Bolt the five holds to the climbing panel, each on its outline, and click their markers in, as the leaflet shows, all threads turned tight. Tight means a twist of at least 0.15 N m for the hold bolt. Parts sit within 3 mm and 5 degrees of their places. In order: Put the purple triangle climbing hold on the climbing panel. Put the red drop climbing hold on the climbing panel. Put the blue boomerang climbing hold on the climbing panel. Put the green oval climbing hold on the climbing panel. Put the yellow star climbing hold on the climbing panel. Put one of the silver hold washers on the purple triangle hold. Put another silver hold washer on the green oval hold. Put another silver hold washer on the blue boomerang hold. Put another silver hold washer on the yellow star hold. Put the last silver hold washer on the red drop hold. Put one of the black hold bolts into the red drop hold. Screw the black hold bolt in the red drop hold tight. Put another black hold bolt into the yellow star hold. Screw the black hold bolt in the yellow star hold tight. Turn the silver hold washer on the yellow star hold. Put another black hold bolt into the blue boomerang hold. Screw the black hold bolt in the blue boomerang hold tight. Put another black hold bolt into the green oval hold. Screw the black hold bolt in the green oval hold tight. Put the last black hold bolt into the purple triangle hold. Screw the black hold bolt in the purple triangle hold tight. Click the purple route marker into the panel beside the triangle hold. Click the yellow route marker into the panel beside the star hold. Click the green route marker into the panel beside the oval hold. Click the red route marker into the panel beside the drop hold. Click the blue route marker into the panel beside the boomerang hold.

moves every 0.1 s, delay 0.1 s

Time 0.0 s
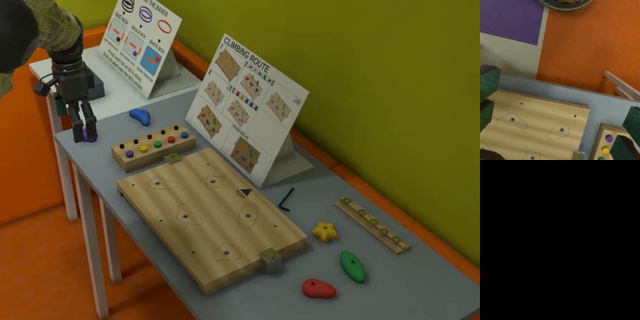C536 R414710578500600500451500587112e421600471

hold
B500500504
B500500513
B500500525
R499500502 B500500537
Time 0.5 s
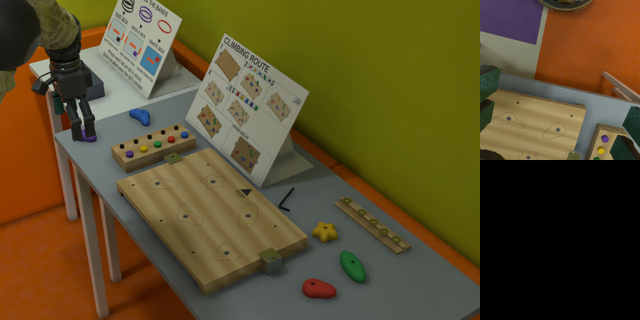C536 R412710581500600500449500586112e421600472

B500500549
R499500501 B500500559
B500500566
B500500572
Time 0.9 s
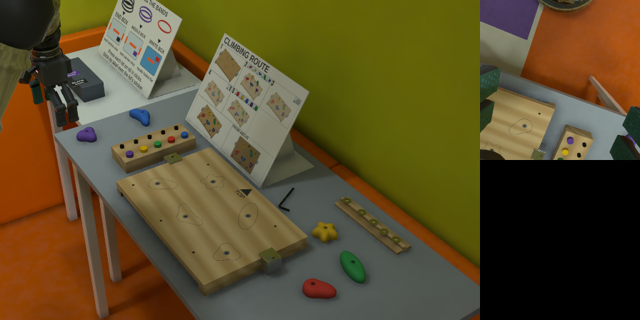C536 R397710595500600500436500577112e422601488

R499500501 B500500575
B500500575
B500500575
B500500570
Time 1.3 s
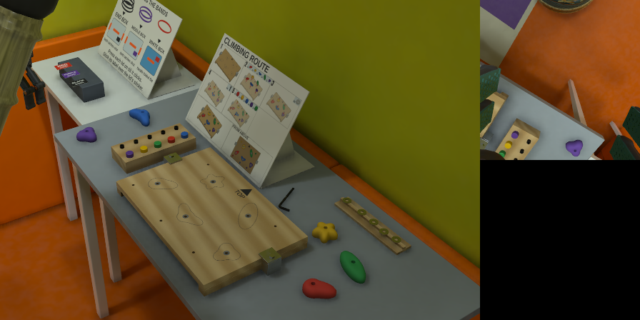C536 R371710612500600500420500561112e420600513

B500500565
B500500558
R500500499 B500500548
B500500537
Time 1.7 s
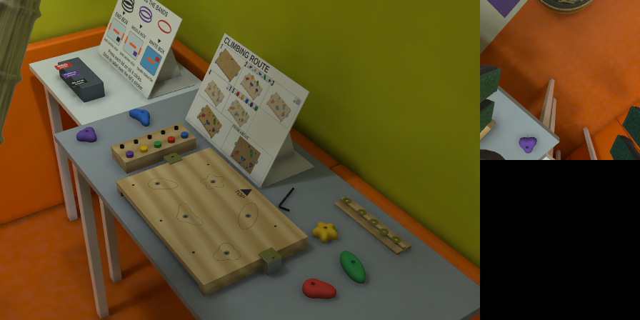C536 R345710621501600500410501543112e412600536

R501499499 B500500524
B500500511
R502500499 B505500503
B514500500
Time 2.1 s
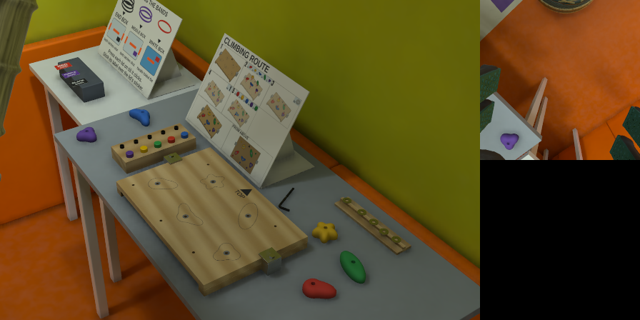C536 R339710622501600500408501539112e410600541

R501501502 B526500499
B537500500
B546500500
B554500500
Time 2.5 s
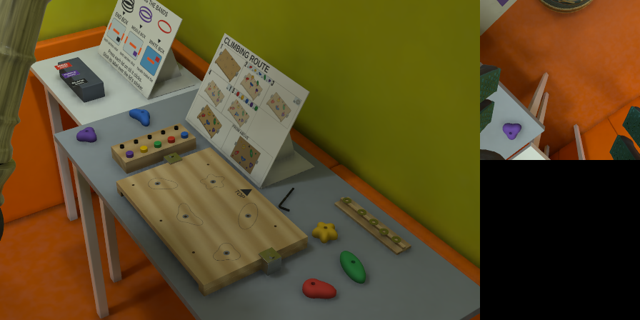C536 R344710634501600500408500539112e414600550

B560500501
B564500501
B566500501
B565500501
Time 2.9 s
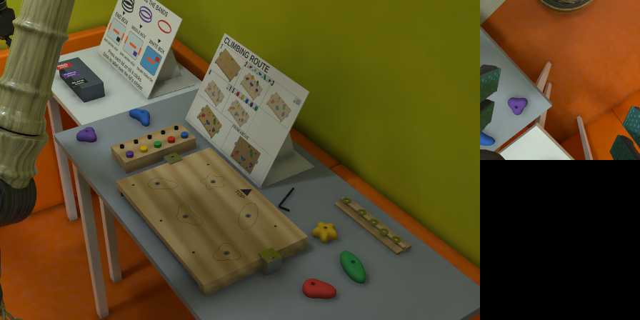C536 R354710658500600500408500539112e424600574

B560500501
B555500501
B547500501
B537500501
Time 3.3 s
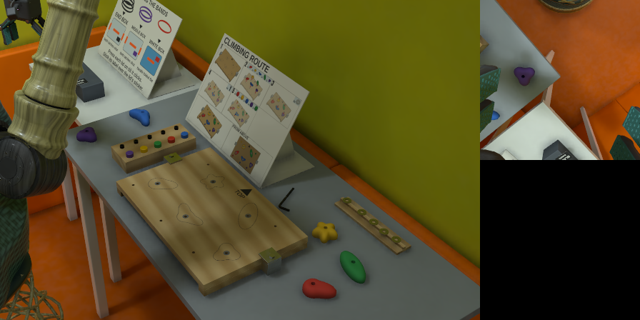C536 R364710682500600500408500539112e434600598

B527500500
B515500500
B504500498
B500500490
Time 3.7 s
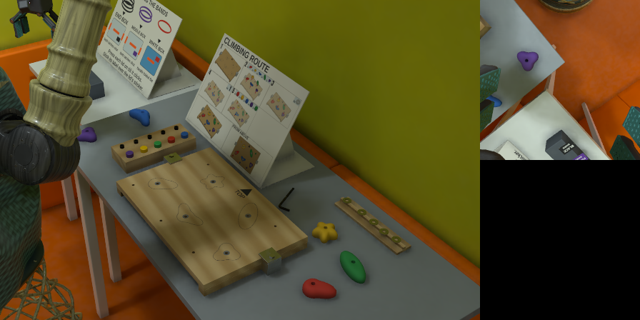C536 R367710691500600500408500539112e439600610

B500500478
B499500466
R502500500 B499500456
R501499498 B500500447
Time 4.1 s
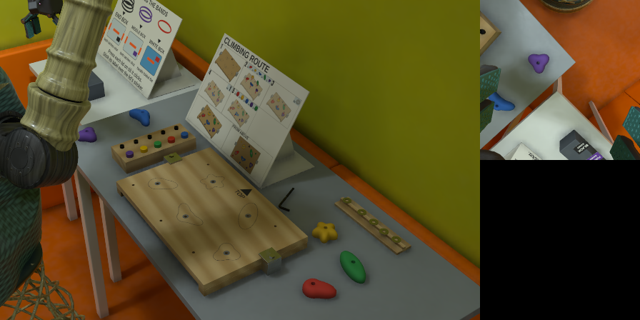C536 R377710688500600500411500546112e441600604

B500500438
B499500432
B499500427
R500499499 B500500423
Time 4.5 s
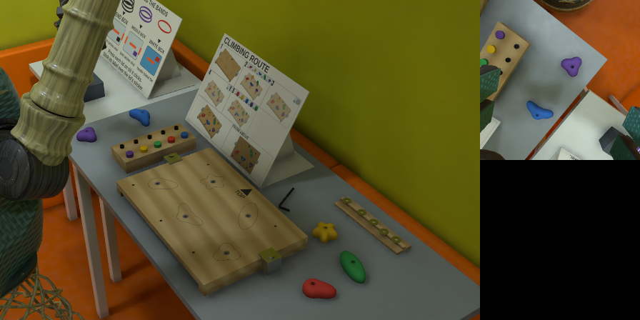C536 R402710679500600500421500562112e448600585

B500500421
B500500421
B500500424
B500500429
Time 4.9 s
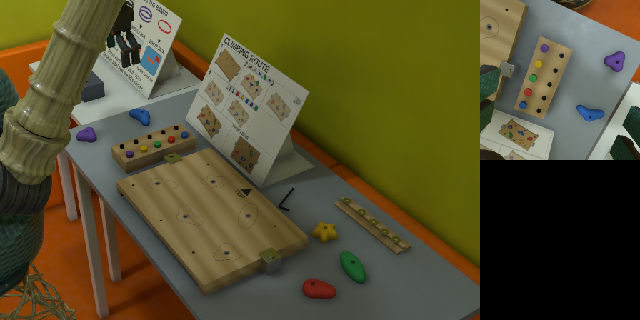C536 R429710661500600500438500578112e452600559

B500500434
B500500441
B500500449
R499500501 B500500459
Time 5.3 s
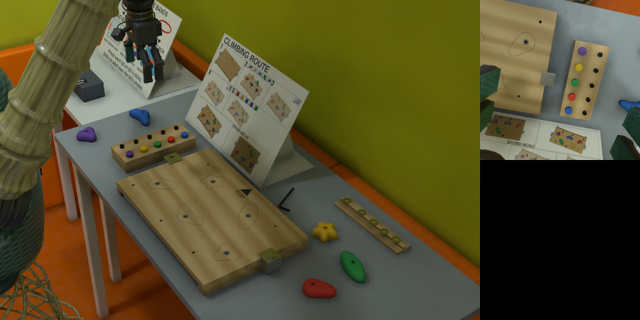C536 R447710642500600500454500589112e449600537

B500500469
B500500481
R499500501 B500500492
hold
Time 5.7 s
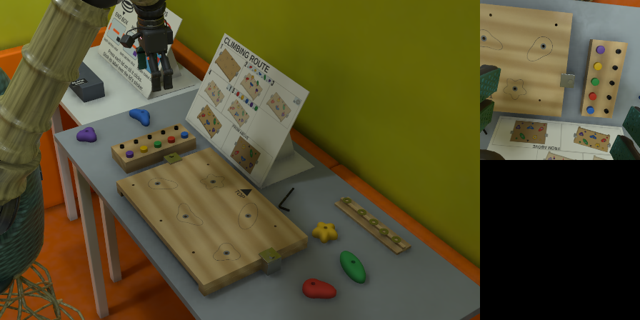C536 R453710634500600500461500592112e447600527

hold
hold
hold
hold
Re512507496
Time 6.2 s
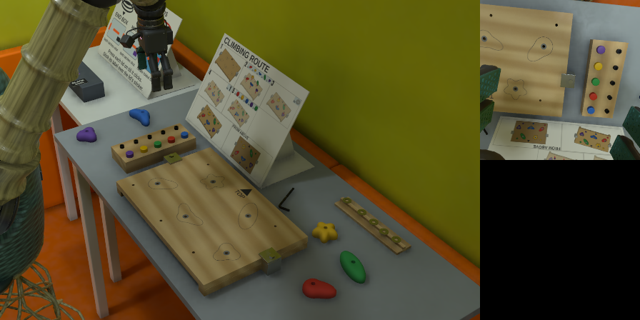C536 R453710634500600500461500592112e447600526

Re523514493
Re527517492
Re527519493
Re527520493
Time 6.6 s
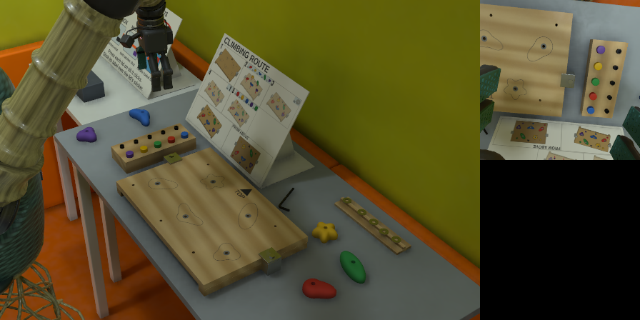C536 R453710634501600500461500592112e454605524

Re527521494
R500500500e526522494
Re526523495
Re525523496
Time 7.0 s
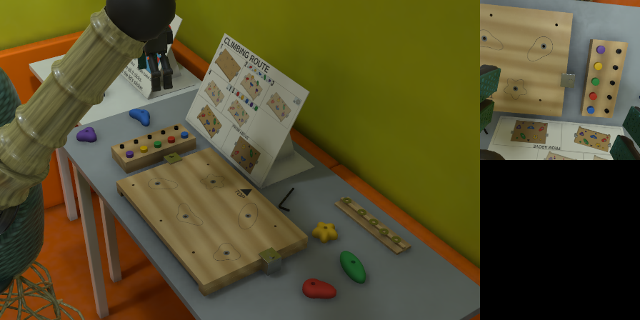C536 R453710634501600500461500592112e466614522

Re524524497
Re523525497
R500500500e523526498
Re523526499
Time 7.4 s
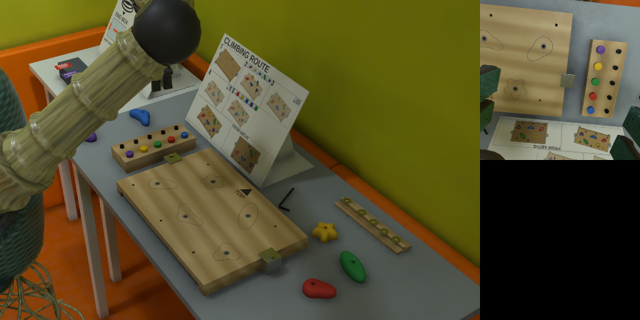C536 R453710634501600500461500592112e476624520

Re522527500
Re521528501
Re520529501
Re519529502
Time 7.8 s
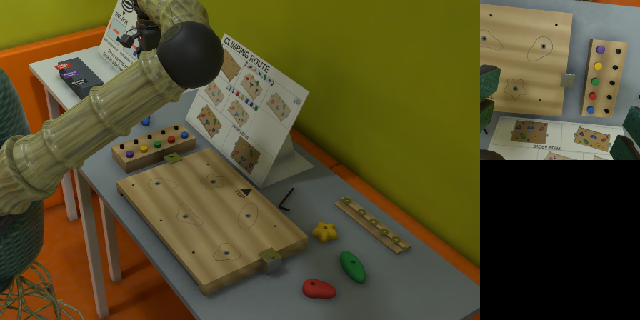C536 R453710634501600500461500592112e485636520

R496503503e516526507
R487511511500498500500e508515518
R476520520500496500500e501507530
R467527528500494500500e498506541
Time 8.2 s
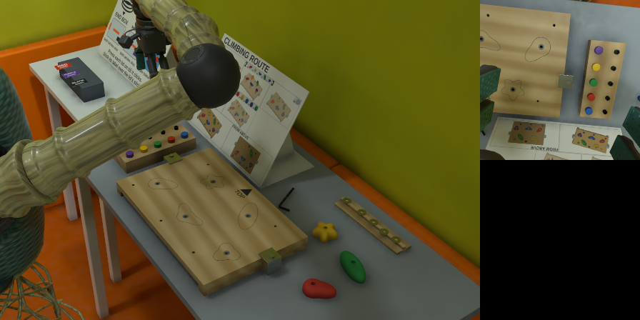C536 R449713637501600500460500591112e492647528

R464530531500493500500e496508547
R464532532500492500500e494509549
R462532532500491501500e493512550
R461532533501491501500e491514551
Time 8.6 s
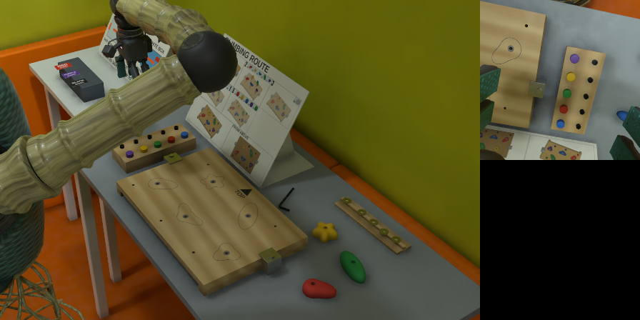C536 R434726650501600499450501587112e489651550

R462532533501490500500e489514550
R462532533501490500500e487516550
R462532533501490500500e485518549
R462532533501490501500e483519548
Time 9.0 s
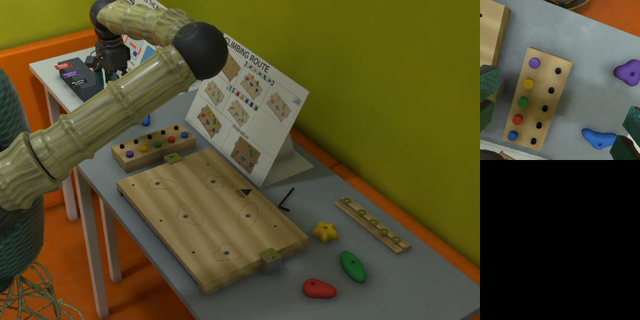C536 R419739663501600499439501579112e485656566

R463532532501491501500e481519546
R463533532501491500500e478521547
R465534531501491500500e481529543
R468536527501493500500e483534539
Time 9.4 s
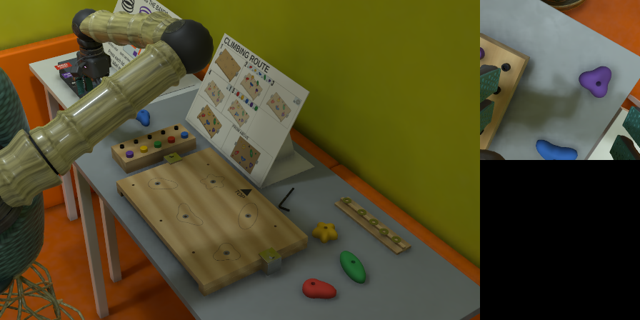C536 R403753677500600499428501570112e476664588

R476536521501495500500e486529530
R485532513501496500500e490520520
R492524507501497500500e495513511
R498512502
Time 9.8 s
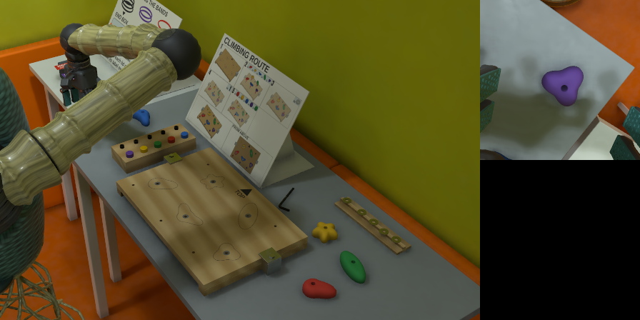C536 R392768686500600499423501563112e469677602

hold
hold
hold
hold
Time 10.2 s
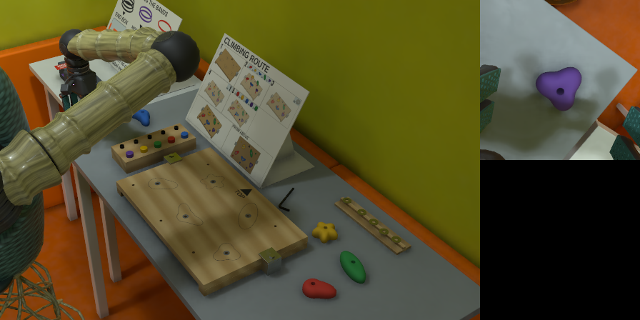C536 R391771687500600500422500562112e469678603

R502510500500500500471
R503520499
R502526499e502515503
R501526500e502516503
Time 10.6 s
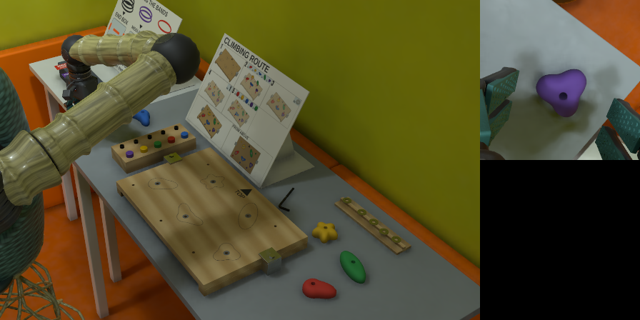C536 R392778687500600500422500562083e469682604

R501524500e500513504
R500519500e500510503
R499511500e500506502
Re500501500
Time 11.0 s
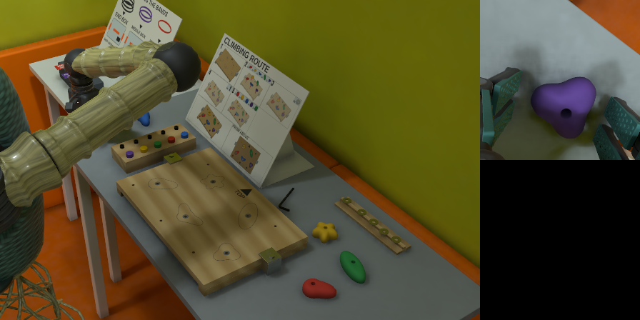C536 R393787687500600500422500562083e469686605

hold
R500500499500499500500
hold
R500500500
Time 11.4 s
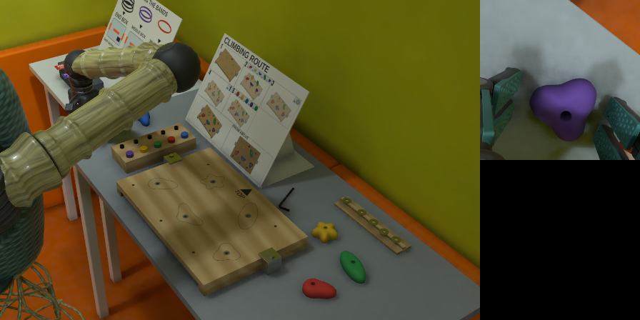C536 R393787687500600500421500562083e469686605

R500499500500500500466
hold
R500500500
hold
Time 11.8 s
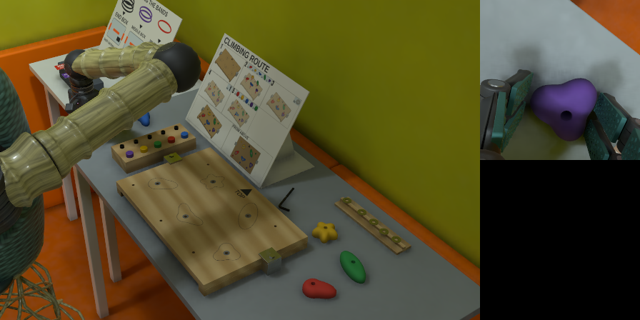C536 R393786687500600500421500562057e469686605

hold
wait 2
R500500500500500500490
hold
hold
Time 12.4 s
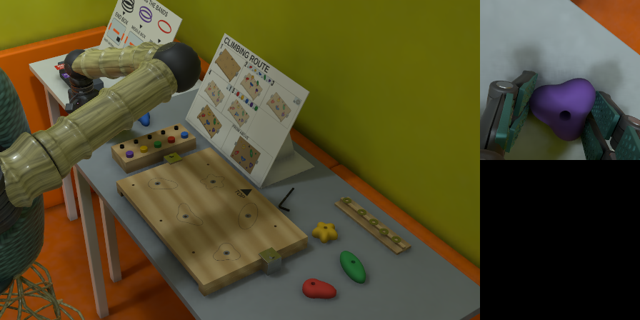C536 R393786687500600500421500562056e469686605

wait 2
R500484500
R501466499e503482492
R506452493e508476484
R512449485e513474476
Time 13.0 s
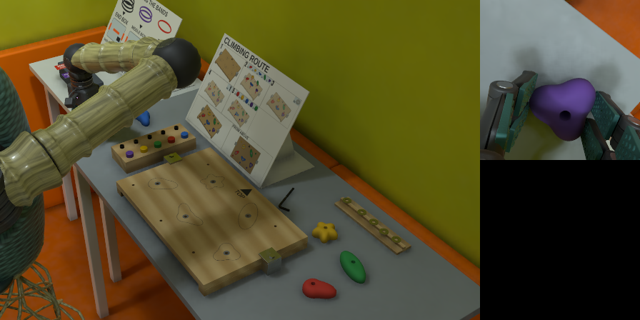C536 R393777686500600500421500562056e470679601

R523457473500499500500e521476465
R532470463500498500500e528481456
R538484457499498501500e532488451
R540494454499498500500e531493449
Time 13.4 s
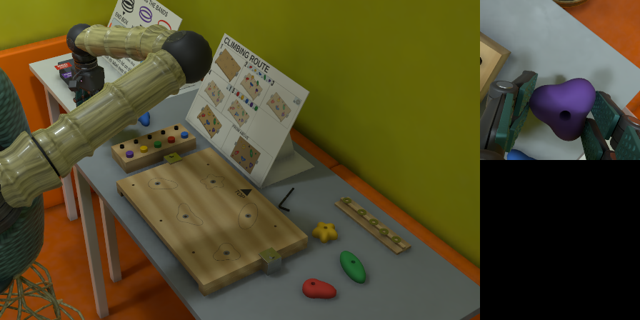C536 R402761676500600501420500561056e478672589

R541499453499498500500e530497446
R541500453499497500500e528499444
R542500452e525500443
R542501452499498500500e523500439
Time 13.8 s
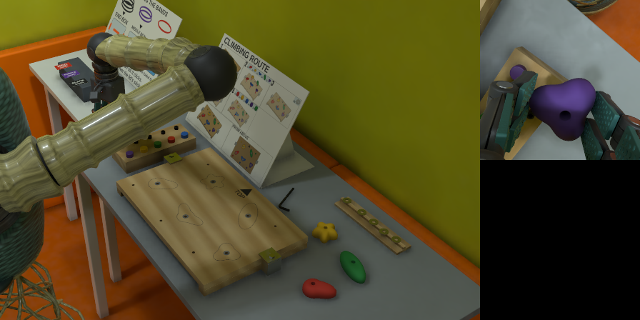C536 R419759656500600501418499558056e492670565

R541500453499497500500e519501439
R541500453499497499500e516502438
R541500452499498499500e513503436
R541500452499498500500e510505434
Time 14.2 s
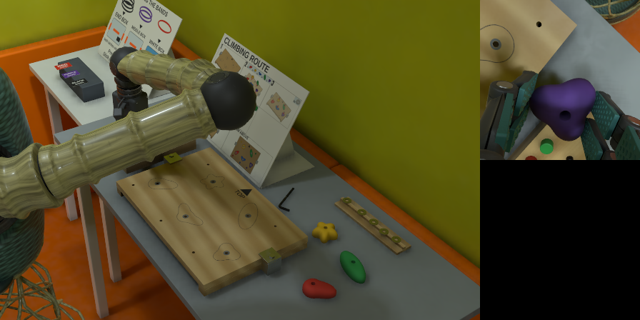C536 R437759636500600501416499554056e501671538

R541500453499497500500e506505434
R541500453499497500500e502506434
R540500453499497499500e499507434
R541500452499498499500e495507435
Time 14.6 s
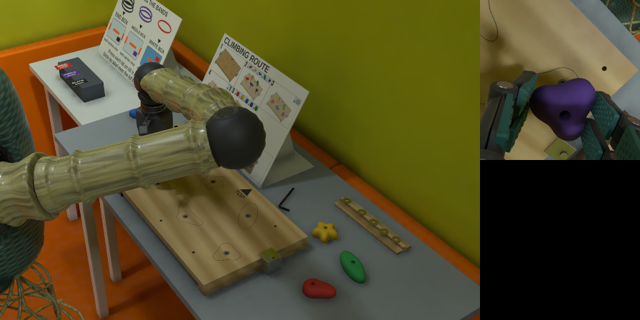C536 R455759615499600501414499551056e504673509

R541501452499498500500e492509435
R541501453499497500500e489510436
R541501452e486512439
R541500453499498499500e483511442
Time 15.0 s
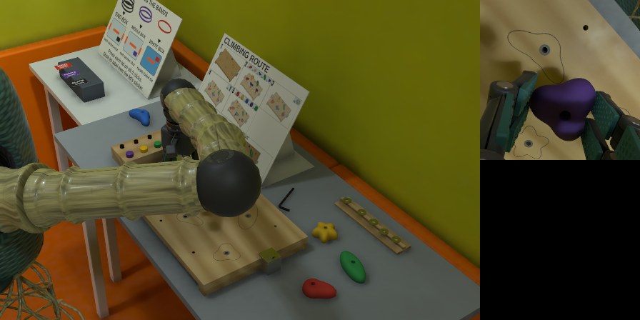C536 R472759595499600501412499548056e500677481

R541499454500498499500e480511445
R541500453500498500500e478511448
R539500454499498500500e479512453
R535500458e481512462
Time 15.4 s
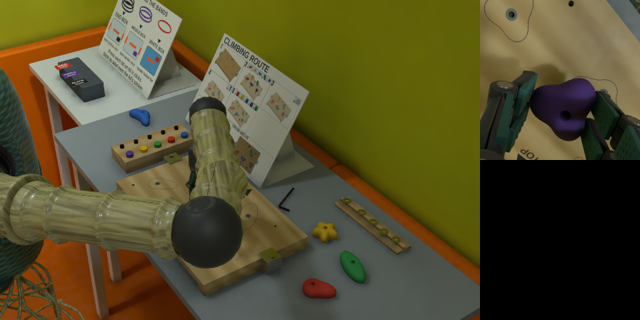C536 R492759572499600501411499545056e490684451

R530500466499499499500
R522500474
R512500486
hold
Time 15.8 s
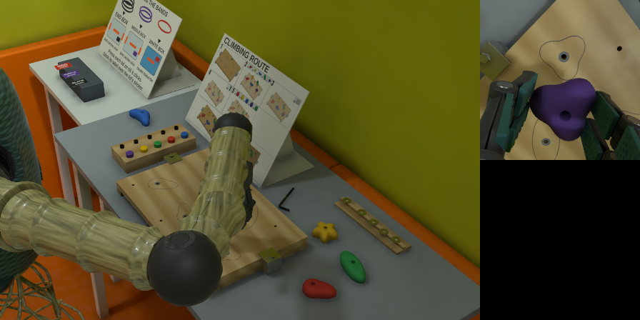C536 R503759559500600501410499544056e485686442

hold
hold
hold
hold
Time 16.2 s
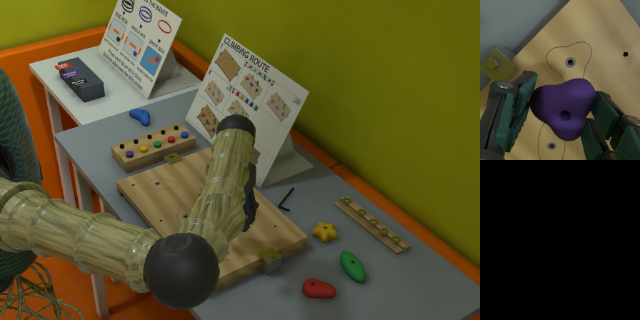C536 R504759558500600500410500544056e484687441

R497507496500499500500
R494514490
R492519486
R492520486e493514487
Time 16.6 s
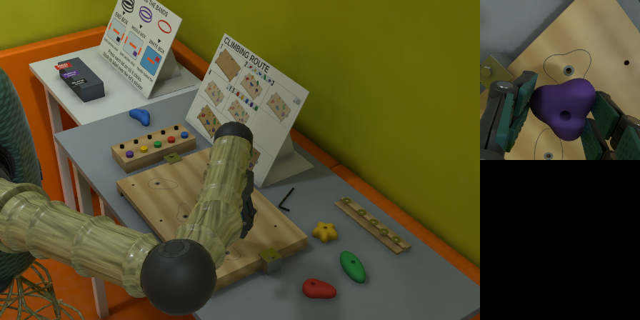C536 R502763555500600500410500543056e483688439

R494522490
R496523494
R498521497
R499516499
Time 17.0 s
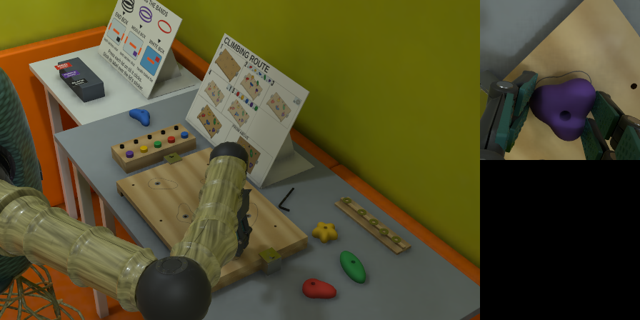C536 R500774551500600500410500543056e482694435

R500509500
hold
hold
hold
R499500500500500500518
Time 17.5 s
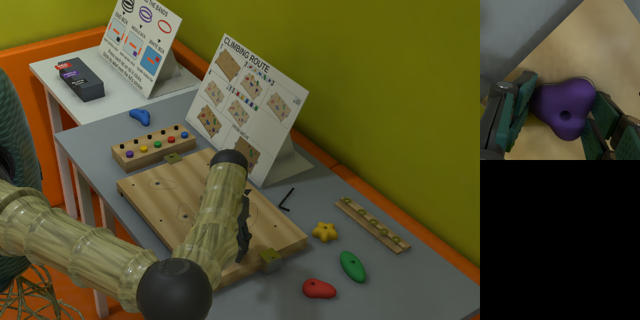C536 R500777551500600500410500543056e482694435

hold
R500500501
hold
hold
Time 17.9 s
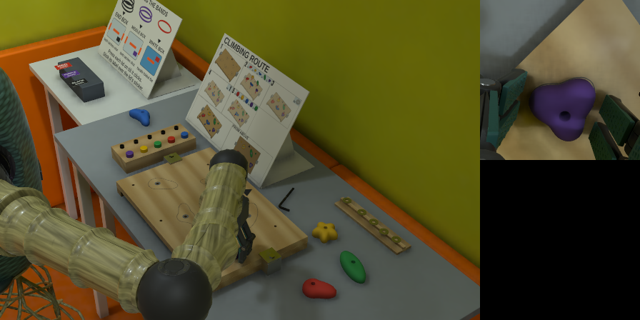C536 R500777551500600500410500543074e482694436

R499500500
hold
hold
hold
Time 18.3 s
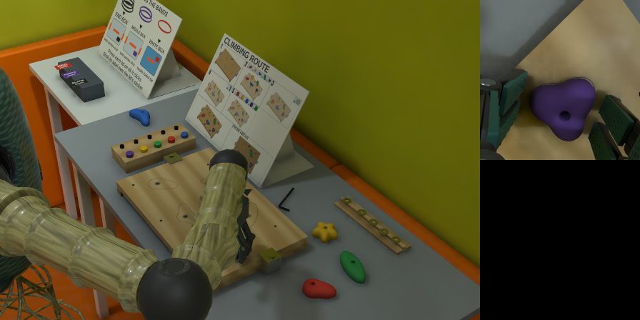C536 R500777551500600500410500543074e482694435

R501484500
R505470498500502500500e495492496
R520467493500513500500e493494492
R536475487500525500500e494497494
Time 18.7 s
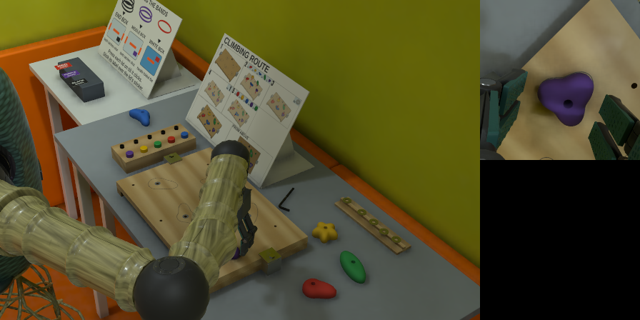C536 R502769550500600500411500546074e481692434

R544486483500532500500e495497495
R545494483500535500500e498498499
R543497484499536500500e500499500
R541499485499536500500e502501502
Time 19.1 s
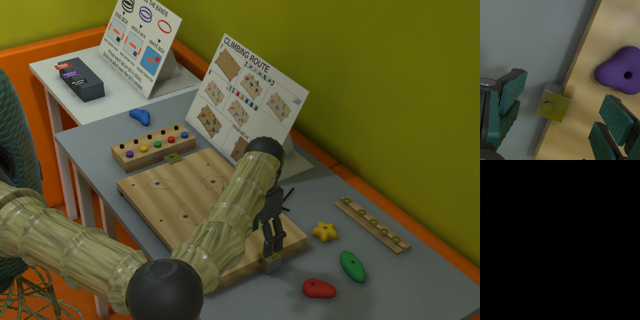C536 R521763543500600501443499582074e478691432

R542501485499537500500e503501503
R542503484499536499500e503499504
R541506485500533499500e504501505
R539510486500530499500e506503507
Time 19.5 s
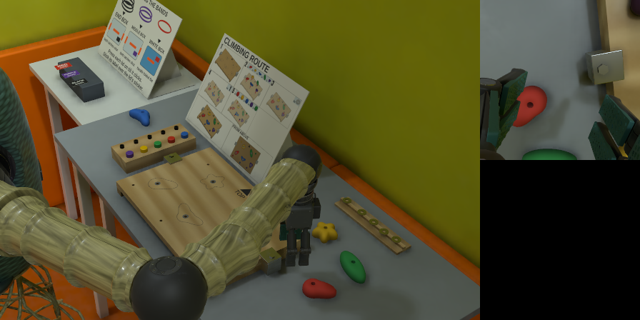C536 R539764536499600500495500600074e480691434

R529516489499524499500e505504505
R517520494499516499500
R507513498500508499500
hold
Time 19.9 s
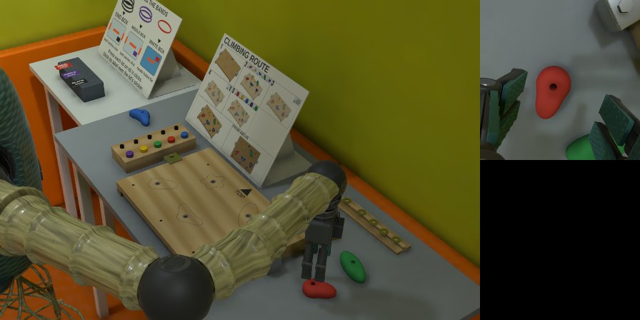C536 R551771532499600500527500596074e482693436

hold
R499500502
R499502501
R498510499500499500500
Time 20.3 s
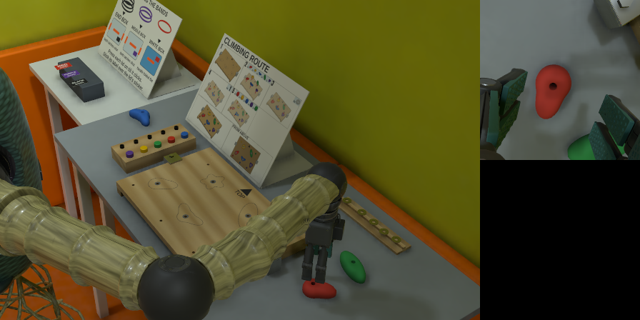C536 R551772532500600500527500596074e482693436

R496518495
R496524495500498500500
R497526497e500511498
R498524499
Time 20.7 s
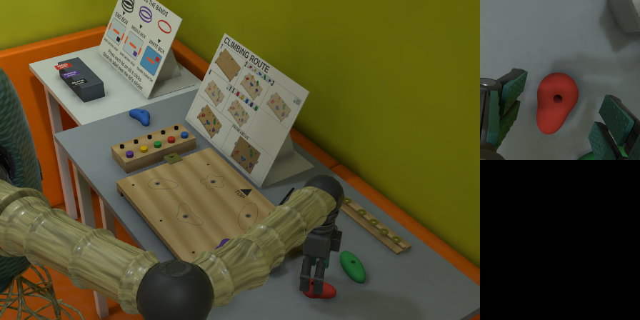C536 R549780531500600500525500597074e482695435

R499520500
R499511501
R499503500
hold
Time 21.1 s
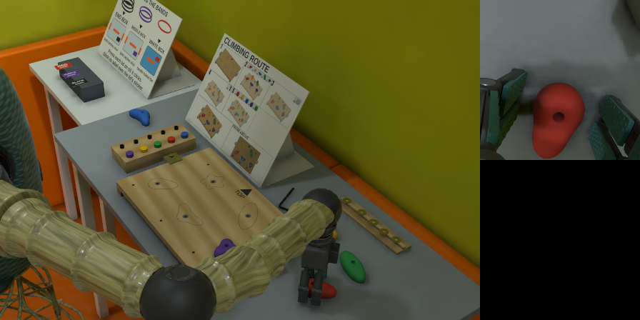C536 R549787530500600500525500597074e483698436

hold
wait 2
R500499501
R500499502
hold
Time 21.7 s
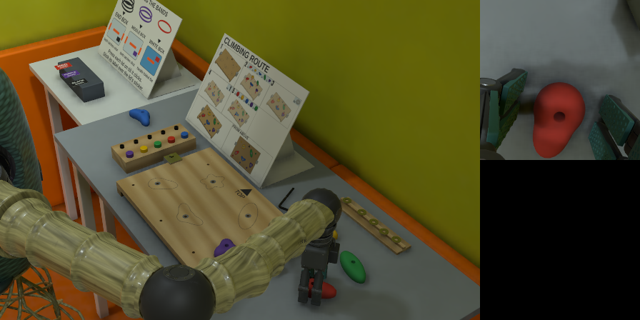C536 R549787530500600500525500597074e483698436

R499499501
R499499500
hold
R500499500500499500463
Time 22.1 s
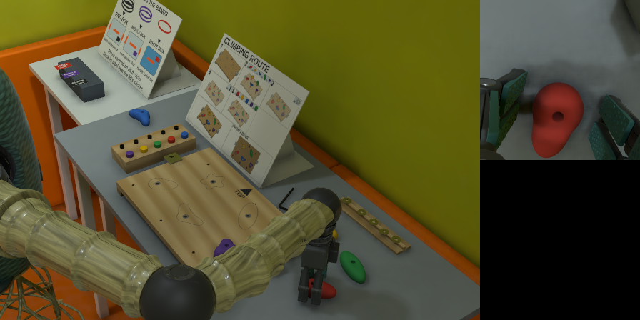C536 R549787530500600500525500597074e483698436

hold
hold
hold
hold
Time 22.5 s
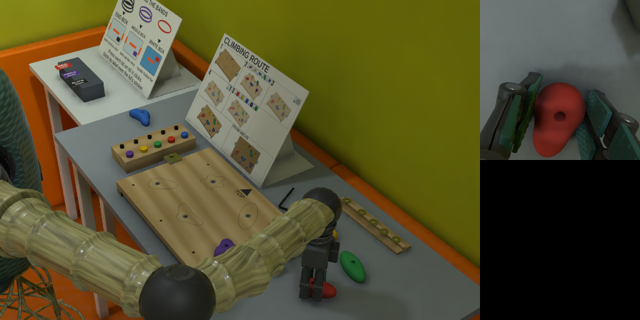C536 R549786530500600500524500597046e482698436

hold
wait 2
R499483501
R498466502
R493452507e495487496
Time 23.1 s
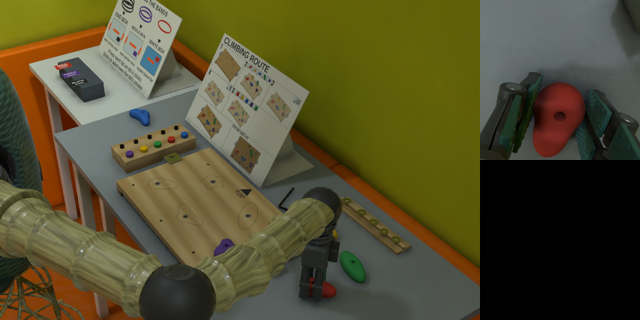C536 R549784530500600500524500597046e482697435

R485449514e497487499
R475458524e501485505
R465470534e504485509
R458484540e508489514
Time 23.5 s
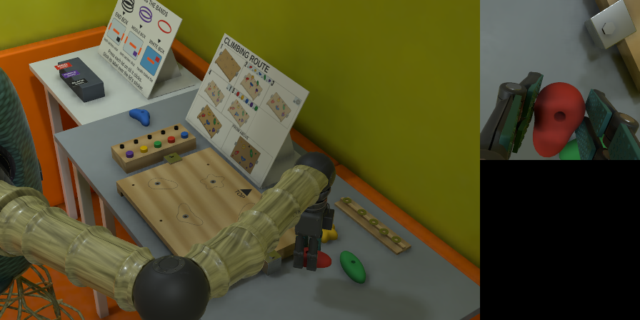C536 R543765536500600500524499597046e481691435

R456494542500499501500e511493517
R455498542500499501500e513493521
R454500543500499501500e514491523
R454500543e515491527
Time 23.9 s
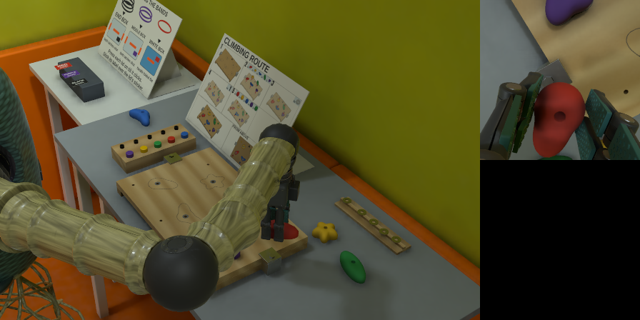C536 R525760553500600500523500597046e485687442

R455499543500499500500e516491530
R455499543e516489532
R455500543501499501500e516490536
R454500543e516490539
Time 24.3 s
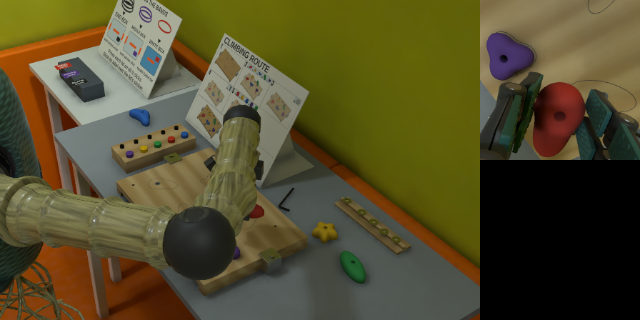C536 R505760572501600499522500598046e492682455

R454500542500499501500e516490543
R454500543500498501500e516490547
R454500543e514490550
R455499543e512490552
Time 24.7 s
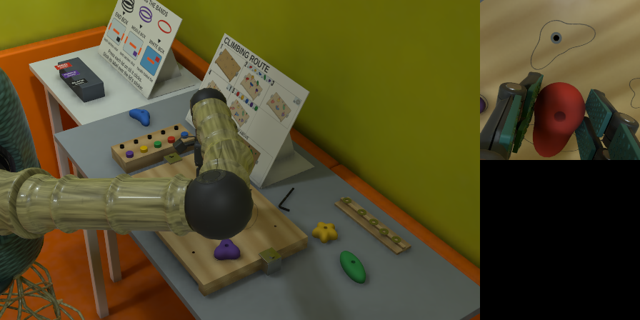C536 R483760592500600499520501598046e500676479

R455499542e510491554
R456500540e508492554
R459500538501499500500e505493552
R468499531e502495543
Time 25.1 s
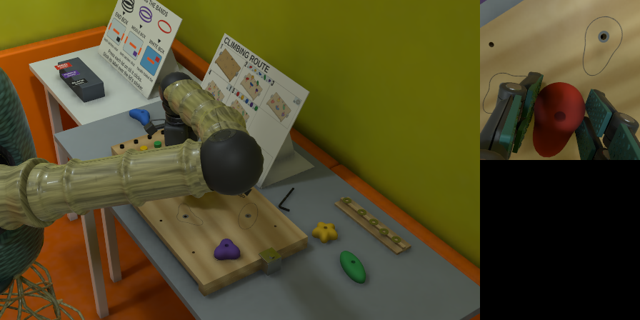C536 R467760608500600499520501598046e503673498

R475499523e501497532
R486500513e501500517
Re500500505
hold
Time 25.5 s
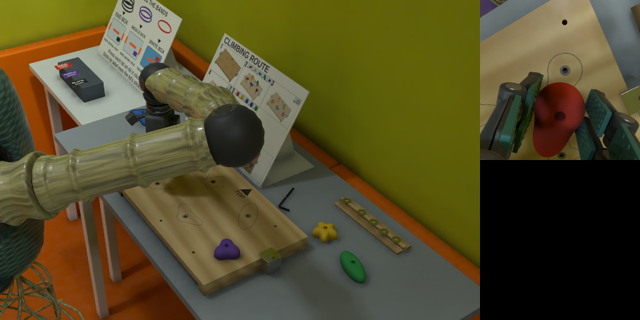C536 R456760618501600500519500598046e503671512

hold
hold
hold
R500500499
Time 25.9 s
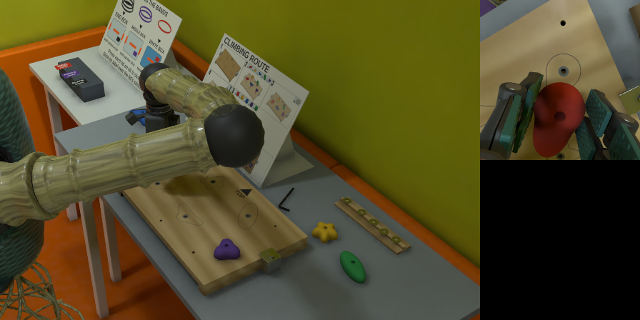C536 R456760618500600500519500598046e503671512

hold
hold
hold
R494510501
R489522503500499500500
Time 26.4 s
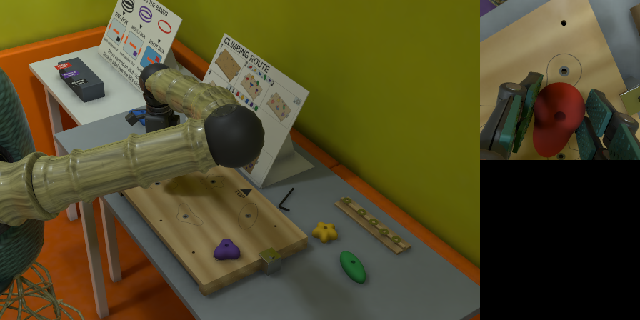C536 R456760618500600500519500598046e503671513

R488529503e505515515
R491529503500499500500e505518514
R495527501e504515510
R497522500e503513506
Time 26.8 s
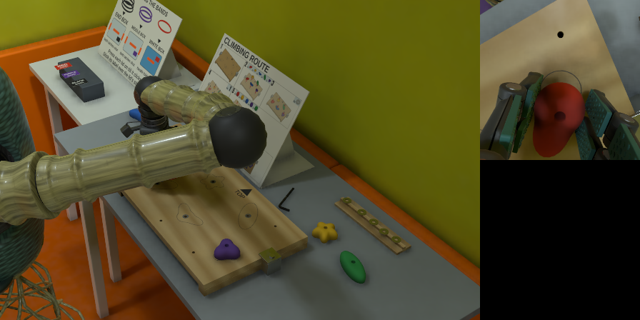C536 R452771619500600500518500598046e505676518

R499512500
R499503500500499500500
hold
R500501501
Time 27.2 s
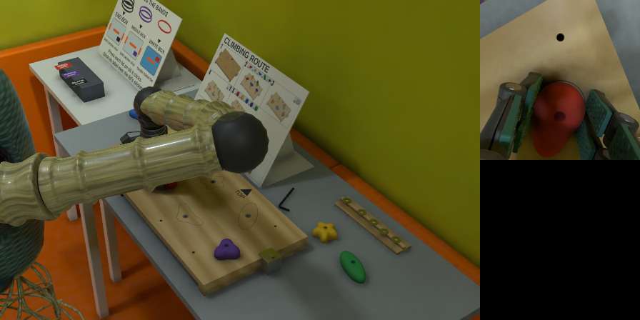C536 R451777619500600500517500598046e505680520

R500501501500500500516
hold
hold
hold
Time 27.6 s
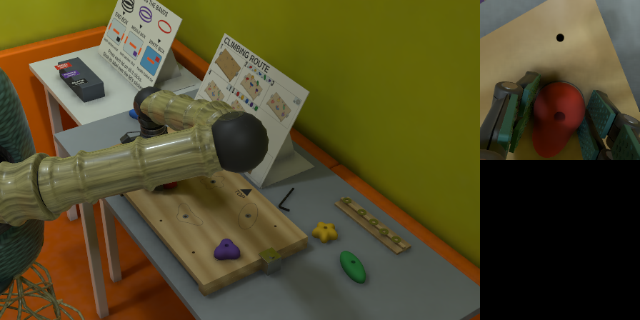C536 R451777619500600500517500599060e505680520

R500499499
hold
R500500500
hold
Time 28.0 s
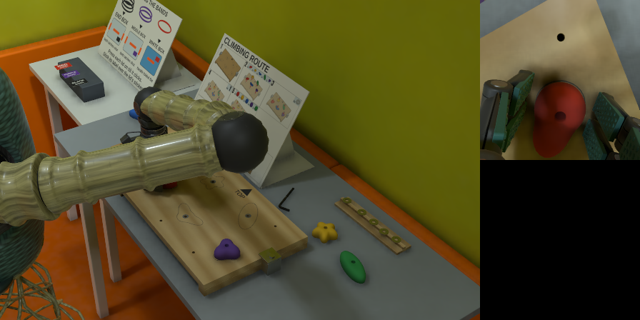C536 R451777619500600500517500599062e505680520

hold
R500484501500501500508
R499470505e496484498
R494467521500503500500e495484515
R490474539500506500500e494486535
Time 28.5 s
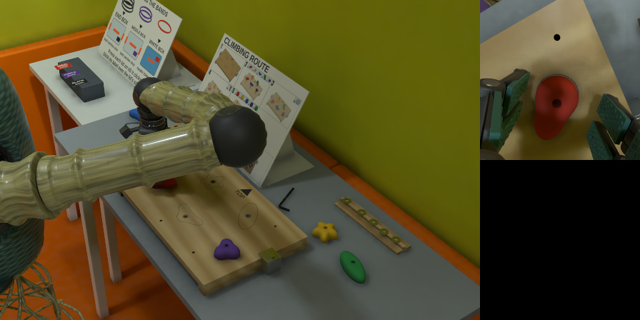C536 R451769620500600500518500598070e504676519

R488485551500508500500e492491549
R487493555500509500500e491496554
R487497555500510501500e489499554
R487499556500512500500e486501555
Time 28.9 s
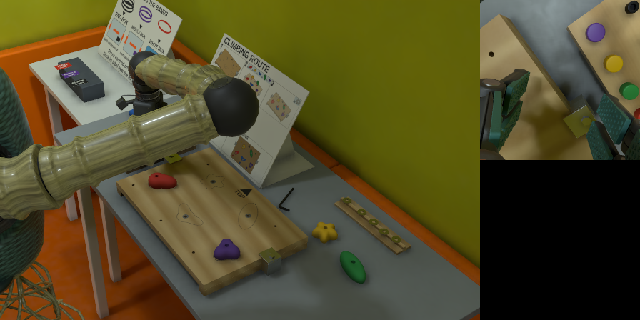C536 R446763642500600500531500595070e501672538

R487501556500512500500e484503554
R486501557501512500500e482503552
R486500557501512500500e480504551
R486500557501512500500e478505550
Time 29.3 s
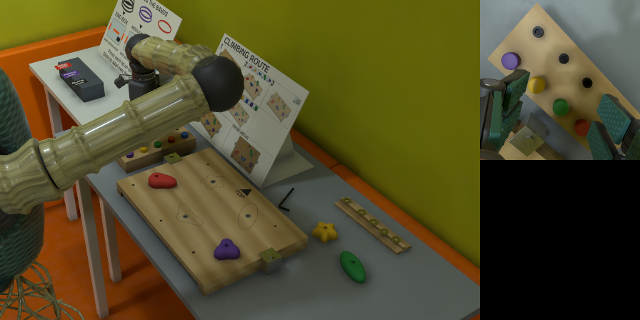C536 R440763667499600499547501588070e494673562

R487500557501512499500e476505548
R487501557501512499500e474507547
R487501557501512500500e473509545
R488502555501511500500e471510544
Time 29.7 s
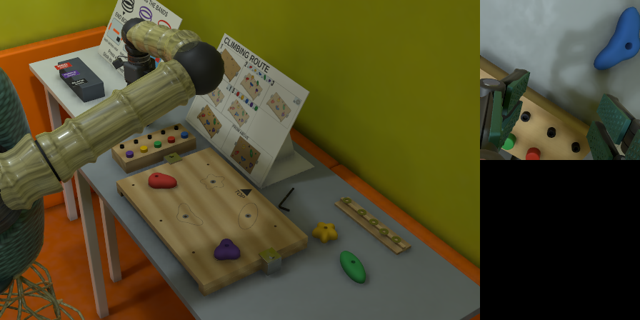C536 R434763692500600499562501578070e483675584

R489506551501509499500e471512540
R490511546502508499500e473515536
R493517533502506499500e481516526
R496520519501504500500
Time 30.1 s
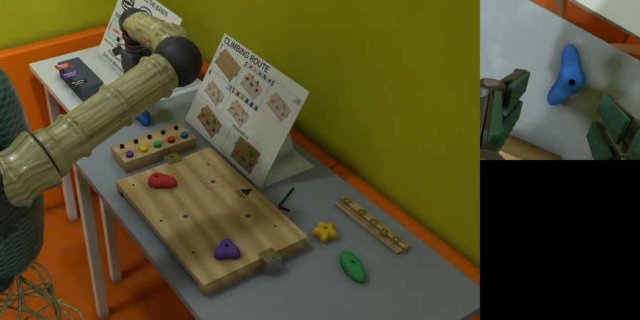C536 R429767714500600499573501568070e468683605

R498514508501502500500
hold
hold
hold
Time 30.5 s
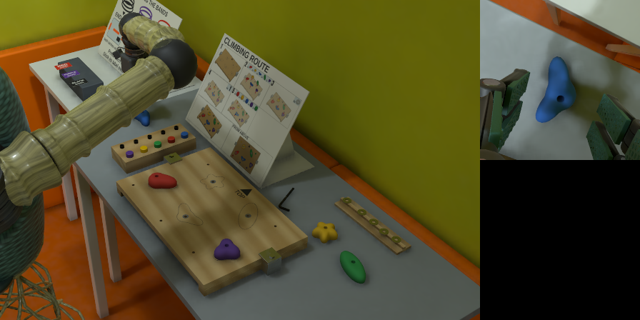C536 R428771716500600500574501567070e467685607

hold
R501500500
hold
R502500499
hold
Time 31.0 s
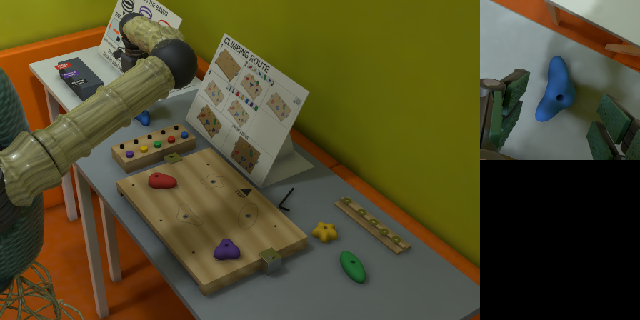C536 R429771716500600500574500567070e467685606

hold
hold
R502509499
R504520498
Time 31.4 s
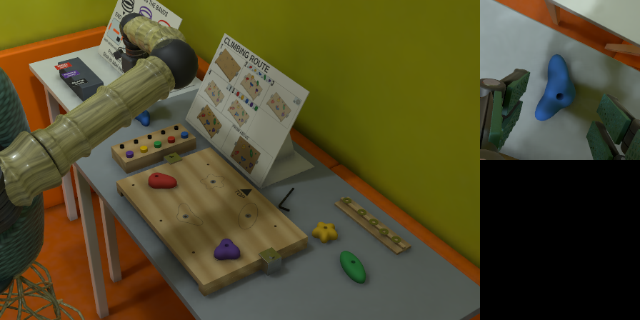C536 R429771716500600500574500567070e467685606

R503526498e503515501
R502526499e502516502
R501524499e501514502
R500519500e500510502
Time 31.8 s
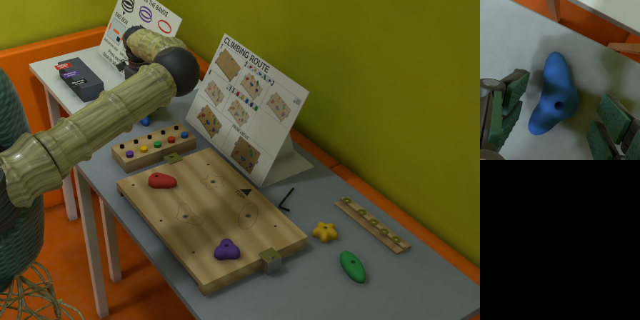C536 R431782715500600500574500567070e468690607

R499511500e500506501
Re500501500
hold
hold
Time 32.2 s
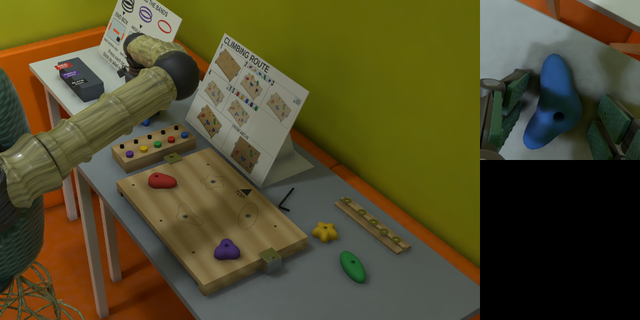C536 R430786715500600500574500567070e468693607

R500500500
hold
hold
hold
R499500500
hold
hold
hold
R500499500500499500466
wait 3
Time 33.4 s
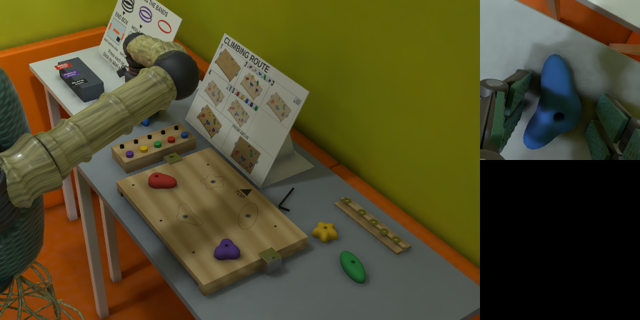C536 R430786715500600500573500568059e468693608

hold
hold
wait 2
R500484499e501493498
R501466498500499500500e503483493
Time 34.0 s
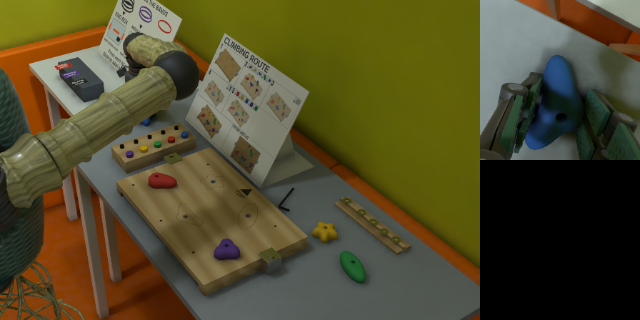C536 R430786715500600500573500568044e468693608

R503452490500494500500e508474485
R506449481500486500500e513471478
R511458467500477500500e522475468
R515471454500470500500e530483458
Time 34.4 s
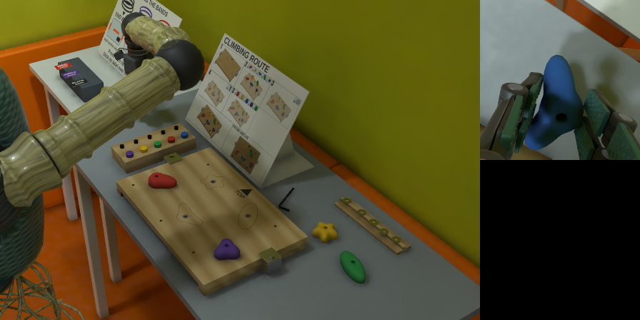C536 R432766710500600501563499578044e471683602

R517484445499466500500e534492452
R518494443499463500500e534500451
R518499445499462500500e531501451
R518500446499461500500e528504452
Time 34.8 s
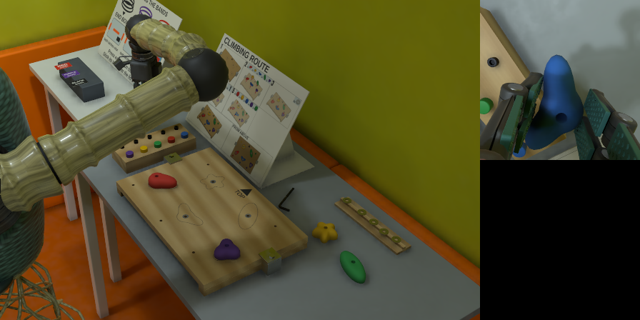C536 R439760686500600501515499599044e485678582

R517500447499461500500e525505452
R517500448499461500500e523506451
R516500449499461500500e520507452
R515500451499461500500e518508452
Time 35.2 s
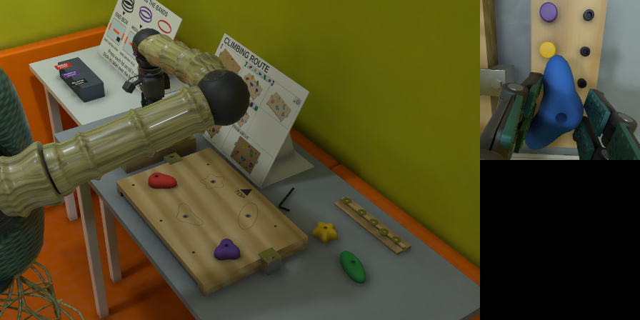C536 R447760664500600501458499591044e497680560

R515501451499461500500e516508451
R516501451499461500500e513507451
R516500449499460500500e511507448
R516500449499461500500e509508446
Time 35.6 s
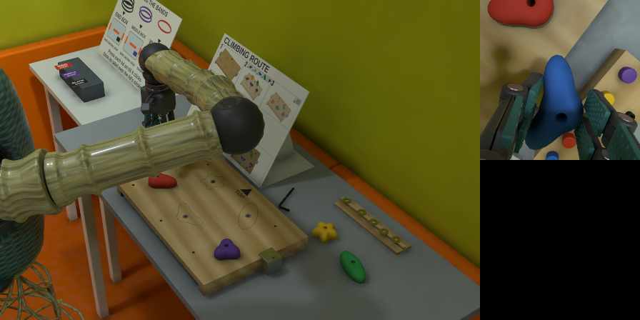C536 R454760640500600501411500546044e505683533

R517500447500461500500e506508443
R517500446500461500500e504509439
R517500444500462500500e500509438
R518500443499463500500e497509435
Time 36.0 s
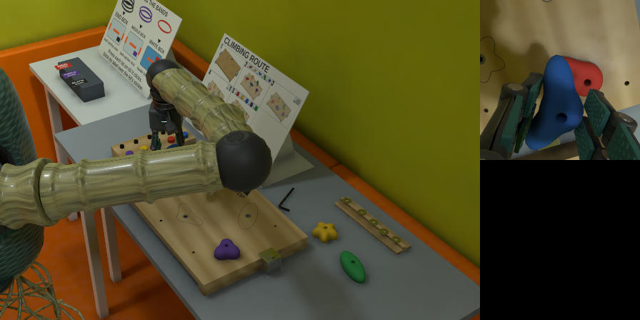C536 R460760620500600501400500497044e507686513

R518500444499466499500e493507436
R516500447499471499500e490506440
R513500456499478500500e489506450
R510500469499485500500e491505464
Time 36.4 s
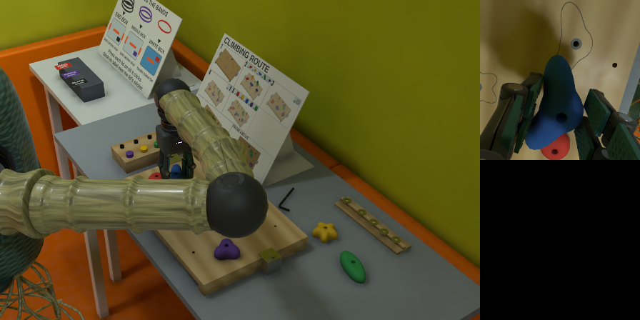C536 R468760594500600501414500449044e503690480

R506500484
R502500495499498500500
hold
hold
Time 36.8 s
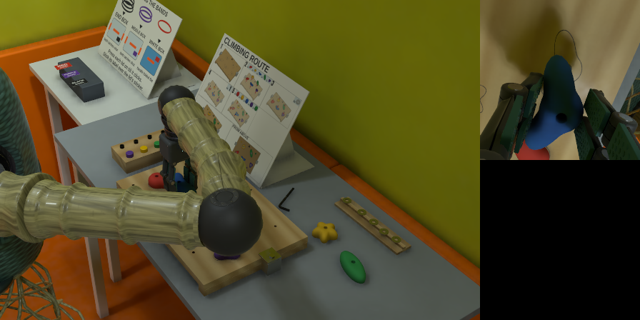C536 R470760590500600500417500444044e502691475

R503510494
R507521488
R508527487501499500500e497519483
R507528490
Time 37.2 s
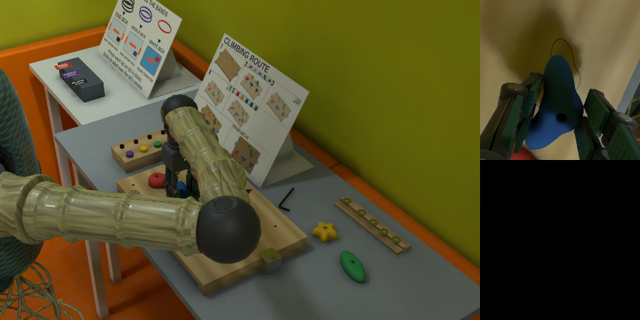C536 R472767586500600500418500443044e501695471

R504527495
R501522499
R499512500
hold
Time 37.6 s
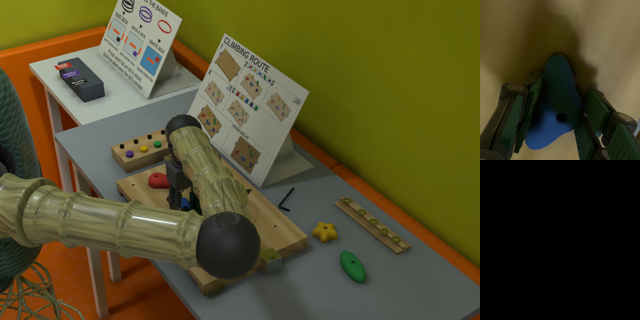C536 R473777585500600500418500443044e501699470

R500500499
hold
R500500500500500500517
hold
R500500501
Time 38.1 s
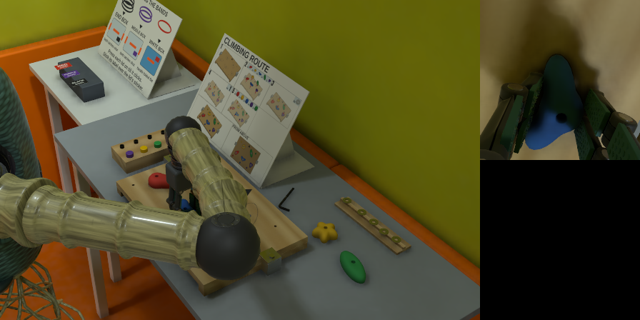C536 R473777584500600500418500443044e501700469

hold
hold
hold
hold
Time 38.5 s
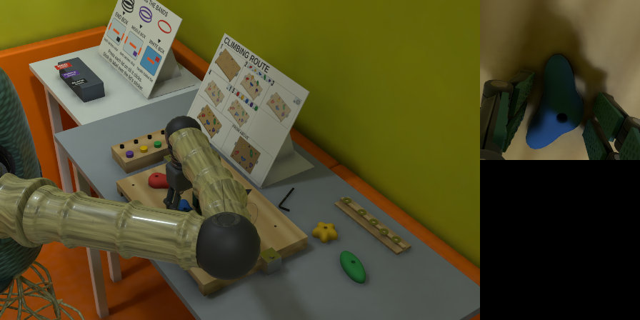C536 R473777585500600500418500443061e501700470

hold
R502484499500500500508e498496496
R507469498e496489492
R523467492500501500500e492488484
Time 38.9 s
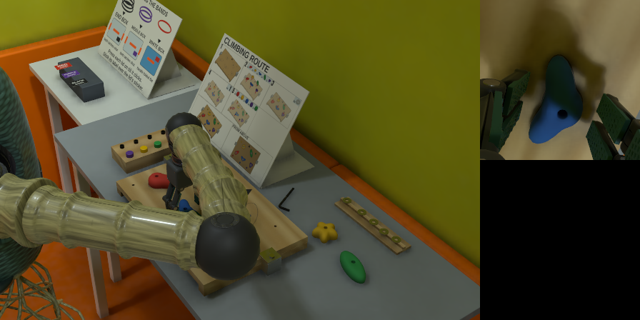C536 R474772584500600500418500443069e501699469

R541476486499503500500
R553487483500503501500
R557495482500503500500e490502478
R559499481500504500500e492507483
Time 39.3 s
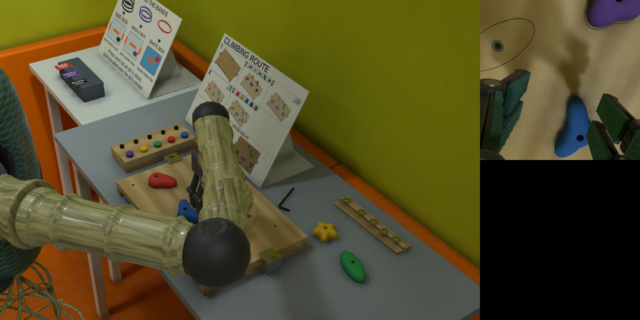C536 R493763578499600501416500446069e497695460

R558500480500505499500e493506486
R558500480500505499500e494503488
R558500480500505499500e496502493
R558500481499505499500e498501496
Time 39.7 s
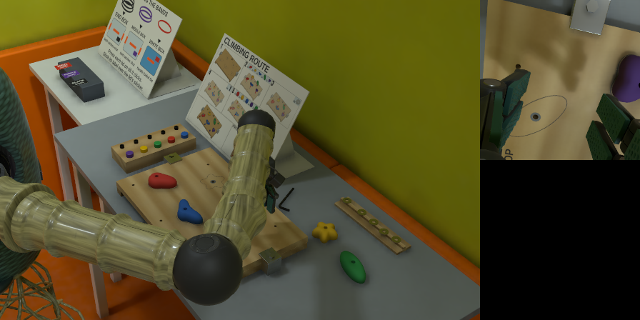C536 R518763570499600501412499452069e494697453

R558501481499505499500e500501500
R557501481500505499500e501503501
R558501481500505499500e503502505
R558501481499505499500e504503507
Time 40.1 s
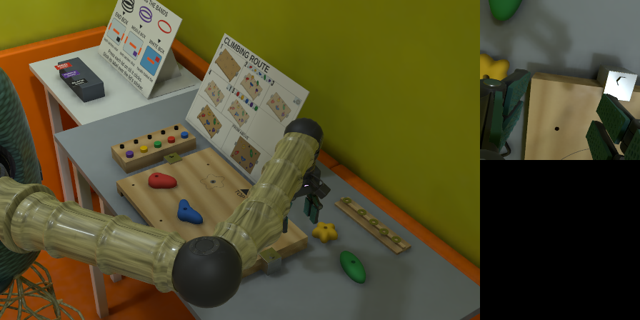C536 R543763561498600501409499458069e493698452

R557501482499504498500e506502511
R555505483500504498500e507502513
R549511484500503498500e507505513
R535518488499502499500e506509511
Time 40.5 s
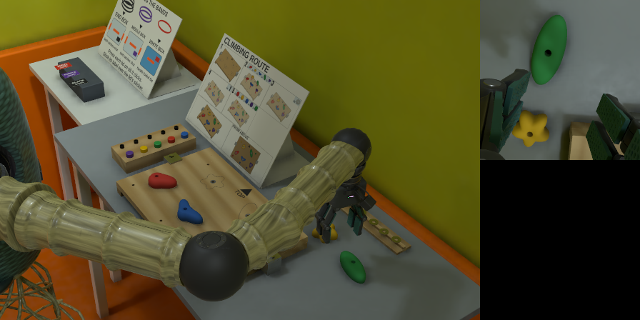C536 R568765553499600501407499464069e496699457

R521521494499502499500
R509513499
hold
R499500502
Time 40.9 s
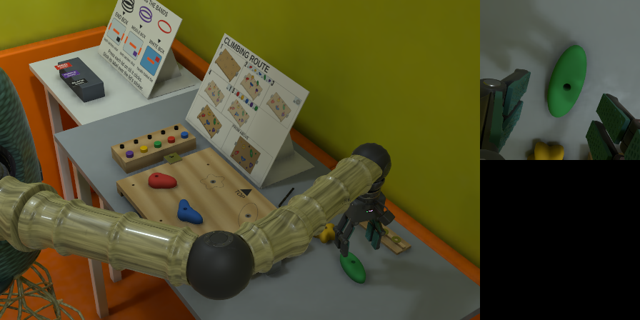C536 R576771550499600500406499466069e498702461

hold
hold
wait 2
R499499499
R499499499
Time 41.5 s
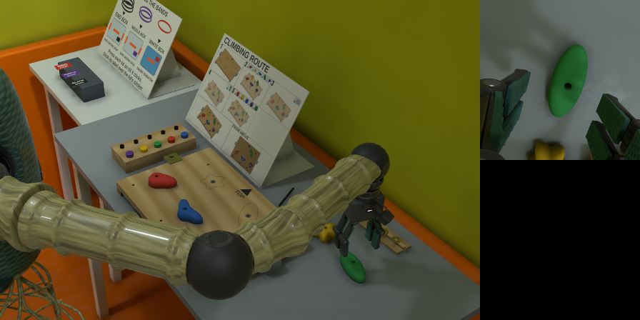C536 R576771551500600500406500466069e498702461

R499499500
hold
hold
R498509497
R496519495
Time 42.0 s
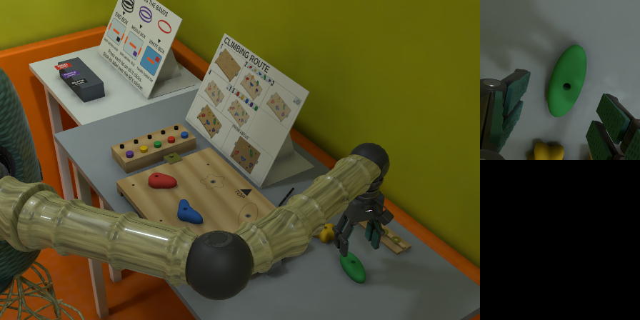C536 R576771550500600500406500466069e498702460

R496525495
R498525497e499511497
R499523498e500512499
R499520499e499510498
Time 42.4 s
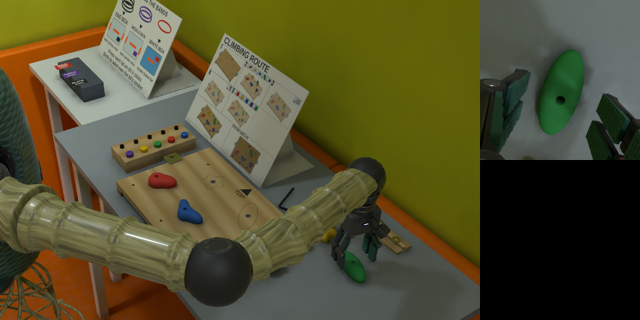C536 R574781548500600500406499466069e497705459

R500511500
hold
hold
hold
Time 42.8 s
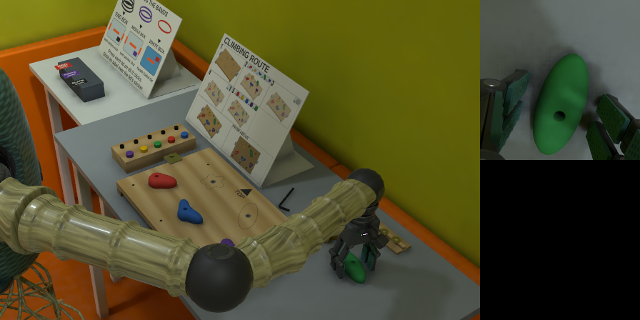C536 R574787548500600500406499466069e497708459

R499499500500500500466
hold
hold
hold
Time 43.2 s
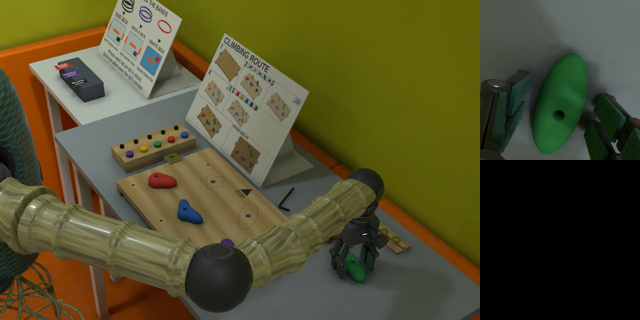C536 R574786548500600500406500466056e497708459

hold
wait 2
R500500501500500500490
hold
hold
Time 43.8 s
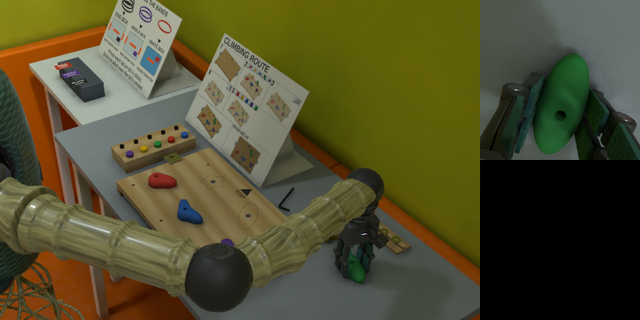C536 R574786548500600500406499466043e497708459

hold
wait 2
R499483501
R498465502
R492450506500502500500e497482496
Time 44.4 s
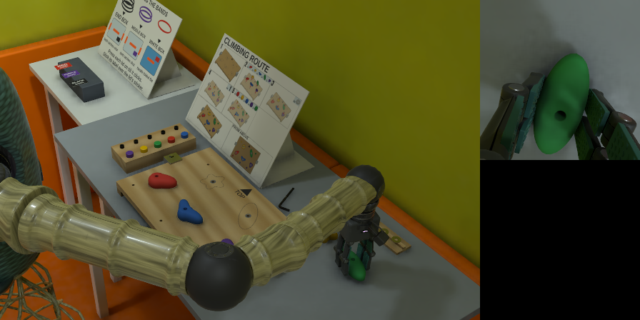C536 R574780548500600500406500466043e497705459

R484447512500505500500e496483495
R472456521500508500500e497484497
R460470529500510501500e499486501
R453484535499512501500e501491504
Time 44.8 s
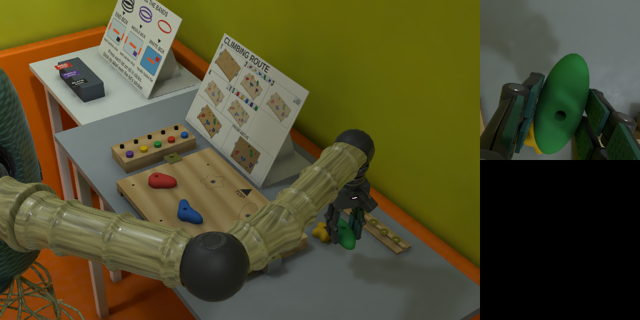C536 R565763555501600500403501475043e496699457

R451493537499513501500e503493508
R450498538500514501500e504495510
R449499537500514501500e505496512
R449499537500514501500e506496514
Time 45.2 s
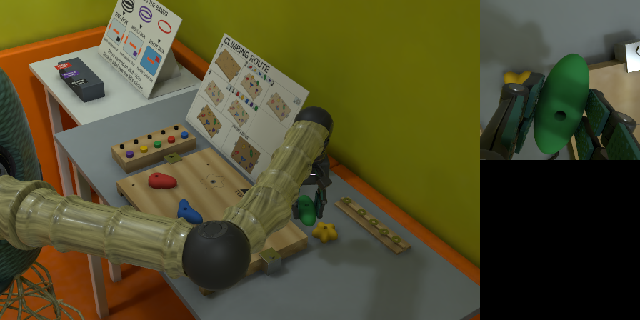C536 R544760570500600500400500494043e497696460

R449499538500513501500e507495517
R451500536500511501500e508495521
R455500533500510501500e508495522
R464499527501508501500e506496518
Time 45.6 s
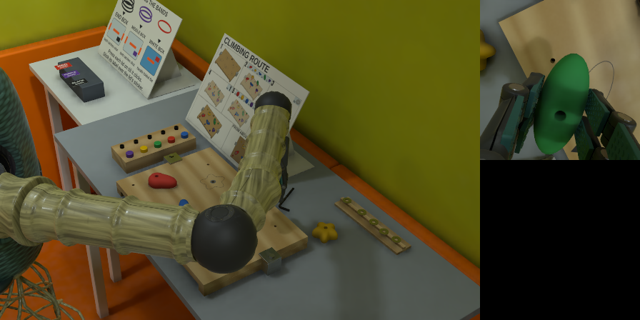C536 R523760585500600499401500513043e500694467

R472499520501505501500e504497514
R484500512
hold
R500500501500500500500
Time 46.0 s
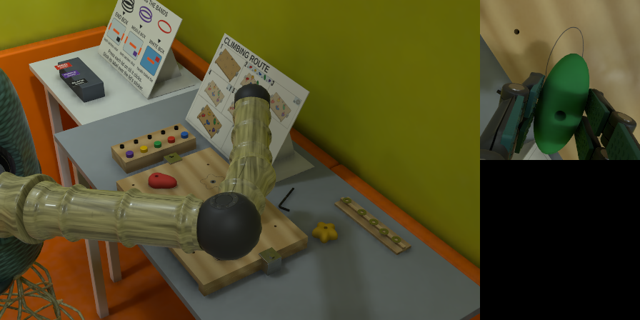C536 R513759593500600500402500519043e501692474

hold
R500500499
R499507494
R498514489
R498519486500501500500
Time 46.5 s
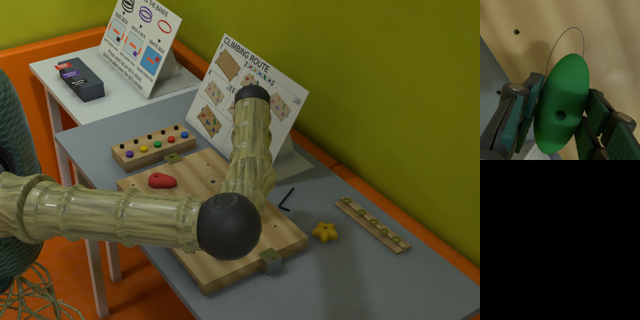C536 R513761592500600500402500519043e501692473

R499520487e497511487
R499522490e499515492
R499524494
R500521497
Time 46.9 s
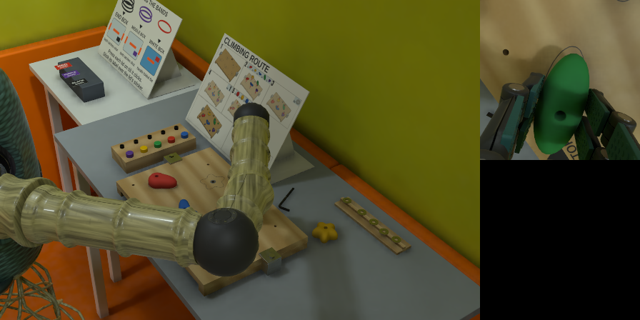C536 R513771586500600500402500520043e500698468

R499517499
R499508500
hold
hold
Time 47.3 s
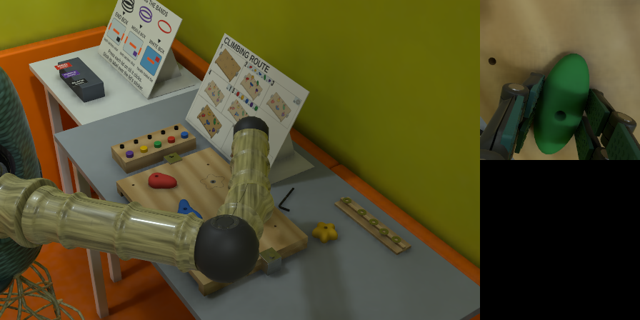C536 R513777585500600500402500520043e501700468

R499500502
R499500503
hold
R499500502
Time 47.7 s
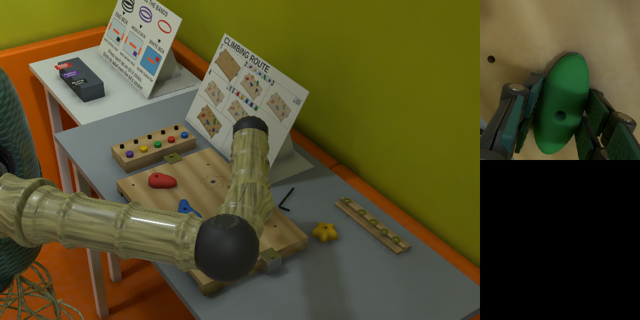C536 R512777586500600500402500520043e501699468

hold
hold
R500500500500500500517
hold
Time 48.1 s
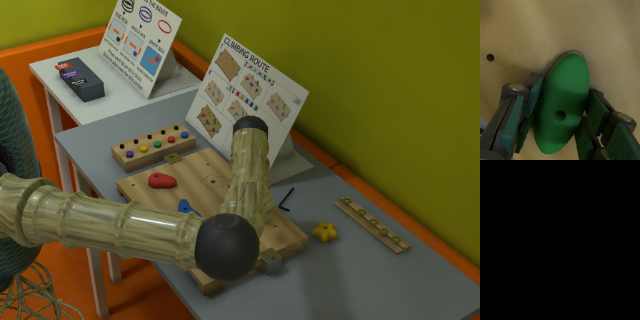C536 R512777586500600500402500520048e501699469

hold
hold
hold
hold
R501485500500500500527e499497499
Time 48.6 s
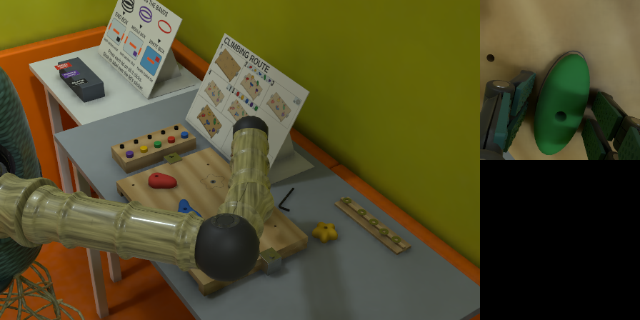C536 R512777586500600500402500520060e501699469

R505470499e498491498
R521466498500503500500e498488499
R538474496500506500500e499489502
R552485495500508500500e501495505
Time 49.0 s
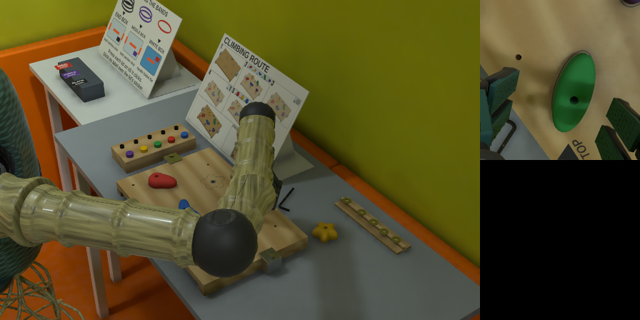C536 R519766585500600500403500523087e500696468

R556493494500509500500e503500508
R557499494500510500500e504502510
R556502494500510499500e505502513
R554507494499509499500e505505513
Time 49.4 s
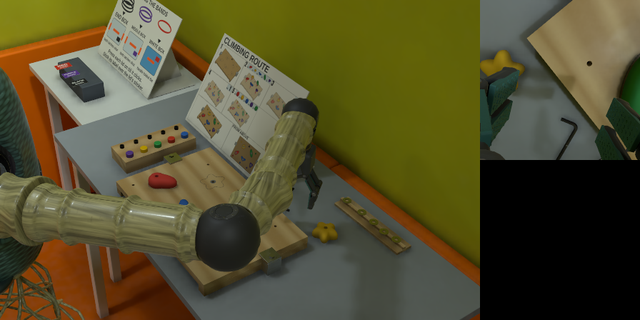C536 R546763582499600500407499538087e501696472

R547511495500508499500e506507515
R534517497500506499500e504509510
R519520498500504498500
R508514500
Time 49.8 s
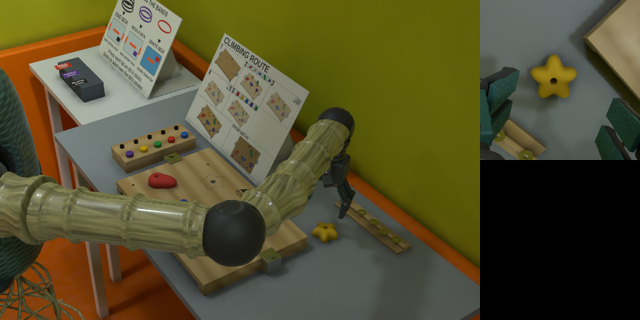C536 R561769581498600500411499546087e503698476

R502505501
R499501501
hold
hold
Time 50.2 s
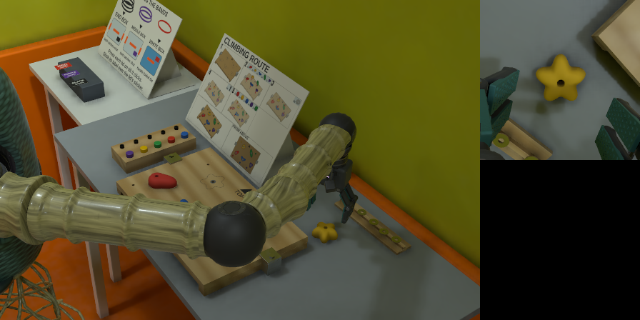C536 R562771581500600500411500546087e504699477

hold
R499509497
R499519494
R499525494500501500500e500511497
R499526496e500513497
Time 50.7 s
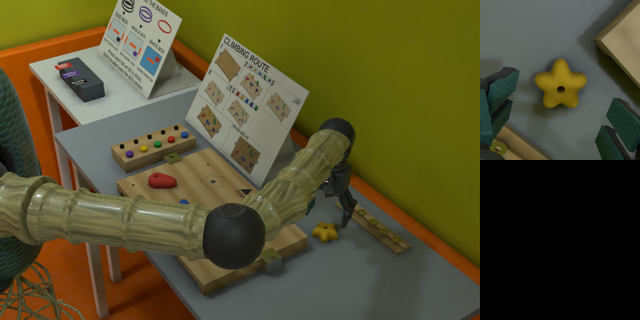C536 R562777579500600500412500547087e503702476

R498524498e501512500
R499519500e501510501
R500511500
R500503500
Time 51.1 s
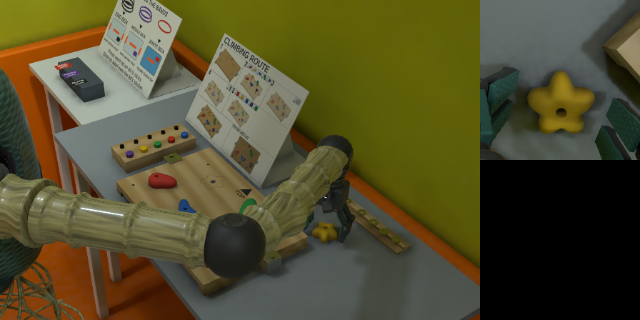C536 R561786578500600500412500547087e504706476

hold
hold
R500499501500500500466
hold
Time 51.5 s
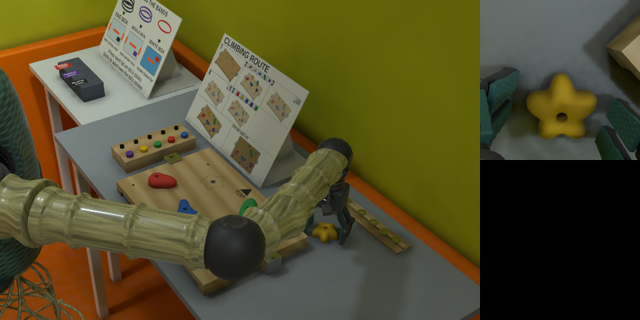C536 R562787578500600500412500547087e504706476

hold
R499500500
hold
hold
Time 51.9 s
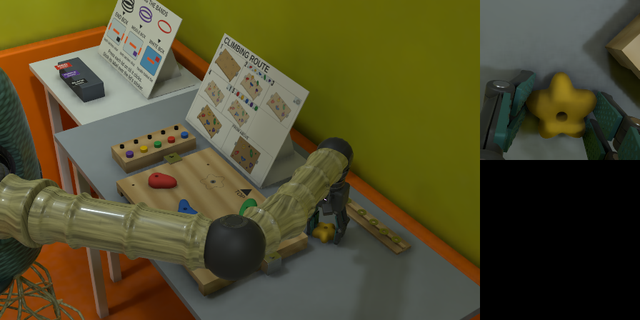C536 R562786578500600500412500547060e504706476

R499500500500500500491
hold
hold
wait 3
R500484501
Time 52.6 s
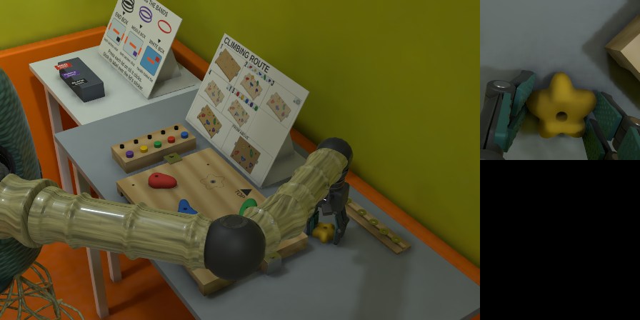C536 R561786578500600500412500547059e504706476

R499467502
R493453505500501500500e498480498
R485450510e498481499
R475457518499502500500e499482503
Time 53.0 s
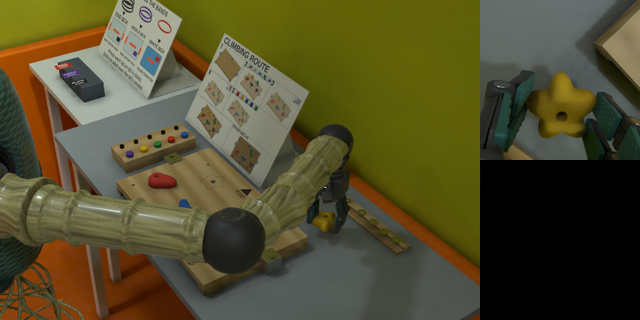C536 R560775579500600501412500548059e503701475

R463468525499503501500e501484509
R455482531499503501500e502489511
R452491534500503501500e503492514
R451498534500503501500e504495517
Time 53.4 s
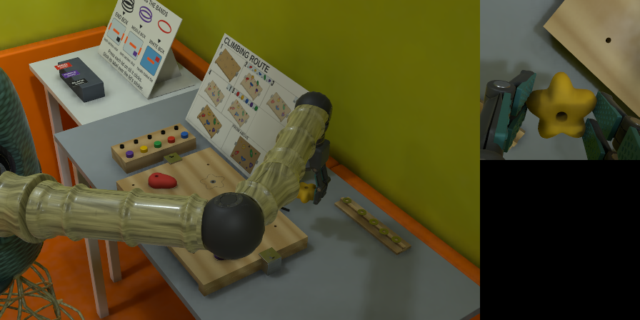C536 R543760591501600500414501552059e503693479

R450500534500503501500e504495518
R451499534500503500500e505496523
R450499534500503500500e505496524
R450499534501503501500e505496528
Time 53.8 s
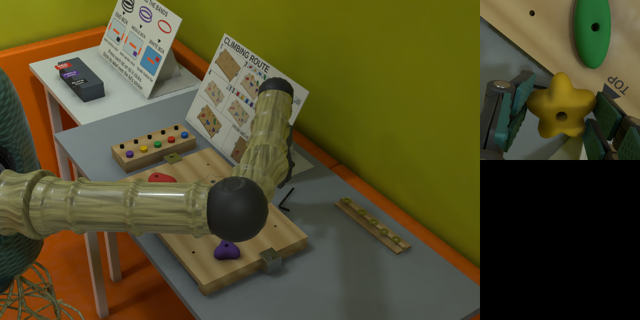C536 R525760603501600500417501555059e505691486

R452499533501503501500e504495529
R454499531500503501500e504496531
R457499530500502501500e503496531
R464499525500502501500e502496527
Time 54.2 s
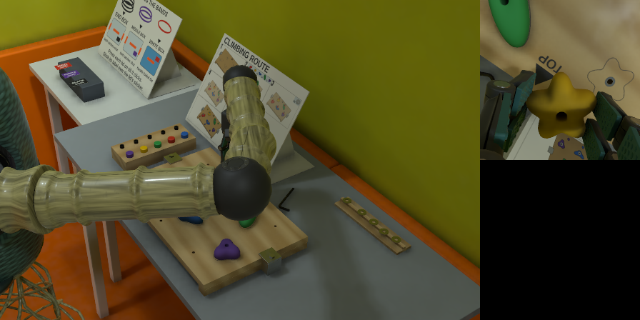C536 R504760617500600500419500559059e507689498

R474500517e501497519
R486499509e501499509
R495499503
hold
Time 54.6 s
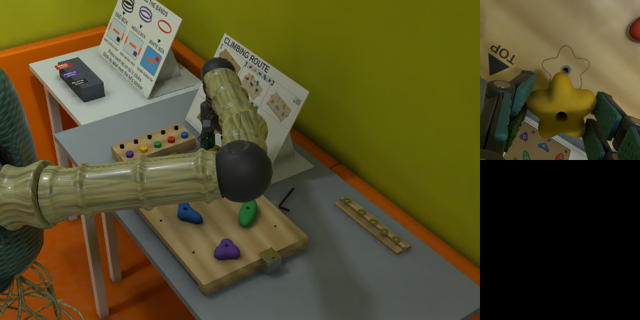C536 R492760625500600500420500560059e507688507

hold
R497510496
R493522491500501500500
R492529489e502516491
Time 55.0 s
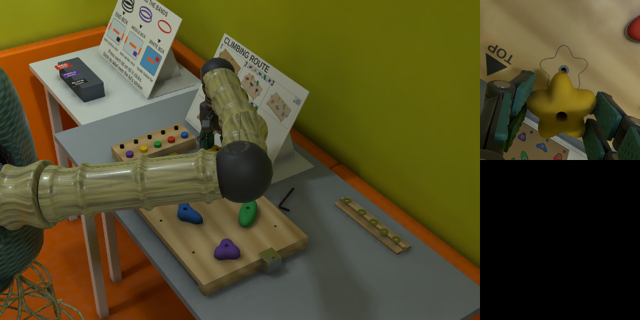C536 R492761625499600500420500560059e507688507

R495529491e502517493
R497528494e502515496
R498522499e501509501
R499513500e501507500
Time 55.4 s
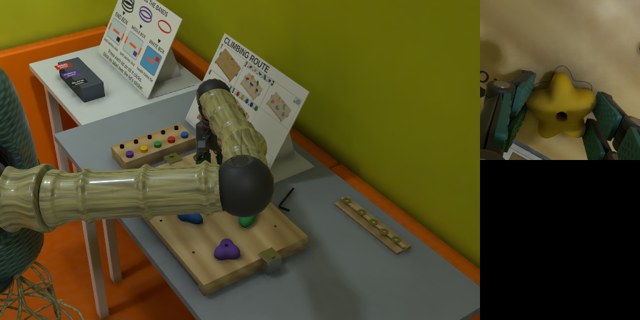C536 R489774621499600500421500561059e508695505

hold
hold
hold
R499500501500501499519
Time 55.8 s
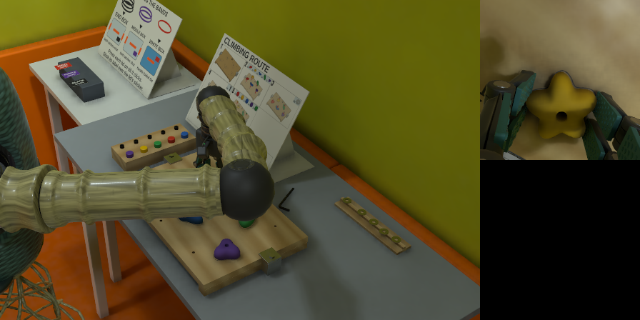C536 R489777621499600500421500561059e508697505

hold
R500500500500500500500
hold
hold
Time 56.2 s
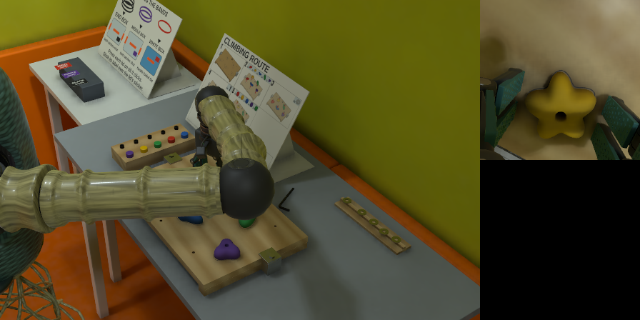C536 R489777621500600500421500562078e508696505

hold
R500484500
R505469498500499500500e497484495
R520467492500495500500e497488484
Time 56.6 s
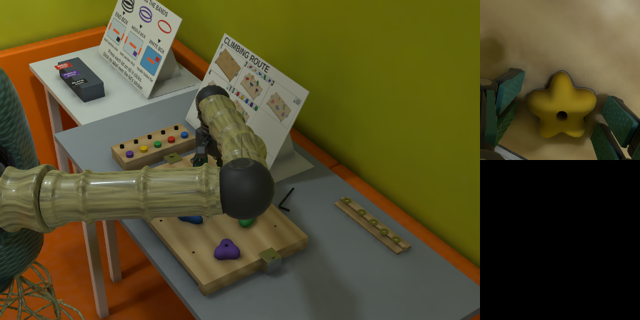C536 R490773621500600500421500561079e508693504

R536475485500491500500e497494478
R547485480500488500500e497498475
R551494478500486500500e497503477
R551499478500485500500e497505479
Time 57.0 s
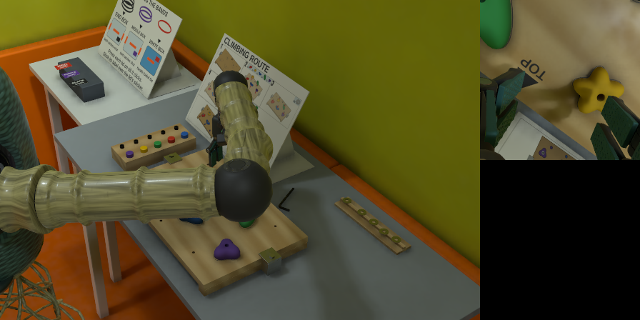C536 R503763615500600500414500551079e507691496

R553500477500484500500e497505481
R554500476500484499500e497504483
R553500477500483499500e498506487
R552500478500482499500e499507491
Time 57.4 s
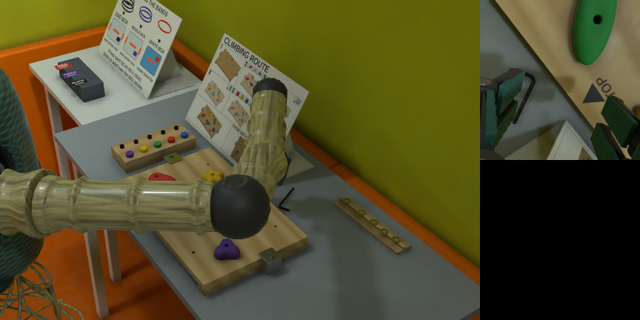C536 R526763605499600500404499530079e506694487

R553500477500482499500e499504493
R554500477500482498500e499504494
R552500478500481498500e500505498
R552501478500481499500e501504502
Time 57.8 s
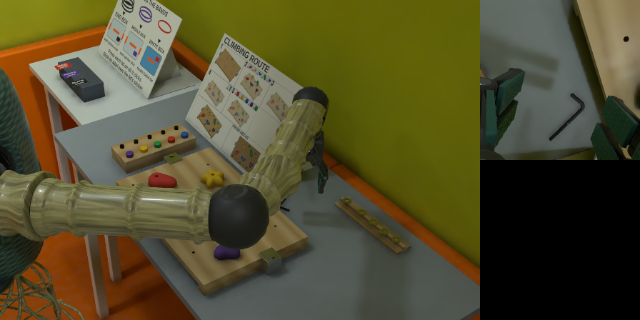C536 R549763595499600500400499503079e505696484

R553501478500482499500e502505505
R553500478500483498500e503506508
R553500478500483498500e503504511
R552501478500484499500e504506515
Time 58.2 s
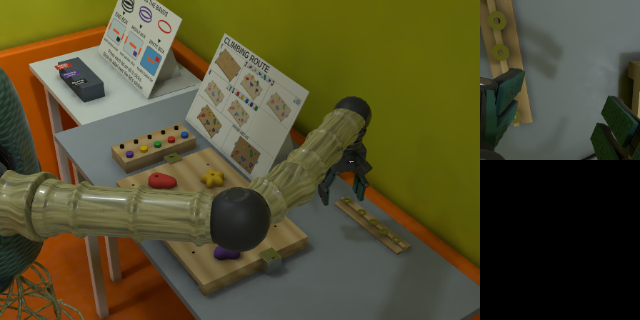C536 R575763583499600500404499472079e506699487

R552502478500485499500e505508519
R549507480500487498500e505509521
R544512483499489498500
R530518489499491498500
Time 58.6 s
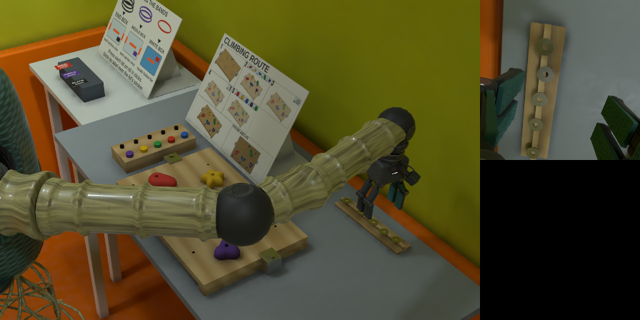C536 R595764575498600501411499454079e508702494

R517520494500494498500
R507513498
R501504501
R499499503499500499500
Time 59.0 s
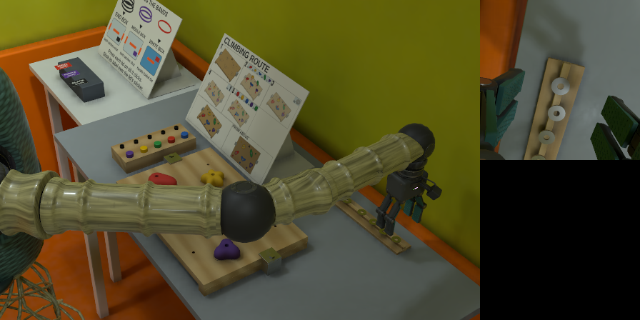C536 R604772571499600501416499446079e509706500

R499499502
R499502501500500500460
R500513498500498500500
R501524496500497500500
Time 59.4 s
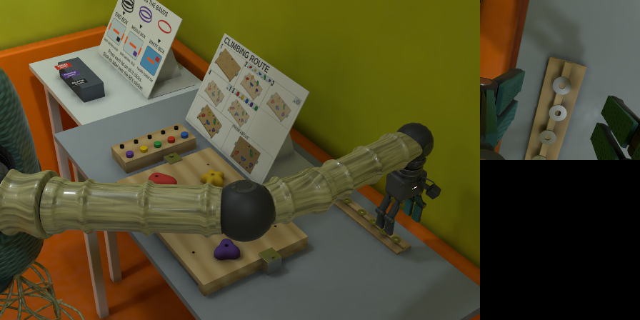C536 R604772572500600500416500445078e509706500

R501528497500497500500e500516499
R500524499e500515499
R499514500e499508499
hold
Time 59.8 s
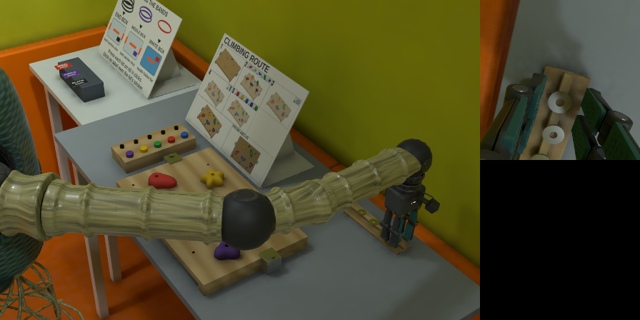C536 R605783570499600500418499442039e509711500

hold
hold
R500500500500500500477
hold
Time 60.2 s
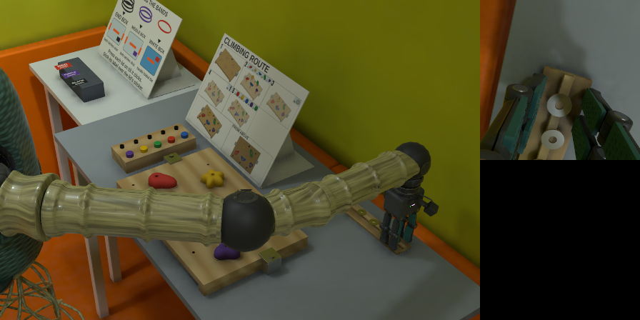C536 R604784570500600500418500442039e509712500

hold
hold
hold
hold
R499482500500500500496
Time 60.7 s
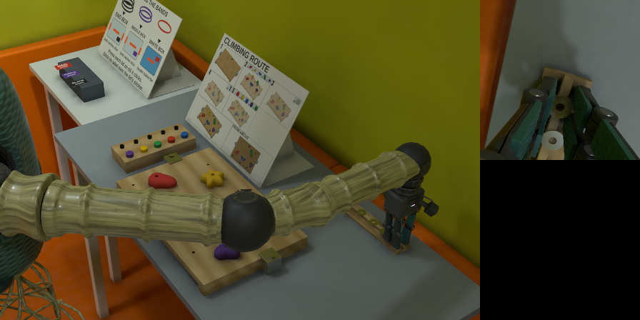C536 R605784570500600500418500442019e509712500

R495465500
R484453498e496477479
R470454496e493479466
R456466495e491482458
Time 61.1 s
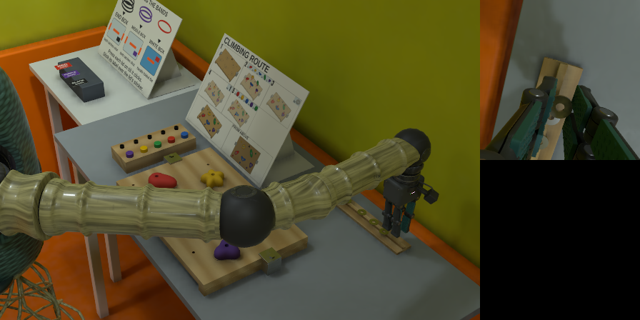C536 R601772570500600500418500442019e508705495

R444481494e487488451
R438493492e486493452
R437496492e485497455
R437499491e485497460
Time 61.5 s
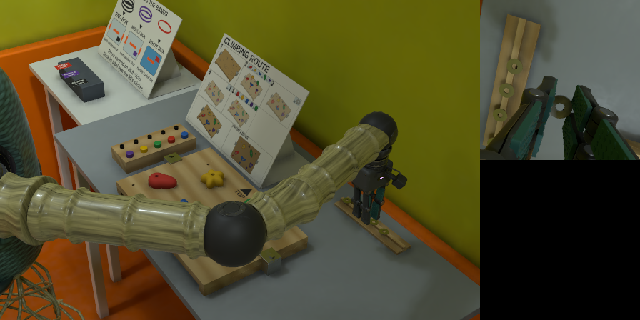C536 R576762567501600500418501442019e501699470

R437500491e484498462
R437500491e484500465
R437500492e484502467
R436500492e485500472
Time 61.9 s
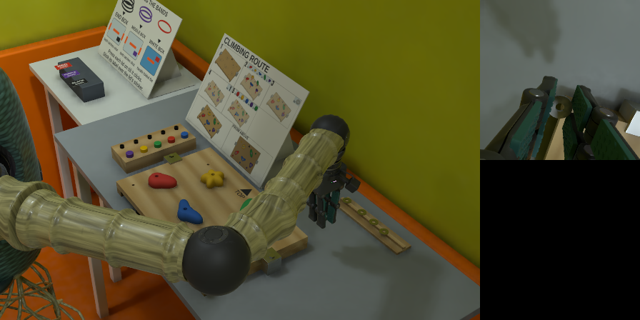C536 R553762563501600500418501442019e496698457

R436500492e485500474
R437499492e485501475
R438500492e486501478
R440500492e487502480
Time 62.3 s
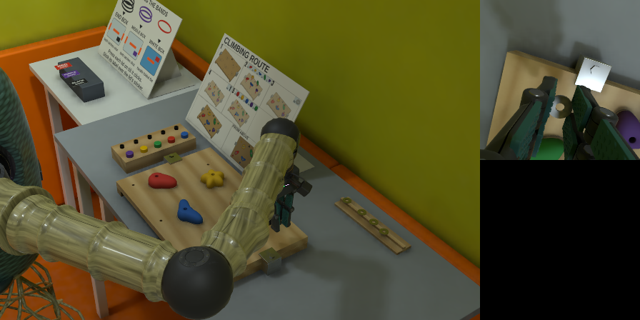C536 R525762559501600500418501442019e489698445

R444500493e489502484
R453500495
R465500496
R481500498
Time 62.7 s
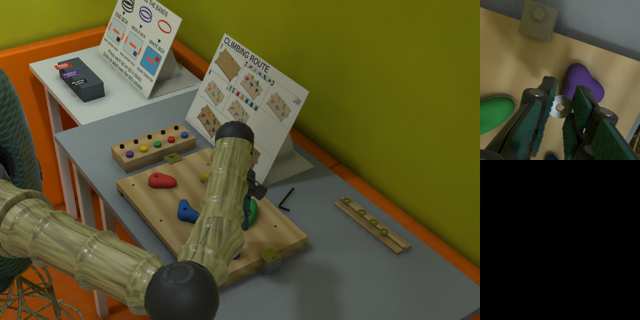C536 R500762556501600500418501442019e483698437

hold
hold
hold
hold
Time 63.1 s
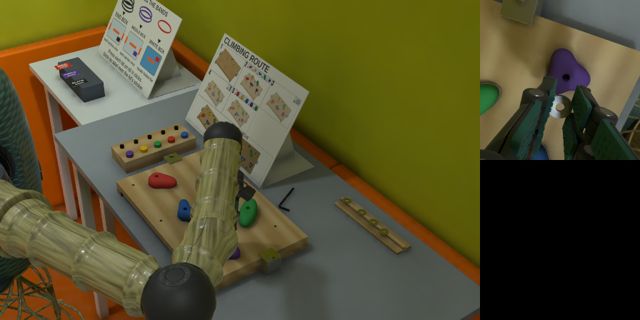C536 R497762555500600500418500442019e483698436

hold
hold
R500500502
hold
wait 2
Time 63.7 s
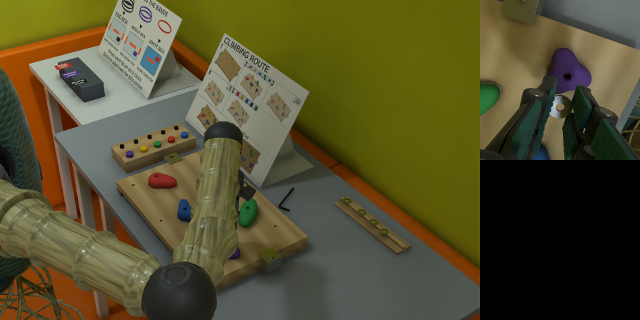C536 R497762556500600500418500442019e483698437

R503508491
R506517485
R505521488
R502519495e498510496
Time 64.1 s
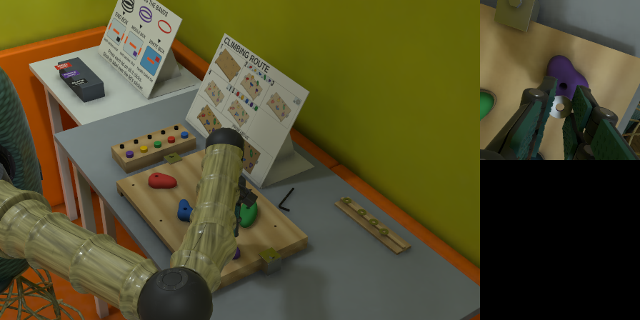C536 R498766552500600500418500442019e481700434

R500512500
R500504500
hold
hold
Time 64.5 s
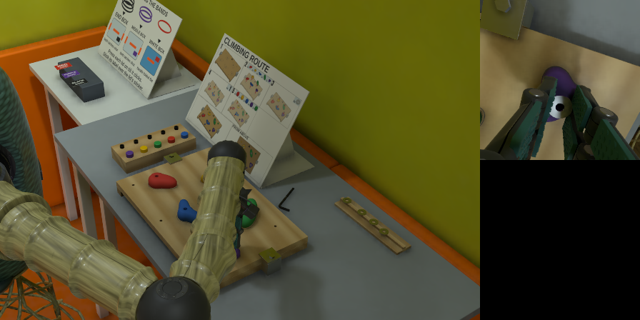C536 R499771551500600500418500442019e481702433

R499500501500500500511
hold
hold
hold
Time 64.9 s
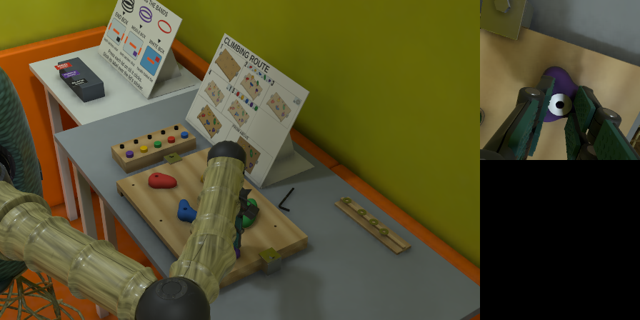C536 R499771551500600500418500442030e481702433

hold
hold
R504486501500500500508
R511475503
R528478508
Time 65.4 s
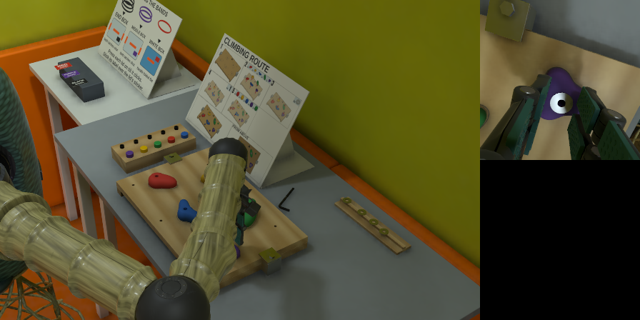C536 R501767551500600501418500442035e481701433

R544489513e514497519
R553497515e517499524
R556500515e518498527
R556499515e518500528
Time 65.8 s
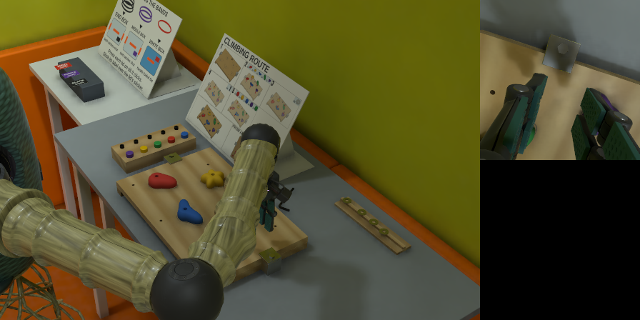C536 R520763557499600500418499442038e486699440

R555500516e517501527
R555501515e517498530
R556500515e517499532
R555500516e517500534
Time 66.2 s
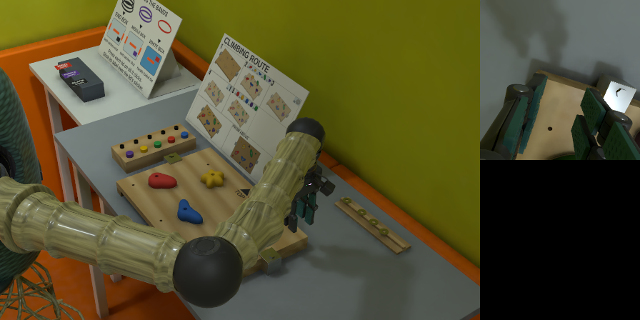C536 R547763564498600500418499442038e495698456

R555500517e516501535
R556500516e516501538
R555501514e515503539
R555501514500500498500e514504541
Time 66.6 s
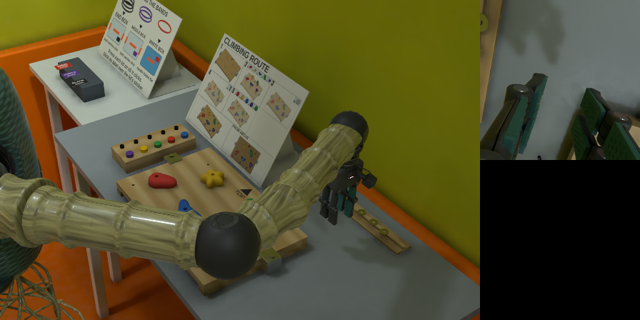C536 R568763570498600500418498442038e501699469

R555503515e513503545
R551508515e512505547
R545513513e509510543
R531518508e506513530
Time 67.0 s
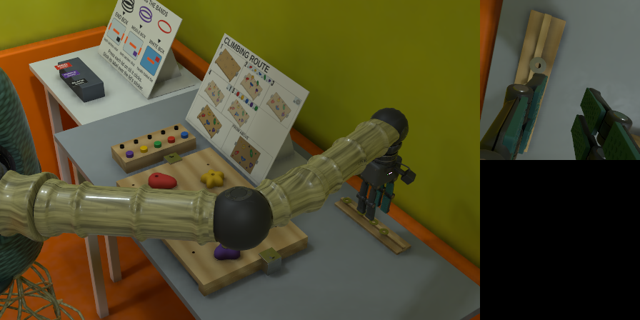C536 R593766577498600500418499442038e507702494

R518520505
R508514503
hold
hold
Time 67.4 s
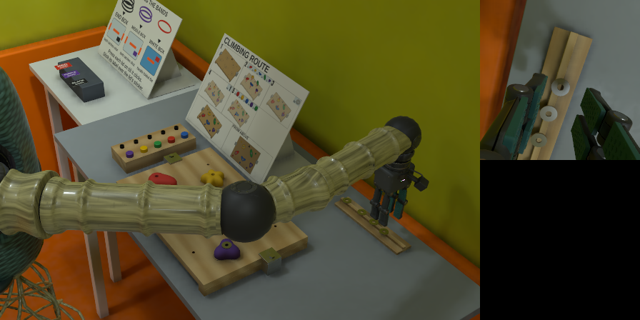C536 R598771578499600500418499442038e508705499

hold
hold
R500501499
hold
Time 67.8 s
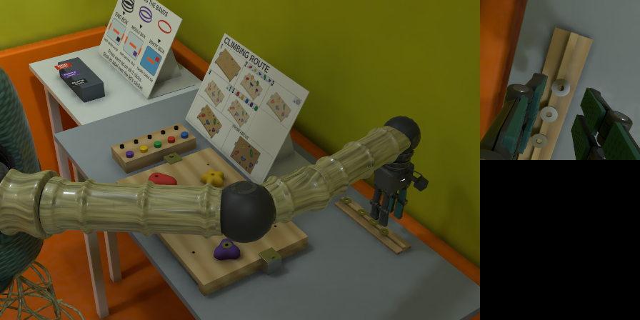C536 R598771578500600500418500442038e508705499

R500500498
R500500499
R500500500
hold
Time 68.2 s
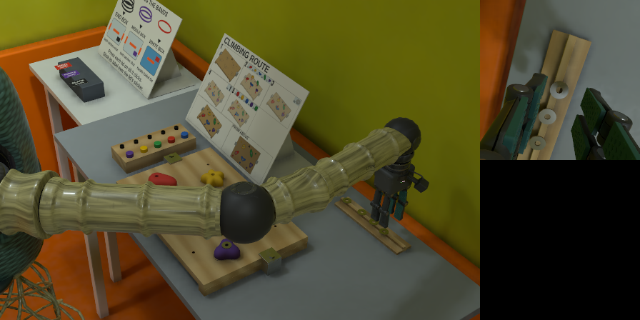C536 R598772577500600500418500442038e508705498

hold
R499512501
R499525501
R499530501e501515502
R500524501e500513501
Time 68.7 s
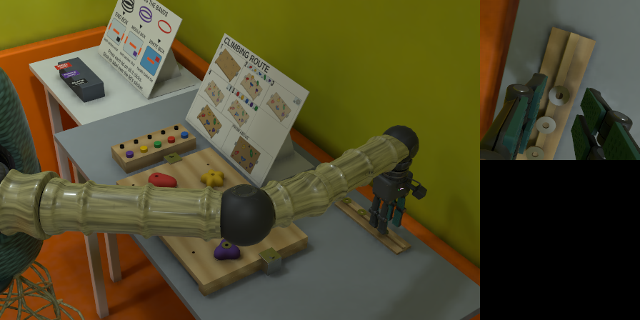C536 R598779577500600500418500442038e509707499

R499514500e500508500
hold
hold
hold
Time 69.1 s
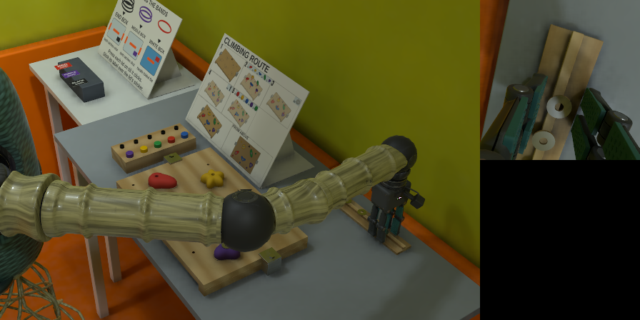C536 R598784578500600500418500442038e509711499

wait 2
R500498501
R499498502
R499498502
hold
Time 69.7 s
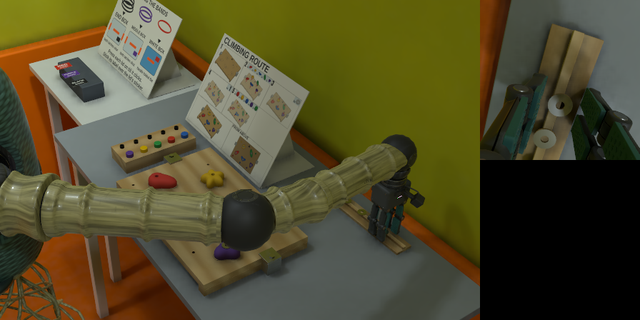C536 R598784578500600500418500442038e509711499

R500499500
hold
R500500500
R500501499
R500501498
hold
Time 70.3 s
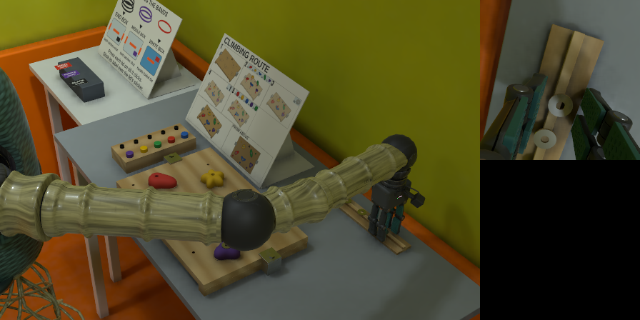C536 R598784578500600500418500442038e509711499

hold
hold
R500500501500500500478
hold
hold
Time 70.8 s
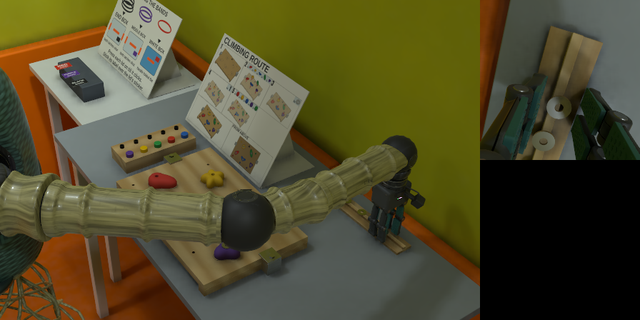C536 R598784577500600500418500442028e509711499

R499499500
hold
R499499500500500500496
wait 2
R499483501
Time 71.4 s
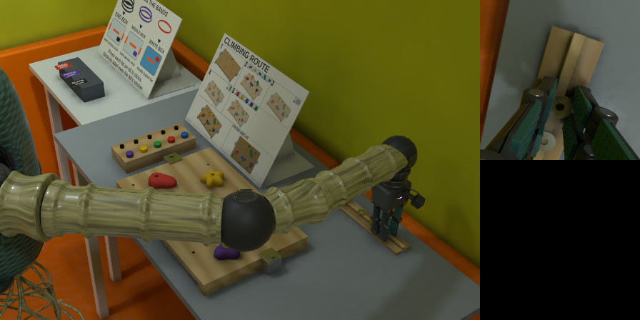C536 R598784577500600500418500442019e509711499

R497466501e498485494
R486455502e498479488
R473456504e496477480
R459465507e494480473
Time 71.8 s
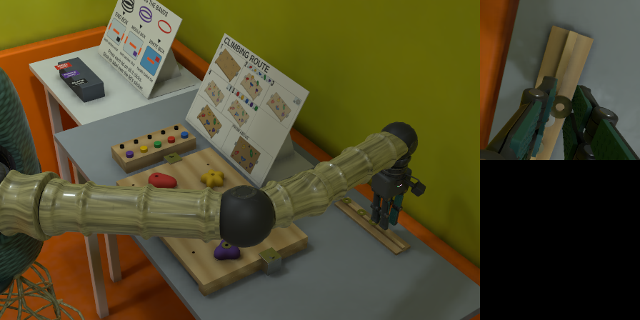C536 R596772578500600500418500442019e508705496

R448479509e493488470
R441491510e493494471
R440497509e493495474
R439500508e493497476
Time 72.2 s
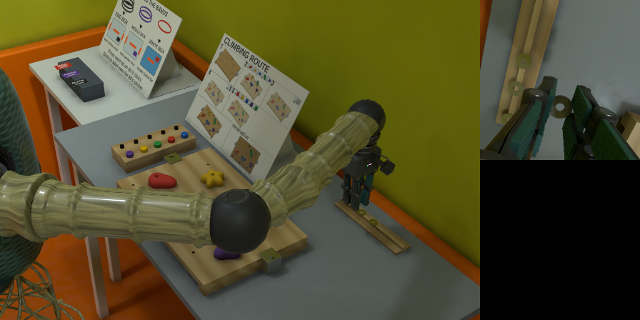C536 R572762581501600500418501442019e504698480

R438500509e494496481
R439500509e495497485
R439500510e496497489
R439500509e496499489
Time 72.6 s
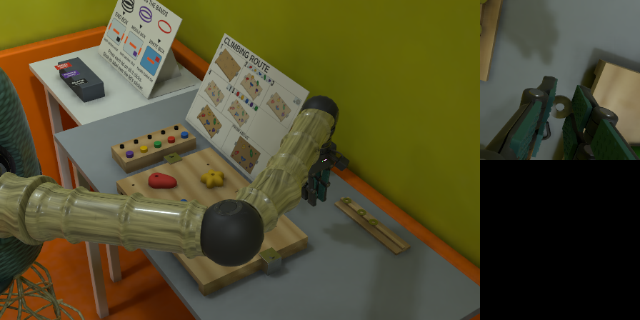C536 R549762584501600500418501442019e502697474

R440500509e498500495
R442500509e499499498
R447500509e500498501
R456500507e500497502
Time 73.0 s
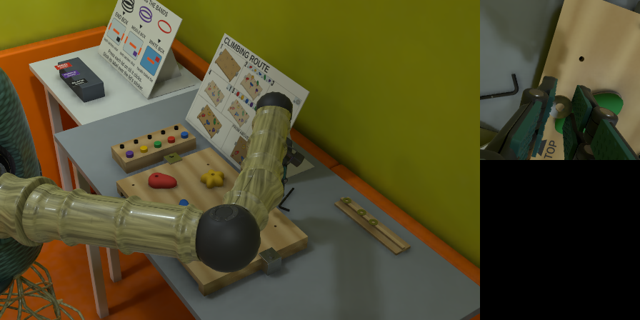C536 R524762588501600500418501442019e501696470

R467500505e500498502
R481500503
hold
R499501502
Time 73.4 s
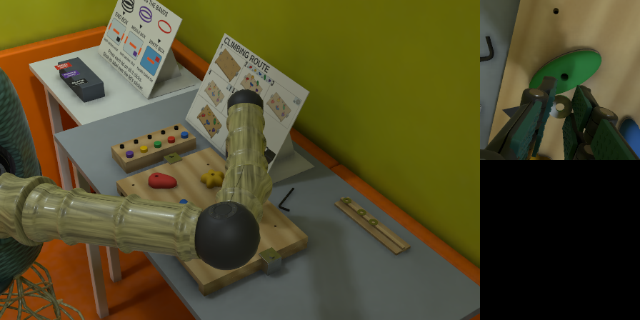C536 R509762590500600500418501442019e501695471

R500501501
hold
hold
hold
R500500500
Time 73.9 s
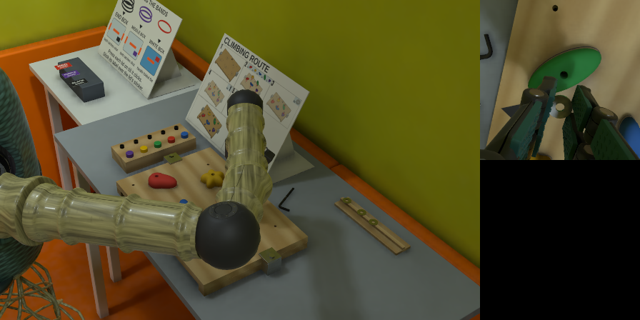C536 R509762590500600500418500442019e501695471

R500500499
hold
hold
hold
R505508494
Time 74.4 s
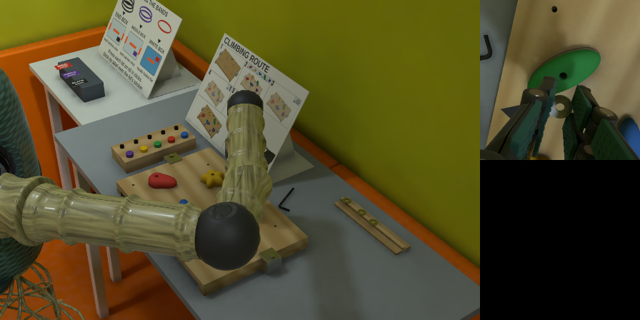C536 R509762590500600500418500442019e501695470

R510516488
R509521490e499513493
R503519497
R500512500
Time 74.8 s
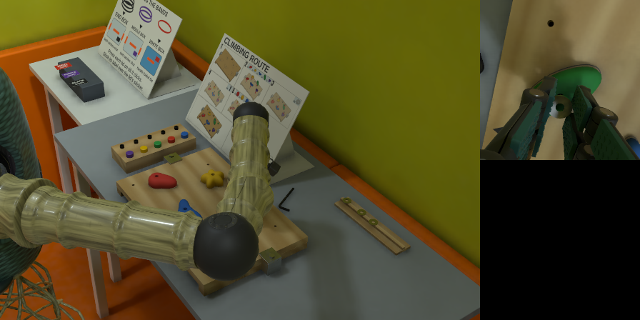C536 R512770586499600500418500442019e500699468

R499504500
hold
hold
hold
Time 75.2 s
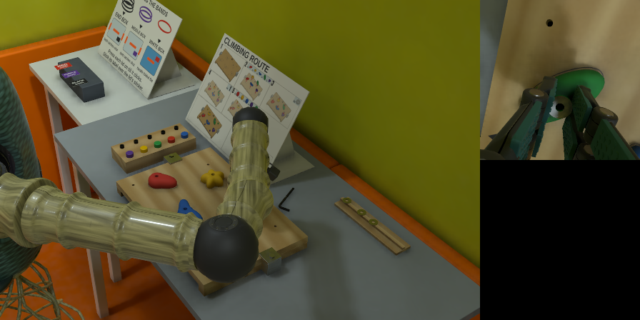C536 R512771586500600500418500442019e500699468

hold
R499499501
hold
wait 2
R500500501500500500511
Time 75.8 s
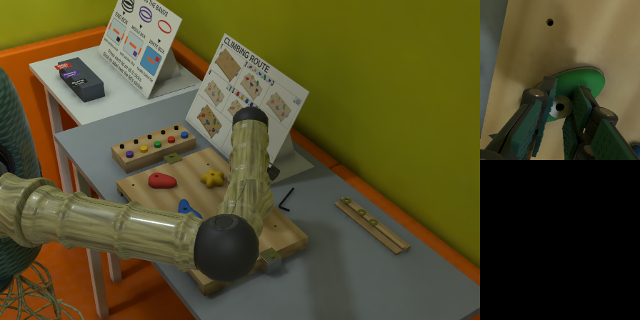C536 R512771586500600500418500442019e500699468

hold
hold
hold
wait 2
R504486500500500500508
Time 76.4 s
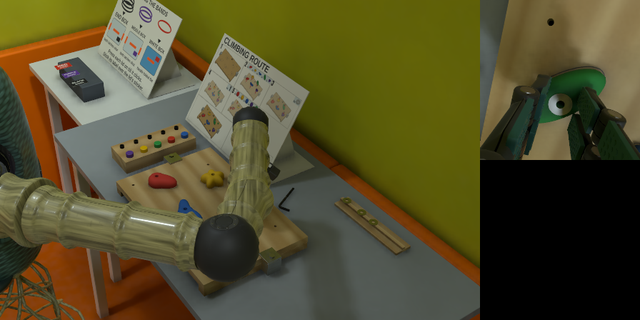C536 R512771586500600500418500442030e501699468

R512474500
R531478501e500492503
R548490501e503501509
R558497501e505503513
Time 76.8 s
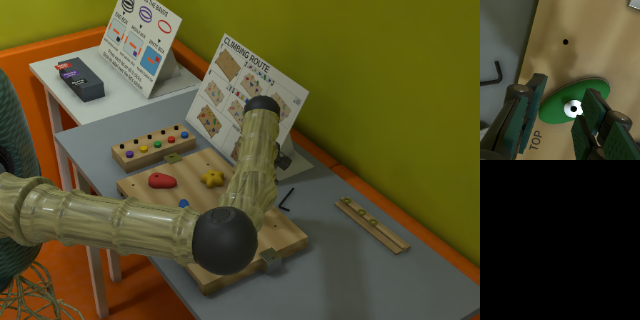C536 R522763586500600500418500442038e500696468

R560499501e506502516
R558500500e506502517
R558500500e507504520
R560500500e508504524
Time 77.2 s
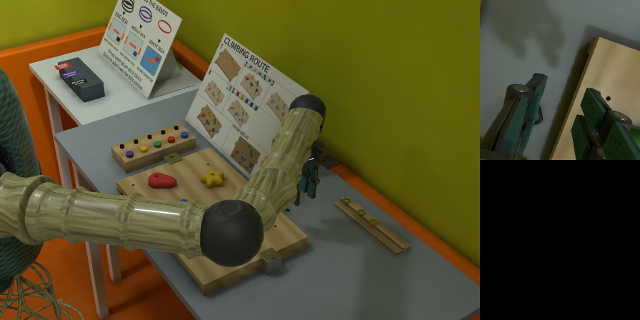C536 R547763586499600500418499442038e503697475

R560501501e508503527
R560501501e508503530
R559502501e508505533
R556507501e507508534
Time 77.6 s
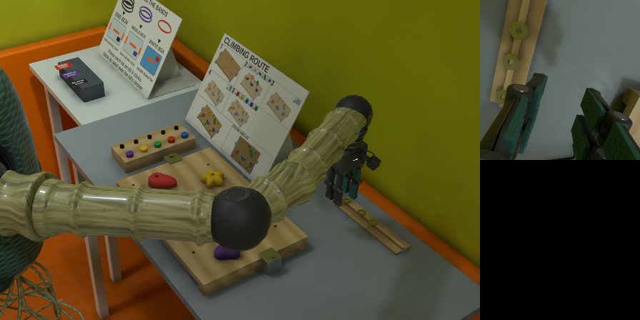C536 R573763587498600500418499442038e506699486

R549513501e505510532
R534518500e504511524
R519521500e503513515
R508514501e502507508
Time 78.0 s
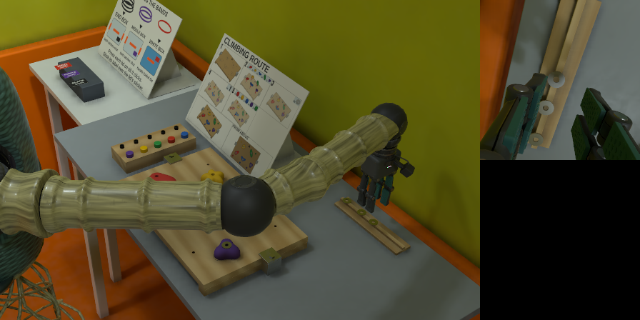C536 R592769587498600500418499442038e508703500

R502505502e501502503
hold
hold
hold
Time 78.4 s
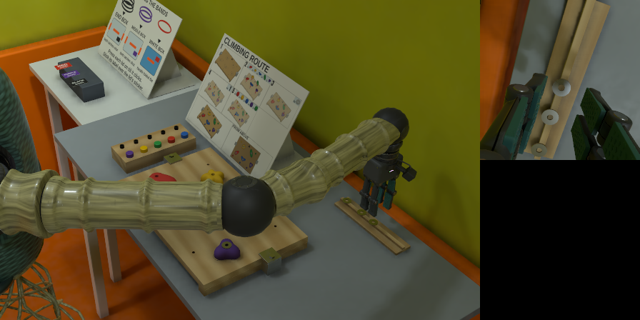C536 R593771587499600500418500442038e509705503

hold
R500500499
R500500498
hold
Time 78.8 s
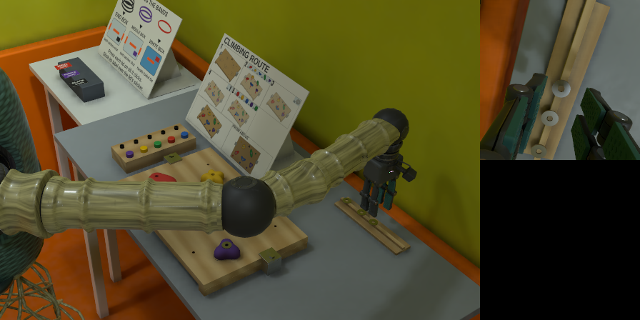C536 R593771587500600500418500442038e509705502

hold
hold
R499507501
R498516501
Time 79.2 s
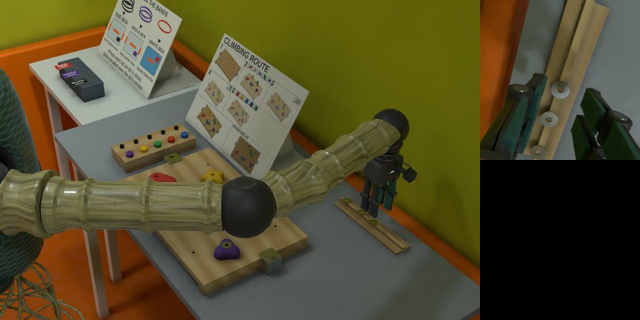C536 R593772586500600500418500442038e509705502

R498522501500501500500
R499522500
R499519500e501511501
R499514500e500511499
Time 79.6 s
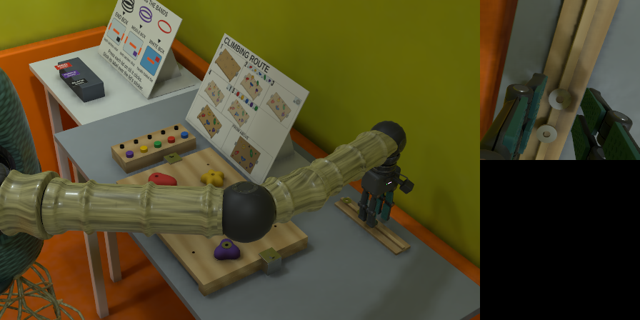C536 R593781587499600500418500443038e509708502

R499508500
R500502500
hold
hold
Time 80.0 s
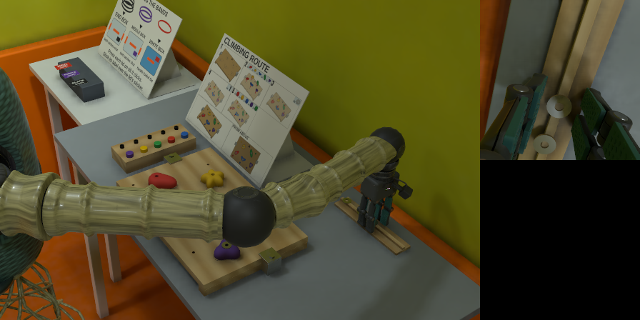C536 R593784587500600500418500443038e509711502

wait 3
R499499501
hold
R500499501
hold
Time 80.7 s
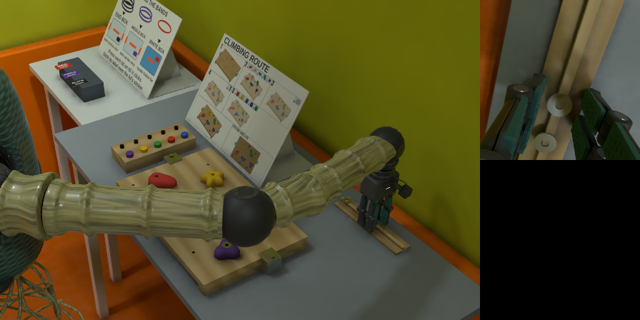C536 R593784587500600500418500443038e509711502

hold
R499499500500500500478
hold
R500500500
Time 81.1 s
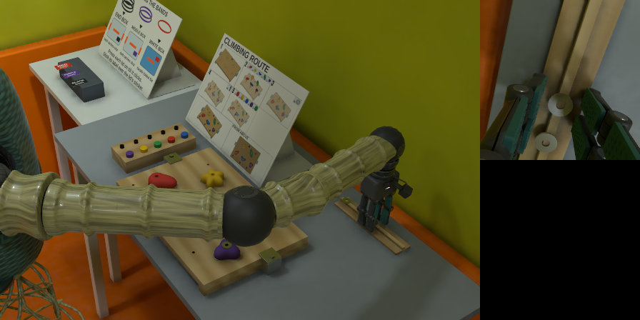C536 R593784587500600500418500443037e509711502

hold
hold
hold
R499499500500500500495
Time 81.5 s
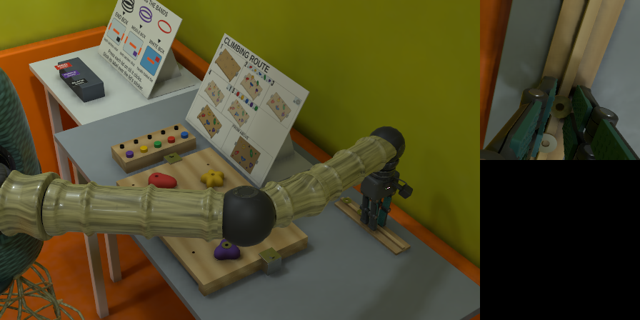C536 R593784587500600500418500443019e509711502

hold
hold
R500500501
hold
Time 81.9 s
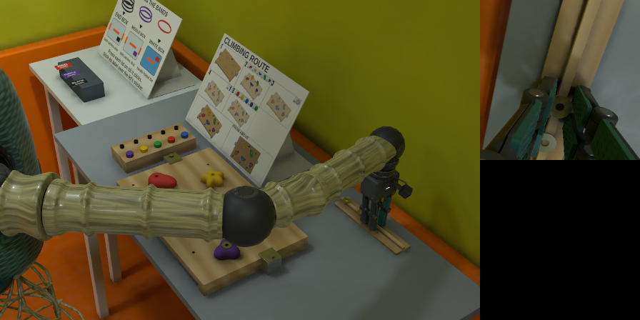C536 R593784587499600500418500443019e509711502

hold
hold
R499484500
R497468500
R487456500e498478488
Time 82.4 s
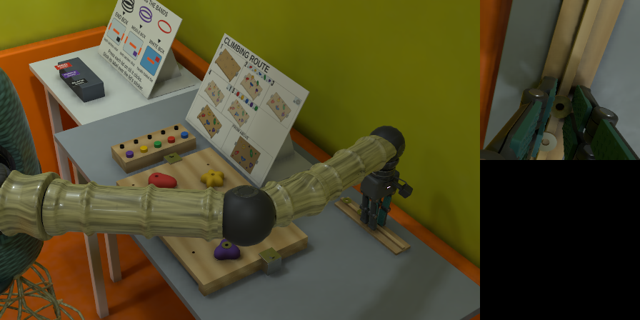C536 R593782587500600500418500443019e509709502

R475456501e497479481
R461466501e495481473
R450478502e494488469
R444490502e493494468
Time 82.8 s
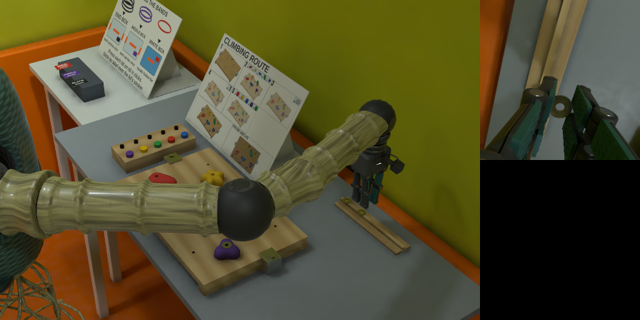C536 R583764587501600500418501443019e507700493

R443496502e493494472
R441500500e493496474
R441500500e493497476
R442500501e494498480
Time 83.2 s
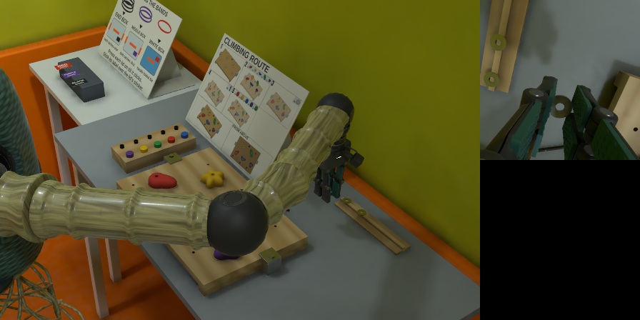C536 R555762587501600500418501443019e503697477

R442500501e495498485
R441500502e495498486
R441500501e496499490
R442500502e497499493
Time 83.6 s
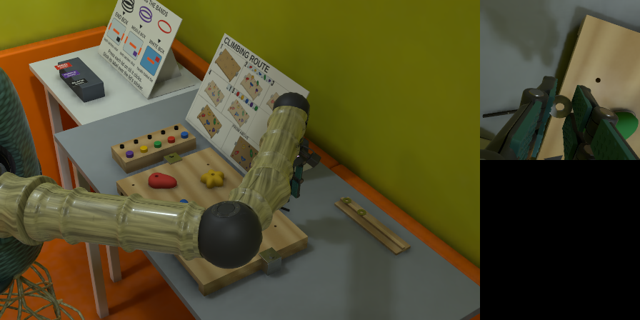C536 R533762587501600500418501443019e502696472

R441500502e497497493
R441500502e498497496
R441500501499500501500e499497498
R440500501e501499503
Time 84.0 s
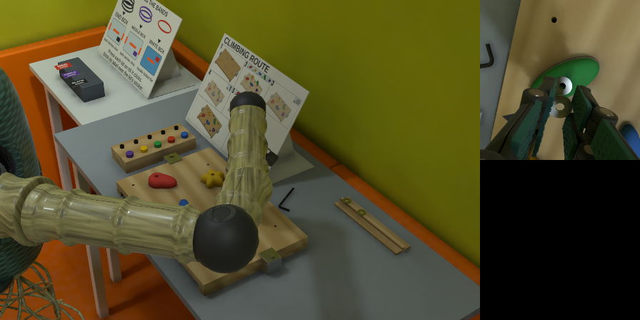C536 R508762588501600501418501443019e500694468

R441500502e502498505
R444500502e502495508
R449501501e503498508
R458500501
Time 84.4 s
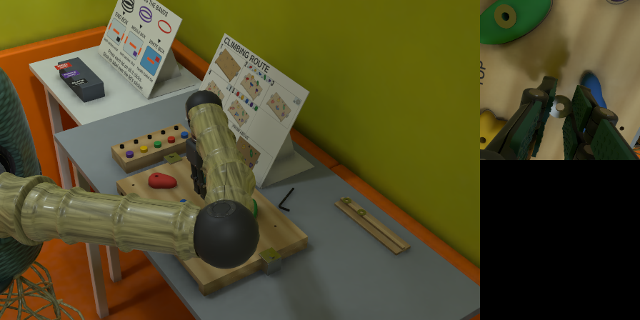C536 R483762588501600500418501443019e501693470

R468501501
R482501501
hold
hold
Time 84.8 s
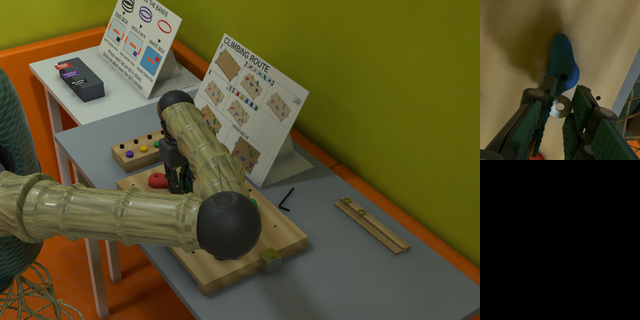C536 R470762588501600500418500443019e502691474

hold
R505508494
R510517489e497514485
R508521490
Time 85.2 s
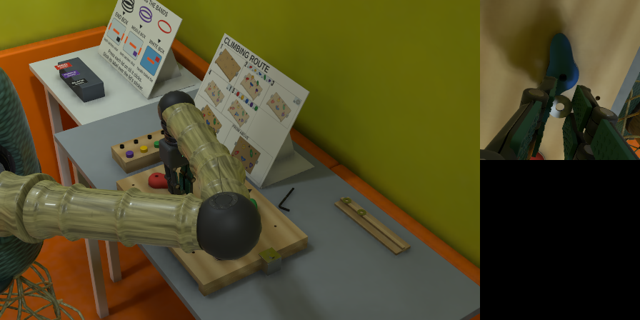C536 R470763587500600500418500443019e501692472

R504520496
R500511500
R499503500
hold
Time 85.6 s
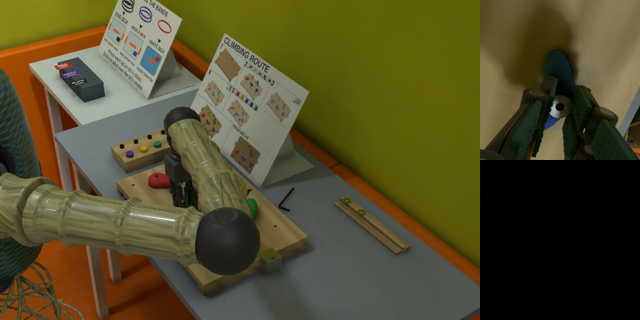C536 R473771585500600500418500443019e501697470

hold
R500500501500500500511
hold
hold
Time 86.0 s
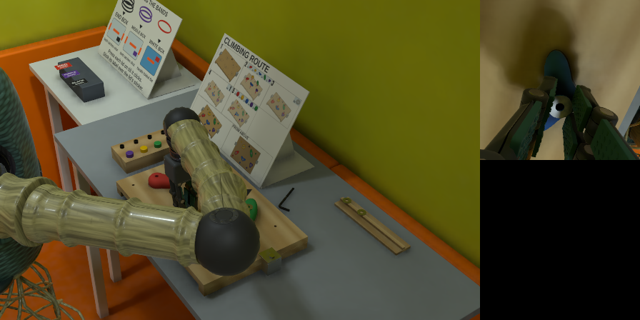C536 R473771585500600500418500443021e501697469

hold
hold
hold
R504487501500500500508
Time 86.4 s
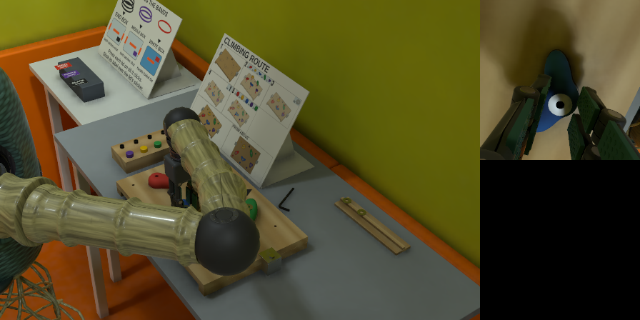C536 R473771585500600500418500443030e501697469

R512476501e497490496
R529479503e497494494
R545491505e499501496
R556497506e500502499
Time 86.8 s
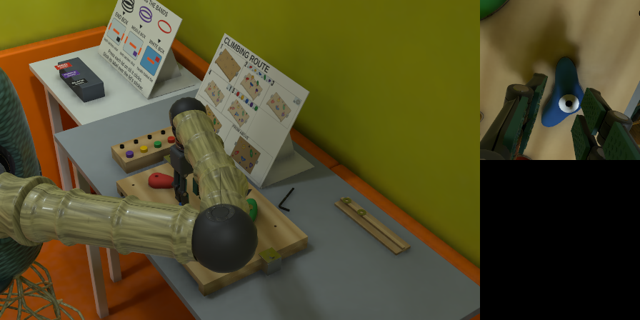C536 R479764585500600500418500443038e500694468

R557500506e501502502
R557500506e502502504
R557500506e503502507
R557501506e504502510
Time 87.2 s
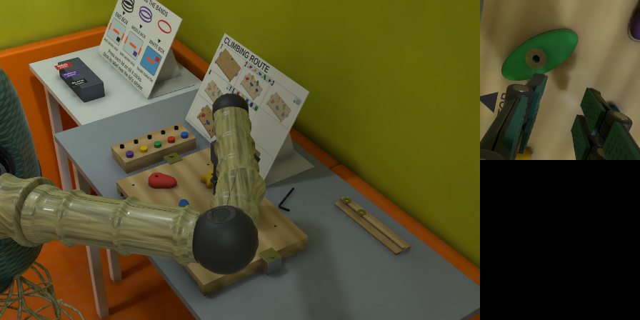C536 R503763588499600500418499443038e500695469

R557501506e505503513
R557500506e505501514
R557500506e506503517
R557500506e506504518
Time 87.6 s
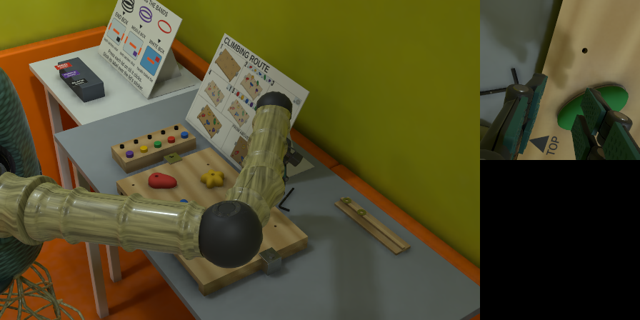C536 R528763590499600500418499443038e502696474

R557500506e507503523
R556501507e506502523
R557501507e507502528
R557501506e507505530
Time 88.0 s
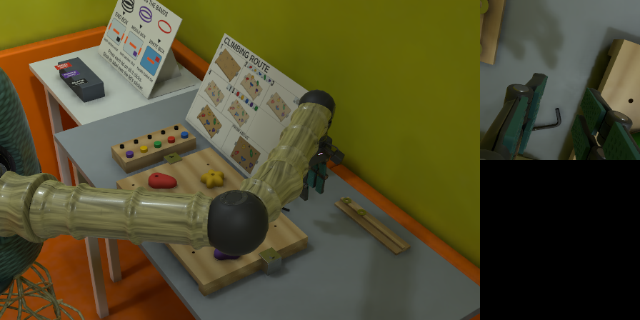C536 R553763593499600500418499443038e505698484

R556502506e506505532
R552507506e506507534
R546513505e505509533
R532519504e504512525
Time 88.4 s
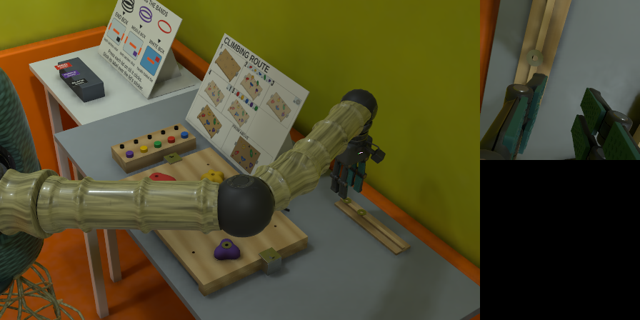C536 R577764595498600500418498443038e508700498

R518521503
R507514502
hold
R499500501
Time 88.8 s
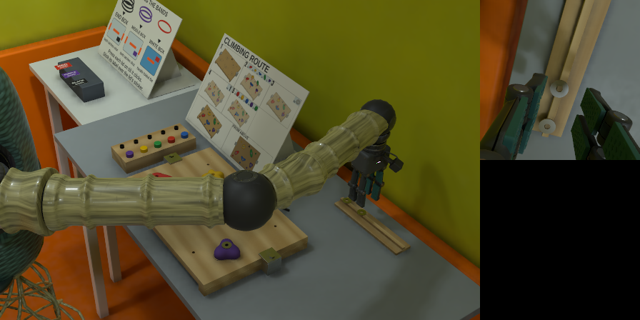C536 R587772596499600500418499443038e509704506

hold
hold
hold
R500500499
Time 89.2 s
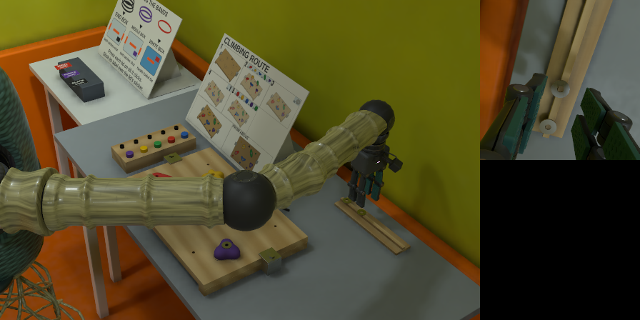C536 R587772596500600500418500443038e509704506

hold
hold
hold
R499512500
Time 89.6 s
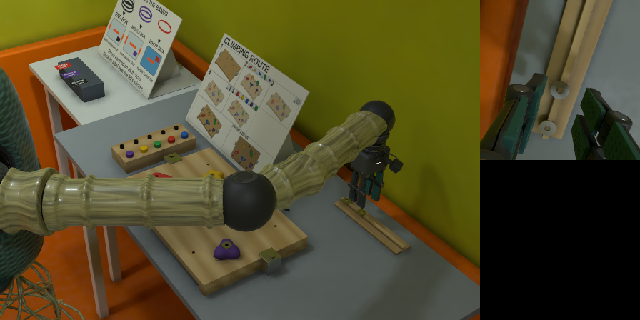C536 R587772596500600500418500443038e509704506

R498524500
R499529500e500515500
R500525500e500515500
R499514500
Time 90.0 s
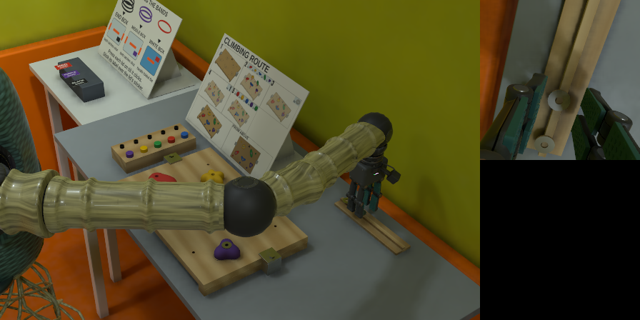C536 R587782596500600500418499443038e509708506

hold
hold
hold
R500500500500500500478
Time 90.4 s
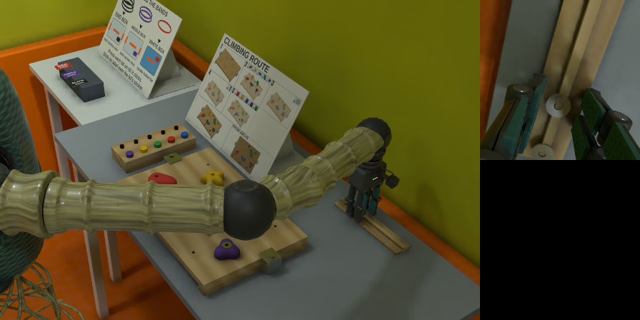C536 R586784596500600500418500443038e509710506

hold
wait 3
R500500500500500500496
hold
hold
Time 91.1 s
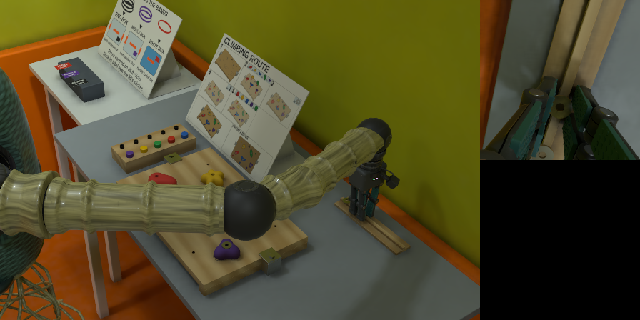C536 R587784596500600500418500443019e509710506

hold
hold
R500499501
R499499502
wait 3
R499483500
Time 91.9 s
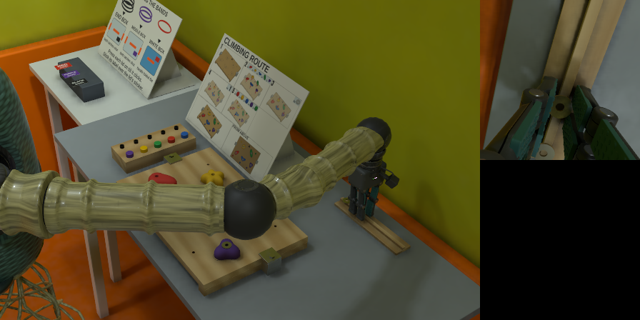C536 R586784596500600500418500443019e509710507

R497466501
R486455504e498478491
R472455508e498479487
R458467512e497483483
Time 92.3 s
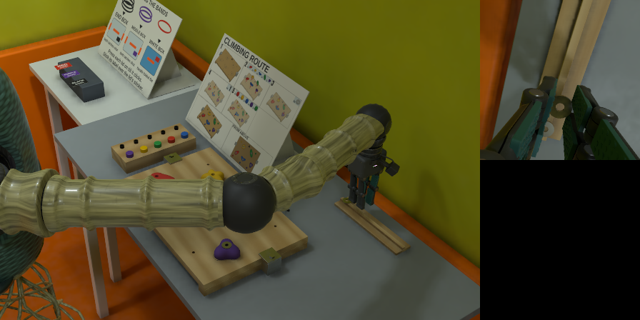C536 R584772597500600500418500443019e509704504

R448480516e497488484
R442492518e497491486
R440497518e498496489
R440500517e499498493
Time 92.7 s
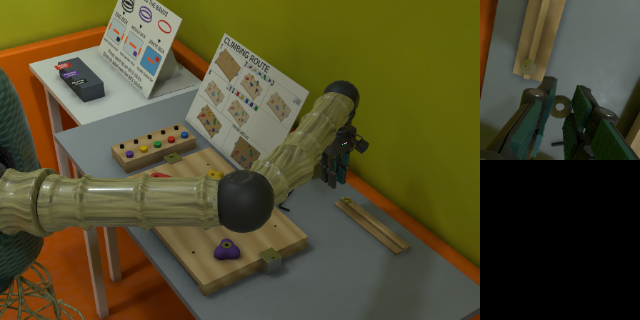C536 R563762603501600500418501443019e508697497

R440500517e499496496
R440500518e499495499
R440500518e500497503
R440500518e501498507
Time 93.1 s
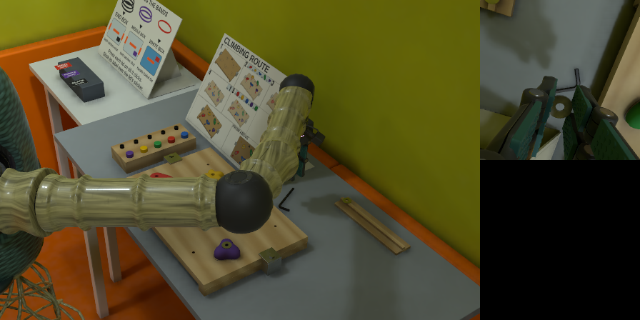C536 R538762610501600500418501443019e507695495

R439501518e501496510
R440501518e501496513
R440500518e501496516
R443500517e501495519
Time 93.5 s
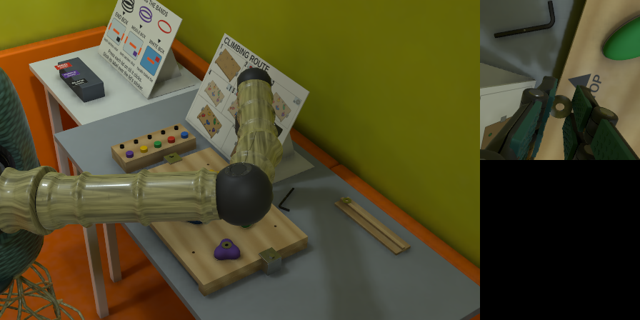C536 R512762618501600500418501443019e507693499

R448500515e502498518
R456500513
R467501510
R482501506
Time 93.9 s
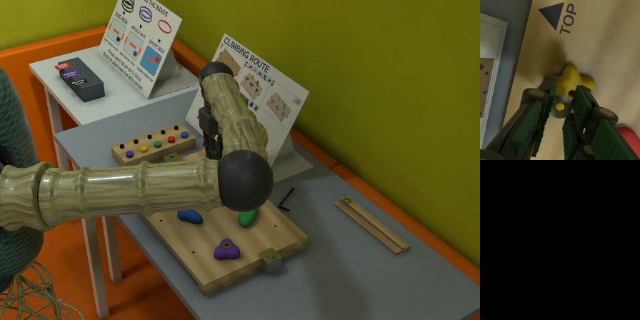C536 R490762624501600500418501443019e508691506

R494500503
hold
hold
R505507492e500507492
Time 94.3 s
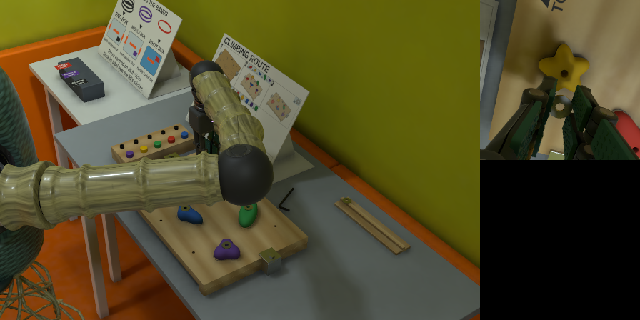C536 R485762625500600500418500443019e508691509

R511515485e500510484
R510521487e501513485
R505520494e501511495
R500513499
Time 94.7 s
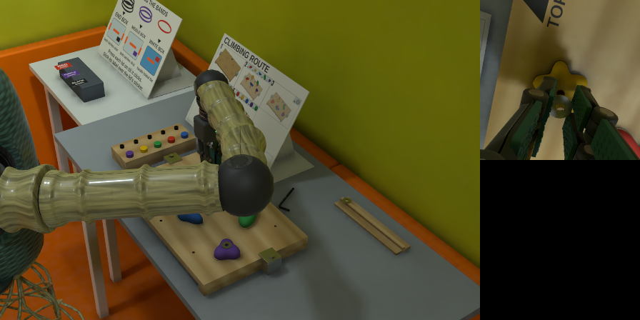C536 R489767621500600500418500443019e508695504

hold
hold
hold
R500500500500500500511
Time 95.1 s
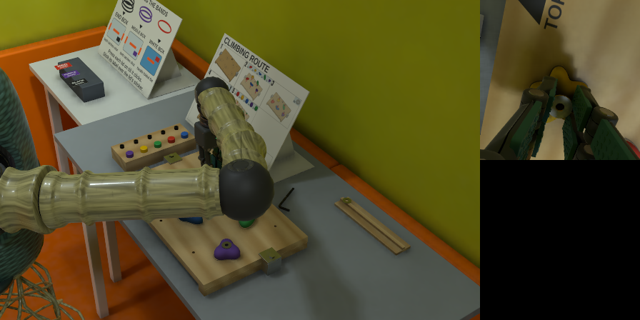C536 R489771621500600500418500443019e508696504

hold
R500500500
hold
hold
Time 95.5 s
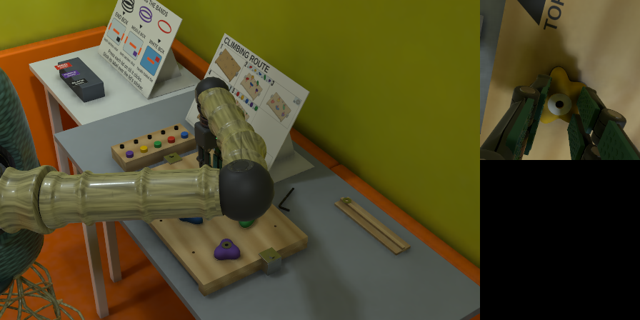C536 R489771621500600500418500443030e508696504

hold
R504487500500500500508
R511475499e498488496
R528478496e498493491
R546490493e499501488
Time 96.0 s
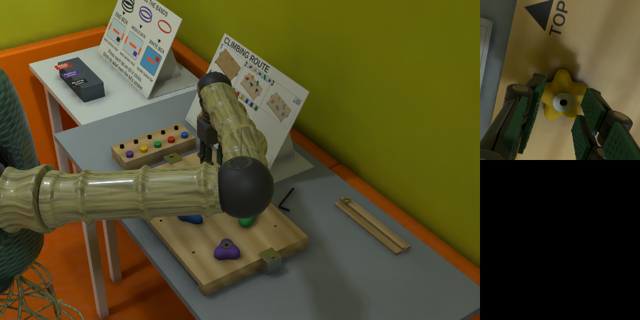C536 R491766620500600500418500443038e508693503

R556497493e499503488
R556500493e500504494
R555500493e500504495
R557500491e500502497
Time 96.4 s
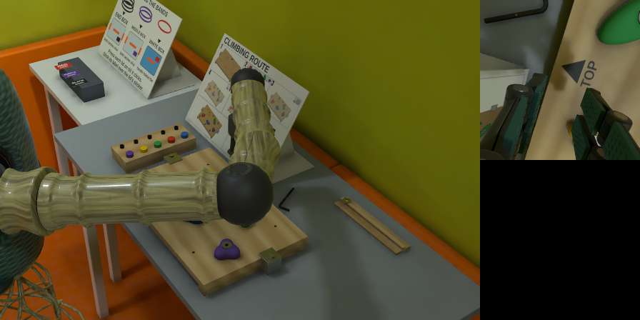C536 R516763617499600500418499443038e507694498

R558502490e500504498
R558501491e501505503
R557500493e501504506
R557500493e502504511
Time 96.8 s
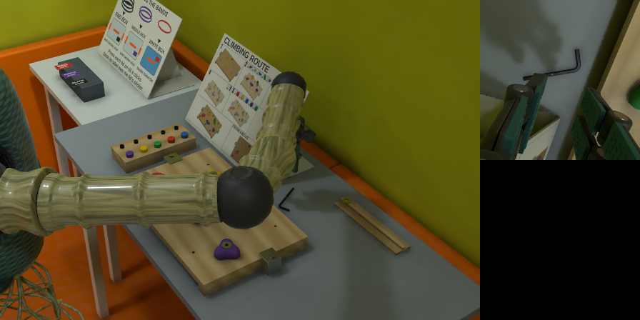C536 R538763614499600500418499443038e508696499

R557501493e502504514
R556503493e502507516
R552508493e502507518
R546513494e502509519
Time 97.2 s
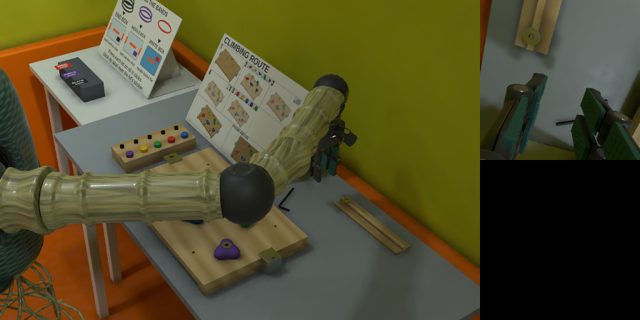C536 R563763610498600500418499443038e508698504

R532518496e501511513
R518521498e501512508
R507514499
R501504502
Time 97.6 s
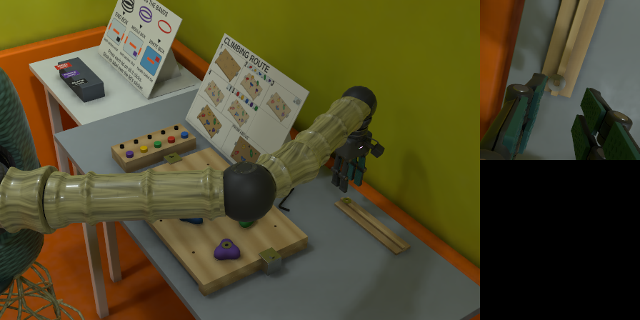C536 R578770608499600500418499443038e509703511

R499499502
hold
hold
hold
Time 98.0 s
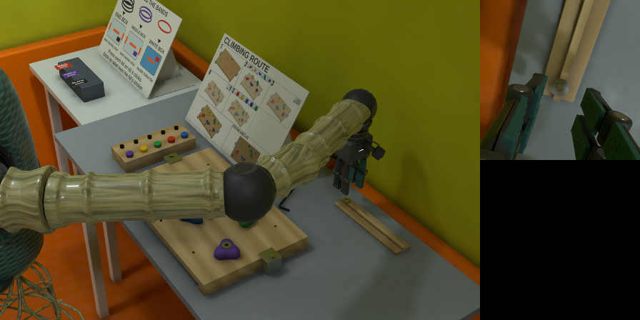C536 R578771608500600500418499443038e509703511

R500500499
hold
hold
hold
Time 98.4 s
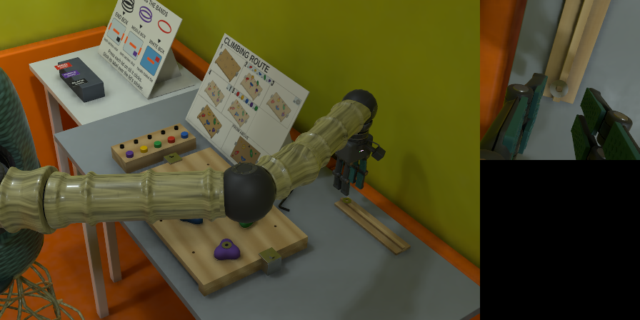C536 R578771608500600500418500443038e509703511

R500508500
R500516500
R500521500
R500522500e500512500
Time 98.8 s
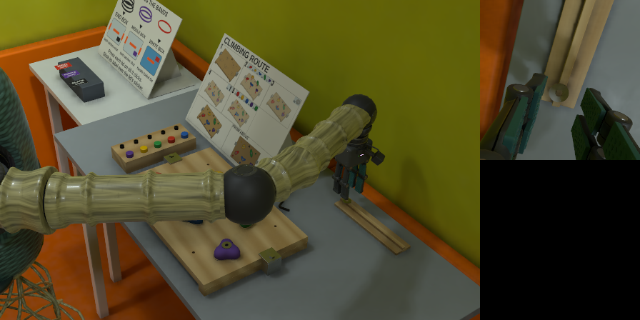C536 R578776608500600500418499443038e509705511

R499519500e500513499
R499514500
R500508500
hold
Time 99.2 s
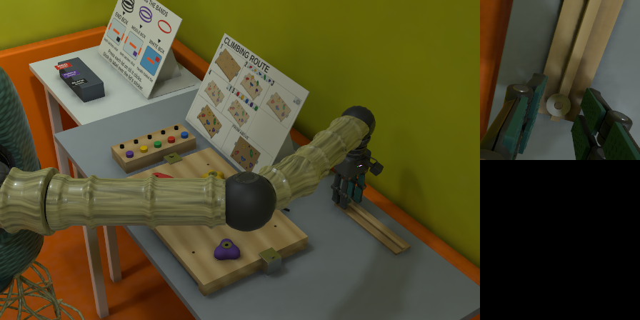C536 R578784608499600500418499443038e509710512

hold
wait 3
R499499501
hold
hold
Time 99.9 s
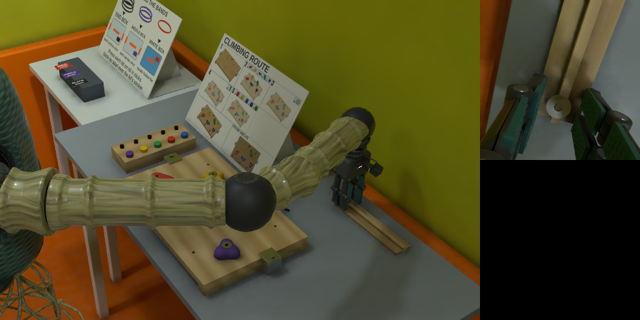C536 R578784608500600500418500443038e509710512

R500500501
hold
hold
R500499500500500500478
hold
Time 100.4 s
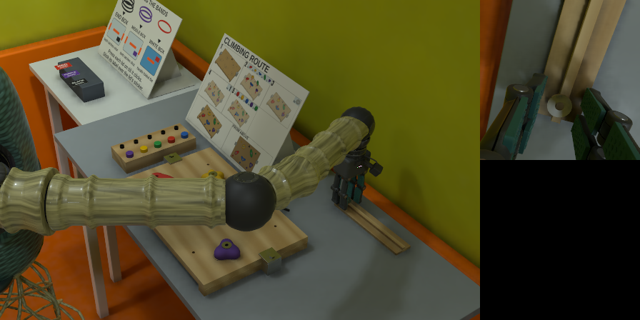C536 R578784608500600500418500443038e509710512

hold
hold
hold
hold
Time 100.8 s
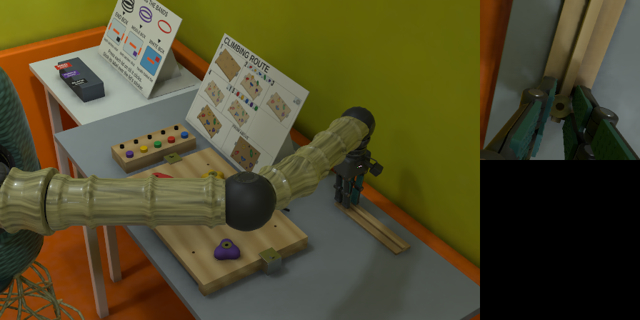C536 R578784608500600500418499443019e509710512

R499500500500500500495
hold
hold
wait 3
R499483501
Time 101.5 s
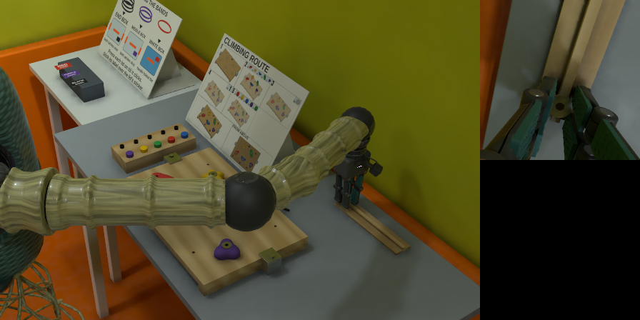C536 R578784608499600500418499443019e509710512

R496466501e499484495
R485455502e498478489
R472456503e498478485
R458466505e497482480
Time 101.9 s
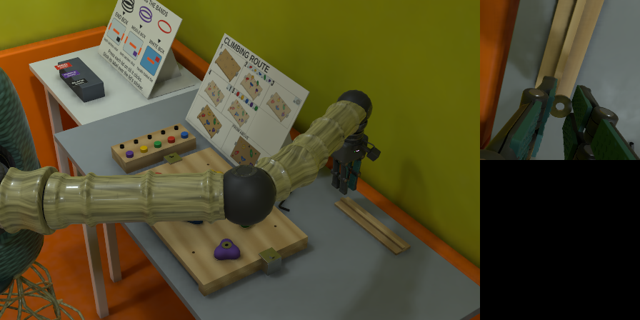C536 R572767609500600500418500443019e509701507

R447481507e497486480
R441492507e497491481
R439497507e498495485
R438500507e498497487
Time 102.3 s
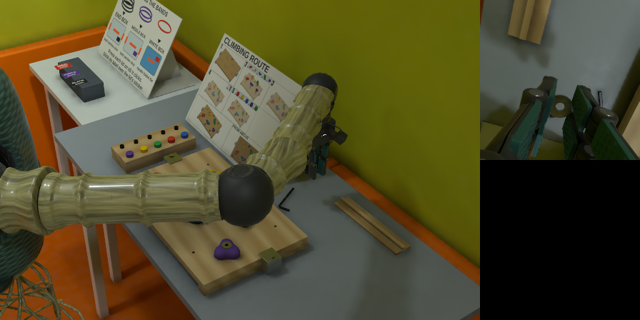C536 R551762611501600500418501443019e508697501

R439500507e498495490
R439501507e499497495
R438500507e499495498
R437501507e500497502
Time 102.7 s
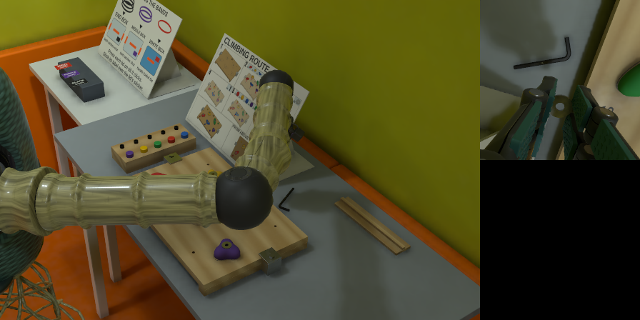C536 R525762614501600500418501443019e507695496

R438500507e500497504
R439500508e500495508
R439501508e501497511
R439500507e501496515
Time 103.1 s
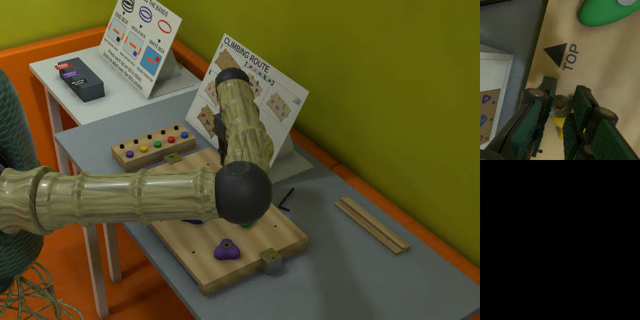C536 R499762617501600500418501443019e507692497

R438501507e501495518
R438501507e501495522
R439500507e501497526
R442500507e501497527
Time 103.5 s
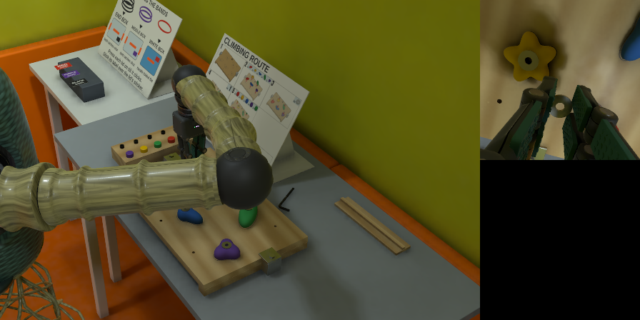C536 R473762620501600500418501443019e507690505

R446501506e500497528
R455500505e500498524
R466500504
R482500503
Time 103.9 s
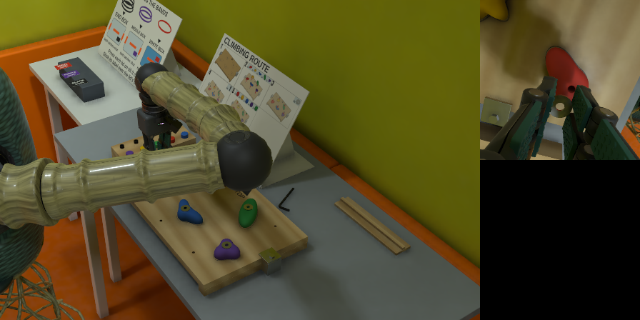C536 R451762622501600500418501443019e507688516

hold
R499500500
hold
hold
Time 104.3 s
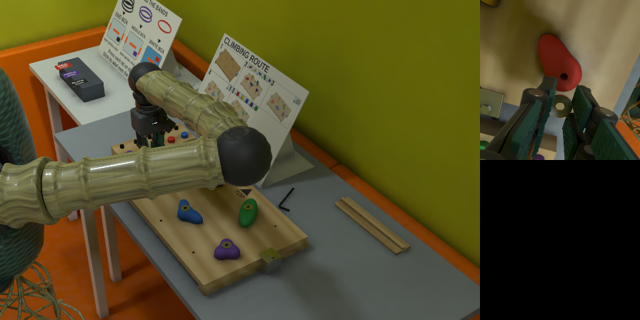C536 R449762622500600500418500443019e507688519

hold
R505509494
R510517488e502512485
R508521489e502515489
R503520495e502512496
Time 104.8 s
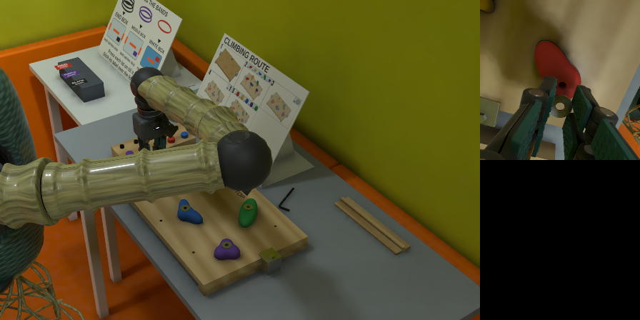C536 R451766620500600500418500443019e508690516

R500512500e501505500
Re500504502
R500499500
hold
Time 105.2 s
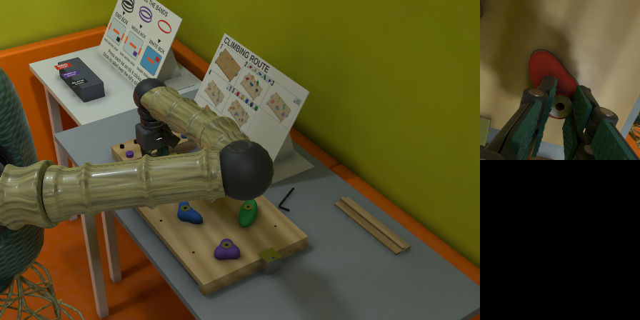C536 R451771619500600500418500443019e508693515

R500500500500500500511
hold
hold
hold
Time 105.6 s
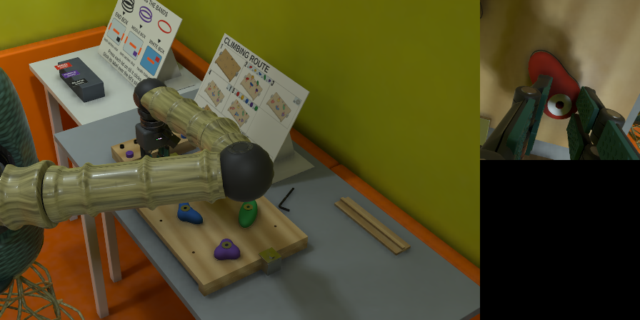C536 R451771619500600500418500443030e508694515

hold
hold
R498487504
R494475509500498500500
R484478523500490500500e497488528
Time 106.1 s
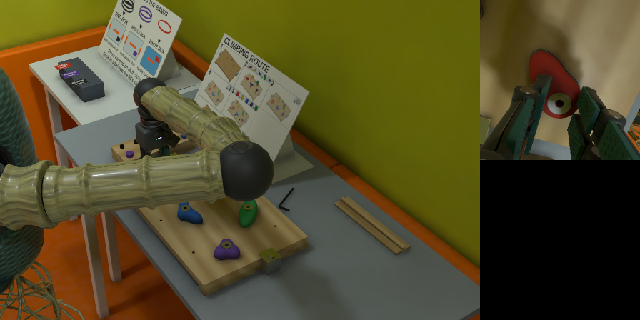C536 R451769619500600500418500443030e508692515

R475489535500480500500e497498545
R473497539500471500500e495503552
R475499536500466500500e494503547
R477499531501464500500e493504541
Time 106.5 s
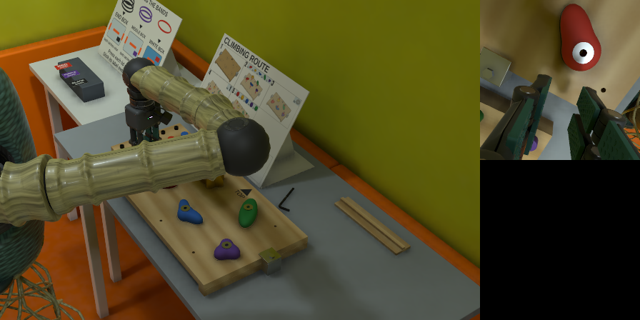C536 R443763632500600500436500423030e506689532

R478499529501464500500e493504537
R479500530501464500500e492507537
R478501531501465500500e490507538
R478501531501467500500e489506537
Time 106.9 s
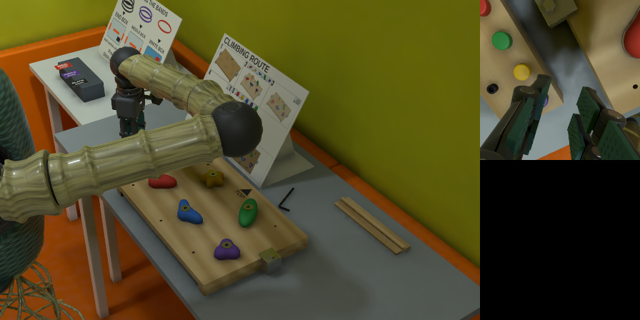C536 R433763645500600500486500401030e503691549

R479500530501469500500e488507536
R481502526501475500500e488506532
R485503521501482500500e491504523
R491502512501490500500e494503514
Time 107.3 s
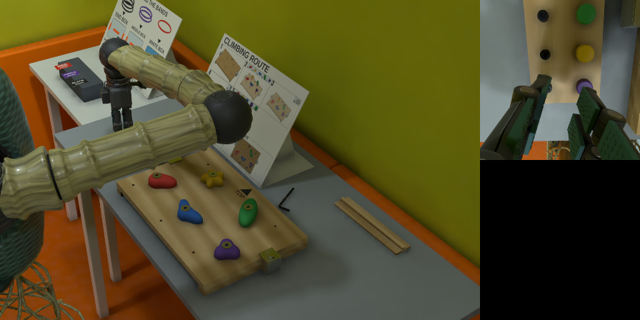C536 R424763658500600500531500405030e498694565

R497500504
hold
hold
R500500500500500500500
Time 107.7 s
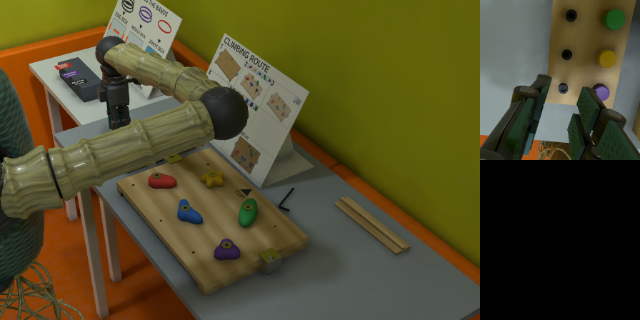C536 R422764661500600500539500408030e496694568

hold
R501505499500500500496
R501514498
R501520498e502512499
R501523498e501515501
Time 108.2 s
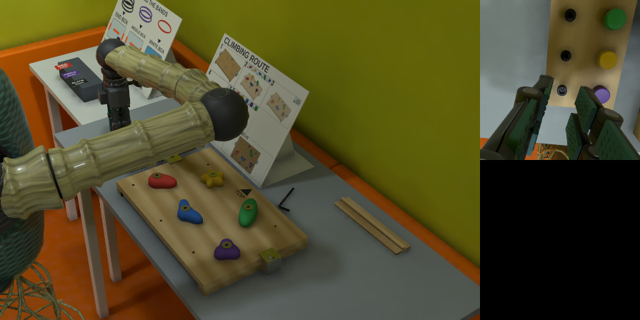C536 R422766661500600500539500408026e497695568

R501522499e501514501
R500520499e500512502
R499514500
hold
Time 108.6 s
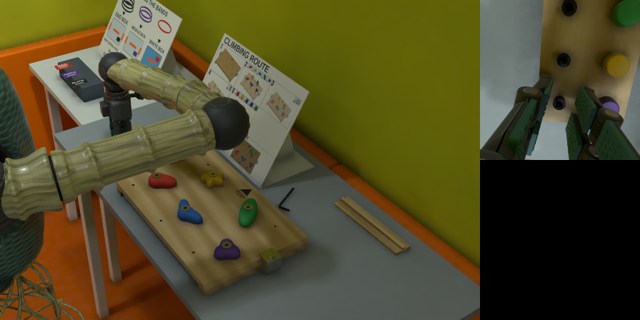C536 R422776660500600500539500408026e497701568

hold
hold
hold
R500500500500500500474
hold
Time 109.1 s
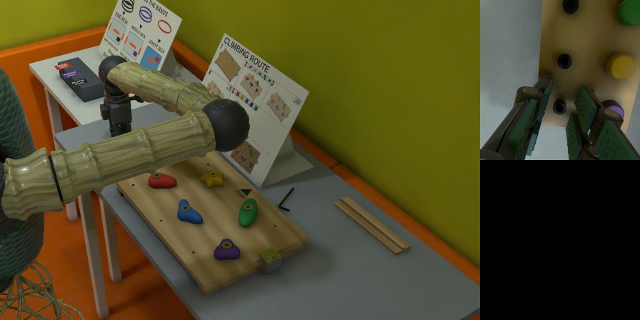C536 R422777660500600500539500408026e497702569

hold
hold
hold
hold
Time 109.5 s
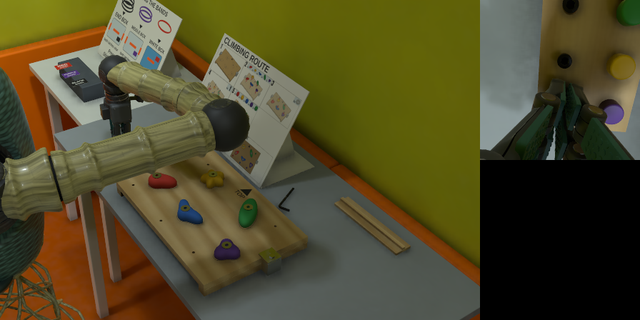C536 R422777660500600500539500408003e497702568

hold
hold
R500484500
R501466498500499500500e501481494
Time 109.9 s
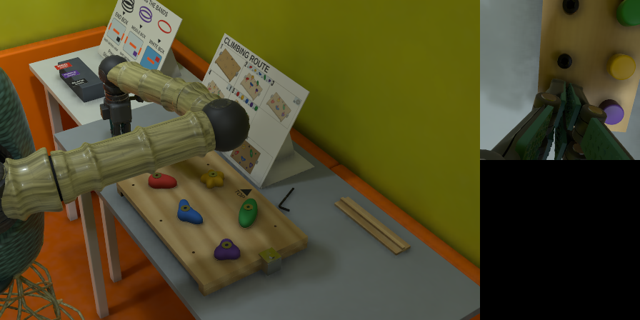C536 R422777660500600500539500408003e497702568

R506454490500490500500e504479485
R513454479500479500500e508478473
R522466468500469500500e513485460
R527481460500462500500e515498453
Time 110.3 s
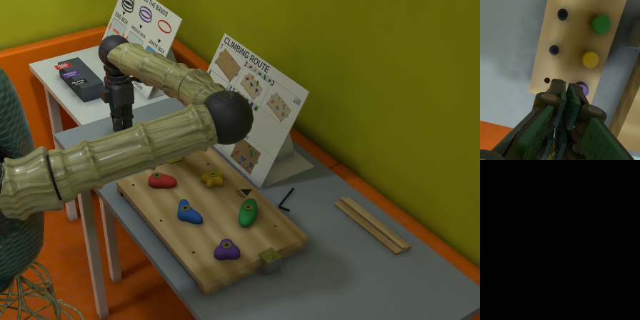C536 R426758654500600501558501419003e499693562

R528494458499461500500e516508450
R529499458499460500500e514508448
R528500458500460500500e511508447
R528500457500460499500e509510446
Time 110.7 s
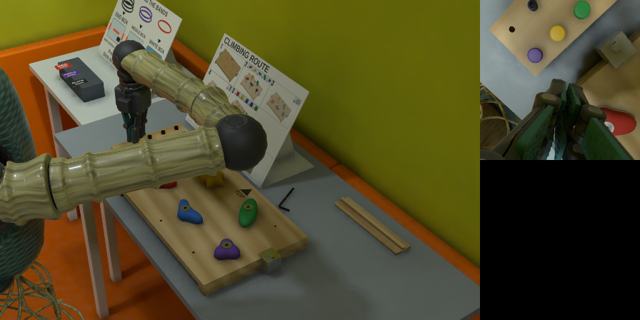C536 R438755636499600501594501465003e506694540

R528501456500462499500e506509445
R528503457499465500500e504509444
R523505465499473500500e502510453
R518507474499481500500e500509466
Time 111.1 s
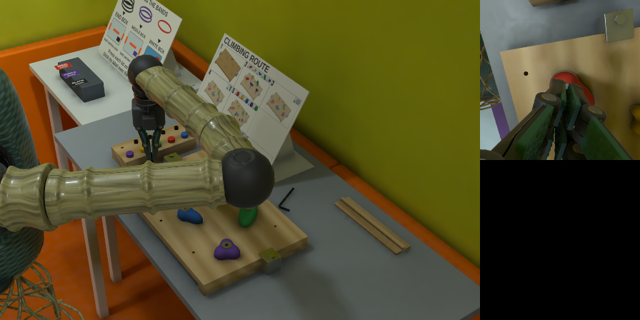C536 R450756618499600501598500518003e509698516

R509506486499490499500
R503502496
hold
hold
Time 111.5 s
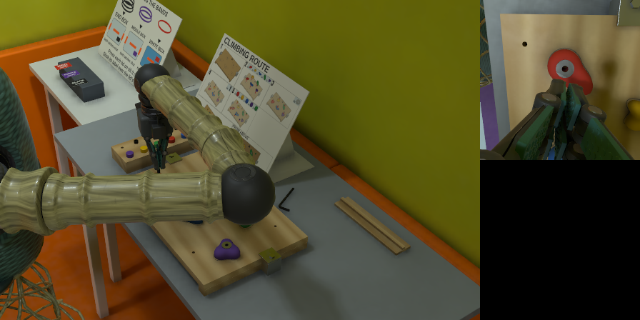C536 R454757613500600500595500531003e509700506

hold
R499501502
R498502504
R497502506
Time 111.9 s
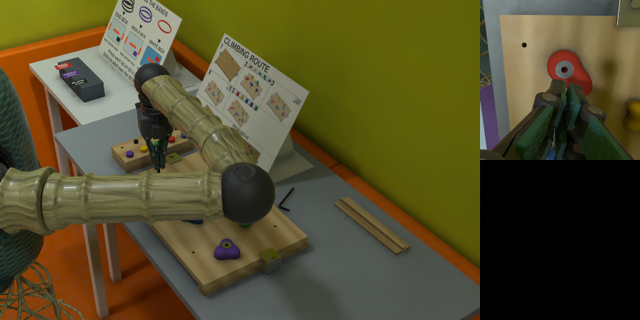C536 R454758613500600500595500530003e509700507

R498501506
R498501506
R497502505
R497502505
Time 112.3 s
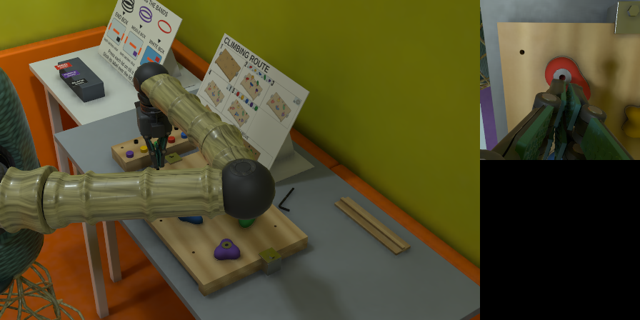C536 R453758616500600500595500530003e509700510

R498502505
R498502505e501506505
R498503505e501507505
R499503504e500503505
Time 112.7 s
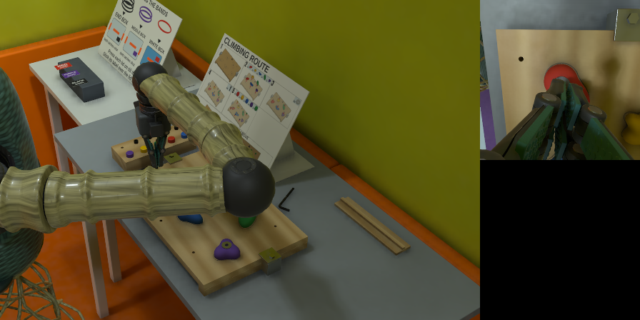C536 R452760618500600500595500530003e509701512

R499504503
R499505502
R500505501
R500505500
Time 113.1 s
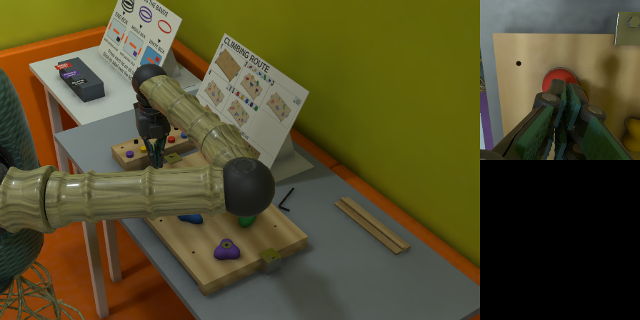C536 R452762619500600500595500531003e509703514

R499506500
R499506500
R500505500
R500505500
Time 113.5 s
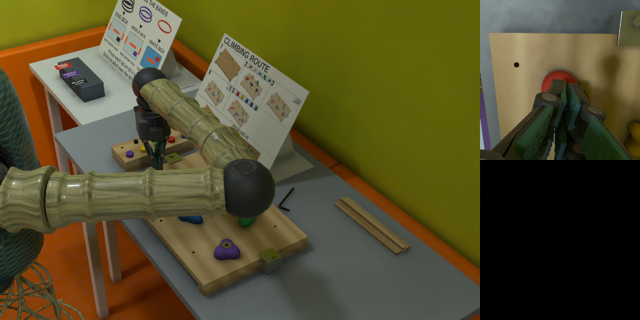C536 R451764619500600500595500530003e509703514

R499506500
R499506500
R500505500e501507498
R500505500
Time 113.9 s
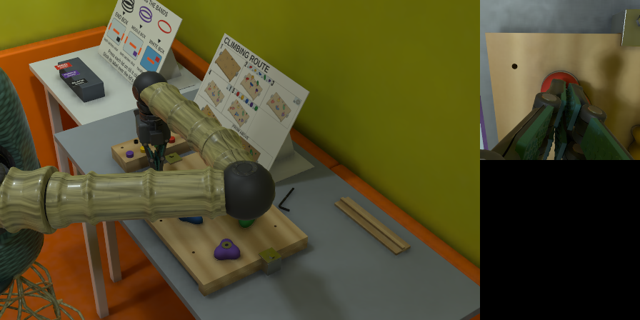C536 R451767619500600500595500531003e509704514

R500505500
R500505501
R500506501
R500506500
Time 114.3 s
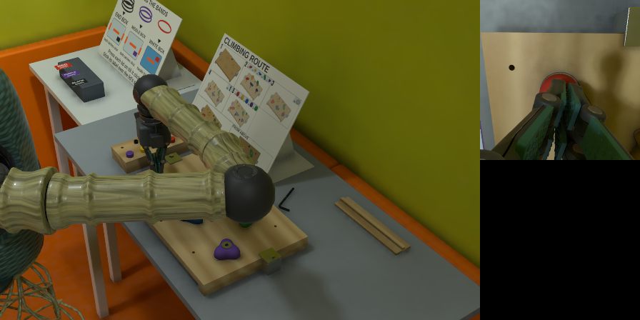C536 R451769619500600500595500530003e509707514

R500500500
hold
hold
hold
hold
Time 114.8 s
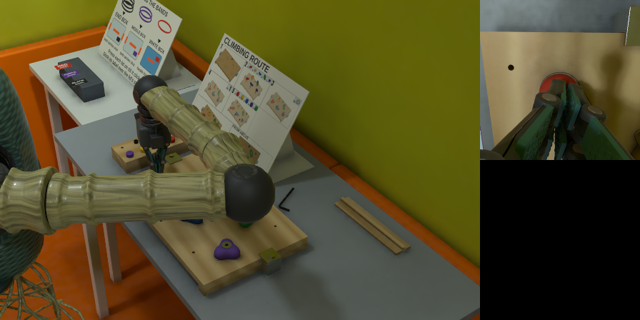C536 R451769619500600500595500531003e509706514

hold
R499500500500521500500e500500500
R499500500500542500500e500500500
R499500500500549501500e500499498
R499500500500550501500e500498498
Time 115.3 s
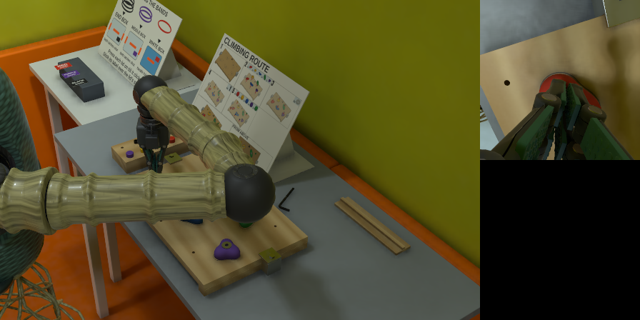C536 R451769619500600500600500491003e509706514

R499500500500551500500e500500500
R499500500499550500500e500501502
R499500500499550501500e500498500
R499500500500550501500e499498501
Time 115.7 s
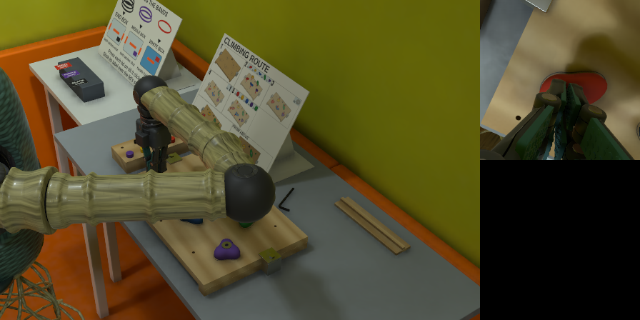C536 R451769619500600500566500425003e509706514

R499500500500551500500e500500500
R499500500499550500500e500501502
R499500500499550501500
R499500500500550501500e499498501
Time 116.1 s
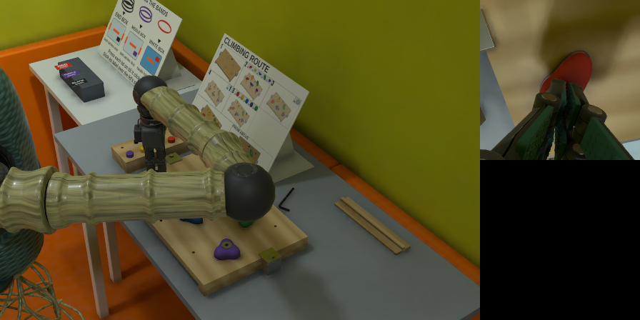C536 R451769619500600500496500400003e509705514

R499500500500550501500e499501501
R499500500499550501500e500499500
R499500500499550501500e500498500
R499500500500550500500e500501500
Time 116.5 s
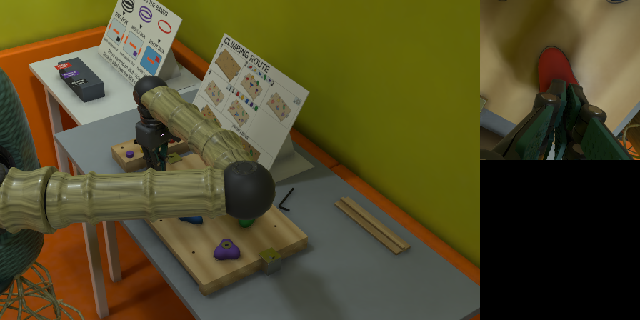C536 R452769619500600500428500430003e509704514

R499500500500550500500e500500500
R499500500499551501500e500498500
R499500500499550501500e500498500
R499500500500550501500e500501499
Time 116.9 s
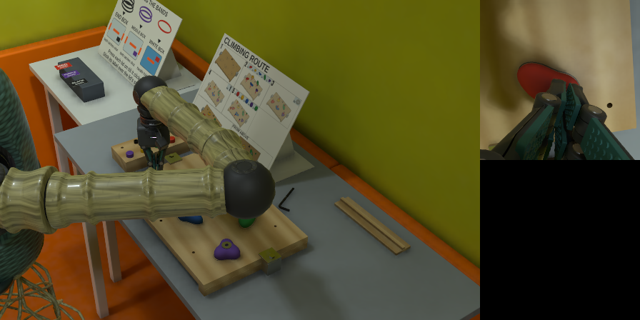C536 R451769619500600500400500508003e509703514

R499500500500550501500e500501499
R499500500499550501500e500497500
R499500500499550501500e500498500
R499500500499550501500e500498500
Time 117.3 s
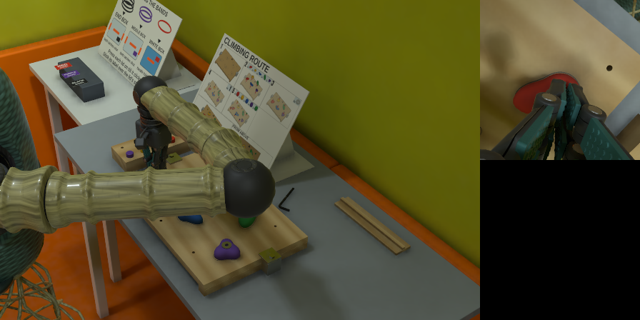C536 R451769619500600500427500568003e509703514

R499500500499550501500e500500501
R499500500499550501500e500501501
R499500500500550501500e499499501
R499500500500550501500e499497500
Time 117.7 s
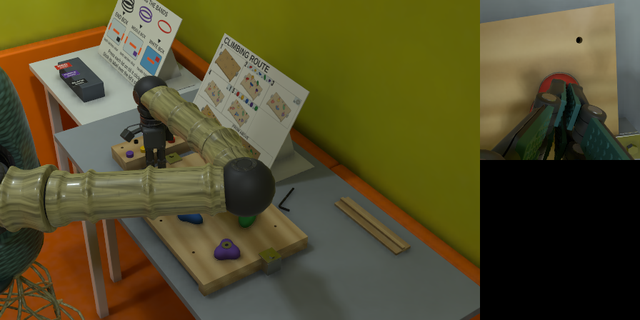C536 R451769619500600500493500600003e509702514

R499500500499550501500e500499500
R499500500499550501500e500501501
R499500500500544501500
R499500500500526500500
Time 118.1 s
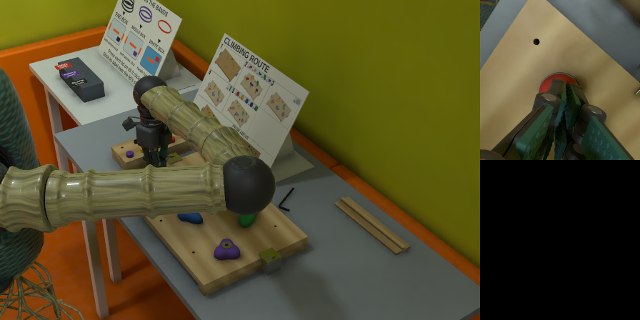C536 R451769619500600500563500578003e509701514

hold
hold
R500500500500499501510
R500500500500496501509e500505499
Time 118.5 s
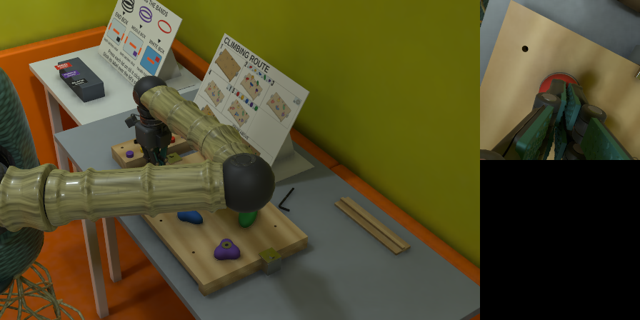C536 R451769619500600500573500568003e509700514

R500501500500478500500e500504500
R500501501500460500500e501503499
R500499501501451500500e500503500
R500499500501450500500e500502499
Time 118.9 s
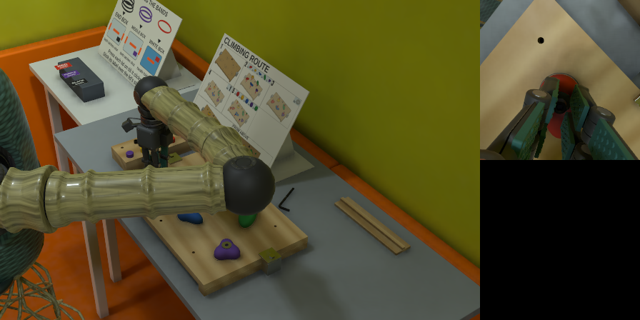C536 R451770619499600500540500592015e509701514

R500500500501450499500e500502500
R500500500500450499500e500504502
R500499500500450500500
R500500500500450500500e500501500
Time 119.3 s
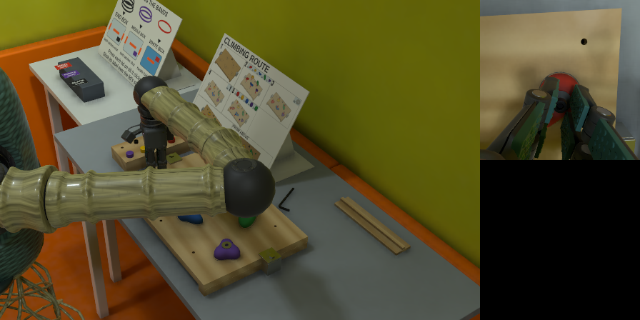C536 R452769619500600500466500594015e509703514

R500499500501450500500e500503499
R499500501501450500500e500502500
R500500501500450500500e500502502
R500500500500450499500e500501501
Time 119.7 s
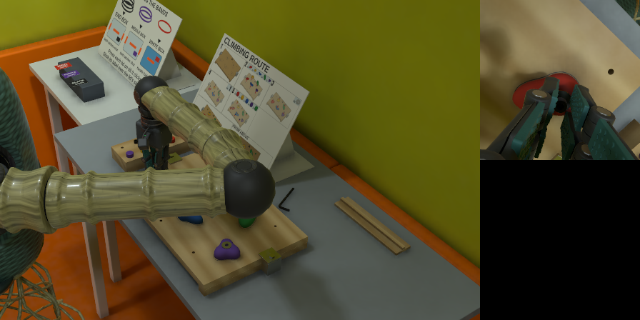C536 R452769619500600500411500545015e509703514

R500500500501451499500e500500499
R499500499501451500500e499503501
R499499500500451500500e501503499
R500500500500450500500e500503501
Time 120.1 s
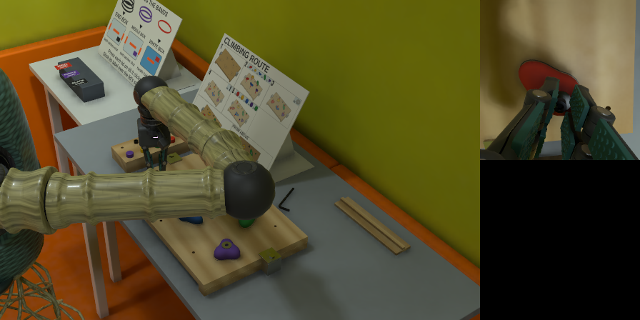C536 R451769619500600500404500473015e509704514

R500500500500450500500e500501500
R500500500501450500500e499501501
R500500500501450500500e500501499
R500499500501450499500e500502500
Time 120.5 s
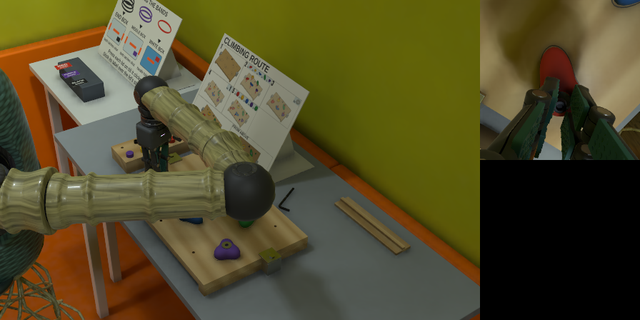C536 R452769619499600500457500410015e509705514

R499500501500450499500e501503501
R499500501500451500500
R500500501501450500500e500501499
R500499500501450500500e500502498
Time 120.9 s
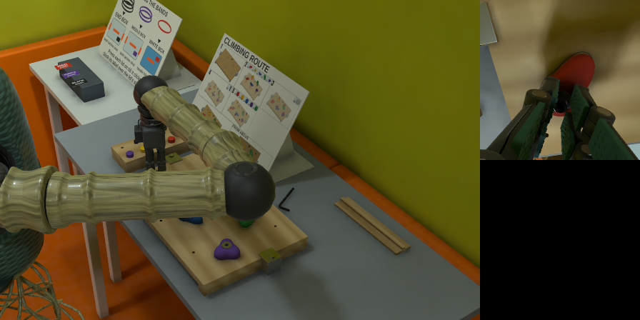C536 R452769619500600500522500402015e509705514

R500500499500451500500e500502500
R500499500500451500500e500502501
R500499501501451500500e500501499
R500500500501450500500e500502499
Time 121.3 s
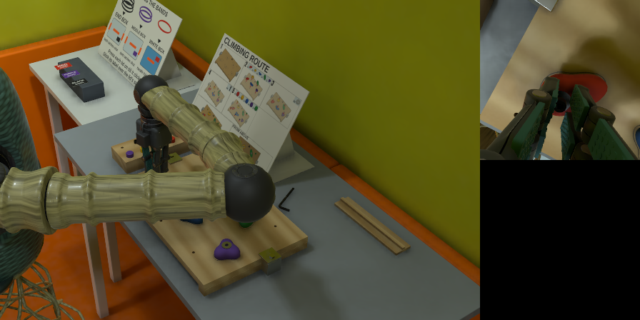C536 R451769619500600500582500443015e509706514

R500500500501450500500e500502499
R500500500501450499500e499501502
R499500500500450499500e500502502
R499500500500461500500
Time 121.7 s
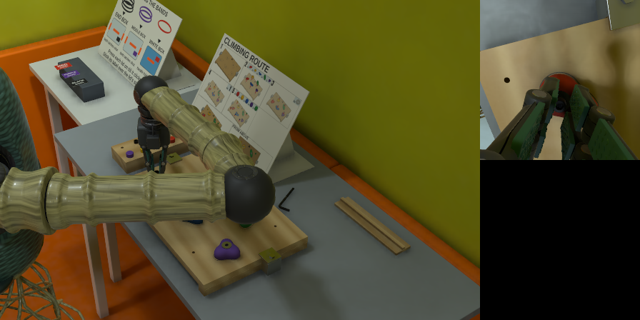C536 R452769619500600500599500515015e509707514

R500501500500481500500
hold
hold
hold
R500499501500500500485
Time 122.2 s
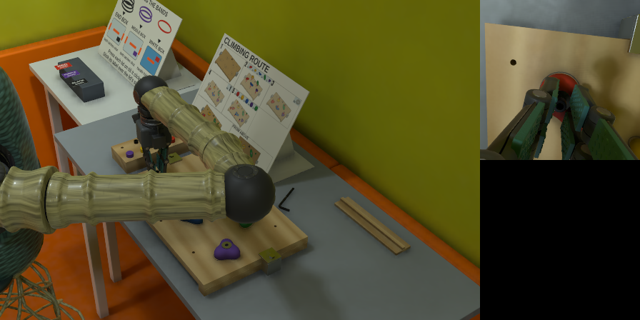C536 R452769619500600500592500540015e509706514

hold
R499500500
hold
R500500500500511500500e500501499
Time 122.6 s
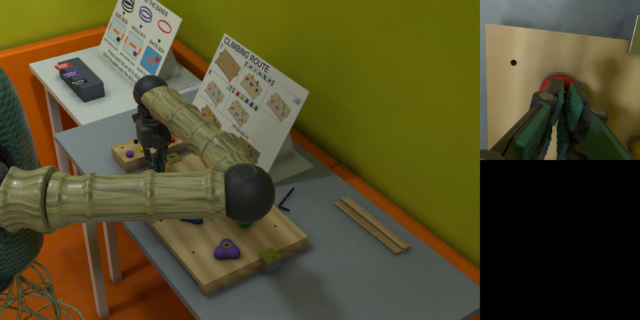C536 R451769619500600500592500540006e509706514

R500500500500531500500e500502499
R500500500500546500500e500500499
R500500500499550500500e500497501
R500500500499550500500e500498501
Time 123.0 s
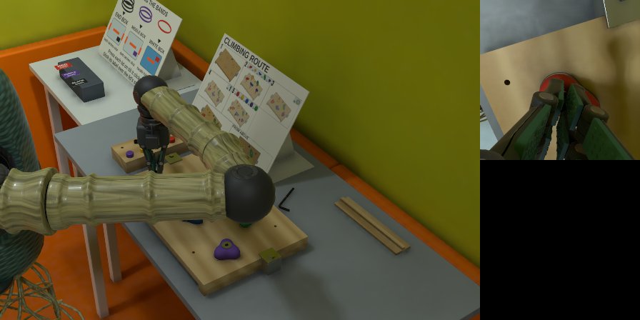C536 R451769619500600500600500491006e509706514

R500500500500550500500e500501500
R500500500500551500500
R500500500499550501500e500499500
R500500500499550501500e500500499
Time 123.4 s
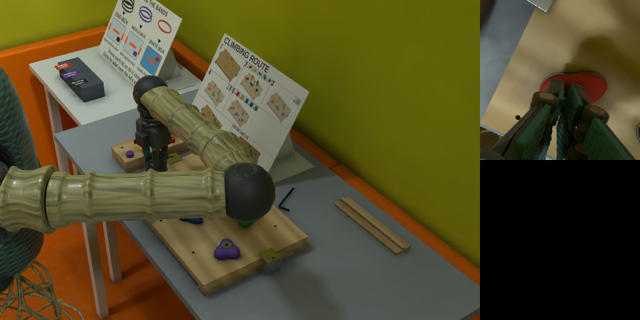C536 R452769619500600500567500425006e509705514

R500500500500550500500e500498499
R500500500499550500500e500499501
R500500500499550500500e500499501
R500500500499550500500e500499501
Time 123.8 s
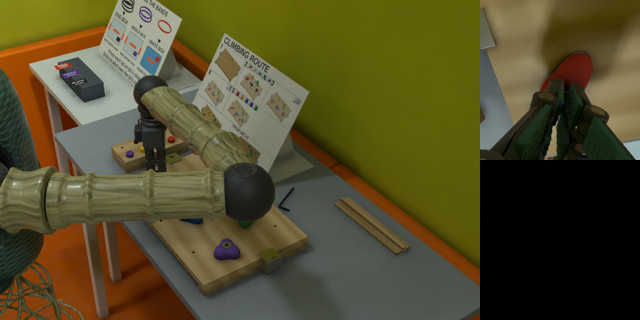C536 R452769619500600500488500401006e509705514

R500500500500550500500e500498499
R500500500499549500500e500499501
R500500500499549500500
R500500500499550500500e500498501
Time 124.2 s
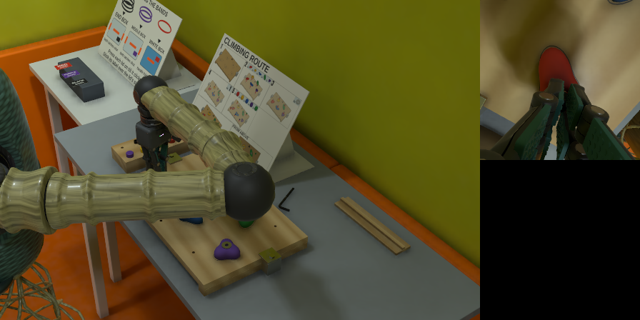C536 R452769619500600500430500429006e509705514

R500500500500550500500e500500499
R500500500500550500500e500499499
R500500500499550500500e500497501
R500500500499550501500e500499500
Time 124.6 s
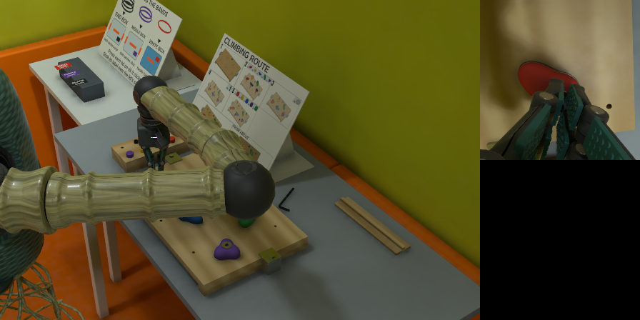C536 R451769619500600500400500496006e509704514

R500500500499550501500e500499500
R500500500499550500500e500499501
R500500500499550500500e500499501
R500500500499550500500e500498501
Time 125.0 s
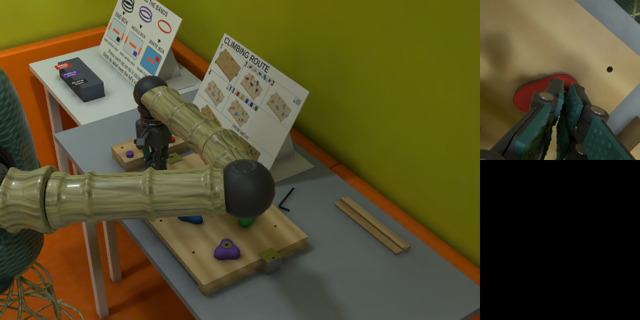C536 R452769619500600500431500573006e509703514

R500500500499550500500e500498501
R500500500500550500500
R500500500500550500500e500497499
R500500500499550501500e500501500
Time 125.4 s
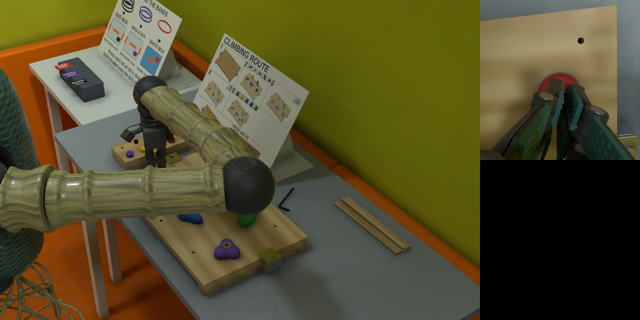C536 R451769619500600500500500600006e509702514

R500500500499550501500e500500500
R500500500500550500500e500499499
R500500500500546500500
R500500500500529500500e499498502
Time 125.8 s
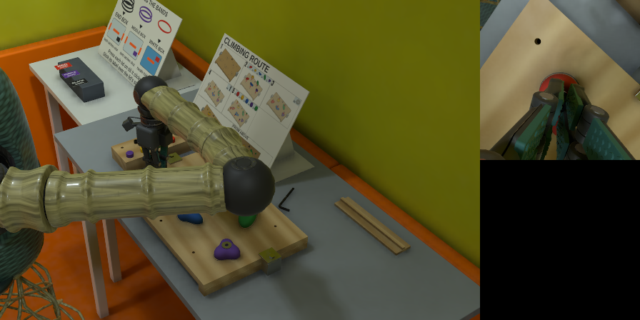C536 R452769619500600500561500579006e509702514

R500500500500511500500
hold
hold
R500500501500499500510
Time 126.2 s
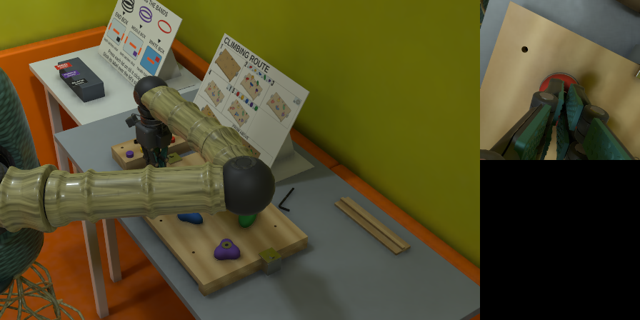C536 R452769619500600500574500567006e509701514

R500500501500495500509
R500500501500478500500e500501501
R499500500500460500500e500502501
R499500500500451499500e500501502
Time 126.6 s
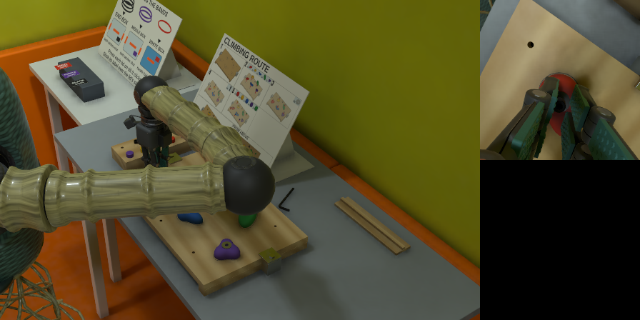C536 R452769619499600500556500583015e509701514

R500500500501451499500e500503500
R500500500501451500500e500502498
R500500500500450500500e500501500
R500500500500450500500e500503501
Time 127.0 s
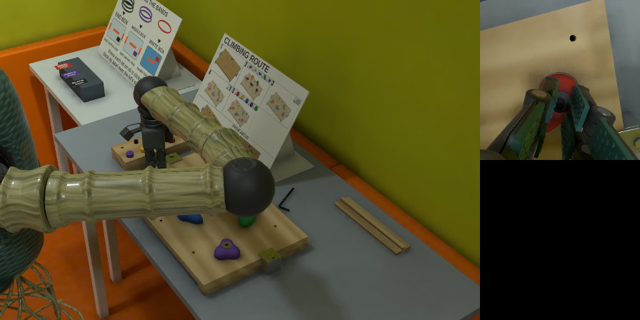C536 R452770619500600500485500599015e509702514

R499499501500450500500e501502499
R500500500501450500500e500502499
R500500500501450500500e500501499
R500500500500450499500e500501502
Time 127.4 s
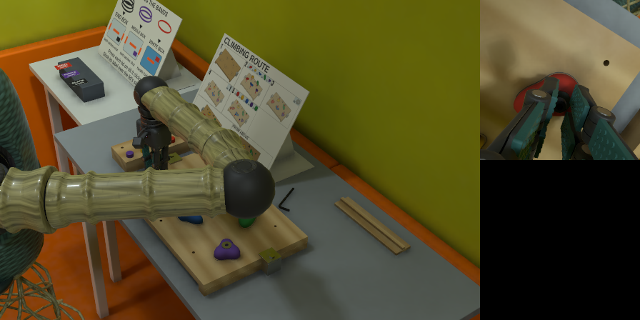C536 R452769619499600500421499562015e509703514

R499501500500450499500e500503502
R499500501500450500500e501502499
R500500500500451500500e500502501
R500500500501450500500e500501499
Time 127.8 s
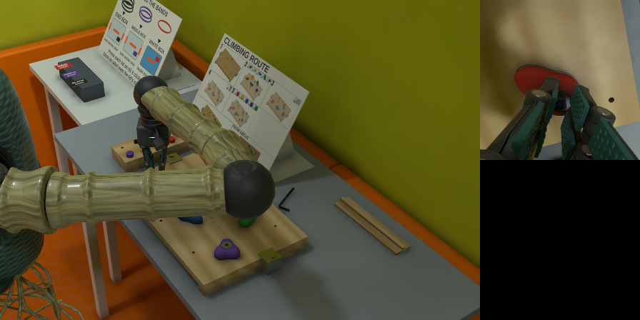C536 R451770619500600500400500491015e509704514

R500500500501450500500e500501498
R500500500500451499500e501502499
R500499500500451499500e500502502
R499500500500450500500e500502501
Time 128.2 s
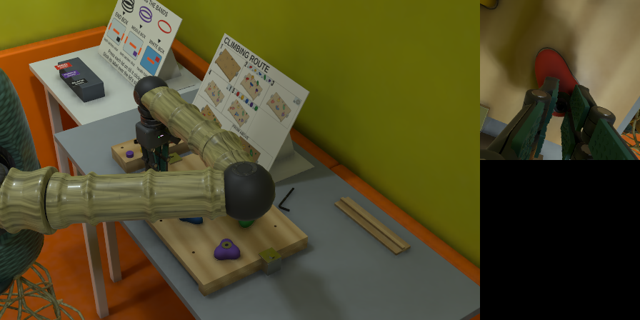C536 R452769619500600500433500426015e509705514

R499500500501450500500e500500498
R500500500501450500500e500501499
R500499500500450500500e500503501
R500500501500450500500
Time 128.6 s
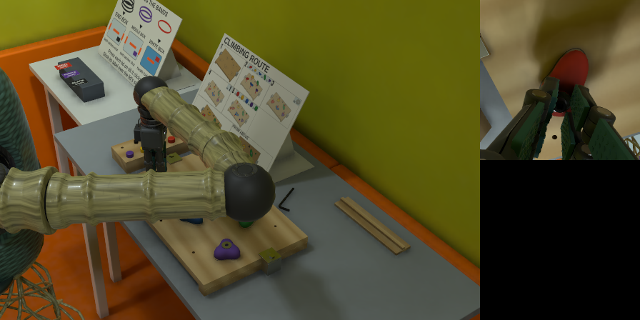C536 R451769619500600500503500400015e509705514

R500500501501451500500e500500499
R500499500501451500500e500502499
R500500500501450500500e500503499
R500500501501450500500e500503500
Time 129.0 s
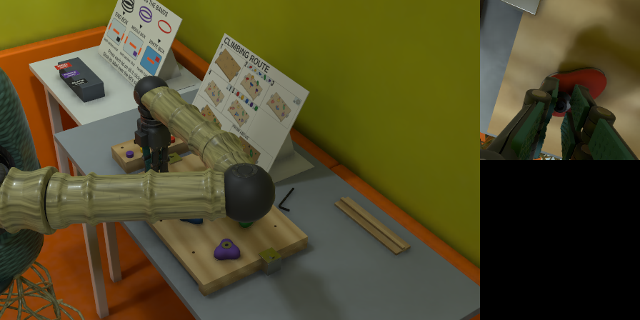C536 R451769619500600500570500429015e509706514

R499500500500450499500e500503502
R499500500500450499500
R500500500500450500500e500500500
R501499500501450500500e500502497
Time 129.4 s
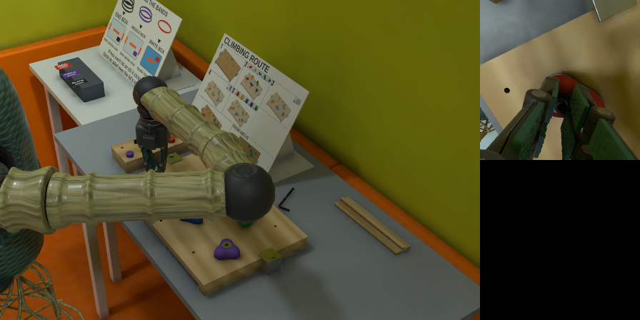C536 R451770619500600500600500497015e509706514

R500500500501462500500
R499499500500481500500
hold
hold
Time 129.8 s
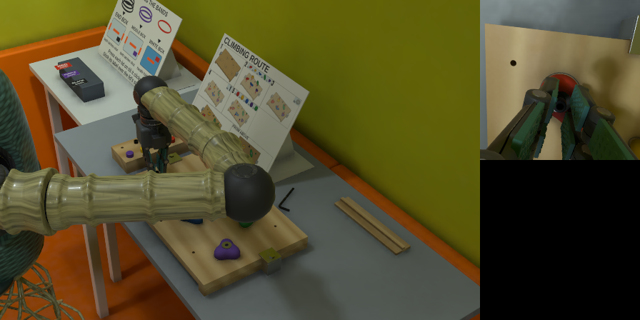C536 R451769619500600500591500540015e509706514

hold
hold
R500500501500500500485
hold
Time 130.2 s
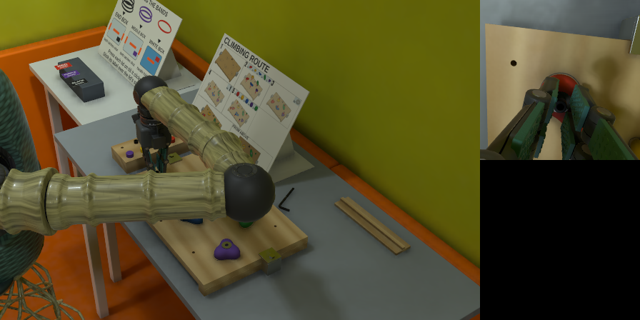C536 R451769619500600500592500540015e509706514

hold
hold
R500500501500504500500e501504498
R500500500500521500500e500504500
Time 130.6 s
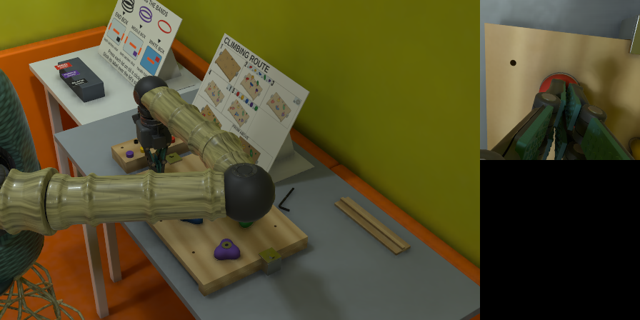C536 R452770619500600500592500540003e509706514

R500500500500540500500e500499499
R500500501500549500500e500498500
R500500501500549500500e500500500
R500500501500550500500e500499500
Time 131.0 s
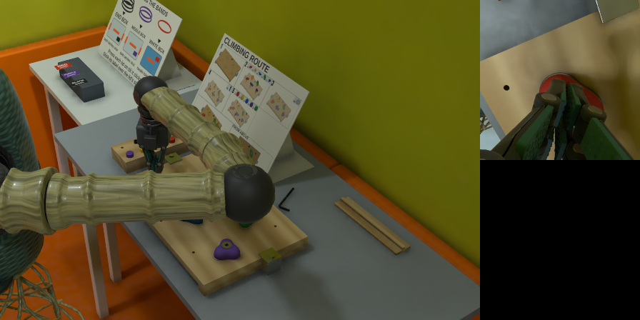C536 R452770619500600500598500482003e509706514

R500500501499550500500e501499499
R500500501499550501500e500500501
R500500501499550500500e501500500
R500500501500550500500
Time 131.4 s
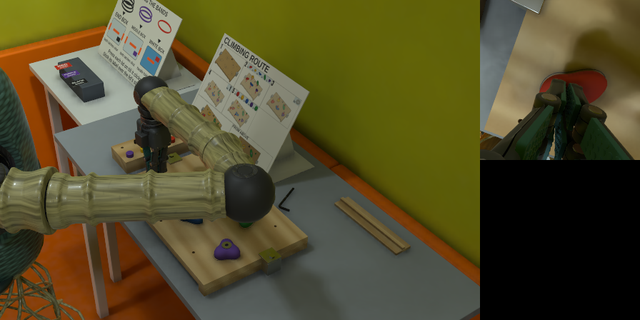C536 R452770619500600500559500420003e509706514

R500500501500550500500e500497499
R500500501499550500500e501501499
R500500501499549500500e501501499
R500500501500550500500e500499500
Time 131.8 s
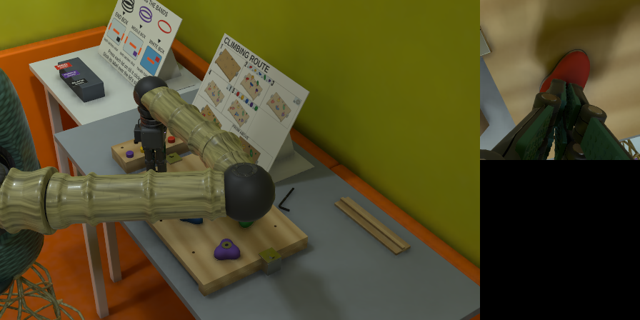C536 R452770619500600500479500402003e509705514

R500500501500550500500e500499500
R500500501500550500500e500497500
R500500501500550500500e500498500
R500500501499550501500e500498500
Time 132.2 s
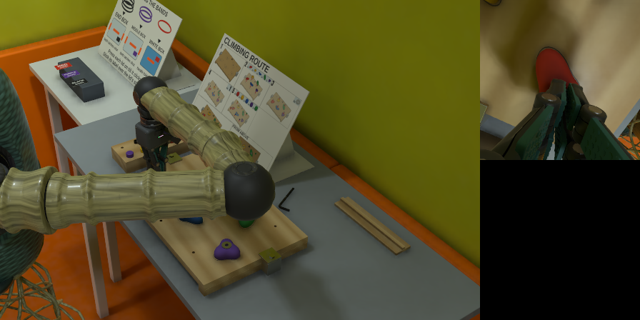C536 R451770619500600500423500436003e509705514

R500500501499550501500e500500501
R500500501500550500500e500500500
R500500501500550500500e500497499
R500500501499550500500e500498501
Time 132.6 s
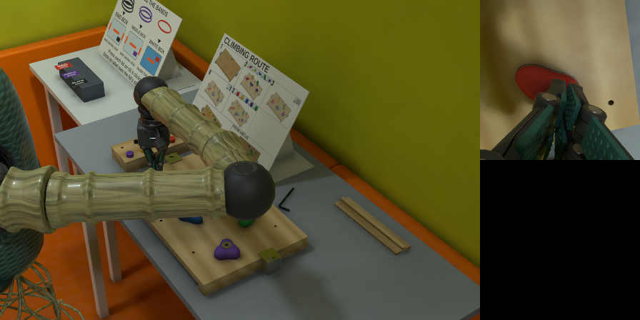C536 R452770619500600500401500515003e509704514

R500500501499550500500e500498501
R500500501499550500500e500500502
R500500501500550500500
R500500501500550500500e500498500
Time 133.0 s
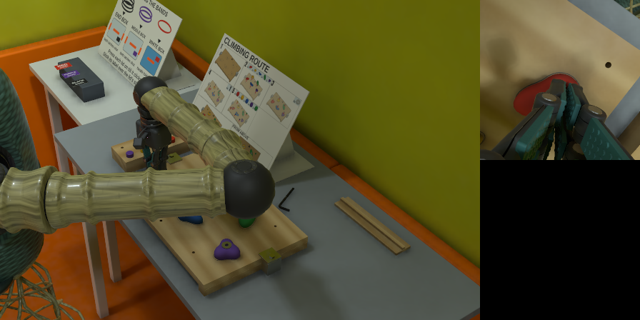C536 R452770619500600500432500573003e509704514

R500500501499550501500e500500500
R500500501500550501500e500500499
R500500501500550500500e500499500
R500500501500550500500e500499500
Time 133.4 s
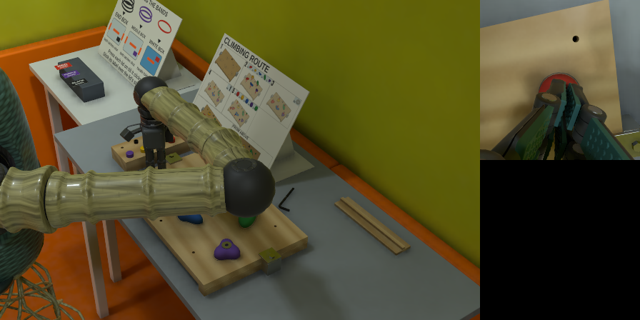C536 R452770619500600500500500600003e509703514

R500500501500549500500e500499500
R500500501500549500500e500499500
R500500501500539500500
R500500501500519500500
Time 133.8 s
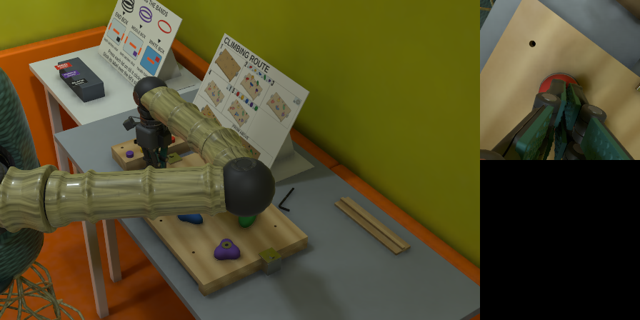C536 R452770619500600500567500574003e509702514

hold
hold
R500500500500500500500
hold
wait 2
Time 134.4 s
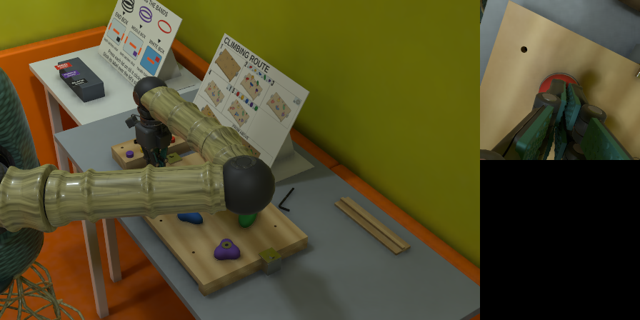C536 R452770619500600500574500567003e509701514

R500500500500499500510
R499500500500495500509
R499500500500478500500e500503501
R500500500500460500500
R500500500500451500500e500501500
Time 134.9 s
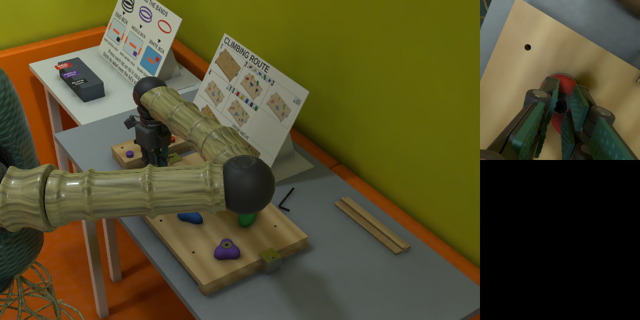C536 R451770619500600500564500577015e509702514

R500499500500450500500e500503500
R500500500500451500500e501504498
R500500500501450500500e500503499
R499500500501450500500e500501499
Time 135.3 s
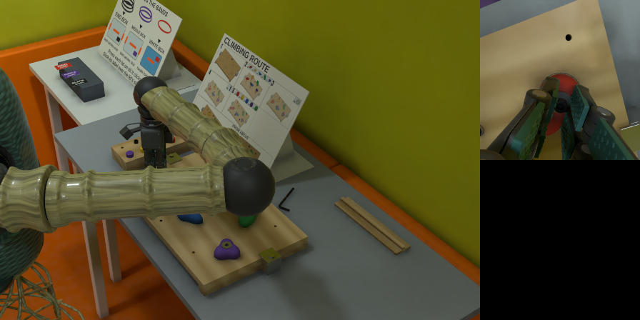C536 R452770619500600500494500600015e509702514

R499500501500450500500e500501502
R500500501500450500500e500503502
R500500500501450500500e499502501
R500500500501450500500e500501499
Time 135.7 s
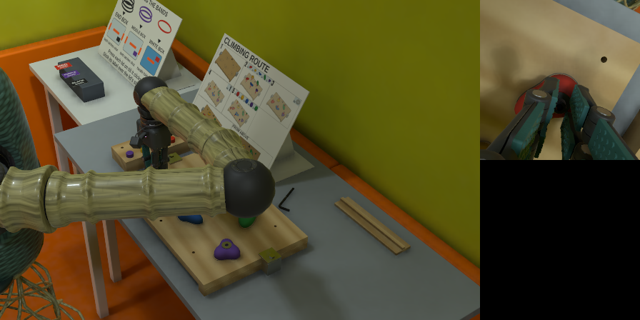C536 R451770619500600500427500569015e509703514

R499500500501451499500e500501500
R500499500500450499500e500501501
R500500500500450500500e500501500
R500500500500450500500e500502501
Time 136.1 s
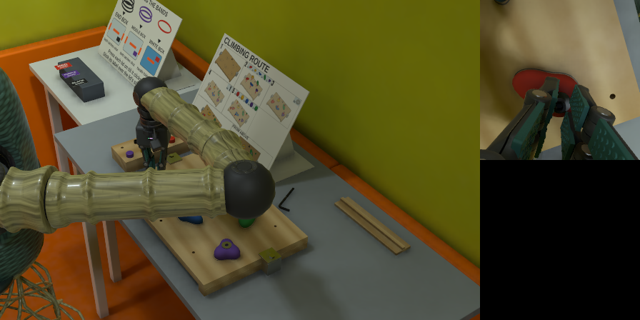C536 R451770619500600500400500501015e509704514

R500500500501450500500e500502499
R499500500501450500500e500502499
R500500500500450499500e501501499
R500500500500450499500e500501502
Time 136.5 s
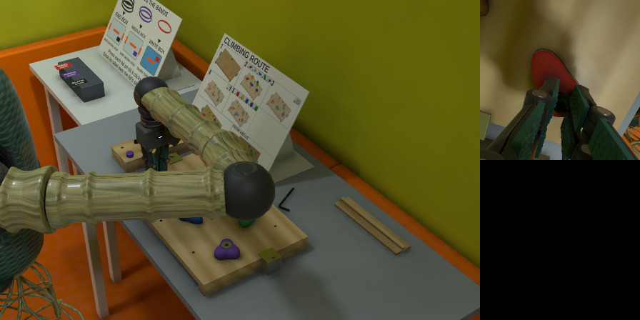C536 R451770619499600500427500432015e509705514

R500500501500450500500e500501501
R500500501501451500500e500501499
R500500500501451500500e500502499
R500499499500450500500e500502500
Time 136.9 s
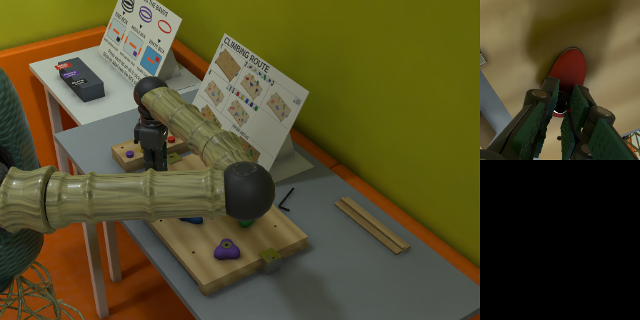C536 R451770619500600500493500400015e509705514

R500500500500450500500
R499500501501449500500e500501500
R499499500501450500500e500502499
R500500500501450500500e500503499
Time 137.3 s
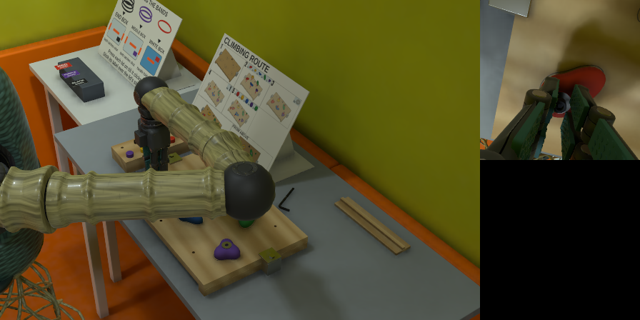C536 R451770619500600500564500423015e509705514

R500500500501450500500e500502499
R500500500500450499500e500499501
R500500500500450499500e500499501
R500499501501450500500e500501499
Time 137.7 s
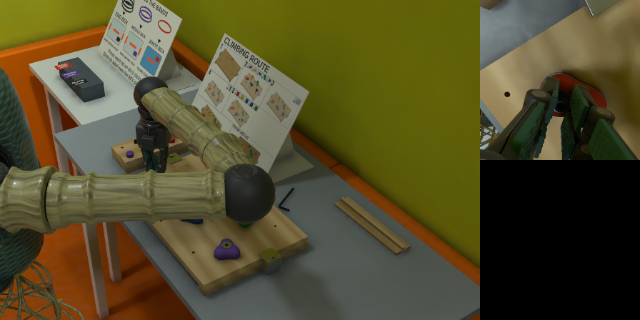C536 R451770618500600500600500497015e509706514

R500499501501462500500
R499500500500481500500
hold
R500500500
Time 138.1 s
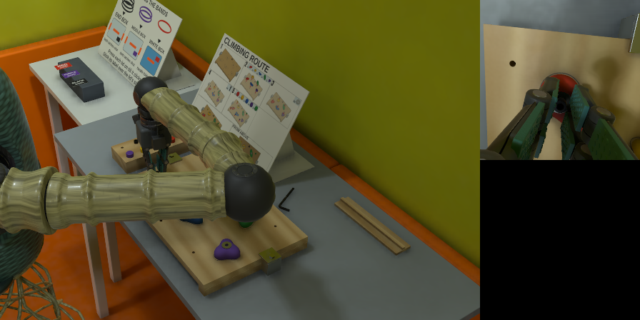C536 R451770619500600500592500540015e509705514

hold
hold
R500500500500500500485
hold
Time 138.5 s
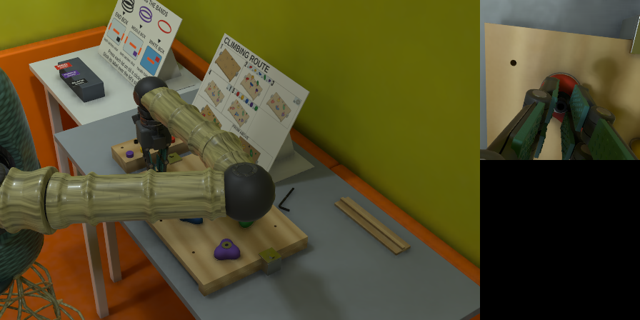C536 R451770619500600500592500540015e509705514

hold
R499500500
R499500500500503500500e500505501
R499500500500521500500e500502500
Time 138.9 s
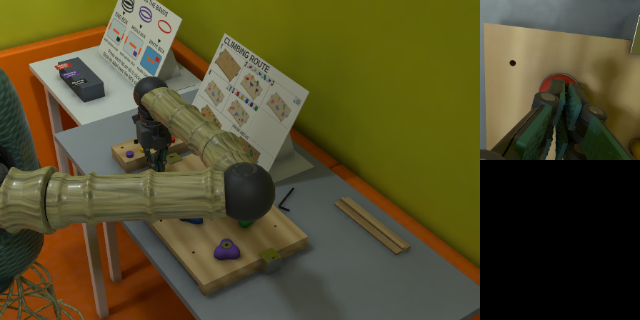C536 R451770619500600500592500539003e509706514

R499500500500540500500e500500500
R499500500499548501500e500500500
R499500500499551501500e500501501
R499500500499550500500e501499499
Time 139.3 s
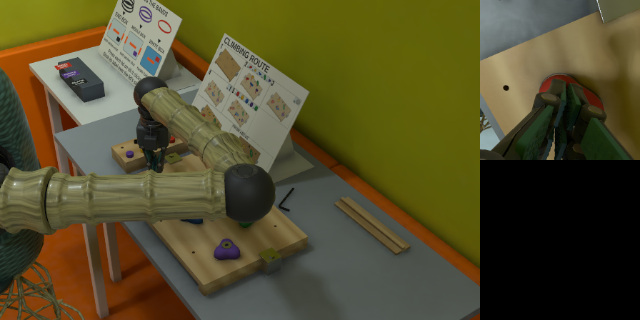C536 R452770619500600500599500483003e509706514

R499500500499550500500e500498501
R499500500499550500500e500498501
R499500500499550500500e501499499
R499500500499550500500e501500499
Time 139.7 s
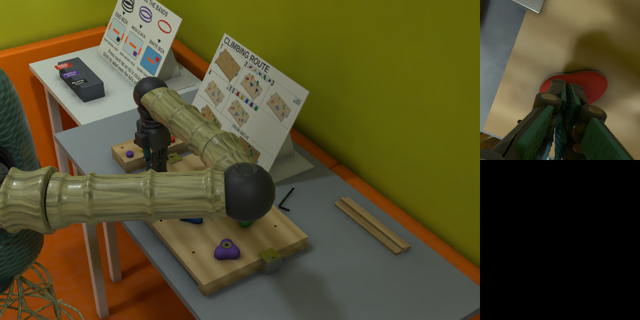C536 R451770619500600500552500415003e509705514

R499500500499550501500e500498500
R499500500499550501500e500498500
R499500500499550500500e501500499
R499500500500550500500e500501500
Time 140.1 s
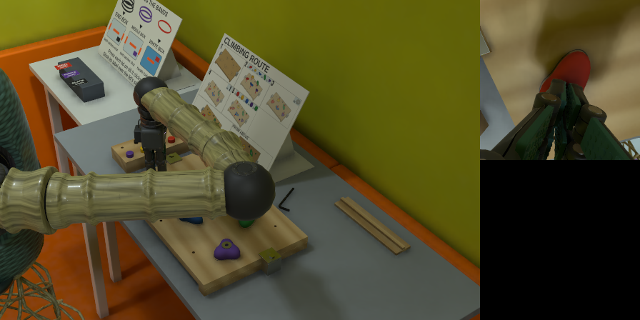C536 R451770619500600500479500402003e509705514

R499500500500550501500e499499501
R499500500499550501500e500498500
R499500500499550501500e500499500
R499500500499550500500e501500499
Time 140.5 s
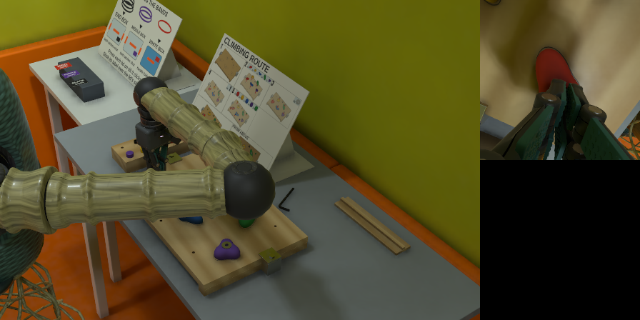C536 R452770619500600500423500436003e509704514

R499500500500549500500e500500500
R499500500499550501500e500499500
R499500500499550501500e500500501
R499500500499551500500e501500499
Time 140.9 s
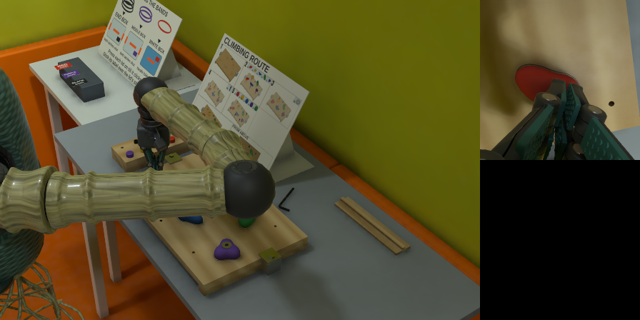C536 R452770619500600500400500506003e509704514

R499500500499550500500e501499499
R499500500499550500500e501499499
R499500500499550501500e500497500
R499500500499550501500e500498500
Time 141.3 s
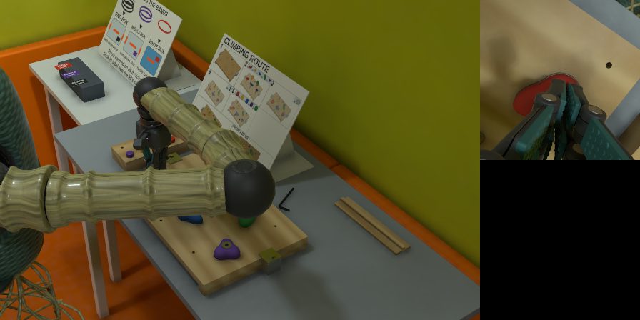C536 R451770619500600500431500573003e509703514

R499500500499549501500e500499500
R499500500500550501500e500501499
R499500500500550501500e499500501
R499500500499550501500e500498500
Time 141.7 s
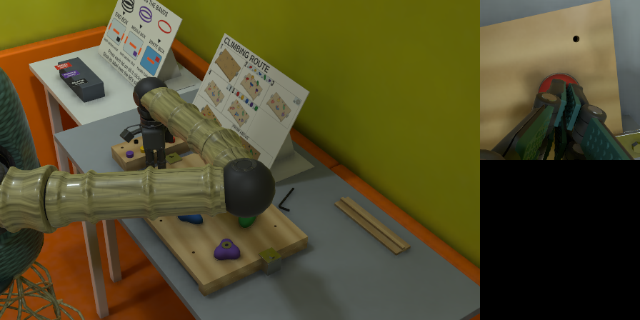C536 R451770619500600500500500600003e509703514

R499500500499550501500e500498500
R499500500500550501500e500501499
R499500500500539500500
R499500500500519500500
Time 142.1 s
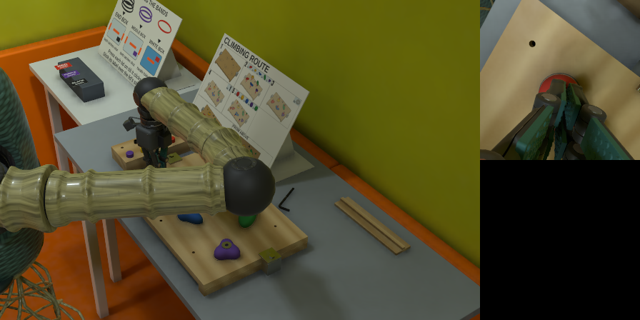C536 R451770619500600500567500574003e509702514

hold
hold
R500500500500499501510
R500500500500495501509e500505499
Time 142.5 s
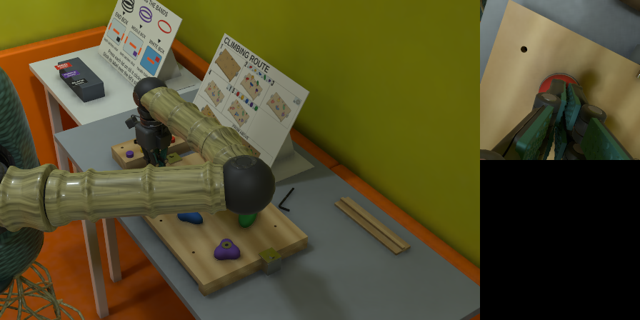C536 R452770619500600500574500568003e509701514

R500500500500478500500
R501500500500460499500e500503501
R500499500500451500500
R500500500500449500500e501502498
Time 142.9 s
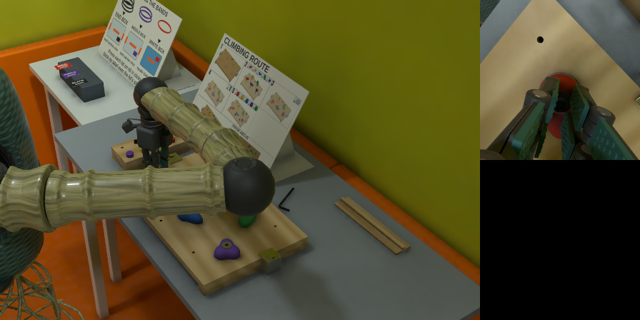C536 R452770619500600500532500595015e509702514

R500499501501450500500e500504500
R499500500501450500500e500503499
R500500500501450500500e499501501
R500500500500450500500e500502501
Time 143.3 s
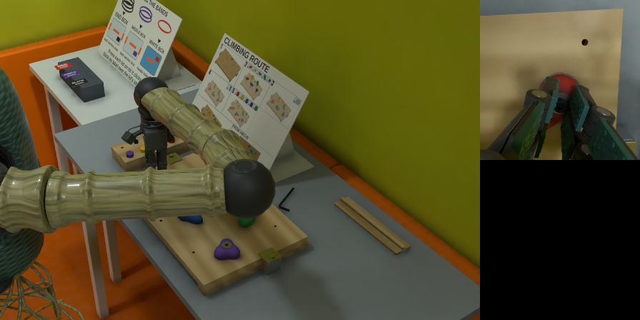C536 R452770619500600500466500594015e509703514

R500500501500450500500e500502502
R500500501501451500500e500502500
R500500500501450499500e500500499
R499500499501450499500e500500499
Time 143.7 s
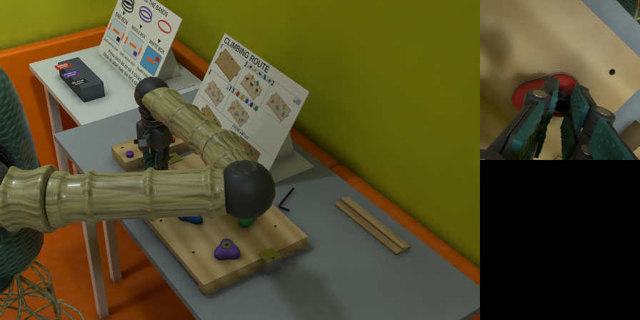C536 R452770619499600500411499546015e509704514

R499500500500450500500e500501501
R500499501500450500500e500500501
R500500500500450500500e500503501
R500500500501450500500
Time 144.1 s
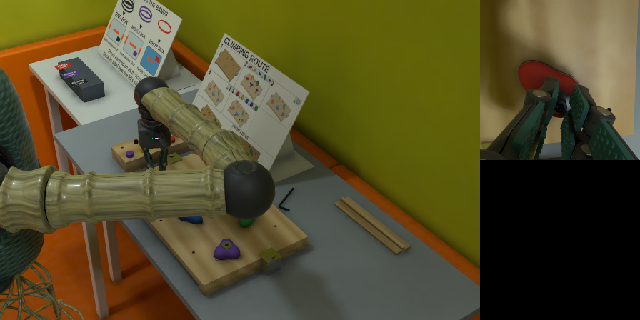C536 R452770619500600500404500472015e509704514

R500500500501450500500e500502499
R500500500501451499500e500502499
R500500500500451499500e500502502
R500500500500450499500e500500501
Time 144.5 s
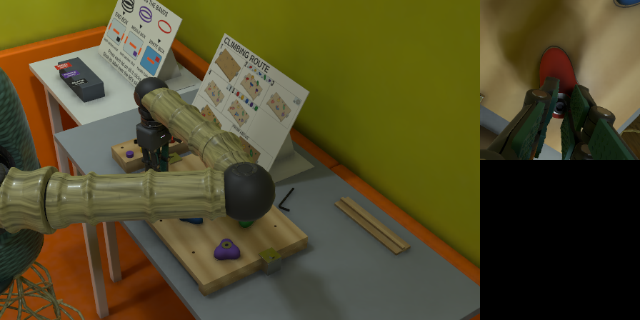C536 R452770619500600500449500414015e509705514

R499500500500450500500e500500500
R500500500501450500500e500500498
R500499500501451500500e500501499
R499500500500451500500e500502501
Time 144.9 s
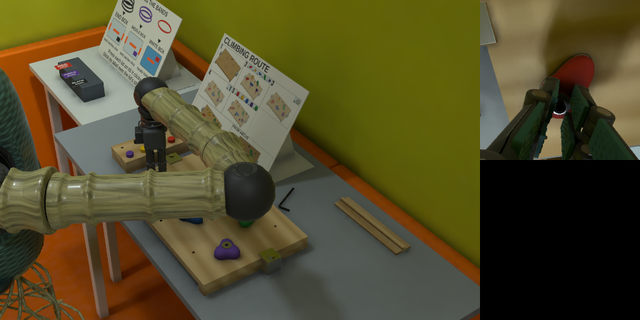C536 R452770619500600500522500402015e509705514

R500500501500450500500e500501501
R500500501501450500500e500500499
R500500500501450500500e500502499
R500500500500450499500e501502499
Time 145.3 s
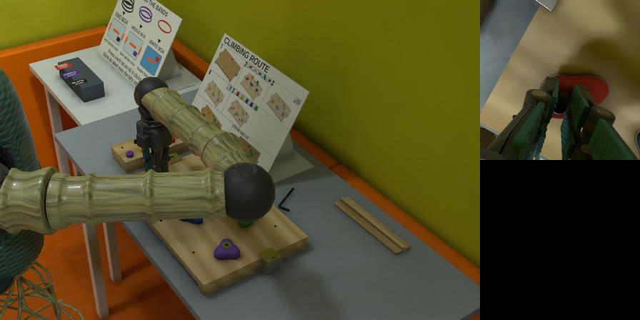C536 R452770619500600500588500452015e509706514

R500500500500450499500e500500501
R499500500500451500500e500502501
R500499500501450500500e500500498
R500500500501461500500
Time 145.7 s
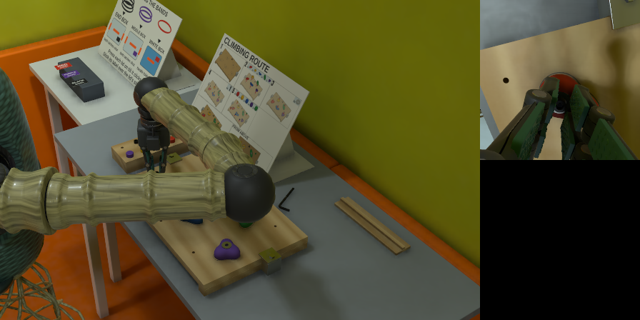C536 R452770619500600500599500516015e509706514

R500500500500482500500e500501500
hold
hold
R499500501500500500500
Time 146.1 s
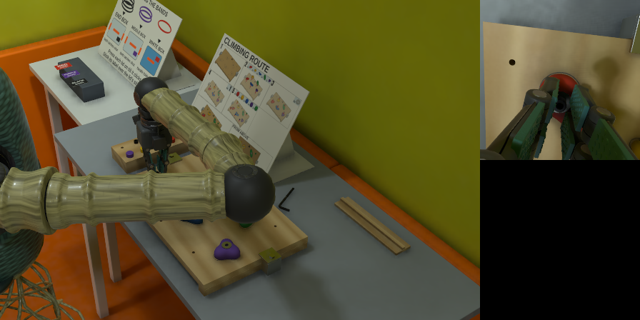C536 R452770619500600500592500540015e509706514

R499500501500500500485
R500500500
hold
hold
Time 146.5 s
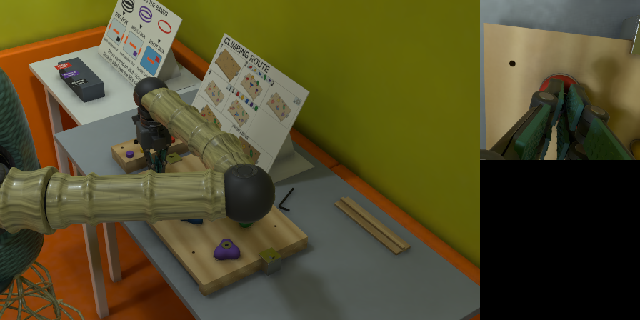C536 R451770619500600500592500540005e509706514

R500500500500511500500
R500500500500531500500e500499499
R500500500499545500500e500500501
R500500500499550500500e501501499
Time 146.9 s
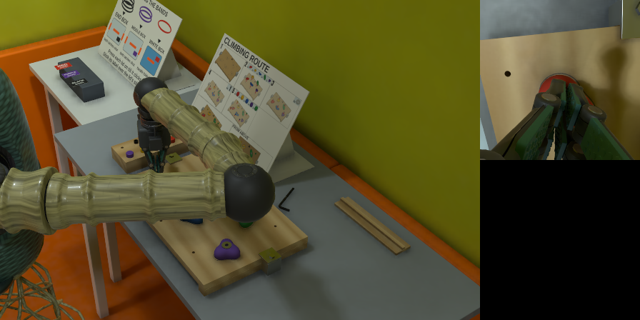C536 R452770619500600500599500511003e509706514

R500500500499551500500e501500499
R500500500499551500500e500498501
R500500500499550500500e500498501
R500500500499550500500e501500498
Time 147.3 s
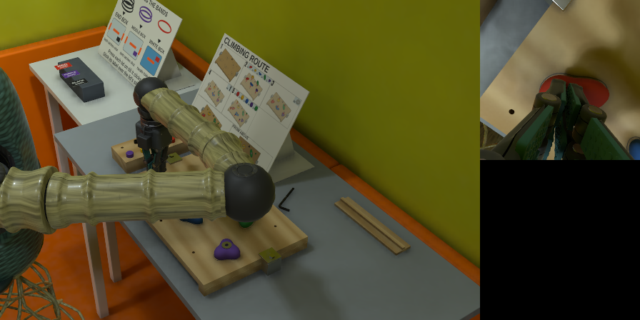C536 R452770619500600500579500439003e509706514

R500500500500550500500e500499499
R500500500500551500500e500500500
R500500500499550501500e500498500
R500500500499550501500e500498500
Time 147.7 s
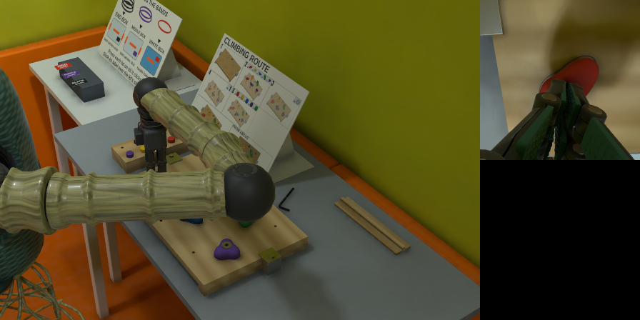C536 R451770619500600500515500401003e509705514

R500500500499550500500e500499501
R500500500499550500500e500499501
R500500500499551500500e500499501
R500500500500550500500e500499499
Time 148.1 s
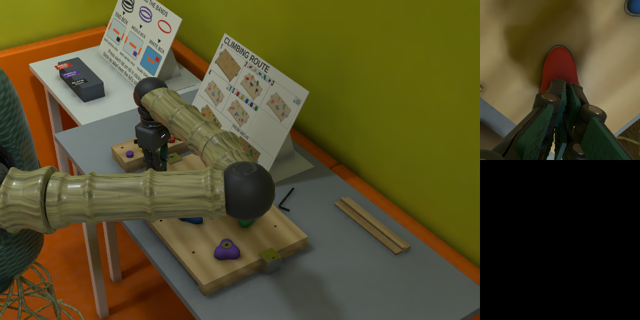C536 R452770619500600500435500424003e509705514

R500500500500550500500e500499499
R500500500499550500500e501500499
R500500500499550501500e500499500
R500500500499550501500e500499500
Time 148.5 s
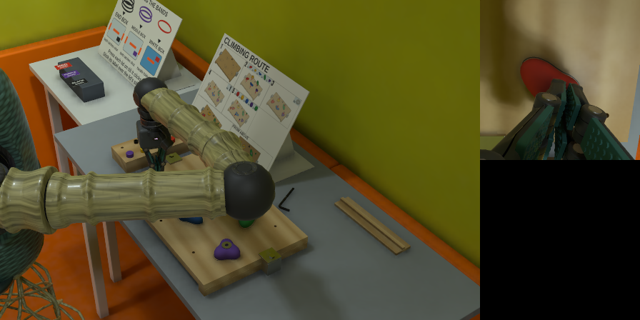C536 R452770619500600500402500480003e509705514

R500500500499550500500e500499501
R500500500499545500500e500498501
R500500500499535500500
R500500500499528500500e501500499
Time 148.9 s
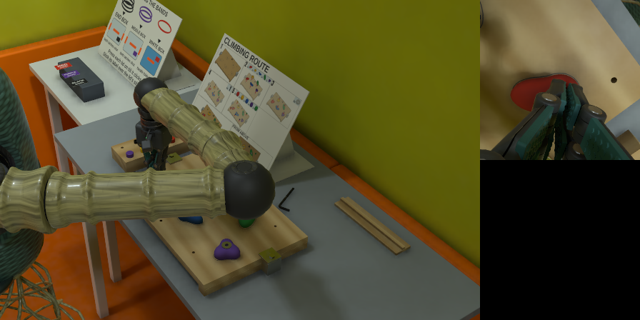C536 R452770619500600500412500547003e509704514

R500500500499526500500
R500500500500526500500e500501500
R500500500500526500500
R500500500500526501500e499500501
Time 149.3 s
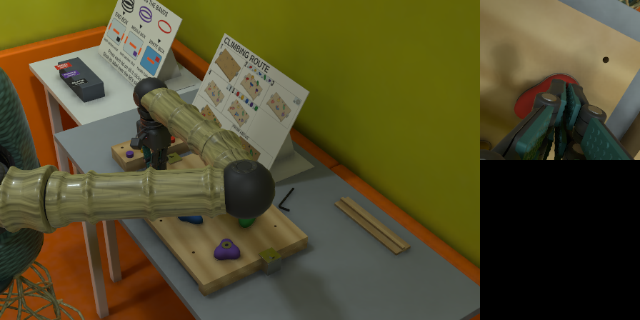C536 R451770619500600500437500578003e509704514

R500500500499526501500
R500500500499522500500e501500499
R500500500500516500500
R500500500500511500500
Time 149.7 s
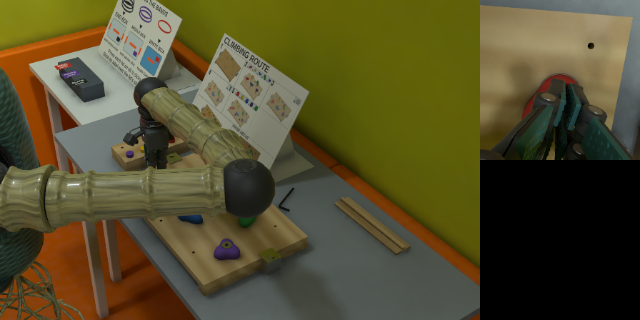C536 R452770619500600500466500594004e509703514

R500500500500498500500
hold
hold
hold
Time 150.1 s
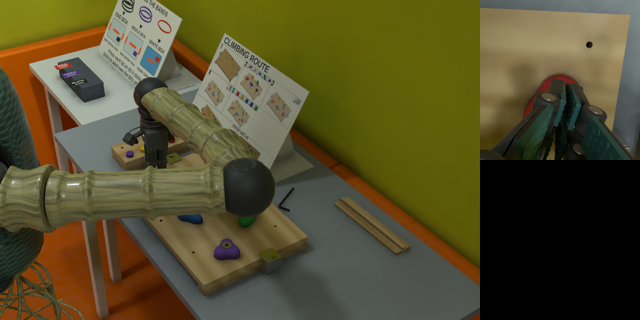C536 R452770619500600500466500594003e509703514

hold
R500500500500500500516
hold
hold
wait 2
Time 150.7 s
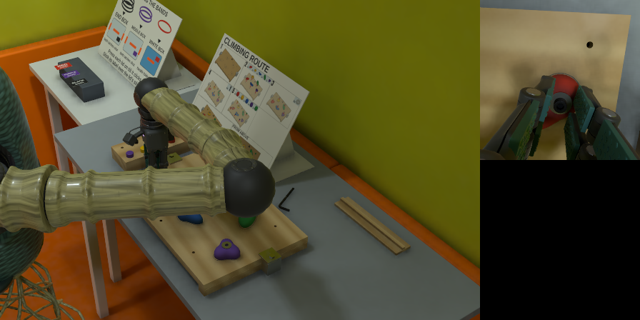C536 R452771619500600500466500594022e509703514

hold
R497487505500500500504e500497505
R494476513500499500500e499490515
R488480530500496500500e498489534
R482491543500491499500e496494551
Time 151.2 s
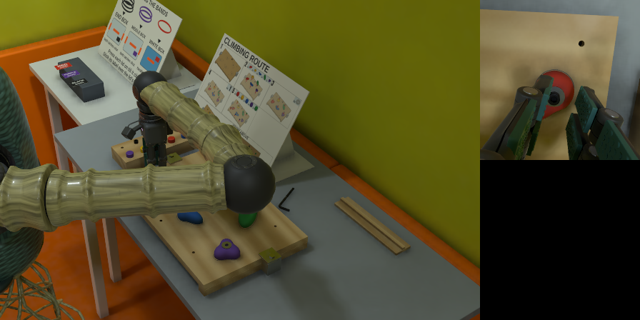C536 R450765621500600500466500594026e509701517

R481498543500479499500e495498550
R484499536500468500500e494501542
R487499530500463500500e495505534
R489500527501462500500e494505530
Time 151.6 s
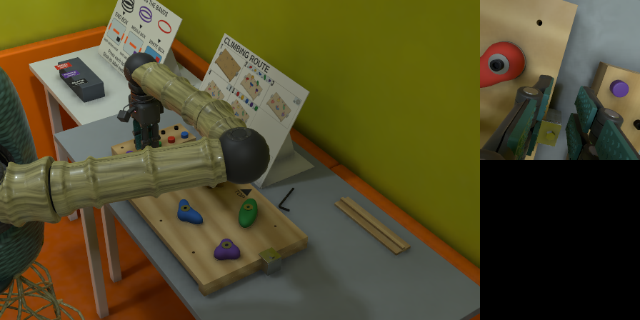C536 R442763640500600499434501575026e506700541

R489501526501462500500e494505527
R489500526501461500500e493502527
R489500526501461500500e492504528
R489501526501462500500e491504528
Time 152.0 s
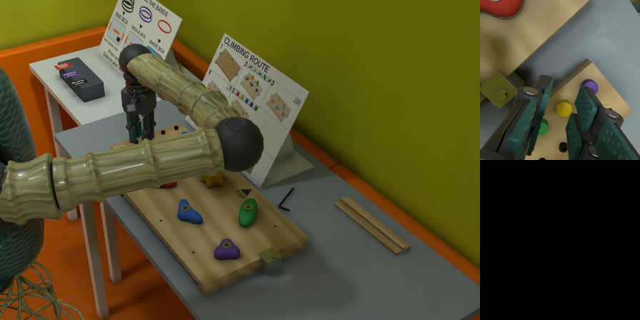C536 R438763650500600499406500534026e504701550

R489501526501465500500e491504527
R488501526501467499500e491504526
R489503523501472499500e490504525
R491506519500479500500e493505518
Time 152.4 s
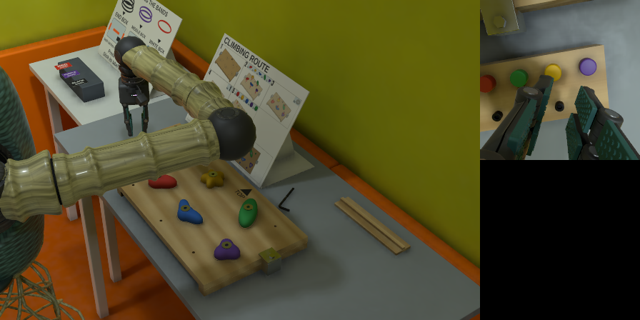C536 R433764663501600500403500475026e499703565

R496503511500489500500
hold
R500500500501500500500
hold
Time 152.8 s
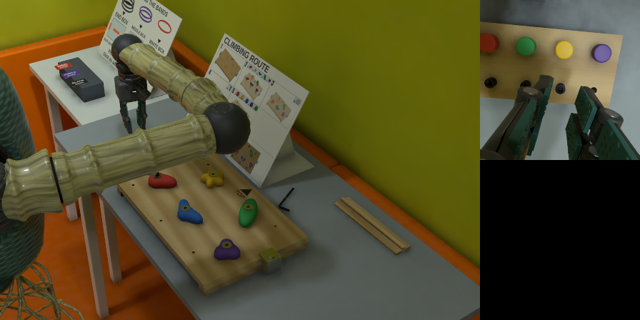C536 R431765667501600499408500461026e498704568

R500501500
R499508499
R500516499
R501520499e502513501
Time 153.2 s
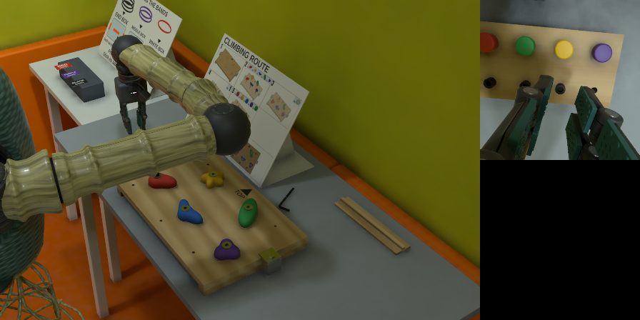C536 R431766667500600500408500462026e498704567

R500521499
R500519500
R500515500e501510500
R500509500
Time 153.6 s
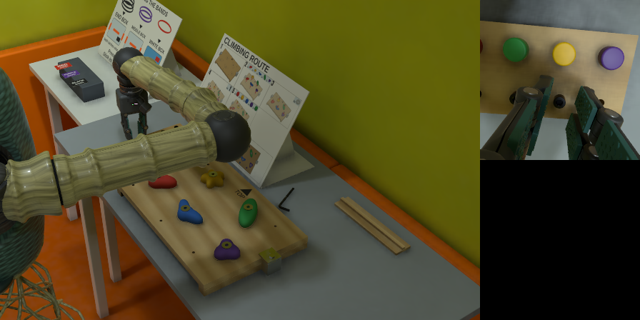C536 R431775666500600500408500462026e498709568

R500503500
hold
hold
R500500500500500500474
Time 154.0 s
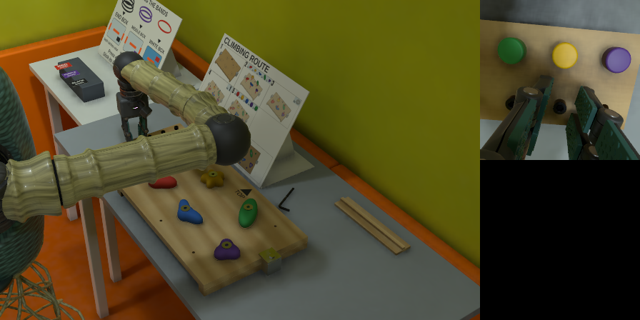C536 R431777666500600500408500462026e498711568

hold
hold
hold
hold
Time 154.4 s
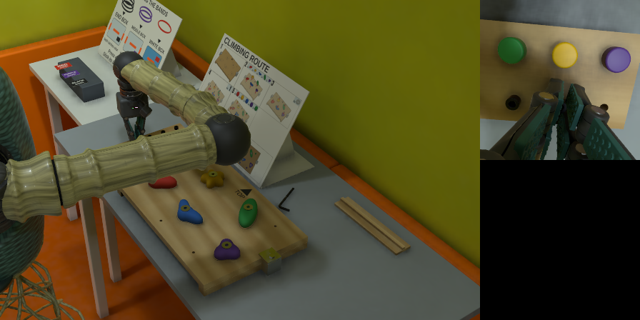C536 R431777666500600500408500462005e498711567

hold
R500484500
R501466499500498500500e501482497
R506455493500488500500e504478489
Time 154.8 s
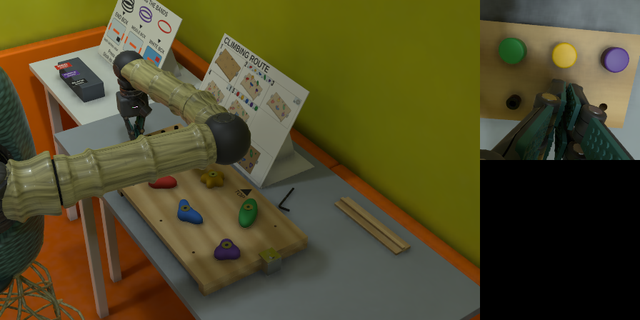C536 R431775666500600500408500462003e498709567

R514455487500476500500e506478482
R523467480500468500500e510486472
R528482475499463500500e512495466
R530492474499461500500e512500464
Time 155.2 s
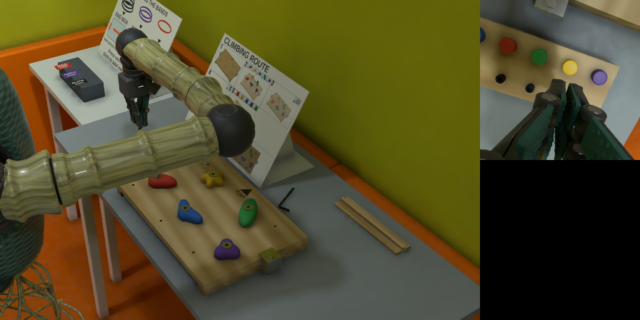C536 R437757661501600500424501435003e501701559

R529497475500461500500e511504464
R528499476500460500500e509507467
R526499476500460500500e508506467
R526500477500461499500e506505470
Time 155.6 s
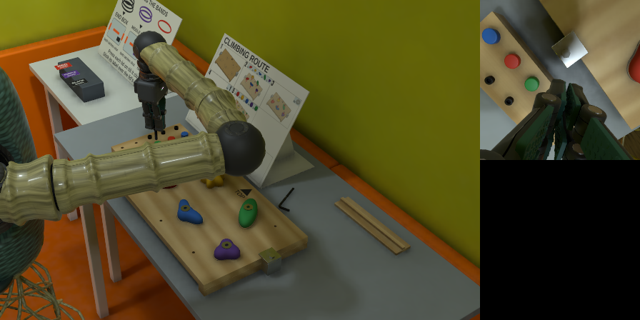C536 R450755650500600500474500404003e506702544

R525500478500461499500e505504471
R525500478500461500500e504505471
R526500477500461500500e504505468
R527500476500460500500e503503467
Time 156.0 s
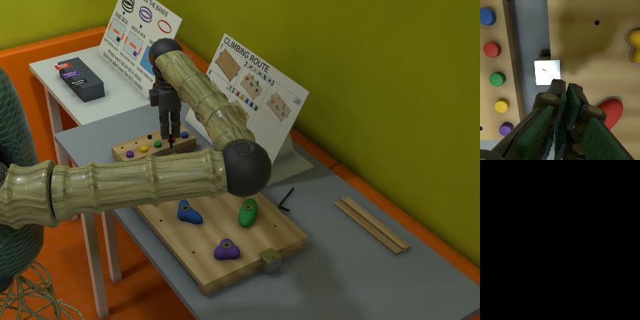C536 R461755640500600500532500405003e508704530

R526500477500461499500e502504469
R527500476500461499500e501504468
R528499475500461500500e500504468
R530500473500462500500e499504466
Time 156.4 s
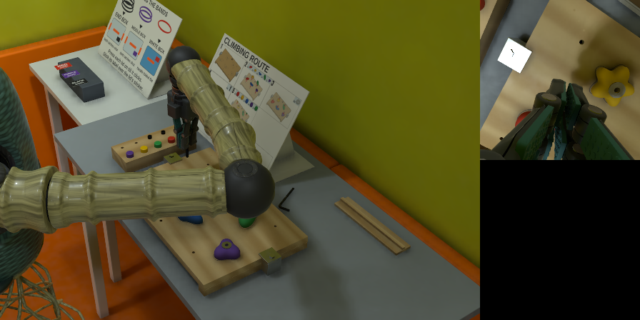C536 R473755630500600500580500440003e509706516

R530502473500464499500e498504467
R526505477500471499500e498506470
R521506482499478500500e498506479
R512505490499488500500e500502489
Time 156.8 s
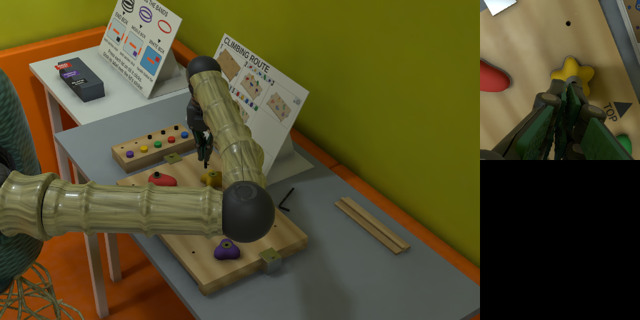C536 R487756617500600500600500491003e509709499

hold
R500499500
hold
R500500500
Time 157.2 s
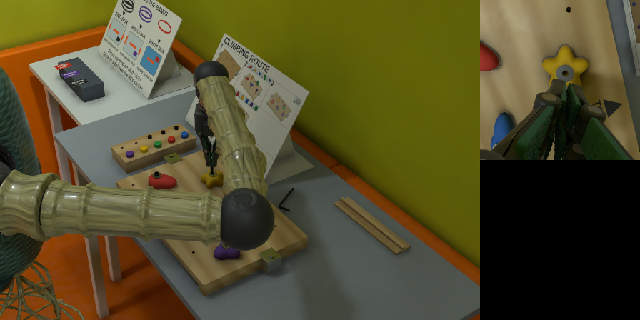C536 R488757616500600500600500498002e508709498

R500501502
R500502505
R500503506
R500503505
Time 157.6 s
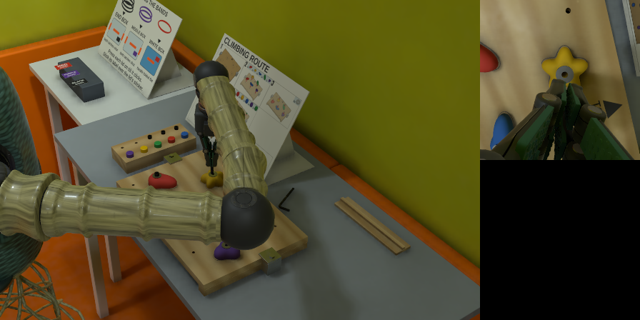C536 R489758617500600500600500498002e509709500

R500502504
R500502505
R500502505
R500502505
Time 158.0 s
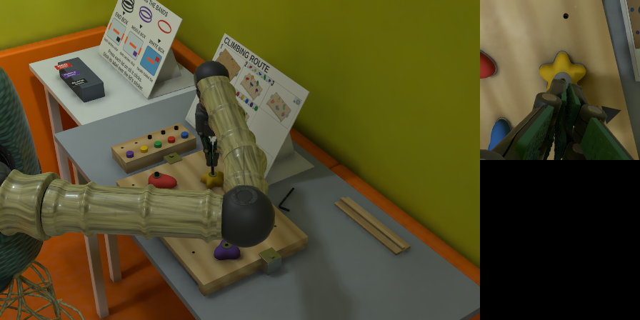C536 R489759618500600500600500497002e509710501

R500503505
R500503504
R500504503
R500505501e501505501
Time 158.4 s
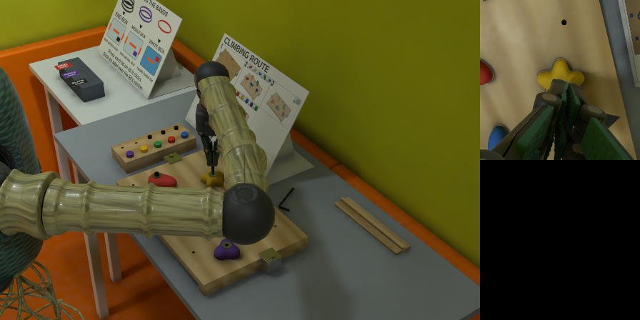C536 R489760620500600500600500498002e509710503

R500505500e500506500
R500505500
R500505501
R500506500
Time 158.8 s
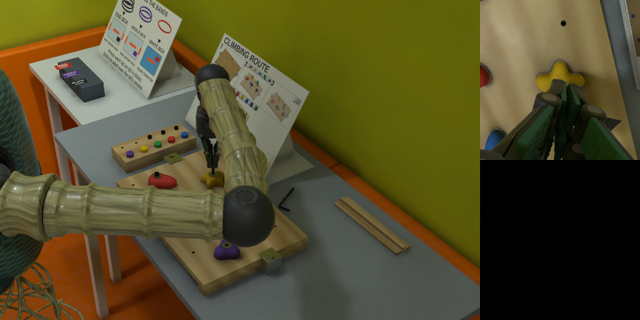C536 R489762621500600500600500497002e509712503

R500505500
R500505500
R500505501
R500505501
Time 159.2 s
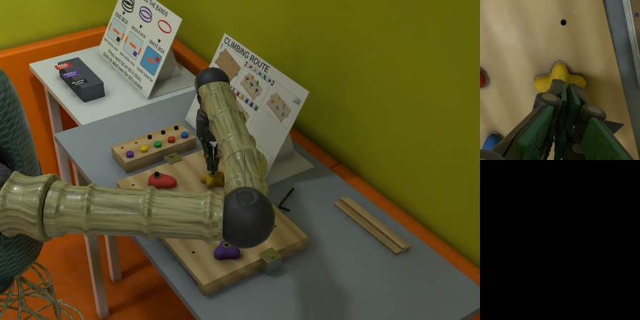C536 R489765621500600500600500497002e509713503

R500505500
R499505500e500505498
R499505500e500506498
R500506500e500504499
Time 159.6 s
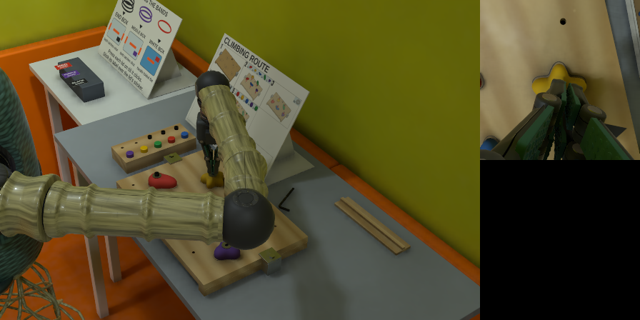C536 R489767621500600500600500497002e509714503

R500506500e500503499
R500500500500500500500
hold
hold
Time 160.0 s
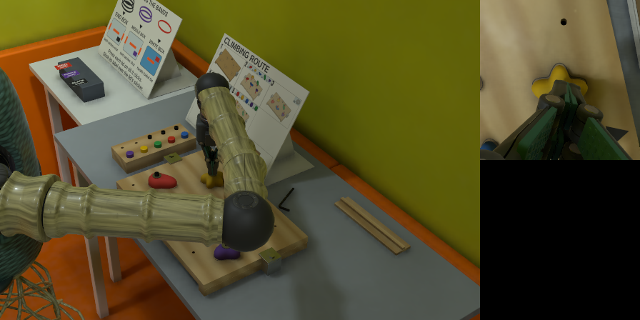C536 R489768621500600500600500498000e509715503

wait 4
R500502500
hold
hold
R500503500
hold
hold
R499503500
R500503500
R500503501
R501503501
R501503500
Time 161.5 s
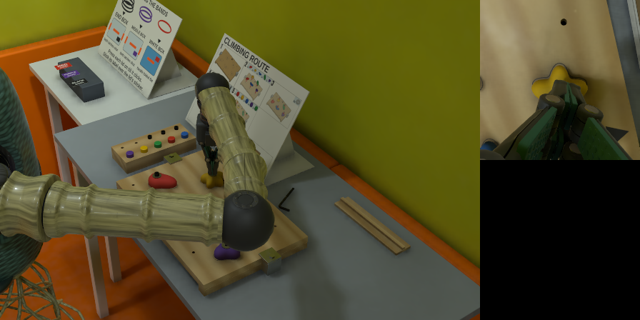C536 R489768621500600500600500498000e509714503

R501503499
hold
hold
R499503498
hold
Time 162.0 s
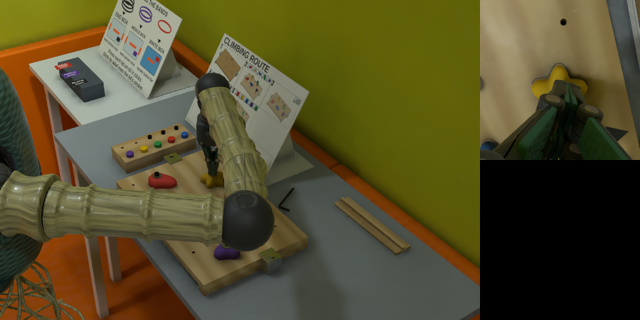C536 R489768621500600500600500498000e509714503

R499503499
R498503501
hold
R498503502
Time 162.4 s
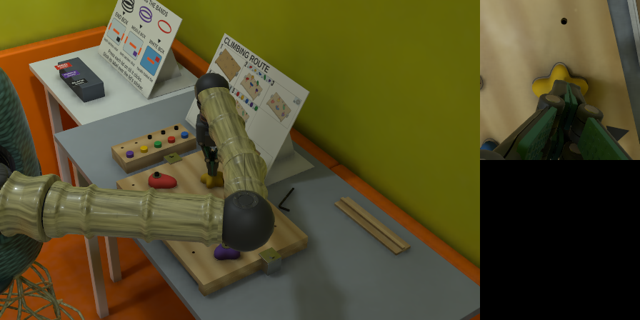C536 R489768621500600500600500497000e509714503

R499503503
R499503503
R500503503
R500500500
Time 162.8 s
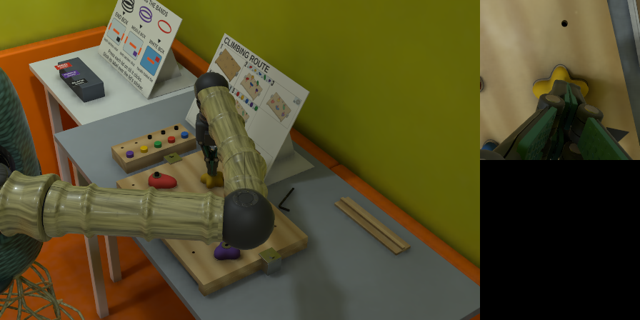C536 R489768621500600500600500497000e509714504

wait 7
R500501500
R500502500
R500503500
R500504500
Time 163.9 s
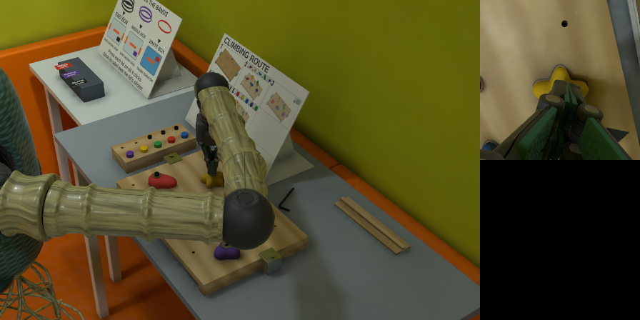C536 R489768621500600500600500498000e509714503

hold
R500503500
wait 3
R499504500
R499503501
R500503501
hold
R501504501
hold
R502503500
hold
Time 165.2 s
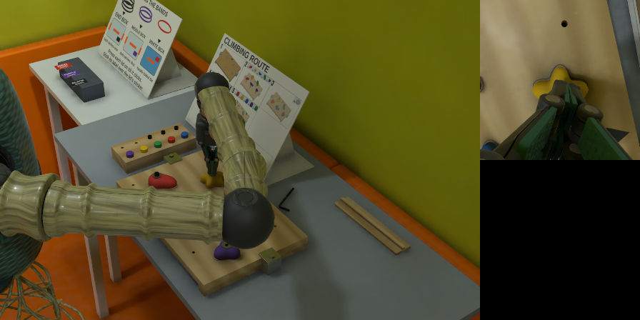C536 R489768621500600500600500498000e509713504

R500503499
R500504498
R499503498
R498503498
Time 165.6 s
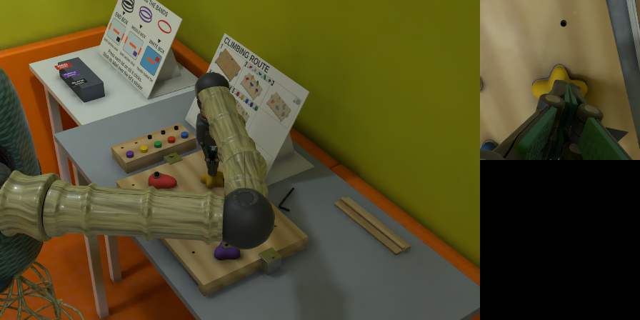C536 R489768621500600500600500498000e509713503

R497504499
hold
R498503501
R498503501
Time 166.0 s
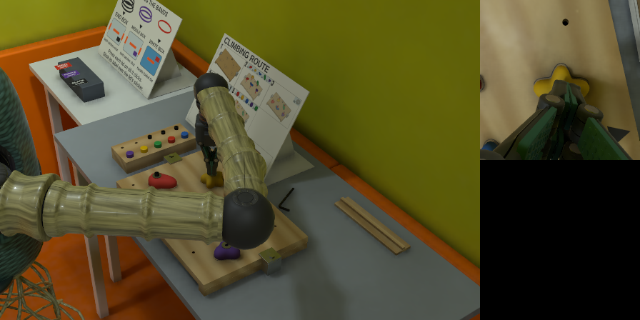C536 R488768621500600500600500497000e509713503

hold
R498503502
R498503503
R499503503
hold
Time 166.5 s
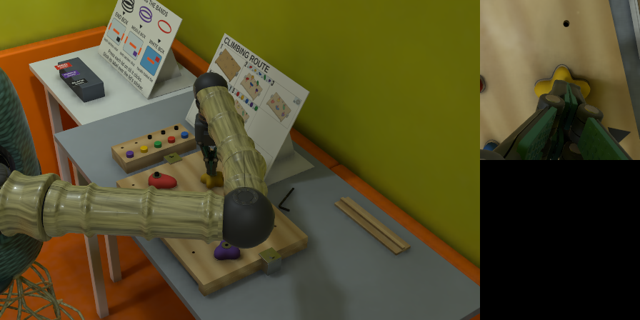C536 R488768621500600500600500497000e509713504

hold
R500503502
R500503503
R502503503
R502503503
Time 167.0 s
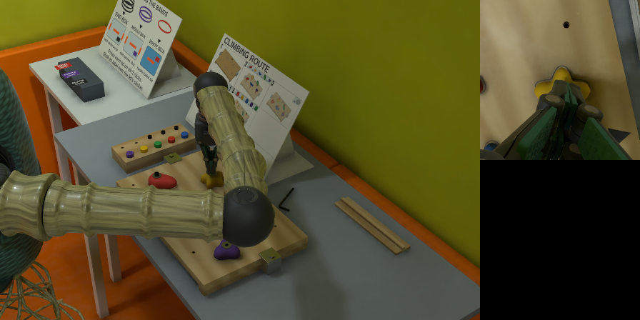C536 R488768622500600500600500497000e509713504

R503503503
R503503501
R503504500
R502503500
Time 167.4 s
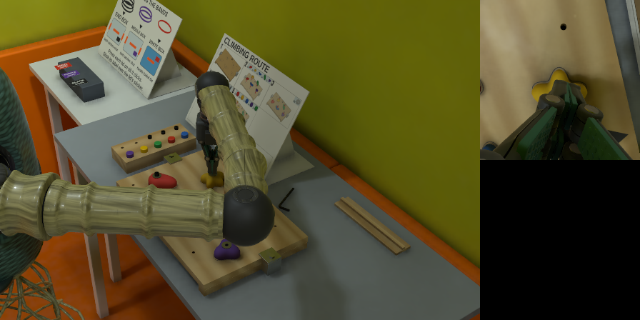C536 R489768622500600500600500497000e509712504

hold
R501503500
R501503498
R502503497
hold
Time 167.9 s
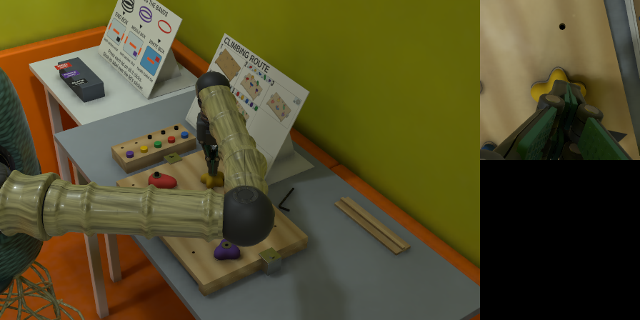C536 R489768622500600500600500497000e509712504

R500503497
R500503497
hold
R500503498
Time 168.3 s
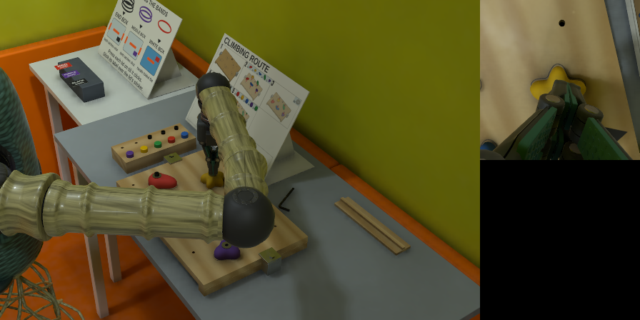C536 R489768621500600500600500497000e509712503

R499503498
R498503498
R498503499
hold
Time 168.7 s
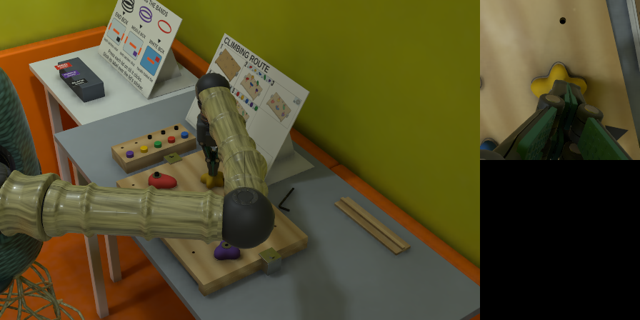C536 R489768621500600500600500497000e509712502

R498503500
R497503500
hold
R496503500
R495503501
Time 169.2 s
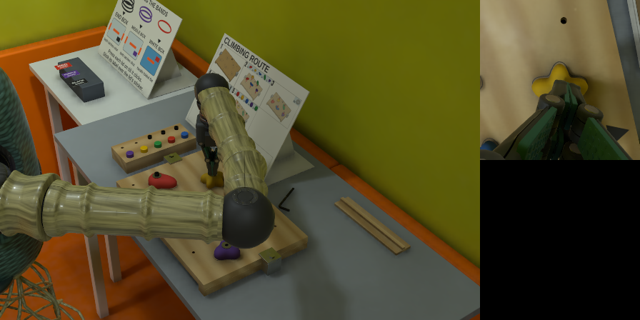C536 R489768621500600500600500497000e509712502

hold
R496503501
R496503501
R497503502
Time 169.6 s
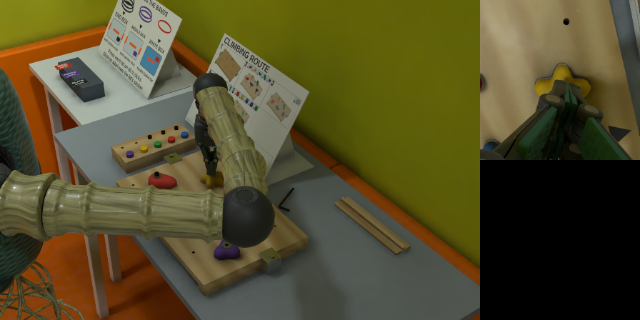C536 R488768621501600500600499497000e509712503

hold
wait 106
R500501500
R499501500
hold
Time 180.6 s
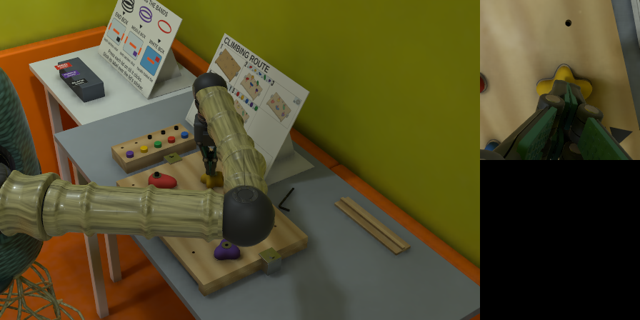C536 R488768621500600500600500497000e509712503

hold
R499502501
R499503501
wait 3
R499503500
hold
hold
R498503501
R498503502
R499503502
R500503501
hold
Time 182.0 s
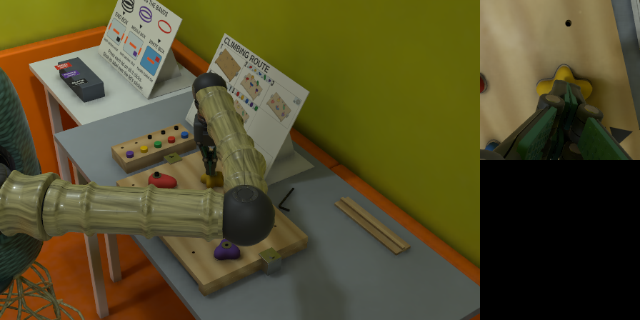C536 R488768621500600500600500497000e509711503

R501503501
hold
R501503499
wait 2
R500503498
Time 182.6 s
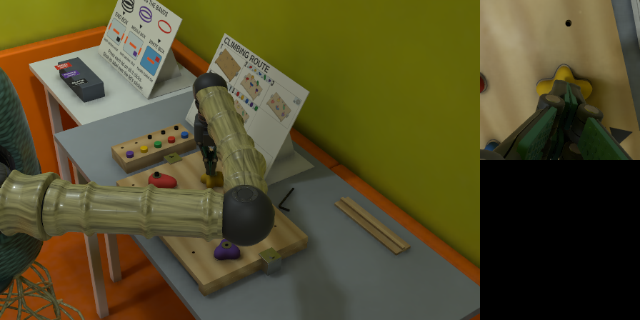C536 R488768621500600500600500498000e509711503

R499503498
hold
R498503499
R497503500
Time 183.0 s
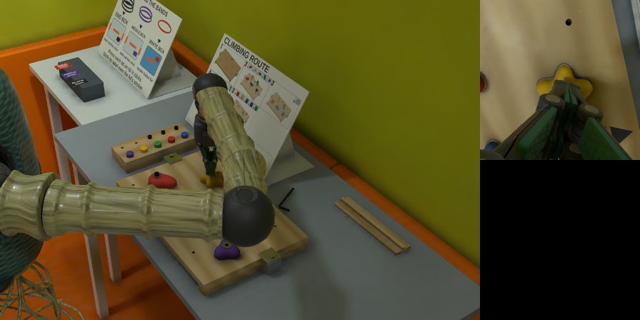C536 R488768621500600501600500497000e509711503

R497503501
R497504502
hold
R498503503
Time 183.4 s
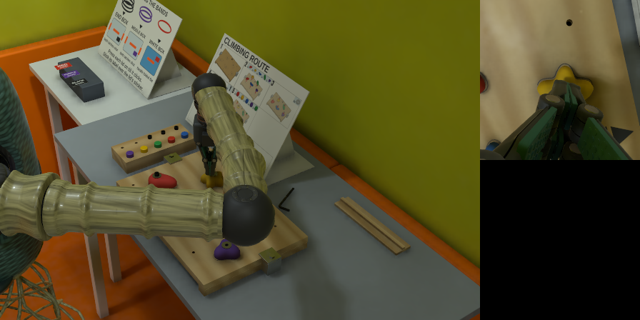C536 R487768621500600500600500497000e509711503

hold
R499503503
hold
hold
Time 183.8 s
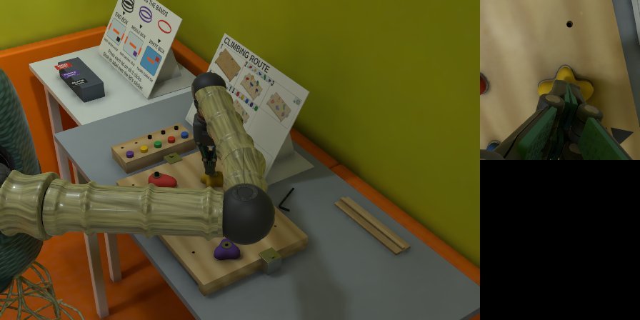C536 R487768621500600500600500497000e509711504

hold
hold
hold
hold
R499504502
hold
R499503502
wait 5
R499504501
hold
R499503501
hold
hold
hold
R499504501
hold
R499503501
hold
hold
hold
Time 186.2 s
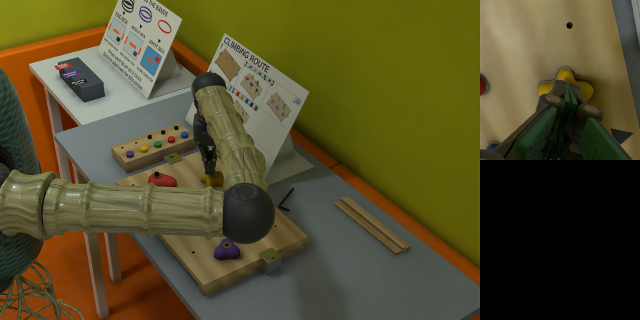C536 R487768621500600500600500497000e509710504

R499504501
hold
R499503501
hold
hold
R499504501
hold
R499503501
hold
hold
hold
R499504501
hold
R499503501
hold
hold
R499504501
hold
R499503501
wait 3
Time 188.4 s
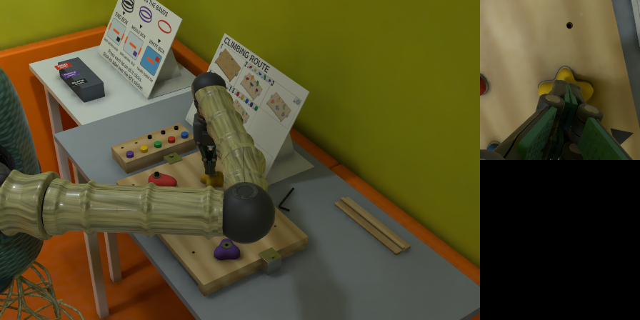C536 R487768621500600500600500497000e509710504

R499504501
hold
R499503501
hold
hold
hold
hold
R499504501
hold
R499503501
hold
hold
hold
hold
R499504501
hold
R499503501
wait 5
R499504501
hold
R499503501
hold
hold
hold
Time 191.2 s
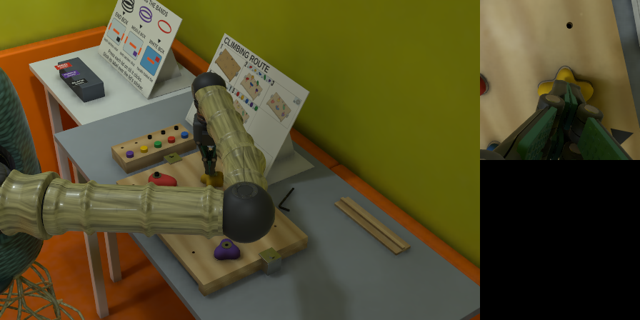C536 R487768621500600500600500497000e509710504

hold
hold
hold
hold
R499504501
hold
R499503501
hold
hold
hold
hold
hold
hold
hold
hold
hold
hold
hold
R499504501
hold
R499503501
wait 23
R499504501
hold
R499503501
hold
hold
hold
hold
hold
hold
hold
hold
hold
hold
hold
hold
hold
hold
R500501501
R499501501500499500500
hold
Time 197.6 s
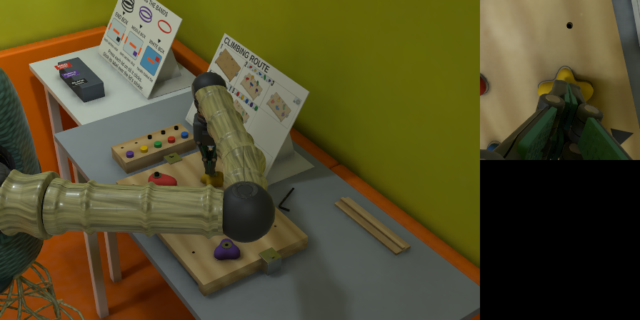C536 R487768622500600500600500497000e509709504

hold
R500497501
R501493500
R503490500
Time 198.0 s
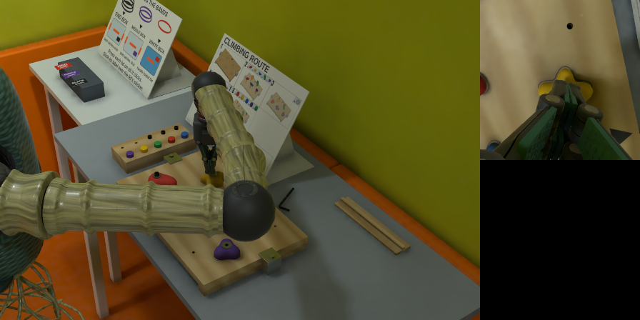C536 R487767622500600500600500498000e509709504

R505491500
hold
R501499500
hold
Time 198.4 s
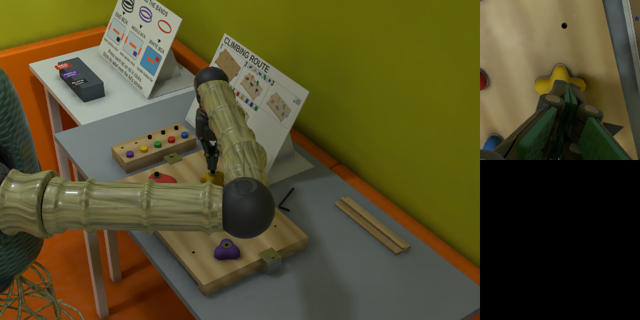C536 R489764622500600500600500498000e509707504

hold
R500500500500500500526
hold
hold
hold
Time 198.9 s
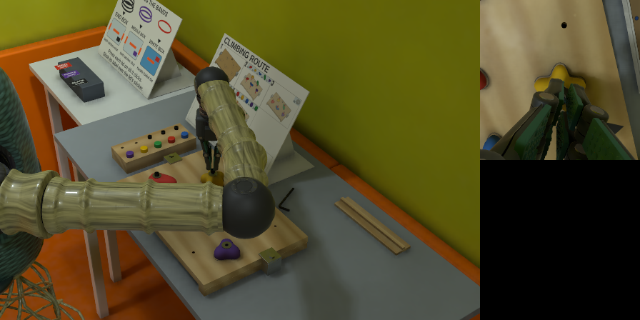C536 R489764621500600500600500498017e509707503

hold
hold
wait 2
R500510500500500500493e500508501
R500519500
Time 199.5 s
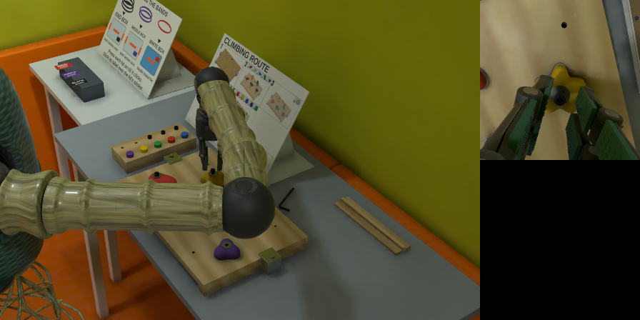C536 R489764621500600500600500498026e509707503

R500515500
hold
hold
hold
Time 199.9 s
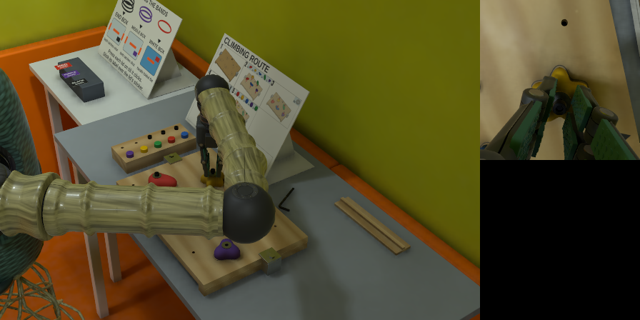C536 R489769621500600500600500498019e509710503

hold
hold
hold
R500500500500500500481
hold
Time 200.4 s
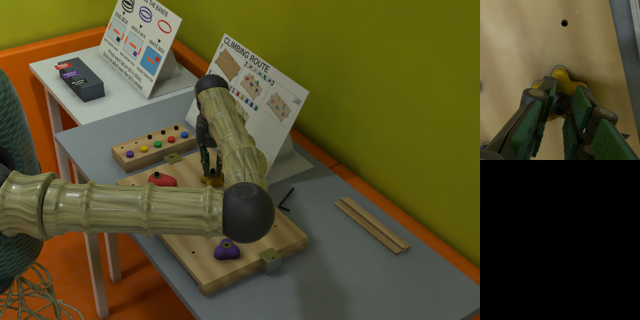C536 R489769621500600500600500498019e509710503

hold
hold
hold
hold
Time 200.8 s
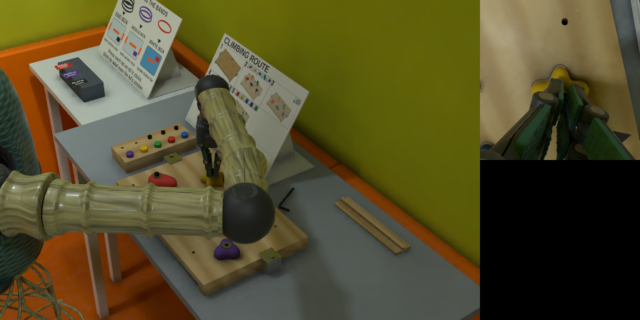C536 R489770621500600500600500498006e509710503

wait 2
R500500501500521500500e501503499
R500500501500542500500e500503498
R500500501500550500500e500500500
R500500501500551500500e500500500
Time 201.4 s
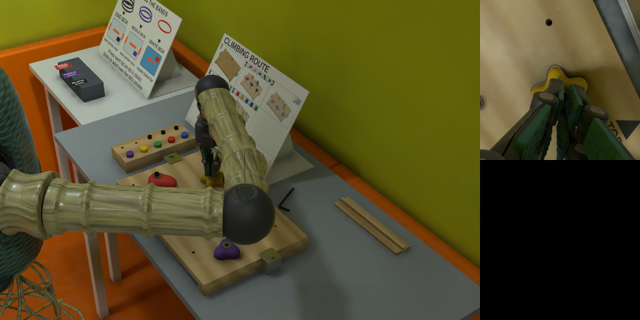C536 R489770621500600500595500468006e509710503

R500500501500551501500e500501499
R500500501500550501500e500501499
R500500501500551500500e500501501
R500500501499551500500
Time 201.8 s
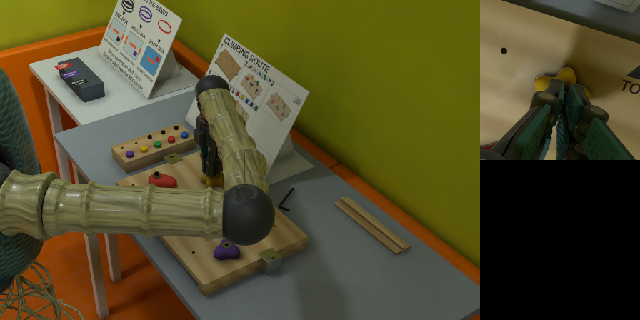C536 R489770621500600500547500412006e509710503

R500500501499551501500e501500501
R500500501500550500500e500503500
R500500501500551500500
R500500501500551501500e500501500
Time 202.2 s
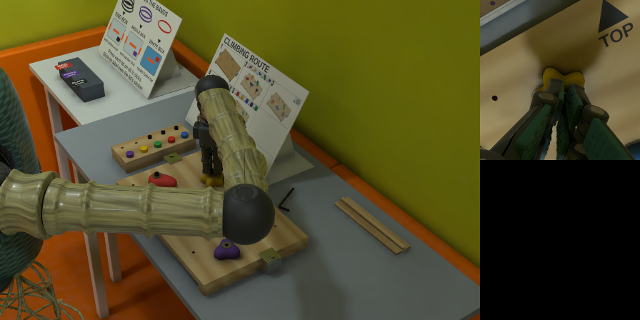C536 R489770621500600500474500404006e509710503

R500500501500550500500e500503500
R500500501500550500500e500502501
R500500501500551501500
R500500501500551501500e500498499
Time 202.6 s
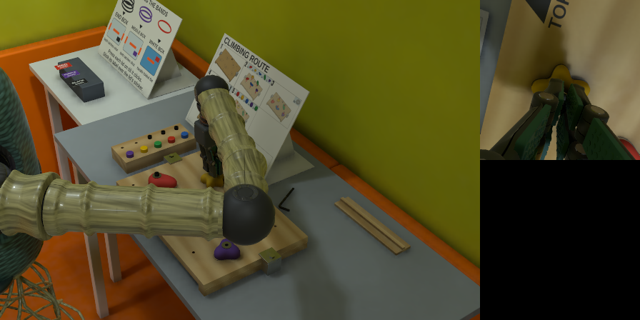C536 R489770621500600500410500457006e509710503

R500500501500551501500e500503500
R500500501499551500500e501503501
R500500501499551501500
R500500501500551501500e500500499
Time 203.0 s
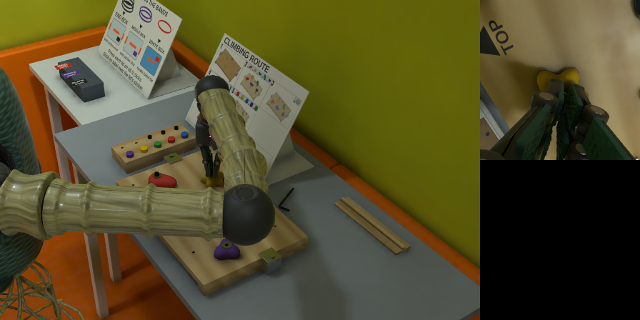C536 R489770621500600500402500522006e509710503

R500500501500551500500e500502500
R500500501500551500500e500502501
R500500501500550501500
R500500501500551501500e500500500
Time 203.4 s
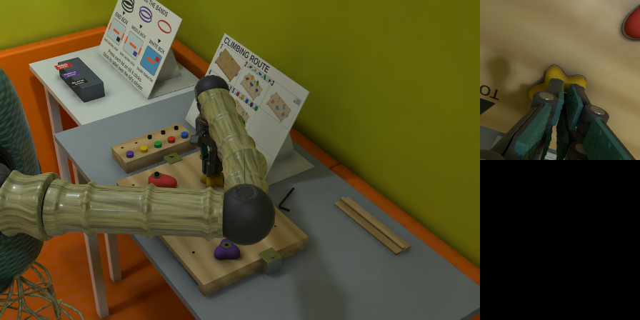C536 R489770621500600500444500583006e509710503

R500500501499551501500e500503502
R500500501499551501500
R500500501500550500500e500500501
R500500501500550500500e500504499
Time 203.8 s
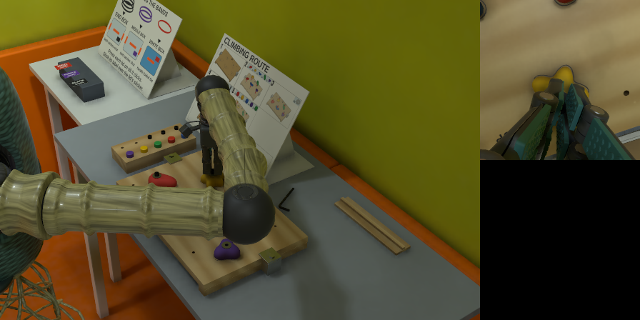C536 R489770621500600500517500599006e509709503

R500500501500551500500
R500500501500551500500e500500501
R500500501500544501500
R500500501500526501500
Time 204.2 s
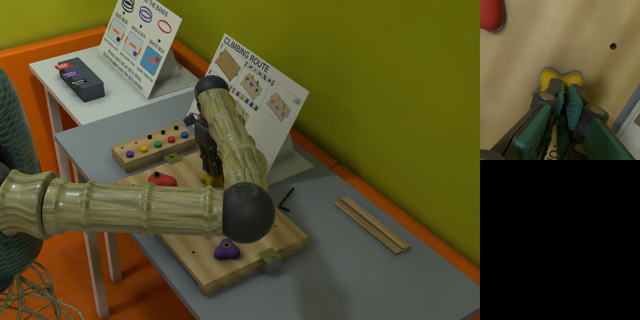C536 R489770621500600500580500560006e509710503

hold
hold
R500500501500499500510
R500500500500496500509
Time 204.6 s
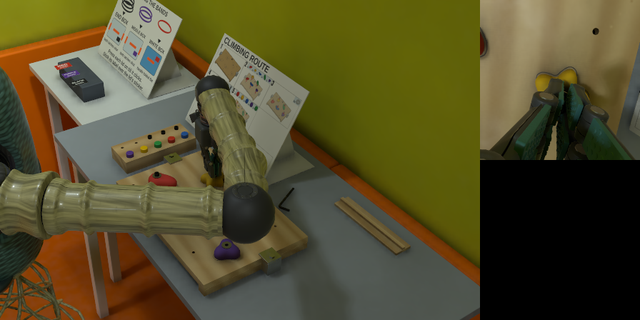C536 R489770621500600500591500540006e509709503

R499500500500479500500e500502500
R499500500500460499500e501505500
R500500500501452499500
R500500500501450500500e500500498
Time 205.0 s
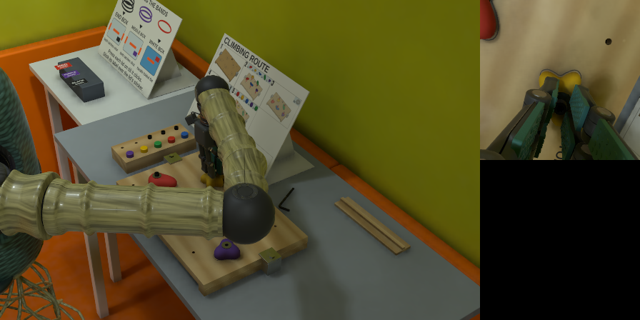C536 R489770621500600500574500567015e509710503

R499500500500450500500e500503499
R500500500500450500500
R500500500500450499500e500499501
R500499500500451499500e500501501
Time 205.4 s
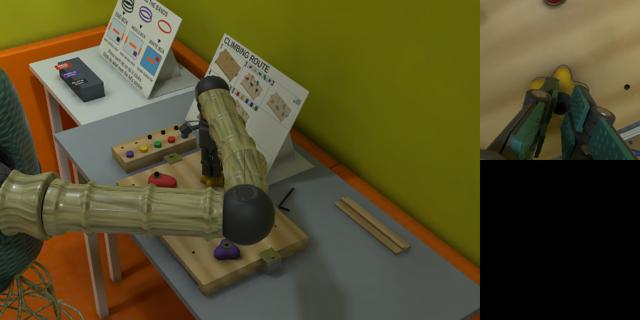C536 R489770621499600500508500600015e509710503

R499500500500450500500e500501501
R500499501501450500500e500500499
R500499501501450499500e500500499
R500500500500451499500e500499501
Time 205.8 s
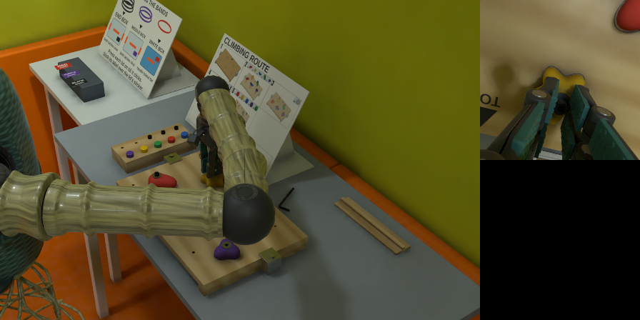C536 R489770621500600500438499578015e509710503

R499501500500451500500e500500501
R500500500500450500500e500500500
R500499500500450499500e501502500
R499500500501450499500
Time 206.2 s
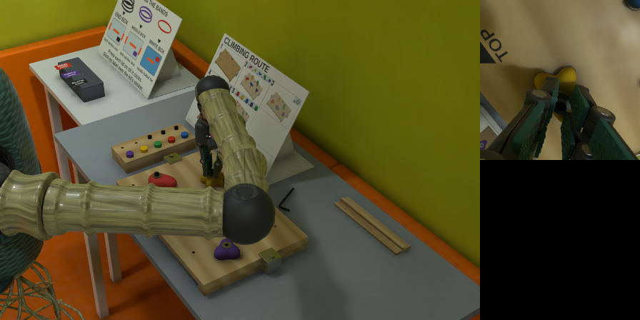C536 R489770621500600500401500515015e509710503

R500500501501450500500e500500499
R500500500500450500500e500502500
R500499500500451500500e500502501
R500499500500451499500
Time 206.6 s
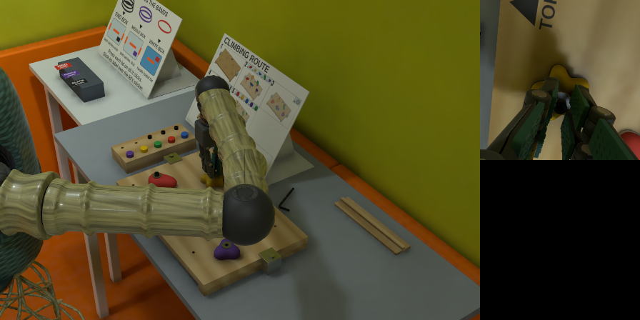C536 R489770621500600500418500443015e509710503

R499500500501450499500e500500499
R499500500501450500500e501502501
R500500500500450500500e500501501
R500499500500450499500e500500501
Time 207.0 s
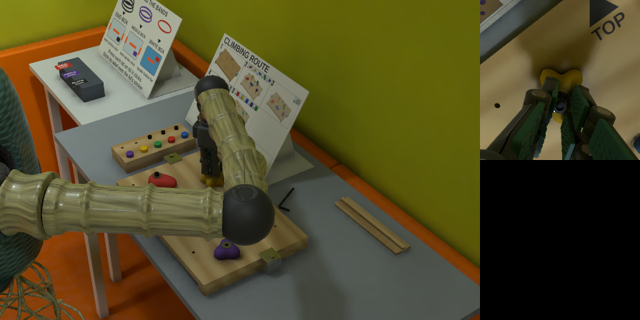C536 R489770621500600500479500402015e509710503

R500499501501450499500e500501499
R500500500501451500500e500501500
R500500500500450500500e500501499
R499500500500450500500
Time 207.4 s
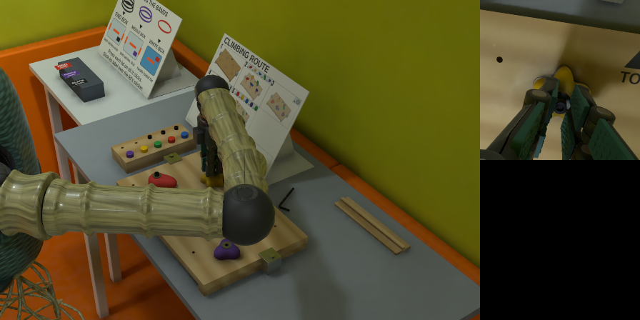C536 R489770621500600501551501414015e509710503

R499500500500450499500e500498501
R500499500501450499500e500502499
R500500500501451500500e501502501
R500500500500462500500
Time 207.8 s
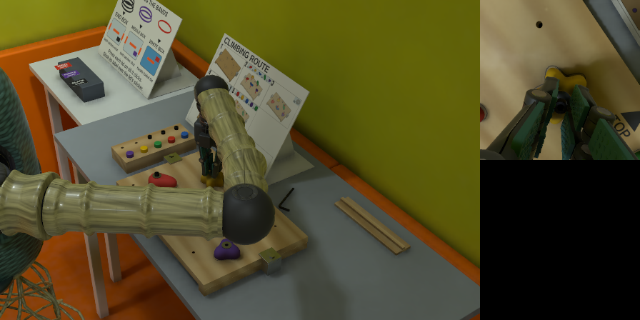C536 R489770621500600500596500473015e509710503

R500500501500481500500
R500499501
hold
hold
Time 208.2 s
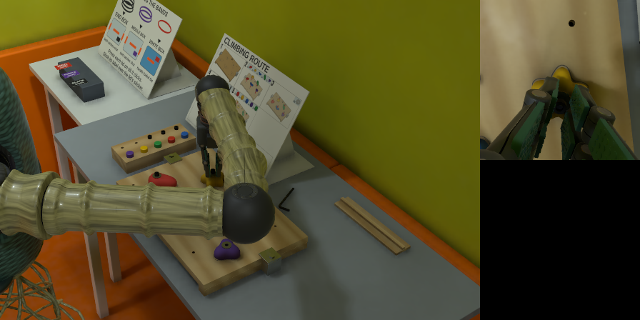C536 R489770621500600500600500508015e509710503

R500500500500500500485
hold
hold
hold
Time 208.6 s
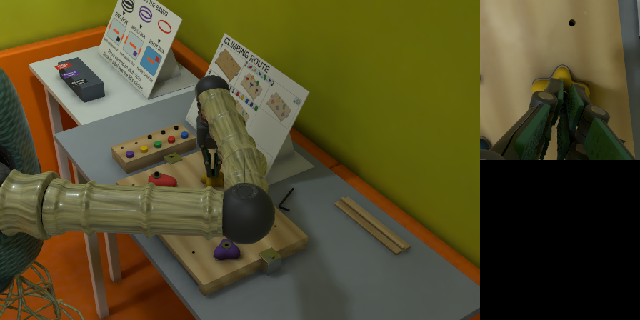C536 R489770621500600500600500508006e509710503

R500499500500512500500e500504500
R500499500499532500500
R500499500499545500500e501501500
R500499500500550500500
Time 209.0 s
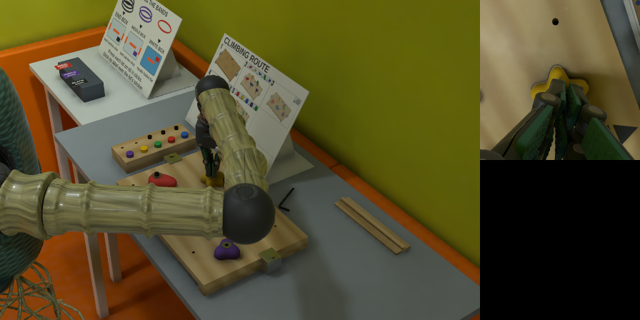C536 R489770621500600500597500477004e509710503

R500499500500550500500e500499499
R500499500500549500500e500501499
R500499500500550501500e500502499
R500499500499550501500e500501501
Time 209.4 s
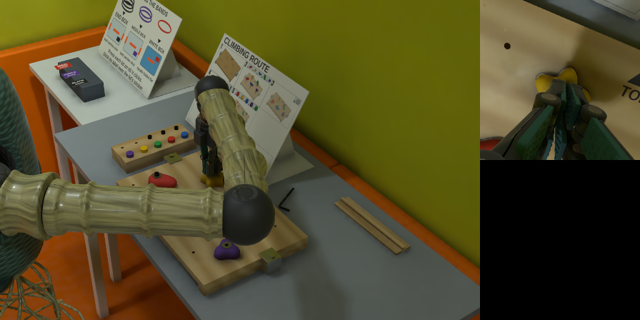C536 R489770621500600501555500417003e509710503

R500499500499550500500
R500499500499549500500e500497502
R500499500500550500500e500501499
R500499500500551500500e500503500
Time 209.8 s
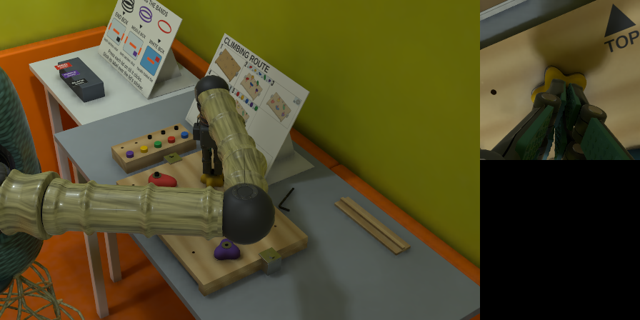C536 R489770621500600500483500401003e509710503

R500499500499550501500
R500499500499549501500e500498502
R500500500500550500500e500501499
R500500500500551500500e500501499
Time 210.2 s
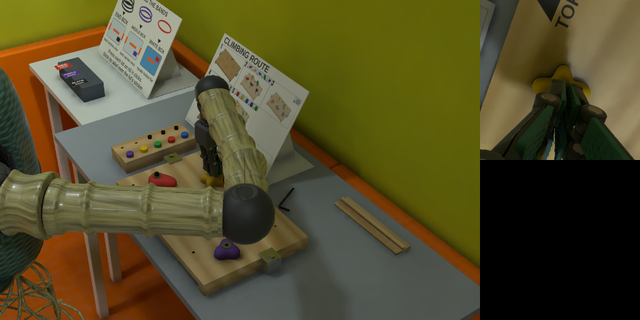C536 R489770621500600501415500448003e509710503

R500500500499550501500e500500501
R500500500499550501500e500499501
R500500500499550501500e500499501
R500500500500550500500e500499499
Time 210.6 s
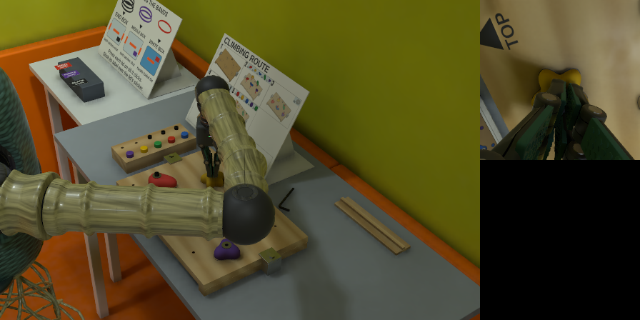C536 R489770621500600500401500512003e509710503

R500500500499549500500e501501500
R500500500499550501500e501502501
R500500500499550501500
R500500500499549501500e500499502
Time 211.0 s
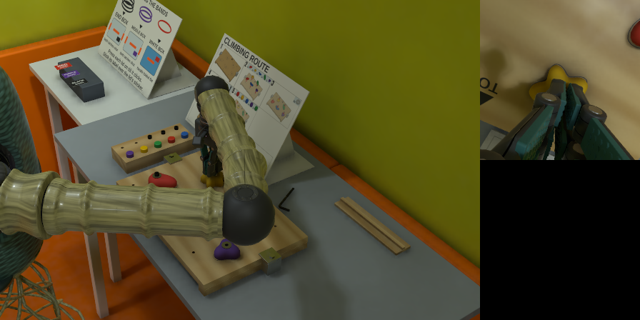C536 R489770621500600501436500577003e509710503

R500500500499550501500e500501501
R500500500500551501500e500500499
R500500500500550500500e500499499
R500500500499549500500e501502500
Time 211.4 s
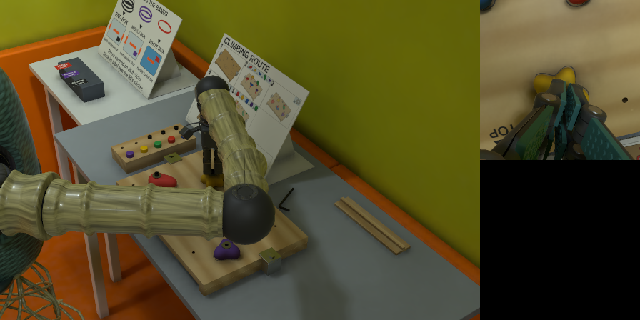C536 R489770621500600501505499600003e509710503

R500500500499550501500
R500500500500551501500e500498499
R500500500500550500500e500503499
R500500500500546500500
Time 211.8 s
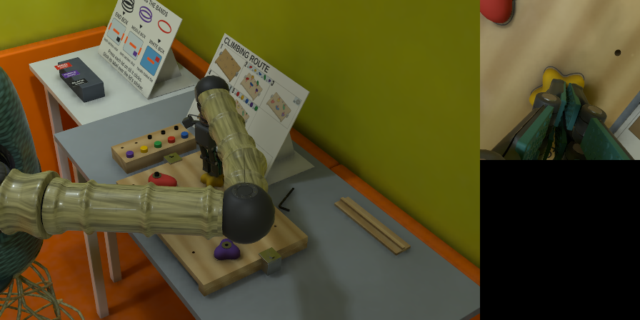C536 R489770621500600500573500569003e509709503

R500500500500529501500e500500499
hold
R500500500500501500500
hold
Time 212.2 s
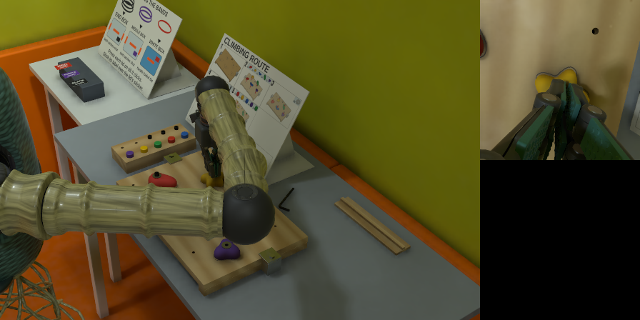C536 R489770621500600500592500540003e509710503

R500500500500500500510
R500500500500500500509
R499501500500496500500
R499501501500478500500e500500502
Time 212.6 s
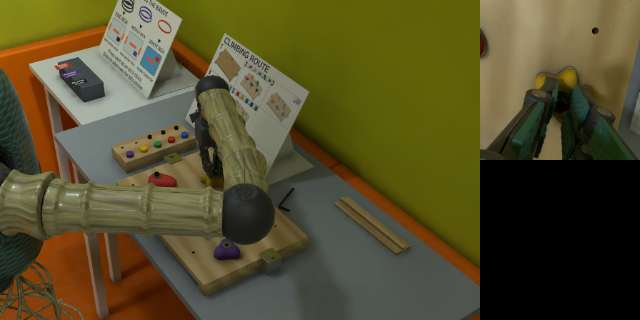C536 R489770621500600500591500542015e509710503

R500499501500460499500e501502501
R500499500500451499500
R500500500500450500500e500501501
R499500500500451500500
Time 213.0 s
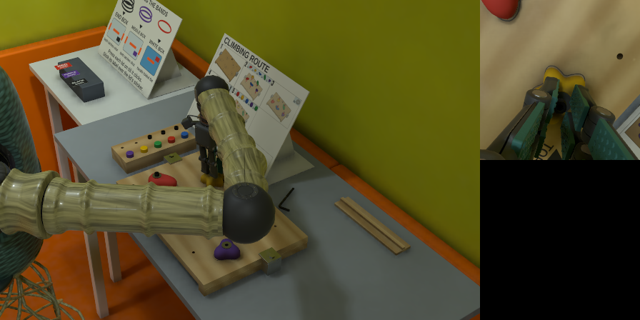C536 R489770621500600500553500585015e509709503

R499500500501450500500e500502499
R500499501501449500500e500502500
R500500500500450499500e500502501
R500500500500450499500
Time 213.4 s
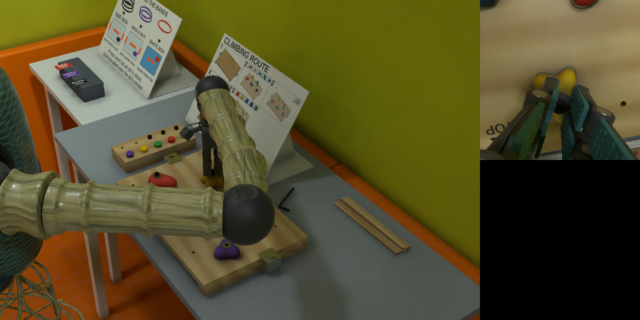C536 R489770621500600500481500598015e509710503

R499500500500451500500e500499501
R500499500500450500500e500502501
R500500500501450500500e500503500
R500500501501450500500e500501500
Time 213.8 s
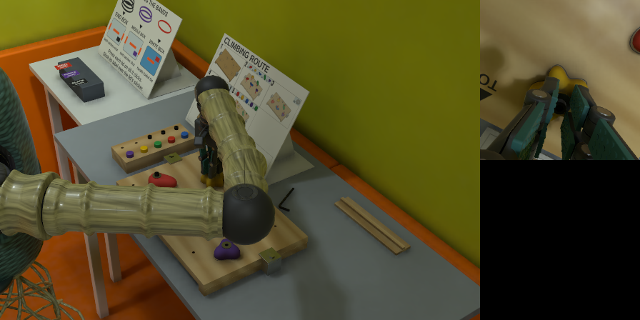C536 R489770621500600500414499550015e509710503

R499500500500451499500e500500501
R500500500500451499500
R500500500501450500500e500500500
R500499500501450500500e500503499
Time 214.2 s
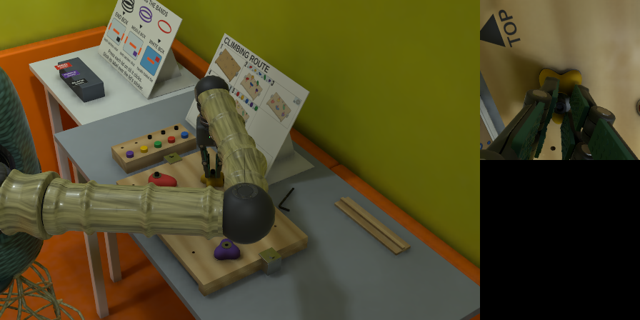C536 R489770621500600500401500488015e509710503

R500500500500450499500e500502501
R500500501500450499500
R499500501500450500500e501500500
R500499500501450500500e500503499
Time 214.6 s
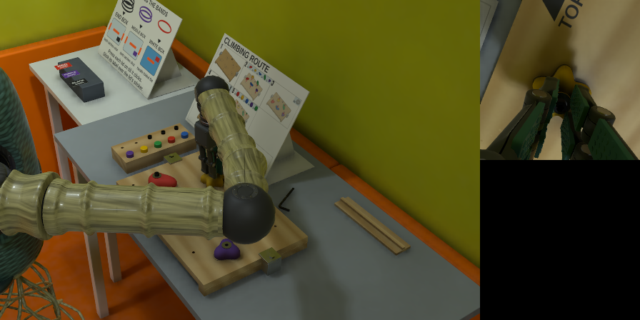C536 R489770621500600500436500423015e509710503

R500500500501450500500e500502499
R500500500500450499500e500500501
R499500500500450499500
R499500500501450500500e500501498
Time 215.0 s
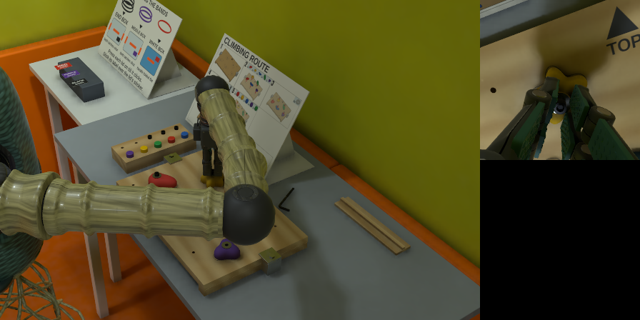C536 R489770621500600500506500400015e509711503

R500499500501450500500e500503498
R500500500500450500500e501502500
R500500501500451499500
R499500501500451499500e501500500
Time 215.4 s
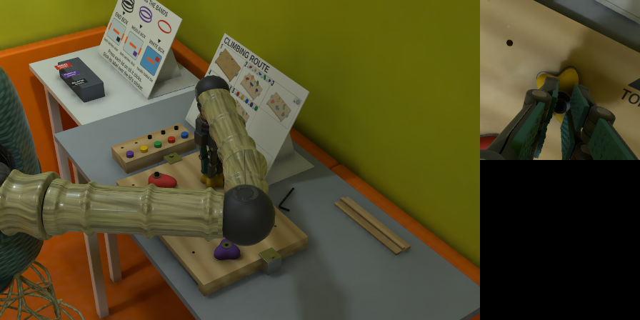C536 R489770621500600500573500432015e509711503

R500499500500450500500e501503499
R500500500500450500500
R500500500501461500500e501499499
R499499500501481500500
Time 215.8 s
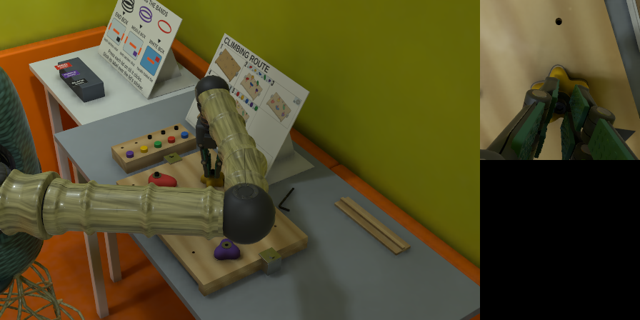C536 R489770621500600500600500498015e509710503

hold
hold
hold
R500500501499500500485
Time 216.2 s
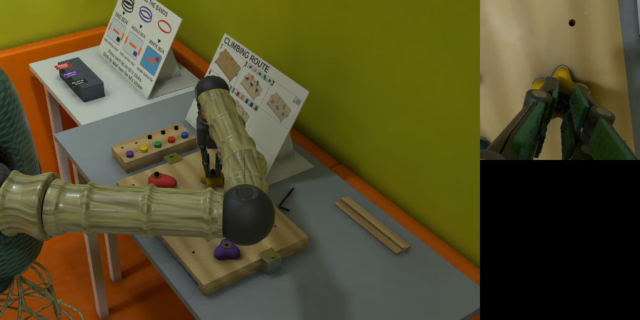C536 R489770621500600501600500507015e509710503

hold
hold
hold
R499500500500511500500
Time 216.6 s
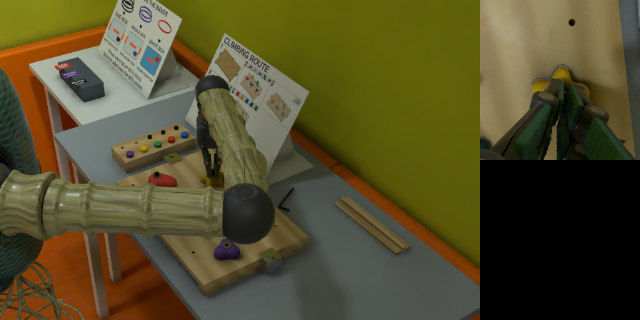C536 R489770621500600500600500507006e509710503

R499500500500531500500e500501499
R499500500500545500500e500503499
R499500500500550500500e500503500
R499500500500550501500
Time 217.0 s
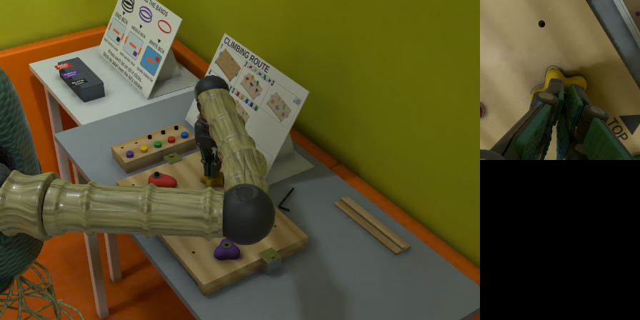C536 R489770621500600500591500460006e509710503

R499500500500550501500e500501499
R499500500500550501500e500503500
R499500501499550501500e501502501
R499500501499550501500e500499501
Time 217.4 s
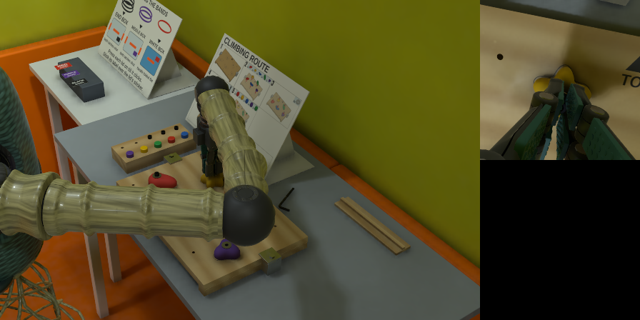C536 R489770621500600501538501408006e509711503

R499500501499550500500e501500500
R499500500500550500500
R499500500500550501500e500501499
R499500500500550501500e500504499
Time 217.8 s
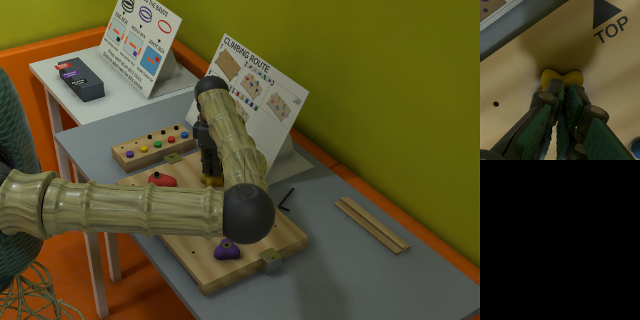C536 R489770621500600500456500410006e509710503

R499500500500550501500
R499500501499550501500e501501501
R499500501499550501500
R499500501500550501500e500501500
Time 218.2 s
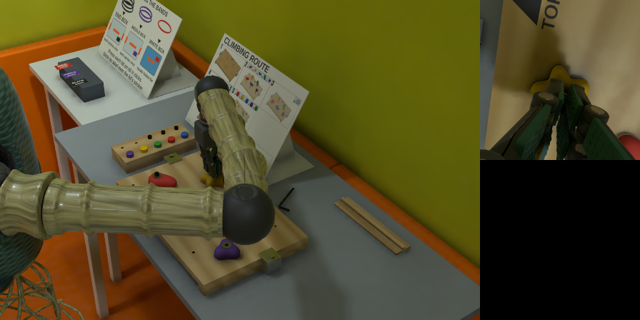C536 R489770621500600500407500464006e509710503

R499500500500550500500e500502499
R499500500500550501500e500503500
R499500500500550501500e500502499
R499500501500550501500
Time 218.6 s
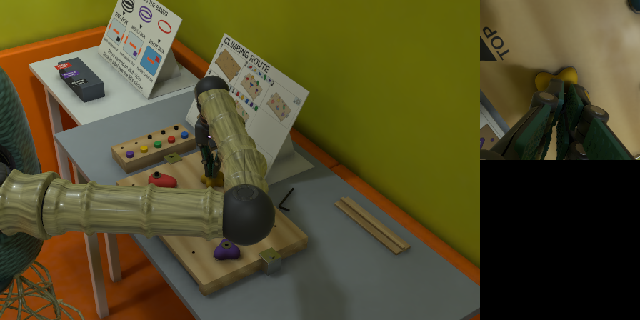C536 R489770621500600500408500538006e509711503

R499500501499550501500e501501501
R499500501499549501500
R499500500500550501500e500502499
R499500500500551500500e500503499
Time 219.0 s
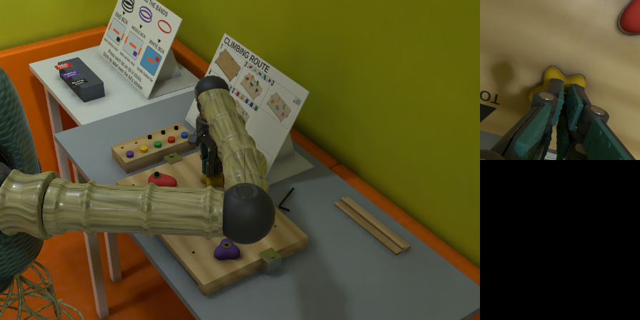C536 R489770621500600500450500587006e509710503

R499500500500550501500
R499500501500549501500e500501501
R499500501499550501500e501504501
R499500501500550501500
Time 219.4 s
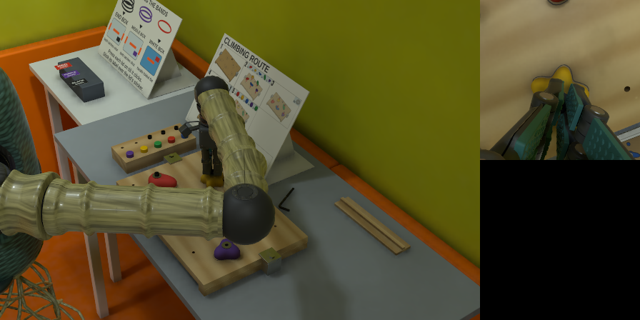C536 R489770621500600500524500597006e509710503

R499500500500549501500e500501498
R499500500500550501500e500504500
R499500500500547501500
R499500501500529500500e501501500
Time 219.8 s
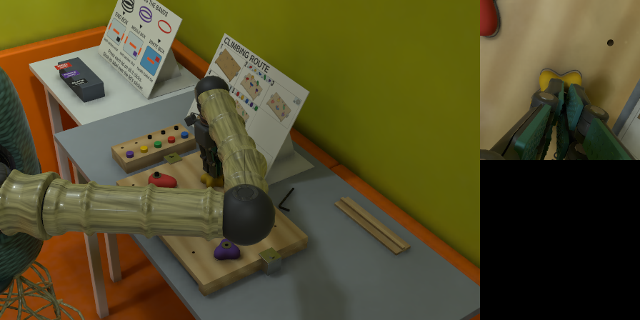C536 R489770621500600500584500555006e509710503

R499500501500510500500
hold
hold
R500500500500499500510
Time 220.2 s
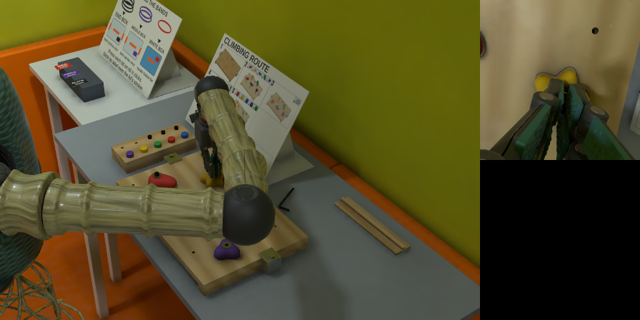C536 R489770621500600500592500540006e509711503

R500500500500495500509
R500501500500478500500
R500500500500460500500e500499500
R500500500500452500500e500502500
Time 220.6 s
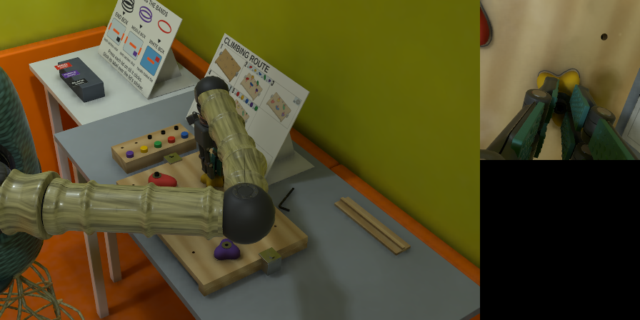C536 R489770621500600500580500559015e509710503

R500500500500450500500e501504499
R500499500501450500500
R500500500501450500500e500501500
R500500500500450499500e500502501
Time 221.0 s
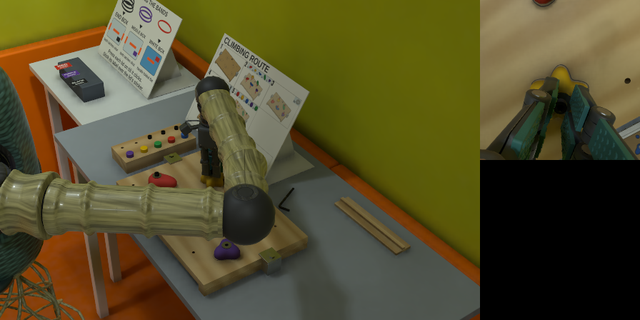C536 R489770621500600501518499598015e509710503

R500500500500450499500e500500501
R499499501500450500500e501500500
R499499501500450500500
R500500500501451499500e500501499
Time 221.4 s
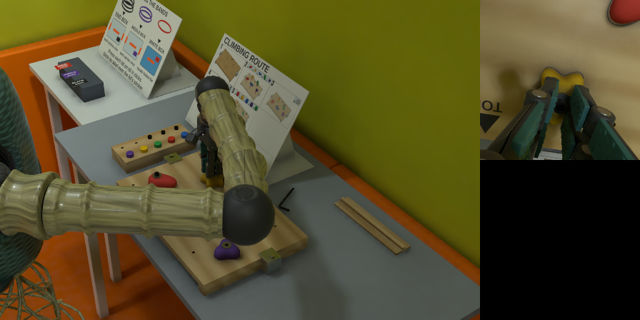C536 R489770621500600500438500579015e509710503

R500500500501450499500
R500500500500450500500e501502500
R500499501500450500500
R499501500500450500500e500501501
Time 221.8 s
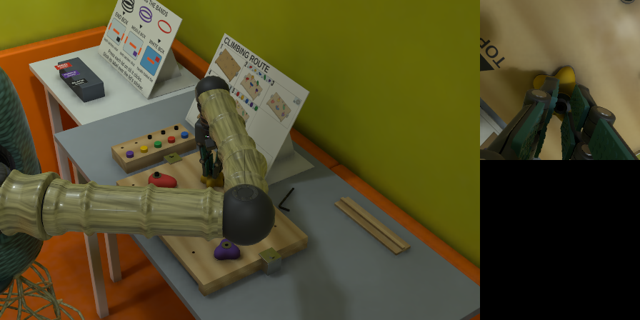C536 R489770621500600500403500524015e509710503

R500500500500450499500e500501501
R500500500501450499500e500501499
R500499500501451500500e500501498
R499500500500450500500e500501500
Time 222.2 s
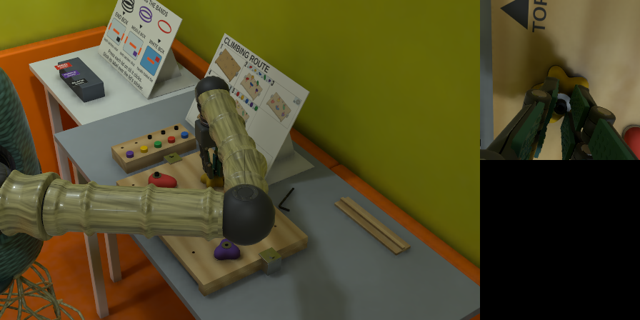C536 R489770621500600500413500451015e509710503

R500500500500450499500e500501502
R500500501501449499500
R500500500501450500500e500500498
R500499500500450500500e500501500
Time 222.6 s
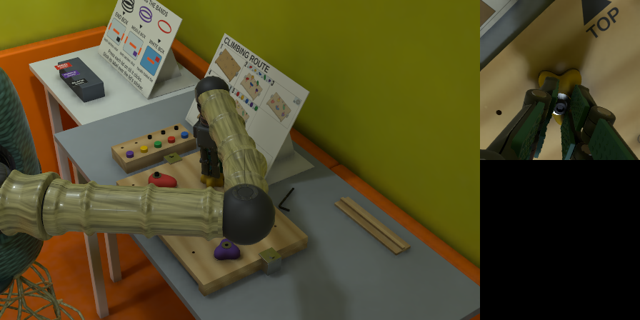C536 R489770621500600501470501404015e509710503

R500500500500451499500e500502502
R499500501500450499500
R499500500500450500500e500498501
R500499500501451500500e500503498
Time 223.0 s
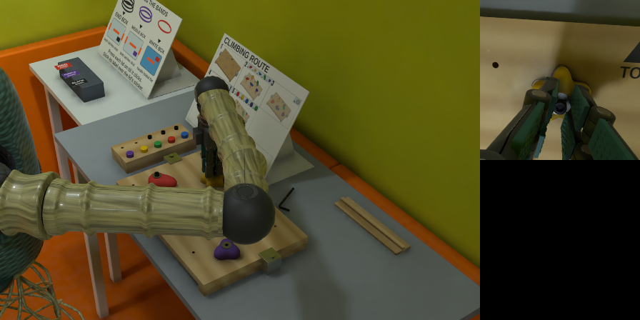C536 R489770621500600500544500410015e509710503

R500500500501451500500e500503498
R500500500500450500500e501501500
R499500500500450499500
R500500500501450499500e500500500
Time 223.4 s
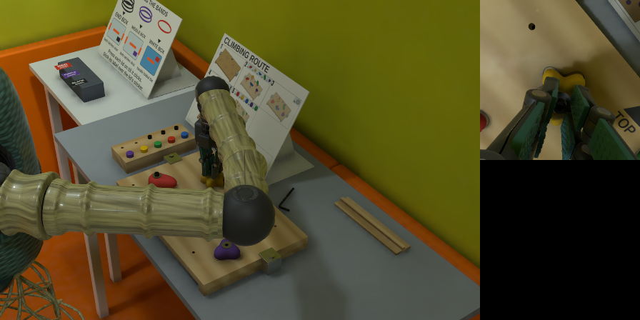C536 R489770621500600500593500464015e509711503

R500499500500461500500
R500500500500482500500
hold
R499500500500500500500
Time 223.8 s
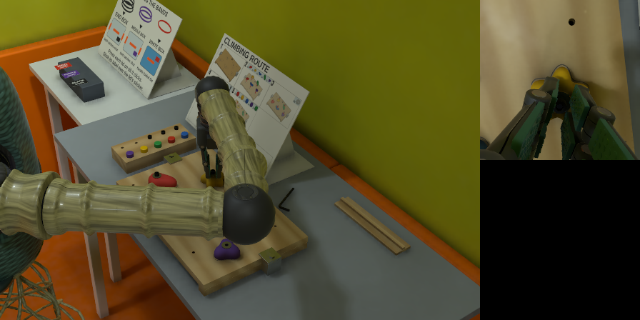C536 R489770621500600500600500508015e509710503

hold
hold
R500500501500500500485
hold
R500500500
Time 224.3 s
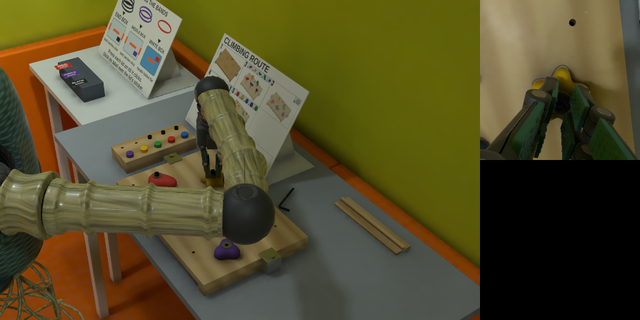C536 R489770621500600500600500508012e509710503

hold
R500499500500503500500
R500499500500521500500e500503500
R500499500500540500500
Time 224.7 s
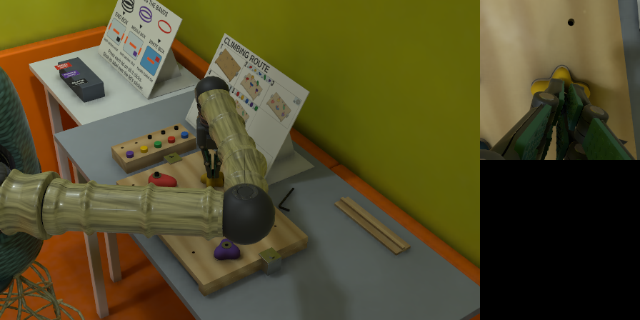C536 R489771621500600500600500502006e509710503

R500499500500548501500e500501499
R500500500499549501500e500503501
R500499500499550500500e501501501
R500500500499551500500
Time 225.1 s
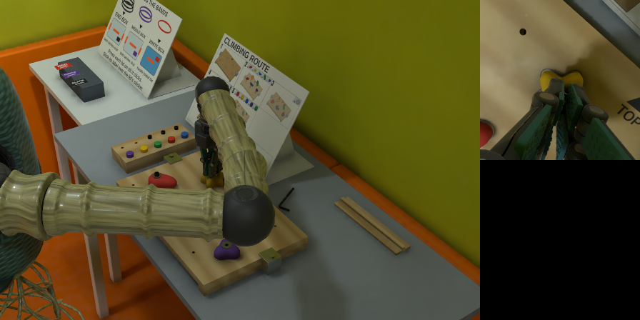C536 R489771621500600500577500436006e509711503

R500500500500550500500e500499500
R500500500499550501500e501503500
R500500500499550501500e500502501
R500500500500550500500e500499499
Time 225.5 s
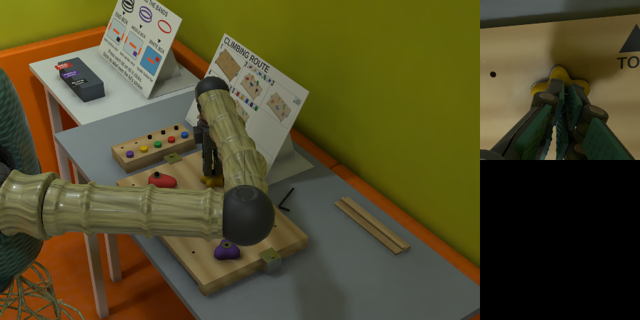C536 R489771621500600500503500400005e509711503

R500500500500550500500e500500499
R500500500499550500500e500499502
R500500500499550501500e500499501
R500500500499549501500e501501500
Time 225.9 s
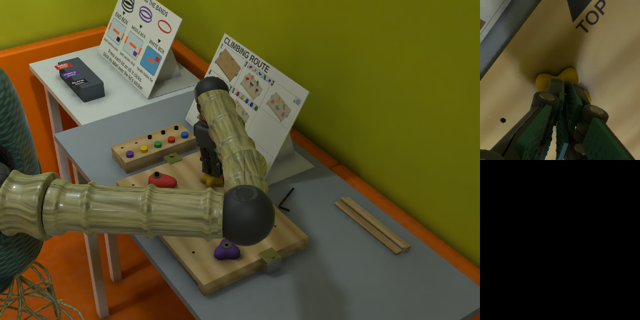C536 R489771621500600500440500420005e509711503

R500500500500550500500
R500500500500551500500e500499500
R500500500499550501500e501503500
R500500500499550501500e500502501
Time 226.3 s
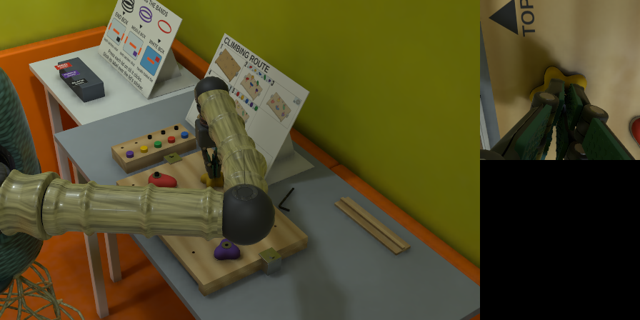C536 R489771621500600501402500482005e509710503

R500500500500550501500e500501500
R500500500500550500500e500500499
R500500500499550500500e500499502
R500500500499550501500e500499500
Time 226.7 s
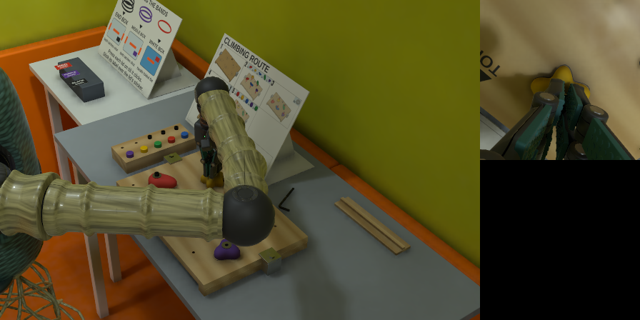C536 R489771621500600500422500562005e509711503

R500500500499550501500e501501500
R500500500499551501500
R500500500500550501500e500500500
R500500500500549501500e501503500
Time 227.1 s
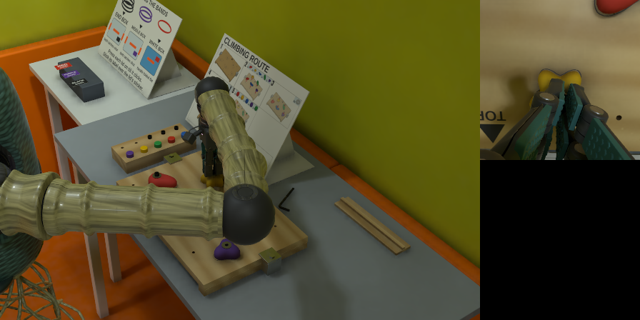C536 R489771621500600500477500597005e509710503

R500500500499550501500e500501501
R500500500499550501500e500500501
R500500500500550501500e500501500
R500500500500550500500e500501500
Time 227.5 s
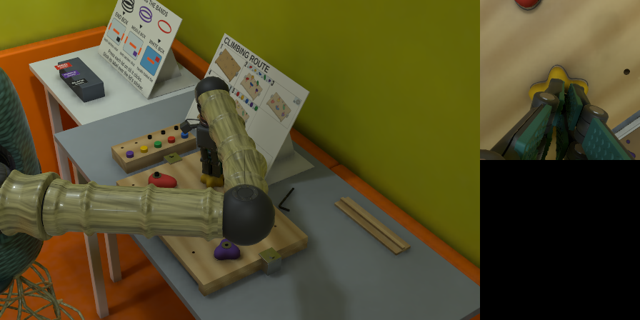C536 R489771621500600500549500587005e509711503

R500500500500549500500e500500500
R500500500500539501500
R500500500500519501500
hold
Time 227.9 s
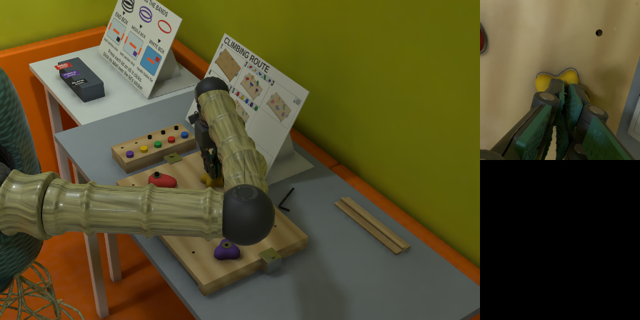C536 R489771621500600501591500541005e509710503

R500500500500500500500
hold
R500500500500500500510
R500500500500499500509
R499500500500488500500e500503501
R499499500500469500500e500503501
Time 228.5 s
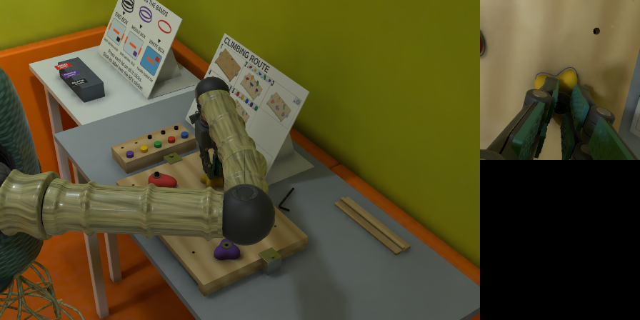C536 R489771621500600501591500541016e509710503

R500500501500455500500e500502502
R500500501500451499500
R499500500501451499500e500500500
R499500500501450500500e501502499
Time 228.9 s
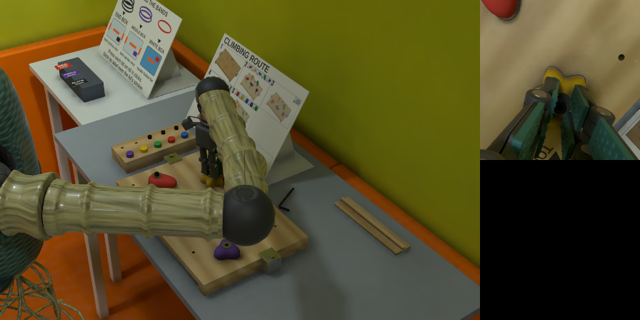C536 R489771621500600500553500585015e509710503

R500500500500450500500e500501501
R500499500500450499500e500500501
R500500501500450499500
R500500500500451500500e501501500
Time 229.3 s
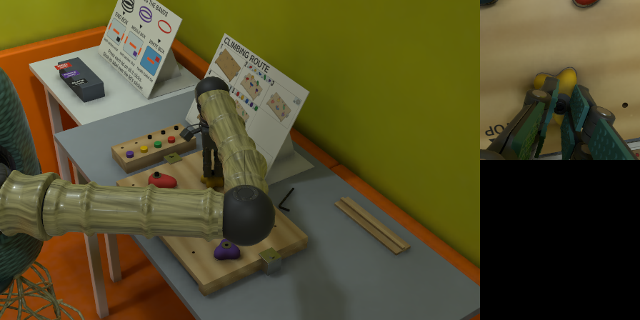C536 R489771621500600500481500598015e509711503

R500499500500451500500
R500500500501450500500e500501499
R500500500501450500500e500503500
R499500500500450499500e500500501
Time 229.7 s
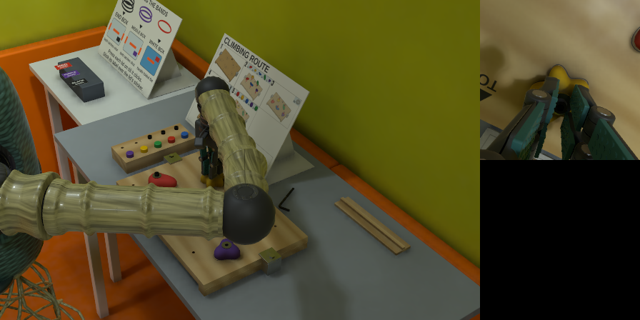C536 R489771621500600500419500559015e509710503

R500500500500451499500e500499502
R500500501500450500500e500499501
R500500500501450500500e500501500
R500499500501450499500e500501499
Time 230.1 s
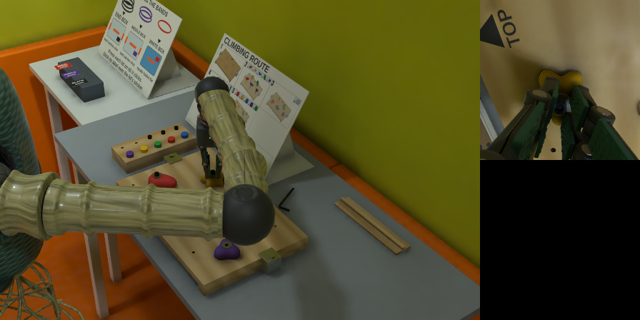C536 R489771621500600500401500488015e509711503

R499500500501451499500e501501500
R499500501500450500500e501501501
R500500500500450500500
R500500500500450500500e501500500
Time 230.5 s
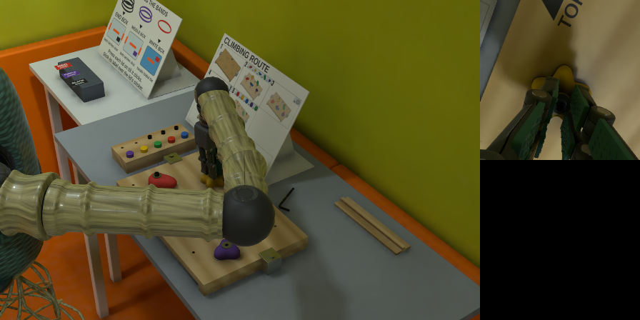C536 R489771621500600500444500417015e509710503

R500499500501451499500
R500500500501451499500e500501499
R500500500500450499500e500501500
R499500500500450500500e500501500
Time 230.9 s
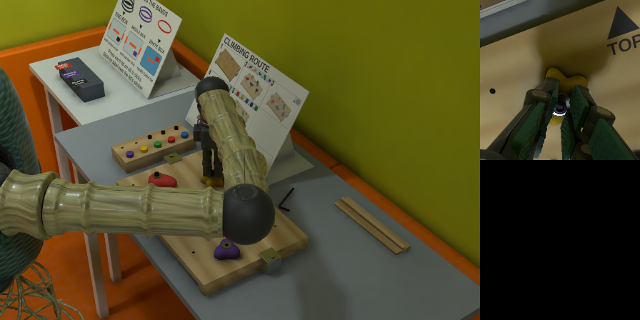C536 R489771621500600500515500401015e509711503

R500499501500450500500e500499501
R500500500500450500500e500500501
R499500500501451500500e500501500
R500500500501451500500e500501499
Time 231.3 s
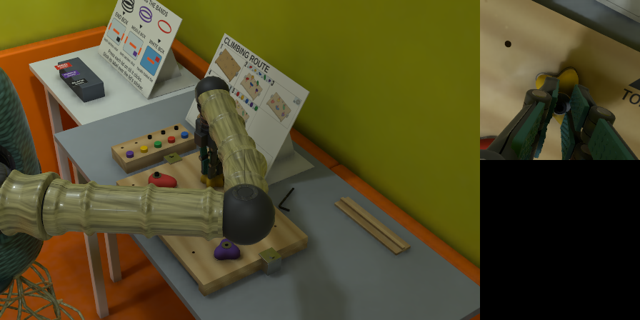C536 R489771621500600500573500431015e509711503

R500500500501451499500e500501500
R500500500500465499500
R499500500500485500500
hold
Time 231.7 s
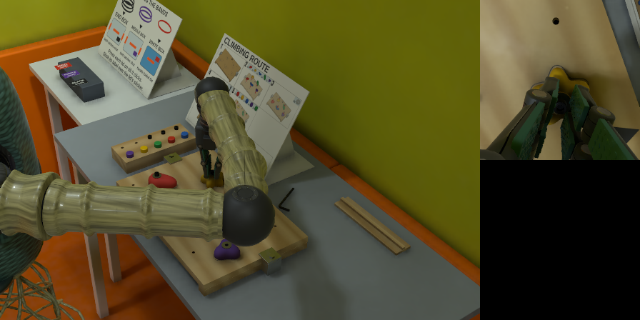C536 R489771621500600500600500490015e509711503

R500500500
R500499500500500500492
R500499501500500500493
R500500501500500500485
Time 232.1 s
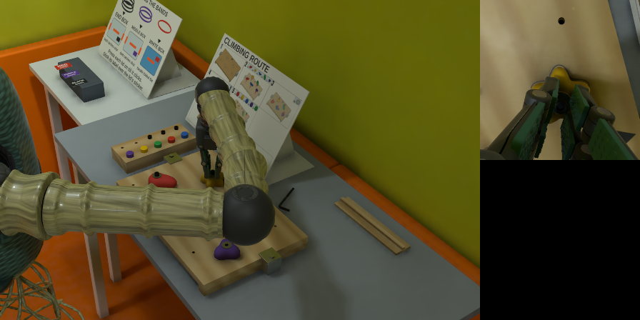C536 R489771621500600500600500493015e509710503

hold
hold
hold
hold
hold
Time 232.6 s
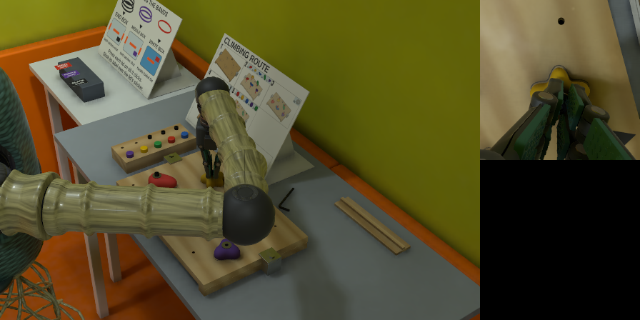C536 R489771621500600500600500493006e509710503

R499499500500501500500
R499499500500516500500e500501500
R500499500500536500500e500502499
R500499500499547500500e500501502
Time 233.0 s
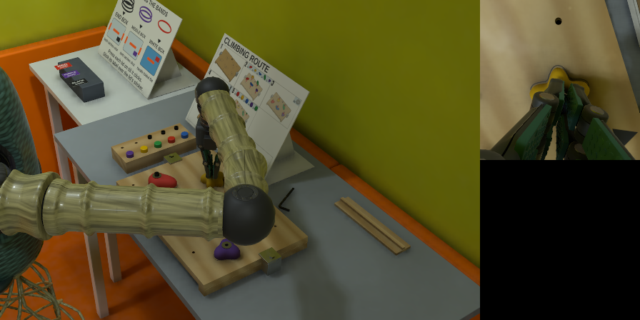C536 R489771621500600500599500484006e509711503

R500499500499550501500
R499499500500550501500e500499500
R499499500500551500500e500503500
R499499500499551500500
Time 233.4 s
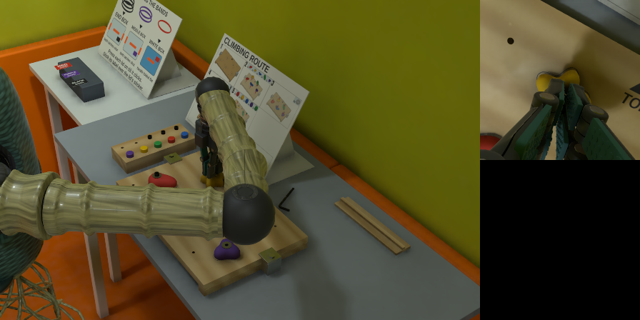C536 R489771621500600500563501422006e509710503

R500499500499550500500e501500501
R500499500499550501500
R500499500500550501500e500500499
R499499500500551500500e500502500
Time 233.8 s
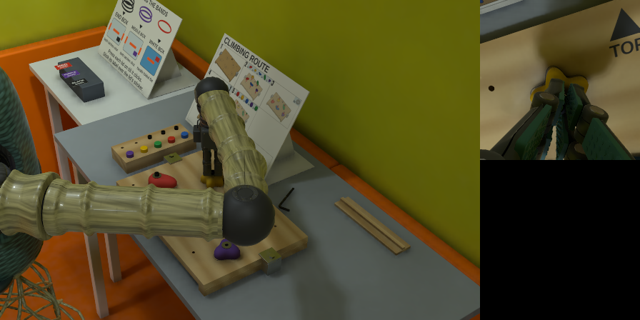C536 R489771621500600500482500402005e509710503

R500499500499551501500e501502500
R500499500499550501500e500500501
R499499500500550500500e500499500
R499499500500551500500e500500500
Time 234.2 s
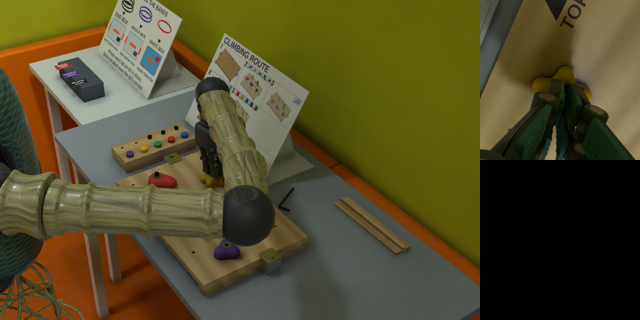C536 R489771621500600500419500441005e509711503

R500499500499551501500
R500499500499550501500e501500500
R500499500499551501500e501503500
R500499500500551500500e500501500
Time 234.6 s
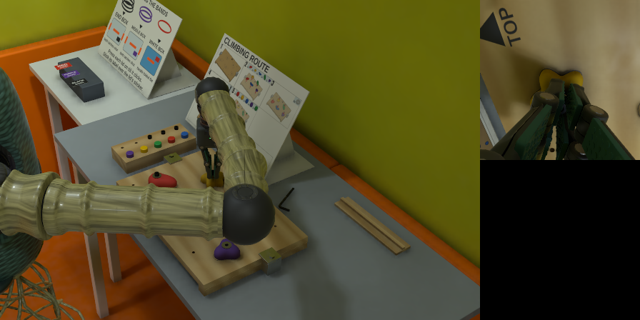C536 R489771621500600500401500514005e509711503

R499499500500551500500e500499500
R500499500500550501500e500500500
R500500500500538501500
R500500500500522501500
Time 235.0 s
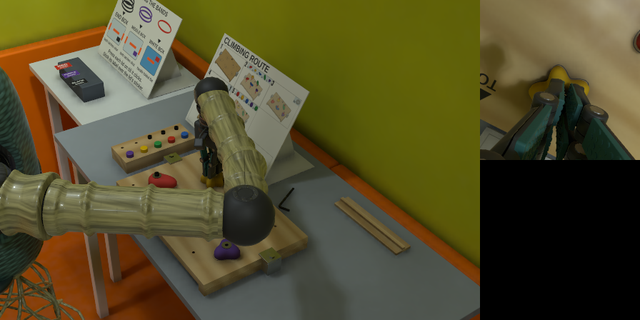C536 R489771621501600500430500572005e509711503

R500499500500512501500
R500499500500509501500e500503500
R500499500500509500500
R500499500500509500500
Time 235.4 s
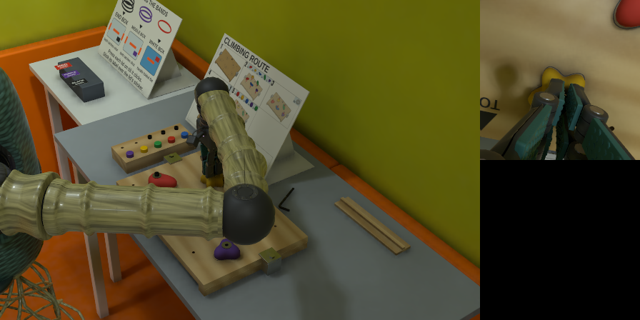C536 R489771621500600500450500587005e509711503

R500499500500514501500
R500499500500521501500e500502500
R500499500500526500500
R500499500500527501500e500501500
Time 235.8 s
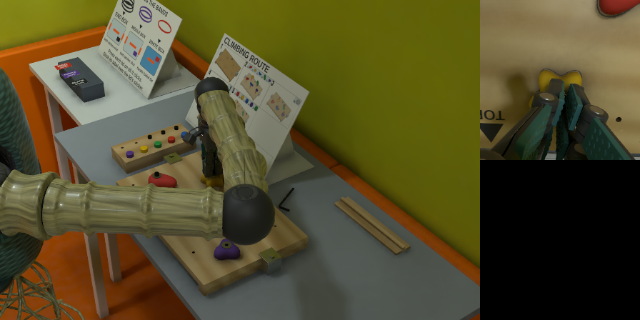C536 R489771621500600500470500595005e509711503

R500499500500522501500
R500499500500515500500
R500499500500510500500e501501500
R500499500500509501500
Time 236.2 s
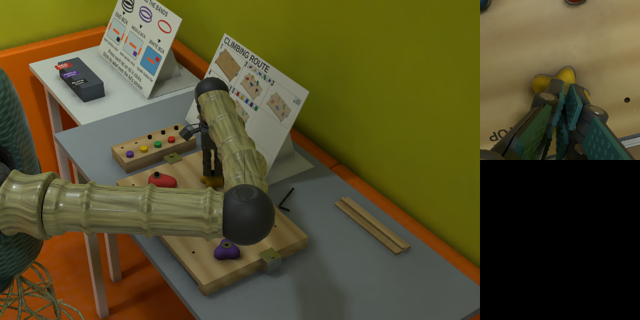C536 R489771621500600500502500600005e509711503

R500499500500509501500
R500499500500510500500
R500499500500509500500
R500499500500509500500e500502500
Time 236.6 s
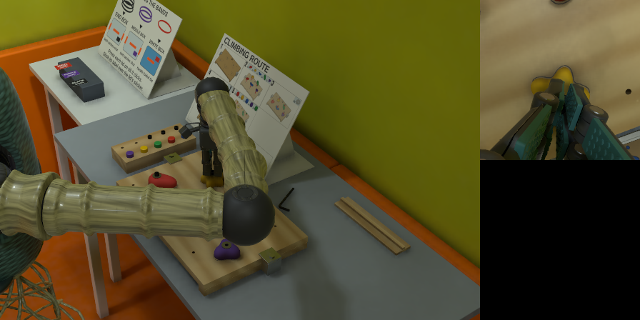C536 R489771621500600500514500599005e509710503

R500499500500510500500
R500499500500510500500
R500499500500509500500
R500499500500509500500
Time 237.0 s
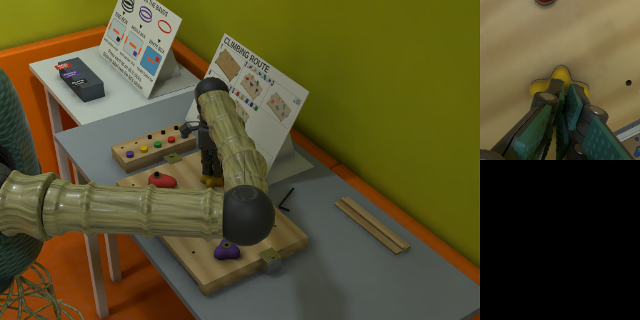C536 R489771621500600501527499596005e509711503

R500499500500510500500e500503501
R500499500500510500500
R500500500500499500500
hold
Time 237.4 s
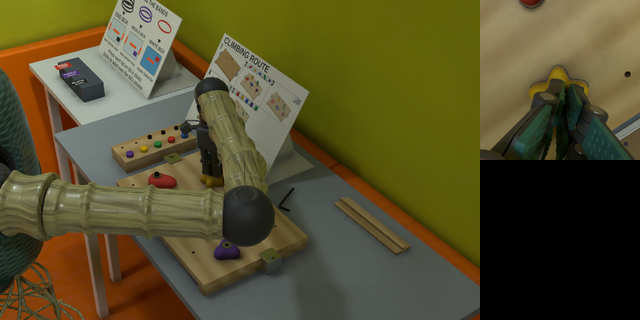C536 R489771621500600500539499592005e509711503

hold
hold
hold
R500500500500500500516
hold
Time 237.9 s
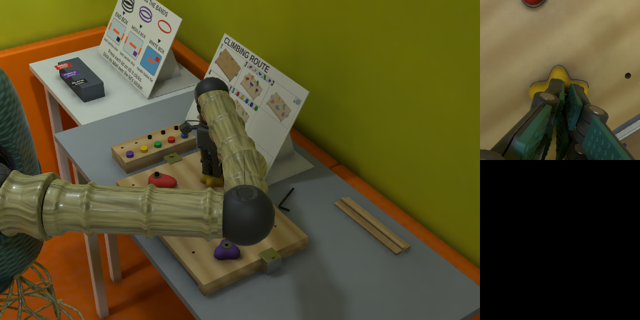C536 R489771621500600500536499593005e509711503

hold
hold
hold
hold
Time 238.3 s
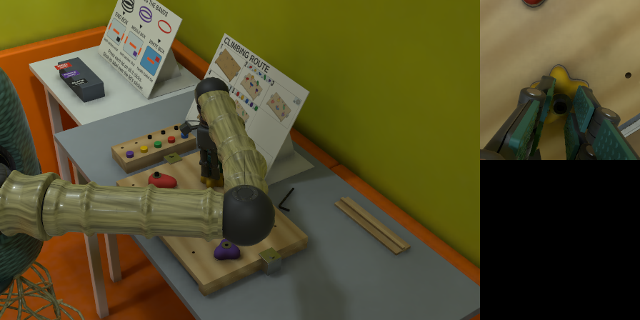C536 R489771621500600500536499593022e509711503

R495486505500500500504
R490474511500497500500e501488511
R479477522500486500500e501489527
R470490531500474500500e501494538
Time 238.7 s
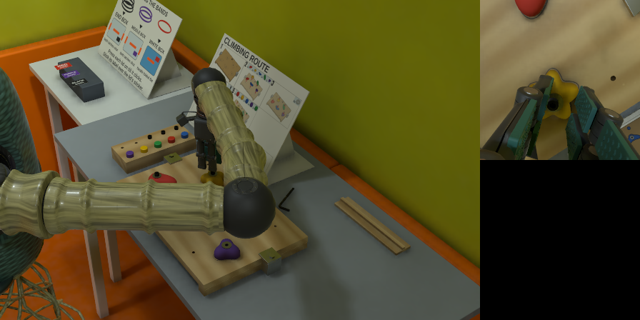C536 R486764624500600501531499595026e509708505

R470497533500466499500e500498541
R473498530500462499500e499500538
R475499526500461500500e498501534
R476500524500461500500e498503530
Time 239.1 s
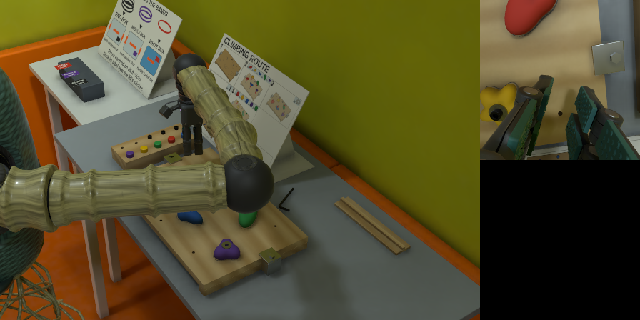C536 R473763638501600500480500598026e509706522

R477500524500460500500e497502530
R478500523501461500500e496500528
R478501523501460500500e495503529
R479499523500461500500e495500528
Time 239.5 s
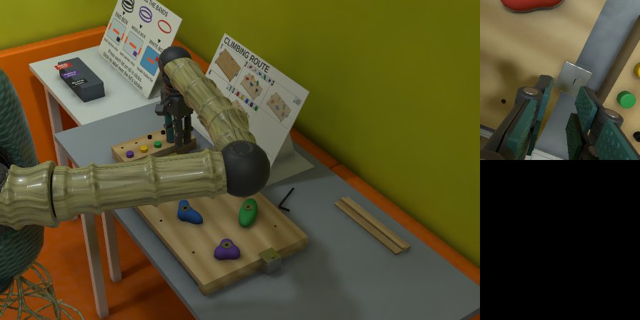C536 R462763649500600500423500564026e507707538

R478499523500461500500e494500529
R478500523501461500500e493502529
R478500523501461500500e492504530
R477501524500461500500e491504531
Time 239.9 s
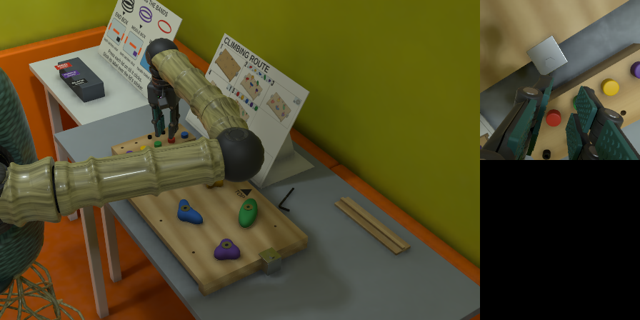C536 R453763659500600500400500510026e504708551

R475501526500462500500e489500533
R475502526501465500500e489502531
R479502523501471500500e490501526
R483504518501479500500e492502523
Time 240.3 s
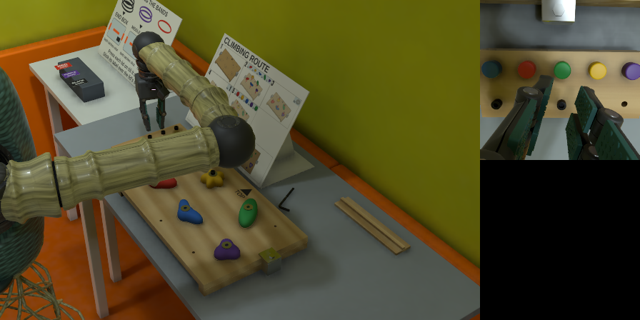C536 R444763669500600500407500463026e500708562

R490505510500489500500e496504513
R497500504501496500500e499501505
hold
hold
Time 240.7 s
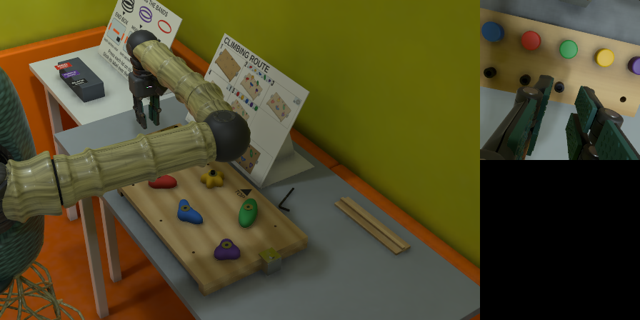C536 R440764673500600500414500449026e498709568

hold
hold
R500508499
R501516499
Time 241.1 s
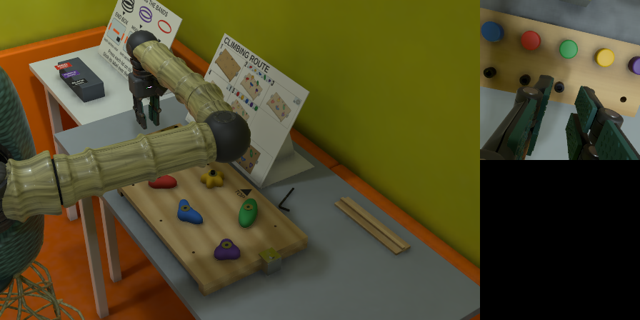C536 R440765673500600500414500449026e498709568

R502521500
R501522500
R500520500e501515501
R500515500e500516499
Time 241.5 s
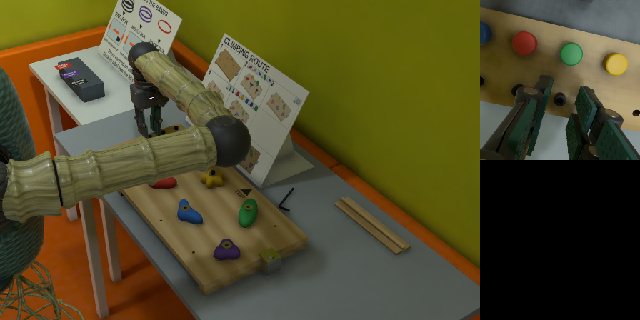C536 R441775673500600500414500450026e498714567

R500508500
hold
hold
hold
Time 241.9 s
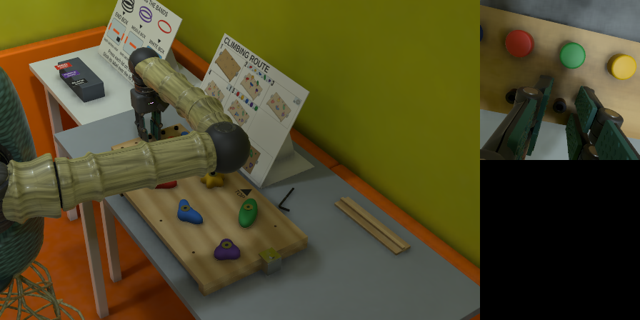C536 R440777673500600500414500450026e498716567

R501500500500500500474
hold
hold
hold
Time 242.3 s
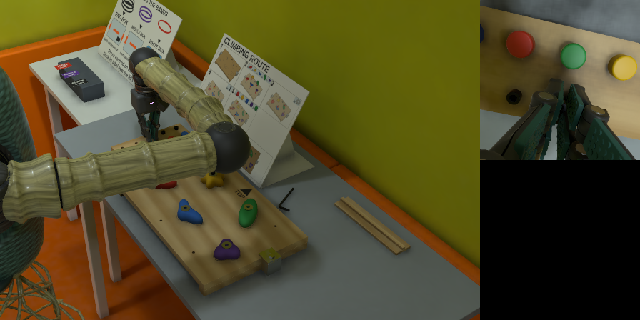C536 R441777673500600500414500450007e498716567

hold
hold
R499483500
R500465498500498500500e501480499
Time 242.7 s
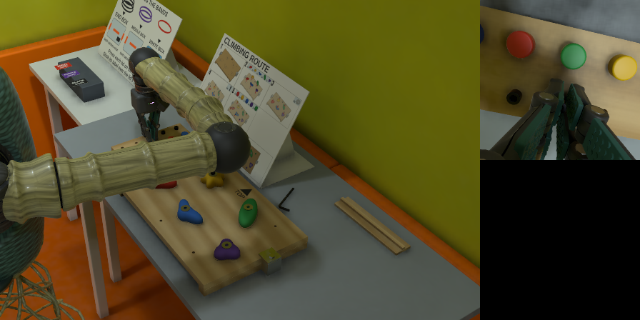C536 R441777673500600500414500450006e498716567

R503454489500490500500
R508454477500481500500e508476479
R514466462500471500500e513487464
R517482451499463500500e516497453
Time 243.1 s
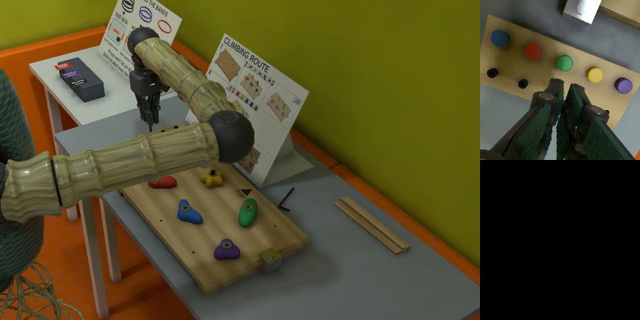C536 R443758666500600501426501433006e500706562

R518493449499461500500e515501450
R517499451499460500500e512505452
R516501453499460500500e510506452
R515501455499460500500e508506453
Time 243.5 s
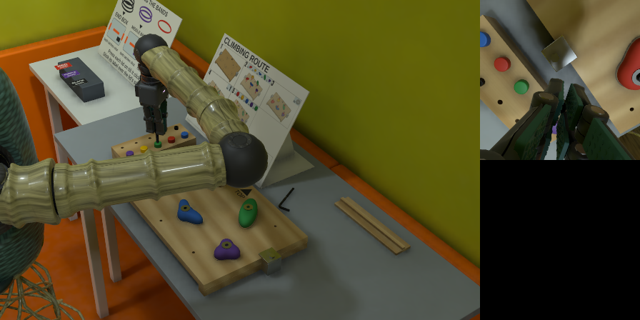C536 R451755644500600501476501403006e506706541

R515501456500460500500e505505454
R515501457500460500500e504504451
R515500457499460500500e502505453
R515500457499460500500e500507453
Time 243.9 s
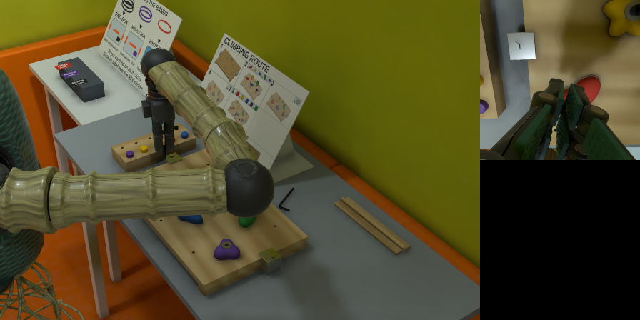C536 R457755625500600501534501406006e509708520

R515500456500460500500e497505451
R516501455500460499500e496506448
R517500453500461499500e493505445
R517501452499461500500e490503443
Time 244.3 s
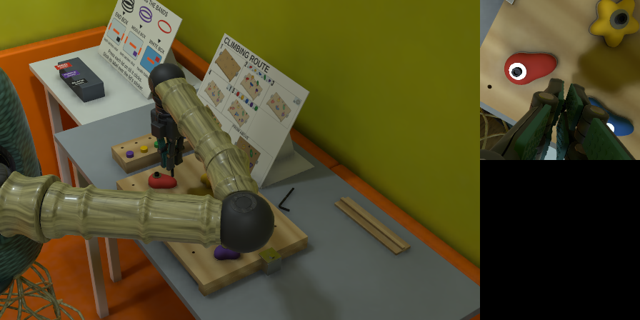C536 R464755606501600501582500442006e508711498

R517501449499462500500e486504440
R517501450499465500500e483505441
R514504458500473500500
R511507470499482500500
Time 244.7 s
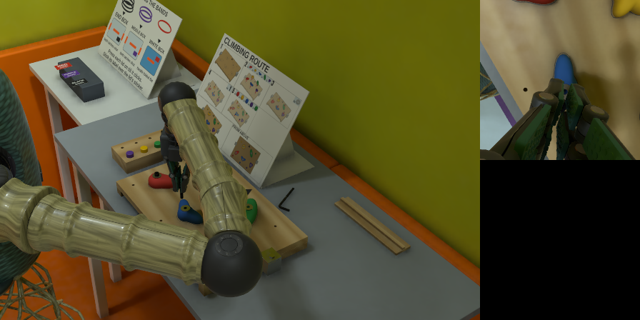C536 R471755584500600501600500492006e503713472

R506505485499490500500
R501502496
hold
hold
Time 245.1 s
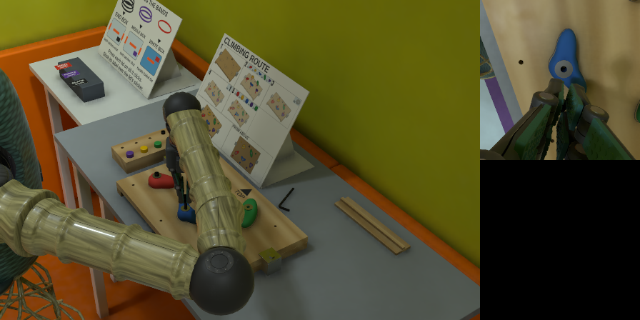C536 R473757578500600500600500505006e499713462

hold
R500501503
R500502505
R499502506
R499502505e502504507
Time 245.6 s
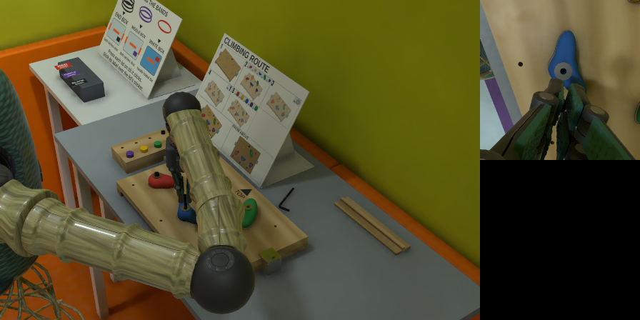C536 R474758579500600500600500505006e499713463

R499502505e502504507
R499502506e502502506
R499502506e503502506
R499502506
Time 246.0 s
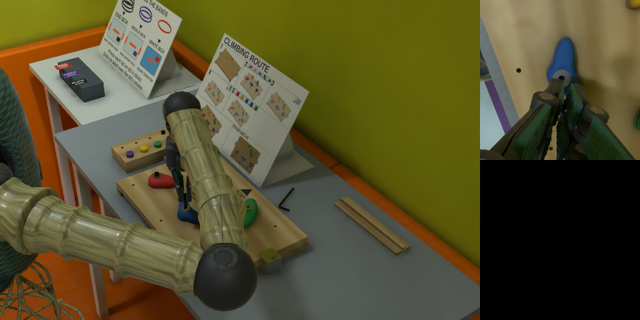C536 R473759582500600500600500505006e500714466

R499502505
R500500505
R499504504
R499505503
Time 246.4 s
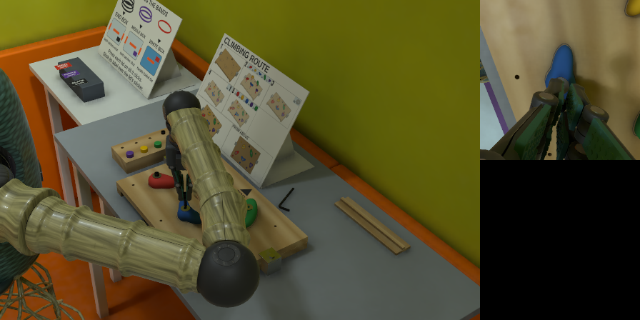C536 R473760584500600500600500505006e501715469

R500505502
R500505501
R500505501
R500505500
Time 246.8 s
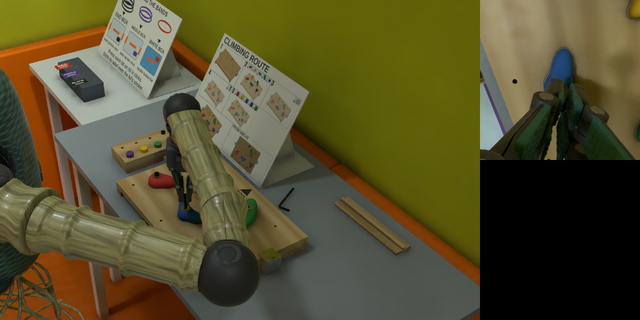C536 R473762585500600500600500505006e501716469

R499505500
R499506500e500506499
R500506500e499507500
R500505500
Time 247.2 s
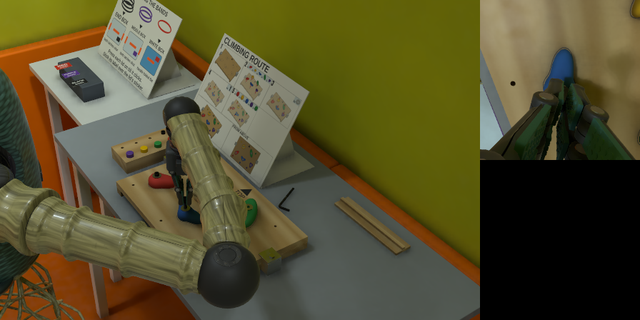C536 R473765585500600500600500505006e501718469

R500505501
R499507501
R500505500
R500505500
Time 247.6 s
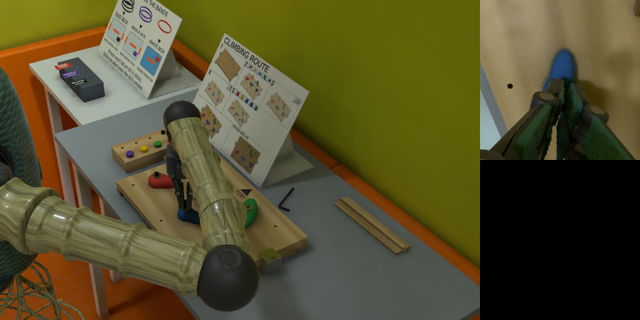C536 R473767585500600500600500505006e501719469

R499505500
R500505501
R499499500500500499500
R500498500
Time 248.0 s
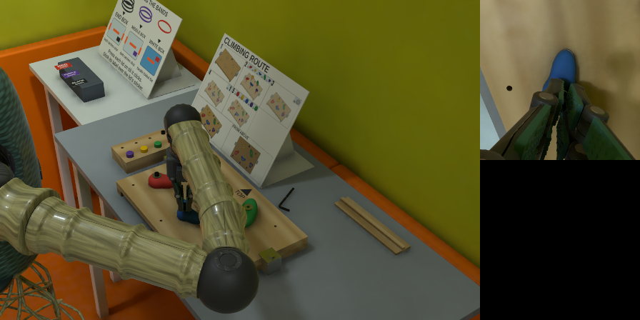C536 R473769585499600500600501505006e501719469

hold
hold
hold
hold
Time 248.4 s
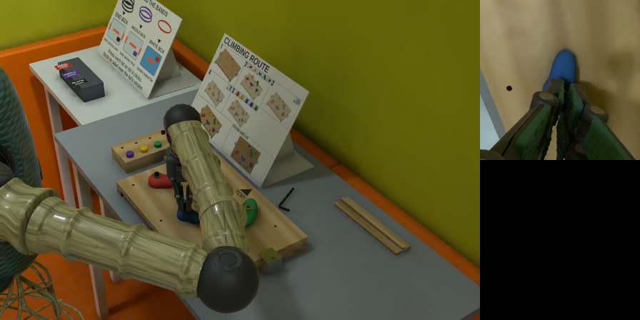C536 R473769585499600500600501505006e501719468

R501499501500521499500e500501502
R501500501500542499500
R501501501500550500500e500500500
R501501501500551500500e500502500
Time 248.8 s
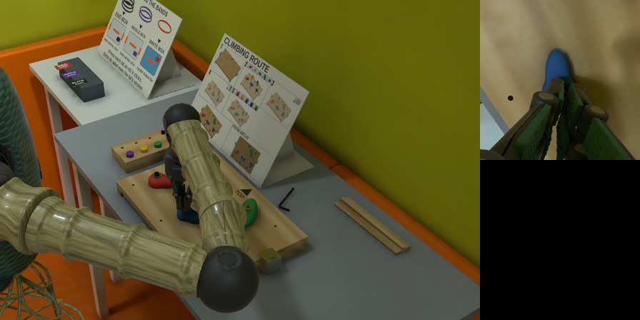C536 R473768585500600500597500475006e501719469

R501501500499551500500e500504502
R501500501499551500500
R501500501500551500500e500500499
R501500501500550500500e500502499
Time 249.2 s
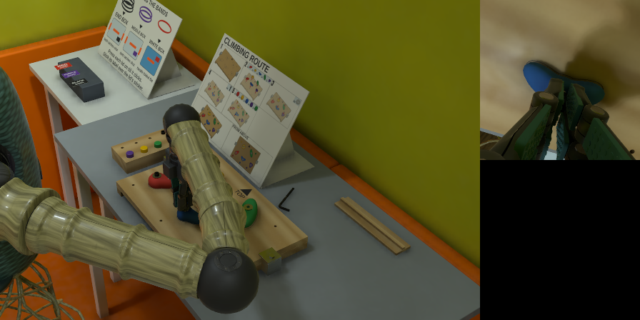C536 R473769585500600500552500415006e501719469

R501500501500551500500e500502500
R501500501500551500500e500502500
R501500501499551500500e501503500
R501500501499551500500e501502500
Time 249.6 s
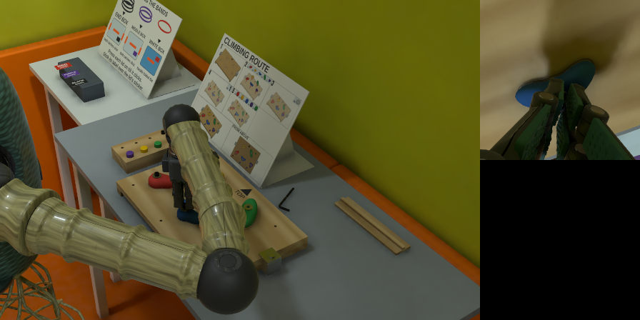C536 R473769585500600500479500402006e501720469

R501500501500551500500e500500499
R501500501500551500500e499502501
R501500501500551500500
R501500501500550500500e500501500
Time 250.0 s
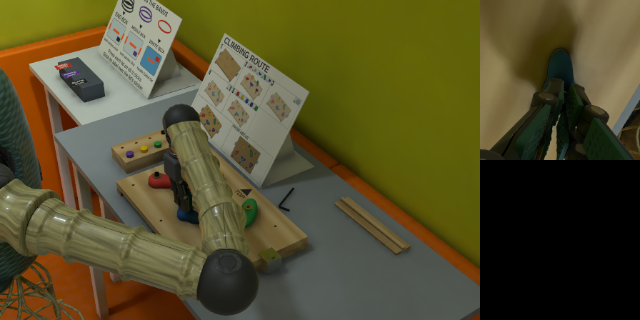C536 R473769585500600500418500443006e501721469

R501500501500550500500e500504501
R501500501500551500500e500503501
R501500501500551500500e500501500
R501500501500551500500e500502500
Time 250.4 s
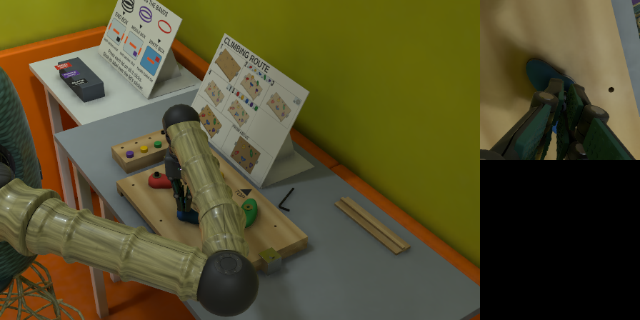C536 R472769585500600500401500515006e501722469

R501500501500551501500
R501500501500551501500e500501499
R501500501499551500500e500505502
R501500501499551500500
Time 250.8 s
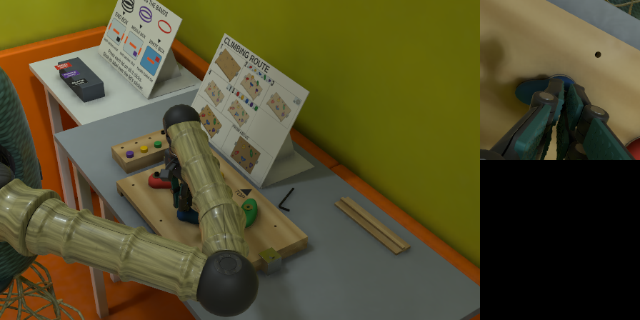C536 R472769585500600500447500585006e501723469

R501500501500550500500e500501500
R501500501500551500500e500504499
R501500501500551500500
R501500501500551500500e500500499
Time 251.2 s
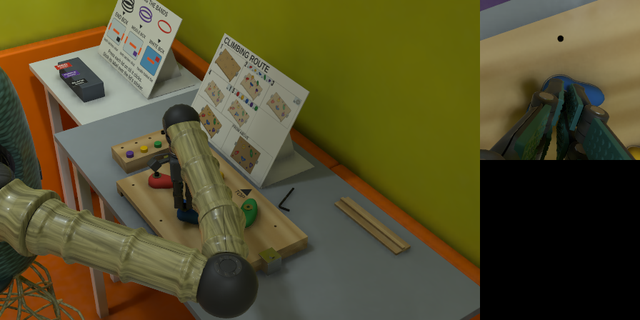C536 R472769585500600500510500599006e501723469

R501500501500551500500e500503500
R501500501500551500500e500503499
R501500501500545500500e500503499
R501500501500526500500
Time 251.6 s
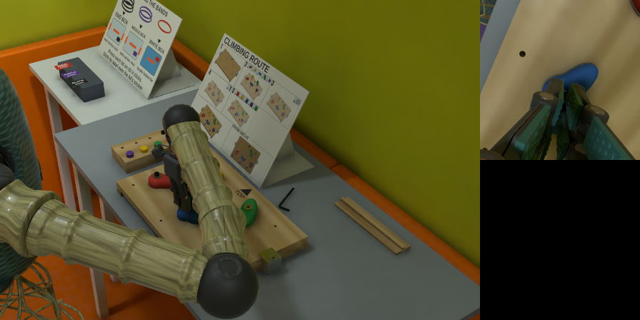C536 R472769585500600500576500565006e501724469

hold
hold
R501500501500500500510
R500500500500496500509
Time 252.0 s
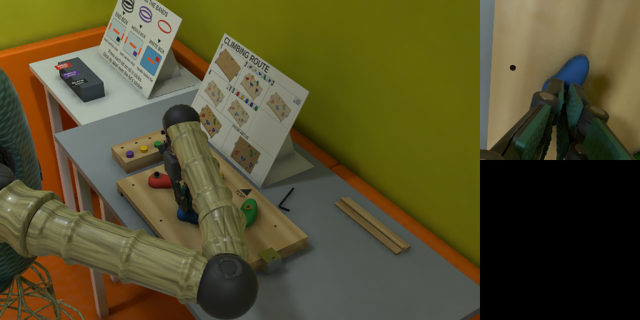C536 R472769585500600500589500546006e501724469

R499500500500478500500e500499499
R499500500500460500500e500500500
R499500501500451500500e501499499
R500500501501450500500e500498499
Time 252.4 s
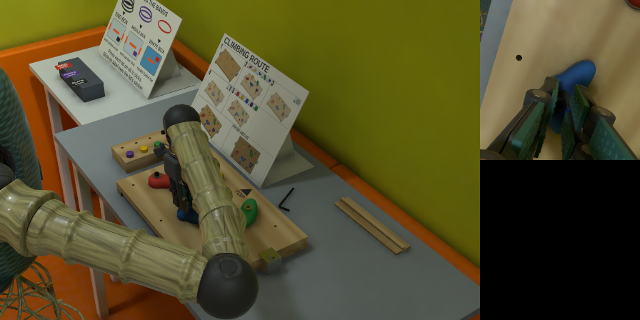C536 R473769585500600500570500571015e501724469

R500500500501450499500e499499500
R500500500500450499500
R499500500500450500500e500498501
R500500500500450500500e500500499
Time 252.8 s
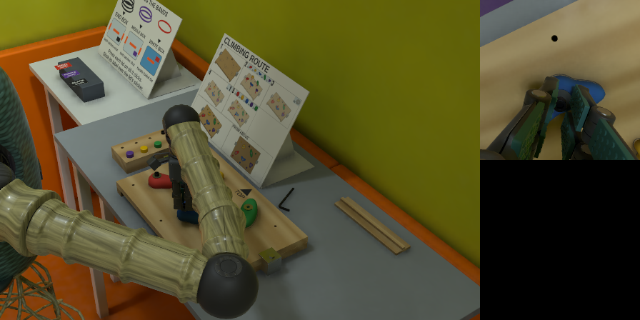C536 R473769585500600500502500600015e501723469

R500499500500450499500e500501501
R500499500500451499500
R499500501500450500500e500498501
R500500501500450500500
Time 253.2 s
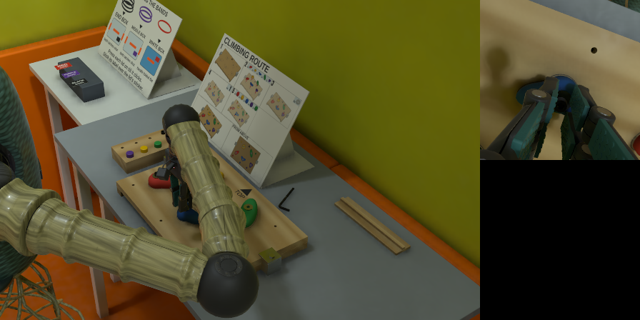C536 R473769585500600500434500575015e501722469

R500499500500450500500e501499499
R500499500500450500500
R499500500500451500500e500501501
R500499501501450499500
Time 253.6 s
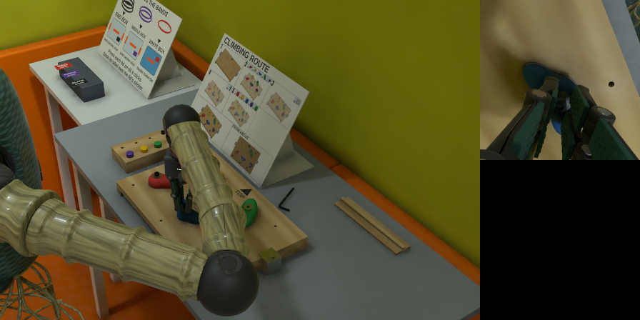C536 R473769585500600500400500509015e501721469

R499500500501450500500e499500500
R500500500500450500500
R500500500500450500500e500501501
R500500500500451499500
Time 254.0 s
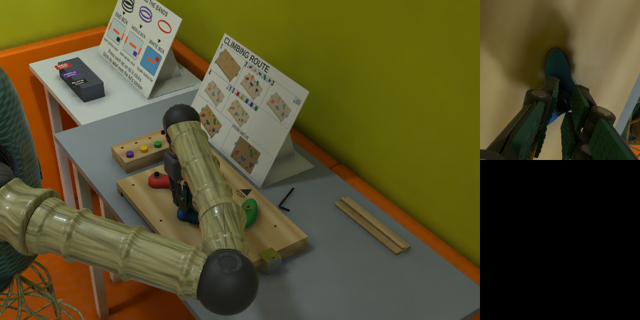C536 R473769585500600500428500431015e501721469

R499500500500450499500e500500501
R499499501500450500500
R500500501500450500500e500500500
R500500500501450500500
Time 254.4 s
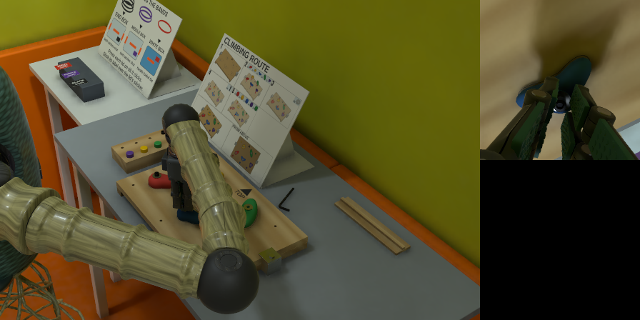C536 R472769585500600500485500401015e501720469

R500500500501450500500e499501498
R500499500500451500500
R500500501500451500500e501498500
R499500501500450500500e501501499
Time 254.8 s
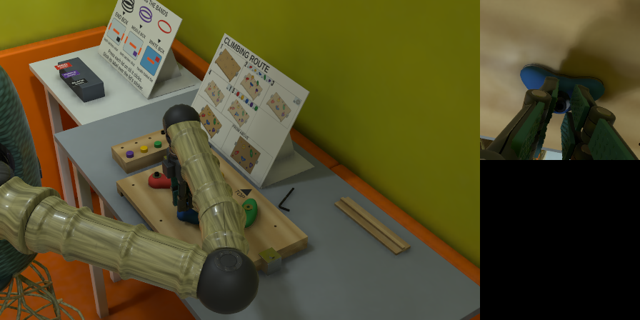C536 R473769585500600500557500418015e501719469

R499499500500450499500e500502501
R500498500501451499500
R500500500500450500500e500498499
R500500500500461500500
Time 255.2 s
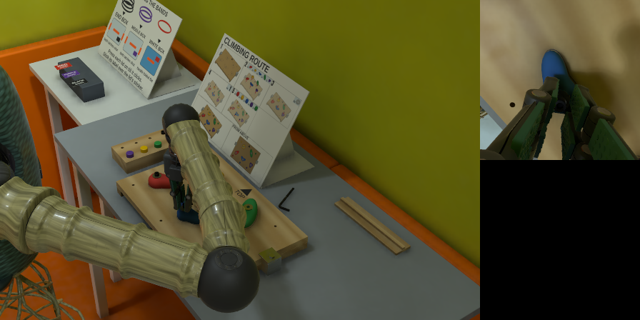C536 R472769585500600500599500488015e501719469

R500500500500481500500
hold
R499500501
hold
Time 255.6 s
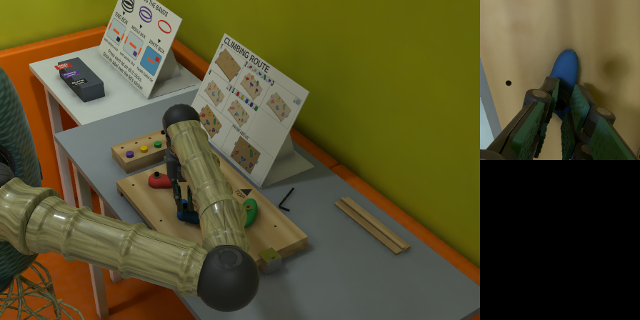C536 R473769585500600500599500515015e501718469

hold
R500500500500500500485
hold
hold
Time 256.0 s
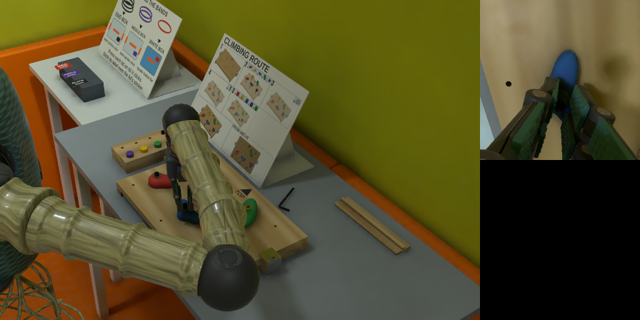C536 R473769585500600500599500515013e501718469

hold
R500499500500504500500
R500499500500521500500e500502499
R500500500500540500500e499504501
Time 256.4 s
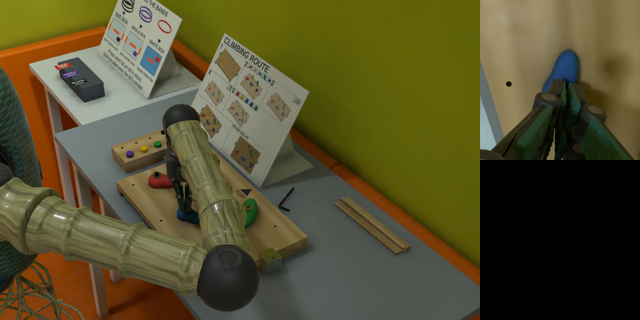C536 R472769585500600500599500512003e501718469

R500500501500548500500e500503500
R500500501500550500500e500502501
R500500501500550500500
R500500500500550501500e499500501
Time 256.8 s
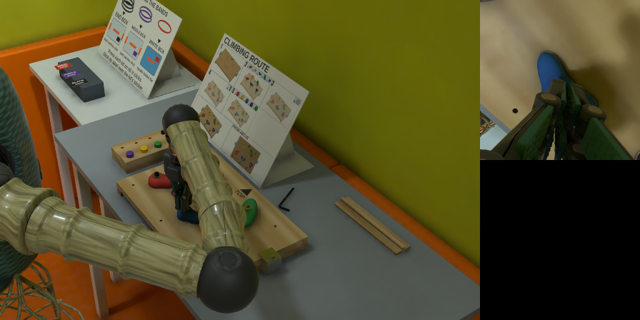C536 R472769585500600500580500441003e501719469

R500500500500550501500e499503501
R500500500500550500500e500501500
R500500501499550500500e501501502
R500500501499550501500e500503502
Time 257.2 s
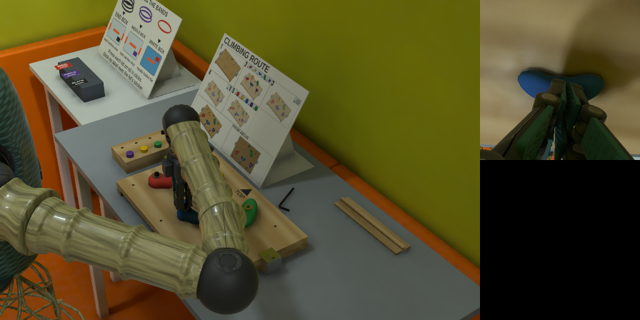C536 R472769585500600500527500404003e501720468

R500500501500550500500
R500500500500550500500e500500499
R500500500500550500500e500503499
R500500500500549500500e500502499
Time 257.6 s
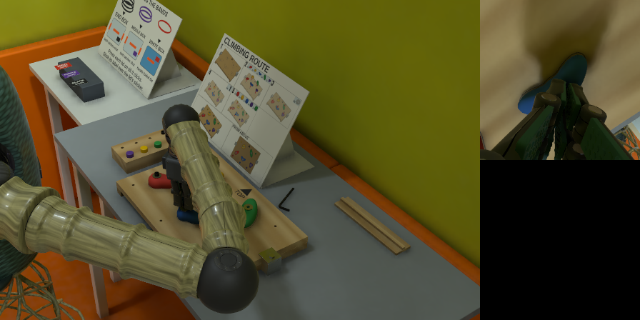C536 R472769585500600500446500416003e501721469

R500500501500550501500e500501499
R500500501500550501500e500502499
R500500501500550500500e500503500
R500500500500550500500e499503501
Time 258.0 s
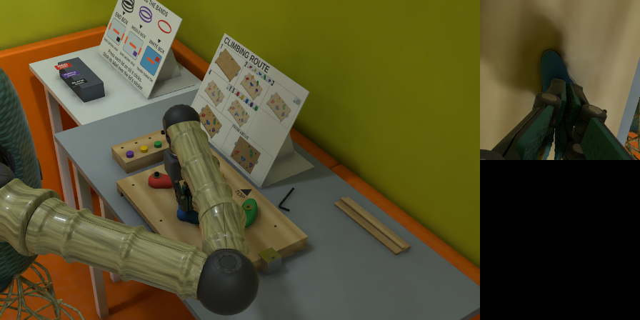C536 R472769585500600500406500467003e501721469

R500500500500550500500e499502501
R500500500500550500500e500501500
R500500501500550501500e500502502
R500500501500550501500e500502501
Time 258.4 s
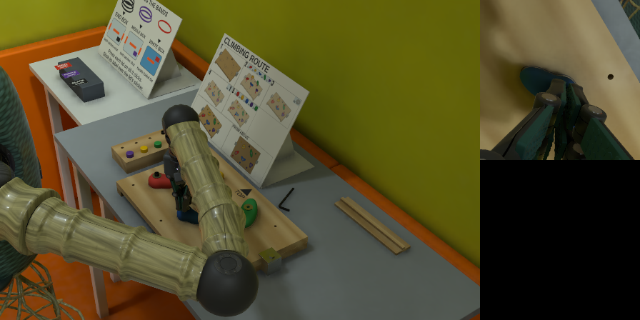C536 R472769585501600500409500541003e501722469

R500500501500550501500e500500499
R500500500499550500500e500503501
R500500500499550500500
R500500500500550501500e499501501
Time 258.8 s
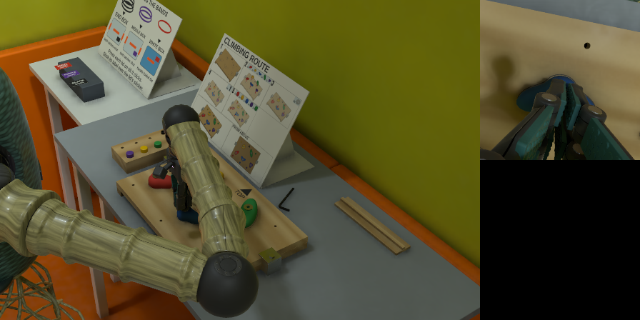C536 R472769585501600500462500592003e501723469

R500500501500549501500e500504500
R500500501500549501500e500503500
R500500500500550500500e500501499
R500500500500550500500e499502500
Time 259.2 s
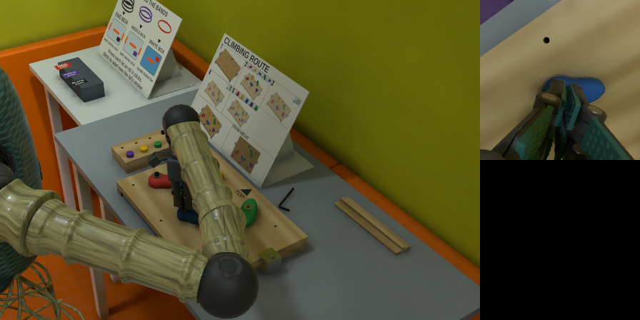C536 R472769585500600500535500594003e501724469

R500500500500550501500
R500500500500538500500e500501500
R500500501500519500500
hold
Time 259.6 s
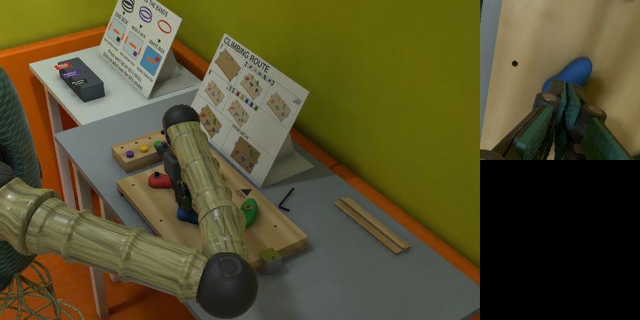C536 R472769585500600500587500550003e501724469

hold
R500500500500499500510
R499500500500496500509
R499500500500478500500e500500500
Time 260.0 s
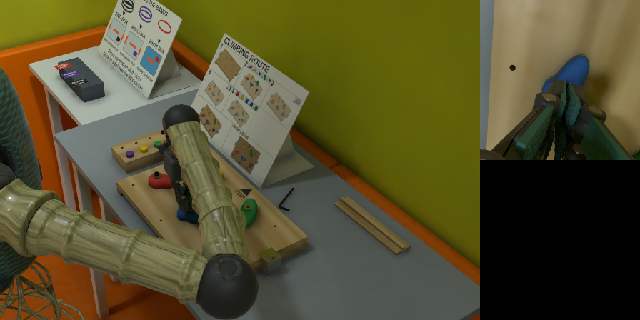C536 R473769585500600500589500546006e501724469

R499499501500460500500
R500499501500452500500e500499501
R500500500500450500500
R500501500501450500500e499499500
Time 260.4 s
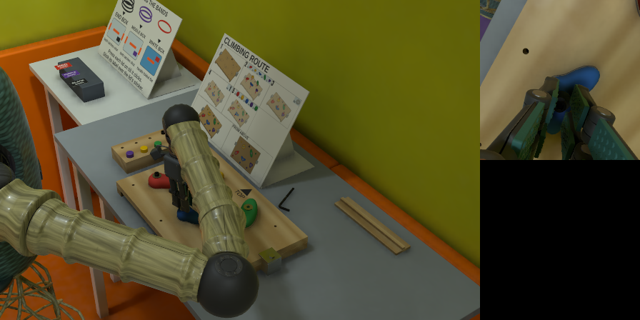C536 R472769585500600500555500583015e501724469

R500500500501450500500e500500498
R500500500500450499500e500501501
R499499500500450499500
R499499501500450500500e501497499
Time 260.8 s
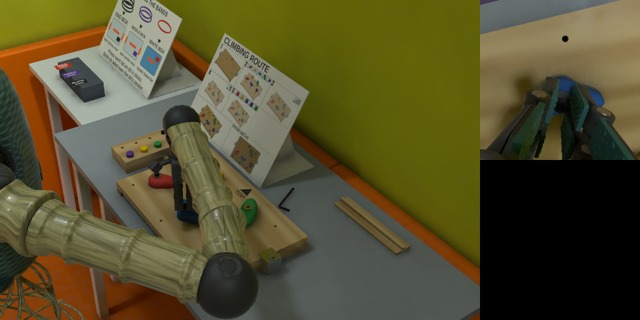C536 R473769585500600500483500599015e501723469

R499500500500451500500e500502501
R501499500500450500500
R500499500500450500500e500497501
R499500500500450499500
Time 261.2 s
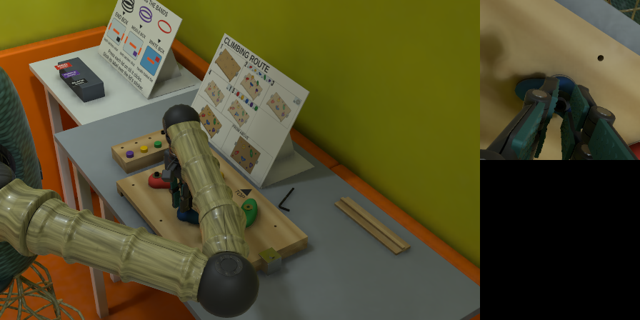C536 R473769585500600500420500560015e501722469

R500500501501450499500e500499499
R500500500501451500500e499501501
R499500500500450500500e500501500
R500499500500450500500
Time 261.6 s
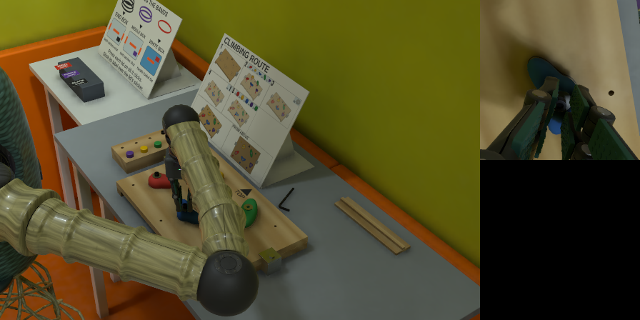C536 R472769585500600500401500490015e501722469

R500500501500450500500e500499501
R500500500500450499500
R499501500500450499500e500501501
R499500500500450500500
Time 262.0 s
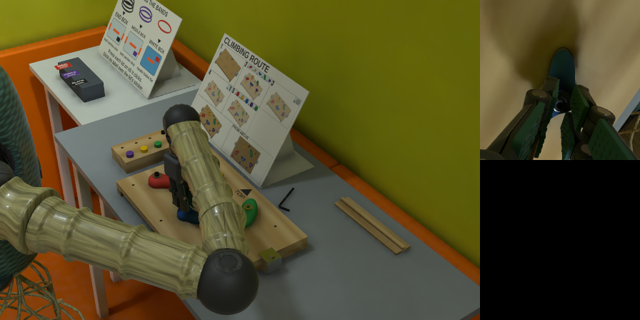C536 R473769585501600500442500418015e501721469

R500500501500450500500e501499498
R500499501501451500500e500500499
R499499500501450500500e499500500
R500499500500450500500e500499500
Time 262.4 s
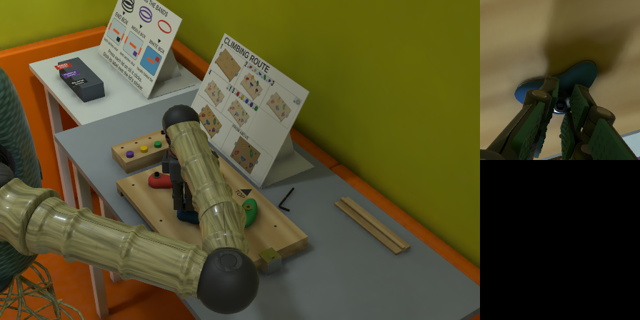C536 R472769585500600500504500400015e501721469

R500501500500450500500
R500501500500450500500e500500501
R500499500501451499500
R499499501501450499500e500499500
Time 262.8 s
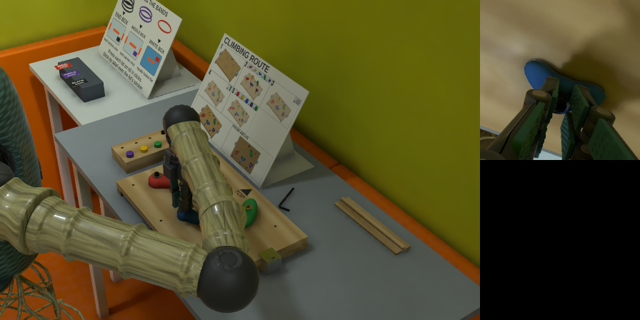C536 R472769585500600500572500430015e501720469

R500499501500450500500e500501501
R500500500500450500500
R500500500500461500500e500499500
R499500500500481500500
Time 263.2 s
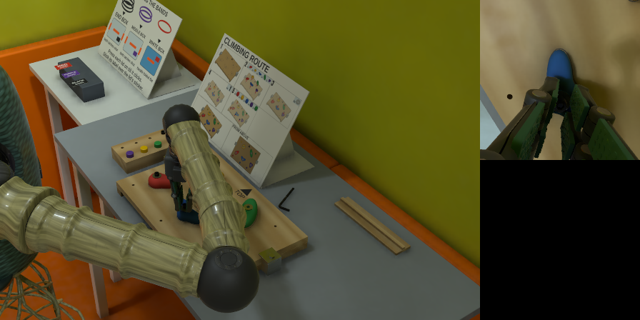C536 R472769585500600500600500498015e501719469

hold
hold
hold
R500500500500500500485
hold
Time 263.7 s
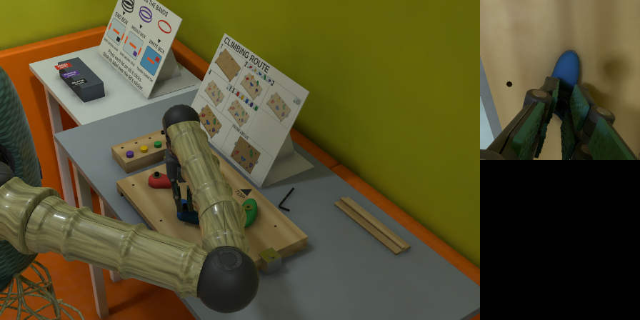C536 R472769585500600500599500515015e501719469

hold
hold
R499499500500512500500
R499499500500532500500e500499500
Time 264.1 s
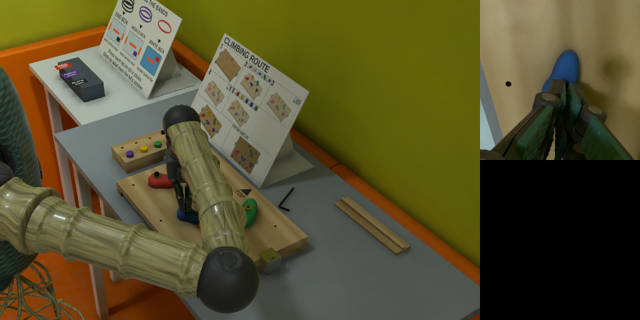C536 R472769585500600500599500515003e501719468

R499499500499545500500e501502500
R499499500499549500500
R499499500500550500500e500500499
R499499500500550500500e499504501
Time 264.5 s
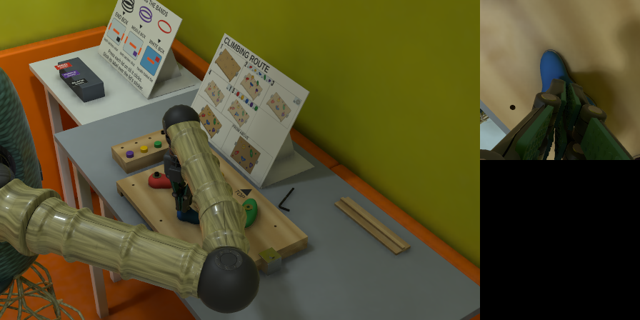C536 R472769585500600500590500457003e501719469

R499499500500550501500
R499499500500550501500e500500499
R499499500499550501500e501503500
R499499500499550501500e500504503
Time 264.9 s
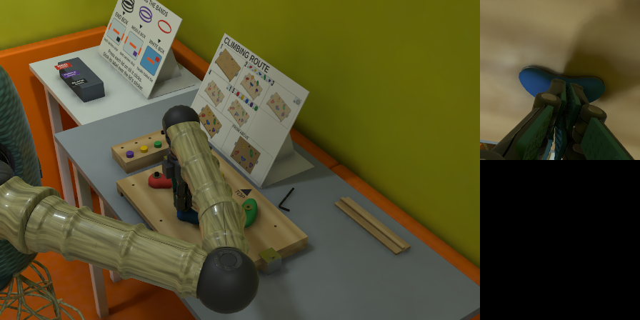C536 R472769585500600501536500407003e501720468

R499499500499550500500
R499499500500550500500e500500499
R499499500500550501500e500503499
R499499500500550501500e500502500
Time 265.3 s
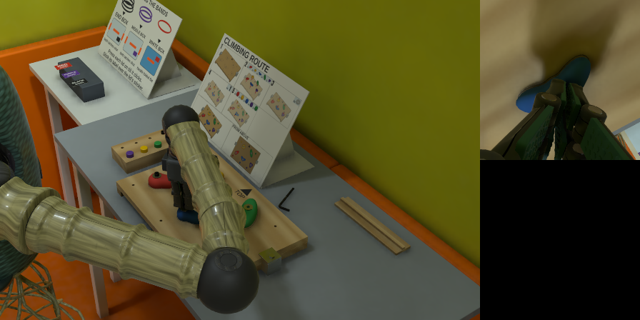C536 R472769585501600500463500407003e501720468

R499499500500550501500e499502502
R499499500500550501500e499501501
R499499500500550501500e499502502
R499499500500550501500
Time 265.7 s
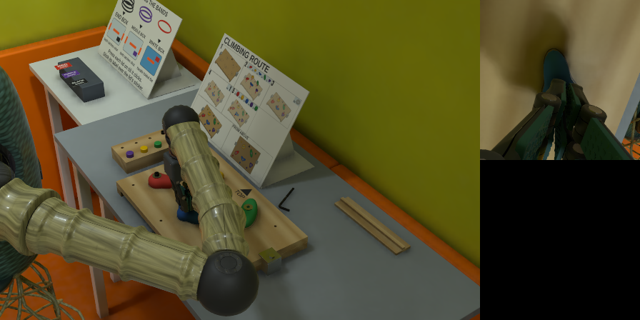C536 R472769585501600500409501458003e501721469

R499499500500550501500e500501500
R499499500499550501500e500505502
R499499500499550501500
R499499500500550500500e500500499
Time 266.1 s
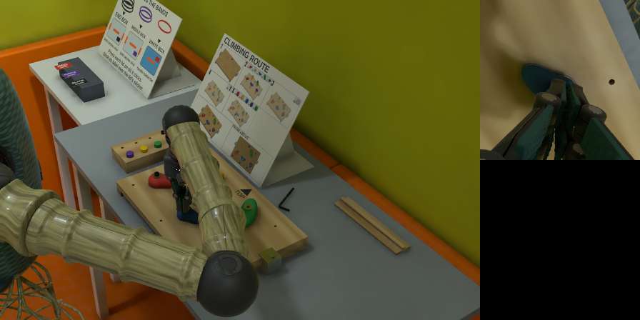C536 R472770585500600500405500531003e501722469

R499499500500551500500e500503499
R499499500500550501500e500503500
R499499500500550501500e499502502
R499499500499550501500e500503502
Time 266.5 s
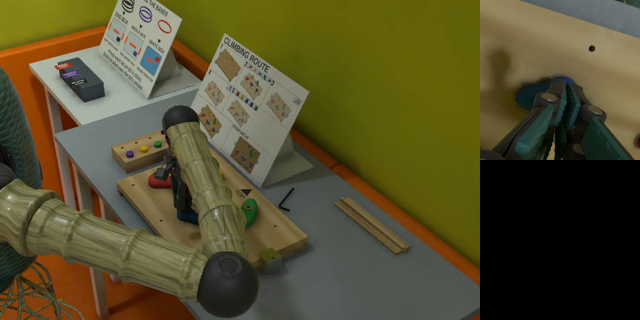C536 R472770585501600500453500588003e501723469

R499499500500550501500
R499499500500550501500e500501499
R499500500500550501500e499504502
R499500500500550501500e499504502
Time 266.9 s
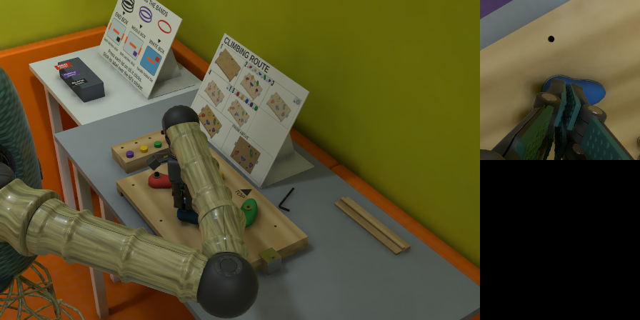C536 R472770585501600500526500597003e501723469

R499500500500550501500e500501499
R499500500500547501500e500501499
R499499500500529501500
R499499500500510501500
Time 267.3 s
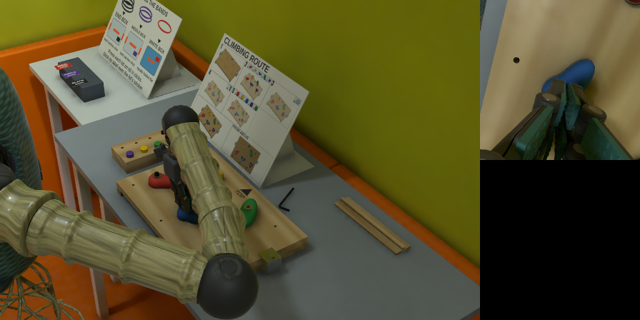C536 R472770585501600500584499554003e501724469

hold
hold
R500499500500499500510
R500499501500495500509
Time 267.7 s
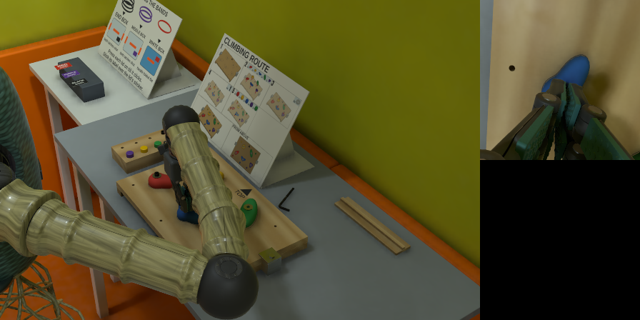C536 R472770585500600500589500546003e501724469

R500499501500478500500e500503501
R500500500500460500500
R500501500500452500500e500499499
R500500500500450500500e500500499
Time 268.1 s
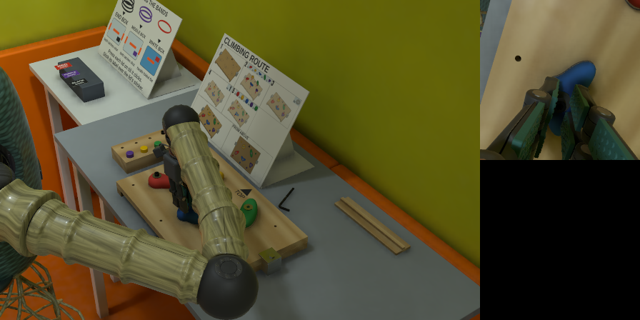C536 R473770585500600500570500571015e501724469

R500500501500450500500
R500499501500450500500e501498499
R499499500500450500500
R499500500500450500500e500501500
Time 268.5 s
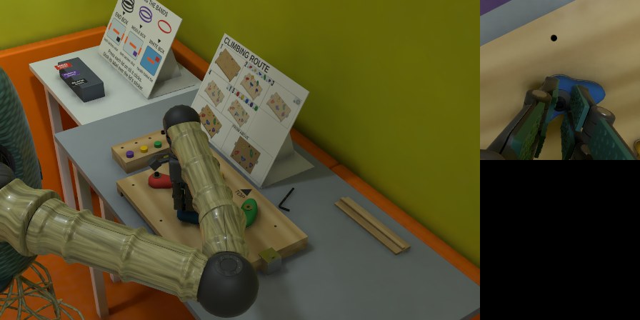C536 R473770585500600500502500600015e501723469

R500499500501450500500
R500500500501450500500e499499499
R500500500500450499500e500501501
R500500501500450499500
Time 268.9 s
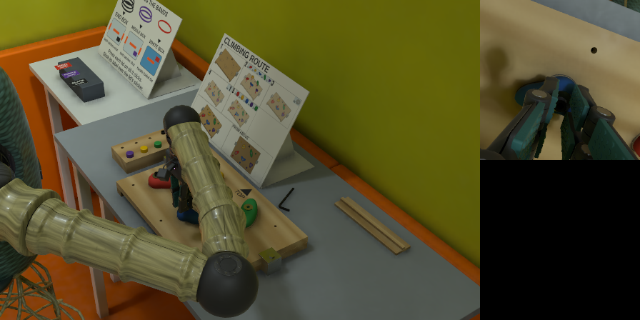C536 R473770585500600500433499574015e501722469

R500500501500450499500e501497499
R500499500500450500500e500501501
R500499500500450500500
R500500500500450500500e500498500
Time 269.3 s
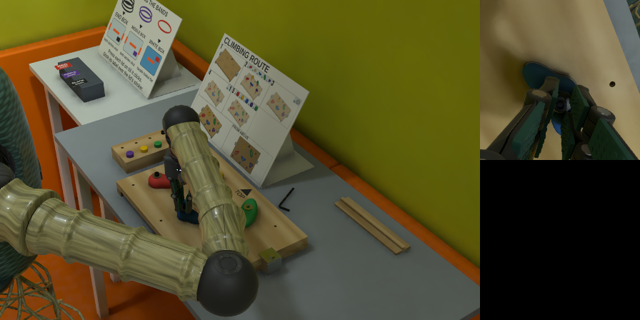C536 R473770585500600500400500509015e501722469

R499500500500450499500
R499500500501450500500e499499500
R500500500501450500500e499500500
R500501500500450500500e500501501
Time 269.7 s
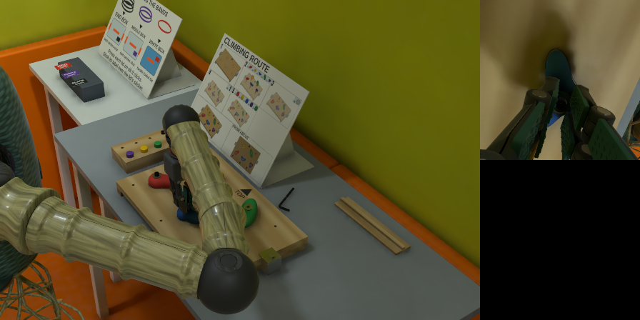C536 R473769585500600500422500438015e501721469

R500500501500450499500
R499499501500450500500e501498499
R499499500500450500500e500502500
R500499500501450500500
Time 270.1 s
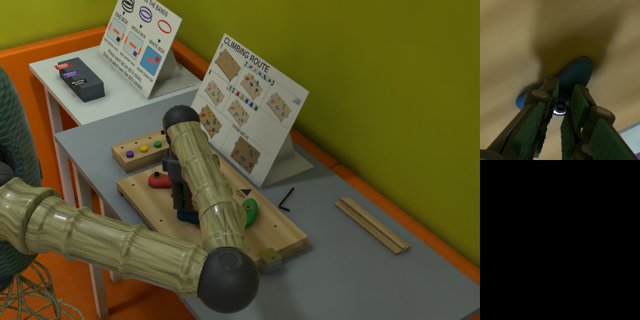C536 R472770585500600500485500401015e501720469

R500500500501450500500e499497500
R499500500500450499500e500501501
R500500501500450499500
R500500501500450500500e501498499
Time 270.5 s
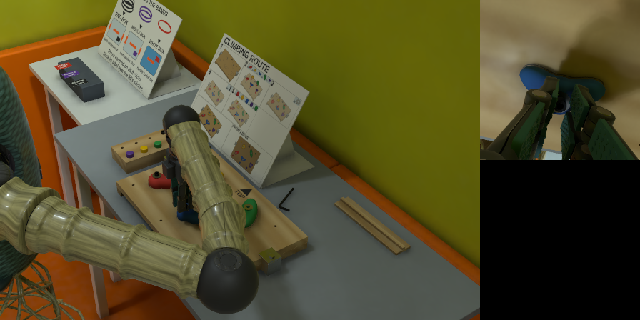C536 R472770585500600500558500418015e501720469

R500499500500450500500e500500499
R500500500500450500500
R500499500500451500500e500498499
R499500500500462500500
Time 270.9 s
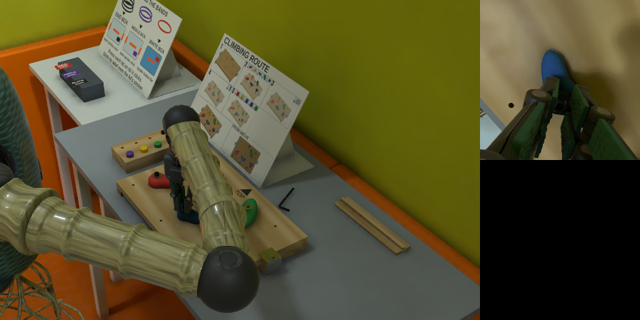C536 R473770585500600500598500480015e501719469

R499500500500481500500
hold
R500500501
hold
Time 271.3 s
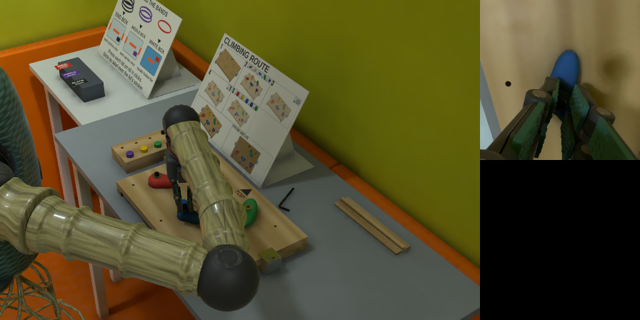C536 R472769585500600500599500515015e501718469

hold
R500500500500500500485
hold
hold
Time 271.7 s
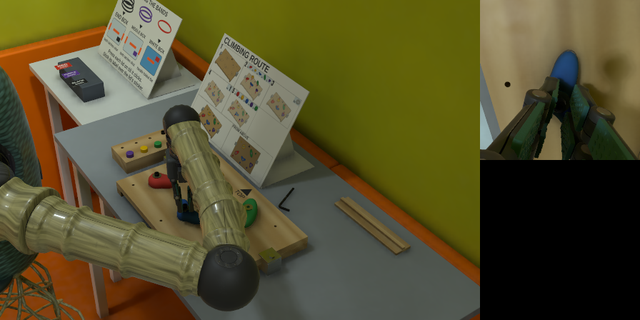C536 R473770585500600500599500515015e501718469

hold
R500499500500504500500
R500499500500521500500e500502498
R500500500500540500500e499504501
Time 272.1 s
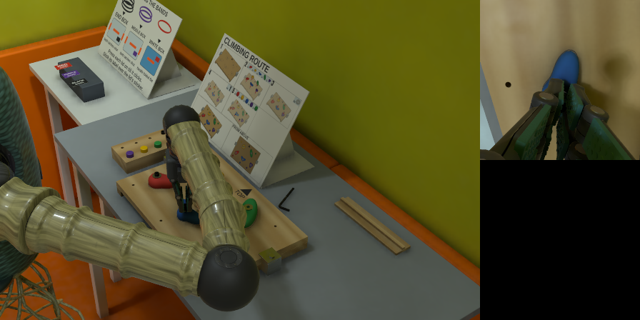C536 R472770585500600500600500509006e501719469

R500500500500549500500e499503501
R500500500500550500500e500500499
R500500500500549500500e500502499
R500500500500550500500e500503500
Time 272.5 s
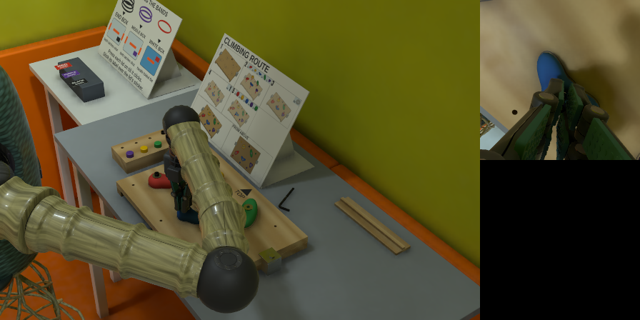C536 R472770585500600500581500441006e501720469

R500500500499550500500e500502502
R500500500499550501500
R500500500500550501500e499500501
R500500500500550500500e500503499
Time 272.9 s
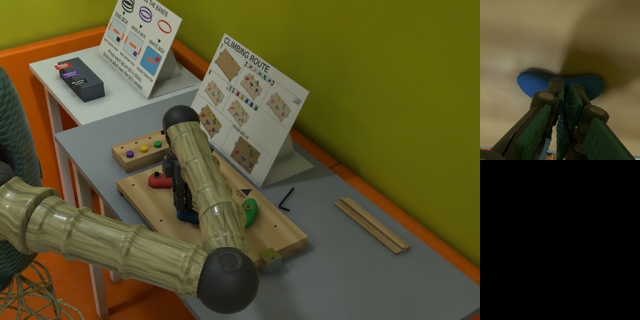C536 R473770585500600500518500402006e501720469

R500500500500550500500e500502500
R500500500500550500500e500501500
R500500501500550500500e500502501
R500500501500550501500e500502500
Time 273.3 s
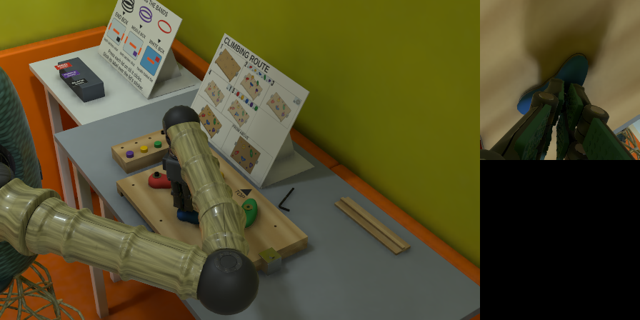C536 R473770585500600500454500411006e501721469

R500500501500550501500e500501500
R500500501499550500500e501503500
R500500501499549500500e500504502
R500500501500550500500
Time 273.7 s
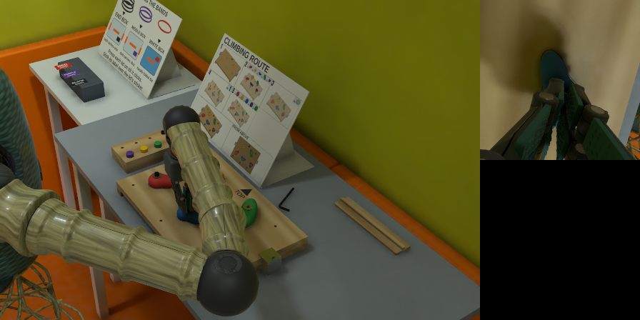C536 R473770585500600500403500476006e501722469

R500500501500550500500e500502501
R500500501500550501500
R500500501500550501500e500501499
R500500501500550500500e500502499
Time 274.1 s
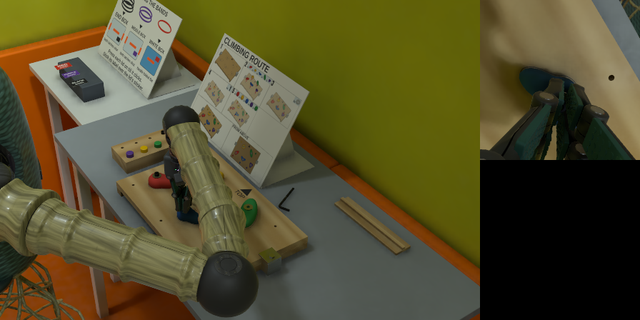C536 R473770585500600500409500541006e501722469

R500500501500550500500e500503500
R500500501500550500500e500502500
R500500501500550500500e500502500
R500500501500550500500e500502500
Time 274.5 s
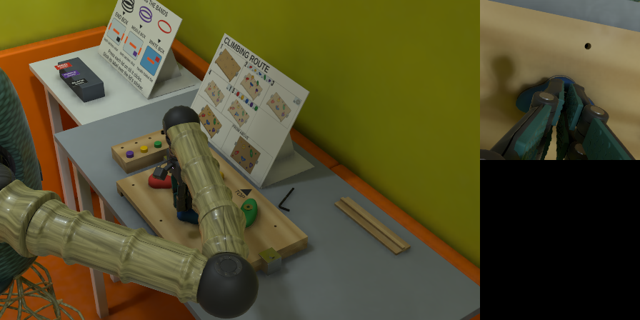C536 R472770585500600500470500596006e501723469

R500500501500550501500e499503502
R500500501500550501500e499503502
R500500501500550500500e500502500
R500500501500550500500e500504501
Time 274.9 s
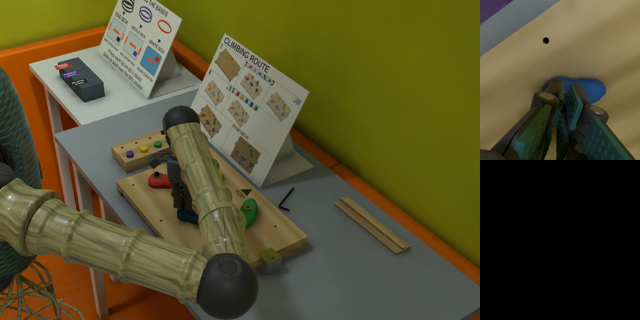C536 R472770585500600500535500594006e501724469

R500500501500550501500
R500500501500539500500e500502501
R500500501500519500500
hold
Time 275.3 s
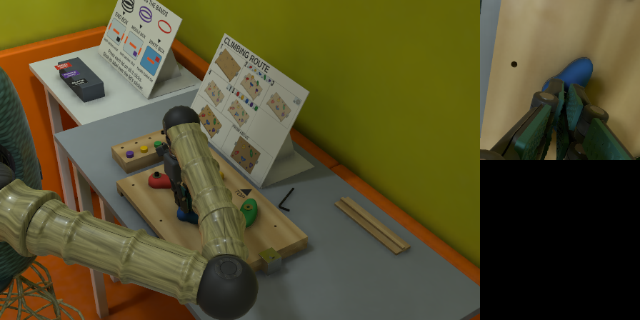C536 R472770585500600500587500550006e501725469

hold
R500500500500499500510
R500500500500495500509
R500500500500478500500
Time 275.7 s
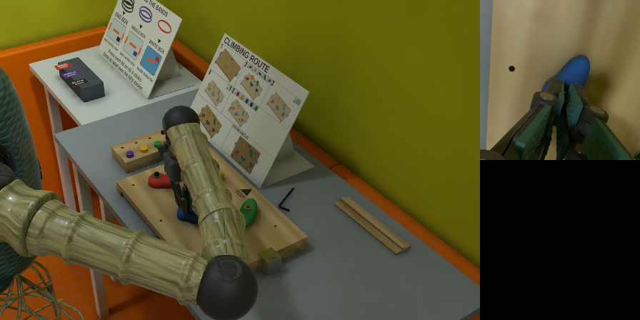C536 R472770585500600500589500546008e501725469

R500499500500460500500e500499500
R499499500500451500500
R499500501500450500500e501499499
R500500501501450500500e500499498
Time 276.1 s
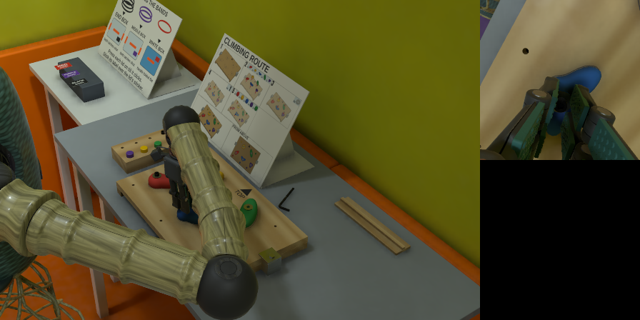C536 R472770585500600500555500583015e501724469

R500500500500450500500e500500499
R500500500500451499500
R499500501500451499500e501498499
R500500500500450500500e500500500
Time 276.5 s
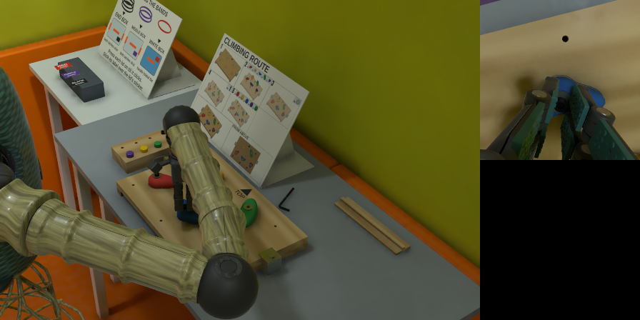C536 R472770585500600500484500599015e501723469

R500499500500450500500e500500499
R500499500500450500500
R499500500500450500500e500499501
R500500501500451499500
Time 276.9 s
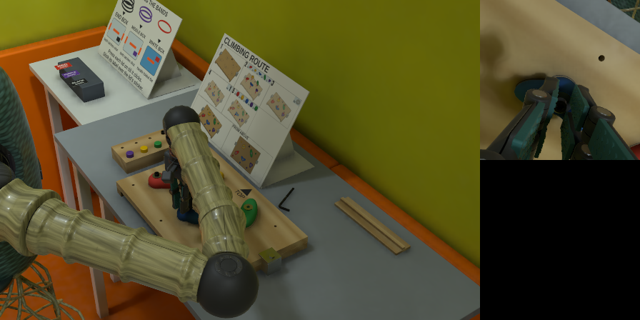C536 R472770585500600500420500561015e501722469

R500500500501450500500e499500501
R500499500501451500500
R499500500500450500500e500500501
R500500501500450499500
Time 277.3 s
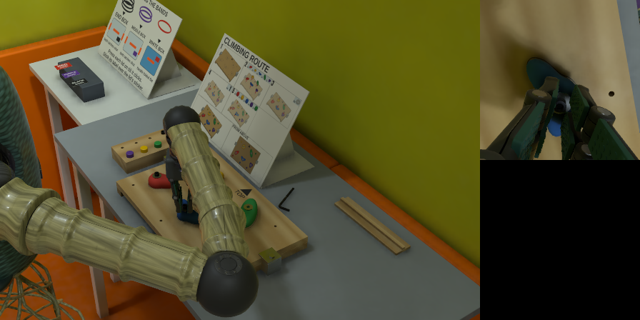C536 R472770585500600500400500490015e501721468

R500500501500450499500e501499499
R500499500500451500500e500501500
R499500500500451500500
R500500500501450500500e499498500
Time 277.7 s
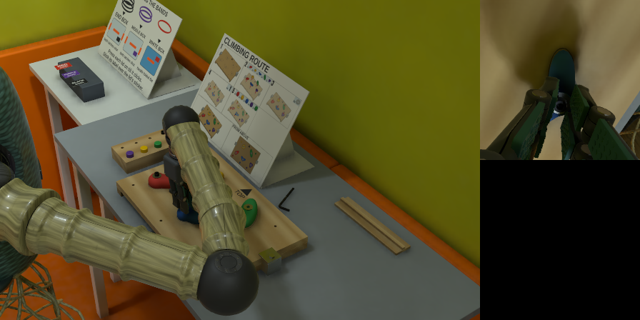C536 R473770585500600500441500419015e501721469

R499500500501450500500
R500500500500451500500e500500501
R500500500500450499500
R500500501500450499500e501499499
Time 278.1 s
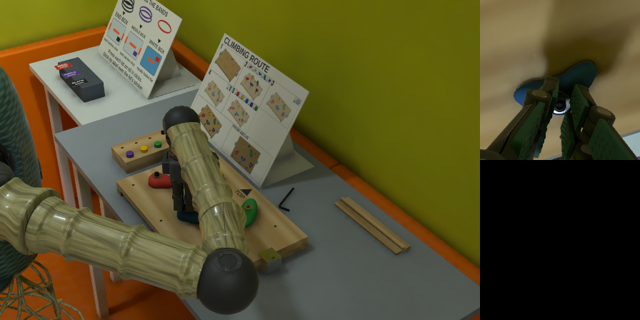C536 R472770585500600500502500400015e501720469

R500499500500451500500e500502501
R500499500500450500500
R500499501501450500500e500496498
R499501501500450500500e500502501
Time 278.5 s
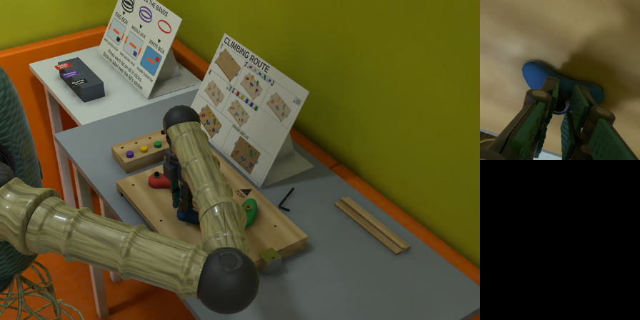C536 R473770585500600500570500428015e501719469

R499500500500450500500
R500500500500456500500e500498500
R499500500500475500500
hold
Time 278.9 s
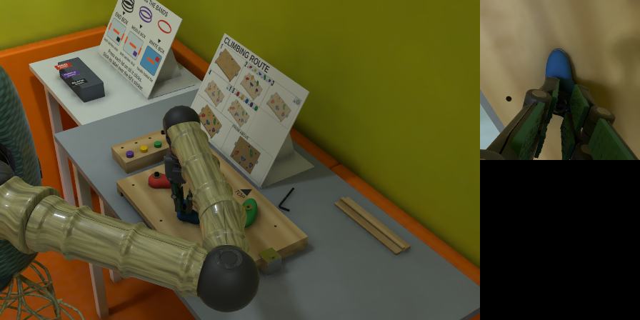C536 R472770585500600500600500493015e501719469

hold
R500500500
R500500500500500500485
hold
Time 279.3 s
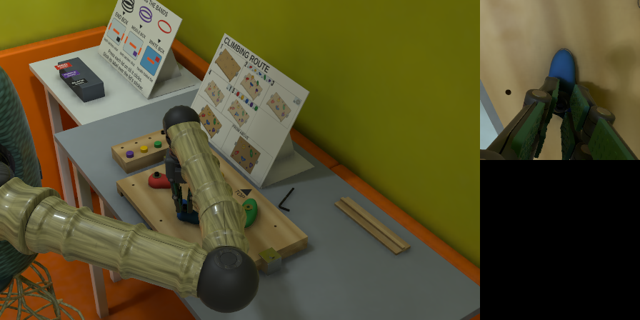C536 R472770585500600500600500499015e501719469

hold
hold
R500499500500506500500
R500499500500525500500e500500499
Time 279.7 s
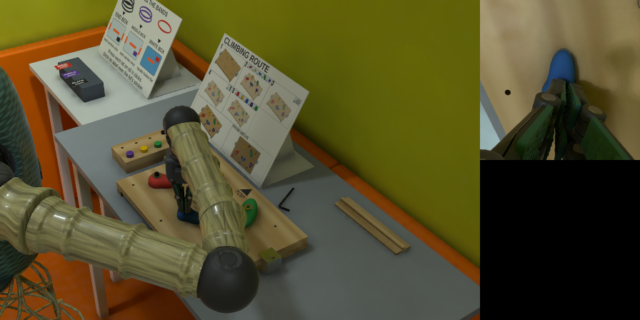C536 R472770585500600500600500498003e501719469

R500499500500543500500e500501499
R500499500500549500500e499502502
R500500500499550500500e500503502
R500500500499550500500
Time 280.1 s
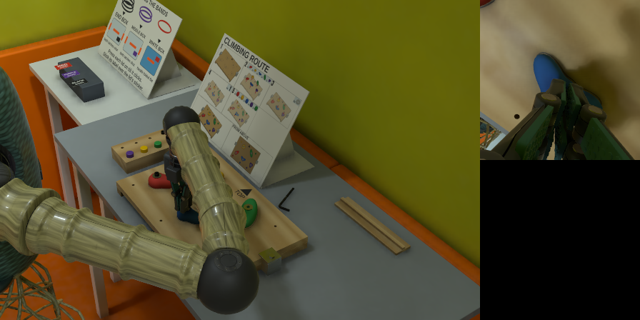C536 R472770585500600500580500441003e501720468

R500500500500551500500e500500499
R500500500500550500500e500502499
R500500500500550501500e499503502
R500500500499551501500e500503501
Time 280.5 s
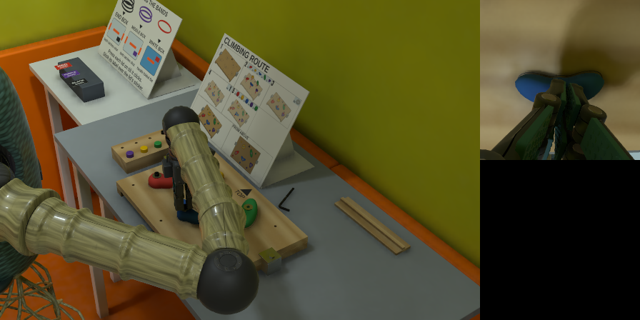C536 R472770585500600500517500402003e501720468

R500500500499551501500e500502502
R500500500500550500500e500501499
R500500500500550500500e500501499
R500500500500550500500e500501500
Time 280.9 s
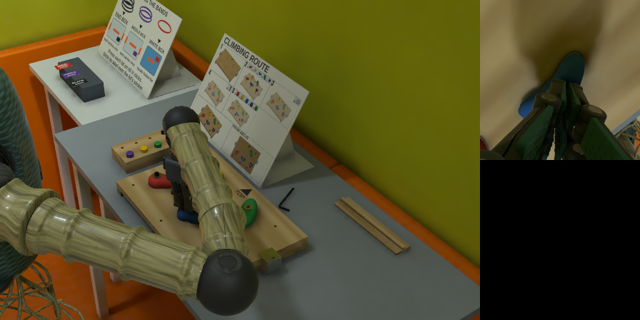C536 R472770585500600500444501417003e501721468

R500500500499551501500e500502501
R500500500499551501500e500503501
R500500500500550500500e499502501
R500500500500550500500e499502501
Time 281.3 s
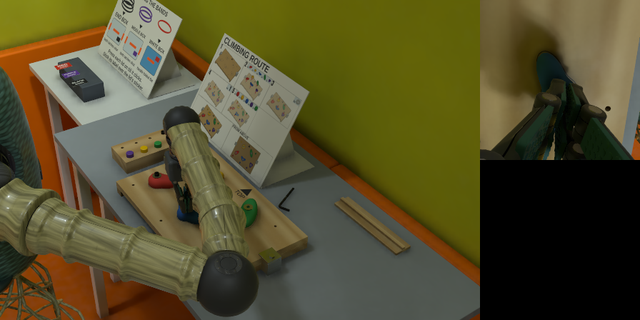C536 R472770585500600500402500478003e501722469

R500500500500551500500e500501499
R500500500500551500500e500502501
R500500500500550501500e499503502
R500500500500547501500
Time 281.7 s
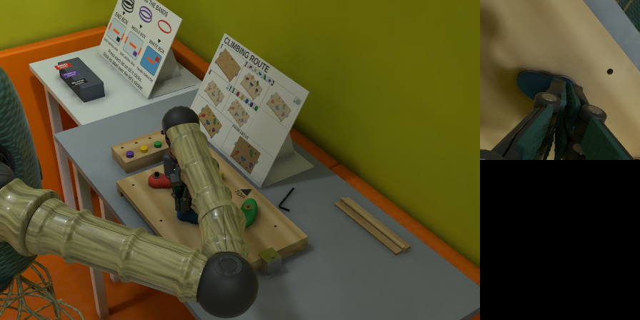C536 R472770585501600500414500552003e501723469

R500500500499538501500e500502502
R500500500499530500500
R500500500500526500500
R500500500500526500500e500502500
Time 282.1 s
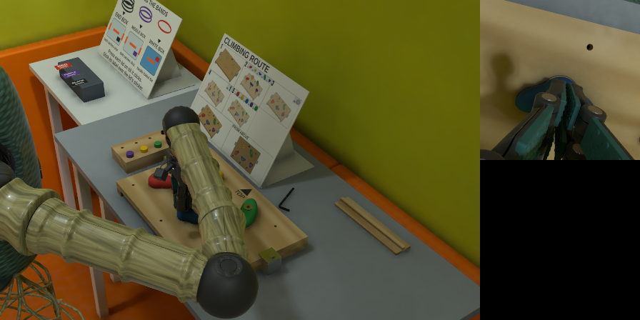C536 R472770585500600500454500589003e501723469

R500500500500526500500
R500499500500526500500e500502500
R500499500500526501500
R500499500500527501500e499502501
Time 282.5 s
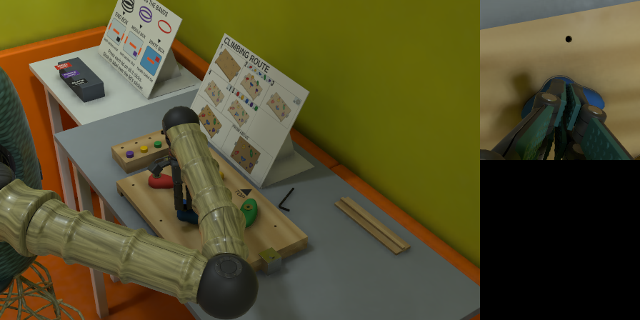C536 R472770585500600500497500600003e501724469

R500499500500527500500
R500499500500526500500e500500500
R500499500499526500500
R500499500499526500500e501502500
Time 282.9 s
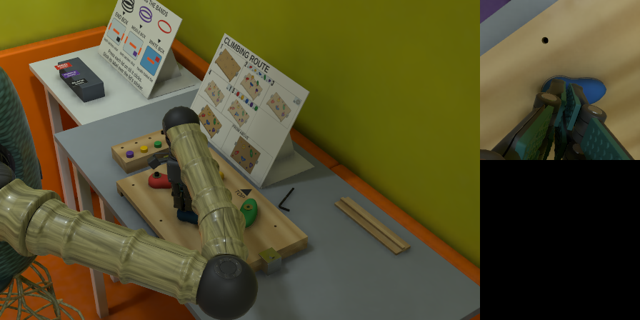C536 R472770585500600500532499595003e501724469

R500499500500526500500
R500499500500526500500e500501499
R500499500500527500500
R500499500500527500500e500501499
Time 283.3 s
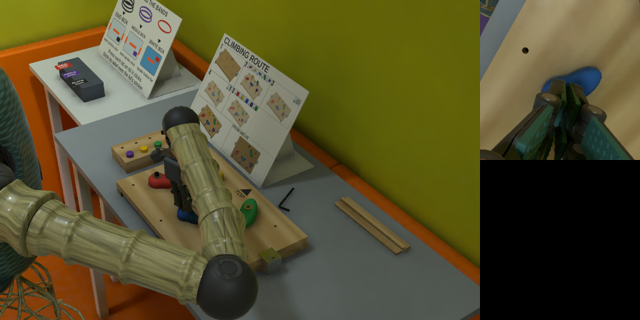C536 R472770585500600500569500572003e501724469

R500499500500527500500
R500499500500524500500e499504500
R500499500500514500500
R500500500500496500500
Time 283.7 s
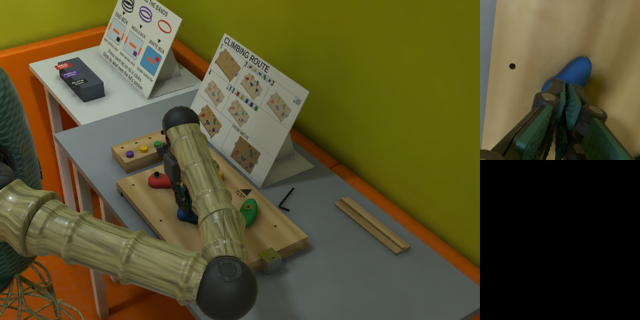C536 R472770585501600500588499548004e500725469

R500500500500492500500
hold
hold
hold
R500500500500500500516
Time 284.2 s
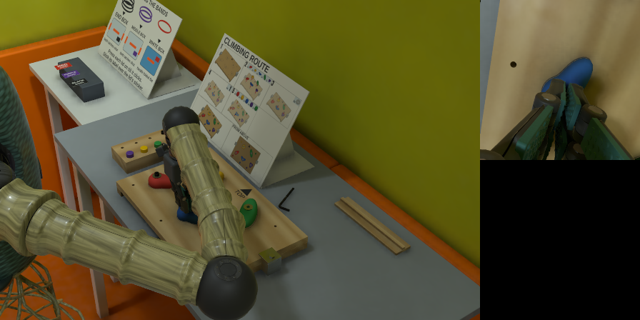C536 R472770585500600500584499554003e500725469

hold
hold
hold
hold
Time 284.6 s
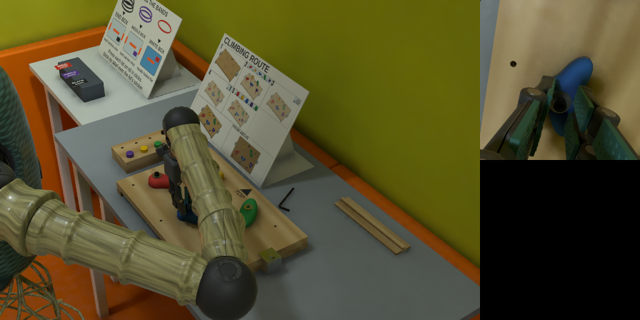C536 R473770585500600500584499554022e500725469

hold
R498487506500500500504
R496476515
R492480534500498500500e514492540
R488492549499495500500e516502560
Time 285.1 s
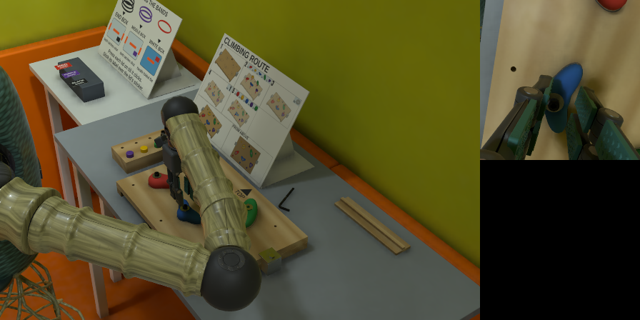C536 R471764589500600501584499554026e502722472

R487498554499484500500e515502563
R487499552500473500500e511499558
R488500546501466500500e506500553
R490500542501462500500e504499544
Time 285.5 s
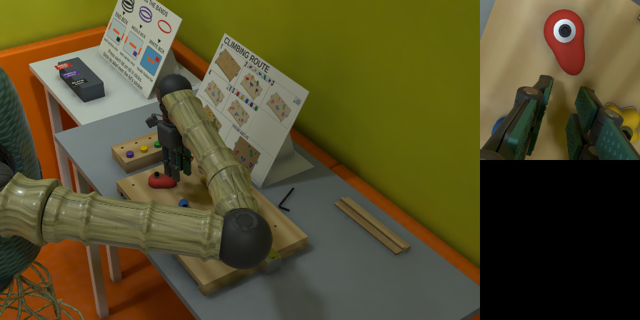C536 R466763612500600499565500576026e508722498

R491501538501461499500e502498540
R491500535501462499500e500499539
R491499534501461500500e499498537
R492500533501462500500e498499534
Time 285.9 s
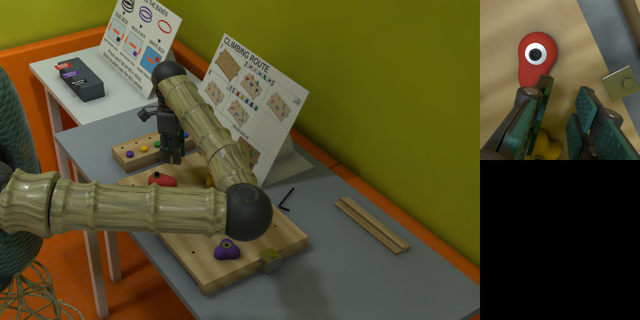C536 R462763628500600500512500599026e509722518

R492500533501462500500e497499534
R492500533501461500500e496497534
R492500532501462500500e496496531
R492499532501462499500e495498531
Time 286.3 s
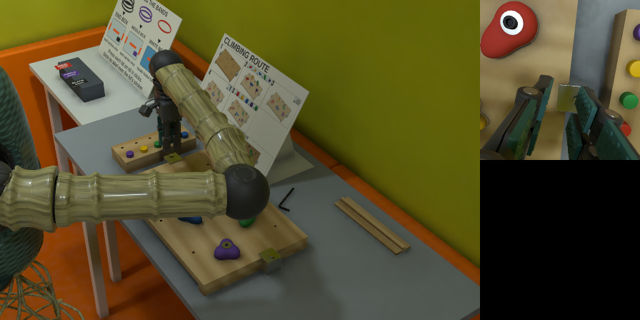C536 R459763643500600500455500589026e508721533

R492500533501461499500e493498534
R492500534500461500500e492496535
R491500535500462500500e491496535
R491500536501463500500e490497534
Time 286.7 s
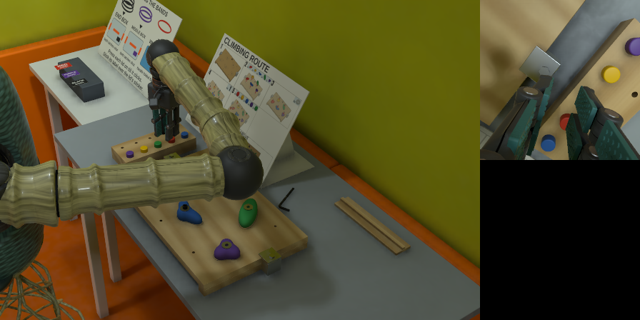C536 R455763657500600499413500550026e505719548

R491500538501464500500e488498536
R490501538501466500500e487499535
R491503534501472499500e488499530
R493504527502479499500e490500523
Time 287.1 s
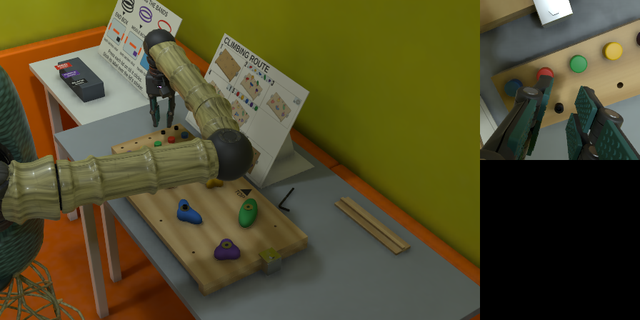C536 R451764675500600499400500495026e498718567

R497503515501489500500e495501511
hold
R500500500501500500500
hold
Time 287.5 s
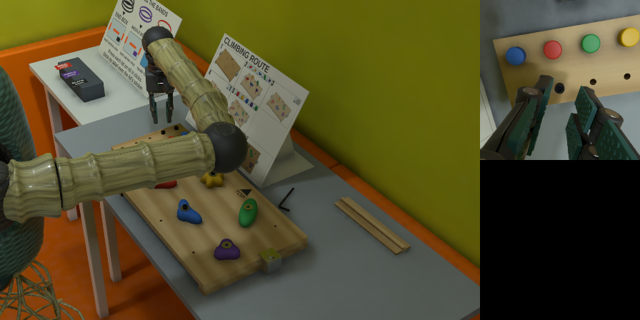C536 R450765679500600500401500485026e497718570

R500502500
R500509499
R500516499
R500520499e500511498
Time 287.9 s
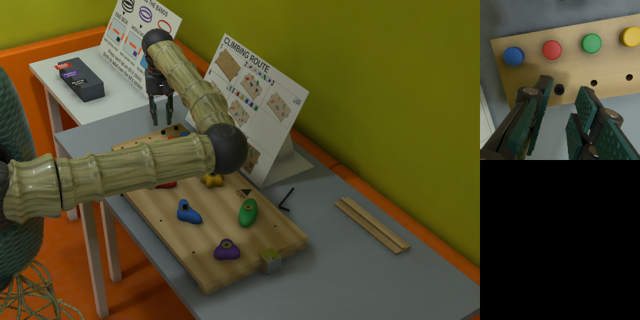C536 R450767679500600500401500485026e497719569

R500521500e499512500
R500520500e499513499
R500515500e499509500
R500508499e500504499
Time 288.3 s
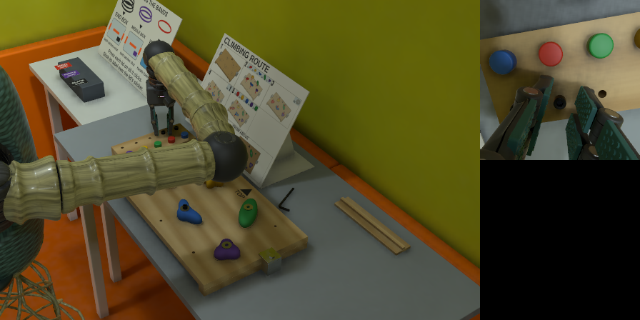C536 R450776679500600500401500485026e496724569

Re500501500
hold
hold
R499500500500500500474
hold
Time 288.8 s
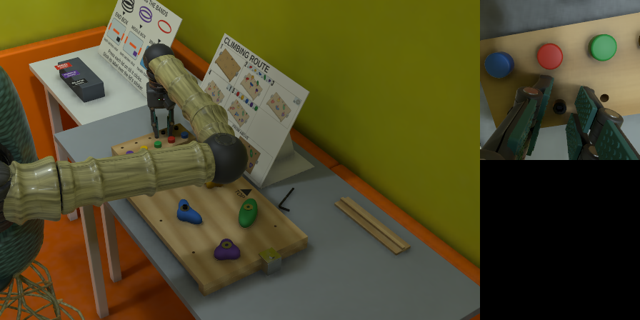C536 R450777679500600500401500485026e496725569

hold
hold
hold
hold
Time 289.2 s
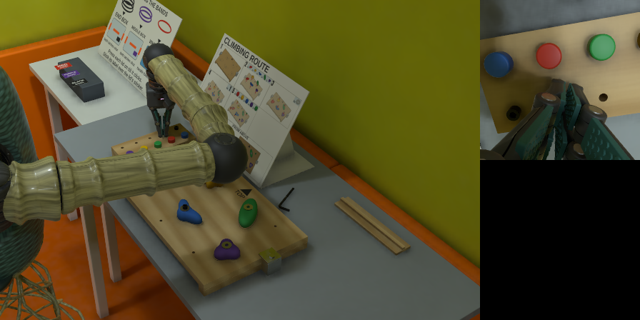C536 R450777679500600500401500485003e496724569

hold
hold
R500485500e500492502
R501467499500499500500e502484499
R505455492500493500500e505477493
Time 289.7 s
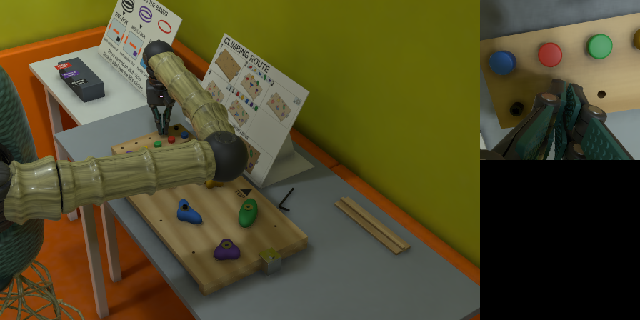C536 R450773679500600500401500485003e497723569

R511455483500485500500e509476483
R520466468500476500500e514483468
R527481456500469500500e517491455
R530492450499465500500e517498448
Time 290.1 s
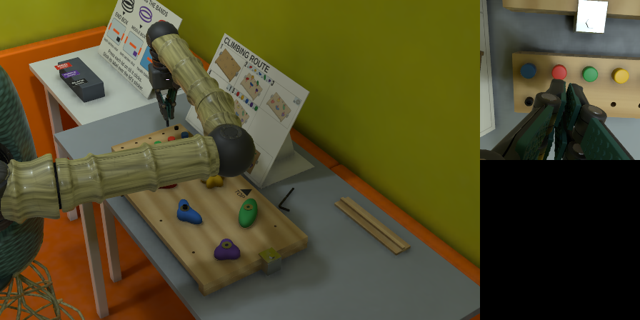C536 R456756669500600501409501459003e500714561

R530497451499463500500e514500448
R529500454499462500500e512502447
R528501455500462500500e509502449
R527501456500462500500e507502450
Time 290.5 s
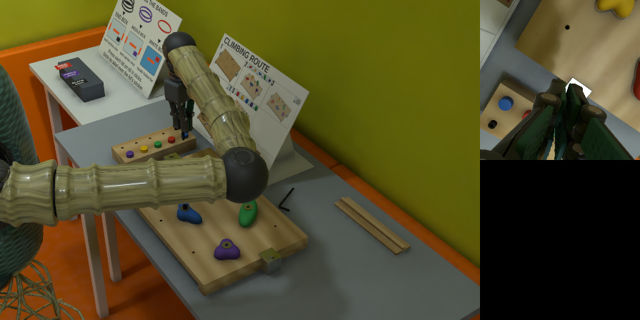C536 R469755648500600500444500417003e507714538

R526500457500462500500e504501453
R525500458499462500500e502502455
R526500458499462499500e501500452
R526501458500462499500e498501453
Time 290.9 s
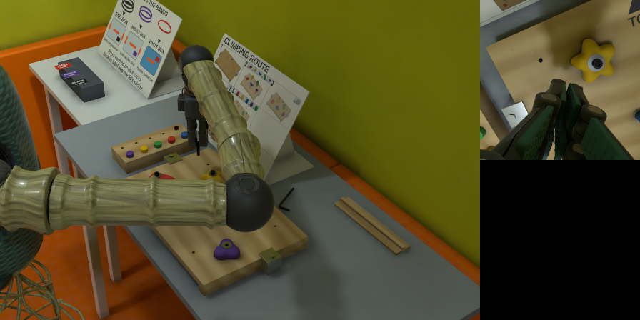C536 R480755629500600500499500400003e509715517

R526499458500462500500e497500453
R526499457500462500500e494499452
R527502455499462500500e493503451
R530498454500462499500e490500451
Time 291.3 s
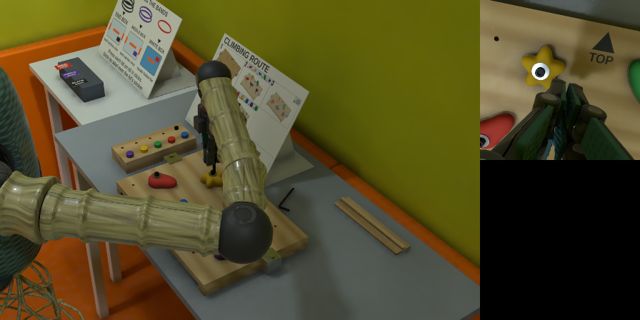C536 R492755610500600501553500415003e508716495

R529501452500463500500e488502450
R529499453500467500500e486498452
R526503456499472499500e486501459
R522504464499478499500e487501465
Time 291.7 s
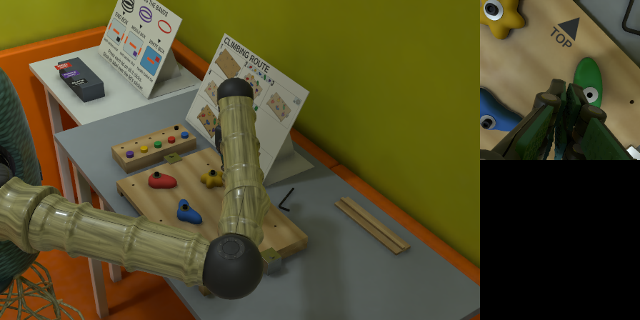C536 R505755590500600501588501453003e503716474

R515507474499485500500
R509504487500492500500
hold
hold
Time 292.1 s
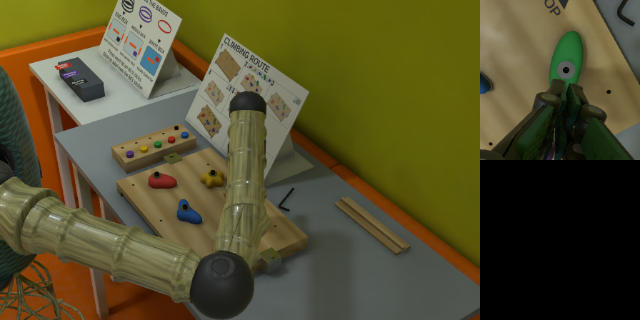C536 R510757580500600500596500471003e499716462

hold
hold
R500500503
R501501505
R502502506
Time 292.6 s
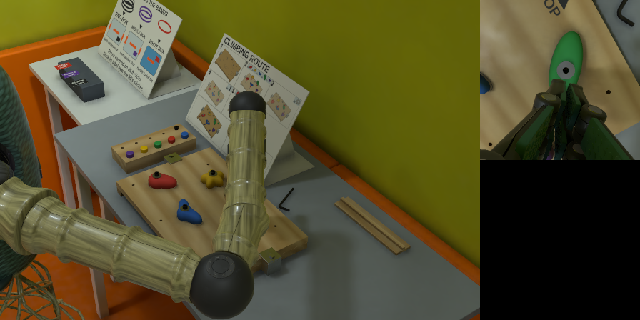C536 R510757581500600500596500471003e499716463

R502502505
R501502505
R501502505
R501502505
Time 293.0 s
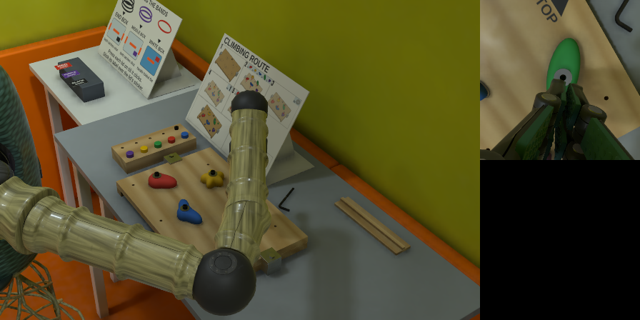C536 R511758583500600500596500471003e500716465

R501502505
R501503505
R501503505
R501503504
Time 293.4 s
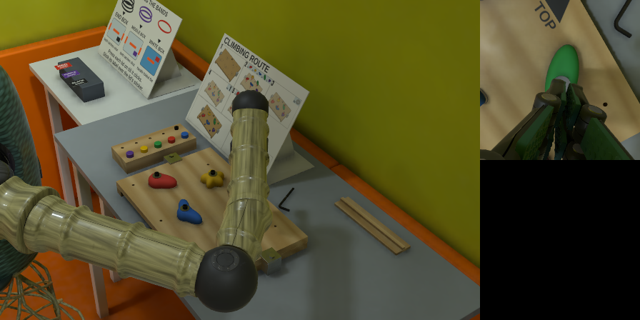C536 R512759585500600500596500471003e500717467

R501504503
R500505502e500505501
R500505501e500506501
R500505501
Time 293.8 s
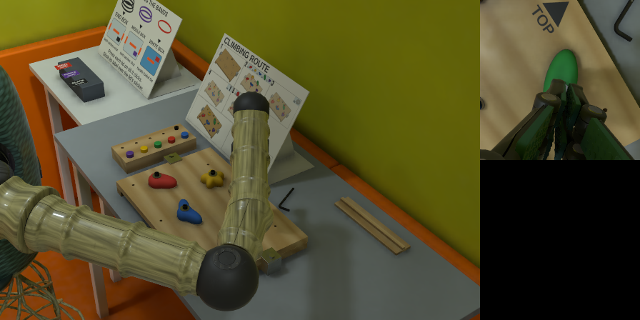C536 R512761586500600500596500471003e501718468

R499505500
R500505500
R500507500
R500506500
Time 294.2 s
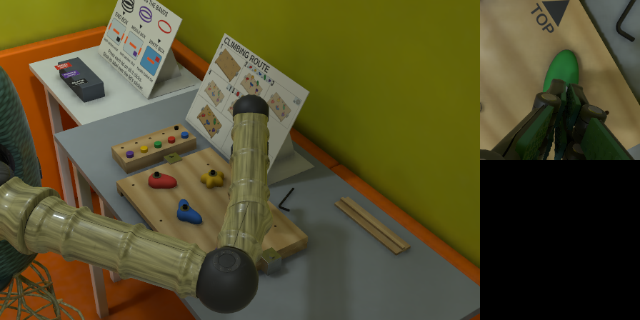C536 R512764586500600500596500471003e501719468

R499505500
R499505500
R500505500
R500506500
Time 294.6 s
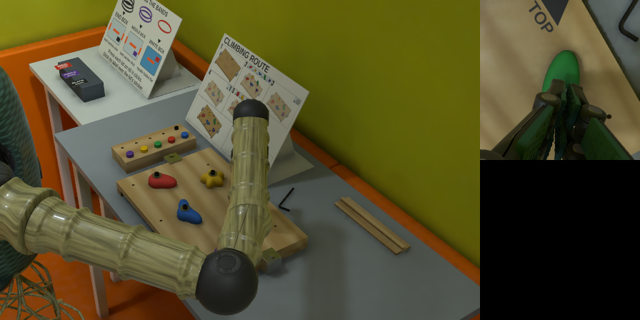C536 R512766586500600500596500471003e501720468

R500506500
R500505500e499506499
R500505500
R501505501
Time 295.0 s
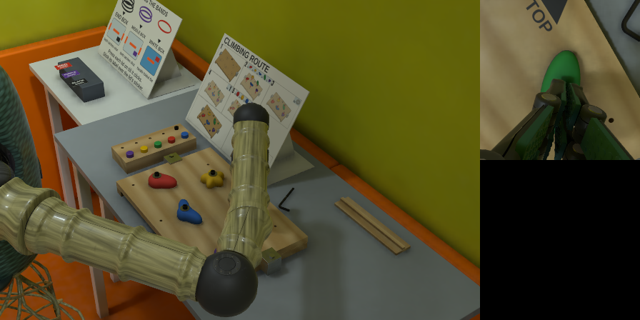C536 R512769586500600500596500471003e500721467

R501506501
R500500501
hold
hold
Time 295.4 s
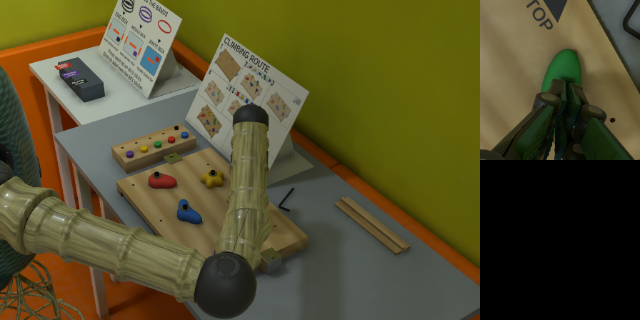C536 R512769586500600500596500471003e500721467

hold
hold
hold
R501500501500521500500e500501501
R500501501500542500500e500502501
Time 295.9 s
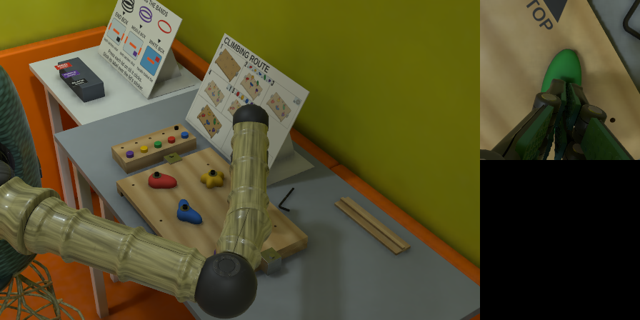C536 R512769586500600500595500468003e500721467

R500501501500550500500e500502501
R500501501499551500500e500504500
R500501501499551500500
R500501501500551500500e500503501
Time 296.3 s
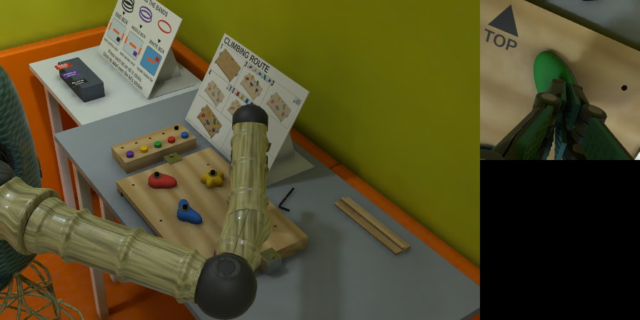C536 R512769586500600500556500417003e500722467

R500501501500551501500
R501501501500551501500e500504501
R500501501500551500500e500504502
R500501501500551500500e500504502
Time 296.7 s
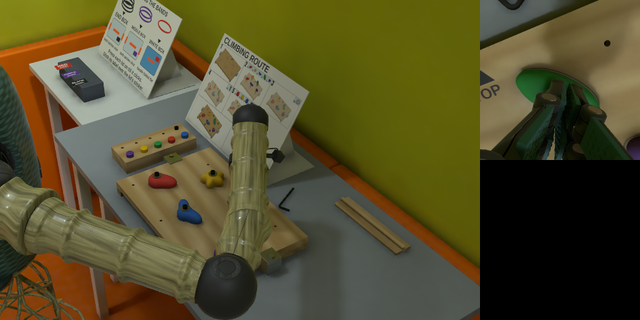C536 R512769586500600500484500401003e500723467

R500501501500551500500e500504502
R500501501500551500500e500503502
R500501501500551501500e500503501
R500501501500550501500e500503502
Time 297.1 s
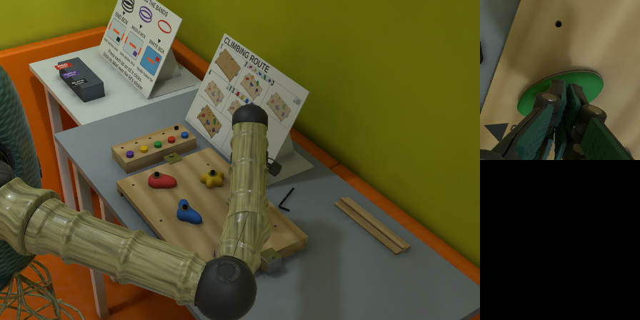C536 R512769586500600500420500440003e500724467

R500501501500550500500e500503502
R500501501500551500500e499505499
R500501501500551500500
R500501501500551500500e500504502
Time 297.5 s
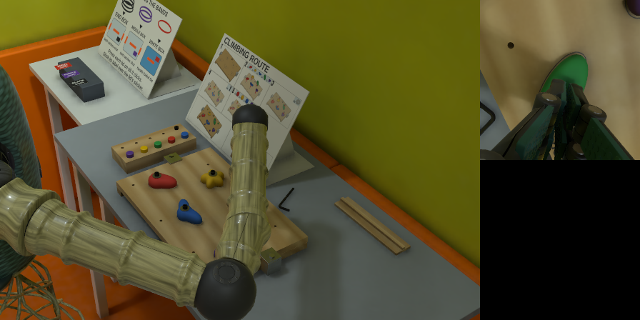C536 R512769586500600500402500520003e500725468

R500501501500551501500
R501501501500551501500e500504502
R500501501500551500500e500505502
R500501501500551500500e499506500
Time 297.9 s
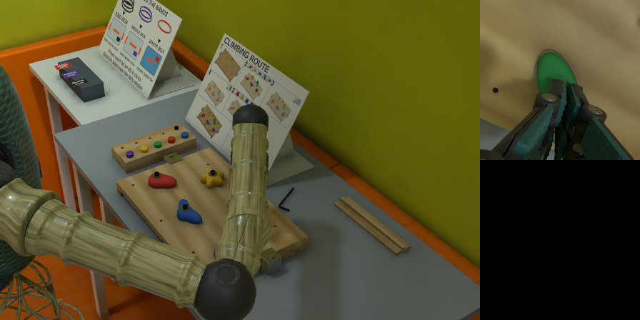C536 R512769586500600500436500577003e500727468

R500501501500550501500e500504502
R500501501500550500500e500503502
R500501501500551500500e500504502
R501501501500550501500e499506500
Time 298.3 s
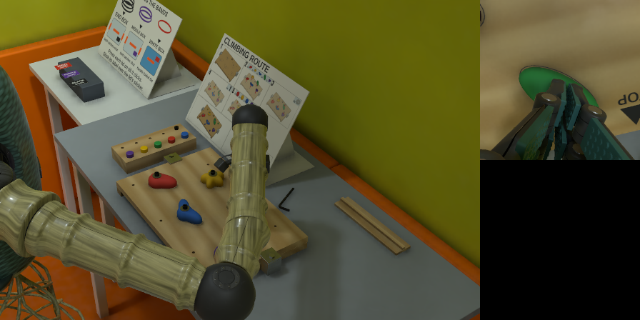C536 R512769586501600500506500600003e500728468

R501501501500551501500
R500502501500551501500e500503502
R500502501500551500500e499508500
R500502501500551500500
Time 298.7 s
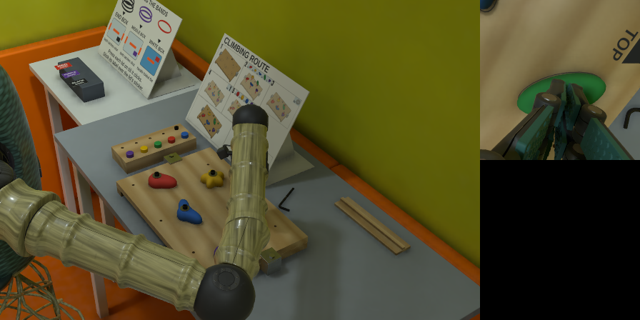C536 R512769586500600500573500568003e499730468

R500502501500545500500e499505500
R500501501500525500500
R501501501500508500500
hold
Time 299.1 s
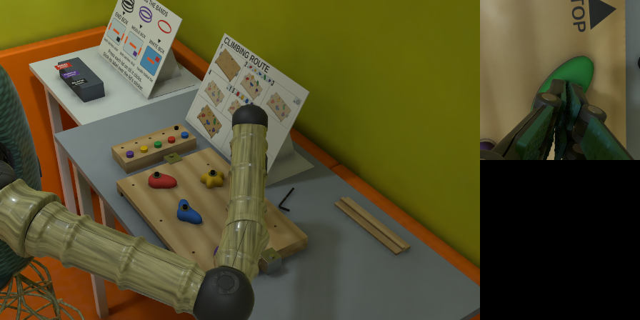C536 R512769586500600500599500516003e499732469

hold
R500500500
hold
hold
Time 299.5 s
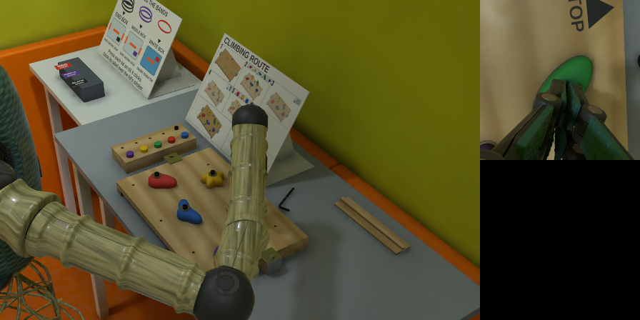C536 R512769586501600500599499514003e499732468

hold
R500501501500500500510
R500501501500496500509
R500502500500478500500e500499499
R499500500500460500500e500498499
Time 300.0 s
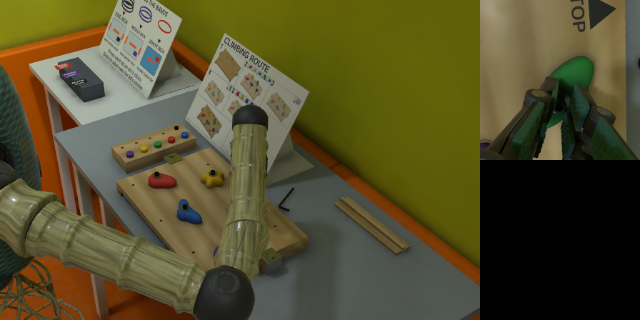C536 R512770586500600500598500521015e499731469

R499499500500452500500e500497498
R500499501500450500500e500497498
R500500501500451500500
R500500501500450500500e501495499
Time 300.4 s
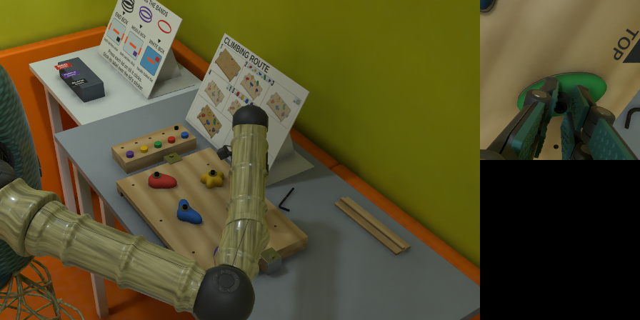C536 R512770586500600500560500580015e499730468

R499499500500450500500e500499498
R499499500500451500500
R500499500500451499500e500496498
R500500501501450499500
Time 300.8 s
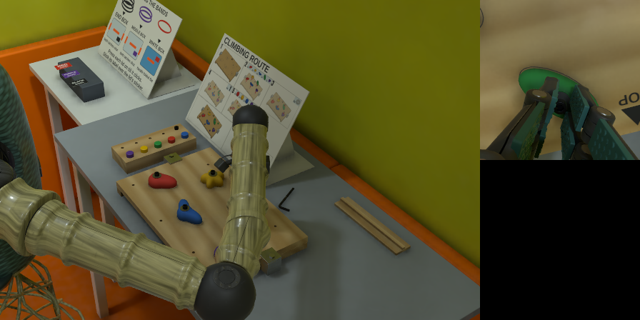C536 R512769586500600500480500598015e500728468

R500500501500450500500e500499498
R500499500500450500500
R499500500500450500500e500498499
R499499500500451500500
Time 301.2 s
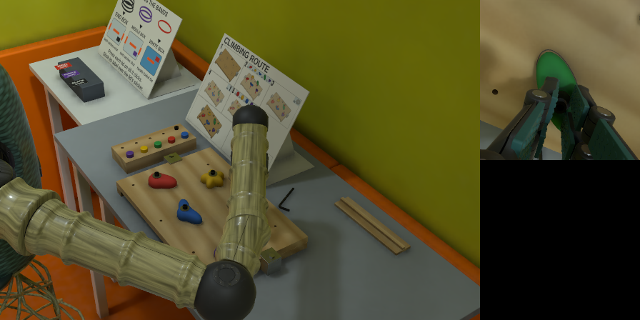C536 R512770586500600500418500557015e500726468

R500500500500451500500e500499499
R500500501500450499500
R500500501500450499500e500499499
R500499500500450500500
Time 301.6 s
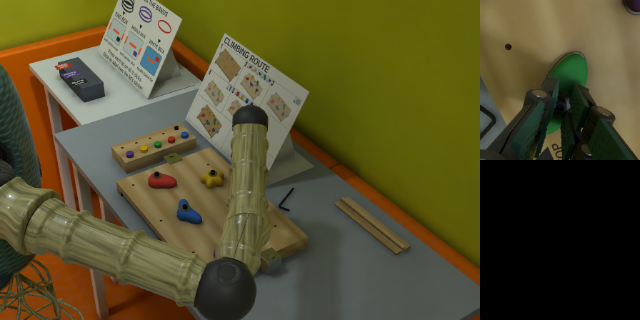C536 R512770586501600500400501495015e500725468

R499500500500450500500e500498498
R500499500500450500500e500499498
R500500500500451500500
R500499501500450500500e500497498
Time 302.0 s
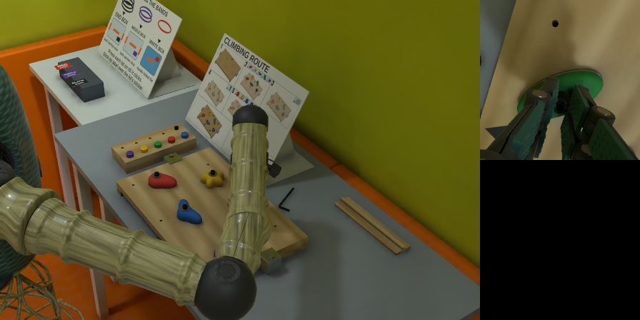C536 R512769586500600500430500428015e500724467

R499499501501450499500
R499500500501450499500e500497500
R500500500500451500500e500501499
R500500500500451500500
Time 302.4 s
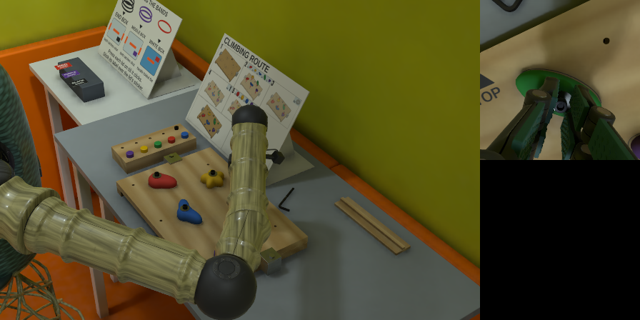C536 R512770586500600500507500400015e500723467

R500499500500450500500e500498499
R499499500500450499500
R500500500500450499500e500498499
R500499500500450500500e500499500
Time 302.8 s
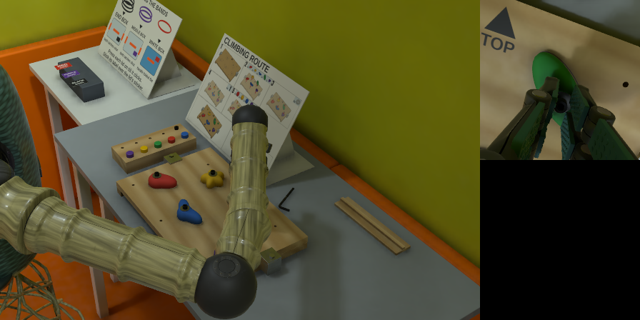C536 R512769586501600500567500425015e500722467

R500500500500450500500e500499500
R500500501500462500500
R499500501500482500500
R499499501500495500500
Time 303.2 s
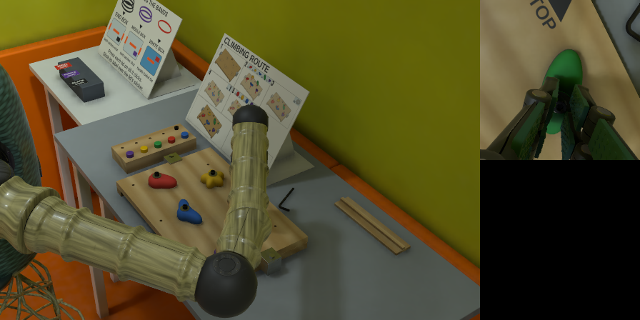C536 R512769586500600500598500478015e500721467

R500499500
hold
hold
R499500500500501500485
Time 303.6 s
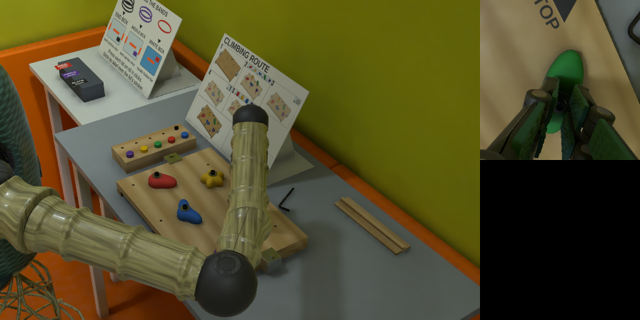C536 R512769586500600500598500480015e500720467

hold
R500500501500500500500
hold
hold
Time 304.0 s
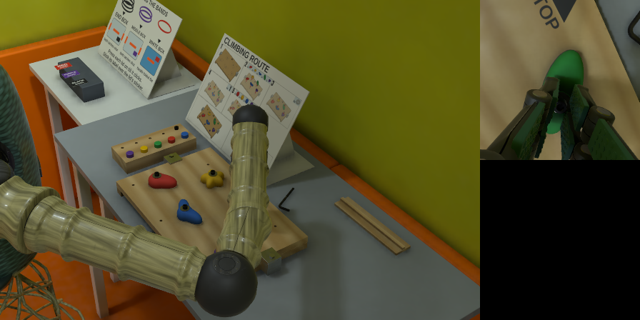C536 R512769586500600500598500479009e500720467

hold
R500500500500511500500e500503501
R500500500500531500500e499506499
R500500500500545500500
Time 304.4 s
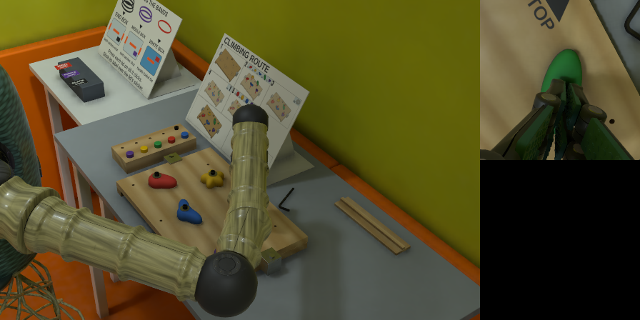C536 R512769586500600500594500467003e500721467

R500500500500549500500e500501501
R500500501500550500500e500504500
R500500501500551500500e500504501
R500500500500550500500e500502501
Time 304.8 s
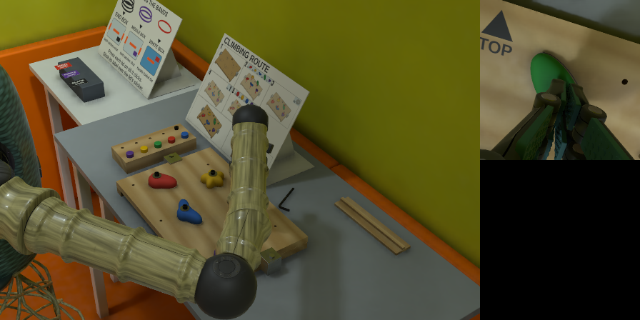C536 R512769586500600500547500412003e500722467

R500500500500549500500e500502501
R500500500500550501500e500502502
R500500500500550501500e500502502
R500500501500550500500e500502502
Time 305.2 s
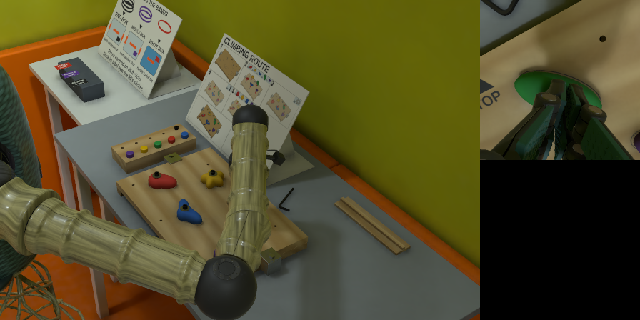C536 R512769586500600500474500403003e500723467

R500500501500550500500e500503502
R500500500500549500500e500503502
R500500500500549500500e500503502
R500500500500550501500e500503502
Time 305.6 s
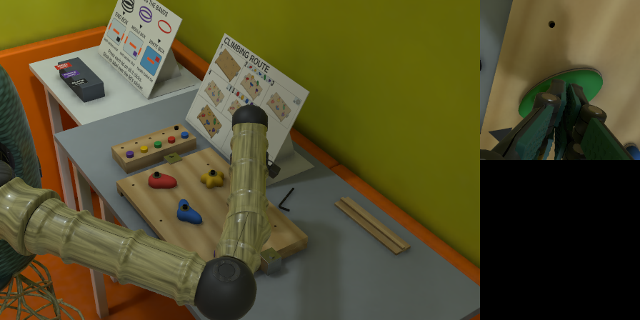C536 R512769586501600500415501447003e500724467

R500500500500550501500e500503502
R500500500500550500500e499504500
R500500500500549500500e499504500
R500500501500550501500e500503501
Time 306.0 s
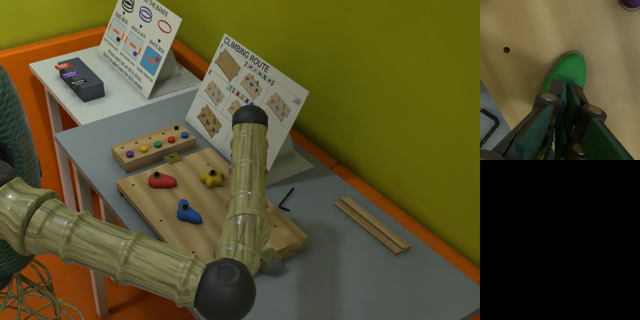C536 R512769586500600500404500528003e500726467

R500500501500550501500e500503500
R500500500500550500500e500503502
R500500500499550500500e500504501
R500500500500550501500
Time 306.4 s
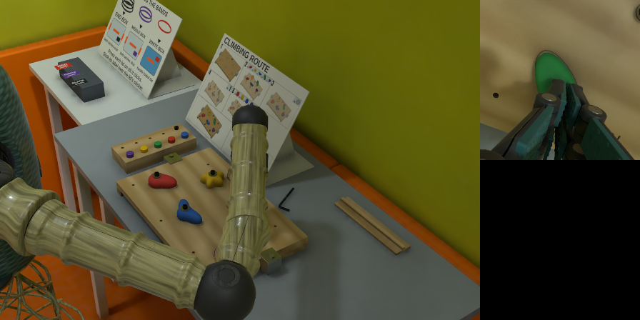C536 R512769586500600500442500582003e500727468

R500500500500549501500e500502502
R500500500500550500500e499506501
R500500501499550500500
R500500501500549501500e500504502
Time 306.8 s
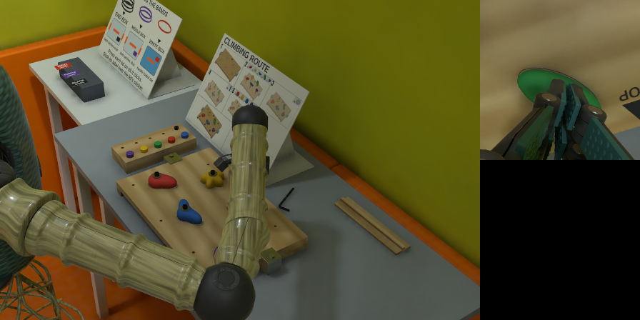C536 R512770586500600500523500597003e499728468

R500500500500550500500e499508500
R500500500500550500500
R500500500500550501500e499503499
R500500500500550500500e499506500
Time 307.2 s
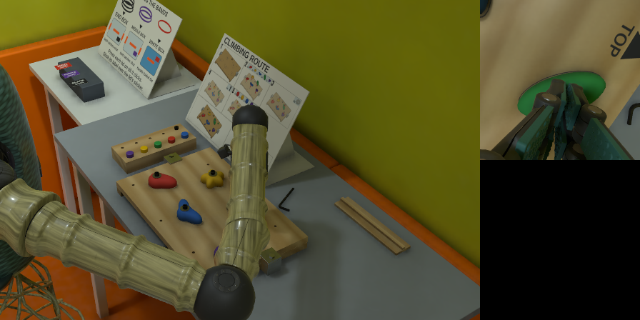C536 R512770586500600500583500555003e499730468

R500500500500546500500
R500500500500529500500
R500500500500510500500
hold
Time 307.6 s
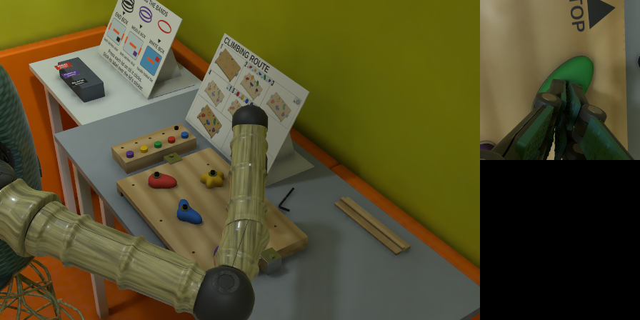C536 R512770586501600500599500514003e499731468

hold
R499500501500500500510
R499500501500496500509e500503502
R499501501500478500500e500502501
R500500500500460500500e500499499
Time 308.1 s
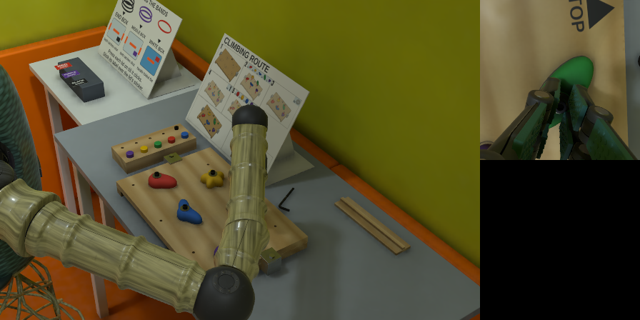C536 R512770586500600500599500516017e499731468

R500499500500452500500
R500499500500450500500e501495501
R500500501500450500500e500499499
R499501501500450500500
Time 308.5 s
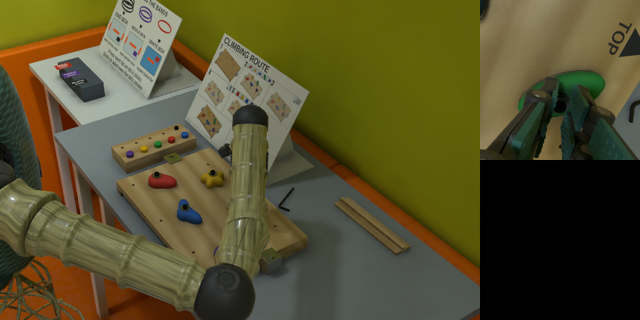C536 R512769586500600500567500574015e499730468

R499500500500450499500e500497498
R499499500500450499500
R500499500500450500500e500498498
R501499500500450500500
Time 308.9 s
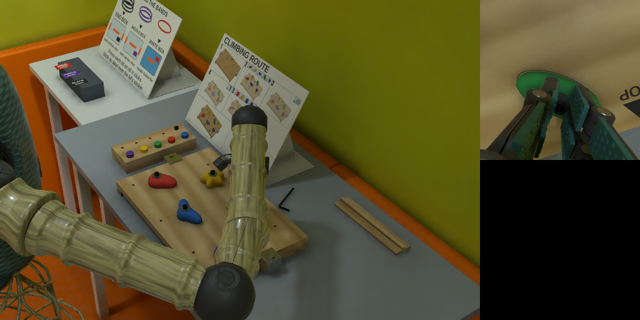C536 R512770586500600500499500600015e500728468

R500501501500451500500e500499499
R499499501500451500500
R499500500500450500500e500498498
R500499500500450500500
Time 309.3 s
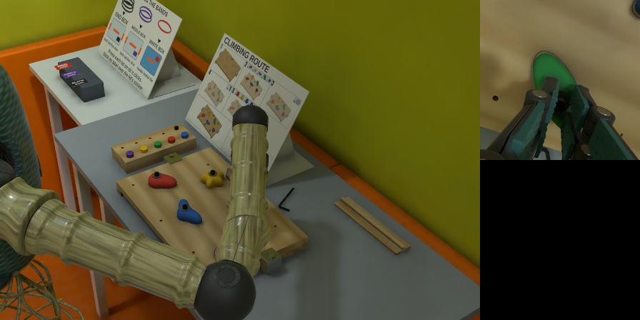C536 R512770586500600500431500572015e500726468

R500500500500450500500e500499498
R500499501501450499500
R499500500500450500500e500498499
R500499500500451500500e500499499
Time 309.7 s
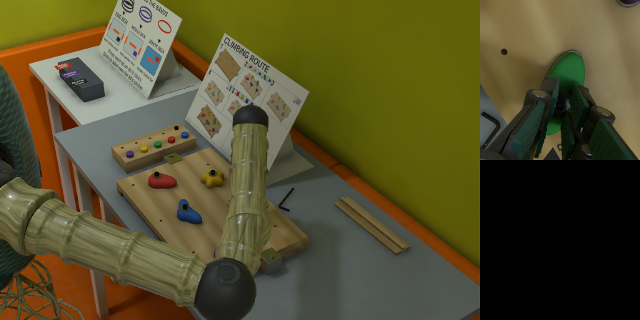C536 R512770586500600500400500495015e500725468

R500501501500450500500e500500499
R500500500500450499500
R499499500500450499500e500497498
R499499501500450500500
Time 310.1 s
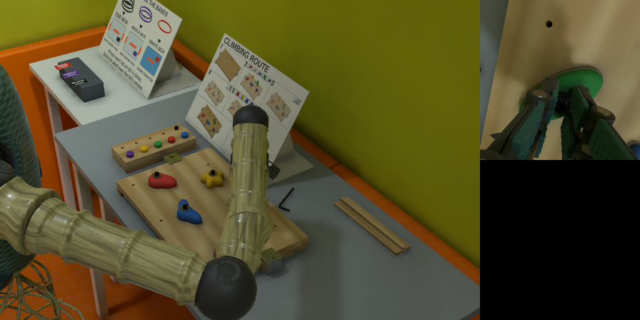C536 R512770586500600500424500435015e500724468

R500500501500451500500e500499499
R501500500501450500500
R499500500500450500500e500499499
R500499500500450499500
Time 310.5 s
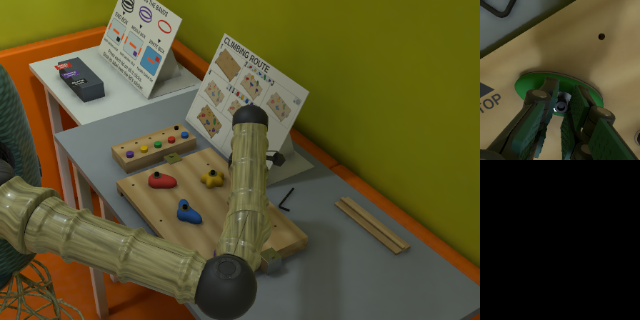C536 R512770586500600500489500401015e500722467

R500500501500450500500e500499498
R500499500500450500500e500500500
R499500500500451500500
R499500500500451500500e500497499
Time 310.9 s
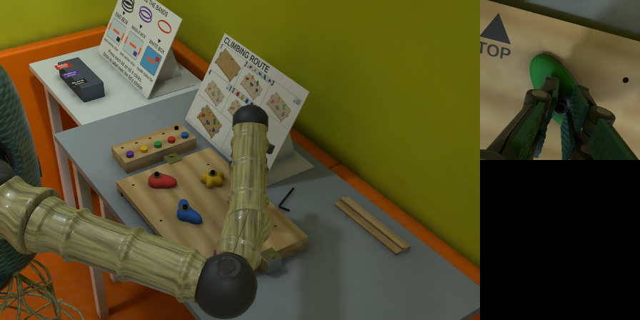C536 R512770586500600500560500420015e500722467

R499500500500450500500e500499500
R500500500501461500500
R500499500500482500500
R500499501500496500500
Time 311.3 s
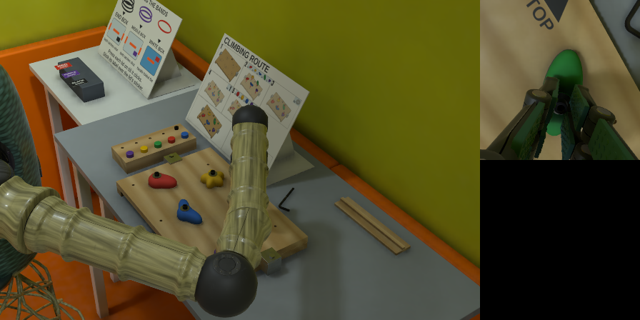C536 R512770586500600500597500476015e500720467

hold
hold
R500499500500500500485
hold
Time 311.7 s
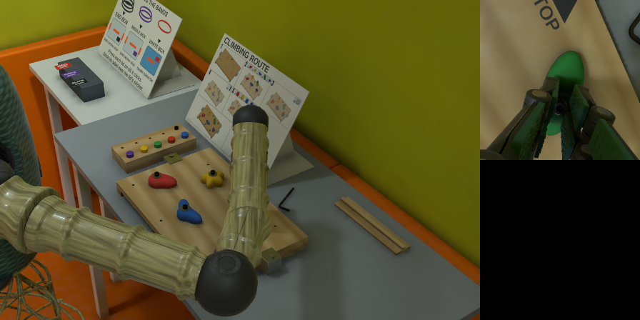C536 R512770586500600500598500480015e500720467

hold
hold
R499500501500511500500e500503501
R499500501500531500500e500504501
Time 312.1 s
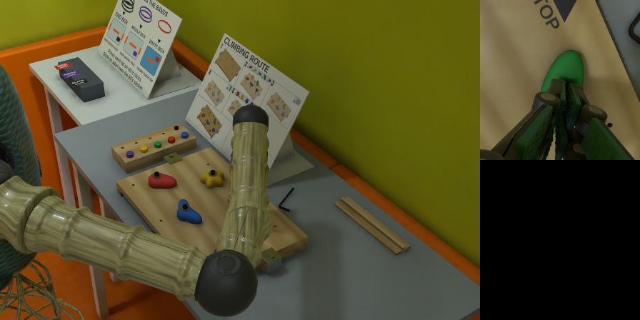C536 R512770586500600500598500480003e500720467

R499500501500545500500e500503501
R499500501500550500500e499505499
R499500501500551500500
R499500501500550500500e500502500
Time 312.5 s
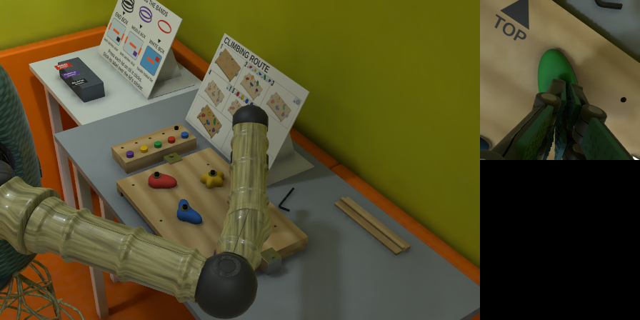C536 R512770586500600500563500423003e500721467

R499500501500550500500e500505501
R499500501500551501500e500505502
R499500501500551501500
R499500501500550500500e500503501
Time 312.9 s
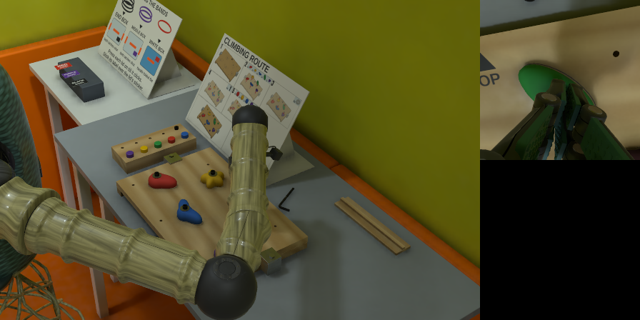C536 R512770586500600500503500400003e500723467

R499500501500550500500
R499500501500550501500e500504502
R499500501500551501500e500504502
R499500501500550501500e500504502
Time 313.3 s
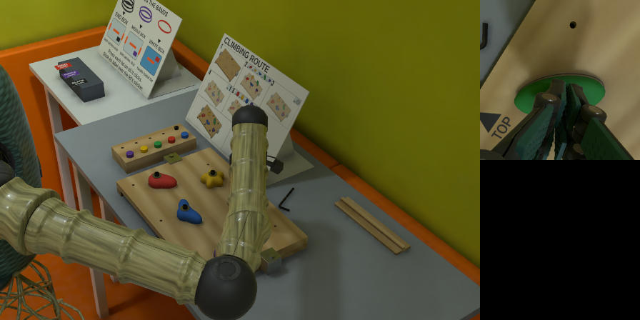C536 R512770586501600500434500425003e500724467

R499500501500550500500e500504502
R499500501500550500500e499506499
R499500501500551501500
R499500501500550501500e500502501
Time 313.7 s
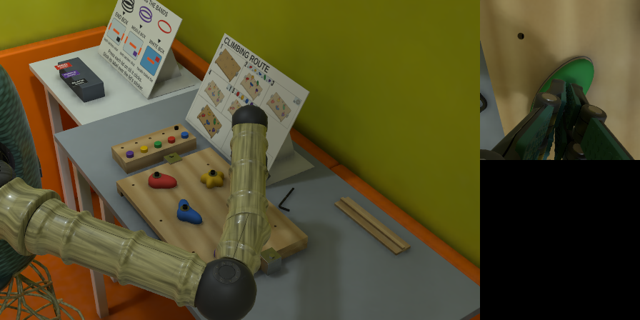C536 R512770586501600500400501491003e500725468

R499500501500549501500e500505501
R499500501500550500500e500505501
R499500501500550500500e499505499
R499500501500549501500
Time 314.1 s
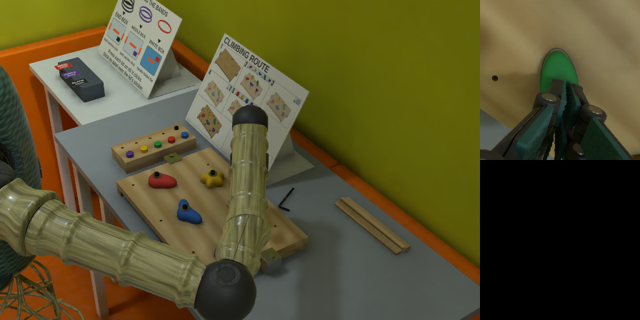C536 R512770586501600500422501562003e500727468

R499500501500550501500e500503501
R499500501500550500500e499508500
R499500501500550501500
R499501501500550501500e500502501
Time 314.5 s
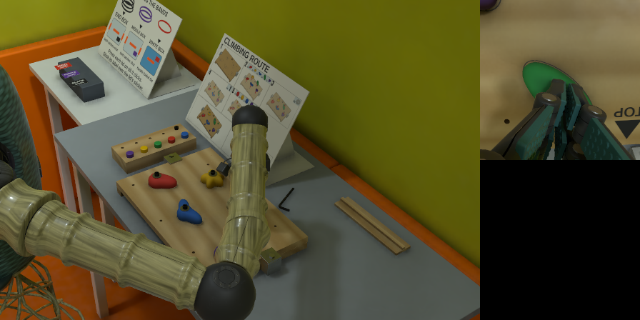C536 R512770586501600500485500599003e499728468

R499501501500549500500e500506502
R499501501500550501500e499508500
R499501501500550501500
R499501501500550500500e499505499
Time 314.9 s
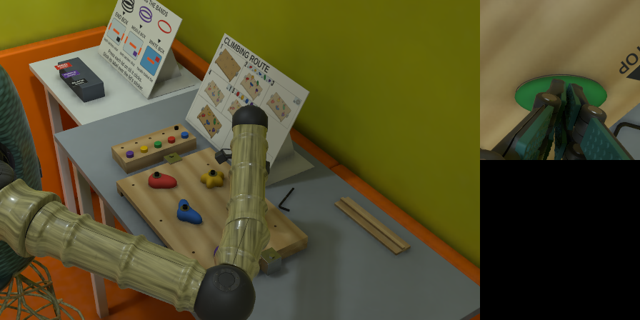C536 R512770586500600500557500582003e499730468

R499501501500549500500
R499501501500546501500e499507500
R499501501500529501500
R499501501500511500500
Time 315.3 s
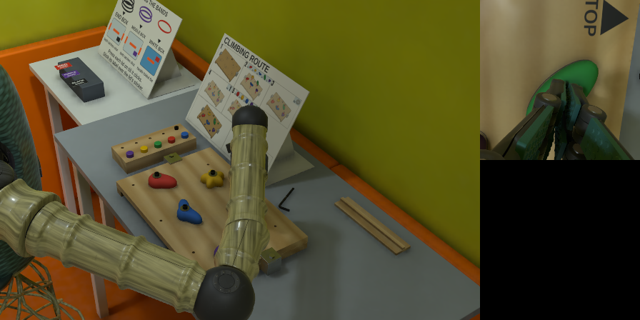C536 R512770586501600500597500524003e499731468

hold
hold
R500500501500500500500
hold
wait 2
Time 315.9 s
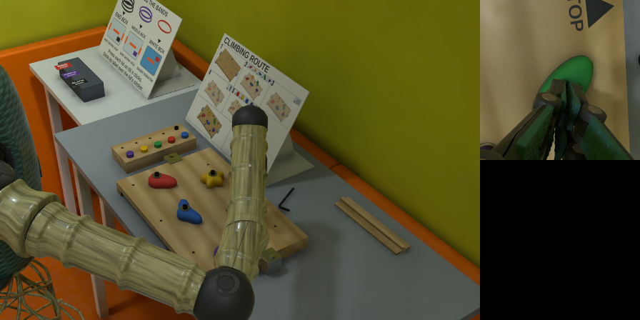C536 R512770586501600500599499513003e499732469

R500500500500499500510
R500500500500494500509
R500501500500477500500e500499499
R500500500500460500500e500498499
R500499500500452500500e500497498
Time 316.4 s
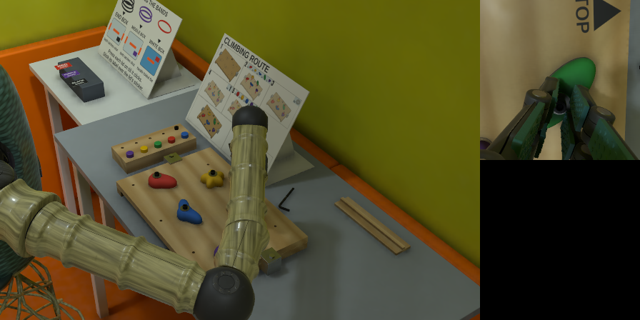C536 R512770586500600500593500536015e499731468

R500499501500450500500
R499500501500450500500e501496500
R500500500500450500500e500498499
R500500500500451500500e500498499
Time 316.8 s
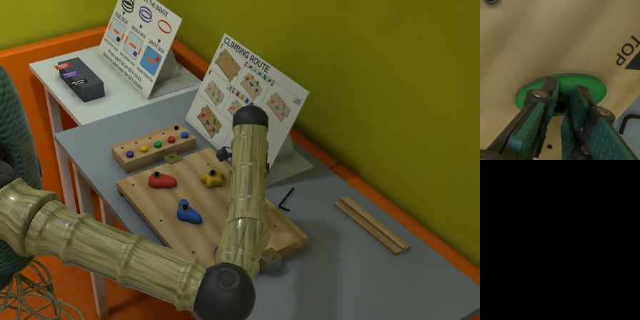C536 R512770586500600500544500590015e499729468

R500499500500450500500e500497498
R499500500500450500500
R500499500501450500500e500496499
R500499501501450500500
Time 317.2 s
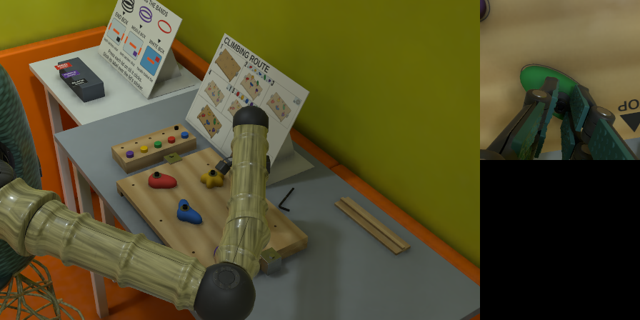C536 R512770586500600500479500598015e500728468

R499500500500450499500e500499499
R499500500500450499500
R499500500500451500500e500498499
R500499500500450500500
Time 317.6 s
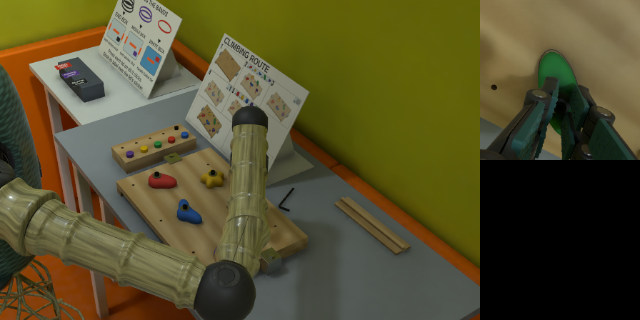C536 R512770586500600500418500557015e500726467

R500500501500450500500e501497501
R500500501500450499500e500500499
R500500500500450499500
R500499500500451500500e500497498
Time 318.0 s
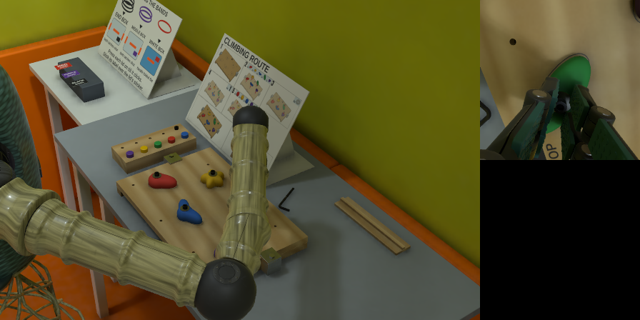C536 R512770586500600500401500485015e500725467

R500499500500451500500
R500500501500450500500e500499498
R500499501500450500500
R499500500500450500500e500499499
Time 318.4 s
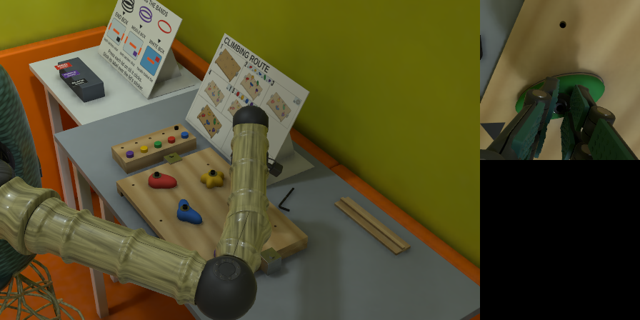C536 R513770586500600500438500422015e500723467

R499500500501450500500
R499500500501450500500e500498500
R500499500500450499500e500499500
R500500500500450499500e500499501
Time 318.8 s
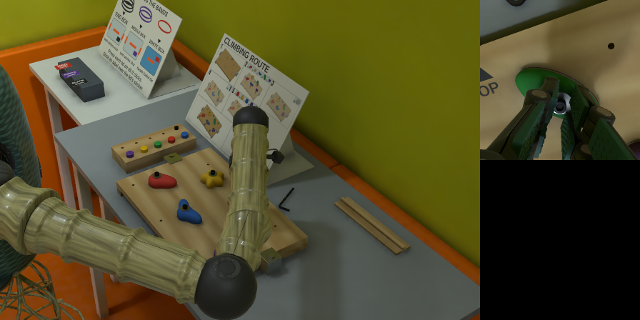C536 R512770586500600500517500401015e500722467

R500500500500450500500e500498500
R500500500500450500500
R500500501500450500500e500499499
R499499501500450500500
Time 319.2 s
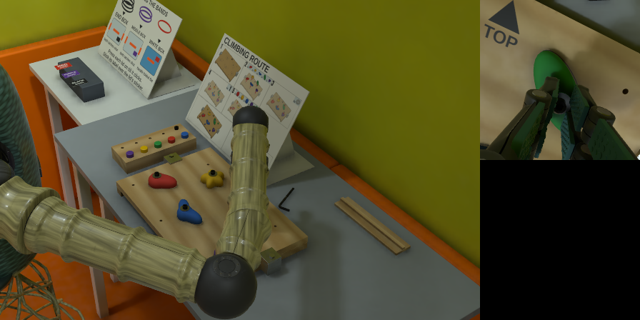C536 R512770586500600500574500433015e500721467

R499500500500461500500e500499499
R500500500500481500500
hold
hold
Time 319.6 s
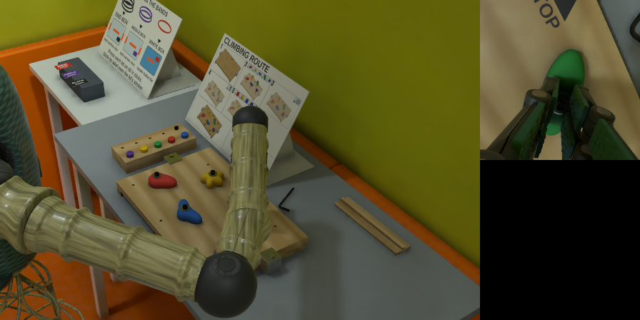C536 R512770586500600500598500481015e500721467

hold
R499499500500500500485
hold
hold
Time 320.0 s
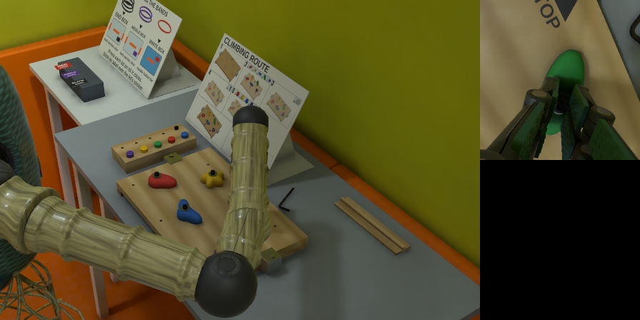C536 R512770586500600500598500481008e500721467

hold
R500500500500512500500
R500501500500532500500e500501500
R500500500500545500500e499505499
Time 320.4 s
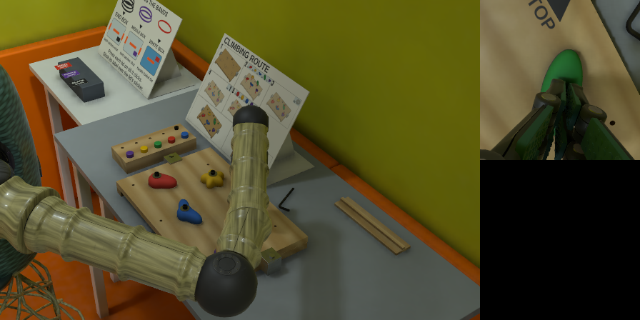C536 R512770586500600500595500467003e500720467

R500500500500549500500
R500501500500550500500e500501501
R500501500500550500500e500505502
R500501500500550500500e500504502
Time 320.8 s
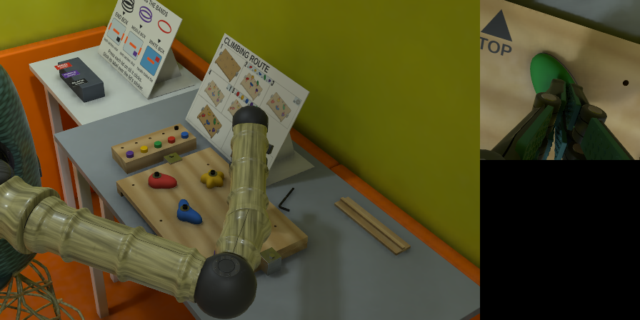C536 R512770586500600500548500412003e500721467

R500501500500550501500e500502502
R500501500500550501500e500503502
R500501500499550501500e500504501
R500501500499550500500e500504501
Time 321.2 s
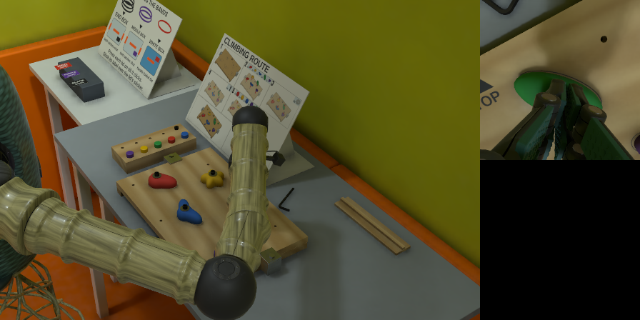C536 R512770586500600500475500403003e500723467

R500501500500550500500e500503502
R500501500500550500500e499504499
R500501500500550500500e499504499
R500501500500550501500e500502501
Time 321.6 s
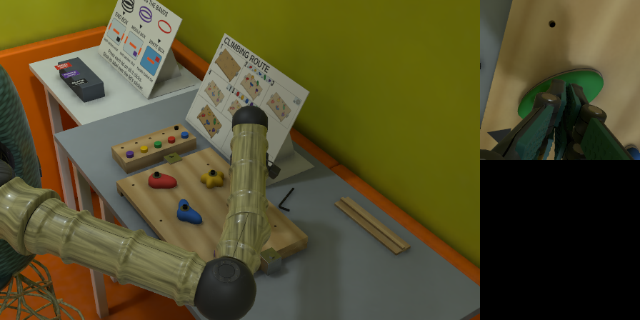C536 R512770586501600500415500447003e500724467

R500501500500550501500e500504501
R500501500500550501500e500503502
R500501500500549500500e499504500
R500501500500550500500e499505500
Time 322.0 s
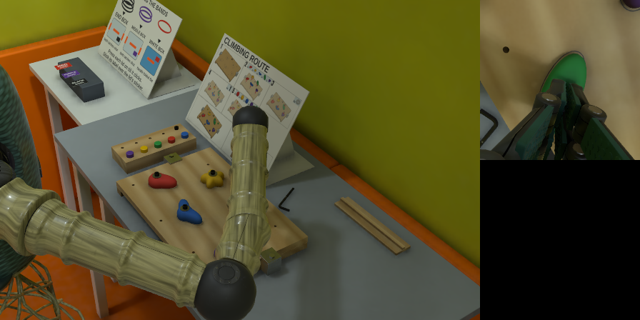C536 R512770586500600500402500519003e500725467

R500501500500550501500
R500501500500550501500e500504502
R500501500499550501500e500506502
R500501500499550501500e500505502
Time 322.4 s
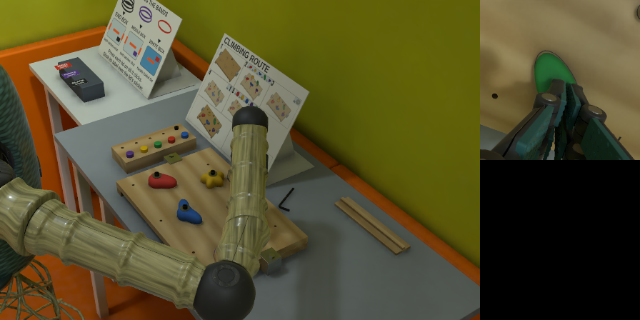C536 R512770586500600500442500581003e499727467

R500501500500550500500e500503502
R500501500500550500500e500503502
R500501500500550500500e499505500
R500501500500550501500e499505501
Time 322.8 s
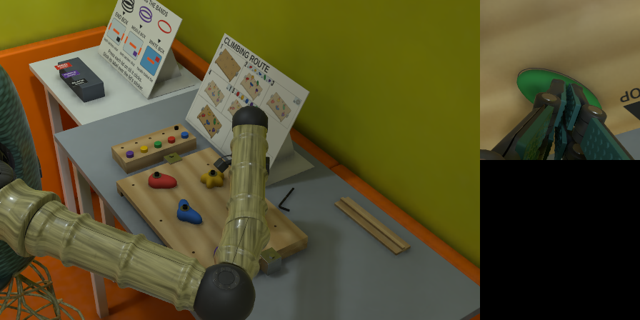C536 R512770586501600500522500597003e499729468

R500501500500550501500e500503502
R500501500500550501500e500504502
R500501500500549501500e499506501
R500501500500550501500e499506501
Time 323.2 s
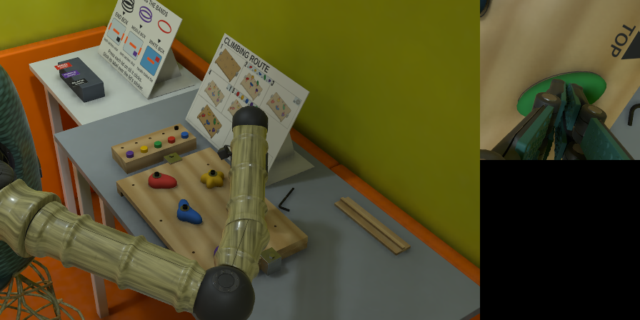C536 R512770586500600500583500556003e499731468

R500501500500547500500
R500501500500529500500e500502502
R500501500500510500500
hold
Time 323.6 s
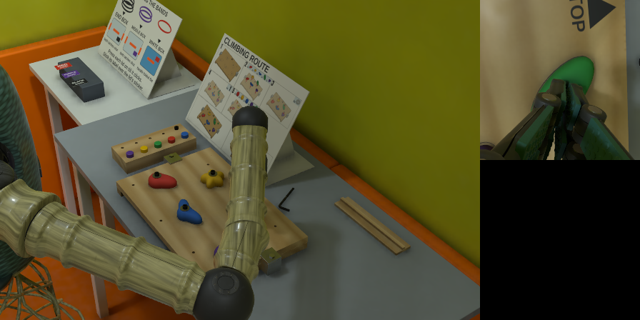C536 R512770586500600500599500514003e499731468

hold
R500500500500500500500
hold
hold
hold
R500500500500500500500
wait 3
R500500500500500500510
R500500500500499500509
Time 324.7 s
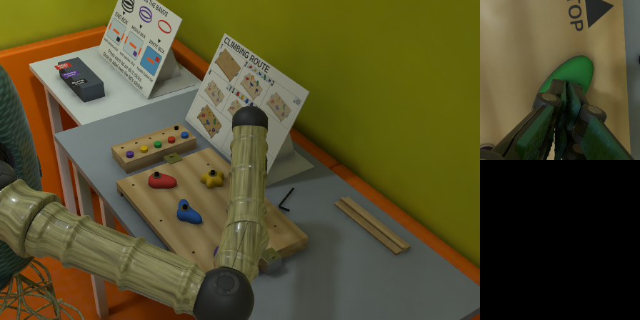C536 R512770586500600500599500513003e499732468

R500501501500494500500
R499500501500477500500e501498502
R499500501500459500500e501497501
R500500500500451500500e500498499
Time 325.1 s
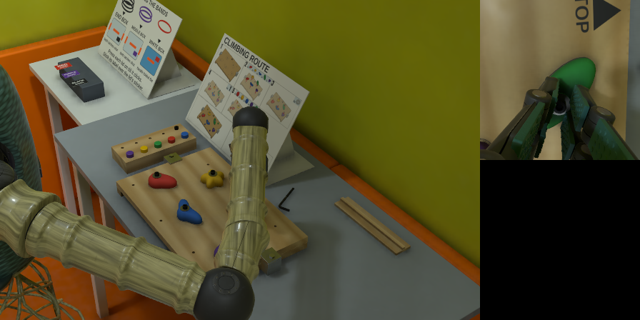C536 R512770586500600500596500528015e499731468

R500499500500449500500
R499500500500449499500e500496498
R499500500500449499500
R500500500500449500500e500498499
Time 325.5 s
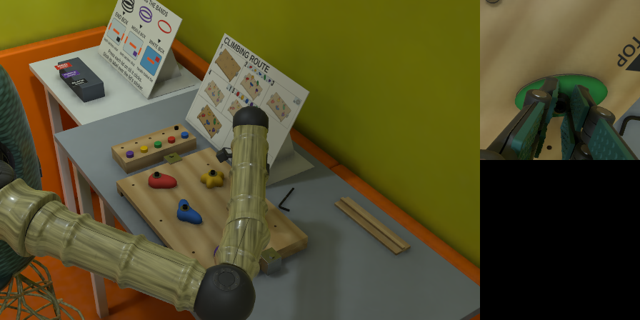C536 R512770586500600500551500586015e499729468

R501499501500449500500
R500500501500449500500e501496501
R499499501500449500500e501498501
R499500500500449500500e500499499
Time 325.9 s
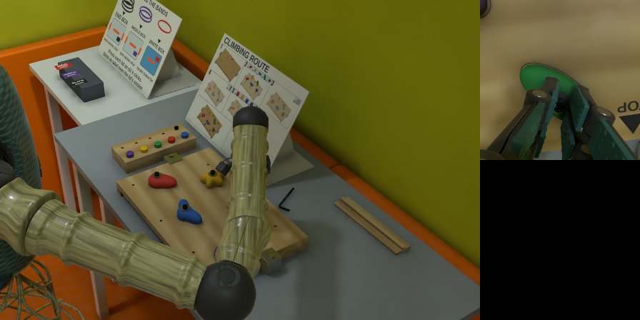C536 R512770586500600500476500597015e500727468

R500500500501449500500e500496500
R500500500501449500500e500496499
R499500500500449499500e500498499
R499499500500449499500e500498499
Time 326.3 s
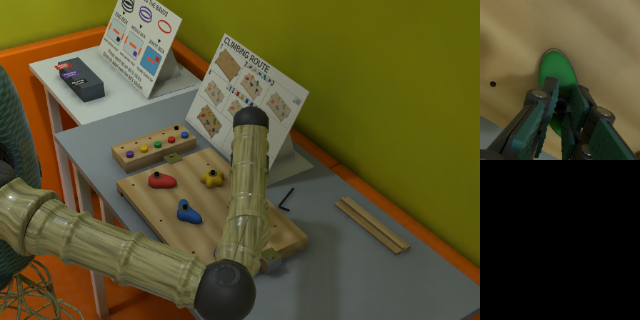C536 R512771586500600500415500553015e500726467

R500499500500449500500
R500500500500449500500e501495501
R500499501500449499500e500500499
R499500501500449499500
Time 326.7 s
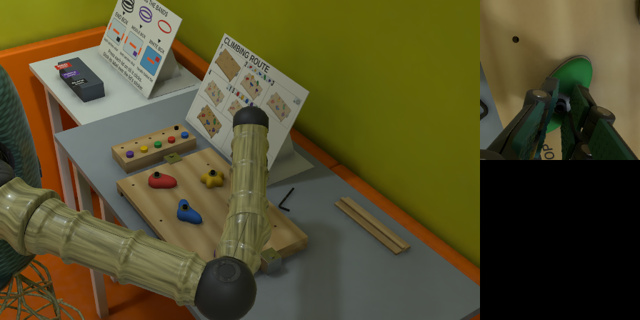C536 R512770586500600500402500479015e500724467

R500500500500449500500e500496498
R500500500500450500500e500498499
R500499500500449500500e500499499
R500499500500449500500
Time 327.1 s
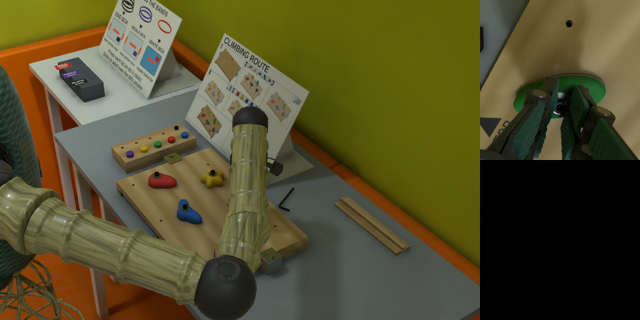C536 R512771586500600500444500417015e500724467

R500500501501449500500e500498500
R500499501501449500500e500499500
R499500500500449500500e500499499
R500499500500449499500e500498499
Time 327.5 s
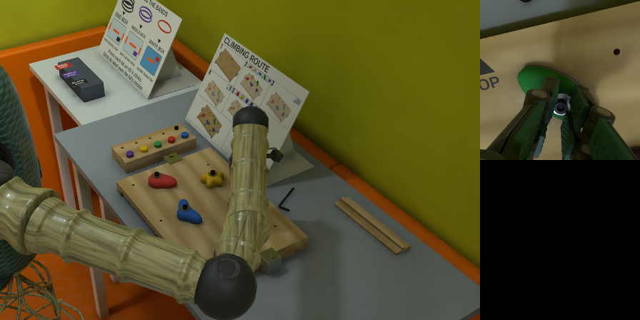C536 R512771586500600500518500402015e500722467

R499500500500465499500
R499500500500485500500
hold
hold
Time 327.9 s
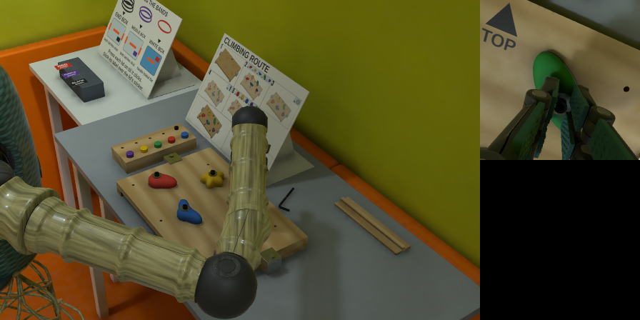C536 R512770586500600500565500424015e500721467

R500500500500501500485
hold
R500500501500500500500
hold
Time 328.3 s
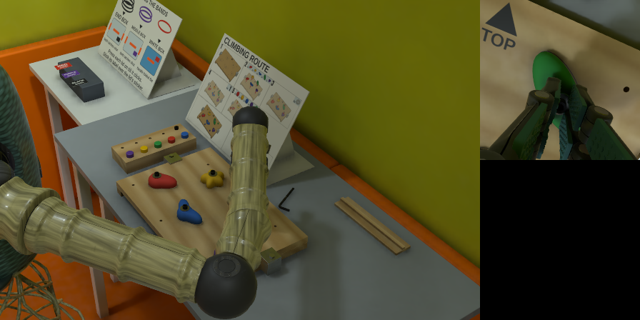C536 R512770586500600500564500423005e500721467

hold
R500501500500515500500e500501501
R500501500500535500500e500502501
R500501500500546500500e499505499
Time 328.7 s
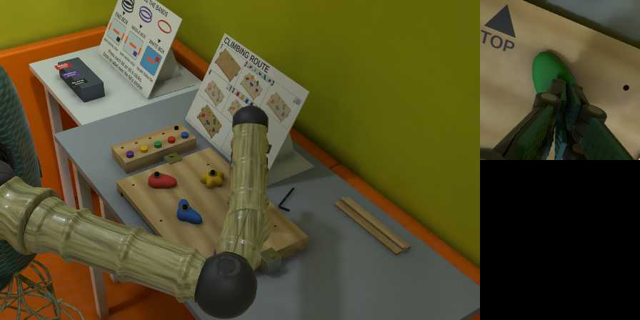C536 R512770586500600500557500418003e500721467

R500501501500549500500
R500501501500549500500e500503502
R500501501500548500500e500505502
R500501500500549501500e500503501
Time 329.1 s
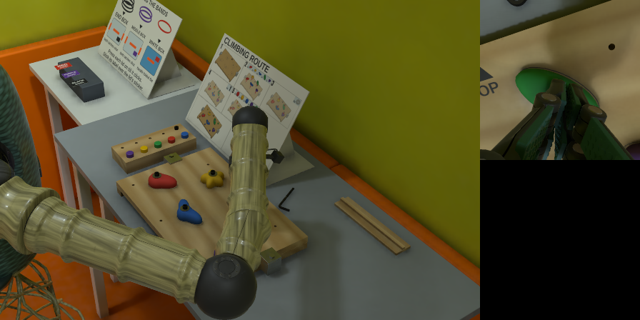C536 R512770586500600500490500400003e500723467

R500501500500549501500e500502501
R500501500500549500500e499505500
R500501501500549500500
R500501501500549500500e500503501
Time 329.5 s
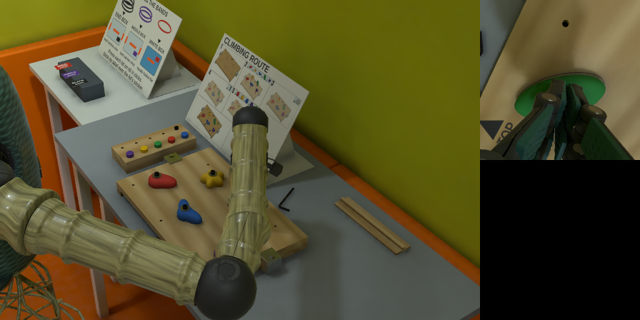C536 R512770586500600500426500432003e500724467

R500501501500549501500e500506502
R500501501500550501500e500505502
R500501500500549500500e500503502
R500501500500549500500e499504499
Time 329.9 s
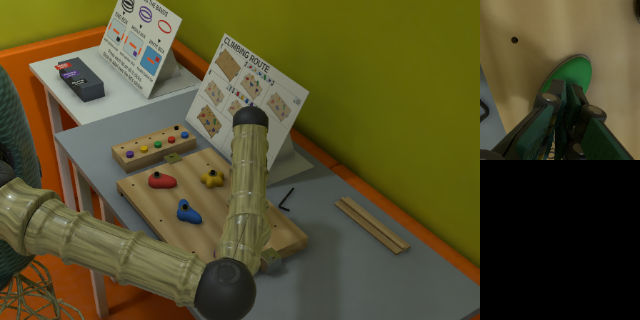C536 R512770586500600500400500500003e500725467

R500501500500548500500e499504500
R500501501500541501500
R500501501500533501500e500503501
R500501501500527500500
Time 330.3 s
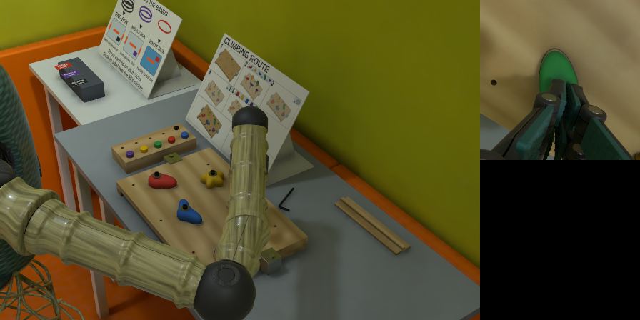C536 R512770586500600500423500564003e500726467

R500501501500525500500e500503501
R500501500500525500500
R500501500500525500500e500502502
R500501500500526501500
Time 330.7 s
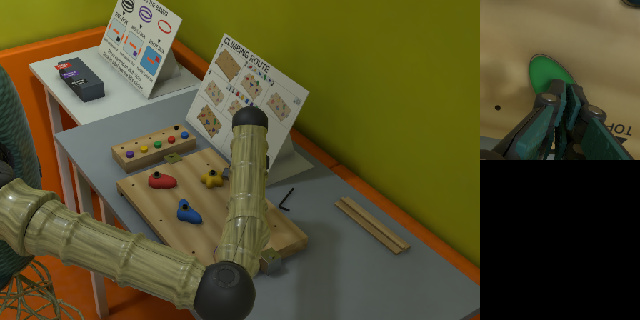C536 R512770586500600500454500589003e500727467

R500501501500526501500e500504502
R500501501499526500500
R500501501499525500500e500503500
R500501501500525500500
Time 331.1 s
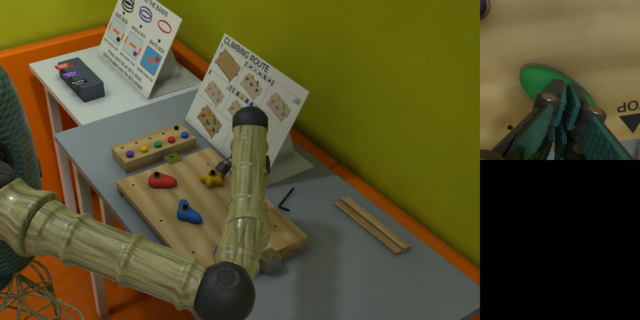C536 R512770586500600500492500600003e500728468

R500501500500526500500e499505499
R500501500500521500500
R500501500500514500500
R500500500500497500500
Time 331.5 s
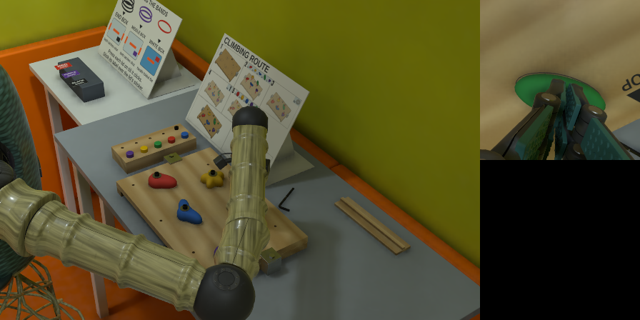C536 R512770586500600500528500596003e499729468

hold
hold
hold
hold
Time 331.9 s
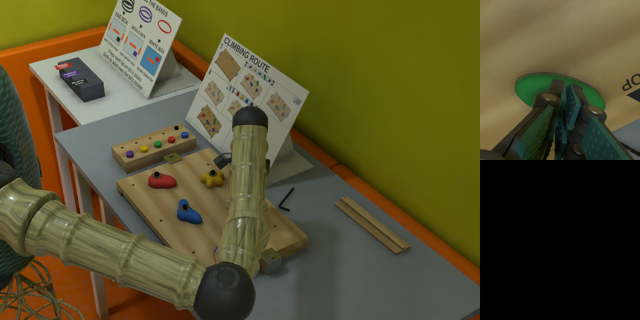C536 R512770586500600500523500597003e499728468

R500500500500500500516
hold
hold
hold
hold
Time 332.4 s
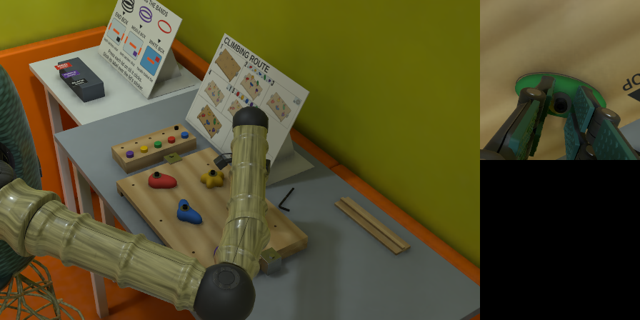C536 R512770586500600500523500597022e499728468

hold
R497487506500500500504e503498507
R493476514e507485512
R484479530e512478526
R475490544499499500500e515486542
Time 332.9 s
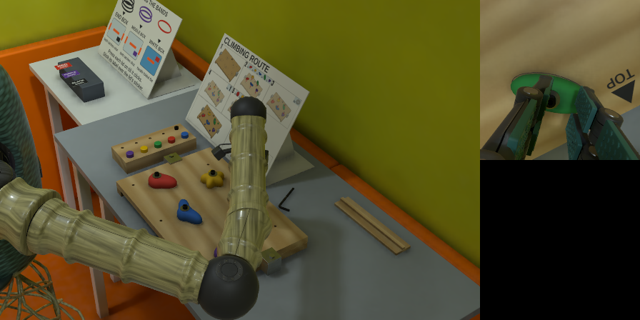C536 R509763592500600500524500597026e502723474

R471498553499494500500e515497552
R472500554500488500500e512502554
R471499554501484500500e510500554
R470500553501482500500e507500555
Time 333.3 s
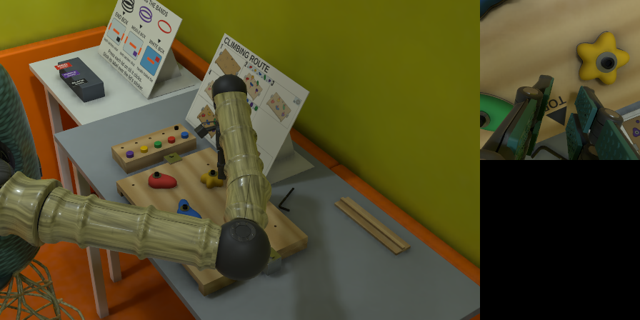C536 R497763615500600500508500600026e508722497

R470500554500480500500e505501556
R472500554500478500500e502500556
R471500554501477500500e499500556
R471499553501477500500e496498557
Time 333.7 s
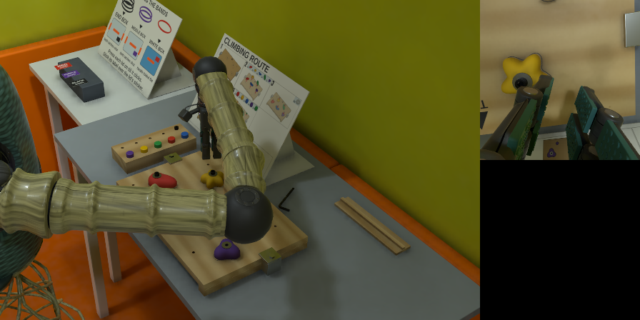C536 R486763636500600499480501598026e509722517

R471500553501477500500e493499558
R471500554501476500500e491497556
R471500554501477500500e488497556
R471500552501479500500e485497556
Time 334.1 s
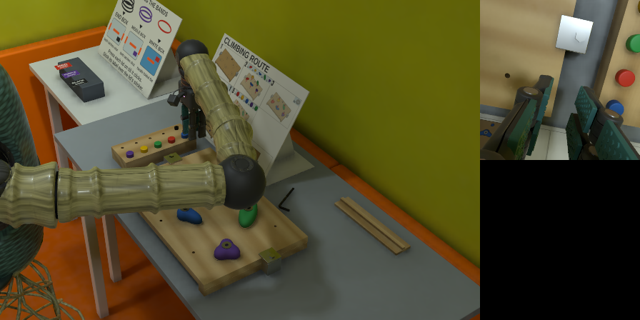C536 R473763659500600499447501585026e506721542

R473500550501482500500e483498553
R476501547501485500500e483497546
R480504538501488500500e485499536
R485505527501492499500e488502526
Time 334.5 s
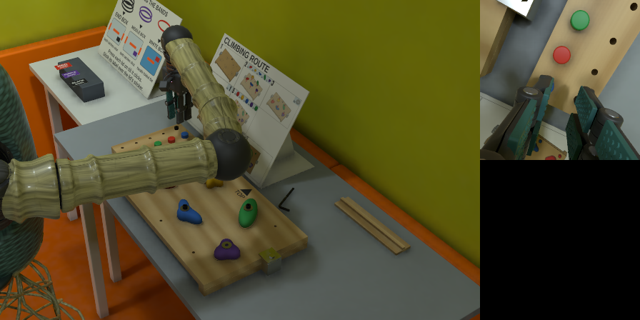C536 R462764680500600499427501569026e498720565

R492504514
hold
R501500500501500500500
hold
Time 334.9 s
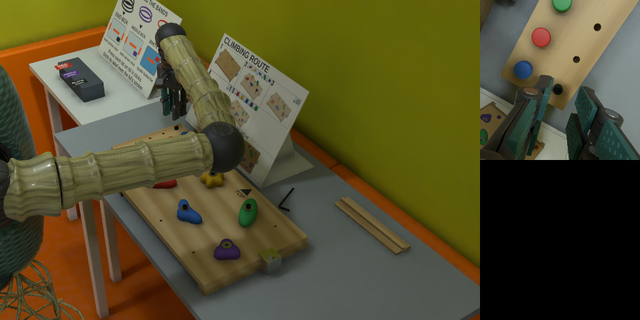C536 R459765686501600499424501565026e495720573

R500502500e501506498
R500513499e501511497
R502524498e500515498
R502527499e500515496
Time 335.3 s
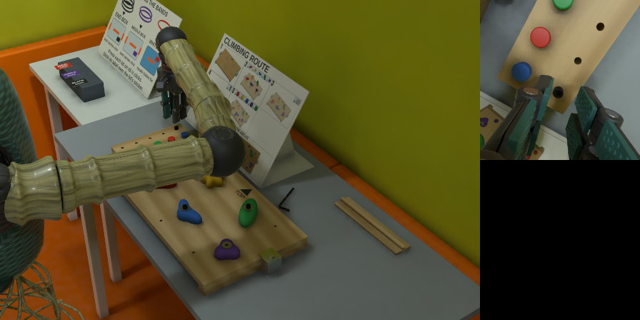C536 R459769685500600500424501565026e495723572

R500525500e499513499
R500515500
hold
hold
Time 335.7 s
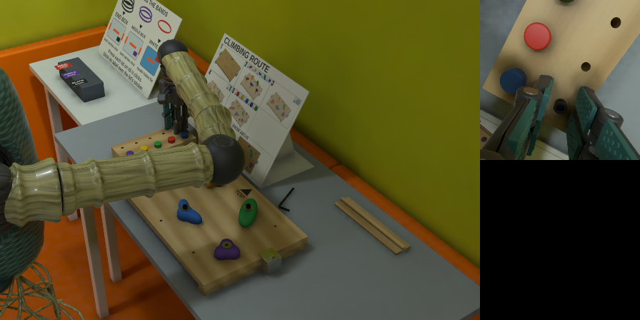C536 R459777685500600500424501565026e495727571

R500500500500500500474
hold
hold
hold
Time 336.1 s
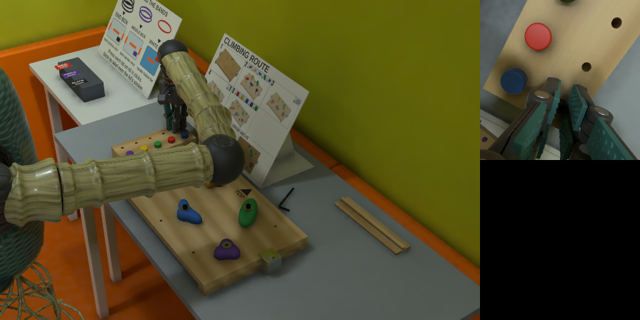C536 R459777685501600500424501565006e495727571

hold
hold
R499484500
R500467499500499500500e502485499
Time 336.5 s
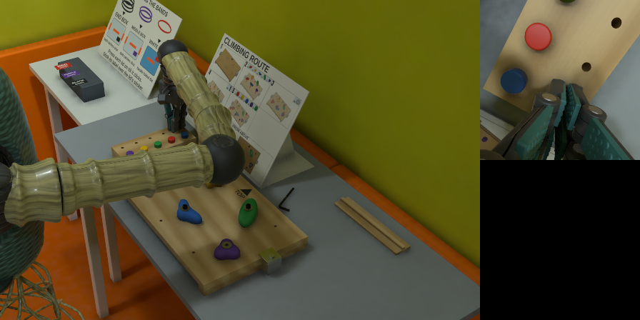C536 R459777685500600499424501565003e495727571

R502456492500492500500e505481493
R505455481500485500500e510464484
R510466465500477500500e516459468
R513479451500470500500e519476454
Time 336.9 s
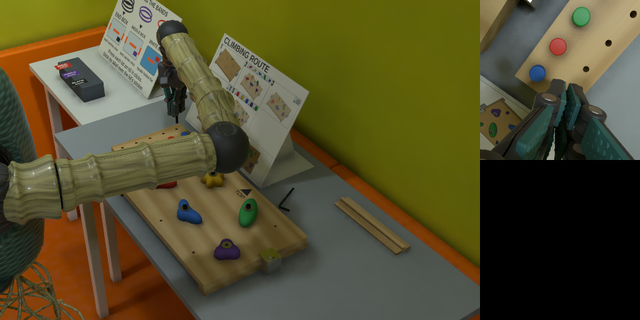C536 R461759680501600501415501552003e497717568

R516491444499466501500e519495447
R516497444499464501500e516501447
R515500447499462500500e513502448
R514500449499462500500e510502450
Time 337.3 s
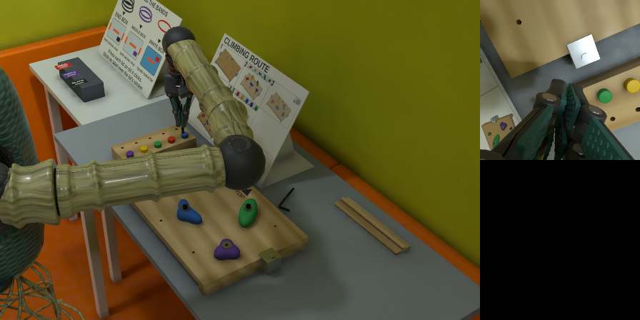C536 R467755656500600501400500503003e505711546

R513501451499462500500
R513501452499462500500
R513500453499463500500
R513500454499462500500
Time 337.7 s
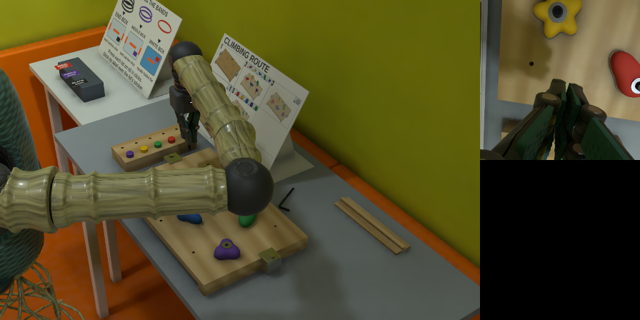C536 R473755635501600500414501449003e509710524

R513501454499462500500
R513501454500462500500
R512500455500463500500
R512499456499463500500
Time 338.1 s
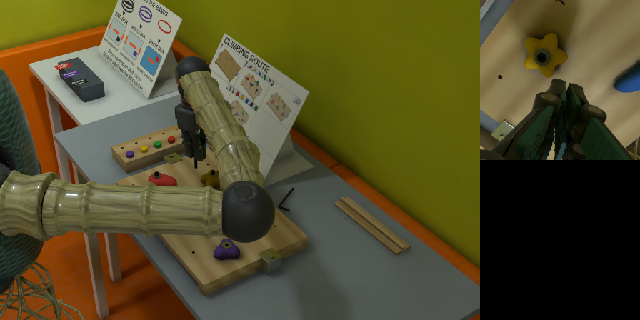C536 R479755615501600501455501411003e509708502

R512500456499463500500
R512500455499463500500
R512500453500463500500
R513499453500463500500
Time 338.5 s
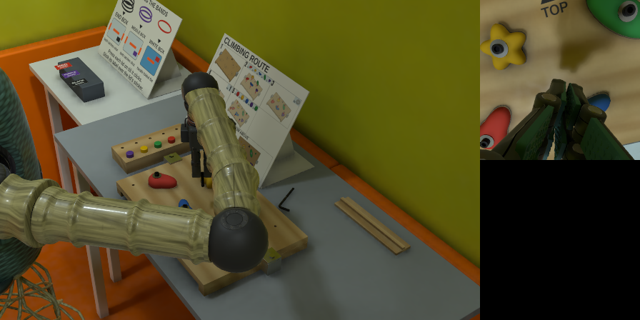C536 R484755595500600500510500400003e505706480

R513499451499462500500
R514499450499462500500
R514500447500463500500
R515500445500465500500
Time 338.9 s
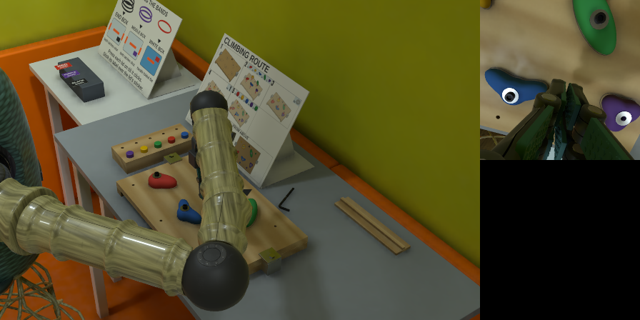C536 R490755574500600500562500422003e496705457

R514501447499468500500
R513502452499472499500
R511504461499478499500
R507505471499485500500
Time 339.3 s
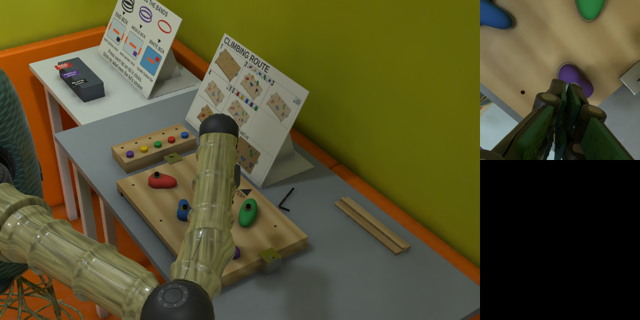C536 R496756551500600500590500457003e482706435

R504504486499492500500
Re500533499
R500500501
hold
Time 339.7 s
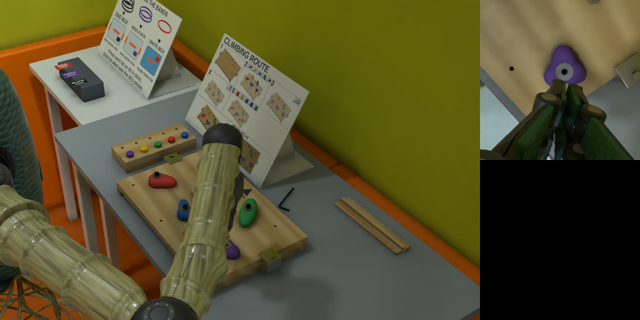C536 R497757546500600500594500467003e477709428

hold
R499499501
hold
hold
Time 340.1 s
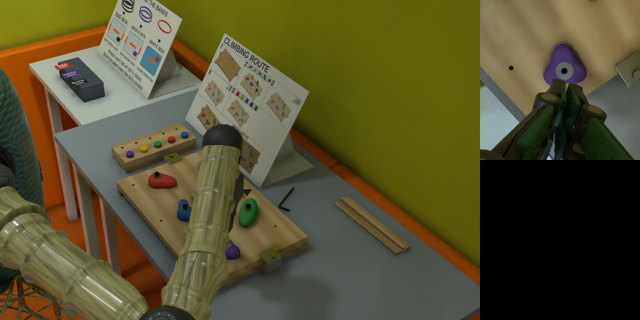C536 R497757546500600499594499466003e478714429

R500500501
R501501504
R501502506
R501502506
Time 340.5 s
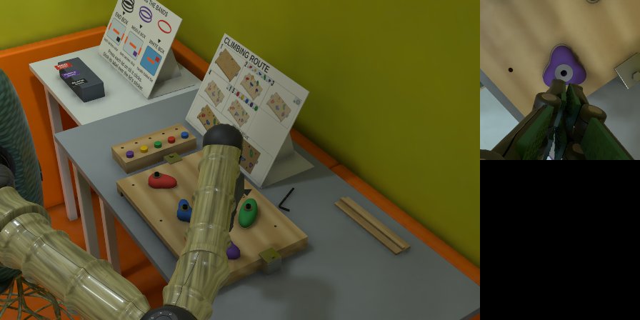C536 R498758547500600500594500466003e478715429

R501502505
R502502505
R502502505e503506503
R501502505e503505504
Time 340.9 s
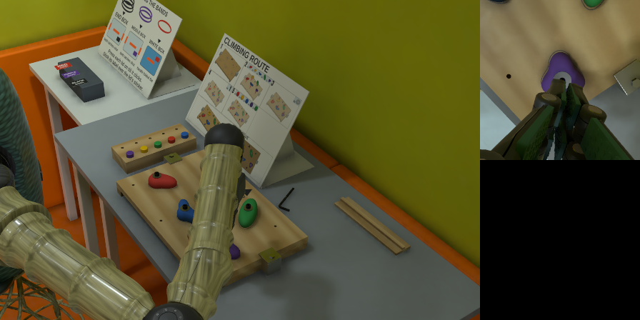C536 R498759549500600500594500466003e480715431

R501503505
R501503506
R501503505
R501503503
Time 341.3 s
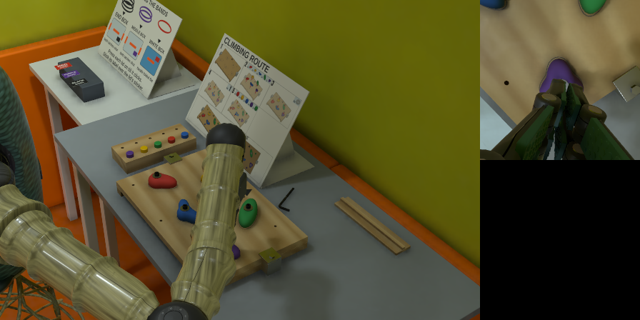C536 R499760551500600499594500466003e482717434

R500504501
R499505501
R499505501
R500505501
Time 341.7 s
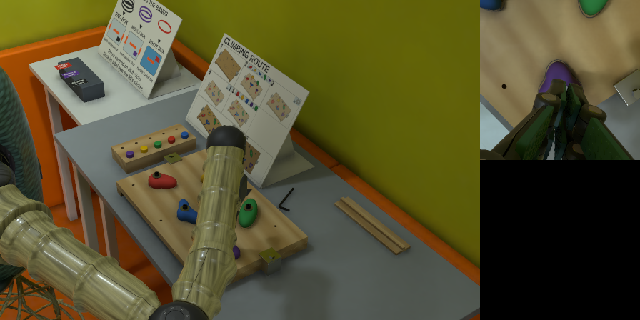C536 R499762551500600499594500466003e482717434

R500505501
R500505501
R499505501
R499505501
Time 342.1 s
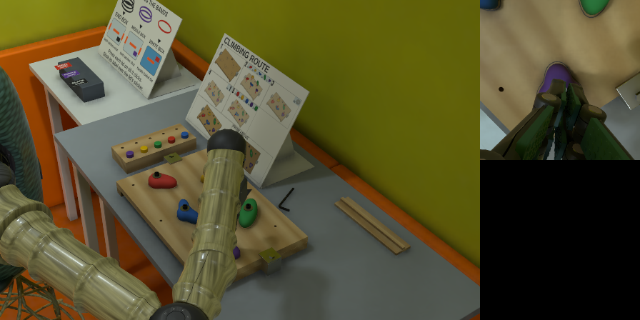C536 R499764552500600500594500466003e482718434

R499505500
R499505500
R499506501
R500506501
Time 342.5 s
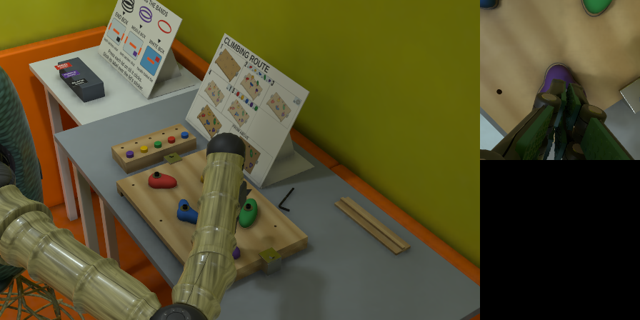C536 R499767552500600500594500466003e482718434

R500505501
R499505500
R499505500e499507499
R500506501e500506500
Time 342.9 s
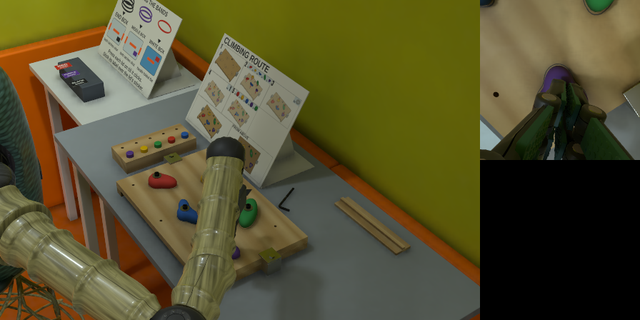C536 R499769552501600500594499466003e481719433

R500500501e500497499
Re500498499
hold
hold
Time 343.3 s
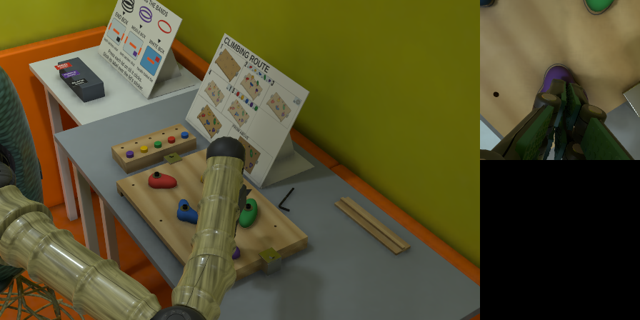C536 R499769552500600500594499466003e481719434

hold
hold
R500500501500521500500
R500500501500542500500e500501500
R500501501500550500500
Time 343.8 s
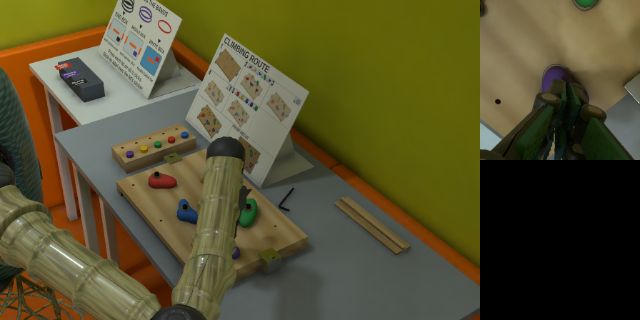C536 R499769552500600500585499447003e481719434

R500501501500550500500e500500499
R500501501500550500500
R500501501500550500500e500503500
R500501501500550500500
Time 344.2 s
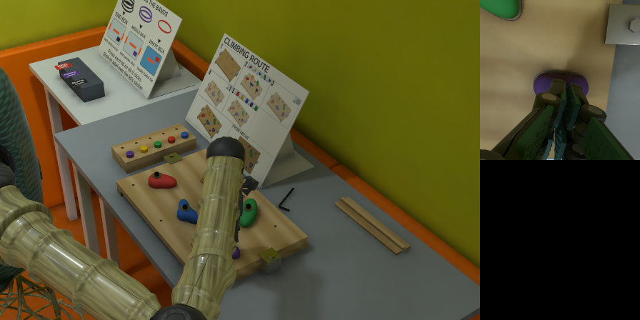C536 R499769552501600499526499403003e481719434

R500501501500551500500e500503500
R500501501500551500500
R500501501501550500500e499502499
R500501501501550500500
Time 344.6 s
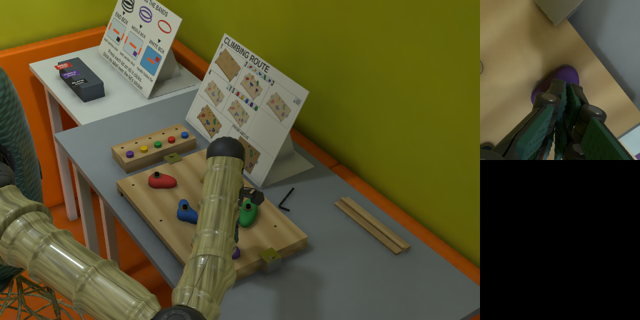C536 R499769552501600499452500412003e481719434

R500501501500551501500e500502500
R500501501500551501500
R500501501500550500500e500502500
R500501501500550500500
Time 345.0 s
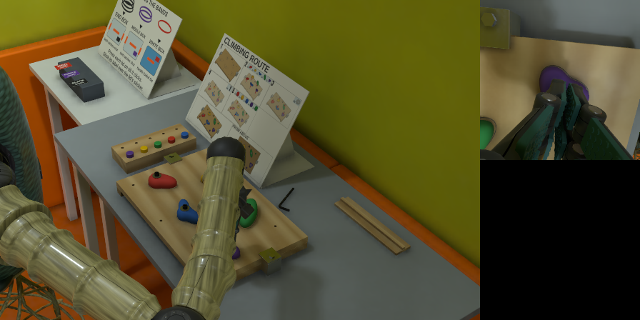C536 R499769552500600500405500470003e481720434

R500501501500550500500e500502500
R500501501500550500500
R500501501500550500500e500502500
R500501501500551500500
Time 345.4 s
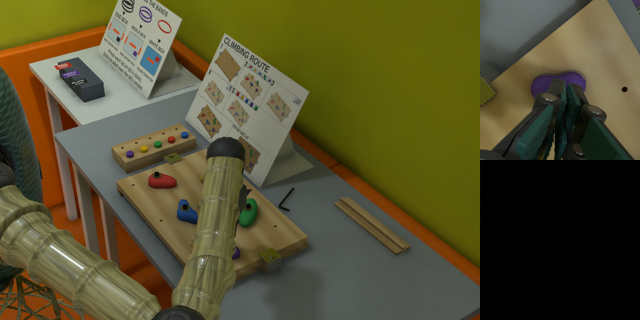C536 R499769552500600500410500543003e481720434

R500501501500551500500e500503500
R500501501500550500500
R500501501500550500500e500502500
R500501501500550500500
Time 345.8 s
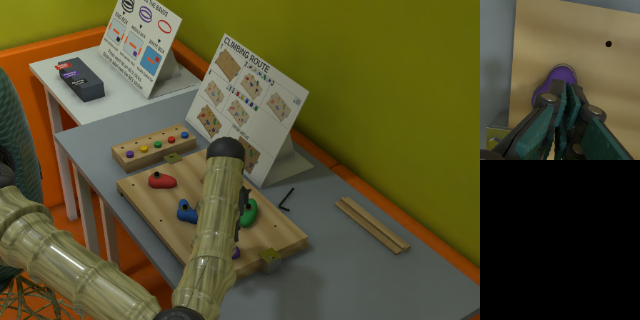C536 R499769552500600499465501594003e481720434

R500501501500550500500e500502500
R500501501500550500500
R500501501501550500500e499504500
R500501501501551500500
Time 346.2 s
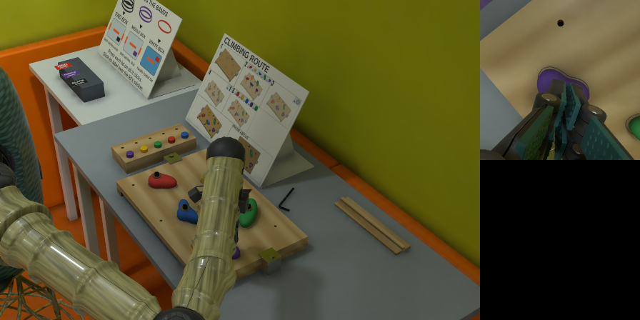C536 R499769552500600499538500592003e481721434

R500501501500551500500e500502500
R500501501500550501500
R500501501500549500500e500502500
R500501501500544500500
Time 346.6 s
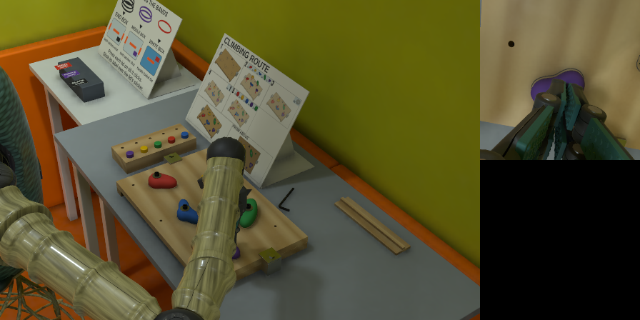C536 R499769552500600499592500540003e481721434

R500501501501525500500
R500501501500508500500
hold
hold
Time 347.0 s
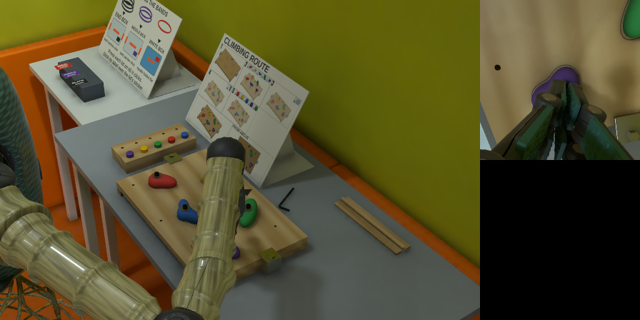C536 R499769552500600499600500509003e481721434

R499501500500499500510
R499501500500495500509
R500501500500478500500e499503498
R500500500501459500500
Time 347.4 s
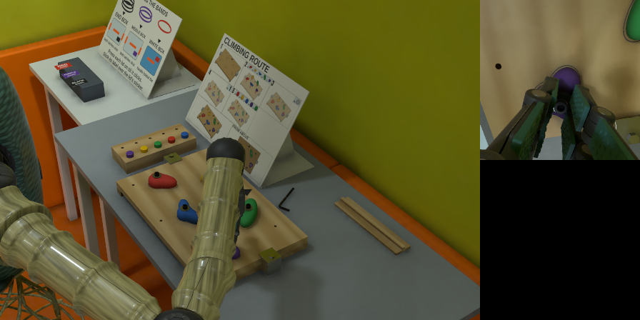C536 R499770552500600499599500516015e481721434

R500500500500451500500e500500500
R500499500500450499500
R499499501500451500500e500499499
R499499500500450500500
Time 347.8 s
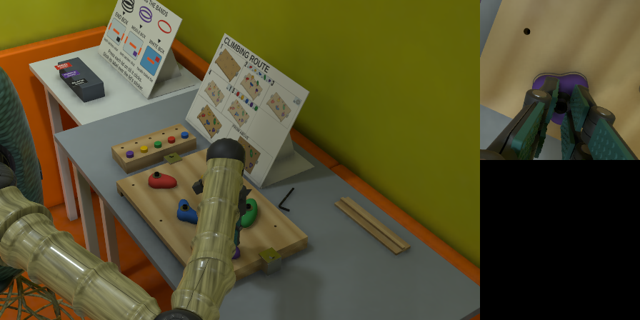C536 R499769551500600500556500583015e481721433

R500500500500450500500e500502501
R500500501500451500500
R500500501500450500500
R500499500500450499500e500498500
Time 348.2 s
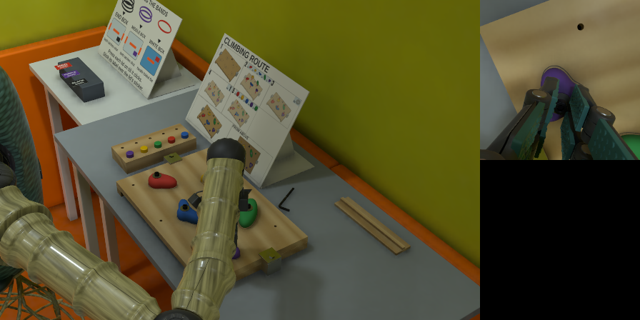C536 R499770551500600500484500599015e481720433

R499499500500450499500
R499500500500450500500e500503501
R500499501500451500500
R500500501500450500500e500499499
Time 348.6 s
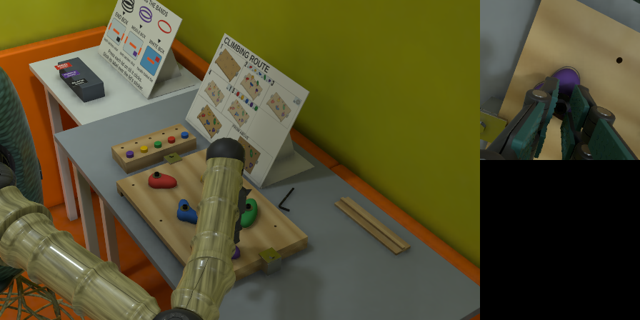C536 R499769551500600500427500568015e481721433

R500500501500450500500
R499500500500450500500e500502501
R499499500500450500500
R500500500500450500500
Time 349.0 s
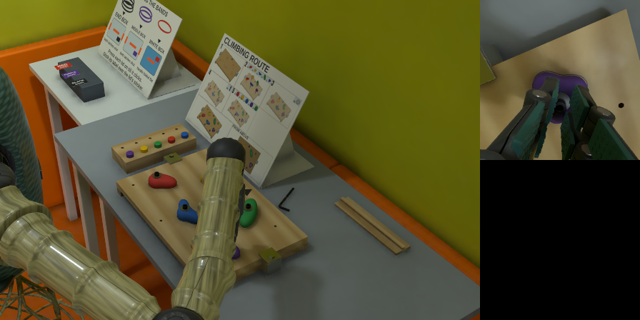C536 R499770551500600500400500499015e481720433

R500499501500450499500e500498499
R499499501500450500500
R499500500500450500500e500502501
R500500500501450500500
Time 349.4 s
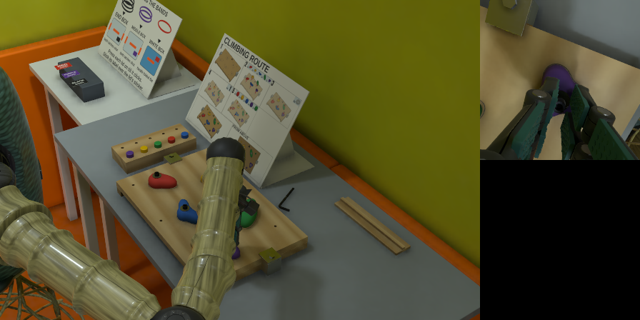C536 R499769551500600499428500431015e481719433

R500500500500450500500e500501500
R500499501500450499500
R500500501500451500500e500501500
R500499500500450500500
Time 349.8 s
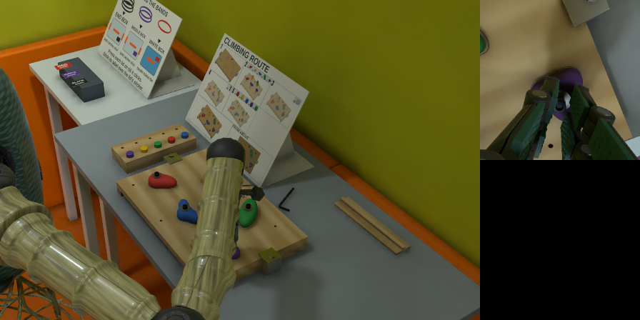C536 R499769551500600500504500400015e481720433

R499500500500450500500e500499500
R499500501500450500500
R500499501500450500500e500501499
R500499500501451500500
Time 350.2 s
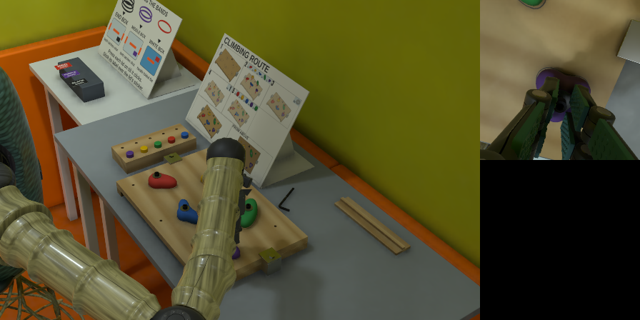C536 R499769551500600499564500423015e481719433

R499500500500450500500e500500500
R500500500500461499500
R500499501500481500500
hold
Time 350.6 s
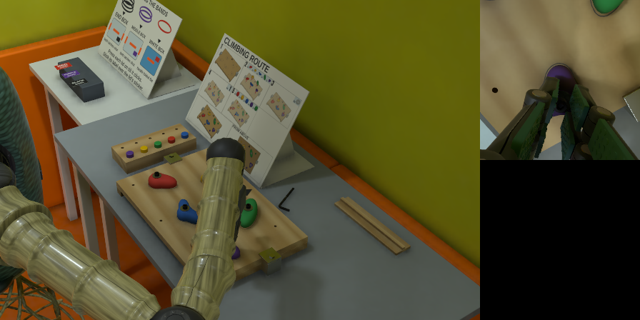C536 R499769551500600500597500476015e481719433

hold
hold
R500500500500500500485
hold
R499500501
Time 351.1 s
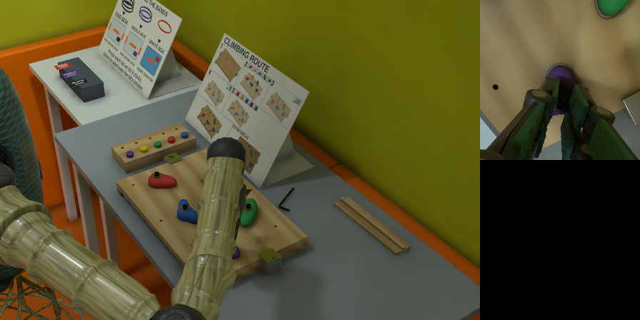C536 R499769551500600500597500477015e481719433

hold
R499500500500512500500
R499500500500532500500e499503499
R499500500500545500500
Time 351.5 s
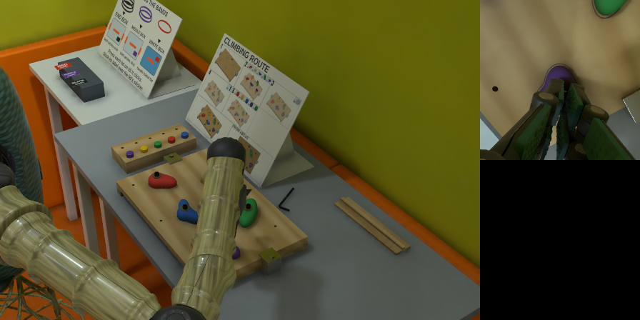C536 R499769551500600500595500470006e481719433

R499500500500549500500e500501501
R499500500500550500500
R499500500500550500500e500501501
R499500500500550501500
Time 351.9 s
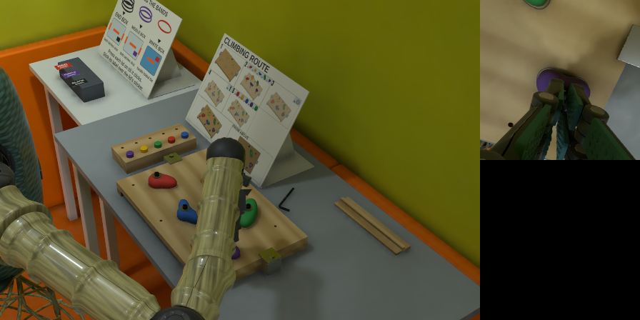C536 R499769551500600500553500415006e481719433

R499500500500550501500e500502501
R499500500499550500500
R500500500499551500500e501501501
R500500500500551501500
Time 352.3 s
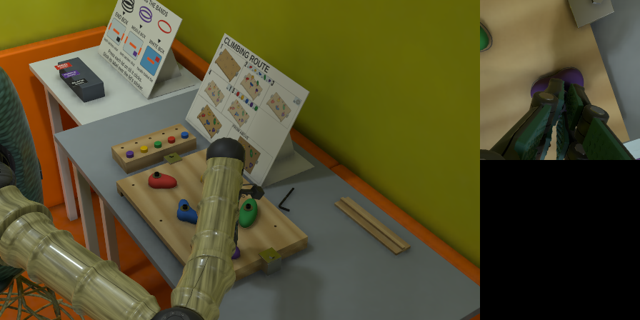C536 R499769551501600500481500402006e481719433

R500500500500550500500e500503501
R500500500500549500500
R500500500500550500500e500502501
R499500500500550500500
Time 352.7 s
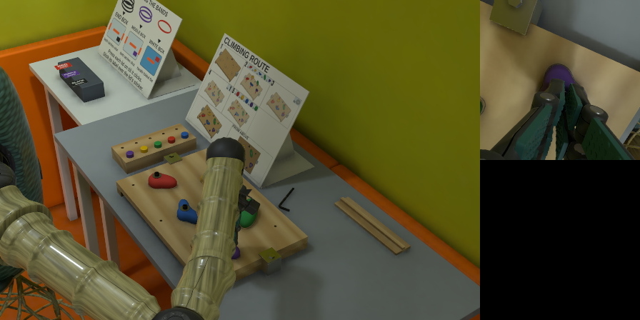C536 R499769552500600500418500442004e481720433

R499500500500549501500e500502501
R499500500500550501500
R499500500500551501500e500502501
R499500500500550500500
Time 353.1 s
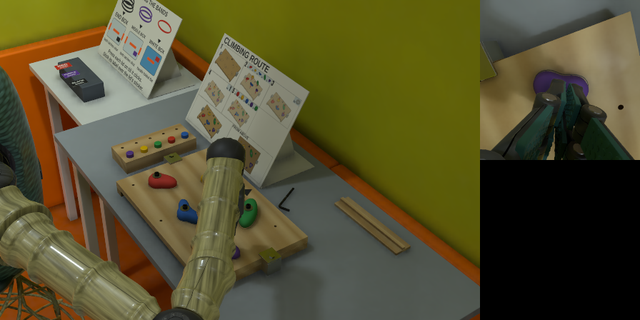C536 R499769552500600500401500514003e481720433

R499500500500550500500e500502501
R499500500500550501500
R499500500500549501500
R499500500500550501500e500502501
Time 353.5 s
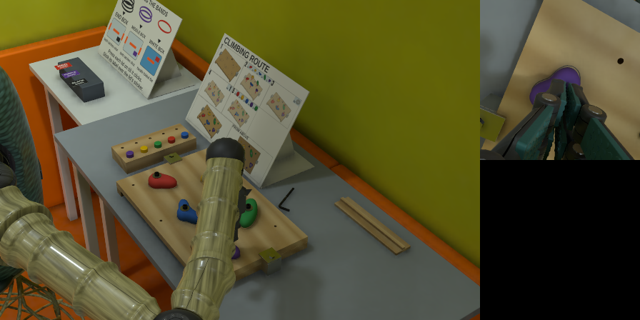C536 R499769552501600500445500584003e481720433

R499500500500550501500
R499500500500549501500e500502501
R499500500499550501500
R499500500499550501500e501501501
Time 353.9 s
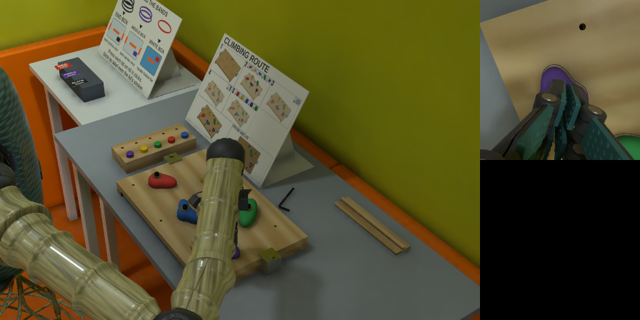C536 R499770552501600500508500600003e481721433

R499500500500550501500
R499500500500550500500e499503498
R499500500500551500500
R499500500500551501500e500502501
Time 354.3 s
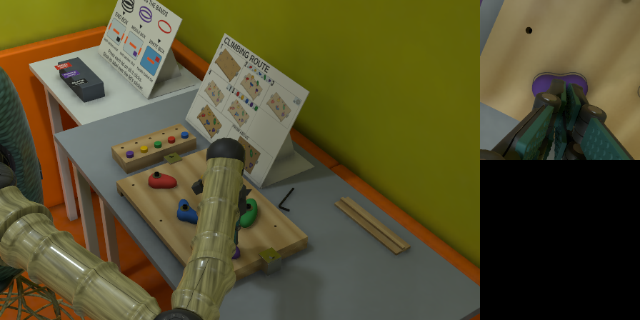C536 R499770552501600500574500567003e481721433

R499500500500547501500
R499500500500529500500
R499500500500510500500
hold
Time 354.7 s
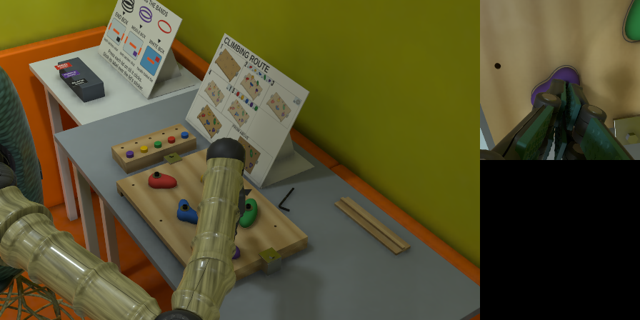C536 R499770552501600500599500510003e481721433

hold
R500500500500499500510
R500500500500495500509
R500500500500478500500e500502501
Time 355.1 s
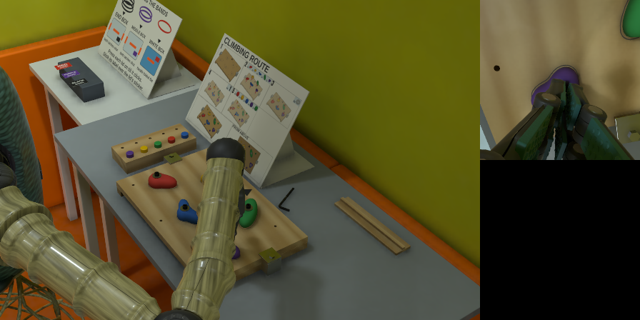C536 R499770551500600500600500509009e481721433

R500500501500460500500
R500500501500451500500e500500499
R500499500500450500500
R499500500500450500500e500500500
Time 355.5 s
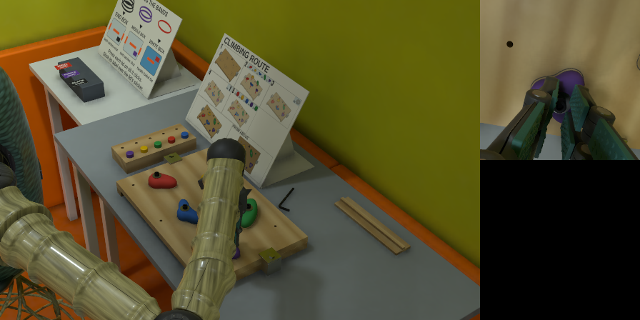C536 R499770551500600500583500556015e481721433

R499500501500450500500
R499500501500450500500e500501499
R500499501500450499500
R500500500500450499500e500501501
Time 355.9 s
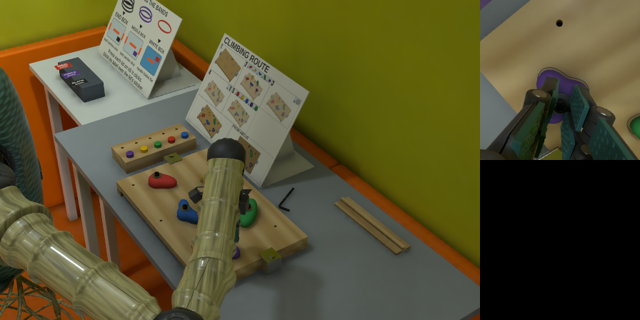C536 R499770552500600500522500598015e481721433

R500499500500450500500
R500500500500450500500e500498500
R500500501500450500500
R499500501500450500500e500500499
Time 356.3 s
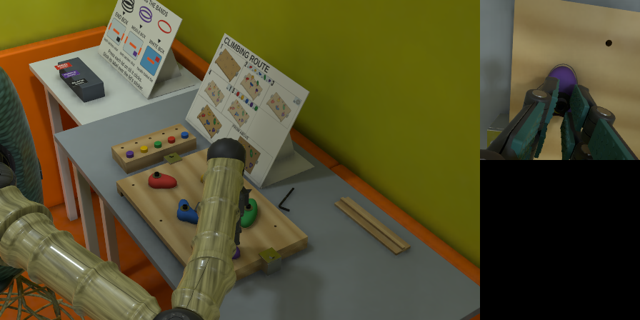C536 R499770551500600500441500581015e481720433

R499499501500450500500
R499500500500450500500e500500500
R500499500500450499500
R500500500500450499500e499501498
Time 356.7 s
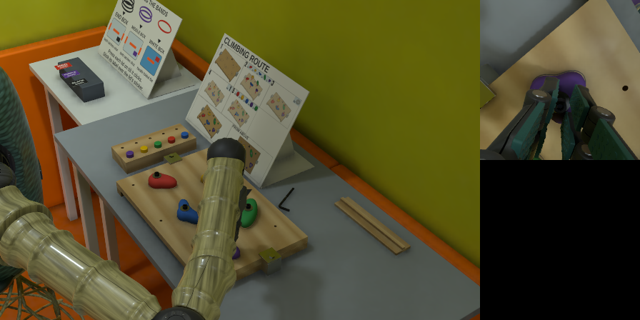C536 R499770552500600500404500528015e481720434

R500499501500450500500
R500500501500451500500e500501500
R500500500500451500500
R499500500500450500500e500500500
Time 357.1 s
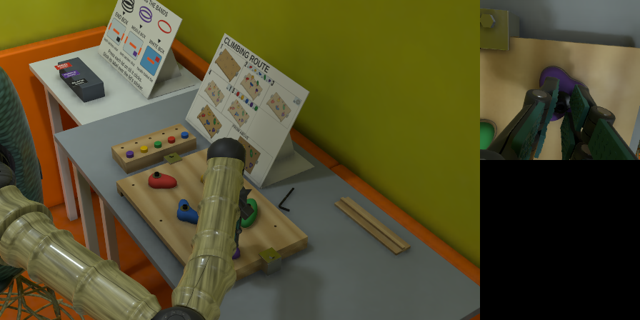C536 R499770552500600500416500446015e481720433

R499499500500450500500
R499500501500450500500e500500499
R500499501500450500500
R500500500500450500500e500500500
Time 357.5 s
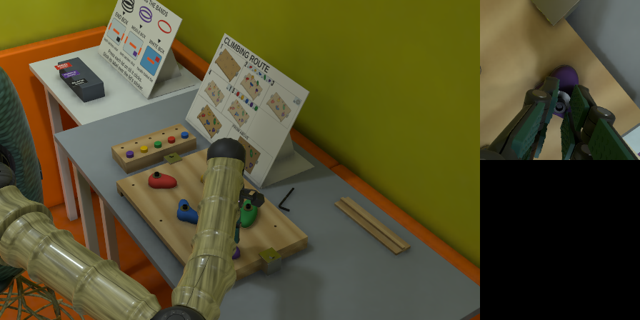C536 R499770551500600500467500406015e481719433

R500499500501450500500
R499500500501450500500e499501500
R500499501500450499500
R500500501500450499500e500501500
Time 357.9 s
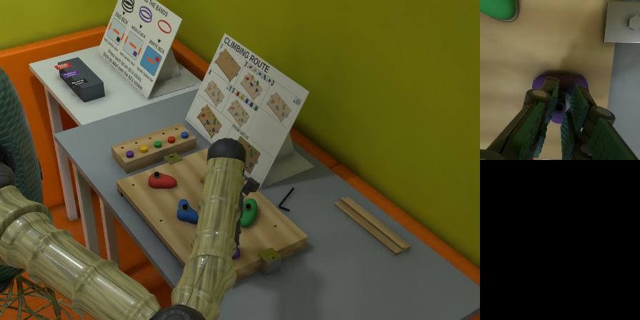C536 R499770551500600500540500409015e481719433

R500500501500450500500
R499500500500450500500e500502501
R500499500500461500500
R499500500500482500500
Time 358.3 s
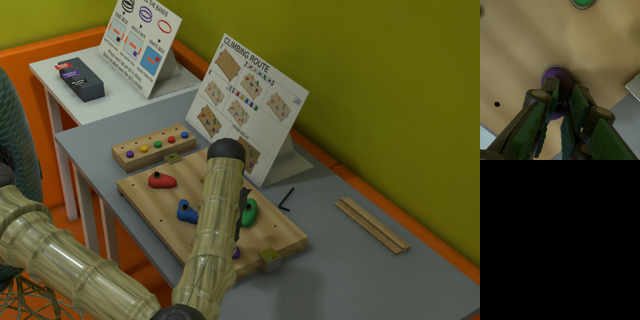C536 R499770552500600500592500461015e481719433

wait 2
R500499501500500500500
hold
R500500500
R500500500500500500485
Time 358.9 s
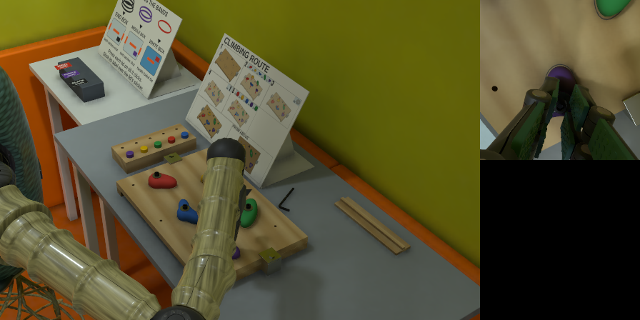C536 R499770552500600500597500477015e481719433

hold
hold
hold
R500500500500511500500
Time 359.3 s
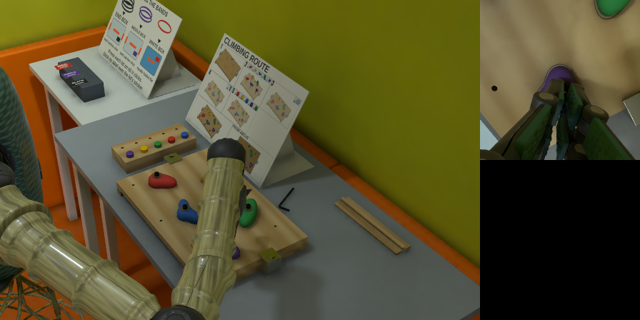C536 R499770552500600500597500477004e481719433

R500500500500531500500e500501501
R500500500500546500500
R500500500500550500500e500500501
R500500500499550500500
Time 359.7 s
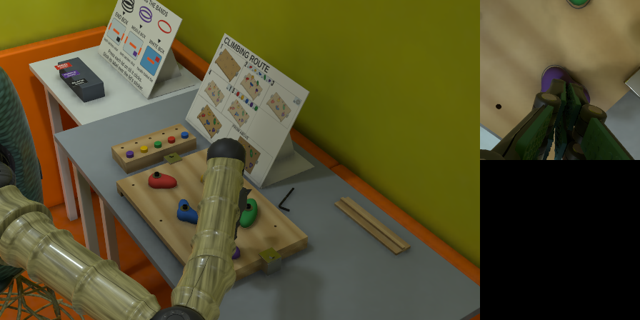C536 R499770552500600500580500440003e481719433

R500500500500550500500e500501501
R500500500500550500500e500503501
R500500500500550500500
R500500500500550500500e500501501
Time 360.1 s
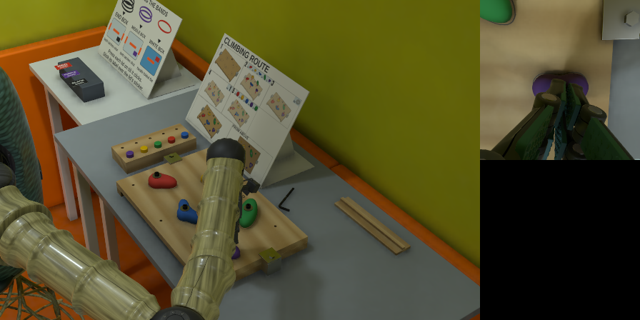C536 R499770552500600500518500402003e481719433

R500500500500549500500
R500500500500550501500e500501501
R500500500500550501500e500503501
R500500500500550500500
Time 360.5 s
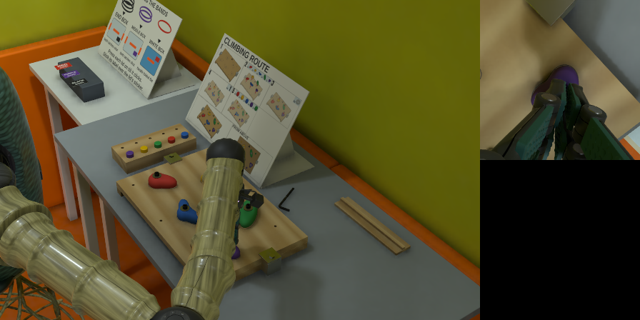C536 R499770552500600500445500416003e481720433

R500500500500550500500e500501501
R500500500500550501500
R500500500500551501500e500502501
R500500500499550500500
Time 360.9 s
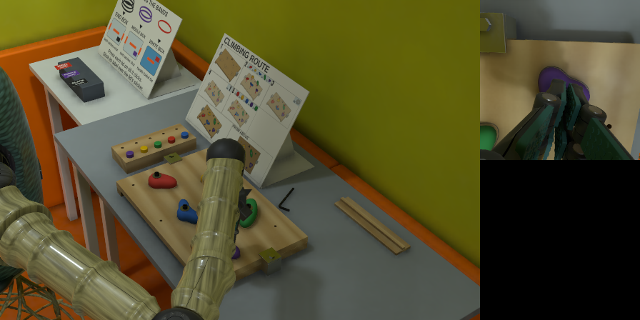C536 R499770552500600500403500477003e481720433

R500500500499549500500e501502502
R500500500500550500500
R500500500500550500500e500502501
R500500500500550501500
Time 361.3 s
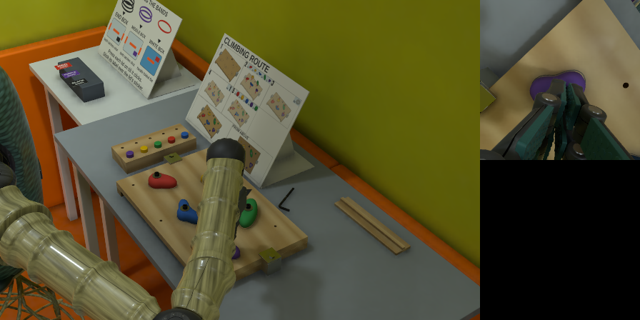C536 R499770552500600500413500550003e481720433

R500500500500550500500e500500500
R500500500500550500500
R500500500500550501500e500502501
R500500500500550501500
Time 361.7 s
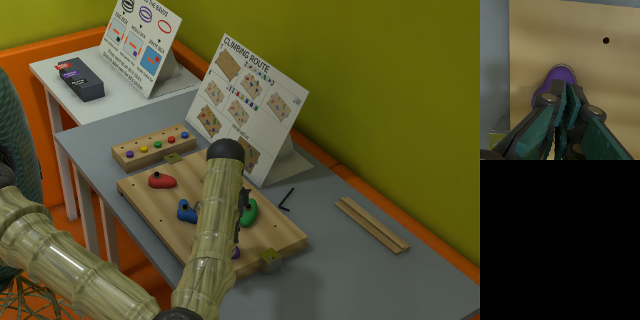C536 R499770552500600500480500598003e481721433

R500500500500550500500e500502501
R500500500499550500500
R500500500500550501500e500502501
R500500500500550500500
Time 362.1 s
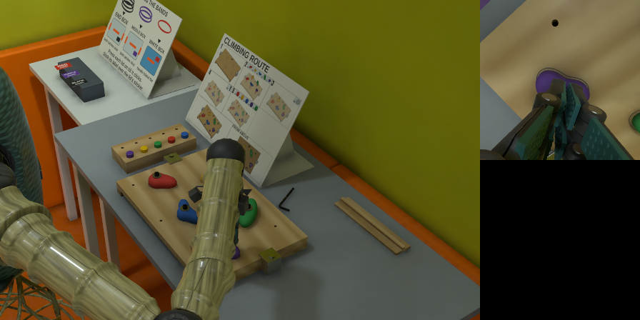C536 R499770552500600500553500585003e481721433

R500500500500550500500e500502501
R500500500500550500500
R500500500500547500500e500501501
R500500500500529500500
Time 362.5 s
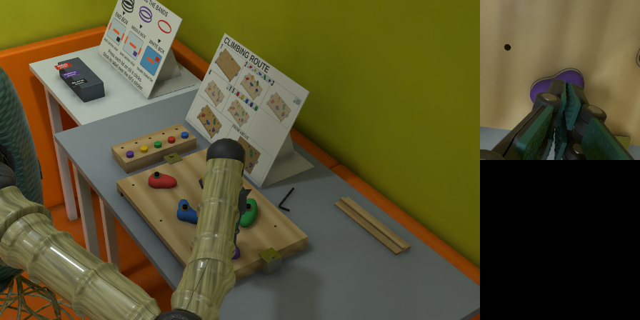C536 R499770552500600500594500534003e481721433

hold
hold
hold
R500500500500499500510
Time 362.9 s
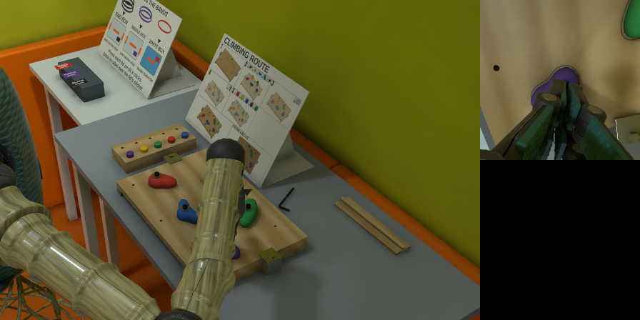C536 R499770552501600500600499509003e481722433

R499500501500496500509
R499501501500479500500
R500500501500460500500e500502500
R500499500500451500500
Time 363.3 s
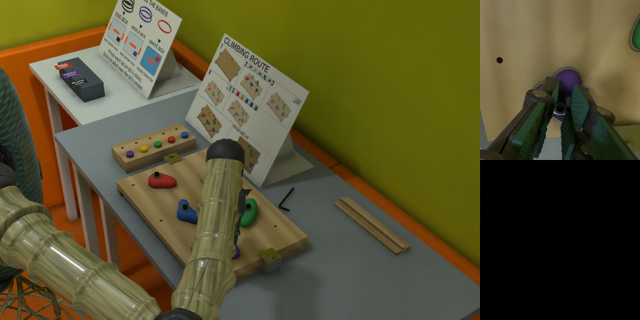C536 R499770552500600500595500531015e481721433

R499500500500450500500e500500500
R500500500500450500500
R500500501500451500500e501500502
R500499501500450499500
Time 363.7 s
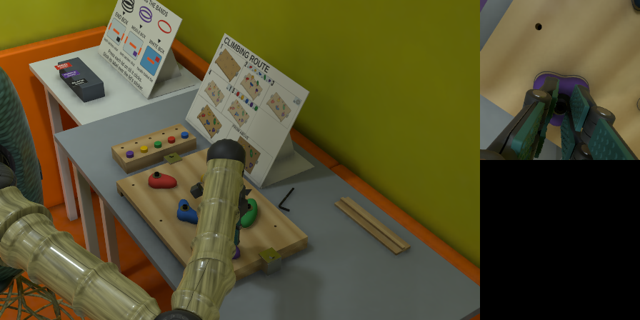C536 R499770551500600500548500588015e481721433

R499500501500450499500e500500500
R499499500500450500500
R500500500500450500500e500500500
R500500500500450500500
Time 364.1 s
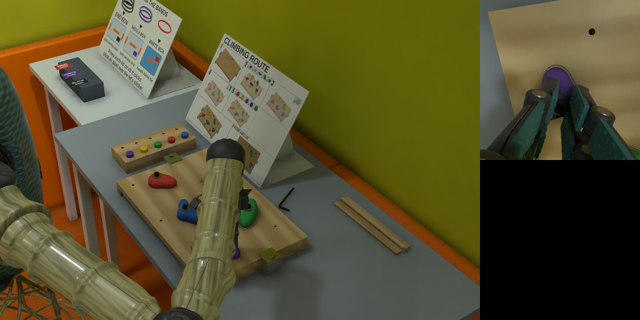C536 R499770552500600500475500597015e481721433

R499500501500450500500e500501499
R500499501500450499500
R500500501500450499500e500501500
R500499500500450500500
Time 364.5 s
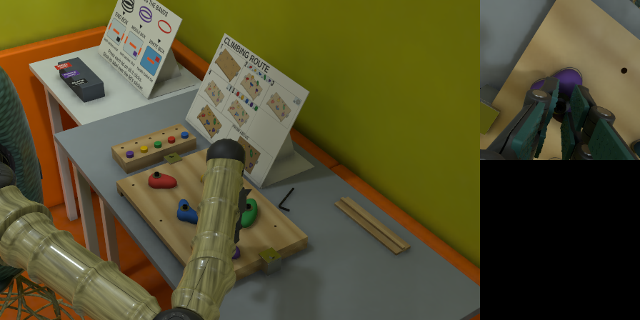C536 R499770552501600500411501545015e481721433

R499500500500450500500e500499500
R500499500500450500500
R499500500500451500500e500499500
R500499501500451500500e500501499
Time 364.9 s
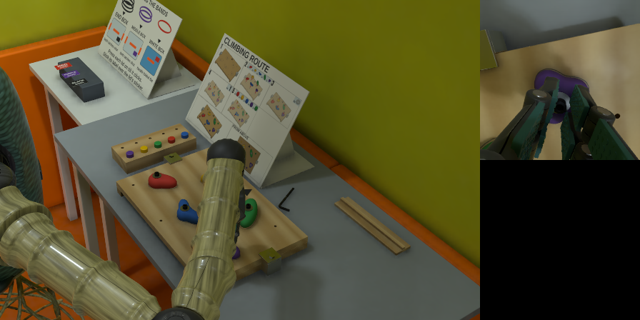C536 R499770551500600500402500481015e481720433

R499500501500450499500
R500500501500449499500e500499499
R500500500500450500500
R500499500500451500500e500502501
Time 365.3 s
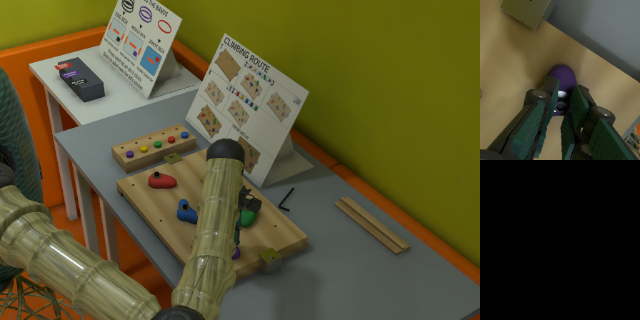C536 R499770552500600500442500419015e481720433

R500499500500451500500
R499500500500450500500e500499500
R499500501500450500500
R499500501500450500500e500500499
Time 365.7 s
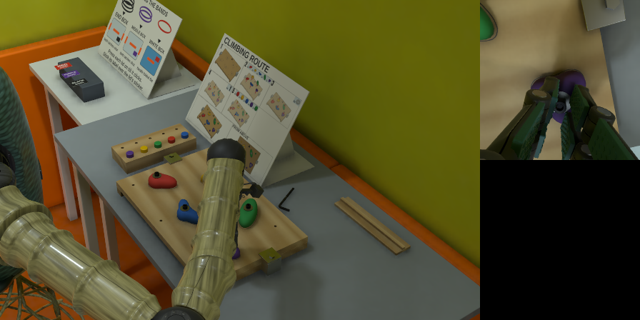C536 R499770551500600500513500401015e481720433

R500499500500450500500
R500500500500450500500e500501500
R500499501501451500500
R499500501501451500500e499501499
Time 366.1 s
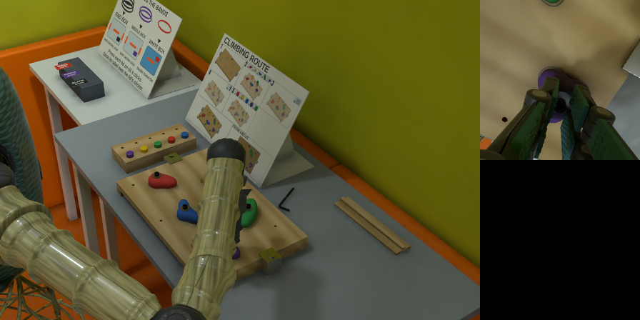C536 R499770552500600500583500444015e481719433

R500499500500461499500
R499500500500481500500
hold
R500500500500500500500
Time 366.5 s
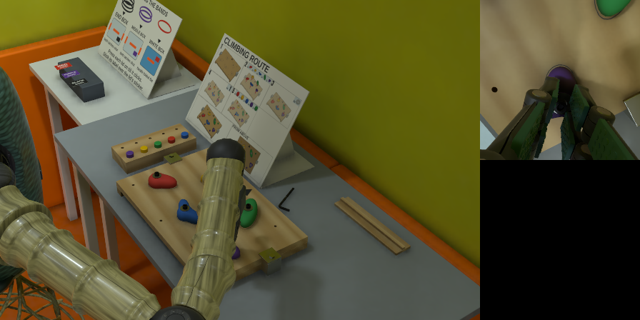C536 R499770552500600500597500476015e481719433

hold
R500500501500500500485
hold
hold
hold
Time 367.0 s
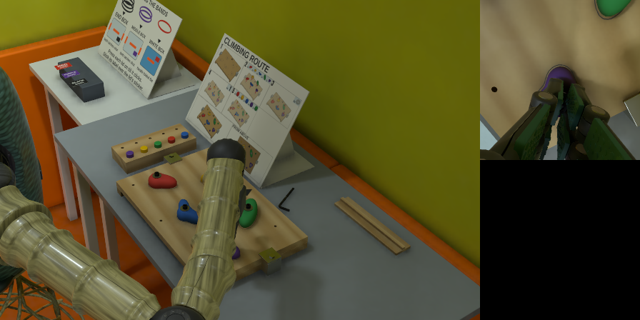C536 R499770552500600500597500476006e481719433

R499500501500512500500
R499500501500532500500e500503501
R499500501500545500500
R499500501500550500500e500501500
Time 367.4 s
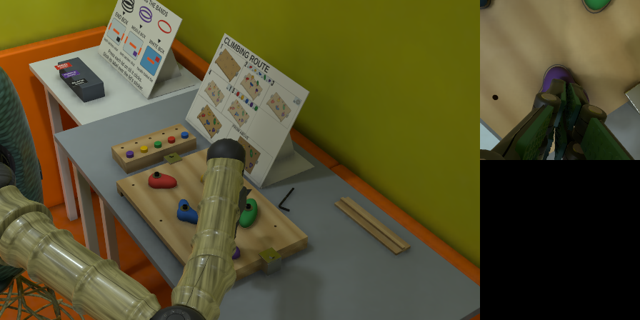C536 R499770552500600500590500456003e481719433

R499500501500550500500
R499500501500549500500e500502500
R499500501500550500500
R499500501500550501500e500502500
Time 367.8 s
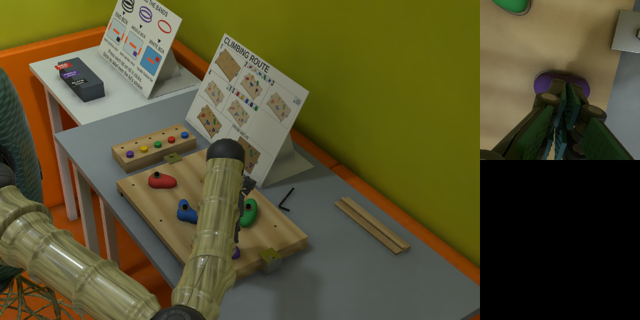C536 R499770552501600500527500404003e481719433

R499500501500550501500
R499500501500550500500e500502500
R499500501500551500500
R499500501500550500500e500502500
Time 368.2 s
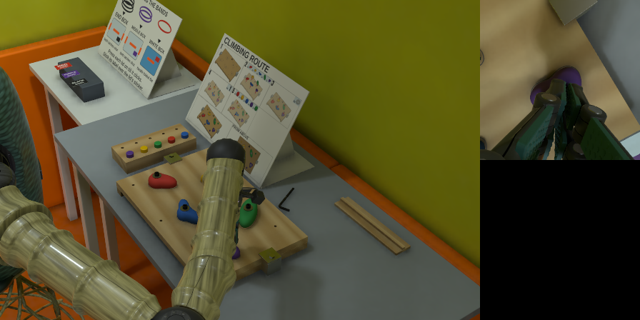C536 R499770552500600500462500408003e481720433

R499500501500550500500
R499500501500550501500e500502500
R499500501500550501500
R499500501500550500500e500502500
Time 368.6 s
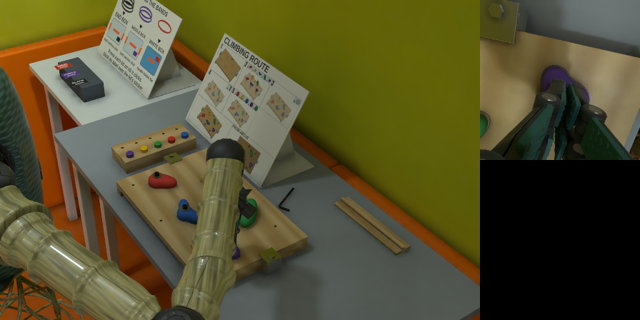C536 R499770552500600500405500468003e481720433

R499500501500550500500
R499500501500549501500e500502500
R499500501500550501500
R499500501500550500500e500502500
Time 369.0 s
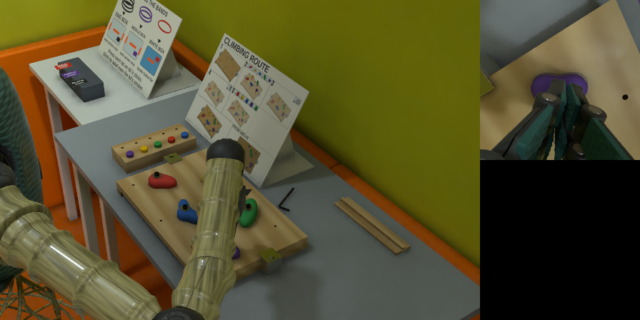C536 R499770552500600500406500533003e481720434

R499500501500550500500
R499500501500550500500e500503500
R499500501500550500500
R499500501500550501500e500502500
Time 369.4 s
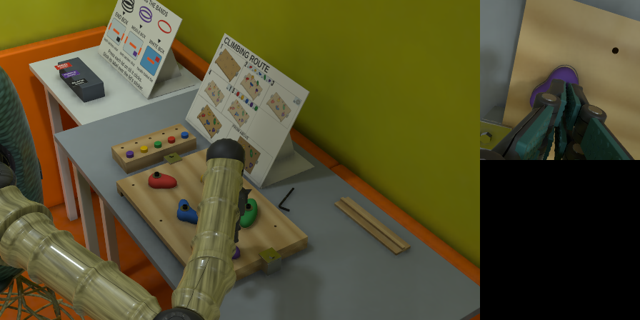C536 R499770552501600500454501589003e481721434

R499500501500550501500
R499500501500550500500e500502500
R499500501500550500500
R499500501500550500500e500503500
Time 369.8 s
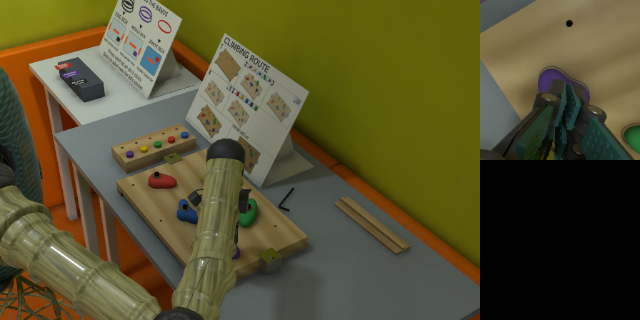C536 R499770552500600499527500596003e481721434

R499501501500550500500
R499501501500550500500e500502500
R499501501500550500500
R499501501500546500500e499503498
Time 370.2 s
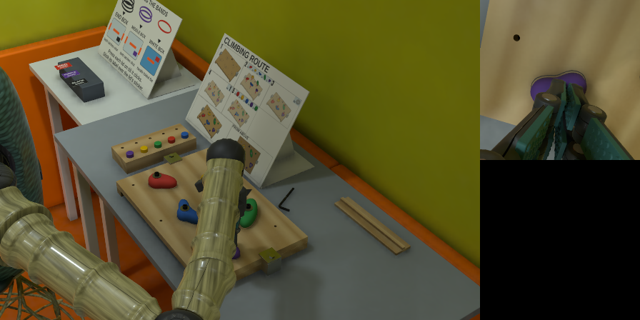C536 R499770552500600499586500551003e481722434

R499501501500529500500
hold
hold
hold
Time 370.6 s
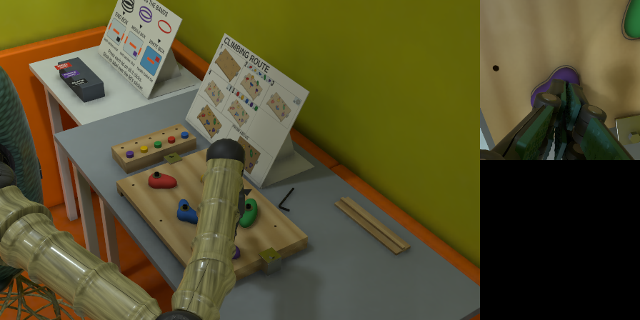C536 R499770552501600499600499509003e481722434

R500500501500500500500
hold
hold
hold
R500500501500500500500
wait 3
R500500500500498500510
R500500500500494500509
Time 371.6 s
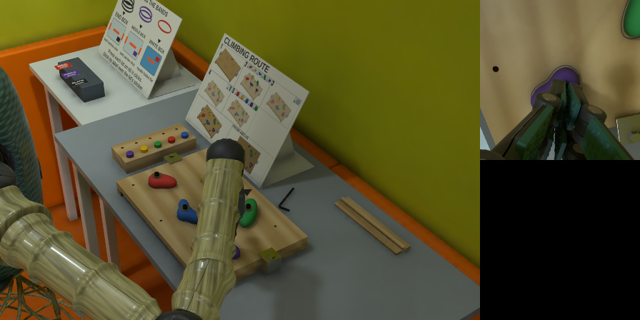C536 R499770552501600499600499508003e481722434

R500501500500477500500
R500501500500459500500e499501498
R500499500500451500500
R499499500500449500500e500498500
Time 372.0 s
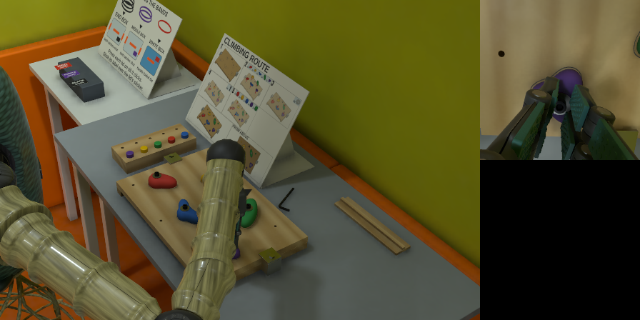C536 R499771551501600500591500541015e481722434

R500499500500449500500
R500500500500449500500e500501501
R500499501500449500500
R499500501500449500500e500499499
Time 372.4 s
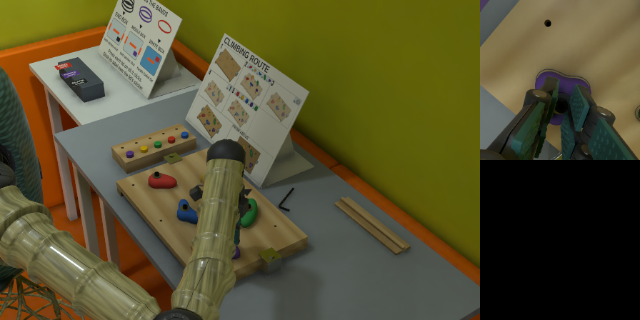C536 R499770551500600500538500593015e481721433

R500500501500449500500e500501499
R500500500500449500500
R500500500500449500500e500499500
R500499501500449500500
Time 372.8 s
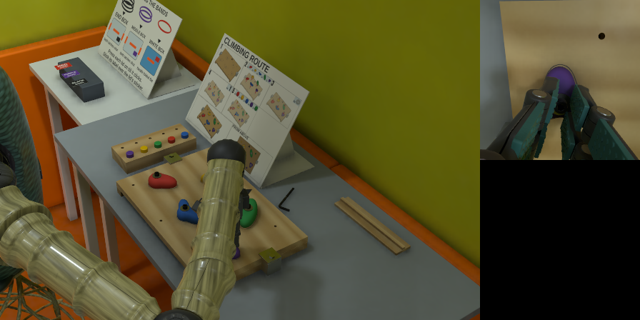C536 R499771551500600500463500593015e481721433

R499499501500449500500e500501499
R499499501501449499500
R499500500500449499500e499501498
R500500500500449500500
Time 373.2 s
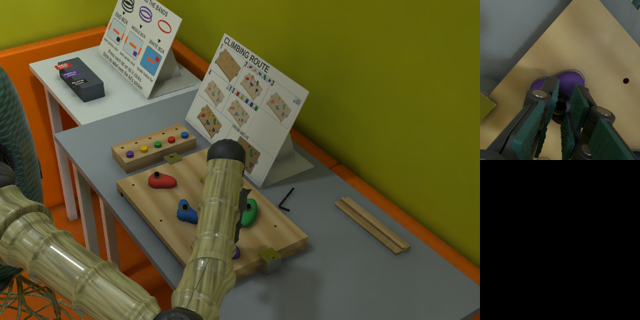C536 R499771551500600500408500540015e481721433

R500500501500449500500e500498499
R500499501500449500500
R499500500500449500500e500501500
R500500500500450500500
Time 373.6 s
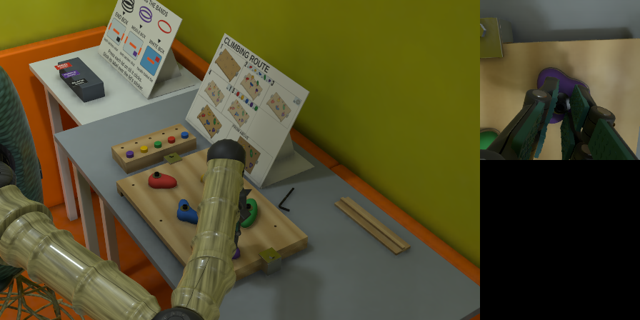C536 R499770551500600500410500456015e481720433

R500500500500450499500e500501501
R500499500500449499500
R499500500500449500500e500501501
R499500501500449500500
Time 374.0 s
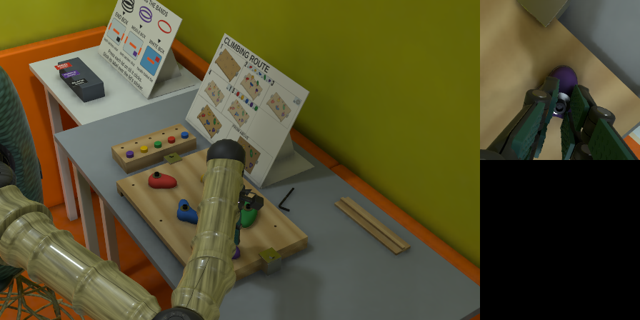C536 R499770551500600500457500410015e481720433

R500500501500449500500
R500499500500449500500e500499500
R500499500500450500500
R499500500500465500500
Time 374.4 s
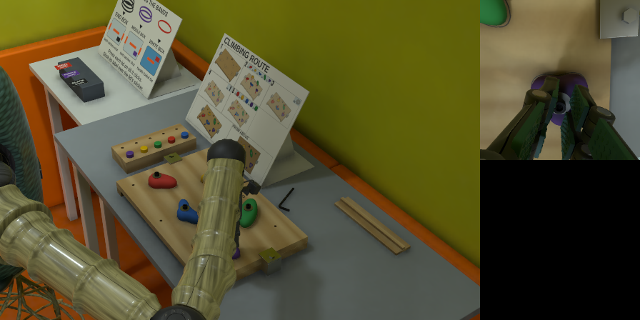C536 R499770551500600499532499405015e481719433

R500499501501485500500
hold
R500500500500500500500
hold
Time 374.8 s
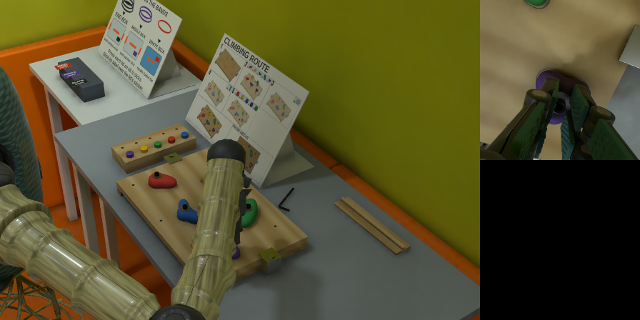C536 R499770551500600500561500421015e481718433

hold
R499500501500500500485
hold
hold
R500500500
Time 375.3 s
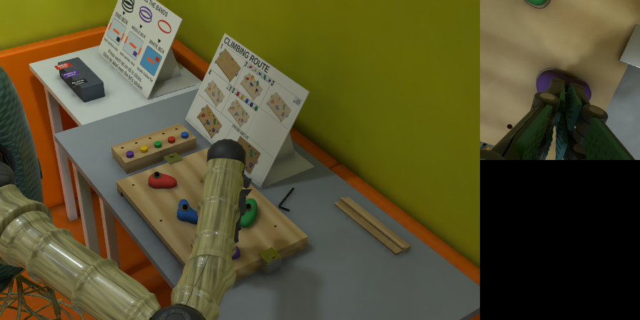C536 R499770552500600500561500421004e481718433

R500500500500506500500e500503501
R500500500500525500500
R500500500500542500500e499503499
R500501500499548500500
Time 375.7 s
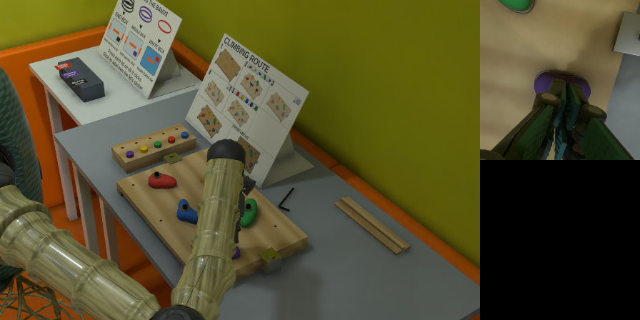C536 R499770552500600500539500408003e481719433

R500501500499548500500e501502502
R500501500500549500500
R500501500500549500500e500501500
R500501500500549500500
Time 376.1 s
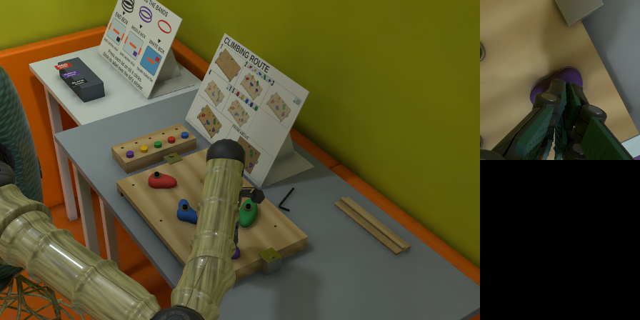C536 R499770552500600500468500405003e481719433

R500501500500549501500e500502501
R500501500500549501500
R500501500500549500500e500502501
R500501500500549500500
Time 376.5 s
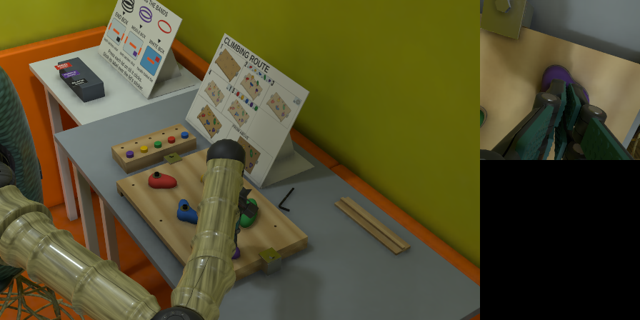C536 R499770552500600500412500452003e481720433

R500501500500549500500e500502501
R500501500500549501500
R500501500500550501500e500502501
R500501500500549500500
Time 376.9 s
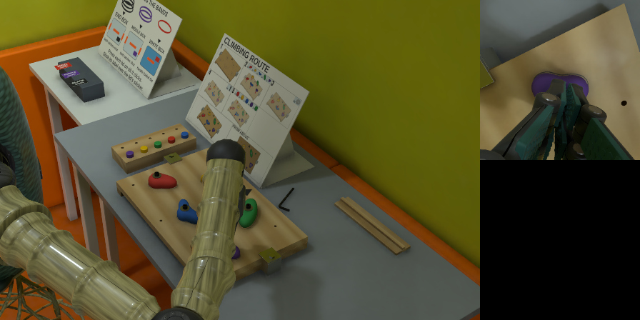C536 R499770552500600500403500523003e481720433

R500501500499546500500e500504499
R500501500499537500500
R500501500500529500500
R500501500500526500500
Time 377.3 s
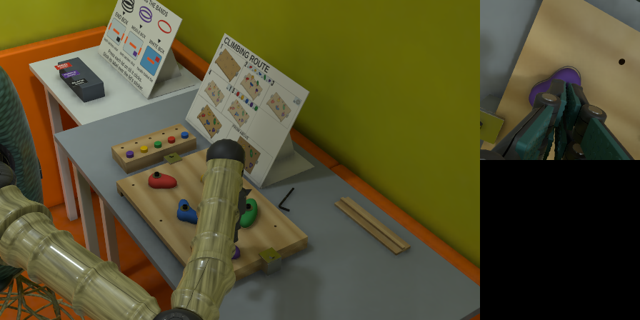C536 R499770552501600500435500576003e481721433

R500501500500525501500e500503501
R500501500500525501500
R500501500500526500500
R500501500500526500500e500500501
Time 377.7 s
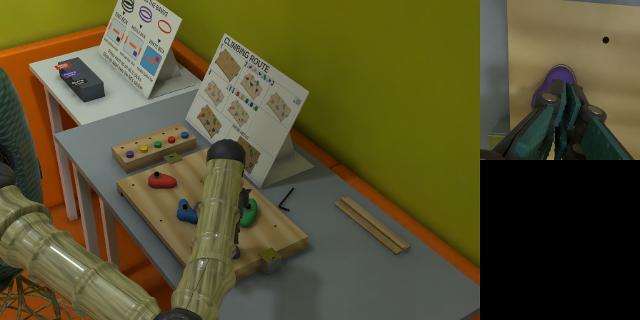C536 R499770552500600500468500595003e481721433

R500501500500526500500
R500501500500525500500e500502501
R500501500500525500500
R500501500500526500500
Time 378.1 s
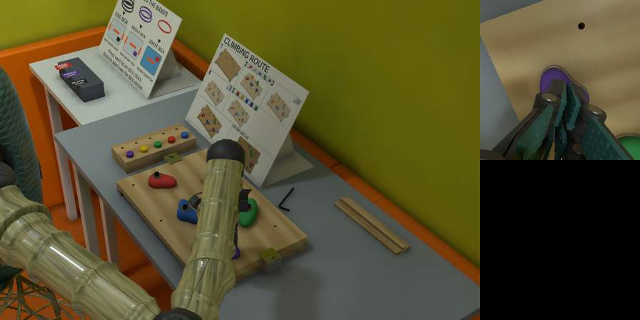C536 R499770552500600500506500600003e481721433

R500501500500524500500e500501501
R500501500500518500500
R500501500500512500500
R500501500500510500500
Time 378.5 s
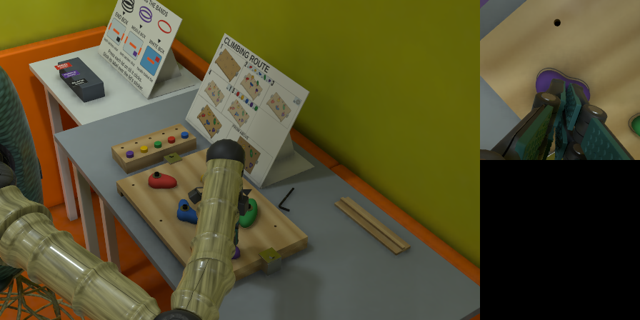C536 R499770552501600500535500594004e481721433

R500500500500497500500
hold
hold
hold
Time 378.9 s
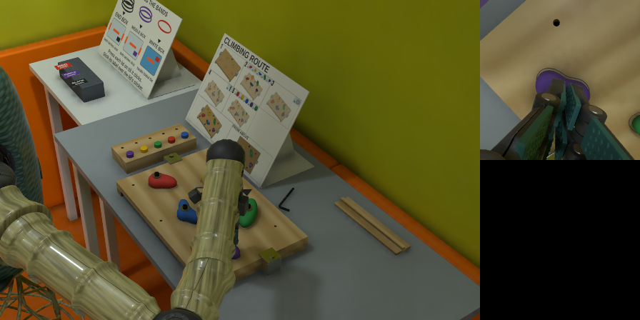C536 R499770552501600500534500594003e481721433

hold
R500500500500500500516
hold
hold
hold
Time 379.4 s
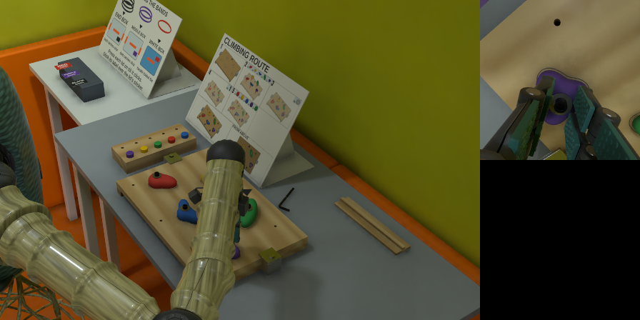C536 R499771551500600500534500594022e481721433

hold
hold
R497487505500500500510
R492476511e508496510
R482479526e517499522
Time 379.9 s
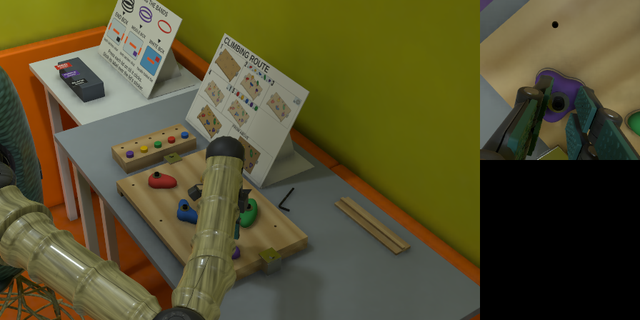C536 R498767553501600501534499594032e481720434

R472491539e526501538
R468498547499497500500e530505545
R467499548500493500500e529505551
R465499548500491501500e527506553
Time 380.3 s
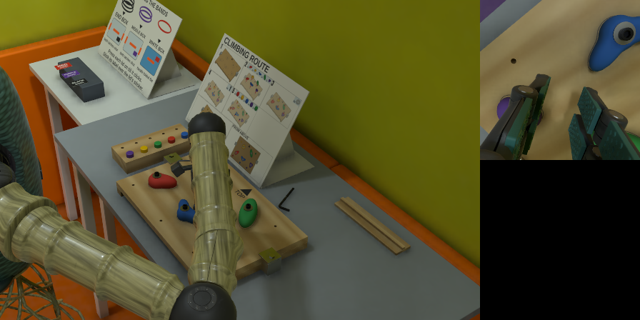C536 R487763569501600500531500595032e491720448

R465500547500490501500e525505555
R466500548500489500500e523503559
R466501547500489500500e520504559
R466499548500488501500e517503562
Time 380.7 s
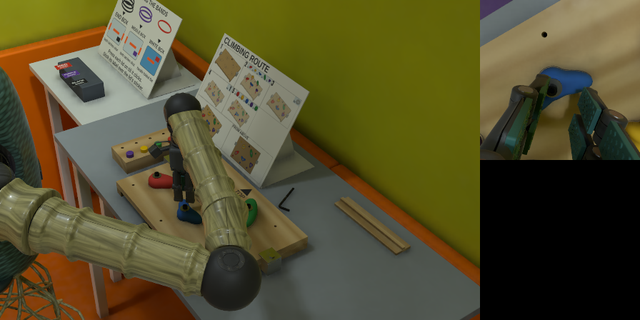C536 R472763590501600499516500599032e502722473

R466500548500487501500e514504562
R467500548501487500500e509503565
R466500547501487500500e506503563
R466500547501488500500e503502562
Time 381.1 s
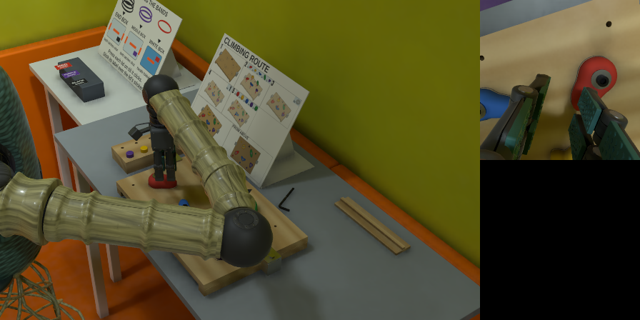C536 R455763613500600499494501600032e509723508

R466500547500488501500
R466500548500488501500e498478562
R467500547501489500500e495476559
R468500545501491500500e491488557
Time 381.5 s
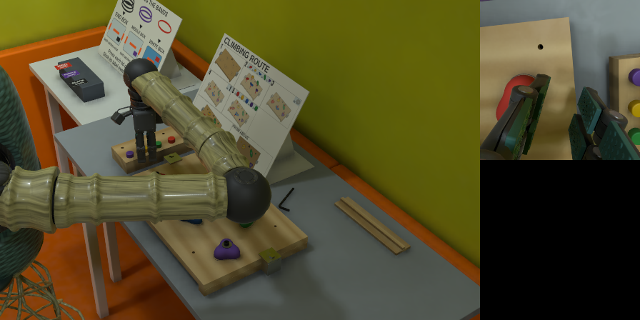C536 R441763634500600499477501597032e507717536

R471501541501492500500e488500553
R477502533501494500500e490503539
R482504524501496501500e492504527
R491503513
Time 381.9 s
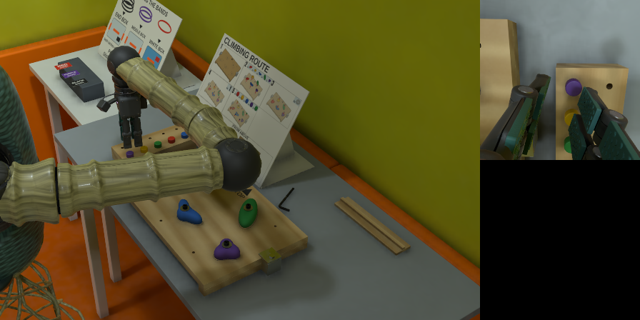C536 R431764648500600499468501595032e504717552

R498501504
R500499499501500500500
R500499499
R500502500
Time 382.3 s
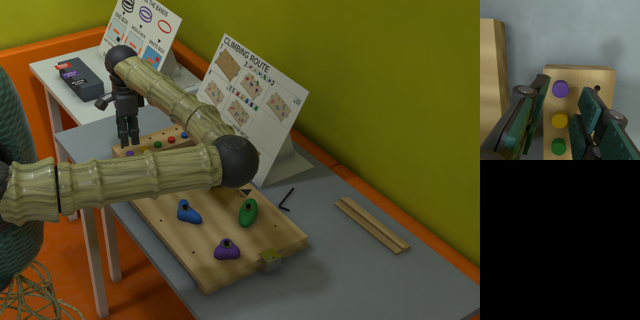C536 R429764650500600500467500594032e502717556

R500513500
R499524500e500515498
R499528500e499518499
R500525500e498515500
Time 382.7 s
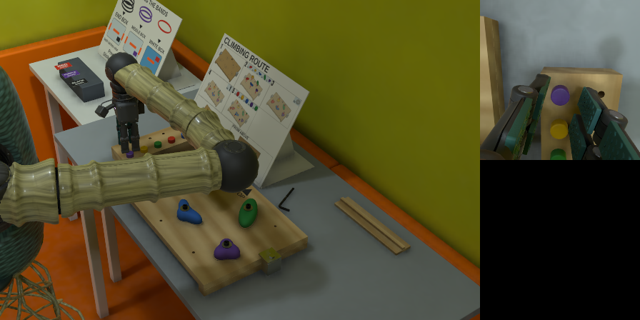C536 R429773650500600500467500595032e502722555

R500514500e499510499
Re500503499
hold
hold
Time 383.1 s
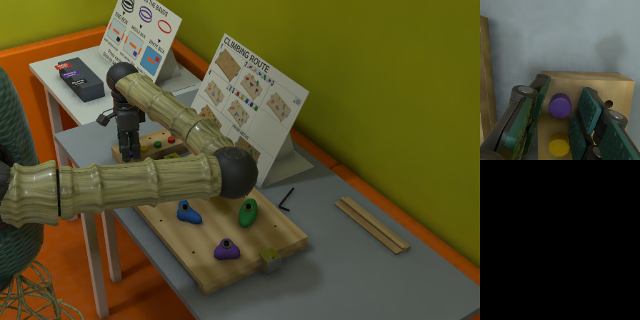C536 R429777650500600500467500595032e502724555

R500500500500500500477
hold
hold
hold
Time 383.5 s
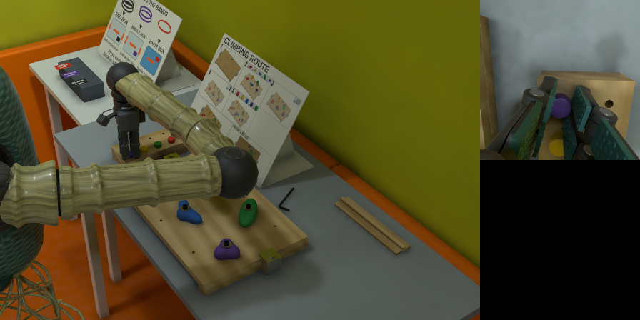C536 R429777650500600500467500595018e502724555

R499500500
hold
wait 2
R501485499
R502470496e502483498
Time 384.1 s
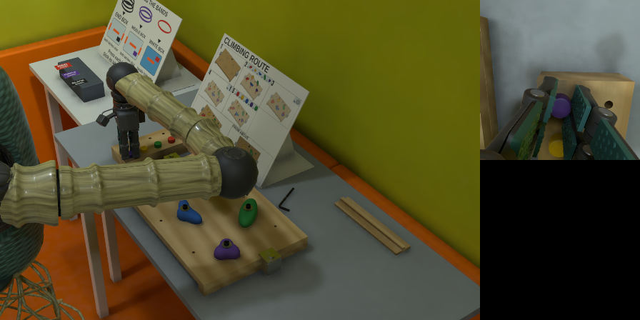C536 R429776650500600500467500595018e502724555

R509464484e506483484
R517470470e511485466
R524480458e513490451
R526491452e512496443
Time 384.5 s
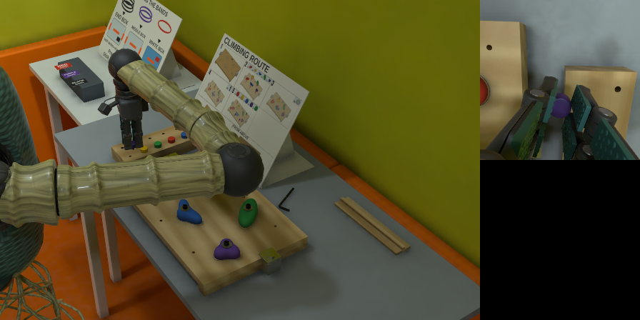C536 R434762641500600501467499595018e505717547

R527496450e509499439
R528499449e506501436
R529501449e503500434
R528502450e499500436
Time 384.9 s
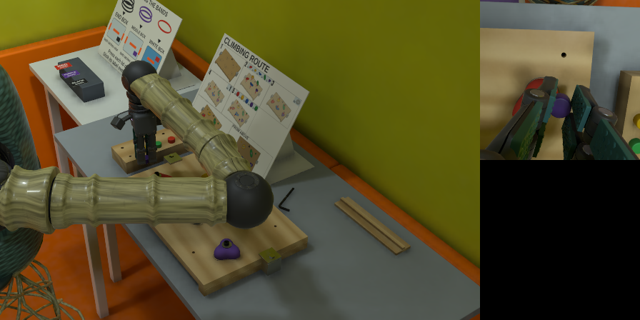C536 R448761616500600501467499595018e509716514

R528500450e495500435
R528499449e491499433
R528500449e487499433
R528501449e483500433
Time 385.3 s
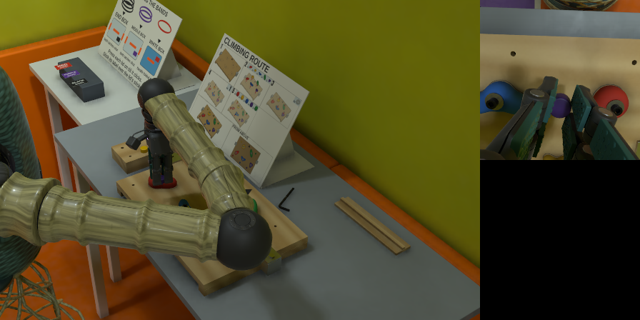C536 R458761597500600500467500595018e507716492

R528501450e479499435
R528500450e476498436
R528500450e472497438
R527501450e469499440
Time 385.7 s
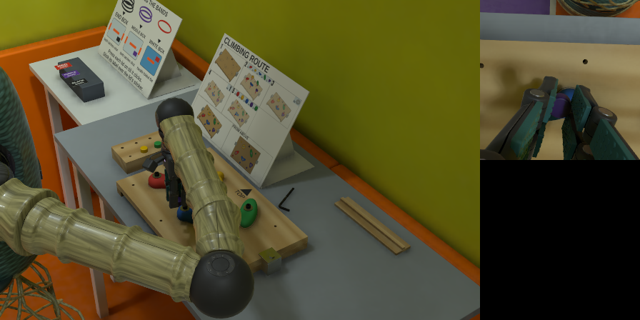C536 R471761575499600500467500595018e499716462

R526504454e469498448
R522511459499500499500e471503456
R517514471
R510517483
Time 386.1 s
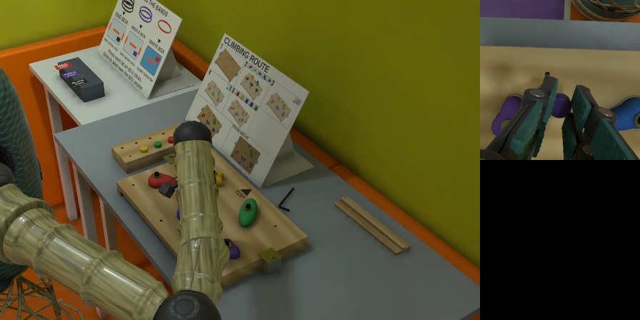C536 R481764556500600500467500594018e485716438

R504512492
hold
hold
hold
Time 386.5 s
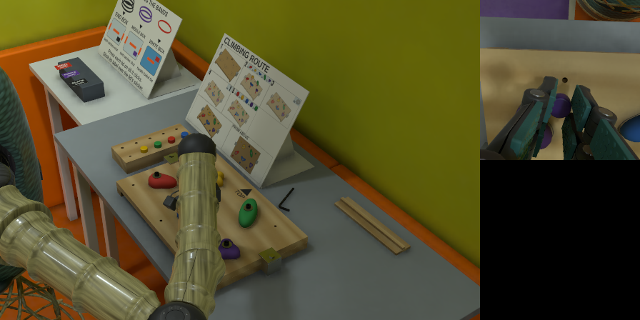C536 R483768553500600500467500594018e481717433

R500500501
R499502501
R497503500
R495503500
R495504499
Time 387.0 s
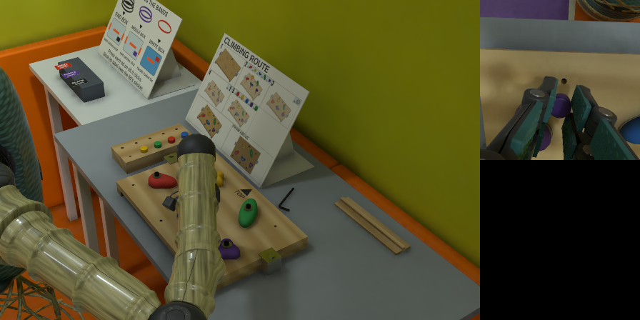C536 R482768553500600499467500594018e481717433

R496504499
R496504499
R496504500
R496504500
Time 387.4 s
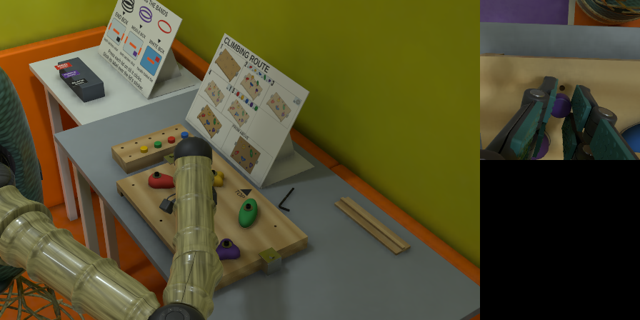C536 R481770552500600499467501595018e481717433

R497504500
R497505500
R498505500
R499505500
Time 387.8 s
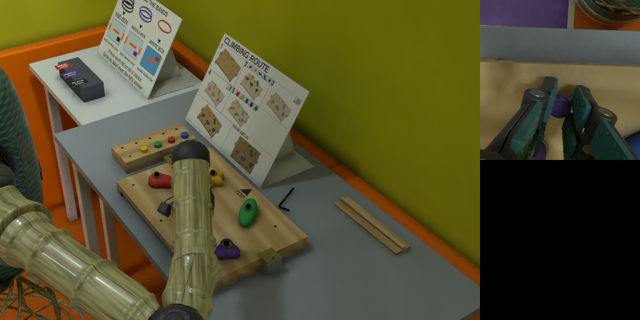C536 R479772552500600499467501594018e481718433

R500505500
R500505500
R500505500e499506500
R500505500
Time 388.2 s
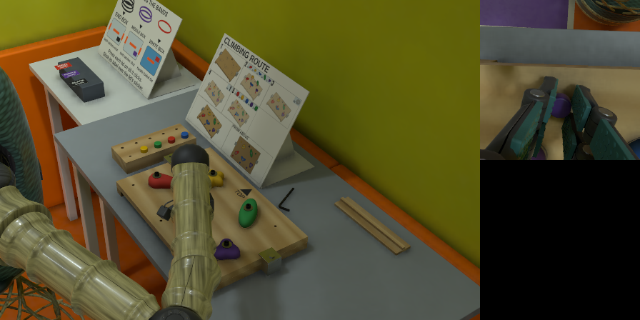C536 R479775552500600499467500594018e481719432

R499506501
R499506501
R500505500
R500506500
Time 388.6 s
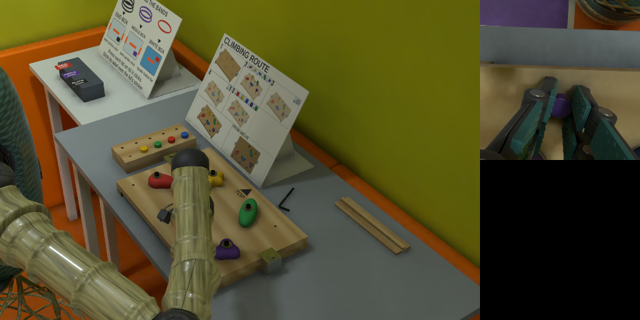C536 R479777552500600499467501594018e480720433

R500509500
R500511500
R500500501
hold
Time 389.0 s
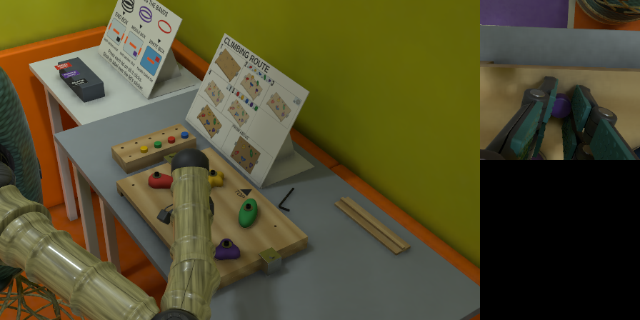C536 R479777552500600500467500594018e480720432

hold
hold
hold
hold
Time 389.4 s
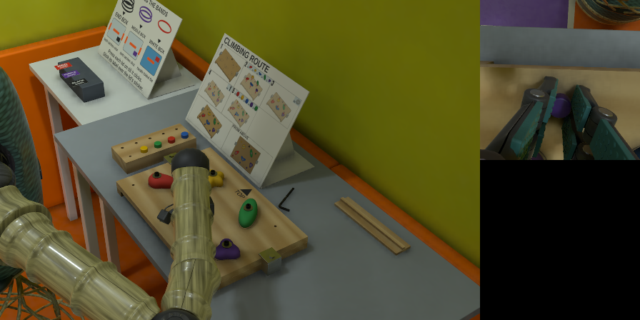C536 R479777552500600499467501594018e480720432

R499500501500500500512
hold
hold
R500499500
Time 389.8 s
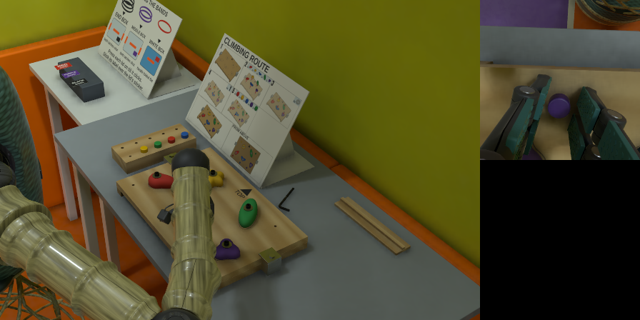C536 R479777552500600499467500594030e480720433

hold
hold
hold
R499483502
R497468507
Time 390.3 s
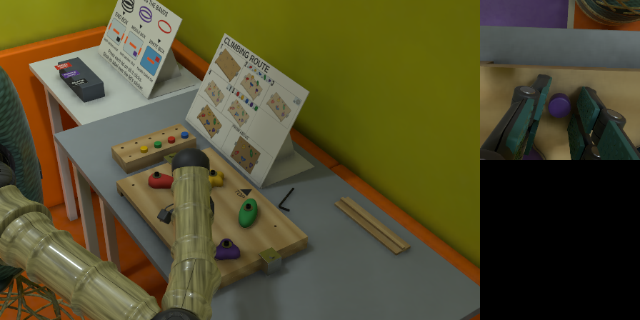C536 R479774552500600499467500594030e481719433

R490466524500499500500e520490526
R483475542500499500500e532497545
R479486554e539500561
R477494558500499500500e538501567
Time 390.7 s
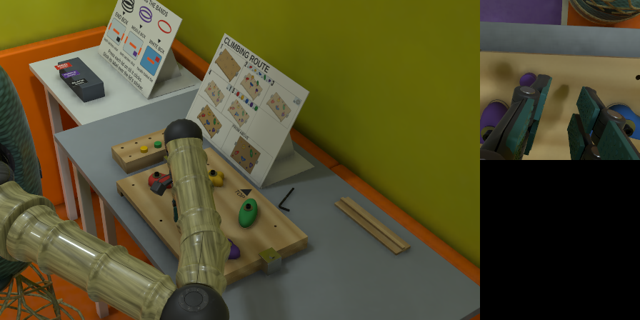C536 R474763564500600500466500594030e488716443

R476499558e533505571
R477499558e528502572
R477501558501499500500e523502569
R476501558e518504572
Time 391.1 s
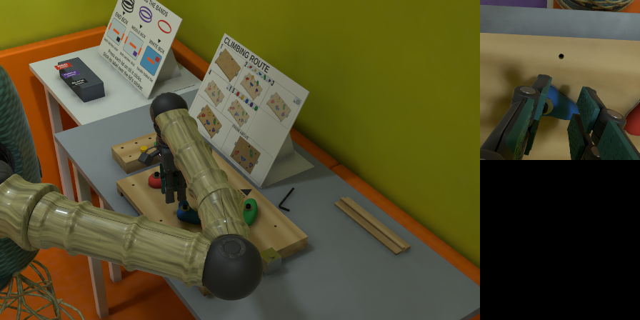C536 R464763589500600499465501594030e503717474

R477499558501499500500e513501573
R476500558e509499571
R477500557501499500500e504499569
R477499557e500500568
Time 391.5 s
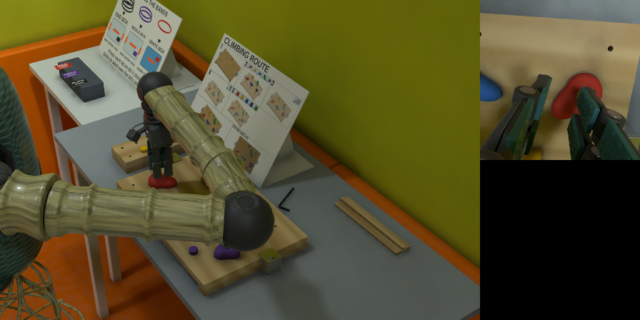C536 R454763615501600499464501593030e509717506

R477499557501499500500e497500565
R477501557e493502564
R478501556501499500500e490501561
R480501551e488501554
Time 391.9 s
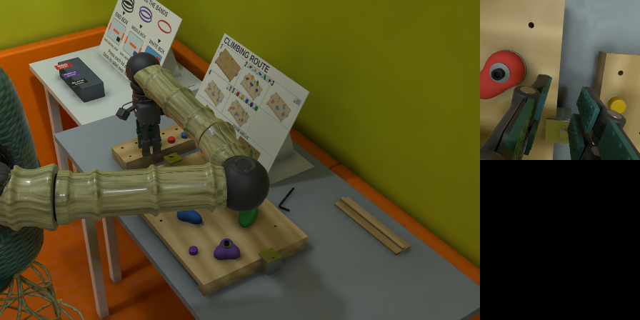C536 R444763639501600499463501593030e508717535

R484502541e489501542
R488504531e491503530
R494503516e495502515
Re499500503
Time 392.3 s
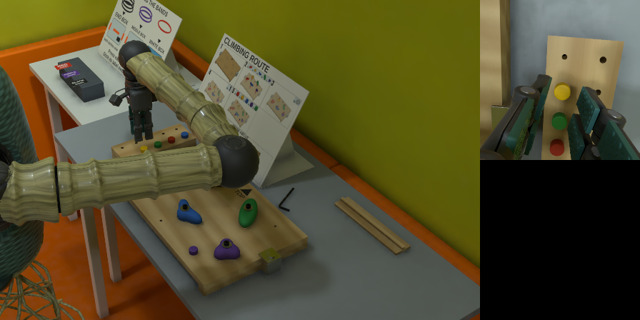C536 R437764656501600499462501593030e503717555

hold
hold
hold
hold
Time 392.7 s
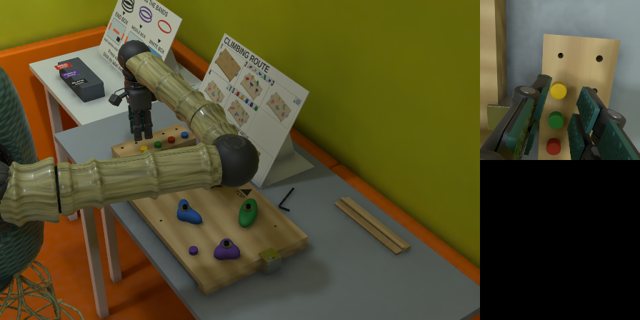C536 R437764656501600500462500593030e502717556

R501501500
hold
hold
hold
R501508500
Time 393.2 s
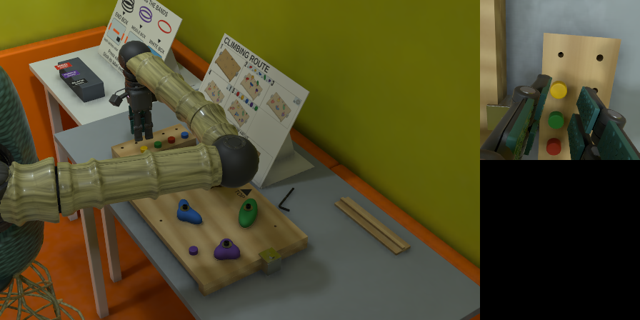C536 R438764656501600500462500593030e502717556

R501517500
R501521500e500515497
R501521500
R500520500
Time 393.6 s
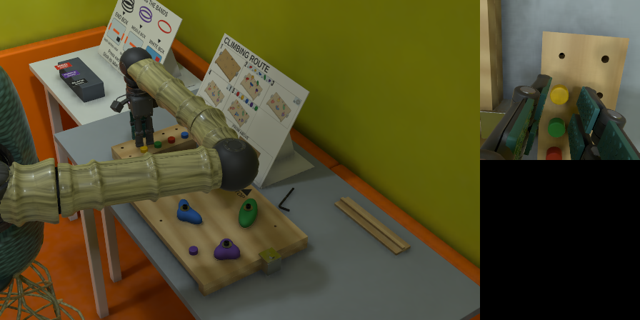C536 R438770656501600500462500593030e502721555

R500515500
R500508500
hold
hold
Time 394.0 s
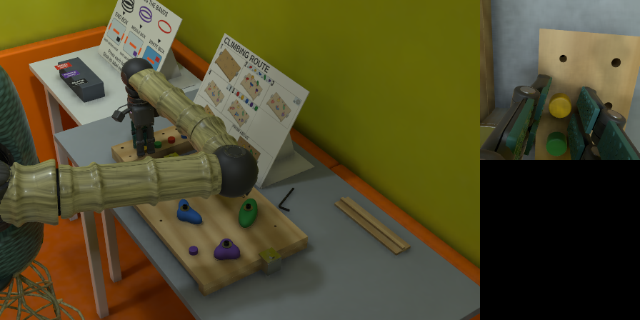C536 R438777656501600500462500593030e502723555

hold
hold
R500500500500500501480
hold
hold
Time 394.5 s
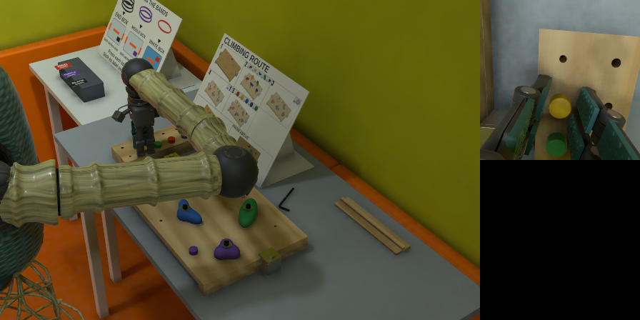C536 R438777656500600500462500593018e502724555

hold
hold
hold
R500484500e501494500
R504468498e501485500
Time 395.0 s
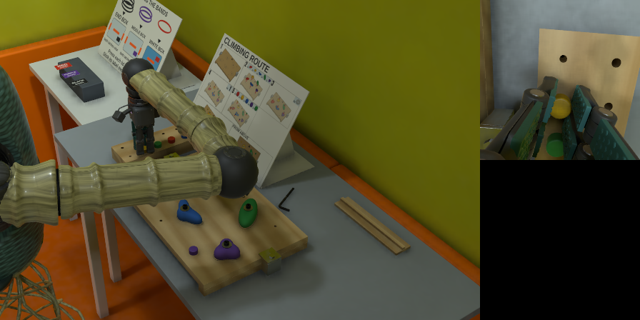C536 R438776656500600500462500593018e502724555

R519464494e505482488
R536470490500499500500e508483476
R549481487e510488466
R555491485e509494464
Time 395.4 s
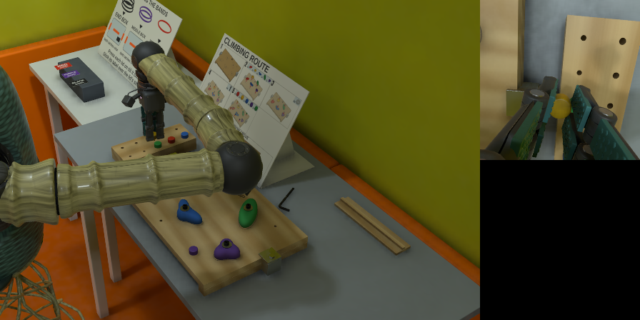C536 R452762652500600501462499592018e506716545

R556498485e507499465
R557500485e506498466
R553505485e504501471
R547510486500500499500e503504474
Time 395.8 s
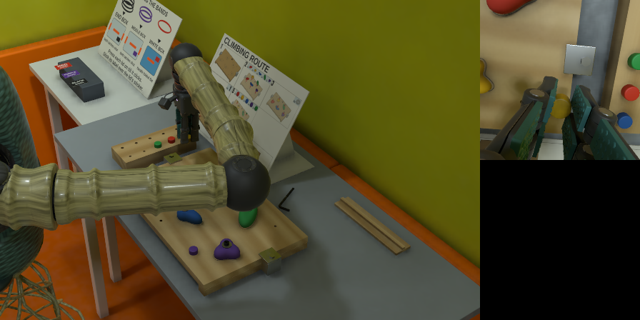C536 R476762645499600500461499592018e508716530

R535515491e501507483
R520519495e500510491
R508513498
hold
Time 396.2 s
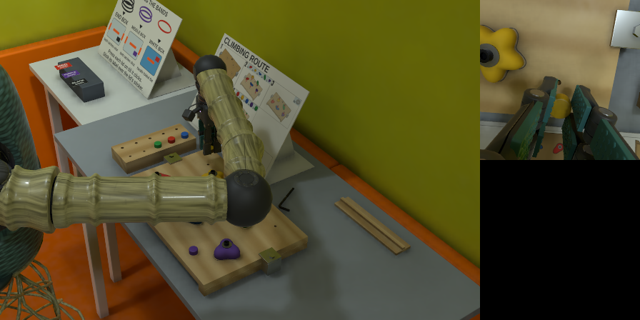C536 R487768643500600500462500592018e509718525

hold
hold
hold
R500500500
R499501500
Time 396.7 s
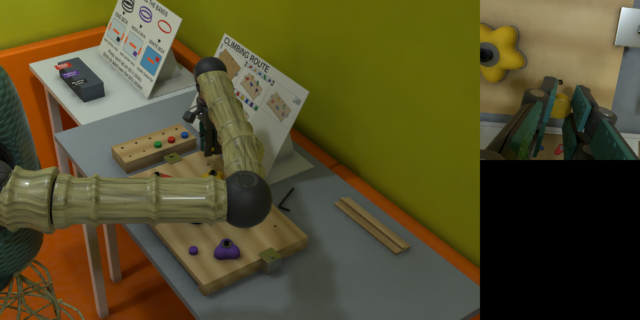C536 R487768643500600500462500592018e509719525

R498502499
R497504498
R497504498
R497504498
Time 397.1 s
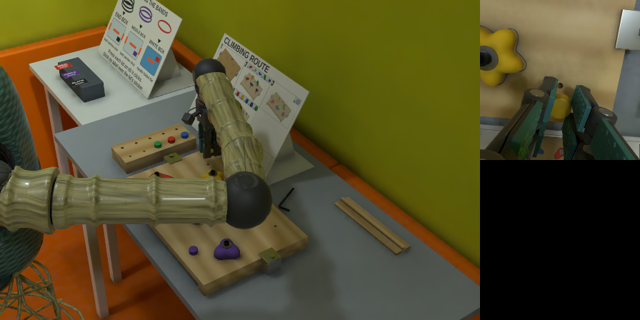C536 R486769642500600500462500592018e509719524

R497504498
R498504498
R498504499
R498504499
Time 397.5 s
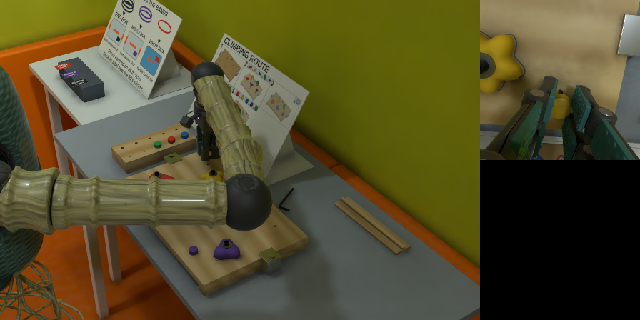C536 R485771641500600500462500592018e509720524

R498505499
R499505499e500505499
R500505500e500505499
R500505500e500504499
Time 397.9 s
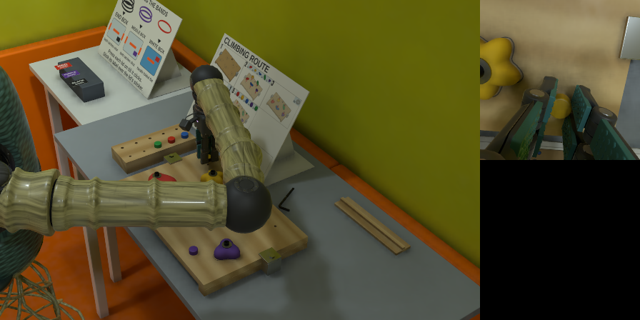C536 R485774641500600500462500592018e509721523

R500505501e499503502
R499506500
R500505500
R500506500
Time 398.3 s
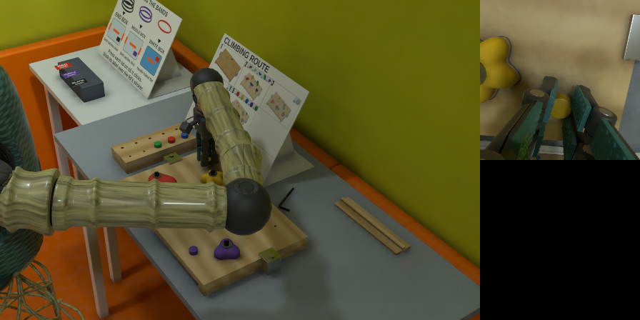C536 R485776641500600500462500592018e508723523

R500505500
R499505500
R499506500
R499509500
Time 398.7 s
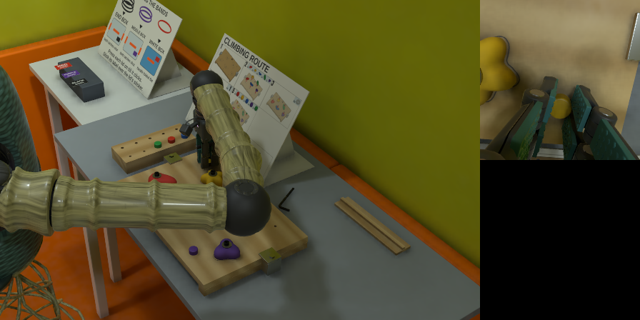C536 R485777641500600501462500592018e508723523

R499511500
R500500500500500500500
hold
hold
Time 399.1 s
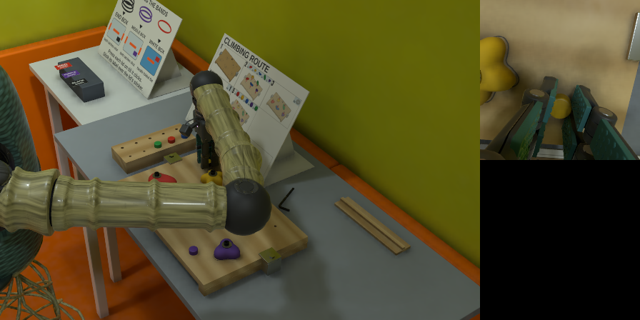C536 R485777641500600501462500592018e508722523

hold
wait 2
R500500500500500500512
hold
hold
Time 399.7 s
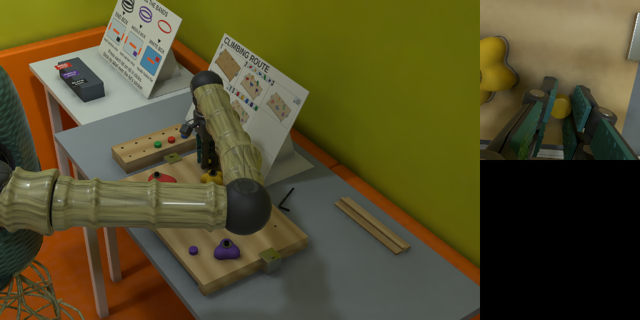C536 R485777641500600500462500592019e508722523

hold
hold
hold
R498483501e500494503
R494468504e501485505
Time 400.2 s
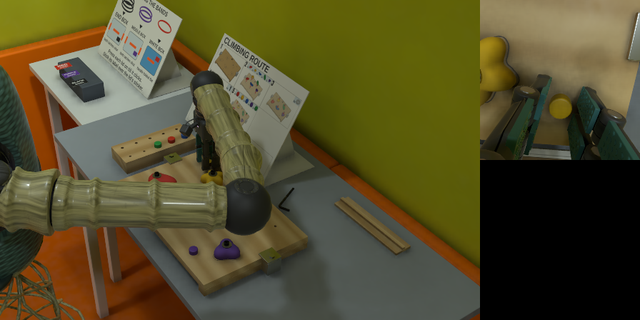C536 R485777641500600500462500592030e508722523

R479466512e500483517
R462475521499500500500e498486531
R452484529e495492542
R449494531e493497544
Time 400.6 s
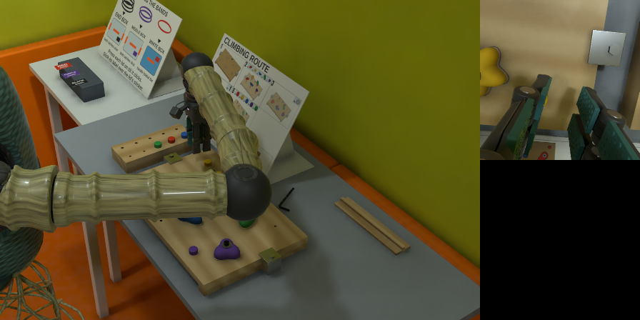C536 R476765646500600500462500592030e508716531

R451499529e491499544
R454501526e490501541
R463502521e491503532
R473504516e492502525
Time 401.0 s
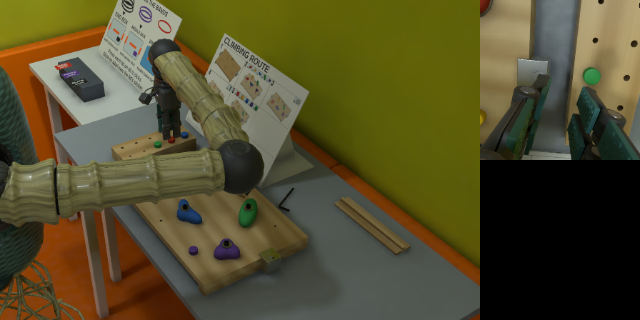C536 R455763658501600500462501592030e504715550

R486503508500500501500e496502512
R495501502e498502505
hold
hold
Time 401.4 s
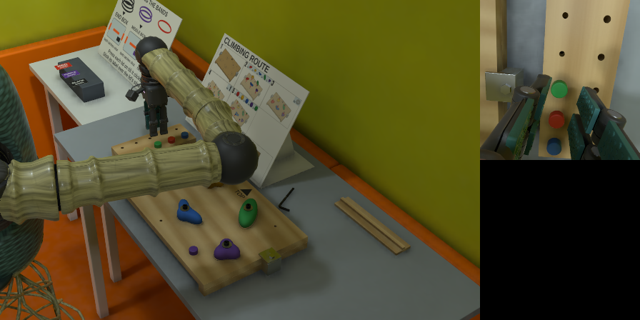C536 R448764662500600499462501592030e502716557

R500508500e500508500
R500516500e500513499
R500521499e500513498
R500520499e500511497
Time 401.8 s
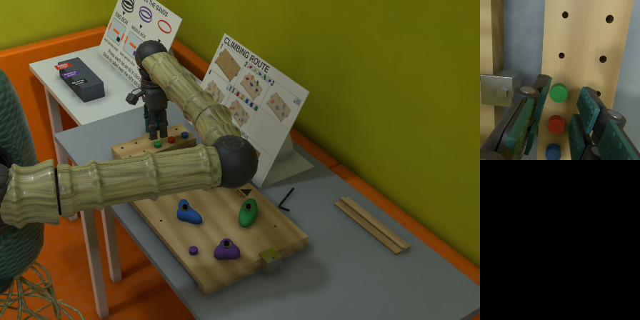C536 R447768662500600499462500592030e502719556

R499521500e499511500
R500516500e500509498
R500508500
hold
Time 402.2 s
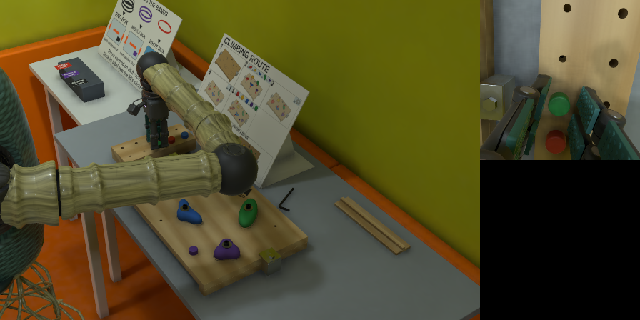C536 R447776662500600499462500592030e502723556

R500500500
hold
R500500500500500500480
hold
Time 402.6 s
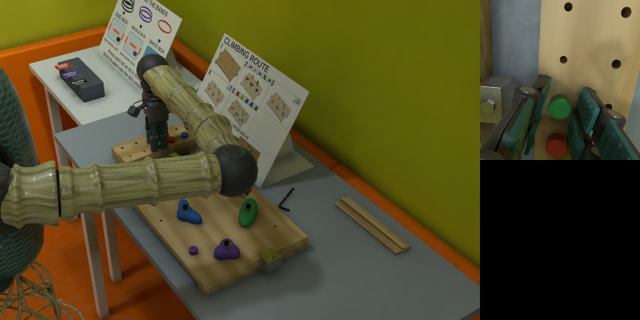C536 R447777662500600500462500592030e502724556

hold
hold
hold
hold
R501483499
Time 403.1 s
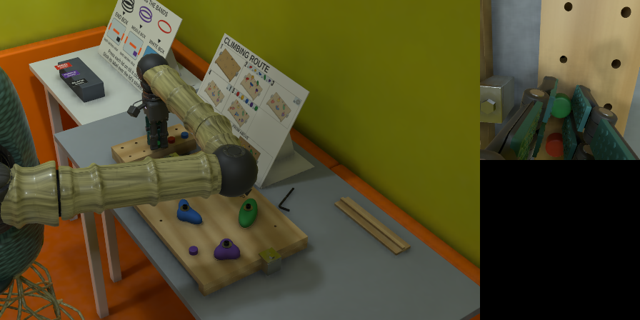C536 R447777662500600500462500592018e502724556

R504467496e503481496
R515463484e507483481
R529471471e511487464
R539481462e512492453
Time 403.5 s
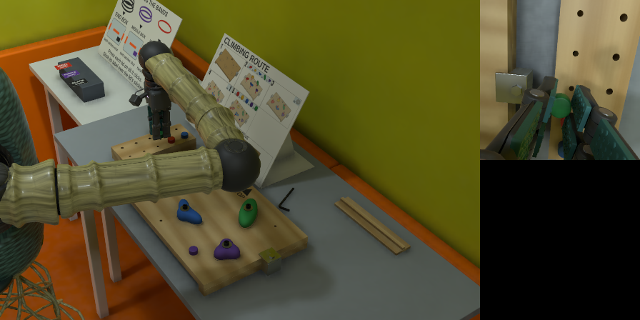C536 R452764658500600500462500592018e503718552

R543493458e511497447
R544498458e509497445
R544499458e506500446
R544499457e503501447
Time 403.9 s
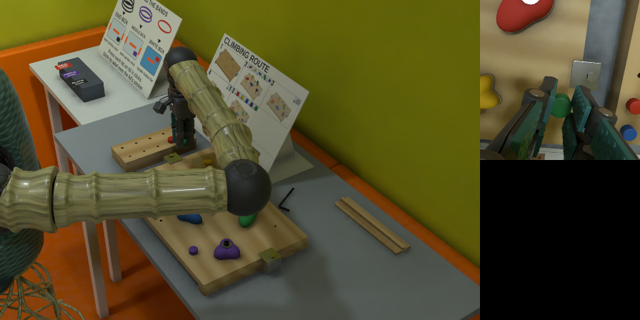C536 R473761637500600500462500592018e509716524

R543499457500501499500e501497446
R543501457e499499447
R544501457e496501450
R545498458e495499453
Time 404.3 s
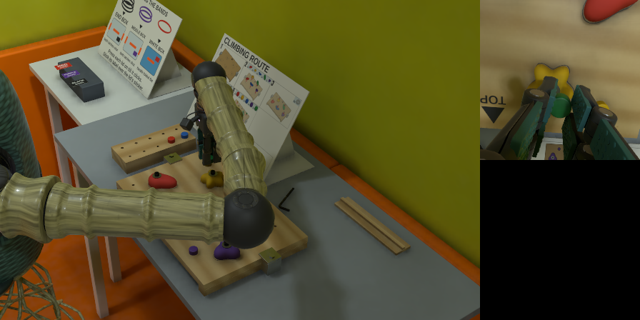C536 R490761621500600501462500593018e509716506

R543500458e492498455
R542501457e491501456
R544498458e491497459
R543502458e490499463
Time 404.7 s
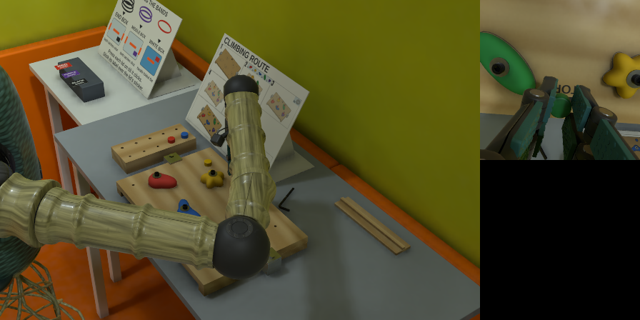C536 R509760602500600500462500593018e506715485

R543501458499501500500e489501464
R542502459e489501468
R536509463e490503473
R527515474e493503482
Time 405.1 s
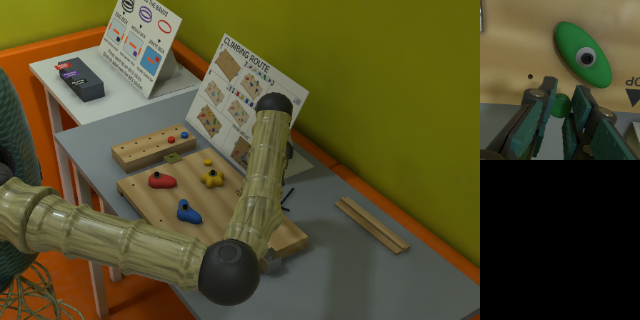C536 R527762584499600500463500593018e502716469

R517518485e495505488
R507513494e498505496
R501504499500500499500e499502498
R499500500
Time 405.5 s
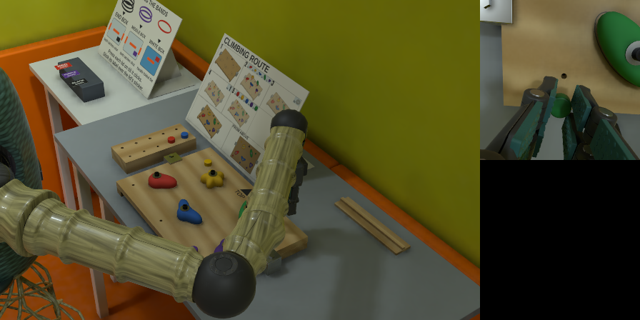C536 R534768578500600500463500593018e499717464

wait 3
R499499501
hold
hold
R499500501
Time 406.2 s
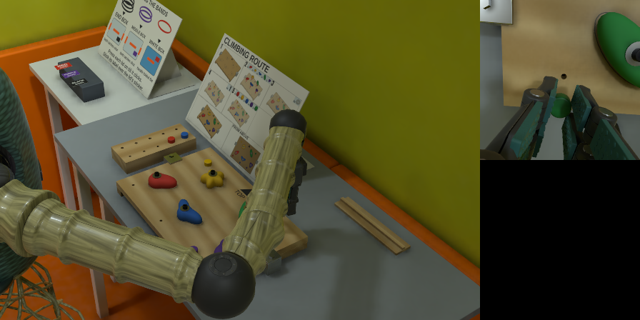C536 R534768578500600500463500593018e499718464

hold
hold
R499500500
R497501499
R496503499
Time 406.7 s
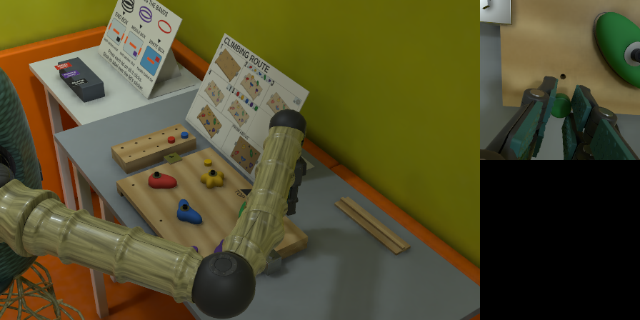C536 R533768578500600500463500593018e499718464

R496503499
R496503498
R496503498
R496503499
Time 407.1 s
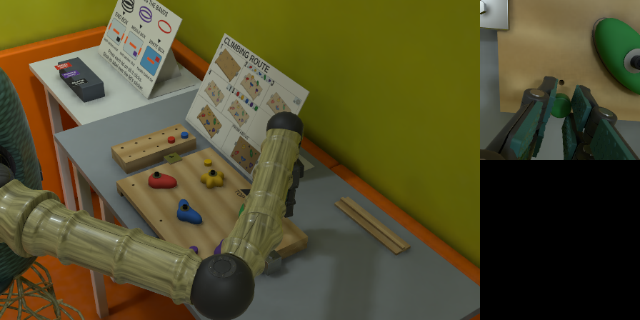C536 R532769577500600500463500593018e499718463

R496503499
R496503499
R496503499
R496504499
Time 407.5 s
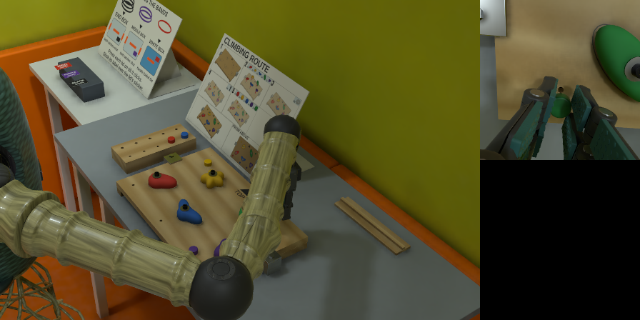C536 R530771577500600500463500593018e498718461

R497505499
R498505500
R499505500
R500505500e500505501
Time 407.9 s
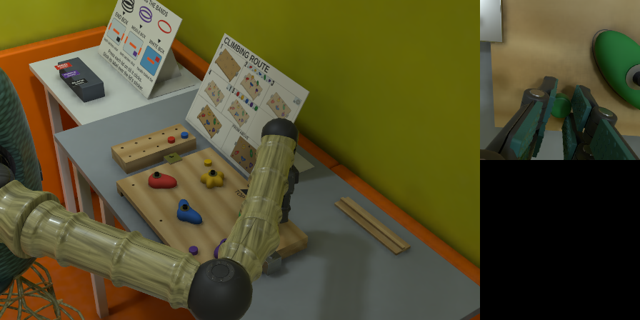C536 R529773576500600500463500593018e498719461

R500505500e499507499
R500505500
R500505501
R499505501
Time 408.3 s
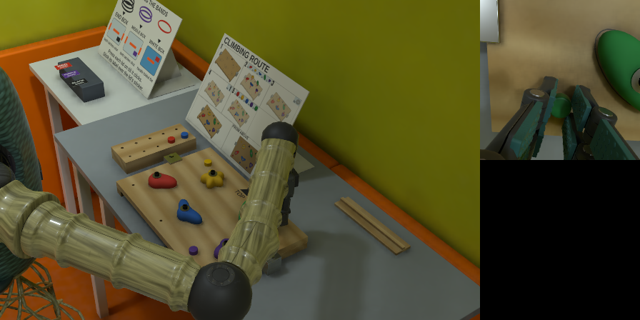C536 R529775576500600500463500593018e498721461

R499505500
R499505500
R499505500
R499507500
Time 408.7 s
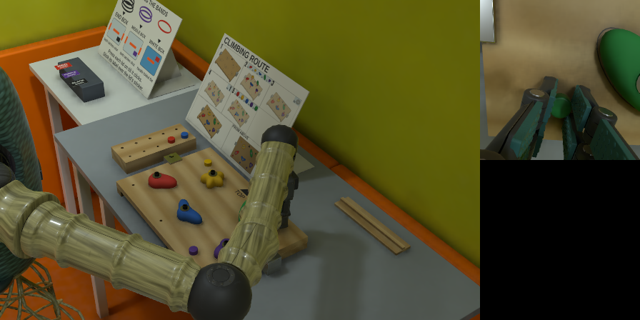C536 R529777576500600500463500593018e498721461

R499509500
R499511500
R500500500500500500500
hold
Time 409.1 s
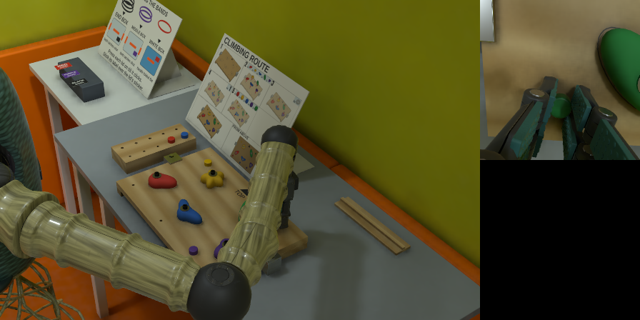C536 R529777576500600500463500593018e498721461

hold
hold
hold
hold
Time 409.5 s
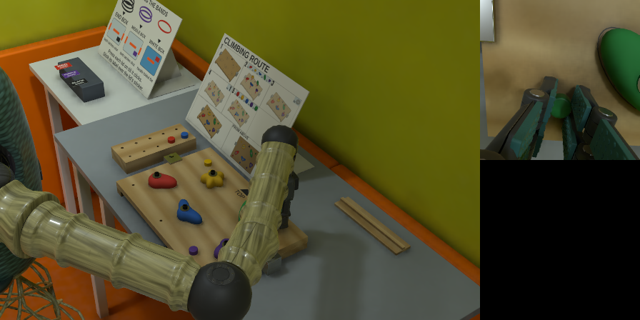C536 R529777576500600500463500593018e498721461

R499500500500500500512
hold
hold
hold
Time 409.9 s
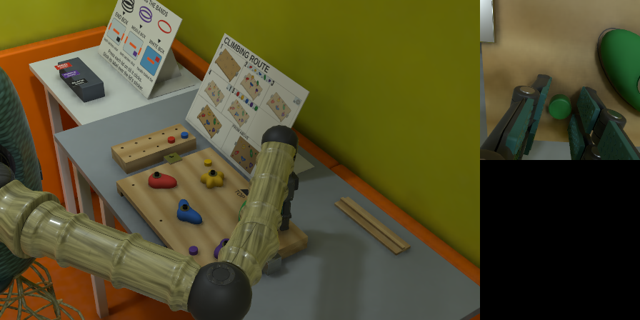C536 R529777576500600500463500593030e498721461

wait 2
R498484502
R496469505e503488505
R486466518e507489515
R475474533e511492525
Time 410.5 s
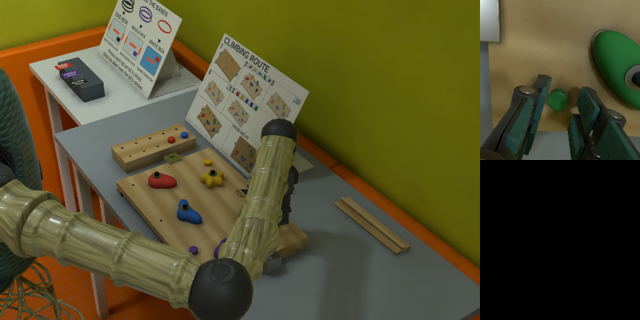C536 R528771577500600500463500593030e498718461

R468484542e513496533
R465493546e514498540
R464498546e513501541
R464500546e512501544
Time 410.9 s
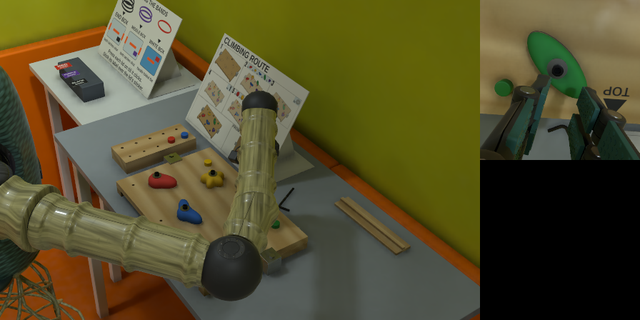C536 R516763593500600500463500593030e503716475

R464500546e510500545
R463500547e509501547
R464499547e507501549
R464502546e505504551
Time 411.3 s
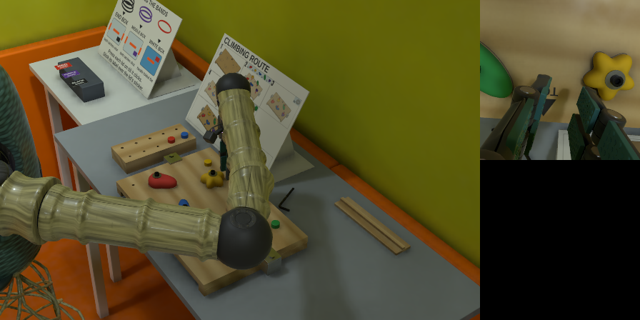C536 R500763613501600500463501593030e508715495

R465499546e503501551
R463500546e501501552
R463499546e499499551
R464499546e496498554
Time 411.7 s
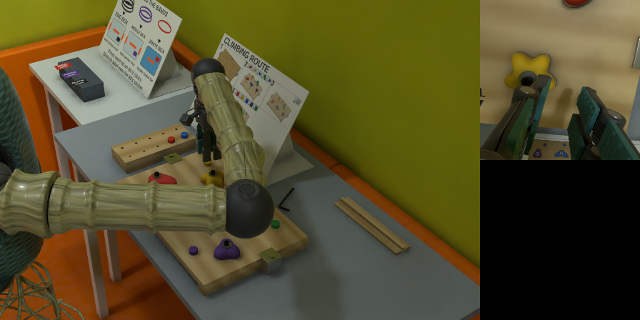C536 R484763633500600499463501593030e509716517

R464500546e494501552
R464500546e492500551
R466500544e490499549
R469501540e488500547
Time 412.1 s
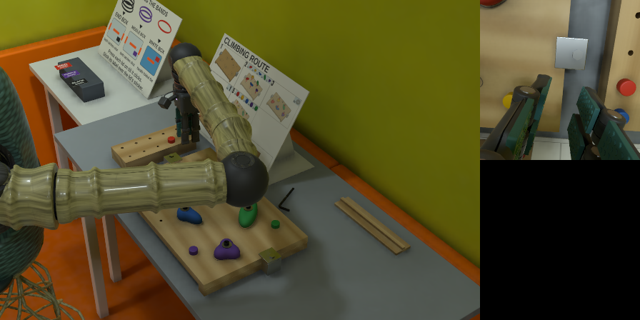C536 R469763654500600499463501593030e507716541

R475502532e489503537
R481504523
R490503512
hold
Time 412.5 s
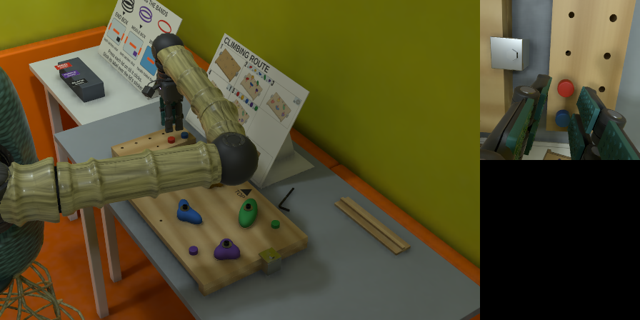C536 R457764668501600499463501593030e502716558

hold
hold
hold
hold
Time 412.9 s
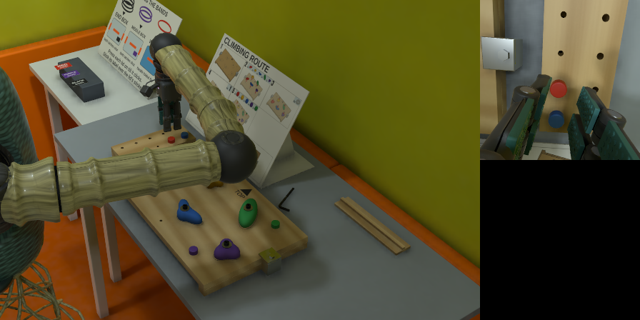C536 R457764669500600500463500593030e501716558

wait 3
R501513499
R501525498e500516497
R500529499
R500525500
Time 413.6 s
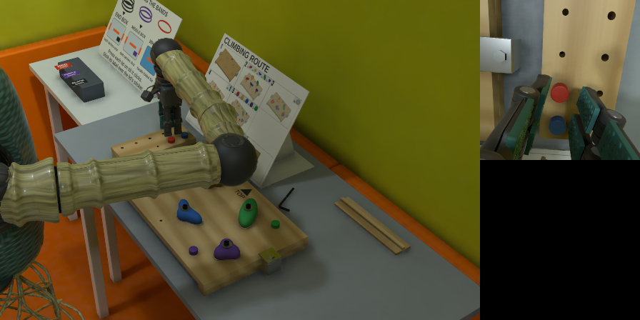C536 R457770669500600500463500593030e502719558

R500514500500500500500
hold
hold
R499500500
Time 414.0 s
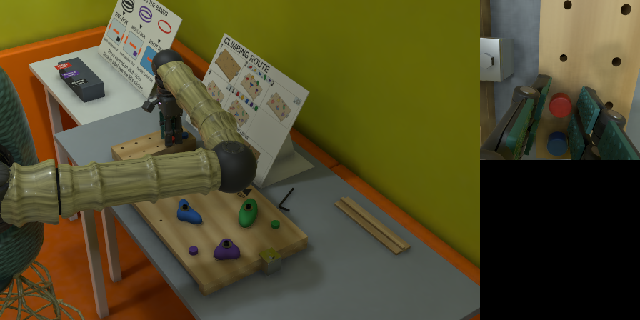C536 R457777668500600500463500593030e501722557

hold
hold
R500500500500500500480
hold
hold
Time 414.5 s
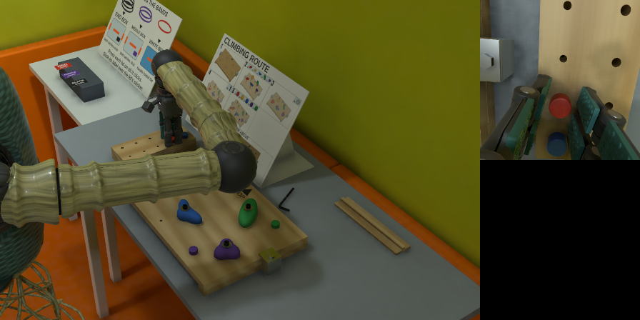C536 R457777668500600500463500593027e501722557

hold
hold
hold
R499483498e501494499
R498467494e502487497
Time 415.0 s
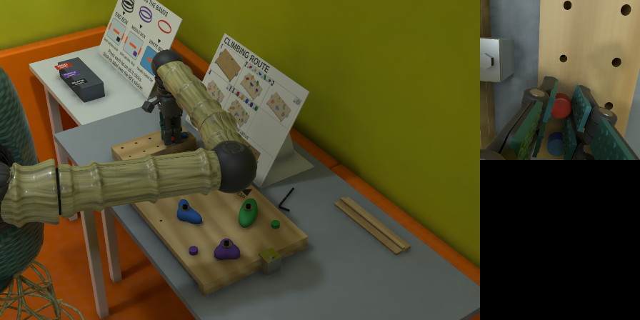C536 R457777668500600500463500593018e501722557

R492463479e506482486
R485470461e509484474
R481482449e510494465
R480492443e510497460
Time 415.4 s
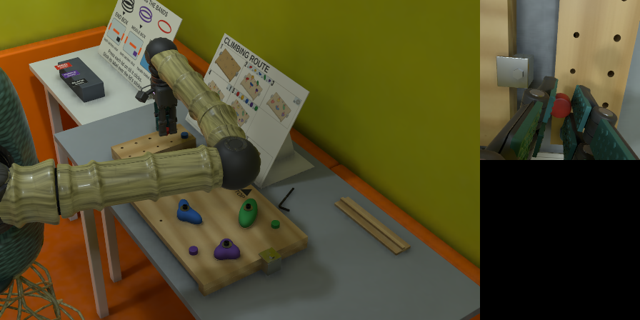C536 R453763659501600501463500593018e504716551

R479499442e508501461
R478501442e507504460
R479504444e505505462
R481509450e504505465
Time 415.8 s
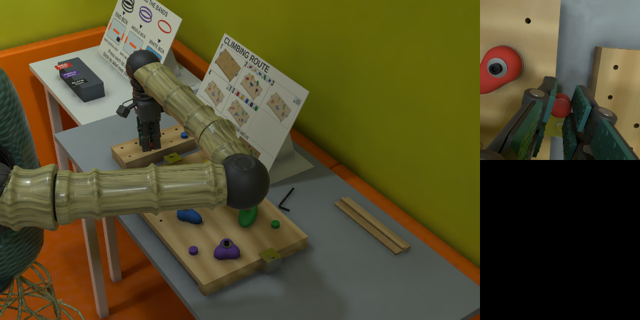C536 R444761635501600501463499593018e508716534

R486516463e502511474
R491518477e501512483
R495513490
R498505497
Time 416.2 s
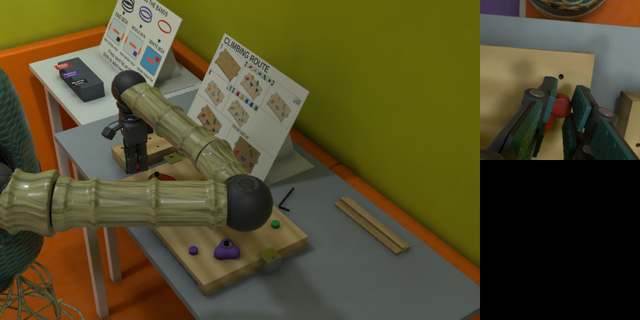C536 R438767618500600501463500593018e509720522

hold
hold
R499501500
R498503500
R496504499
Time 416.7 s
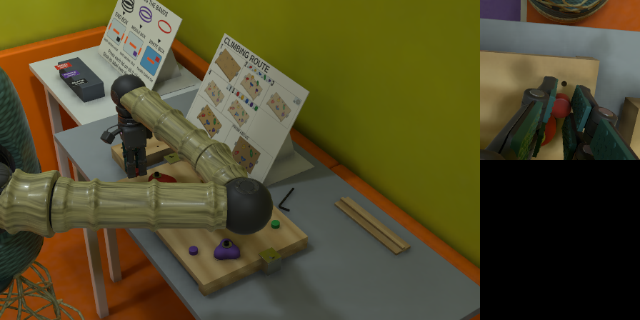C536 R438768617500600500463500593018e509720521

R496504499
R496505500
R497505500
R497505499
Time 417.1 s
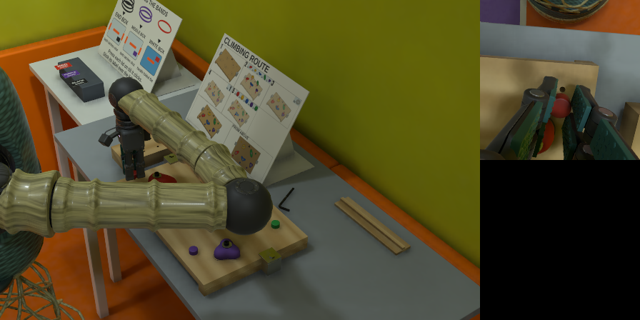C536 R436770617500600500463500593018e509721522

R497505499e499507501
R498505500
R499505500
R499505500
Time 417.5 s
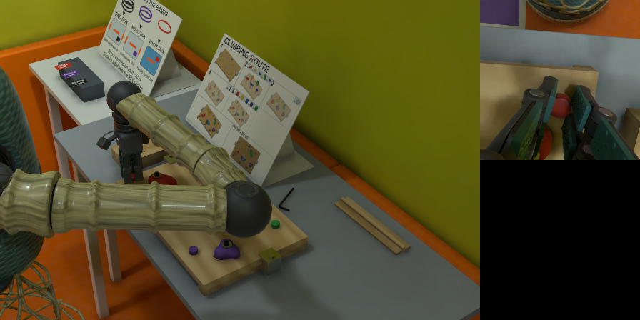C536 R435772617500600500463500593018e509723522

R499506500
R500506500
R500505501
R500507501500501500500
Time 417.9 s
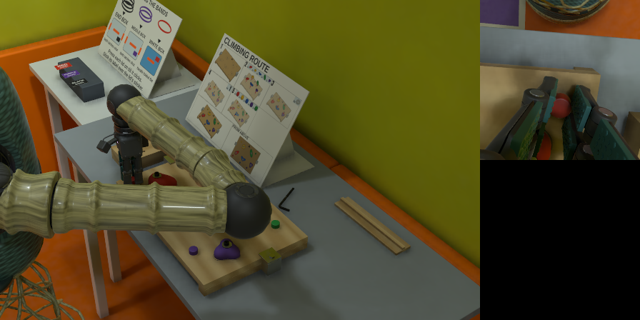C536 R435775617500600500463500593018e508724522

R500509501
R500500501500500500500
hold
hold
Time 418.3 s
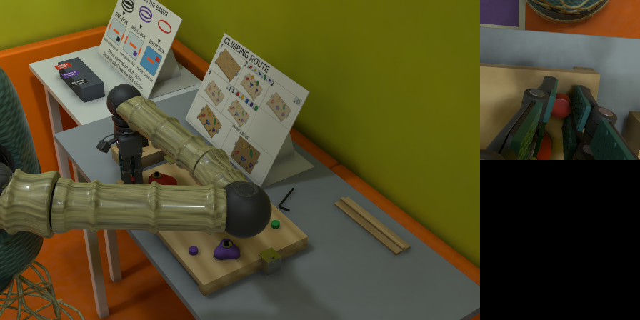C536 R435774617500600500463500593018e509723523

hold
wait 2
R500500500
R500501499
R500502500
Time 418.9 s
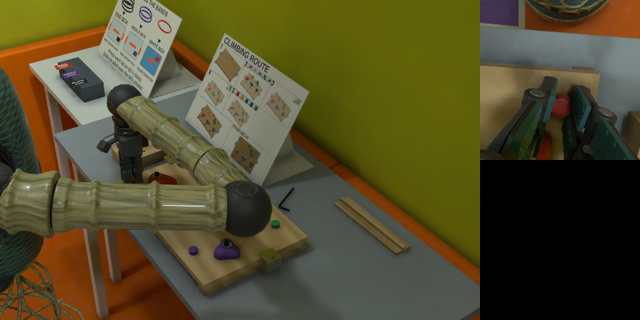C536 R435775617500600500463500593018e509723523

R500503500
hold
hold
R499501500
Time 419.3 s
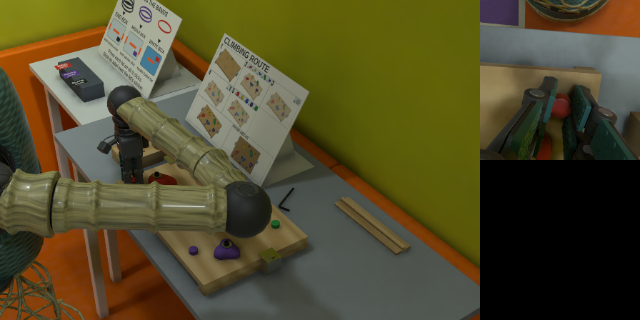C536 R435775617500600500463500593018e509724522

R499502500
R500502500
R500502500
R499502500
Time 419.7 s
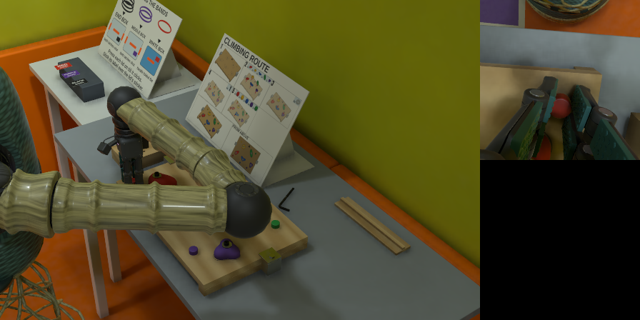C536 R435776617500600500463500593018e509724522

R499502500
R499502500
R500502500
R500503500
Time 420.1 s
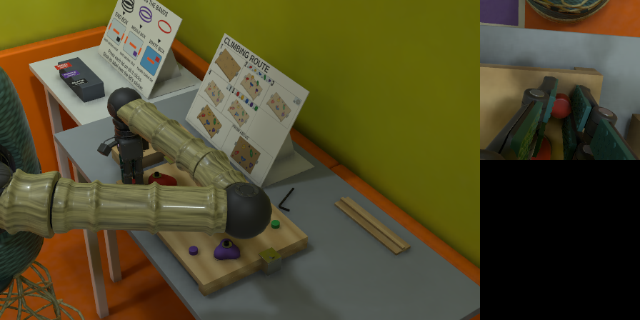C536 R435777617500600500463500593018e509724522

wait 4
R500502499
R499502499
R499503500
R499503501
R499502501
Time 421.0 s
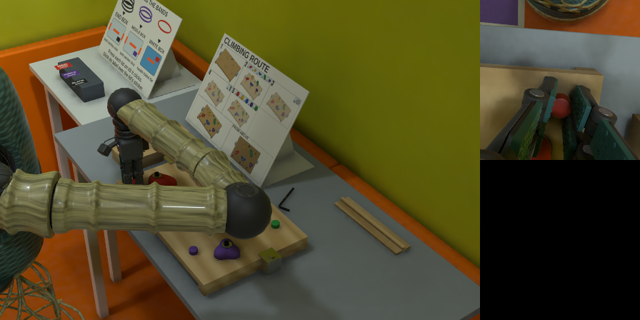C536 R435777617500600500463500593018e509724522

R500502501
hold
R501503501
R501503500
R501502499
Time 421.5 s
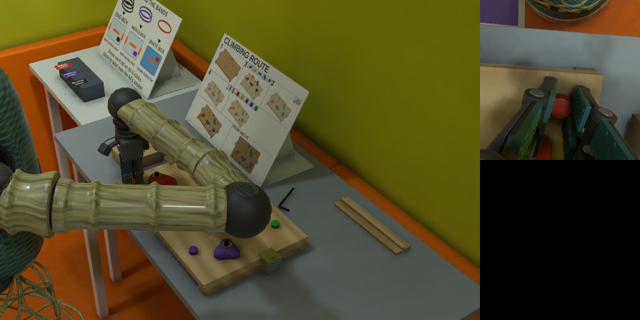C536 R435777617500600500463500593018e509724522

R501502498
hold
R499503498
hold
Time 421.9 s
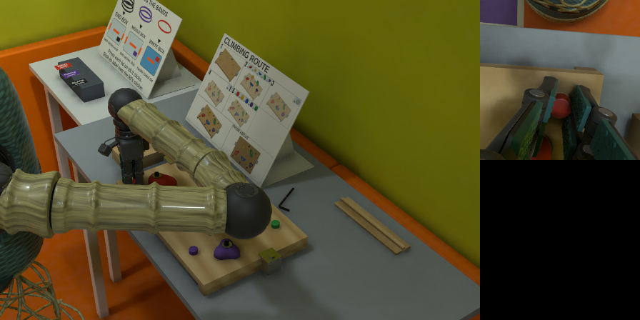C536 R435777617500600501463499593018e509724522

R498503498
hold
R497502499
hold
R496503500
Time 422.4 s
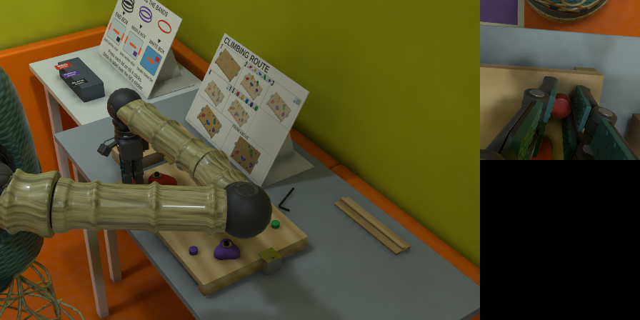C536 R435777617501600501463500593018e509723522

hold
R496503501
R498502501
R499502501
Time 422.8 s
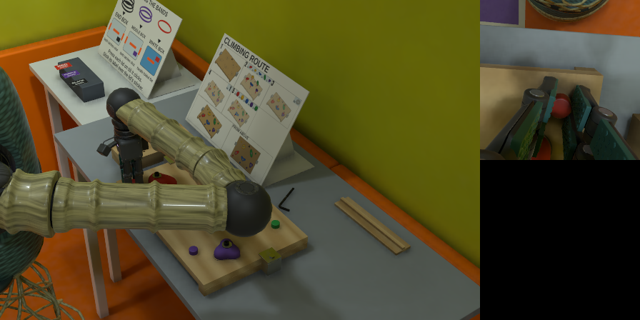C536 R435777617501600500463500593018e509723523

R501503501
R502503501
hold
R502502500
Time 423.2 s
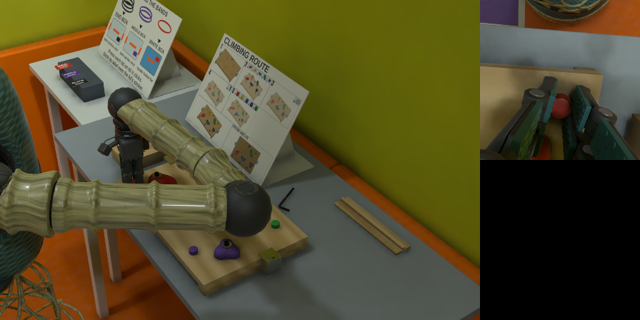C536 R435777617500600500463500593018e509723522

R501503500
hold
R501502501
R502503501
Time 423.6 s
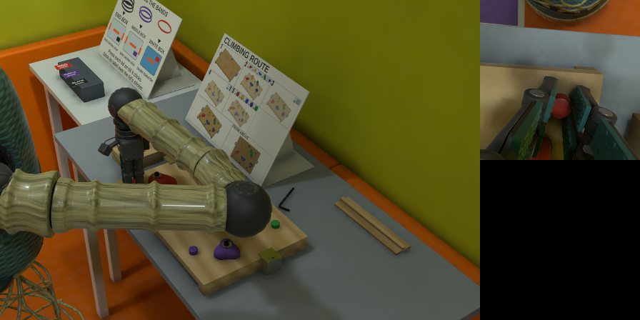C536 R435777617500600500463500593018e509723522

R502503502
R503503502
R504502501
R505503501
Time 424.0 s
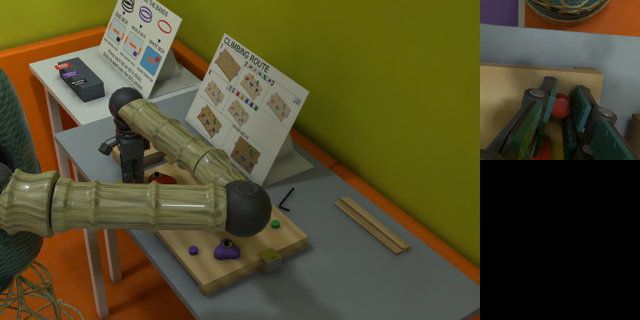C536 R436777617499600500463500593018e509723522

R504503501
R502503500500500500500
R500504500
R500504500499500501500
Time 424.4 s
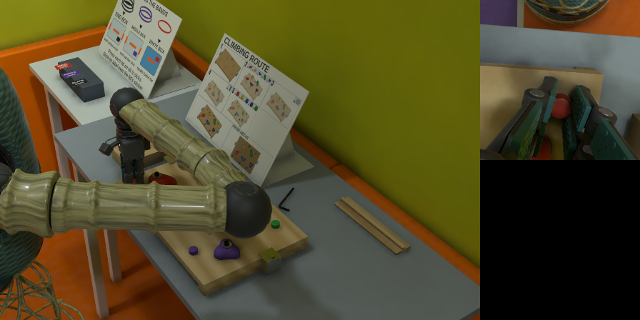C536 R436777617498600500463499593018e509723521

R500505500
R500505500500500501500
R500506500
R500506500500500501500
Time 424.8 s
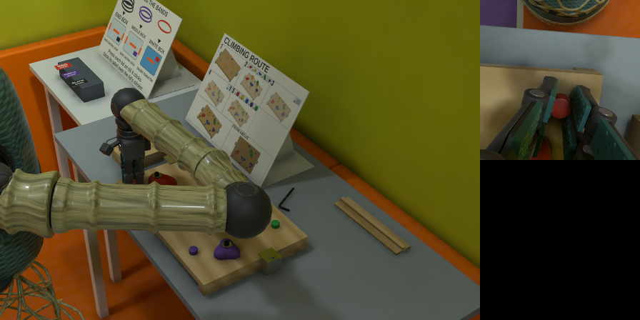C536 R435777617497600500463499593018e509723521

R499507500
R500500501500500500500
hold
hold
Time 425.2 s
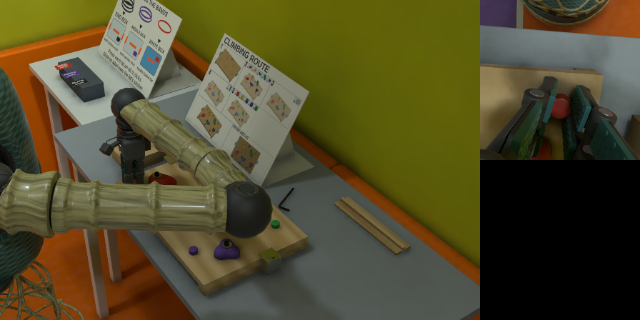C536 R435777617497600499463500593018e509723521

hold
hold
R500500500501500498500
R500501500501500497500
hold
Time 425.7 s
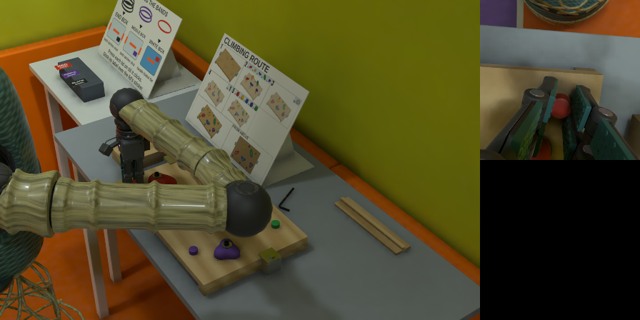C536 R435777617500600500463499593018e509722522

hold
R501501500500500499512
hold
hold
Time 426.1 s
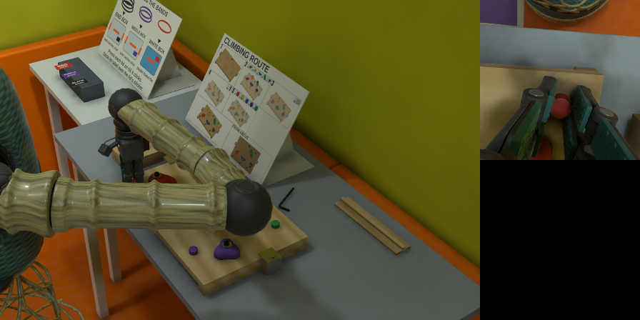C536 R436778617500600500463500593030e509722522

hold
hold
hold
R500484501e500494502
R502469505e501485504
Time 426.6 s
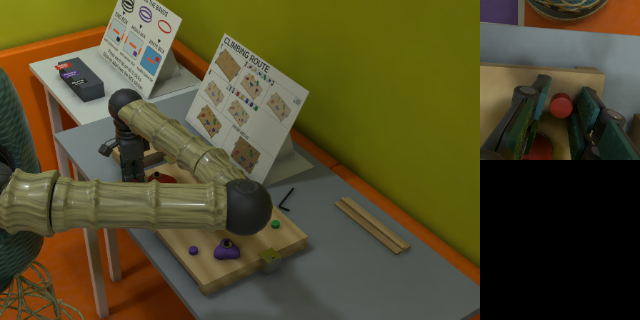C536 R436777617500600500463500593030e509721522

R509467519e500481513
R518473535e498482523
R524484546e497488529
R526493550e497494529
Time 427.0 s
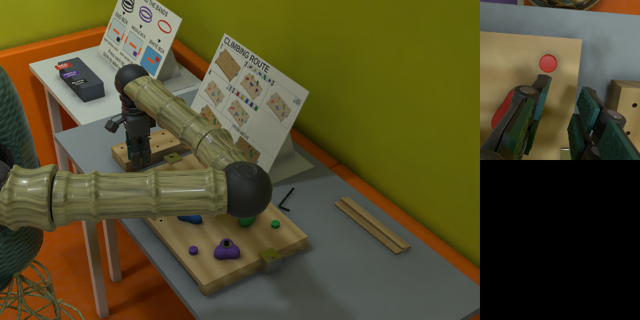C536 R441764628500600500463500593030e509714527

R526498550e495498532
R527499551e494497533
R526502552e493501533
R527500552e492500533
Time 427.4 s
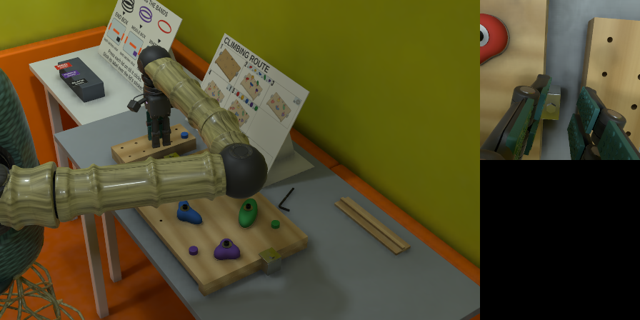C536 R453763650500600499463500593030e507713541

R526501548e491497533
R523504544e491500530
R519503536e492503524
R514502527
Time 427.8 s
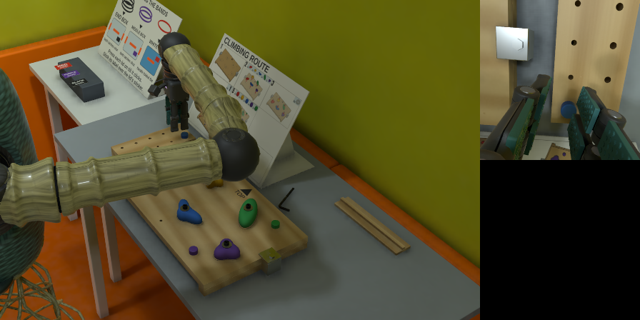C536 R464763671499600499463500593030e502713558

R507503514
R503503504
hold
hold
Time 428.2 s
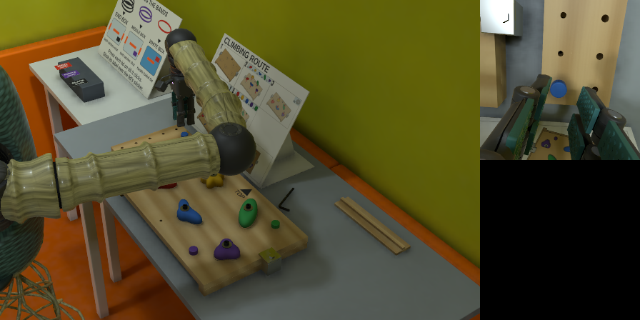C536 R466764675500600500463500593030e501712561

R499508500
R500517499e500509500
R500522499e500514499
R500522499e500515498
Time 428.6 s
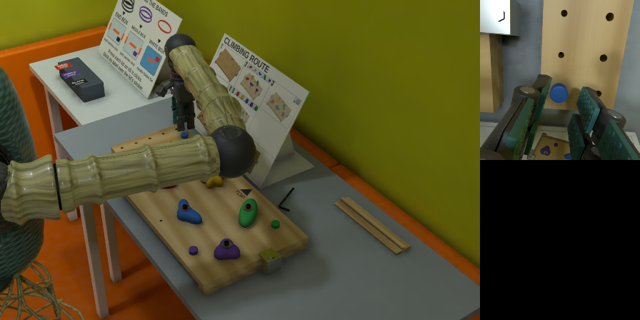C536 R466769675500600500463500593030e501714560

R500518500
R500516500
R500509500
hold
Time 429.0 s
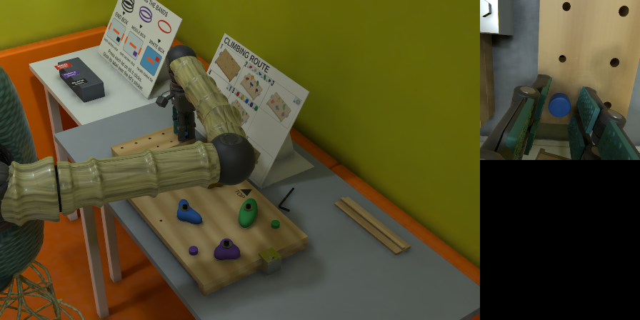C536 R466777675500600500463500593030e501719560

hold
hold
hold
R500500500500500500480
hold
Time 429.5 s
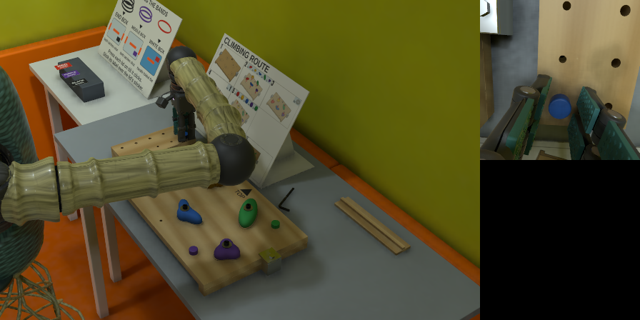C536 R466777675500600500463500593030e501719560

hold
hold
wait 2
R499483499e501492499
R499468495e502486497
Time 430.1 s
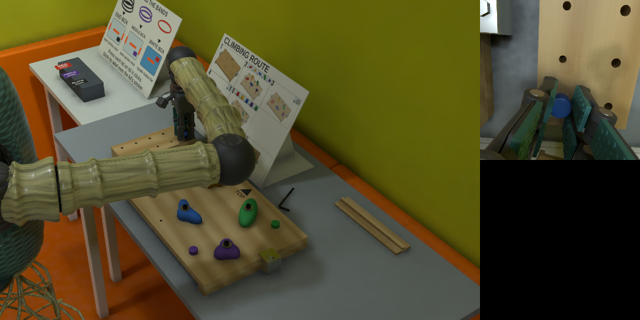C536 R466776675500600500463500593018e501718560

R498463478e507482482
R498469460
R498481447e513491455
R498492441e513500447
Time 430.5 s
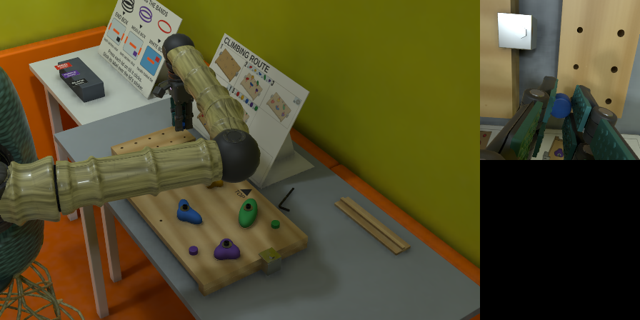C536 R465763666501600501463500593018e504712552

R497499439e511502445
R496499439499499501500e508501445
R496500438e505501444
R497500439e503501443
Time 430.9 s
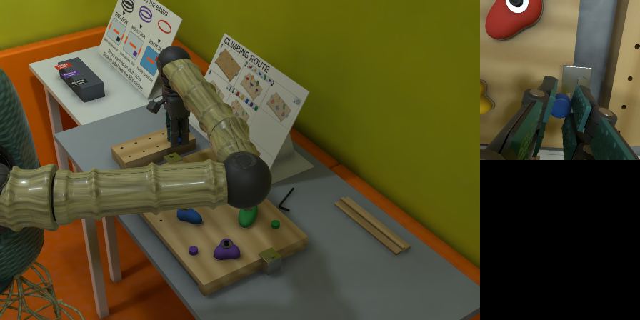C536 R464761640501600501463499593018e509712528

R497501439
R497502438e498503441
R497499438e493503441
R496503439e490503439
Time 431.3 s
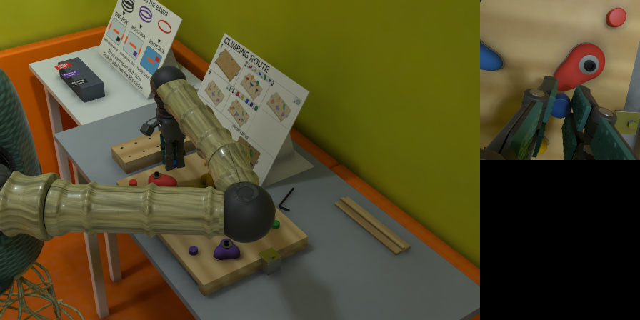C536 R463761613501600502462499593018e509712502

R496506442e487505441
R497510447e485506444
R498516461e487508458
R499519477e491509475
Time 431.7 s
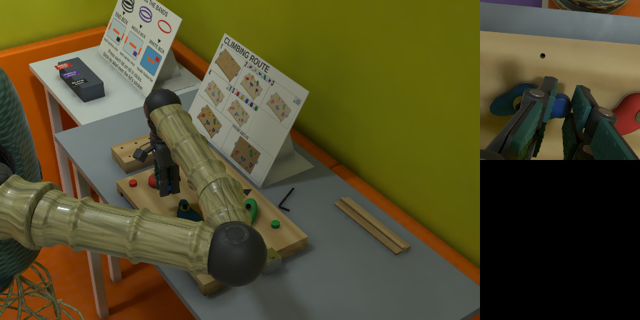C536 R462763588500600501462499593018e504714476

R499513490498499500500e497507489
R499504498
R499500500500500500500
hold
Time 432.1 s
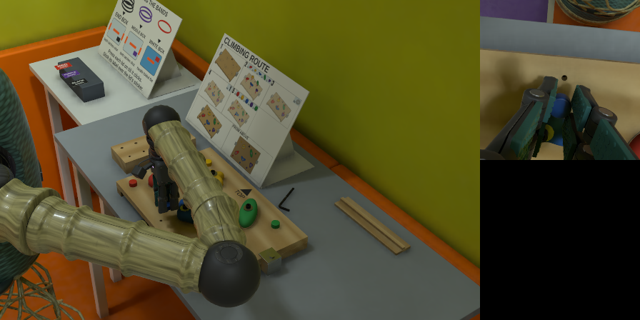C536 R461768582500600500462500592018e502716469

hold
R498502500
R496503500
R496504499
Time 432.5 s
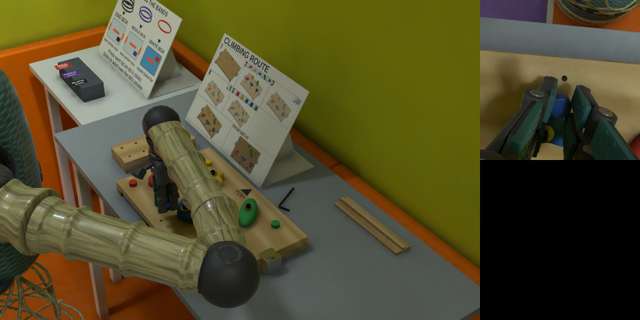C536 R461768582500600500462500593018e501717469

R496504498
R496504498
R495503499
R495503499
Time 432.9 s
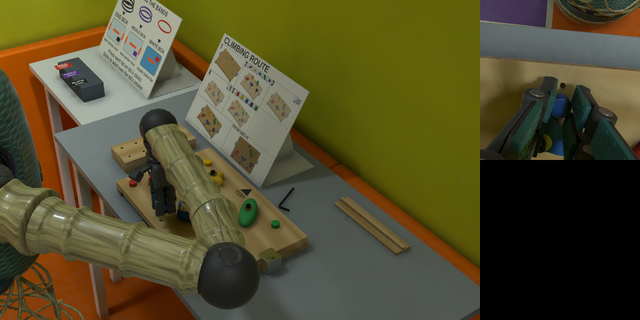C536 R459770581500600500462500593018e501717469

R496504499
R497504499
R498505499
R498505500
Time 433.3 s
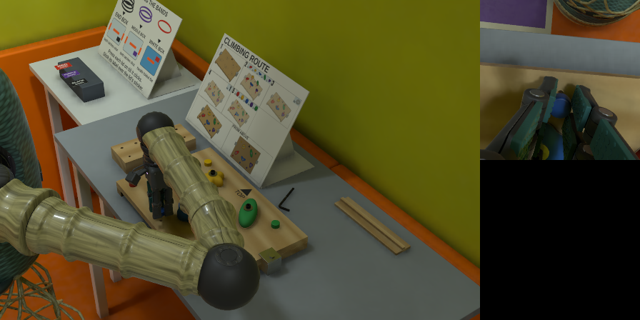C536 R458772581500600500462500592018e501718469

R499505500
R500505500e499506501
R500505500
R499506500
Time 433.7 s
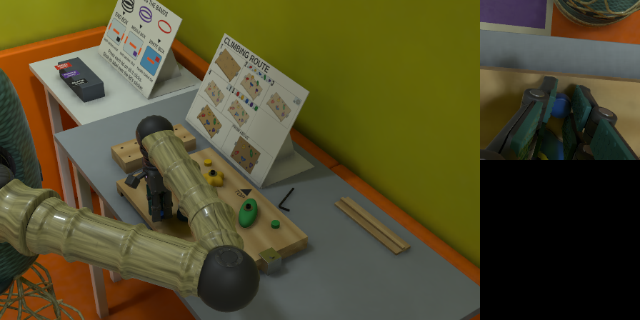C536 R457774581500600500462500592018e501720469

R499506500
R500505500
R500505500
R500505500
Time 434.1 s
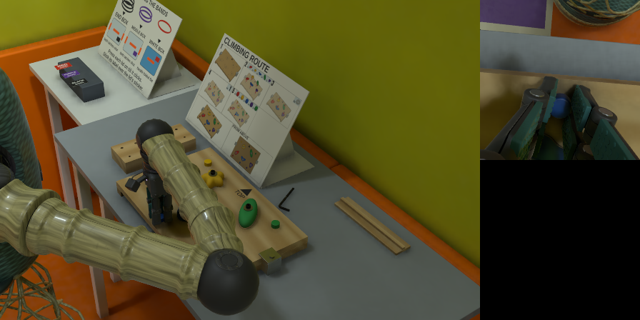C536 R457777580500600500462500592018e501721469

R500507501
R500509501
R500500500
hold
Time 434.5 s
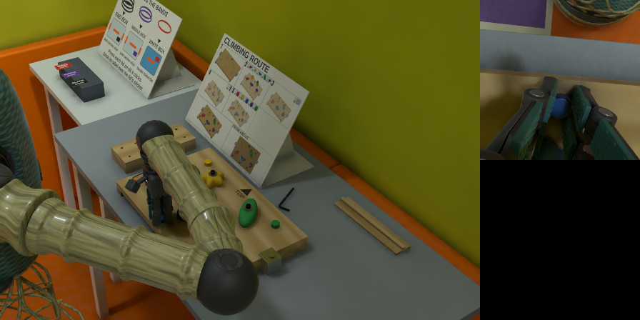C536 R457777581500600500462500592018e501721469

hold
hold
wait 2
R500499500500500500512
hold
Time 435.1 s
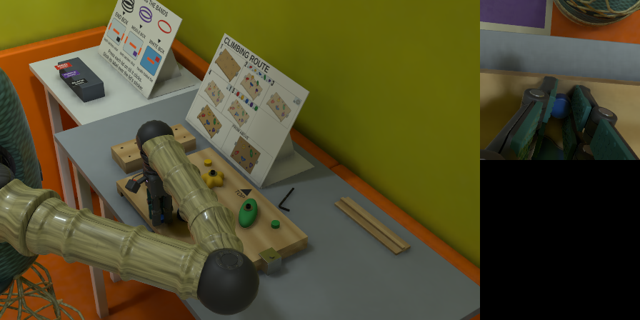C536 R457777581500600501462500593018e501721469

hold
hold
hold
hold
R499485500
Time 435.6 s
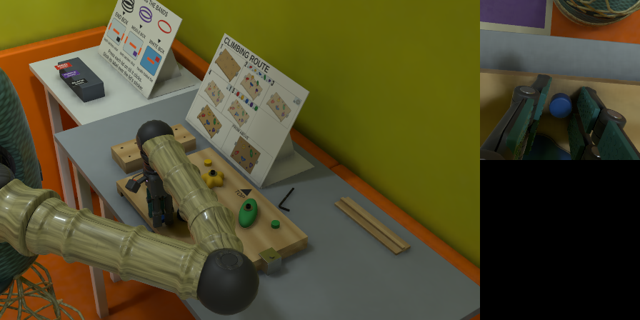C536 R457777580500600501462500593030e501721469

R499468501e502481501
R499454501
R500448501
R500446500e500473505
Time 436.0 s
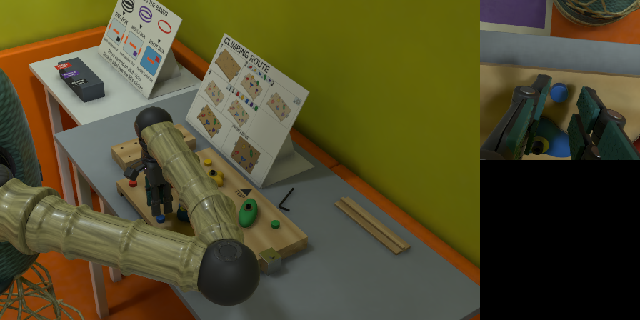C536 R457762581500600501462499593030e501709469

R500449500e500479504
R500459501e500479504
R500469501e500483503
R499483501
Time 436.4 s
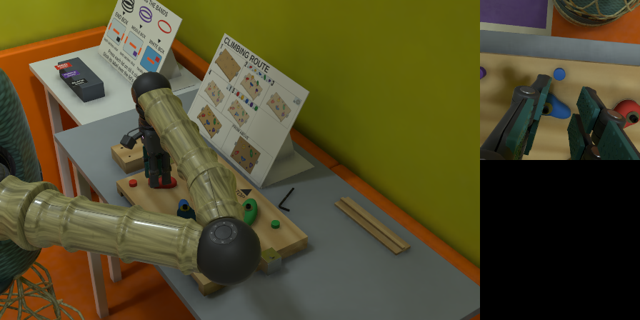C536 R457742581500600501462499593030e501700470

R500495500
hold
hold
hold
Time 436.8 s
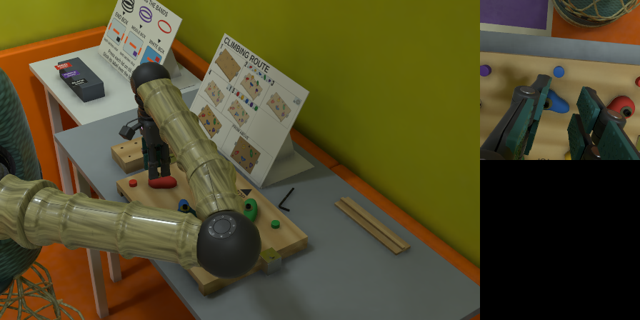C536 R457740581500600501462499593030e501700470

hold
hold
hold
hold
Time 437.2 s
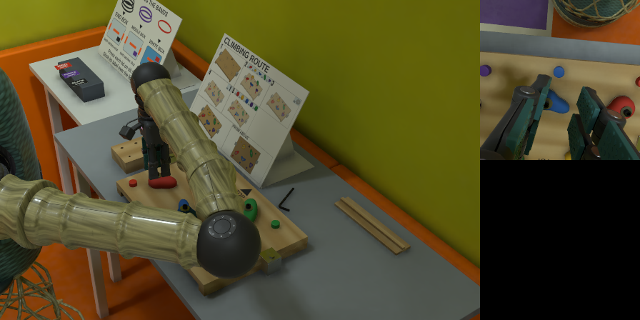C536 R457740581500600501462499593030e501700470

hold
hold
hold
hold
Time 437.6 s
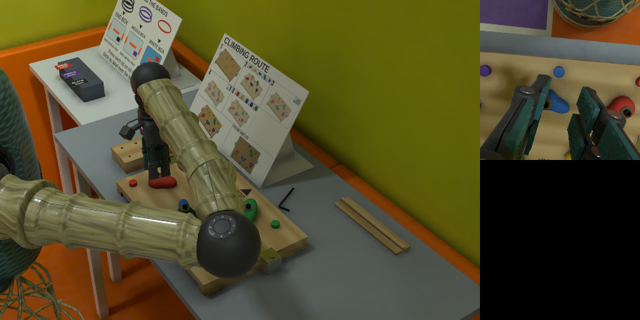C536 R457740581500600501462500593030e501700470

done
